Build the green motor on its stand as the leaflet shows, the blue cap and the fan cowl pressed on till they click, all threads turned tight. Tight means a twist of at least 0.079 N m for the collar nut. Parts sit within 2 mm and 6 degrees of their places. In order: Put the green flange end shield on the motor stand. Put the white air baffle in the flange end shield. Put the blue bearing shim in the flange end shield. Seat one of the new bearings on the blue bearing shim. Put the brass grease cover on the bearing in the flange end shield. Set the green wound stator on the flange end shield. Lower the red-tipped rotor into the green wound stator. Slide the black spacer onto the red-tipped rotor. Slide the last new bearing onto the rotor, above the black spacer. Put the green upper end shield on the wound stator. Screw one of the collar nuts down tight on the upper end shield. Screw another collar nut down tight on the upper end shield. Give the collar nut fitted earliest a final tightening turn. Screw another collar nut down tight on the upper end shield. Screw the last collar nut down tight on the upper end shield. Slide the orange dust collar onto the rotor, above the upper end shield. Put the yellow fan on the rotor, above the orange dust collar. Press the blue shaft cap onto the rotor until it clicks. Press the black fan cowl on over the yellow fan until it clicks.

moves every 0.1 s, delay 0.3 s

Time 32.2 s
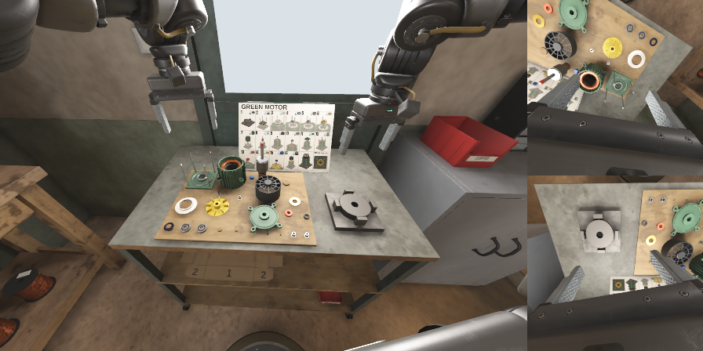C541 R565568351500600500402500481110e605494303 L450558360500600500402500482110e440496295 E490541

hold
R500498500 L500498500
R500495500e500495500 L500495500e500495500
R500489500e500489500 L500489500e499489500
R500484499e500484500 L500484499e498483500
R500479499e500480500 L500479499e500480500
R500474499e499476499 L500474499e503477499
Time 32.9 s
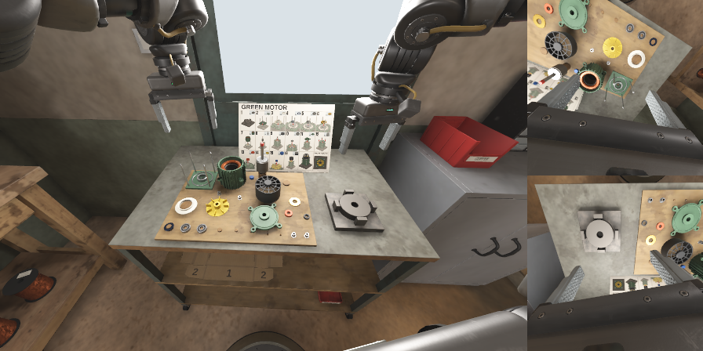C541 R565568351500600500402500481110e605494303 L450557360500600500402500482110e440497295 E490541

R500471500e498474499 L500471500e505476499
R500473500e499475499 L500472500e504476499
R500475500e499476500 L500475500e502476500
R500477500e500477500 L500477500e500477500
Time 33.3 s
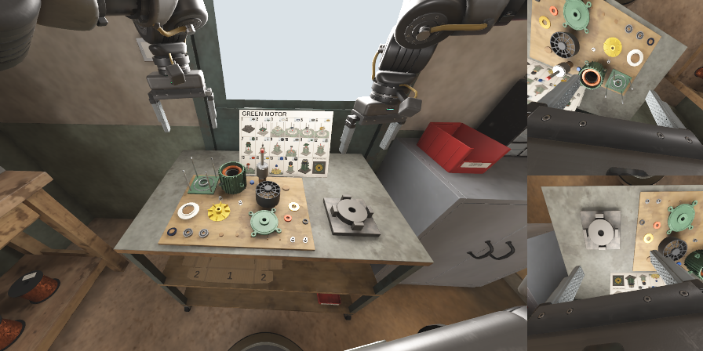C541 R565567351500600500402500481110e604493302 L450556360500600500402500481110e441496295 E490541

R499477500e500477500 L499477500e500477500
R499478500e500477500 L499478500e499477500
R500477499e500478500 L500478500e500478500
R500478499e500478500 L500478500e500478500
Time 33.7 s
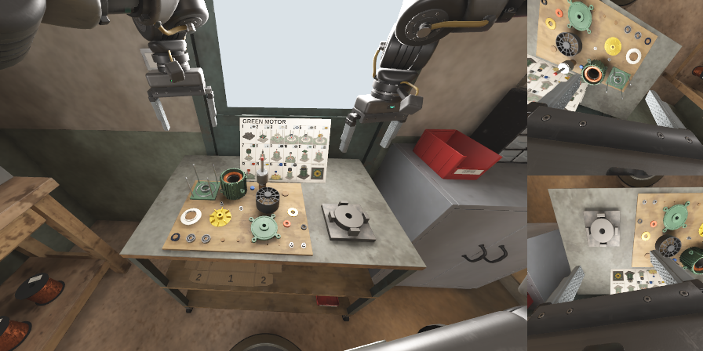C541 R565567351500600500402500481110e604494302 L450556360500600500402500482110e441497295 E490541

R500478500e501478500 L500478500e500478501
R500478500e500477501 L500477500e499477500
R500476500e500477500 L500476500e500477500
R500476500e500477500 L500476500e500476500
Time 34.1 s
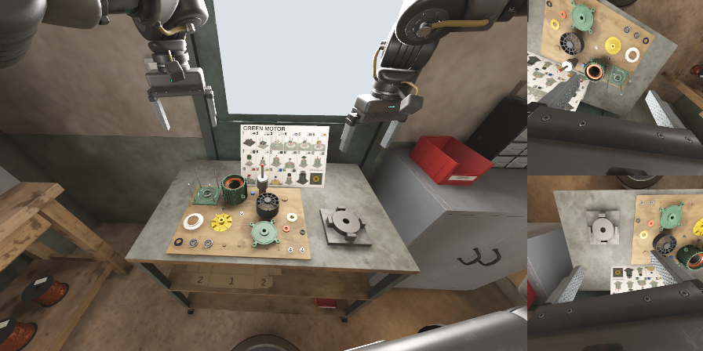C541 R565566351500600500402500481110e604494302 L450556360500600500402500482110e441497295 E490541

R500477500e500477500 L500477499e499477500
R500478500e500477500 L500478499e499477500
R500478500e500477500 L500478500e500478500
R500478499e500478500 L500478500e500478501
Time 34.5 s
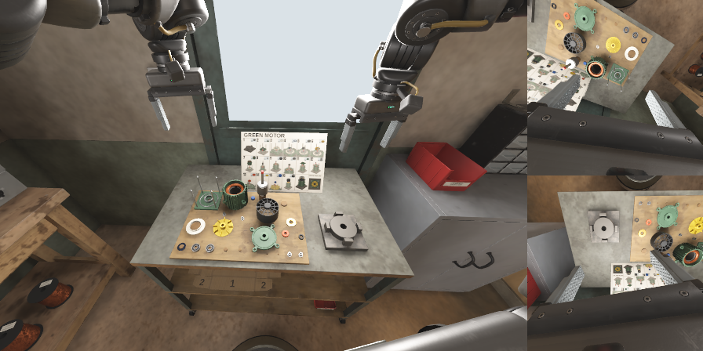C541 R565567351500600500402500481110e604494302 L450556360500600500402500482110e442497295 E490541

R500477499e501478500 L500477500e500478500
R500477500e500477500 L500477500e500477500
R500477500e500477500 L499477500e499477500
R499477500e500477500 L499478500e499477500
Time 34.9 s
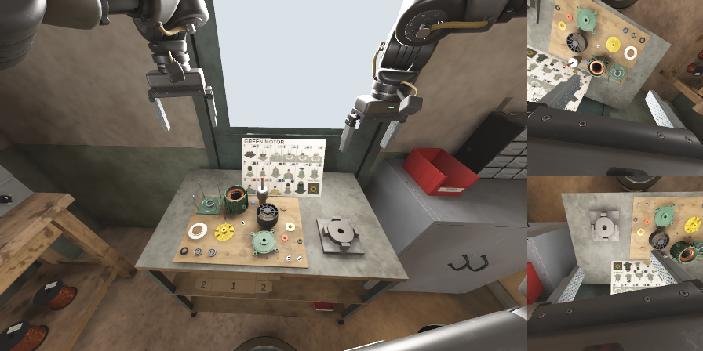C541 R565567351500600500402500481110e604493302 L450556360500600500402500482110e441496295 E490541

R499480499e501479501 L499480500e497478501
R500484500e502481502 L500484500e494479502
R500490500e502487502 L500489500e495486502
hold
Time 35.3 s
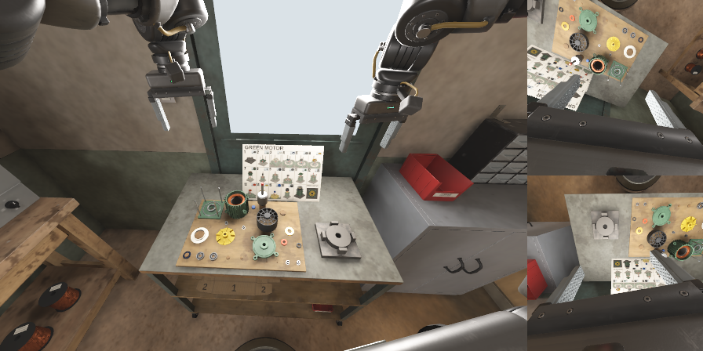C541 R565567351500600500402500481110e604493302 L450556360500600500402500482110e441496295 E490541

L500499500
hold
hold
L500499499
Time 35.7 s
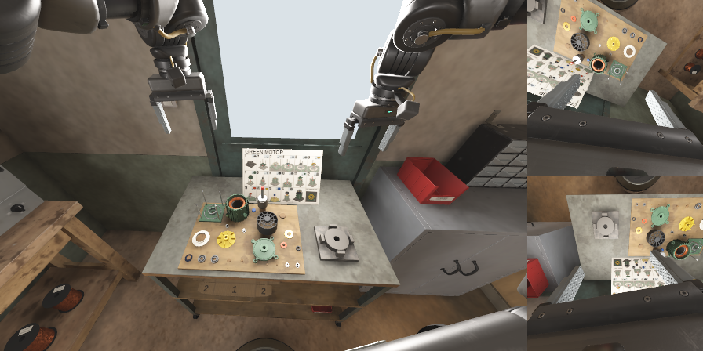C541 R565569351500600500402500481110e605494303 L450558360500600500402500482110e440497295 E490541

hold
B500500497
R500499500 B500500488
B500500475
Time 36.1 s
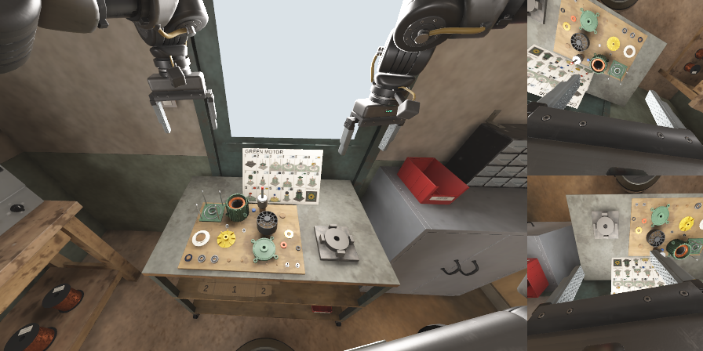C541 R565569351500600500402500481110e605494303 L450558360500600500402500482110e440497295 E490541

R502500499 L502499500 B500500461
R504500499 L504499500 B500500449
B500500438
B500500431
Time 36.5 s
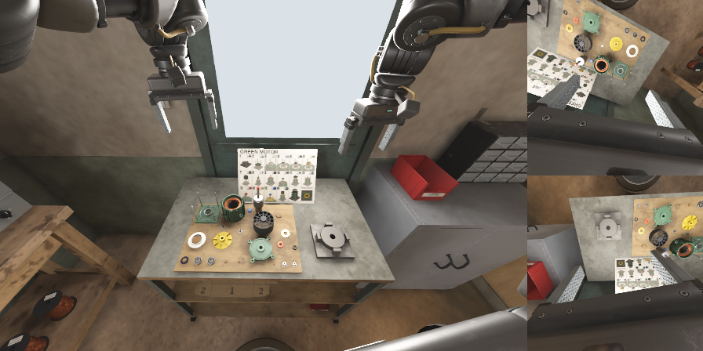C541 R565568351501600500402501481110e604494304 L450558360500600500402500482110e439497294 E490541

B500500425
R500499498 L500499499 B500500421
L500499499 B500500418
B500500422
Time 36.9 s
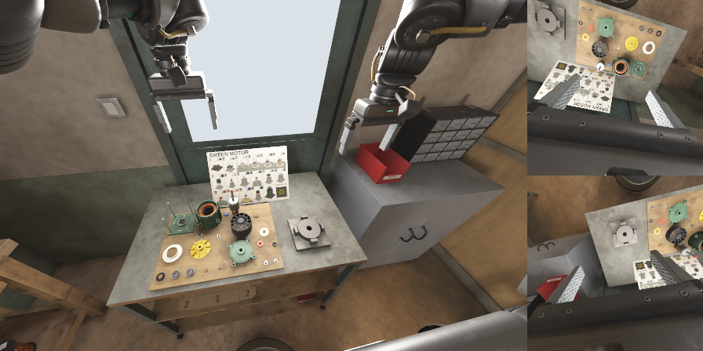C541 R565569351500600500402500481110e603494305 L450558360500600500402500482110e438497294 E490541

B500500426
B500500431
B500500438
L497500499 B500500449
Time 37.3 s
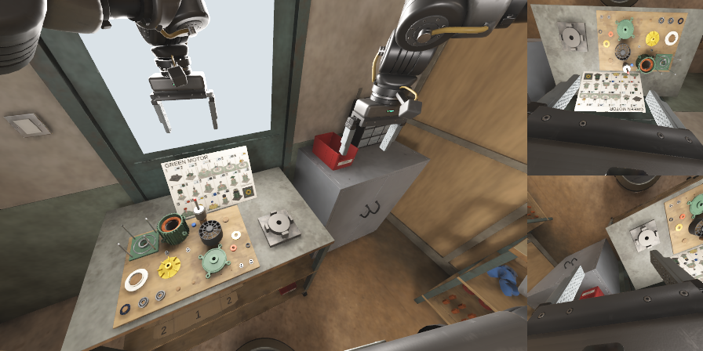C541 R565569351500600500402500481110e603494305 L451558360500600500402500482110e438497294 E490541

R498499500 B500500461
B500500474
R497500501 B500500487
R496500501 L496500500 B507500488
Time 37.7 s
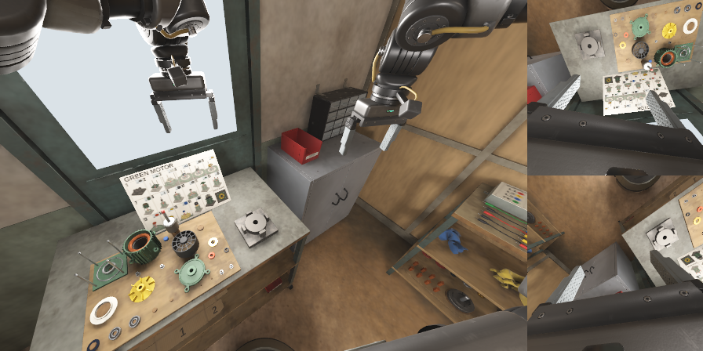C541 R565569351500600500402500481110e604494304 L451558360500600500402500482110e439497295 E490541

B520500476
R499500502 L499501502 B533499459
B538498451
B534499458
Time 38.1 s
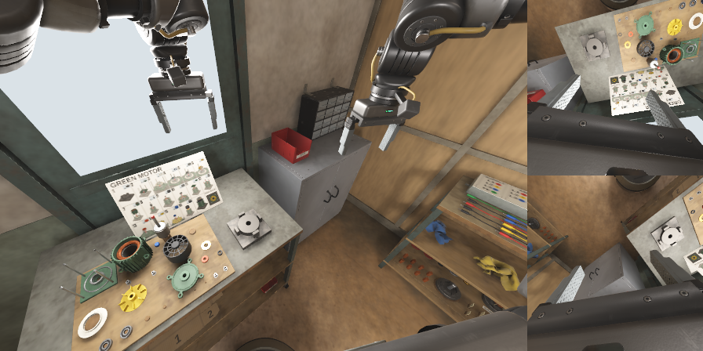C540 R565568351500600500402500481110e605494305 L450557360500600501402500481110e440497297 E490541

B521499475
hold
L495495487
hold
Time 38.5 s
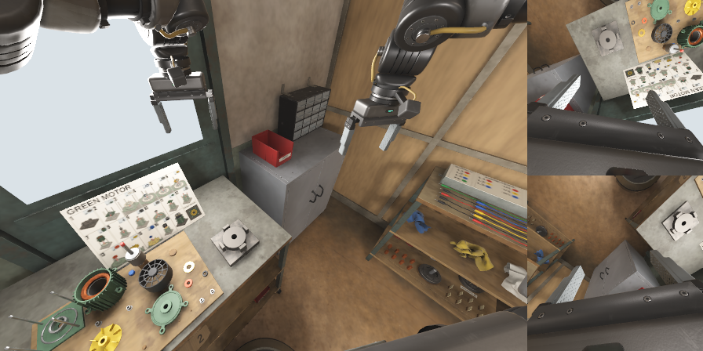C541 R565570350500600499402500481110e604494299 L450559359500600499402499482110e439497292 E490541

R497495488
L501500498
hold
hold
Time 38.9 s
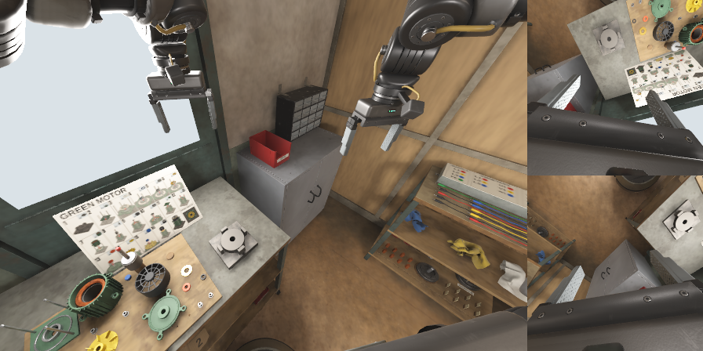C541 R566568350500600500402500481110e607494302 L451557359500600500402500482110e440496295 E490541

hold
hold
hold
B500500500
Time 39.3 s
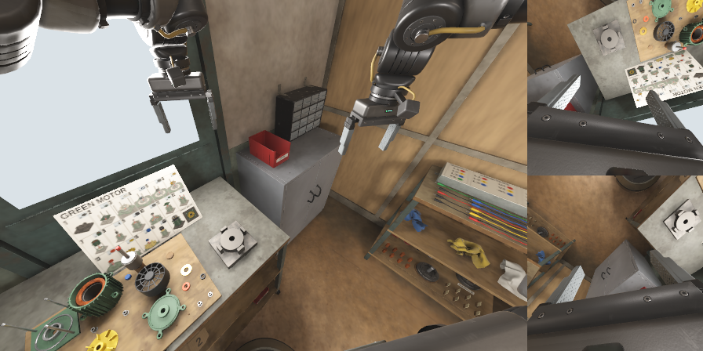C541 R565569351500600499402500481110e604494301 L450558360500600499402500482110e439497293 E490541

E509502
L501503505 E533507
E567515
E602522
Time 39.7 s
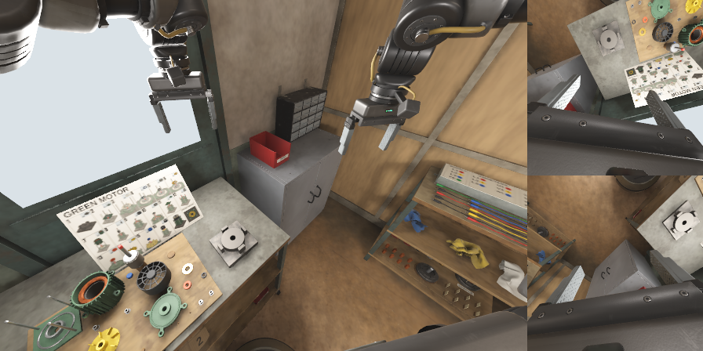C541 R566568351500600500402500482110e605494304 L451557360500600500402500482110e440497297 E490541

E627528
E638530
E634529
R501501501 E614525
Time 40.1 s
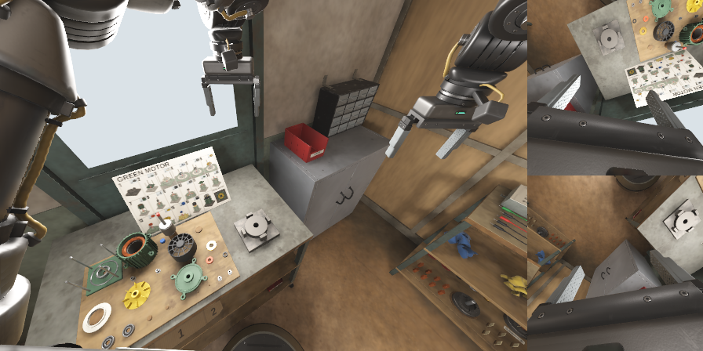C544 R596568329500600499400500509110e620493271 L487557369500600500400500509110e459495309 E506545

E580518
hold
hold
hold
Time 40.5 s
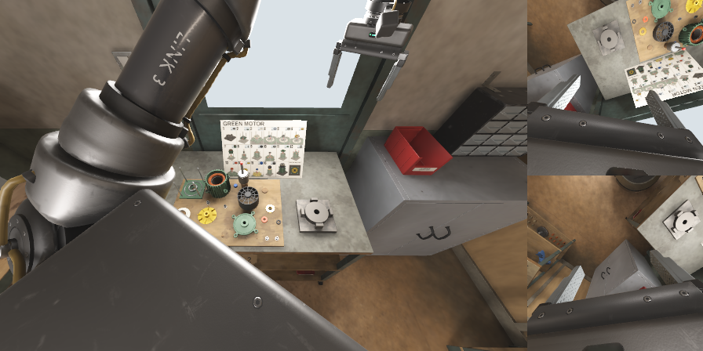C551 R633565267500600500419500558110e625491205 L560554356500600500419500558110e506493320 E536551

hold
hold
hold
hold
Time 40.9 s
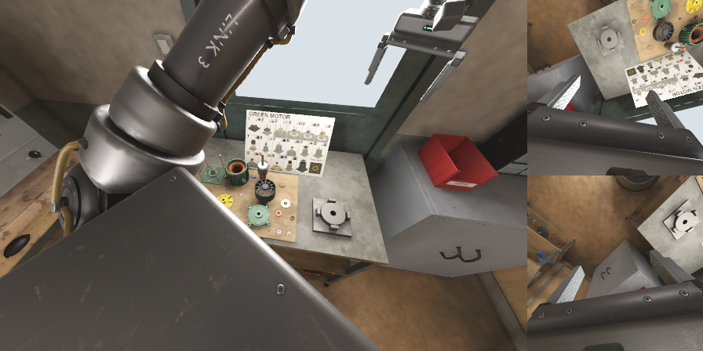C552 R636565253500600500425500567110e622490192 L573554350500600500426500567110e515493319 E542553

L486509505500507500495e480492518
L471518509500514500489e461488534
L457526513500521500500e446489546
L451530515500525499483e445495545
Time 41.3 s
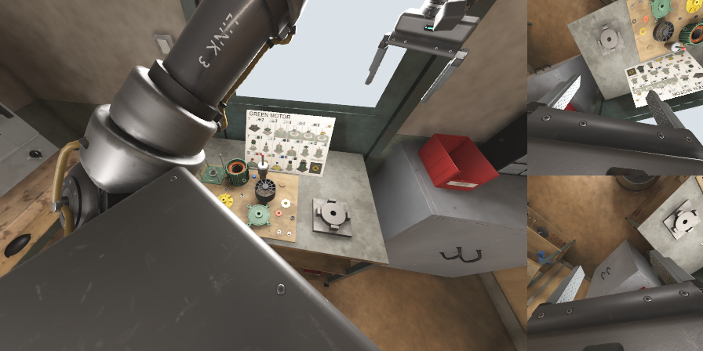C552 R636565253500600500425500567110e621490192 L571555350499600500427499569110e513492320 E542553

L449532516499526500500e446500542
L450533515499526500487e450503536
L451533513500526500500e453509534
L452533513500526500494e454515533
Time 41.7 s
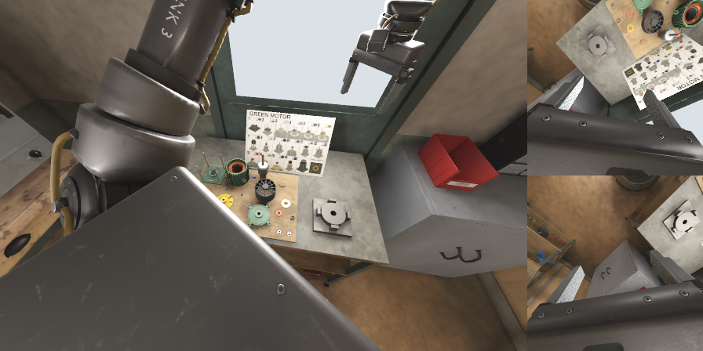C552 R636564253500600500425500567110e622490192 L557564354500600500448500585094e498489333 E542553

L450533514500526500500e456518530
L449533516500526501493e456522530
L449533516500526501500
L450532516500526500494
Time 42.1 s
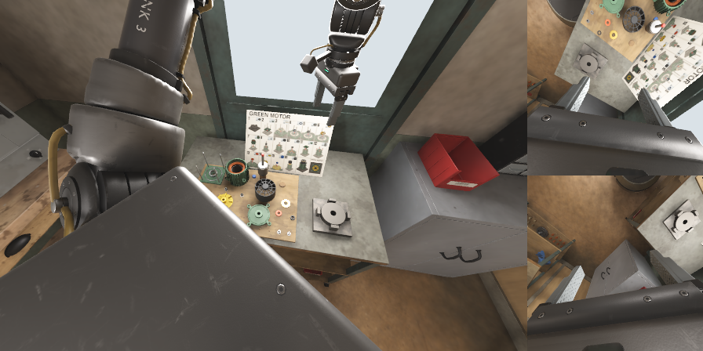C552 R636565253500600500425500567110e621490193 L535579361500600500485500599081e473494350 E542553

L450533515500526500500e455527521
L450533514500526500494e456529518
L451532514500526501500
L450533515500526501494
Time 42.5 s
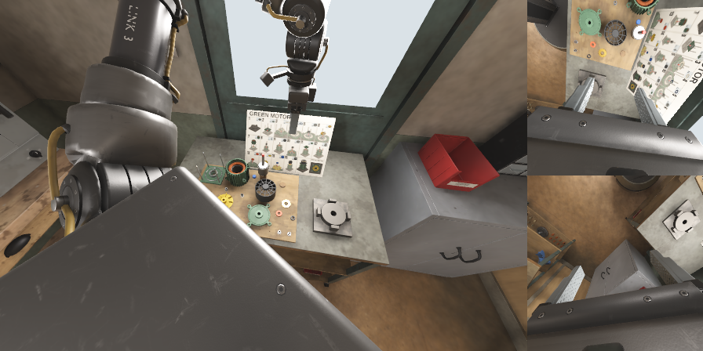C552 R636565253500600500425500567110e622490192 L516592367500600500520500598068e456503359 E542553

L450532515500526500500e455531509
L450533515500526500500e454535507
L450533516500527500500
L450533515501527500500
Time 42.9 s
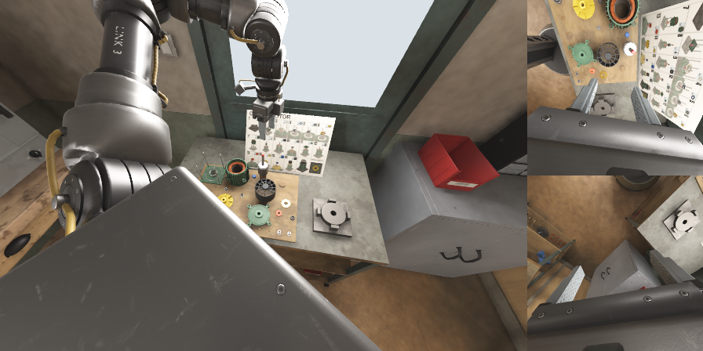C552 R636565253500600500425500567110e622490192 L496605372500600500553500585056e439514364 E542553

L451532515501526500500e458535497
L451532515501526500500
L450533515500526501500e460537492
L451532515500526500500e463536489
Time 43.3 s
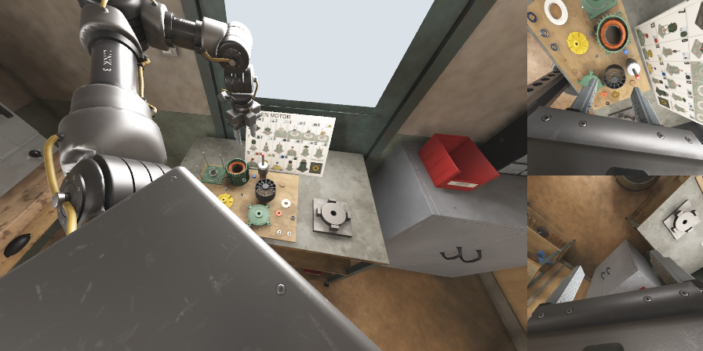C552 R636564253500600500425500567110e622490192 L477617378500600500579500561056e422527364 E542553

L450533515500527500500e463534486
L450533515501527500500e466531484
L451533515501526500500e469530484
L451533514501526501500e474527485
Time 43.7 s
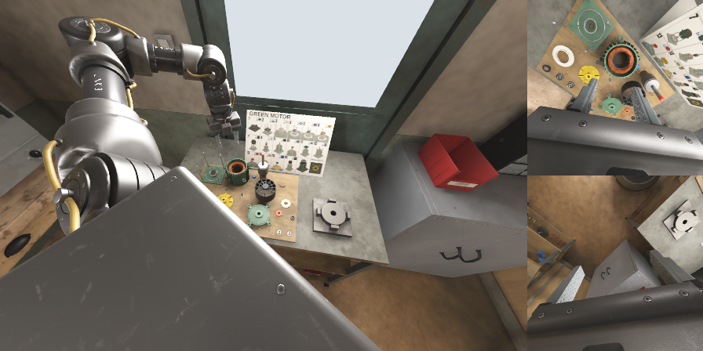C552 R636565253500600500425500567110e622490192 L460629383500600499594500535056e410538361 E542553

L455531513501524501500e480520487
L462530512501521500500e486514491
L477525508500513500500e495509495
Re500501500 L489520504500506500500e499507499
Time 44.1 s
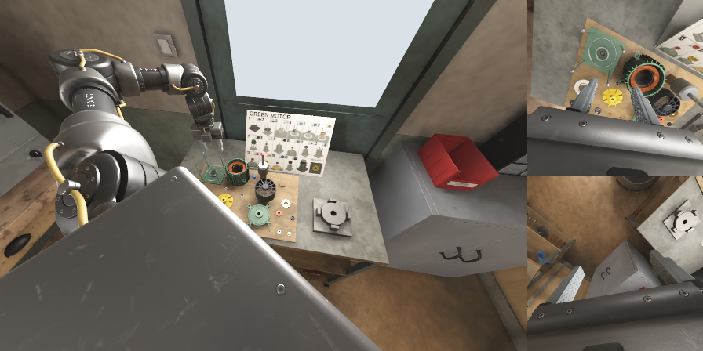C552 R636564253500600500425500567110e622490192 L439643389500600500600500497056e396552354 E542553

L498514501
L500509500
hold
hold
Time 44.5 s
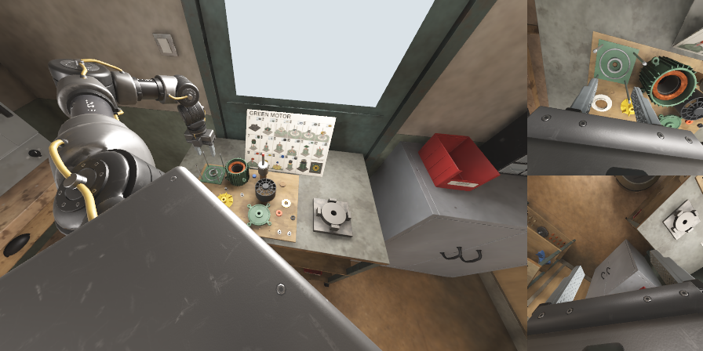C552 R636564253500600500425500567110e622490192 L432651391500600499599500485056e395554353 E542553

hold
L500515499501501500500
L500531498
Re501500500 L499545498e513512509
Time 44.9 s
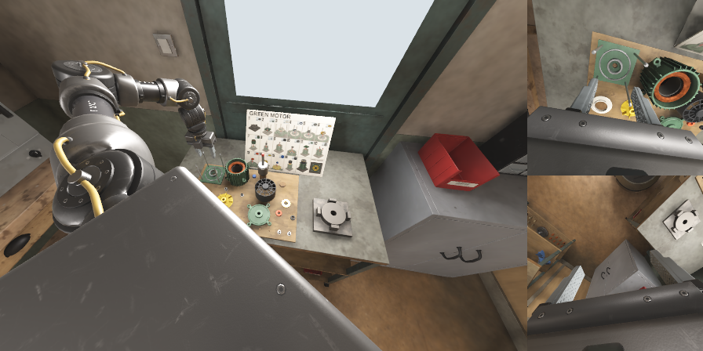C552 R636564253500600500425500567110e622490192 L432652391500600500599500485056e395555353 E542553

L500548499
L499549500
L500546500
L500537500e515520507
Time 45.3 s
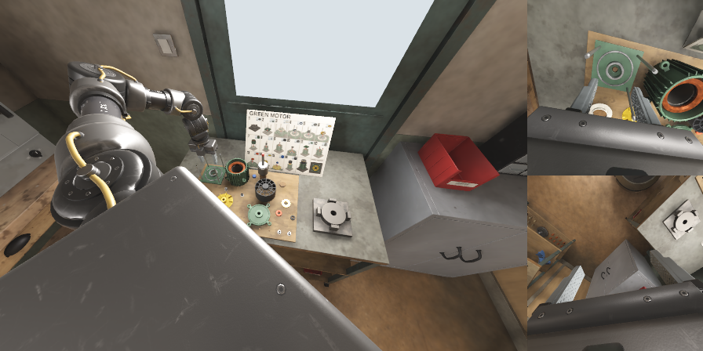C552 R636564253500600500425500567110e622490192 L432667391500600500599500484056e400559356 E542553

L500526499
L500516500
L500510500
hold
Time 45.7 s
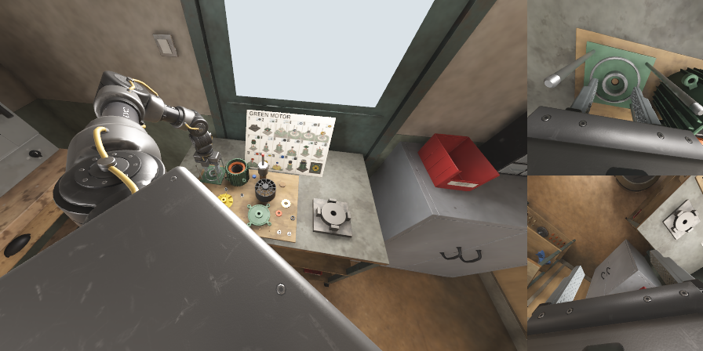C552 R636565253500600500425500567110e622491192 L432682391500600500599500484056e406564359 E542553

hold
hold
L500500500500500500478
L500500500
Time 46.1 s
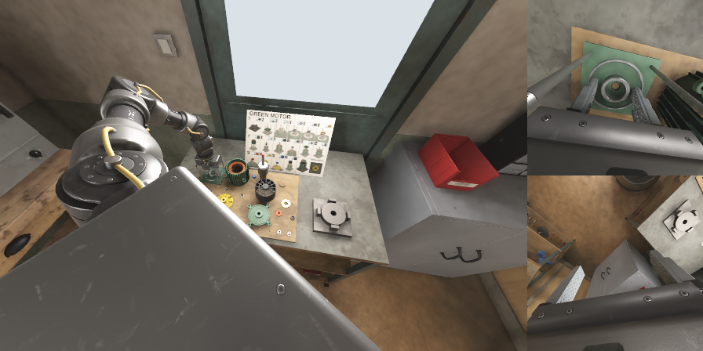C552 R636565253500600500425500567110e622491192 L432685391500600500599500484056e407567360 E542553

hold
hold
hold
hold
hold
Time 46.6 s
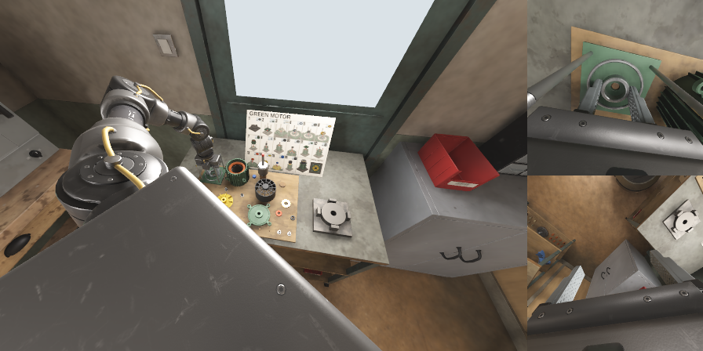C552 R636565253500600500425500567110e622491192 L432685391500600500599500484044e408567360 E542553

hold
L500484500
L500467500
L501452500
L502448498
L506447496
L513450493
L525459486
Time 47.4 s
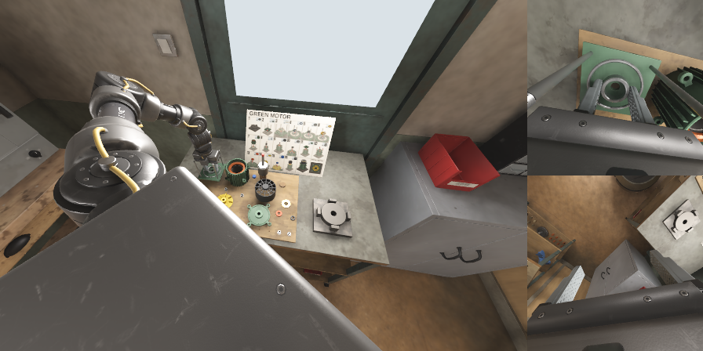C552 R636564253500600499425500567110e622490192 L432673390500600500599500484044e400561356 E542553

L538469479
L548481473
L554490470e525496518
L556495469
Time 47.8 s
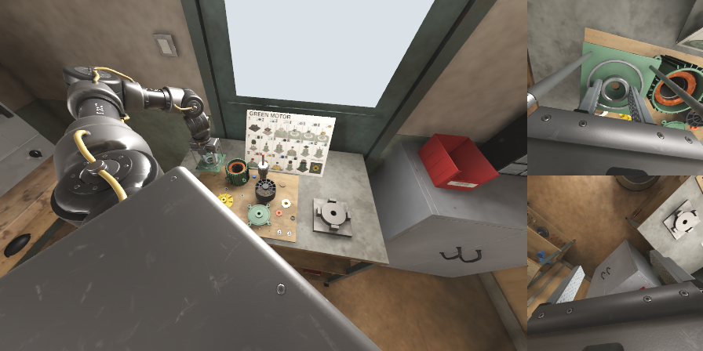C552 R636564253500600500425500567110e622490192 L439656387500600501599500484044e397557354 E542553

L556495469
L555497469
L555498468
L555500468e552503520
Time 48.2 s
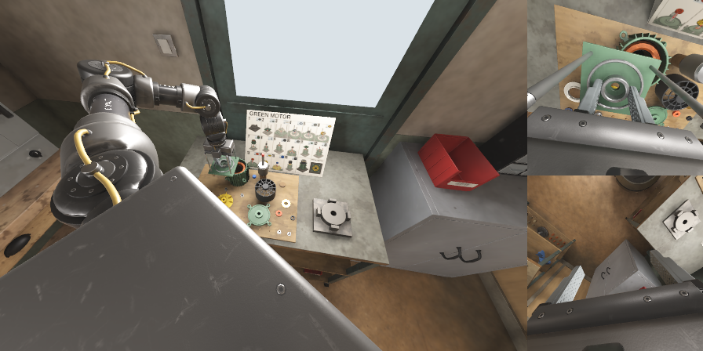C552 R636565253500600500425500567110e622490192 L456652378500600501599500484044e405556360 E542553

L555501468e558503518
L555502470e561503515
L555503471500499500500e564506511
L556503474e564505507
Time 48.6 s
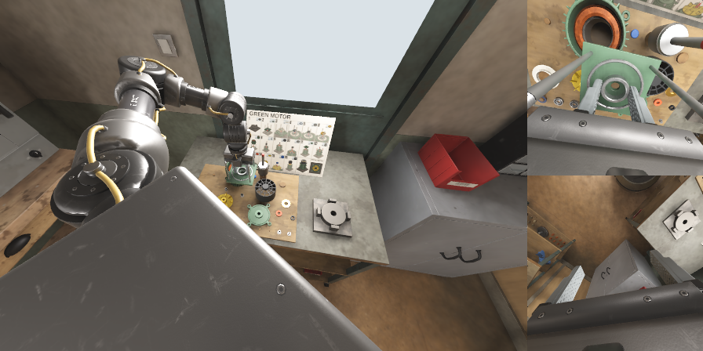C552 R636565253500600500425500567110e622491192 L480653364500600501599500484044e429558370 E542553

L557505475e566508502
L559505478e565506498
L559506480e564508493
L560506482e560506490
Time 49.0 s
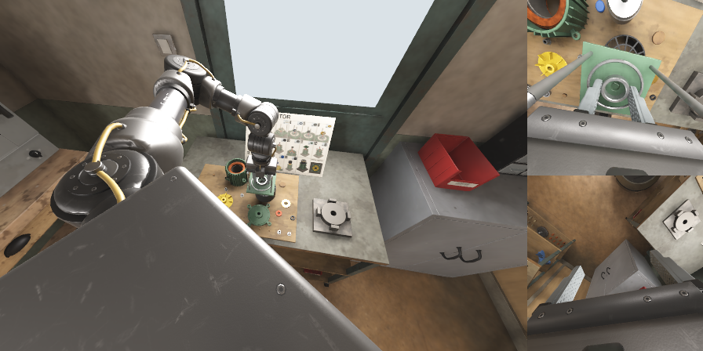C552 R636564253500600500425500567110e622490192 L502654354499600501599501485044e454560373 E542553

L560505482e559505486
L560505482e558505482
L560506482e557507478
L559506482e554506475
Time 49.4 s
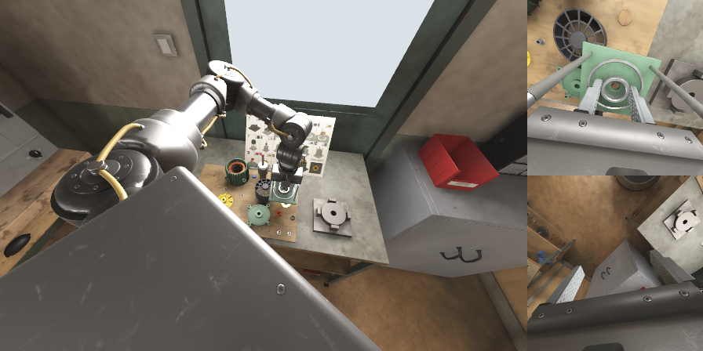C552 R636565253500600500425500567110e622490192 L522657347499600500599501485044e473563371 E542553

L559505482500500499500
L559505483
L558506483
L551511485
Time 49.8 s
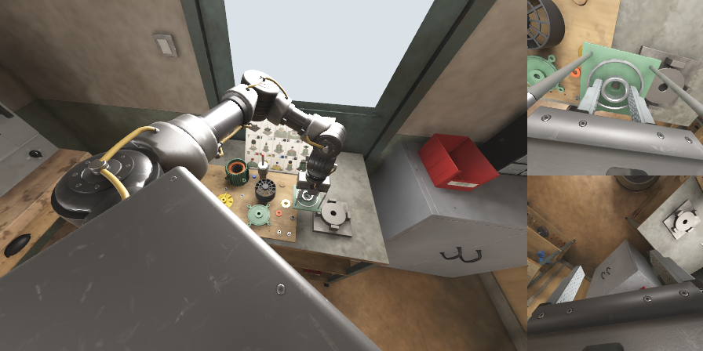C552 R636565253500600500425500567110e622490192 L545660340499600500599501485044e496565363 E542553

L541516488
L524519493
L510519497
L500514501
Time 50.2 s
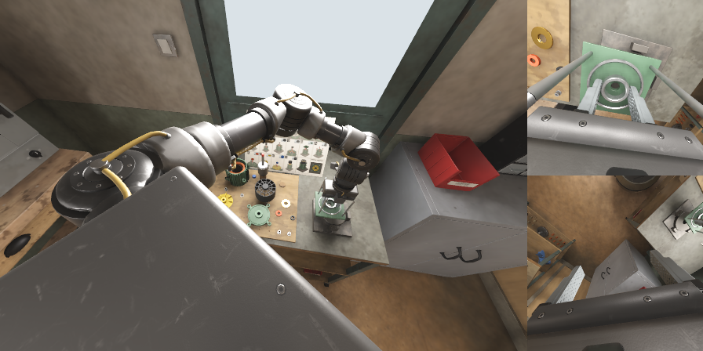C552 R636565253500600500425500567110e622490192 L568663334500600500599500485044e515568350 E542553

L498509502
L499503501
hold
hold
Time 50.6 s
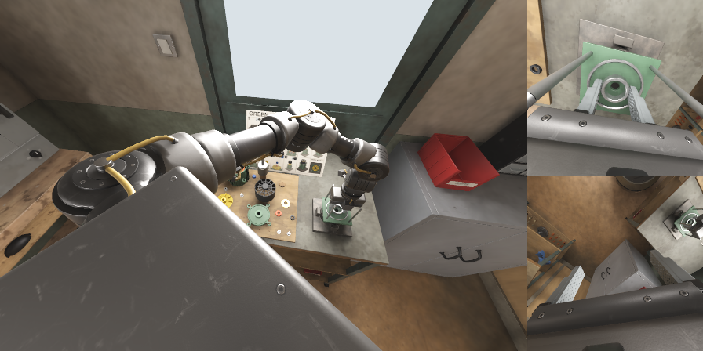C552 R636565253500600500425500567110e622490192 L574670332500600500599500485044e521574343 E542553

hold
hold
hold
hold
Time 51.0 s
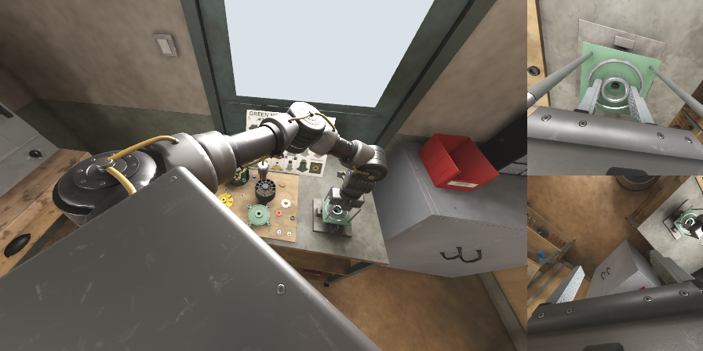C552 R636565253500600500425500567110e622490192 L574672332500600500599500485044e521575342 E542553

L499498500
hold
hold
hold
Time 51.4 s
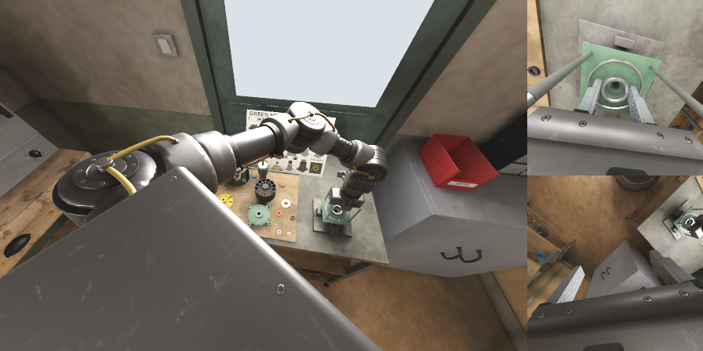C552 R636565253500600500425500567110e622490192 L574672332500600500599500485044e521574342 E542553

L499504501
L498510502500501500500
L498512501
L500509500
L500506500
L499505500
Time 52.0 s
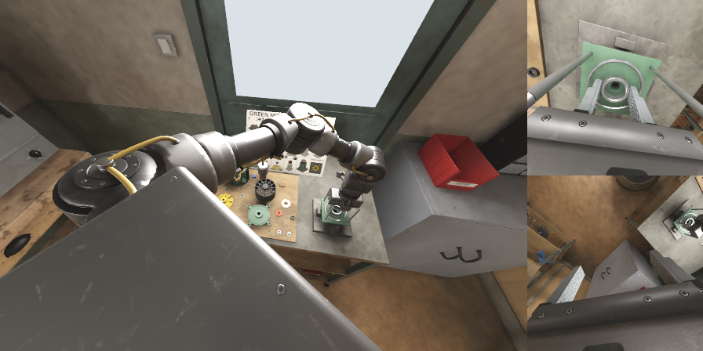C552 R636565253500600500425500567110e622490192 L574673333500600500599500485044e521576342 E542553

hold
hold
hold
L499503500500500500510
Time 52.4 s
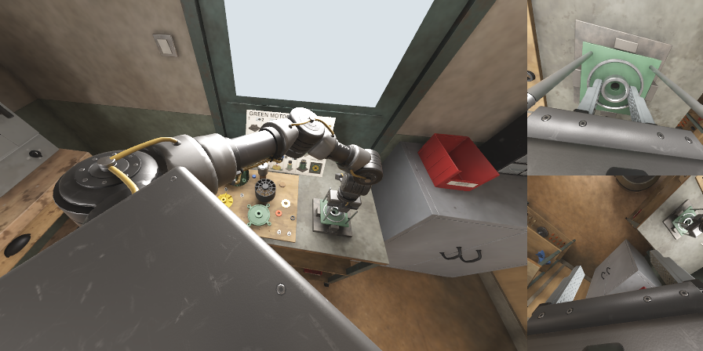C552 R636565253500600500425500567110e622490192 L574676333500600500599500484044e521578341 E542553

L499503500500500500507
hold
hold
L500498500
L500484500
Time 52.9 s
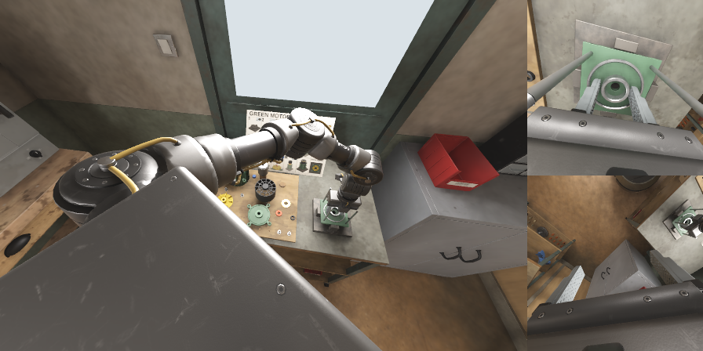C552 R636565253500600500425500567110e622491192 L574677333500600501599500484051e521578341 E542553

L500468500
L500455501
L499451500e497464512
L500448500e500455509
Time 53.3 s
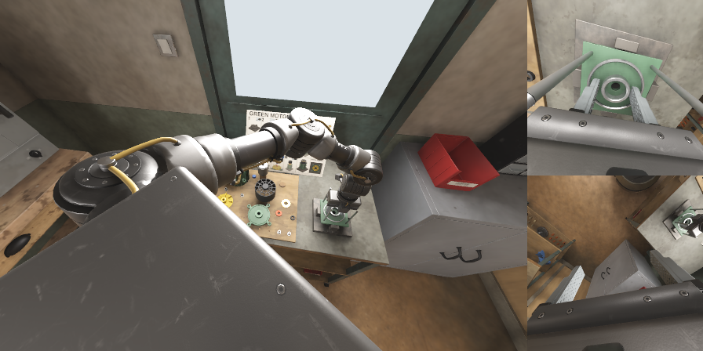C552 R636565253500600500425500567110e622490192 L573675333500600500599500484051e521577342 E542553

L499448499e500452507
L495449500e496450507
L486454502500500501512e490454509
L468467505e475464520
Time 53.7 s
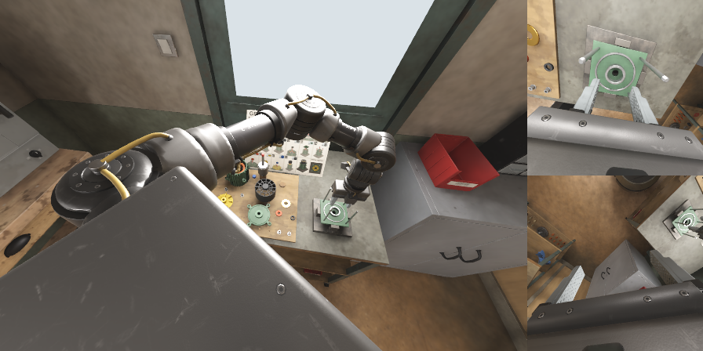C552 R636564253500600500425500567110e622491192 L574655333500600501599500484051e520559347 E542553

L451482507500500500513e461480530
L440495510
L438501511
L436507510499500501500
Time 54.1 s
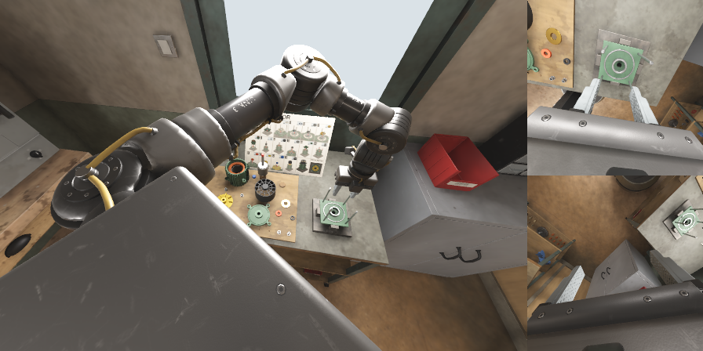C552 R636565253500600500425500567110e622491193 L568640334500600501599500484056e515546351 E542553

L438509509
L439511508
L439513508
L439513509
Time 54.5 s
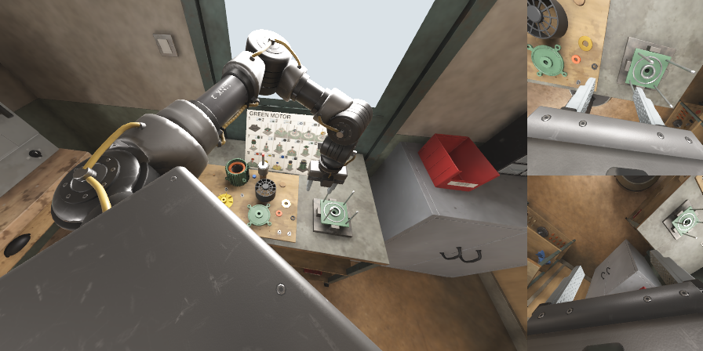C552 R636564253500600500425500567110e622490192 L542640338500600501599500484064e492545365 E542553

L438514510e445509513
L439514510500499500500e445508509
L439514509
L440513508
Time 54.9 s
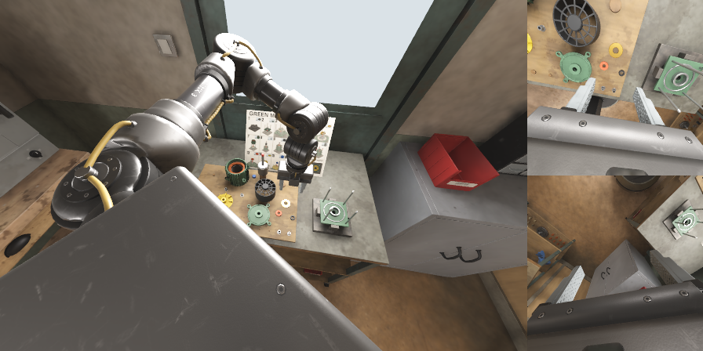C552 R636565253500600500425500567110e622491192 L521644341500600501599500484064e476549371 E542553

L439514508
L439514509
L439514510
L439513510e429507481
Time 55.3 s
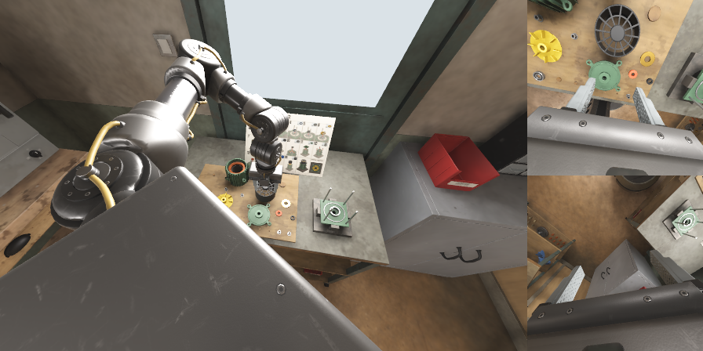C552 R636564253500600500425500567110e622490192 L497649344500600501599500485064e452552374 E542553

L439513509e430503476
L440514508e430507469
L439514509e430508462
L438514509
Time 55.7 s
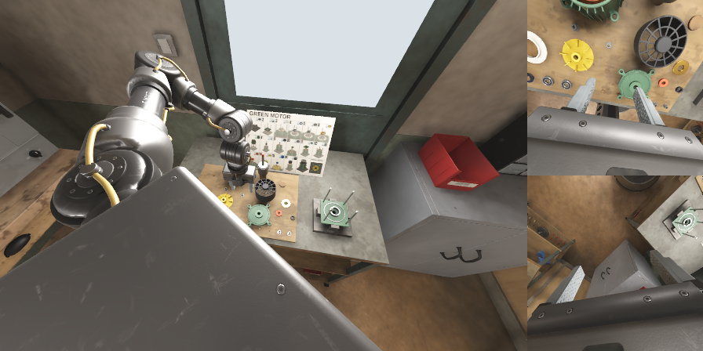C552 R636564253500600500425500567110e622490192 L474655347500600500599500485064e425557369 E542553

L438513510
L439514509
L442516508
L451524507
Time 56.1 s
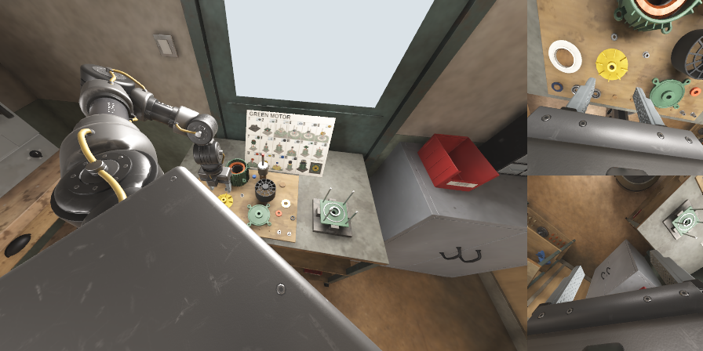C552 R636565253500600500425500567110e622491192 L447661351500600500599500485064e393559351 E542553

L463531506
L480530504
L492524502
L500516501500500500500
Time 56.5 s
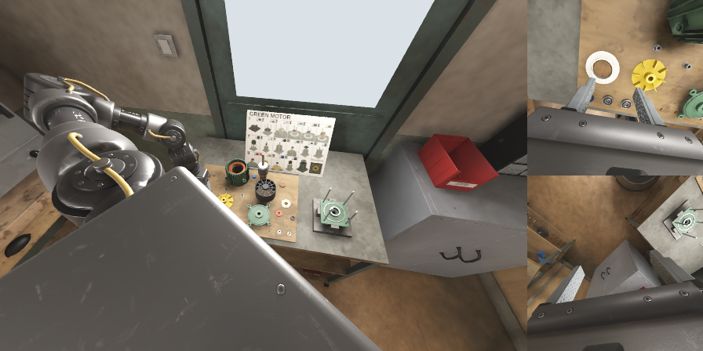C552 R636565253500600500425500567110e622491192 L428667354500600500599500485064e383557341 E542553

L500510500
L501505499
hold
L500500500
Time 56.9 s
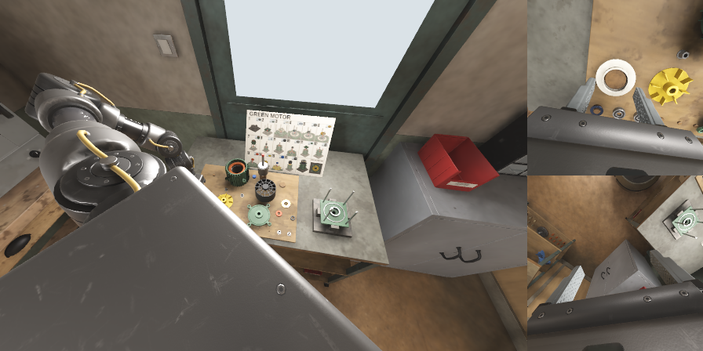C552 R636565253500600500425500567110e622491192 L422677354500600500599500485064e385559343 E542553

hold
hold
hold
hold
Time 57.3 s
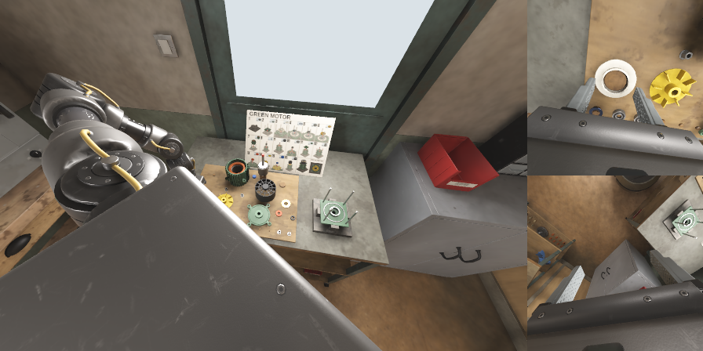C552 R636565253500600500425500567110e622491192 L423679355500600500599500485064e386559344 E542553

L501500499
hold
hold
hold
L500507500
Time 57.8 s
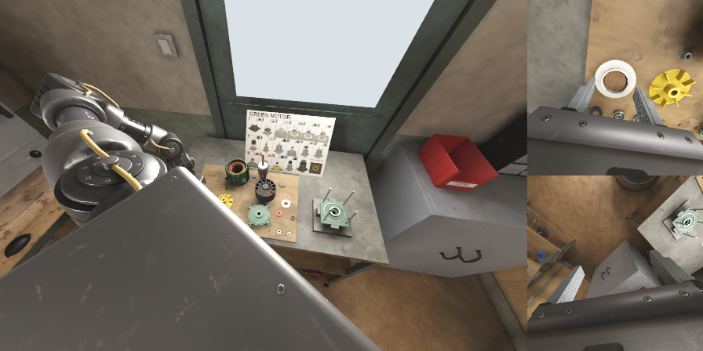C552 R636565253500600500425500567110e622491192 L423679355500600500599500485064e386559344 E542553

L500513500
L500515500
L500512500
L500508500
L500505499e502504501
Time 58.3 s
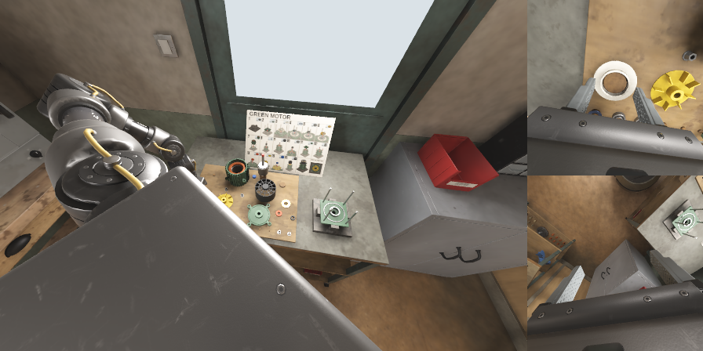C552 R636565253500600500425500567110e622491192 L423682355500600500599500485064e388560346 E542553

Le500503498
L500501500
hold
L500500501500500500478
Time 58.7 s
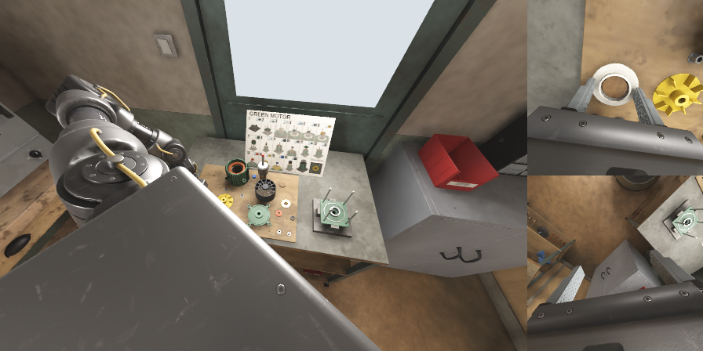C552 R636565253500600500425500567110e622490192 L423685354500600500599500485064e390562348 E542553

L500500500
hold
hold
hold
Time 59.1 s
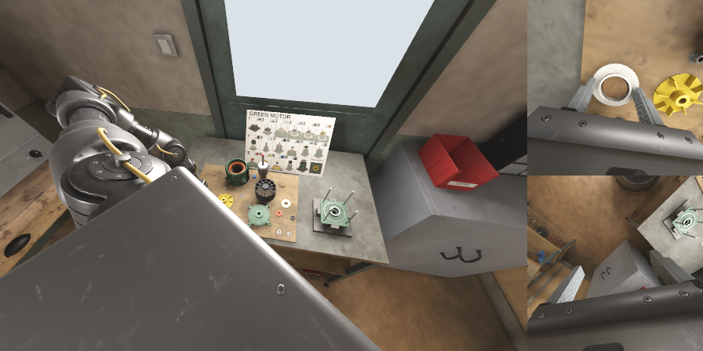C552 R636565253500600500425500567110e622491192 L423685354500600500599500485052e390562348 E542553

hold
L503485500
L508471499
L524465496
L541471493
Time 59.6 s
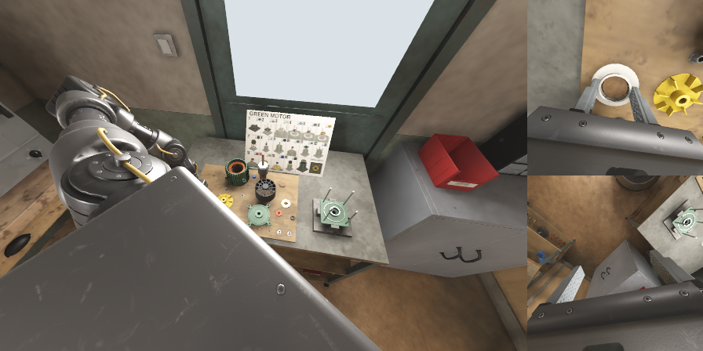C552 R636565253500600500425500567110e622491192 L423685354500600500599500485051e389562347 E542553

L554478492
L559482492
L560484492
L560484491
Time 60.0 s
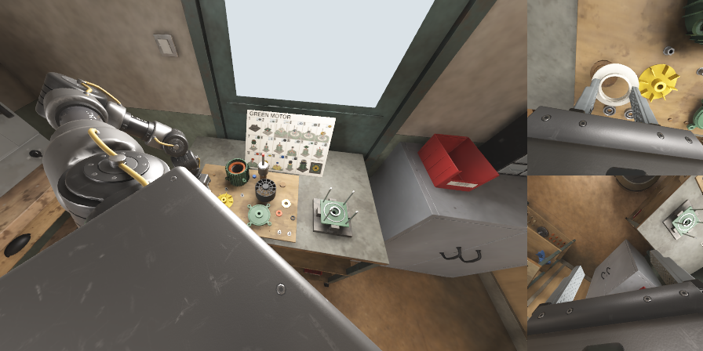C552 R636564253500600500425500567110e622491193 L434673353500600501599500485051e391561349 E542553

L559483491
L558483490e560505530
L559483491e564501528
L560484491e567500524
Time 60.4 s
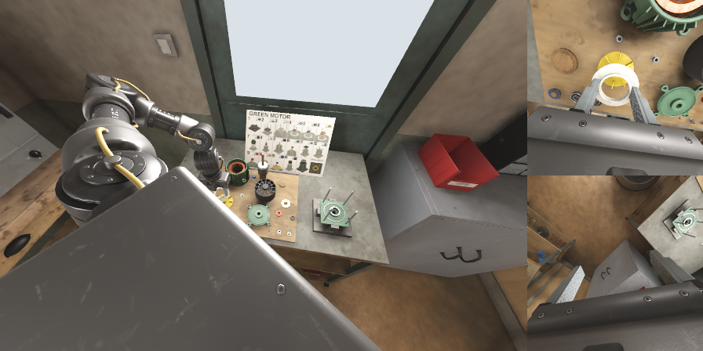C552 R636565253500600500425500567110e622490192 L457666350500600500599500485051e408565360 E542553

L560484491e567498519
L560484491e571490515
L559483491e570483511
L559483491e567481506
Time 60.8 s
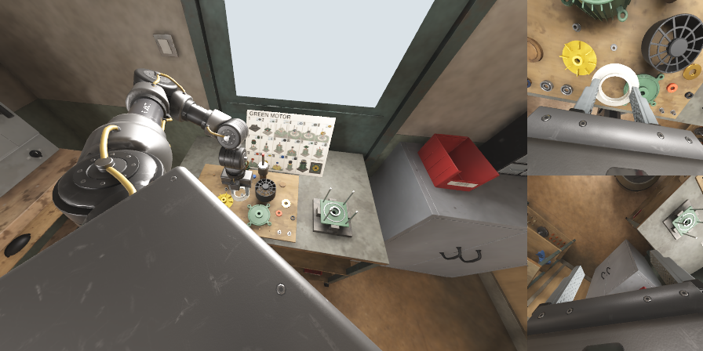C552 R636565253500600500425500567110e622490192 L479660346500600500599500485051e433565370 E542553

L559483490e567478500
L560483490e566479495
L559483491e561481492
L559483492
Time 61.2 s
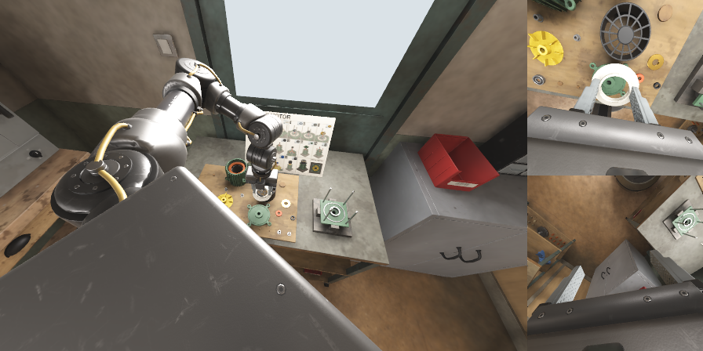C552 R636565253500600500425500567110e622491192 L502653343500600500599500485051e460558373 E542553

L560484491
L559484491e551488482
L559486491e552481478
L561488491e551481475
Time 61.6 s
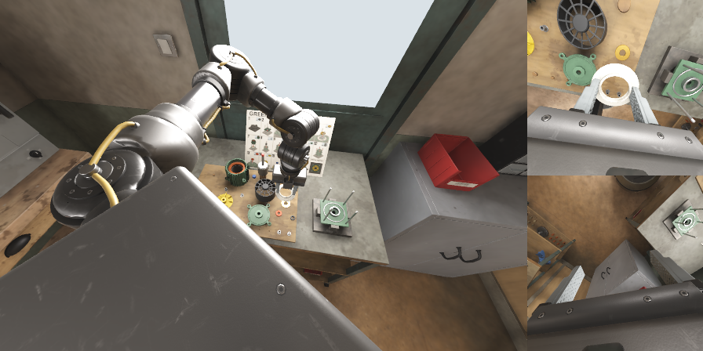C552 R636565253500600500425500567110e622491192 L526647340500600500599500485051e483552369 E542553

L561491491e550488472
L561495491
L561500491
L555510492
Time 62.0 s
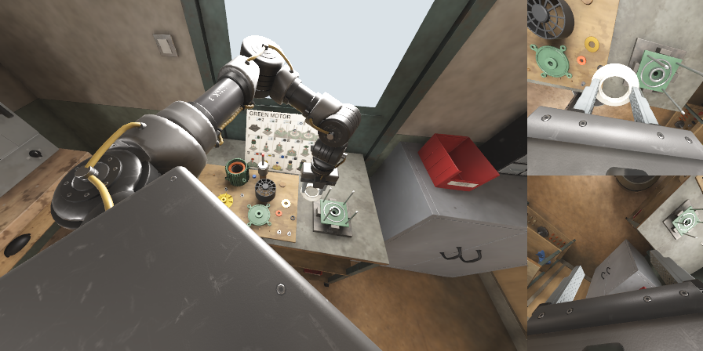C552 R636564253500600500425500567110e622490192 L546642337500600500599500485051e498547363 E542553

L537530495
L518548498
L504557500
L499552501
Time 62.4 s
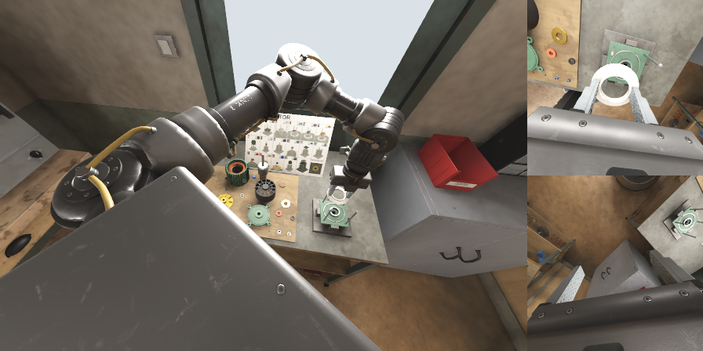C552 R636565253500600500425500567110e622491192 L571644334499600500599501485051e519551348 E542553

L498540502
L499528500
L499517500
L499510500
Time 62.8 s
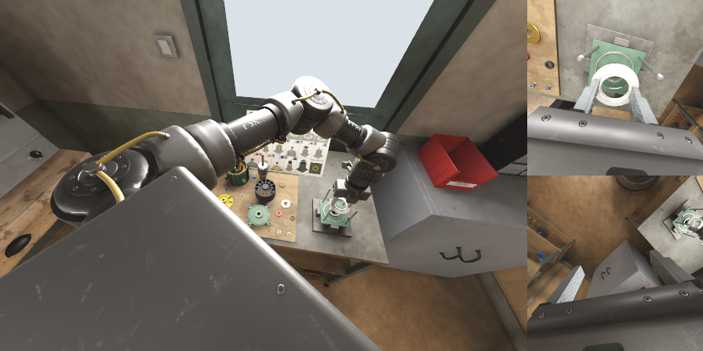C552 R636565253500600500425500567110e622491192 L574661333499600500599501485051e522562344 E542553

L499505500
hold
hold
hold
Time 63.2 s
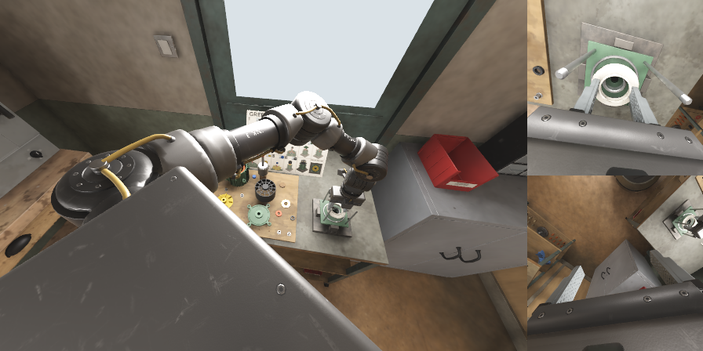C552 R636565253500600500425500567110e622491192 L574670333500600500599500485051e522568343 E542553

hold
L500507500
L500513500
L499516500
L500512500
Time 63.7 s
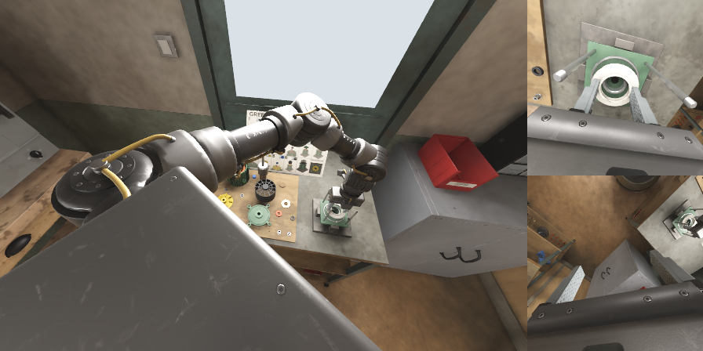C552 R636565253500600500425500567110e622491192 L574670333500600500599500485051e523569342 E542553

L500510500
L500506500
L500503500
hold
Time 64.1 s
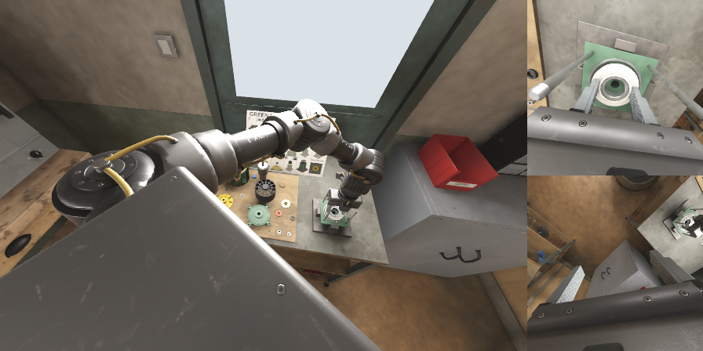C552 R636565253500600500425500567110e622491192 L574676333500600500599500485051e523573340 E542553

hold
L499502500500500500510
L499502500500500500506
hold
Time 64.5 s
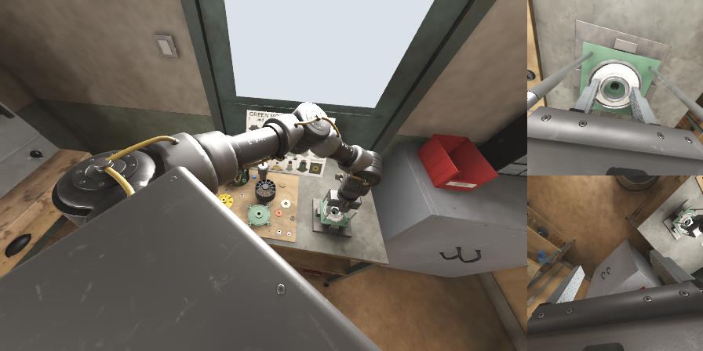C552 R636565253500600500425500567110e622491192 L574677333500600500599500485051e524574340 E542553

hold
L500498500
L500485500
L500469500
L500456501
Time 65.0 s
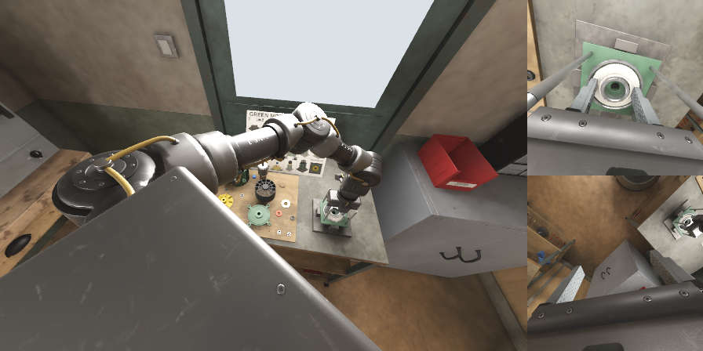C552 R636565253500600500425500567110e622491192 L574677333500600500599500485057e523574341 E542553

L500452500
L500450500
L498451500500500500497
L491454502
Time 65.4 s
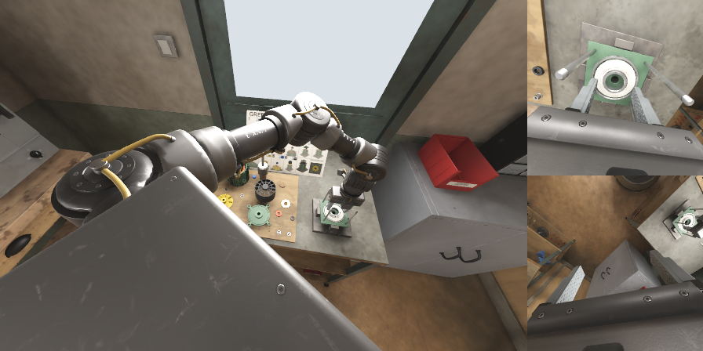C552 R636565253500600500425500567110e622491192 L574665333500600500599500485057e521564345 E542553

L481461504500500500489
L464475508
L450490511e459488532
L440501514e453496533
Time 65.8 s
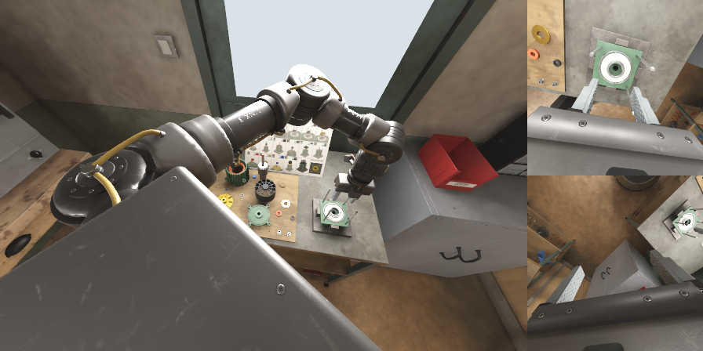C552 R636565253500600500425500567110e622491192 L572647334500600501599500485047e517552350 E542553

L439504514499500501500e451499530
L440507513e451501527
L441509513499500501497
L442509513
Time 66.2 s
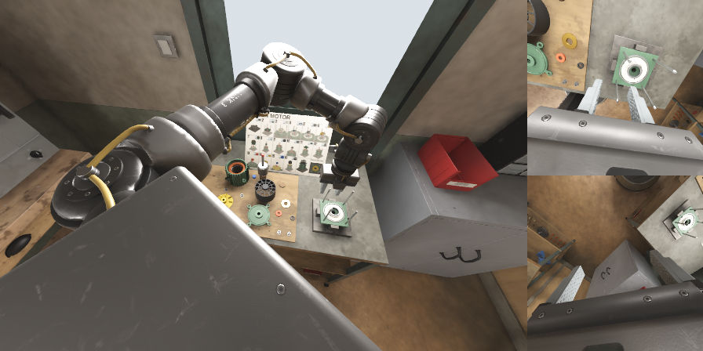C552 R636565253500600500425500567110e622491192 L556642337501600501599499485044e504549359 E542553

L440513513
L441513513
L441513512
L441514510
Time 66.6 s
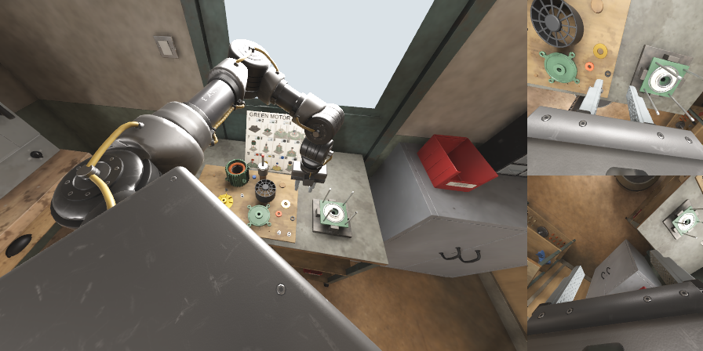C552 R636566253500600500425500567110e622491192 L530647343500600500599500485041e479552370 E542553

L441513507
L441513504e444506501
L441513502
L441514499
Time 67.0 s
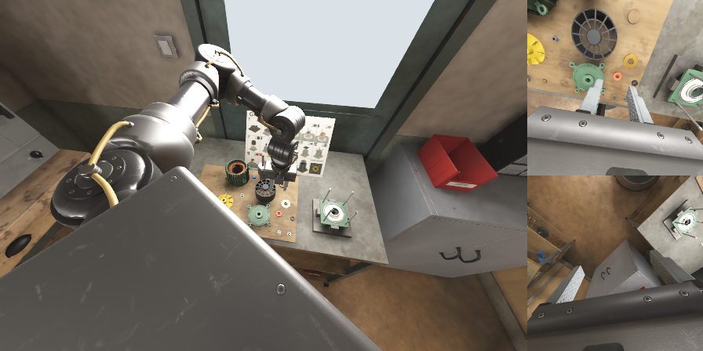C552 R636566253500600500425500567110e622491192 L510651347500600500599500485041e463554373 E542553

L441513497
L440514494
L440514491
L441514488
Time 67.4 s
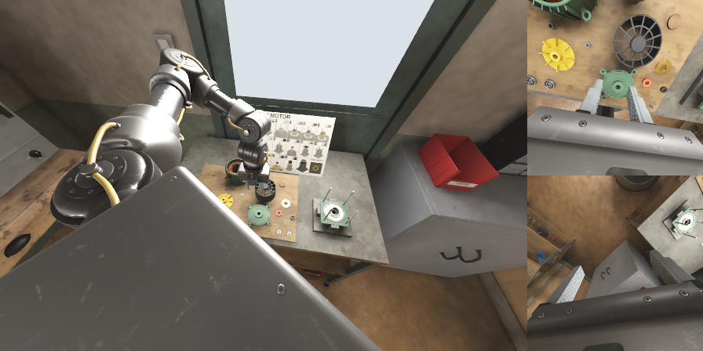C552 R636565253500600500425500567110e622491192 L484656347500600500599500485041e434558371 E542553

L442513487
L441513488
L442513488
L441513488
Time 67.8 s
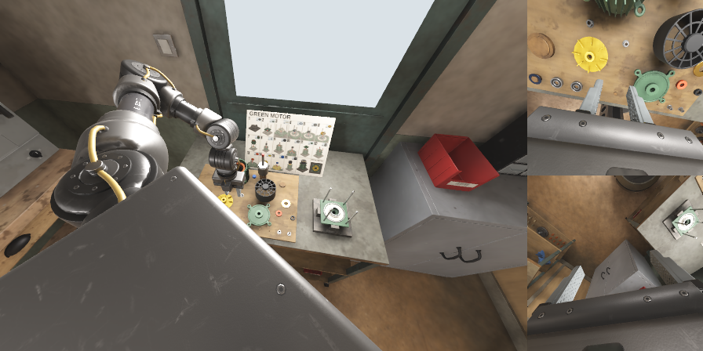C552 R636565253500600500425500567110e622491192 L461661344500600500599500485041e409561362 E542553

L442513487
L441513488
L443514488e463484460
L450517489e479485475
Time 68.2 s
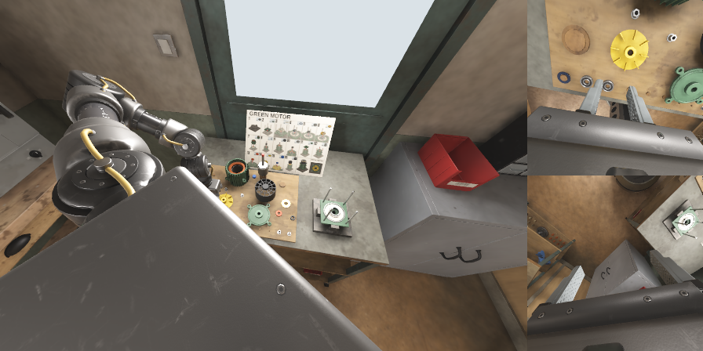C552 R636565253500600500425500567110e622491192 L439666339500600500599500485041e387559346 E542553

L459521491e493489491
L475522496e504498506
L489520499e509505512
L498515500e509507512
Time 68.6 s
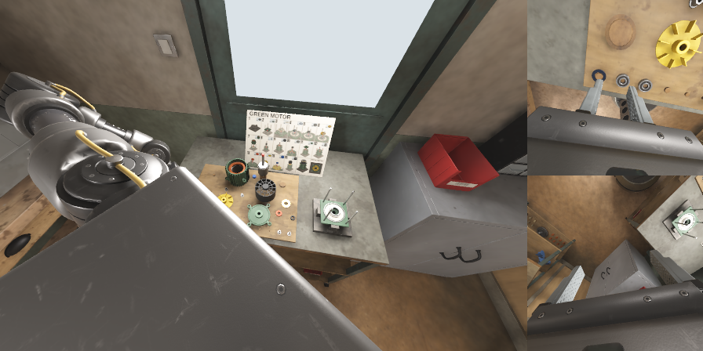C552 R636565253500600500425500567110e622491193 L418673334500600500599500485041e378554335 E542553

L501509500
L500504499
L501501499
hold
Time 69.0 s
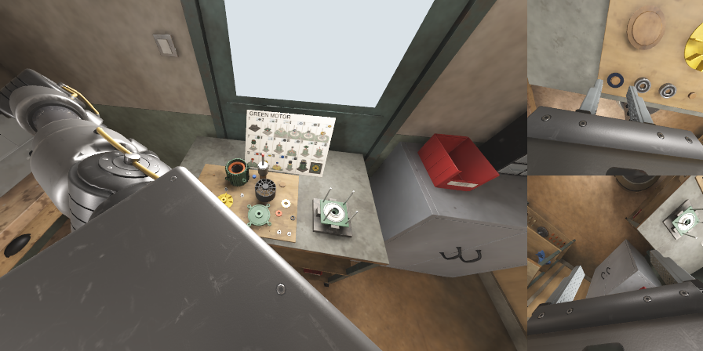C552 R636565253500600500425500567110e622491192 L413679333500600499599500485041e380555338 E542553

hold
hold
L500506501
L500512500501500500500
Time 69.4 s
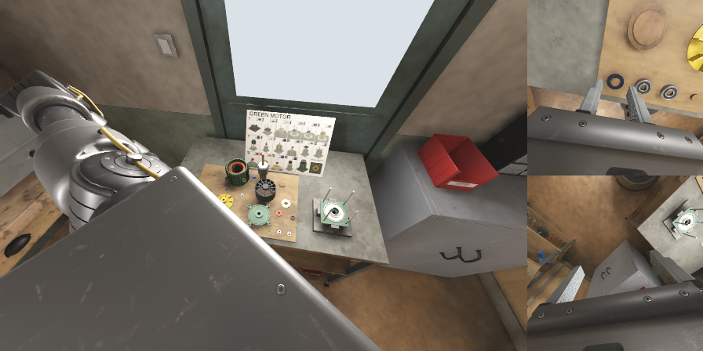C552 R636565253500600500425500567110e622491192 L413680333500600500599500485041e381556339 E542553

L500514500
L500511500
L500507500
L500505500
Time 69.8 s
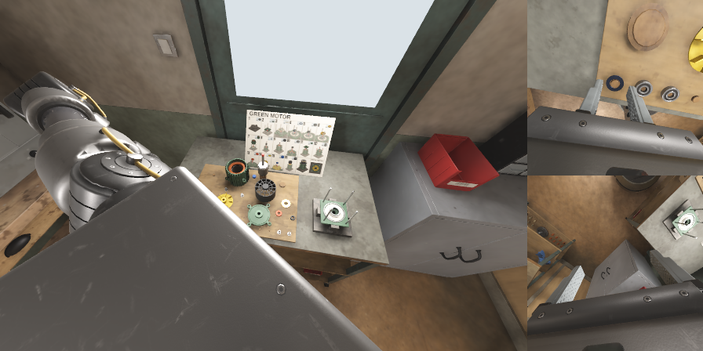C552 R636565253500600500425500567110e622491192 L413683333500600500599500485041e383558341 E542553

hold
hold
hold
L500500500500500500481
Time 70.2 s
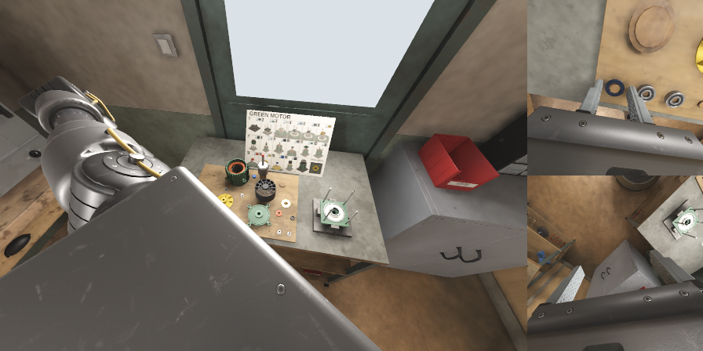C552 R636565253500600500425500567110e622491192 L413686333500600501599500485041e384560343 E542553

hold
hold
hold
hold
hold
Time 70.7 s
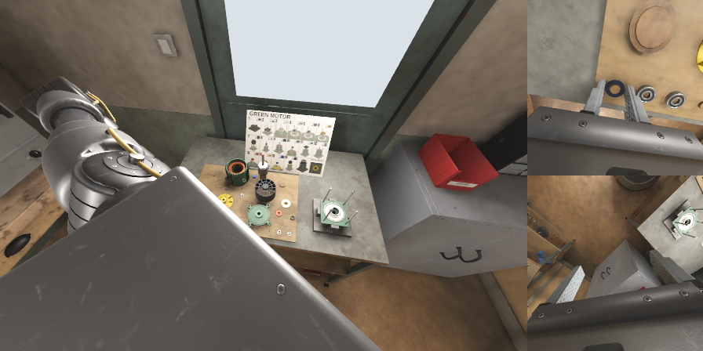C552 R636565253500600500425500567110e622491192 L413686333500600501599500485031e384560343 E542553

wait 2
L502485499
L507471499
L523467500
L541473500
L554479500
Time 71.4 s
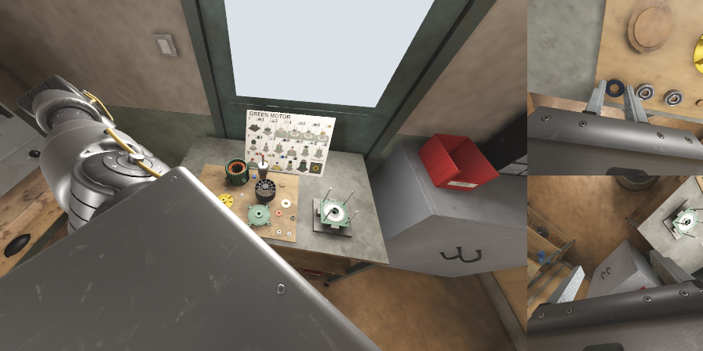C552 R636565253500600500425500567110e622491192 L414681333500600501599500485030e382557339 E542553

L559482500
L561485500
L560485500
L558485500
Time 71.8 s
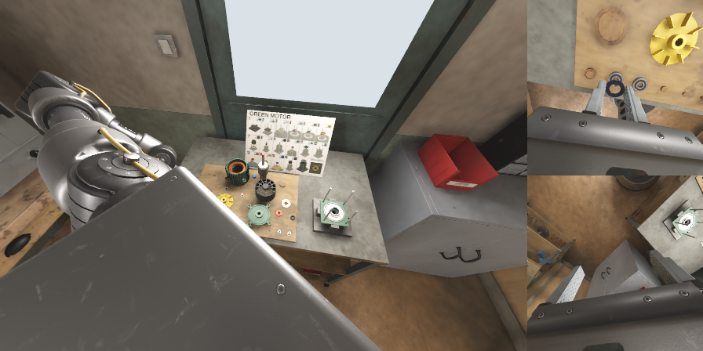C552 R636565253500600500425500567110e622491193 L429673333500600501599500485030e383557342 E542553

L559484499
L559485499
L560485499
L559485499e579497529
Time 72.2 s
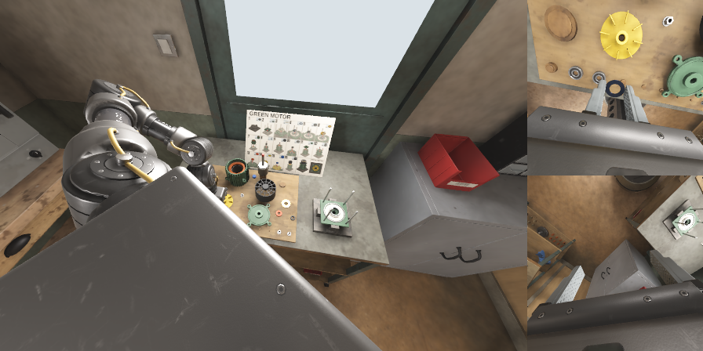C552 R636565253500600500425500567110e622491192 L452667333500600501599500485030e400567355 E542553

L559485499e584482525
L559484499e582473519
L558485499e573477510
L559484499499500500500
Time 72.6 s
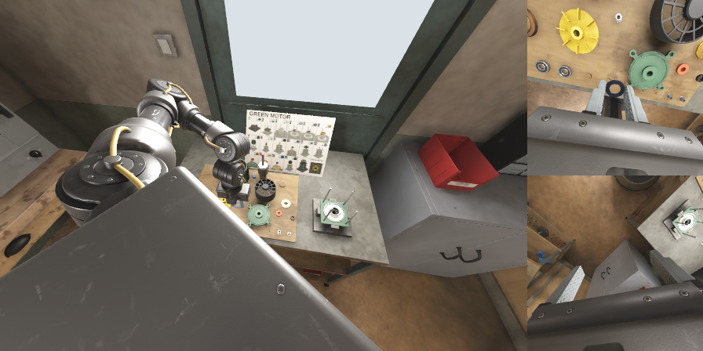C552 R636565253500600500425500567110e622491192 L475661333500600501599500485030e428572368 E542553

L559485499e560481498
L559484499e558475495
L559485499e555476492
L559485500
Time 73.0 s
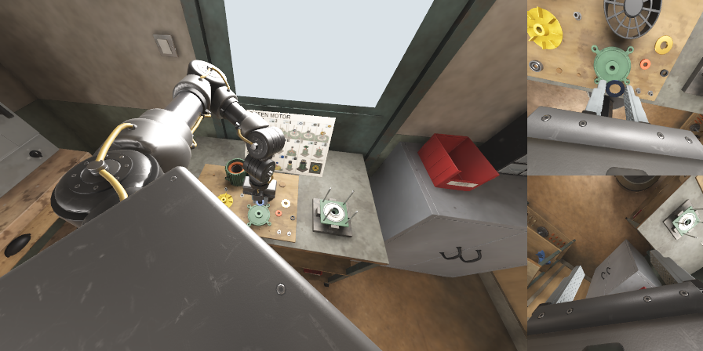C552 R636565253500600500425500567110e622491192 L498655333499600500599501485030e457563373 E542553

L560484499
L559484499
L558485499
L559487500
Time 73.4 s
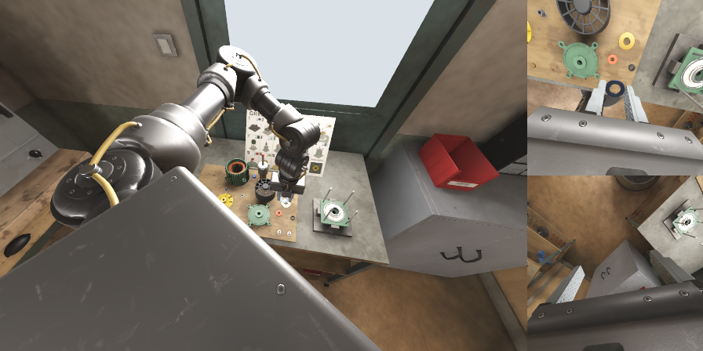C552 R636564253500600500425500567110e622490192 L524648333499600500599501485030e483553369 E542553

L560489500
L560492500
L560496499e543496472
L559502499e543500469
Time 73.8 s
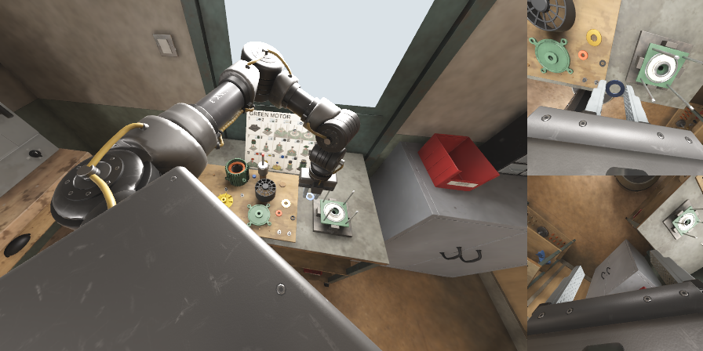C552 R636564253500600500425500567110e622490192 L547643333499600500599501485030e500550362 E542553

L555511499
L536530500
L517548501
L503555502
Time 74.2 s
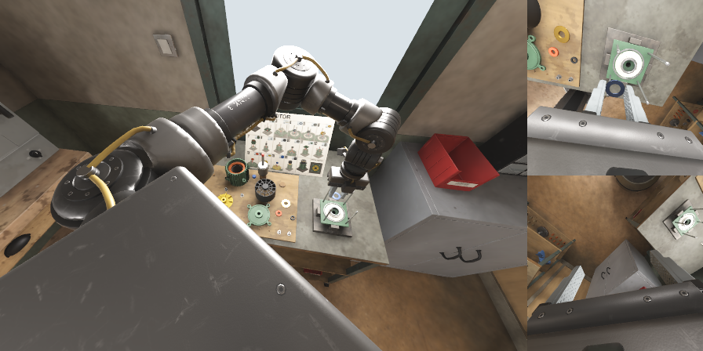C552 R636565253500600500425500567110e622491192 L567643333499600500599501485030e513549353 E542553

L499551502
L498539501
L498526500
L499515499
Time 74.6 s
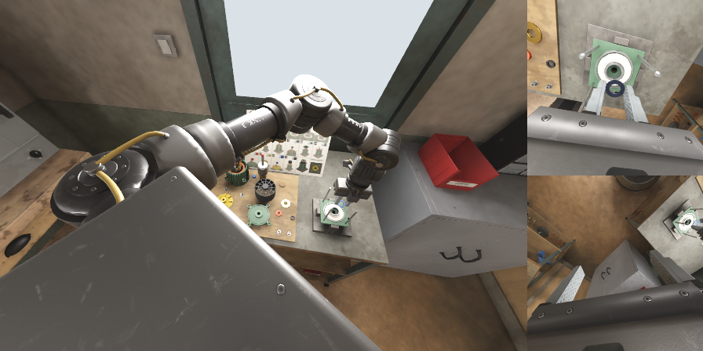C552 R636565253500600500425500567110e622491192 L574662333499600500599500485030e522564344 E542553

L499510499
hold
L500502501
hold
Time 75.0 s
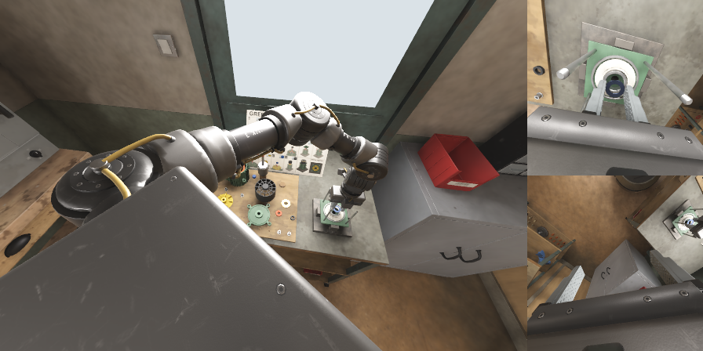C552 R636565253500600500425500567110e622491192 L574670333500600500599500485030e522569343 E542553

hold
hold
L499504500
L499508501
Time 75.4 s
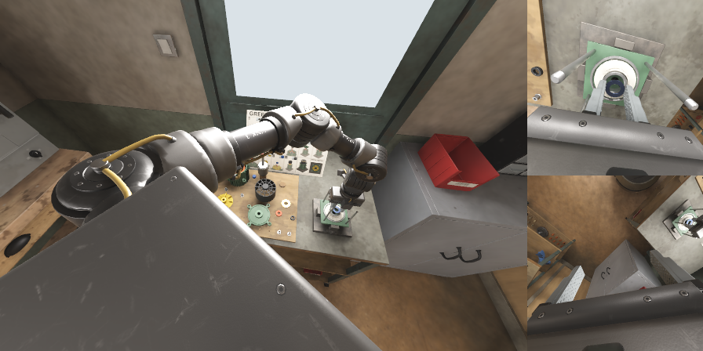C552 R636565253500600500425500567110e622491192 L574670333500600500599500485030e522570343 E542553

L499509501501499500500
L500507501501499500510
L500504500500500500508
hold
hold
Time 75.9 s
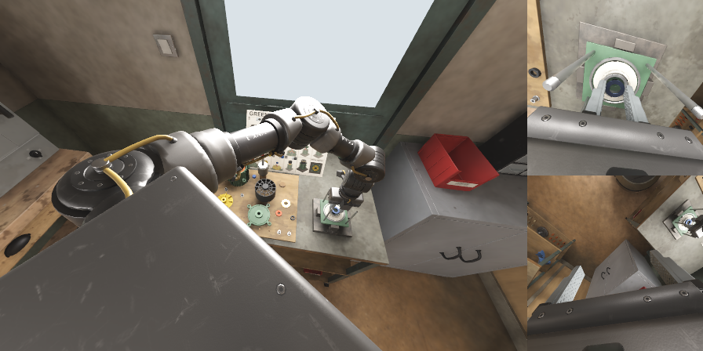C552 R636565253500600500425500567110e622491192 L574672333500600500599500485030e522571342 E542553

hold
hold
L499484500
L500469500
L500455500
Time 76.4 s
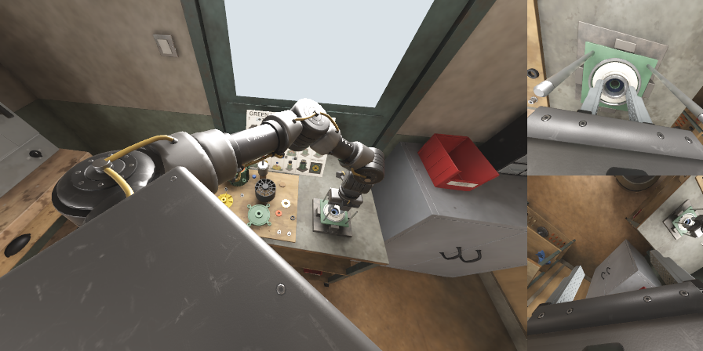C552 R636565253500600500425500567110e622491192 L574674333500600500599500485038e523572342 E542553

L499453499
L499449499
L496452500500500500503
L481464500e484467516
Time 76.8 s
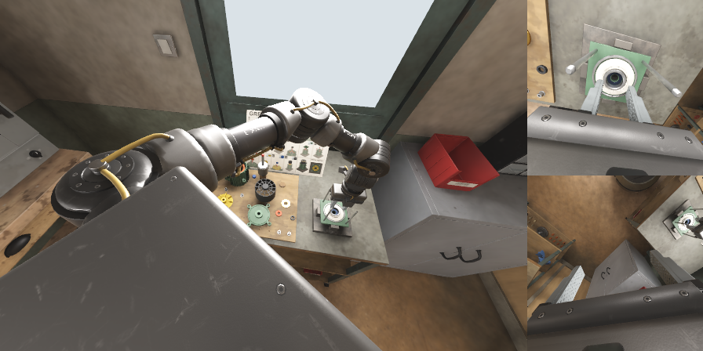C552 R636565253500600500425500567110e622491192 L574664333500600500599500485038e521565344 E542553

L461480500e473473523
L445493500
L440500500
L438505500
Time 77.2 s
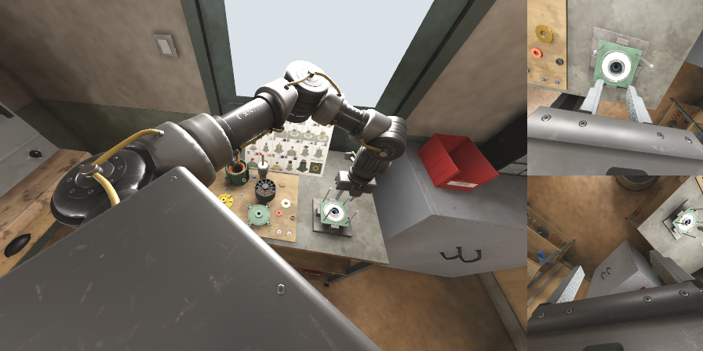C552 R636565253500600500425500567110e622491192 L571646333501600501599500485038e518553349 E542553

L439509499
L439512499
L440514499
L440514499
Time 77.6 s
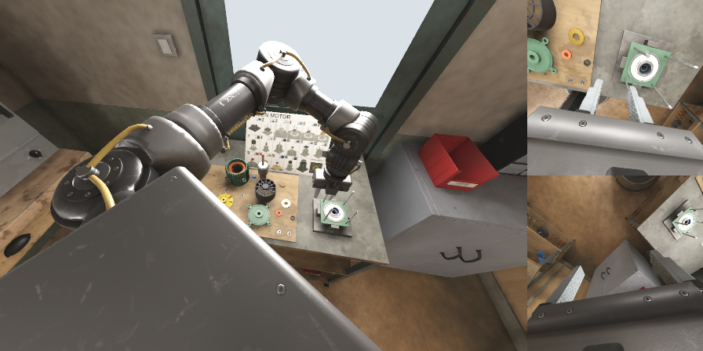C552 R636564253500600500425500567110e622491192 L547645333501600501599499485041e499550362 E542553

L440515499e459510514
L440515499
L441515499
L440515499
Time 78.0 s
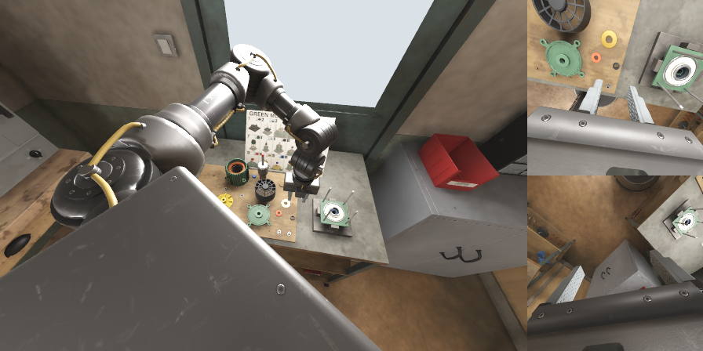C552 R636565253500600500425500567110e622491192 L523650333501600501599500485041e481554370 E542553

L440515499
L440515500
L440515500
L440515499
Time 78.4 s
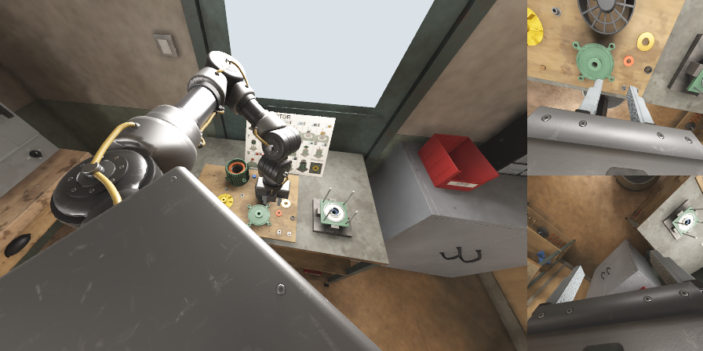C552 R636565253500600500425500567110e622491192 L500656332500600500599500485041e462560373 E542553

L440515499e430509490
L441515499e425508483
L441515499e418508474
L441514499e416504466
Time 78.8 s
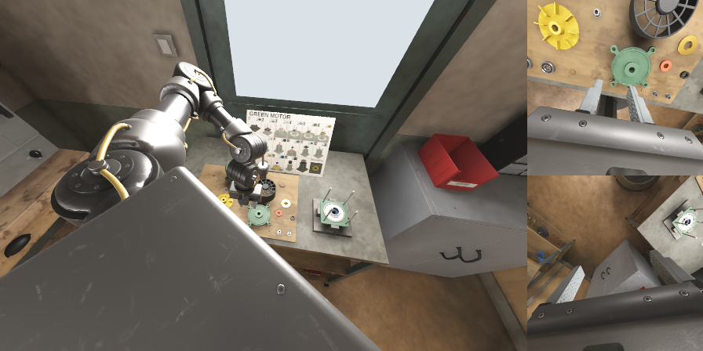C552 R636565253500600500425500567110e622491192 L477662332500600500599500485041e436566371 E542553

L440514500e421496460
L440514500500500500500e429486458
L441515499
L447515499
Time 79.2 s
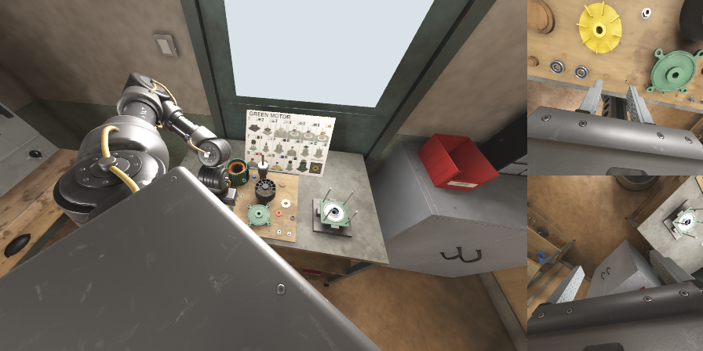C552 R636565253500600500425500567110e622491192 L457667331500600500599500485041e413567363 E542553

L454516500
L471516501
L486516501
L497514500
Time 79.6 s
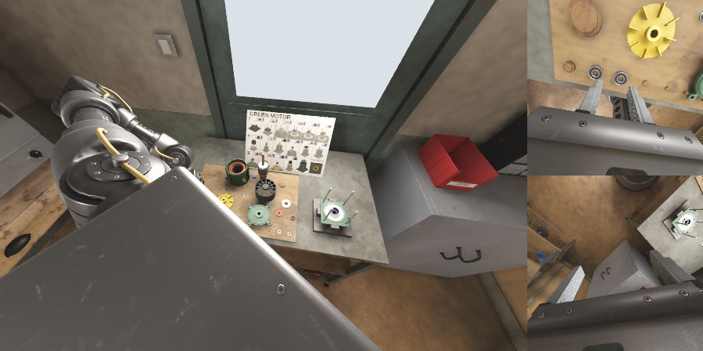C552 R636565253500600500425500567110e622491192 L432674331500600500599500485041e387561345 E542553

L500510500
hold
L501501500
L500500499
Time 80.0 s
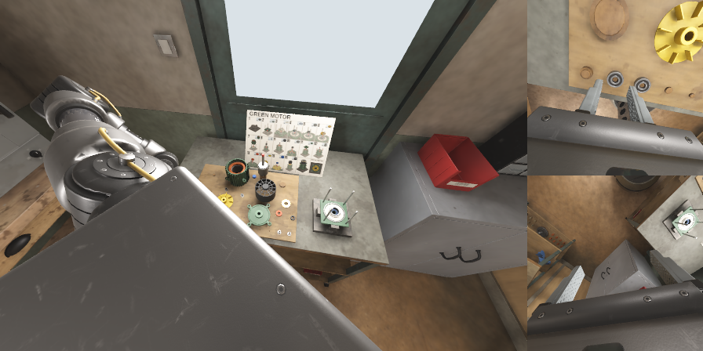C552 R636565253500600500425500567110e622491192 L426680331500600500599500485041e387562345 E542553

hold
hold
L500507501
L500513501
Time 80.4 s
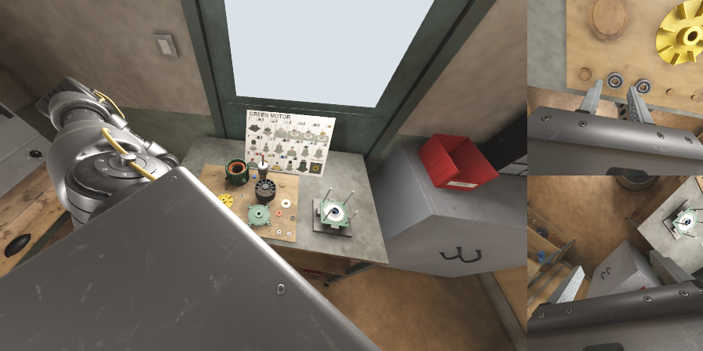C552 R636565253500600500425500567110e622491192 L427681331500600500599500485041e387562346 E542553

L499515501
L499511500
L500507500
L500505499
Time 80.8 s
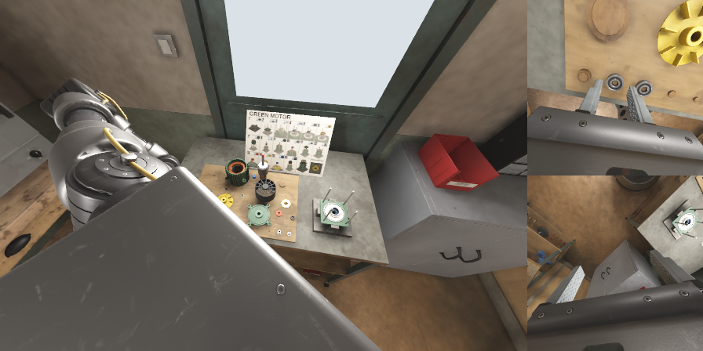C552 R636565253500600500425500567110e622491192 L427684331500600500599500485041e390564348 E542553

hold
L500501500
hold
L500500500500500500481
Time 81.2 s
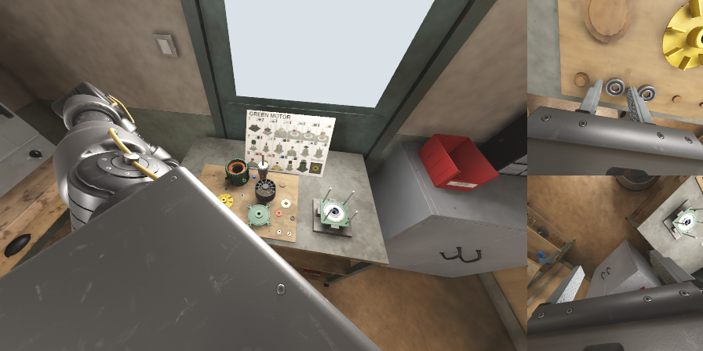C552 R636565253500600500425500567110e622491192 L427687331500600500599500485041e391566348 E542553

L500500500
hold
hold
hold
hold
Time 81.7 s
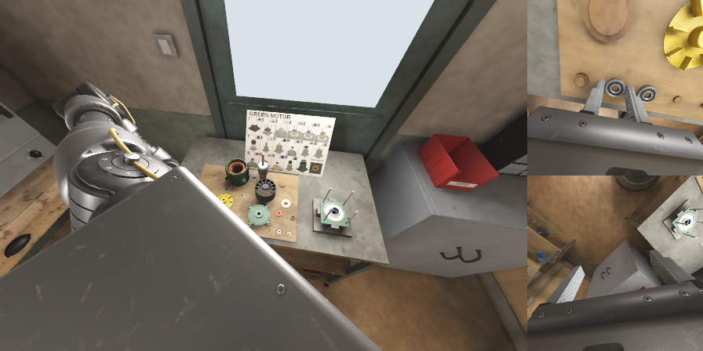C552 R636565253500600500425500567110e622491192 L426687331500600500599500485031e391566348 E542553

L504486500
L511474500
L528470500
L544477500
L556481501e536519527
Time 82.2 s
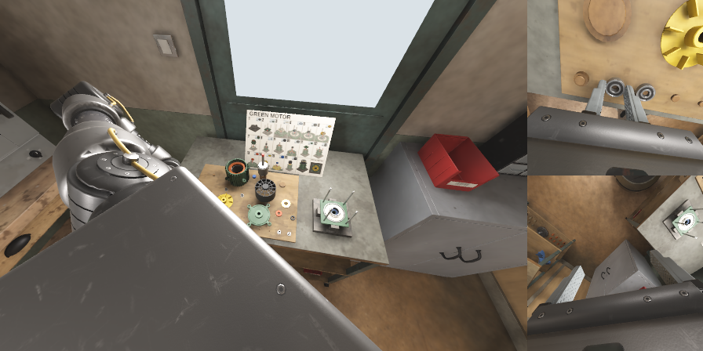C552 R636565253500600500425500567110e622491192 L428684331500600500599500485031e390565348 E542553

L558483501
L558484500
L557483500
L557483500
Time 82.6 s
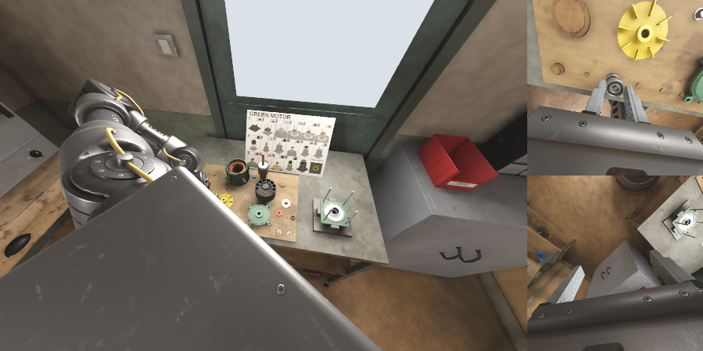C552 R636565253500600500425500567110e622491192 L447674331500600500599500485031e400568355 E542553

L557483500
L557483500e574498522
L557483500e572492517
L558483500e572484513
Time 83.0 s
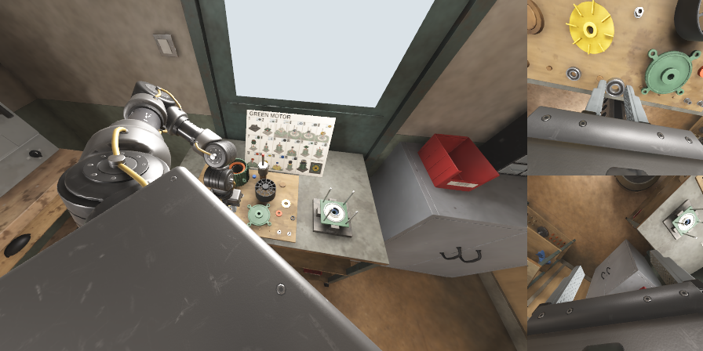C552 R636565253500600500425500567110e622491192 L467668332500600500599500485031e419572365 E542553

L557483500e568480507
L557482500e564478502
L557483500e557481498
L558483500e555474496
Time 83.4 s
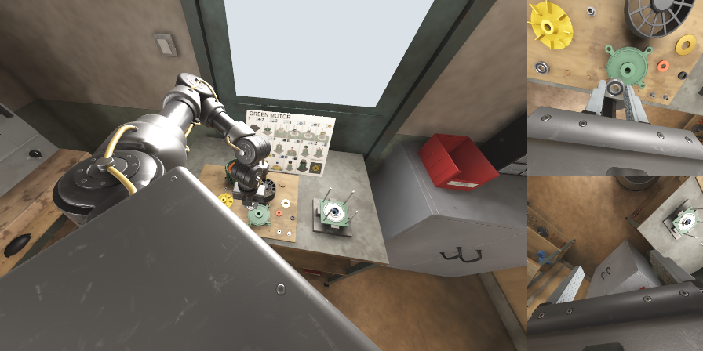C552 R636564253500600500425500567110e622490192 L489661332500600500599500485031e446570372 E542553

L557483500e553473492
L557482501
L557482500
L557482500
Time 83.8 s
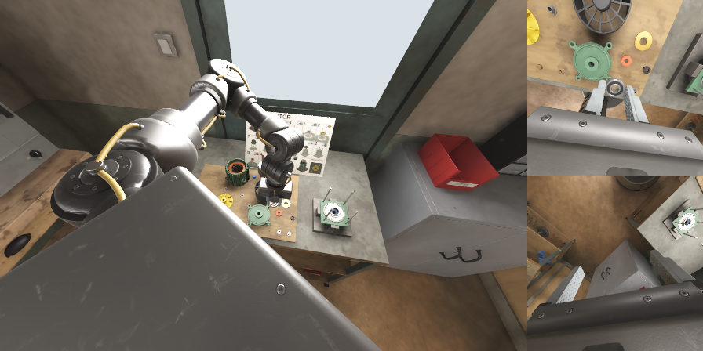C552 R636565253500600500425500567110e622491192 L514654332500600500599500485031e476558371 E542553

L556483500
L558484500
L559487500
L559490500
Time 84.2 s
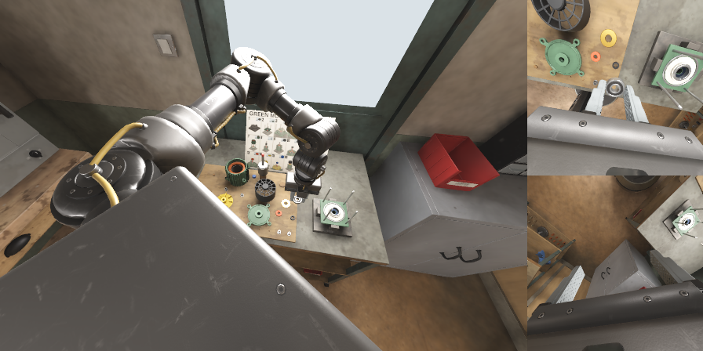C552 R636564253500600500425500567110e622491192 L536647332500600500599500485031e492553366 E542553

L559493501
L558498501e542496469
L554506500e540504468
L537526500e530517474
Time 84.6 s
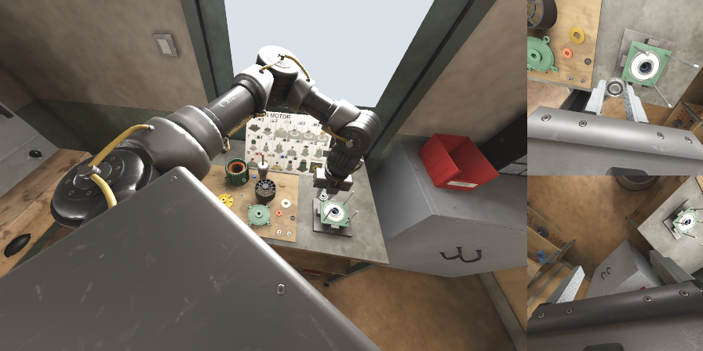C552 R636565253500600500425500567110e622491192 L559643333499600500599501485031e508551357 E542553

L517546500
L503553501
L498548502
L497536502
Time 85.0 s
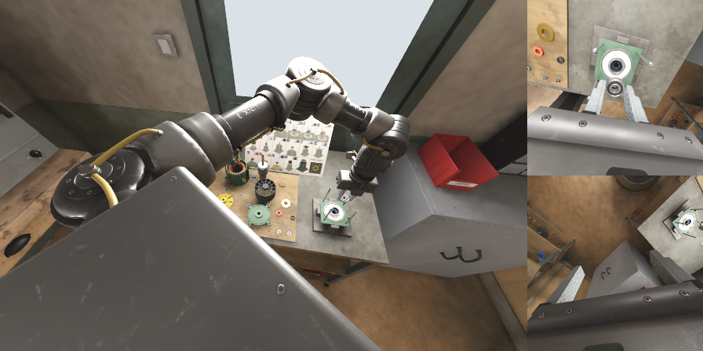C552 R636564253500600500425500567110e621490193 L574651333499600500599501485031e520556346 E542553

L498525500
L500515499
L500509499
L500504500
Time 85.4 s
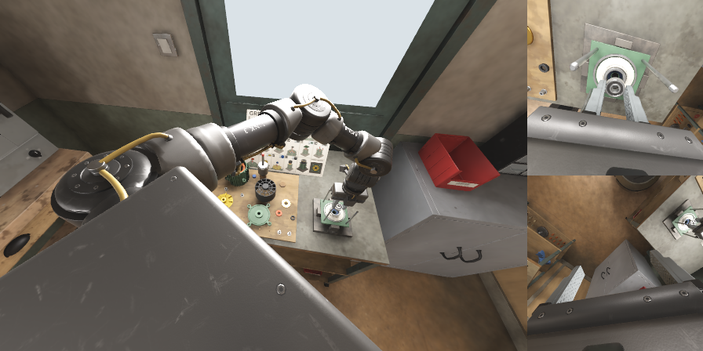C552 R636564253500600500425500567110e622490192 L574665333500600500599500485031e522565344 E542553

L499502500
hold
hold
hold
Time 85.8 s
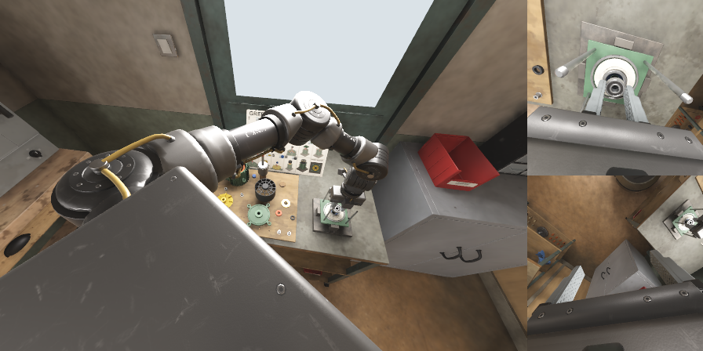C552 R636564253500600500425500567110e622490192 L574669333500600500599500485031e522568343 E542553

L500505500
L500511501
L499512500
L499508501500500500510
L499504500500500500507
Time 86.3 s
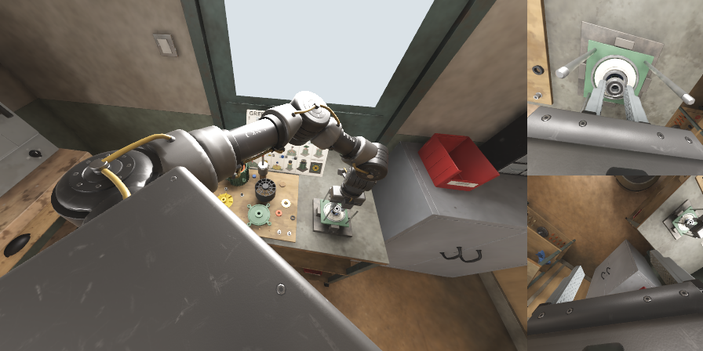C552 R636564253500600500425500567110e622490192 L574670333500600500599500485031e522570343 E542553

hold
hold
L500499500
L500496501
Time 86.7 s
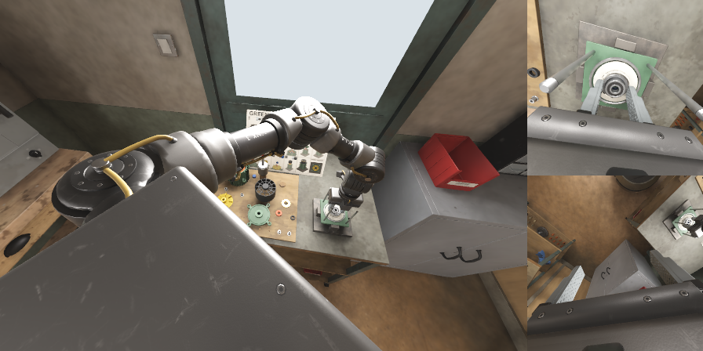C552 R636564253500600500425500567110e622490192 L574673333500600500599500485041e523571342 E542553

L500493501
L500492501
L500494500
L500496500
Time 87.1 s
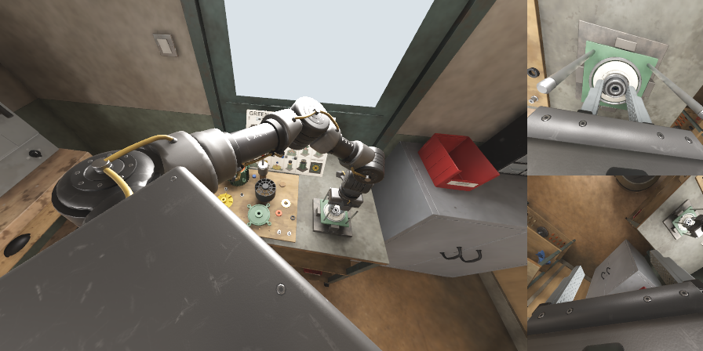C552 R636564253500600500425500567110e622490192 L574672333500600500599500485038e522571342 E542553

hold
hold
L500500500500500500462
hold
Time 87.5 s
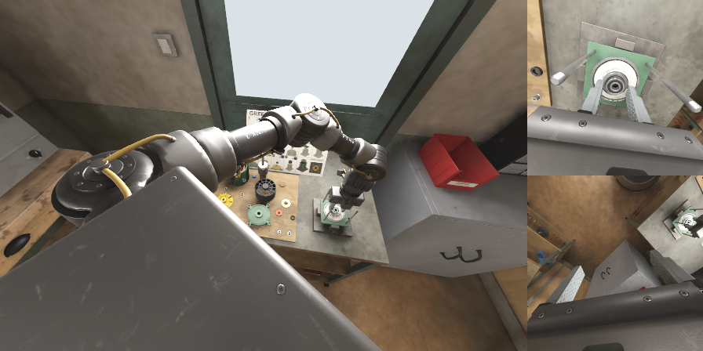C552 R636564253500600500425500567110e622490192 L574670333500600500599500485038e522569343 E542553

hold
hold
hold
hold
L500501500
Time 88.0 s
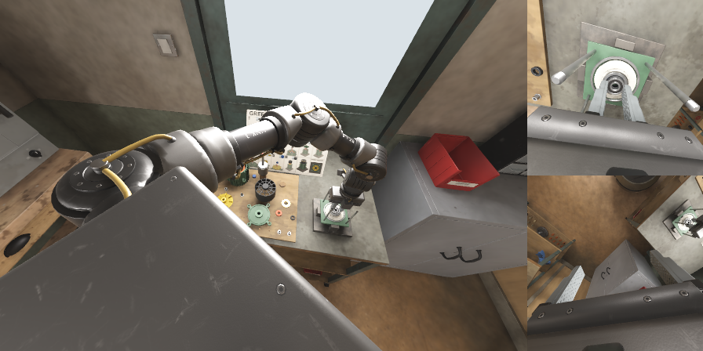C552 R636564253500600500425500567110e622490192 L574670333500600500599500485018e522569343 E542553

L500507500
L500513500
L499516500
L499518500
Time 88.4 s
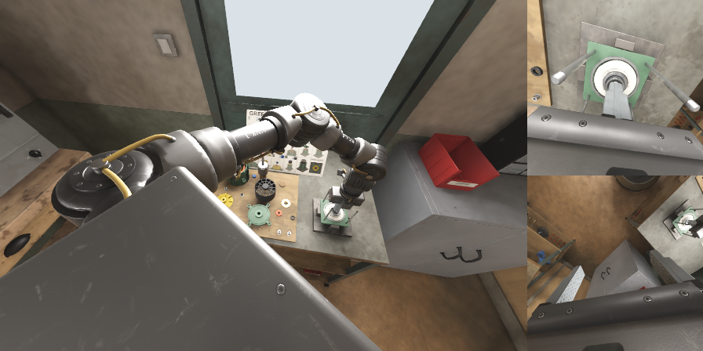C552 R636564253500600500425500567110e622490192 L574670333500600500599500485000e522570343 E542553

L499520500500501500500
L499521500
hold
hold
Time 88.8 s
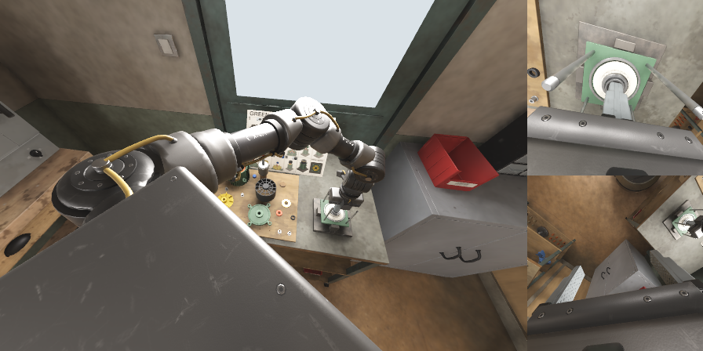C552 R636564253500600500425500567110e623491193 L575673334501600500599500485000e524572343 E542553

L499499500
L499482500
L500463501
L500450501
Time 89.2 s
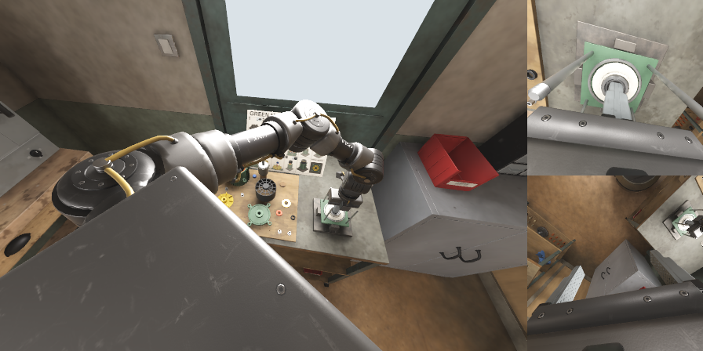C552 R636564253500600500425500567110e623491193 L575674334501600501599500485000e524573342 E542553

L499447499
L499447499
L496449501e493462509
L490454503500500500540e489458510
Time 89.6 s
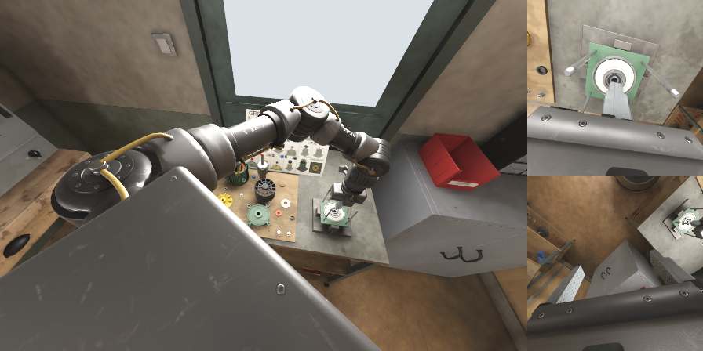C552 R636564253500600499425500567110e621490192 L574660333500600500599500484000e520561346 E542553

L474465509e476465520
L457478514499500501540
L444495518499499501540
L441506518499500500540
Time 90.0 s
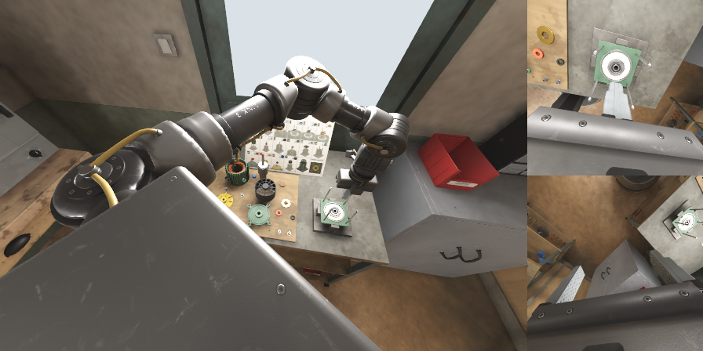C552 R636565253500600500425500567110e622490192 L571642334501600501599499484000e515547351 E542553

L444519517500500500528
L449529516
L456540514
L461547512e472528512
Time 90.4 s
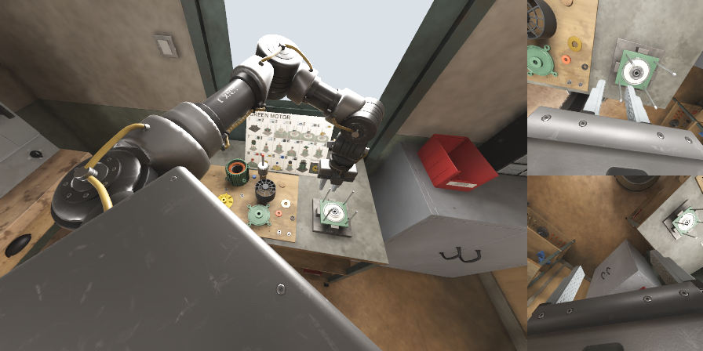C552 R636565253500600500425500567110e622491192 L554640340501600500599499485041e502546361 E542553

L465551510
L467552510
L474550508
L482548506
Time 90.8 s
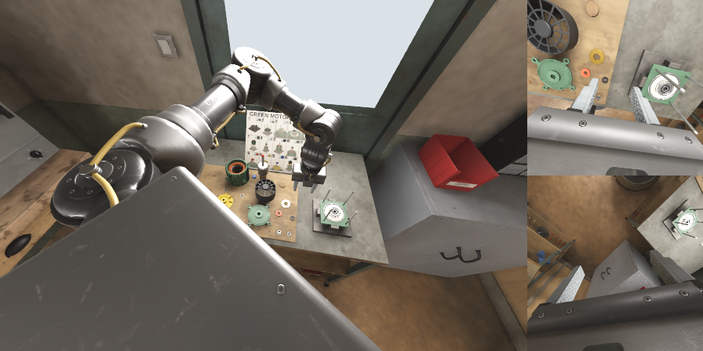C552 R636565253500600500425500567110e622491192 L534656346500600500599500485054e485558368 E542553

L492537503500500500500
L497526501
L501515500
L500510499
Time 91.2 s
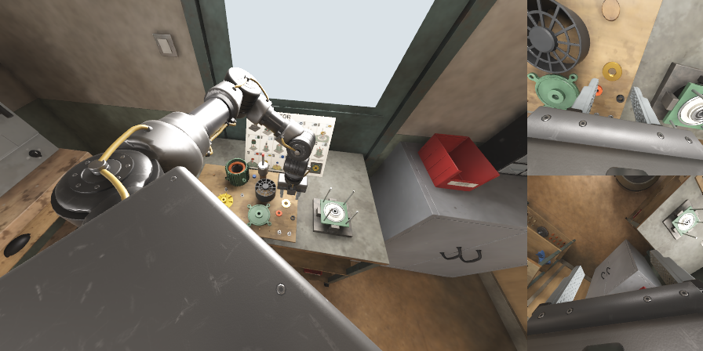C552 R636564253500600500425500567110e622490192 L525675348500600500599500485054e480570368 E542553

L500505500
hold
hold
hold
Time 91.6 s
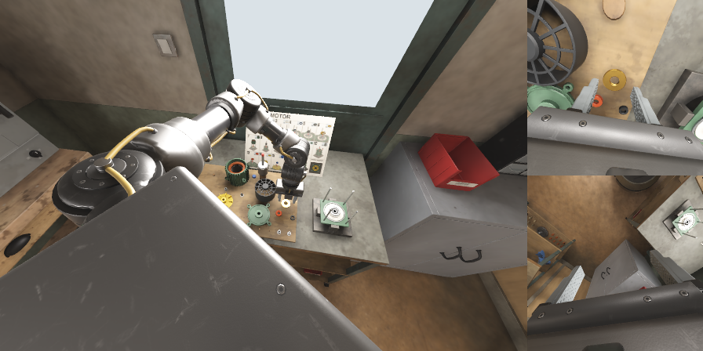C552 R636564253500600500425500567110e622490192 L524680349500600500599500485054e480573368 E542553

L500506500
L500512500
L499515500
L500512500
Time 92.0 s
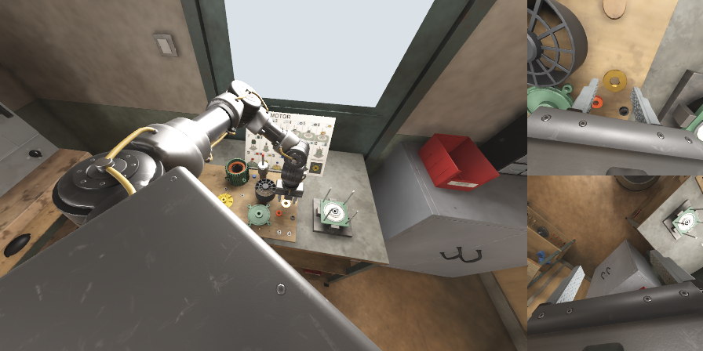C552 R636564253500600500425500567110e622490192 L524681349500600500599500485054e480574368 E542553

L500508501
L500505500
hold
hold
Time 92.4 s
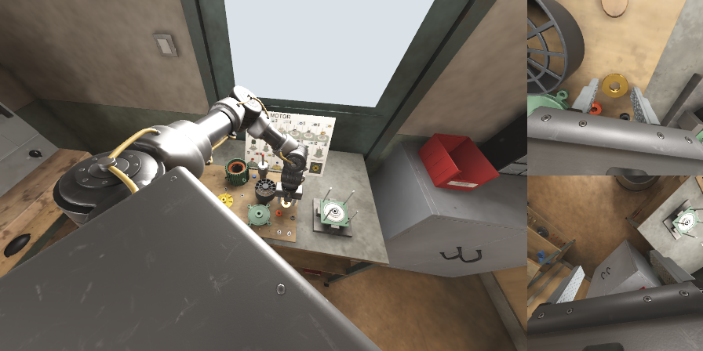C552 R636564253500600500425500567110e622490192 L524686349500600500599500485054e481577366 E542553

hold
L500500500499499500480
Le502497500
hold
hold
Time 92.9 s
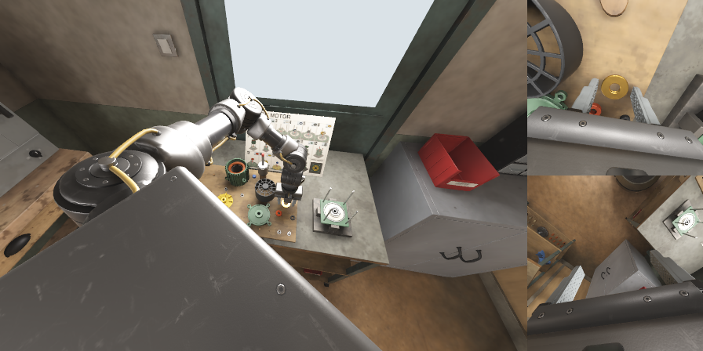C552 R636564253500600500425500567110e622490192 L524687349500600500599500485054e481578366 E542553

hold
hold
hold
hold
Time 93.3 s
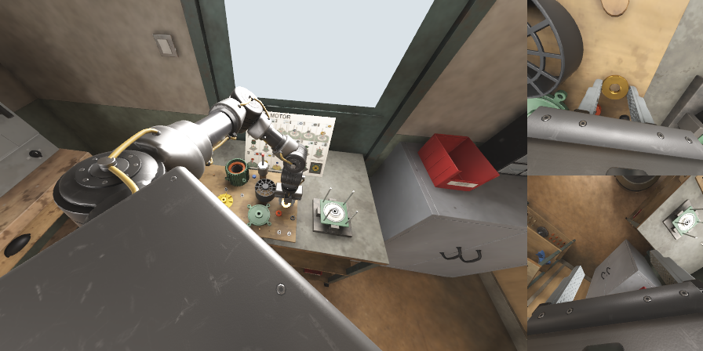C552 R636565253500600500425500567110e622491192 L524687349500600499599500486043e481577366 E542553

L501485500
L503469499
L511454497
L518450493
L527448491
L530449490e525465495
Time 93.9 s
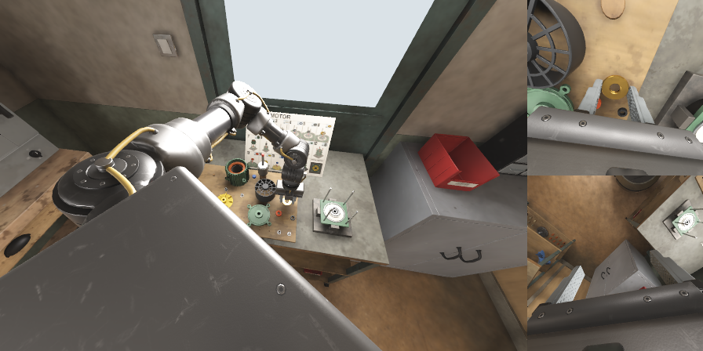C552 R636565253500600500425500567110e622491192 L525680348500600500599500486043e481574367 E542553

L532448490
L534449489
L538455487
L544462486
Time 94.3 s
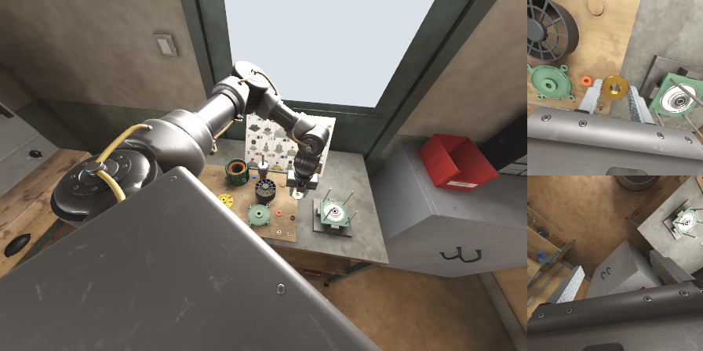C552 R636565253500600500425500567110e622491192 L537658345500600500599500486043e489558367 E542553

L550474484
L555485482
L557498481501501500500
L553509483e546507464
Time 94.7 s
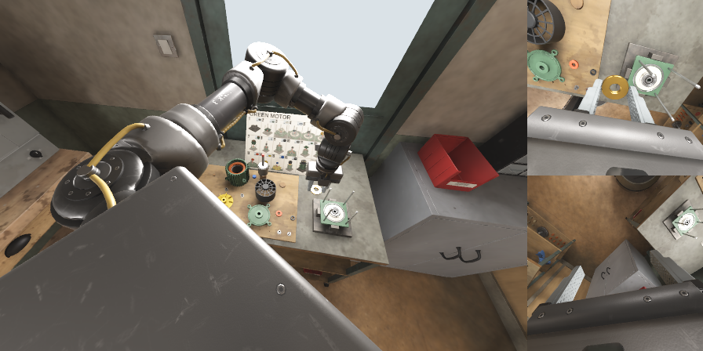C552 R636565253500600500425500567110e622491192 L551644341500600499599500486043e498550363 E542553

L536529488e534520471
L517546494e519532482
L503555500e508537490
L499552502
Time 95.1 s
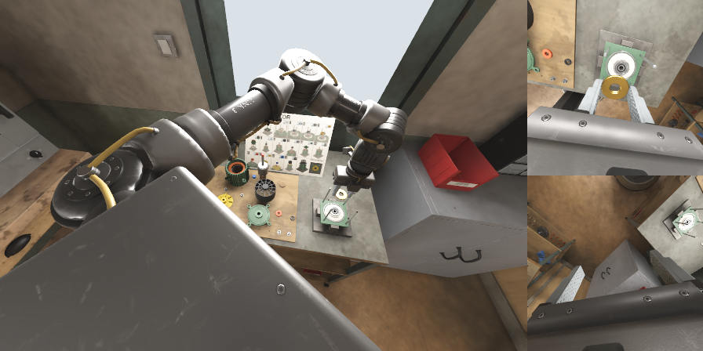C552 R636565253500600500425500567110e622490192 L571643334499600500599501485043e516549351 E542553

L498539502
L499527500
L500516499
L499510499
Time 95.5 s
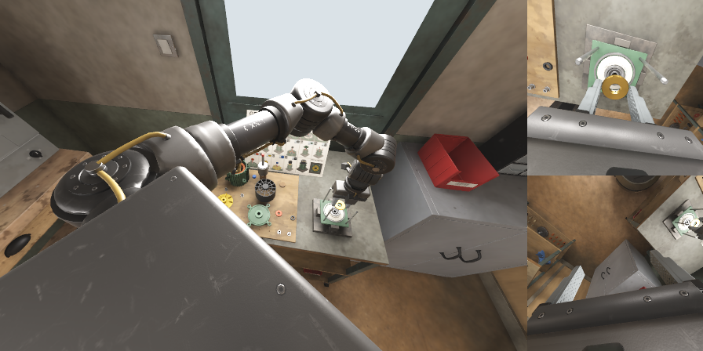C552 R636565253500600500425500567110e622491192 L574663333500600500599500485043e522562344 E542553

L499504500
hold
hold
hold
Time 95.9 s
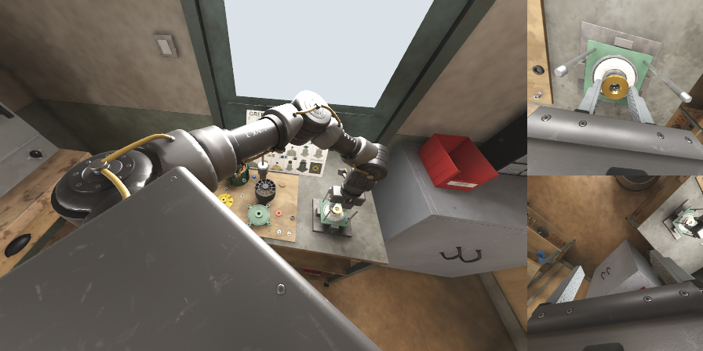C552 R636565253500600500425500567110e622491193 L574669333500600500599500485043e522568343 E542553

L500500500
L500503500
L499510500499499500500
L499513500
L500511500
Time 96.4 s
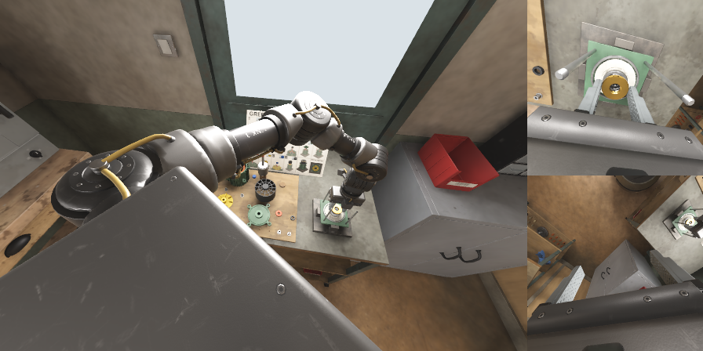C552 R636565253500600500425500567110e622491192 L574669333500600500599500485043e523568343 E542553

L501506500
hold
hold
hold
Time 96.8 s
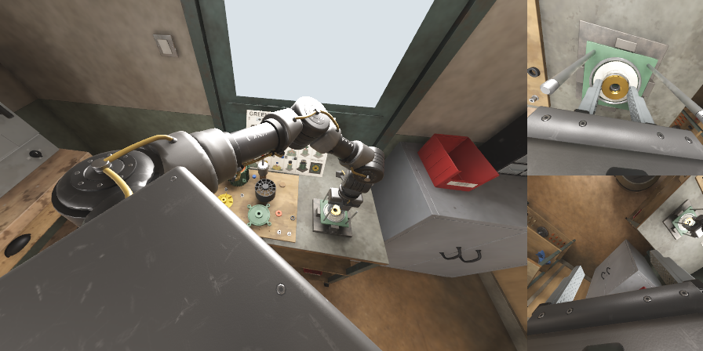C552 R636565253500600500425500567110e622491192 L574674333500600499599500486043e523571341 E542553

hold
L500502500500500500510
L500502500500500500507
hold
hold
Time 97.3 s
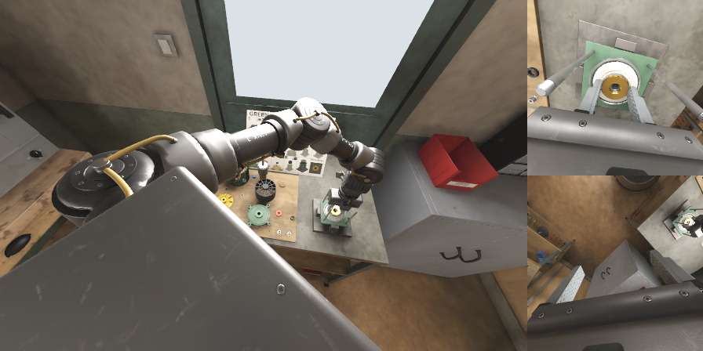C552 R636565253500600500425500567110e622491192 L574674333500600499599500486043e523571342 E542553

L500492500
L499477500
L500462500
L499454500
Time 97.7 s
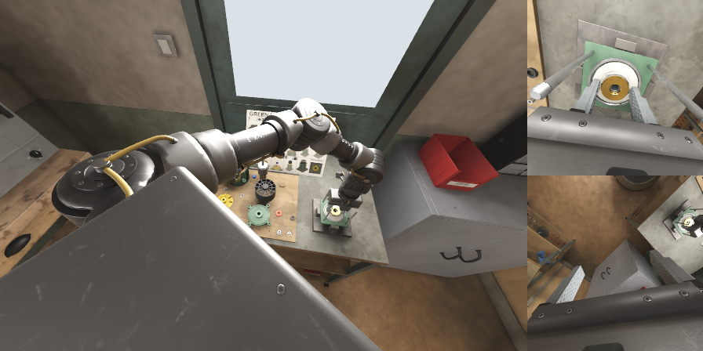C552 R636565253500600500425500567110e622491192 L574674333500600499599500486050e523571342 E542553

L500451500
L499451500
L493455503499500500483e491466510
Re500499500 L481463508
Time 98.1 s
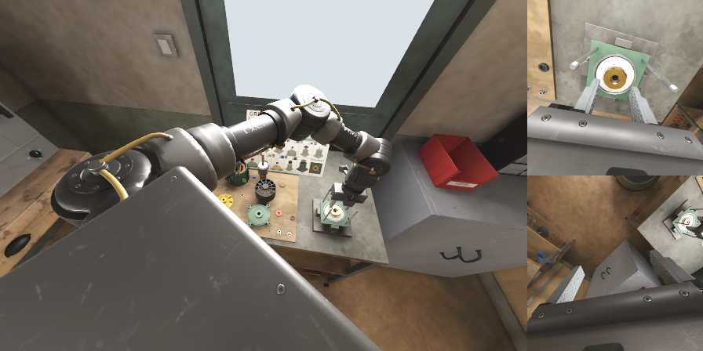C552 R636565253500600500425500567110e622491192 L574662333500600500599500486050e521564345 E542553

L467475517500500500460
L454490523500501501467e460489531
L448496527e454491532
L444503527e450496531
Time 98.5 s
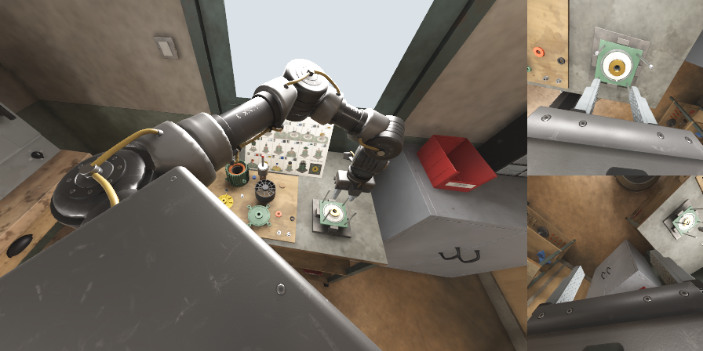C552 R636566253500600500425500567110e622492193 L570645335500600499599499486034e513551353 E542553

L445504527e450499527
L446504527
L446505526
L445505526500500500500
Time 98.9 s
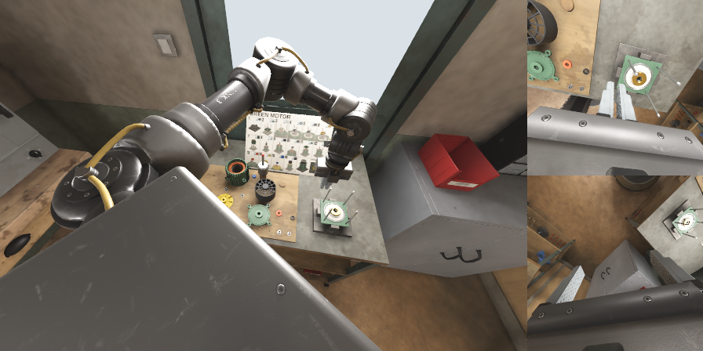C552 R636564253500600500425500567110e622490192 L550642345500600499599500485007e495547364 E542553

L446505527
L445505527
L446505527e444499508
L446505526e446500504
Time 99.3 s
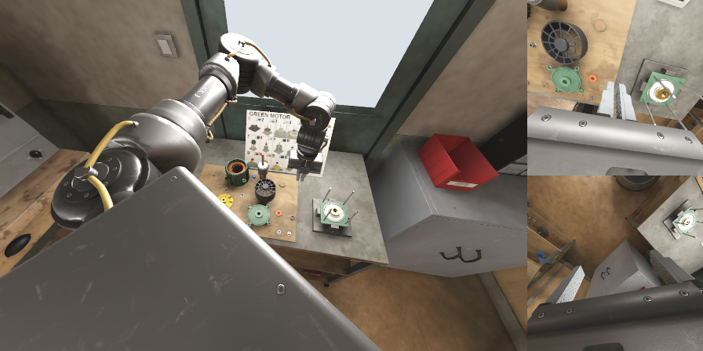C552 R636565253500600500425500567110e622491192 L531644354500600499599500485007e479548370 E542553

L446505527e446500501
L447505527e447502498
L446505527e448503495
L445505527e447502493
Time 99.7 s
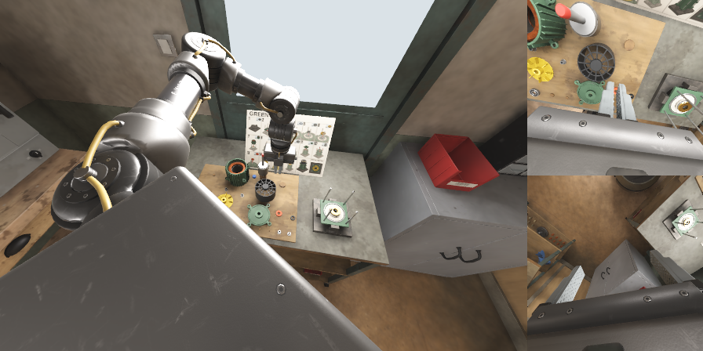C552 R636565253500600500425500567110e622490192 L507646365500600499599500485007e452548373 E542553

Re500498500 L446504527501500500500
L446505526
L450509524
L457513522
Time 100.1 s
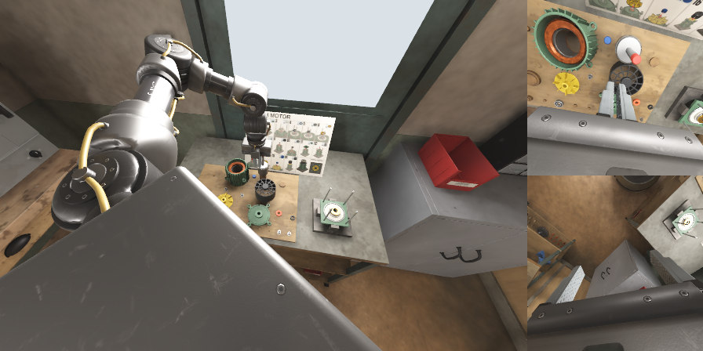C552 R636566253500600500425500567110e622491192 L486649376500600499599500485007e431550371 E542553

L470518515
L484519508
L496516503
L500512500
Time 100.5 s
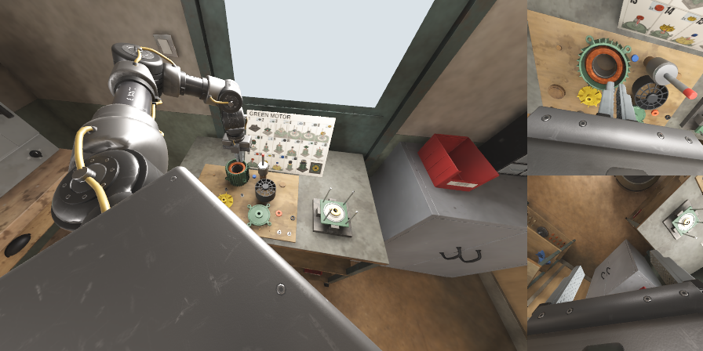C552 R636565253500600500425500567110e622490192 L468652385500600499599500485007e418553366 E542553

L501506499
L500503499
hold
hold
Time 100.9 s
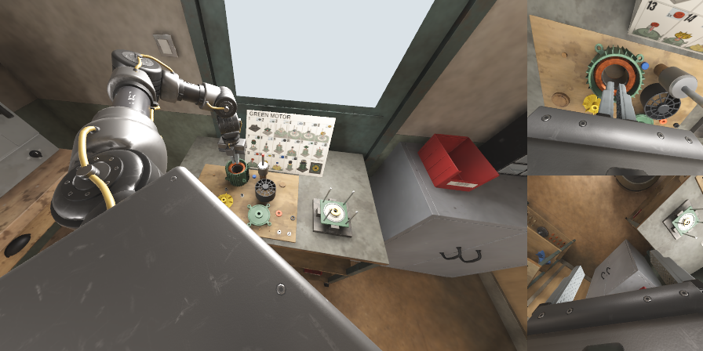C552 R636565253500600500425500567110e622490192 L465657386500600500599500485007e418555366 E542553

hold
L501514500
L501529500
L499542499
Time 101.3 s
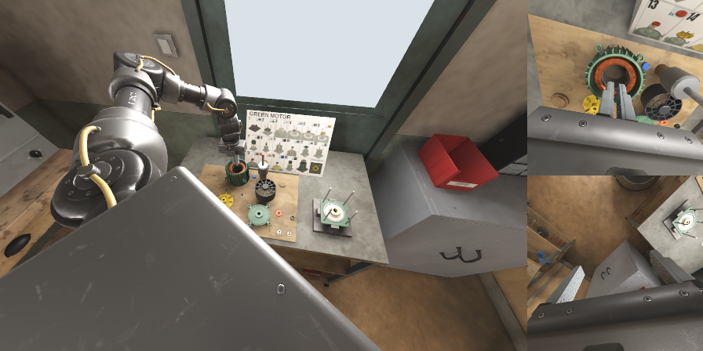C552 R636565253500600500425500567110e622490192 L466658386500600500599500485007e419555367 E542553

L500543500
L499537500
L500526500
L500515500
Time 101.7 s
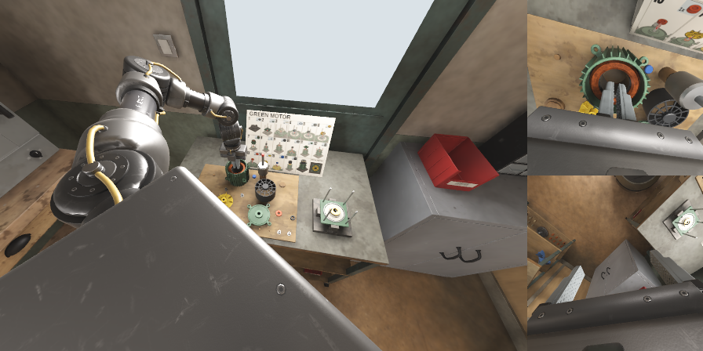C552 R636565253500600500425500567110e622490192 L466670386500600500599500485007e423562368 E542553

L501508499501501500523
L500504500
L500502500500500500500
L500501500
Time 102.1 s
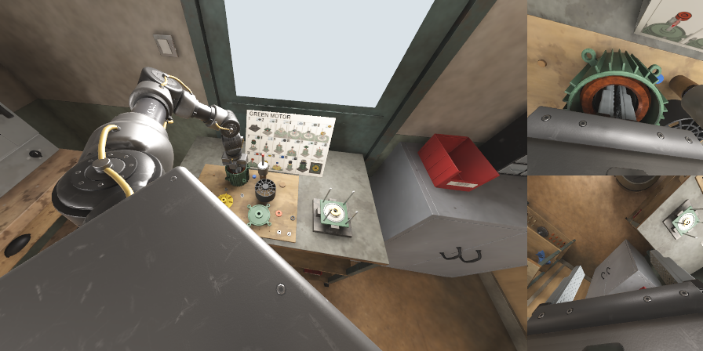C552 R636565253500600500425500567110e622490192 L466679386500600500599500485007e426566368 E542553

hold
hold
hold
hold
hold
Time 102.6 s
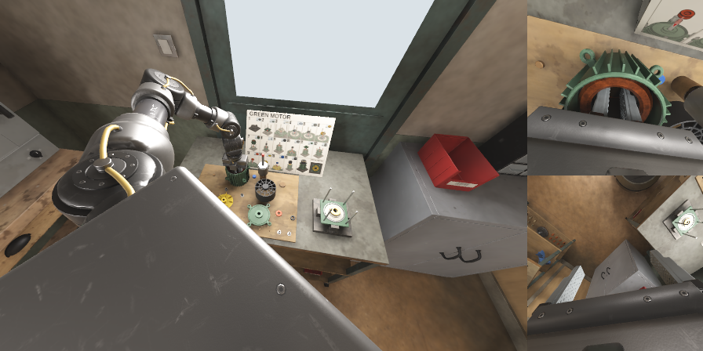C552 R636565253500600500425500567110e622490192 L466680386500600500599500484018e426566369 E542553

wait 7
L500485500
L500469500
L501452501
L502445499
L503442497
L505443494
Re500500501 L510447487e490477496
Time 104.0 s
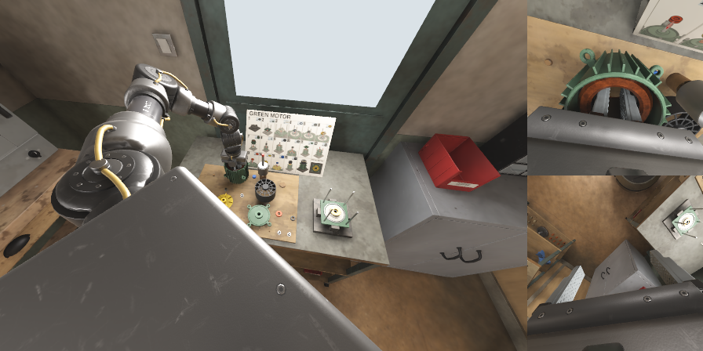C553 R636565253500600499425501567110e622490191 L465670385499600499599500484018e421560366 E542553

L516454479
L524464466
L531473456
L537481451
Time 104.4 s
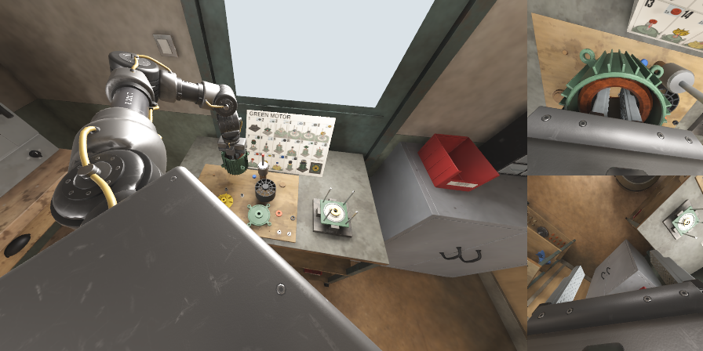C552 R636565253500600499425500567110e622490192 L467651382500600500599500484018e417552365 E542553

L541484453e540491512
L546486457e551489513
L551486463e559488512
L555486470e563489509
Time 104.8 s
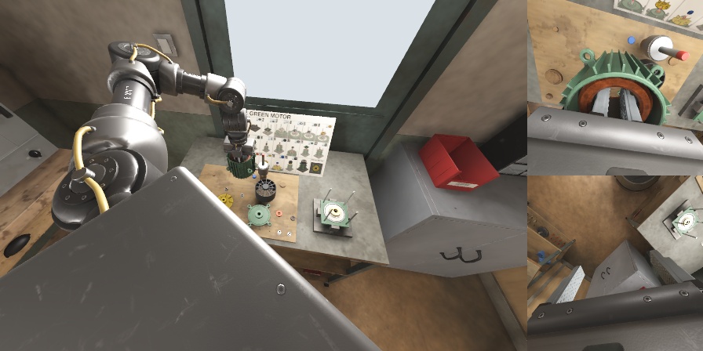C552 R636564253500600499425500567110e622490192 L479643367500600500599500485018e426549369 E542553

L558486475e565489505
L559485479e565483500
L560485481e567478494
L560485483e562480491
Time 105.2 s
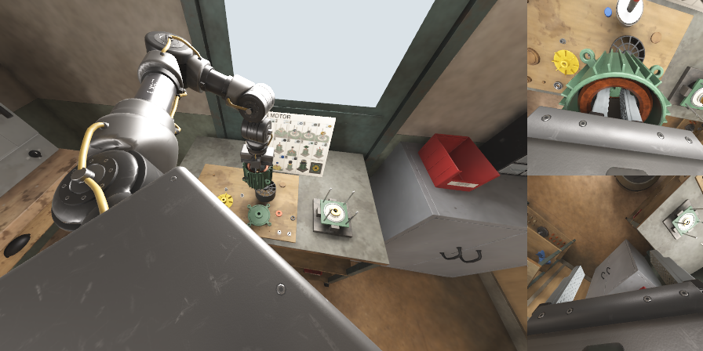C552 R636564253500600499425500567110e622490192 L498639353500600500599500485018e450546373 E542553

L559486483e558487488
L559487483e557491484
L559488482
L560489483
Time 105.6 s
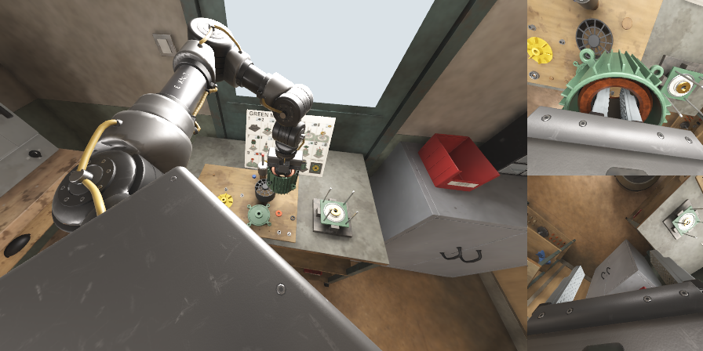C552 R636565253500600499425500567110e621490192 L521636347500600500599500485018e475540370 E542553

L559490482
L559491482
L558492482
L555496484
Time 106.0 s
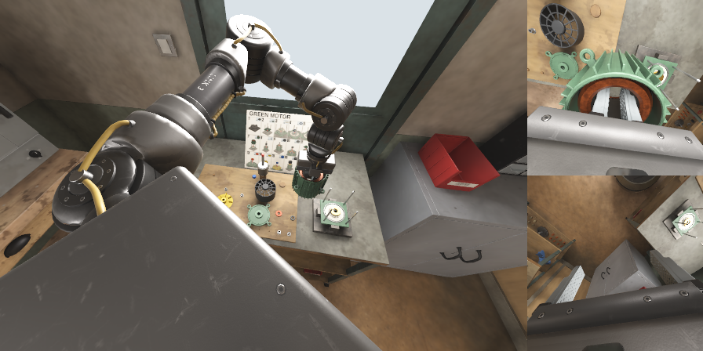C552 R636565253500600499425500567110e621490192 L544634341499600500599501484018e496540362 E542553

L550501486
L534512490
L517522495
L503524499e507514495
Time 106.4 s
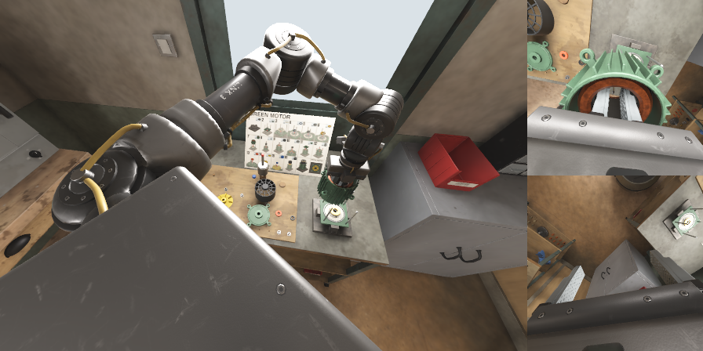C552 R636565253500600499425500567110e621490192 L564633335499600500599501484018e511541353 E542553

L499518501
L497509502
L498504500
hold
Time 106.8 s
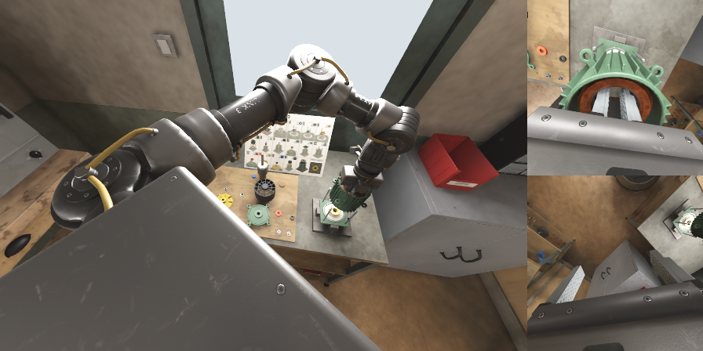C552 R636565253500600500425500567110e621490192 L574642333499600500599501484018e519547346 E542553

hold
hold
hold
hold
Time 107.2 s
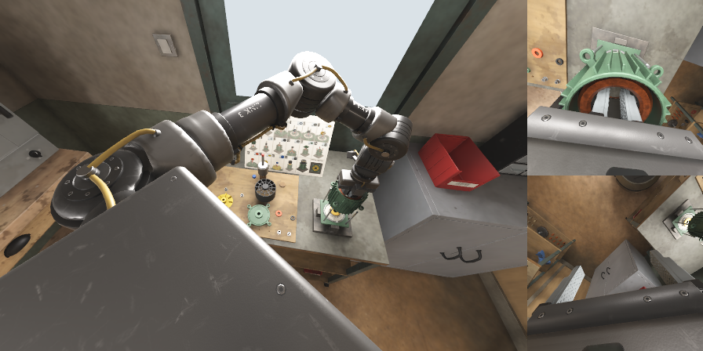C552 R636565253500600500425500567110e621490192 L574646333500600500599500484018e520550346 E542553

hold
hold
hold
hold
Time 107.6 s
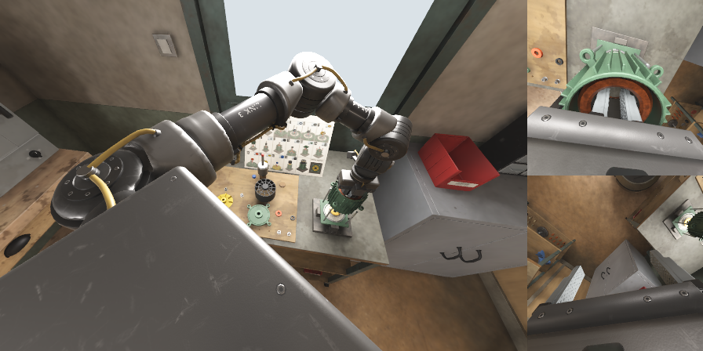C552 R636565253500600499425500567110e621490192 L574646333500600500599500484018e520550346 E542553

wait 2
L498505499
L498514498
L498518498
L500514499
L499517499
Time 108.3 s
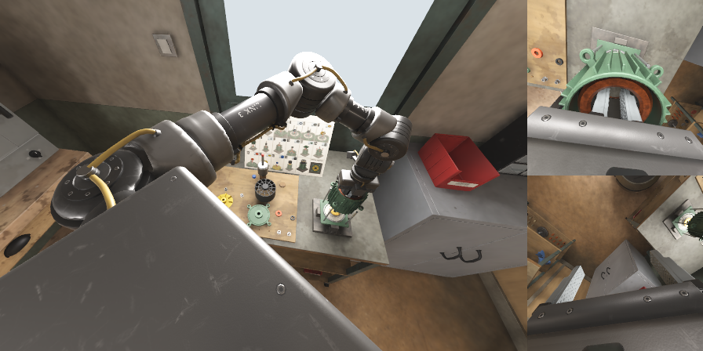C552 R636565253500600500425500567110e621490192 L574647333500600500599500484018e520550346 E542553

L499522499
L498525499
L499523499
L500518498
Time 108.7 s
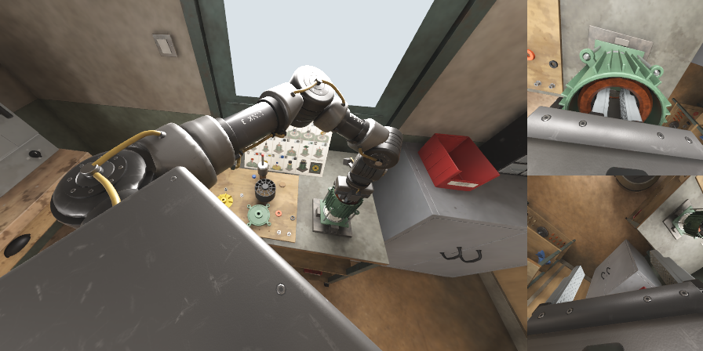C552 R636565253500600500425500567110e621490192 L573657333500600500599500484018e521559345 E542553

L500513499
L500507500
L499502499
L499502499
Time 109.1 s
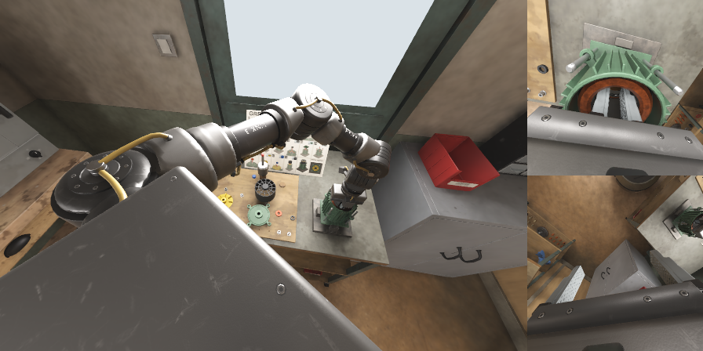C552 R636565253500600499425500567110e621490192 L573668332500600500599500484018e522566342 E542553

hold
hold
hold
hold
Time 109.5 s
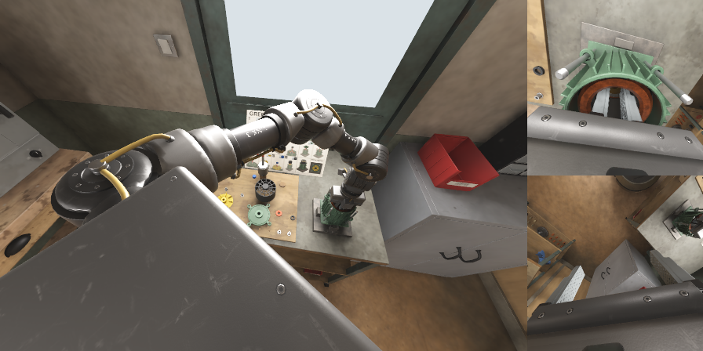C552 R636565253500600500425500567110e622490192 L574669333500600500599500484018e523567343 E542553

hold
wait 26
L499502499500500500491
hold
hold
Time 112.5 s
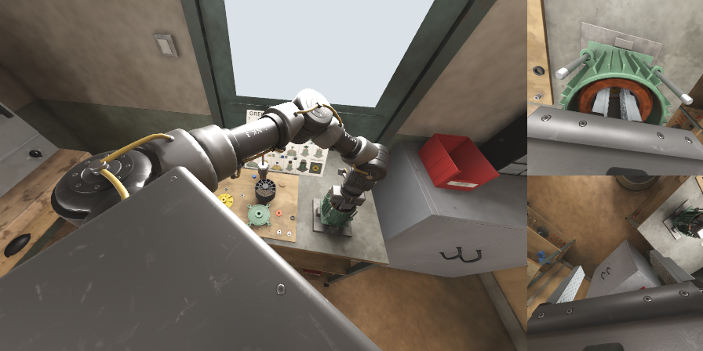C552 R636565253500600500425500567110e622490192 L574669333500600500599500484018e523567343 E542553

hold
L499498500
L499485500
L499469500
L500456500e496465508
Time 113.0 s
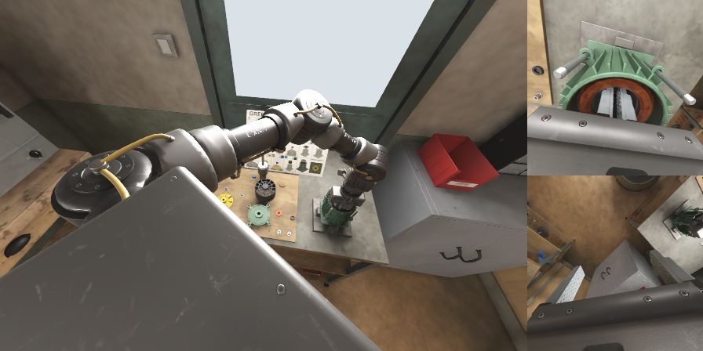C552 R636565253500600500425500567110e621490192 L574669333500600500599500484008e523567343 E542553

L499452500
L497451502
L491453505500500500505
L478464516
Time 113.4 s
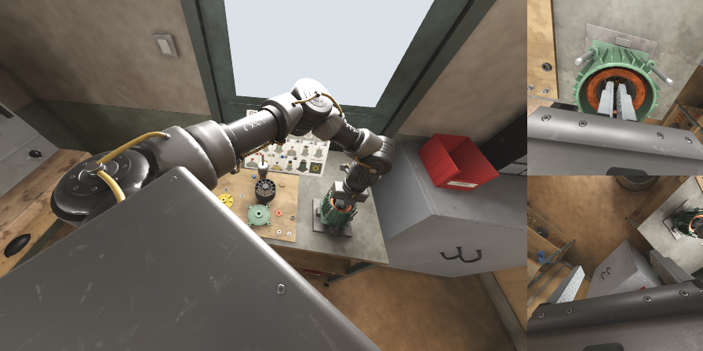C552 R636564253500600500425500567110e621490192 L574657333500600500599500484008e521556345 E542553

L463477526500500500509
L453487534
L449490536499500500504
L449493535e452489527
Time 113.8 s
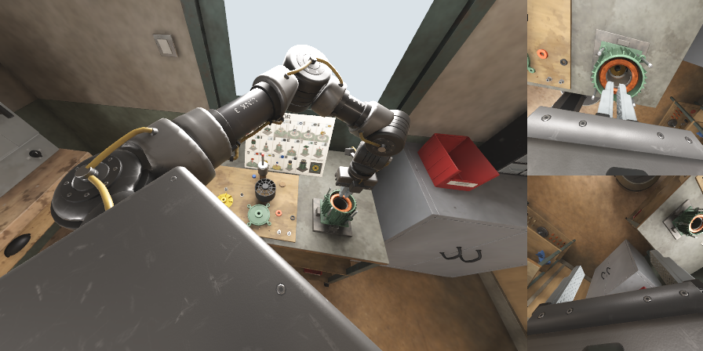C552 R636564253500600500425500567110e621490193 L568641337501600501599500484016e512545353 E542553

L450493534500500501504e451489524
L451492534e450490521
L450492535500500501503e447493519
L450492536e446493516
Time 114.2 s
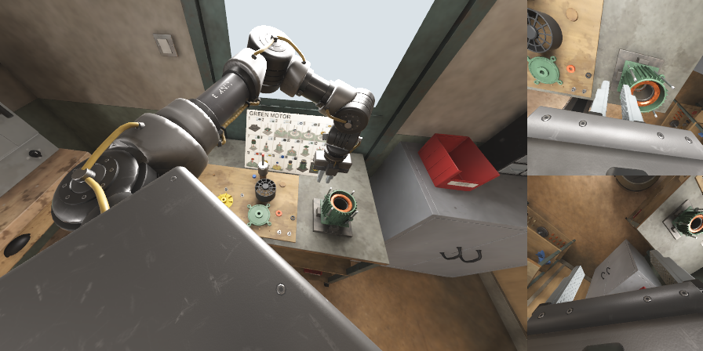C552 R636564253500600500425500567110e622490192 L549637350501600500599499484025e493541364 E542553

L449492535e447492512
L449492536
L450492535500499500500
L450492535
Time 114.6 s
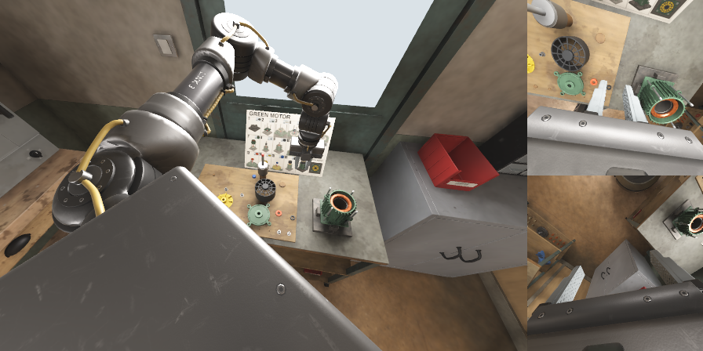C552 R636565253500600500425500567110e621490192 L530634363500600500599500484028e472538371 E542553

L451493534
L456499531
L462506526
L476513517e483506500
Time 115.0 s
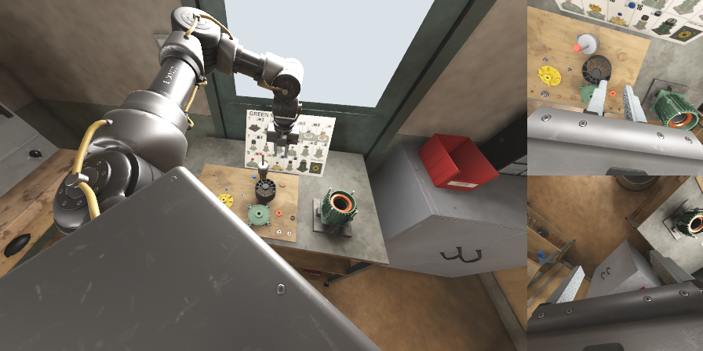C552 R636565253500600500425500567110e622490192 L512631375500600500599500485028e457537372 E542553

L489516508e495505500
L498514502e502505501
L501509499
L501503499
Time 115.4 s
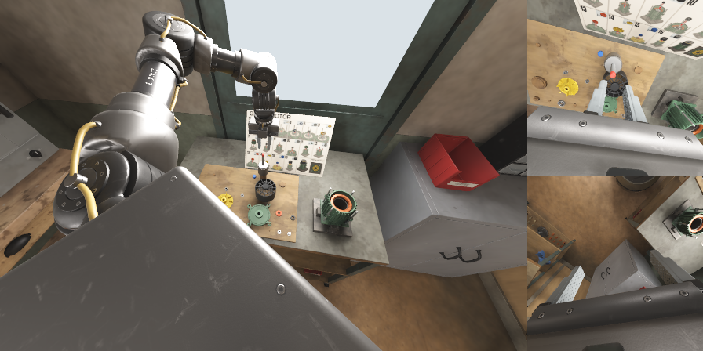C552 R636565253500600500425500567110e622490192 L498633385501600500599499485028e444539372 E542553

hold
hold
L500500500
hold
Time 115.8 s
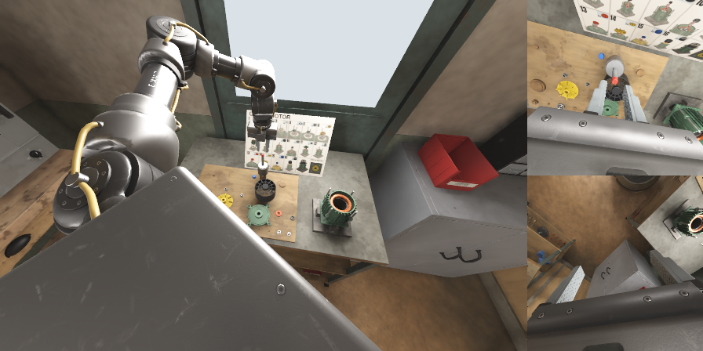C552 R636565253500600500425500567110e621490192 L497637386500600500599500485028e444541372 E542553

L501506500
L501516500
L500525500
L500527500
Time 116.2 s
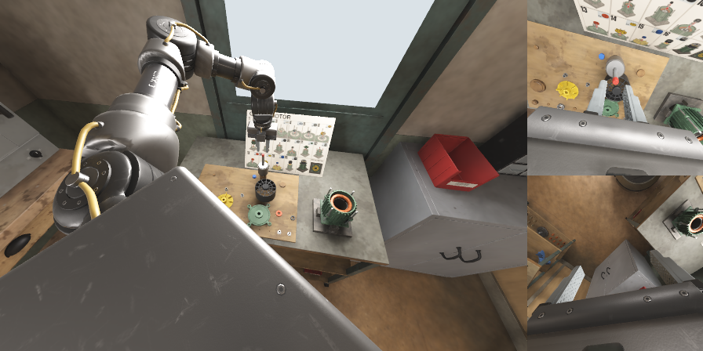C552 R636565253500600500425500567110e622490192 L497637386500600500599500485028e444541372 E542553

L500524500
L500518500
L500511500
L500507499
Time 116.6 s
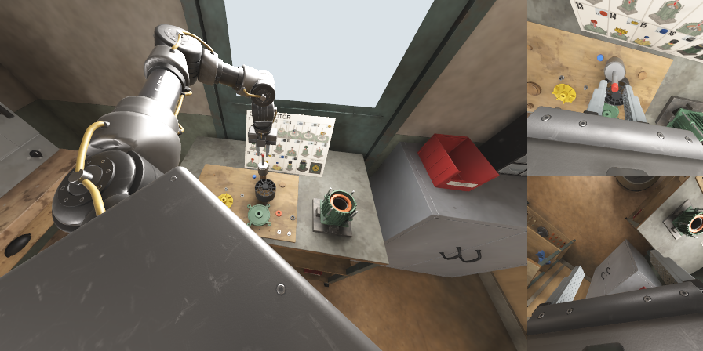C552 R636565253500600500425500567110e622490192 L497645386500600500599500485028e446545373 E542553

L500504499
hold
hold
L500500500500500500472
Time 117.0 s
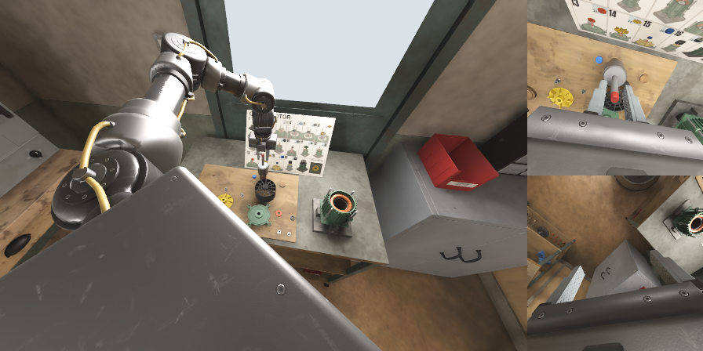C552 R636565253500600500425500567110e622490192 L497651386500600500599500485028e447549373 E542553

hold
L500500500
hold
hold
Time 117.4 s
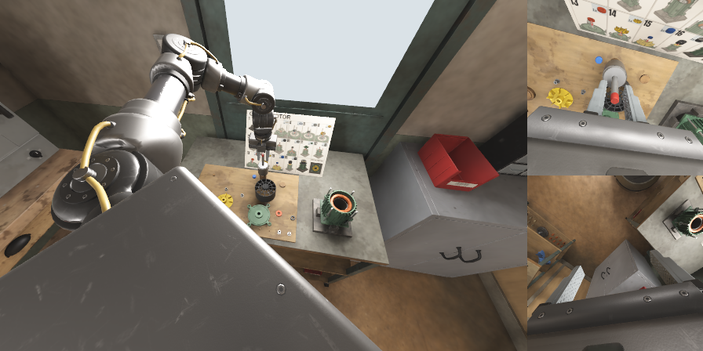C552 R636565253500600500425500567110e622490192 L497651386500600500599500485025e447549373 E542553

hold
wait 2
L500485500
L500468500
L502452499e491472497
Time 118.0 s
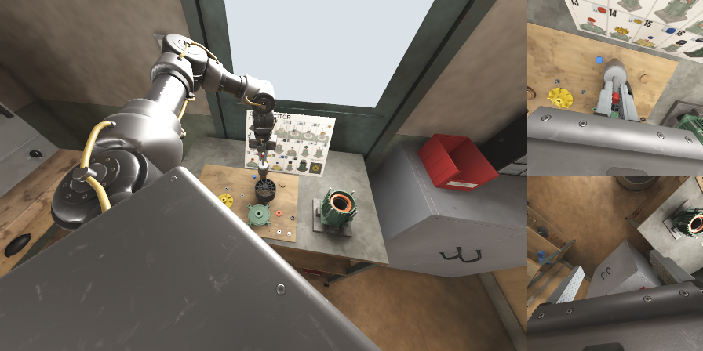C552 R636565253500600500425500567110e622490192 L497651386500600500599500485011e447549373 E542553

L505445496e495469496
L514447489e504471496
L525452482e514473496
L538462474e527478497
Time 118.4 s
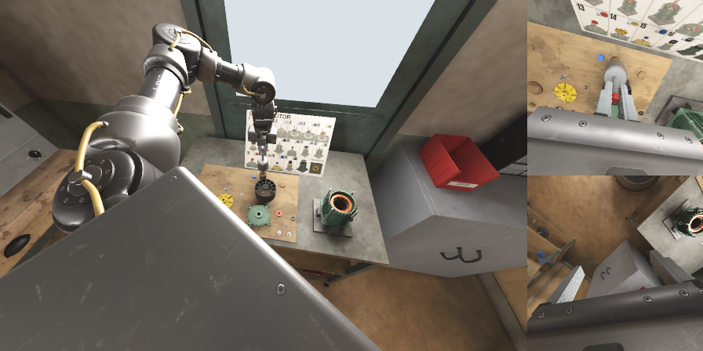C552 R636565253500600499425500567110e622490192 L498638385500600499599500485011e445541372 E542553

L545470469e536482497
L549475466e542485496
L549475465e545483493
L548475465e547476488
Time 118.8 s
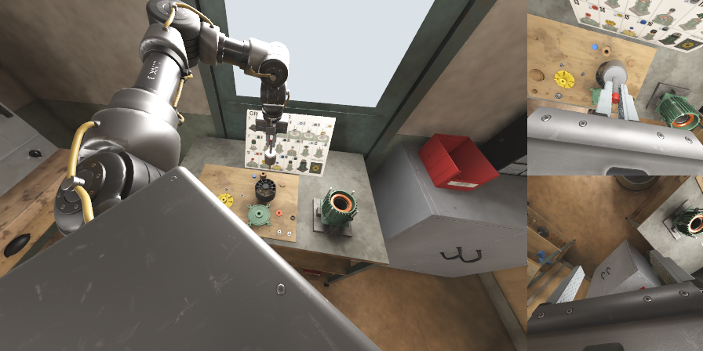C552 R636564253500600500425500567110e622490192 L508624379500600500599500485011e450534371 E542553

L547475465e547473484
L547475466e547476482
L548475466e546482481
L548475466e546485479
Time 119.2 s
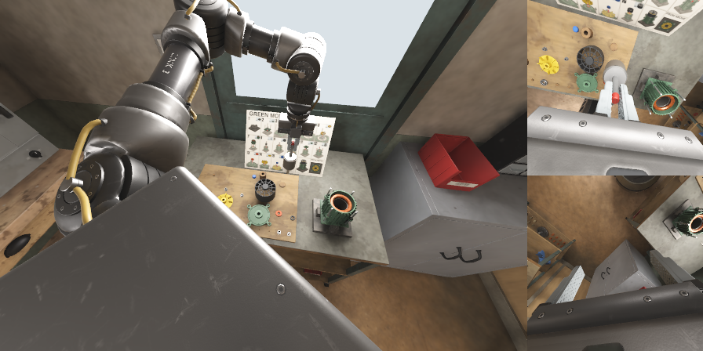C552 R636565253500600499425500567110e622490192 L526616366500600500599500485011e466527369 E542553

L548476466e546485475
L548478465e546480469
L549481465e546482466
L549487464e548490465
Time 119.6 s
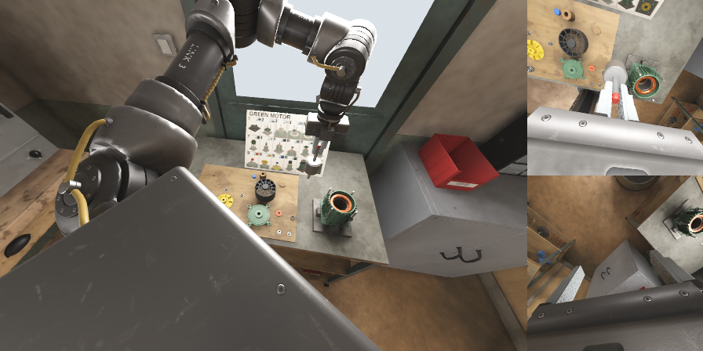C552 R636565253500600499425500567110e622490192 L545607353500600500599500485011e485520362 E542553

L547497466e545501468
L538517472e539515477
L527535481e531526487
L512547491e521534498
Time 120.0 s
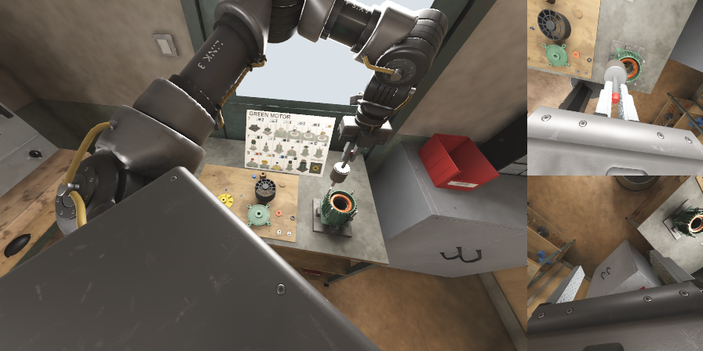C552 R636565253500600500425500567110e621490192 L566602338500600500599500485011e507515347 E542553

L503546498
L497537501
L497524500
L498513499
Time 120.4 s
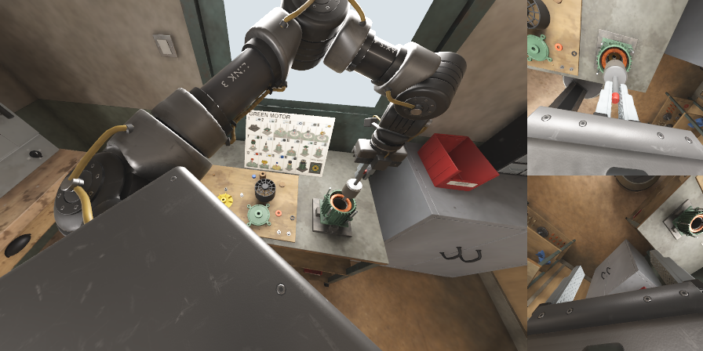C552 R636565253500600500425500567110e621490192 L574619333500600500599500485011e517526344 E542553

L499506499
L500501499
hold
hold
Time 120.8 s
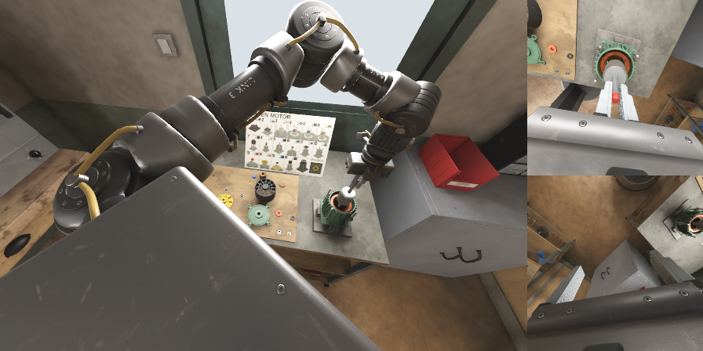C552 R636565253500600500425500567110e621490192 L574627333500600500599500485011e518532345 E542553

L498497500
hold
L498503499
L498513498
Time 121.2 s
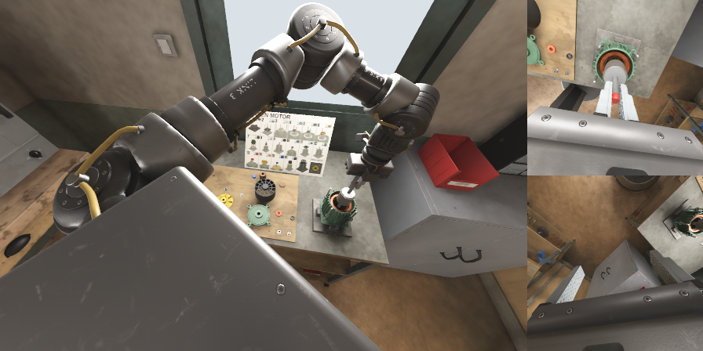C552 R636565253500600500425500567110e621490192 L574627333500600500599500485011e518533345 E542553

L498521498
L499522499
L500518500
L499513500
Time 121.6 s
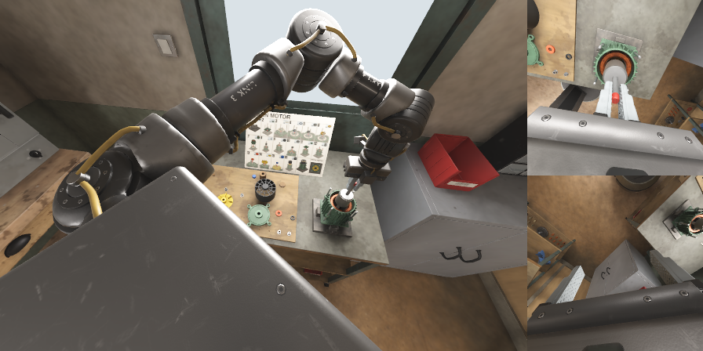C552 R636565253500600500425500567110e621490192 L573631333500600500599500485011e518534346 E542553

L498513499
L499515499
L499517499
L499515500
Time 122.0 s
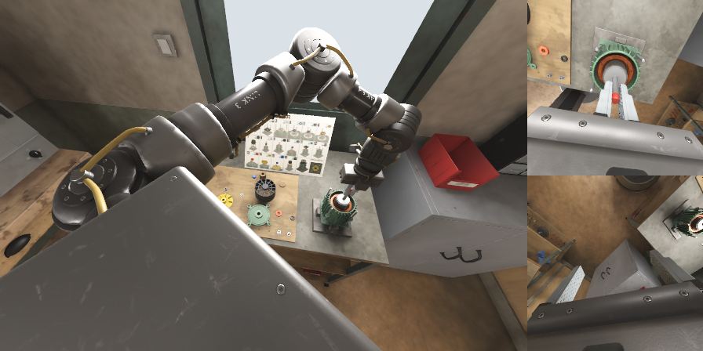C552 R636565253500600500425500567110e621490192 L573640333500600500599500485011e520541346 E542553

L499511500
L499507499
L499503499
hold
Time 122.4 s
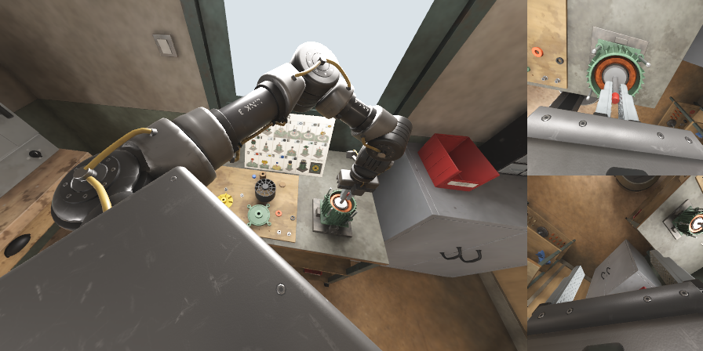C552 R636565253500600500425500567110e621490192 L573646333500600500599500485011e521546345 E542553

hold
hold
L499502500500500500512
hold
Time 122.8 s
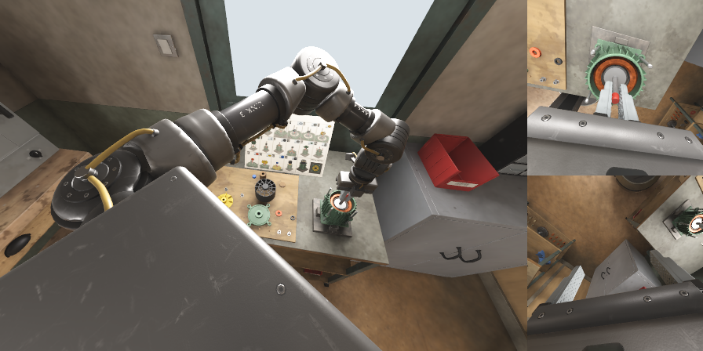C552 R636565253500600500425500567110e622490192 L574648333500600500599500485011e521548345 E542553

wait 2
L500497500
L500485500
L499471500500500500503
L493461499
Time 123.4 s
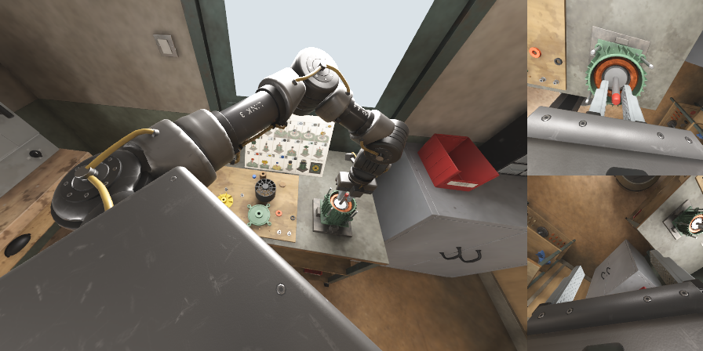C552 R636565253500600500425500567110e622490192 L574648333500600500599500485023e521548346 E542553

L484461499500500500505e484468509
L467476498
L452496499
L446516498
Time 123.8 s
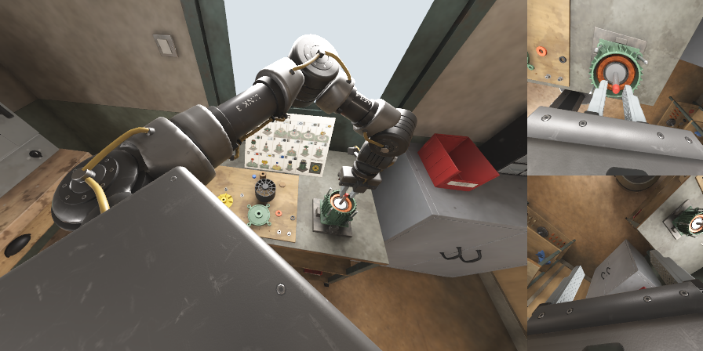C552 R636565253500600500425500567110e621490192 L572637333501600500599500485031e517539348 E542553

L449529499
L454537498
L458542498
L462545497e482531514
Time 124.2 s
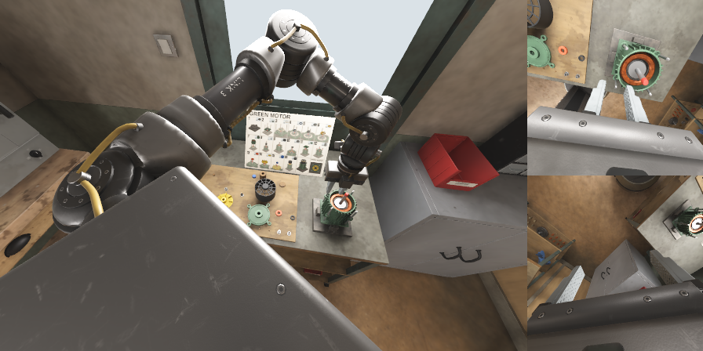C552 R636564253500600500425500567110e622490192 L555637332501600500599499485031e506539357 E542553

L465547498e486533510
L471549499e490534506
L477549499e492538503
L486547500
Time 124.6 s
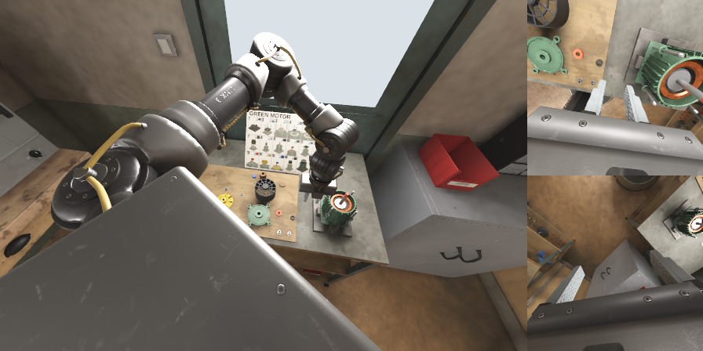C552 R636564253500600500425500567110e621490192 L540651331500600500599500485031e500547362 E542553

L493541500e493538499
L497533500e493535498
L499522500e494526498
L500513500
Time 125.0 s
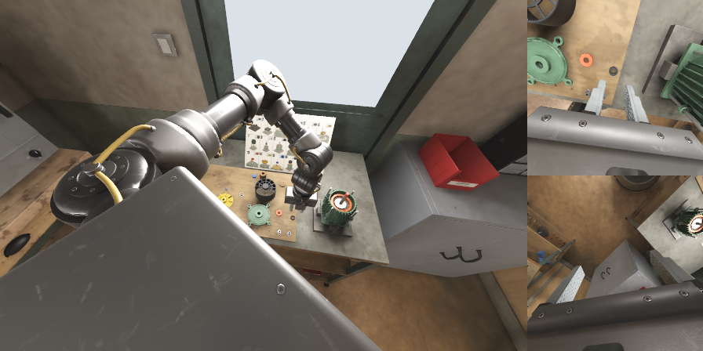C552 R636564253500600500425500567110e622490192 L531670331500600500599500485031e496562363 E542553

L500508500500500500500
L500504499
hold
hold
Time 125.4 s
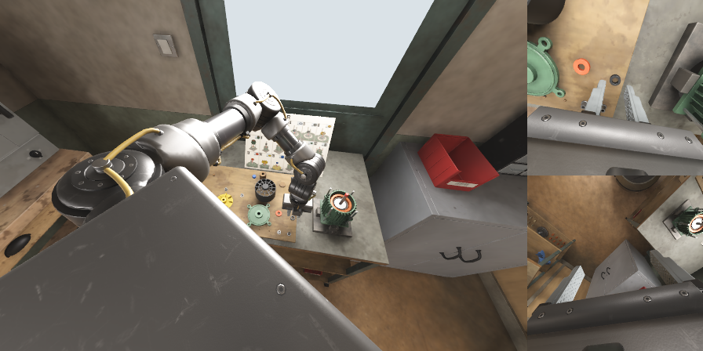C552 R636565253500600500425500567110e622490192 L530680331500600500599500485031e494572363 E542553

L500500500
hold
L500504501
L500510501
L500514501
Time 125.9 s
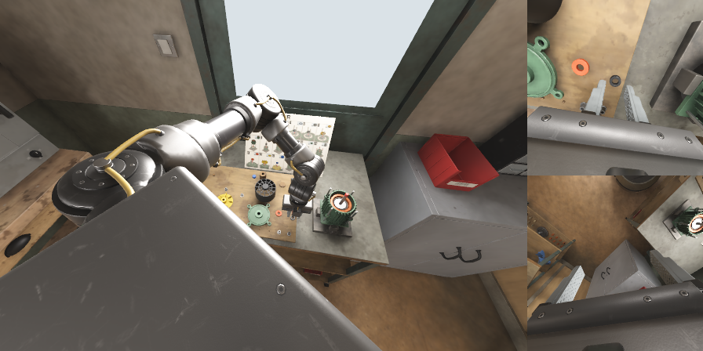C552 R636565253500600500425500567110e622490192 L530681331500600500599500485031e494573362 E542553

L500514500
L500510500
L499507500
L500504500
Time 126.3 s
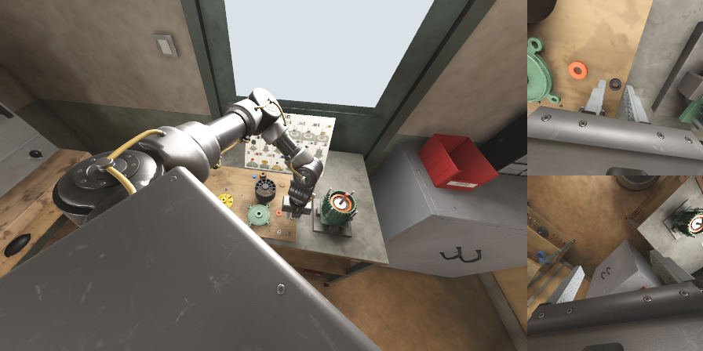C552 R636565253500600500425500567110e622490192 L531686331500600500599500485031e494577361 E542553

hold
L500500500
hold
L500500500500500500480
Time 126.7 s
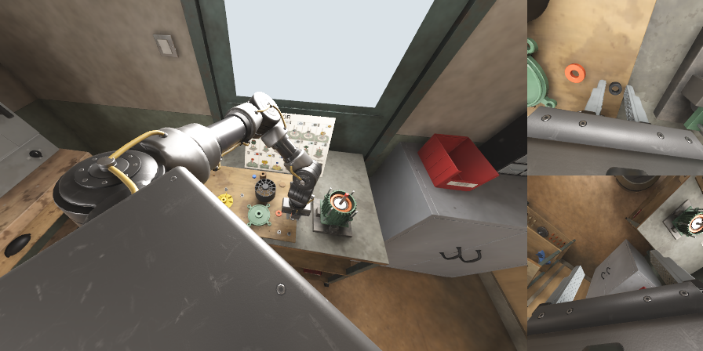C552 R636565253500600500425500567110e622490192 L531688331500600500599500485031e494578361 E542553

L500500500
hold
hold
hold
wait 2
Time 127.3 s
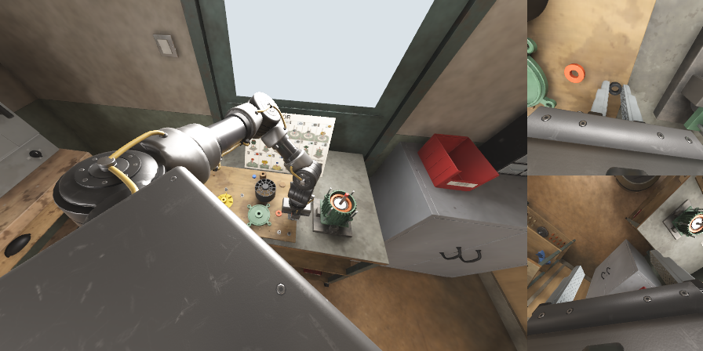C552 R636565253500600500425500567110e622490192 L531688331500600500599500485020e494578361 E542553

hold
L500485500
L500470500
L502458500
L504455500e502466506
L509454500e506464503
L515454501e509463500
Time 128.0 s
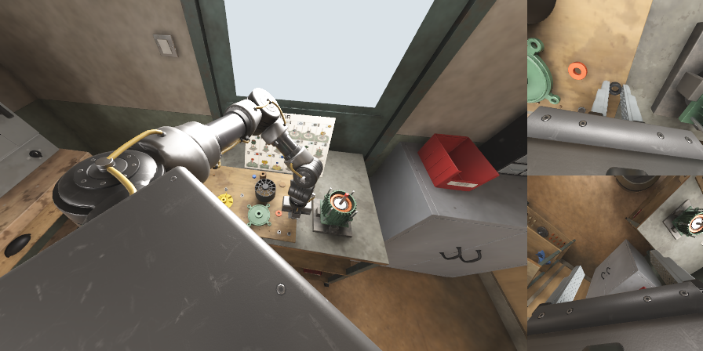C552 R636565253500600500425500567110e622490192 L531681331500600500599500485020e493572363 E542553

L523454500e512464497
L529453501e515464494
L536454501e519465490
L539456502
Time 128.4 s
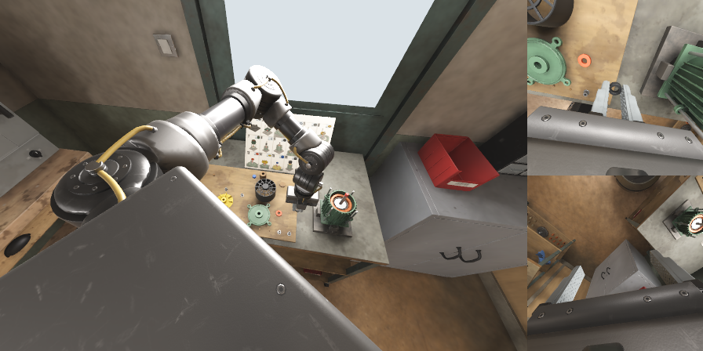C552 R636565253500600500425500567110e622490192 L535663331500600500599500485020e496558364 E542553

L542460501
L544462501
L544463502
L545465502
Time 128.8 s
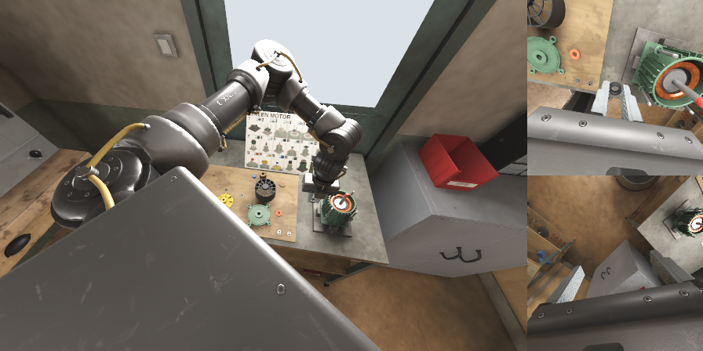C552 R636565253500600500425500567110e622490192 L546647332500600500599500485020e502548360 E542553

L541470502
L536478501
L522494501
L511506501
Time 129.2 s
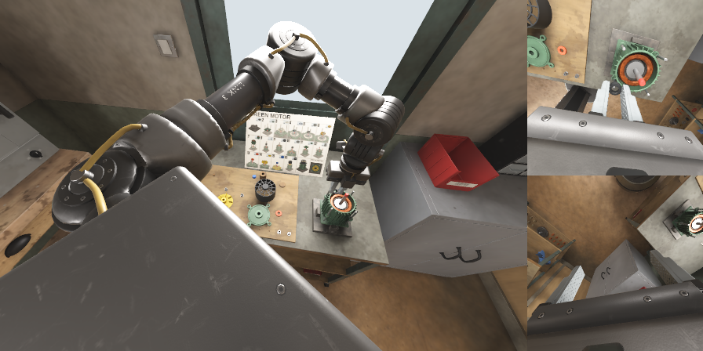C552 R636565253500600500425500567110e622490192 L566631333500600500599500485020e514537350 E542553

L502512501
L500509501
L499505500
hold
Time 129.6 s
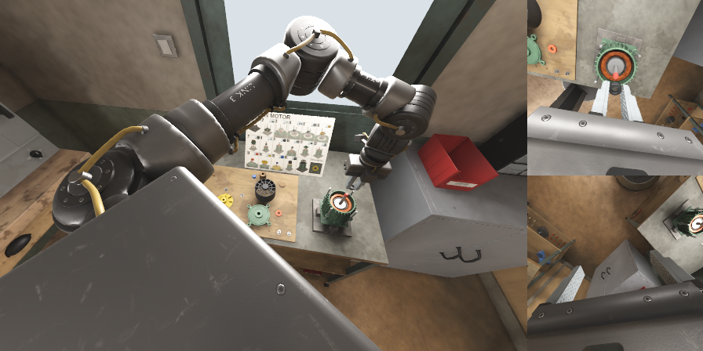C552 R636565253500600500425500567110e621490193 L573629333500600500599500485020e518537347 E542553

hold
hold
hold
hold
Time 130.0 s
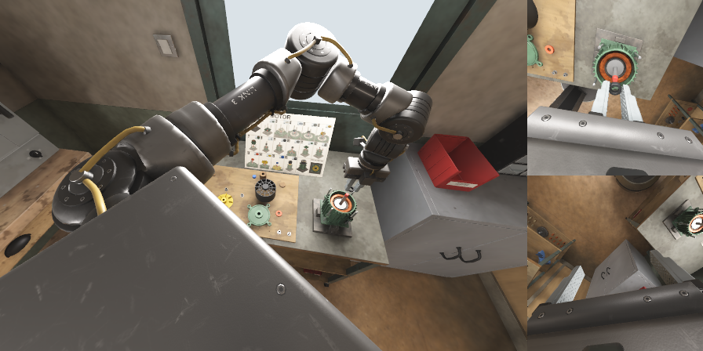C552 R636565253500600500425500567110e622490192 L574631333500600500599500485020e519539347 E542553

L499500501
L499500501
hold
L499500500
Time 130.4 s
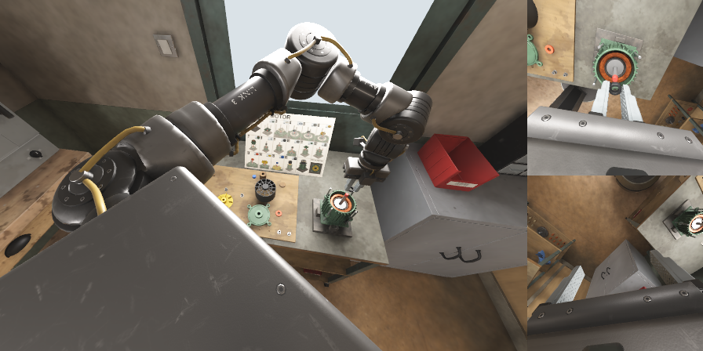C552 R636565253500600500425500567110e622490192 L574631333500600500599500485020e519539347 E542553

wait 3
L501511500
L501522499
L501525499
L500520499
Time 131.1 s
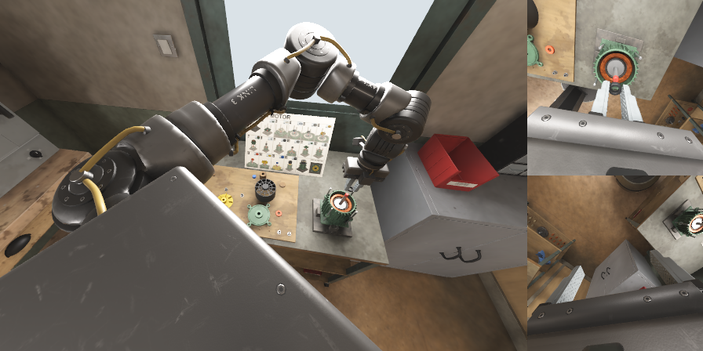C552 R636565253500600500425500567110e622490192 L574632333500600500599500485020e519540347 E542553

L500519500
L500523500
L500530500e505518496
L500535500
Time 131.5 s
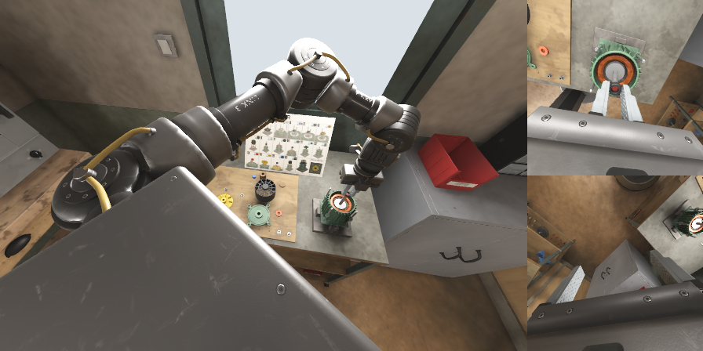C552 R636565253500600500425500567110e622490192 L574640333500600500599500485020e519545347 E542553

L500531500
L500523500
L500514500
L499509500
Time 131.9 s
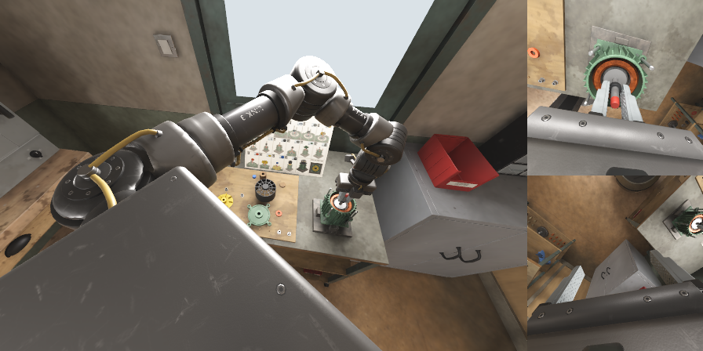C552 R636565253500600500425500567110e622490192 L574653333500600500599500485020e522554345 E542553

hold
hold
hold
hold
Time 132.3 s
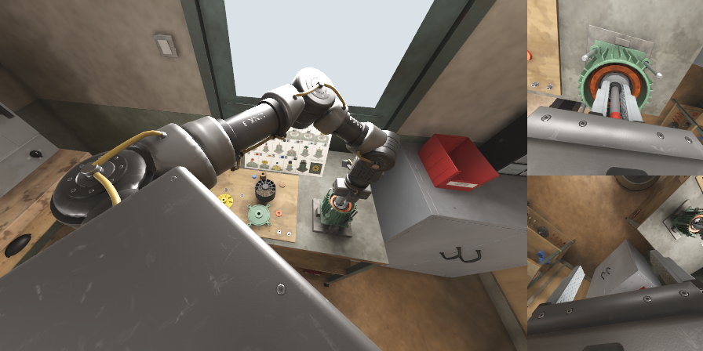C552 R636565253500600500425500567110e622490192 L574657333500600500599500485020e522557345 E542553

L500502500500500500510
L500502500500500500507
hold
hold
L500491500
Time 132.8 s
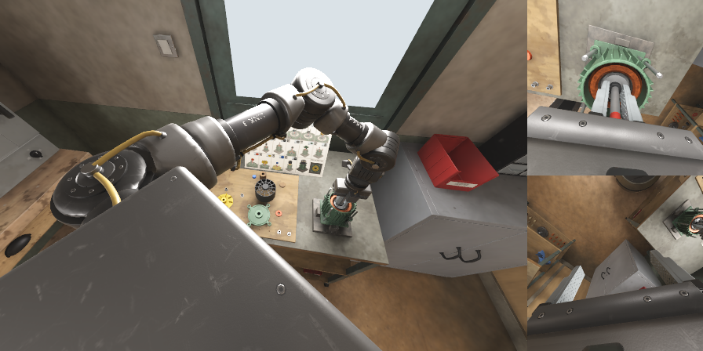C552 R636565253500600500425500567110e622490192 L574657333500600500599500485027e522557345 E542553

L500477500
L500462500
L500454500
L494454500500500500509
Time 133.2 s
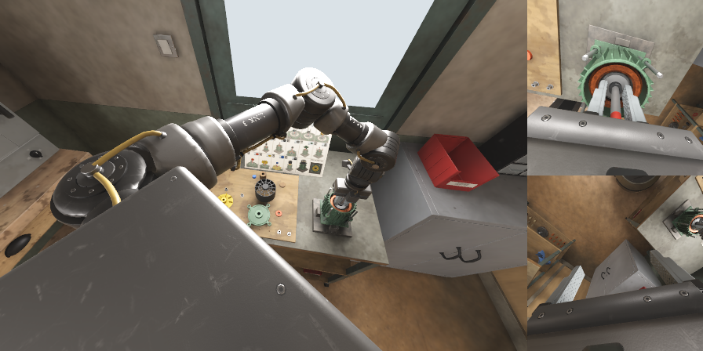C552 R636565253500600500425500567110e622490192 L574654333500600500599500485027e522555345 E542553

L485457501
L470469503500500500516e474474519
L455485506e464482526
L444502507
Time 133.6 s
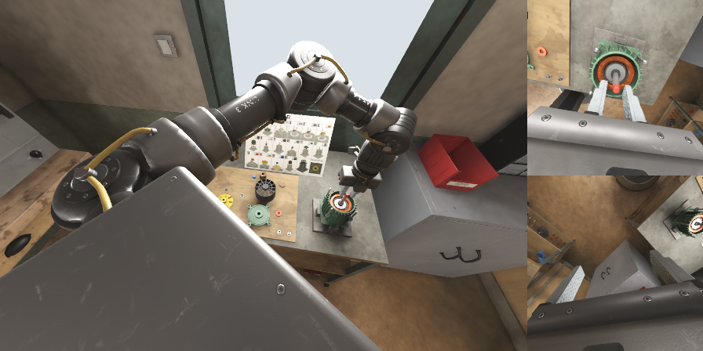C552 R636565253500600500425500567110e622490193 L572637333501600500599500485036e518543349 E542553

L441513507
L441518507
L442519506
L443519506
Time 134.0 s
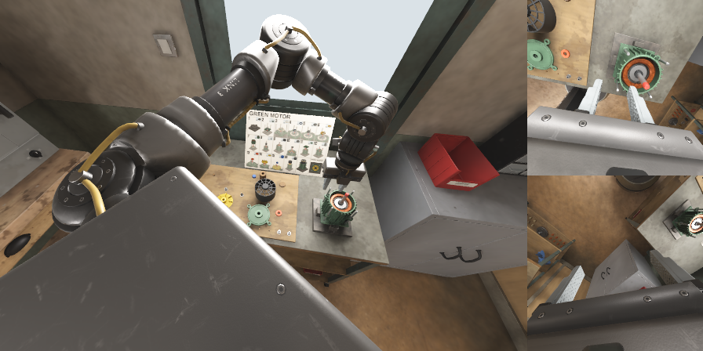C552 R636564253500600500425500567110e622490192 L553634336501600501599499485043e503539359 E542553

L444519505
L443519504e458512516
L443519503e457511514
L442519502
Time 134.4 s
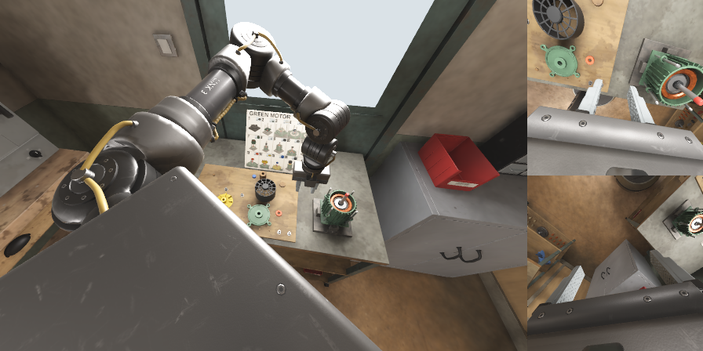C552 R636564253500600500425500567110e621490192 L530642338501600500599499485043e486544368 E542553

L442519500
L443519499
L442520497
L443519496
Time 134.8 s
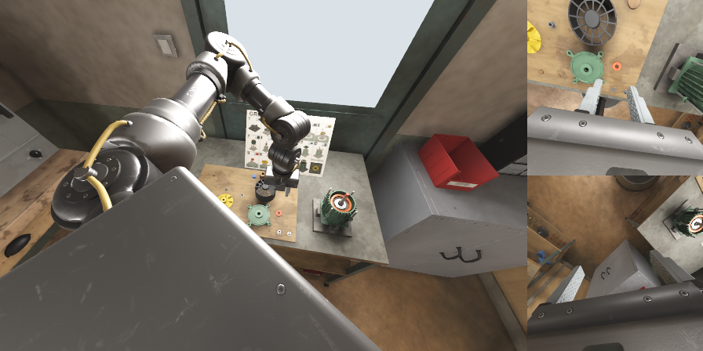C552 R636565253500600500425500567110e622490192 L511649338501600500599499485043e473548372 E542553

L442519494e440526497
L443519493
L443518492
L444518492
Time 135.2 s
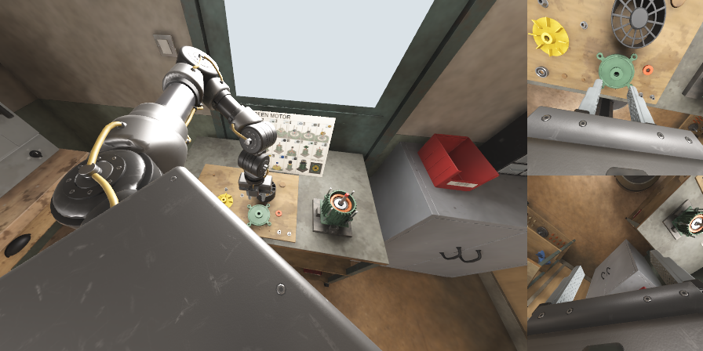C552 R636565253500600500425500567110e622490192 L489656337501600500599499485043e453556374 E542553

L443519491e429516475
L443519491
L442519492
L448521492500500500500
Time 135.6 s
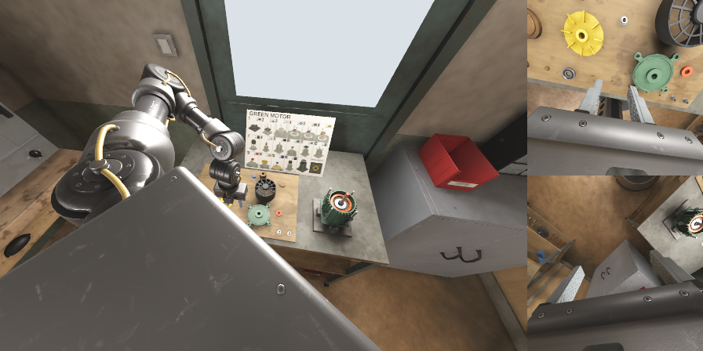C552 R636564253500600500425500567110e622490192 L464664333501600500599499485043e421565367 E542553

L457524493
L471525496
L484522499
L495517500
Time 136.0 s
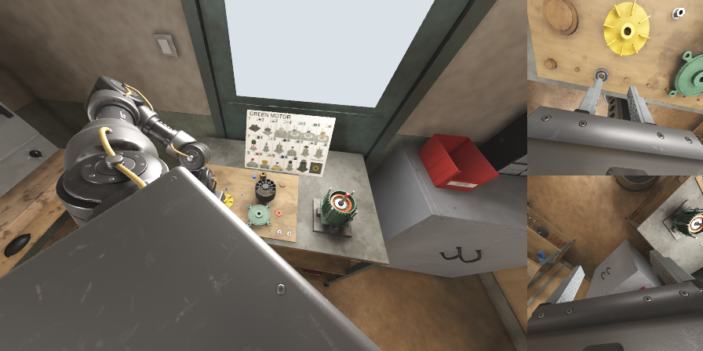C552 R636564253500600500425500567110e622490192 L444673330500600500599500485043e399566355 E542553

L500512500
L501507500
hold
hold
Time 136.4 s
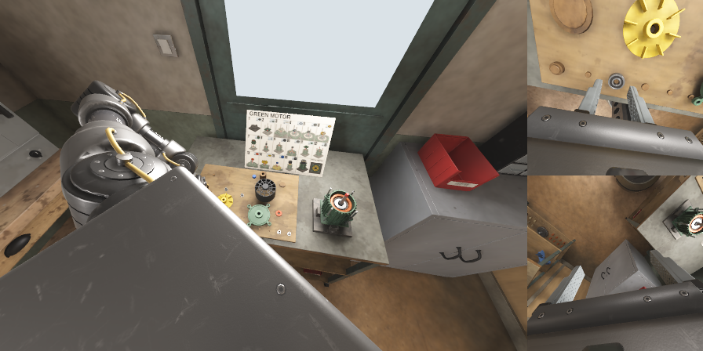C552 R636565253500600500425500567110e622490192 L440680330500600500599500485043e396567353 E542553

hold
hold
hold
hold
L501500499
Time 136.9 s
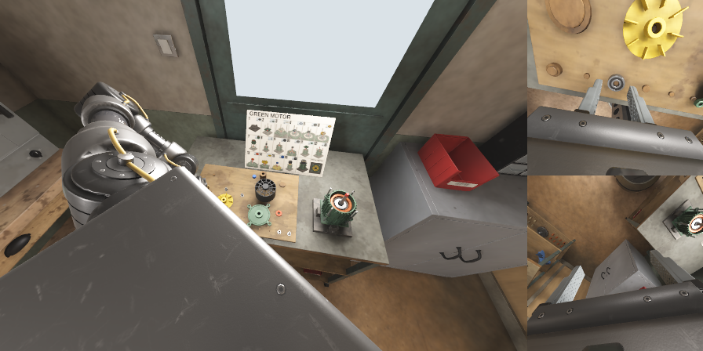C552 R636565253500600500425500567110e622490192 L440681330500600500599500485043e397568353 E542553

hold
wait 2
L501507499
L501513498500500501500
L500515498
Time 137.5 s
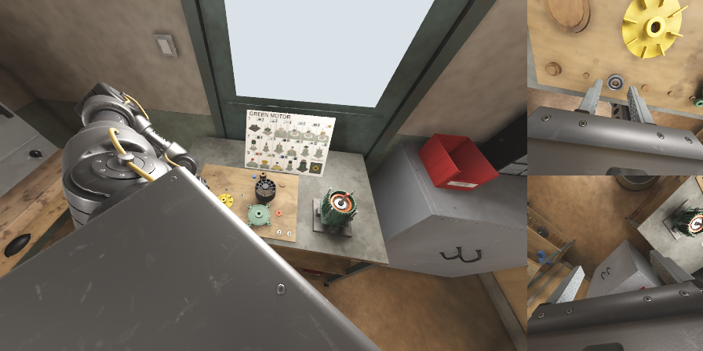C552 R636565253500600500425500567110e622490192 L440681329500600500599500485043e397568353 E542553

L500512500
L500508500
L500506500
hold
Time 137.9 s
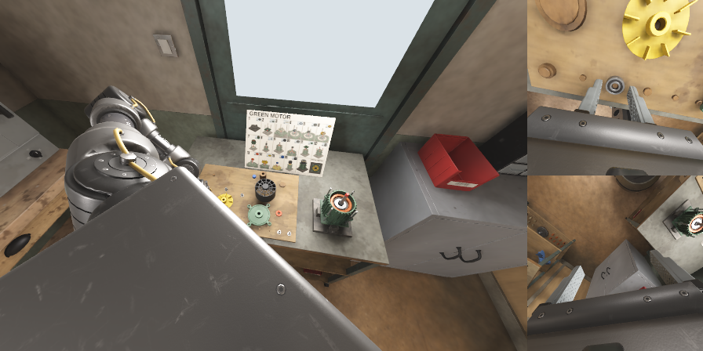C552 R636565253500600500425500567110e622490192 L440686329499600500599501485043e401572355 E542553

hold
hold
L500500500500500500479
hold
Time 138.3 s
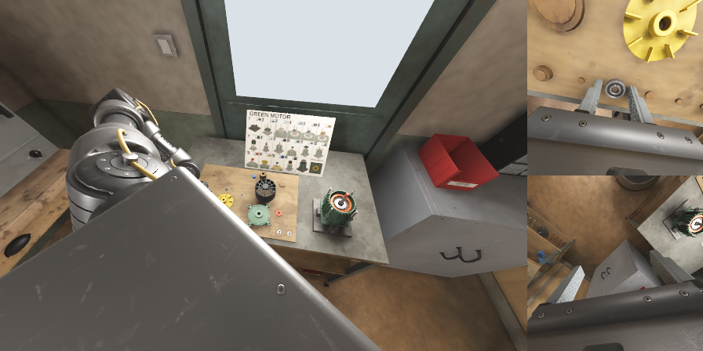C552 R636565253500600500425500567110e622490192 L440687329499600500599501485043e401573355 E542553

hold
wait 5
L502485500
L507471500
L521464503
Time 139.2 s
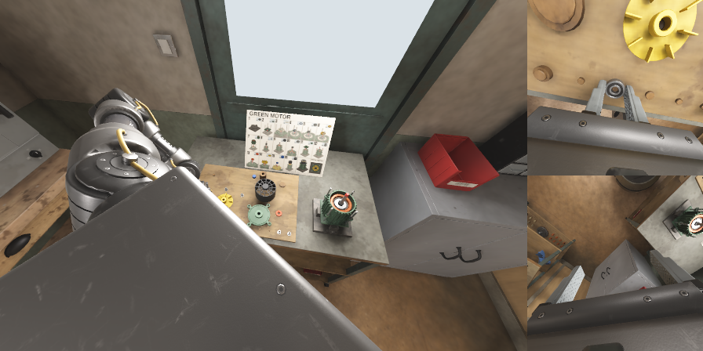C552 R636565253500600500425500567110e622490192 L440687329499600500599501485031e401573355 E542553

L535467505500500500500
L547471507
L553474509
L555476510
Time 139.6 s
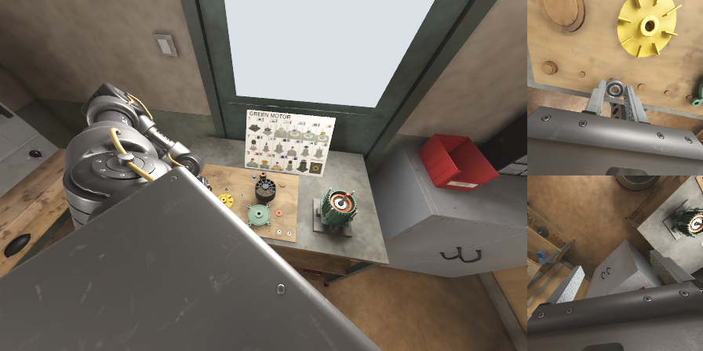C552 R636565253500600500425500567110e622490192 L443679329500600500599500485031e400569355 E542553

L555476509
L554476507
L554476507
L555476507
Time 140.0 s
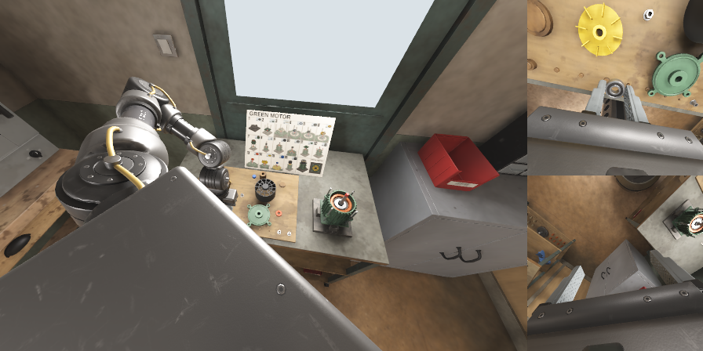C552 R636565253500600500425500567110e621490192 L465667333500600500599500485031e424569367 E542553

L555477507
L555477505e554478506
L554476504e555470502
L554475502e554468499
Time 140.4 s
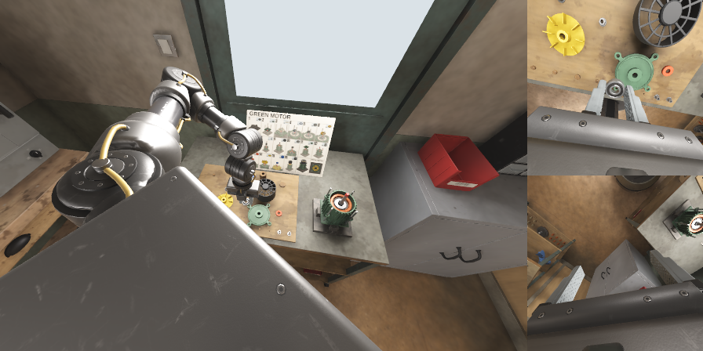C552 R636565253500600500425500567110e622490192 L486658336499600500599501485031e447564373 E542553

L554476501e549474495
L555476499e547478492
L555476499e546477489
L554476497500500499500e546471485
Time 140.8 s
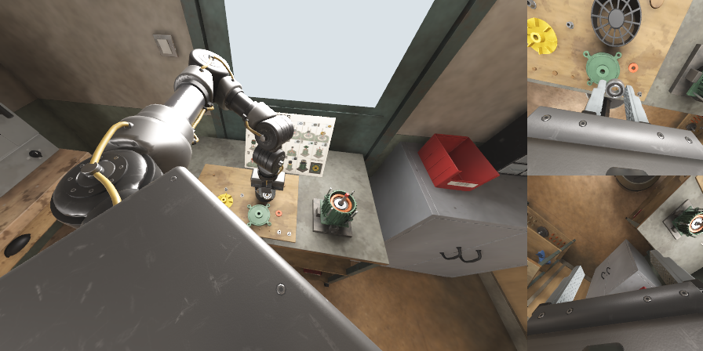C552 R636565253500600500425500567110e622490192 L504650338499600500599501485031e463555373 E542553

L554476496e545472482
L554476495
L555476495
L555476495
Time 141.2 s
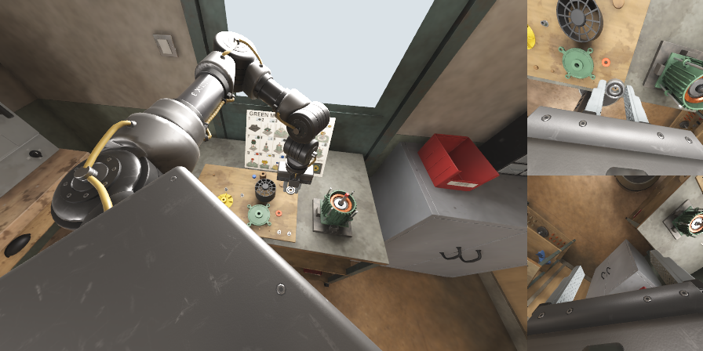C552 R636565253500600500425500567110e622490192 L526640338499600500599501485031e482546369 E542553

L555476494e541484474
L554476494e540475469
L553477494e540477466
L548486495e536489469
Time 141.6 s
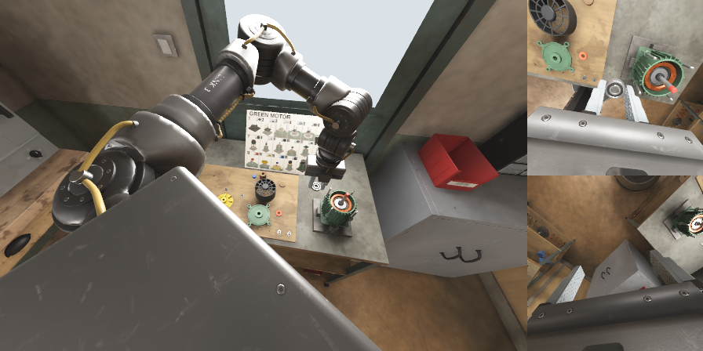C552 R636565253500600500425500567110e622490192 L547631336500600500599500485031e498538362 E542553

L539497495e530501475
L523508498
L510514500
L501514501
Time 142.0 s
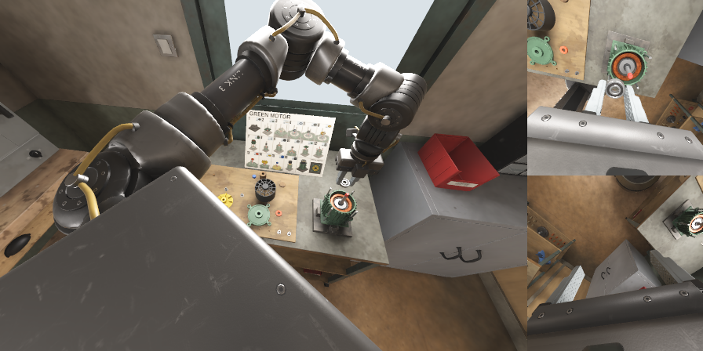C552 R636565253500600500425500567110e621490193 L569623334500600500599500485031e516531348 E542553

L499510501
hold
hold
hold
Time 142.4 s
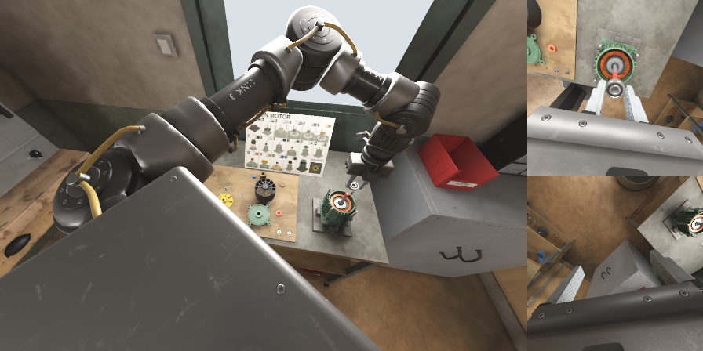C552 R636565253500600500425500567110e622490192 L574628333500600500599500485031e518534346 E542553

hold
hold
hold
L499500500
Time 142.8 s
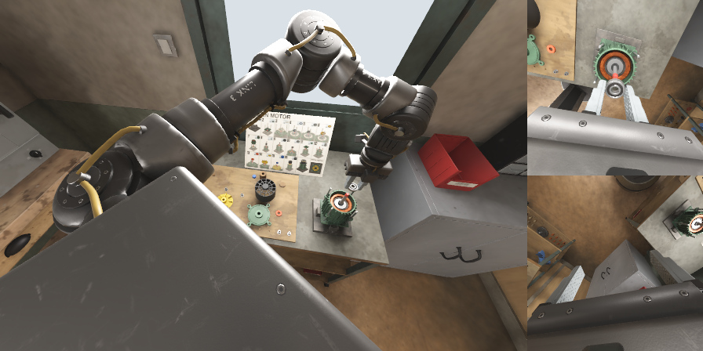C552 R636565253500600500425500567110e622490192 L574628333500600500599500485031e518535346 E542553

hold
L499500500
hold
hold
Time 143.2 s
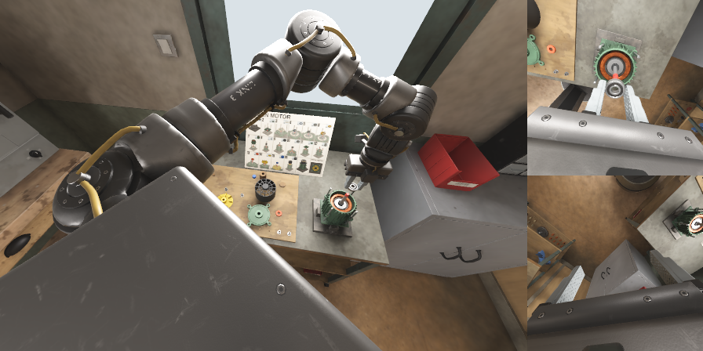C552 R636565253500600500425500567110e622490192 L574628333500600500599500485031e518535346 E542553

hold
L500513499
L501525499500500501500
L501530499
L502524500
L500520500
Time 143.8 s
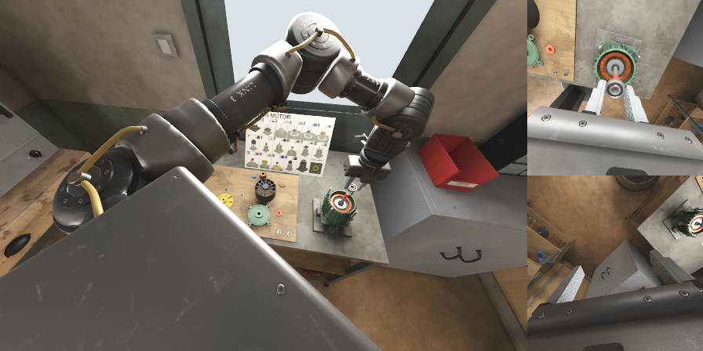C552 R636565253500600500425500567110e622490192 L574631333500600500599500485031e519536346 E542553

L499519500
L498525500
L498535500
L498537501
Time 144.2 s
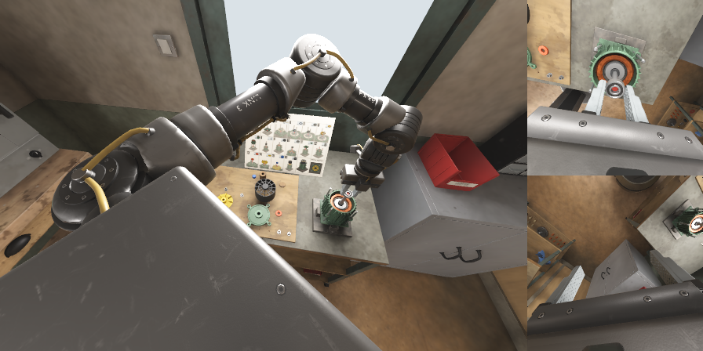C552 R636565253500600500425500567110e622490193 L574640333500600500599500485031e521543346 E542553

L499532502
L499527501
L498525500
L498524500
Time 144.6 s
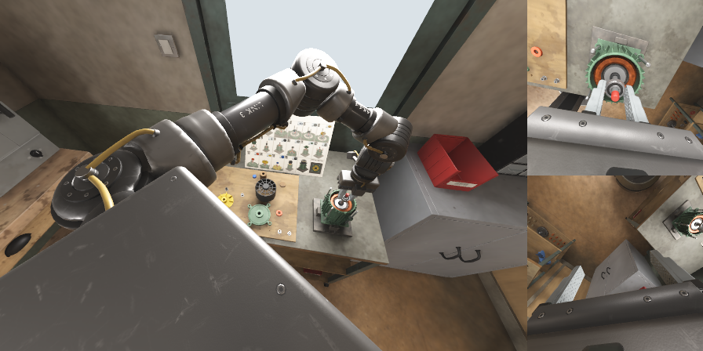C552 R636565253500600500425500567110e622490193 L574648334500600500599500485031e522550346 E542553

L498524500
L498523500
L498520500
L498516500
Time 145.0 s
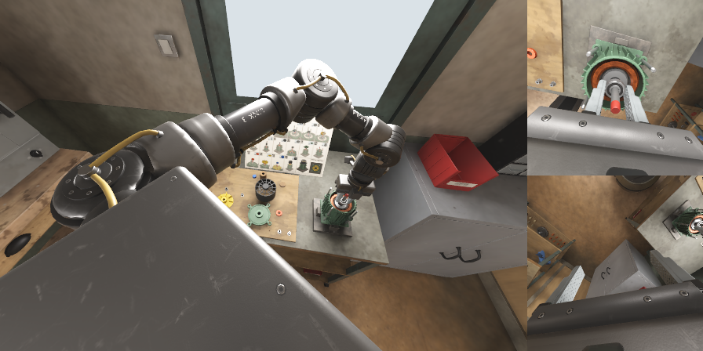C552 R636564253500600500425500567110e622490193 L575653334500600500599500485031e523554345 E542553

hold
hold
hold
hold
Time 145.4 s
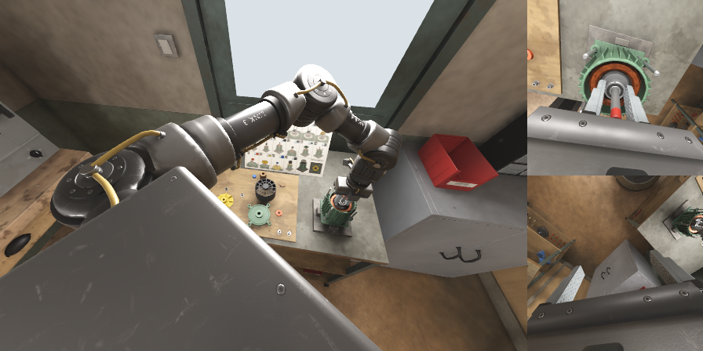C552 R636565253500600500425500567110e622490193 L574656334500600501599500485031e523555345 E542553

L499508500
L499504500
L499502500
L499501500500500501510
L498500500500500500507
hold
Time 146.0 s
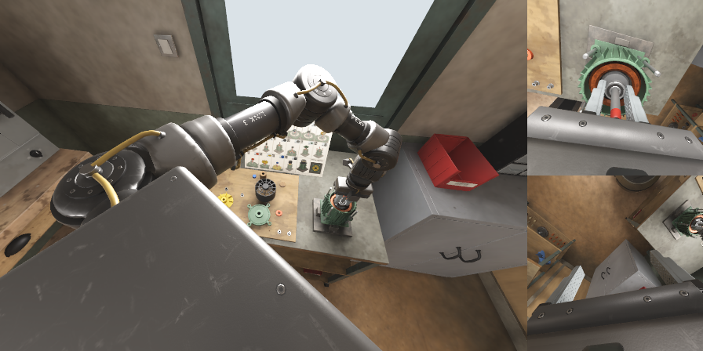C552 R636565253500600500425500567110e622490193 L574656333500600500599500485031e523555345 E542553

hold
L500497500
L501484500e500485500
L501469500
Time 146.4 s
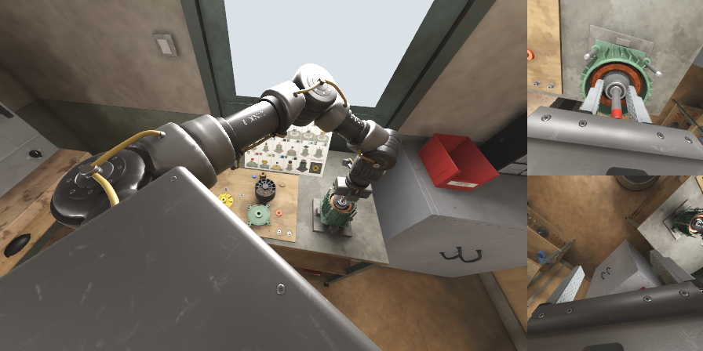C552 R636564253500600500425500567110e622490192 L573656333500600500599500485038e522555345 E542553

L500456500
L496453499500500501510
L483457500500499501500
L467469501500498500500
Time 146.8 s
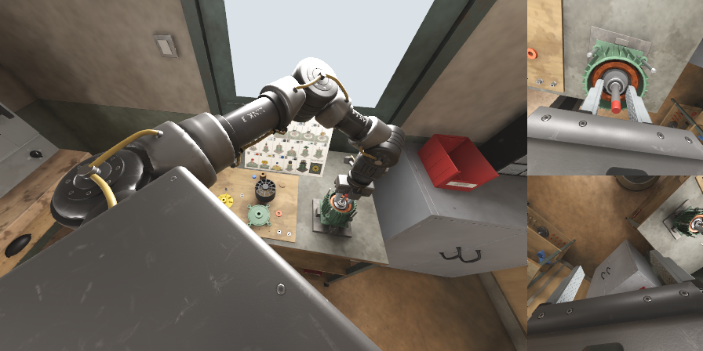C552 R636565253500600500425500567110e622491192 L574651333500600500599500485038e522551345 E542553

L451488501500497500500
L443505501499496500500e461499529
L441520501499496500500e462509527
L443527501499496500500
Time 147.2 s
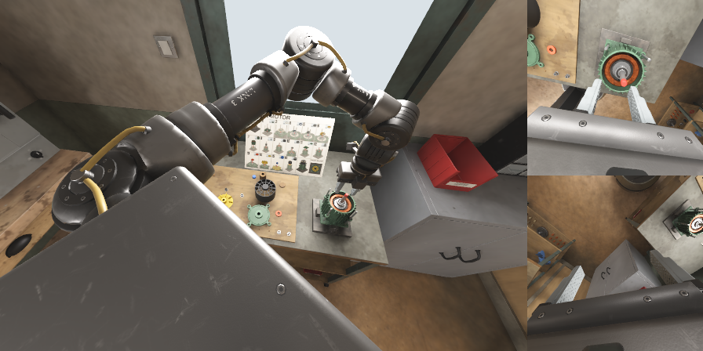C552 R636566253500600500425500567110e622491193 L568635333499600501599501487048e515539350 E542553

L444530500500496501500
L445530500500496501500
L445530500500496500500
L445530500500496500500
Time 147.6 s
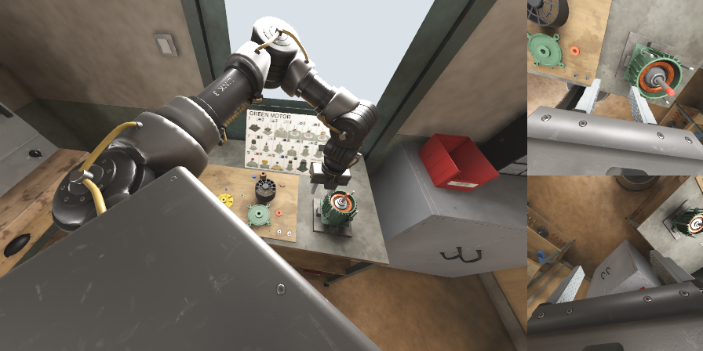C552 R636564253500600500425500567110e622490192 L544640333500600500600500492048e497542363 E542553

L444530501500496500500
L443530500500496500500e459524514
L444530500500496500500e457525511
L446530500500496500500e452529509
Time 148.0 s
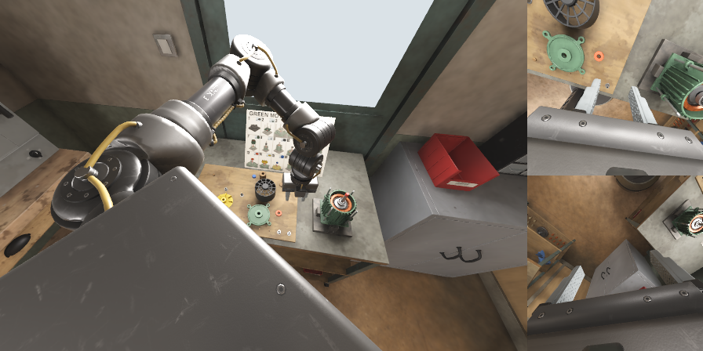C552 R636564253500600500425500567110e621490192 L525650333500600500600500497048e486549368 E542553

L453532500500496500500e451536505
L462533500
L476529501
L489523501500499501500
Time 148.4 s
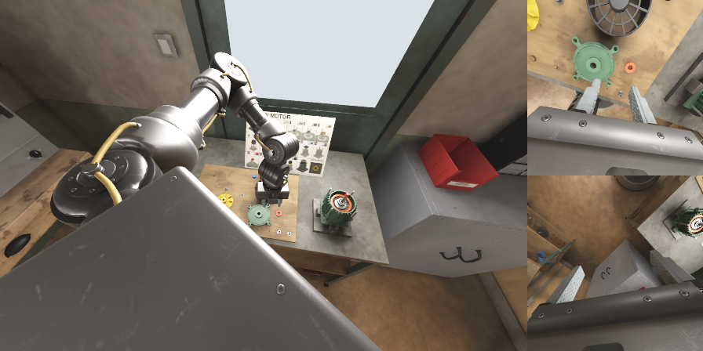C552 R636565253500600500425500567110e622490192 L501664333500600500600500503048e465564373 E542553

L498515500
L501510499500500500500
hold
L500502500
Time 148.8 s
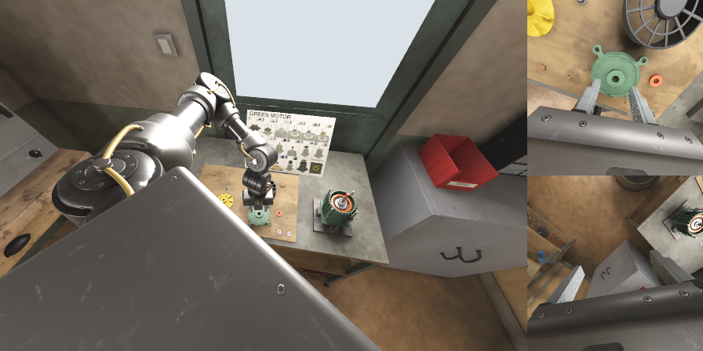C552 R636564253500600500425500567110e622490192 L493674333500600500600500505048e458571372 E542553

hold
hold
hold
hold
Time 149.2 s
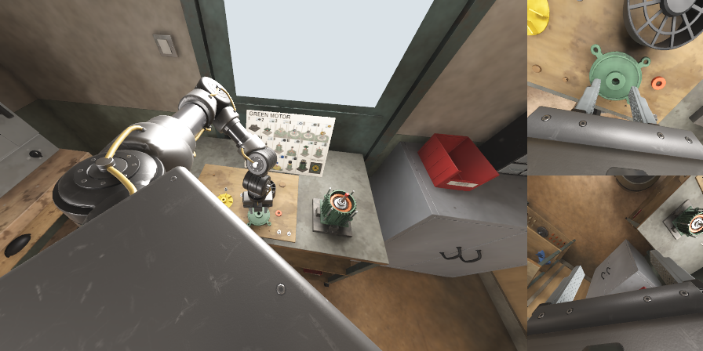C552 R636565253500600500425500567110e621490192 L493676333500600500600500505048e458573372 E542553

hold
L501500500
hold
hold
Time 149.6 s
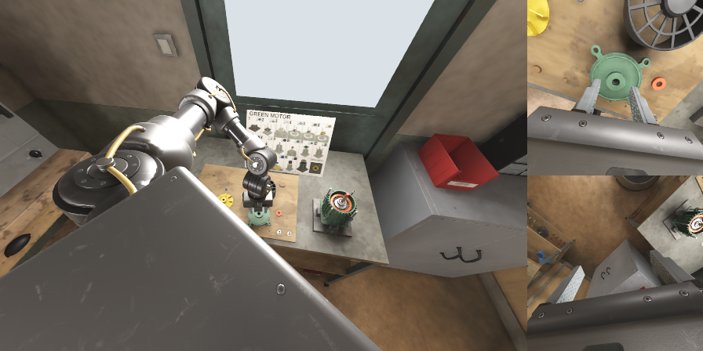C552 R636565253500600500425500567110e622490192 L493676333500600500600500505048e458573371 E542553

hold
L500507499
L500514499
L500517500
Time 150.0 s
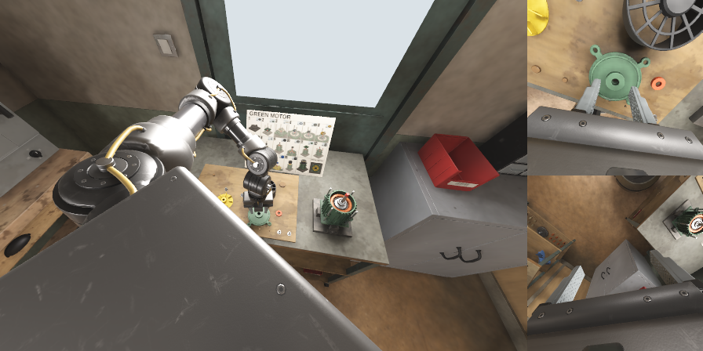C552 R636565253500600500425500567110e622490192 L493676333500600500600500505048e458573371 E542553

L500513501
L500509500
L500506500
L500503499
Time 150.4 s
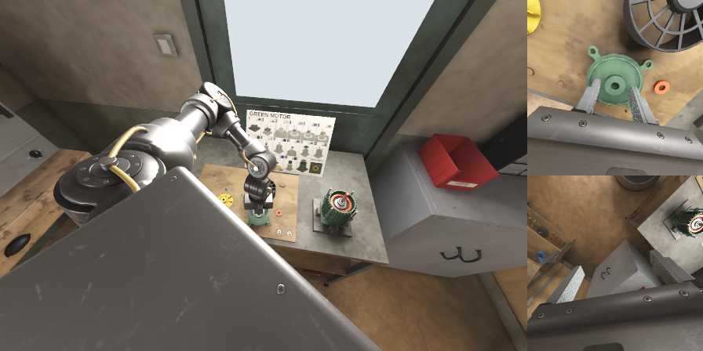C552 R636565253500600500425500567110e622490192 L493682333500600500600500505048e458577371 E542553

hold
hold
L500500500500500500478
hold
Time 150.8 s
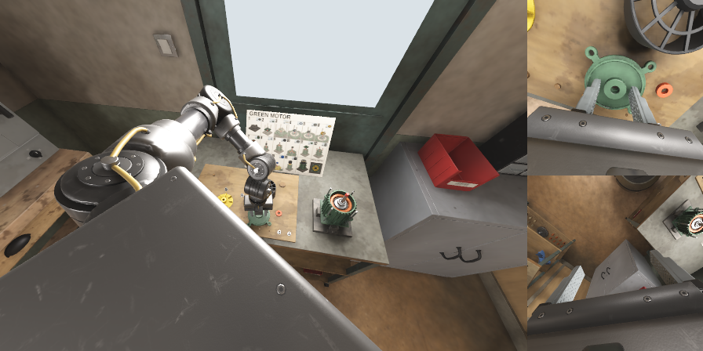C552 R636565253500600500425500567110e622490192 L493683333500600500600500505048e458578370 E542553

hold
hold
hold
hold
hold
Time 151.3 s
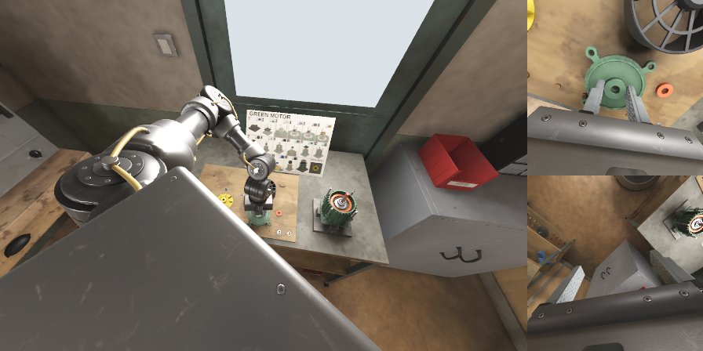C552 R636565253500600500425500567110e622490192 L493683333500600500600500505035e458578370 E542553

hold
L500485500
L500469500
L501455500e502468506
L504452499e506463507
L518455500500501500500
L534460500500502501500
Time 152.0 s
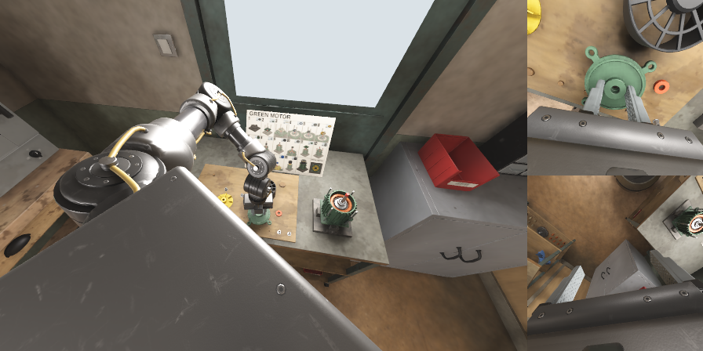C552 R636565253500600500425500567110e622490192 L493676333500600500600500505035e458572372 E542553

L547465500500503501500
L552467499500504500500
L554468499500504500500
L552468499500504500500
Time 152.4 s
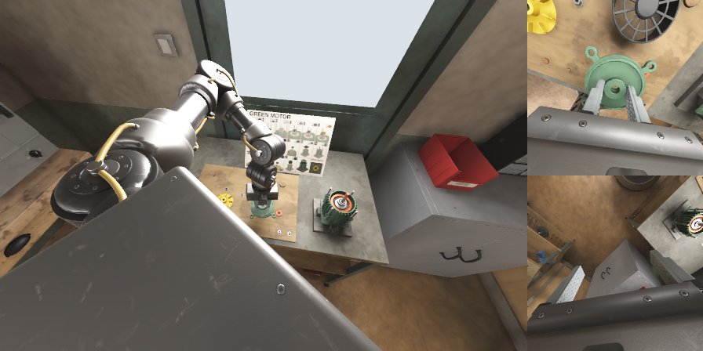C552 R636564253500600500425500567110e622490192 L502660333500600500600500503035e469559372 E542553

L552468499500504500500e539473487
L551469499500504499500e536474485
L553468499500504499500e534474484
L552469499500504499500e533476482
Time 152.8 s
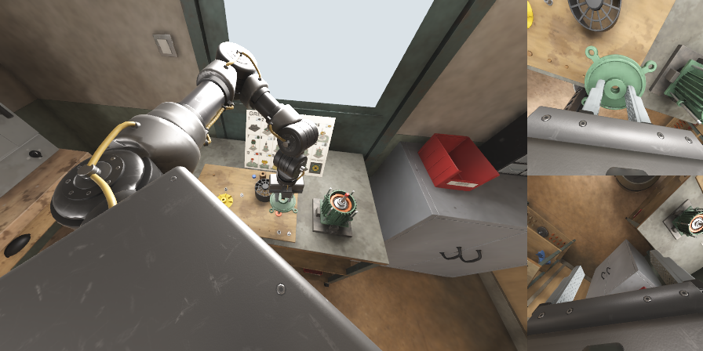C552 R636565253500600500425500567110e621490192 L521647333499600500600501498035e484549369 E542553

L553470500500504500500
L554472500500504500500
L556476500500504499500
L556480499501504499500
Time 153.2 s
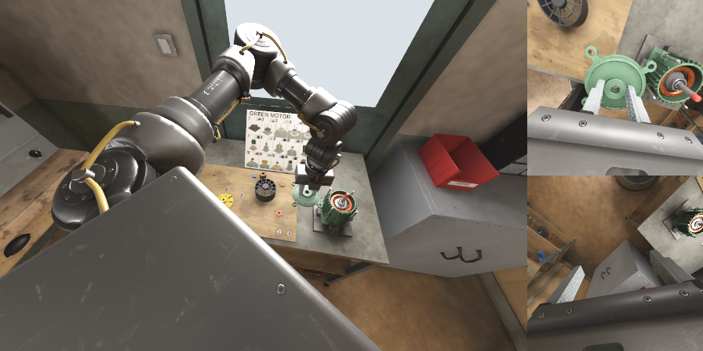C552 R636564253500600500425500567110e621490192 L542635333500600500600500493035e498539362 E542553

L553486499501504499500
L546491499501503500500
L529502500500502500500
L513510500
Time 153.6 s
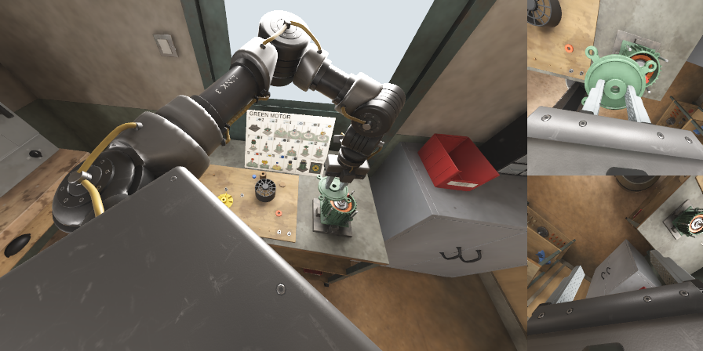C552 R636565253500600500425500567110e622490192 L563627333500600500599500487035e512535351 E542553

L502513501
L499509501
L499505501
hold
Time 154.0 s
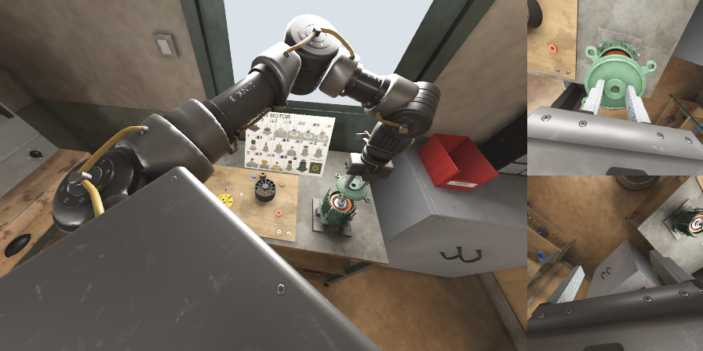C552 R636565253500600500425500567110e621490193 L574628333499600500599501485035e518537347 E542553

L500499499
hold
hold
L499508500501501499500
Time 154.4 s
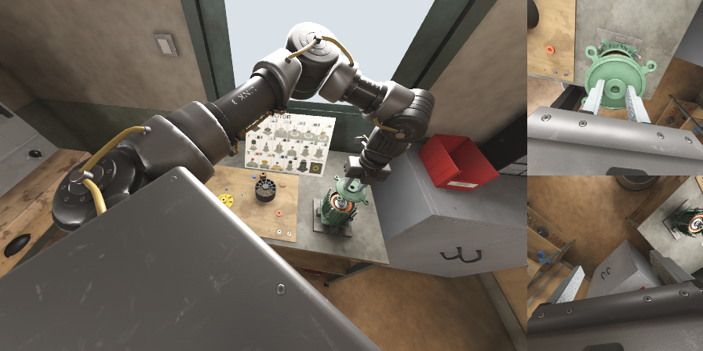C552 R636565253500600500425500567110e622490192 L574630333500600500599500485035e519539346 E542553

L499516500
L498520499
L499519499
L500521500
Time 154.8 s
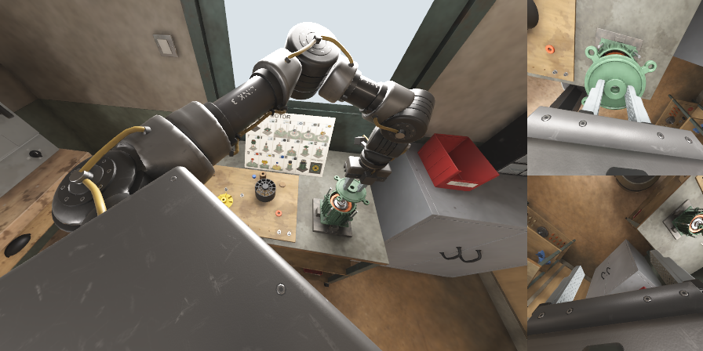C552 R636565253500600500425500567110e622490192 L574631333500600500599500485035e519539347 E542553

L500524500e503514499
L499522500e504513497
L499518500e502511499
L500514499e502510499
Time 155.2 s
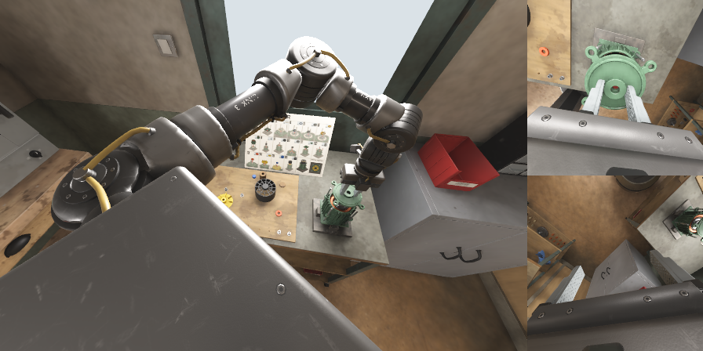C552 R636565253500600500425500567110e621490192 L574641333500600501599500484035e520546347 E542553

L500512499e502508499
L500508499
L499506500
L499503500
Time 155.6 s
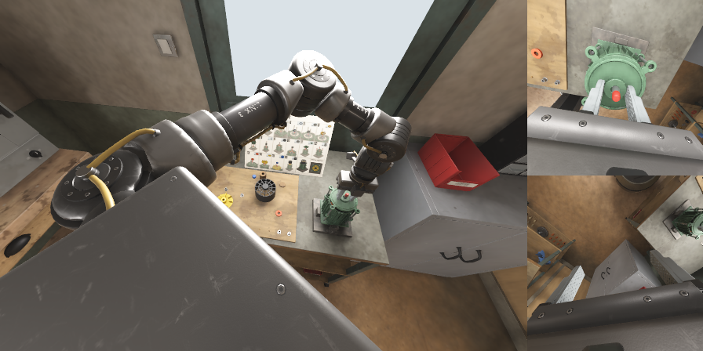C552 R636564253500600500425500567110e622490192 L574648333500600501599500484035e521550346 E542553

hold
hold
hold
L499502500500500499510
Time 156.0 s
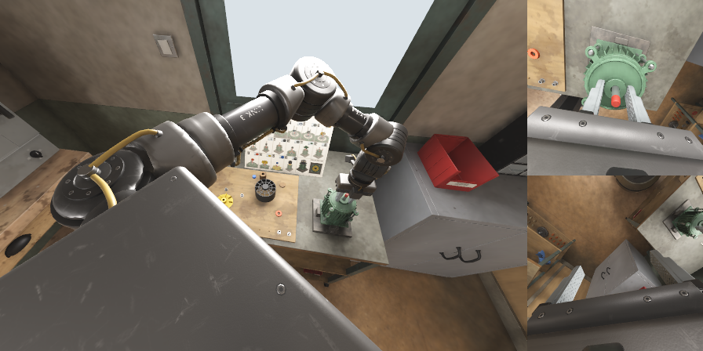C552 R636565253500600500425500567110e622490192 L574650333500600501599500484035e521552346 E542553

L499502500500500499508
hold
hold
L500492500
L500477500
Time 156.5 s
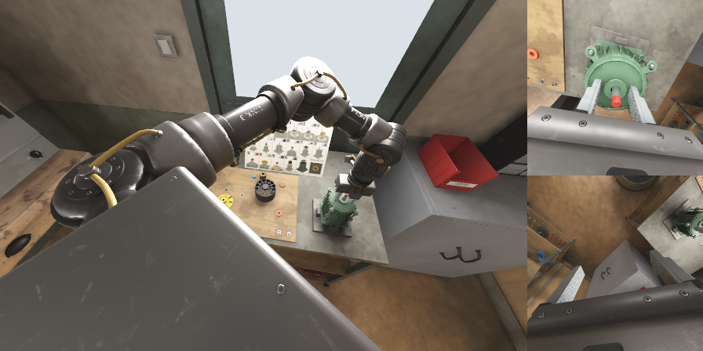C552 R636565253500600500425500567110e622490192 L574651333501600501599500484045e521552346 E542553

L498463499500498500496
L493456497500496500500
L480463492500489501481
L464479486499478501500e477486518
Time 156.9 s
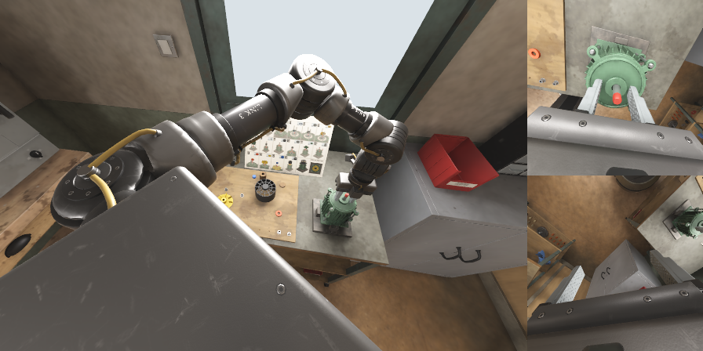C552 R636565253500600500425500567110e622490192 L573647333501600501599499484043e520550346 E542553

L452501481499471500500e475493519
L448519480499469500500e477506519
L450531481499470501500e483520515
L455539481499472501500
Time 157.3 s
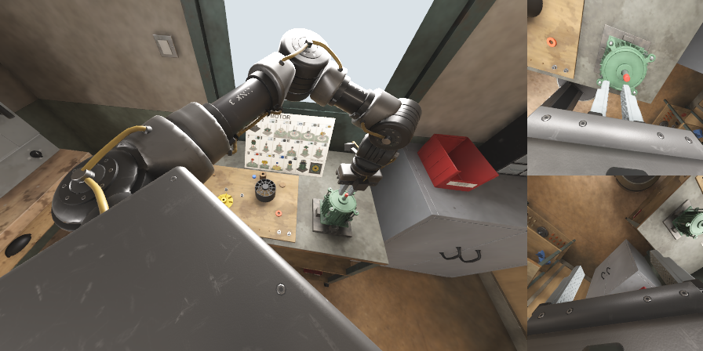C552 R636565253500600500425500567110e621491193 L564634329500600501600500504020e512540353 E542553

L459544483499474501500
L461546484500476500500
L462547485500477500500
L463547485500478500500
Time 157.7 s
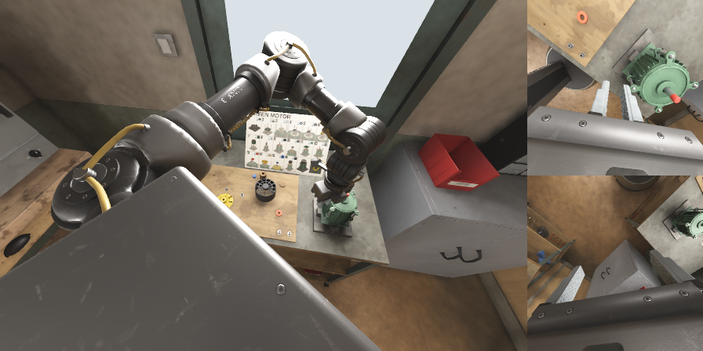C552 R636564253500600500425500567110e622490192 L548643322500600501593500538020e507546357 E542553

L466546487499480500500
L472544489499483500500
L481538493500489500500
L491529496500494500500
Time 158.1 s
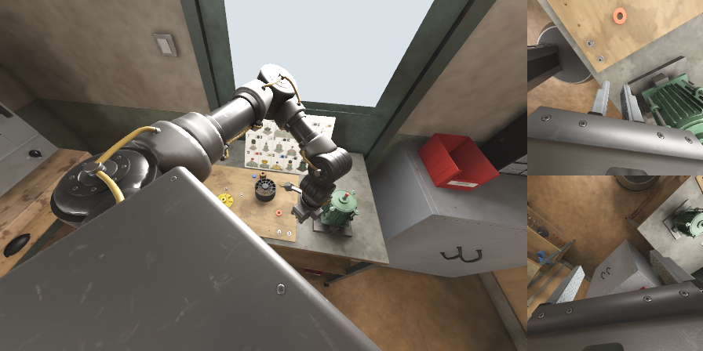C552 R636564253500600500425500567110e621490192 L533661316500600501576500565020e503563360 E542553

L497520499
L500512500
L500507500
hold
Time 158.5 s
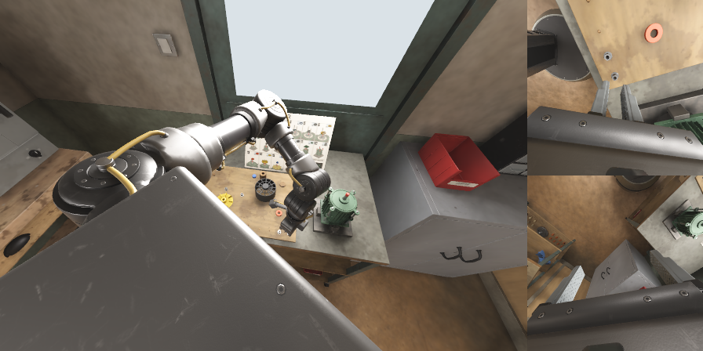C552 R636564253500600500425500567110e621490192 L525677313500600500564500577020e498578359 E542553

hold
hold
L501507500
L501514501
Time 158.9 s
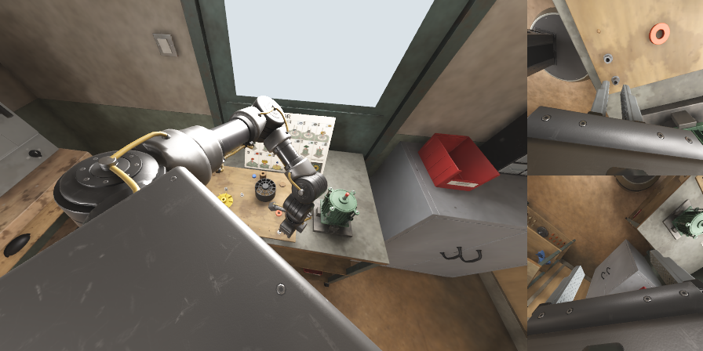C552 R636564253500600500425500567110e621490192 L525679313500600500564500577020e498580359 E542553

L500516501
L500512501
L500508500501499500500
L500506500
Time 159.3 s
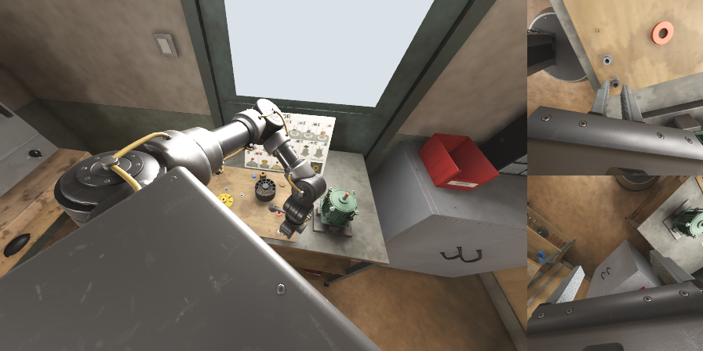C552 R636564253500600500425500567110e621490192 L525683313500600500564500577020e497583358 E542553

hold
hold
hold
L500500500499500500480
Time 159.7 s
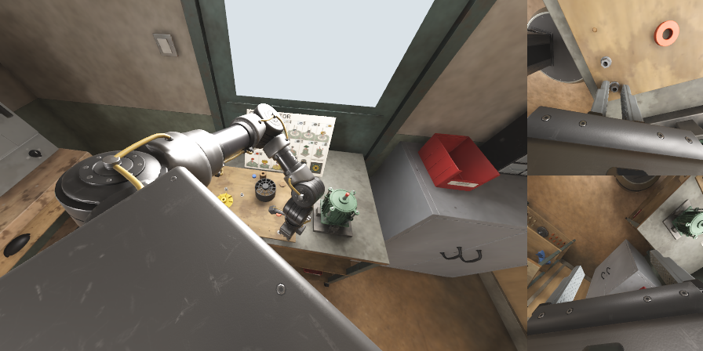C552 R636564253500600500425500567110e621490192 L525686313500600501563500577020e497585357 E542553

hold
hold
hold
hold
hold
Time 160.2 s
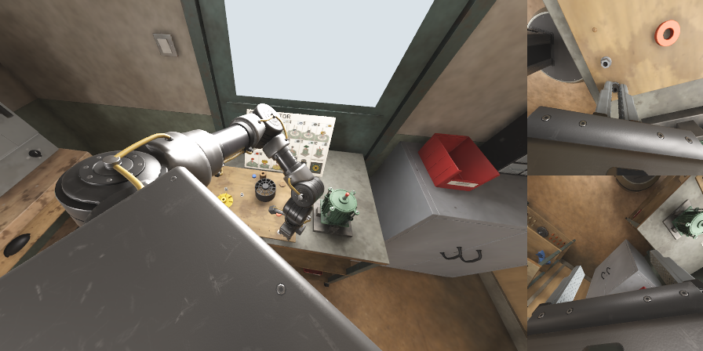C552 R636564253500600500425500567110e621490192 L525686313500600500563500577010e497585357 E542553

L501485500501499500500
L503469503500496500500
L513457510500486500500
L522455518500475500500
L530454524500468500500
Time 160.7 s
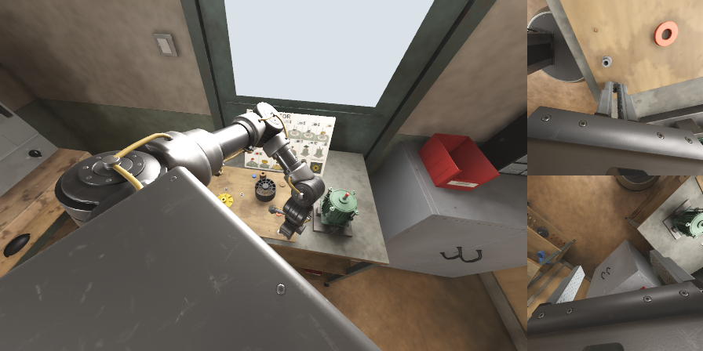C552 R636564253500600500425500567110e621490192 L526683313500600500563500578010e497584358 E542553

L532454526500466500500e505461505
L532455526500465500500e507461502
L532455526500465500500e510456499
L533457526500464500500e509460498
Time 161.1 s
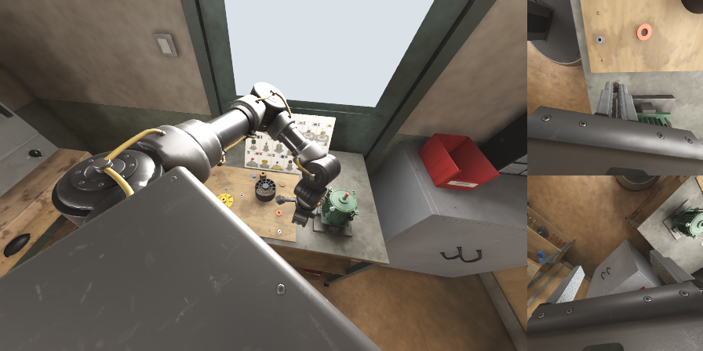C552 R636564253500600500425500567110e621490192 L536663322500600500528500596010e498568361 E542553

L535458528500462500500e509464496
L536466529500460500500e512469492
L538471531500459500500e515477490
L536481529500461500500e516488489
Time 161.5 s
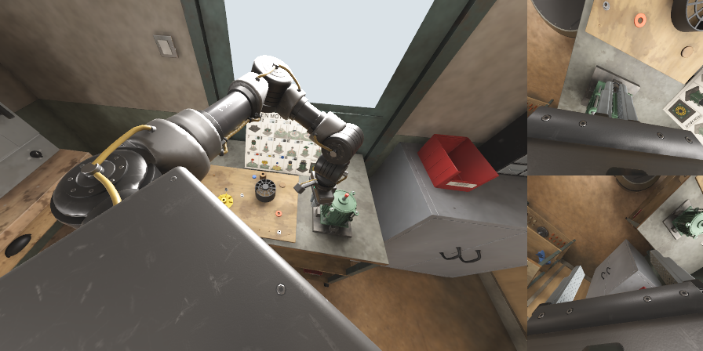C552 R636565253500600500425500567110e622490192 L547649331500600500486500599010e501556361 E542553

L531488524500466500500e515498490
L520502516501478500500e512504492
L510510508501489499500
L502514502
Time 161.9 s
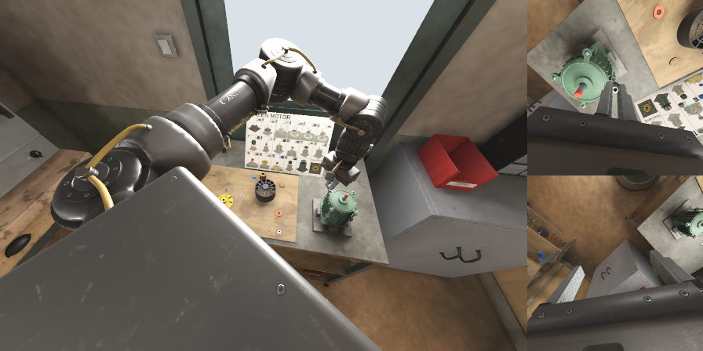C552 R636565253500600500425500567110e622490192 L562638343499600500434500575010e508547357 E542553

L500509501
L499505500
hold
hold
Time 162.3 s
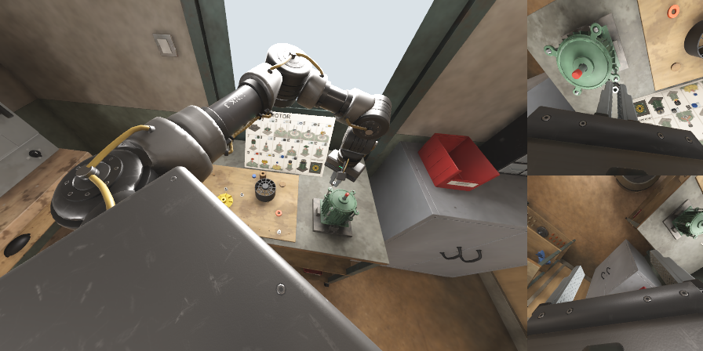C552 R636564253500600500425500567110e621490192 L565641345500600500426500568010e509549356 E542553

hold
hold
L499506501
L499511501499500500500
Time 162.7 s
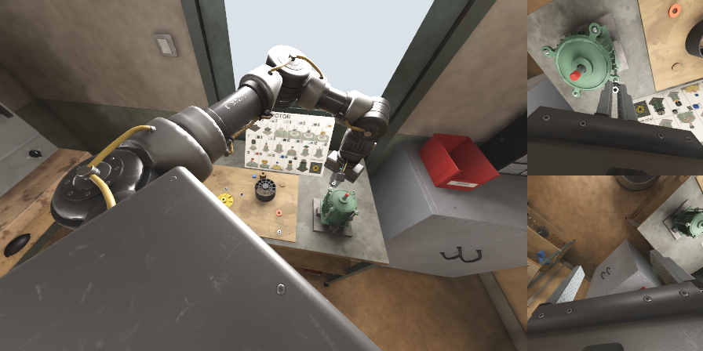C552 R636564253500600500425500567110e621490192 L565642345500600500427500568010e509550356 E542553

L499514501
L500510501
L500508500
L500505500500504500500
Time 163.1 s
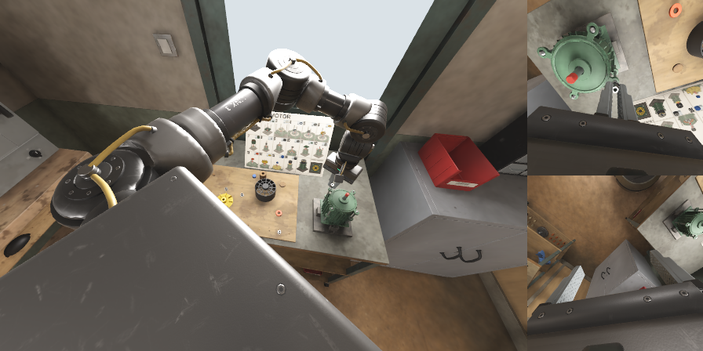C552 R636564253500600500425500567110e622490192 L565645346500600499427500568010e510552356 E542553

L500503500500523500500
L500503500500543500500
L500503500500557500500e505487496
L500503500500560500500
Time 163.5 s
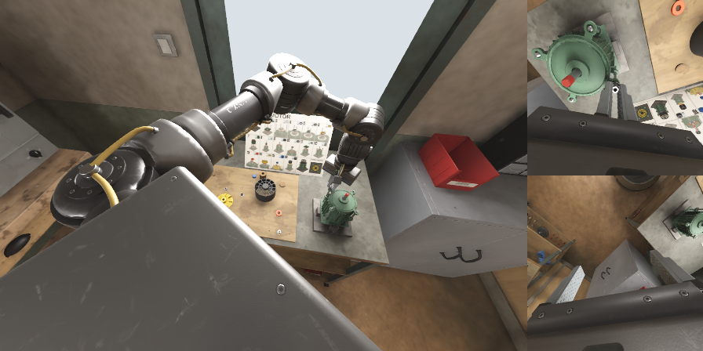C552 R636564253500600500425500567110e622490193 L565647346500600499433500575010e510553356 E542553

L500503500501561500500
L500503500501562500500e506485494
L500503500500562500500
L500503500500561500500
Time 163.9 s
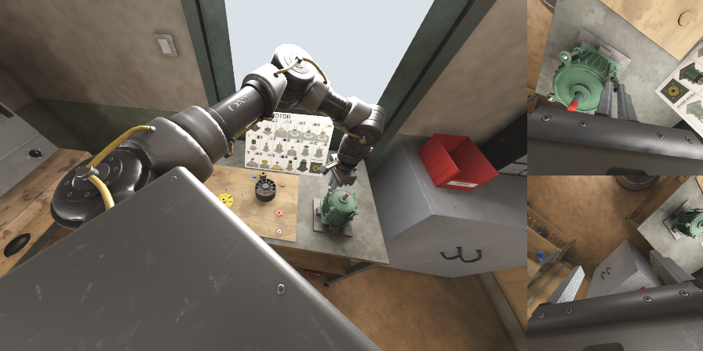C552 R636564253500600500425500567110e622490193 L565647346500600500504500600010e512548354 E542553

L500503500500561500500e502496498
L500503500500561500500e499501501
L500503500500560500500e499505502
L500503500500561500500
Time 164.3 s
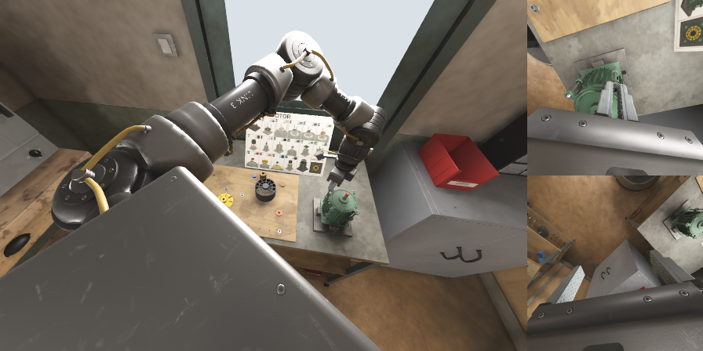C552 R636564253500600500425500567110e622490193 L565647346500600500576500565010e514543352 E542553

L500503500500562500500e499501501
L500503500500561500500e500501500
L500503500500560500500e499502501
L500503500500561500500e499501501
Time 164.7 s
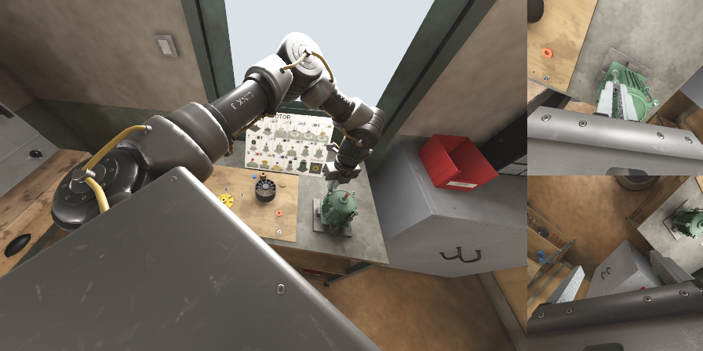C552 R636565253500600500425500567110e622490193 L565648346500600500600500490010e514543352 E542553

L500503500500561500500e500500500
L500503500500561500500e499502501
L500503500500561500500e500500500
L500503500500561500500e499501501
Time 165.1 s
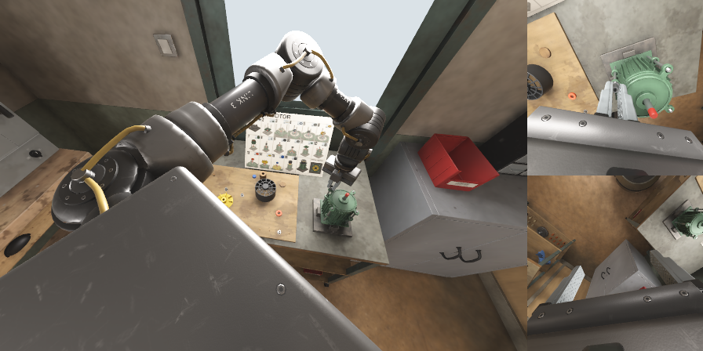C552 R636564253500600500425500567110e622490192 L565647346500600500570500428010e514543352 E542553

L500503500500561500500e499501501
L500502500500562500500e499502501
L500502500500561500500e498504502
L500502500500561500500e501504500
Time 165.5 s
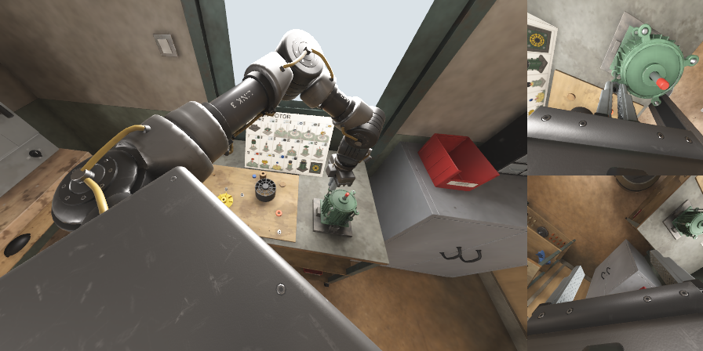C552 R636564253500600500425500567110e622490193 L565647346500600500497500400010e514543352 E542553

L500502500500561500500e502501499
L500502500500561500500e500500500
L500502500500561500500
L500502500500557500500
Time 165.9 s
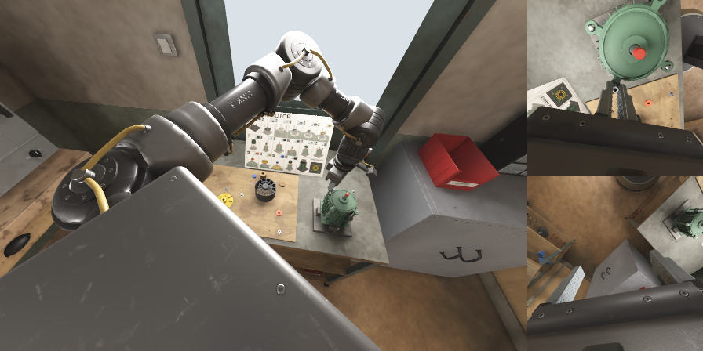C552 R636565253500600500425500567110e622490192 L565648346500600500419500441010e513544352 E542553

L500502500500538500500
L500502500500518500500
hold
hold
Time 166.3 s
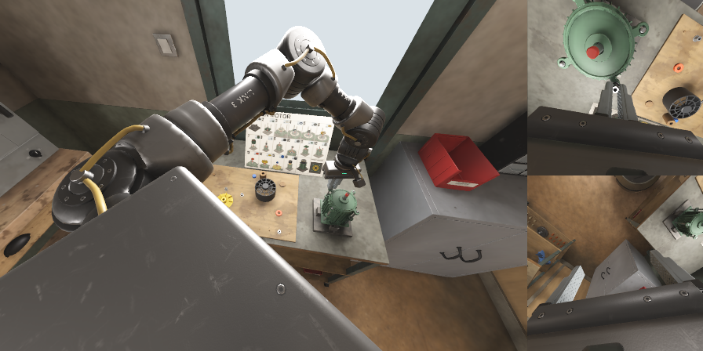C552 R636564253500600500425500567110e622490193 L565647346500600500400500508010e515541351 E542553

hold
L500502500500500500510
L500502500500500500508
hold
hold
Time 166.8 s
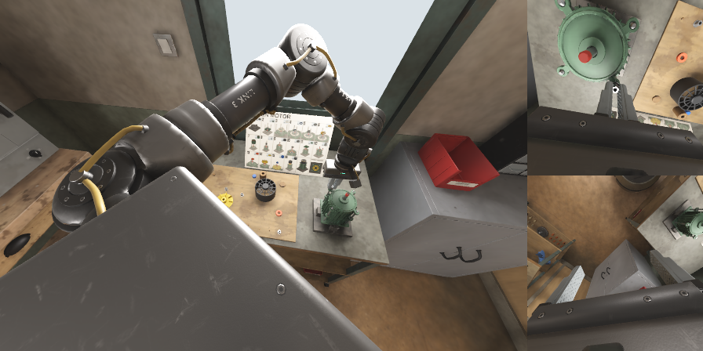C552 R636564253500600500425500567110e622490192 L565647346500600500401500512010e515540351 E542553

L500500500500488500500
L500500500500466500500
L499500500500448500500
L499500500500441500500
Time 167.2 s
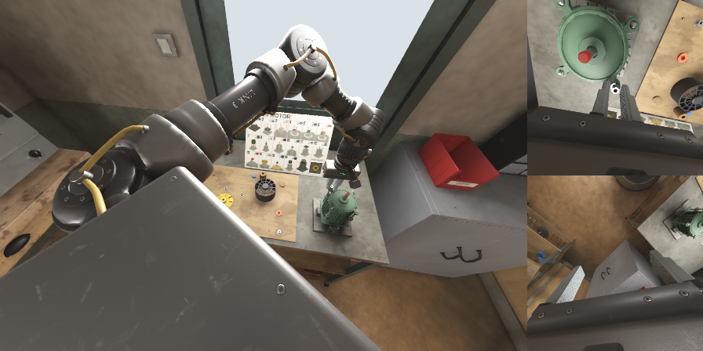C552 R636564253500600500425500567110e621490192 L565648346500600500400500508018e514541351 E542553

L500500500500440500500
L500500500500440500500
L500500500500440500500
L500500500500440500500
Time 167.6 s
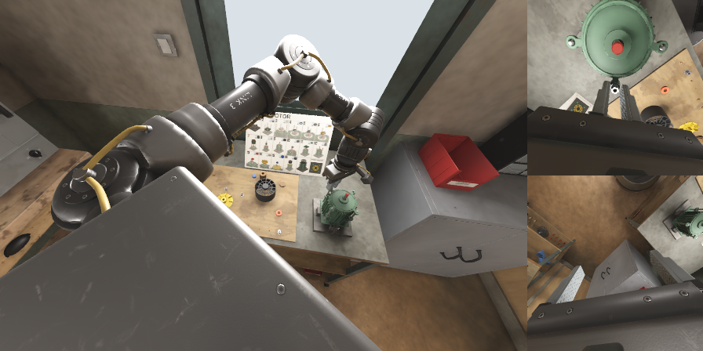C552 R636564253500600500425500567110e621490192 L565648346500600500420500440018e512546353 E542553

L500500500500440500500
L500500500500439500500
L500500500500439500500e498507501
L499500500500440500500e500502501
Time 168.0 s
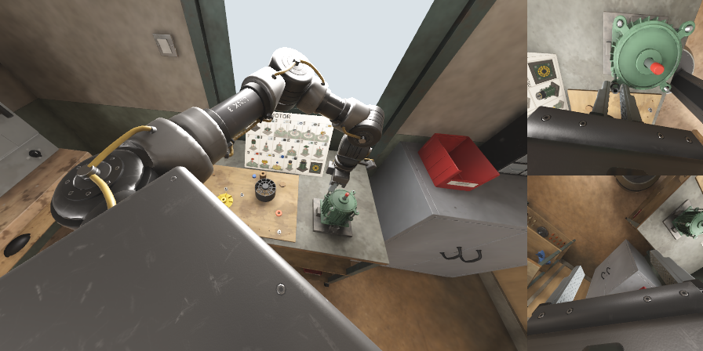C552 R636564253500600500425500567110e621490192 L565648346500600500488500401018e510552355 E542553

L500500500500440500500e502497500
L500500499500441500500
L500499500500440500500e501499500
L499500500500440500500e501497500
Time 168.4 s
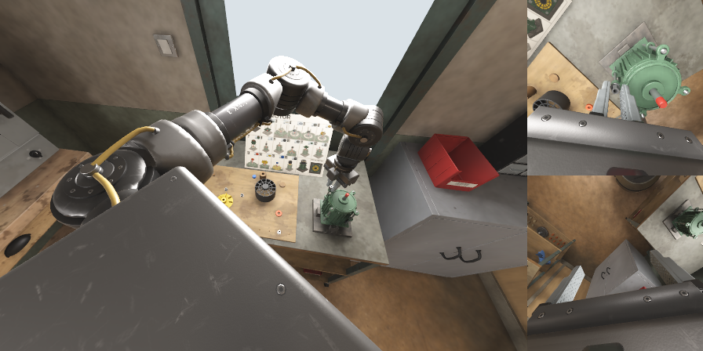C552 R636565253500600500425500567110e622490192 L565648346500600500556500417018e510555355 E542553

L499500501500440500500e501497500
L500500500500439500500e501502500
L500499500500440500500e501500500
L500500499500440500500e502497499
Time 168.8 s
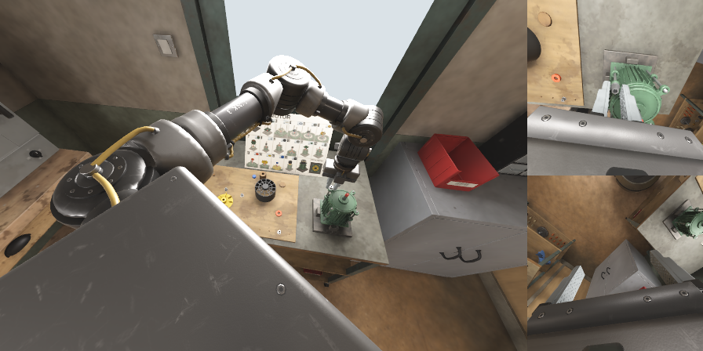C552 R636565253500600500425500567110e622490192 L565648346500600500600500492018e510554355 E542553

L500500499500440500500
L500500500500440500500e501501500
L500500501500440500500e501501500
L499500501500440500500e501497500
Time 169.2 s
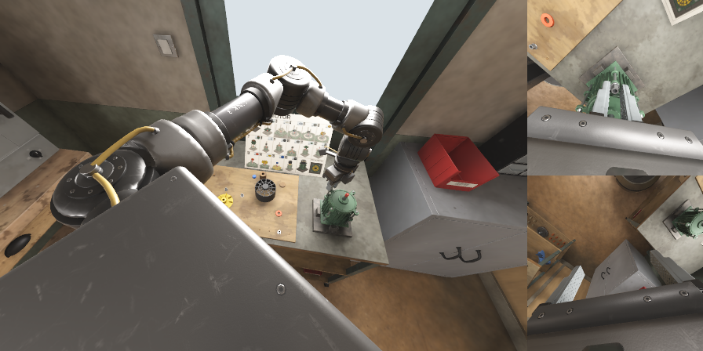C552 R636565253500600500425500567110e622490192 L565648346500600501574500567018e510555355 E542553

L500500500499439500500e499500500
L500500499499440500500e499500500
L500500499500452500500
L500500500500473500500
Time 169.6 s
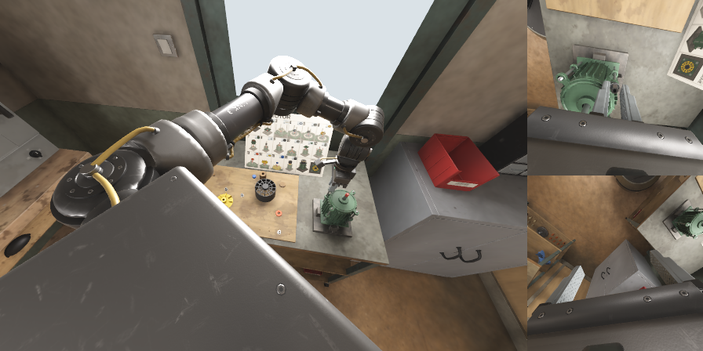C552 R636564253500600500425500567110e622490192 L565648346500600500503500600018e510554355 E542553

hold
L499500501
L499500499500500500482
hold
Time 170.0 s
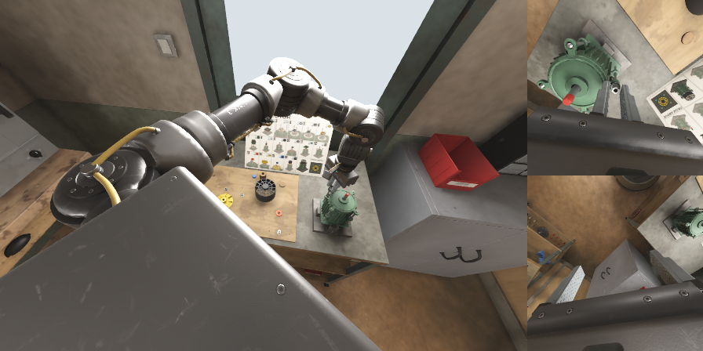C552 R636564253500600500425500567110e622490192 L565648346500600500460500592018e510555355 E542553

hold
hold
L500500500500512500500
L500500500500534500500e504488498
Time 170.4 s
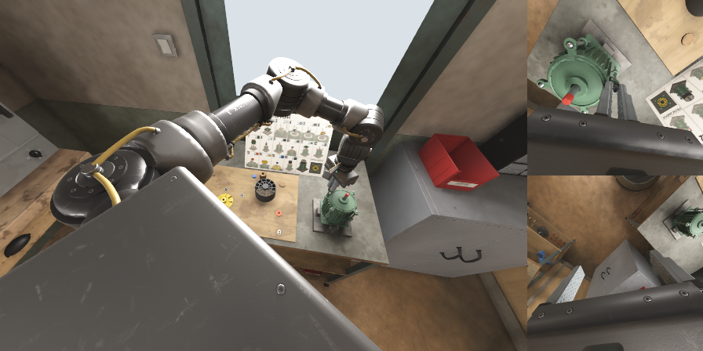C552 R636565253500600500425500567110e622490192 L565648346500600500460500592010e510555356 E542553

L500500500500552500500
L500500500500559500500
L500500500500560500500
L500500500500560500500
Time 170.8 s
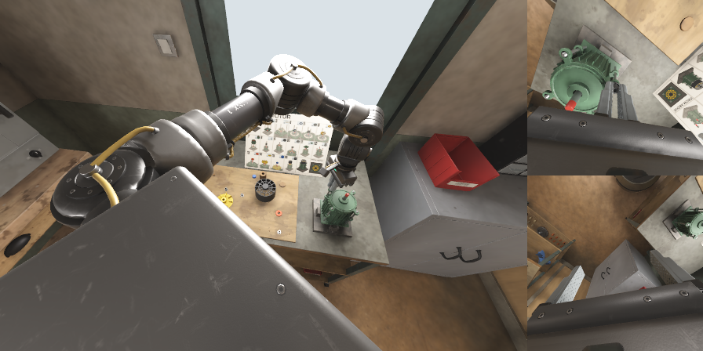C552 R636564253500600500425500567110e622490192 L565648346500600500497500600010e511552355 E542553

L500500500500560500500e506483494
L500500500500560500500
L500500500500561500500e504490496
L500500500500561500500
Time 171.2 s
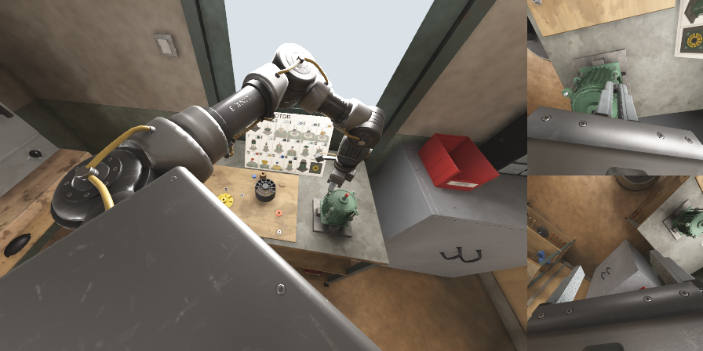C552 R636564253500600500425500567110e622490192 L565648346499600500569501572010e513547353 E542553

L500500500500560500500e500499500
L500499500500560500500e499501501
L500499500500560500500
L500499500500560499500e500499500
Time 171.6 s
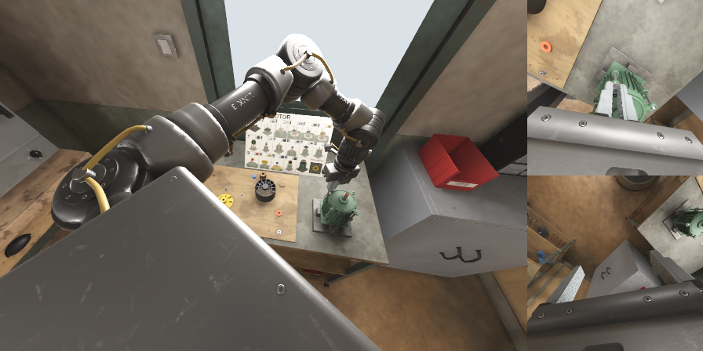C552 R636565253500600500425500567110e622490192 L565648346499600500600501499010e514544352 E542553

L500499500500560499500e499497500
L500499500500559500500e499502501
L500499500500560500500e498503502
L500499500500561500500
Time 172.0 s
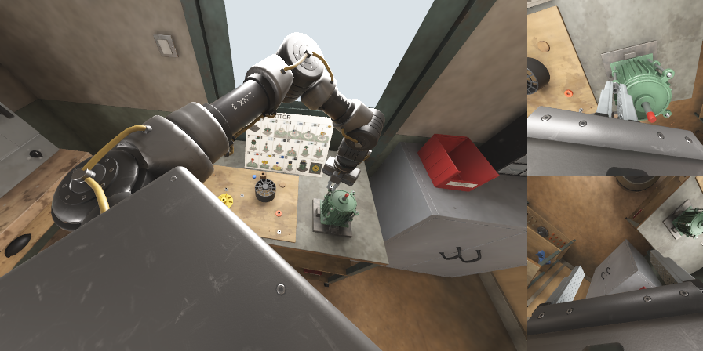C552 R636565253500600500425500567110e622491192 L565649346500600500576500435010e514544352 E542553

L500499500500560500500e499501501
L500499500500561500500
L500499500499560500500e499500501
L500499500500560500500e501500499
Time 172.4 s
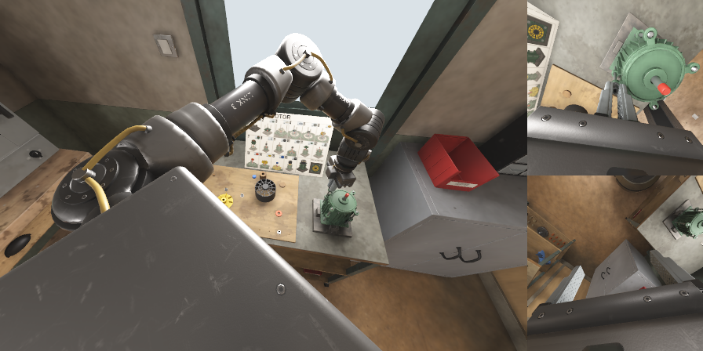C552 R636565253500600500425500567110e622490192 L565649346500600500495500400010e514544352 E542553

L500499500500560500500e500501500
L500499500500560500500e500500500
L500499500500560500500
L500499500500561500500
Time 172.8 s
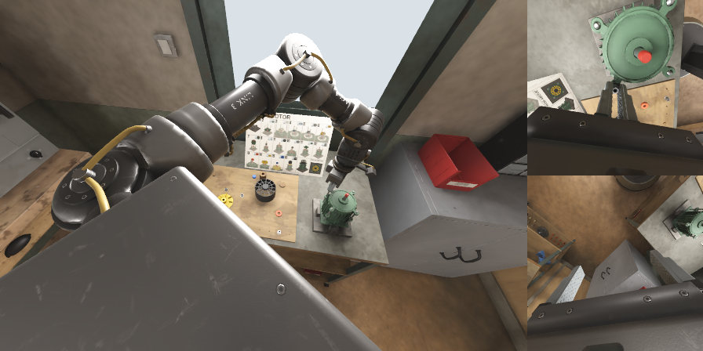C552 R636565253500600500425500567110e622490192 L565648346500600500425500434010e513544352 E542553

L500499500500549500500
L500499500500527500500
hold
L500499500500501500500
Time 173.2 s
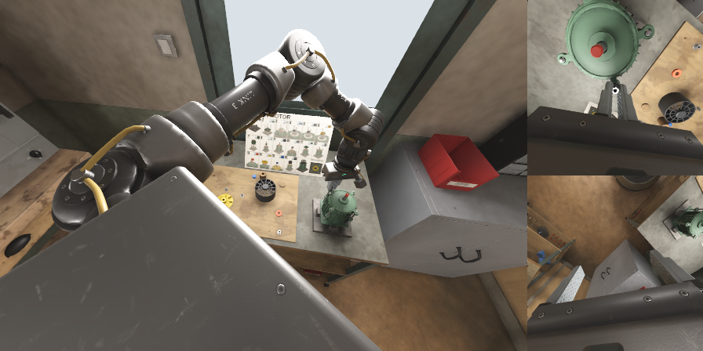C552 R636565253500600500425500567110e622490192 L565649346500600500400500504010e515541351 E542553

hold
L500499500500500500510
L500499500500500500508
hold
hold
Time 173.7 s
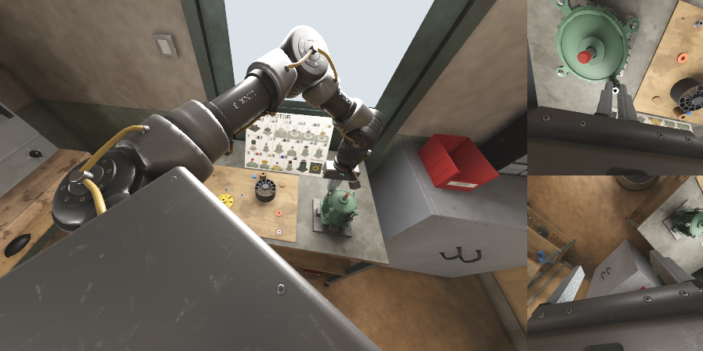C552 R636565253500600500425500567110e622490192 L565649346500600500401500512010e515541350 E542553

L499500500500496500500
L499500500500478500500
L500500500500457500500
L500500500500443500500
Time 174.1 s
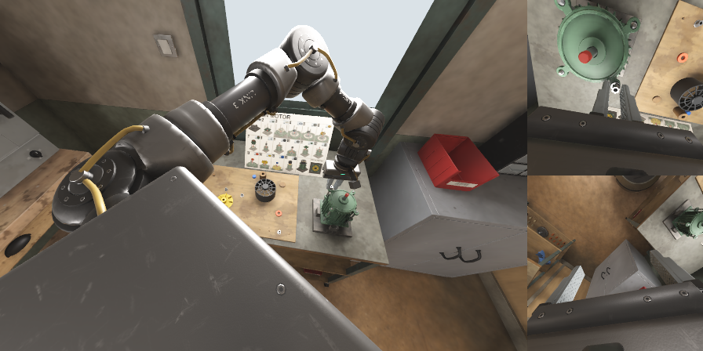C552 R636565253500600500425500567110e622490192 L565648346500600500401500512018e515541350 E542553

L500500500500440500500
L499500500500440500500
L500500500500440500500
L500500500500440500500
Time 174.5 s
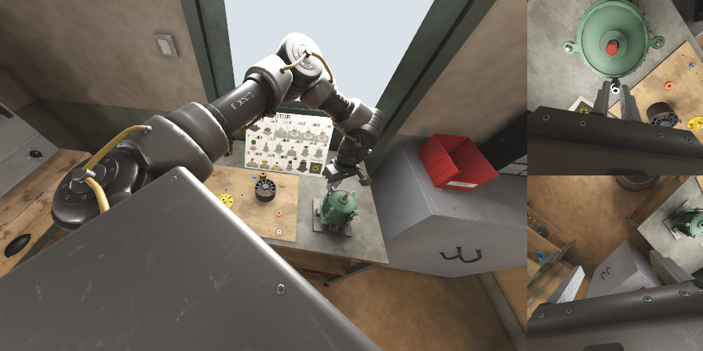C552 R636565253500600500425500567110e622490192 L565648346500600500415500448018e513546353 E542553

L500500500500440500500
L500500500500440500500
L499500500500440500500
L499501500500439500500e497506501
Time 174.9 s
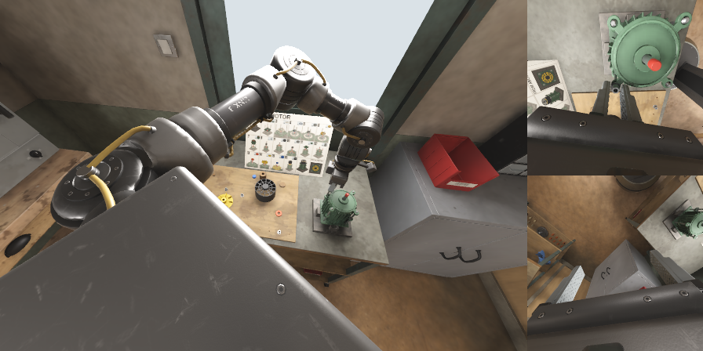C552 R636565253500600500425500567110e622490192 L565648346500600500479500402018e511552355 E542553

L499500500500440500500
L500500500500441500500e502498500
L500500499500440500500
L500500500500440500500e501497499
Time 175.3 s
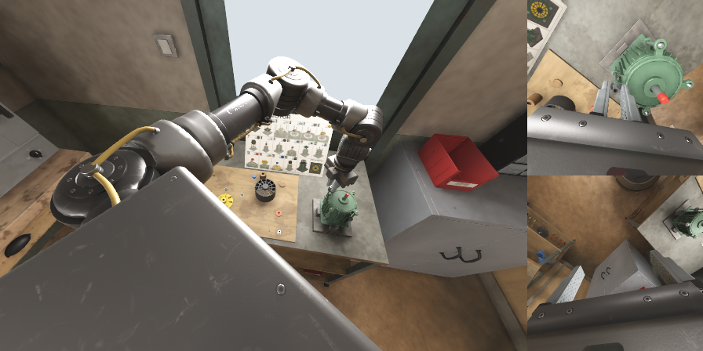C552 R636565253500600500425500567110e622490192 L565648346500600500547500412018e510555356 E542553

L500500500500439500500e502500500
L500499500500440500500e502495499
L500500499500439500500e502501500
L500499500500440500500e501499500
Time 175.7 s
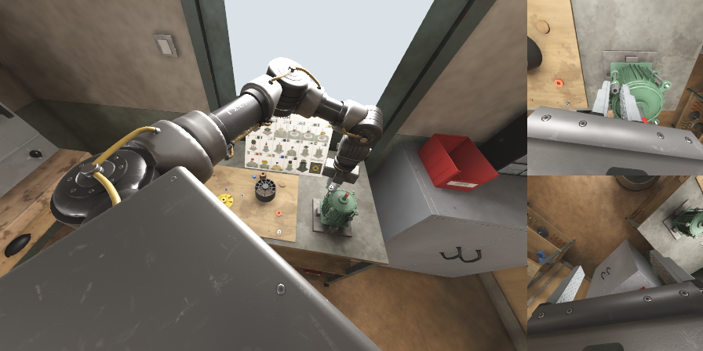C552 R636565253500600500425500567110e622491192 L565649346500600500596500473018e510556356 E542553

L500500500500440500500e502499500
L500500500500440500500e502499500
L500499500500439500500e501500500
L499500500500439500500e499501500
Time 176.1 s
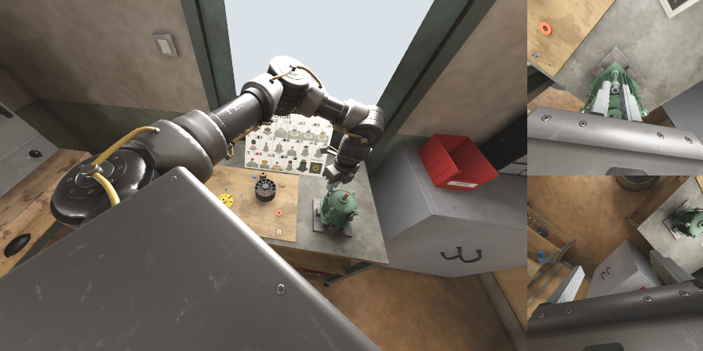C552 R636564253500600500425500567110e622490192 L565648346500600500586500550018e510554355 E542553

L499500500500440500500e501500501
L500500500499440500500e500501501
L500500500499444500500e499499500
L500500500500462500500
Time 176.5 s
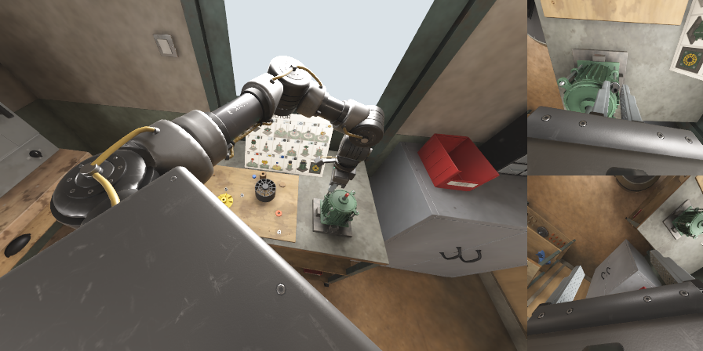C552 R636565253500600500425500567110e622490192 L565648346499600500513500599018e510555355 E542553

L500500500500483500500
hold
L500499500500500500482
hold
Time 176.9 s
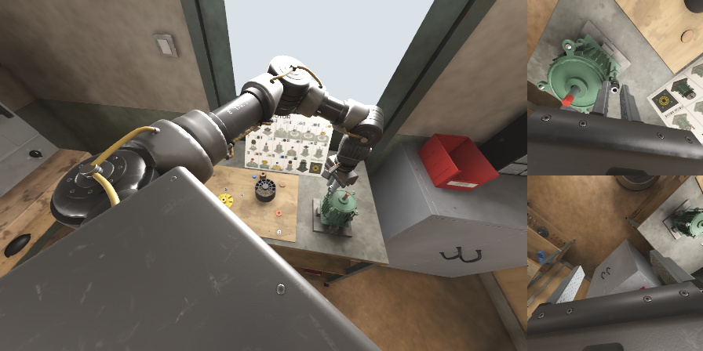C552 R636565253500600500425500567110e622490192 L565648346499600500461500592018e510554355 E542553

hold
hold
hold
hold
L499500500500504500500
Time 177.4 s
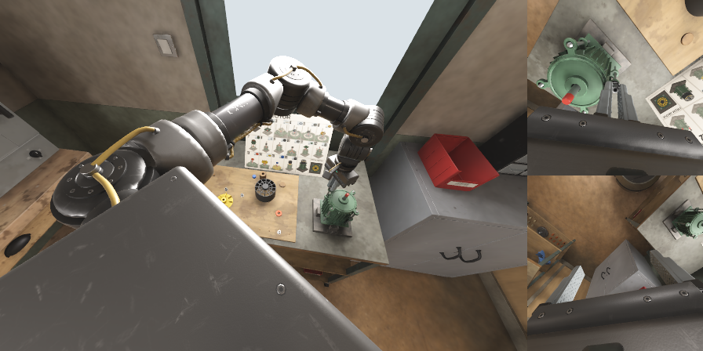C552 R636565253500600500425500567110e622490192 L565648346499600500461500592010e510555355 E542553

L499500500500522500500e502492500
L499500500500543500500
L499500500500557500500
L499500500500560500500e506485494
L499500500500560500500
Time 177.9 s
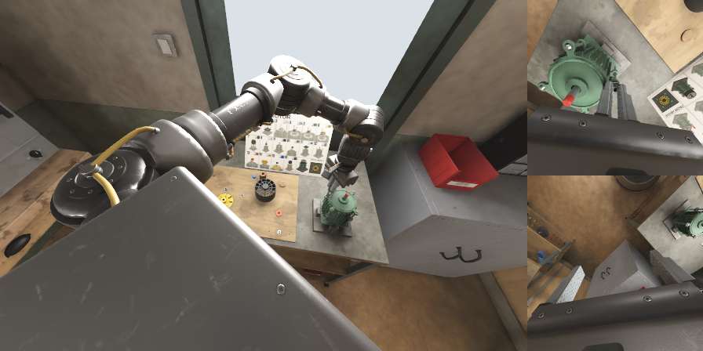C552 R636565253500600500425500567110e622490192 L565648346499600500470500595010e510554355 E542553

L499500500500560500500
L500500500500560500500
L500500501500560500500
L500500501500560500500e502494498
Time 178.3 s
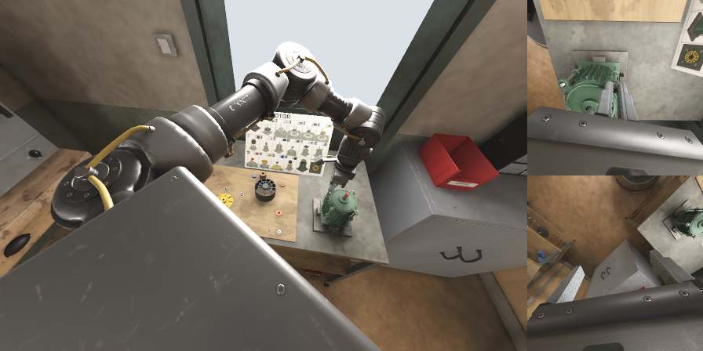C552 R636564253500600500425500567110e621490192 L565648346500600500554500584010e513546353 E542553

L500500501500560500500e500498500
L500500501500560500500e499500501
L500500501500560500500e500500500
L500500501500560500500e499500501
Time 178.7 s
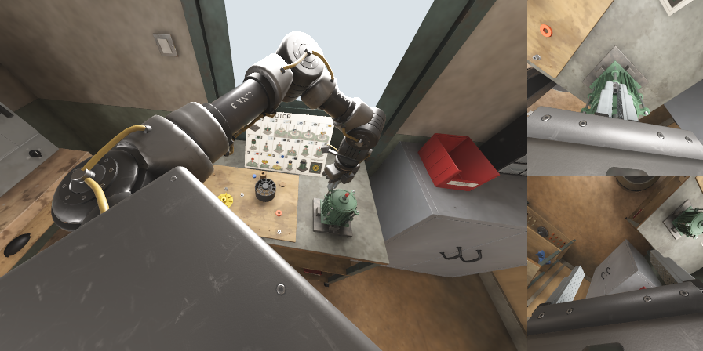C552 R636564253500600500425500567110e622490193 L565648346500600500598500520010e514544352 E542553

L500500501500561500500e499502501
L500500501500561500500
L500500501500560500500e499501501
L500500501500560500500
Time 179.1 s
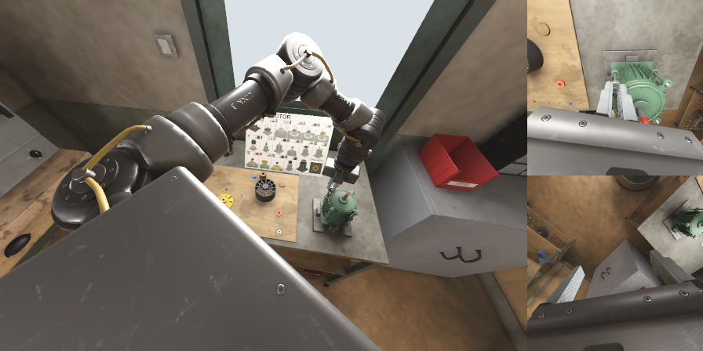C552 R636565253500600500425500567110e622490192 L565648346500600500582500443010e514544352 E542553

L500500500500560500500e499501501
L501500500500561500500e499501501
L501500500500560500500
L501500500500561500500e500500500
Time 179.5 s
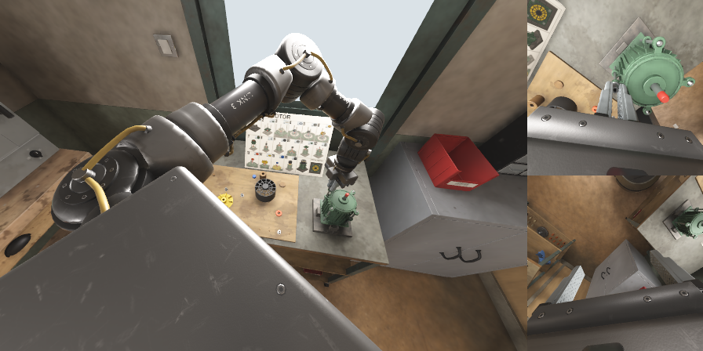C552 R636565253500600500425500567110e622490192 L565648346500600500526500403010e513544352 E542553

L500500500500561500500e501499499
L500499500500561500500e499501501
L500499500500560500500
L500499500500561500500e501498499
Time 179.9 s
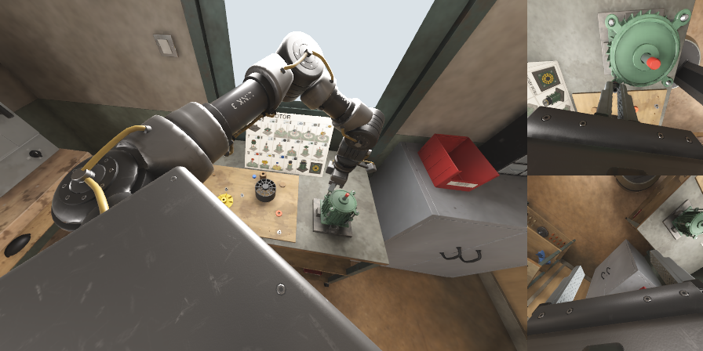C552 R636565253500600500425500567110e622490192 L565648346500600500449500414010e514544352 E542553

L500499500500556500500
L500499500500538500500
L500499500500517500500
hold
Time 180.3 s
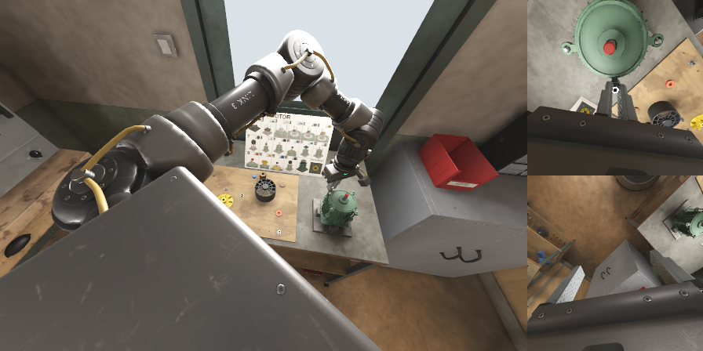C552 R636565253500600500425500567110e622490192 L565648346500600500402500478010e514543351 E542553

hold
hold
hold
hold
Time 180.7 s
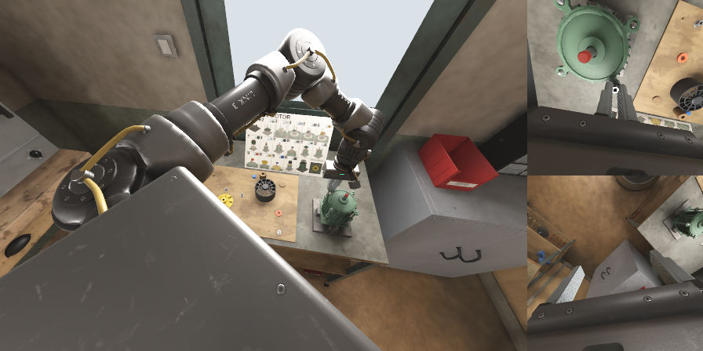C552 R636565253500600500425500567110e622490192 L565649346500600500401500512010e514542351 E542553

hold
hold
L499499500500500500510
L499499500500500500508
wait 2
L500500499500488500500
L500500500500467500500
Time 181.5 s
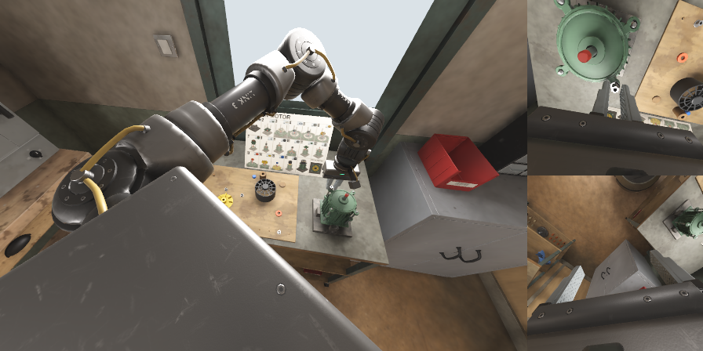C552 R636565253500600500425500567110e622490192 L564648346500600500401500512018e514542351 E542553

L500500500500449500500
L500500501500441500500
L500500500500439500500
L499500500500439500500
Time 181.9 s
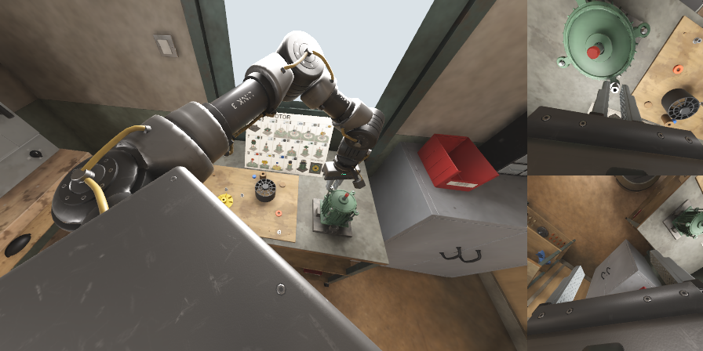C552 R636565253500600500425500567110e622490192 L565648346500600500401500485018e514543352 E542553

L499500500500440500500
L500500500500440500500
L500500500500440500500
L500500500500440500500
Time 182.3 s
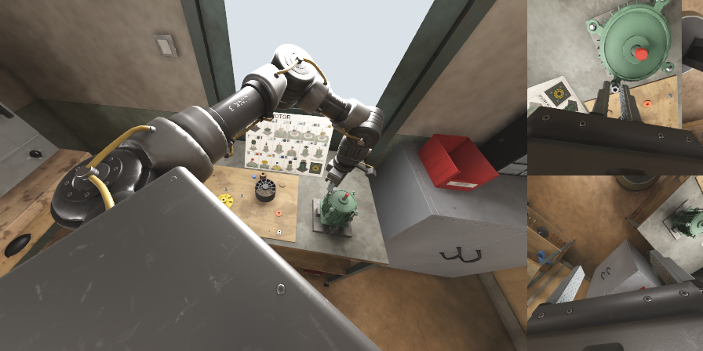C552 R636565253500600500425500567110e622490192 L564648346500600500442500418018e511549354 E542553

L500500500500440500500e499505501
L500500500500440500500e499502500
L500499500500440500500e501497500
L500500499500440500500e502498500
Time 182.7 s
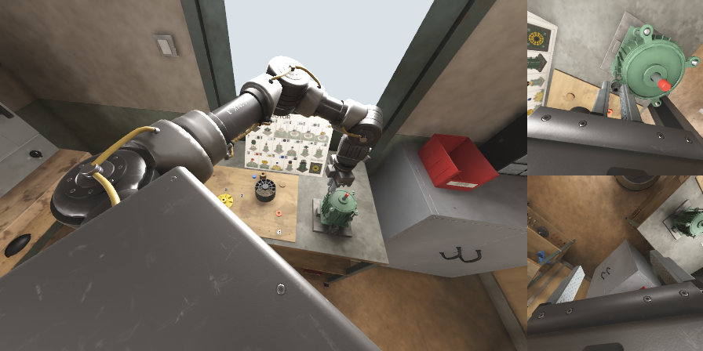C552 R636565253500600500425500567110e622490192 L565648346500600500529500404018e509555356 E542553

L500500500500440500500e501496499
L500500500500440500500
L499500500500440500500e501500500
Re500500500 L499500500500440500500e502497499
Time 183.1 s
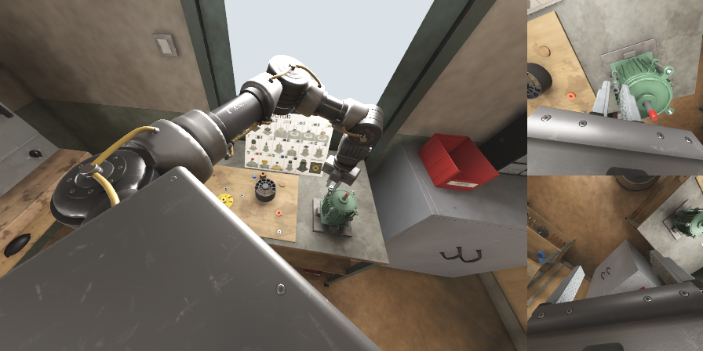C552 R636565253500600500425500567110e622490192 L565648346500600500589500454018e510554356 E542553

L500500500500440501500
L500501499500440501500e502502498
L500498500500440500500e501499501
L499500500500439500500e501495500
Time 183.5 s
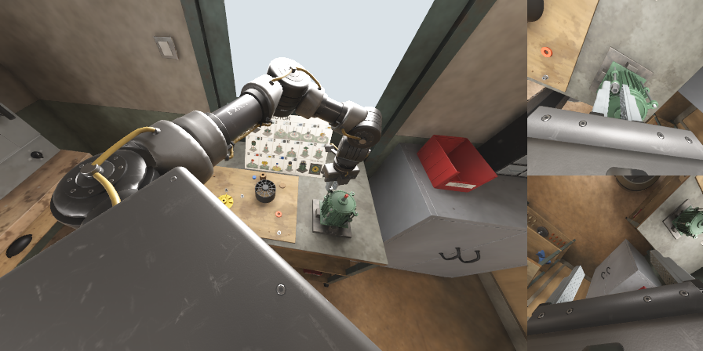C552 R636566253500600500425500567110e622490192 L565649346500600500597500523018e510554355 E542553

L499500500500439500500
L500499500500439500500e501498500
L500500500500439500500
L500500500500440500500e501499501
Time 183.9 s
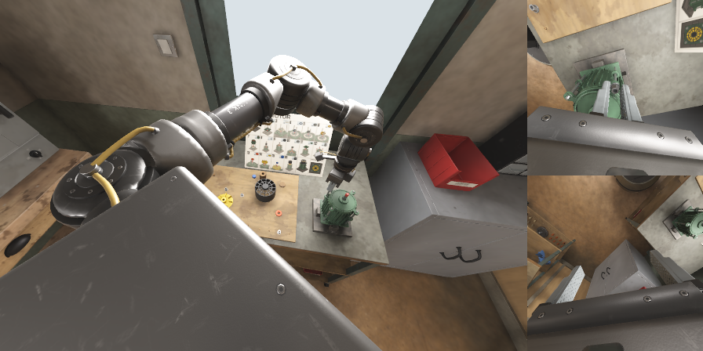C552 R636565253500600500425500567110e622490192 L565648346499600500543500591018e510554355 E542553

L500500500500452500500
L499500500500474500500
hold
L499500500500499500500
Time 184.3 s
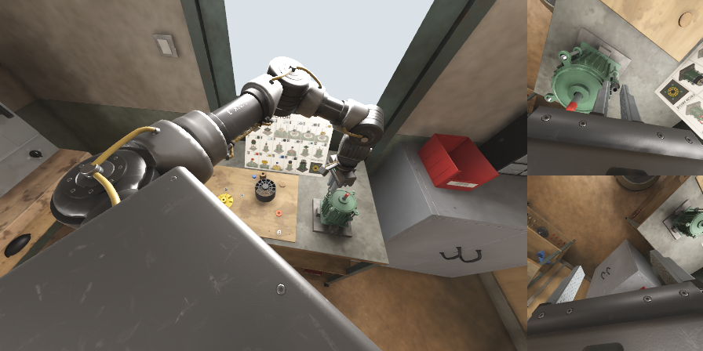C552 R636565253500600500425500567110e622490192 L564648346499600500468500595018e510555355 E542553

L500500500500500500482
hold
hold
hold
hold
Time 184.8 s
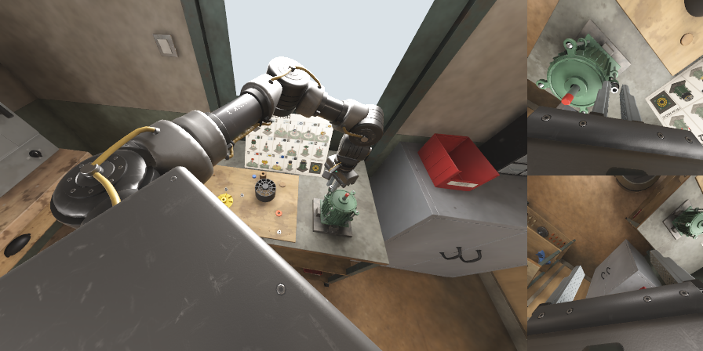C552 R636564253500600500425500567110e622490192 L565648346500600500460500592018e510555356 E542553

hold
L499500501500512500500
L500500501500534500500e503490498
L500500501500552500500
L500500500500559500500
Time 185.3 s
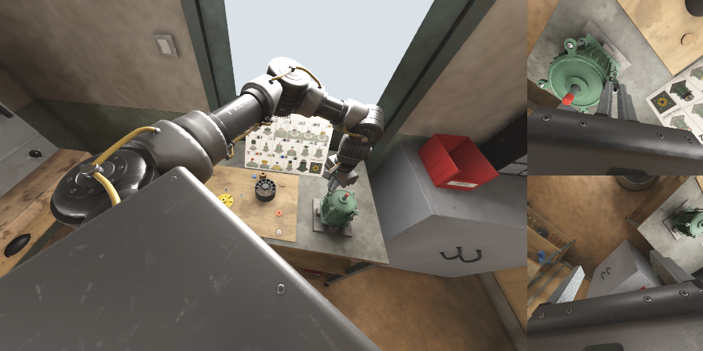C552 R636565253500600500425500567110e622490192 L565648346500600500461500592010e510555356 E542553

L500500500500561500500
L500500500500561500500e505483496
L500500500500560500500
L500500500500560500500
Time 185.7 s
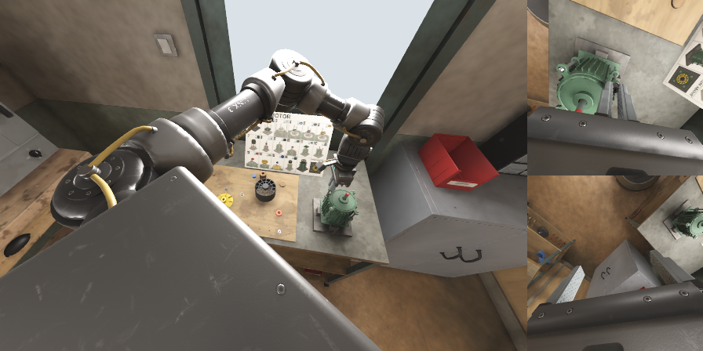C552 R636564253500600500425500567110e622490193 L565648346500600500526500597010e511550355 E542553

L499499500500560500500
L499499500500560500500e501492498
L499499500500560500500e499497500
L499499500500560500500e499501501
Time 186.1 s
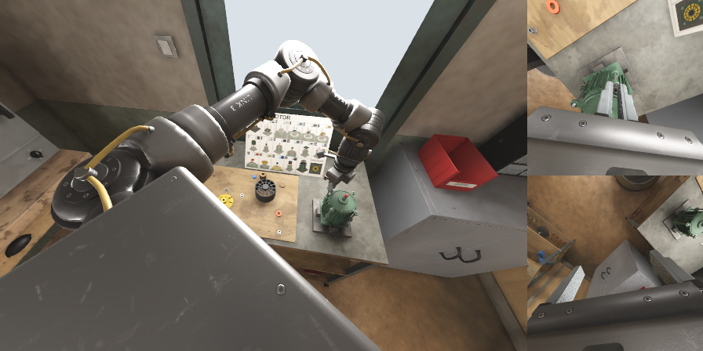C552 R636565253500600500425500567110e622491192 L565649346499600500588501548010e514545352 E542553

L500499500500561500500
L500499500500560499500e499500501
L499499500500560499500e497500502
L499499500500560500500e498503502
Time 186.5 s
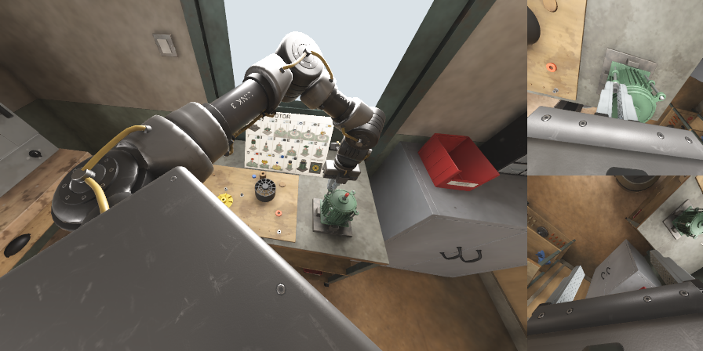C552 R636564253500600500425500567110e621490192 L564648346499600500598501480010e513544352 E542553

L499499500500560500500
L499499500500561500500e500498500
L499499500500560500500e500501500
L499499500500560500500
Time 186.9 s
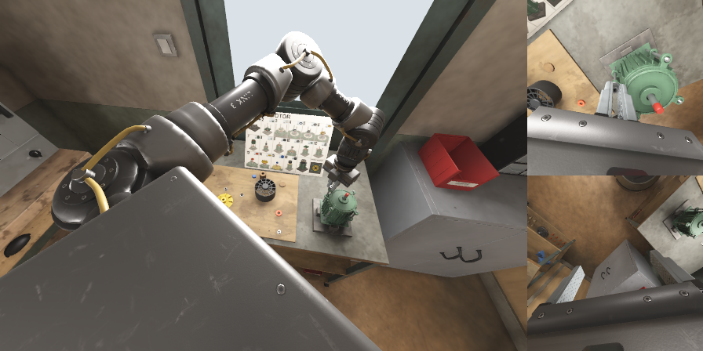C552 R636565253500600500425500567110e622490192 L564648346500600500544500410010e513544352 E542553

L499499500500560500500e500500500
L499499500500561500500e500500500
L499499500500560500500e499502501
L499499500500560500500e499502501
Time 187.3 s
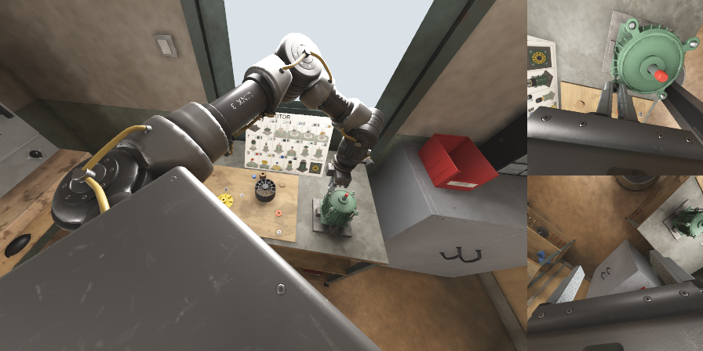C552 R636565253500600500425500567110e622490192 L564648346500600500476500403010e513544352 E542553

L499499500500560500500
L499499500500561500500
L499499501500549500500
L499499501500527500500
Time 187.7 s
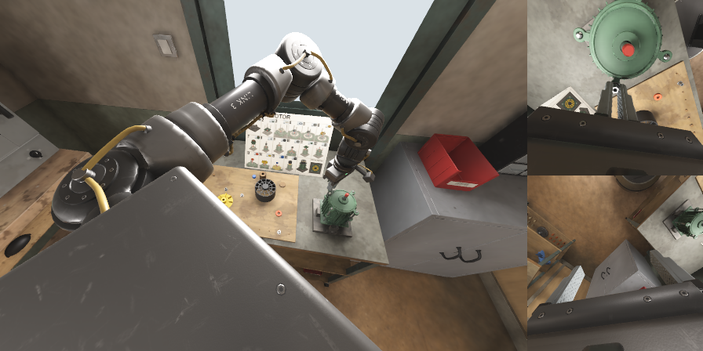C552 R636565253500600500425500567110e621490192 L564648346500600500409500459010e513544352 E542553

hold
hold
hold
L499499501500499500510
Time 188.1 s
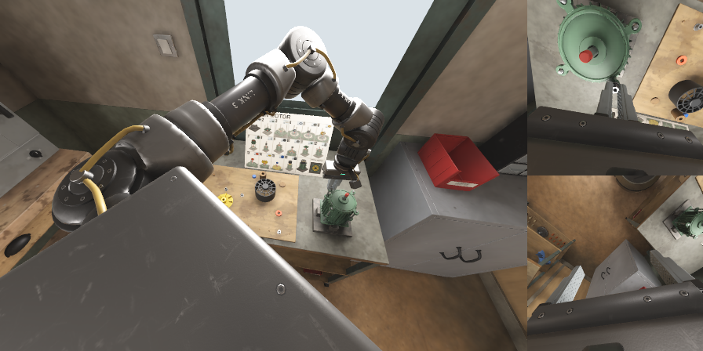C552 R636565253500600500425500567110e621490193 L564648346500600499401500512010e514541351 E542553

L499499501500499500508
hold
L500500499500500500500
L500500499500497500500
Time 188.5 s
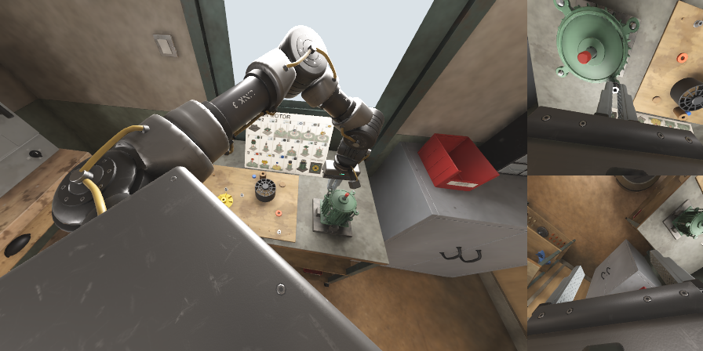C552 R636565253500600500425500567110e622490192 L564648346500600499401500512015e514541351 E542553

L500500499500478500500
L500500500500456500500
L500500500500443500500
L500500500500440500500
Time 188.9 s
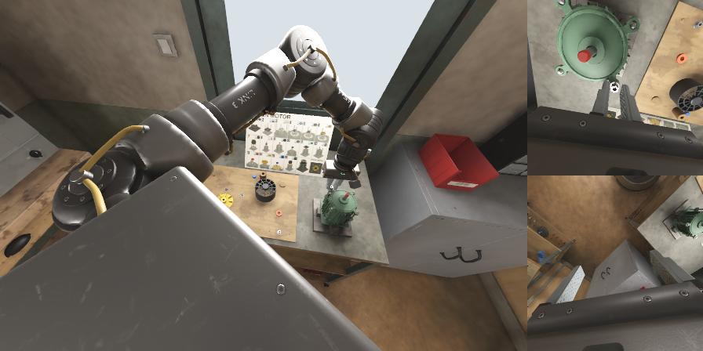C552 R636565253500600500425500567110e622490192 L564648346500600500400500503018e514541351 E542553

L500500500500440500500
L500500500500439500500
L500500500500440500500
L500500500500440500500
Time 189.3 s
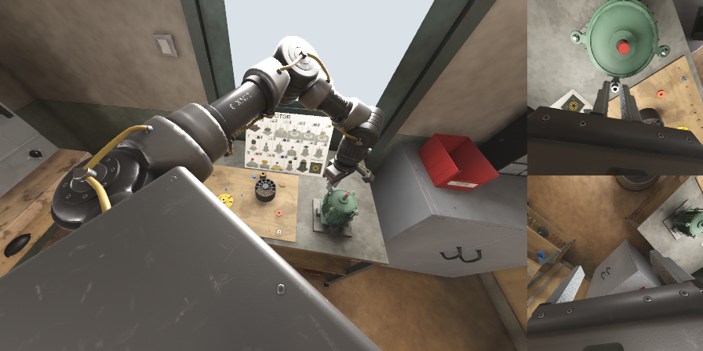C552 R636565253500600500425500567110e622490192 L565648346500600500420500439018e512546353 E542553

L500500500500440500500
L499500500500440500500
L499500500500439500500e499504501
L500500500500440500500
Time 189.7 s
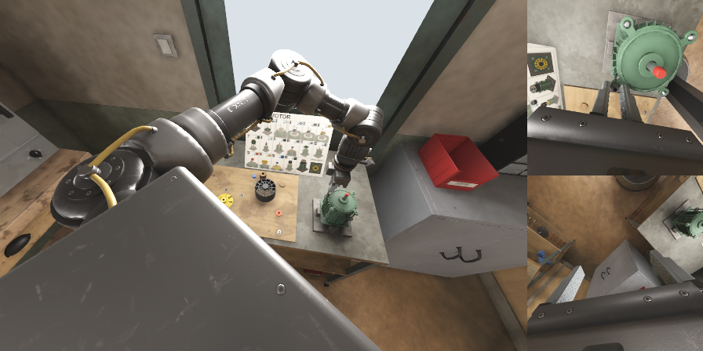C552 R636565253500600500425500567110e622490192 L565648346500600500498500400018e510553355 E542553

L500500500500439500500e501497499
L500501499500440500500e501499499
L500499500500440500500e501496499
L500499500500440500500e501502500
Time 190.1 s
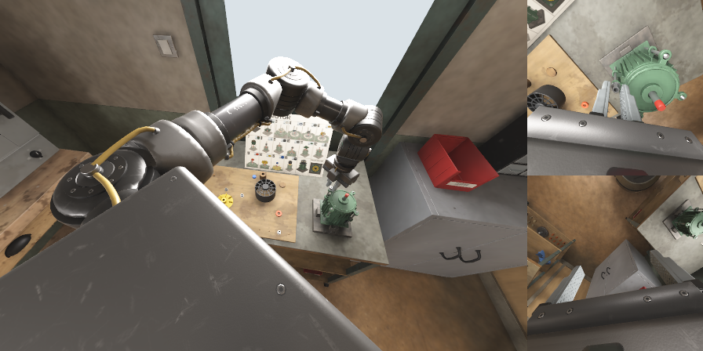C552 R636565253500600500425500567110e622491192 L565649346500600500571500430018e509556356 E542553

L500499500500440500500e502499500
L499501500500440500500e502498500
L500500500500440500500e502499500
L500499500500440500500e501500500
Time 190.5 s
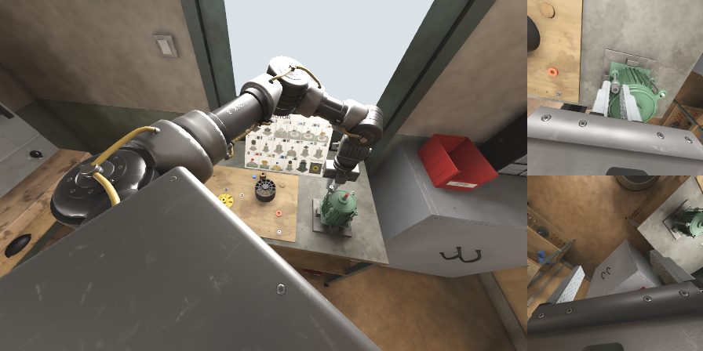C552 R636565253500600500425500567110e622490192 L565648346500600501600500503018e510555356 E542553

L500500500499440500500e501501501
L500499500500440500500e502498500
L499500500500440500500e501501501
L500500500500440500500e501499500
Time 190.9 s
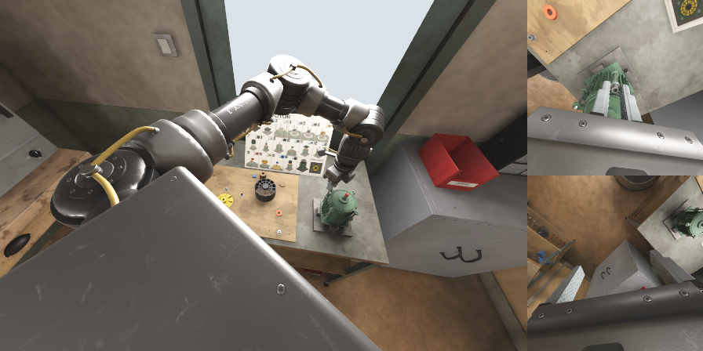C552 R636564253500600500425500567110e622490192 L565648346500600500567500574018e510554355 E542553

L500500500500440500500
L500500500500443500500e501499500
L499500500500462500500
L499500500500483500500
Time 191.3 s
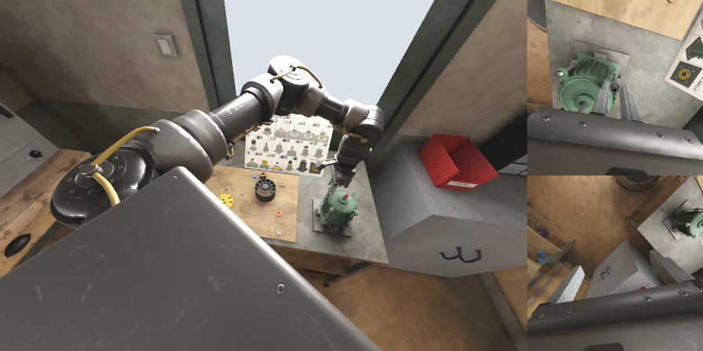C552 R636565253500600500425500567110e622490192 L565648346499600500494500600018e510555355 E542553

hold
L500500500500500500482
hold
hold
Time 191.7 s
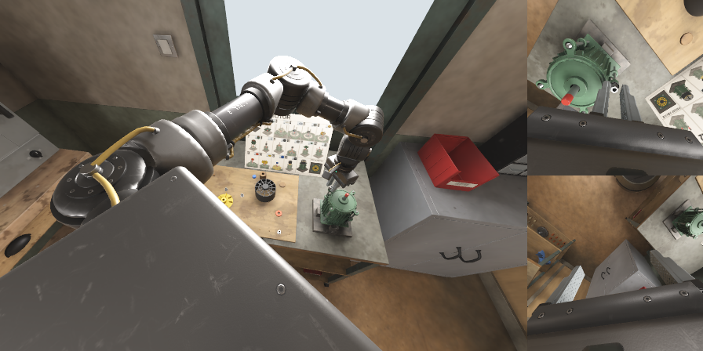C552 R636565253500600500425500567110e622490192 L564648346499600500460500592018e510554355 E542553

hold
L500499501500504500500
L500499501500522500500
L500499501500543500500e503488499
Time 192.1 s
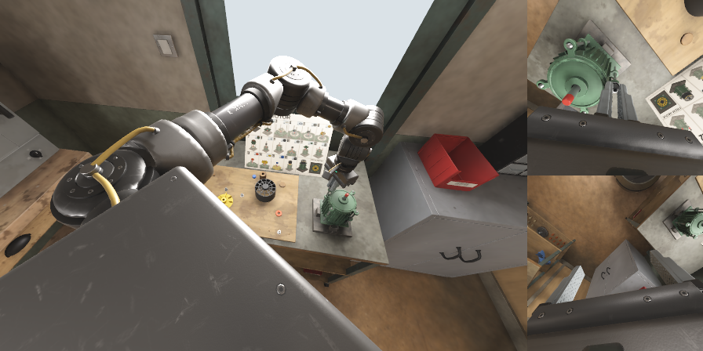C552 R636565253500600500425500567110e622490192 L564648346499600500461500592010e510555355 E542553

L500499501500557500500
L500499500500561500500e505481496
L500499500500561500500
L500499500500560500500
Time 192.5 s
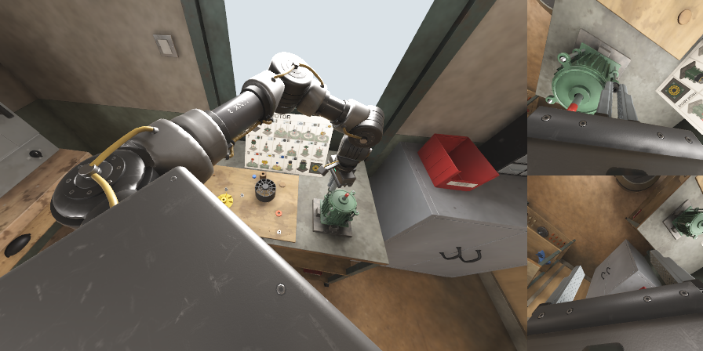C552 R636565253500600500425500567110e622490192 L565648346499600500495500600010e511553355 E542553

L500499500500560500500
L500499500500560500500
L500499500500560500500e501493498
L500499500500561500500e500499500
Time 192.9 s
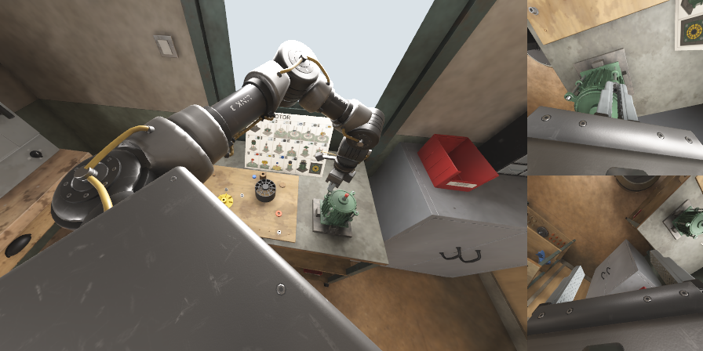C552 R636565253500600500425500567110e622491192 L565649346499600500576500565010e513546353 E542553

L499499500500561500500e499502501
L499499500500560500500
L499499500500560500500e498498501
L499499500500560500500e498498501
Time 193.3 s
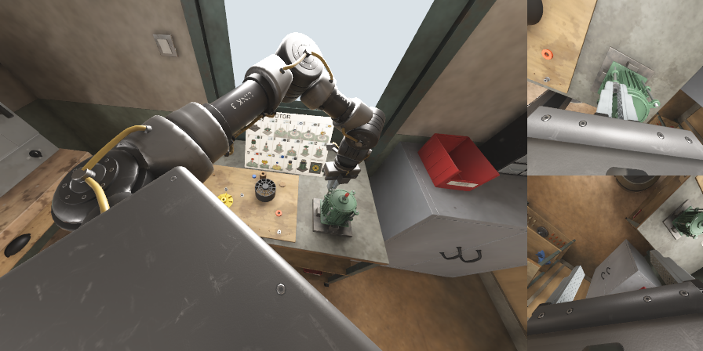C552 R636565253500600500425500567110e622490192 L565649346500600500599500489010e513545352 E542553

L499499500500560500500e498502502
L499499500500560500500e499500501
L499499500500560500500
L499499500500560500500e499500501
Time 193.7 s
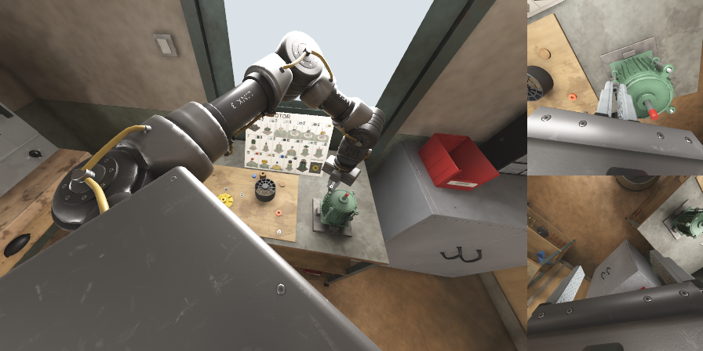C552 R636564253500600500425500567110e621490192 L564648346500600500569500428010e513543352 E542553

L499499500500561500500
L499499500500560500500e499500501
L499499500500561500500e500501500
L499499501500560500500e499503501
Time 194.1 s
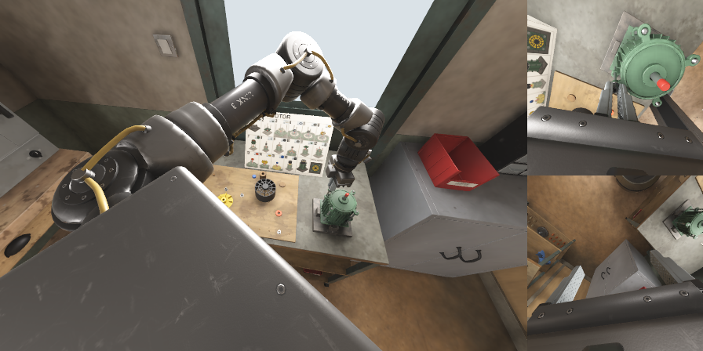C552 R636565253500600500425500567110e622490192 L564649346500600500486500401010e513544352 E542553

L499499501500560500500e500500500
L499499501500560500500
L499499501500561500500
L499499501500557500500
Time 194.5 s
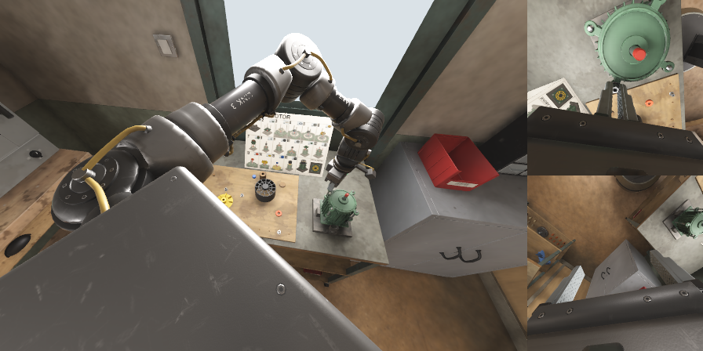C552 R636565253500600500425500567110e622490192 L565648346500600500419500441010e513544352 E542553

L499499501500538500500
hold
hold
hold
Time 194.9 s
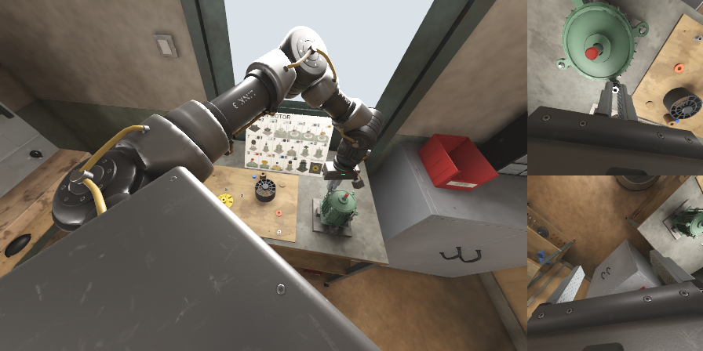C552 R636565253500600500425500567110e622491192 L564649346500600499400500509010e515540350 E542553

L499499501500500500510
L499499501500500500508
hold
hold
L500500499500496500500
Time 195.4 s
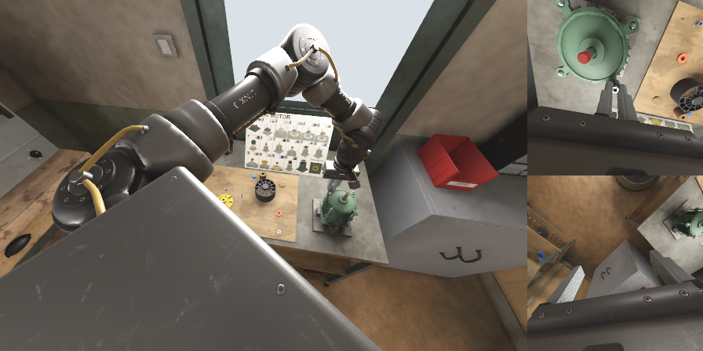C552 R636565253500600500425500567110e622490192 L564649346500600499401500513014e515540350 E542553

L500500499500477500500
L500500499500456500500
L500500500500443500500
L500500500500440500500
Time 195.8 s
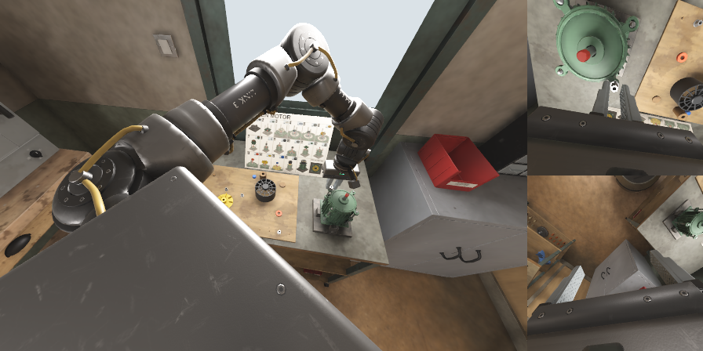C552 R636565253500600500425500567110e622491192 L565648346500600499400500509018e515541350 E542553

L500500501500440500500
L500500500500440500500
L500500500500440500500
L500500500500440500500
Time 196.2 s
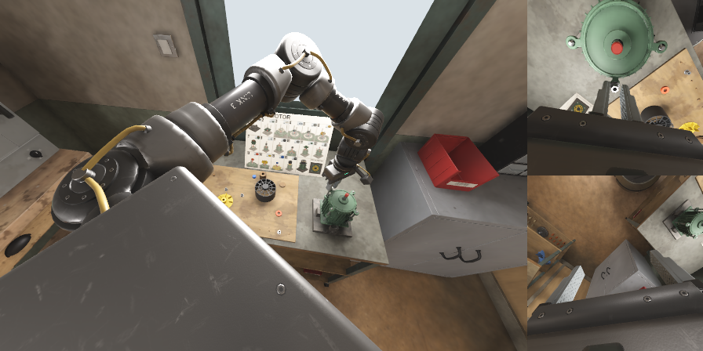C552 R636565253500600500425500567110e622491192 L564648346500600500415500448018e513545353 E542553

L500500500500439500500
L500500500500440500500
L500500500500440500500e497509501
L500500500500440500500e501503501
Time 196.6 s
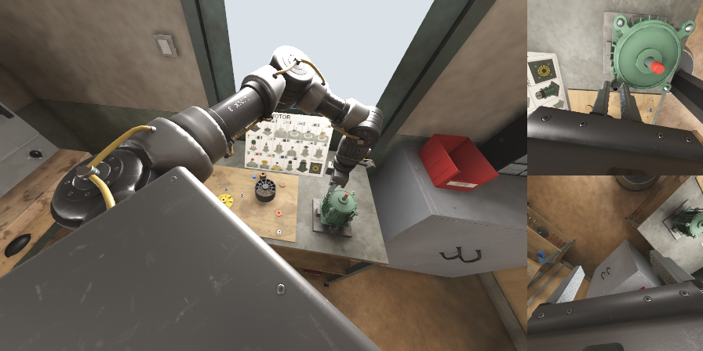C552 R636565253500600500425500567110e622491192 L565648346501600500489500401018e510552355 E542553

L500499500500440500500
L500499499500440500500e501501500
L500500500500440500500e502497499
L499500500500439500500e501497499
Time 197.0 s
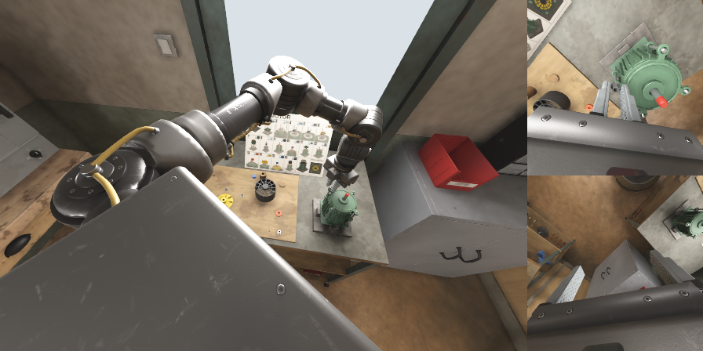C552 R636564253500600500425500567110e622490192 L565648346500600500564500423018e510555356 E542553

L499500500500440500500e501499500
L500499500500439500500e501501500
L500501500500440500500e502499499
L500500500500440500500
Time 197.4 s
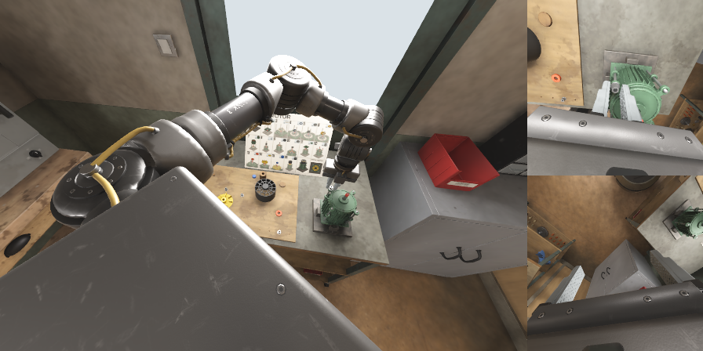C552 R636565253500600500425500567110e622490192 L565648346500600501598500482018e510554355 E542553

L500499500500440500500e502498500
L500500500499439500500
L499500500500439500500e501497500
L499500500500440500500e501499501
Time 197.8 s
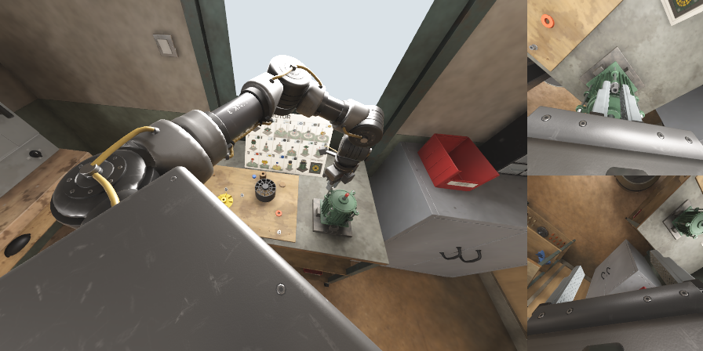C552 R636565253500600500425500567110e622490192 L565648346500600501581500558018e510555355 E542553

L500499500500440500500e500495499
L500499500500443500500
L500500500500461500500
hold
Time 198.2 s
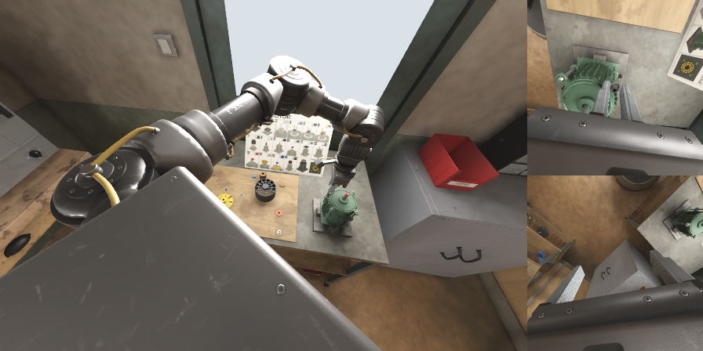C552 R636564253500600500425500567110e622490192 L564648346499600500514500599018e510554355 E542553

hold
L500500500500500500482
hold
hold
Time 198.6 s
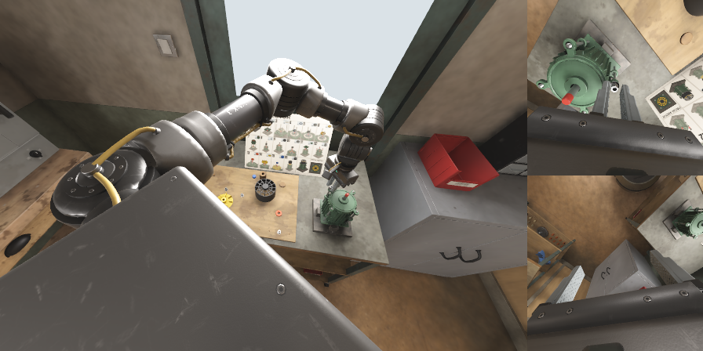C552 R636565253500600500425500567110e622490192 L565648346499600500460500592018e510556356 E542553

hold
hold
hold
L499500500500504500500
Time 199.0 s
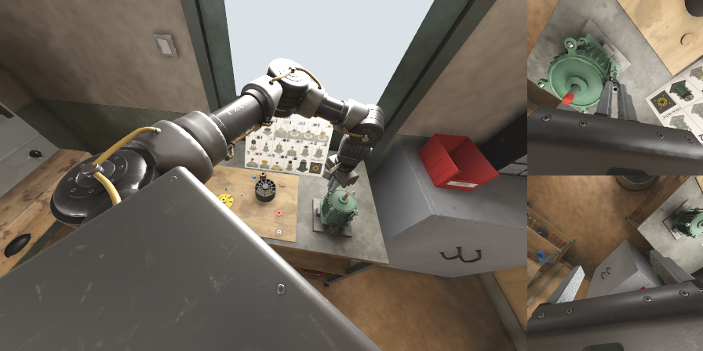C552 R636565253500600500425500567110e622490192 L565648346499600500460500592010e510556356 E542553

L499500500500522500500
L499500500500542500500e503489499
L499500500500554500500
L499500500500557500500
L499500501500557500500e505485495
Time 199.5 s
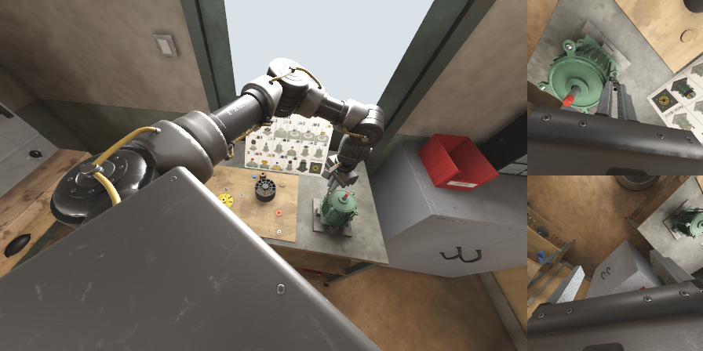C552 R636565253500600500425500567110e622490192 L565648346499600500477500597010e510554355 E542553

L499500501500557500500
L499500501500557500500
L499500501500558500500
L499500501500557500500
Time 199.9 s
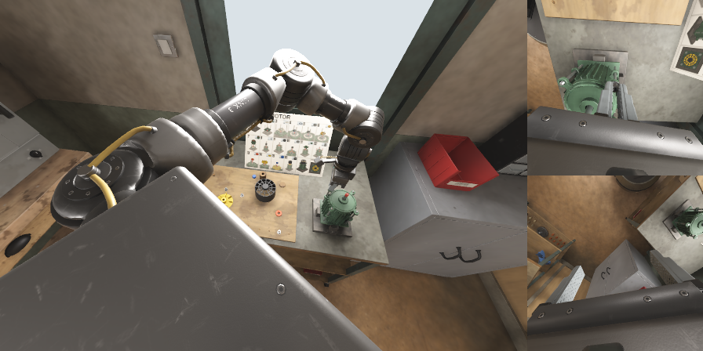C552 R636565253500600500425500567110e622491192 L565648346500600500541500591010e511550354 E542553

L499500501500557500500e503492497
L499500501500558500500e501497499
L499500501500558500500
L499500501500557500500e500499500
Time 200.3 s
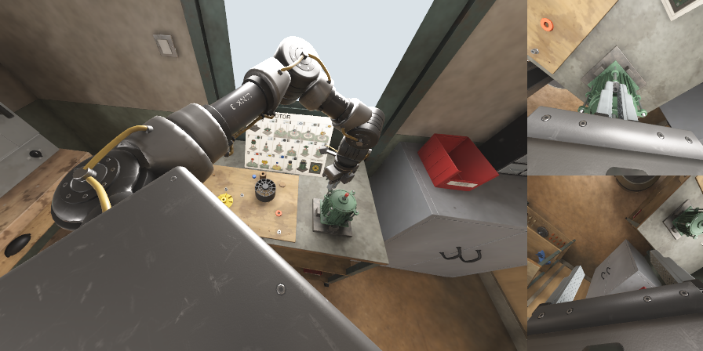C552 R636565253500600500425500567110e622490193 L565648346500600500596500528010e513544353 E542553

L500499501500557500500
L500499501500557500500e499502501
L500499501500558499500
L500499501500558499500e499502501
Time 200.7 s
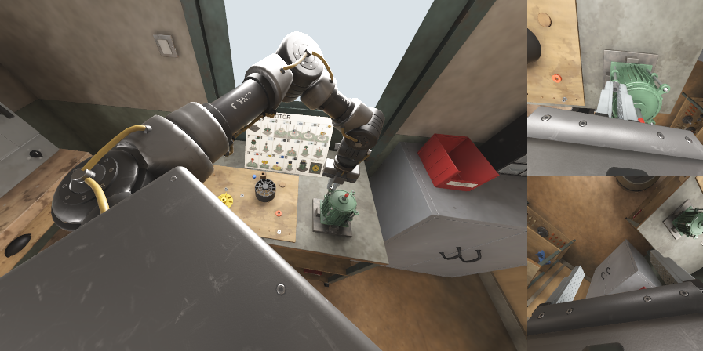C552 R636565253500600500425500567110e622491192 L564649346500600500588500453010e514544352 E542553

L500499501500558499500e499502501
L500499501500557500500
L500499501500557500500e499501501
L500499500500558499500
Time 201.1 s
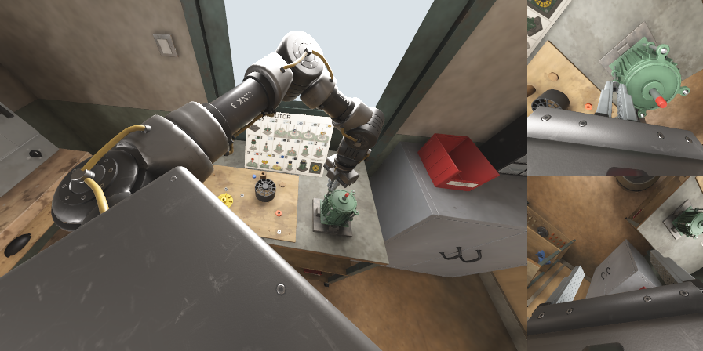C552 R636565253500600500425500567110e622490192 L565648346500600500540500408010e514543352 E542553

L500499500500554499500e499502501
L500499500500536500500
L500499500500516500500
hold
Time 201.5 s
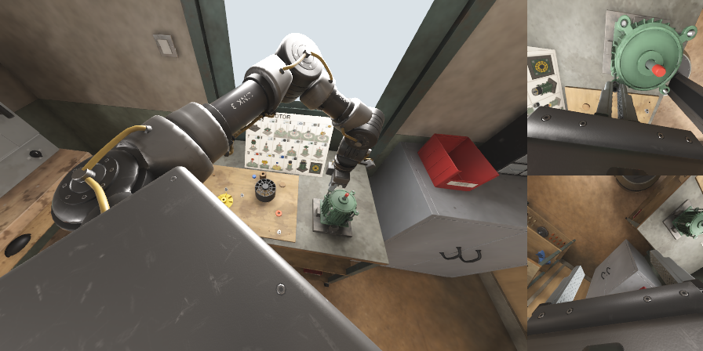C552 R636565253500600500425500567110e622491192 L564648346500600499456500410010e513544352 E542553

hold
L500499500500500500510
L500499500500500500508
hold
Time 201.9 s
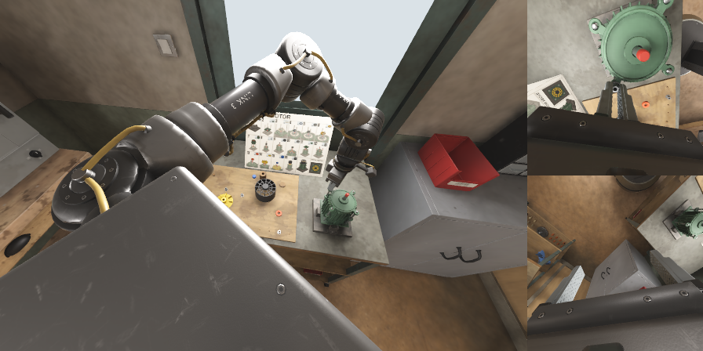C552 R636565253500600500425500567110e622490192 L565648346500600499437500422010e513544352 E542553

hold
L499498500500499500500
L498486499500498500500
L495474497500494500500
L485476491500483500500
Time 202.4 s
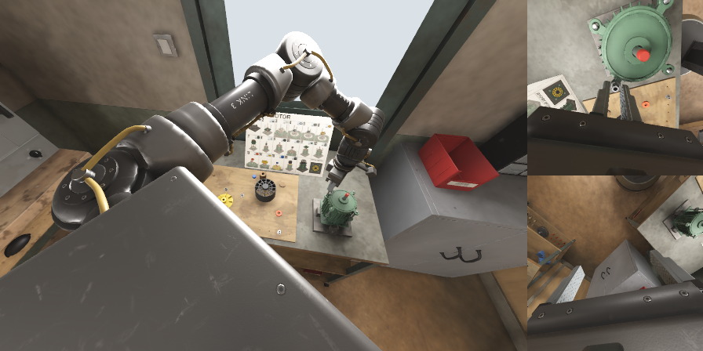C552 R636565253500600500425500567110e622490192 L565648346500600500437500422018e513543352 E542553

L474490484500471500500
L467507480500462500500
L466517479500459500500
L465522480500458501500
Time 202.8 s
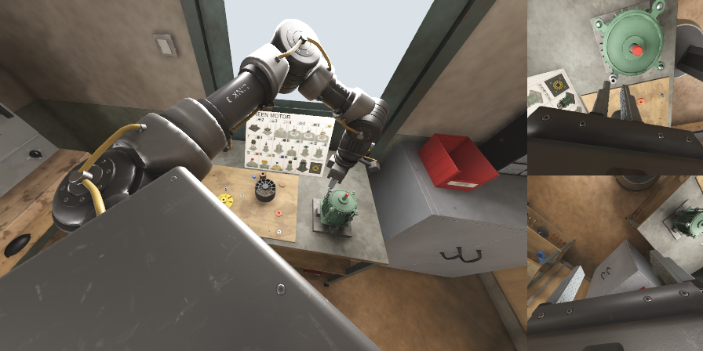C552 R636565253500600500425500567110e622490192 L562641345500600500445500417018e510539354 E542553

L466522479500459501503
L466522479500459500500
L465522477500458500500
L464522478500458500500
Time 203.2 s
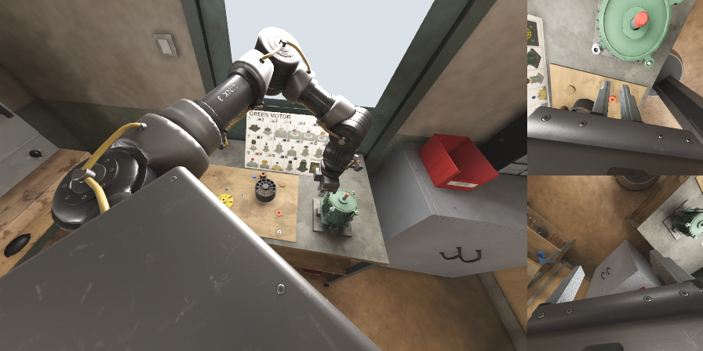C552 R636565253500600500425500567110e622490192 L548646336500600500501500400018e501547361 E542553

L465522478499458500500e489524505
L465522479499458500500e490522504
L466522479500458500500
L466524479500459501500
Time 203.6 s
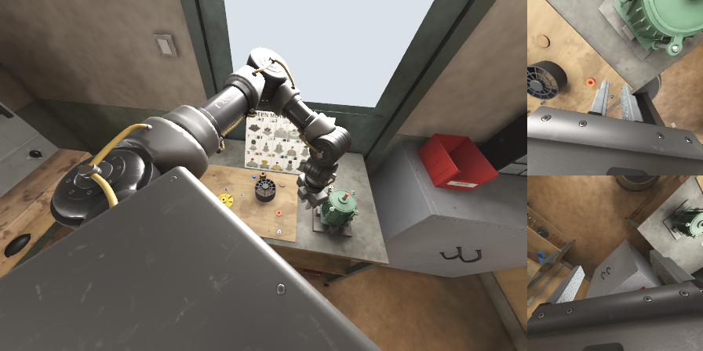C552 R636565253500600500425500567110e622490192 L535655327500600500554500416021e496557364 E542553

L467526479500460501500
L472532483500467500500
L481535489500477500500
L490531494500488500500
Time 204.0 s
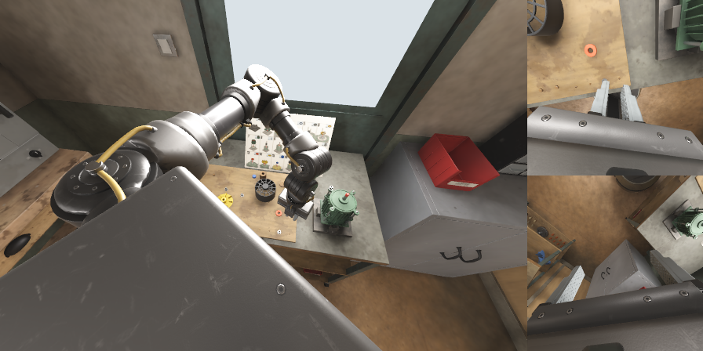C552 R636564253500600500425500567110e622490192 L522664319500600500590500457021e493567364 E542553

L496523498
L500515499500499500500
L500509500
L500504500
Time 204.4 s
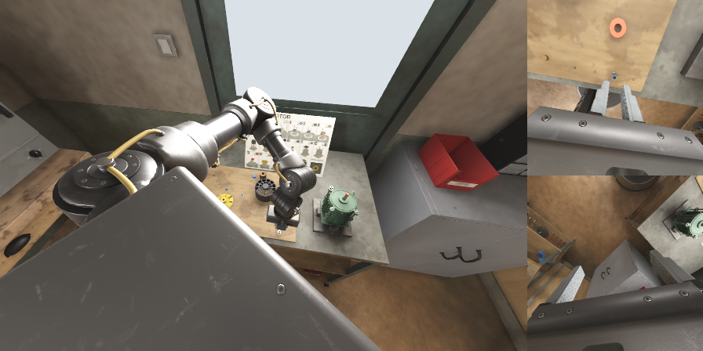C552 R636564253500600500425500567110e622490192 L515676315500600500599500483021e490579363 E542553

hold
L500500500
hold
hold
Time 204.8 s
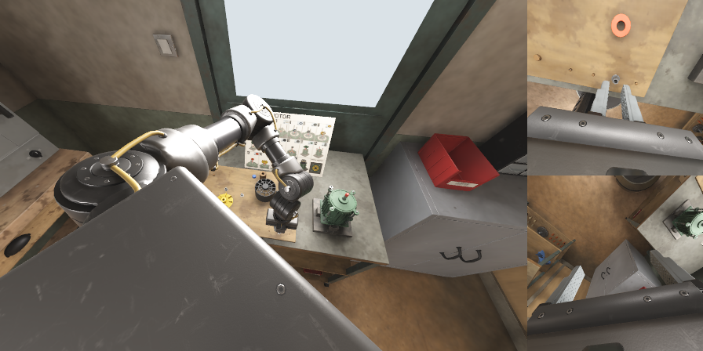C552 R636564253500600500425500567110e622490192 L515680315500600500599500484021e490581362 E542553

hold
L500507500
L501515501
L500517501500499499500
L500513501e498507498
L500508500
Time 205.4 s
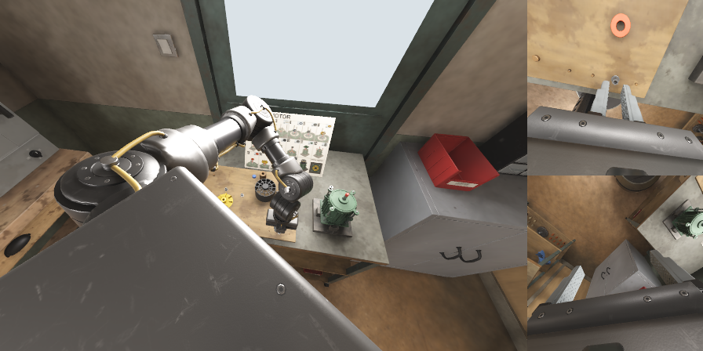C552 R636564253500600500425500567110e622490192 L515682315500600500599500484021e489583362 E542553

L500506500
hold
hold
hold
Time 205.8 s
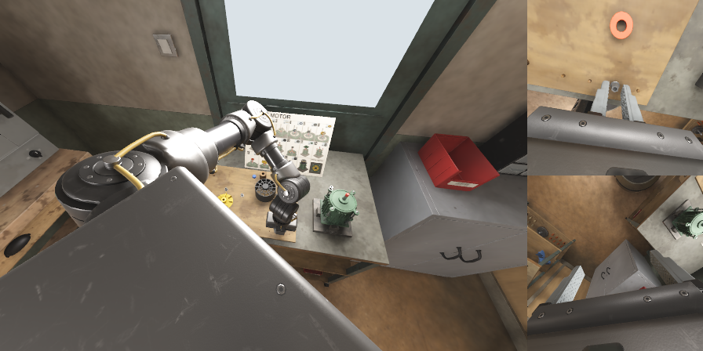C552 R636564253500600500425500567110e622490192 L515686315501600500599500484021e489585361 E542553

L500500500500500500479
hold
hold
hold
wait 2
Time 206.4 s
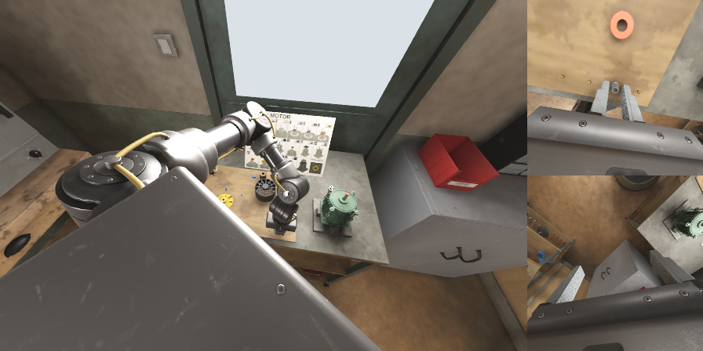C552 R636564253500600500425500567110e622490192 L515687315500600500599500484017e489585361 E542553

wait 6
L501486500500499500500
L505471500500496500500
L517461501500484500500
L529461502500472501500
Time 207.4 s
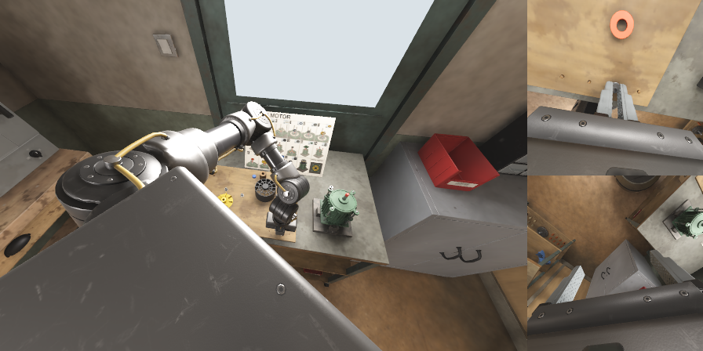C552 R636564253500600500425500567110e622490192 L515685315500600500599500485010e489585361 E542553

L537461503500463501500
L539462503500460501500e524470495
L540462503500459500500e523469494
L540462503500459500500e524464492
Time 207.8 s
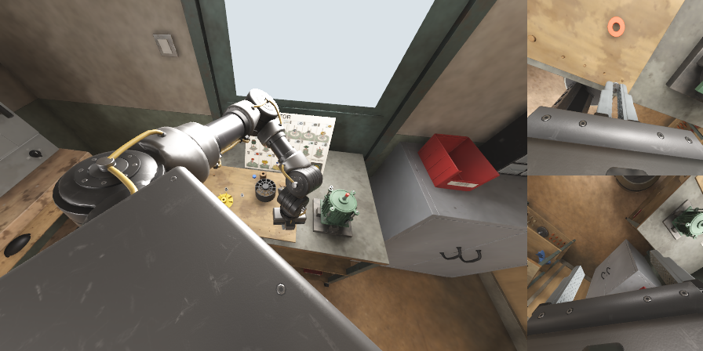C552 R636564253500600500425500567110e622490192 L523672316500600500600500509010e493577362 E542553

L540463503500459500500e524461490
L540465503500459500500e523467488
L540469502500459500500e522470487
L540473503500459500500e521472485
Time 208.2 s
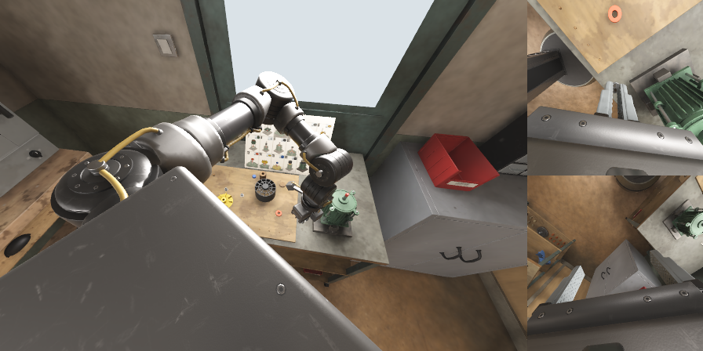C552 R636565253500600500425500567110e622490192 L540656317500600500576500565010e505561359 E542553

L540477503500459499500e520477484
L539481503500460499500e521480481
L540483503500459500500e520485482
L540486504500460500500e520493481
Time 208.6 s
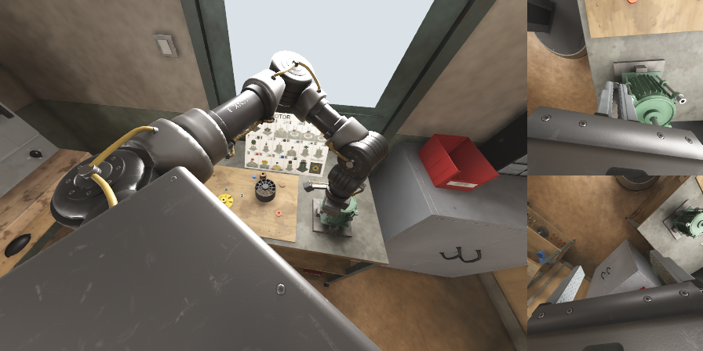C552 R636565253500600500425500567110e622491192 L555645318500600500530500595010e513550353 E542553

L540489503500459500500e521501479
L539491503500460500500
L535495502500464500500
L530500502500469499500
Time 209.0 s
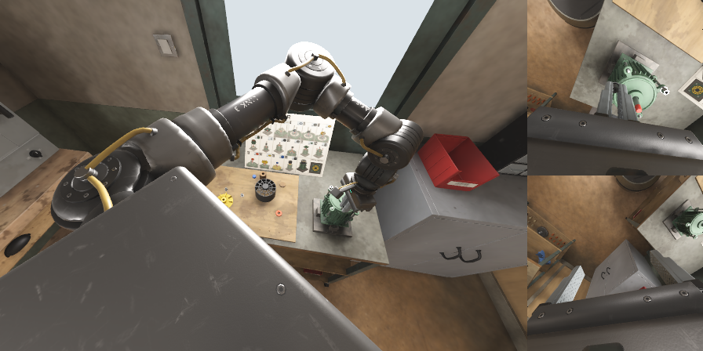C552 R636564253500600500425500567110e622490192 L571639320499600500476500597010e521546345 E542553

L518508501501480499500
L508512501
L502513501500498500500
L500509501
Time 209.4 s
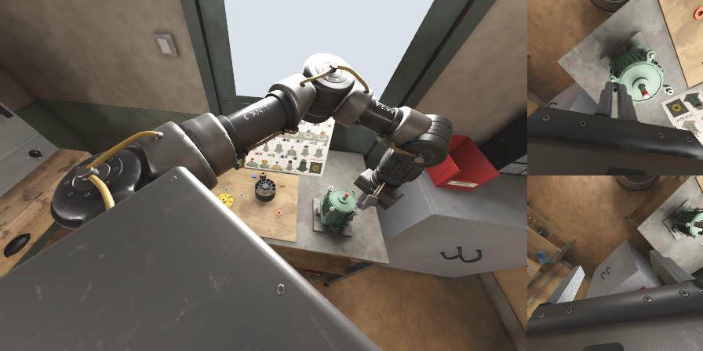C552 R636564253500600500425500567110e621490192 L582638321500600500439500579010e528549338 E542553

hold
hold
L500500499
hold
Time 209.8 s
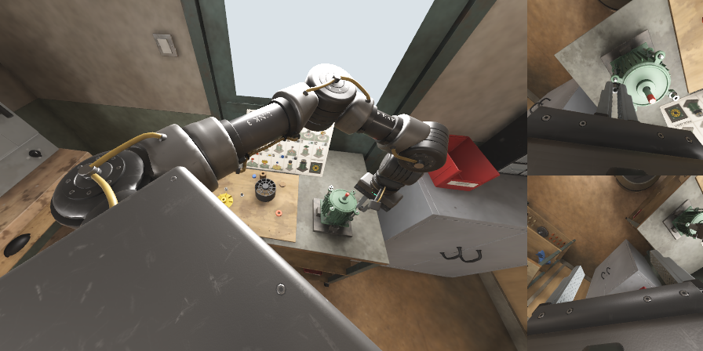C552 R636564253500600500425500567110e622490192 L583642321500600500437500578010e529552337 E542553

hold
L499506501
L499512500
L499514500
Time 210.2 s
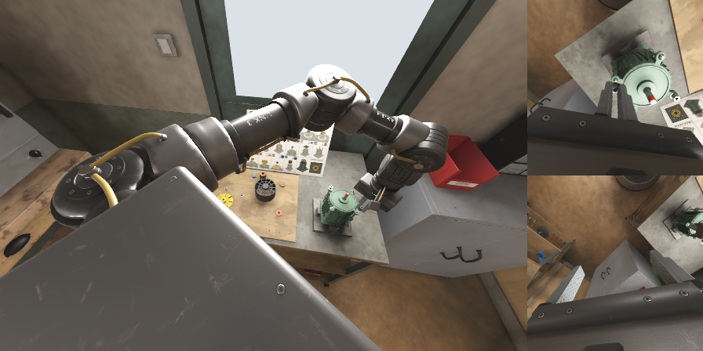C552 R636564253500600500425500567110e622490192 L583642321500600500437500578010e529552337 E542553

L500511500501500499500
L500507500
L499505500500504500500
L500504500500522500500e502493497
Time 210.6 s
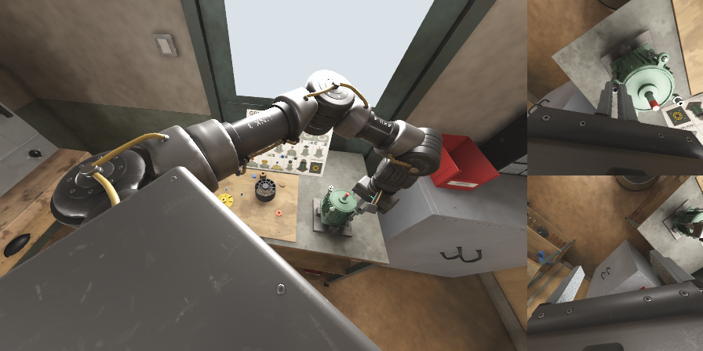C552 R636564253500600500425500567110e622490192 L583646321500600500437500578010e529555337 E542553

L500504500500543500500
L500504499500557500500
L500504499500561500500
L500504499500561500500
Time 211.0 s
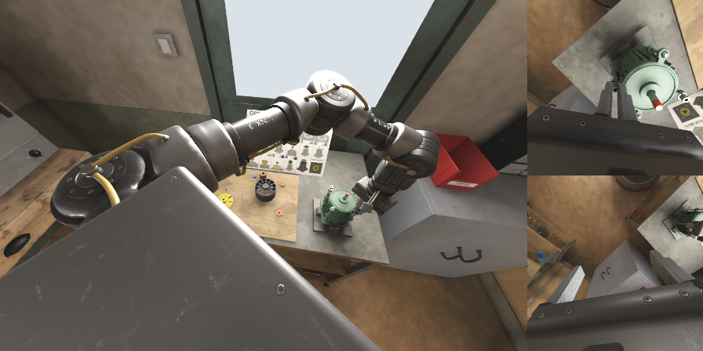C552 R636564253500600500425500567110e622490193 L583647321500600500460500592010e530553337 E542553

L500504499500561500500e505484492
L500503499500562500500e503488495
L500503499500562500500
L500503499500561500500e500500500
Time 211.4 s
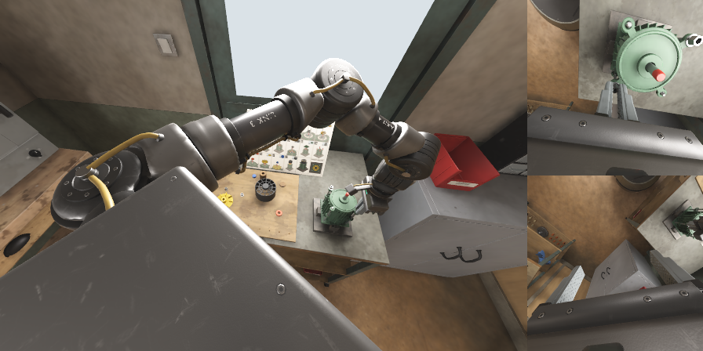C552 R636564253500600500425500567110e622490192 L583647321500600500538500593010e531547335 E542553

L500503499500562500500e501502499
L500503499500561500500e500503501
L499503499500561500500e501500499
L499503499500561500500e500502500
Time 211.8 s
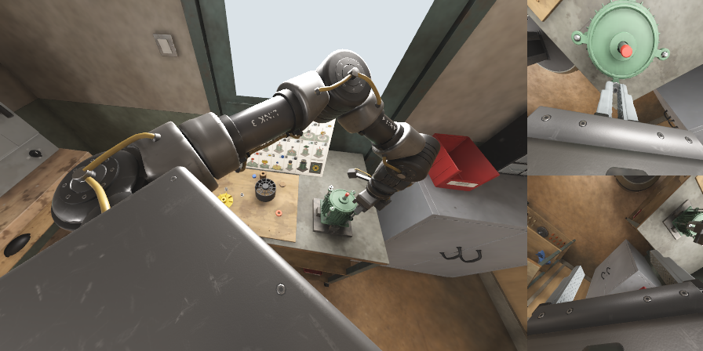C552 R636564253500600500425500567110e622490192 L583647321500600500589500546010e531545334 E542553

L499503499500562500500e500503500
L499503499500562500500e501502499
L499503499500562500500e501501499
L499503499500561500500e501503499
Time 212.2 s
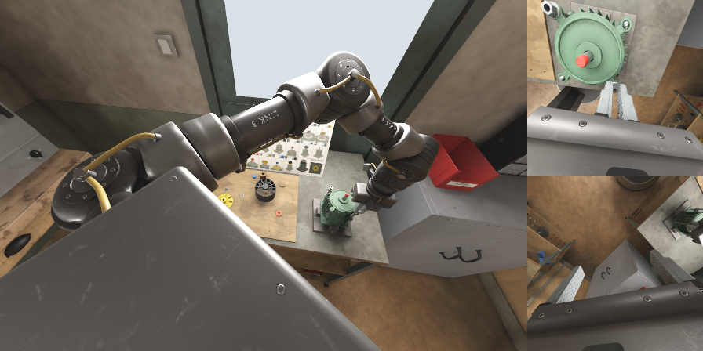C552 R636564253500600500425500567110e622490193 L583647321500600500591500458010e531545334 E542553

L499503499500561500500e500506500
L499503499500561500500e500503500
L499503499500562500500e500502500
L499503499500561500500e501500499
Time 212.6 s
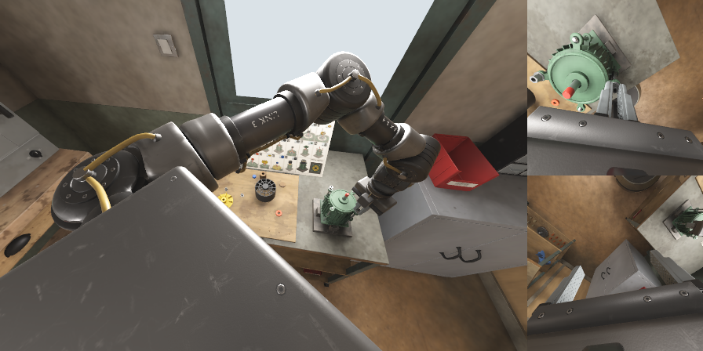C552 R636565253500600500425500567110e622491192 L583648321500600500542500409010e532546333 E542553

L499503499500562500500e501499499
L499503499500561500500e501500499
L499503499500562500500e500503500
L499503500500561500500e500504500
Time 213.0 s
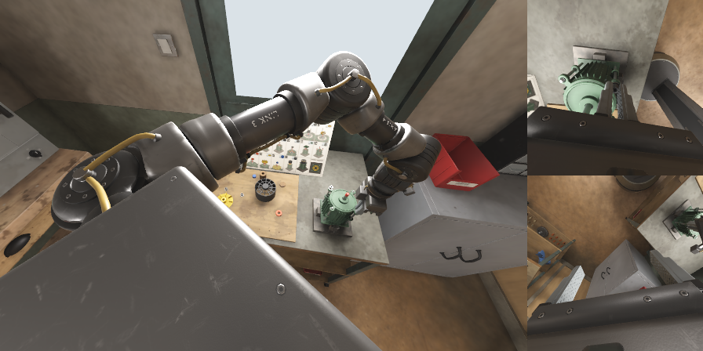C552 R636565253500600500425500567110e622491192 L583648321500600500454500411010e532546333 E542553

L499503500500561501500e500501500
L499503500500561501500
L499503500500558500500
L499503500500539500500
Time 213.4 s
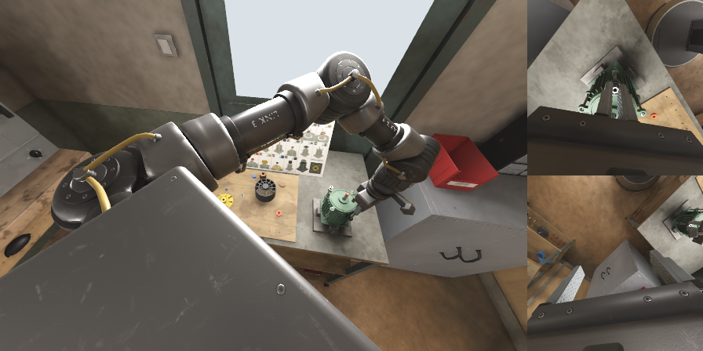C552 R636565253500600500425500567110e622490192 L583648321500600500404500472010e532546333 E542553

L499503500500518501500
hold
hold
hold
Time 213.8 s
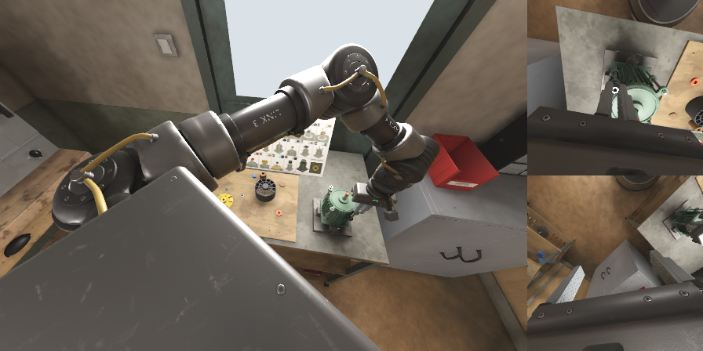C552 R636564253500600500425500567110e622490193 L583647321500600500403500525010e532542332 E542553

L500503500500500500510
L500503500500500500508
hold
L500500500
L499499500500488500500
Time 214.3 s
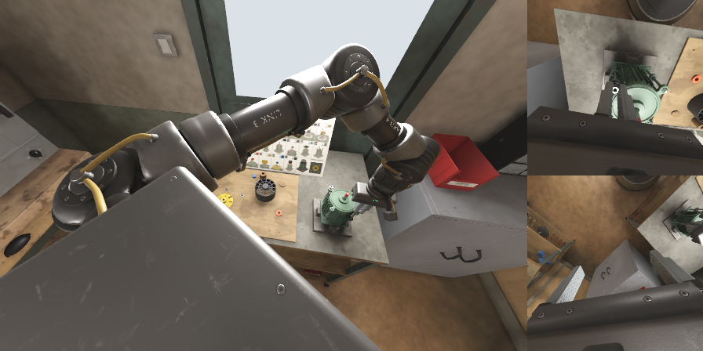C552 R636564253500600500425500567110e622490193 L583648321500600500403500526018e532543331 E542553

L499499499500467500500
L499500500500449500500
L500500500500441500500
L500500501500440500500
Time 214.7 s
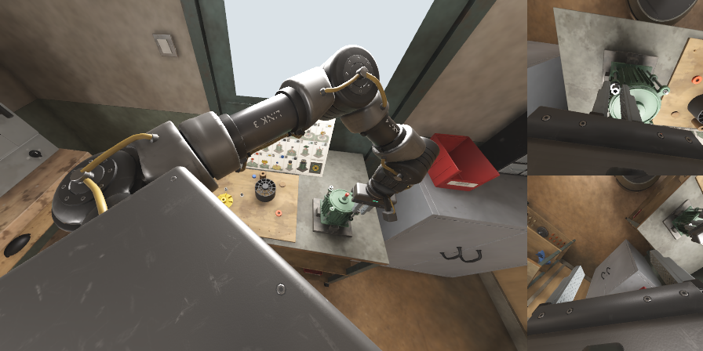C552 R636564253500600500425500567110e622490192 L583648321500600500401500516018e532544332 E542553

L500500500500440500500
L500500500500440500500
L500500500500440500500
L500500500500440500500
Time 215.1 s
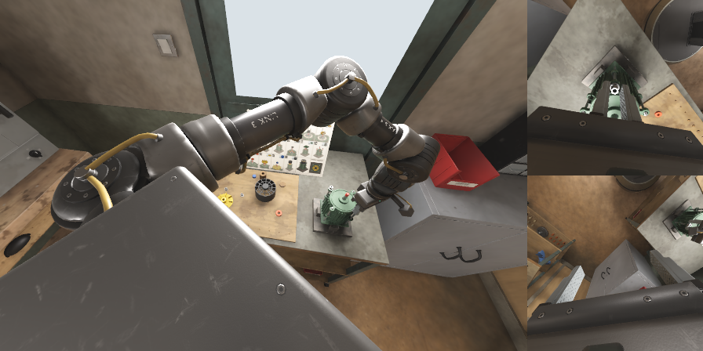C552 R636564253500600500425500567110e622490192 L583648320500600500418500443018e530550335 E542553

L500500500500440500500e500507502
L500500500500440500500e499501500
L500500500500440500500e499500500
L499500500500440500500e500500501
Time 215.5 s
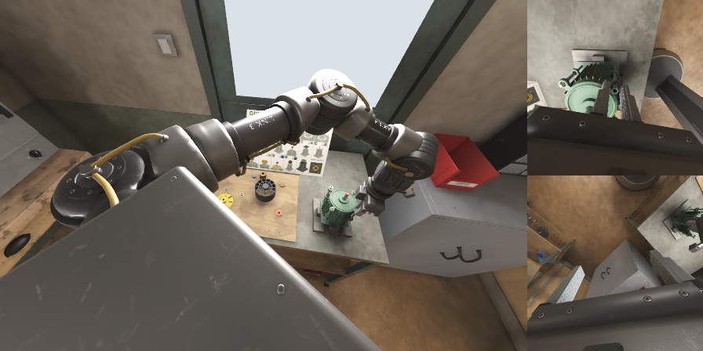C552 R636564253500600500425500567110e622490192 L583648321500600500485500401018e529555336 E542553

L499501500500440500500
L500500500500440500500e501501501
L500500500500440500500e502498500
L500499500500440500500e502497500
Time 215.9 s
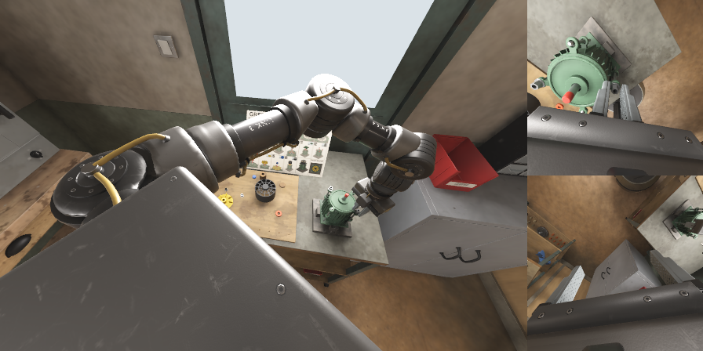C552 R636565253500600500425500567110e622491192 L583649321500600500552500414018e529556337 E542553

L500499499500439500500e500500500
L499500499500440500500e499500500
L500500500500440500500e500502500
L500500500500439500500e500498499
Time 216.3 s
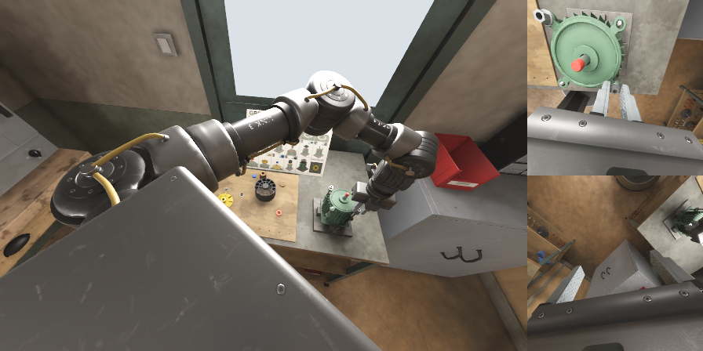C552 R636564253500600500425500567110e622490192 L583648321500600500599500488018e529555337 E542553

L500501500499439500500
L500500500500440500500e501501500
L499500500500440500500e501499500
L499499500500440500500e501497500
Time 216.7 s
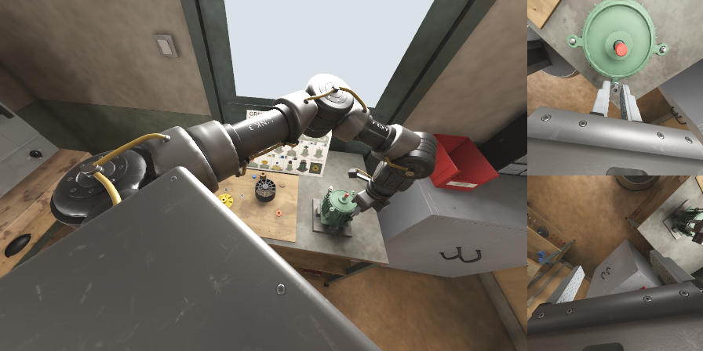C552 R636565253500600500425500567110e622491192 L583649321500600500583500555018e529556337 E542553

L500499500500439500500e500499499
L500500500500451500500
L500501500500473500500
hold
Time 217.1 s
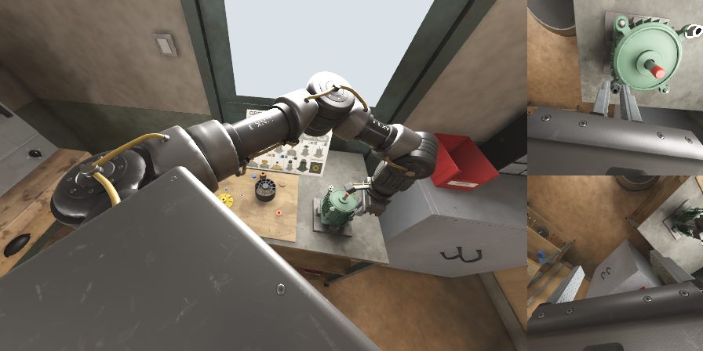C552 R636565253500600500425500567110e622490192 L583648321500600500508500600018e529556337 E542553

hold
L500499500500501500482
hold
hold
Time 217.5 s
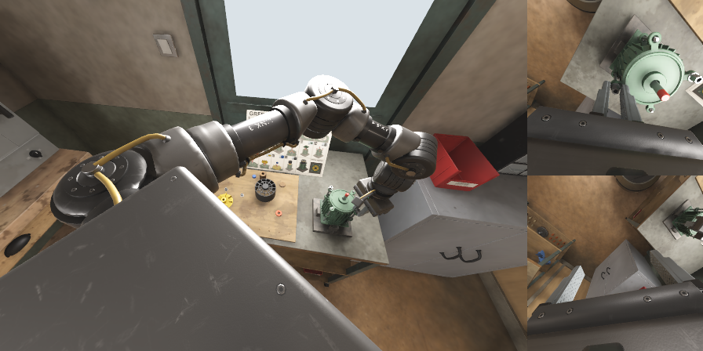C552 R636565253500600500425500567110e622490192 L583649321500600500474500596018e529557337 E542553

hold
L500499500500512500500e501494499
L500499500500533500500
L500499500500551500500
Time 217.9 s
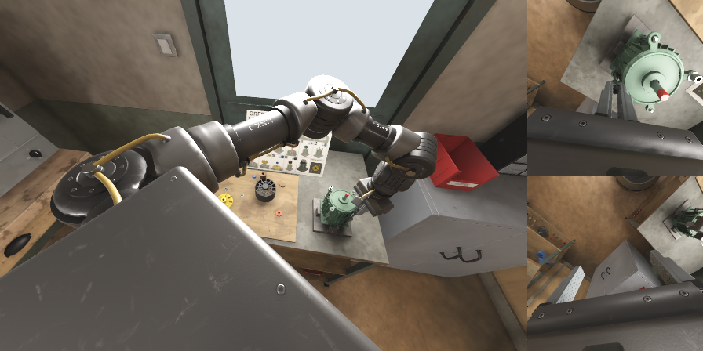C552 R636565253500600500425500567110e622490192 L583648321500600500474500597010e529557337 E542553

L500499500500559500500e503484496
L500499500500561500500
L500499500500560500500
L500499500500560500500
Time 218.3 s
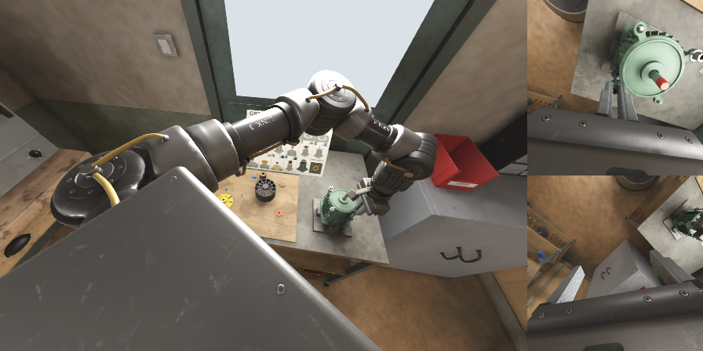C552 R636565253500600500425500567110e622490192 L583649321500600500520500598010e530552336 E542553

L500499500500560500500
L500499500500561500500e501493498
L500499500500560500500
L500499500500559500500e500499500
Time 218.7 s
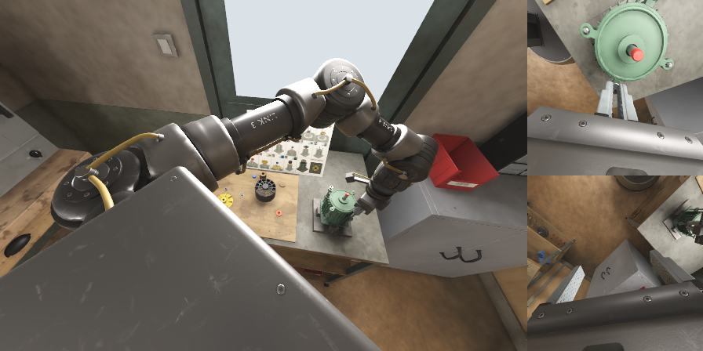C552 R636565253500600500425500567110e622490192 L583649321500600500579500561010e531548334 E542553

L500499500500560500500e500500500
L500499500500560500500e499502502
L500499500500560500500e500499500
L500499500500561500500e500500501
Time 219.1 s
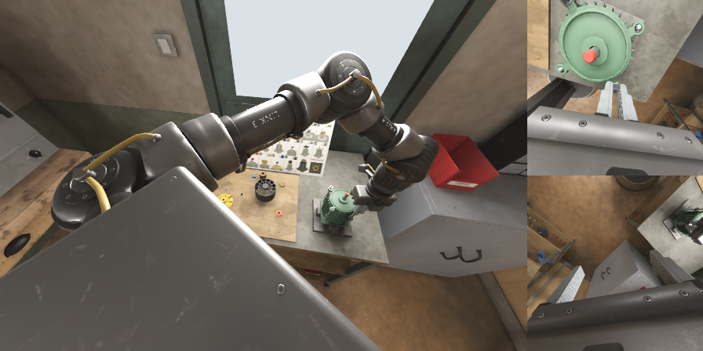C552 R636564253500600500425500567110e622490192 L583648321500600500597500476010e531546333 E542553

L500499500500560500500e500501501
L500499500500561500500e500499500
L500499500500560500500e500499500
L500499500500560500500e500500500
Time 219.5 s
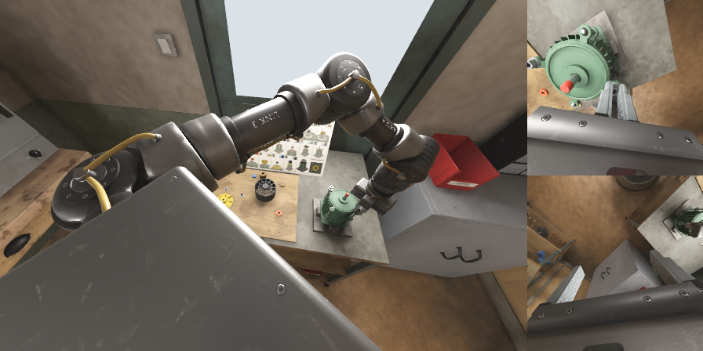C552 R636564253500600500425500567110e622490192 L583648321499600500558500419010e531546333 E542553

L500499500500560500500e500499500
L500499500500560500500e500497500
L500499500500561500500e500498500
L500499500500560500500e500500500
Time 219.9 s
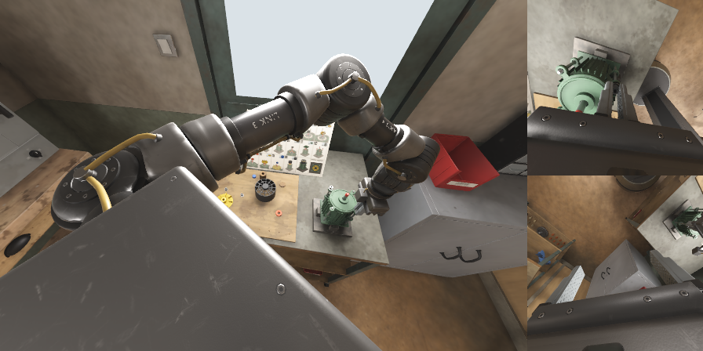C552 R636565253500600500425500567110e622490192 L583649321499600500472500404010e532547333 E542553

L500499500500560500500e499500502
L500499500500560500500e500499500
L500499500500560500500
L500499500500548500500
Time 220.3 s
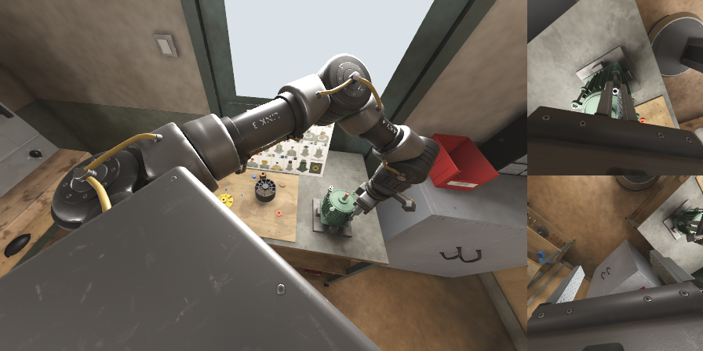C552 R636565253500600500425500567110e622490192 L583649321499600500411500454010e532547333 E542553

L500499500500527500500
hold
hold
hold
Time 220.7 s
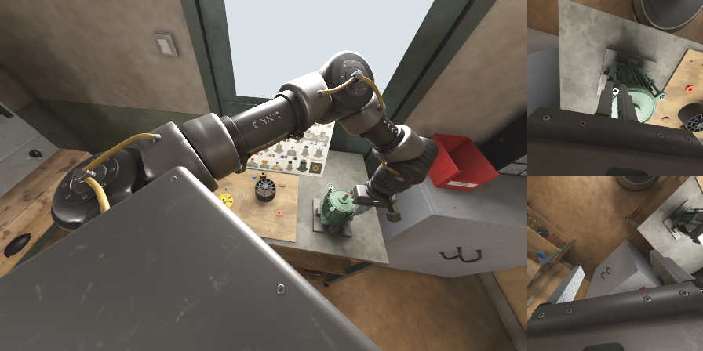C552 R636565253500600500425500567110e622490192 L583649321500600501402500519010e532545332 E542553

L500499500500500500510
L500499500500500500508
hold
hold
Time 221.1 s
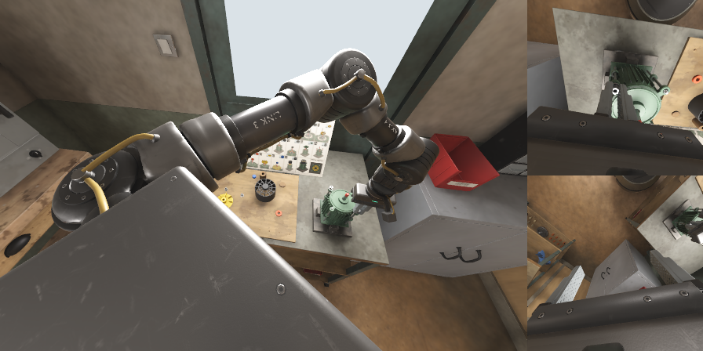C552 R636565253500600500425500567110e622490192 L583649321500600501403500526010e532544332 E542553

L499500500500488500500
L499500500500467500500
L499500500500449500500
L500500500500441500500
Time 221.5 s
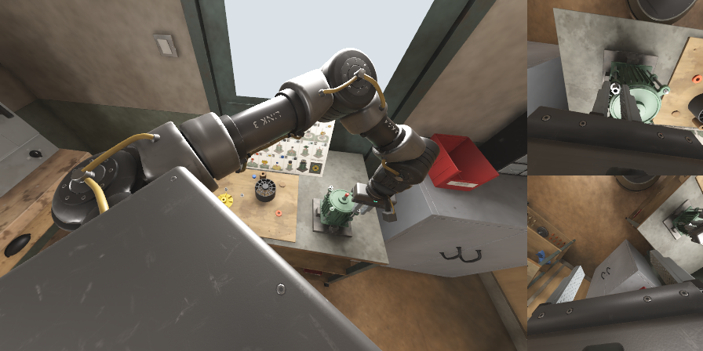C552 R636565253500600500425500567110e622490192 L583648321500600501403500525018e532544332 E542553

L500500500500439500500
L500500500500440500500
L499500500500439500500
L499500499500440500500
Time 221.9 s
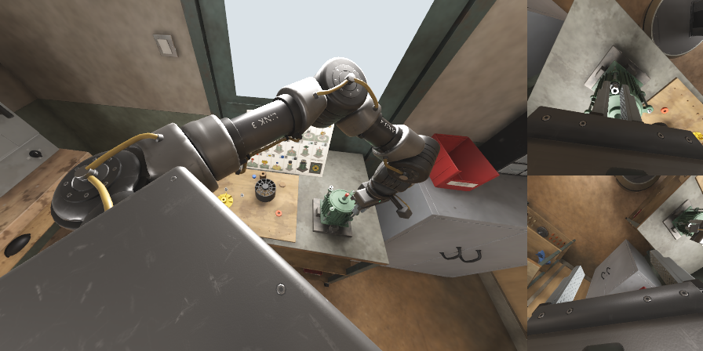C552 R636565253500600500425500567110e622490192 L583648321500600500408500461018e531548334 E542553

L500500500500440500500e499508502
L500500500500440500500
L500500500500439500500e501501501
L500500499500439500500e501502501
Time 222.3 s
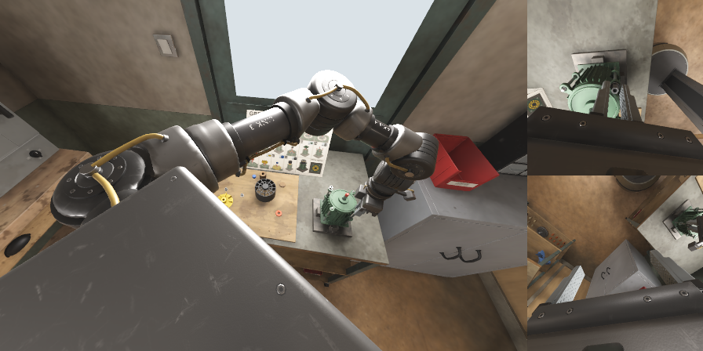C552 R636565253500600500425500567110e622490192 L583648320499600500465500406018e530554336 E542553

L500499500500440500500e500500501
L500500500500440500500e499499500
L499500501500440500500e501497501
L499500500500440500500e499499501
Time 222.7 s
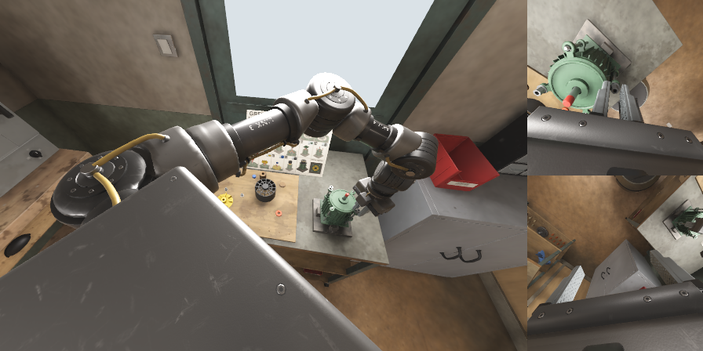C552 R636564253500600500425500567110e622490192 L583648321500600500552500415018e529556337 E542553

L500500500500440500500e501500501
L500499500500440500500e501501501
L500500500500440500500e501500500
L500500500500439500500e499501500
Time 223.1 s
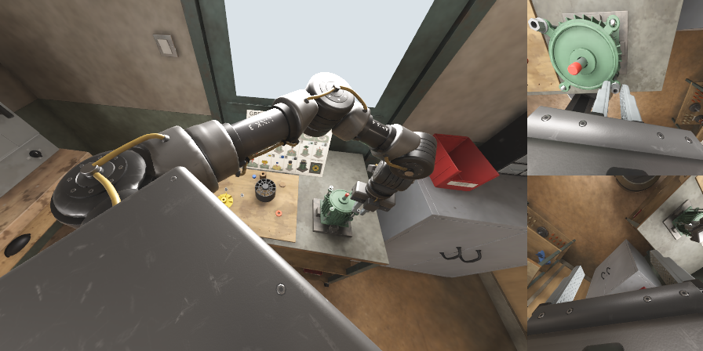C552 R636564253500600500425500567110e622490192 L583648321500600500598500479018e529555337 E542553

L500500499500440500500e500503500
L500500499500440500500e500500499
L499500500500440500500e501498500
L499500501500439500500e499498500
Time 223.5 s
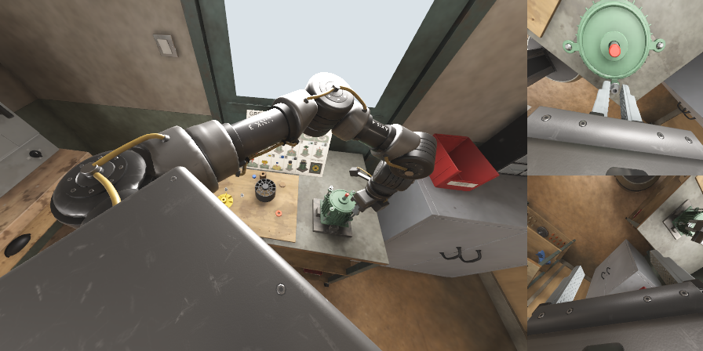C552 R636565253500600500425500567110e622490192 L583648321500600500588500547018e529556337 E542553

L500500500499440500500e499499500
L500499500499440500500e500502501
L500500500500452500500e501500499
L499500500500473500500
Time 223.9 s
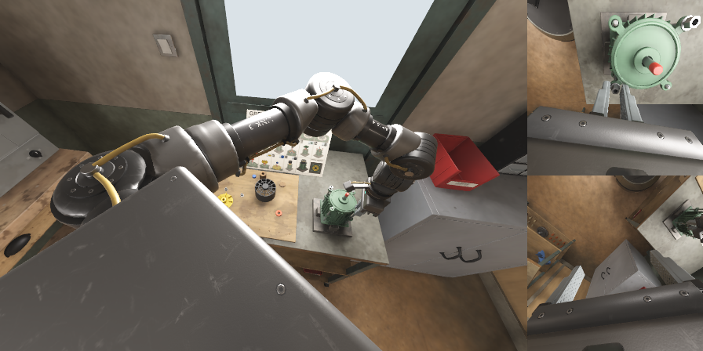C552 R636564253500600500425500567110e622490192 L583648321500600500527500596018e529555337 E542553

hold
hold
L500500500500500500482
hold
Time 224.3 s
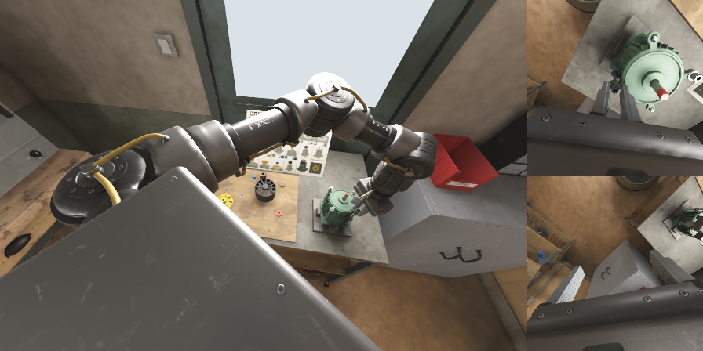C552 R636565253500600500425500567110e622491192 L583649321500600500474500597018e529556337 E542553

hold
hold
hold
hold
L500500500500512500500
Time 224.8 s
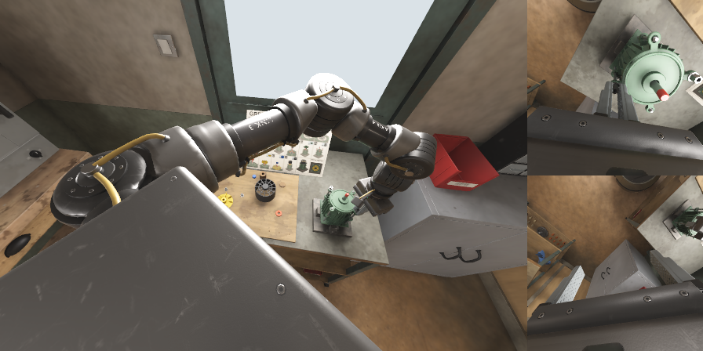C552 R636565253500600500425500567110e622491192 L583649321500600500474500597010e529556337 E542553

L500500500500534500500
L500500500500552500500
L500500500500559500500
L500499500500560500500e504481494
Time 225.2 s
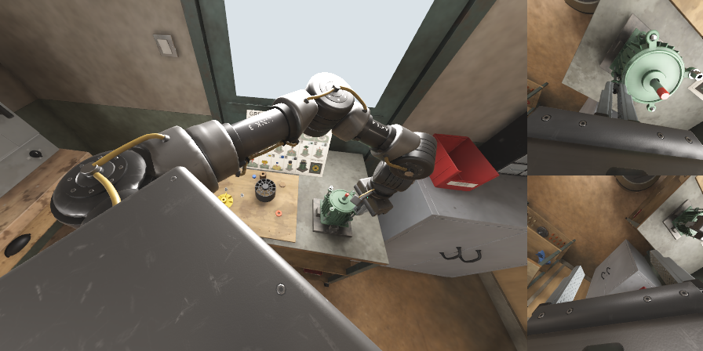C552 R636565253500600500425500567110e622491192 L583649321500600500492500600010e529555337 E542553

L500499500500560500500
L500499500500560500500
L500499500500560500500e502490496
L500499500500560500500e500497500
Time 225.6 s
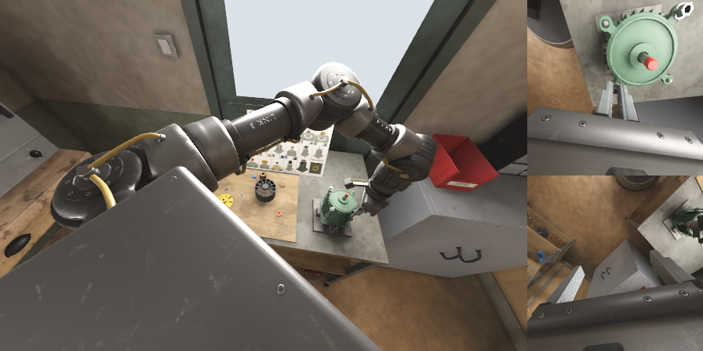C552 R636565253500600500425500567110e622491192 L583649321500600500565500576010e531549335 E542553

L500499500500560500500e500501500
L500499500500561500500e500500501
L500499500500560500500e500499501
L500499500500561500500e500497500
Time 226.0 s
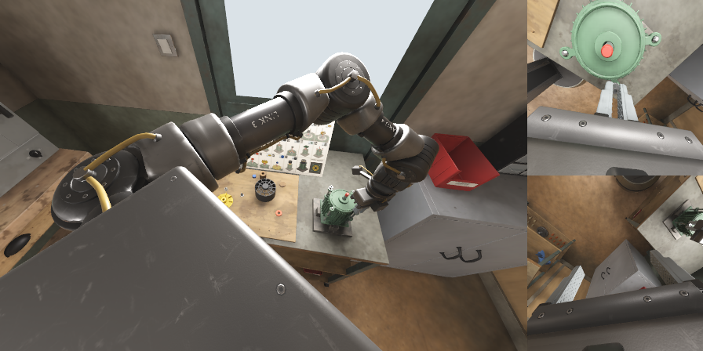C552 R636564253500600500425500567110e622490192 L583648321500600499599500515010e531546333 E542553

L500499500500560500500e500498500
L500499500500560500500e500498500
L500499500500560500500e499500502
L500499500500561500500e500499500
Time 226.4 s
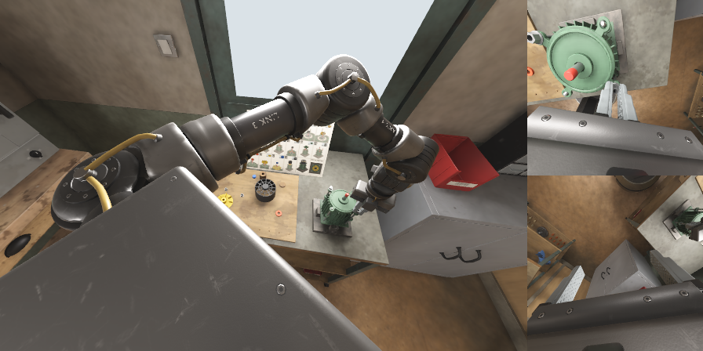C552 R636565253500600500425500567110e622490192 L583648321499600500573500432010e532546333 E542553

L500499500500560500500e500499500
L500499500500560500500e500498500
L500499500500560500500e499500502
L500499500500561500500e499500502
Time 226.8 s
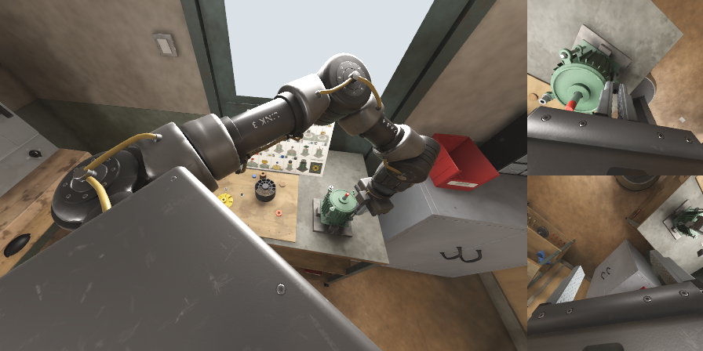C552 R636564253500600500425500567110e622490192 L583648321499600500511500401010e532546333 E542553

L500499500499560500500e499500502
L500499500500560500500e500499500
L500499500500560500500e500499500
L500499500500560500500
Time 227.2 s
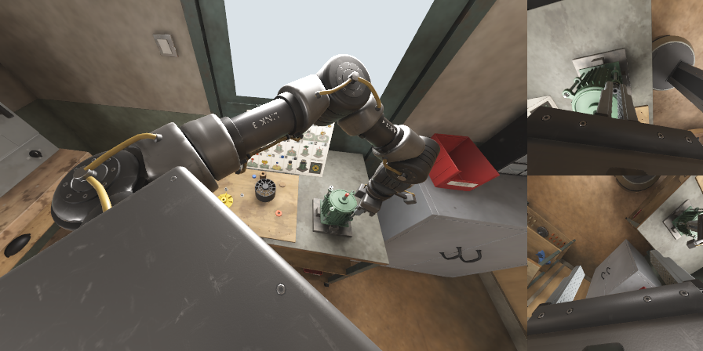C552 R636565253500600500425500567110e622491192 L583649321500600500428500430010e532547333 E542553

L500499500500560500500e502491496
L500499500500548500500
L500499500500527500500
hold
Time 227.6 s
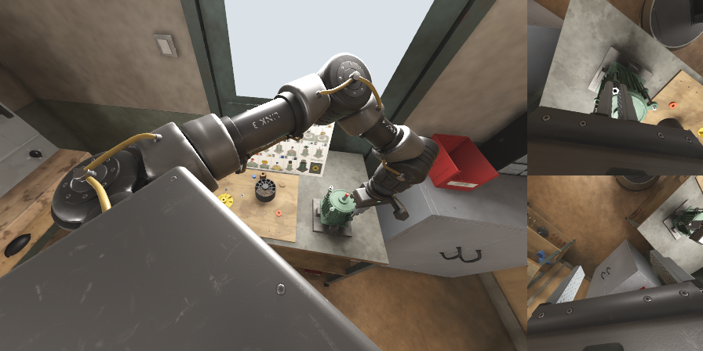C552 R636565253500600500425500567110e622491192 L583649321500600500400500502010e532545332 E542553

L500499500500501500500
hold
L500499500500500500510
L500499500500500500508
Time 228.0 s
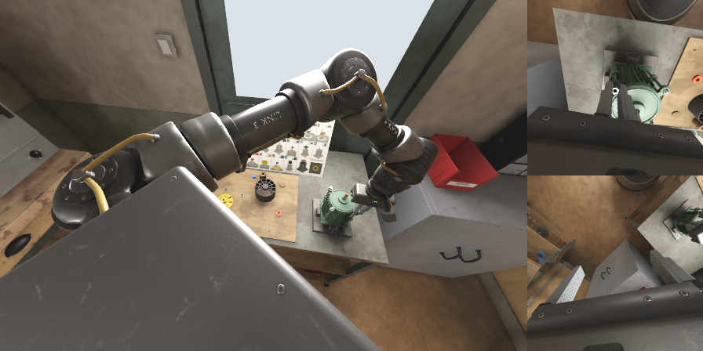C552 R636565253500600500425500567110e622491192 L583649321500600500403500526010e532544332 E542553

hold
hold
L499500500500496500500
L499500500500478500500
L499500500500457500500
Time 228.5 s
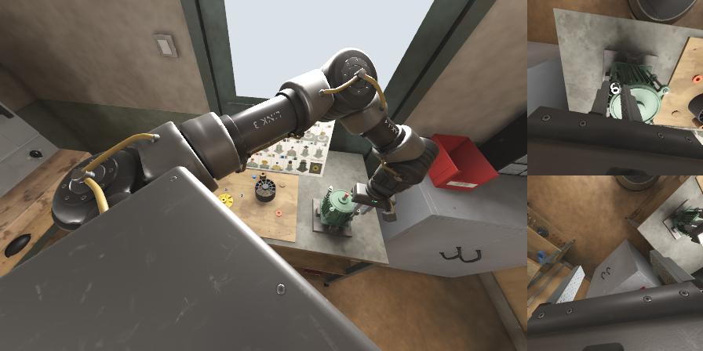C552 R636565253500600500425500567110e622491192 L583649321500600500403500526019e532544332 E542553

L500500500500443500500
L500500500500439500500
L500500500500440500500
L499500500500440500500
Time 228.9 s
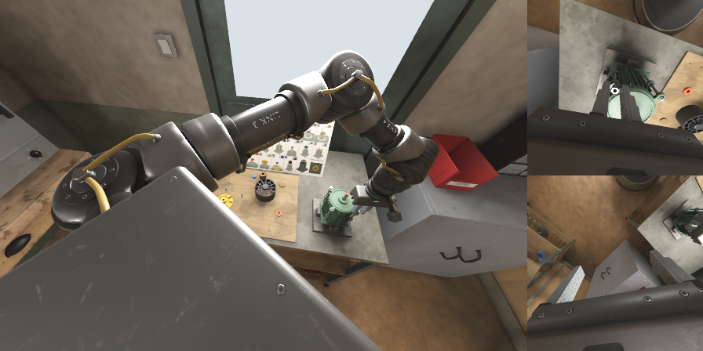C552 R636565253500600500425500567110e622491192 L583649321500600500401500490018e531547334 E542553

L499500500500440500500
L500500500500440500500
L500500500500440500500e499508502
L500500500500440500500e501501501
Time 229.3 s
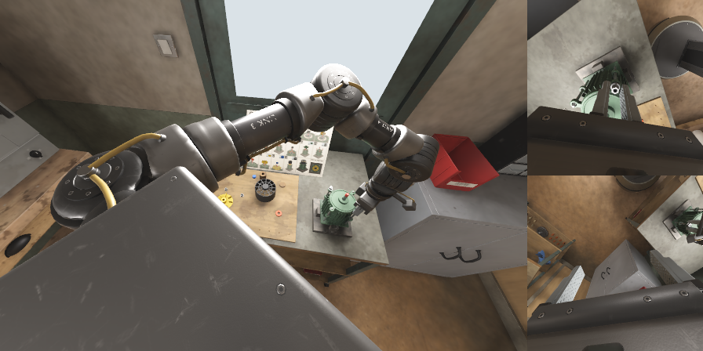C552 R636565253500600500425500567110e622491192 L583649321500600500439500421018e530553336 E542553

L500500500500440500500e501500501
L500500499500440500500e501499500
L500499500500440500500
L500499500500439500500e499499500
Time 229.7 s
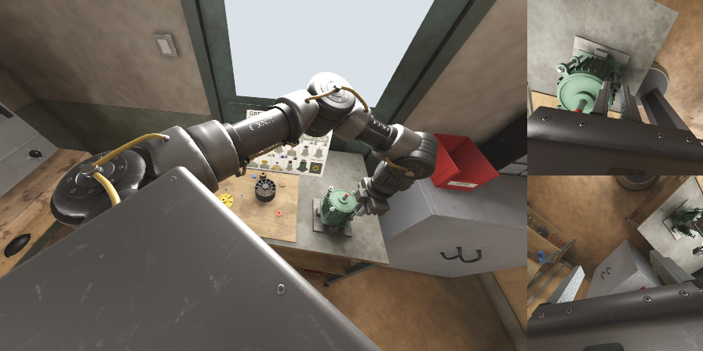C552 R636564253500600500425500567110e622490192 L583648321500600500515500401018e529555336 E542553

L499500500500439500500e500500501
L499500500500440500500e500499501
L500501500500440500500e499501500
L500500500500440500500e501500500
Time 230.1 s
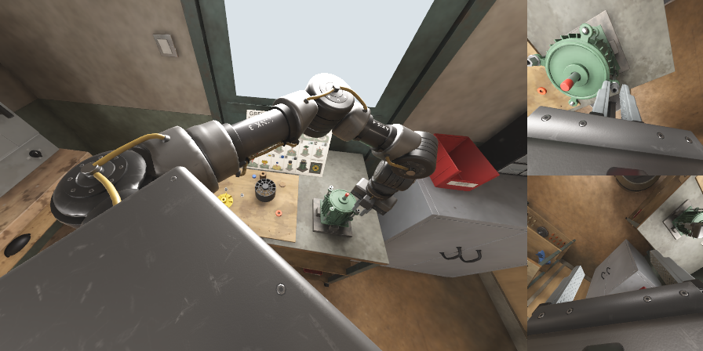C552 R636565253500600500425500567110e622491192 L583649321500600500581500442018e529556337 E542553

L500500500500440500500e500501500
L499500500500440500500e499498500
L500499500500439500500
L500499500500439500500e501499499
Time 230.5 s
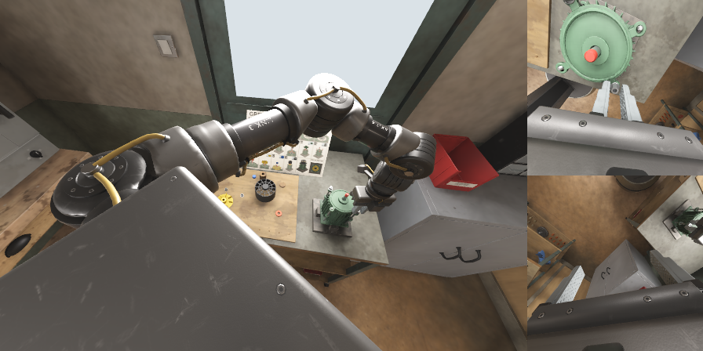C552 R636565253500600500425500567110e622491192 L583649321500600500598500518018e529556337 E542553

L500500499499440500500e501499500
L500500501500440500500e500496499
L499501500500440500500e500500500
L499499500500443500500
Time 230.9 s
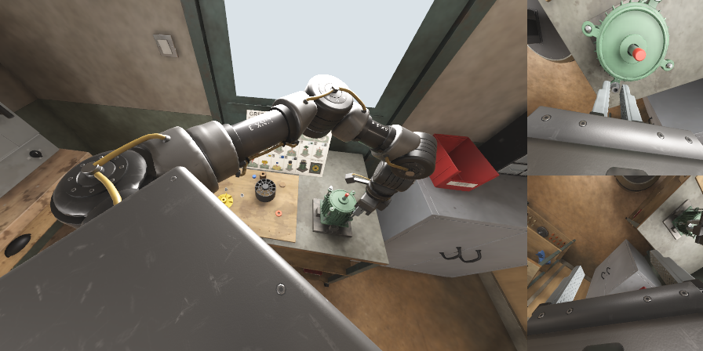C552 R636565253500600500425500567110e622491192 L583649321500600500555500584018e529556337 E542553

L499500500500462500500
L500500500
hold
L500499499500500500482
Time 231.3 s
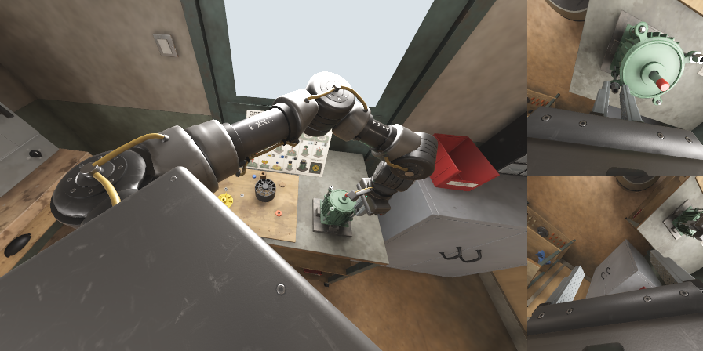C552 R636565253500600500425500567110e622491192 L583648321500600500481500598018e529557337 E542553

hold
L500500500
hold
hold
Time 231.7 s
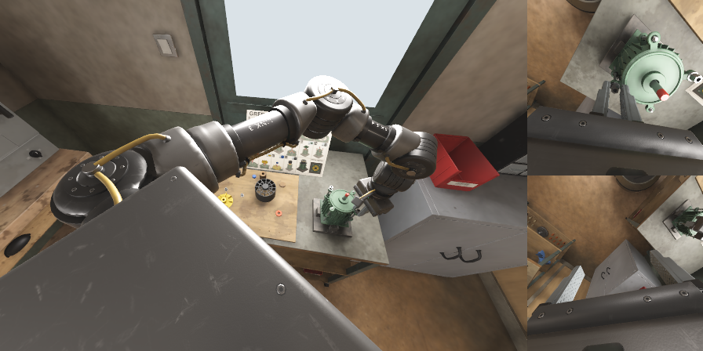C552 R636565253500600500425500567110e622491192 L583648321500600501474500597018e529557337 E542553

hold
L500500500500504500500
L500500500500523500500
L500500500499543500500e503488499
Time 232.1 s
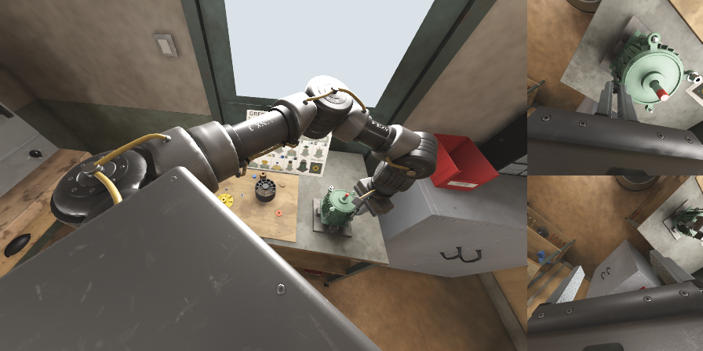C552 R636565253500600500425500567110e622491192 L583648321500600501474499597010e529557337 E542553

L500500500500556500500
L500500500500560500500
L500500500500560500500
L500500499500560500500e504482494
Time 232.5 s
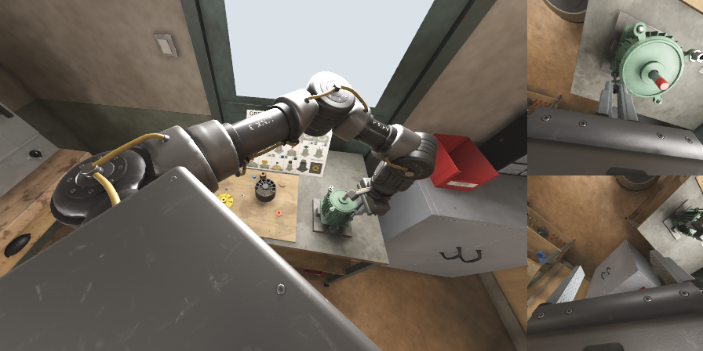C552 R636565253500600500425500567110e622491192 L583649321500600500521500598010e530554336 E542553

L500500499500560500500
L500500499500561500500e504489493
L500500499500560500500e501496498
L500500499500560500500e500499500
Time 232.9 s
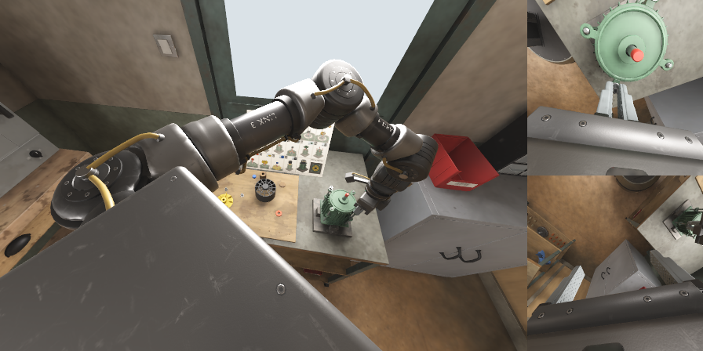C552 R636565253500600500425500567110e622491192 L583649321500600500585500553010e531548334 E542553

L500500499500560500500e500500500
L500500499500561500500e500502501
L500500499500560500500
L500500499500561500500e501499499
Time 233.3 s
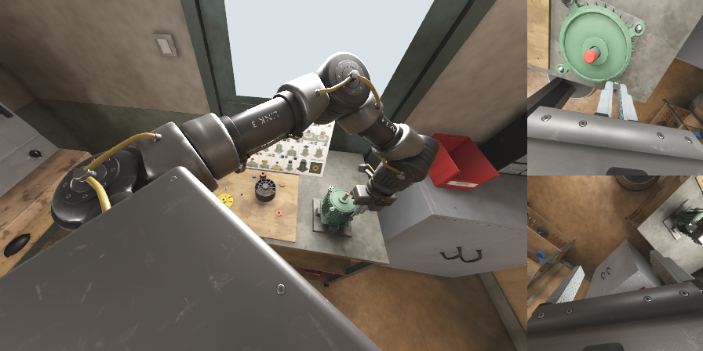C552 R636564253500600500425500567110e622490192 L583648321500600500599500485010e531546333 E542553

L499500499500560500500e500501500
L499500499500560500500e499503502
L499500499500560500500e500500500
L499500500500560500500e500500500
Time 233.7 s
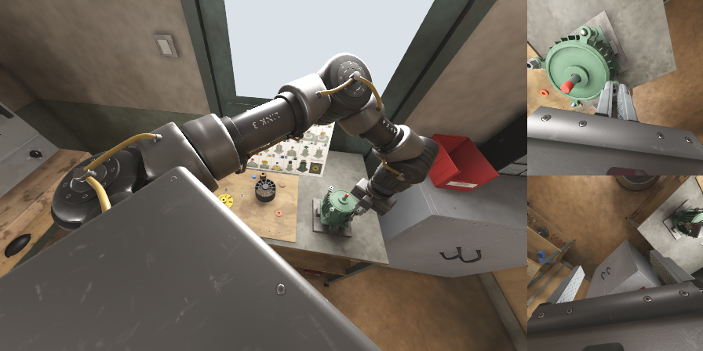C552 R636565253500600500425500567110e622491192 L583649321500600500549500413010e532546333 E542553

L499500500500561500500e500500500
L499499500500560500500e499502502
L499499500500560500500e500500500
L499499500500560500500e500499500
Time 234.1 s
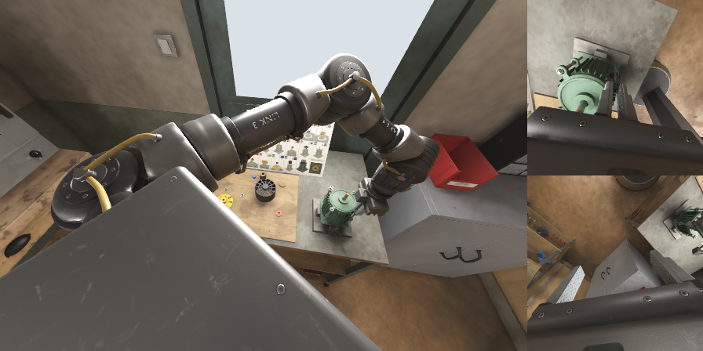C552 R636565253500600500425500567110e622491192 L583649321500600500481500402010e532546333 E542553

L499499500500561500500e499501501
L500499500500560500500
L500499500500560500500
L500499500500557500500
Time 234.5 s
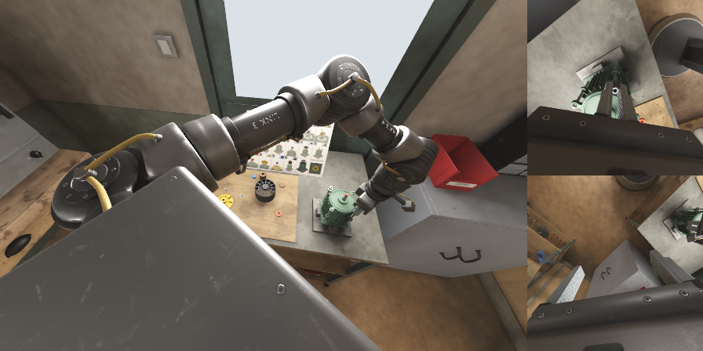C552 R636565253500600500425500567110e622491192 L583649321500600500411500454010e531547333 E542553

L500499500500538500500
hold
L500499500500503500500
hold
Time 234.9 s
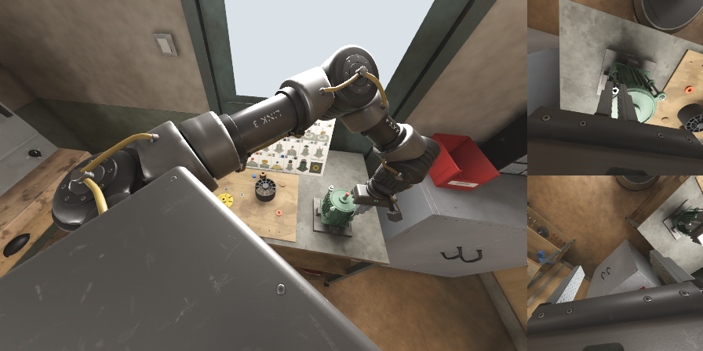C552 R636564253500600500425500567110e622490192 L583648321500600500403500523010e533542331 E542553

hold
hold
hold
hold
hold
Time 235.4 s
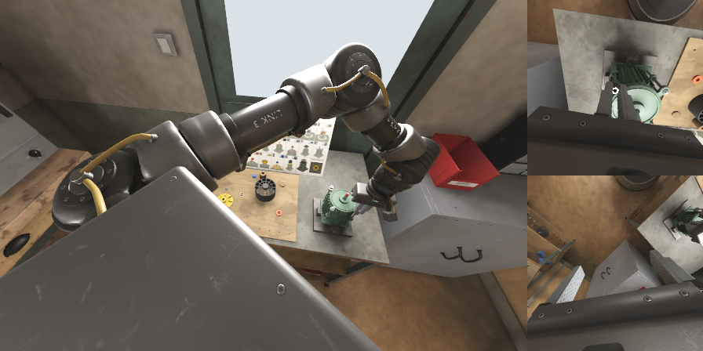C552 R636564253500600500425500567110e622490192 L583648321500600500403500526010e533542331 E542553

L500498500500500500510
L500498500500500500508
hold
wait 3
L499501500500488500500
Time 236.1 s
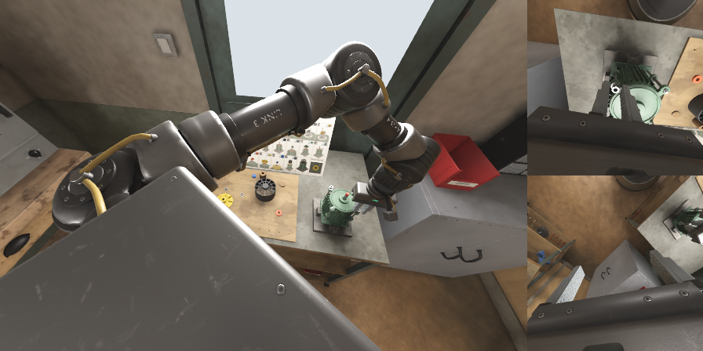C552 R636564253500600500425500567110e622490192 L583647321500600500403500526018e532541331 E542553

L500501500500467500500
L500500500500448500500
L500500500500441500500
L499500500500440500500
L499500500500440500500
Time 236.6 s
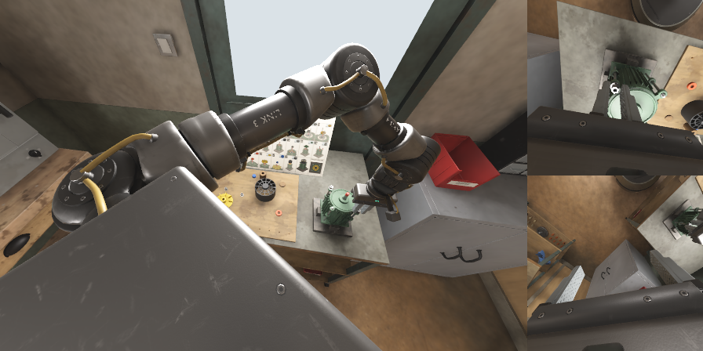C552 R636564253500600500425500567110e622490192 L583647321500600500400500499018e532544332 E542553

L500500500500440500500
L500500501500439500500
L500500500500440500500
L500500500500440500500e498508502
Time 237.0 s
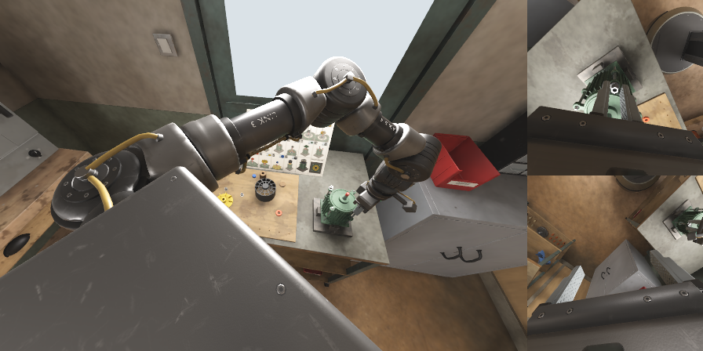C552 R636564253500600500425500567110e622490192 L583647320500600500424500435018e531549335 E542553

L499500500500440500500
L500500500500440500500e501501501
L500501500500439500500e500500500
L500500500500440500500e501498500
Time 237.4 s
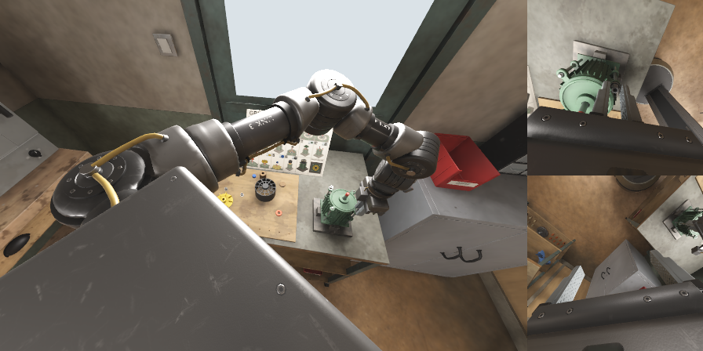C552 R636564253500600500425500567110e622490192 L583648321500600500504500400018e529555336 E542553

L500499500500440500500e499498500
L499500500500440500500e501500501
L500499500500439500500e501501501
L500500500500440500500e500500500
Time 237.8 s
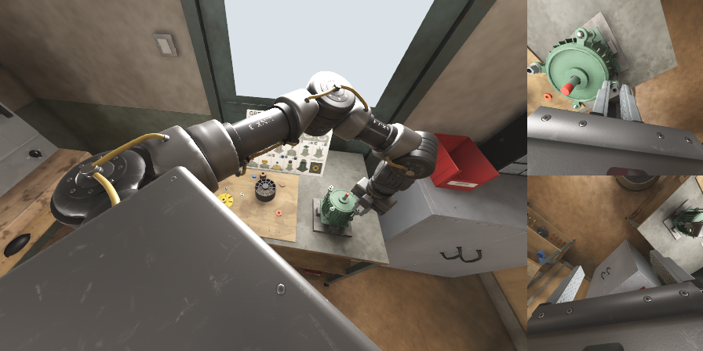C552 R636564253500600500425500567110e622490192 L583648321500600500575500434018e529555337 E542553

L500500500500440500500
L500499500500440500500e500500500
L499501499499440500500e501497500
L500499500500440500500
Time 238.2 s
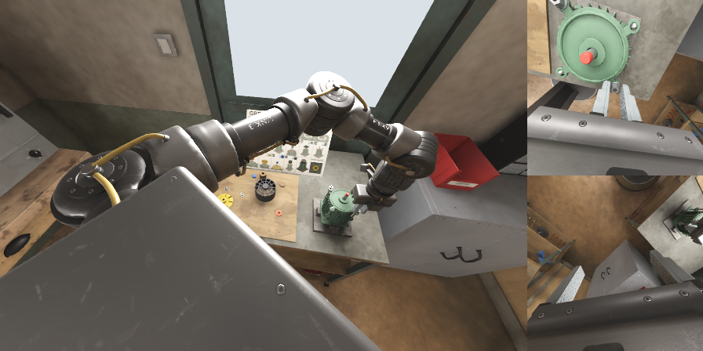C552 R636564253500600500425500567110e622490192 L583648321500600500600500509018e529555337 E542553

L500500500500439500500e501501500
L499501500500439500500e501501501
L500499501500439500500e500499500
L500498500499440500500e499498500
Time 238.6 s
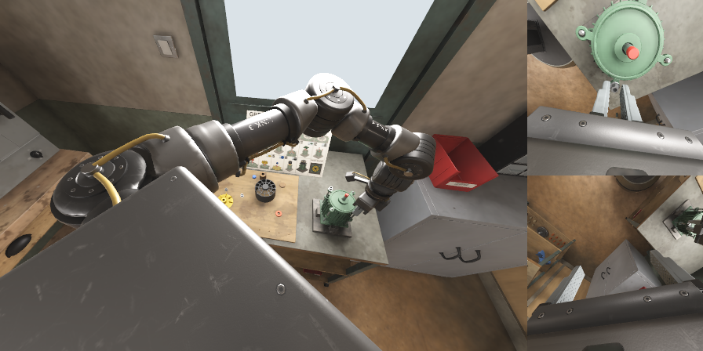C552 R636566253500600500425500567110e622491192 L583649321501600500571500571018e529556337 E542553

L500500500500452500500
L499501499500474500500
L500500499500491500500
hold
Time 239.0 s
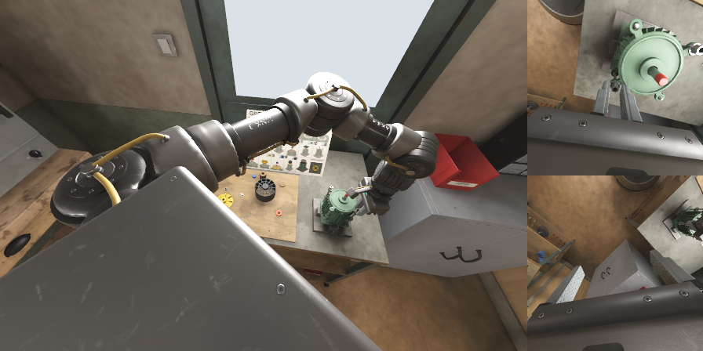C552 R636565253500600500425500567110e622491192 L583648321500600500488500599018e529556337 E542553

L500500500500500500482
L499500500
hold
hold
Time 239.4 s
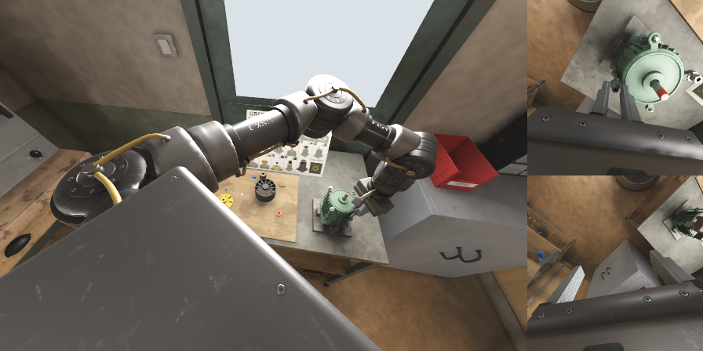C552 R636565253500600500425500567110e622491192 L583648321500600500474500596018e529557337 E542553

L500500500500512500500e500493498
L500500500500534500500
L500500500500552500500
L500500500500559500500
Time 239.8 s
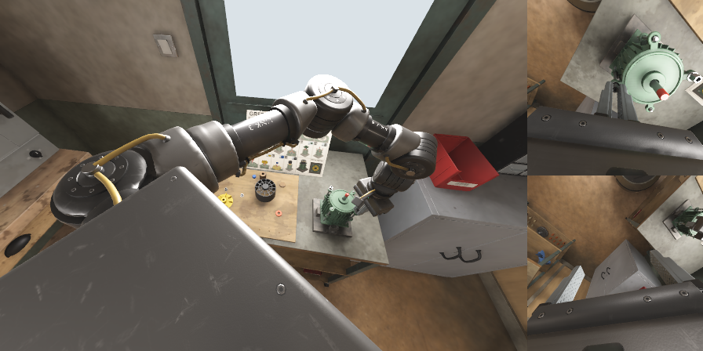C552 R636565253500600500425500567110e622491192 L583648321500600500474500597010e529556337 E542553

L500500500500560500500e504482493
L500500500500560500500
L500500500500560500500
L500500500500560500500e503492495
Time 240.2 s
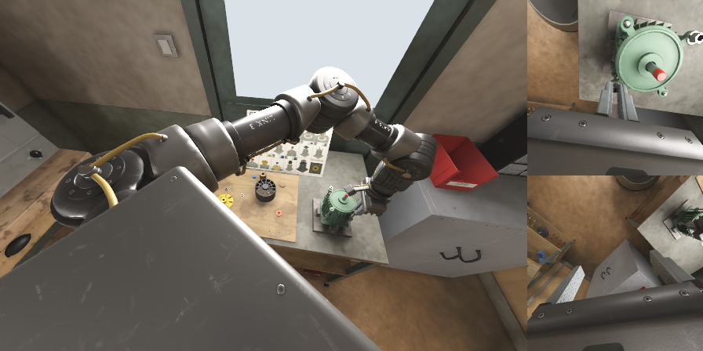C552 R636565253500600500425500567110e622491192 L583649321500600500540500592010e530550335 E542553

L500500500500561500500e501498499
L500499500500560500500e500501501
L500499500500560500500e500500500
L500499500500560499500e499499501
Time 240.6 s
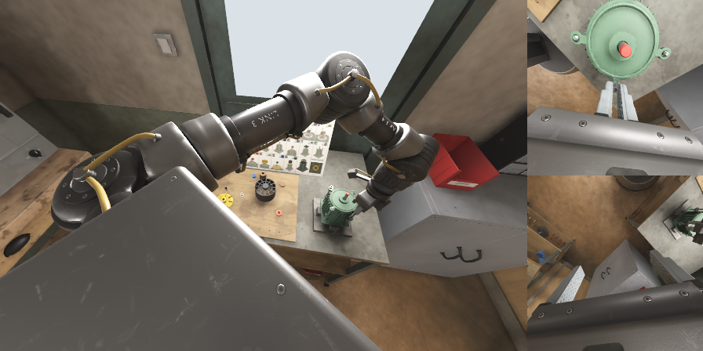C552 R636564253500600500425500567110e622490192 L583648321500600499594500534010e531546333 E542553

L500499500500560499500e499499501
L500499500500560499500e500500500
L500499500500560500500e501500499
L500499500500560500500e500498500
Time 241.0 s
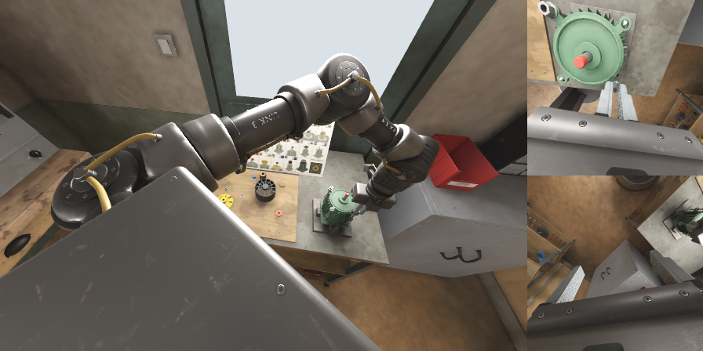C552 R636564253500600500425500567110e622490192 L583648321500600499590500456010e531546333 E542553

L500499500500560500500e500499500
L500499500500561500500e500499500
L500499500500561500500e500499500
L500499500500560500500e499500502
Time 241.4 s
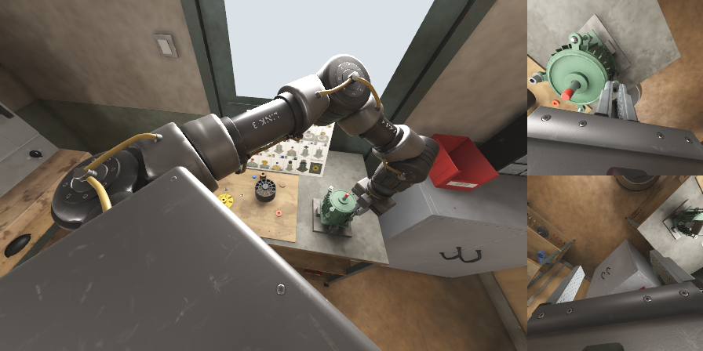C552 R636565253500600500425500567110e622491192 L583648321499600500541500409010e532546333 E542553

L500499500500560500500e499500502
L500499500500561500500e500500500
L500499499500561500500e500499500
L500499499499561500500e499500502
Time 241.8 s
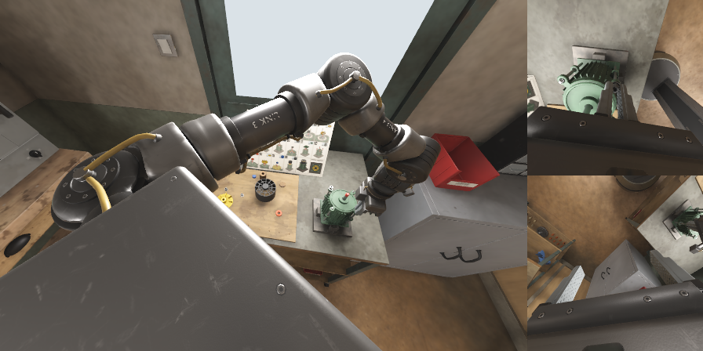C552 R636564253500600500425500567110e622490192 L583648321499600500453500412010e532546333 E542553

L500499499499560500500
L500499499500560500500
L500499499500548500500
L500499499500527500500
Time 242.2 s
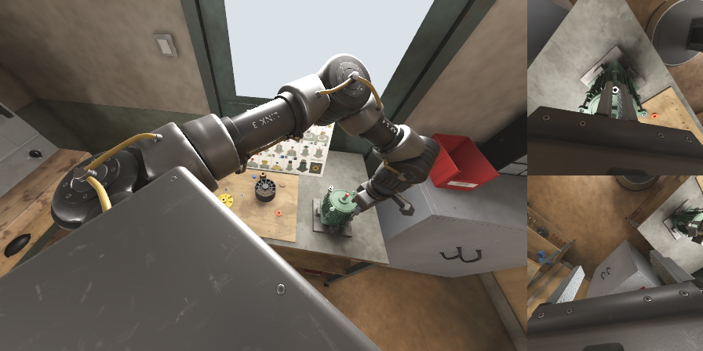C552 R636565253500600500425500567110e622491192 L583649321500600501407500463010e532547333 E542553

hold
hold
hold
L500499499500500500510
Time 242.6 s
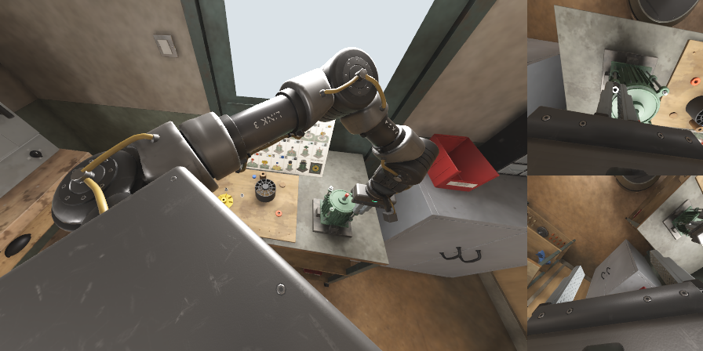C552 R636565253500600500425500567110e622491192 L583649321500600500403500526010e532543331 E542553

L500499499500500500508
hold
hold
L499500501500496500500
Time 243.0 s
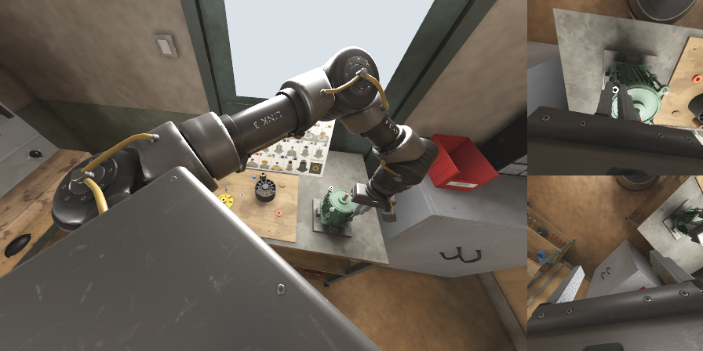C552 R636565253500600500425500567110e622491192 L583649320500600500404500527015e533543331 E542553

L499500501500477500500
L499500501500456500500
L500500500500443500500
L500500501500440500500
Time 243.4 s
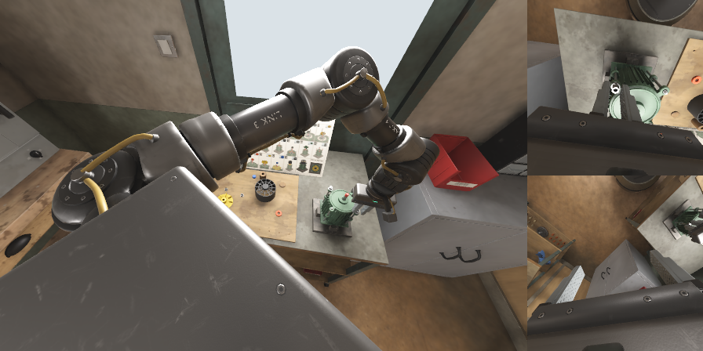C552 R636565253500600500425500567110e622491192 L583649321500600500403500523018e532543331 E542553

L500500500500440500500
L500500500500440500500
L500500500500440500500
L499500500500440500500
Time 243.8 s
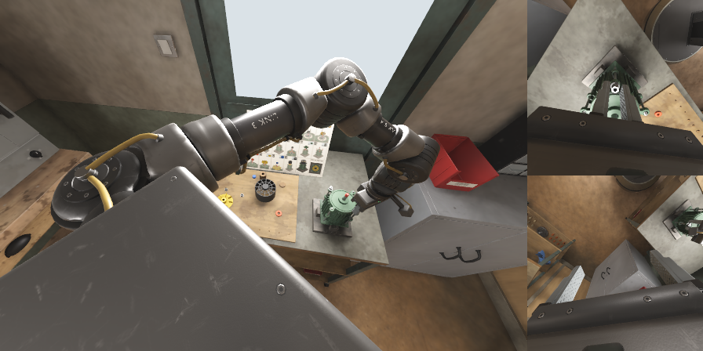C552 R636565253500600500425500567110e622491192 L583649321500600500418500443018e531550334 E542553

L499500500500441500500e499510504
L499500500500440500500e500506503
L500500500500440500500e501502501
L500499499500440500500e500498500
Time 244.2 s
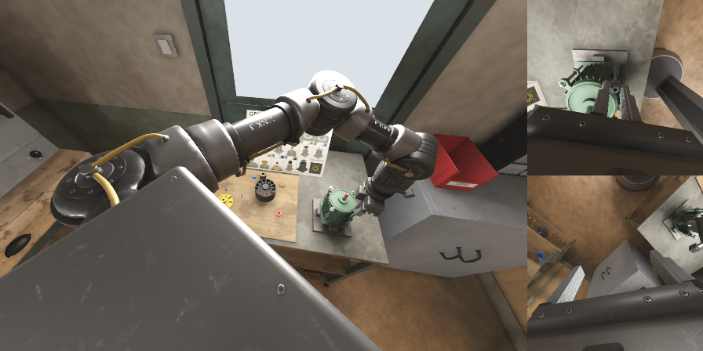C552 R636565253500600500425500567110e622491192 L583648321500600500485500401018e529555336 E542553

L500500499500440500500e500499500
L500500500500440500500e501500501
L500500500500440500500e500502501
L500499500500440500500e500502501
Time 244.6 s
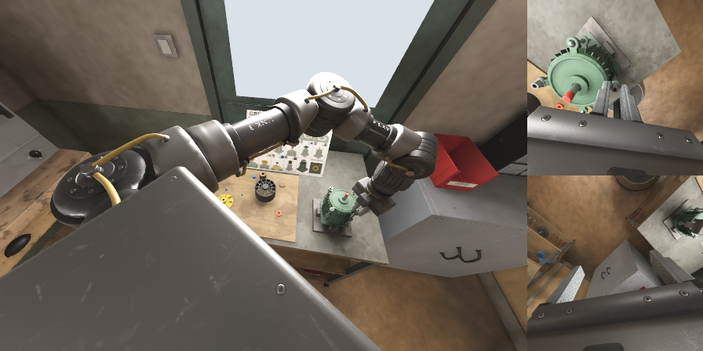C552 R636565253500600500425500567110e622491192 L583648321500600500552500415018e529555336 E542553

L500500500500440500500e500500500
L500500500500439500500e500500500
L500500500500439500500e500499500
L500500499500440500500e500498499
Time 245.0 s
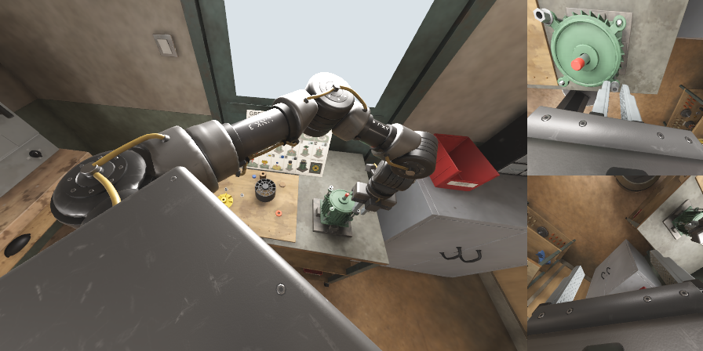C552 R636565253500600500425500567110e622491192 L583648320500600500598500478018e529556337 E542553

L499500500500440500500e499499500
L499499500500440500500e499499500
L499500501500439500500e499500500
L500500500500440500500e501503500
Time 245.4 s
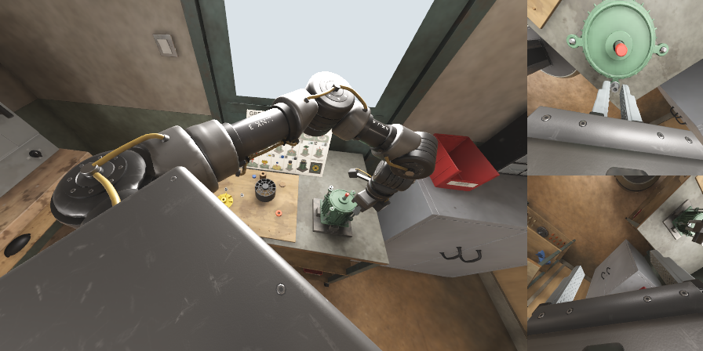C552 R636565253500600500425500567110e622491192 L583648321500600500583500555018e529555337 E542553

L500500500499440500500e500502501
L500500500499443500500
L500499501500462500500e500501500
L499501500500483500500
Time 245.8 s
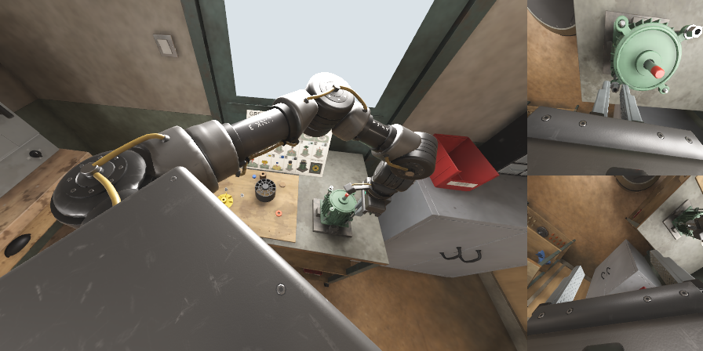C552 R636564253500600500425500567110e622490192 L583648321500600500518499598018e529555337 E542553

hold
L500500500500500500482
hold
hold
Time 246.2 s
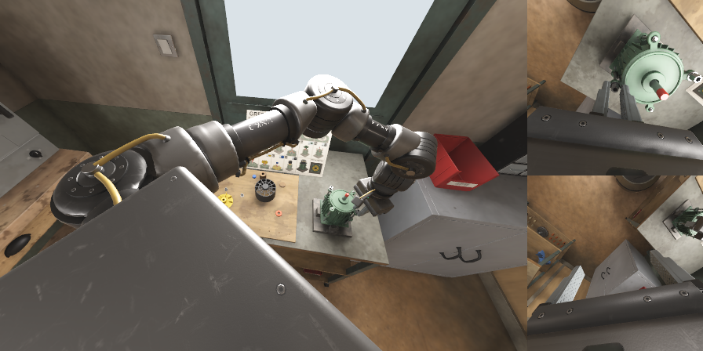C552 R636565253500600500425500567110e622491192 L583648321500600500473500596018e529557337 E542553

hold
L500499500500504500500
L500499500500523500500
L500499500500545500500
L500499500500558500500
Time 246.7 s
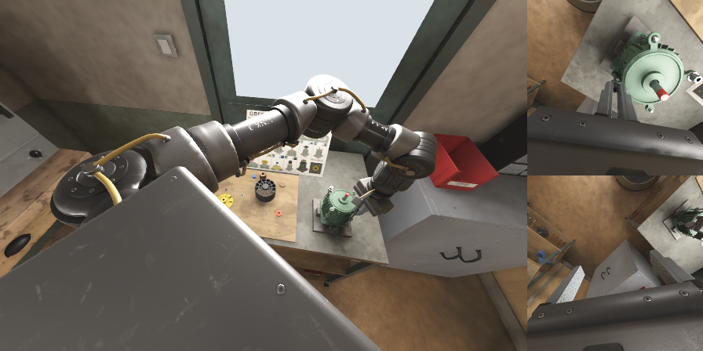C552 R636565253500600500425500567110e622491192 L583648321500600500474500597010e529557337 E542553

L500499500500561500500e504481494
L500499500500561500500
L500499500500562500500
L500499500500562500500
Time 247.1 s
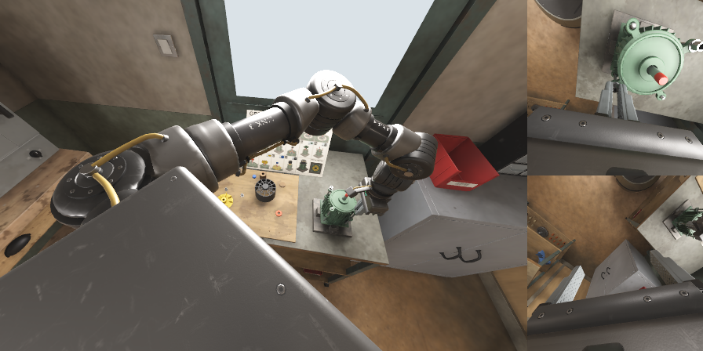C552 R636565253500600500425500567110e622491192 L583648321500600500522500597010e530554336 E542553

L500499500500562500500e502491497
L500499500500562499500e500496499
L500499500500562499500e499500501
L500499500500562500500e500498500
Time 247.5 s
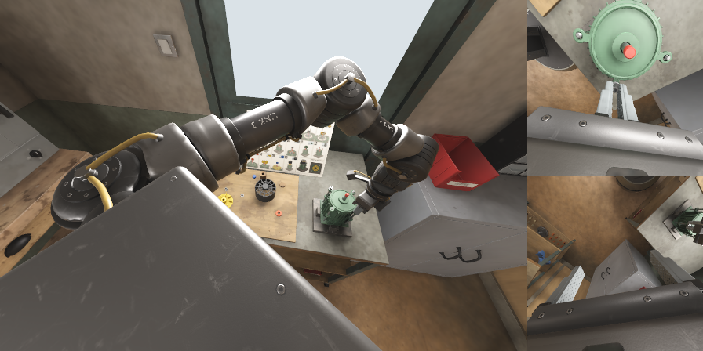C552 R636565253500600500425500567110e622491192 L583648321500600499591500541010e531547333 E542553

L500499500500561500500e501499499
L500499500500562500500e500500501
L500499500500562500500e499501502
L500499500500562500500e500499500
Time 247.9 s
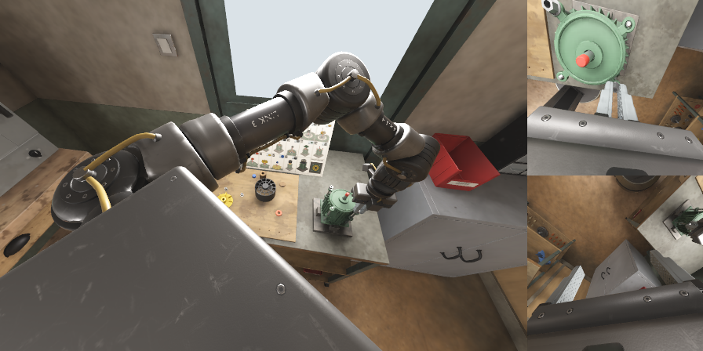C552 R636564253500600500425500567110e622490192 L583648321500600499596500471010e531546333 E542553

L500499500500562500500e500497500
L500499500500562500500e500498500
L500499500500562500500e499499502
L500499500500562500500e499499502
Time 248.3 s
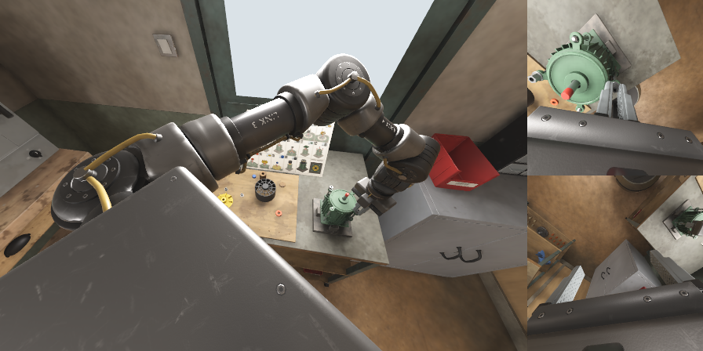C552 R636564253500600500425500567110e622491192 L583648321499600500542500409010e531546333 E542553

L500499500500561500500e499499502
L500499500499562500500e500498500
L500499500499562500500e500498500
L500499500500563500500e500498500
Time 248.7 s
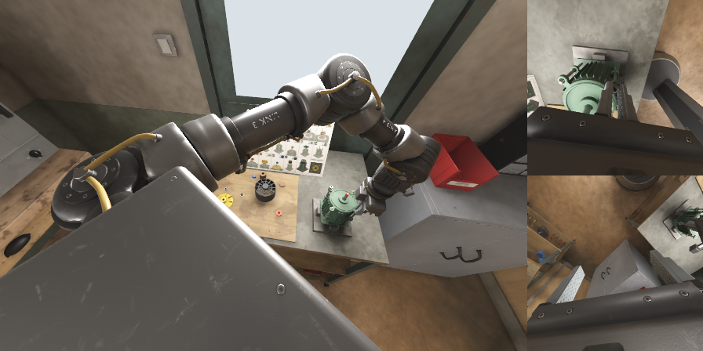C552 R636565253500600500425500567110e622491192 L583648321499600500453500412010e532546333 E542553

L500499500500562500500
L500499500500561500500
L500499500500558500500
L500499500500539500500
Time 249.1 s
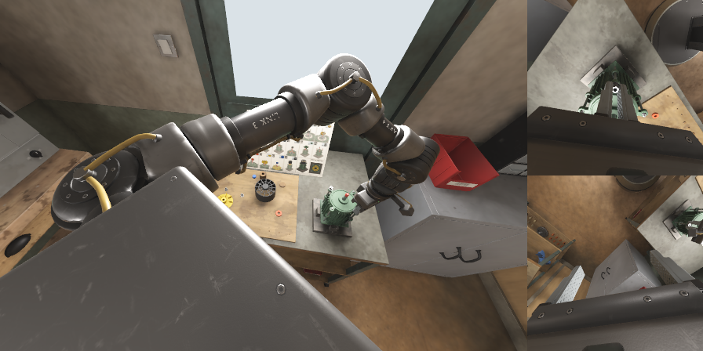C552 R636565253500600500425500567110e622491192 L583649321499600500406500465010e532546333 E542553

L500499500500518500500
hold
hold
hold
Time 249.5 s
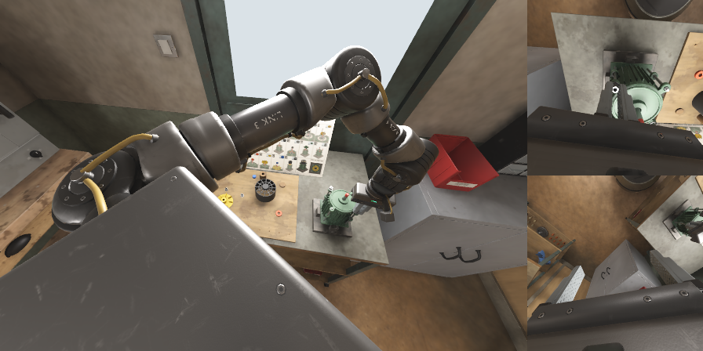C552 R636565253500600500425500567110e622491192 L583649321500600500406500535010e533542330 E542553

L500499500500501500510
L500499500500501500508
hold
hold
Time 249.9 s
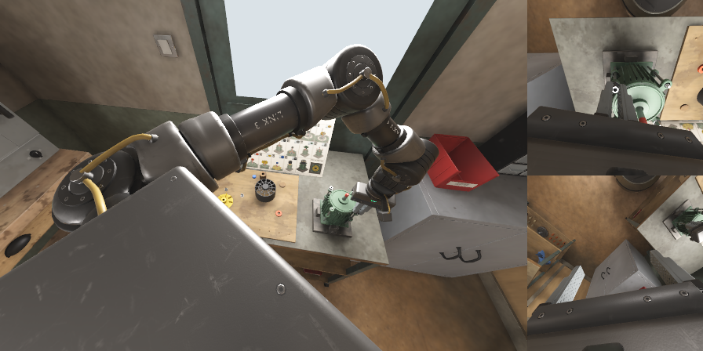C552 R636565253500600500425500567110e622491192 L583649321500600500408500538011e533542330 E542553

L499491500
L499477501500498500500
L496466506500491500500
L489466513500480500500
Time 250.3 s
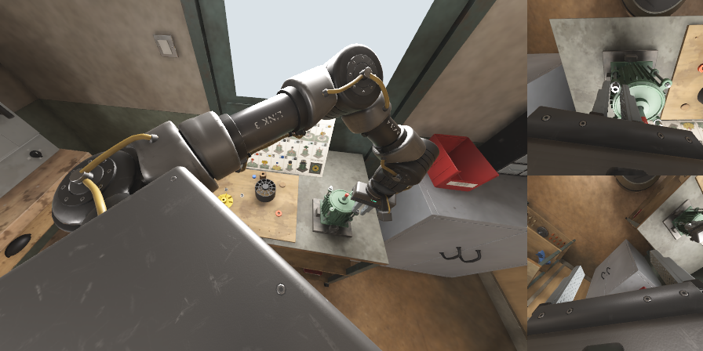C552 R636565253500600500425500567110e622491192 L583649321500600500408500539018e533542330 E542553

L484475520500469500500
L480487527500462500500
L479497530500459500503
L479500530499458500500
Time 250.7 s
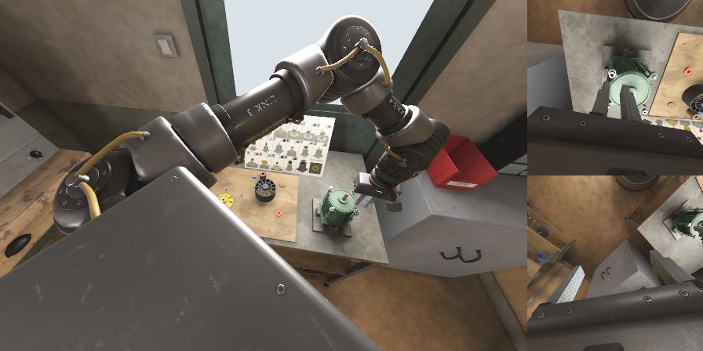C552 R636565253500600500425500567110e622491193 L580637324500600501403500523018e529534333 E542553

L480501528500458500500
L479500528500458500500
L481505526500461500500
L483514523500466500500
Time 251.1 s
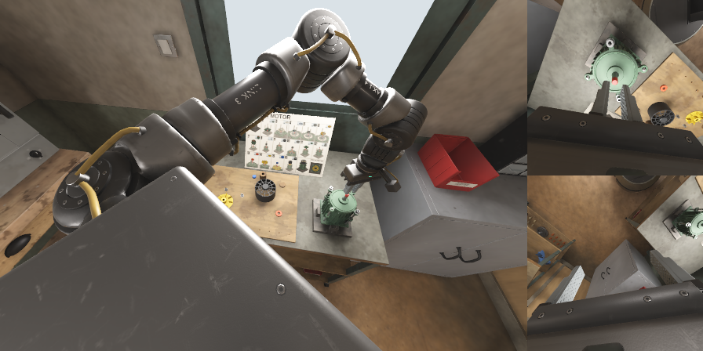C552 R636565253500600500425500567110e622491192 L572635336500600500408500462021e518535346 E542553

L488522516500475500500
L494522509500487500500
L498518503500495500500
L500512500
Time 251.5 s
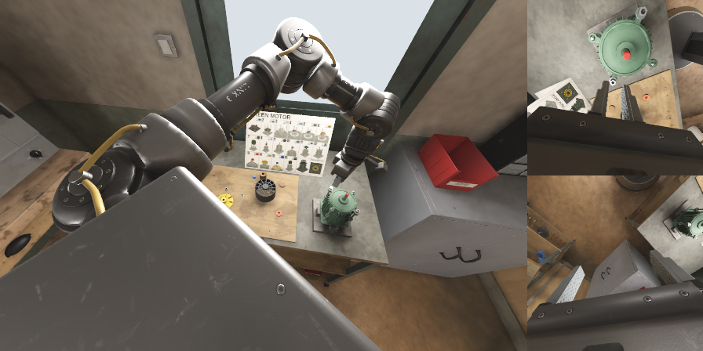C552 R636565253500600500425500567110e622491192 L566638344500600500432500427021e513538352 E542553

L500506499
hold
hold
hold
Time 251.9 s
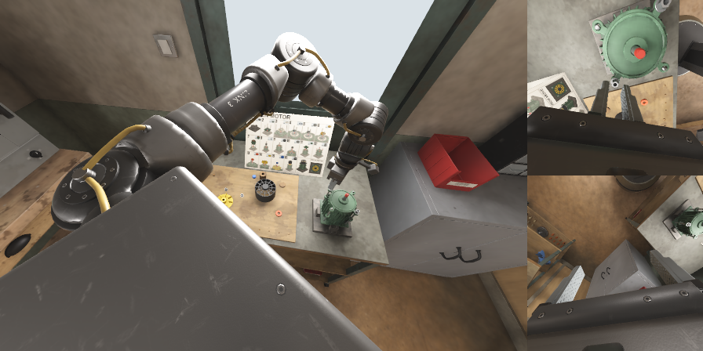C552 R636565253500600500425500567110e622491192 L565645346500600500438500422021e512545354 E542553

hold
L501505500500501500500
L500510500
L500511500
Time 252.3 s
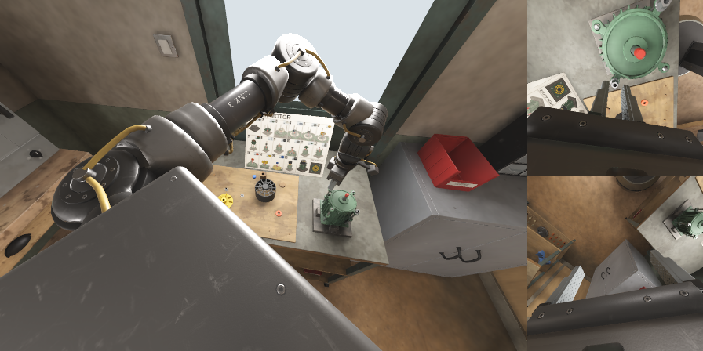C552 R636565253500600500425500567110e622491192 L565645346500600500438500422021e512545353 E542553

L500508501
hold
hold
hold
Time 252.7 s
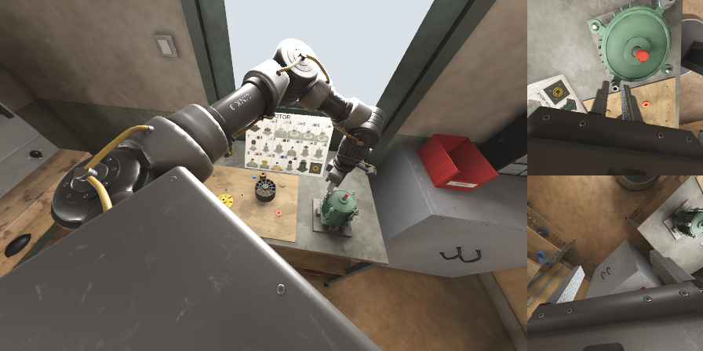C552 R636565253500600500425500567110e622491192 L565648346500600500437500422021e512547353 E542553

L499500499500500500479
hold
L500500500
hold
hold
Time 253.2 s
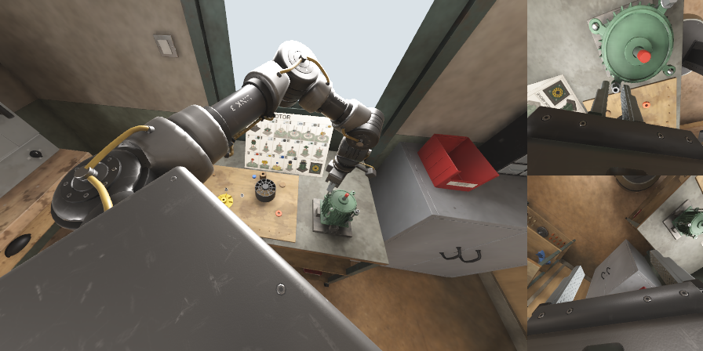C552 R636565253500600500425500567110e622491192 L565649346500600500437500422021e512547353 E542553

hold
L500500500500510500500
L500500500500528500500
L500500500500543500500
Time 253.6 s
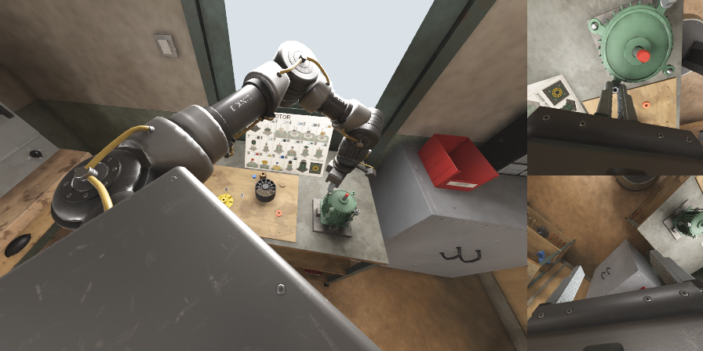C552 R636565253500600500425500567110e622491192 L565649346500600500437500422010e513548353 E542553

L500500500500549500500e504494496
L500500500500549500500
L500500500500550500500
L500500500500540500500
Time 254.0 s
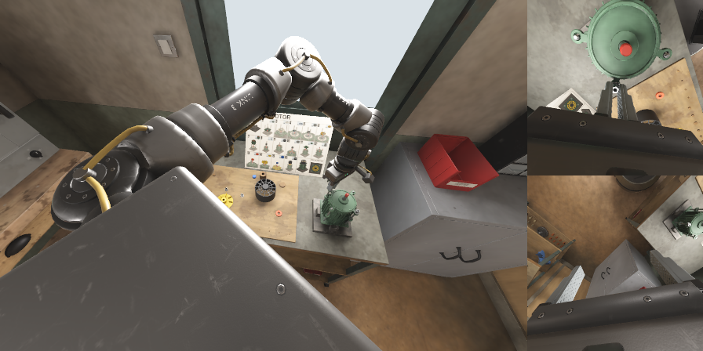C552 R636565253500600500425500567110e622491192 L565649346500600500412500452010e513546353 E542553

L500500500500522500500
L500500500500508500500
hold
hold
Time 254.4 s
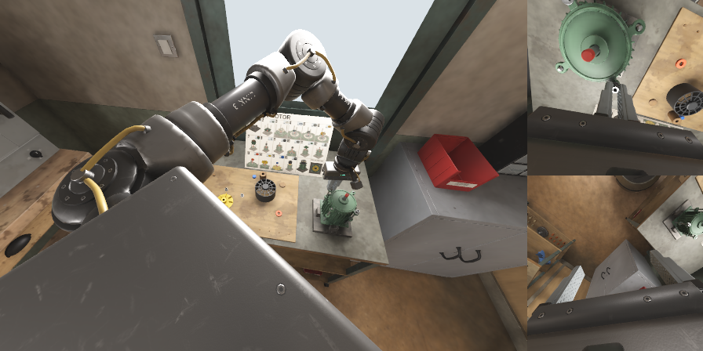C552 R636565253500600500425500567110e622491192 L565649346500600500400500509010e515542351 E542553

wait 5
L500501500500501500510
L500501500500501500508
hold
hold
L498492500500499500500
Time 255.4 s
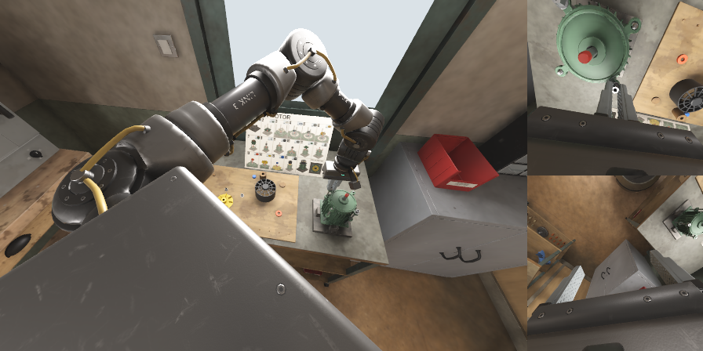C552 R636565253500600500425500567110e622491192 L565649346500600500401500510010e515542351 E542553

L495477500500496500500
L484472501500487500500
L466482501500474500500
L450498502500463500503
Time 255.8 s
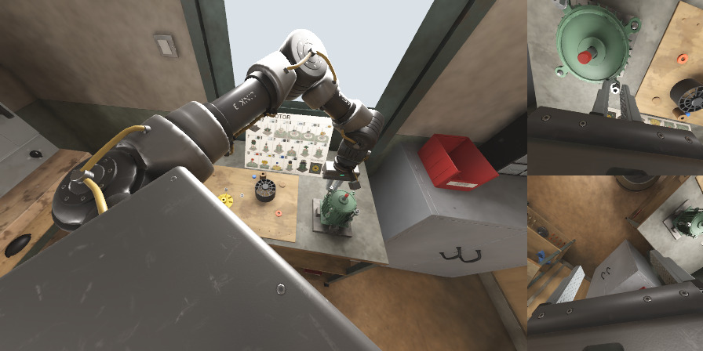C552 R636565253500600500425500567110e622491192 L564648346500600500400500510018e513540351 E542553

L444511503500458500500
L443518503500456500500
L443520502500456500500
L445520501500457500500
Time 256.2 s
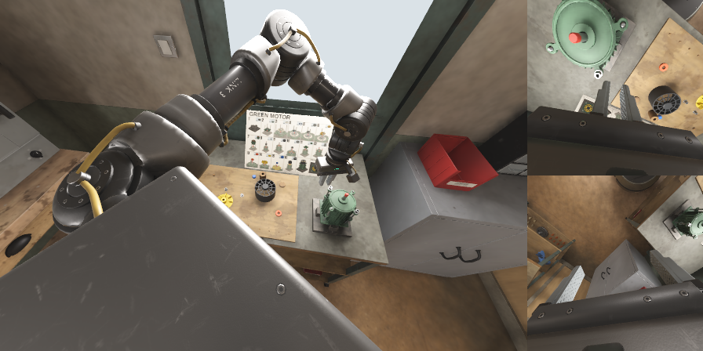C552 R636565253500600500425500567110e622491193 L553642346500600500402500481018e504537358 E542553

L445520501500457500500
L443521501499456501500
L443521502499456500500e446526514
L443521503500456500500e445526511
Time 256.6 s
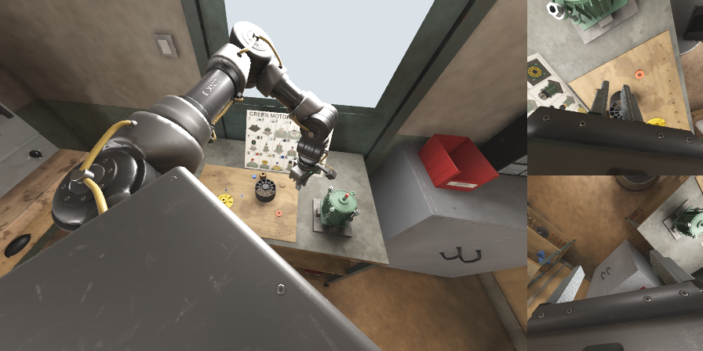C552 R636565253500600500425500567110e622491192 L529650347500600500434500425021e482546369 E542553

L444521504500456500500
L446520507500456501500
L446521510500456501500
L448520516500456500500e436520495
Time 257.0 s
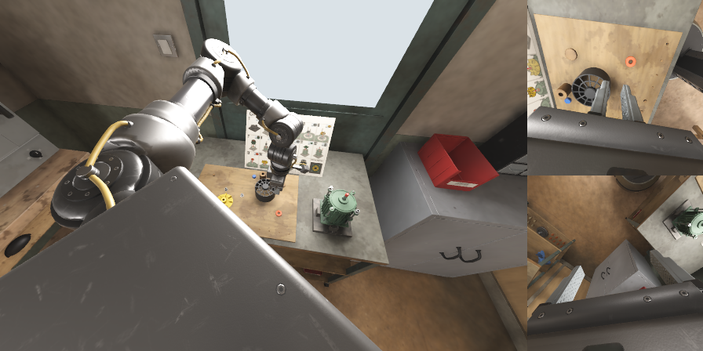C552 R636565253500600500425500567110e622491192 L507658347500600500487500401021e461555373 E542553

L450520521500457500500e437519491
L453522523500460500500e446514489
L459526522500465500500
L471526516501475500500
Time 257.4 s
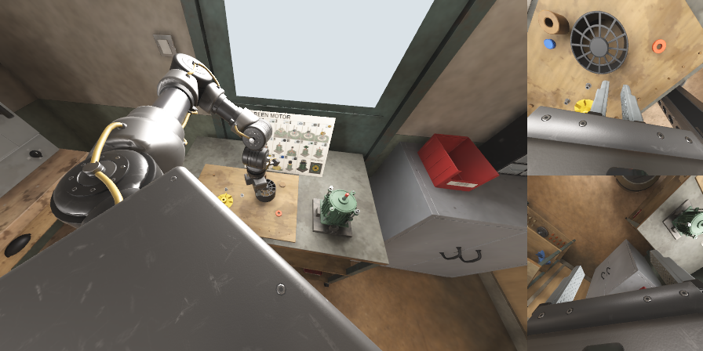C552 R636565253500600500425500567110e622491192 L487665352500600500545500410021e437562372 E542553

L484524509501486500500
L496518503500495500500
L500513501500499500500
L501507500
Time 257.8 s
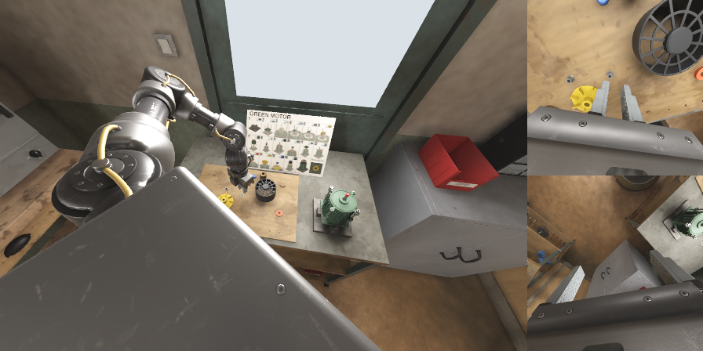C552 R636564253500600500425500567110e623491192 L473674359500600500576500435021e427566369 E542553

L500503500
hold
hold
hold
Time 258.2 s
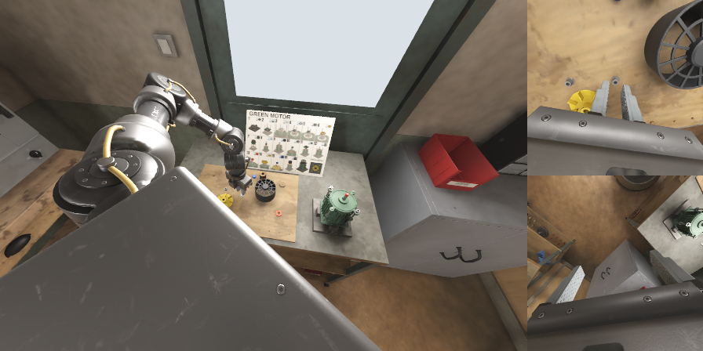C552 R636565253500600500425500567110e622491192 L472680360500600500579500439021e427569368 E542553

L500502499500496500500
L500504499500493500500
L500505500500490500500
L500505500500490500500
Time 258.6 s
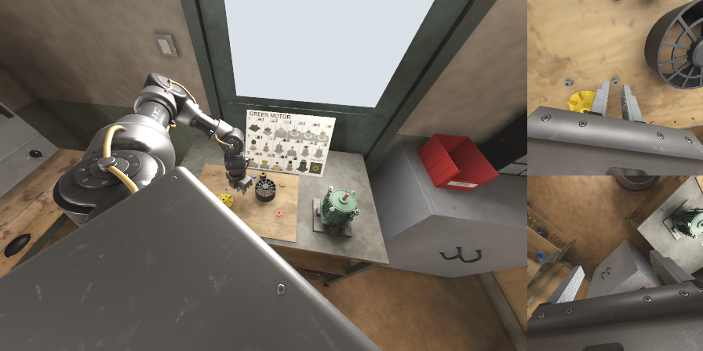C552 R636565253500600500425500567110e622491192 L472680360500600500579500439021e427569368 E542553

L500505499500489500500
L500506499500490500500
L500508500500493500500
L500511500
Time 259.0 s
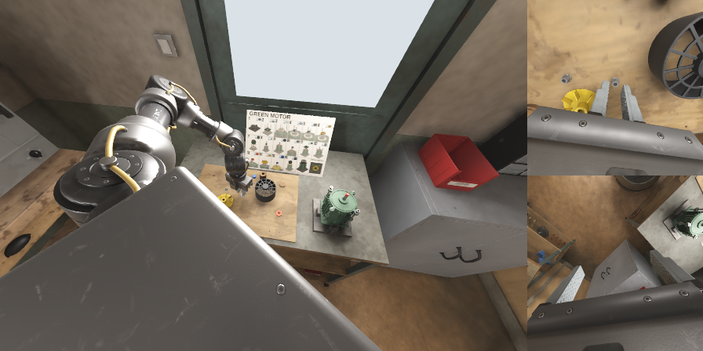C552 R636565253500600500425500567110e622491192 L472682360500600500587500451021e427571368 E542553

L500510500500499500500
L500507500
hold
hold
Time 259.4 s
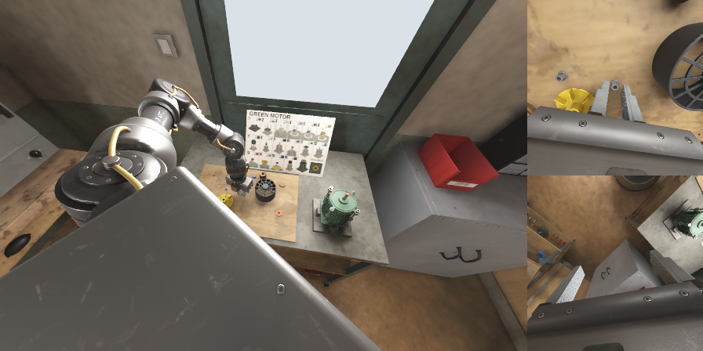C552 R636565253500600500425500567110e622491192 L472685359500600500590500457021e428572368 E542553

L500500500
L500500500500500500479
hold
hold
hold
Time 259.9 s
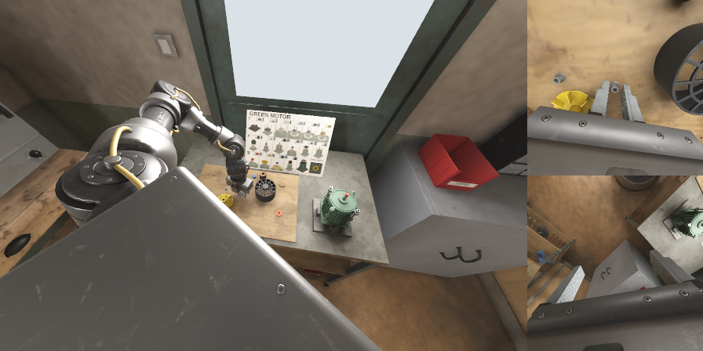C552 R636565253500600500425500567110e622491192 L472687360500600500590500457021e429574368 E542553

hold
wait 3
L501485499500499500500
L505470496500495500500
L516459486500485500500e504480505
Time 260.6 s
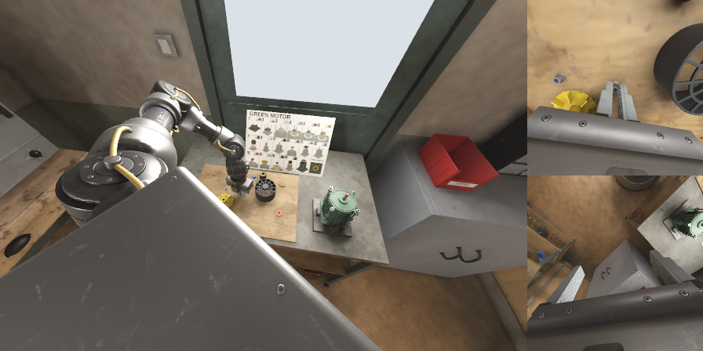C552 R636565253500600500425500567110e622491192 L472687360500600500590500457010e429573368 E542553

L527460476500474500500e520484508
L538462471500465500500
L544467472499461501500
L550471475499459501500
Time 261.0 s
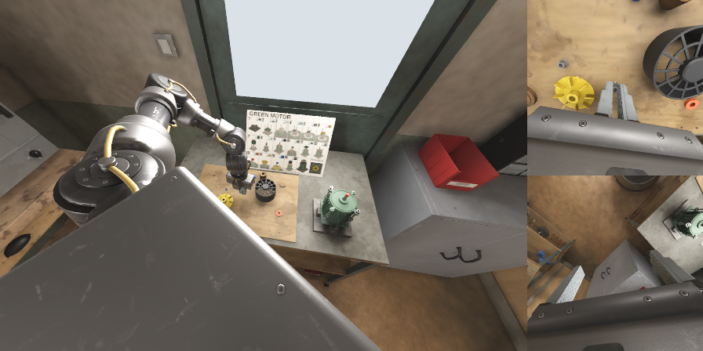C552 R636565253500600500425500567110e623491192 L478674355500600500597500474010e430567369 E542553

L553475478499457500500
L555478480500456500500e563490503
L555479481500456500500e562490499
L555479482500456500500e561488495
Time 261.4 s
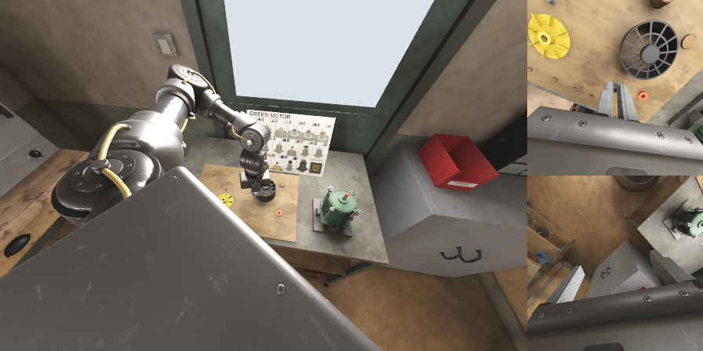C552 R636565253500600500425500567110e622491192 L493663346500600500598500519010e443565372 E542553

L555479481500456500500e562480491
L555479482500456500500e560475488
L554479482500457500500e556478485
L555478482499456500500e552476481
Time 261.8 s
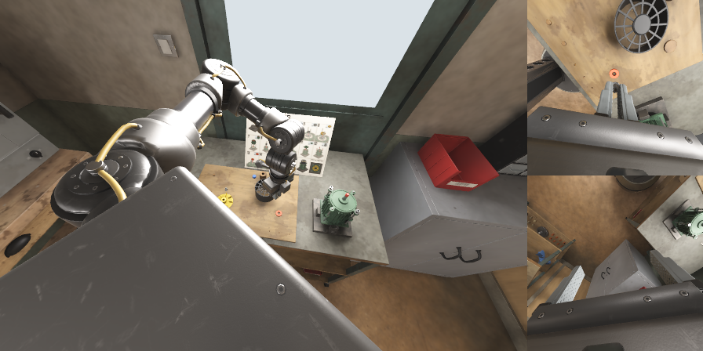C552 R636565253500600500425500567110e622491192 L517654338500600500566500576010e473559371 E542553

L554478482500457500500e550480478
L554478482500457500500e546483477
L553480481500457499500e545482472
L550482483500460499500e539483474
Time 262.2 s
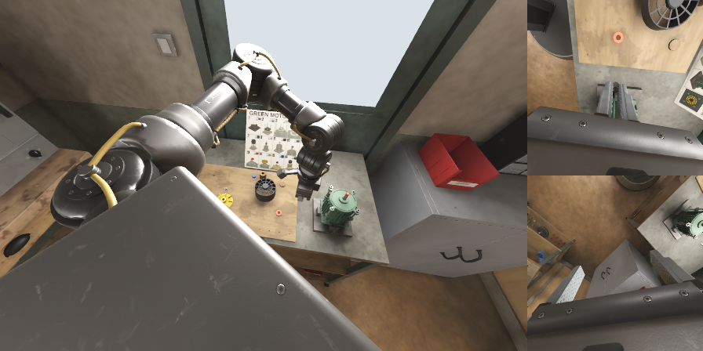C552 R636564253500600500425500567110e622490192 L538645332499600500514500599010e495550364 E542553

L545487486500464499500e534491475
L530498491500476500500
L514511495500488500500
L503513499
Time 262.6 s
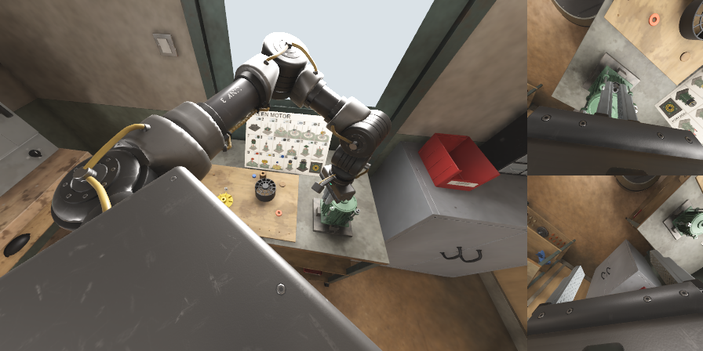C552 R636564253500600500425500567110e622491192 L555639326500600500466500594010e507545357 E542553

L499510501
L499505501
hold
L500500499
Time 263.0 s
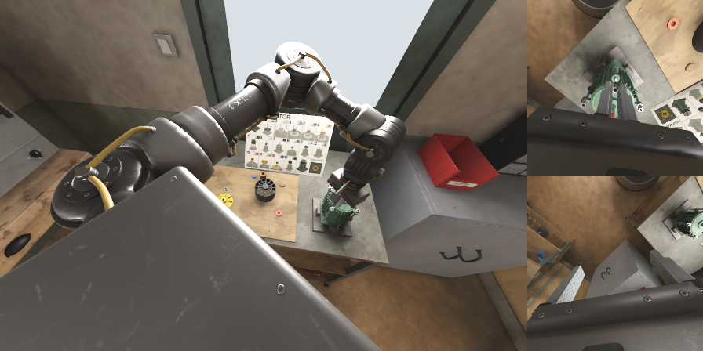C552 R636565253500600500425500567110e622491192 L561642324500600500451500587010e514548352 E542553

L500500499
hold
L500503500
L499509500
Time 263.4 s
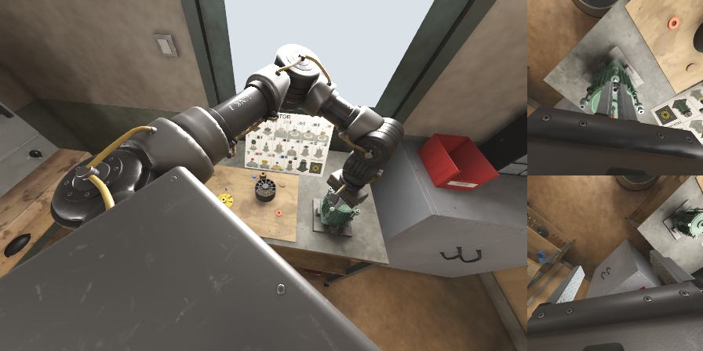C552 R636565253500600500425500567110e622491192 L561643324500600500451500587010e514548352 E542553

L499512500
L499512500
L500509500
L500506500
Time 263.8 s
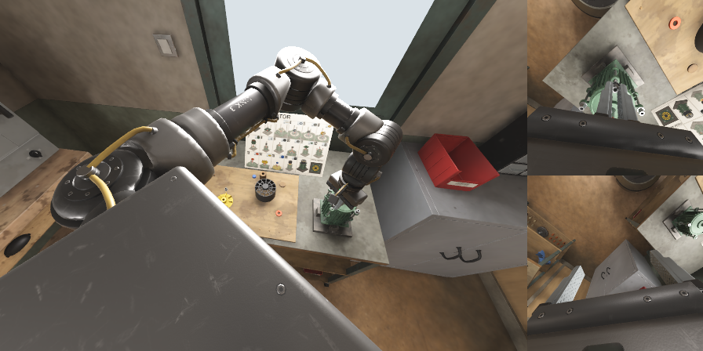C552 R636564253500600500425500567110e622491192 L561645324500600500451500587010e514549352 E542553

L500504500500511500500
L500503500500533500500
L500503500500551500500e504490496
L500503500500559500500
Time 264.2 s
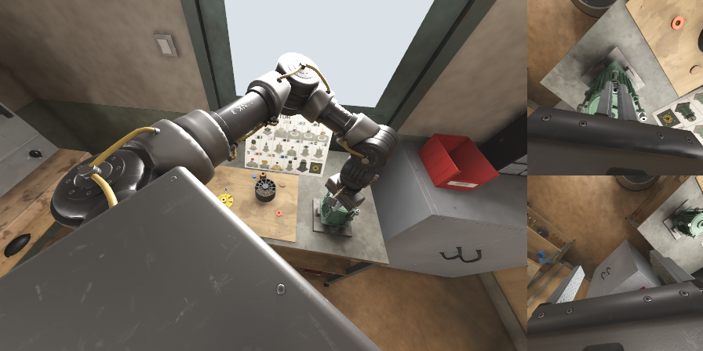C552 R636564253500600500425500567110e622491192 L562647324500600500455500589010e515552352 E542553

L500503500500561500500
L500503500500562500500e504487496
L500503500500561500500
L500503500500561500500e506487493
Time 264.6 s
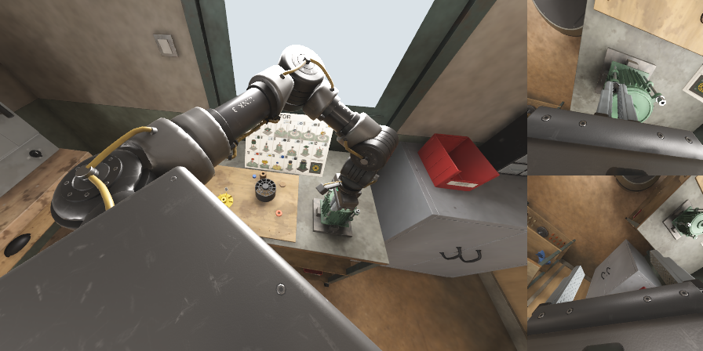C552 R636564253500600500425500567110e622491193 L561647324500600500515500599010e516548351 E542553

L500503500500561500500
L500503500500562500500e506487492
L500503500500561500500
L500503500500561500500e503494496
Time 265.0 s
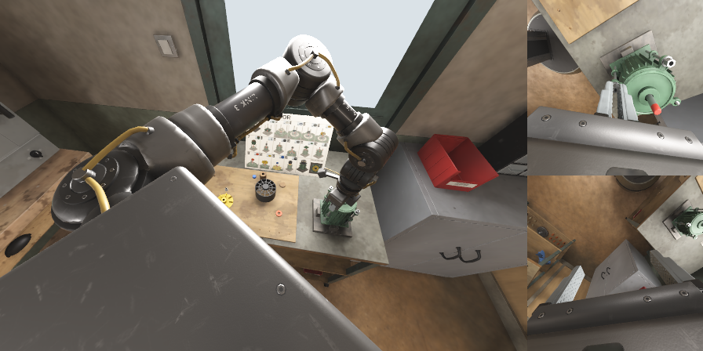C552 R636565253500600500425500567110e622491193 L562648324500600500587500549010e518542348 E542553

L500503500500561500500
L500503500500562500500e500501500
L500503500500561500500
L500503500500561500500e499505502
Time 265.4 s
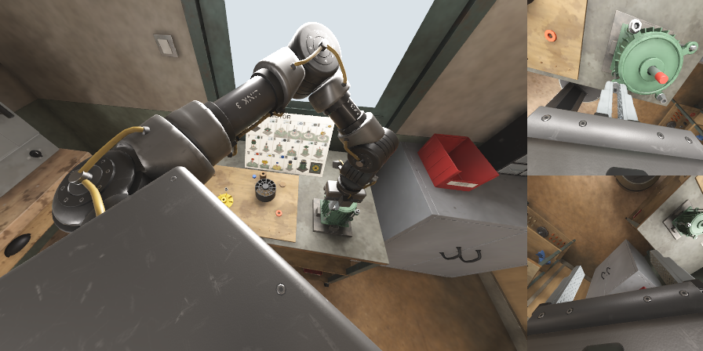C552 R636565253500600500425500567110e622491193 L561648324500600500598500481010e519539347 E542553

L500503500500561500500
L500503500500561500500e499504502
L500503500500562500500
L500503500500561500500e499505502
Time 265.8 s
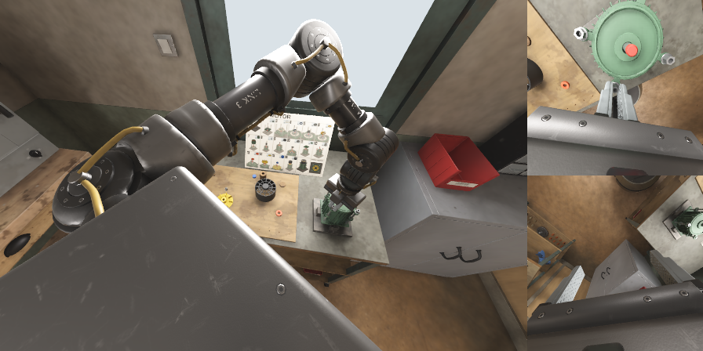C552 R636564253500600500425500567110e622491192 L561647324500600500545500411010e519538346 E542553

L500503500500561500500
L500503500500561500500e499505502
L500503500500561500500
L500503500500561500500e500504501
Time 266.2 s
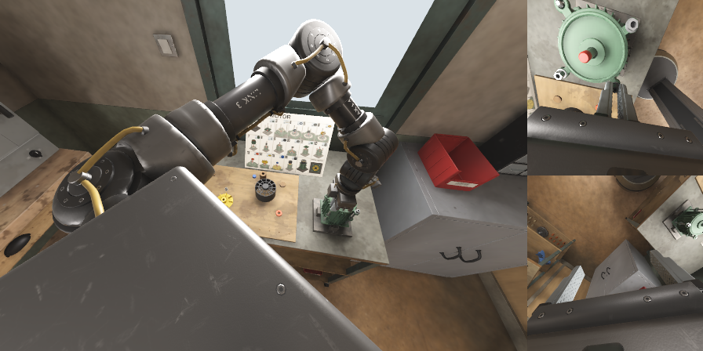C552 R636564253500600500425500567110e622491193 L561647324500600500476500403010e519538346 E542553

L500503500500561501500e501502500
L500503500500561501500e500504501
L500503500500561500500
L500502500500561500500
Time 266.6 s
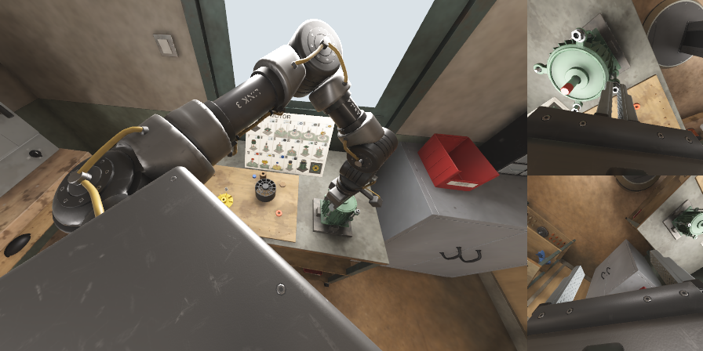C552 R636565253500600500425500567110e622491193 L561648324500600500409500459010e519539346 E542553

L500502500500550500500
L500502500500528500500
hold
hold
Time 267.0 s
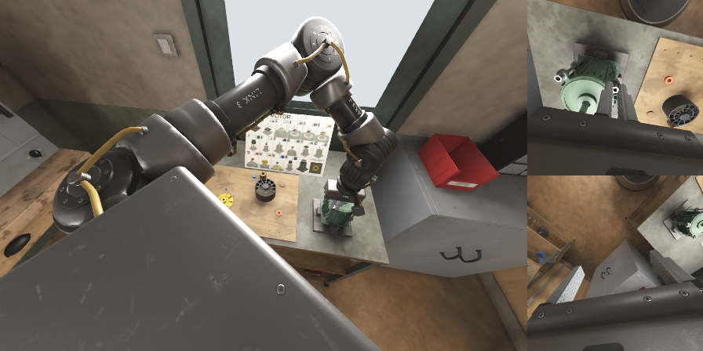C552 R636564253500600500425500567110e622491193 L561648324500600500406500534010e520536345 E542553

hold
L500502500500500500510
L500502500500500500508
hold
hold
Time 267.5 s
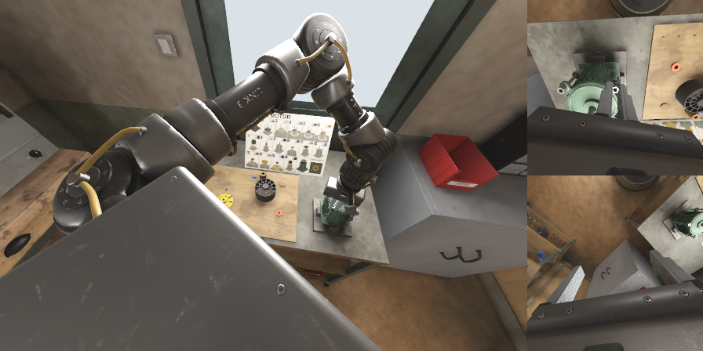C552 R636564253500600500425500567110e622491192 L561648324500600500409500542010e520536344 E542553

L499500499500488500500
L499500499500467500500
L499500500500449500500
L500500501500441500500
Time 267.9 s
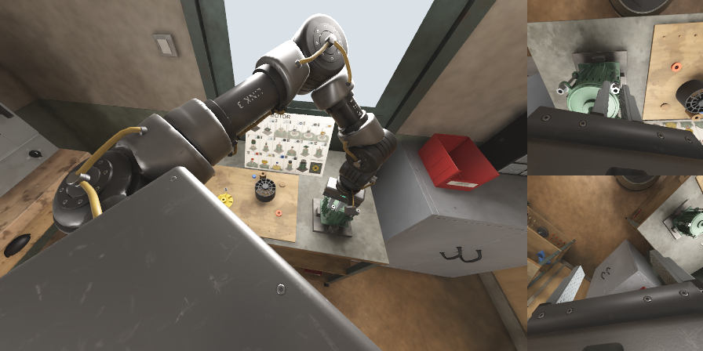C552 R636564253500600500425500567110e622491192 L561648324500600500409500541018e520536344 E542553

L500500501500440500500
L500500500500440500500
L500500500500440500500
L500500499500440500500
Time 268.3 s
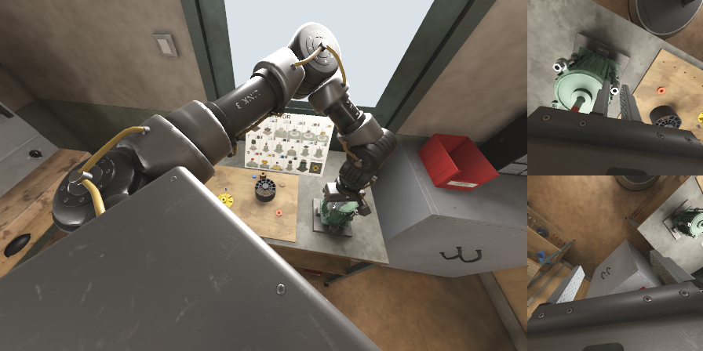C552 R636564253500600500425500567110e622491192 L561648324500600500401500486018e519540347 E542553

L500500500500439500500
L500500500500439500500
L500500500500440500500e496511505
L500500500500441500500
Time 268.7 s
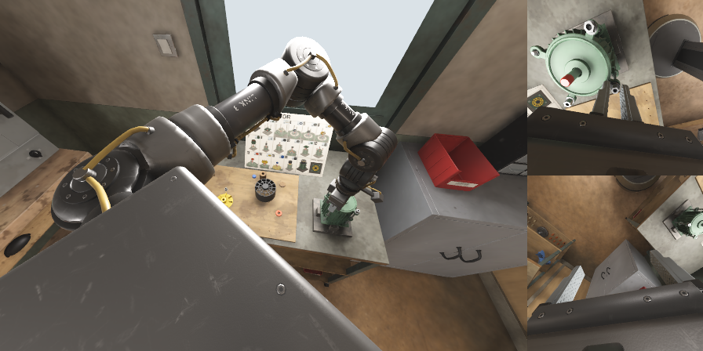C552 R636564253500600500425500567110e622491192 L561648324500600500450500414018e516547350 E542553

L500500500500440500500
L499501500500440500500
L500500500500439500500e498510502
L500500500500440500500e501501500
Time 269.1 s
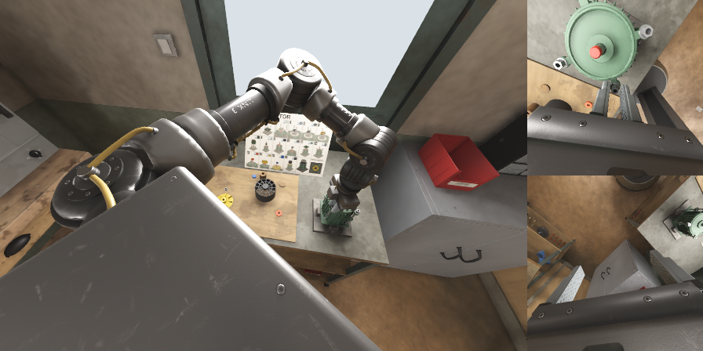C552 R636564253500600500425500567110e622491192 L561648324500600500527500404018e514552352 E542553

L500500500500440500500
L499500499500440501500e502499499
L500500499500440500500e501498499
Re500500501 L500499500500440500500e501497499
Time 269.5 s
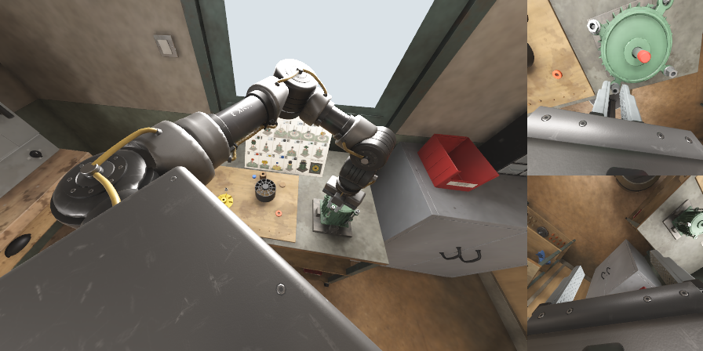C552 R636565253500600500425500567110e622491192 L561649324500600500589500453018e514555352 E542553

L500500500500440500500e501499500
L499500500500439500500
L500500500500440500500e501500500
Re500498500 L500500500500439500500e500500500
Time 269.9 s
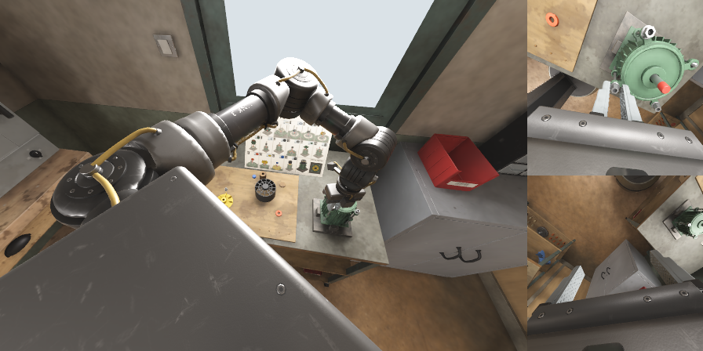C552 R636565253500600500425500567110e622491192 L561648324500600500595500531018e514554352 E542553

L500500500500440500500e501497499
Re501498500 L499500500500439500500e500499500
L500500500500452500500
L500500500500474500500
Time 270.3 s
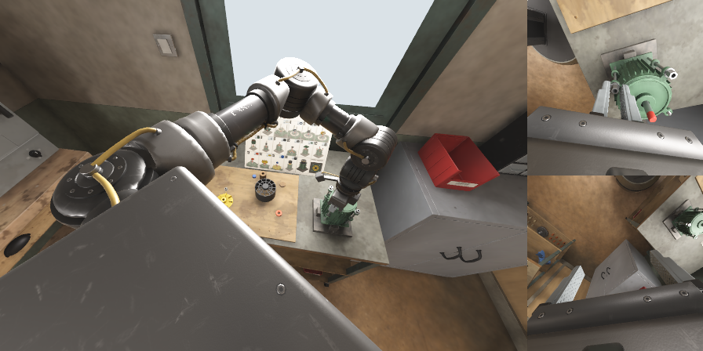C552 R636564253500600500425500567110e622491192 L561648324500600500552500585018e514554352 E542553

L500500500
L500500500500499500500
L500500500500500500482
hold
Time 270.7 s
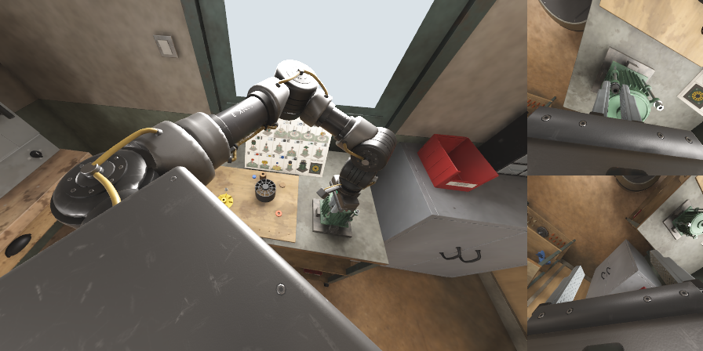C552 R636565253500600500425500567110e622491192 L561649324500600500492500600018e514555352 E542553

hold
hold
L500500500500512500500
L500500500500534500500
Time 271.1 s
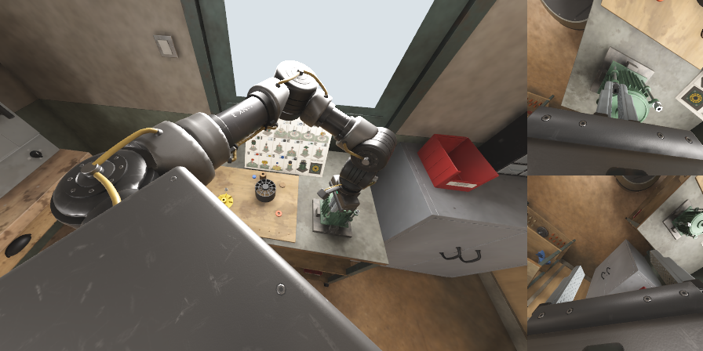C552 R636565253500600500425500567110e622491192 L561649324500600500490500600010e514556352 E542553

L500500500500552500500e503487499
L500500500500559500500
L500500500500560500500
L500500500500560500500e504484496
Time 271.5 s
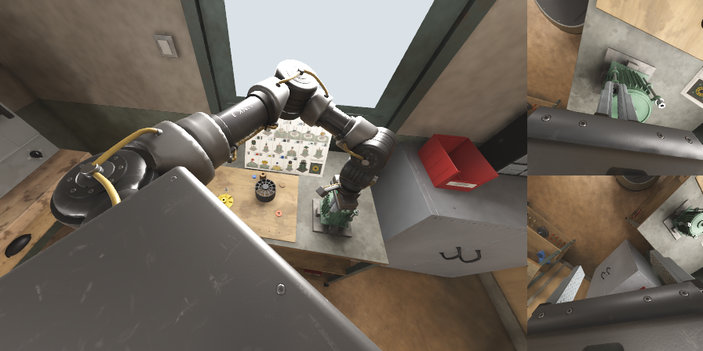C552 R636565253500600500425500567110e622491192 L561649324500600500518500598010e515554352 E542553

L500500500500561500500
L500500500500561500500
L500500500500560500500
L500499500500560500500e505484493
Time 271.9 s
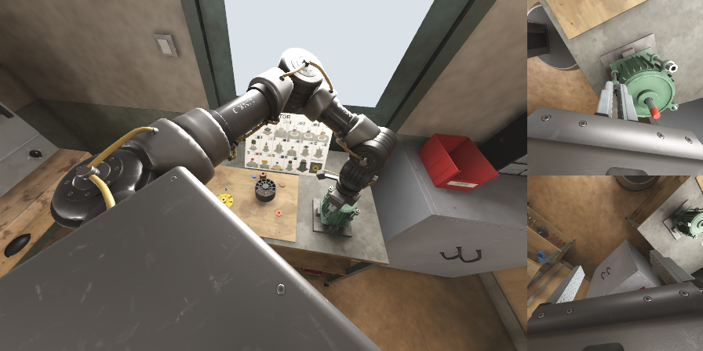C552 R636565253500600500425500567110e622491192 L561648324500600500577500564010e516549351 E542553

L500499500500560500500
L500499500500560500500
L500499500500560500500
L500499500500561500500e503494496
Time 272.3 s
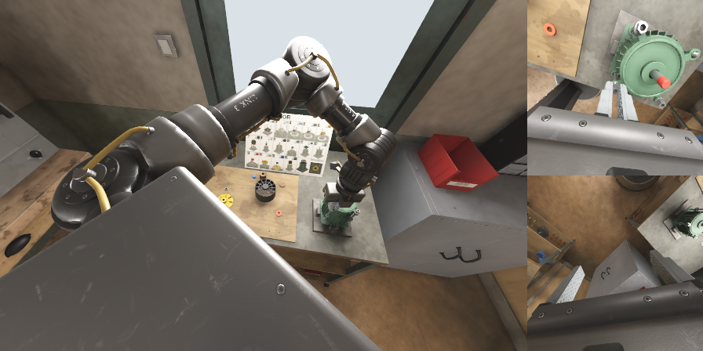C552 R636565253500600500425500567110e622491192 L561648324500600500598500479010e518542348 E542553

L500499500500560500500
L500499500500560500500e500500500
L500499500500561500500
L500499500500560500500e499503502
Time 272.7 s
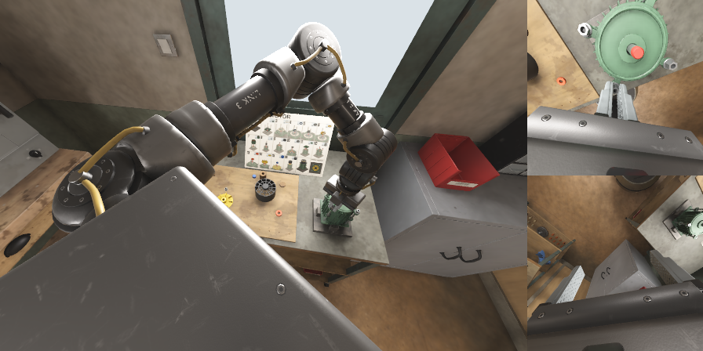C552 R636564253500600500425500567110e622490192 L561648324500600500561500421010e519539346 E542553

L500499500500560500500
L500499500500560500500e499501501
L500499500500560500500
L500499500500561500500e498501502
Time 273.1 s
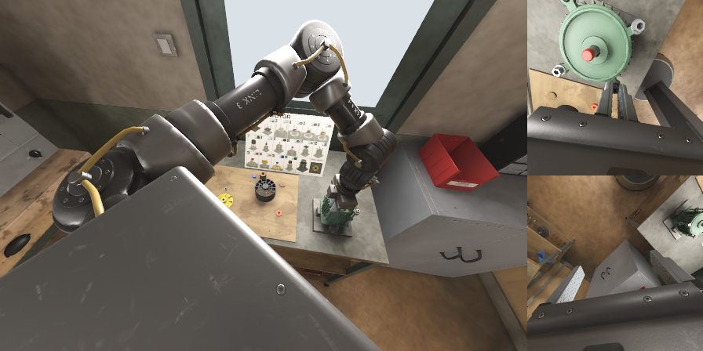C552 R636565253500600500425500567110e622490192 L561649324500600500475500403010e519539346 E542553

L500499500500560500500
L500499500500560500500e498503503
L500499500500560500500
L500499500500561500500
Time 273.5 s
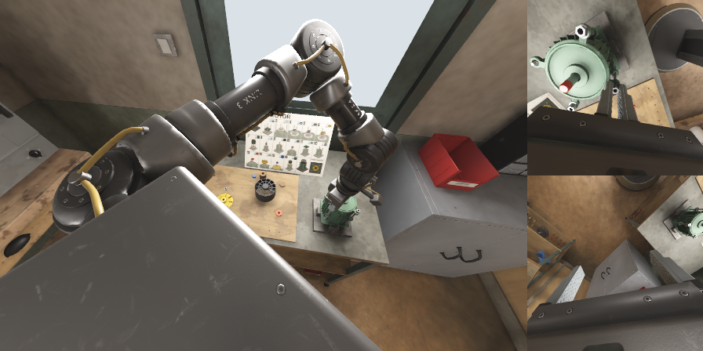C552 R636564253500600500425500567110e622490192 L561648324500600500413500451010e519538346 E542553

L500499500500548500500
L500499500500527500500
hold
hold
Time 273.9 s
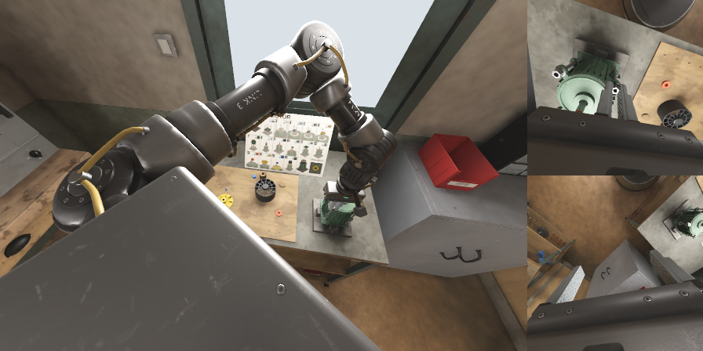C552 R636565253500600500425500567110e622491192 L561649324500600500402500519010e520538345 E542553

hold
hold
hold
hold
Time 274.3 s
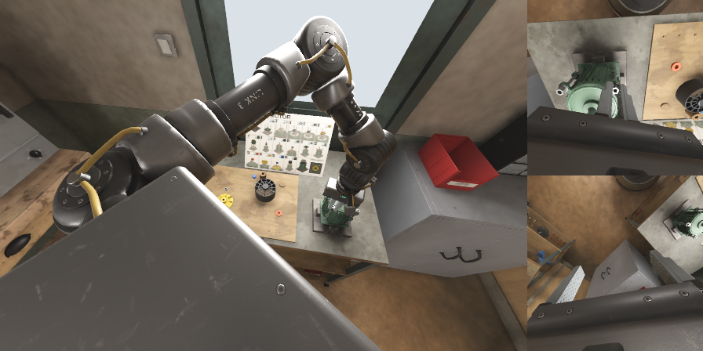C552 R636565253500600500425500567110e622491192 L561649324500600500409500542010e521536344 E542553

L500498500
hold
hold
L500498500500500500510
L500498500500500500508
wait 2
L499500500500488500500
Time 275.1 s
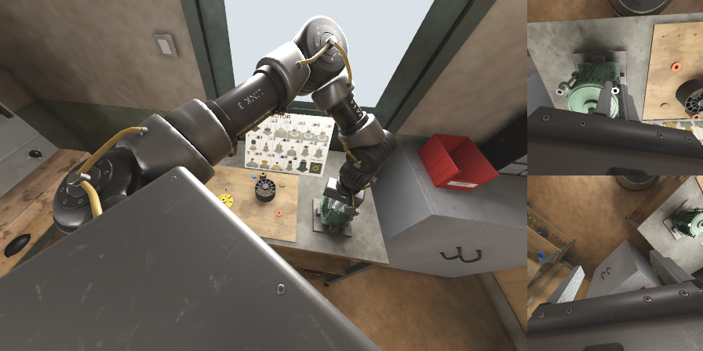C552 R636565253500600500425500567110e622491192 L561648324500600500409500542019e521536344 E542553

L499500500500466500500
L499500500500448500500
L500500500500442500500
L500500500500441500500
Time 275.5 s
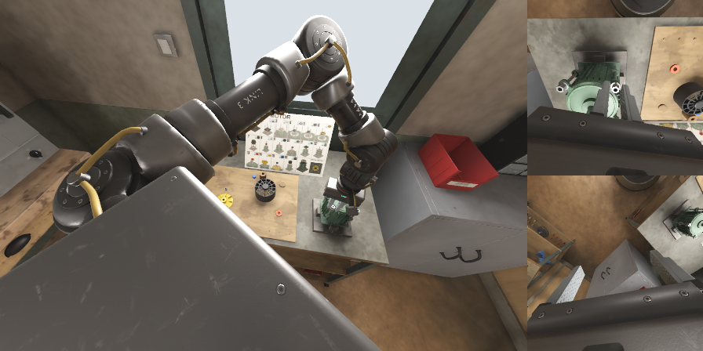C552 R636565253500600500425500567110e622491192 L561648324500600500403500525018e520537345 E542553

L500500499500440500500
L500500500500439500500
L500500500500440500500e496511505
L500500500500440500500
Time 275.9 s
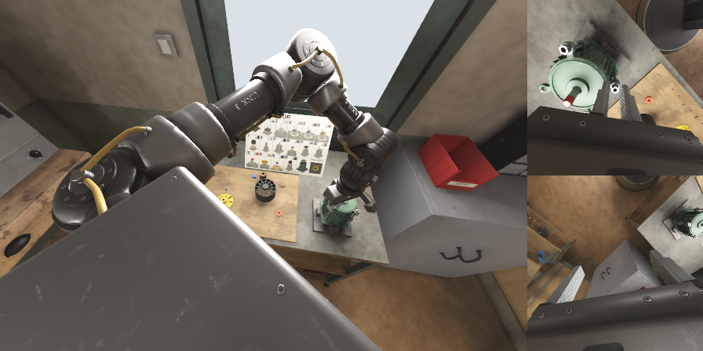C552 R636565253500600500425500567110e622491192 L561648324499600500409499458018e518541348 E542553

L500500500501440500500
L500500500500439500500
L499500500500439500500
L500500500500439500500
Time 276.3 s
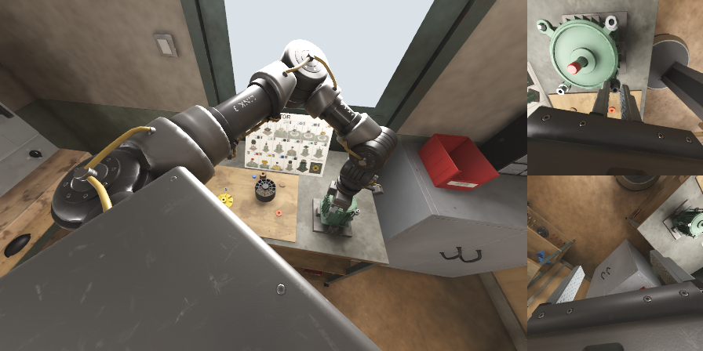C552 R636565253500600500425500567110e622491192 L561648324500600500477500403018e516548350 E542553

L500500500500441500500
Re500500499 L500500500500440500500e498509502
L499500500501440500500e501500500
L500500499501440500500
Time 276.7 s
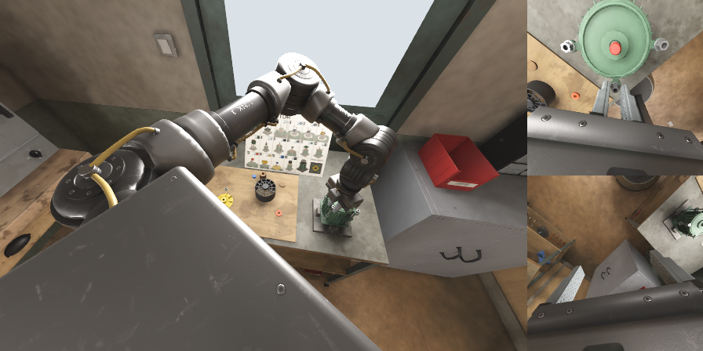C552 R636565253500600500425500567110e622490192 L561648324500600500555500417018e514554352 E542553

L500500499500440500500e501500500
L500500500499440500500e500499501
L500499501500439500500
L500500500500439500500e501499500
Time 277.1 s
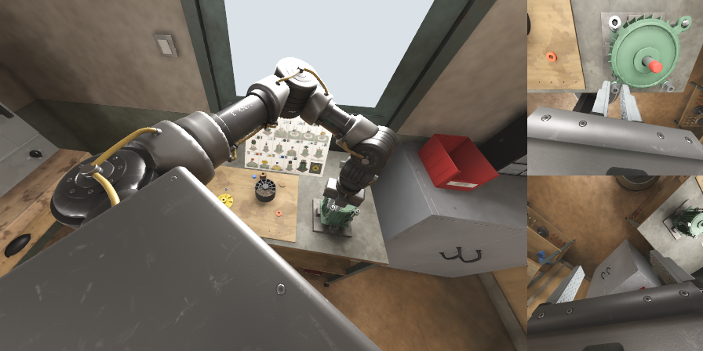C552 R636565253500600500425500567110e622491192 L561648324500600500598500481018e514555353 E542553

L499500499500439500500
L499500499500440500500e501495499
L500499500500440500500e501498500
L500500501500440500500
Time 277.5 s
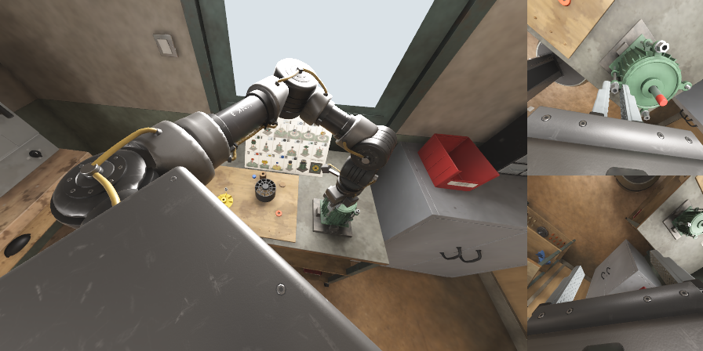C552 R636564253500600500425500567110e622490192 L561648324500600500581500559018e514554352 E542553

Re499503500 L500501500500439500500e500501500
L500499500500452500500
L500500500500474500500
hold
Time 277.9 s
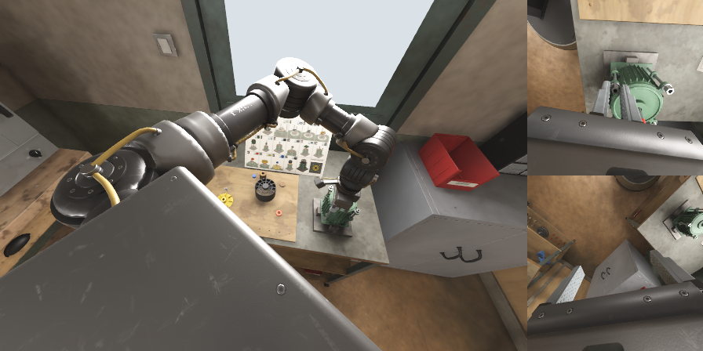C552 R636564253500600500425500567110e622490193 L561647324500600500524500597018e514554353 E542553

L500499500500499500500
L500500500500500500482
hold
hold
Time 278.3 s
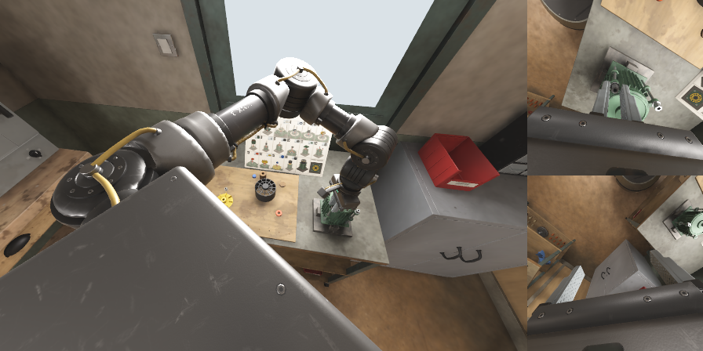C552 R636564253500600500425500567110e622490192 L561648324500600500491500600018e514554352 E542553

hold
L499500500500512500500
L499500500500533500500e502490499
L500500500500551500500
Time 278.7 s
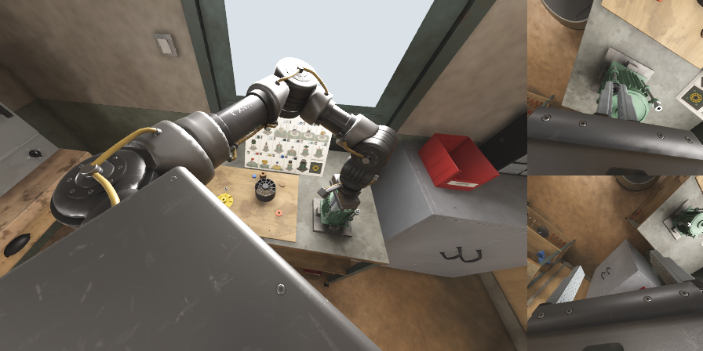C552 R636564253500600500425500567110e622490192 L561648324500600500491500600010e514554352 E542553

L500500500500560500500
L500500500500560500500e504486496
L500500500500561500500
L500500500500560500500
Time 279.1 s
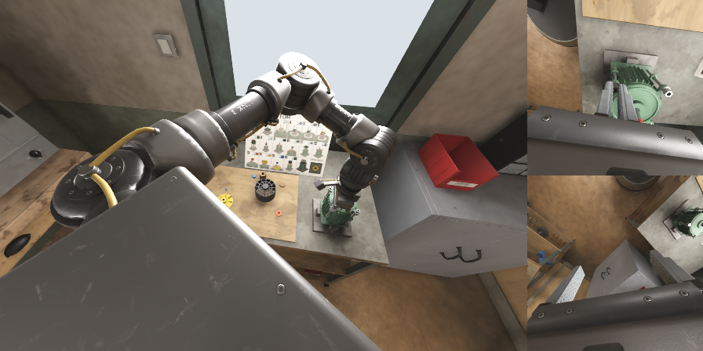C552 R636565253500600500425500567110e622491192 L561648324500600500545500589010e515551352 E542553

L500500500500560500500
L500500500500560500500e505485494
L500500500500560500500
L500500500500560500500
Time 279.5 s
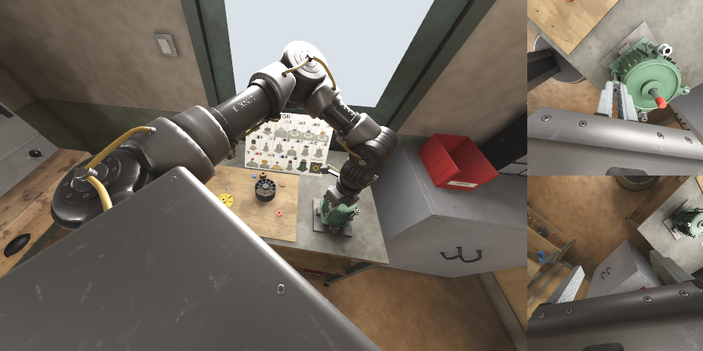C552 R636564253500600500425500567110e622490192 L561648324500600500596500528010e516546350 E542553

L500500500500560500500e505486493
L500500500500561500500
L500500500500560500500e502494497
L500499500500560500500e500501500
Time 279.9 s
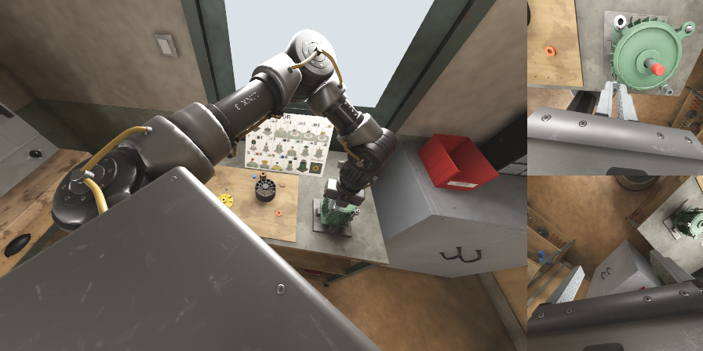C552 R636565253500600500425500567110e622491192 L561648324500600500592500460010e518542348 E542553

L500499500500560500500e499501501
L500499500500560500500e500500500
L500499500500560500500e500500500
L500499500500560500500e500499500
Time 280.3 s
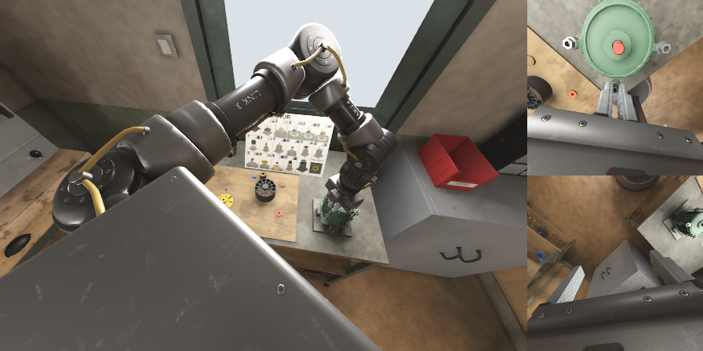C552 R636565253500600500425500567110e622491192 L561648324500600500525500403010e519539346 E542553

L500499500500560500500e500499500
L500499500500560500500e500500500
L500499500500561500500e500500500
L500499500500560500500e500500500
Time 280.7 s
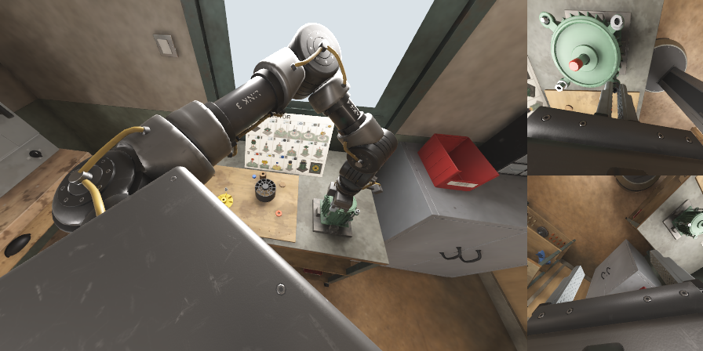C552 R636565253500600500425500567110e622491192 L561648324500600500456500410010e519539346 E542553

L500499500500560500500e500500500
L500499500500560500500
L500499500500560500500
L500499500500549500500
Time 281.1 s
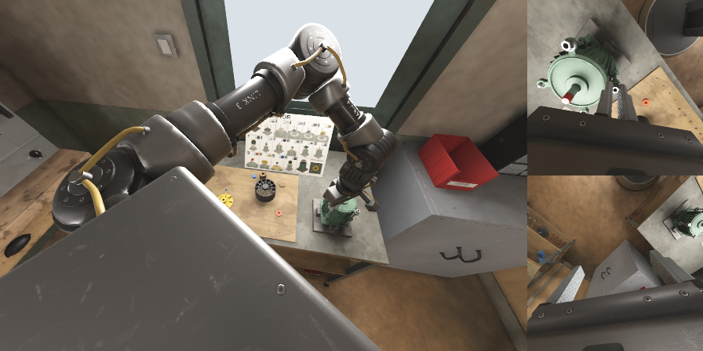C552 R636565253500600500425500567110e622491192 L561648324500600500402500479010e519539346 E542553

L500499500500527500500
L500499500500509500500
hold
hold
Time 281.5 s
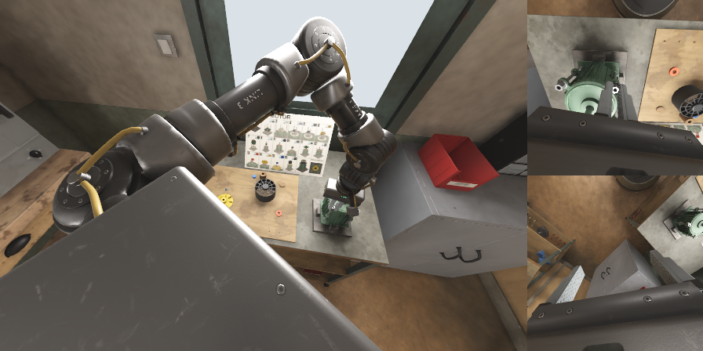C552 R636565253500600500425500567110e622491192 L561648324500600500409500541010e520536344 E542553

L500499500500500500510
L500499500500500500508
hold
hold
L499500500500496500500
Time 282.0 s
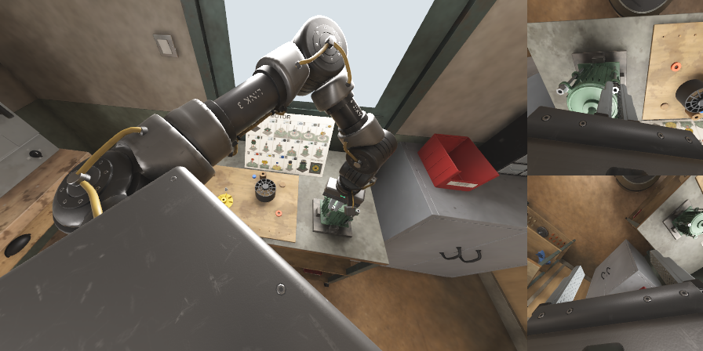C552 R636565253500600500425500567110e622491192 L561648324500600500409500542010e521536344 E542553

L499500500500477500500
L499500500500456500500
L500500500500443500500
L500500500500441500500
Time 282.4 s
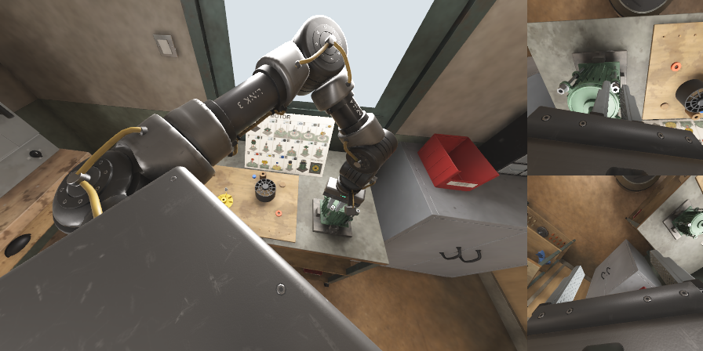C552 R636565253500600500425500567110e622491192 L561648324500600500408500539018e520537345 E542553

L500500500500441500500e496513506
L500500500500440500500
L500500500500440500500
L499500499500440500500
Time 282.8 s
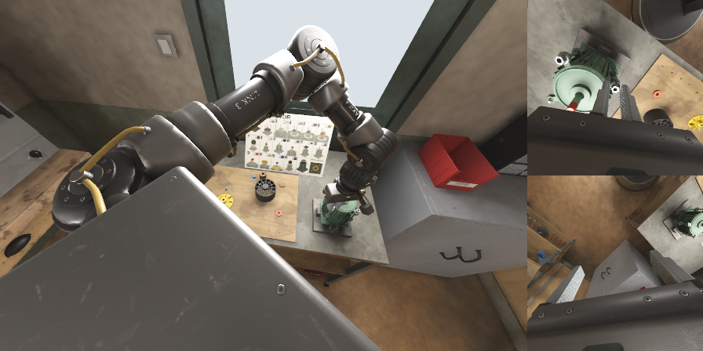C552 R636565253500600500425500567110e622491192 L561648324500600500406500467018e518542348 E542553

L499500500500440500500e495512506
L500500500500439500500
L500500500500439500500
L500501500500440500500
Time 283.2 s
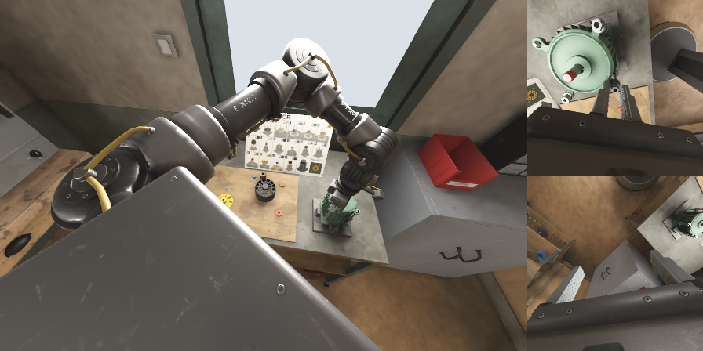C552 R636565253500600500425500567110e622491192 L561648324500600500450500414018e516546350 E542553

L500500500500440500500
Re499500500 L500500500500441500500e498510502
L500500500500440500500
Re499501500 L500500500500440500500e501500499
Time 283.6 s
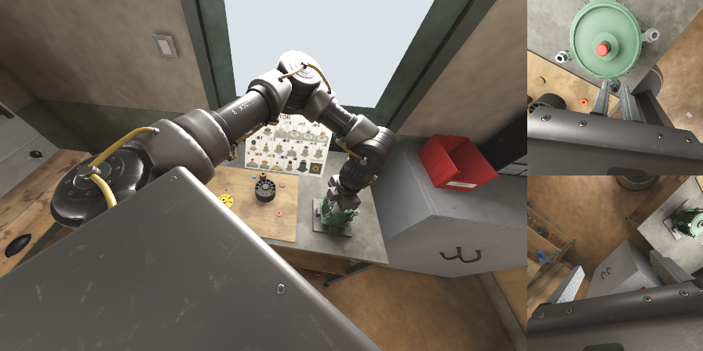C552 R636565253500600500425500567110e622491192 L561649324500600500528500404018e515552352 E542553

L500500500500439500500
L500499500500440501500e503496499
L499500499500439501500e501500499
L500500500500440500500e502495499
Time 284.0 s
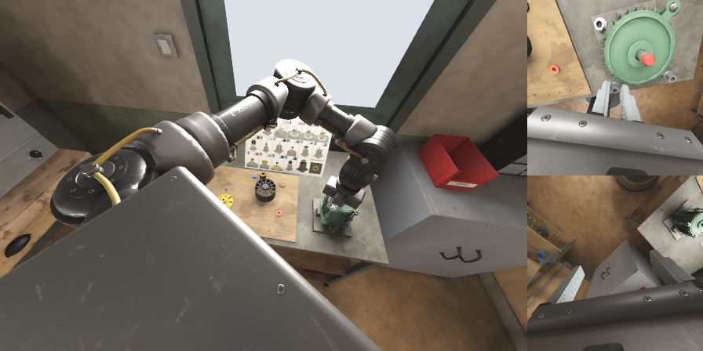C552 R636565253500600500425500567110e622491192 L561648324500600500588500453018e514555353 E542553

Re501498500 L499500499500439500500e500499500
L500499500500440500500
Re499500500 L499500500500440500500e500501500
L500500501500440500500
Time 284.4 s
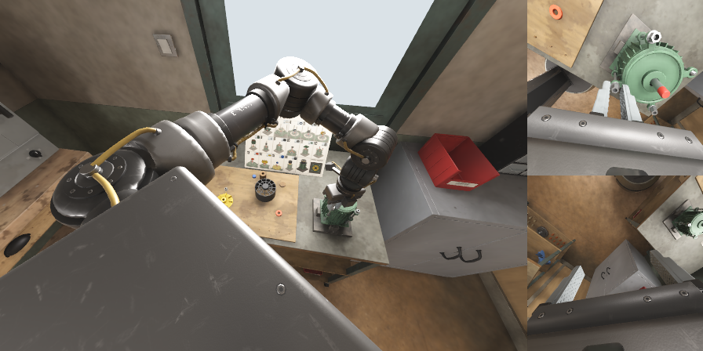C552 R636564253500600500425500567110e622490192 L561648324500600500595500531018e514554352 E542553

L500500500500440500500e501498500
L500500499500443500500e502497499
L500499500500462500500
L500499500
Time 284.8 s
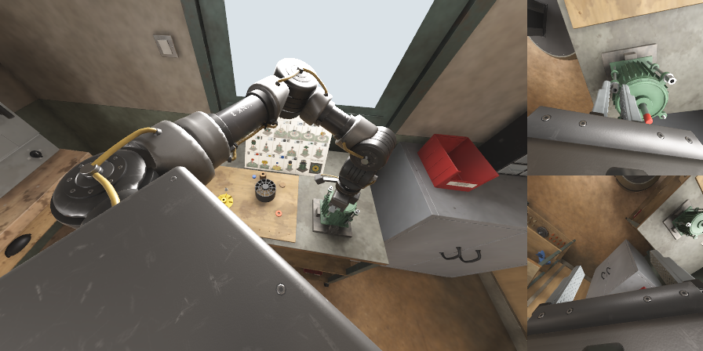C552 R636565253500600500425500567110e622491192 L561648324500600500534500594018e514555353 E542553

hold
L500500500500500500482
hold
hold
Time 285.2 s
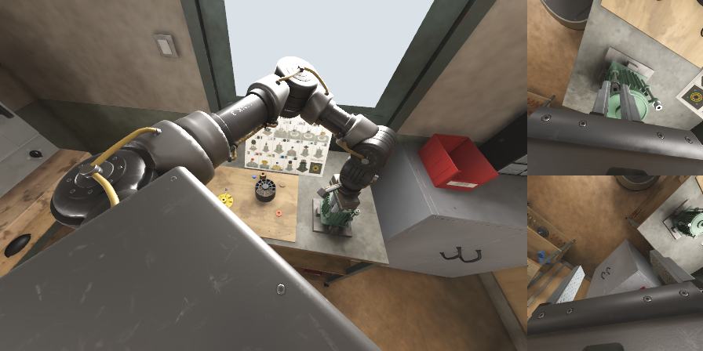C552 R636565253500600500425500567110e622490192 L561648324500600500491500600018e514554352 E542553

hold
L500500500500504500500
L500500500500522500500
L500500500500543500500
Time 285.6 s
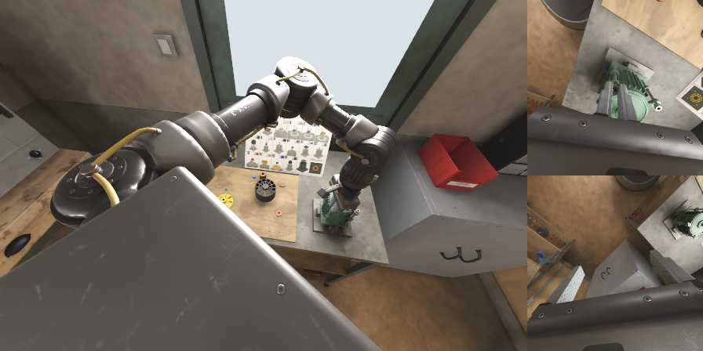C552 R636565253500600500425500567110e622490192 L561648324500600500491500600010e514554352 E542553

L500500500500557500500e503486498
L500500500500560500500
L500500500500561500500
L500500500500560500500e504486496
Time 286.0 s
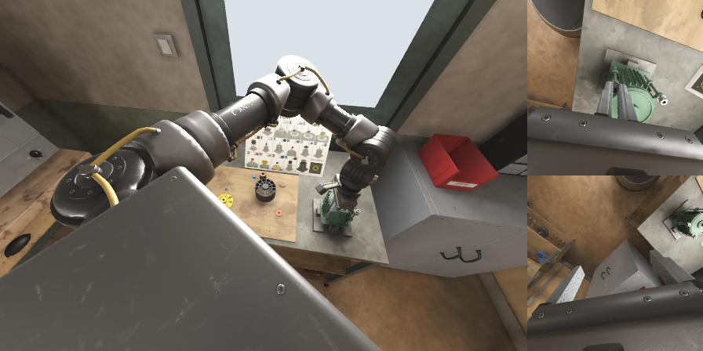C552 R636565253500600500425500567110e622490192 L561648324500600500517500599010e515553352 E542553

L500500500500561500500
L500500500500560500500
L500500500500560500500e505485493
L500500500500560500500
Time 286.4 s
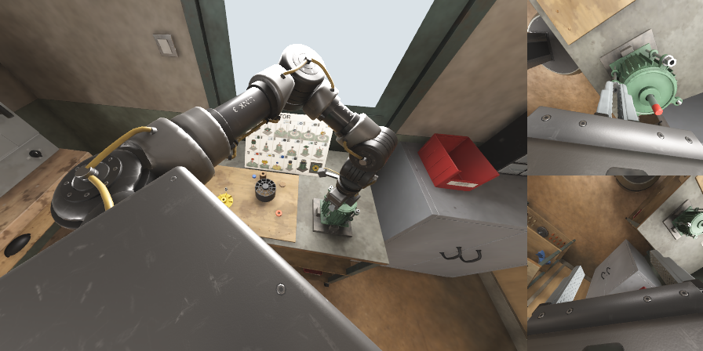C552 R636565253500600500425500567110e622490192 L561649324500600500588500547010e517546350 E542553

L500500500500560500500
L500500500500560500500
L500500500500560500500e503493496
L500500500500561500500
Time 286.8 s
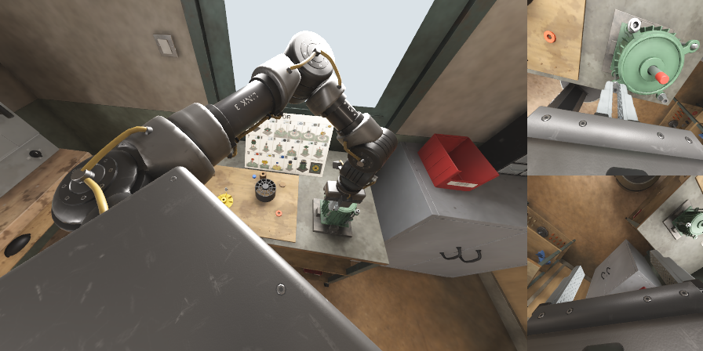C552 R636564253500600500425500567110e622490192 L561648324500600500595500469010e518540347 E542553

L500499500500561500500e499499501
L500499500500560500500
L500499500500560500500e498501502
L500499500500560500500
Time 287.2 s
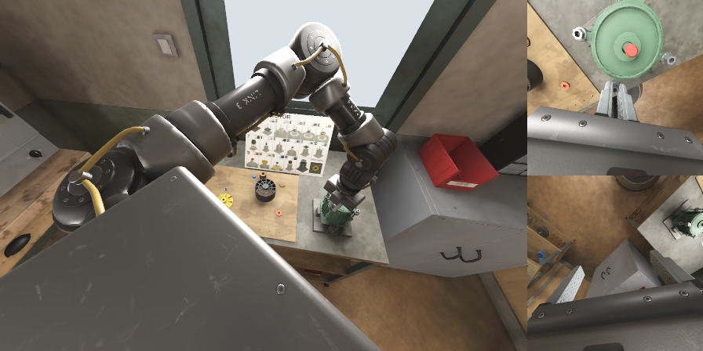C552 R636565253500600500425500567110e622490192 L561648324500600500552500415010e520539346 E542553

L500499500500560500500e498503503
L500499500500561500500
L500499500500560500500e498503503
L500499500500561500500
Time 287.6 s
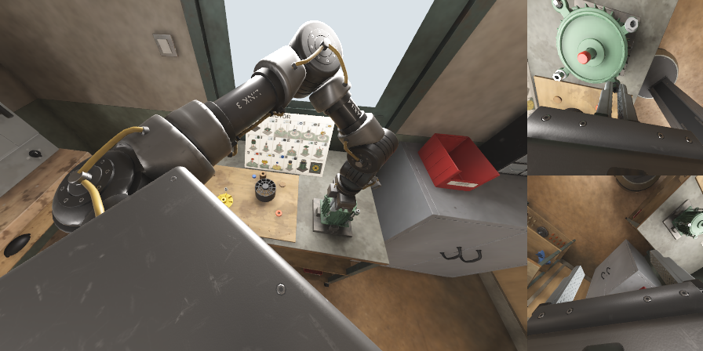C552 R636564253500600500425500567110e621490192 L561648324500600500475500403010e520538346 E542553

L500499500499560500500e498501502
L500499500500560500500
L500499500500560500500
L500499500500556500500
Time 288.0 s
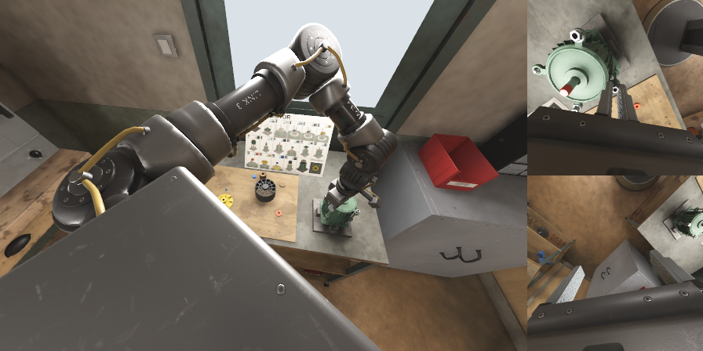C552 R636565253500600500425500567110e622490192 L561648324500600500408500460010e520539346 E542553

L500499500500538500500
L500499500500517500500
hold
hold
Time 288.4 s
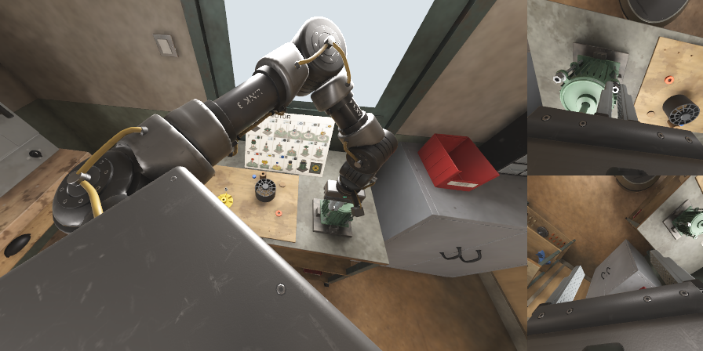C552 R636565253500600500425500567110e622490192 L561648324500600500406500535010e521536344 E542553

hold
L500499500500500500510
L500499500500500500508
hold
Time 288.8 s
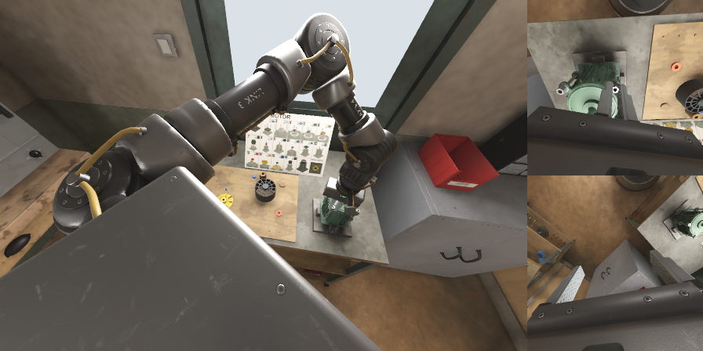C552 R636565253500600500425500567110e622490192 L561648324500600500409500542010e521535343 E542553

hold
L499500500500488500500
L499500500500466500500
L499500500500448500500
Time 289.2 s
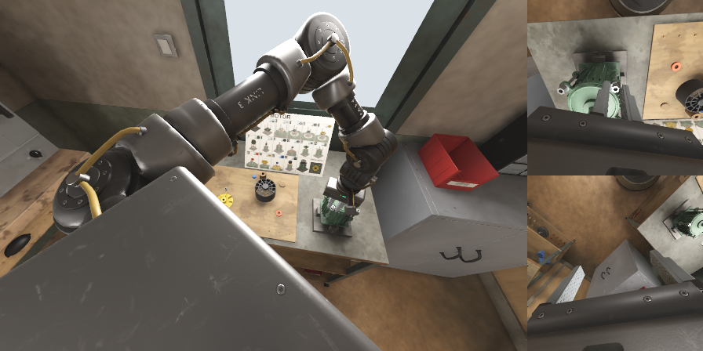C552 R636565253500600500425500567110e622490192 L561648324500600500409500542018e521535344 E542553

L500500500500441500500
L500500500500440500500
L500500500500440500500
L500501500500440500500
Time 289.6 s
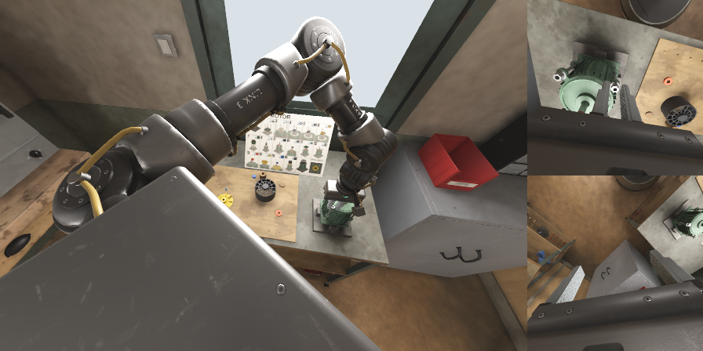C552 R636565253500600500425500567110e622490192 L561648324500600500400500496018e519539346 E542553

L500500500500439500500
L500500500500439500500
L499500500500440500500e495511506
L499500500500440500500
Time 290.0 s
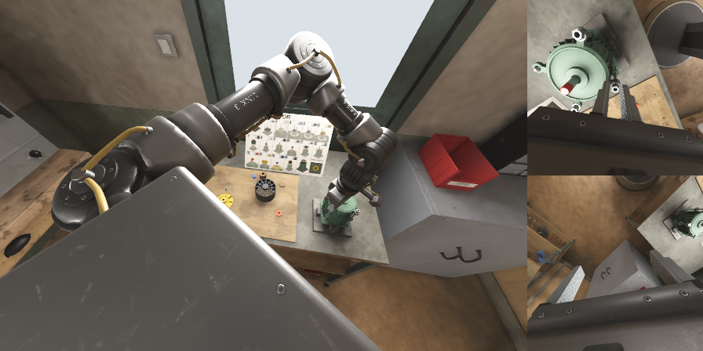C552 R636565253500600500425500567110e622490192 L561648324500600500433500425018e517545349 E542553

L500500499500440500500
L500500500500440500500
L500500500500439500500
L500500501500440500500
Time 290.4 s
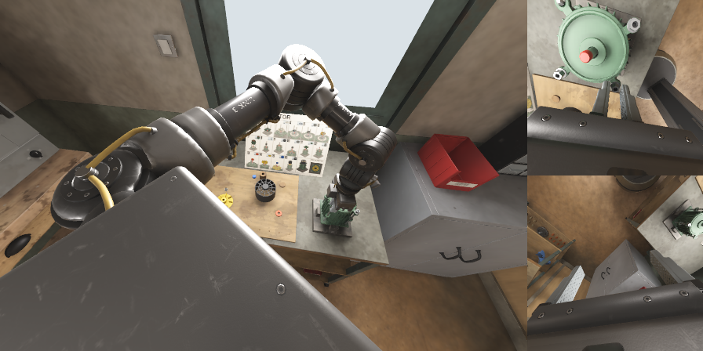C552 R636565253500600500425500567110e622490192 L561648324500600500498500400018e515549351 E542553

Re499500500 L500500500500440500500e501503499
Re499501500 L500500500500440500500e502498499
L500500499500440501500
Re500500500 L500500499500440501500e501500499
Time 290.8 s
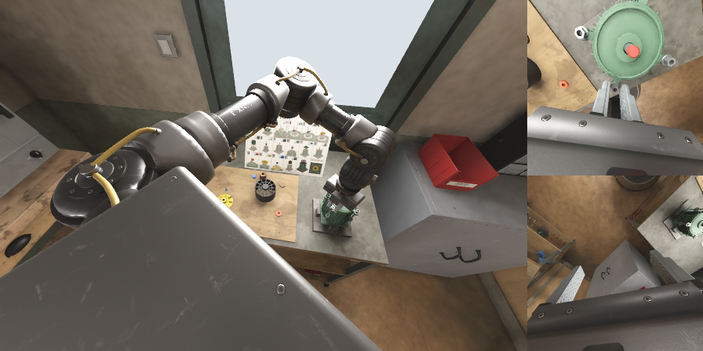C552 R636565253500600500425500567110e622490192 L561648324500600500577499437018e513555353 E542553

L500500500500440500500
L499500500500440500500e500496500
L499500500500439500500e501498500
Re500500501 L500499500500440500500e501497499
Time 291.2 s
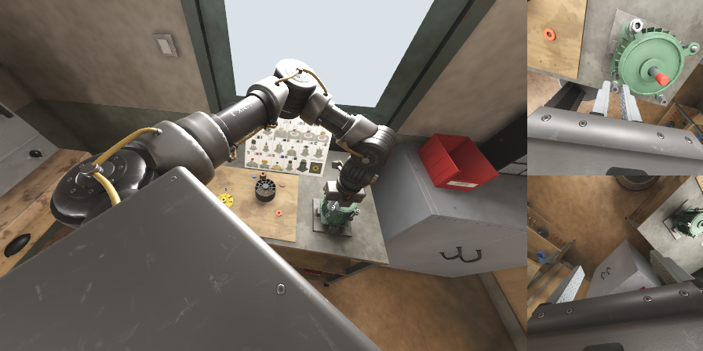C552 R636565253500600500425500567110e622490192 L561648324500600500600500502018e514555353 E542553

L500500500500440500500e500499500
L500500500500440500500
L500499500500440500500e501499500
L500500500500452500500e501498499
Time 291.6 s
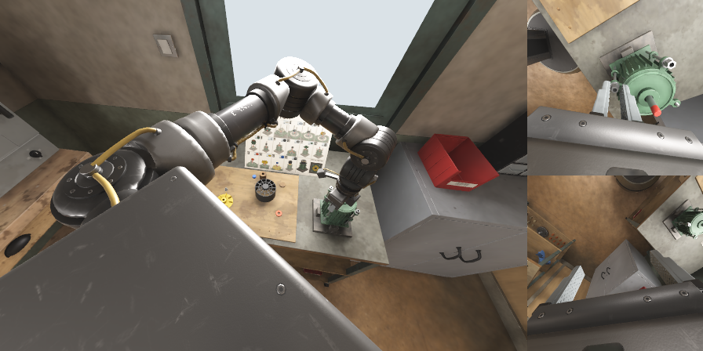C552 R636565253500600500425500567110e622490192 L561648324500600500568500574018e514554352 E542553

L499500500500473500500
hold
hold
L500500500500501500482
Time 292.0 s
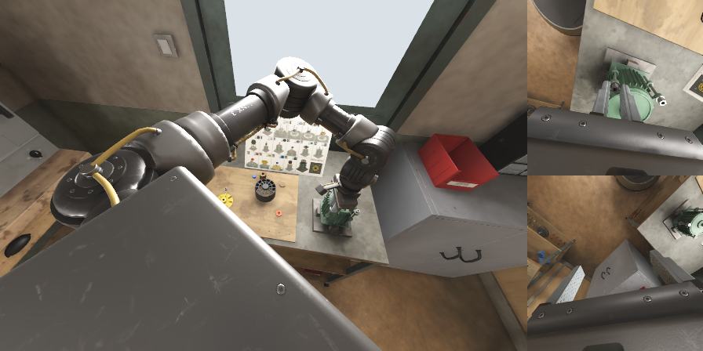C552 R636565253500600500425500567110e622490192 L561649324500600500494500600018e514554352 E542553

hold
hold
hold
hold
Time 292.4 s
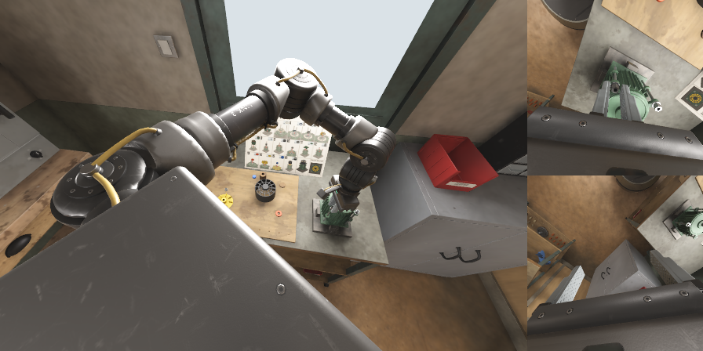C552 R636565253500600500425500567110e622491192 L561649324500600500491500600017e514555352 E542553

hold
L500500500500512500500
L500500500500533500500
L500500500500551500500e504487496
L500500500500559500500
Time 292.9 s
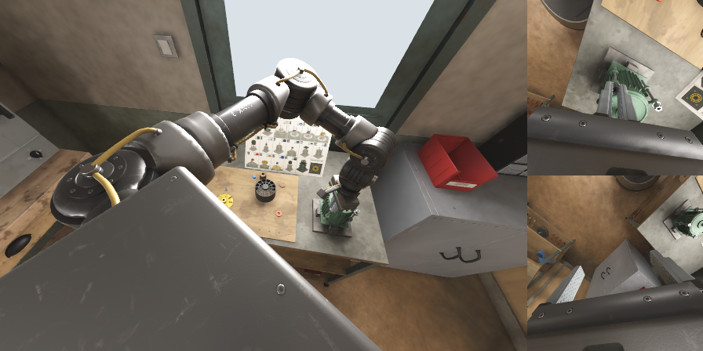C552 R636565253500600500425500567110e622491192 L561649324500600500491500600010e514555352 E542553

L500500500500560500500
L500500500500561500500
L500500500500561500500e506485493
L500499500500560500500
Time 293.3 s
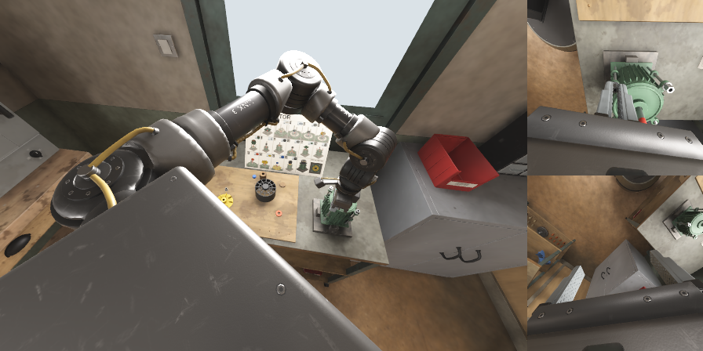C552 R636565253500600500425500567110e622490192 L561648324500600500554500584010e515549351 E542553

L500499500500560500500
L500499500500560500500
L500499500500560500500e506485492
L500499500500560500500
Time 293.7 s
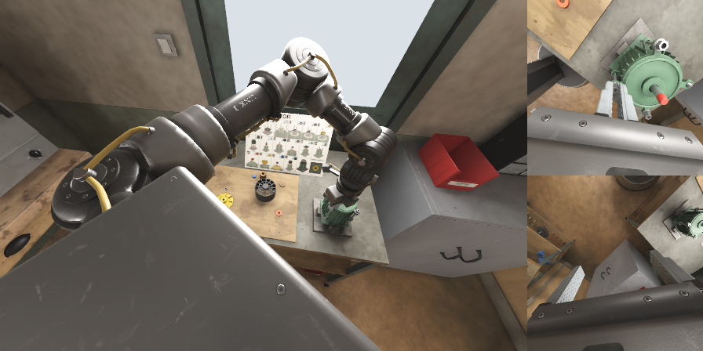C552 R636564253500600500425500567110e622490192 L561648324500600500598500518010e517543349 E542553

L500499500500560500500e504492495
L500499500500561500500
L500499500500561500500e500500500
L500499500500560500500
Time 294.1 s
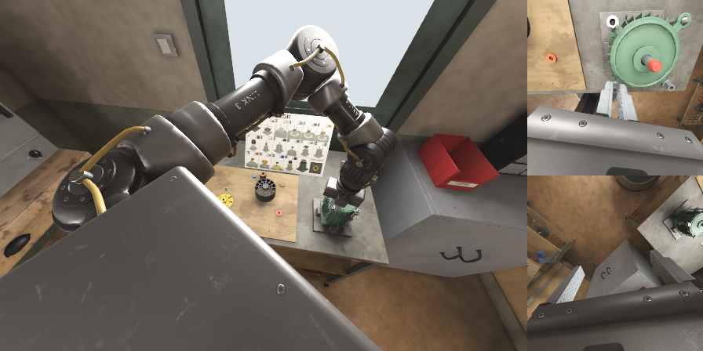C552 R636564253500600500425500567110e622490192 L561648324500600500587500451010e519540347 E542553

L500499500500560500500e498501502
L500499500500560500500
L500499500500560500500e498503503
L500499500500560500500
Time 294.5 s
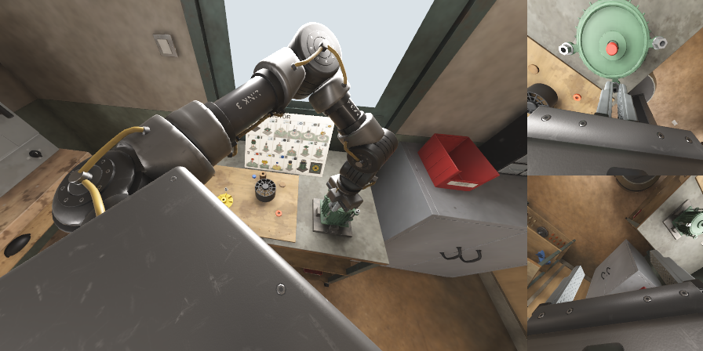C552 R636564253500600500425500567110e621490192 L561648324500600500515500401010e519538346 E542553

L500499500500559500500e498500502
L500499500500560500500
L500499500500561500500e498501502
L500499500500561500500
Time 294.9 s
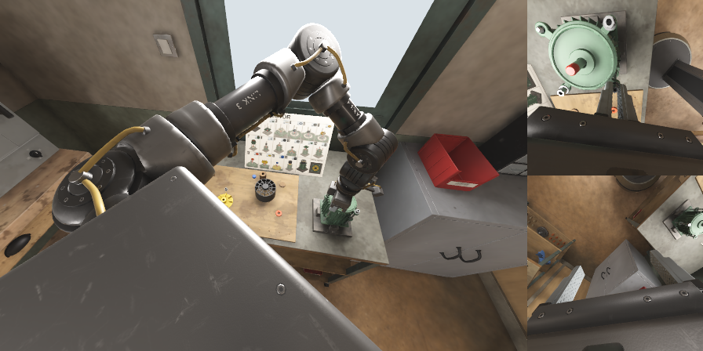C552 R636565253500600500425500567110e622490192 L561648324500600500439500421010e520539346 E542553

L500499500500560500500
L500499500500560500500
L500499500500548500500
L500499500500527500500
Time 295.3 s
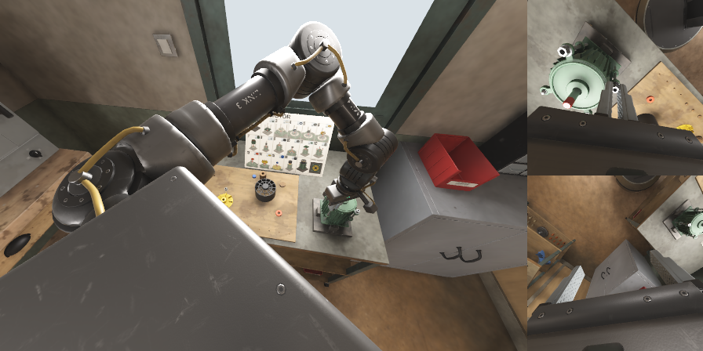C552 R636564253500600500425500567110e621490192 L561648324500600500401500490010e520537345 E542553

hold
hold
hold
L500499500500500500510
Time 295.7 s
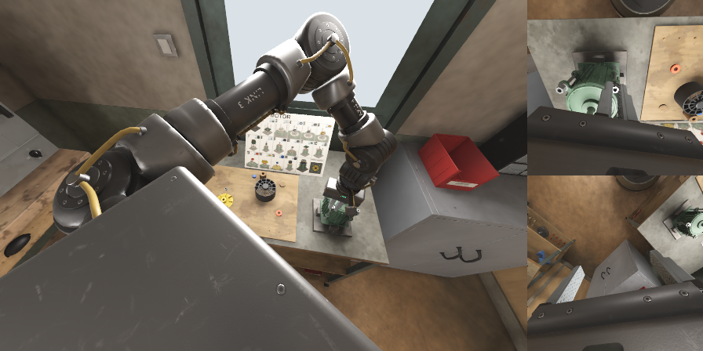C552 R636564253500600500425500567110e621490192 L561648324500600500409500541010e521535344 E542553

L500499500500500500508
hold
hold
L499500500500496500500
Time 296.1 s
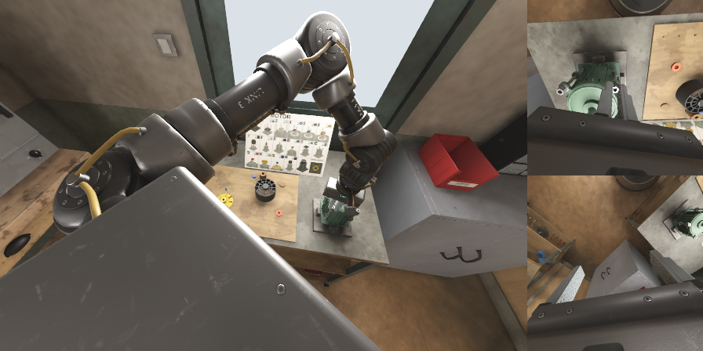C552 R636564253500600500425500567110e622490192 L561648324500600500409500542017e521535343 E542553

L499500500500477500500
L499500500500457500500
L500500500500444500500
L500500500500441500500
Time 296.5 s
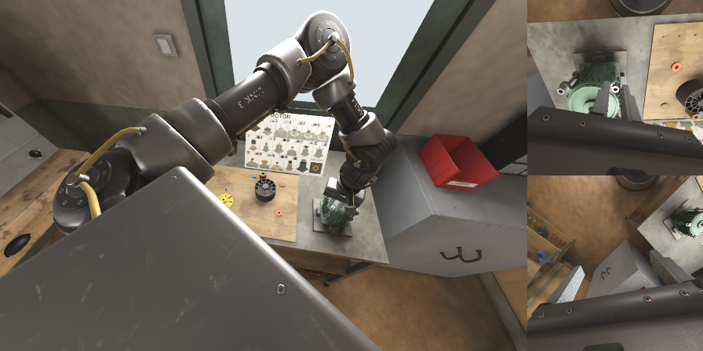C552 R636564253500600500425500567110e621490192 L561648324500600500408500538018e521535344 E542553

L500500500500440500500
L500500500500440500500
L500500500500439500500
L500500500500439500500
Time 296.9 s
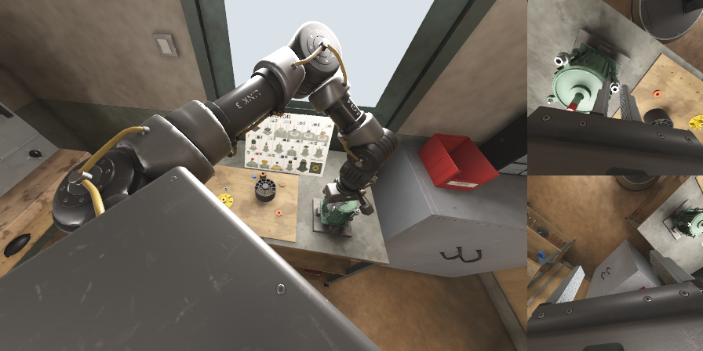C552 R636564253500600500425500567110e621490192 L561648324500600500403500477018e519539347 E542553

L500500500500440500500
L500500500500440500500e496510505
L500500500500440500500
L500500500500440500500
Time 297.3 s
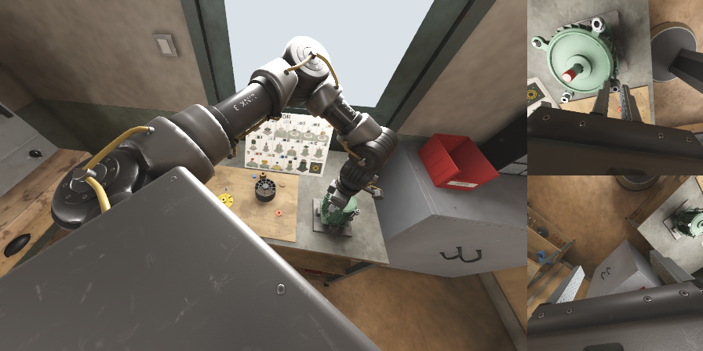C552 R636564253500600500425500567110e621490192 L561648324500600500450500413018e517545350 E542553

L500500500500440500500
L499500500500439500500
L499500500500440500500
Re500501500 L499500500500441500500e500502500
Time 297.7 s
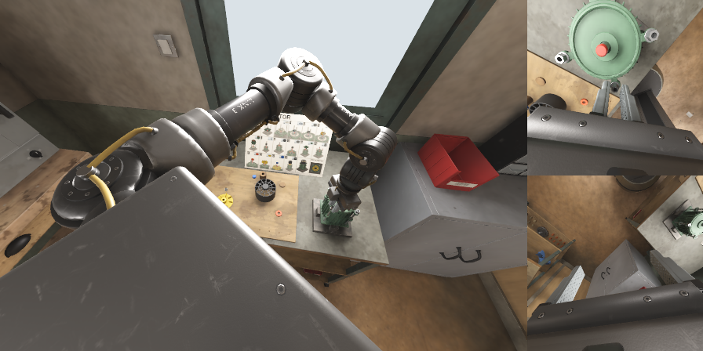C552 R636565253500600500425500567110e622490192 L561648324500600500537500407018e514552352 E542553

L500500500500440500500
L500500500500440501500e503497499
Re500500499 L500500499500439501500e502498499
L500499500500440500500
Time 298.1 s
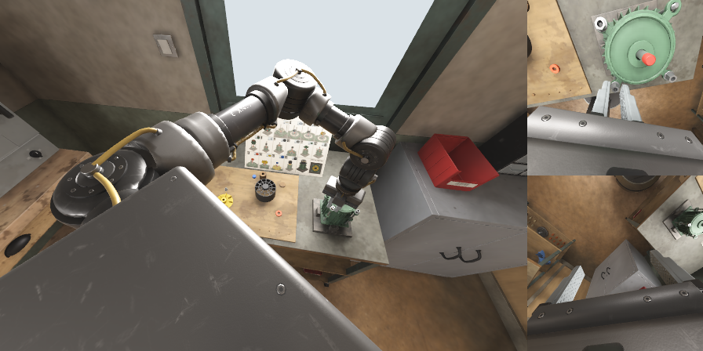C552 R636565253500600500425500567110e622490192 L561648324500600500593500462018e514554352 E542553

L500500499500440500500e501500500
Re500500499 L499500500500440500500e500500500
L500500500500440500500e501496499
L500500500500439500500e501499500
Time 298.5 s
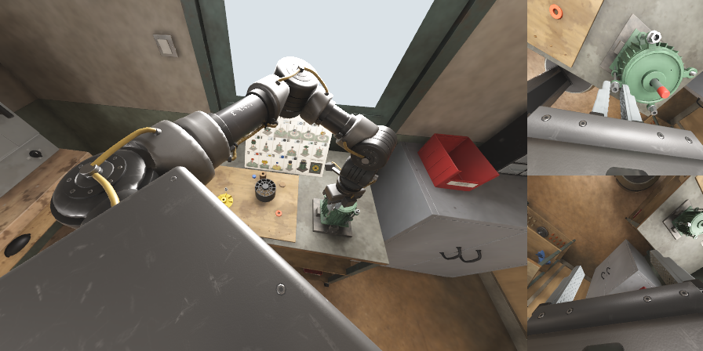C552 R636565253500600500425500567110e622490192 L561648324500600500591500541018e513555353 E542553

L500500500500440500500e500500500
L500500500500443500500e501499500
L499500500500462500500
L500499500500483500500
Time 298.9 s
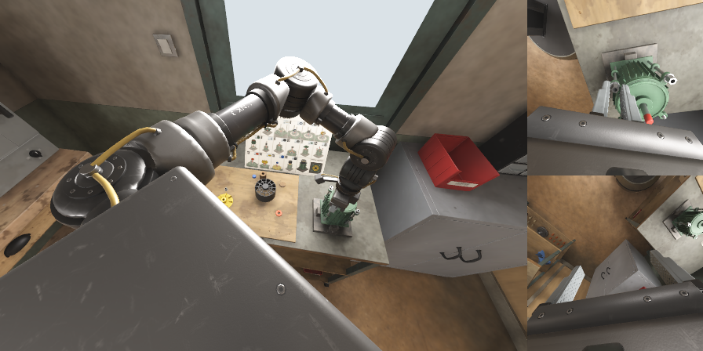C552 R636565253500600500425500567110e622490192 L561648324500600500543500590018e514554352 E542553

hold
L500500500500500500492
hold
hold
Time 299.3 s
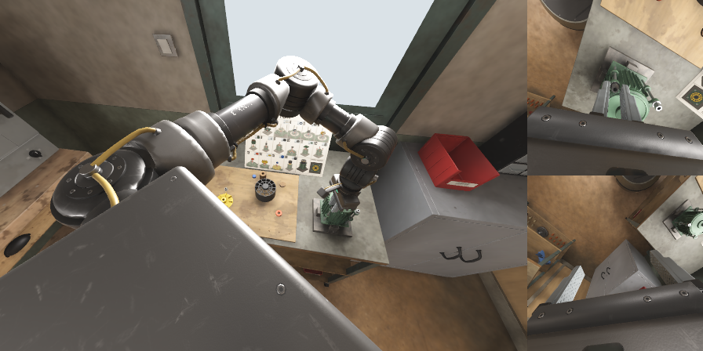C552 R636564253500600500425500567110e622490192 L561648324500600500491500600018e514554352 E542553

L500500500500500500494
hold
hold
L500500500500504500496
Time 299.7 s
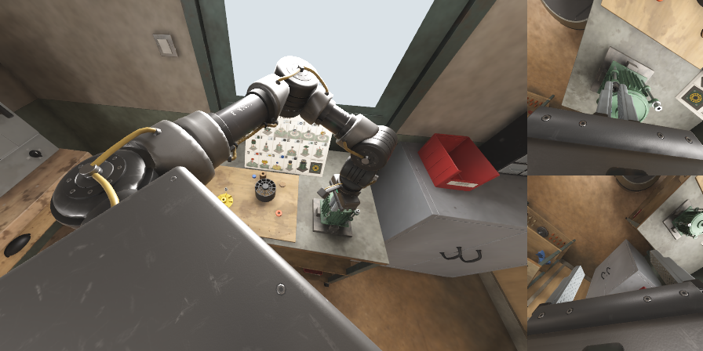C552 R636564253500600500425500567110e622490192 L561648324500600500491500600011e514554352 E542553

L500500500500523500500
L500500500500544500500e503487498
L500500500500558500500
L500500500500561500500
L500500500500562500500
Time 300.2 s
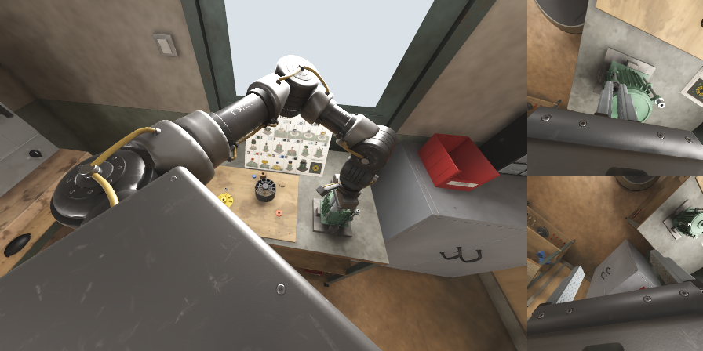C552 R636564253500600500425500567110e622490192 L561648324500600500518500598010e515552352 E542553

L500500500500562500500e506485493
L500500500500562500500
L500500500500562500500
L500500500500561500500
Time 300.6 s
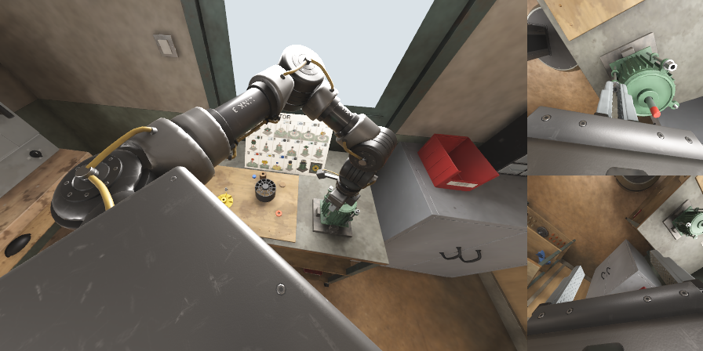C552 R636565253500600500425500567110e622490192 L561648324500600500585500553010e516547350 E542553

L500500500500562500500e506484492
L500500500500561500500
L500500500500562500500e504489494
L500500500500562500500e501496498
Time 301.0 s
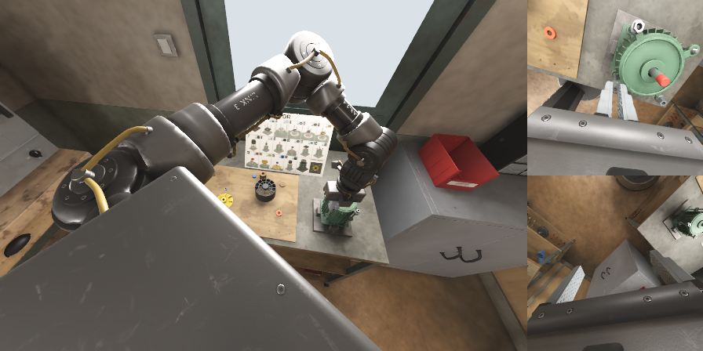C552 R636564253500600500425500567110e622490192 L561648324500600500597500474010e518541348 E542553

L500500500500562499500e499501501
L500500500500562499500e500500500
L500499500500562499500e499503502
L500499500500562500500
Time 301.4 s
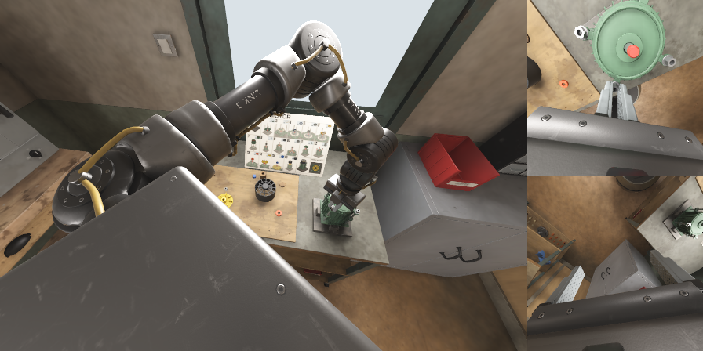C552 R636564253500600500425500567110e622490192 L561648324500600500546500411010e519538346 E542553

L500499500500561500500e499500501
L500499500500562500500
L500499500500561500500e499502501
L500499500500562500500
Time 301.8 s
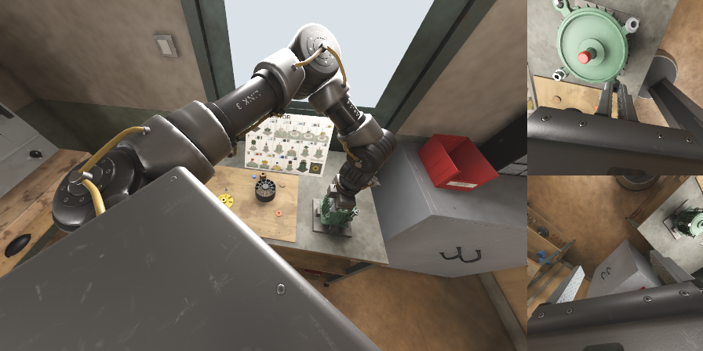C552 R636565253500600500425500567110e622490192 L561648324500600500466500406010e519539346 E542553

L500499500500561500500e499503502
L500499500500563500500
L500499500500563500500
L500499500500562500500
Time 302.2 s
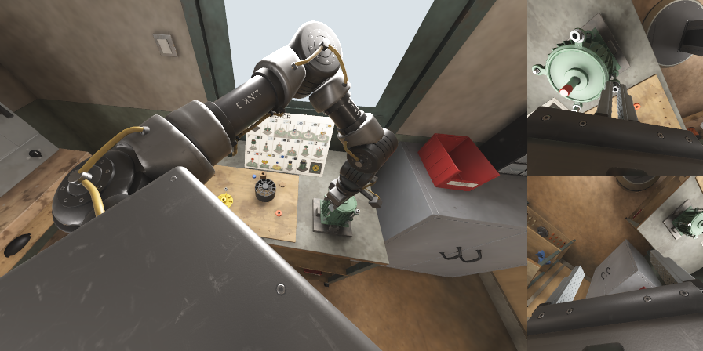C552 R636564253500600500425500567110e622490192 L561648324500600500413500451010e519539346 E542553

L500499500500558500500
L500499500500539500500
L500499500500518500500
hold
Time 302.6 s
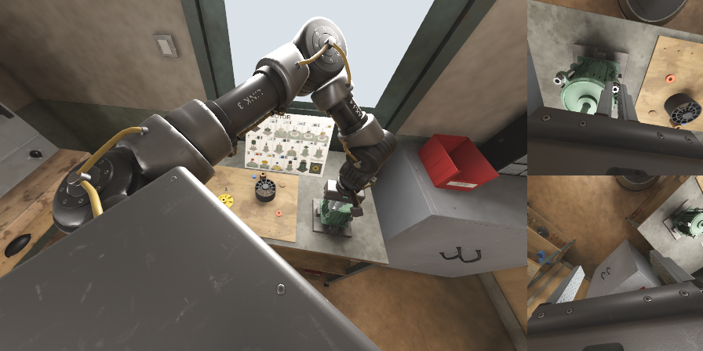C552 R636565253500600500425500567110e622491192 L561649324500600500408500540010e521536344 E542553

hold
hold
L500499500500501500510
L500499500500501500508
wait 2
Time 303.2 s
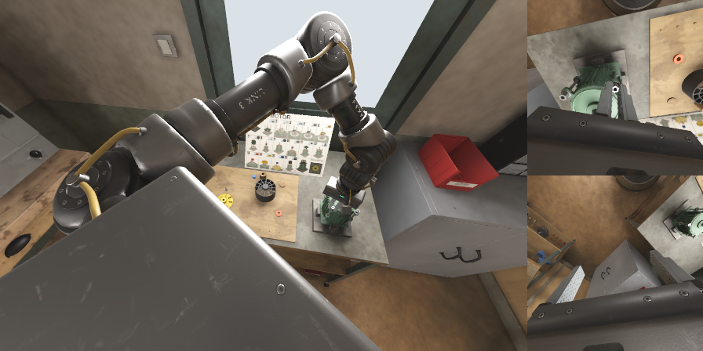C552 R636565253500600500425500567110e622490192 L561649324500600500415500553010e521535343 E542553

L498492500500499500500
L495478501500497500500
L485472506500489500500
L470479513500477500500
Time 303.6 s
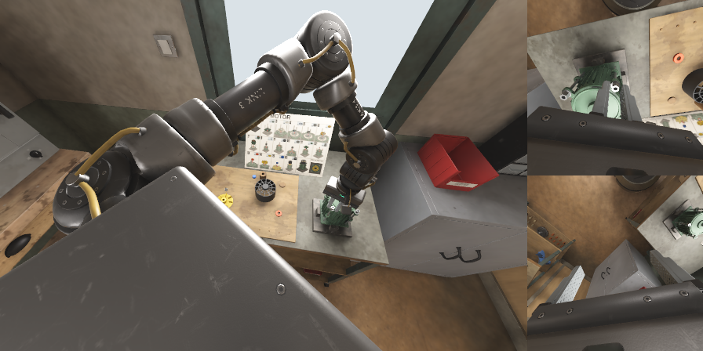C552 R636565253500600500425500567110e622490192 L561648324500600500416500554018e521535343 E542553

L455493518500465500500e460500534
L448506521500460500500e454515540
L446514522500458500500e450530542
L446516523500457500500e446530539
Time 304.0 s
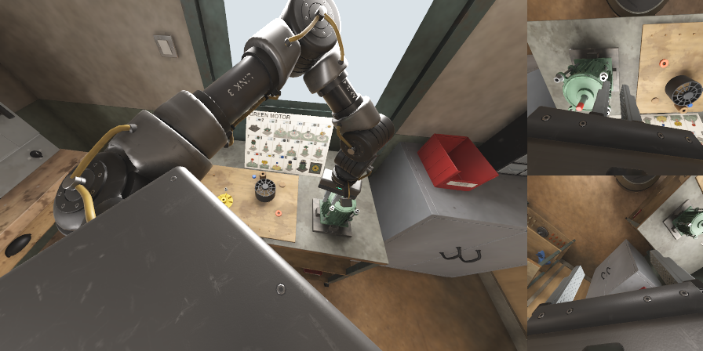C552 R636565253500600500425500567110e622491193 L551640328500600500404500529018e511528351 E542553

L446516522500457500500e446527532
L446516521500457500500e444525527
L446515521500457501500e440528524
L446515522500457500500e438525519
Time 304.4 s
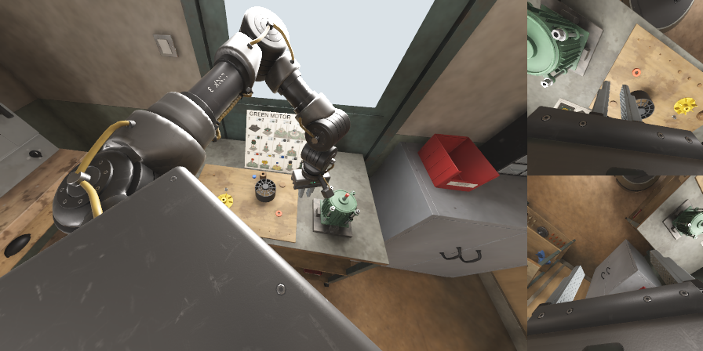C552 R636565253500600500425500567110e622490192 L531645336500600500404500472018e491538365 E542553

L446516522500457500503e440518513
L446516522500457500500e436519509
L446516521500457500500e433522504
L446515521500457500500e431519500
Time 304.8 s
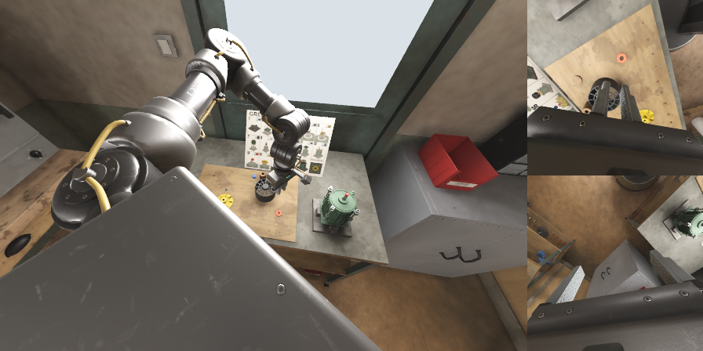C552 R636565253500600500425500567110e622490192 L512650344500600500429500429018e473547372 E542553

L446516521500458500500
L446514522500457500500
L446515522500458501500
L446516522500458501500e440513482
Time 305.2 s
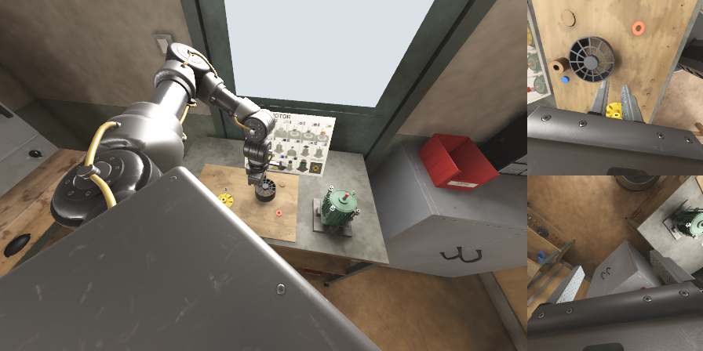C552 R636564253500600500425500567110e622490192 L488657353500600500487500401021e441555373 E542553

L447516522500458500500
L447517522500458500500
L452522519501462500500
L463530515501470500500
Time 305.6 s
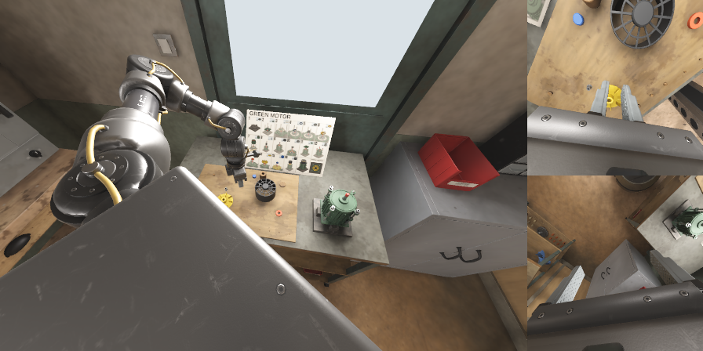C552 R636565253500600500425500567110e622491192 L470662360500600500536500407021e423558368 E542553

L476532510501481500500
L489527505500491500500
L497519501
L500513500
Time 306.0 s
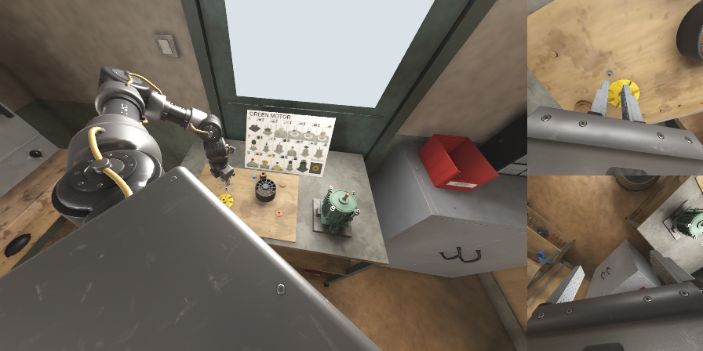C552 R636565253500600500425500567110e622491192 L453672367500600500575500434021e408562361 E542553

L501507500
hold
hold
hold
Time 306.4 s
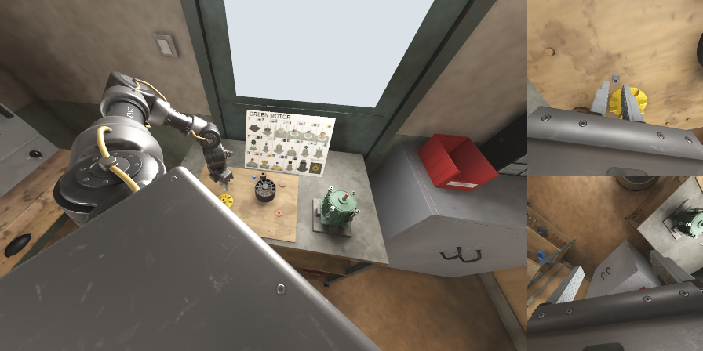C552 R636565253500600500425500567110e622490192 L451680368500600500578500437021e409566361 E542553

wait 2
L500500500500496500500
L500501500500491500500
L500502500500488500500
L500502500500488500500
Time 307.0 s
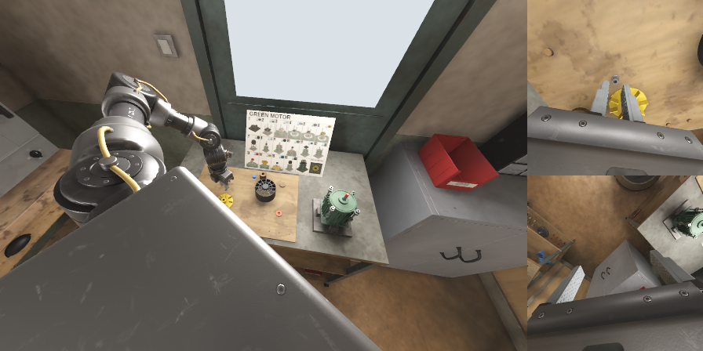C552 R636565253500600500425500567110e622490192 L451680368500600500578500437021e409566361 E542553

L500501500500488500500
L500501500500488500500
L499501500500487500500e502500501
L499502500500487500500
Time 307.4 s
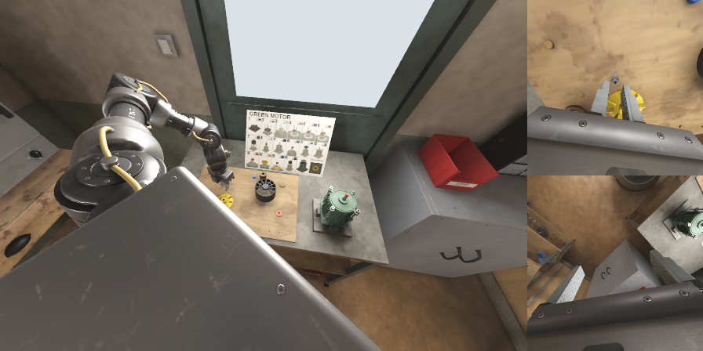C552 R636565253500600500425500567110e622490192 L451681368500600500587500450021e409566361 E542553

L500501500500488500500
L500501500500488500500
L500501500500488500500
L500502500500488500500
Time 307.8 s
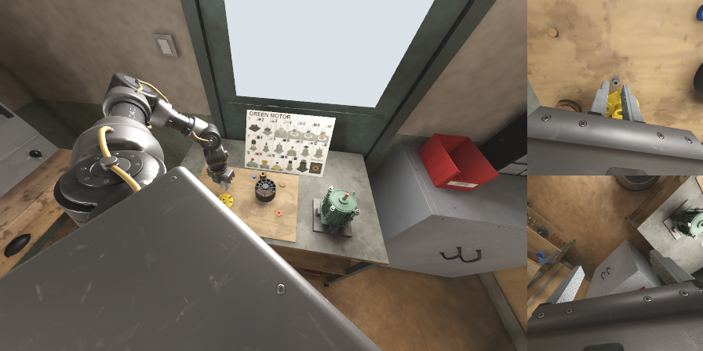C552 R636565253500600500425500567110e622490192 L451681368500600500593500464021e409566361 E542553

L500502500500488500500
L500502500500488500500
L500501500500488500500
L500501500500488500500
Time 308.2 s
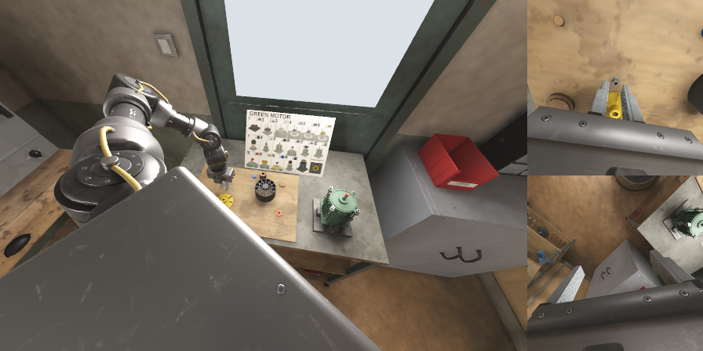C552 R636564253500600500425500567110e622490192 L451681368500600500598500481021e409567361 E542553

L500501500500487500500
L500501500500487500500
L501501500500488500500
L500502499500488500500
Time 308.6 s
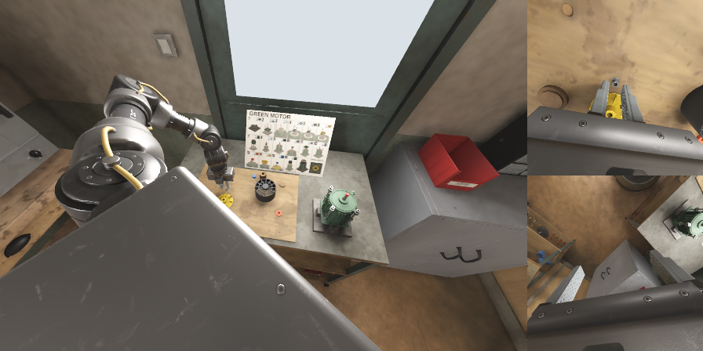C552 R636565253500600500425500567110e622490192 L451682368500600500600500497021e409567361 E542553

L500502500500488500500
L500502500500489500500
L500505500500492500500
L500509499500494500500
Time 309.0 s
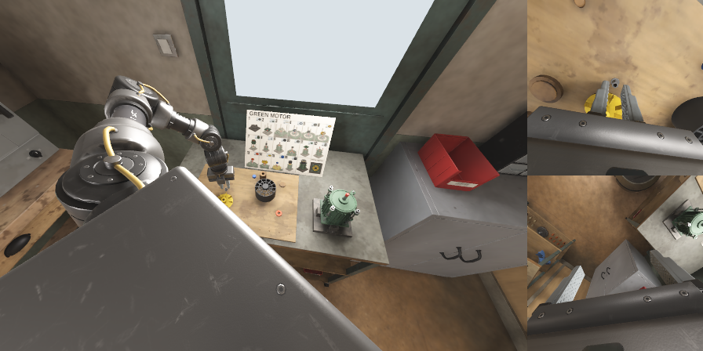C552 R636565253500600500425500567110e622490192 L451683368500600500599500514021e409568361 E542553

L500510500e507503503
L501508500
hold
hold
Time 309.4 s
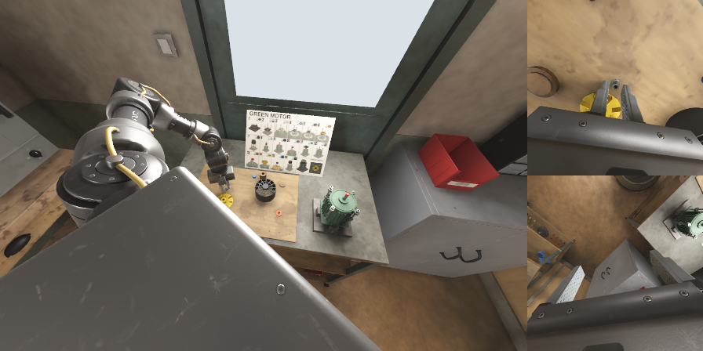C552 R636565253500600500425500567110e622490192 L451685368500600500597500524021e410569361 E542553

L499500500
L499500500500500500479
hold
hold
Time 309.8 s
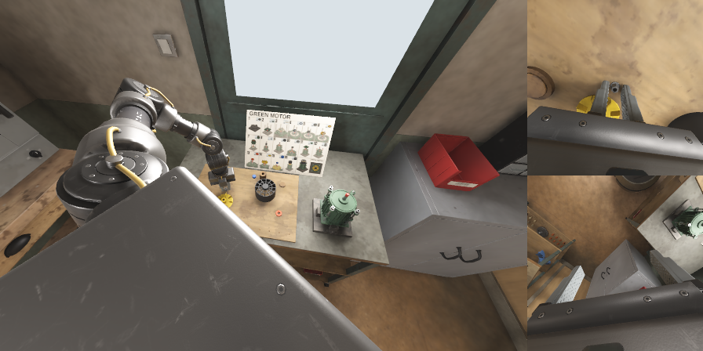C552 R636565253500600500425500567110e622490192 L452687368500600500597500525021e412570362 E542553

hold
hold
hold
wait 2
L500501500
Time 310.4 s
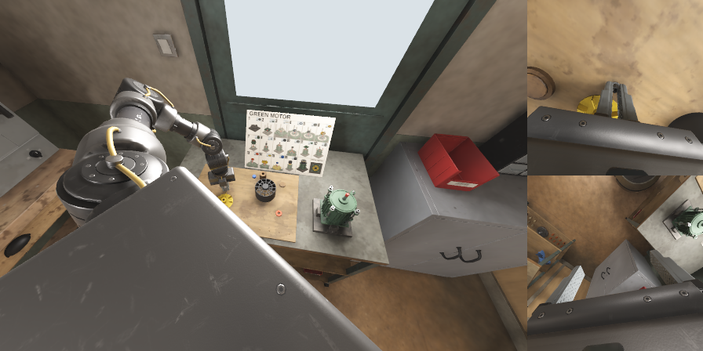C552 R636565253500600500425500567110e622490192 L451687368500600500597500525010e412570362 E542553

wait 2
L503486499500499500500
L508472498500496500500
L525466495500488500500
L543471491500480500500
L555477489499475500500
L558480489499473501500
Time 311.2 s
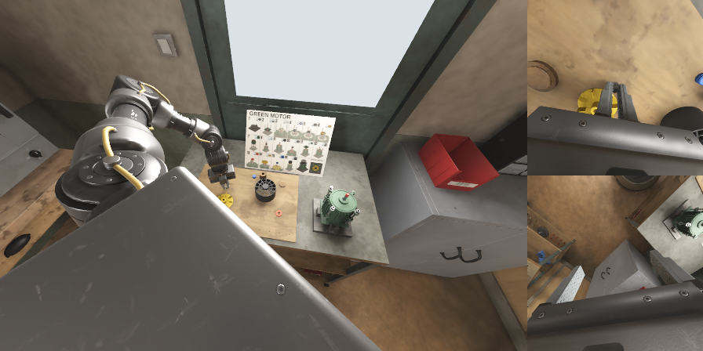C552 R636564253500600500425500567110e622490192 L455679367500600500595500532010e411566362 E542553

L559481489499472501500e551498518
L558480489500471500500e553495516
L558479488500471500500e553495513
L557480488500472500500e553498509
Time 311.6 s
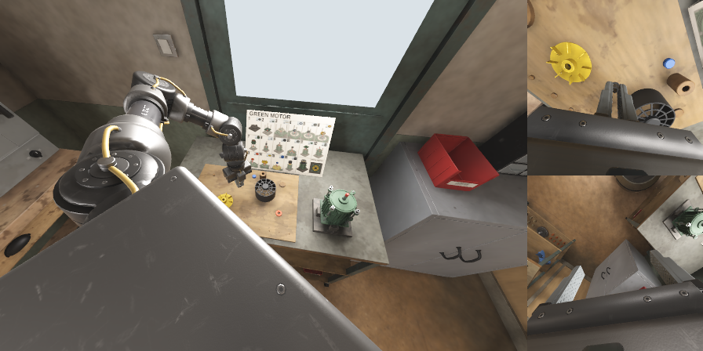C552 R636565253500600500425500567110e622490192 L476670363500600500578500562010e426567368 E542553

L558480488500472500500e556497506
L557481488500472500500e556495503
L557480488500472500500
L558480489500471500500e558489497
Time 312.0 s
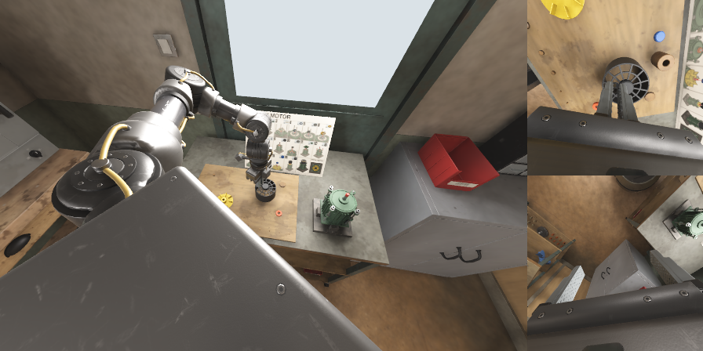C552 R636564253500600500425500567110e622490192 L499662359500600500550500587010e448565373 E542553

L558480488500471500500e559484494
L558479488500472500500e560478490
L558479488500472500500e556478487
L558480489500472499500e554483485
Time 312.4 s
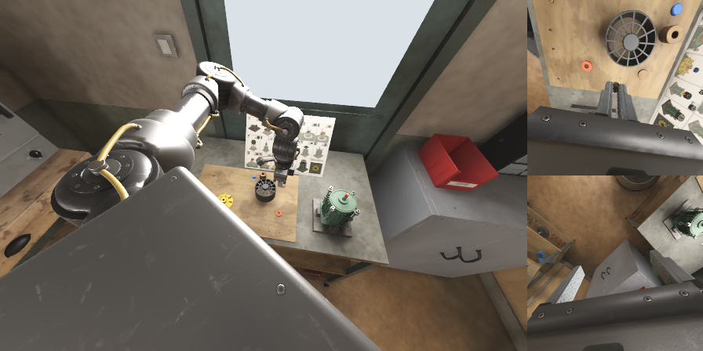C552 R636565253500600500425500567110e622490192 L522655355500600500514500599010e470561372 E542553

Re500502500 L557481488500471499500e552485480
L558479489500471499500e551481476
L558483488500472500500e551487474
L558483488500472500500e552487467
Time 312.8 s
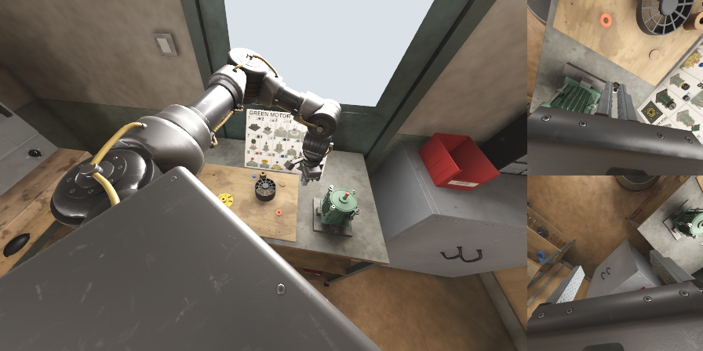C552 R636564253500600500425500567110e621490192 L544647350500600500476500597010e491553366 E542553

L560485488500471500500e552490463
L559488489501471500500
L556490489500473499500
L548495490500477499500
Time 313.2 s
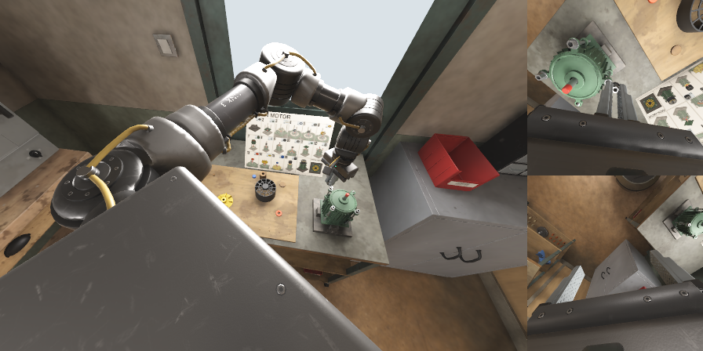C552 R636564253500600500425500567110e622490192 L564641346500600500445500584010e506549358 E542553

L531504494500485499500
L515512498501492500500
L503514501
L500510501
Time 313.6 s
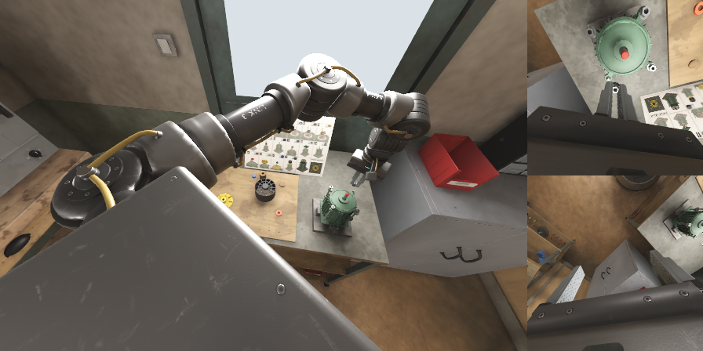C552 R636564253500600500425500567110e621490192 L584637342500600499420500561010e524549342 E542553

L499506501
hold
hold
hold
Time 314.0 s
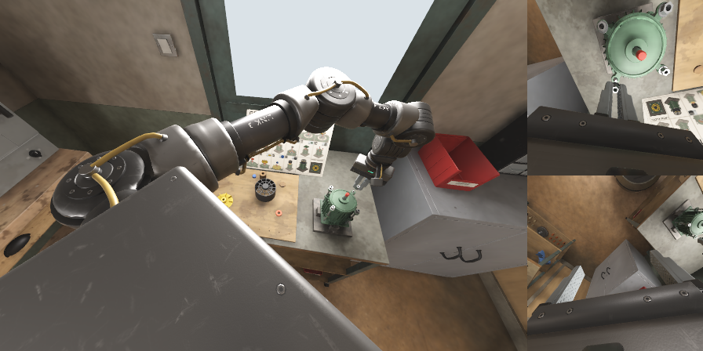C552 R636564253500600500425500567110e622490192 L587642342500600500418500557010e529554337 E542553

L499505500
L499510501
L499513501
L500510500
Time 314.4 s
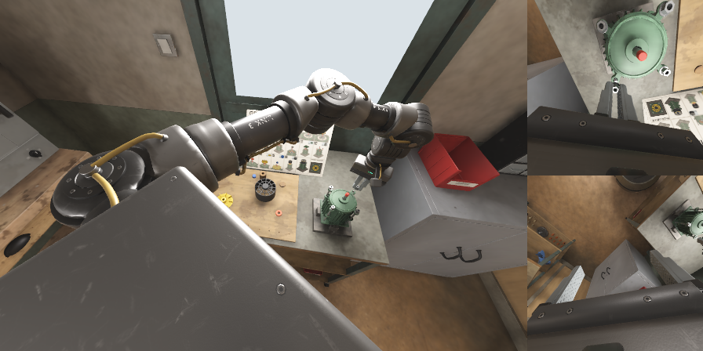C552 R636564253500600500425500567110e622490192 L587642342500600500418500557010e529554337 E542553

L500508499
L500505500499504500500
L500502500499522500500
L500502500500543500500e502490498
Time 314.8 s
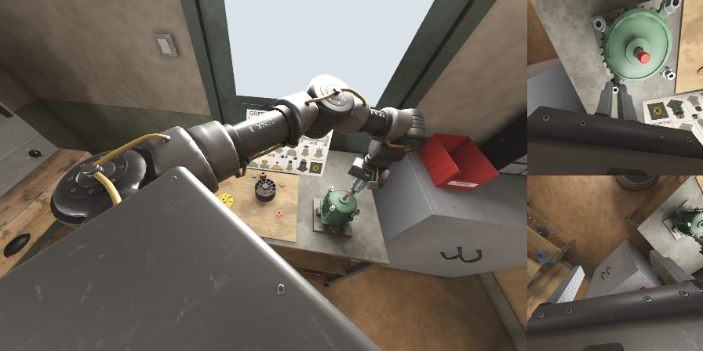C552 R636564253500600500425500567110e622490192 L586647342500600500418500557010e529557336 E542553

L500502500500557500500
L500502500500561500500
L500502500500561500500
L500502500500561500500e501495498
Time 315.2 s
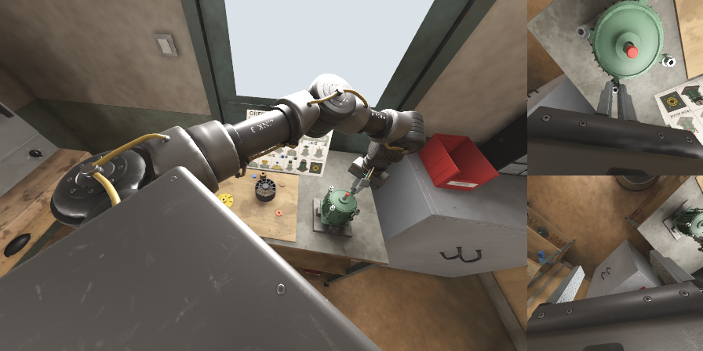C552 R636565253500600500425500567110e622491192 L587648343500600500452500588010e530555336 E542553

L500502500500561500500
L499502500500560500500e499501501
L500502500500561500500
L500502500500561500500e500503501
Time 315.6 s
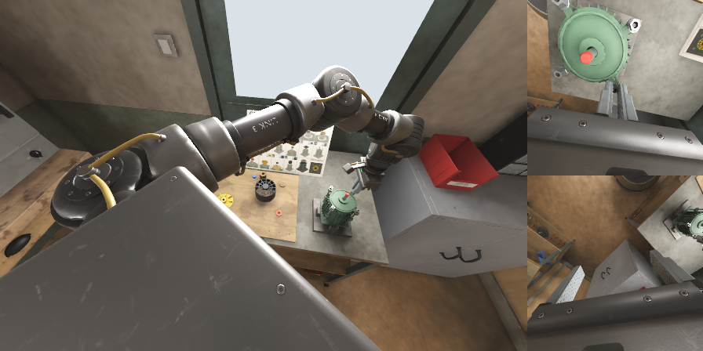C552 R636565253500600500425500567110e622491193 L587648343500600500521500598010e531552335 E542553

L500502501500561500500e500503501
Re499499500 L500502501500561500500
L500502501500561500500e500501500
L500502501500561500500e500502501
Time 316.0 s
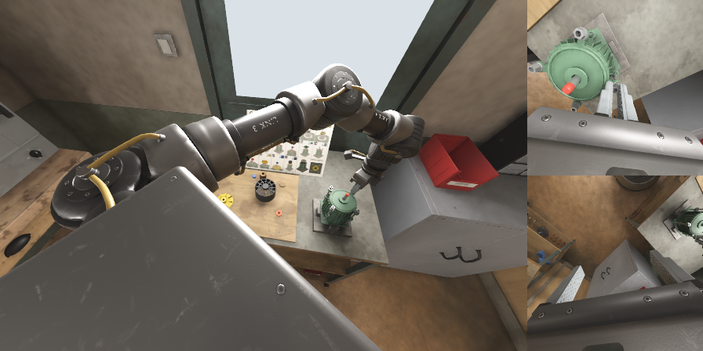C552 R636564253500600500425500567110e622491193 L587648342500600500585500553010e531551335 E542553

L500502501500561500500e499504501
L500502501500560500500e500500500
L500502501500561500500e500501500
L500502501500560500500e500501501
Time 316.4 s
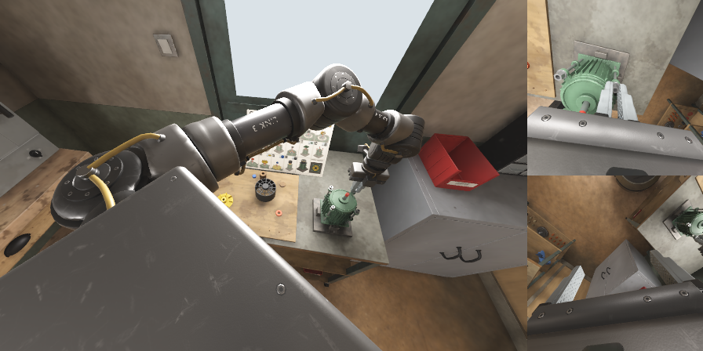C552 R636564253500600500425500567110e622490193 L587648342500600500594500465010e531551335 E542553

L500502501500561500500e500500501
L500502500500560500500e500501501
L500502500500561500500e500501501
L500502500500560500500e500501501
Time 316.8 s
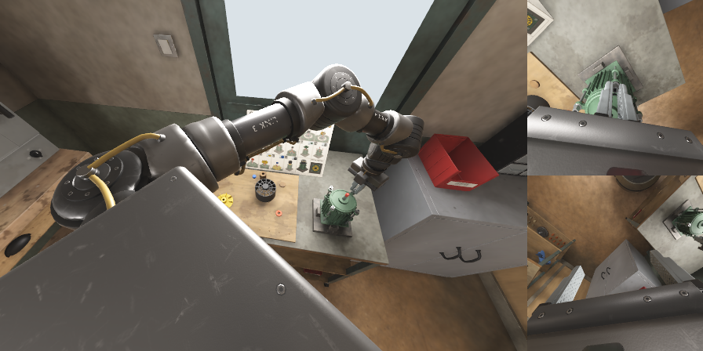C552 R636565253500600500425500567110e622490193 L586648343500600500539500408010e530551335 E542553

L500502500500561500500e500502501
L500502500500560500500e500501501
L500502500500560500500e500502501
L500502500500561500500
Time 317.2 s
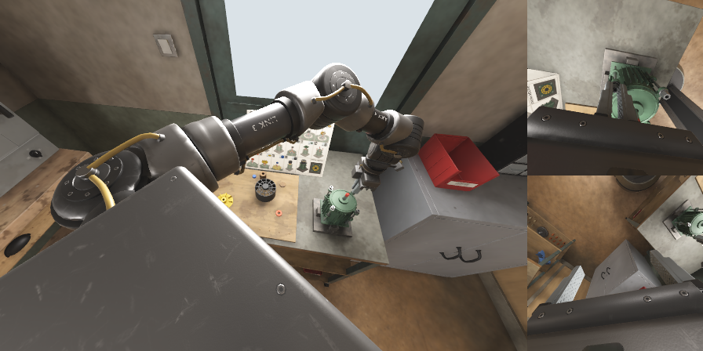C552 R636565253500600500425500567110e622490192 L586648342500600500460500408010e530551336 E542553

L500502500500561500500e501498500
L500502500500557500500
L500502500500538500500
L500502500500517500500
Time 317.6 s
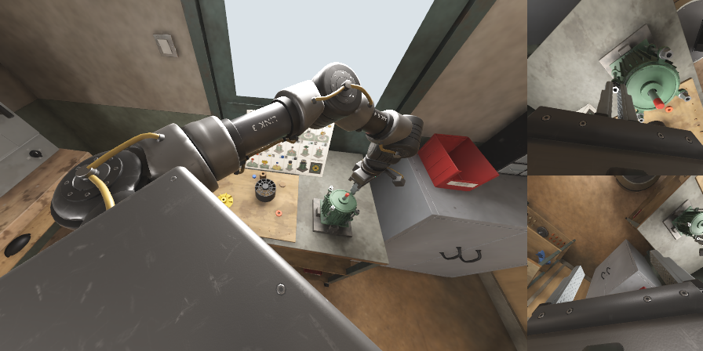C552 R636565253500600500425500567110e622490192 L587648343500600500406500465010e530550335 E542553

hold
hold
L500502500500500500510
L500502500500500500508
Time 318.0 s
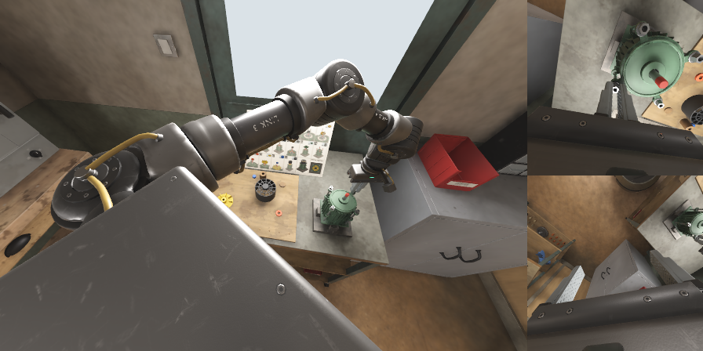C552 R636565253500600500425500567110e622490193 L587648343500600500400500498010e531549335 E542553

hold
hold
L500499500500496500500
L499499500500477500500
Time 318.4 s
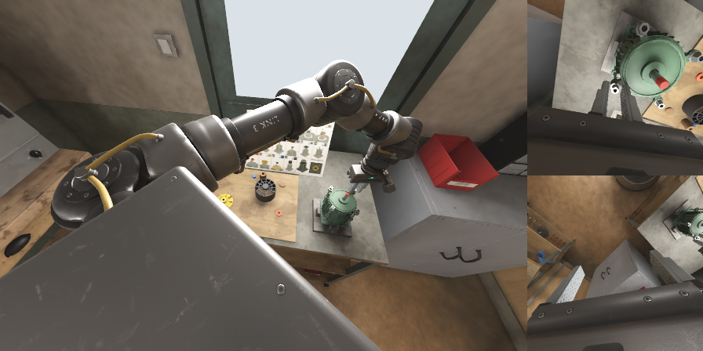C552 R636565253500600500425500567110e622490192 L586648342500600500400500499018e531549335 E542553

L499499500500456500500
L500500500500443500500
L501500500500440500500
L500501500500440500500
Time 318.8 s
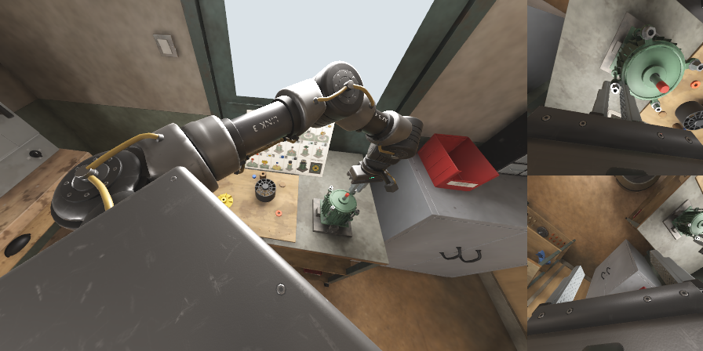C552 R636565253500600500425500567110e622490192 L586648342500600500404500471018e530551336 E542553

L500500500500440500500
L499500500500440500500
L499500500500440500500
L499500500500440500500e499506501
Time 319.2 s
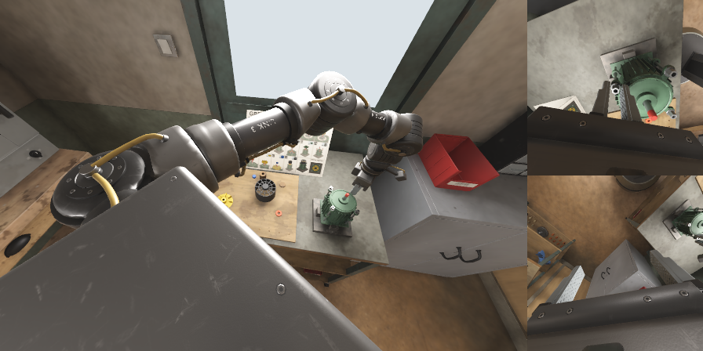C552 R636565253500600500425500567110e622490192 L586648342500600500454500411018e529556336 E542553

L500500500500440500500e500501500
L500499500500440500500e501498500
L500499500500440500500e502500500
L500499500500440500500e501498499
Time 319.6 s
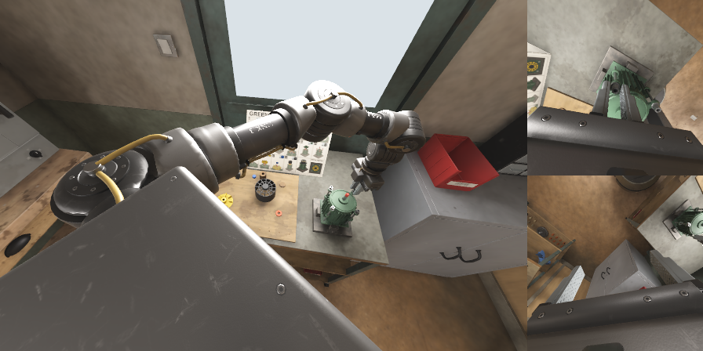C552 R636565253500600500425500567110e622490192 L586648342500600500523500403018e529559337 E542553

L499501500500440500500e501500500
L500500500500440500500e501500499
L500500500500440500500e501500499
L500500500500440500500e500499499
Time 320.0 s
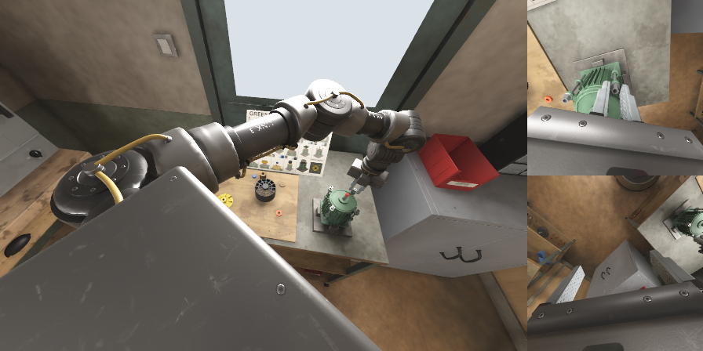C552 R636565253500600500425500567110e622490192 L586648342500600500590500457018e529559336 E542553

L499500500500440500500
L499500499500439500500e499500500
L499500500500439500500e500499500
L500499500500440500500e502498500
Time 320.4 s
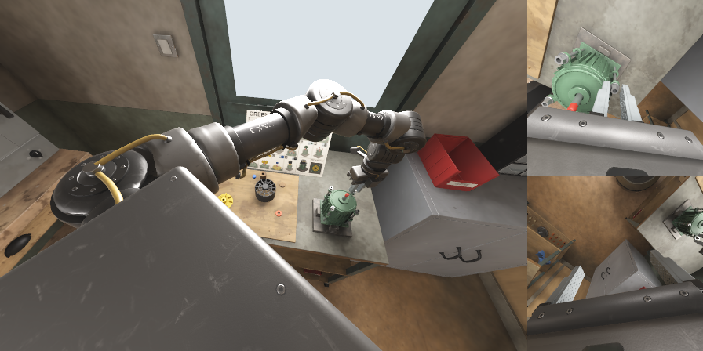C552 R636565253500600500425500567110e622490192 L586648343500600500597500526018e529559336 E542553

L500500500499440500500e500502500
L500500500499440500500e500501500
L500500500500440500500e499500499
L500500500500440500500e500500500
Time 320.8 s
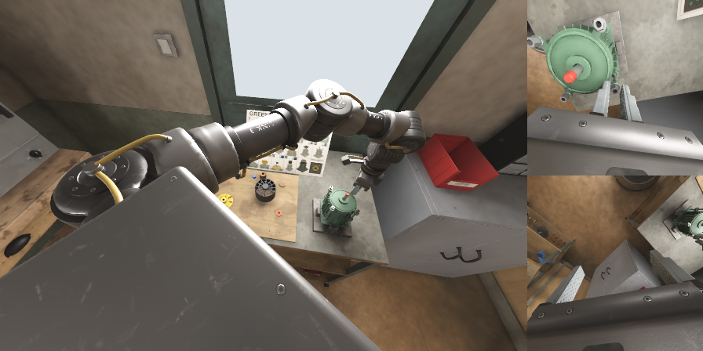C552 R636564253500600500425500567110e622490192 L586648342500600500548500588018e529558336 E542553

L500500500500443500500
L500500500500462500500
L499500500500484500500e500500501
L499499500500497500500
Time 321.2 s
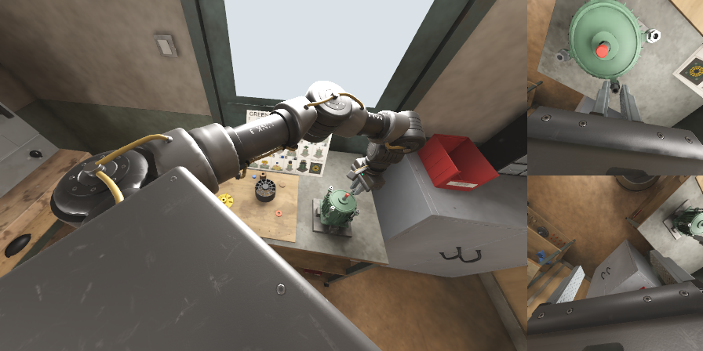C552 R636565253500600500425500567110e622490192 L586648342500600500470500595018e529559336 E542553

L499500500500500500482
hold
L500500500
hold
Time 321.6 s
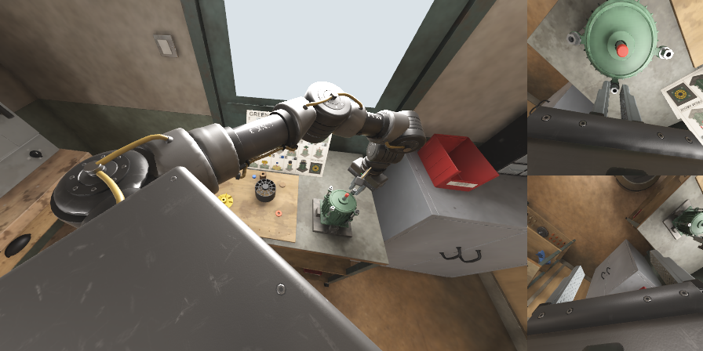C552 R636565253500600500425500567110e622490192 L586648342500600500448500586018e529560336 E542553

L500499500500504500500
L500499500500522500500
L500499500500543500500
L500499500500556500500
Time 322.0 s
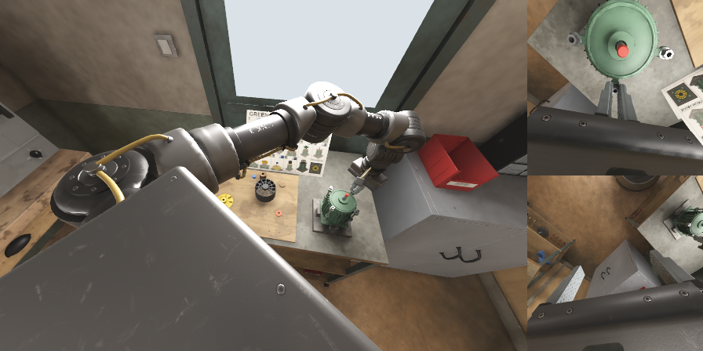C552 R636565253500600500425500567110e622490192 L586649342500600500450500586010e529560336 E542553

L500499500500559500500e502485498
L500499500500561500500
L500499500500560500500
L500499500500560500500
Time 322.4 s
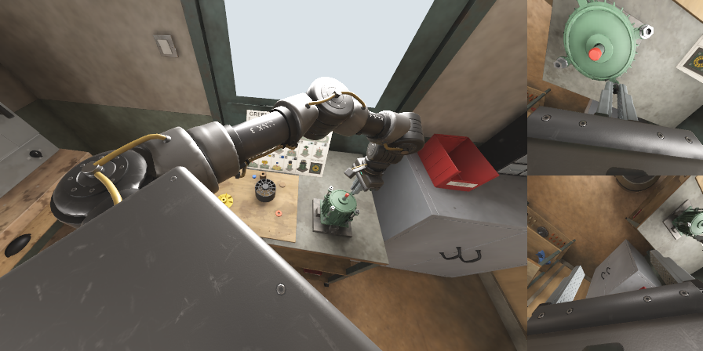C552 R636565253500600500425500567110e622490192 L586648342500600500512500599010e530556336 E542553

L500499500500560500500e502495499
L500499500500560500500e501500500
L500499500500560500500e500501500
L500499500500560500500e501499500
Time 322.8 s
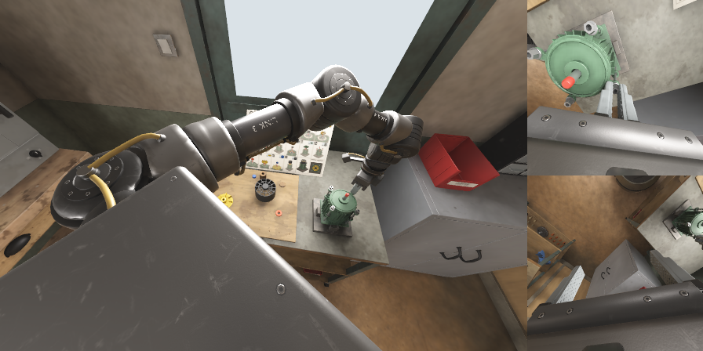C552 R636564253500600500425500567110e622490192 L586648342500600500580500560010e530551335 E542553

L500499500500560500500e500499500
Re501498500 L500499500500561499500e499499501
L500499500500561499500e498498501
L500499500500560500500e500500501
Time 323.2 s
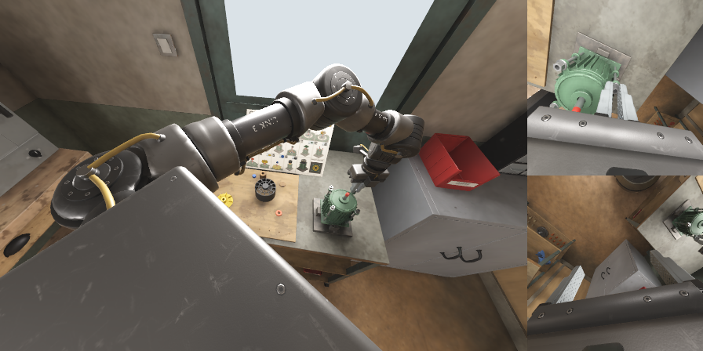C552 R636564253500600500425500567110e621490192 L586648342499600500600501494010e530551335 E542553

Re501501500 L500499500500560500500e499500501
L500499500500560500500e500500500
L500499500500560500500e501498500
L500499500500561500500e500500501
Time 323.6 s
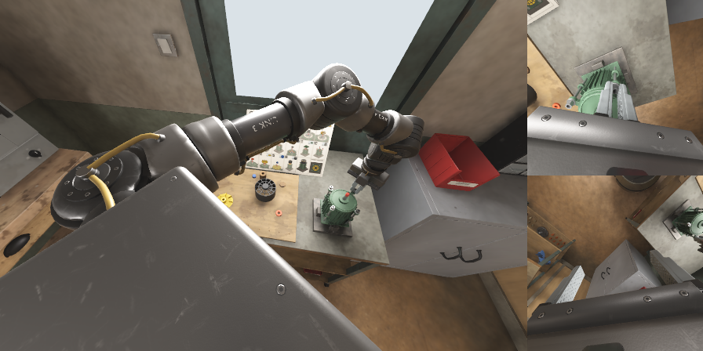C552 R636564253500600500425500567110e621489192 L586647342500600500564500423010e530550335 E542553

Re500499500 L500499500500561500500e499499501
L500499500500561500500e500499501
Re502496500 L500499500500560500500e499499501
L500499500500560500500e500500501
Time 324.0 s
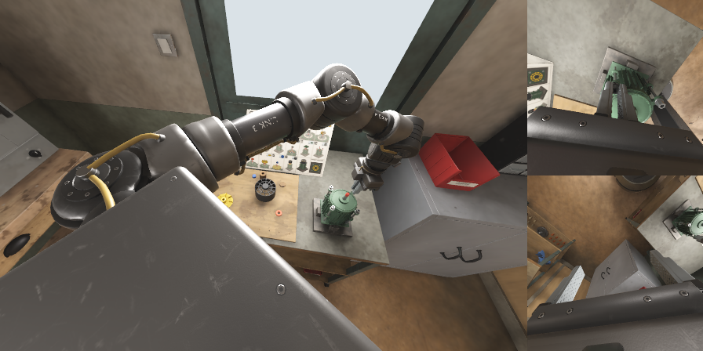C552 R636563253500600500425500567110e621490192 L586647342500600500480500402010e530550335 E542553

Re502497500 L500499500500560500500
L500499500500561500500e502492498
L500499500500557500500
L500499500500538500500
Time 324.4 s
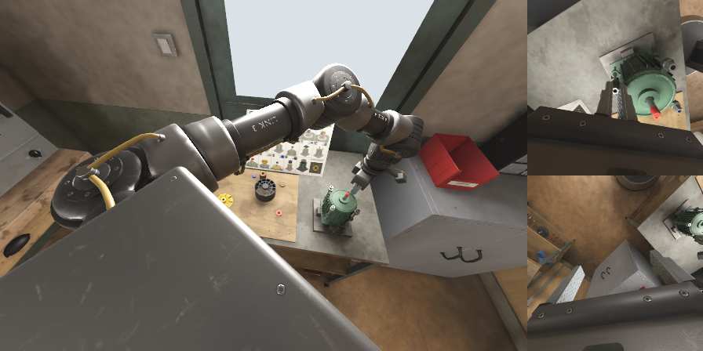C552 R636563253500600500425500567110e621489192 L586647342500600500421500439010e530550335 E542553

L500499501500517500500
hold
hold
L500499501500500500510
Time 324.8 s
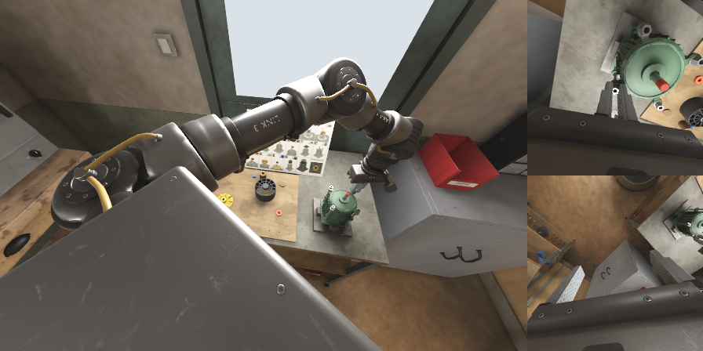C552 R636564253500600500425500567110e621490192 L586648342500600500400500498010e531548334 E542553

L500499500500500500508
L500499500
hold
L500500500500496500500
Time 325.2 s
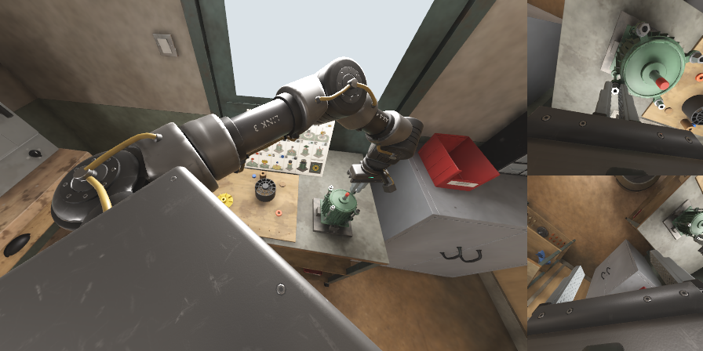C552 R636564253500600500425500567110e621490192 L586648343500600500400500498019e531548334 E542553

L500500500500477500500
L500500500500456500500
L499500500500443500500
L499500500500440500500
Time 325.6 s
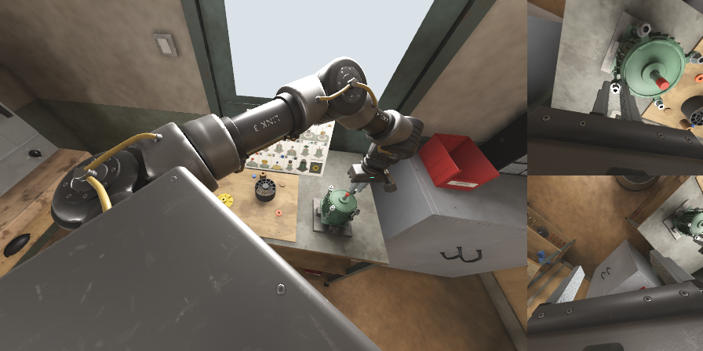C552 R636564253500600500425500567110e621490192 L587648342500600500400500495018e531548334 E542553

L499500501500440500500
L499500500500440500500
L500500500500441500500
L500500500500440500500
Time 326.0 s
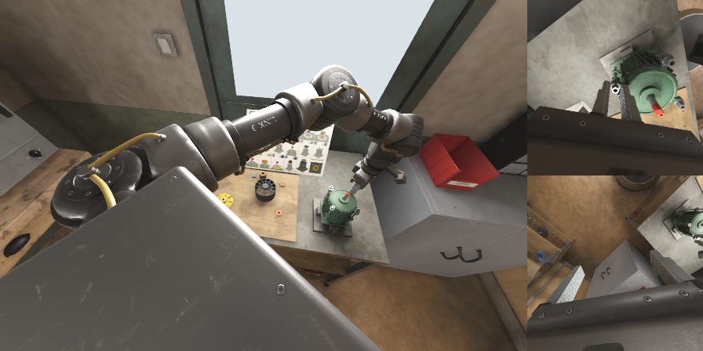C552 R636564253500600500425500567110e621490192 L586648342500600500430500429018e530552336 E542553

L500500500500440500500
L499500500500440500500e501505501
L499500500500440500500e500499500
L500500500500440500500e501497499
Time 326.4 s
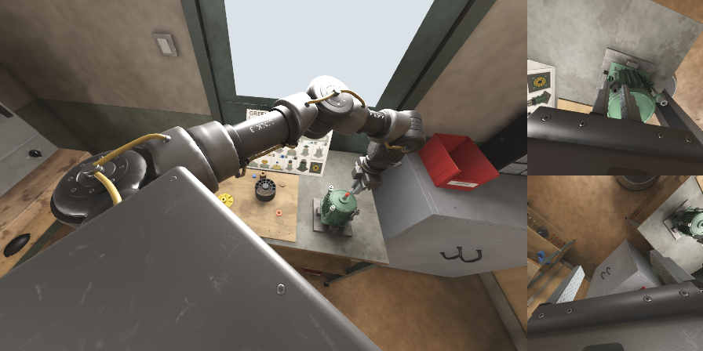C552 R636564253500600500425500567110e621490192 L586648342500600500512500401018e529558337 E542553

L500500499500440500500e501498499
L500500500500440500500e500498499
L500499500500439500500
L500500500500439500500e501502499
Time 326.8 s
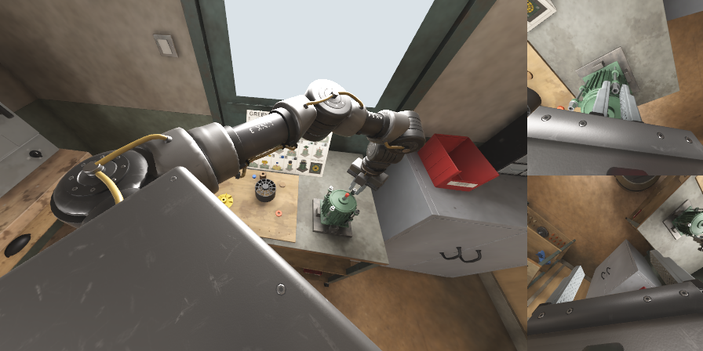C552 R636565253500600500425500567110e622490192 L586648342500600500580500440018e529559337 E542553

L499500500500439500500e501500500
L500499500500440500500e502498500
L500499500500440500500e501500499
L499500500499440500500e500501500
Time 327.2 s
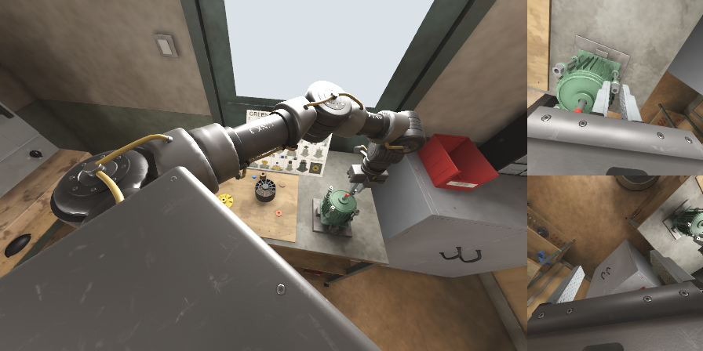C552 R636565253500600500425500567110e622490192 L586649342500600500600500507018e529559336 E542553

L499500500500439500500e500500500
L499501500500440500500e501500501
L500501500500440500500e500501500
L500499500500440500500e500500500
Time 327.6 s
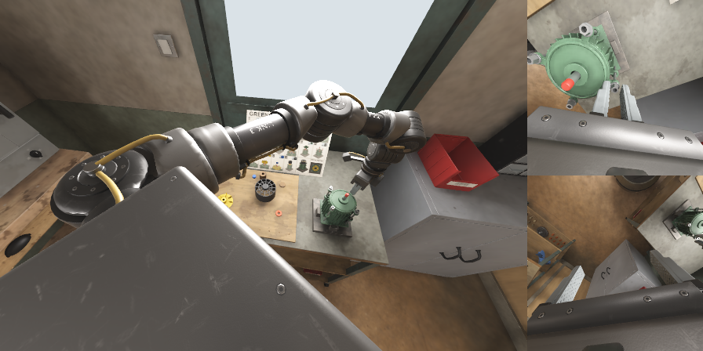C552 R636565253500600500425500567110e622491192 L586649343500600500556500583018e529560336 E542553

L500499500500440500500e499500499
L500500499500444500500e499501499
L500499500499462500500
L499500500499482500500
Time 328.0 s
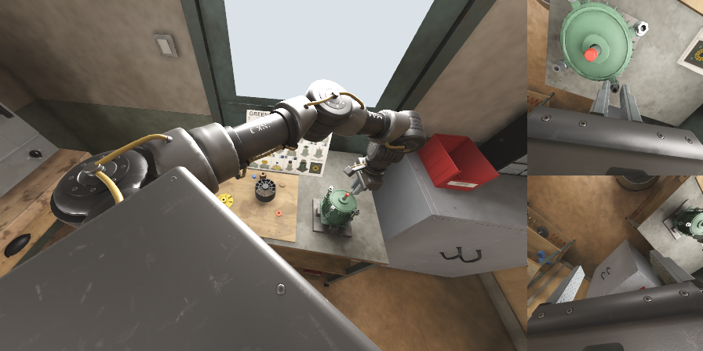C552 R636564253500600500425500567110e622490192 L586648342500600500480500598018e529559336 E542553

hold
L500500500500500500482
hold
hold
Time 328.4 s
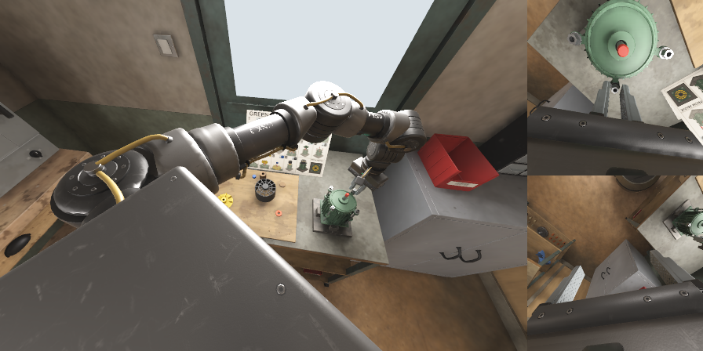C552 R636565253500600500425500567110e622490192 L586648342500600499448500585018e529560336 E542553

hold
L500500500500504500500
L500500500501523500500
L500500500501543499500
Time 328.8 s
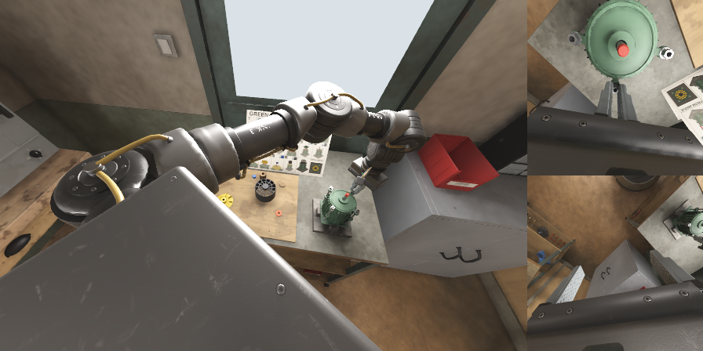C552 R636565253500600500425500567110e622490192 L586648342500600499448500585010e529560336 E542553

L500500500500556499500e500485501
L500500500500560500500
L500500500500560500500
L500500500500560500500
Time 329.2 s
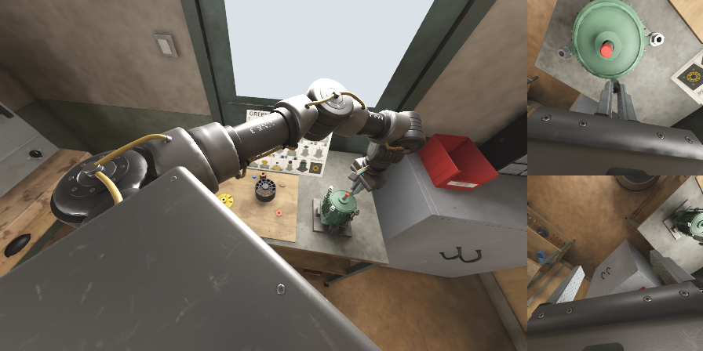C552 R636565253500600500425500567110e622490192 L586648342500600500483500598010e530558336 E542553

L500500500500560500500e502493499
L500500500501560500500
L500500500500560500500e501500500
L500500500500560500500e500501500
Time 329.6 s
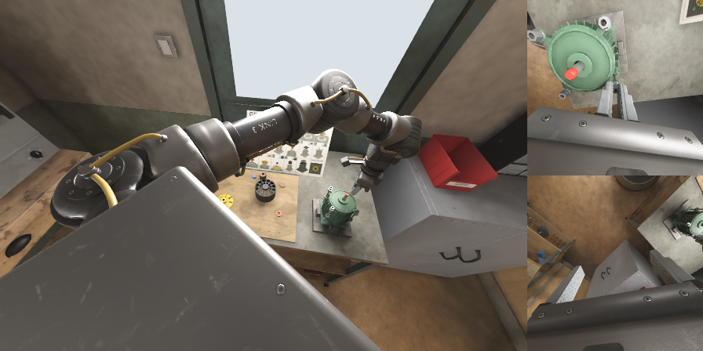C552 R636565253500600500425500567110e622491192 L586649342500600500567500574010e530553335 E542553

L500500500500560500500e500502501
L500500500500560500500e500500500
Re501498500 L500500500500560500500e499499501
L500499500500560499500e498500502
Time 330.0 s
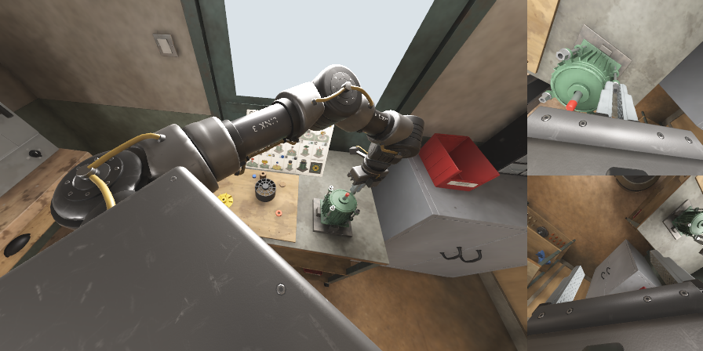C552 R636564253500600500425500567110e621490192 L586648342500600500599501513010e530551335 E542553

L500499500500560500500e500499500
L500499500500560500500e500499500
L500499500500561500500e500500500
L500499500500561500500e500499501
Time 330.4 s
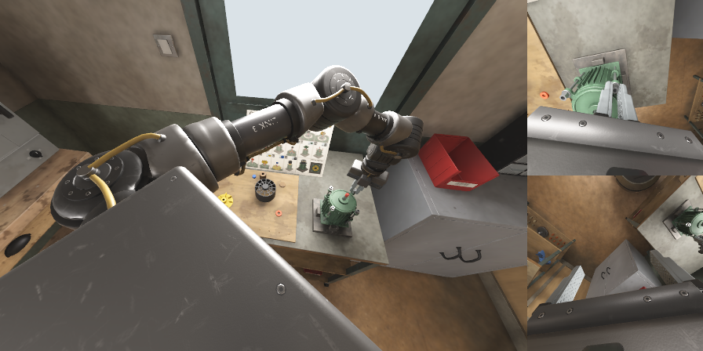C552 R636565253500600500425500567110e622490192 L586649342500600500572500431010e530552335 E542553

L500499500500560499500e498500503
L500499500500560500500
L500499500500560500500e500499500
L500499500500560500500e501498501
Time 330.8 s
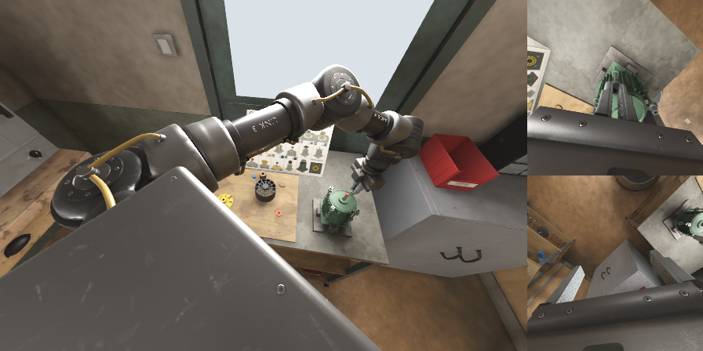C552 R636565253500600500425500567110e622490192 L586648342500600500499500400010e530551335 E542553

L500499500500560500500e500501502
L500499500500560500500e500500500
L500499500500560500500
L500499500500557500500
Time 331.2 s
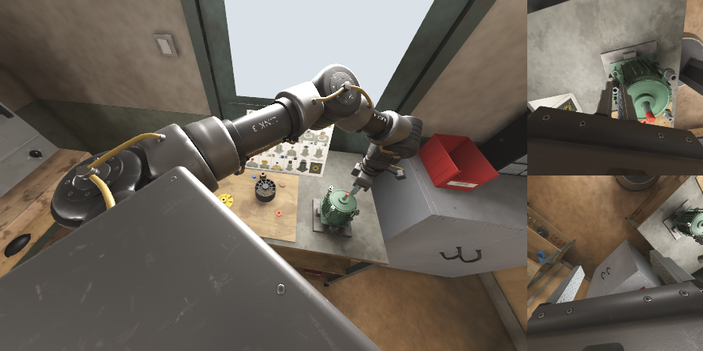C552 R636565253500600500425500567110e622490192 L586648342500600500435500424010e530551335 E542553

L500499500500539500500
hold
hold
hold
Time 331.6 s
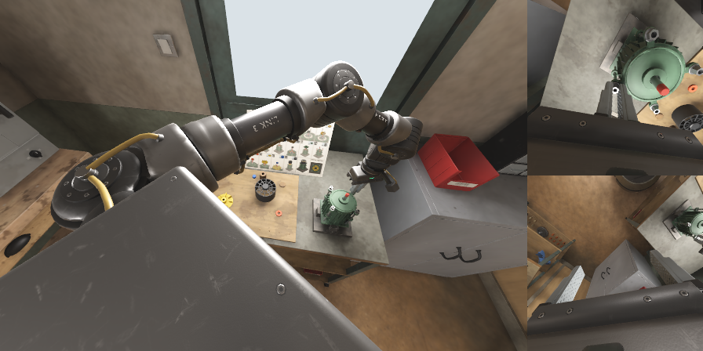C552 R636565253500600500425500567110e622490192 L586648342500600500400500495010e531549334 E542553

L500499500500500500510
L500499500500500500508
hold
hold
hold
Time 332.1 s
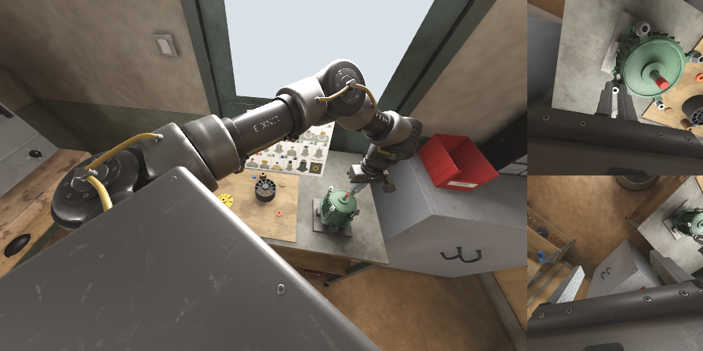C552 R636565253500600500425500567110e622490192 L586648342500600500400500498010e531549334 E542553

hold
L499500500500488500500
L500500500500467500500
L500500500500448500500
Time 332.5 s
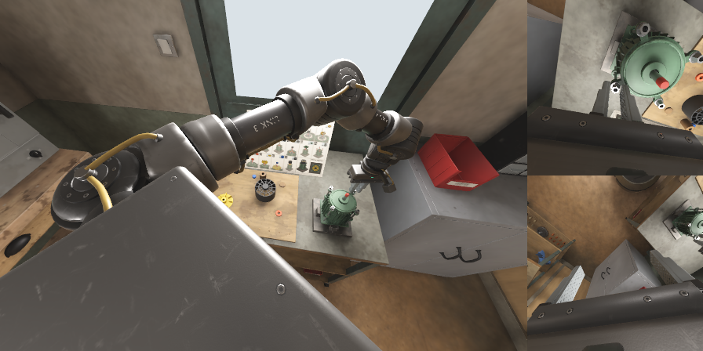C552 R636565253500600500425500567110e622490192 L586648342500600500400500498018e531548334 E542553

L500500500500441500500
L500500500500440500500
L499500500500439500500
L499500500500440500500
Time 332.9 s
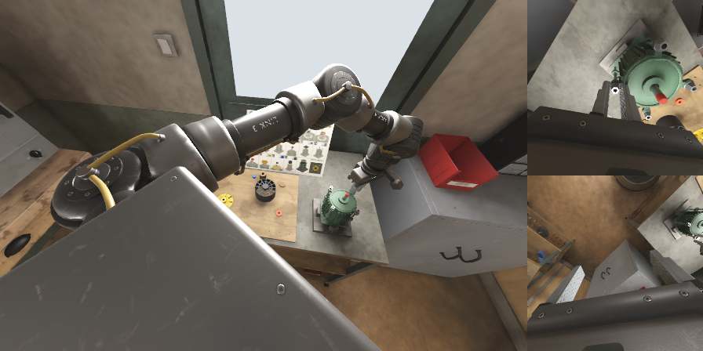C552 R636565253500600500425500567110e622490192 L587648342500600500417500445018e530552336 E542553

L499500500500440500500
L500500500500440500500
L500500500500440500500e500505500
L500500500500440500500e502500500
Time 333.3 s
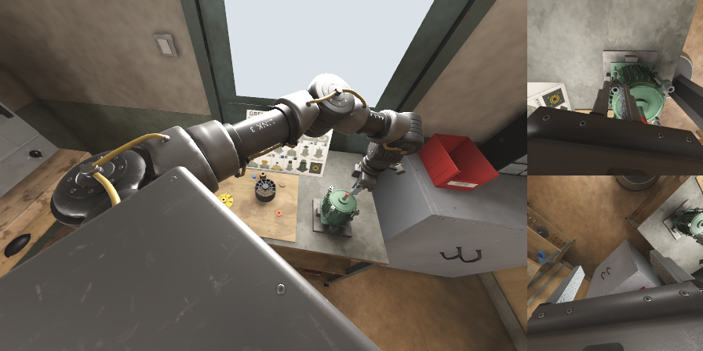C552 R636565253500600500425500567110e622490192 L586648342500600500482500402018e529557337 E542553

L500500500500440500500
L500500500500440500500e501501499
L499500500500440500500e501499500
L500499500500440500500e502497500
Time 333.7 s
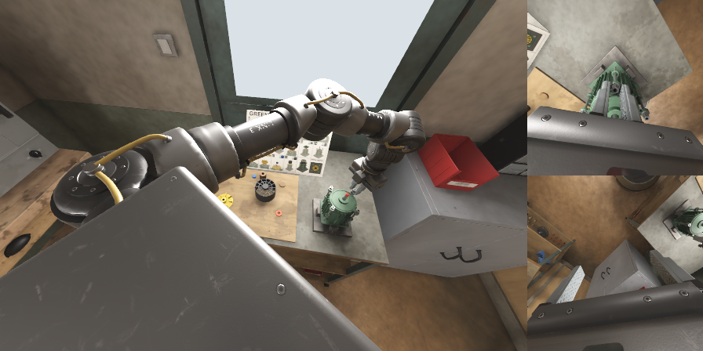C552 R636564253500600500425500567110e622490192 L586648342500600500551500414018e529558337 E542553

L500500500500440500500e500500499
L500500500500440500500e500500499
L499500500500440500500e500499500
L499500500500439500500e499499500
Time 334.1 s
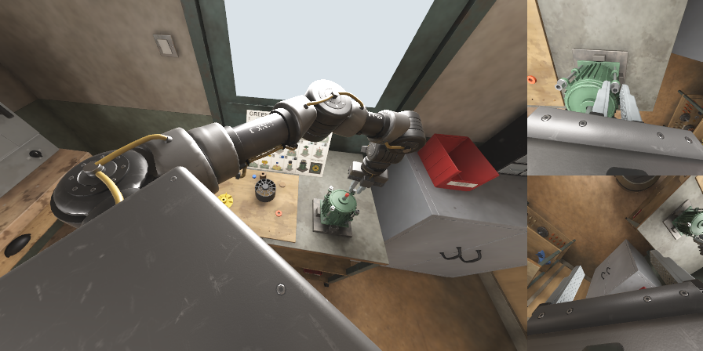C552 R636565253500600500425500567110e622490192 L586648342500600500597500476018e529559336 E542553

L500500500500440500500e501499499
L500499500500440500500
L500500500499440500500e500501500
L499500500499440500500e499499501
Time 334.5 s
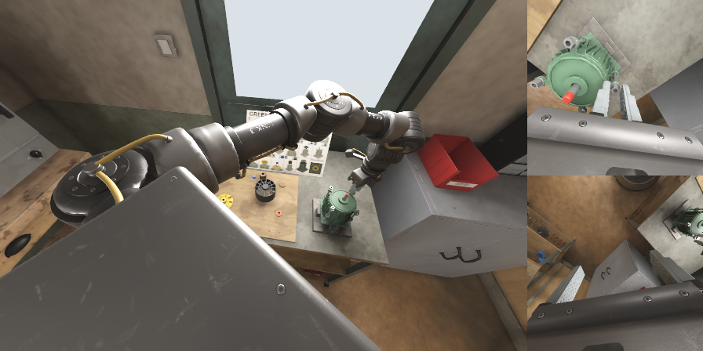C552 R636565253500600500425500567110e622490192 L586648343500600500584500554018e529559336 E542553

L500500500500440500500e501497500
L500500499500440500500
L500500500500440500500e500501500
L499500500500451500500
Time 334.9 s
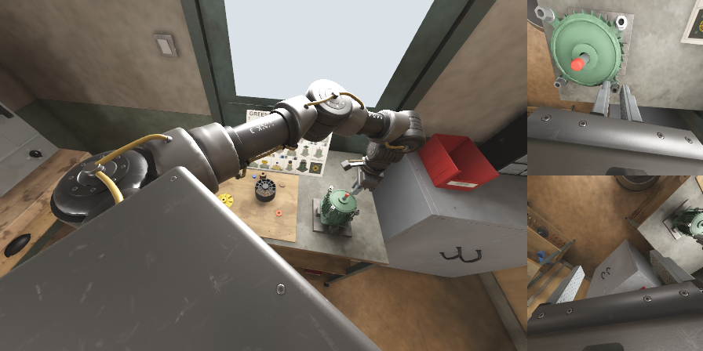C552 R636565253500600500425500567110e622490192 L586648342500600500510500600018e529559336 E542553

L500499501500473500500
hold
hold
L500500500500501500482
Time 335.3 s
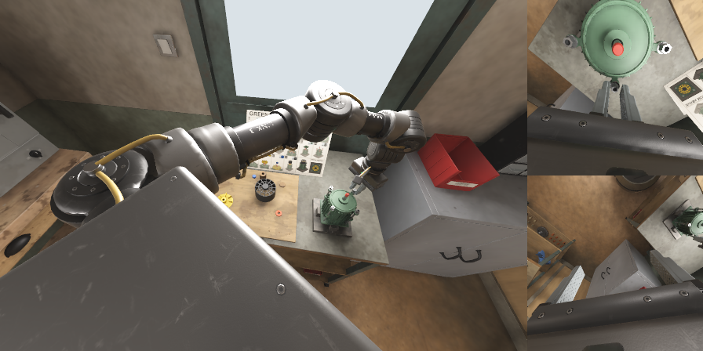C552 R636565253500600500425500567110e622490192 L586648342500600500449500586018e529560336 E542553

hold
L500500500500500500500
hold
hold
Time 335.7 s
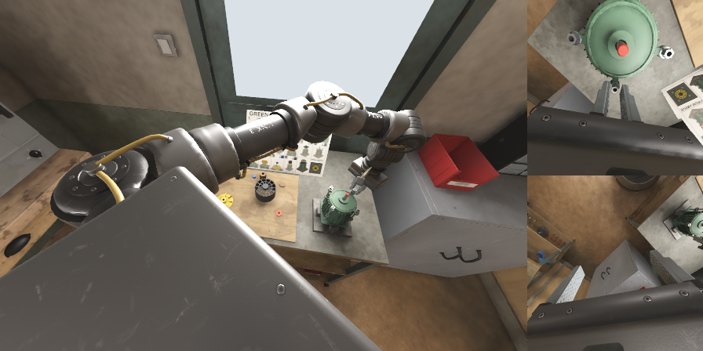C552 R636565253500600500425500567110e622490192 L586648342500600500448500586018e529560336 E542553

hold
L499500500500512500500
L499500500500533500500
L499499500500552500500
L499499500500559500500e501485499
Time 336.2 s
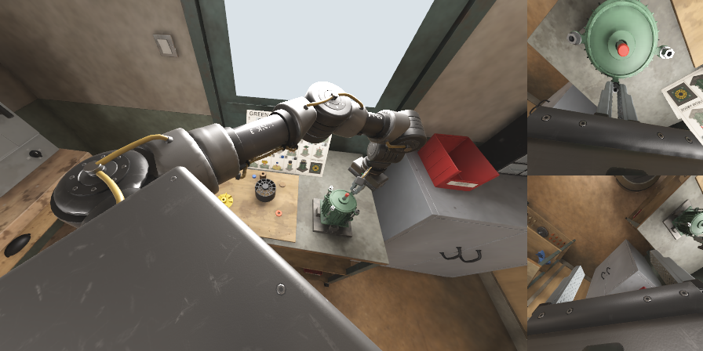C552 R636565253500600500425500567110e622490192 L587648342500600500449500586010e529559336 E542553

L499499500500560500500
L499499500500560500500
L499499500500561500500
L499499500500560500500e501493498
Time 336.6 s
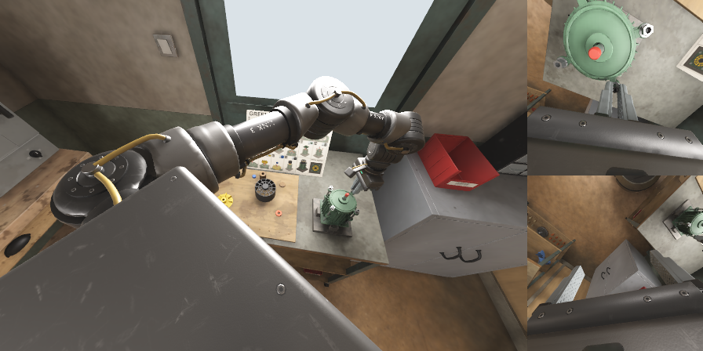C552 R636565253500600500425500567110e621490192 L586648342500600500512500599010e530555336 E542553

L499499500501560500500
L499499501501560500500e500497499
L500499501500560500500e501500500
L500499501500560500500e500502500
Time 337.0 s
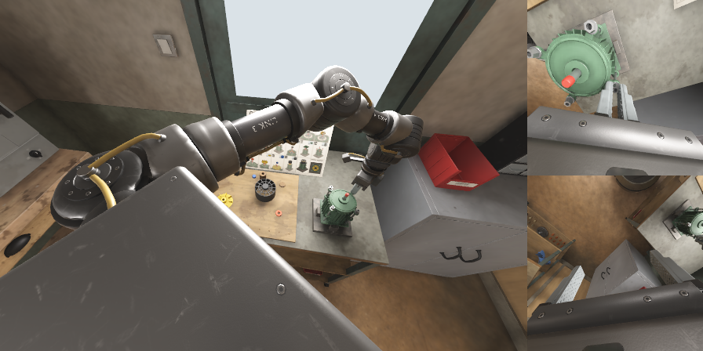C552 R636564253500600500425500567110e621490192 L586648342500600500574501567010e530552335 E542553

L500499501500560500500e500501500
L500499501500560499500e498499502
L500499501500560499500e498499502
L500499501500560499500e499498502
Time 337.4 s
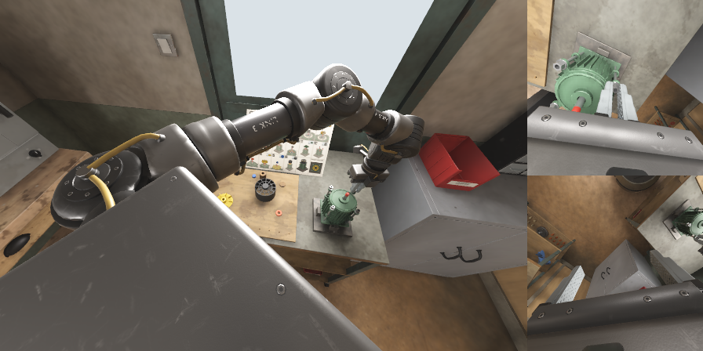C552 R636564253500600500425500567110e621490193 L586647342499600500599501483010e530551335 E542553

L500499501500560500500e501499500
L500499501500561500500e501498500
L500499500500560499500e498499502
L501499500500560499500e499499502
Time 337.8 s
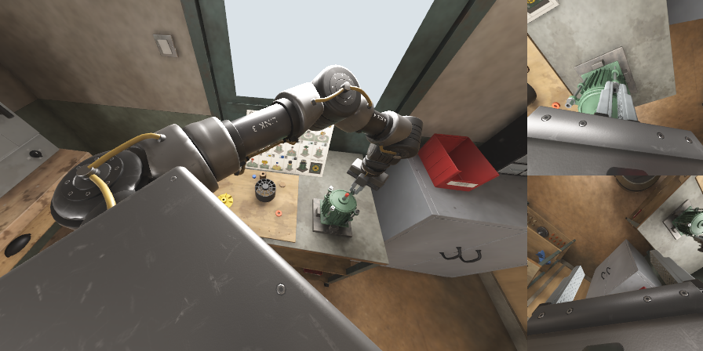C552 R636565253500600500425500567110e622491192 L586649342500600500557500418010e530552335 E542553

L501499500500560499500e498501501
L501499500500560500500e501500499
L500499500500560500500e500498499
L500499500500561499500e498497502
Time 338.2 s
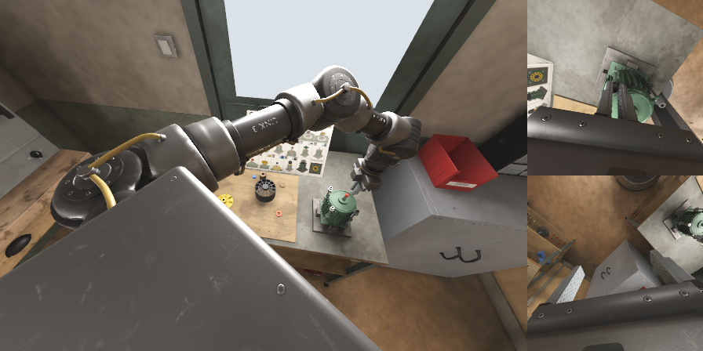C552 R636565253500600500425500567110e622491192 L586649342500600500489500401010e530552335 E542553

L500499500500561499500
L500499500500560500500
L500499500500548500500
L500499499500527500500
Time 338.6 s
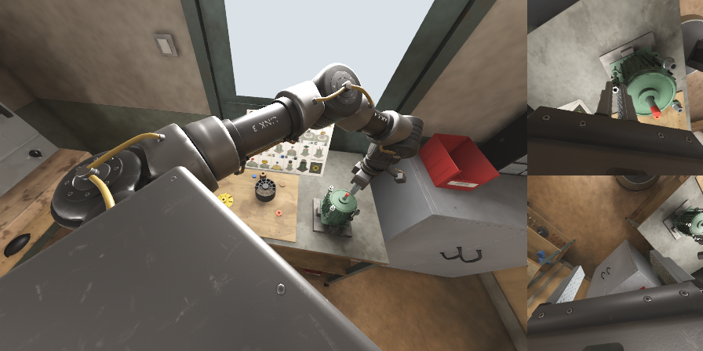C552 R636564253500600500425500567110e621490192 L586648342500600500415500447010e530550335 E542553

hold
hold
hold
hold
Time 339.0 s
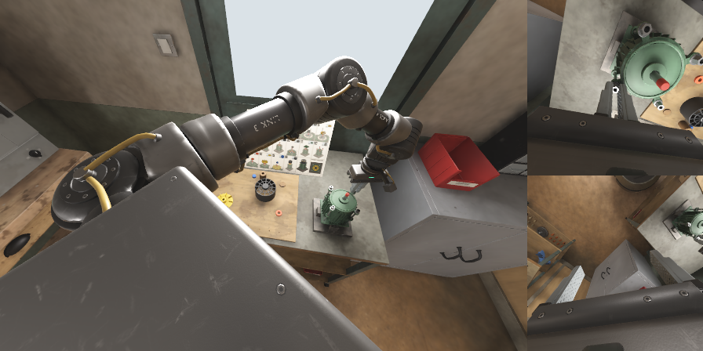C552 R636564253500600500425500567110e621490192 L586648343500600500400500497010e531547334 E542553

hold
L500498499
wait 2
L500498498500500500510
L500498498500500500508
hold
L499499500
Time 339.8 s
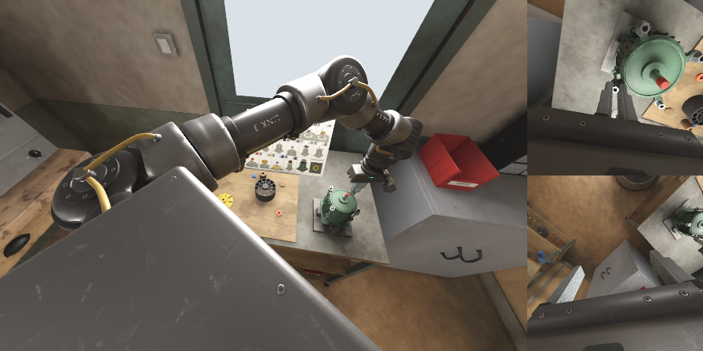C552 R636564253500600500425500567110e621490192 L586648342500600500400500498010e531547334 E542553

L499500501500488500500
L499500501500466500500
L500501501500448500500
L500500500500441500500
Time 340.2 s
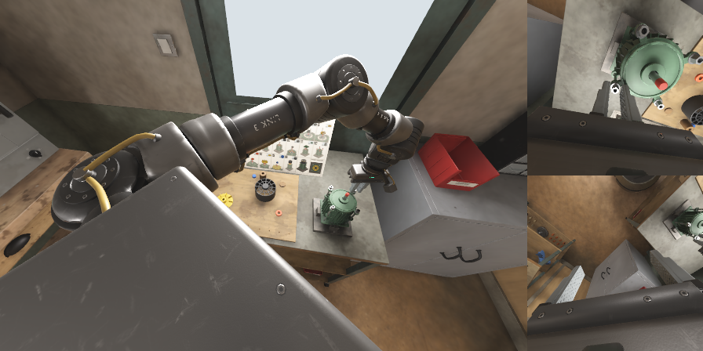C552 R636564253500600500425500567110e621490193 L586647342500600500400500498018e531547334 E542553

L500500500500440500500
L499499500500440500500
L499500500500440500500
L500500501500440500500
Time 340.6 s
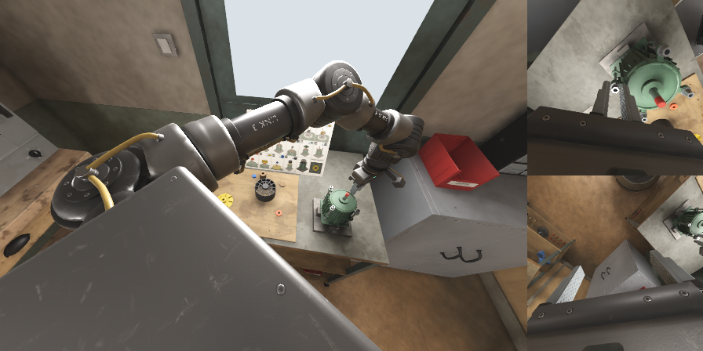C552 R636564253500600500425500567110e621490192 L587647342500600500417500444018e530550335 E542553

L500501500500440500500
L500500500500439500500
L499500500500440500500e499504500
L499500500500440500500e502499500
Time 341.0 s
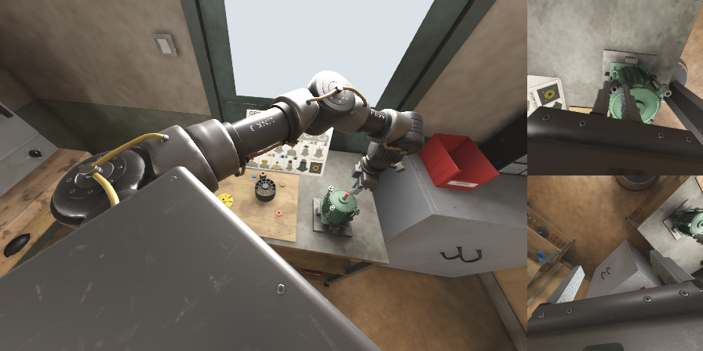C552 R636564253500600500425500567110e621490192 L587647342500600500492500400018e529557337 E542553

L500500500500440500500
L500500499500440500500e501501499
L500499500500439500500e500497499
L500499500500440500500e500494499
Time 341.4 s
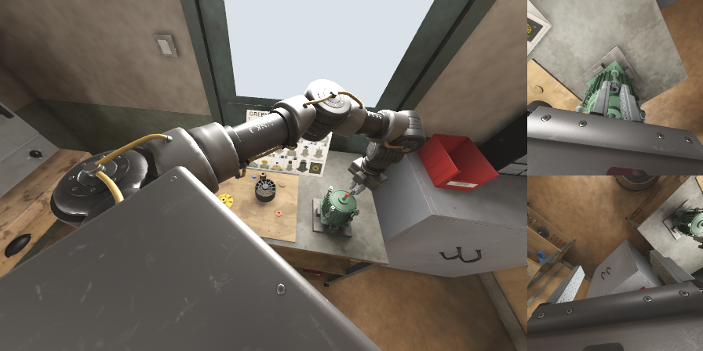C552 R636565253500600500425500567110e622491192 L586648342500600500567500425018e529559337 E542553

L500500500500440500500e502499499
L500500500500440500500e502501499
L500500500500439500500e501501499
L499500500500439500500e500500500
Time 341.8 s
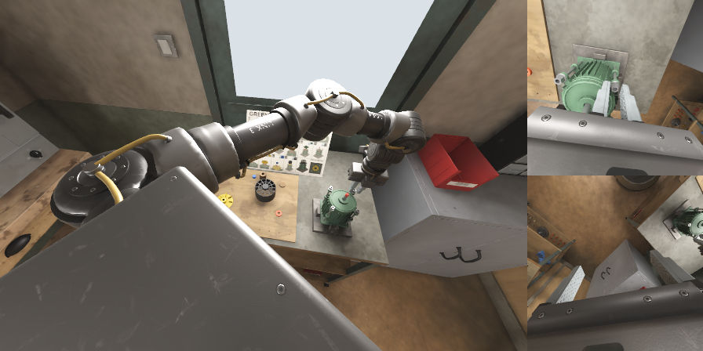C552 R636565253500600500425500567110e622490192 L586648342500600500599500486018e529558336 E542553

L499500500499440500500e501500501
L500500500499440500500e501501500
L500500500500440500500e499501499
L500500500500440500500e501500501
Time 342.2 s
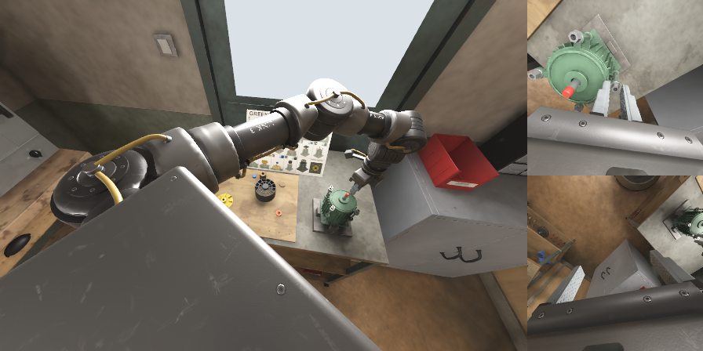C552 R636565253500600500425500567110e622490192 L586648342500600500572500570018e529558336 E542553

L499499500500440500500e500499502
L499500500500440500500e499501501
L500499500500452500500
L500500500500473500500
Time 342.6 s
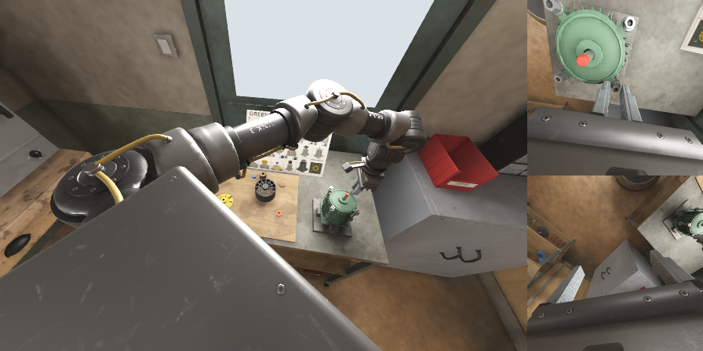C552 R636565253500600500425500567110e622490192 L587648342500600500509500600018e529559336 E542553

L500500500500491500500
hold
L500500500500500500482
hold
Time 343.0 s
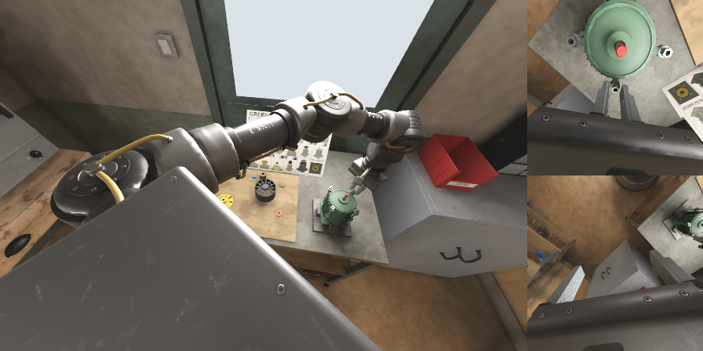C552 R636565253500600500425500567110e622490192 L586648342500600500448500586018e529560336 E542553

hold
hold
hold
hold
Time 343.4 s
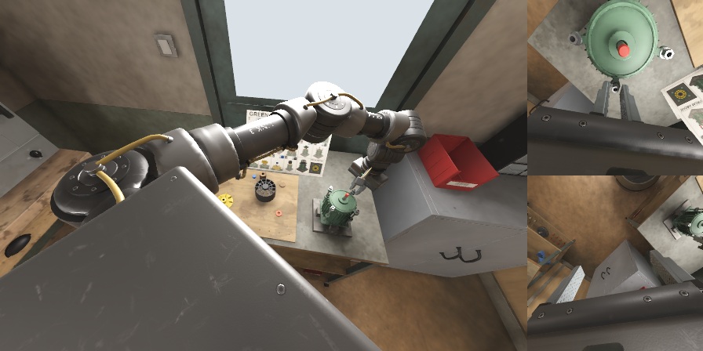C552 R636565253500600500425500567110e622490192 L586648342500600500448500585015e529560336 E542553

L500500499500512500500
L500500499500534500500e499490499
L500500499500552500500
L500500499500559500500
L500500499500559500500
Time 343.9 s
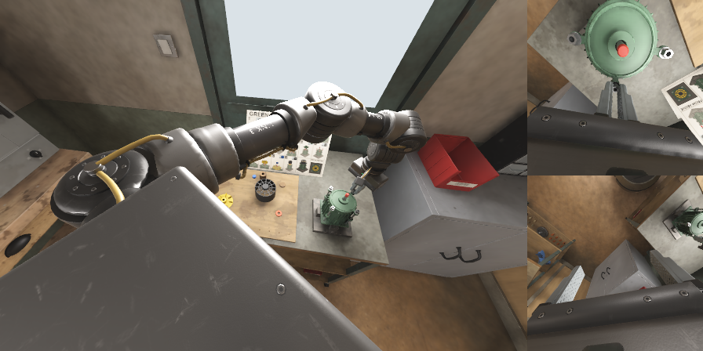C552 R636565253500600500425500567110e622490192 L586648342500600500456500590010e529558336 E542553

L500500499500560500500
L500500499500561500500
L499500499500560500500e501492499
L500499499500560500500e501496500
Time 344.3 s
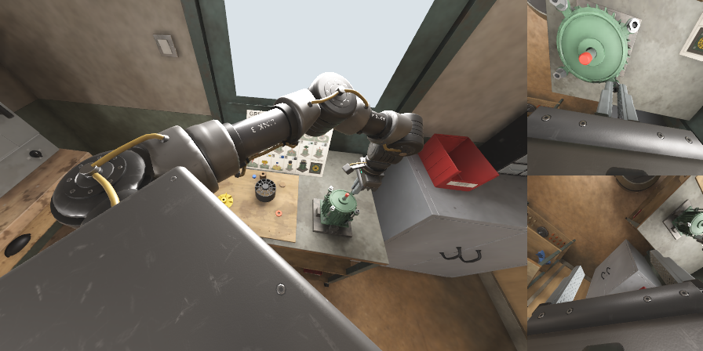C552 R636565253500600500425500567110e622490192 L586648342500600500532500595010e530554336 E542553

L500499499500560500500e500500500
L500499499500560500500
L500499499500559500500e501499500
L500499499500559500500e500501500
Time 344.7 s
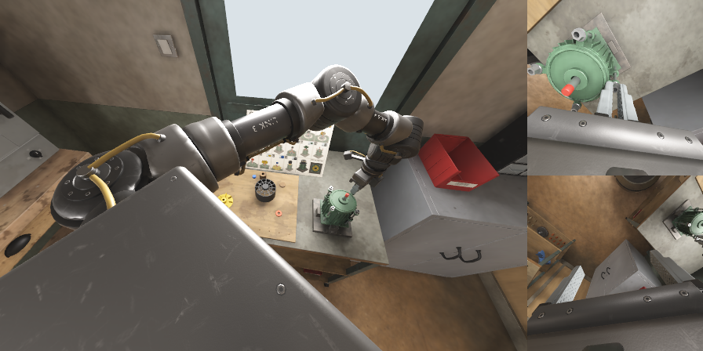C552 R636565253500600500425500567110e622490192 L586648342500600500591500542010e530551335 E542553

L500499499500560500500e500501502
L500499499500560500500e500500501
L500499499500560500500e500500500
L500499499500561500500e500500501
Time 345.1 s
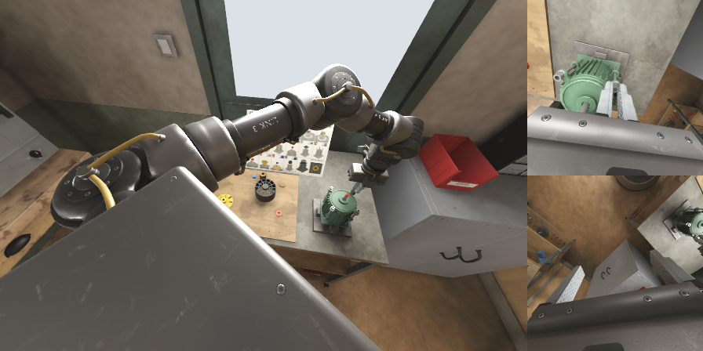C552 R636565253500600500425500567110e622490192 L586648342500600500593500464010e530551335 E542553

L500499499500560500500e500499500
L500499499500560500500e500500501
L500499499500560500500e500500501
L500499499500561500500e500500501
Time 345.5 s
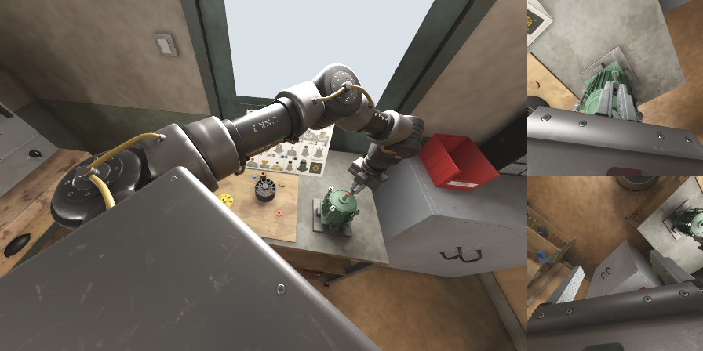C552 R636564253500600500425500567110e622490192 L586648342500600500548500412010e530551335 E542553

L500499499500560500500e500500501
L500499499500560500500e500500501
L500499499500560500500e500500501
L500499499500561500500
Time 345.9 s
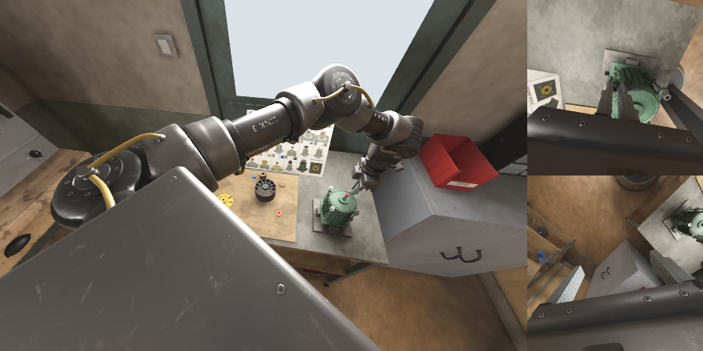C552 R636565253500600500425500567110e622490192 L586648342500600500460500408010e530551335 E542553

L500499499500560500500e501494497
L500499499500548500500
L500499499500527500500
hold
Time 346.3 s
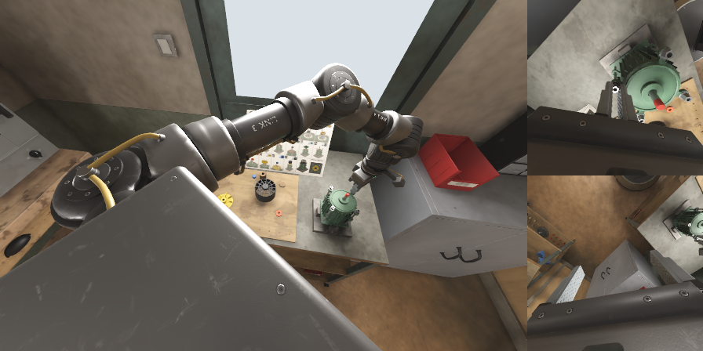C552 R636565253500600500425500567110e622490192 L586648342500600500406500465010e530550335 E542553

hold
hold
L500499499500499500510
L500499499500499500508
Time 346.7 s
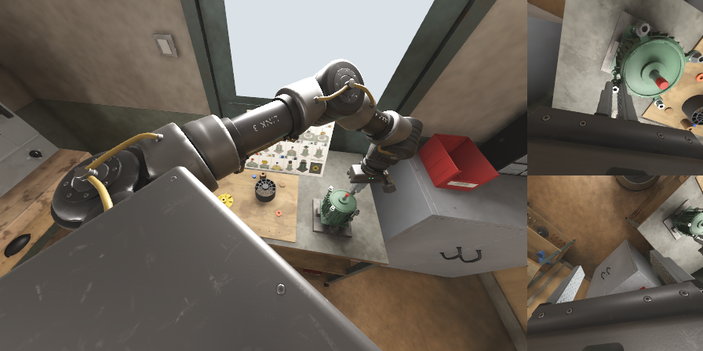C552 R636565253500600500425500567110e622490192 L586648342500600500400500499010e531549334 E542553

hold
hold
L499500501500488500500
L499500501500467500500
L499500501500448500500
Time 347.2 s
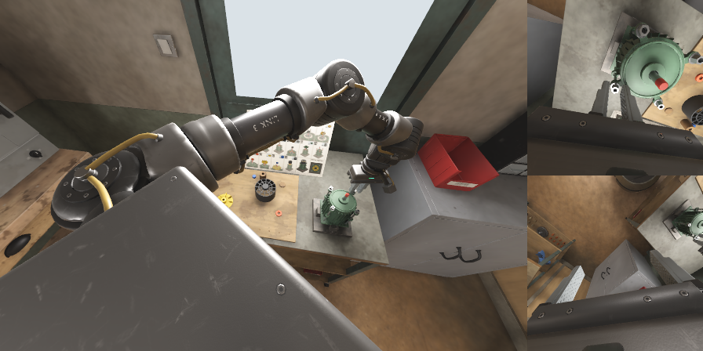C552 R636565253500600500425500567110e622490192 L587648342500600500400500498018e531549335 E542553

L500500500500440500500
L500500500500440500500
L500500500500440500500
L500500500500440500500
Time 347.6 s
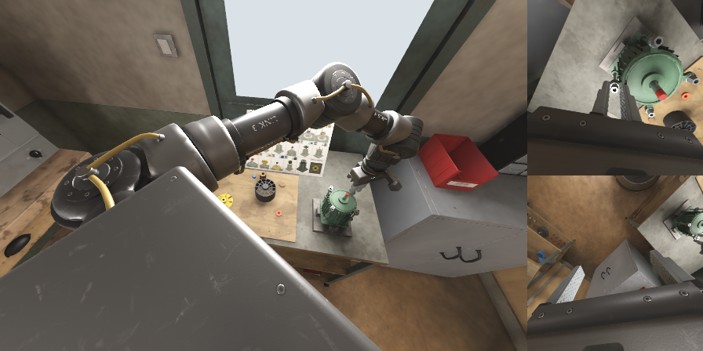C552 R636565253500600500425500567110e622490192 L586648342500600500412500453018e530552336 E542553

L500500500500439500500
L499500500500439500500e498508500
L499499500500440500500e500503501
L499500500500440500500e499499500
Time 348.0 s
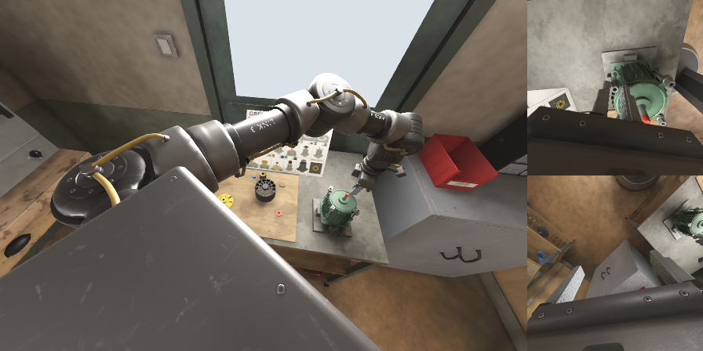C552 R636565253500600500425500567110e622490192 L587648342500600500472500404018e529558336 E542553

L500500500500440500500
L500499500500440500500e499499499
L500501500500440500500e501499499
L500500500500439500500e501497500
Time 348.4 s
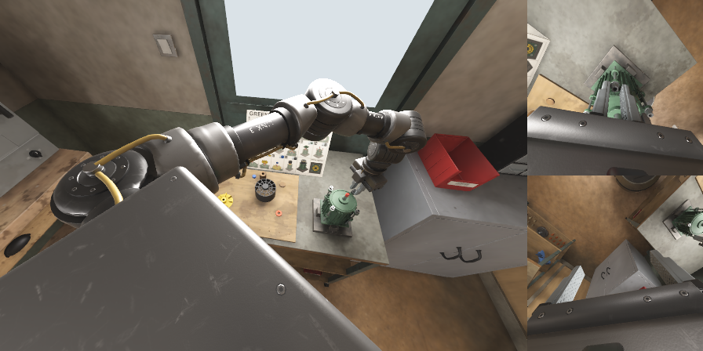C552 R636565253500600500425500567110e622490192 L586648342500600500541500409018e529558336 E542553

L500500500500440500500
L500499500500439500500e500500499
L499500500500440500500e500499500
L499499500500440500500e501498501
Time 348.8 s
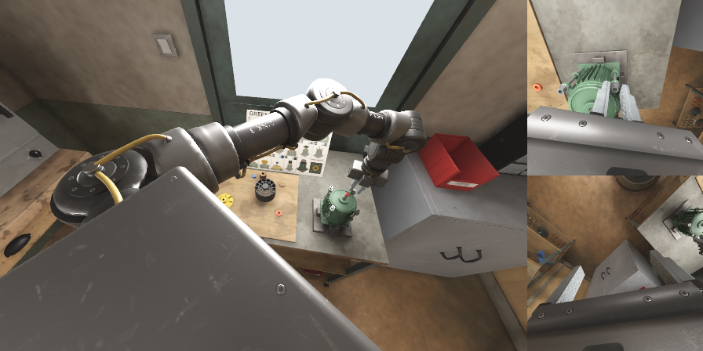C552 R636564253500600500425500567110e621490192 L586648342500600500597500476018e529558336 E542553

L499500499500440500500e500501501
L500500500500440500500e499501499
L500500500500440500500e499500499
L500500500500439500500e500500499
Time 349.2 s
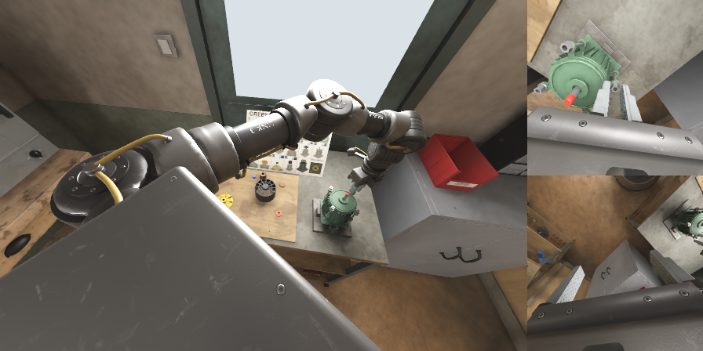C552 R636565253500600500425500567110e622490192 L586648342500600500584500554018e529559336 E542553

L500500500500440500500e501501500
L500499500500440500500e500500500
L500499500500440500500e500499500
L499500500500451500500
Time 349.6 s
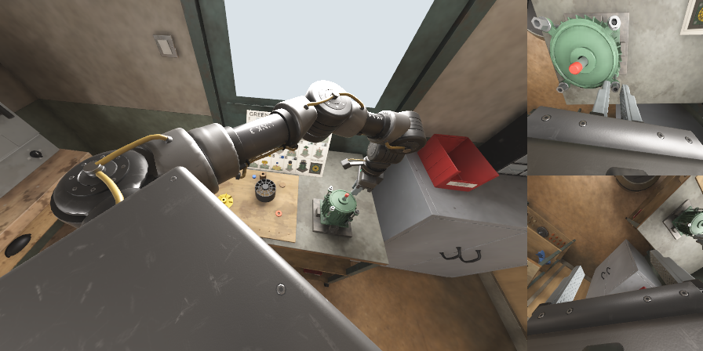C552 R636565253500600500425500567110e622490192 L586648342500600500519500598018e529559336 E542553

L499501499500473500500
hold
L500500500500499500500
L500500500500500500492
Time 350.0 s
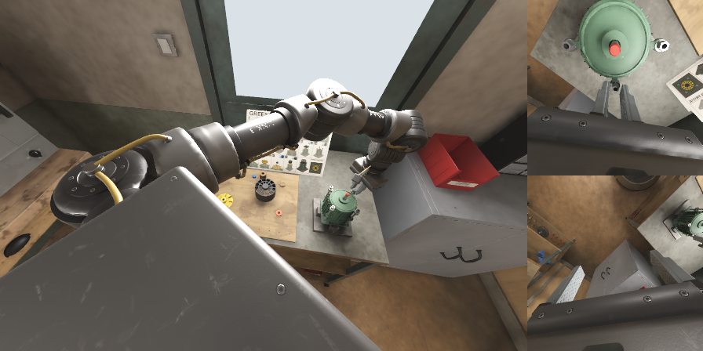C552 R636564253500600500425500567110e621490192 L586647342499600500451500587018e529559336 E542553

hold
L500500500500500500495
hold
hold
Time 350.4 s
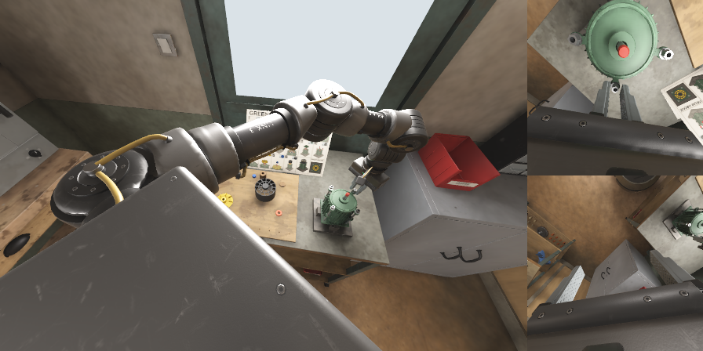C552 R636564253500600500425500567110e621490192 L586647342500600500448500585011e529559336 E542553

L500500500500500499496
L500500500500513499500
L500500500500535500500e502490499
L500500500500553500500
L500500500500561500500
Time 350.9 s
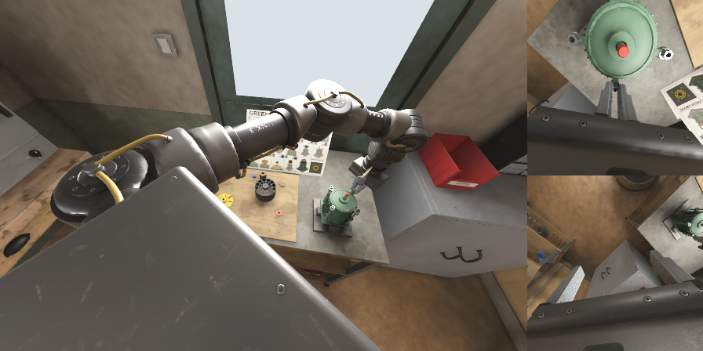C552 R636564253500600500425500567110e621490192 L586647342500600500448500586010e529559336 E542553

L500500499500561500500
L500500499500561500500
L500500499500562500500
L500500499500562500500e502493497
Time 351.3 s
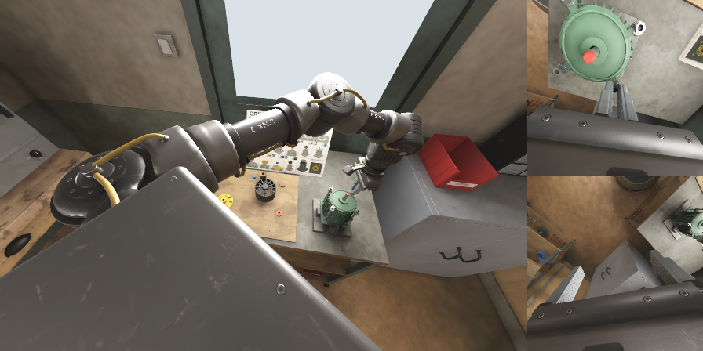C552 R636565253500600500425500567110e622490192 L586648342500600500524500597010e529554336 E542553

L500500499501562500500e501497499
L500500499501561500500e500500499
L500499499500562500500e500500499
L500499499500562500500e500499500
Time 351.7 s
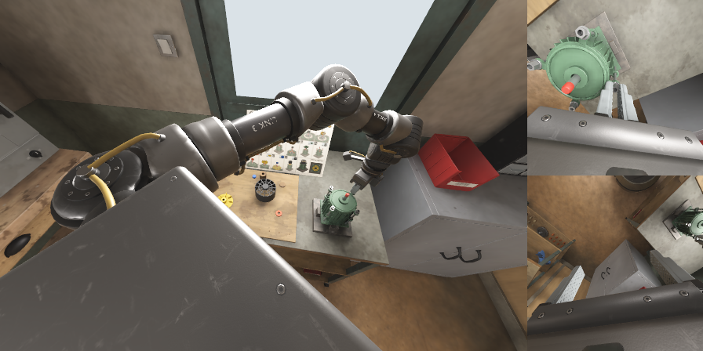C552 R636565253500600500425500567110e622490192 L586648342500600500588500548010e530551335 E542553

L500499499500562500500e500500500
L499499499500561500500e499500501
L499499499500561500500e499500501
L499499499500562500500e499500501
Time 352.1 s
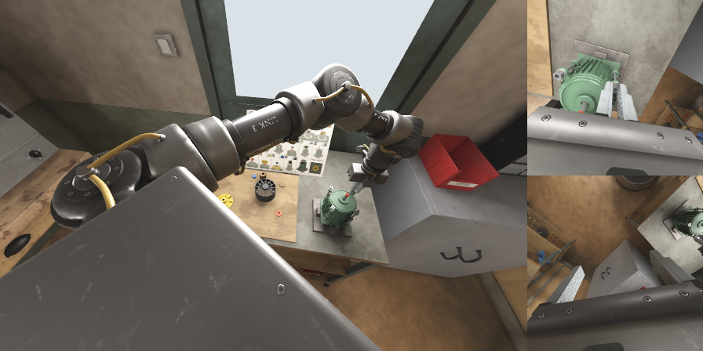C552 R636565253500600500425500567110e622490192 L586648342500600500595500467010e530551335 E542553

L499499499500562500500e500499501
L499499499500562500500e500499500
L499499499500562500500e500499500
L499499499500561500500e500499500
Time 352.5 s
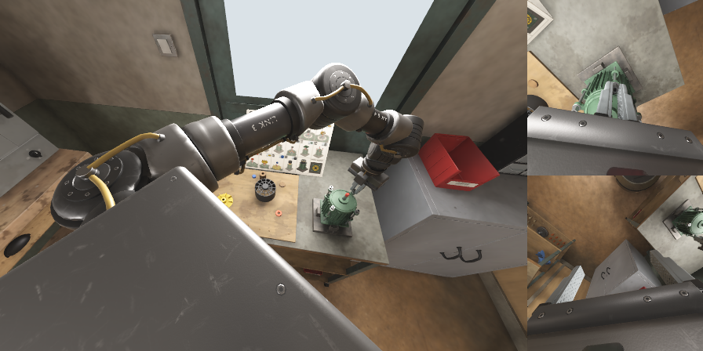C552 R636564253500600500425500567110e621490192 L586648342500600500541500409010e530551335 E542553

L499499499500562500500e500500501
L499499499500562500500e500501501
L499499500500562500500e500501501
L499499500500562500500e500500500
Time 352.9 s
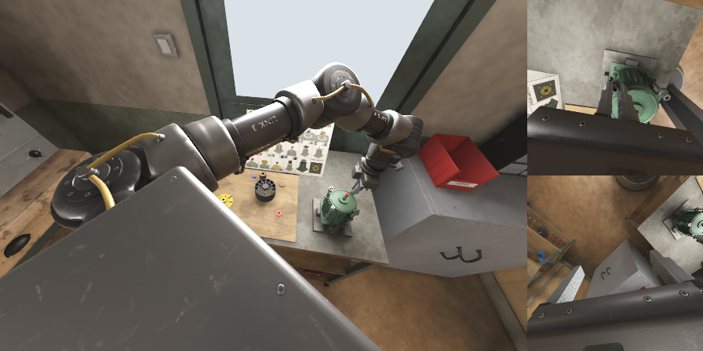C552 R636565253500600500425500567110e621490192 L586648342500600500460500408010e530551335 E542553

L499499500500561500500
L499499500500561500500
L499499500500549500500
L499499500500529500500
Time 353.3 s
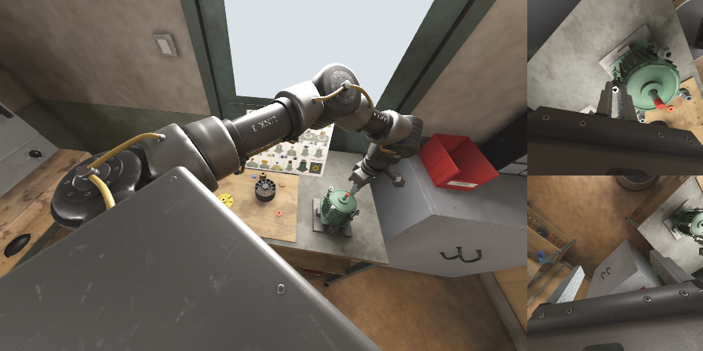C552 R636564253500600500425500567110e621490192 L586648342500600500405500468010e530550335 E542553

hold
hold
hold
hold
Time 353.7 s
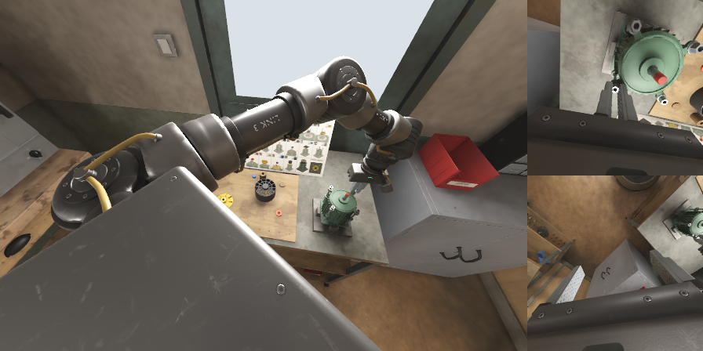C552 R636564253500600500425500567110e621490192 L586648342500600499401500511010e531547334 E542553

L500499500501500500510
L500499500501500500508
hold
hold
L499498500
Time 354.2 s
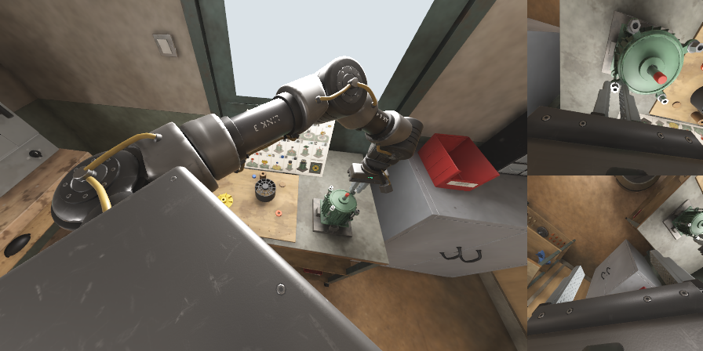C552 R636564253500600500425500567110e622490192 L586648342500600500401500511020e531547334 E542553

L495489502500495500500
L490480504500488500510
L481483508500477500500
L473492510499469500517
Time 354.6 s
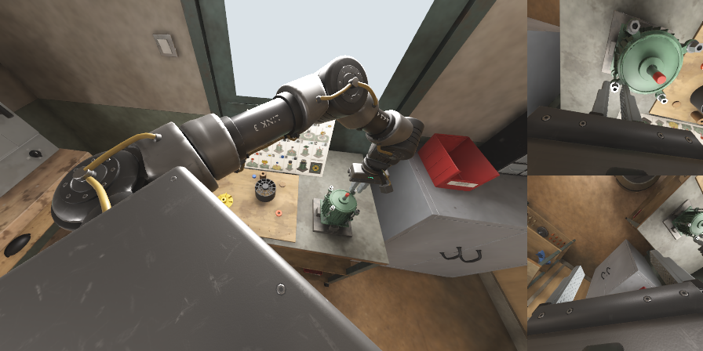C552 R636564253500600500425500567110e621490192 L586647342500600500400500510018e530546335 E542553

L469500512499464500500
L468501513500463500504
L468503511500462500500
L469503509500462500500
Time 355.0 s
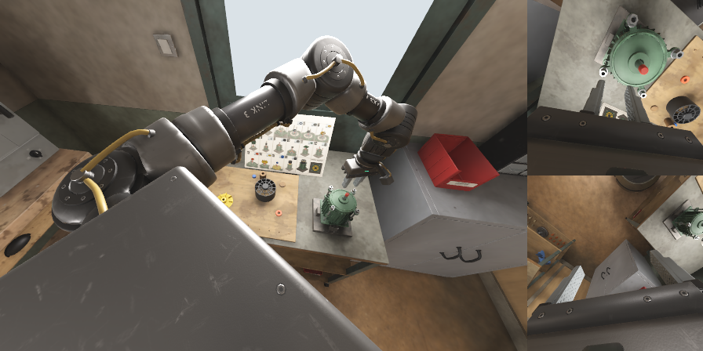C552 R636564253500600500425500567110e622490193 L579642345500600500402500479035e525542341 E542553

L470505506500462500500
L469507505500462500500
L469510502499463500500
L470512500499462500500
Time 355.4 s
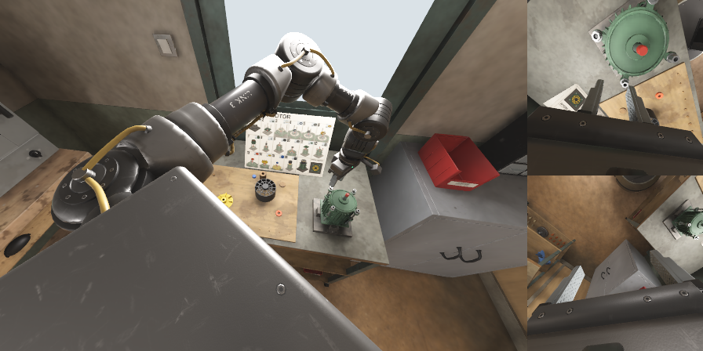C552 R636564253500600500425500567110e622490192 L565643349501600500429501429038e511545354 E542553

L470514497500462501500
L470517494500463501500
L470519492500462500500
L471520490500462500500
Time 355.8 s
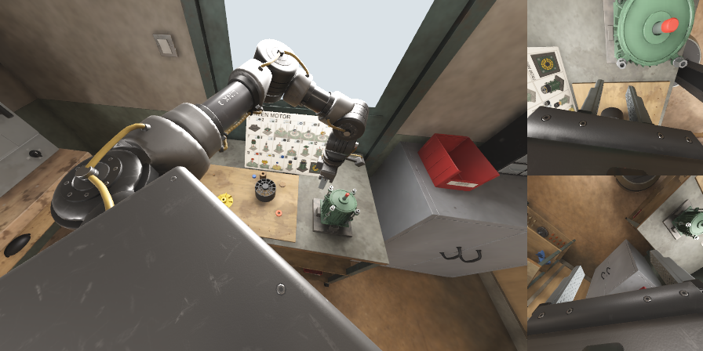C552 R636564253500600500425500567110e622490192 L555647350501600500466500406038e503548360 E542553

L471521489500463500500
L471521489500463500500
L471521489500462500500
L471522489499462500500
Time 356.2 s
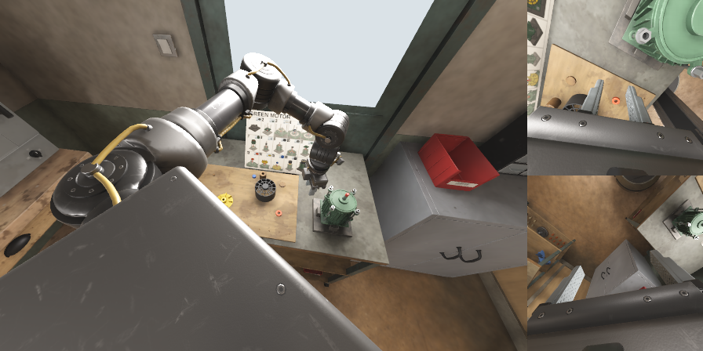C552 R636564253500600500425500567110e622490192 L543654346500600500516500401038e494556365 E542553

L471522489499462500500
L471521489500462500500
L470521488500462500500
L471521489500463500500
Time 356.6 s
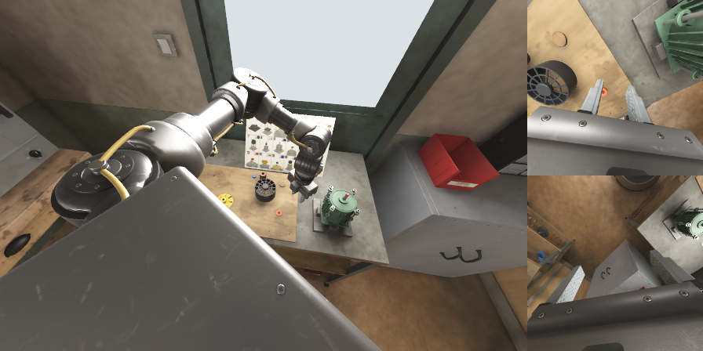C552 R636564253500600500425500567110e622490192 L532663342500600500562500421038e486565367 E542553

L472522490500465500500
L477521491500469500500e484518499
L484521494500479500500e490514498
L492519497500489500500
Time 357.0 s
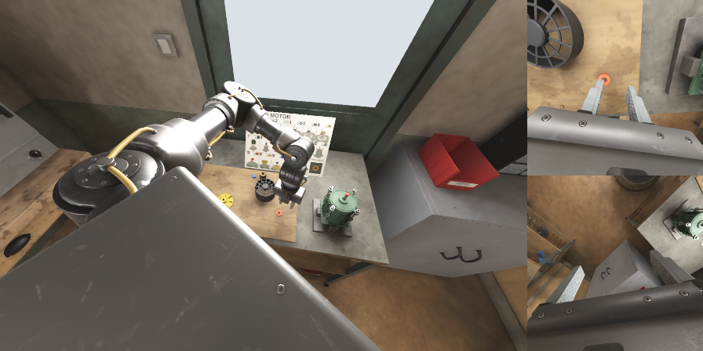C552 R636564253500600500425500567110e622490192 L521671338500600500592500461038e477574368 E542553

L497515499
L500510499
hold
L500502500
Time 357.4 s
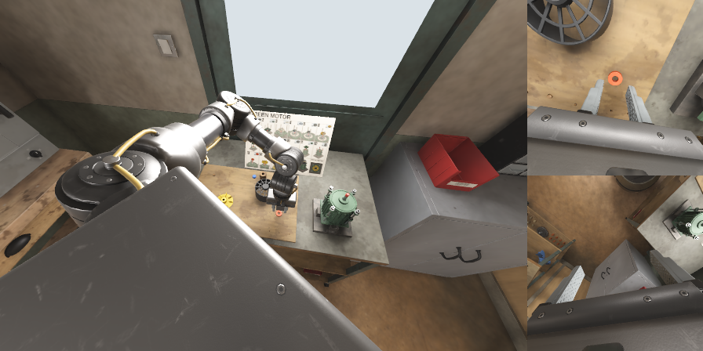C552 R636565253500600500425500567110e622490192 L515680336500600500599500486038e472582368 E542553

hold
hold
hold
hold
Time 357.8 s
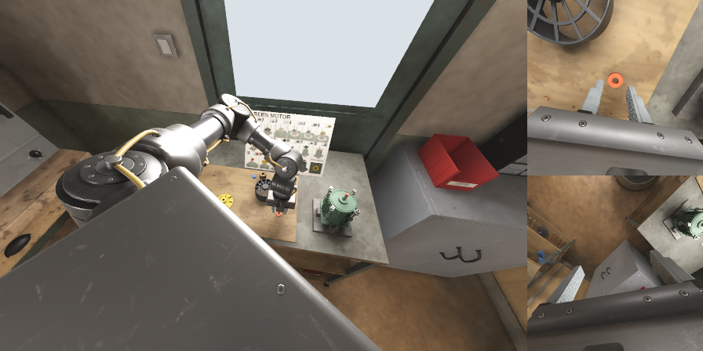C552 R636565253500600500425500567110e622490192 L515681336500600500599500486038e472583367 E542553

L501500501
hold
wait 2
L499507501
L499513501499500501500
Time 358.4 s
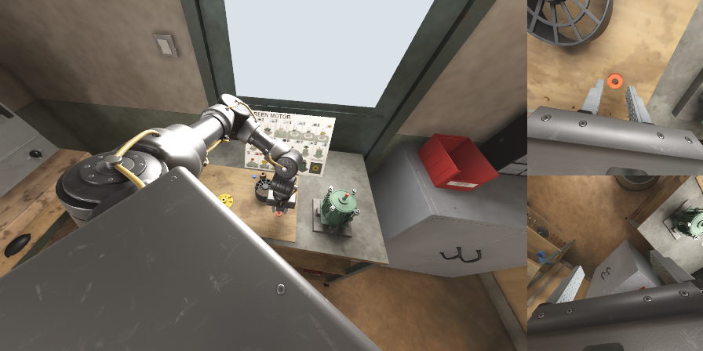C552 R636565253500600500425500567110e622490192 L516681336500600500599500485038e472583367 E542553

L499516501
L500512500
L500508500
L500505500
L500503500
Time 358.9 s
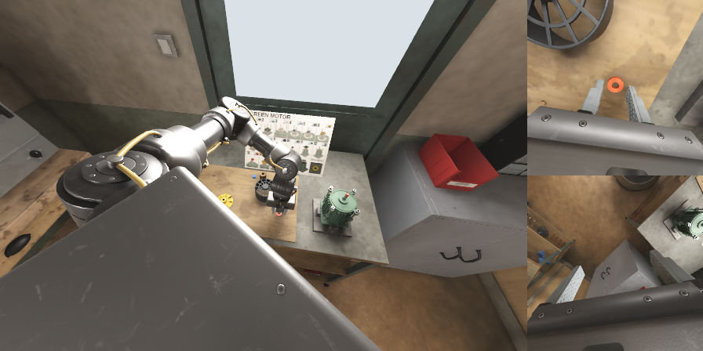C552 R636565253500600500425500567110e622490192 L515686336499600499599501486038e472586366 E542553

hold
hold
L500500500500501500480
hold
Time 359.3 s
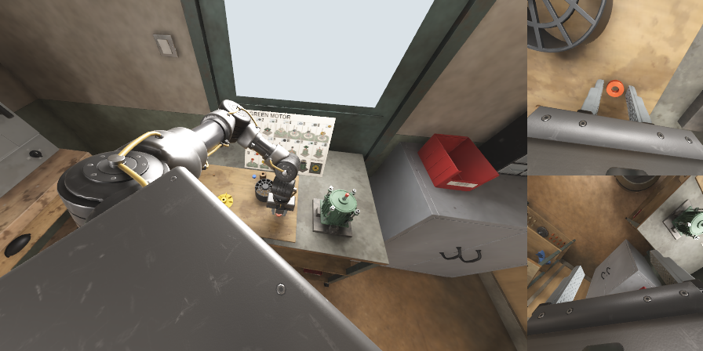C552 R636565253500600500425500567110e622490192 L515688336499600499599501486038e472587366 E542553

hold
hold
hold
hold
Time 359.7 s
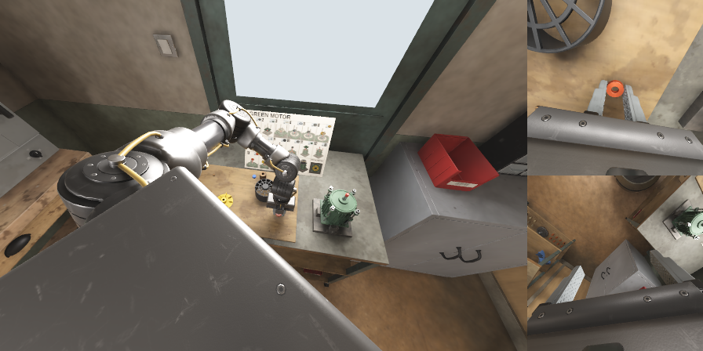C552 R636565253500600500425500567110e622490192 L515688336499600499599501485027e472587366 E542553

L502485500
L506470499
L518458499
L530456498500500500500
L539454497e535467499
L541454497e539459497
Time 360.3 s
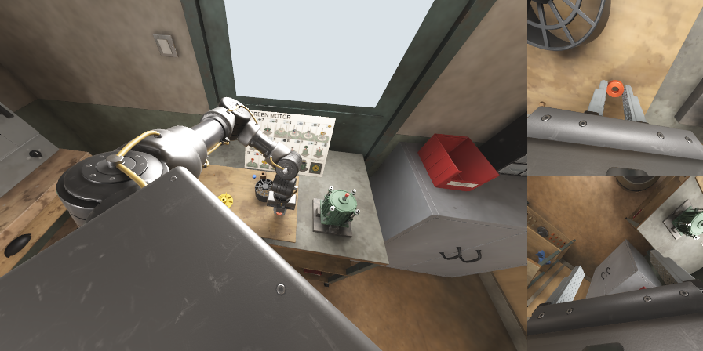C552 R636565253500600500425500567110e622490192 L516683336500600500599500485027e473584367 E542553

L541454497e540454494
L541455498e538452491
L541456498e535455488
L542457497e533460485
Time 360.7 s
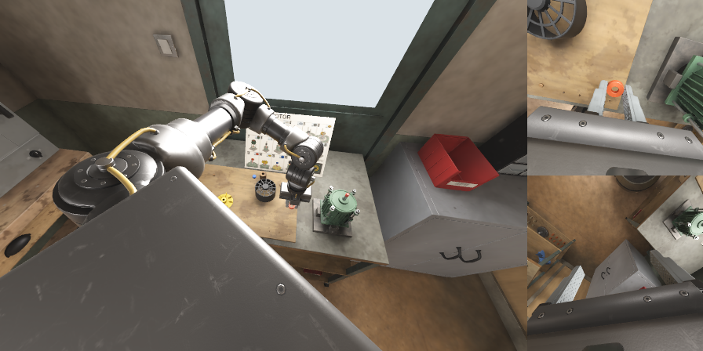C552 R636565253500600500425500567110e622490192 L529665335500600500599500485027e484571367 E542553

L543458497e532458482
L545459497e532462479
L546460498e531465476
L546462497e531466472
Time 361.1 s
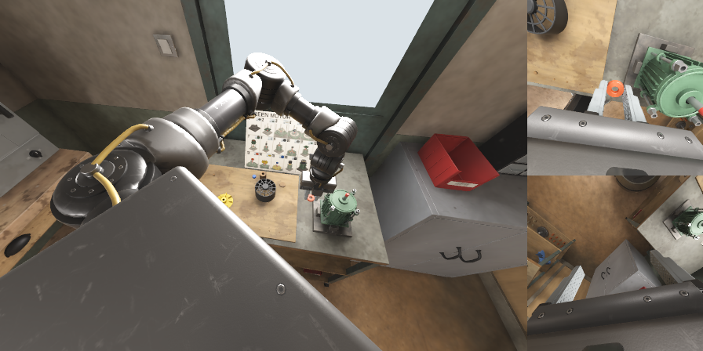C552 R636565253500600500425500567110e622490192 L547646335500600500599500485027e501550361 E542553

L543466497e529470471
L538473498501499499500e525479474
L525490498
L512506499
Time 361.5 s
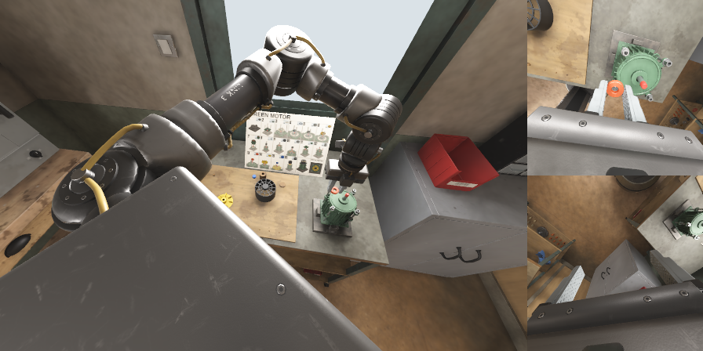C552 R636565253500600500425500567110e622490192 L563633334499600499599500485027e511539354 E542553

L503513501
L500510501
L500505501
hold
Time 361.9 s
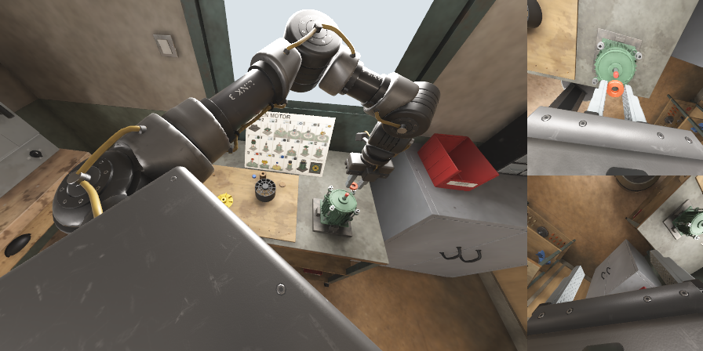C552 R636565253500600500425500567110e621490193 L574628333500600500599500486027e518536347 E542553

hold
hold
hold
L499512500499501501500
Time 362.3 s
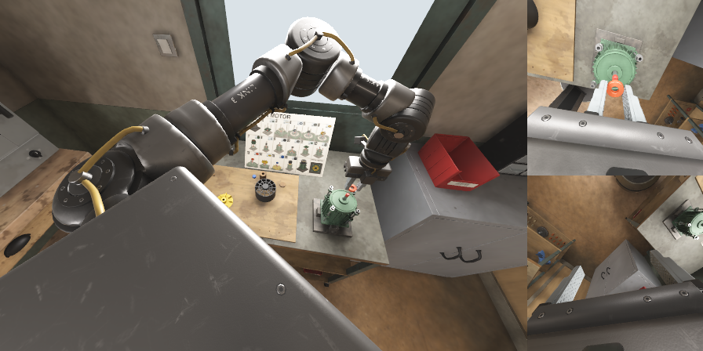C552 R636564253500600500425500567110e622490192 L574630333500600500599500486027e519537346 E542553

L499523500
L499527500
L500521500
L500519500
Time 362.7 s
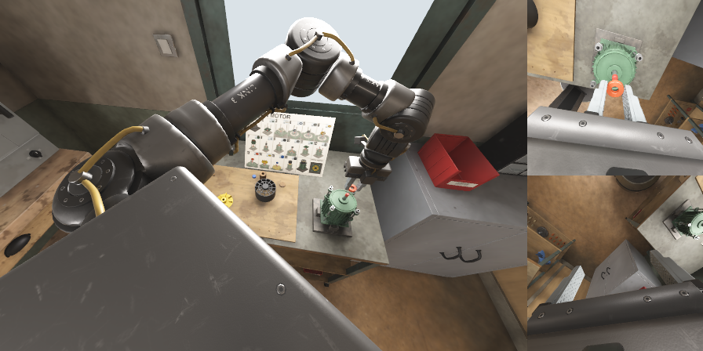C552 R636564253500600500425500567110e622490192 L574632333500600500599500485027e520540346 E542553

L500518499
L500518499
L500516500
L500513501
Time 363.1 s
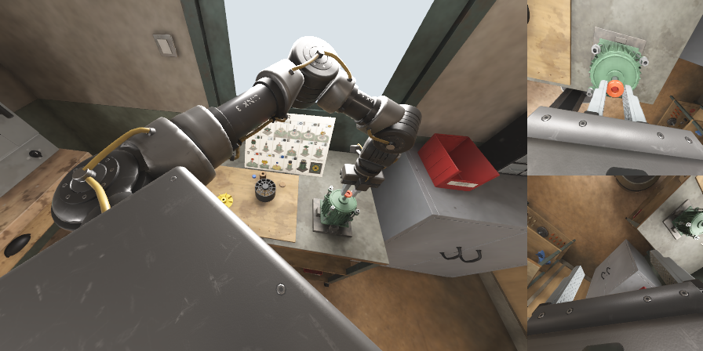C552 R636565253500600500425500567110e622490192 L574641333499600499599501485027e520546346 E542553

L499509500
L500504500
hold
hold
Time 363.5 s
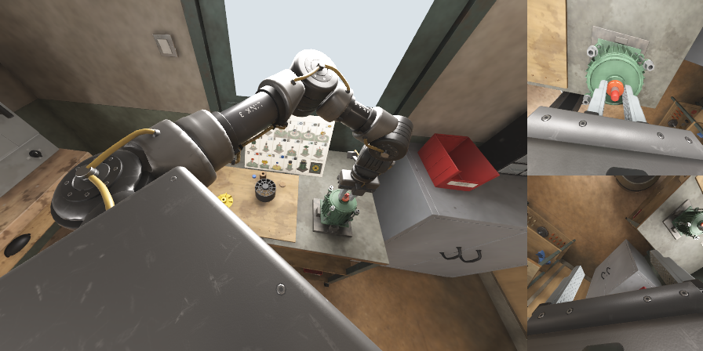C552 R636565253500600500425500567110e622490192 L574647333499600499599501485027e521549346 E542553

hold
L499502500500500500510
L499502500500500500508
hold
hold
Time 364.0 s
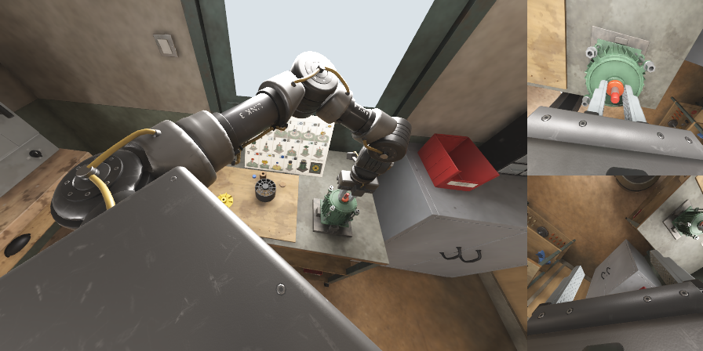C552 R636565253500600500425500567110e622490192 L574647333499600500599501485027e521550346 E542553

L500498500
L500485500
L499470500
L491460501
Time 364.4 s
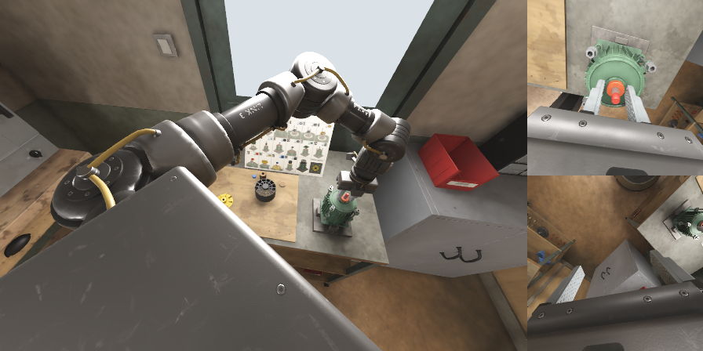C552 R636565253500600500425500567110e622490192 L574648333499600500599500485035e521550346 E542553

L479463503e481469513
L463478506
L449495508
L441510509
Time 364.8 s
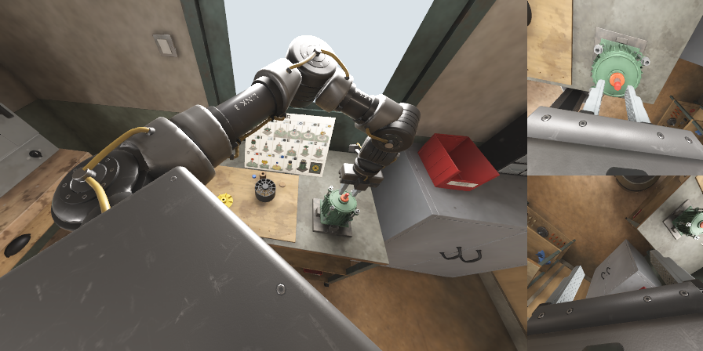C552 R636565253500600500425500567110e621490193 L571635334500600500599500485035e517541349 E542553

L442516510
L443519509
L443519509
L442520508
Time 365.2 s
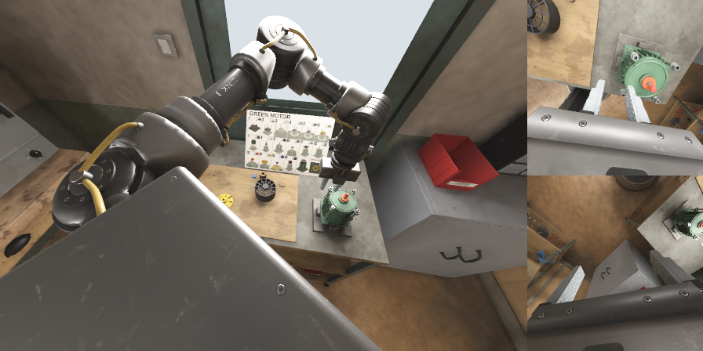C552 R636565253500600500425500567110e622490192 L553635336500600500599500485035e505538357 E542553

L443520508e456512518
L442520509e455511515
L443519509
L442520509
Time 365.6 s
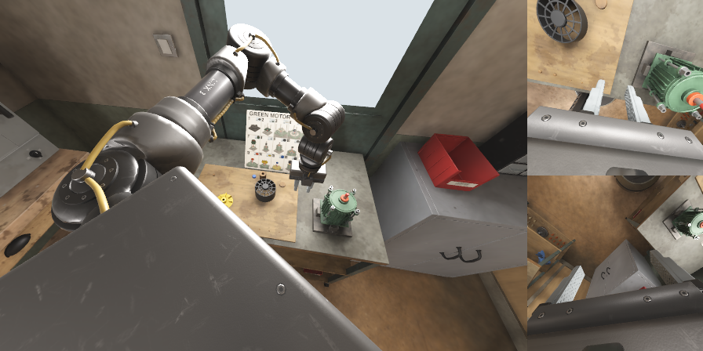C552 R636565253500600500425500567110e622490192 L528644340500600500599500485035e483545369 E542553

L443519509
L443519509
L443519508
L442520508e433521498
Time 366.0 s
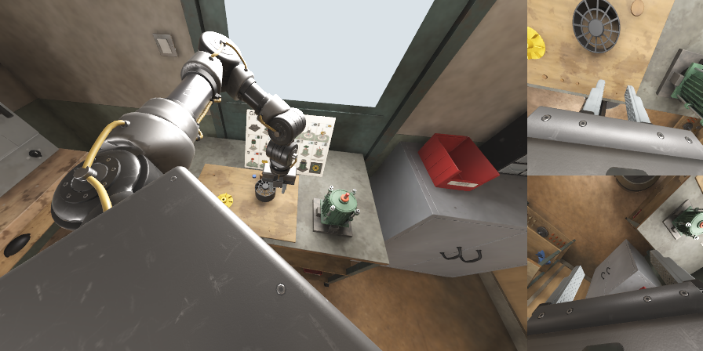C552 R636564253500600500425500567110e622490192 L509650343500600499599500485035e469548372 E542553

L442520509
L443519509
L444519509e432516482
L443519509
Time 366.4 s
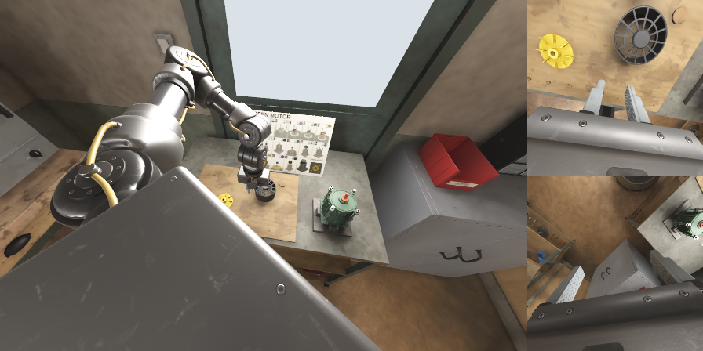C552 R636565253500600500425500567110e622490192 L484659346500600499599500485035e439558372 E542553

L444520509501500500500
L451523508
L461526505
L478524504
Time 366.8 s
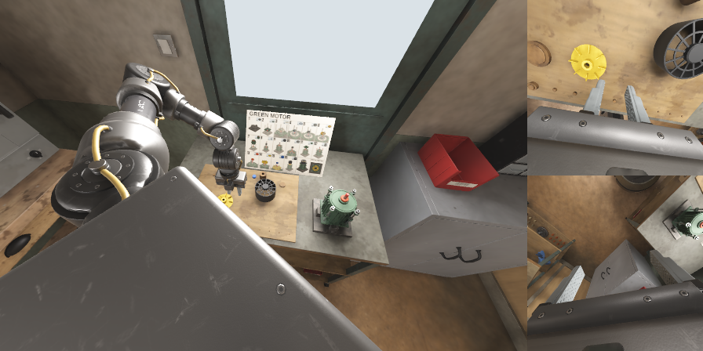C552 R636565253500600500425500567110e622490192 L462667350500600500599500485035e414562364 E542553

L490520502
L499514501e500509499
L501509499
L500504499
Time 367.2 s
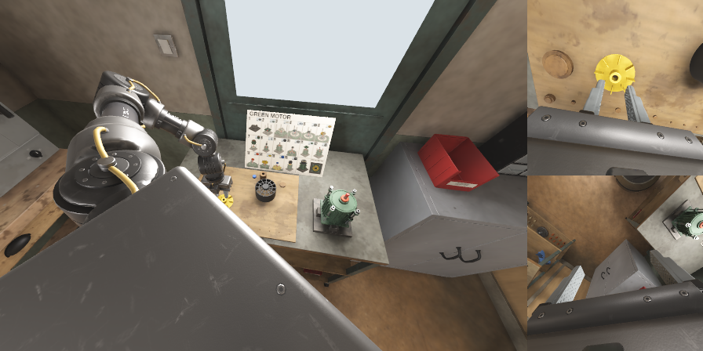C552 R636565253500600500425500567110e622490192 L451676351500600500599500485035e406565360 E542553

hold
hold
hold
L501500500
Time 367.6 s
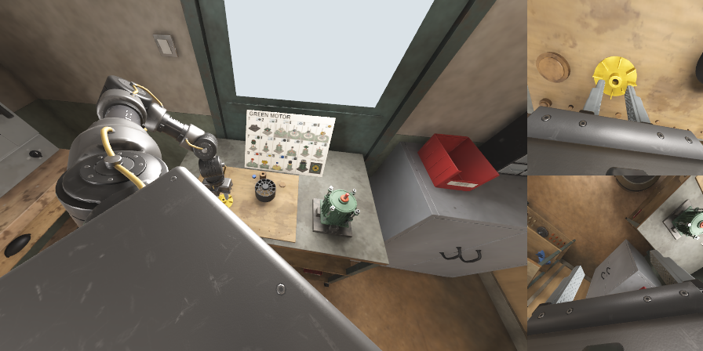C552 R636565253500600500425500567110e622490192 L451678351500600500599500484035e406567359 E542553

hold
L500501500
L500507500
L501512501500500499500
L501514501
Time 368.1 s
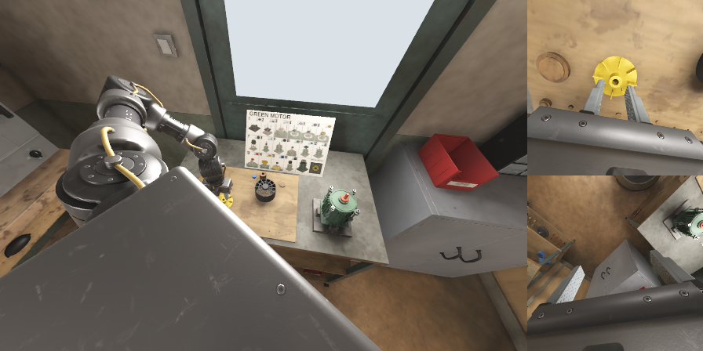C552 R636565253500600500425500567110e622490192 L451678351500600500599500485035e406567359 E542553

L500511500
L500508500
L500505499
L500503500
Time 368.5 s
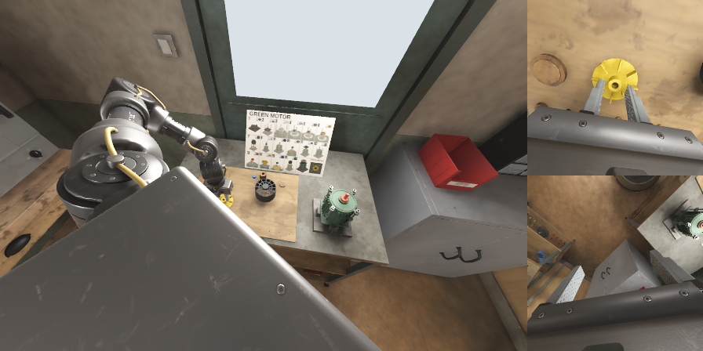C552 R636565253500600500425500567110e622490192 L451683351500600500599500485035e407569360 E542553

L500501500
L500501500500500500480
hold
hold
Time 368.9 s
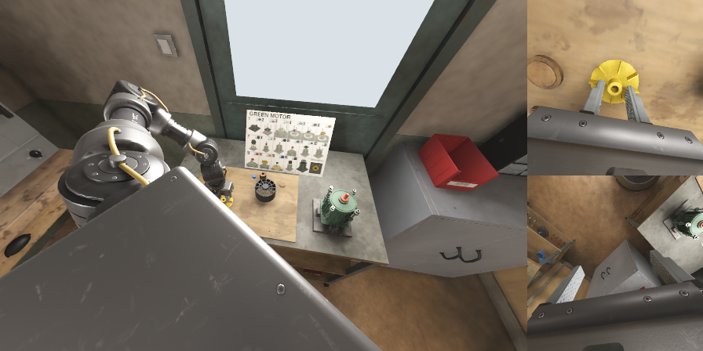C552 R636565253500600500425500567110e622490192 L451684351500600500599500485035e408570360 E542553

hold
hold
hold
L504486500
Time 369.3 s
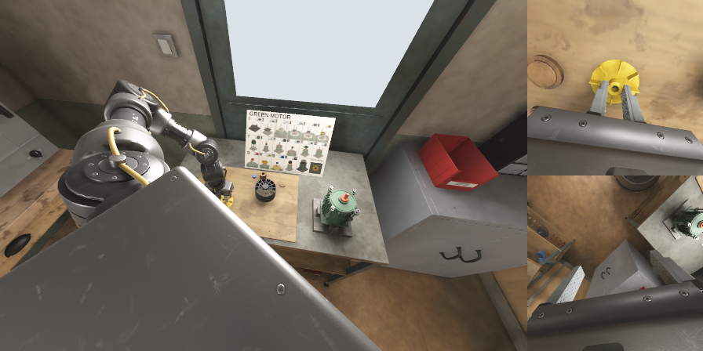C552 R636565253500600500425500567110e622490192 L451684351500600500599500485023e408570360 E542553

L510472499
L528465496
L544469492
L555473491e551497524
L559475491
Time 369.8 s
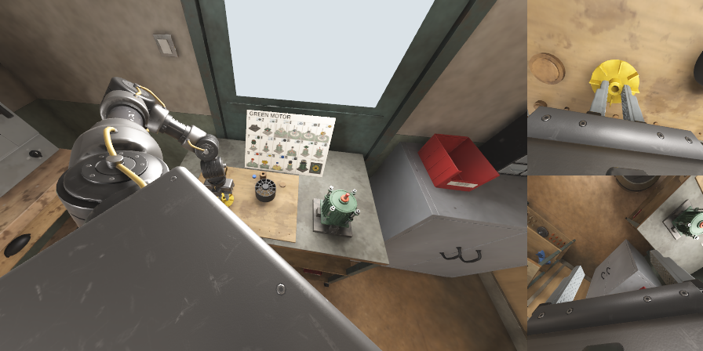C552 R636565253500600500425500567110e622490192 L454678351501600500599499485023e407568360 E542553

L558476492
L557476491
L556475491
L557475490e564486509
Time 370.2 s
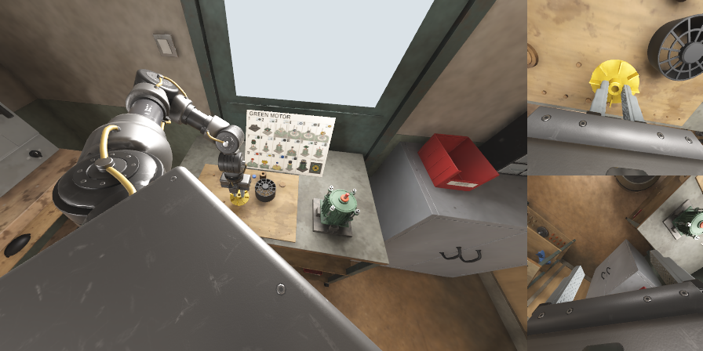C552 R636565253500600500425500567110e621490192 L477666347500600500599500485023e428566369 E542553

L558475490
L558475490
L558475491e558482497
L557476491e560473493
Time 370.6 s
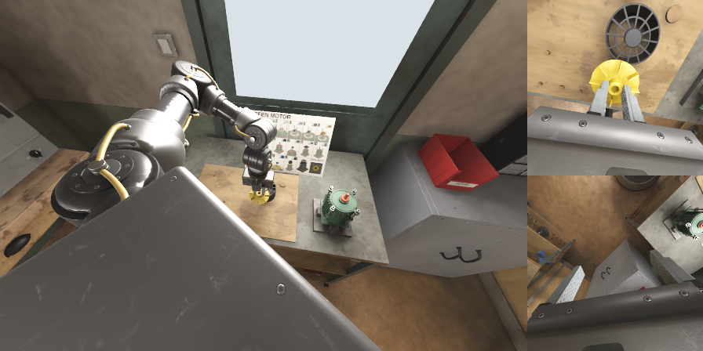C552 R636565253500600500425500567110e622490192 L499657344500600500599500485023e453561373 E542553

L556476491e557470489
L556475491
L557475490
L558475491e548477480
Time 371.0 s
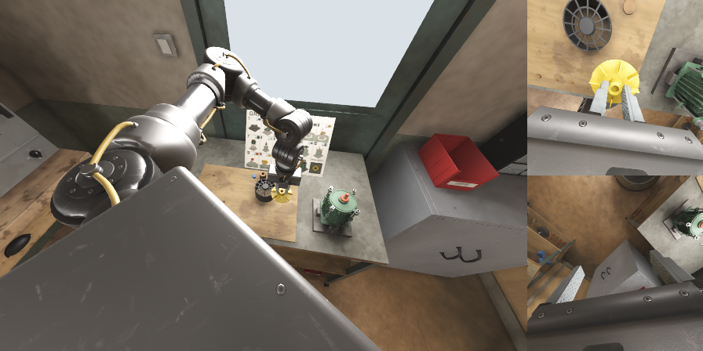C552 R636565253500600500425500567110e622491192 L521648341500600500599500485023e476552371 E542553

L557476491e548473476
L557475491e545475474
L557475491e543481472
L556476491
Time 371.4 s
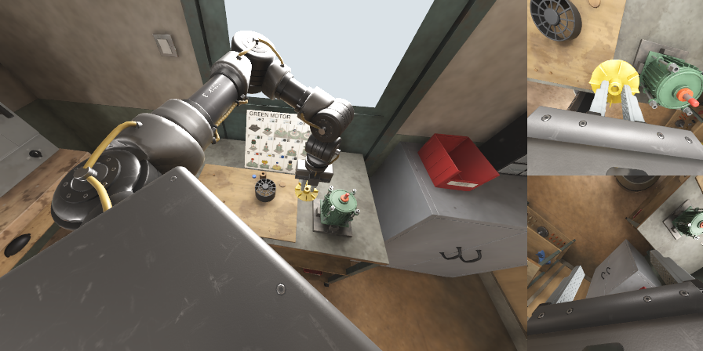C552 R636565253500600500425500567110e622490192 L544638338500600500599500485023e495543363 E542553

L553479492500501500500
L547484492
L531497495
L515509498
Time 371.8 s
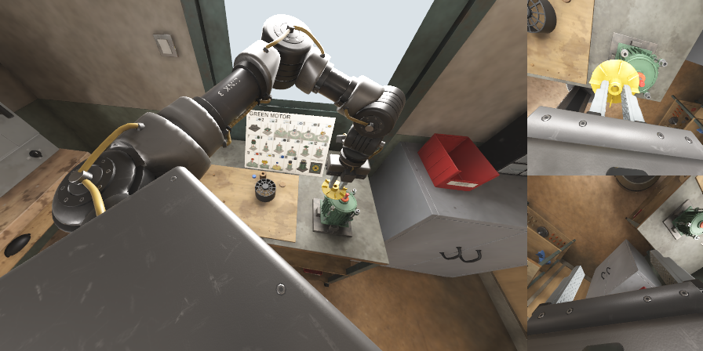C552 R636565253500600500425500567110e622490192 L566628334500600500599500484023e512537352 E542553

L503514500
L500510501
L499505501
hold
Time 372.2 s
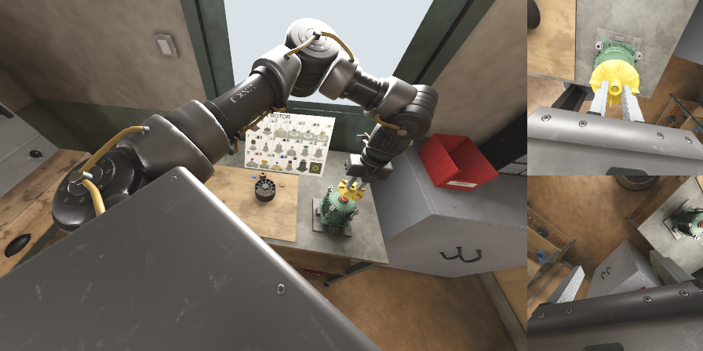C552 R636565253500600500425500567110e621490193 L574630333500600500599500484023e518538347 E542553

hold
hold
hold
L499507500
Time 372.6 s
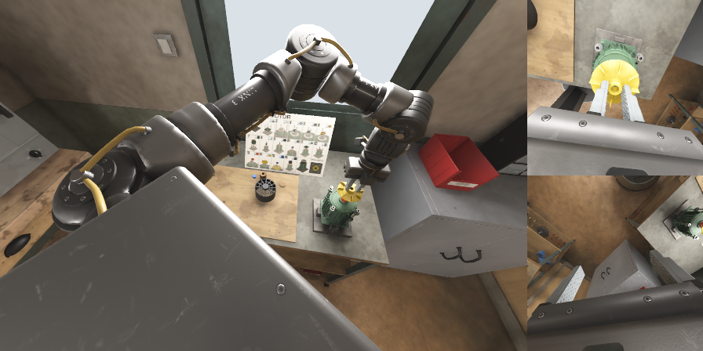C552 R636565253500600500425500567110e622490192 L574631333500600500599500484023e519539347 E542553

L499515500500499499500
L499519499
L500517499
L500515500
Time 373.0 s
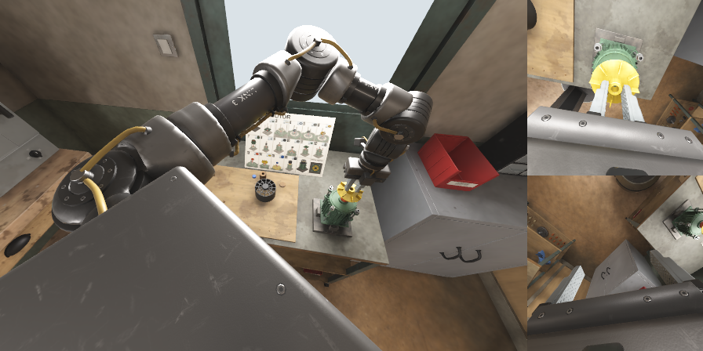C552 R636565253500600500425500567110e622490192 L574633333500600500599500484023e519541347 E542553

L500515500
L499512500
L500508500
hold
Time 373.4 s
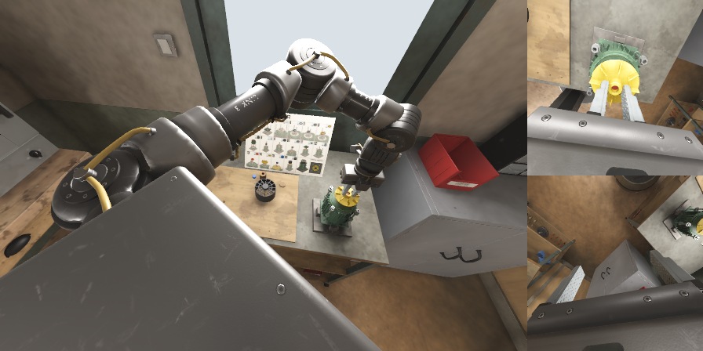C552 R636565253500600500425500567110e622490192 L574639333501600500599499485023e519545347 E542553

L500502499
hold
hold
L500502500500500500510
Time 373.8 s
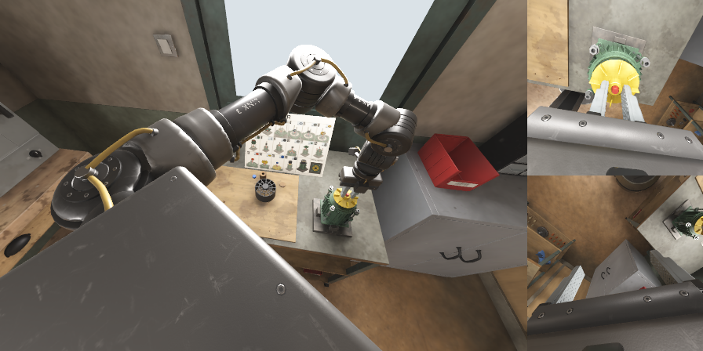C552 R636565253500600500425500567110e622490192 L574642333501600500599499485023e520547347 E542553

L500502500500500500507
hold
hold
L497494500
L496479502
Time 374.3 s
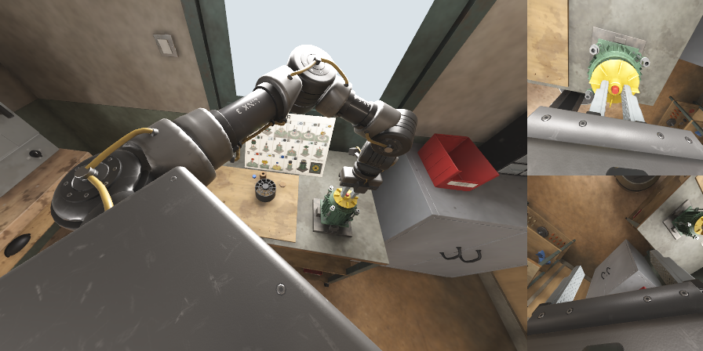C552 R636565253500600500425500567110e622490192 L574642333501600500599499485028e520547347 E542553

L487471508500497501500
L472476518500494500500e474480520
L458492525500491500500
L452506530499489500500
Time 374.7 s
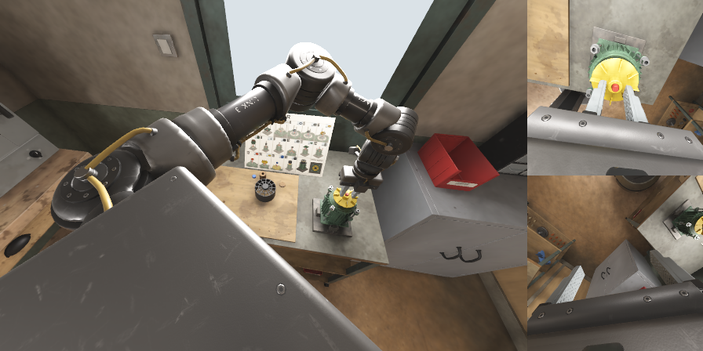C552 R636565253500600500425500567110e621490192 L573637333501600500599499485030e517543348 E542553

L451517531499489501500
L452522531500489501500
L453524530500489500500
L453523529500489500500e454513522
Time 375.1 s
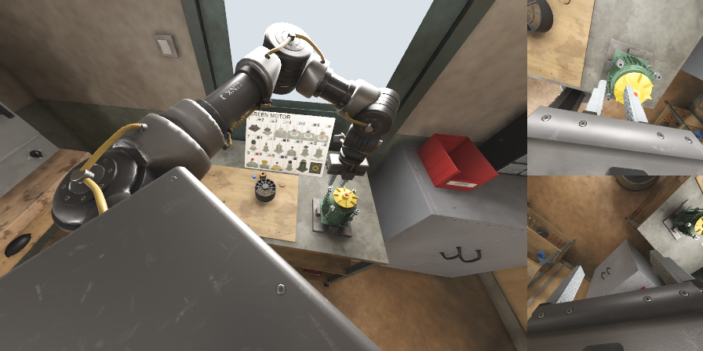C552 R636565253500600500425500567110e622490193 L560634342501600501600499495030e506541358 E542553

L452523530500489500500e454512519
L452523530500489500500e456511515
L452524530500489500500e455514513
L453525530500489500500
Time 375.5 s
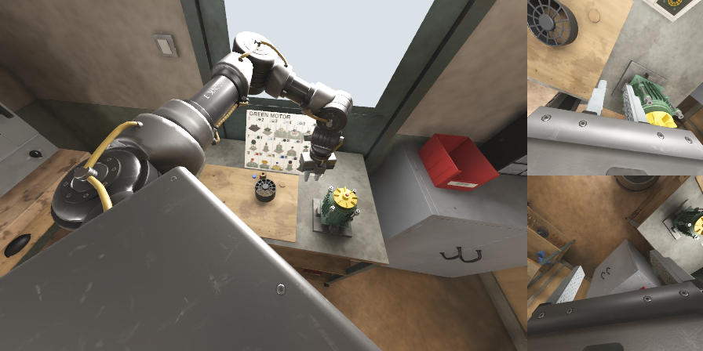C552 R636565253500600500425500567110e622490192 L539644354500600500599500512030e484548368 E542553

L454524530500489500500
L453524529500490501500
L453523530500490501500
L452523530500489500500
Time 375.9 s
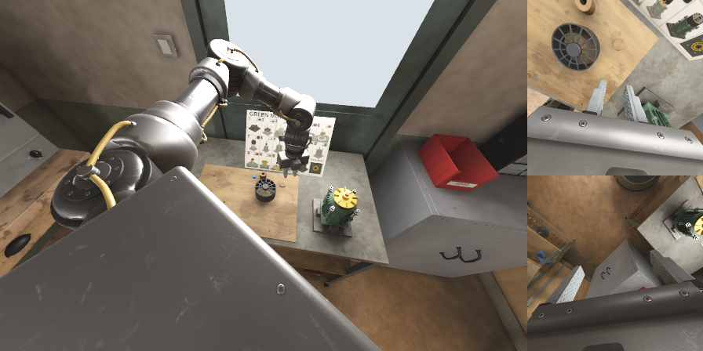C552 R636565253500600500425500567110e622491192 L521654366500600500596500527030e467554373 E542553

L452523530500489500500e462510500
L452524530500489500500e464508498
L458526527500490500500
L466529522501492500500
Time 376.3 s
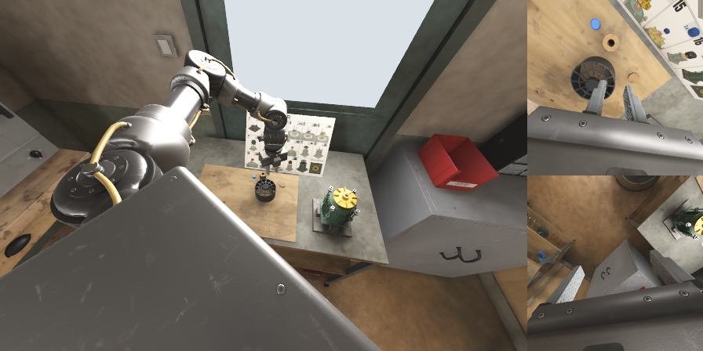C552 R636565253500600500425500567110e622491192 L503663377500600500592500540030e451559373 E542553

L478529514501495500500
L489525507
L497517502
L500511500
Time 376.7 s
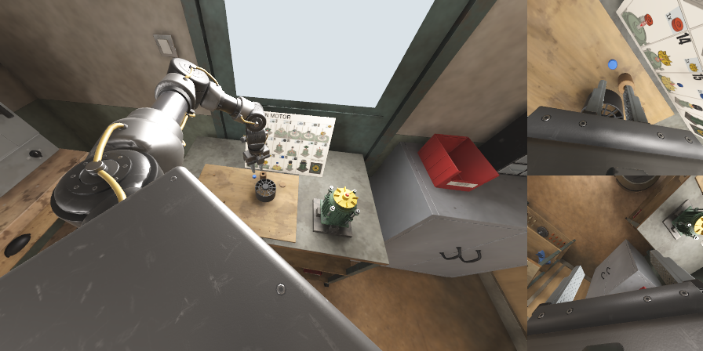C552 R636565253500600500425500567110e622490192 L489672386500600499586500550030e444563373 E542553

L501506500
hold
L500501500
hold
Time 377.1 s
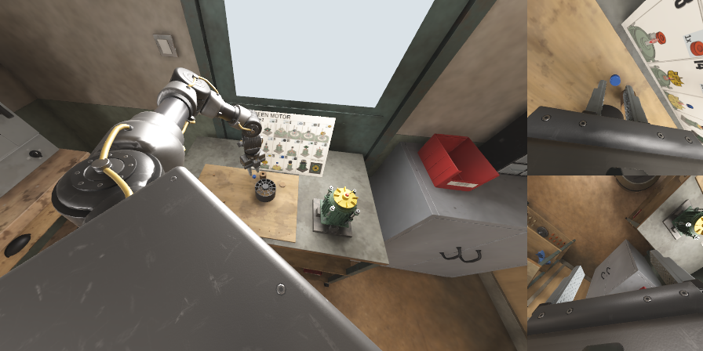C552 R636565253500600500425500567110e622490192 L485680388500600500585500552030e444567372 E542553

hold
L500507500500499500500
L500514500
L499517499
L500513499
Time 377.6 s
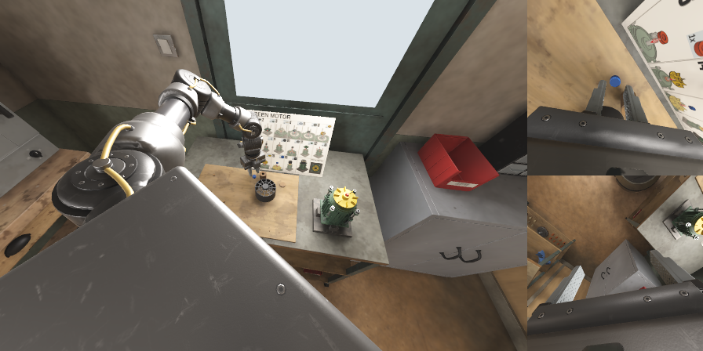C552 R636565253500600500425500567110e622490192 L486681388500600500585500552030e444568372 E542553

L500509500
L500506500
hold
hold
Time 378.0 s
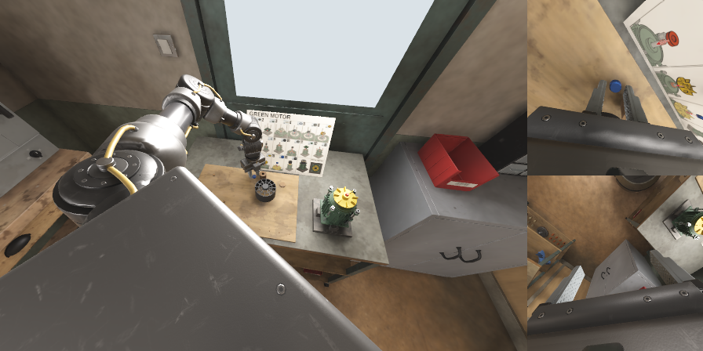C552 R636565253500600500425500567110e622490192 L485686388500600500585500553030e446572371 E542553

hold
L500500500500500500480
hold
hold
hold
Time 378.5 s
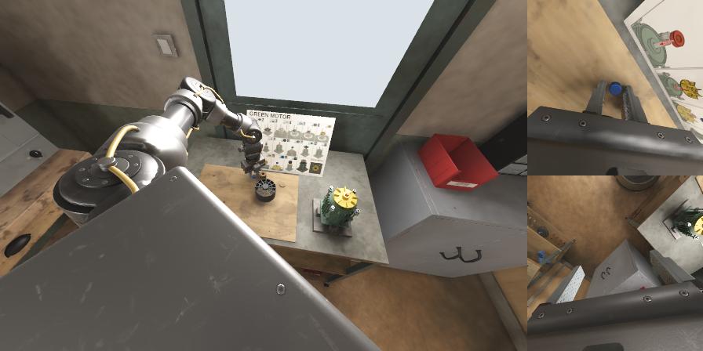C552 R636565253500600500425500567110e622490192 L485688388500600500585500553030e447573371 E542553

hold
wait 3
L500484500
L501468499
L506455497500501500500e491469504
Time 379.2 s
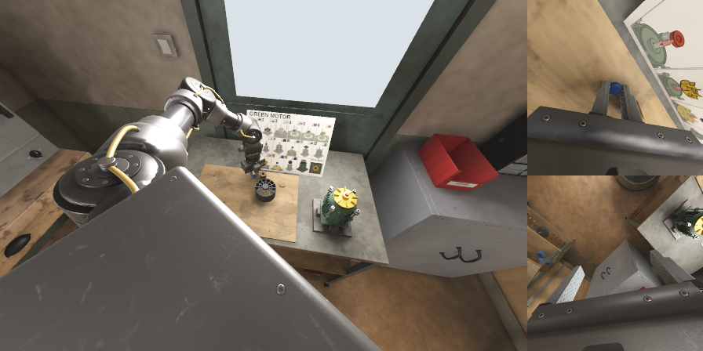C552 R636565253500600500425500567110e622490192 L485688388500600500585500553019e447573371 E542553

L511454492500503500500
L521455486500505500500
L531459481499507500500
L540464475499509500500
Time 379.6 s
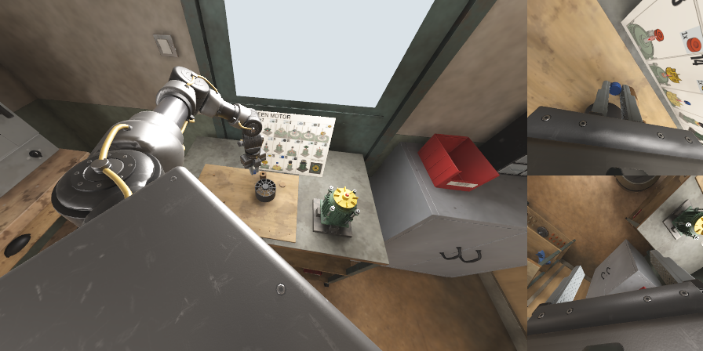C552 R636565253500600500425500567110e622490192 L487675387500600500586500552019e444566372 E542553

L545470472499510501500
Re500500501 L547473470500511501500e540484501
L548474470500511500500e543482499
L547473470500511500500e542484497
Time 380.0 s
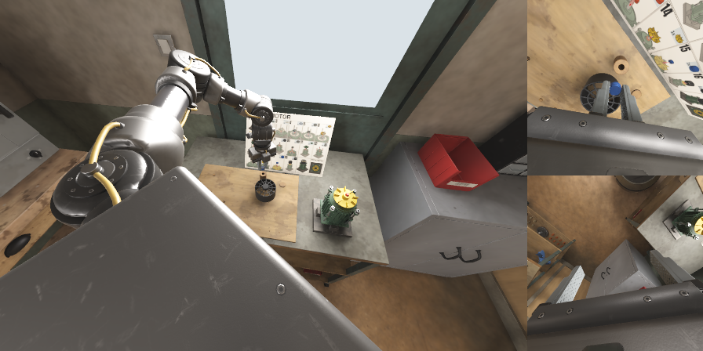C552 R636565253500600500425500567110e622490192 L501659378500600500591500542019e450556373 E542553

L548473470500511500500e543485495
L547474470500511500500e545485492
L548472470500510500500e547482489
L547474470499510500500e545482487
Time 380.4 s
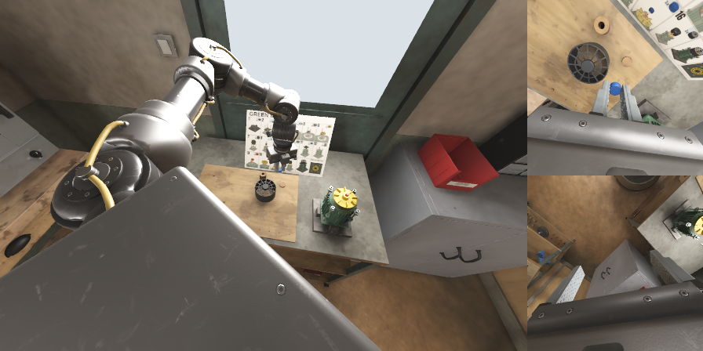C552 R636565253500600500425500567110e622490192 L517649368500600500596500529019e463550373 E542553

L547474470499511500500
L547473470500511500500
L548473470500511500500
L548473470500511500500
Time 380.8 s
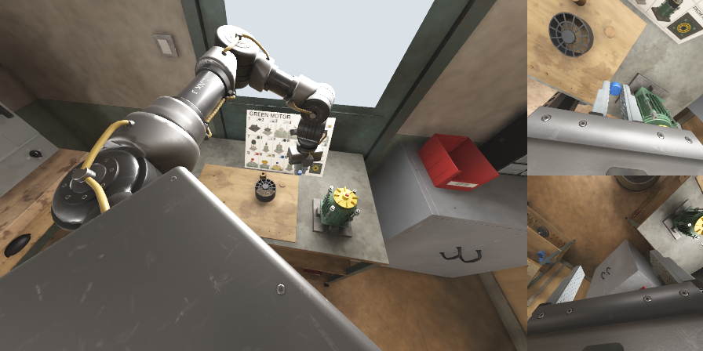C552 R636565253500600500425500567110e622490192 L538638355500600500599500514019e485543368 E542553

L548473470500511499500e543481472
L547474470500511499500e542474467
L545478471500510500500e541476464
L539492475500509500500
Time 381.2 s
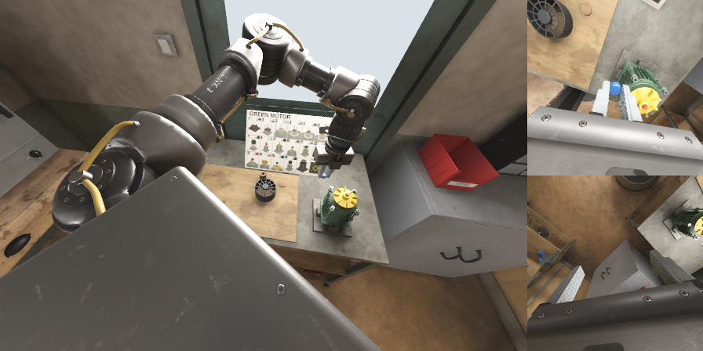C552 R636565253500600500425500567110e622490192 L557627344500600500600500499019e502536359 E542553

L529508481500507500500
L517519490
L507520497
L500516501
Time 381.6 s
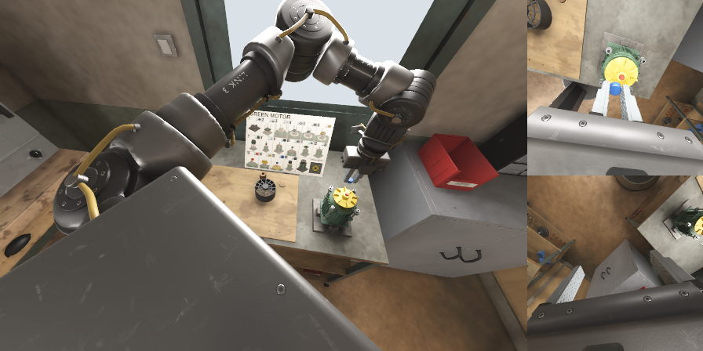C552 R636565253500600500425500567110e621490193 L572624334499600500599501486019e516532347 E542553

L499510501
hold
hold
L500500499
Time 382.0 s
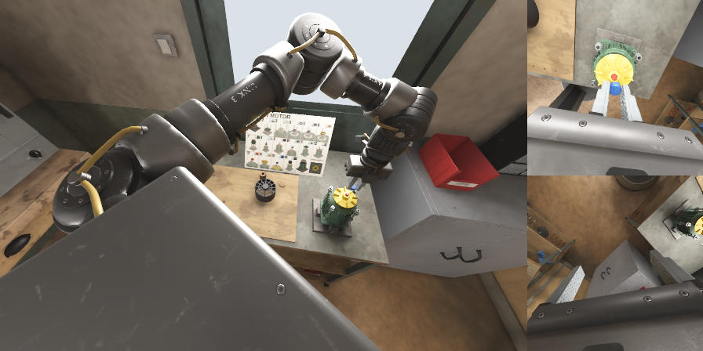C552 R636565253500600500425500567110e622490192 L574630333500600500599500486019e519536345 E542553

hold
hold
hold
hold
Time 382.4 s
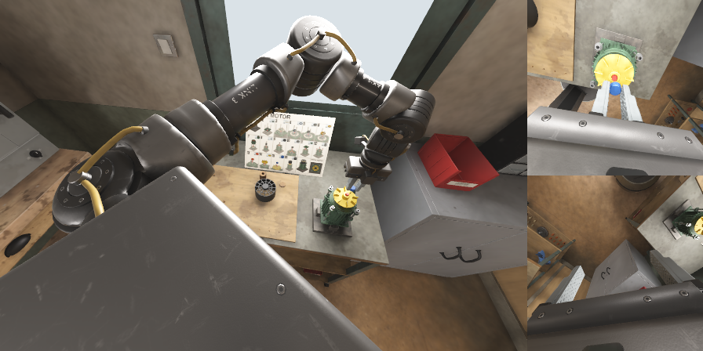C552 R636565253500600500425500567110e622490192 L574630333500600500599500485019e519537346 E542553

L499499500
hold
hold
hold
L499510500
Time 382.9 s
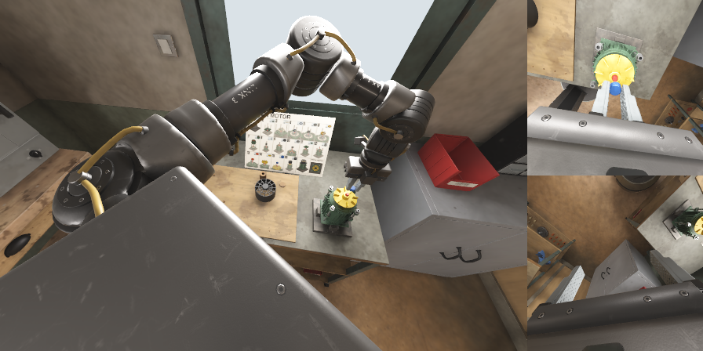C552 R636565253500600500425500567110e622490192 L574630333500600500599500485019e519537346 E542553

L500519500500501500500
L500523500
L500518500
L500514500
L499512500
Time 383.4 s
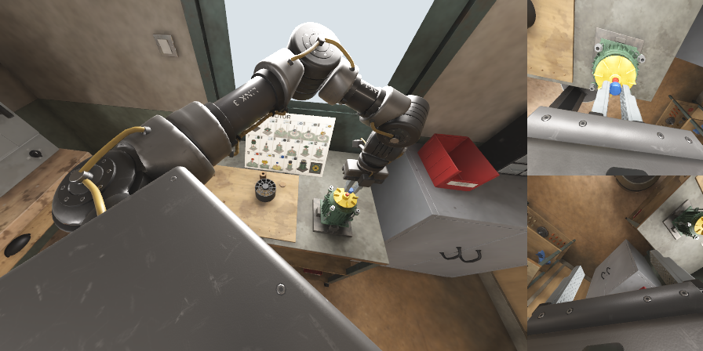C552 R636565253500600500425500567110e622490192 L574635333500600500599500485019e520539346 E542553

L500511500
L499511500
L499513500
L499515500
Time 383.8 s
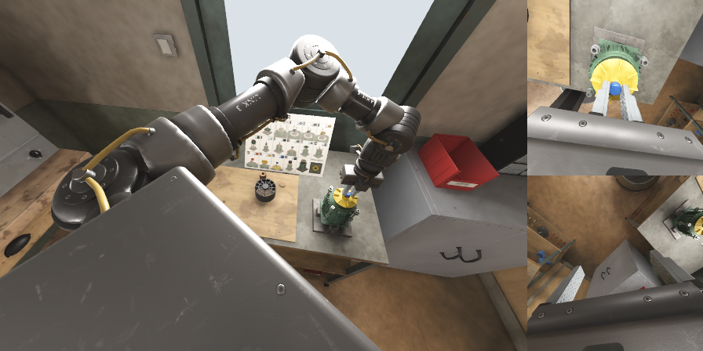C552 R636565253500600500425500567110e622490192 L574640333500600500599500485019e520543346 E542553

hold
L499515501
hold
hold
L499509501
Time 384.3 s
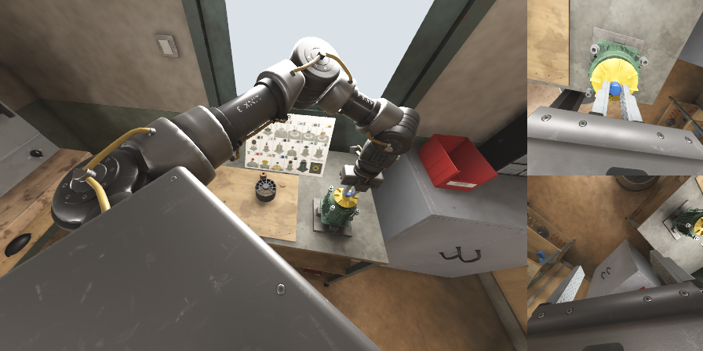C552 R636565253500600500425500567110e623491193 L575640334501600501599499485019e521544347 E542553

L499504501
L499501501
L499498500
hold
L499498500
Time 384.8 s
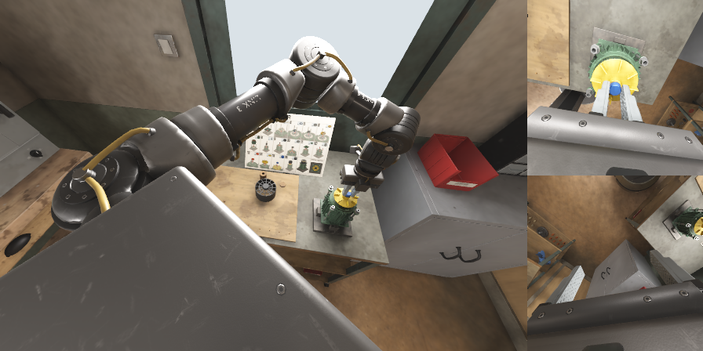C552 R636564253500600500425500567110e622490193 L575640334500600500599500485019e521544346 E542553

hold
hold
L499498500500500500510
L499498500500500500507
hold
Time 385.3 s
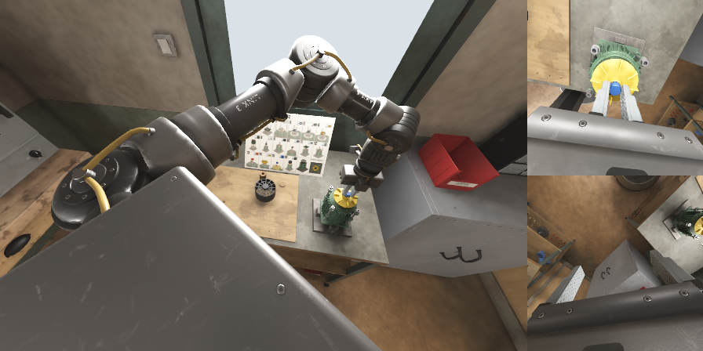C552 R636564253500600500425500567110e621490192 L574640333500600500599500485019e520543346 E542553

hold
L499498500
L498487501
L493475503500500500518e492480504
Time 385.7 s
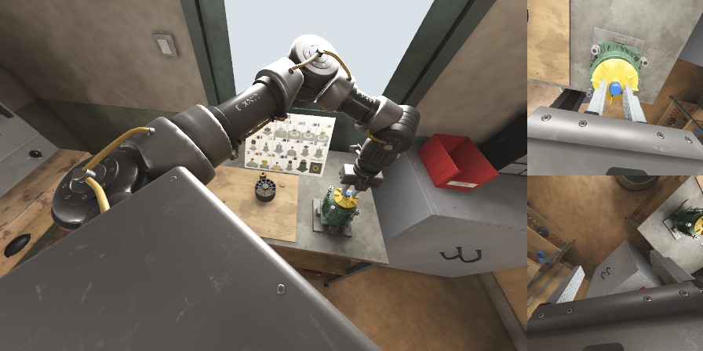C552 R636564253500600500425500567110e622490192 L574639333500600500599500485026e520543346 E542553

L477476509e479478515
L460488516e467485525
L449502521
L447512522
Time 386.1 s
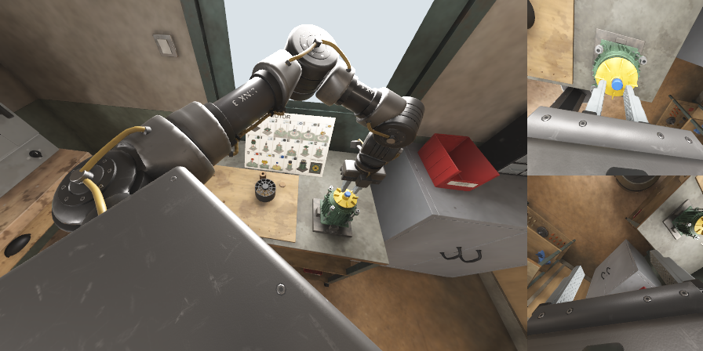C552 R636565253500600500425500567110e621490192 L570632335500600500599500485044e516537349 E542553

L449519521
L450522520
L451522520
L450522520e459511519
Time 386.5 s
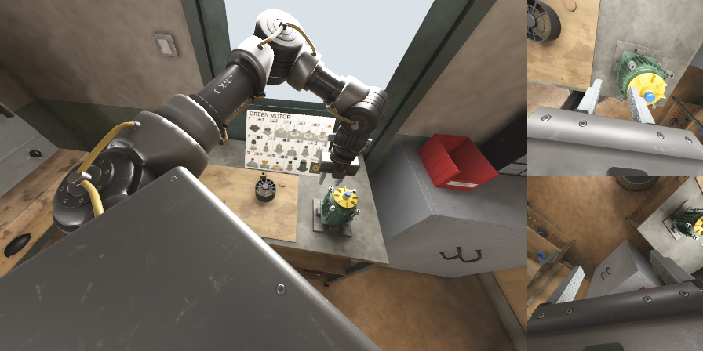C552 R636564253500600500425500567110e622490192 L551636342501600500599499485044e500538360 E542553

L450523520
L450522521
L450523521
L451523520
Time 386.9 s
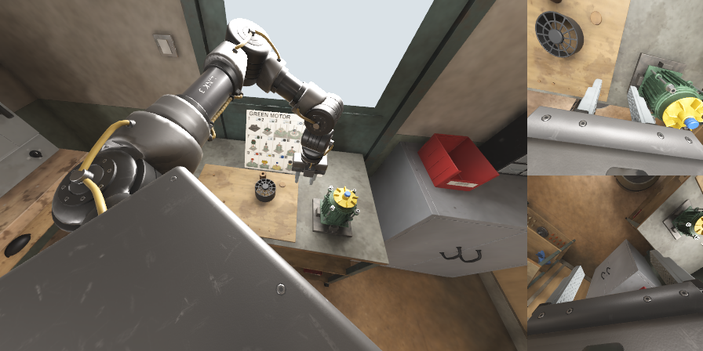C552 R636565253500600500425500567110e622490192 L532644350500600500599500485044e483542369 E542553

L451523520e449523509
L452522519
L459525516500499500500
L470527512
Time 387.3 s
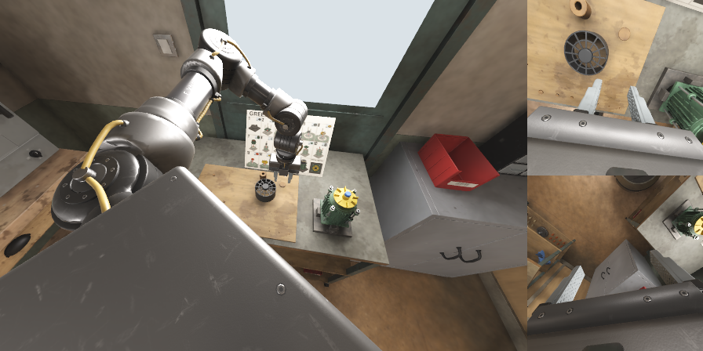C552 R636565253500600500425500567110e622490192 L513653358500600500599500484044e465549373 E542553

L484525507e485524499
L494519503e492520499
L500513501
L500509500
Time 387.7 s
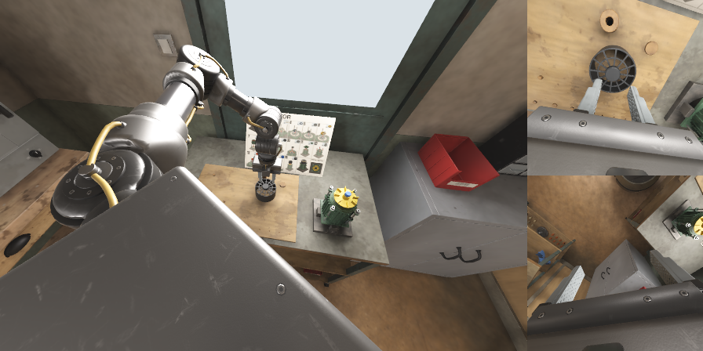C552 R636564253500600500425500567110e622490192 L501662363500600499599500485044e454555374 E542553

hold
hold
hold
hold
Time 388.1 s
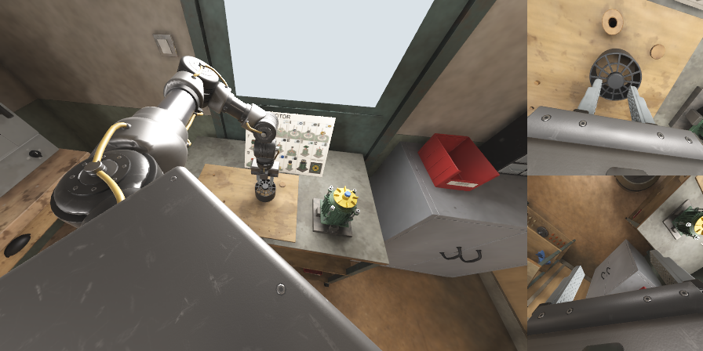C552 R636564253500600500425500567110e622490192 L500667363500600500599500485044e451561373 E542553

hold
hold
hold
L501500499
hold
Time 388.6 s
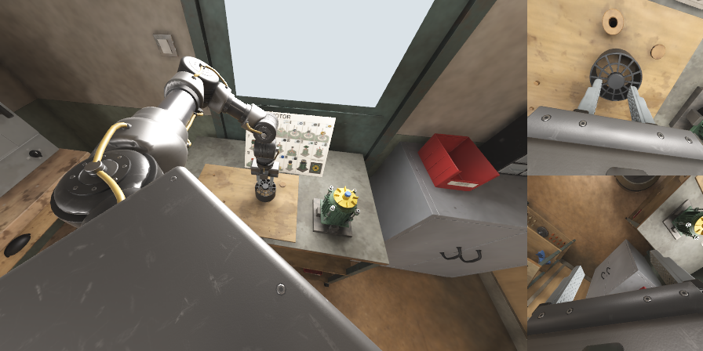C552 R636564253500600500425500567110e622490192 L500667363500600500599500485044e451561373 E542553

hold
hold
L500508500
L500515501501500501500
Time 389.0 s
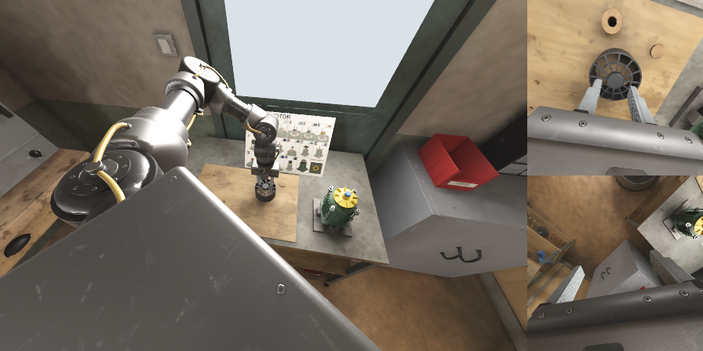C552 R636564253500600500425500567110e622490192 L500667363500600500599500485044e452561373 E542553

L500517501
L501512501
L500508500
L500505500
L500503500
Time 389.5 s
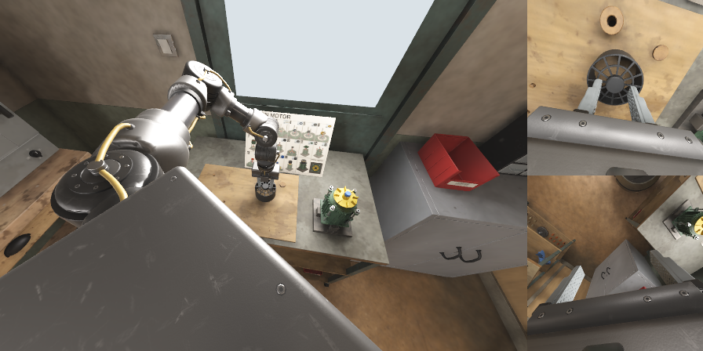C552 R636564253500600500425500567110e622490192 L500672363499600500599501485044e454565373 E542553

hold
hold
L500500500500500500478
hold
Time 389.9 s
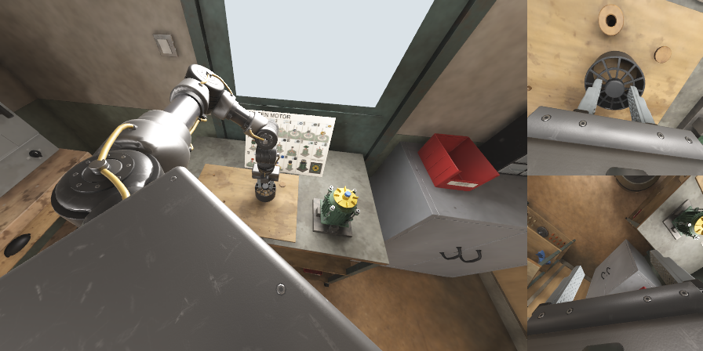C552 R636564253500600500425500567110e622490192 L500674363499600501599501485044e454566373 E542553

hold
hold
hold
hold
hold
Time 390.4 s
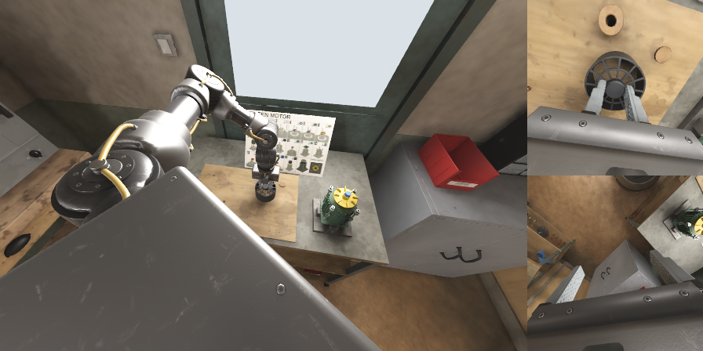C552 R636564253500600500425500567110e622490192 L500674363499600501599501485031e454566373 E542553

hold
L502484498
L507469496
L521458491500501500500
L533458486
L543457482500502500500e538473499
L545458482e541471496
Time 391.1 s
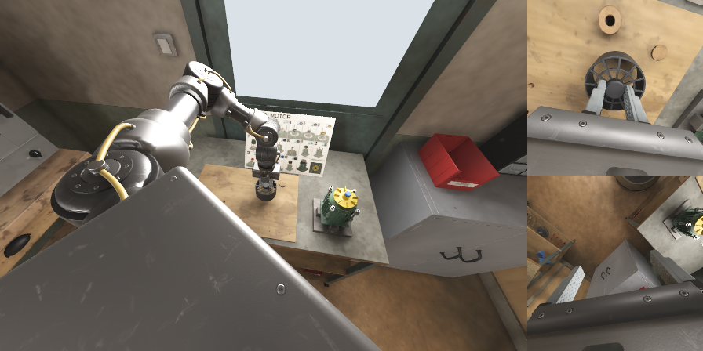C552 R636564253500600500425500567110e622490192 L502667362500600501599500485031e455560373 E542553

L545458481500502500500
L543458481
L542459481499501500500
L542459482499501500500e537471487
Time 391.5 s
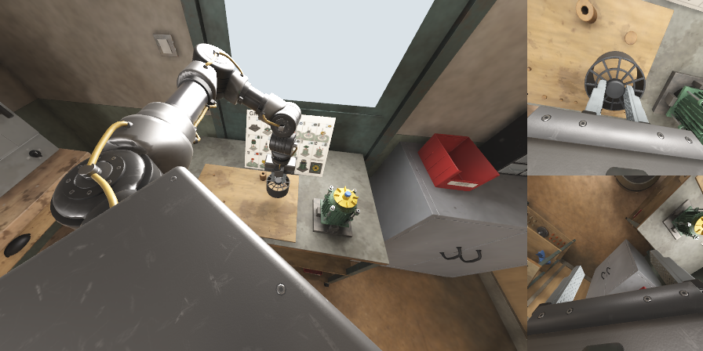C552 R636564253500600500425500567110e622490192 L516652357500600501599500483031e466552373 E542553

L543459482500502500500e541463481
L545459482e540462478
L547462480500502500500e540469476
L549466479e540478475
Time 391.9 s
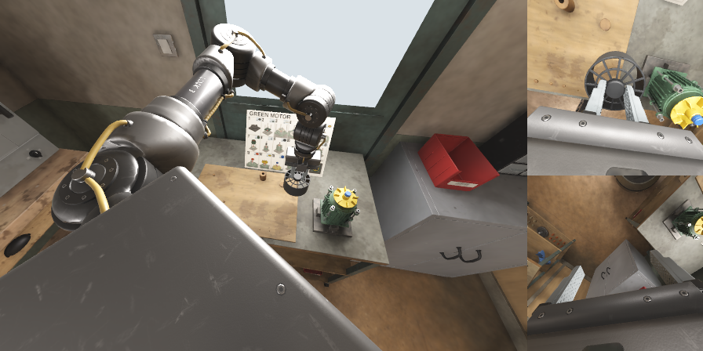C552 R636564253500600500425500567110e622490192 L535634349500600500598500482031e485538367 E542553

L551473478500502500500e542484472
L553478478e545483466
L551485479500502499500e543484463
L546491481e537490466
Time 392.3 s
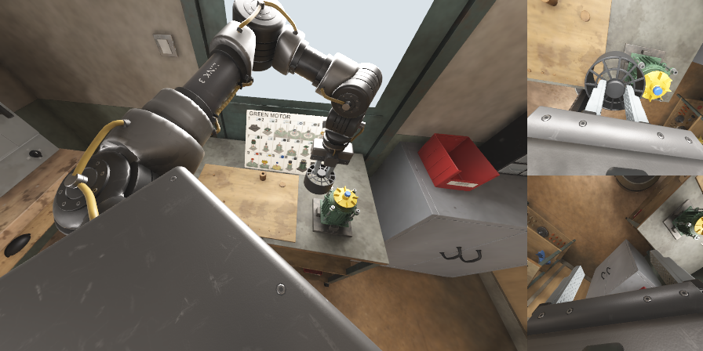C552 R636565253500600500425500567110e622490192 L550622343499600500598501480031e497530360 E542553

L530502487
L515511493
L503514500
L499511502
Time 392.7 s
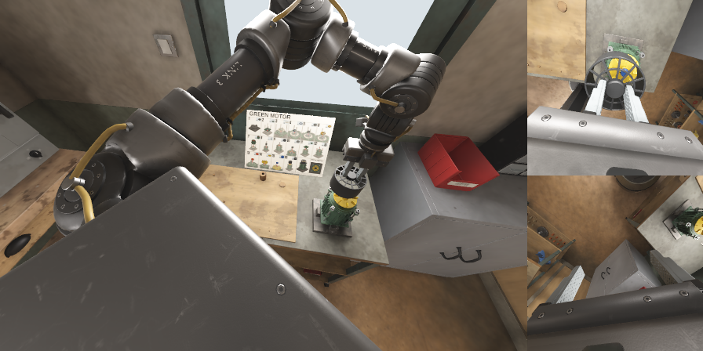C552 R636565253500600500425500567110e621490193 L572615334500600500597500477031e516525345 E542553

hold
hold
hold
hold
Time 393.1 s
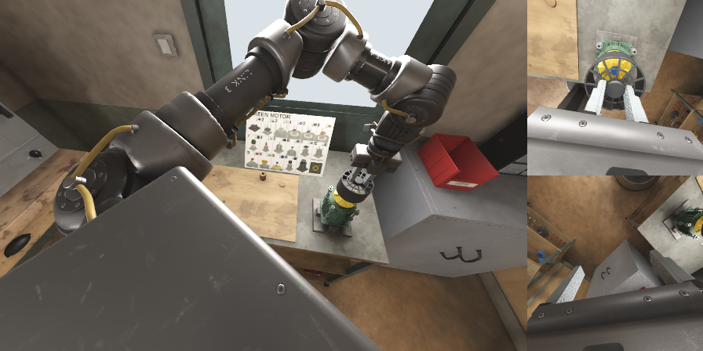C552 R636564253500600500425500567110e622490192 L574619333500600500597500477031e517528344 E542553

hold
hold
hold
L499500500
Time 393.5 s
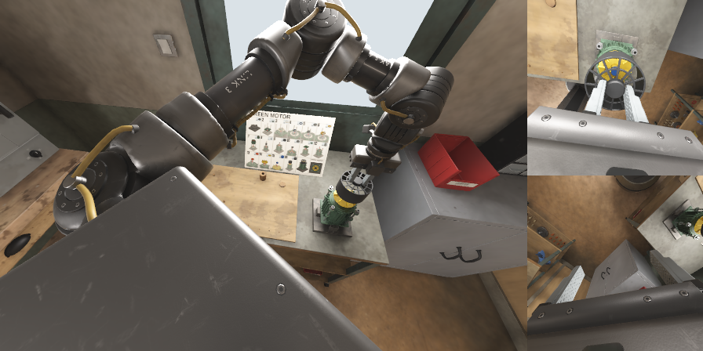C552 R636564253500600500425500567110e621490193 L574619333500600500597500477031e517528345 E542553

hold
hold
hold
L500513500500501501500
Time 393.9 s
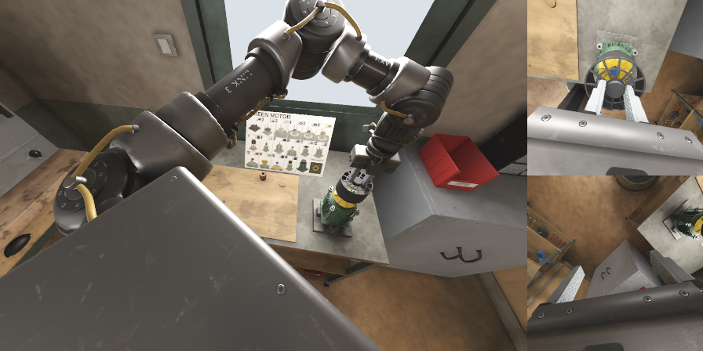C552 R636564253500600500425500567110e622490192 L574619333500600500597500477031e517528345 E542553

L500527501
L500537500
L500535500
L500527500
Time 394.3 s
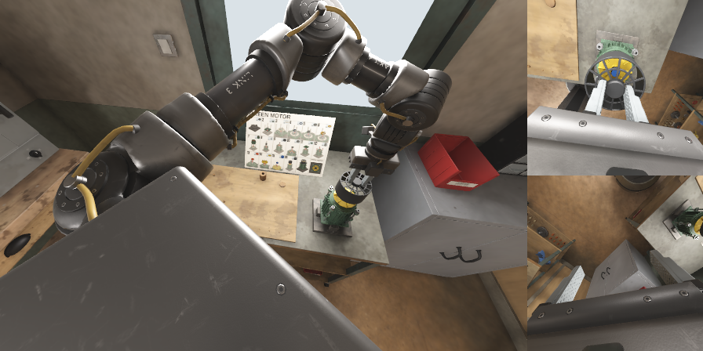C552 R636564253500600500425500567110e622490192 L574622333500600500597500477031e518528345 E542553

L499519500
L500514499
L499514499
L499516500
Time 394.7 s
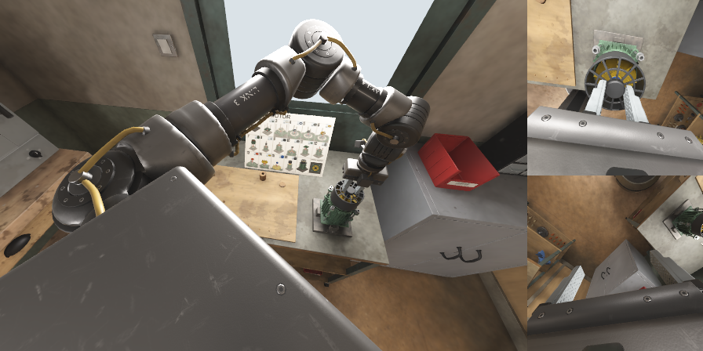C552 R636564253500600500425500567110e621490192 L574635333499600500597501477031e520539345 E542553

L500519500
hold
hold
hold
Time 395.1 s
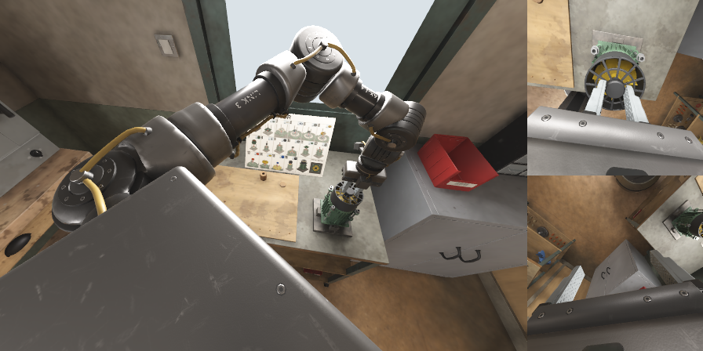C552 R636564253500600500425500567110e623491193 L575636334500600501597500477031e521540346 E542553

L499511500
L499504500
L499501500
L500498500
hold
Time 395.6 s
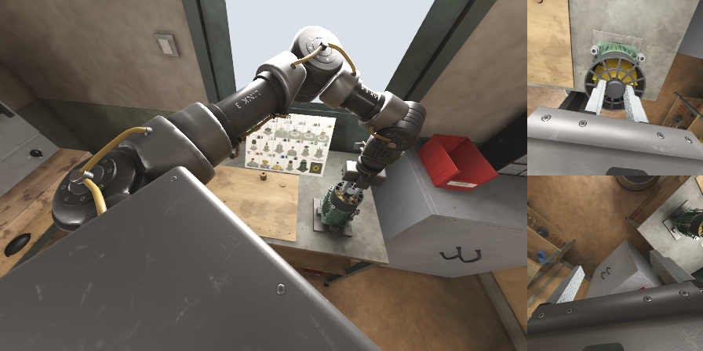C552 R636564253500600500425500567110e622490193 L575636334500600501597500477031e521540346 E542553

L500497500
hold
hold
L500498500500500501510
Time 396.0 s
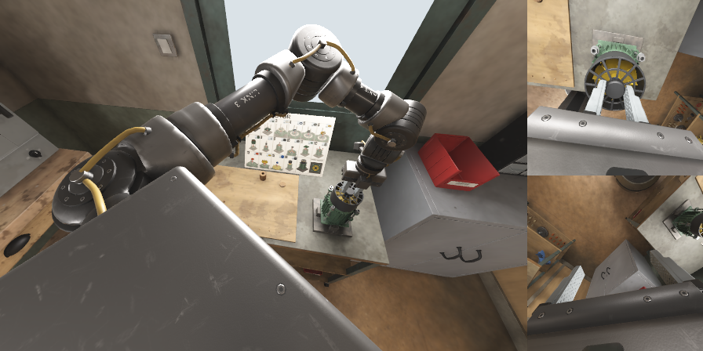C552 R636564253500600500425500567110e622490192 L574636333500600500597500476031e520540345 E542553

L500498500500500501508
hold
hold
L499491500
L498475500e495479500
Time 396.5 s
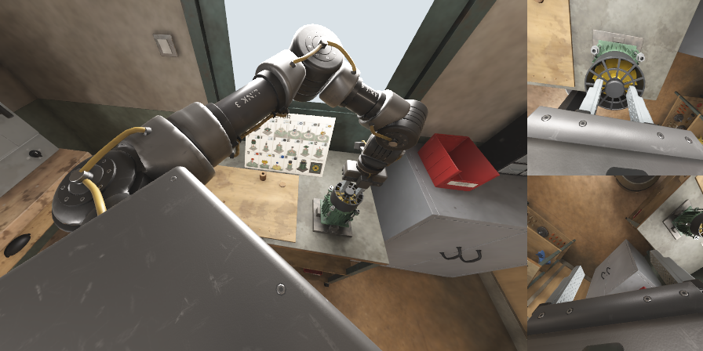C552 R636564253500600500425500567110e622490192 L574635333499600500597501476039e520539345 E542553

L488463495
L471464487
L458472481
L454478480500500500500
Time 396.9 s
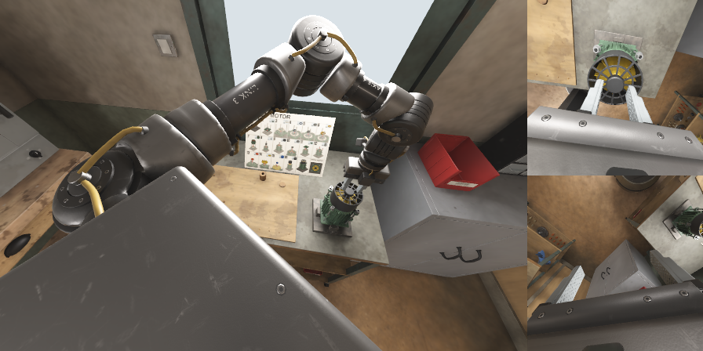C552 R636565253500600500425500567110e621490192 L573628332499600500597501477039e518533345 E542553

L460485483
L470491487
L481495492
L489497495
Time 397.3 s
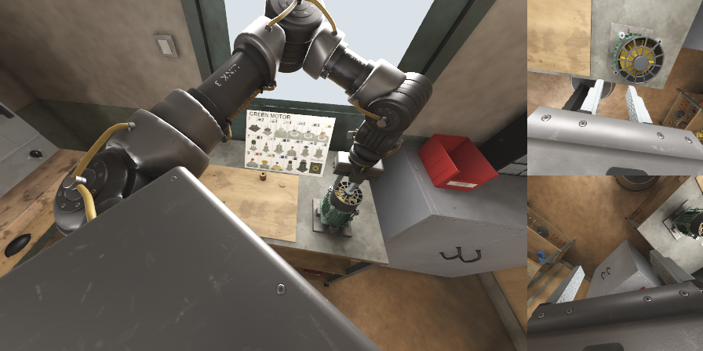C552 R636565253500600500425500567110e622490192 L557619326500600501597500476039e508526352 E542553

L494498497
hold
hold
L499500500
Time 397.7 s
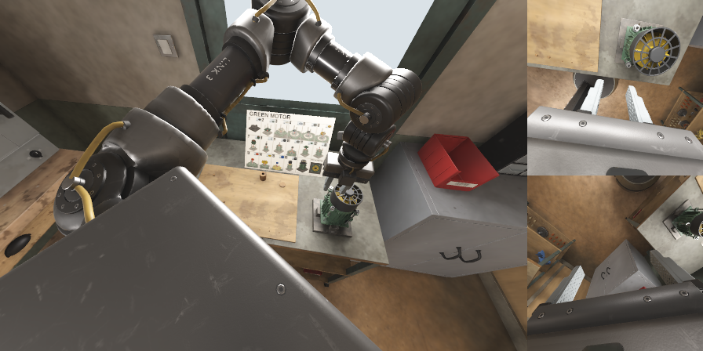C552 R636565253500600500425500567110e622490192 L552617323500600500597501477039e505524354 E542553

hold
hold
hold
hold
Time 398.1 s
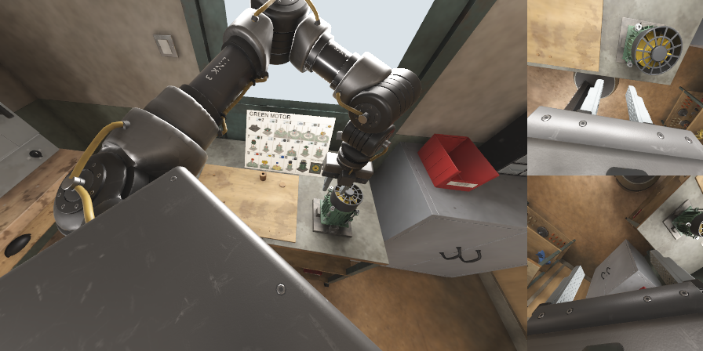C552 R636565253500600500425500567110e622490192 L551617323499600500597501477039e505524354 E542553

hold
hold
hold
hold
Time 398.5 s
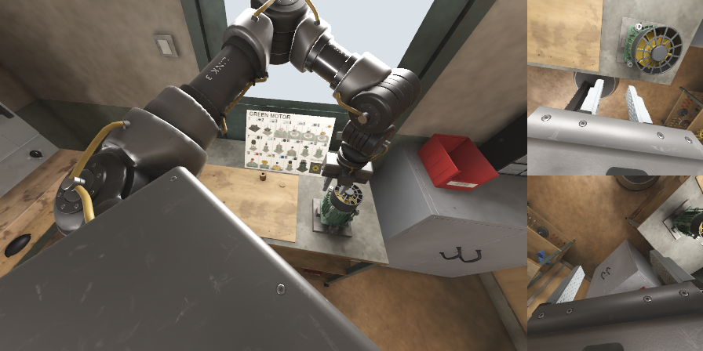C552 R636565253500600500425500567110e622490192 L551617323499600500597501477039e504524354 E542553

hold
hold
hold
hold
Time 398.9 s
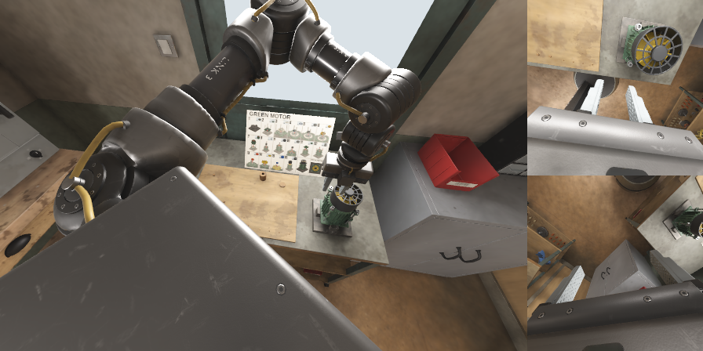C552 R636565253500600500425500567110e622490192 L551617323499600500597501477039e504524354 E542553

done
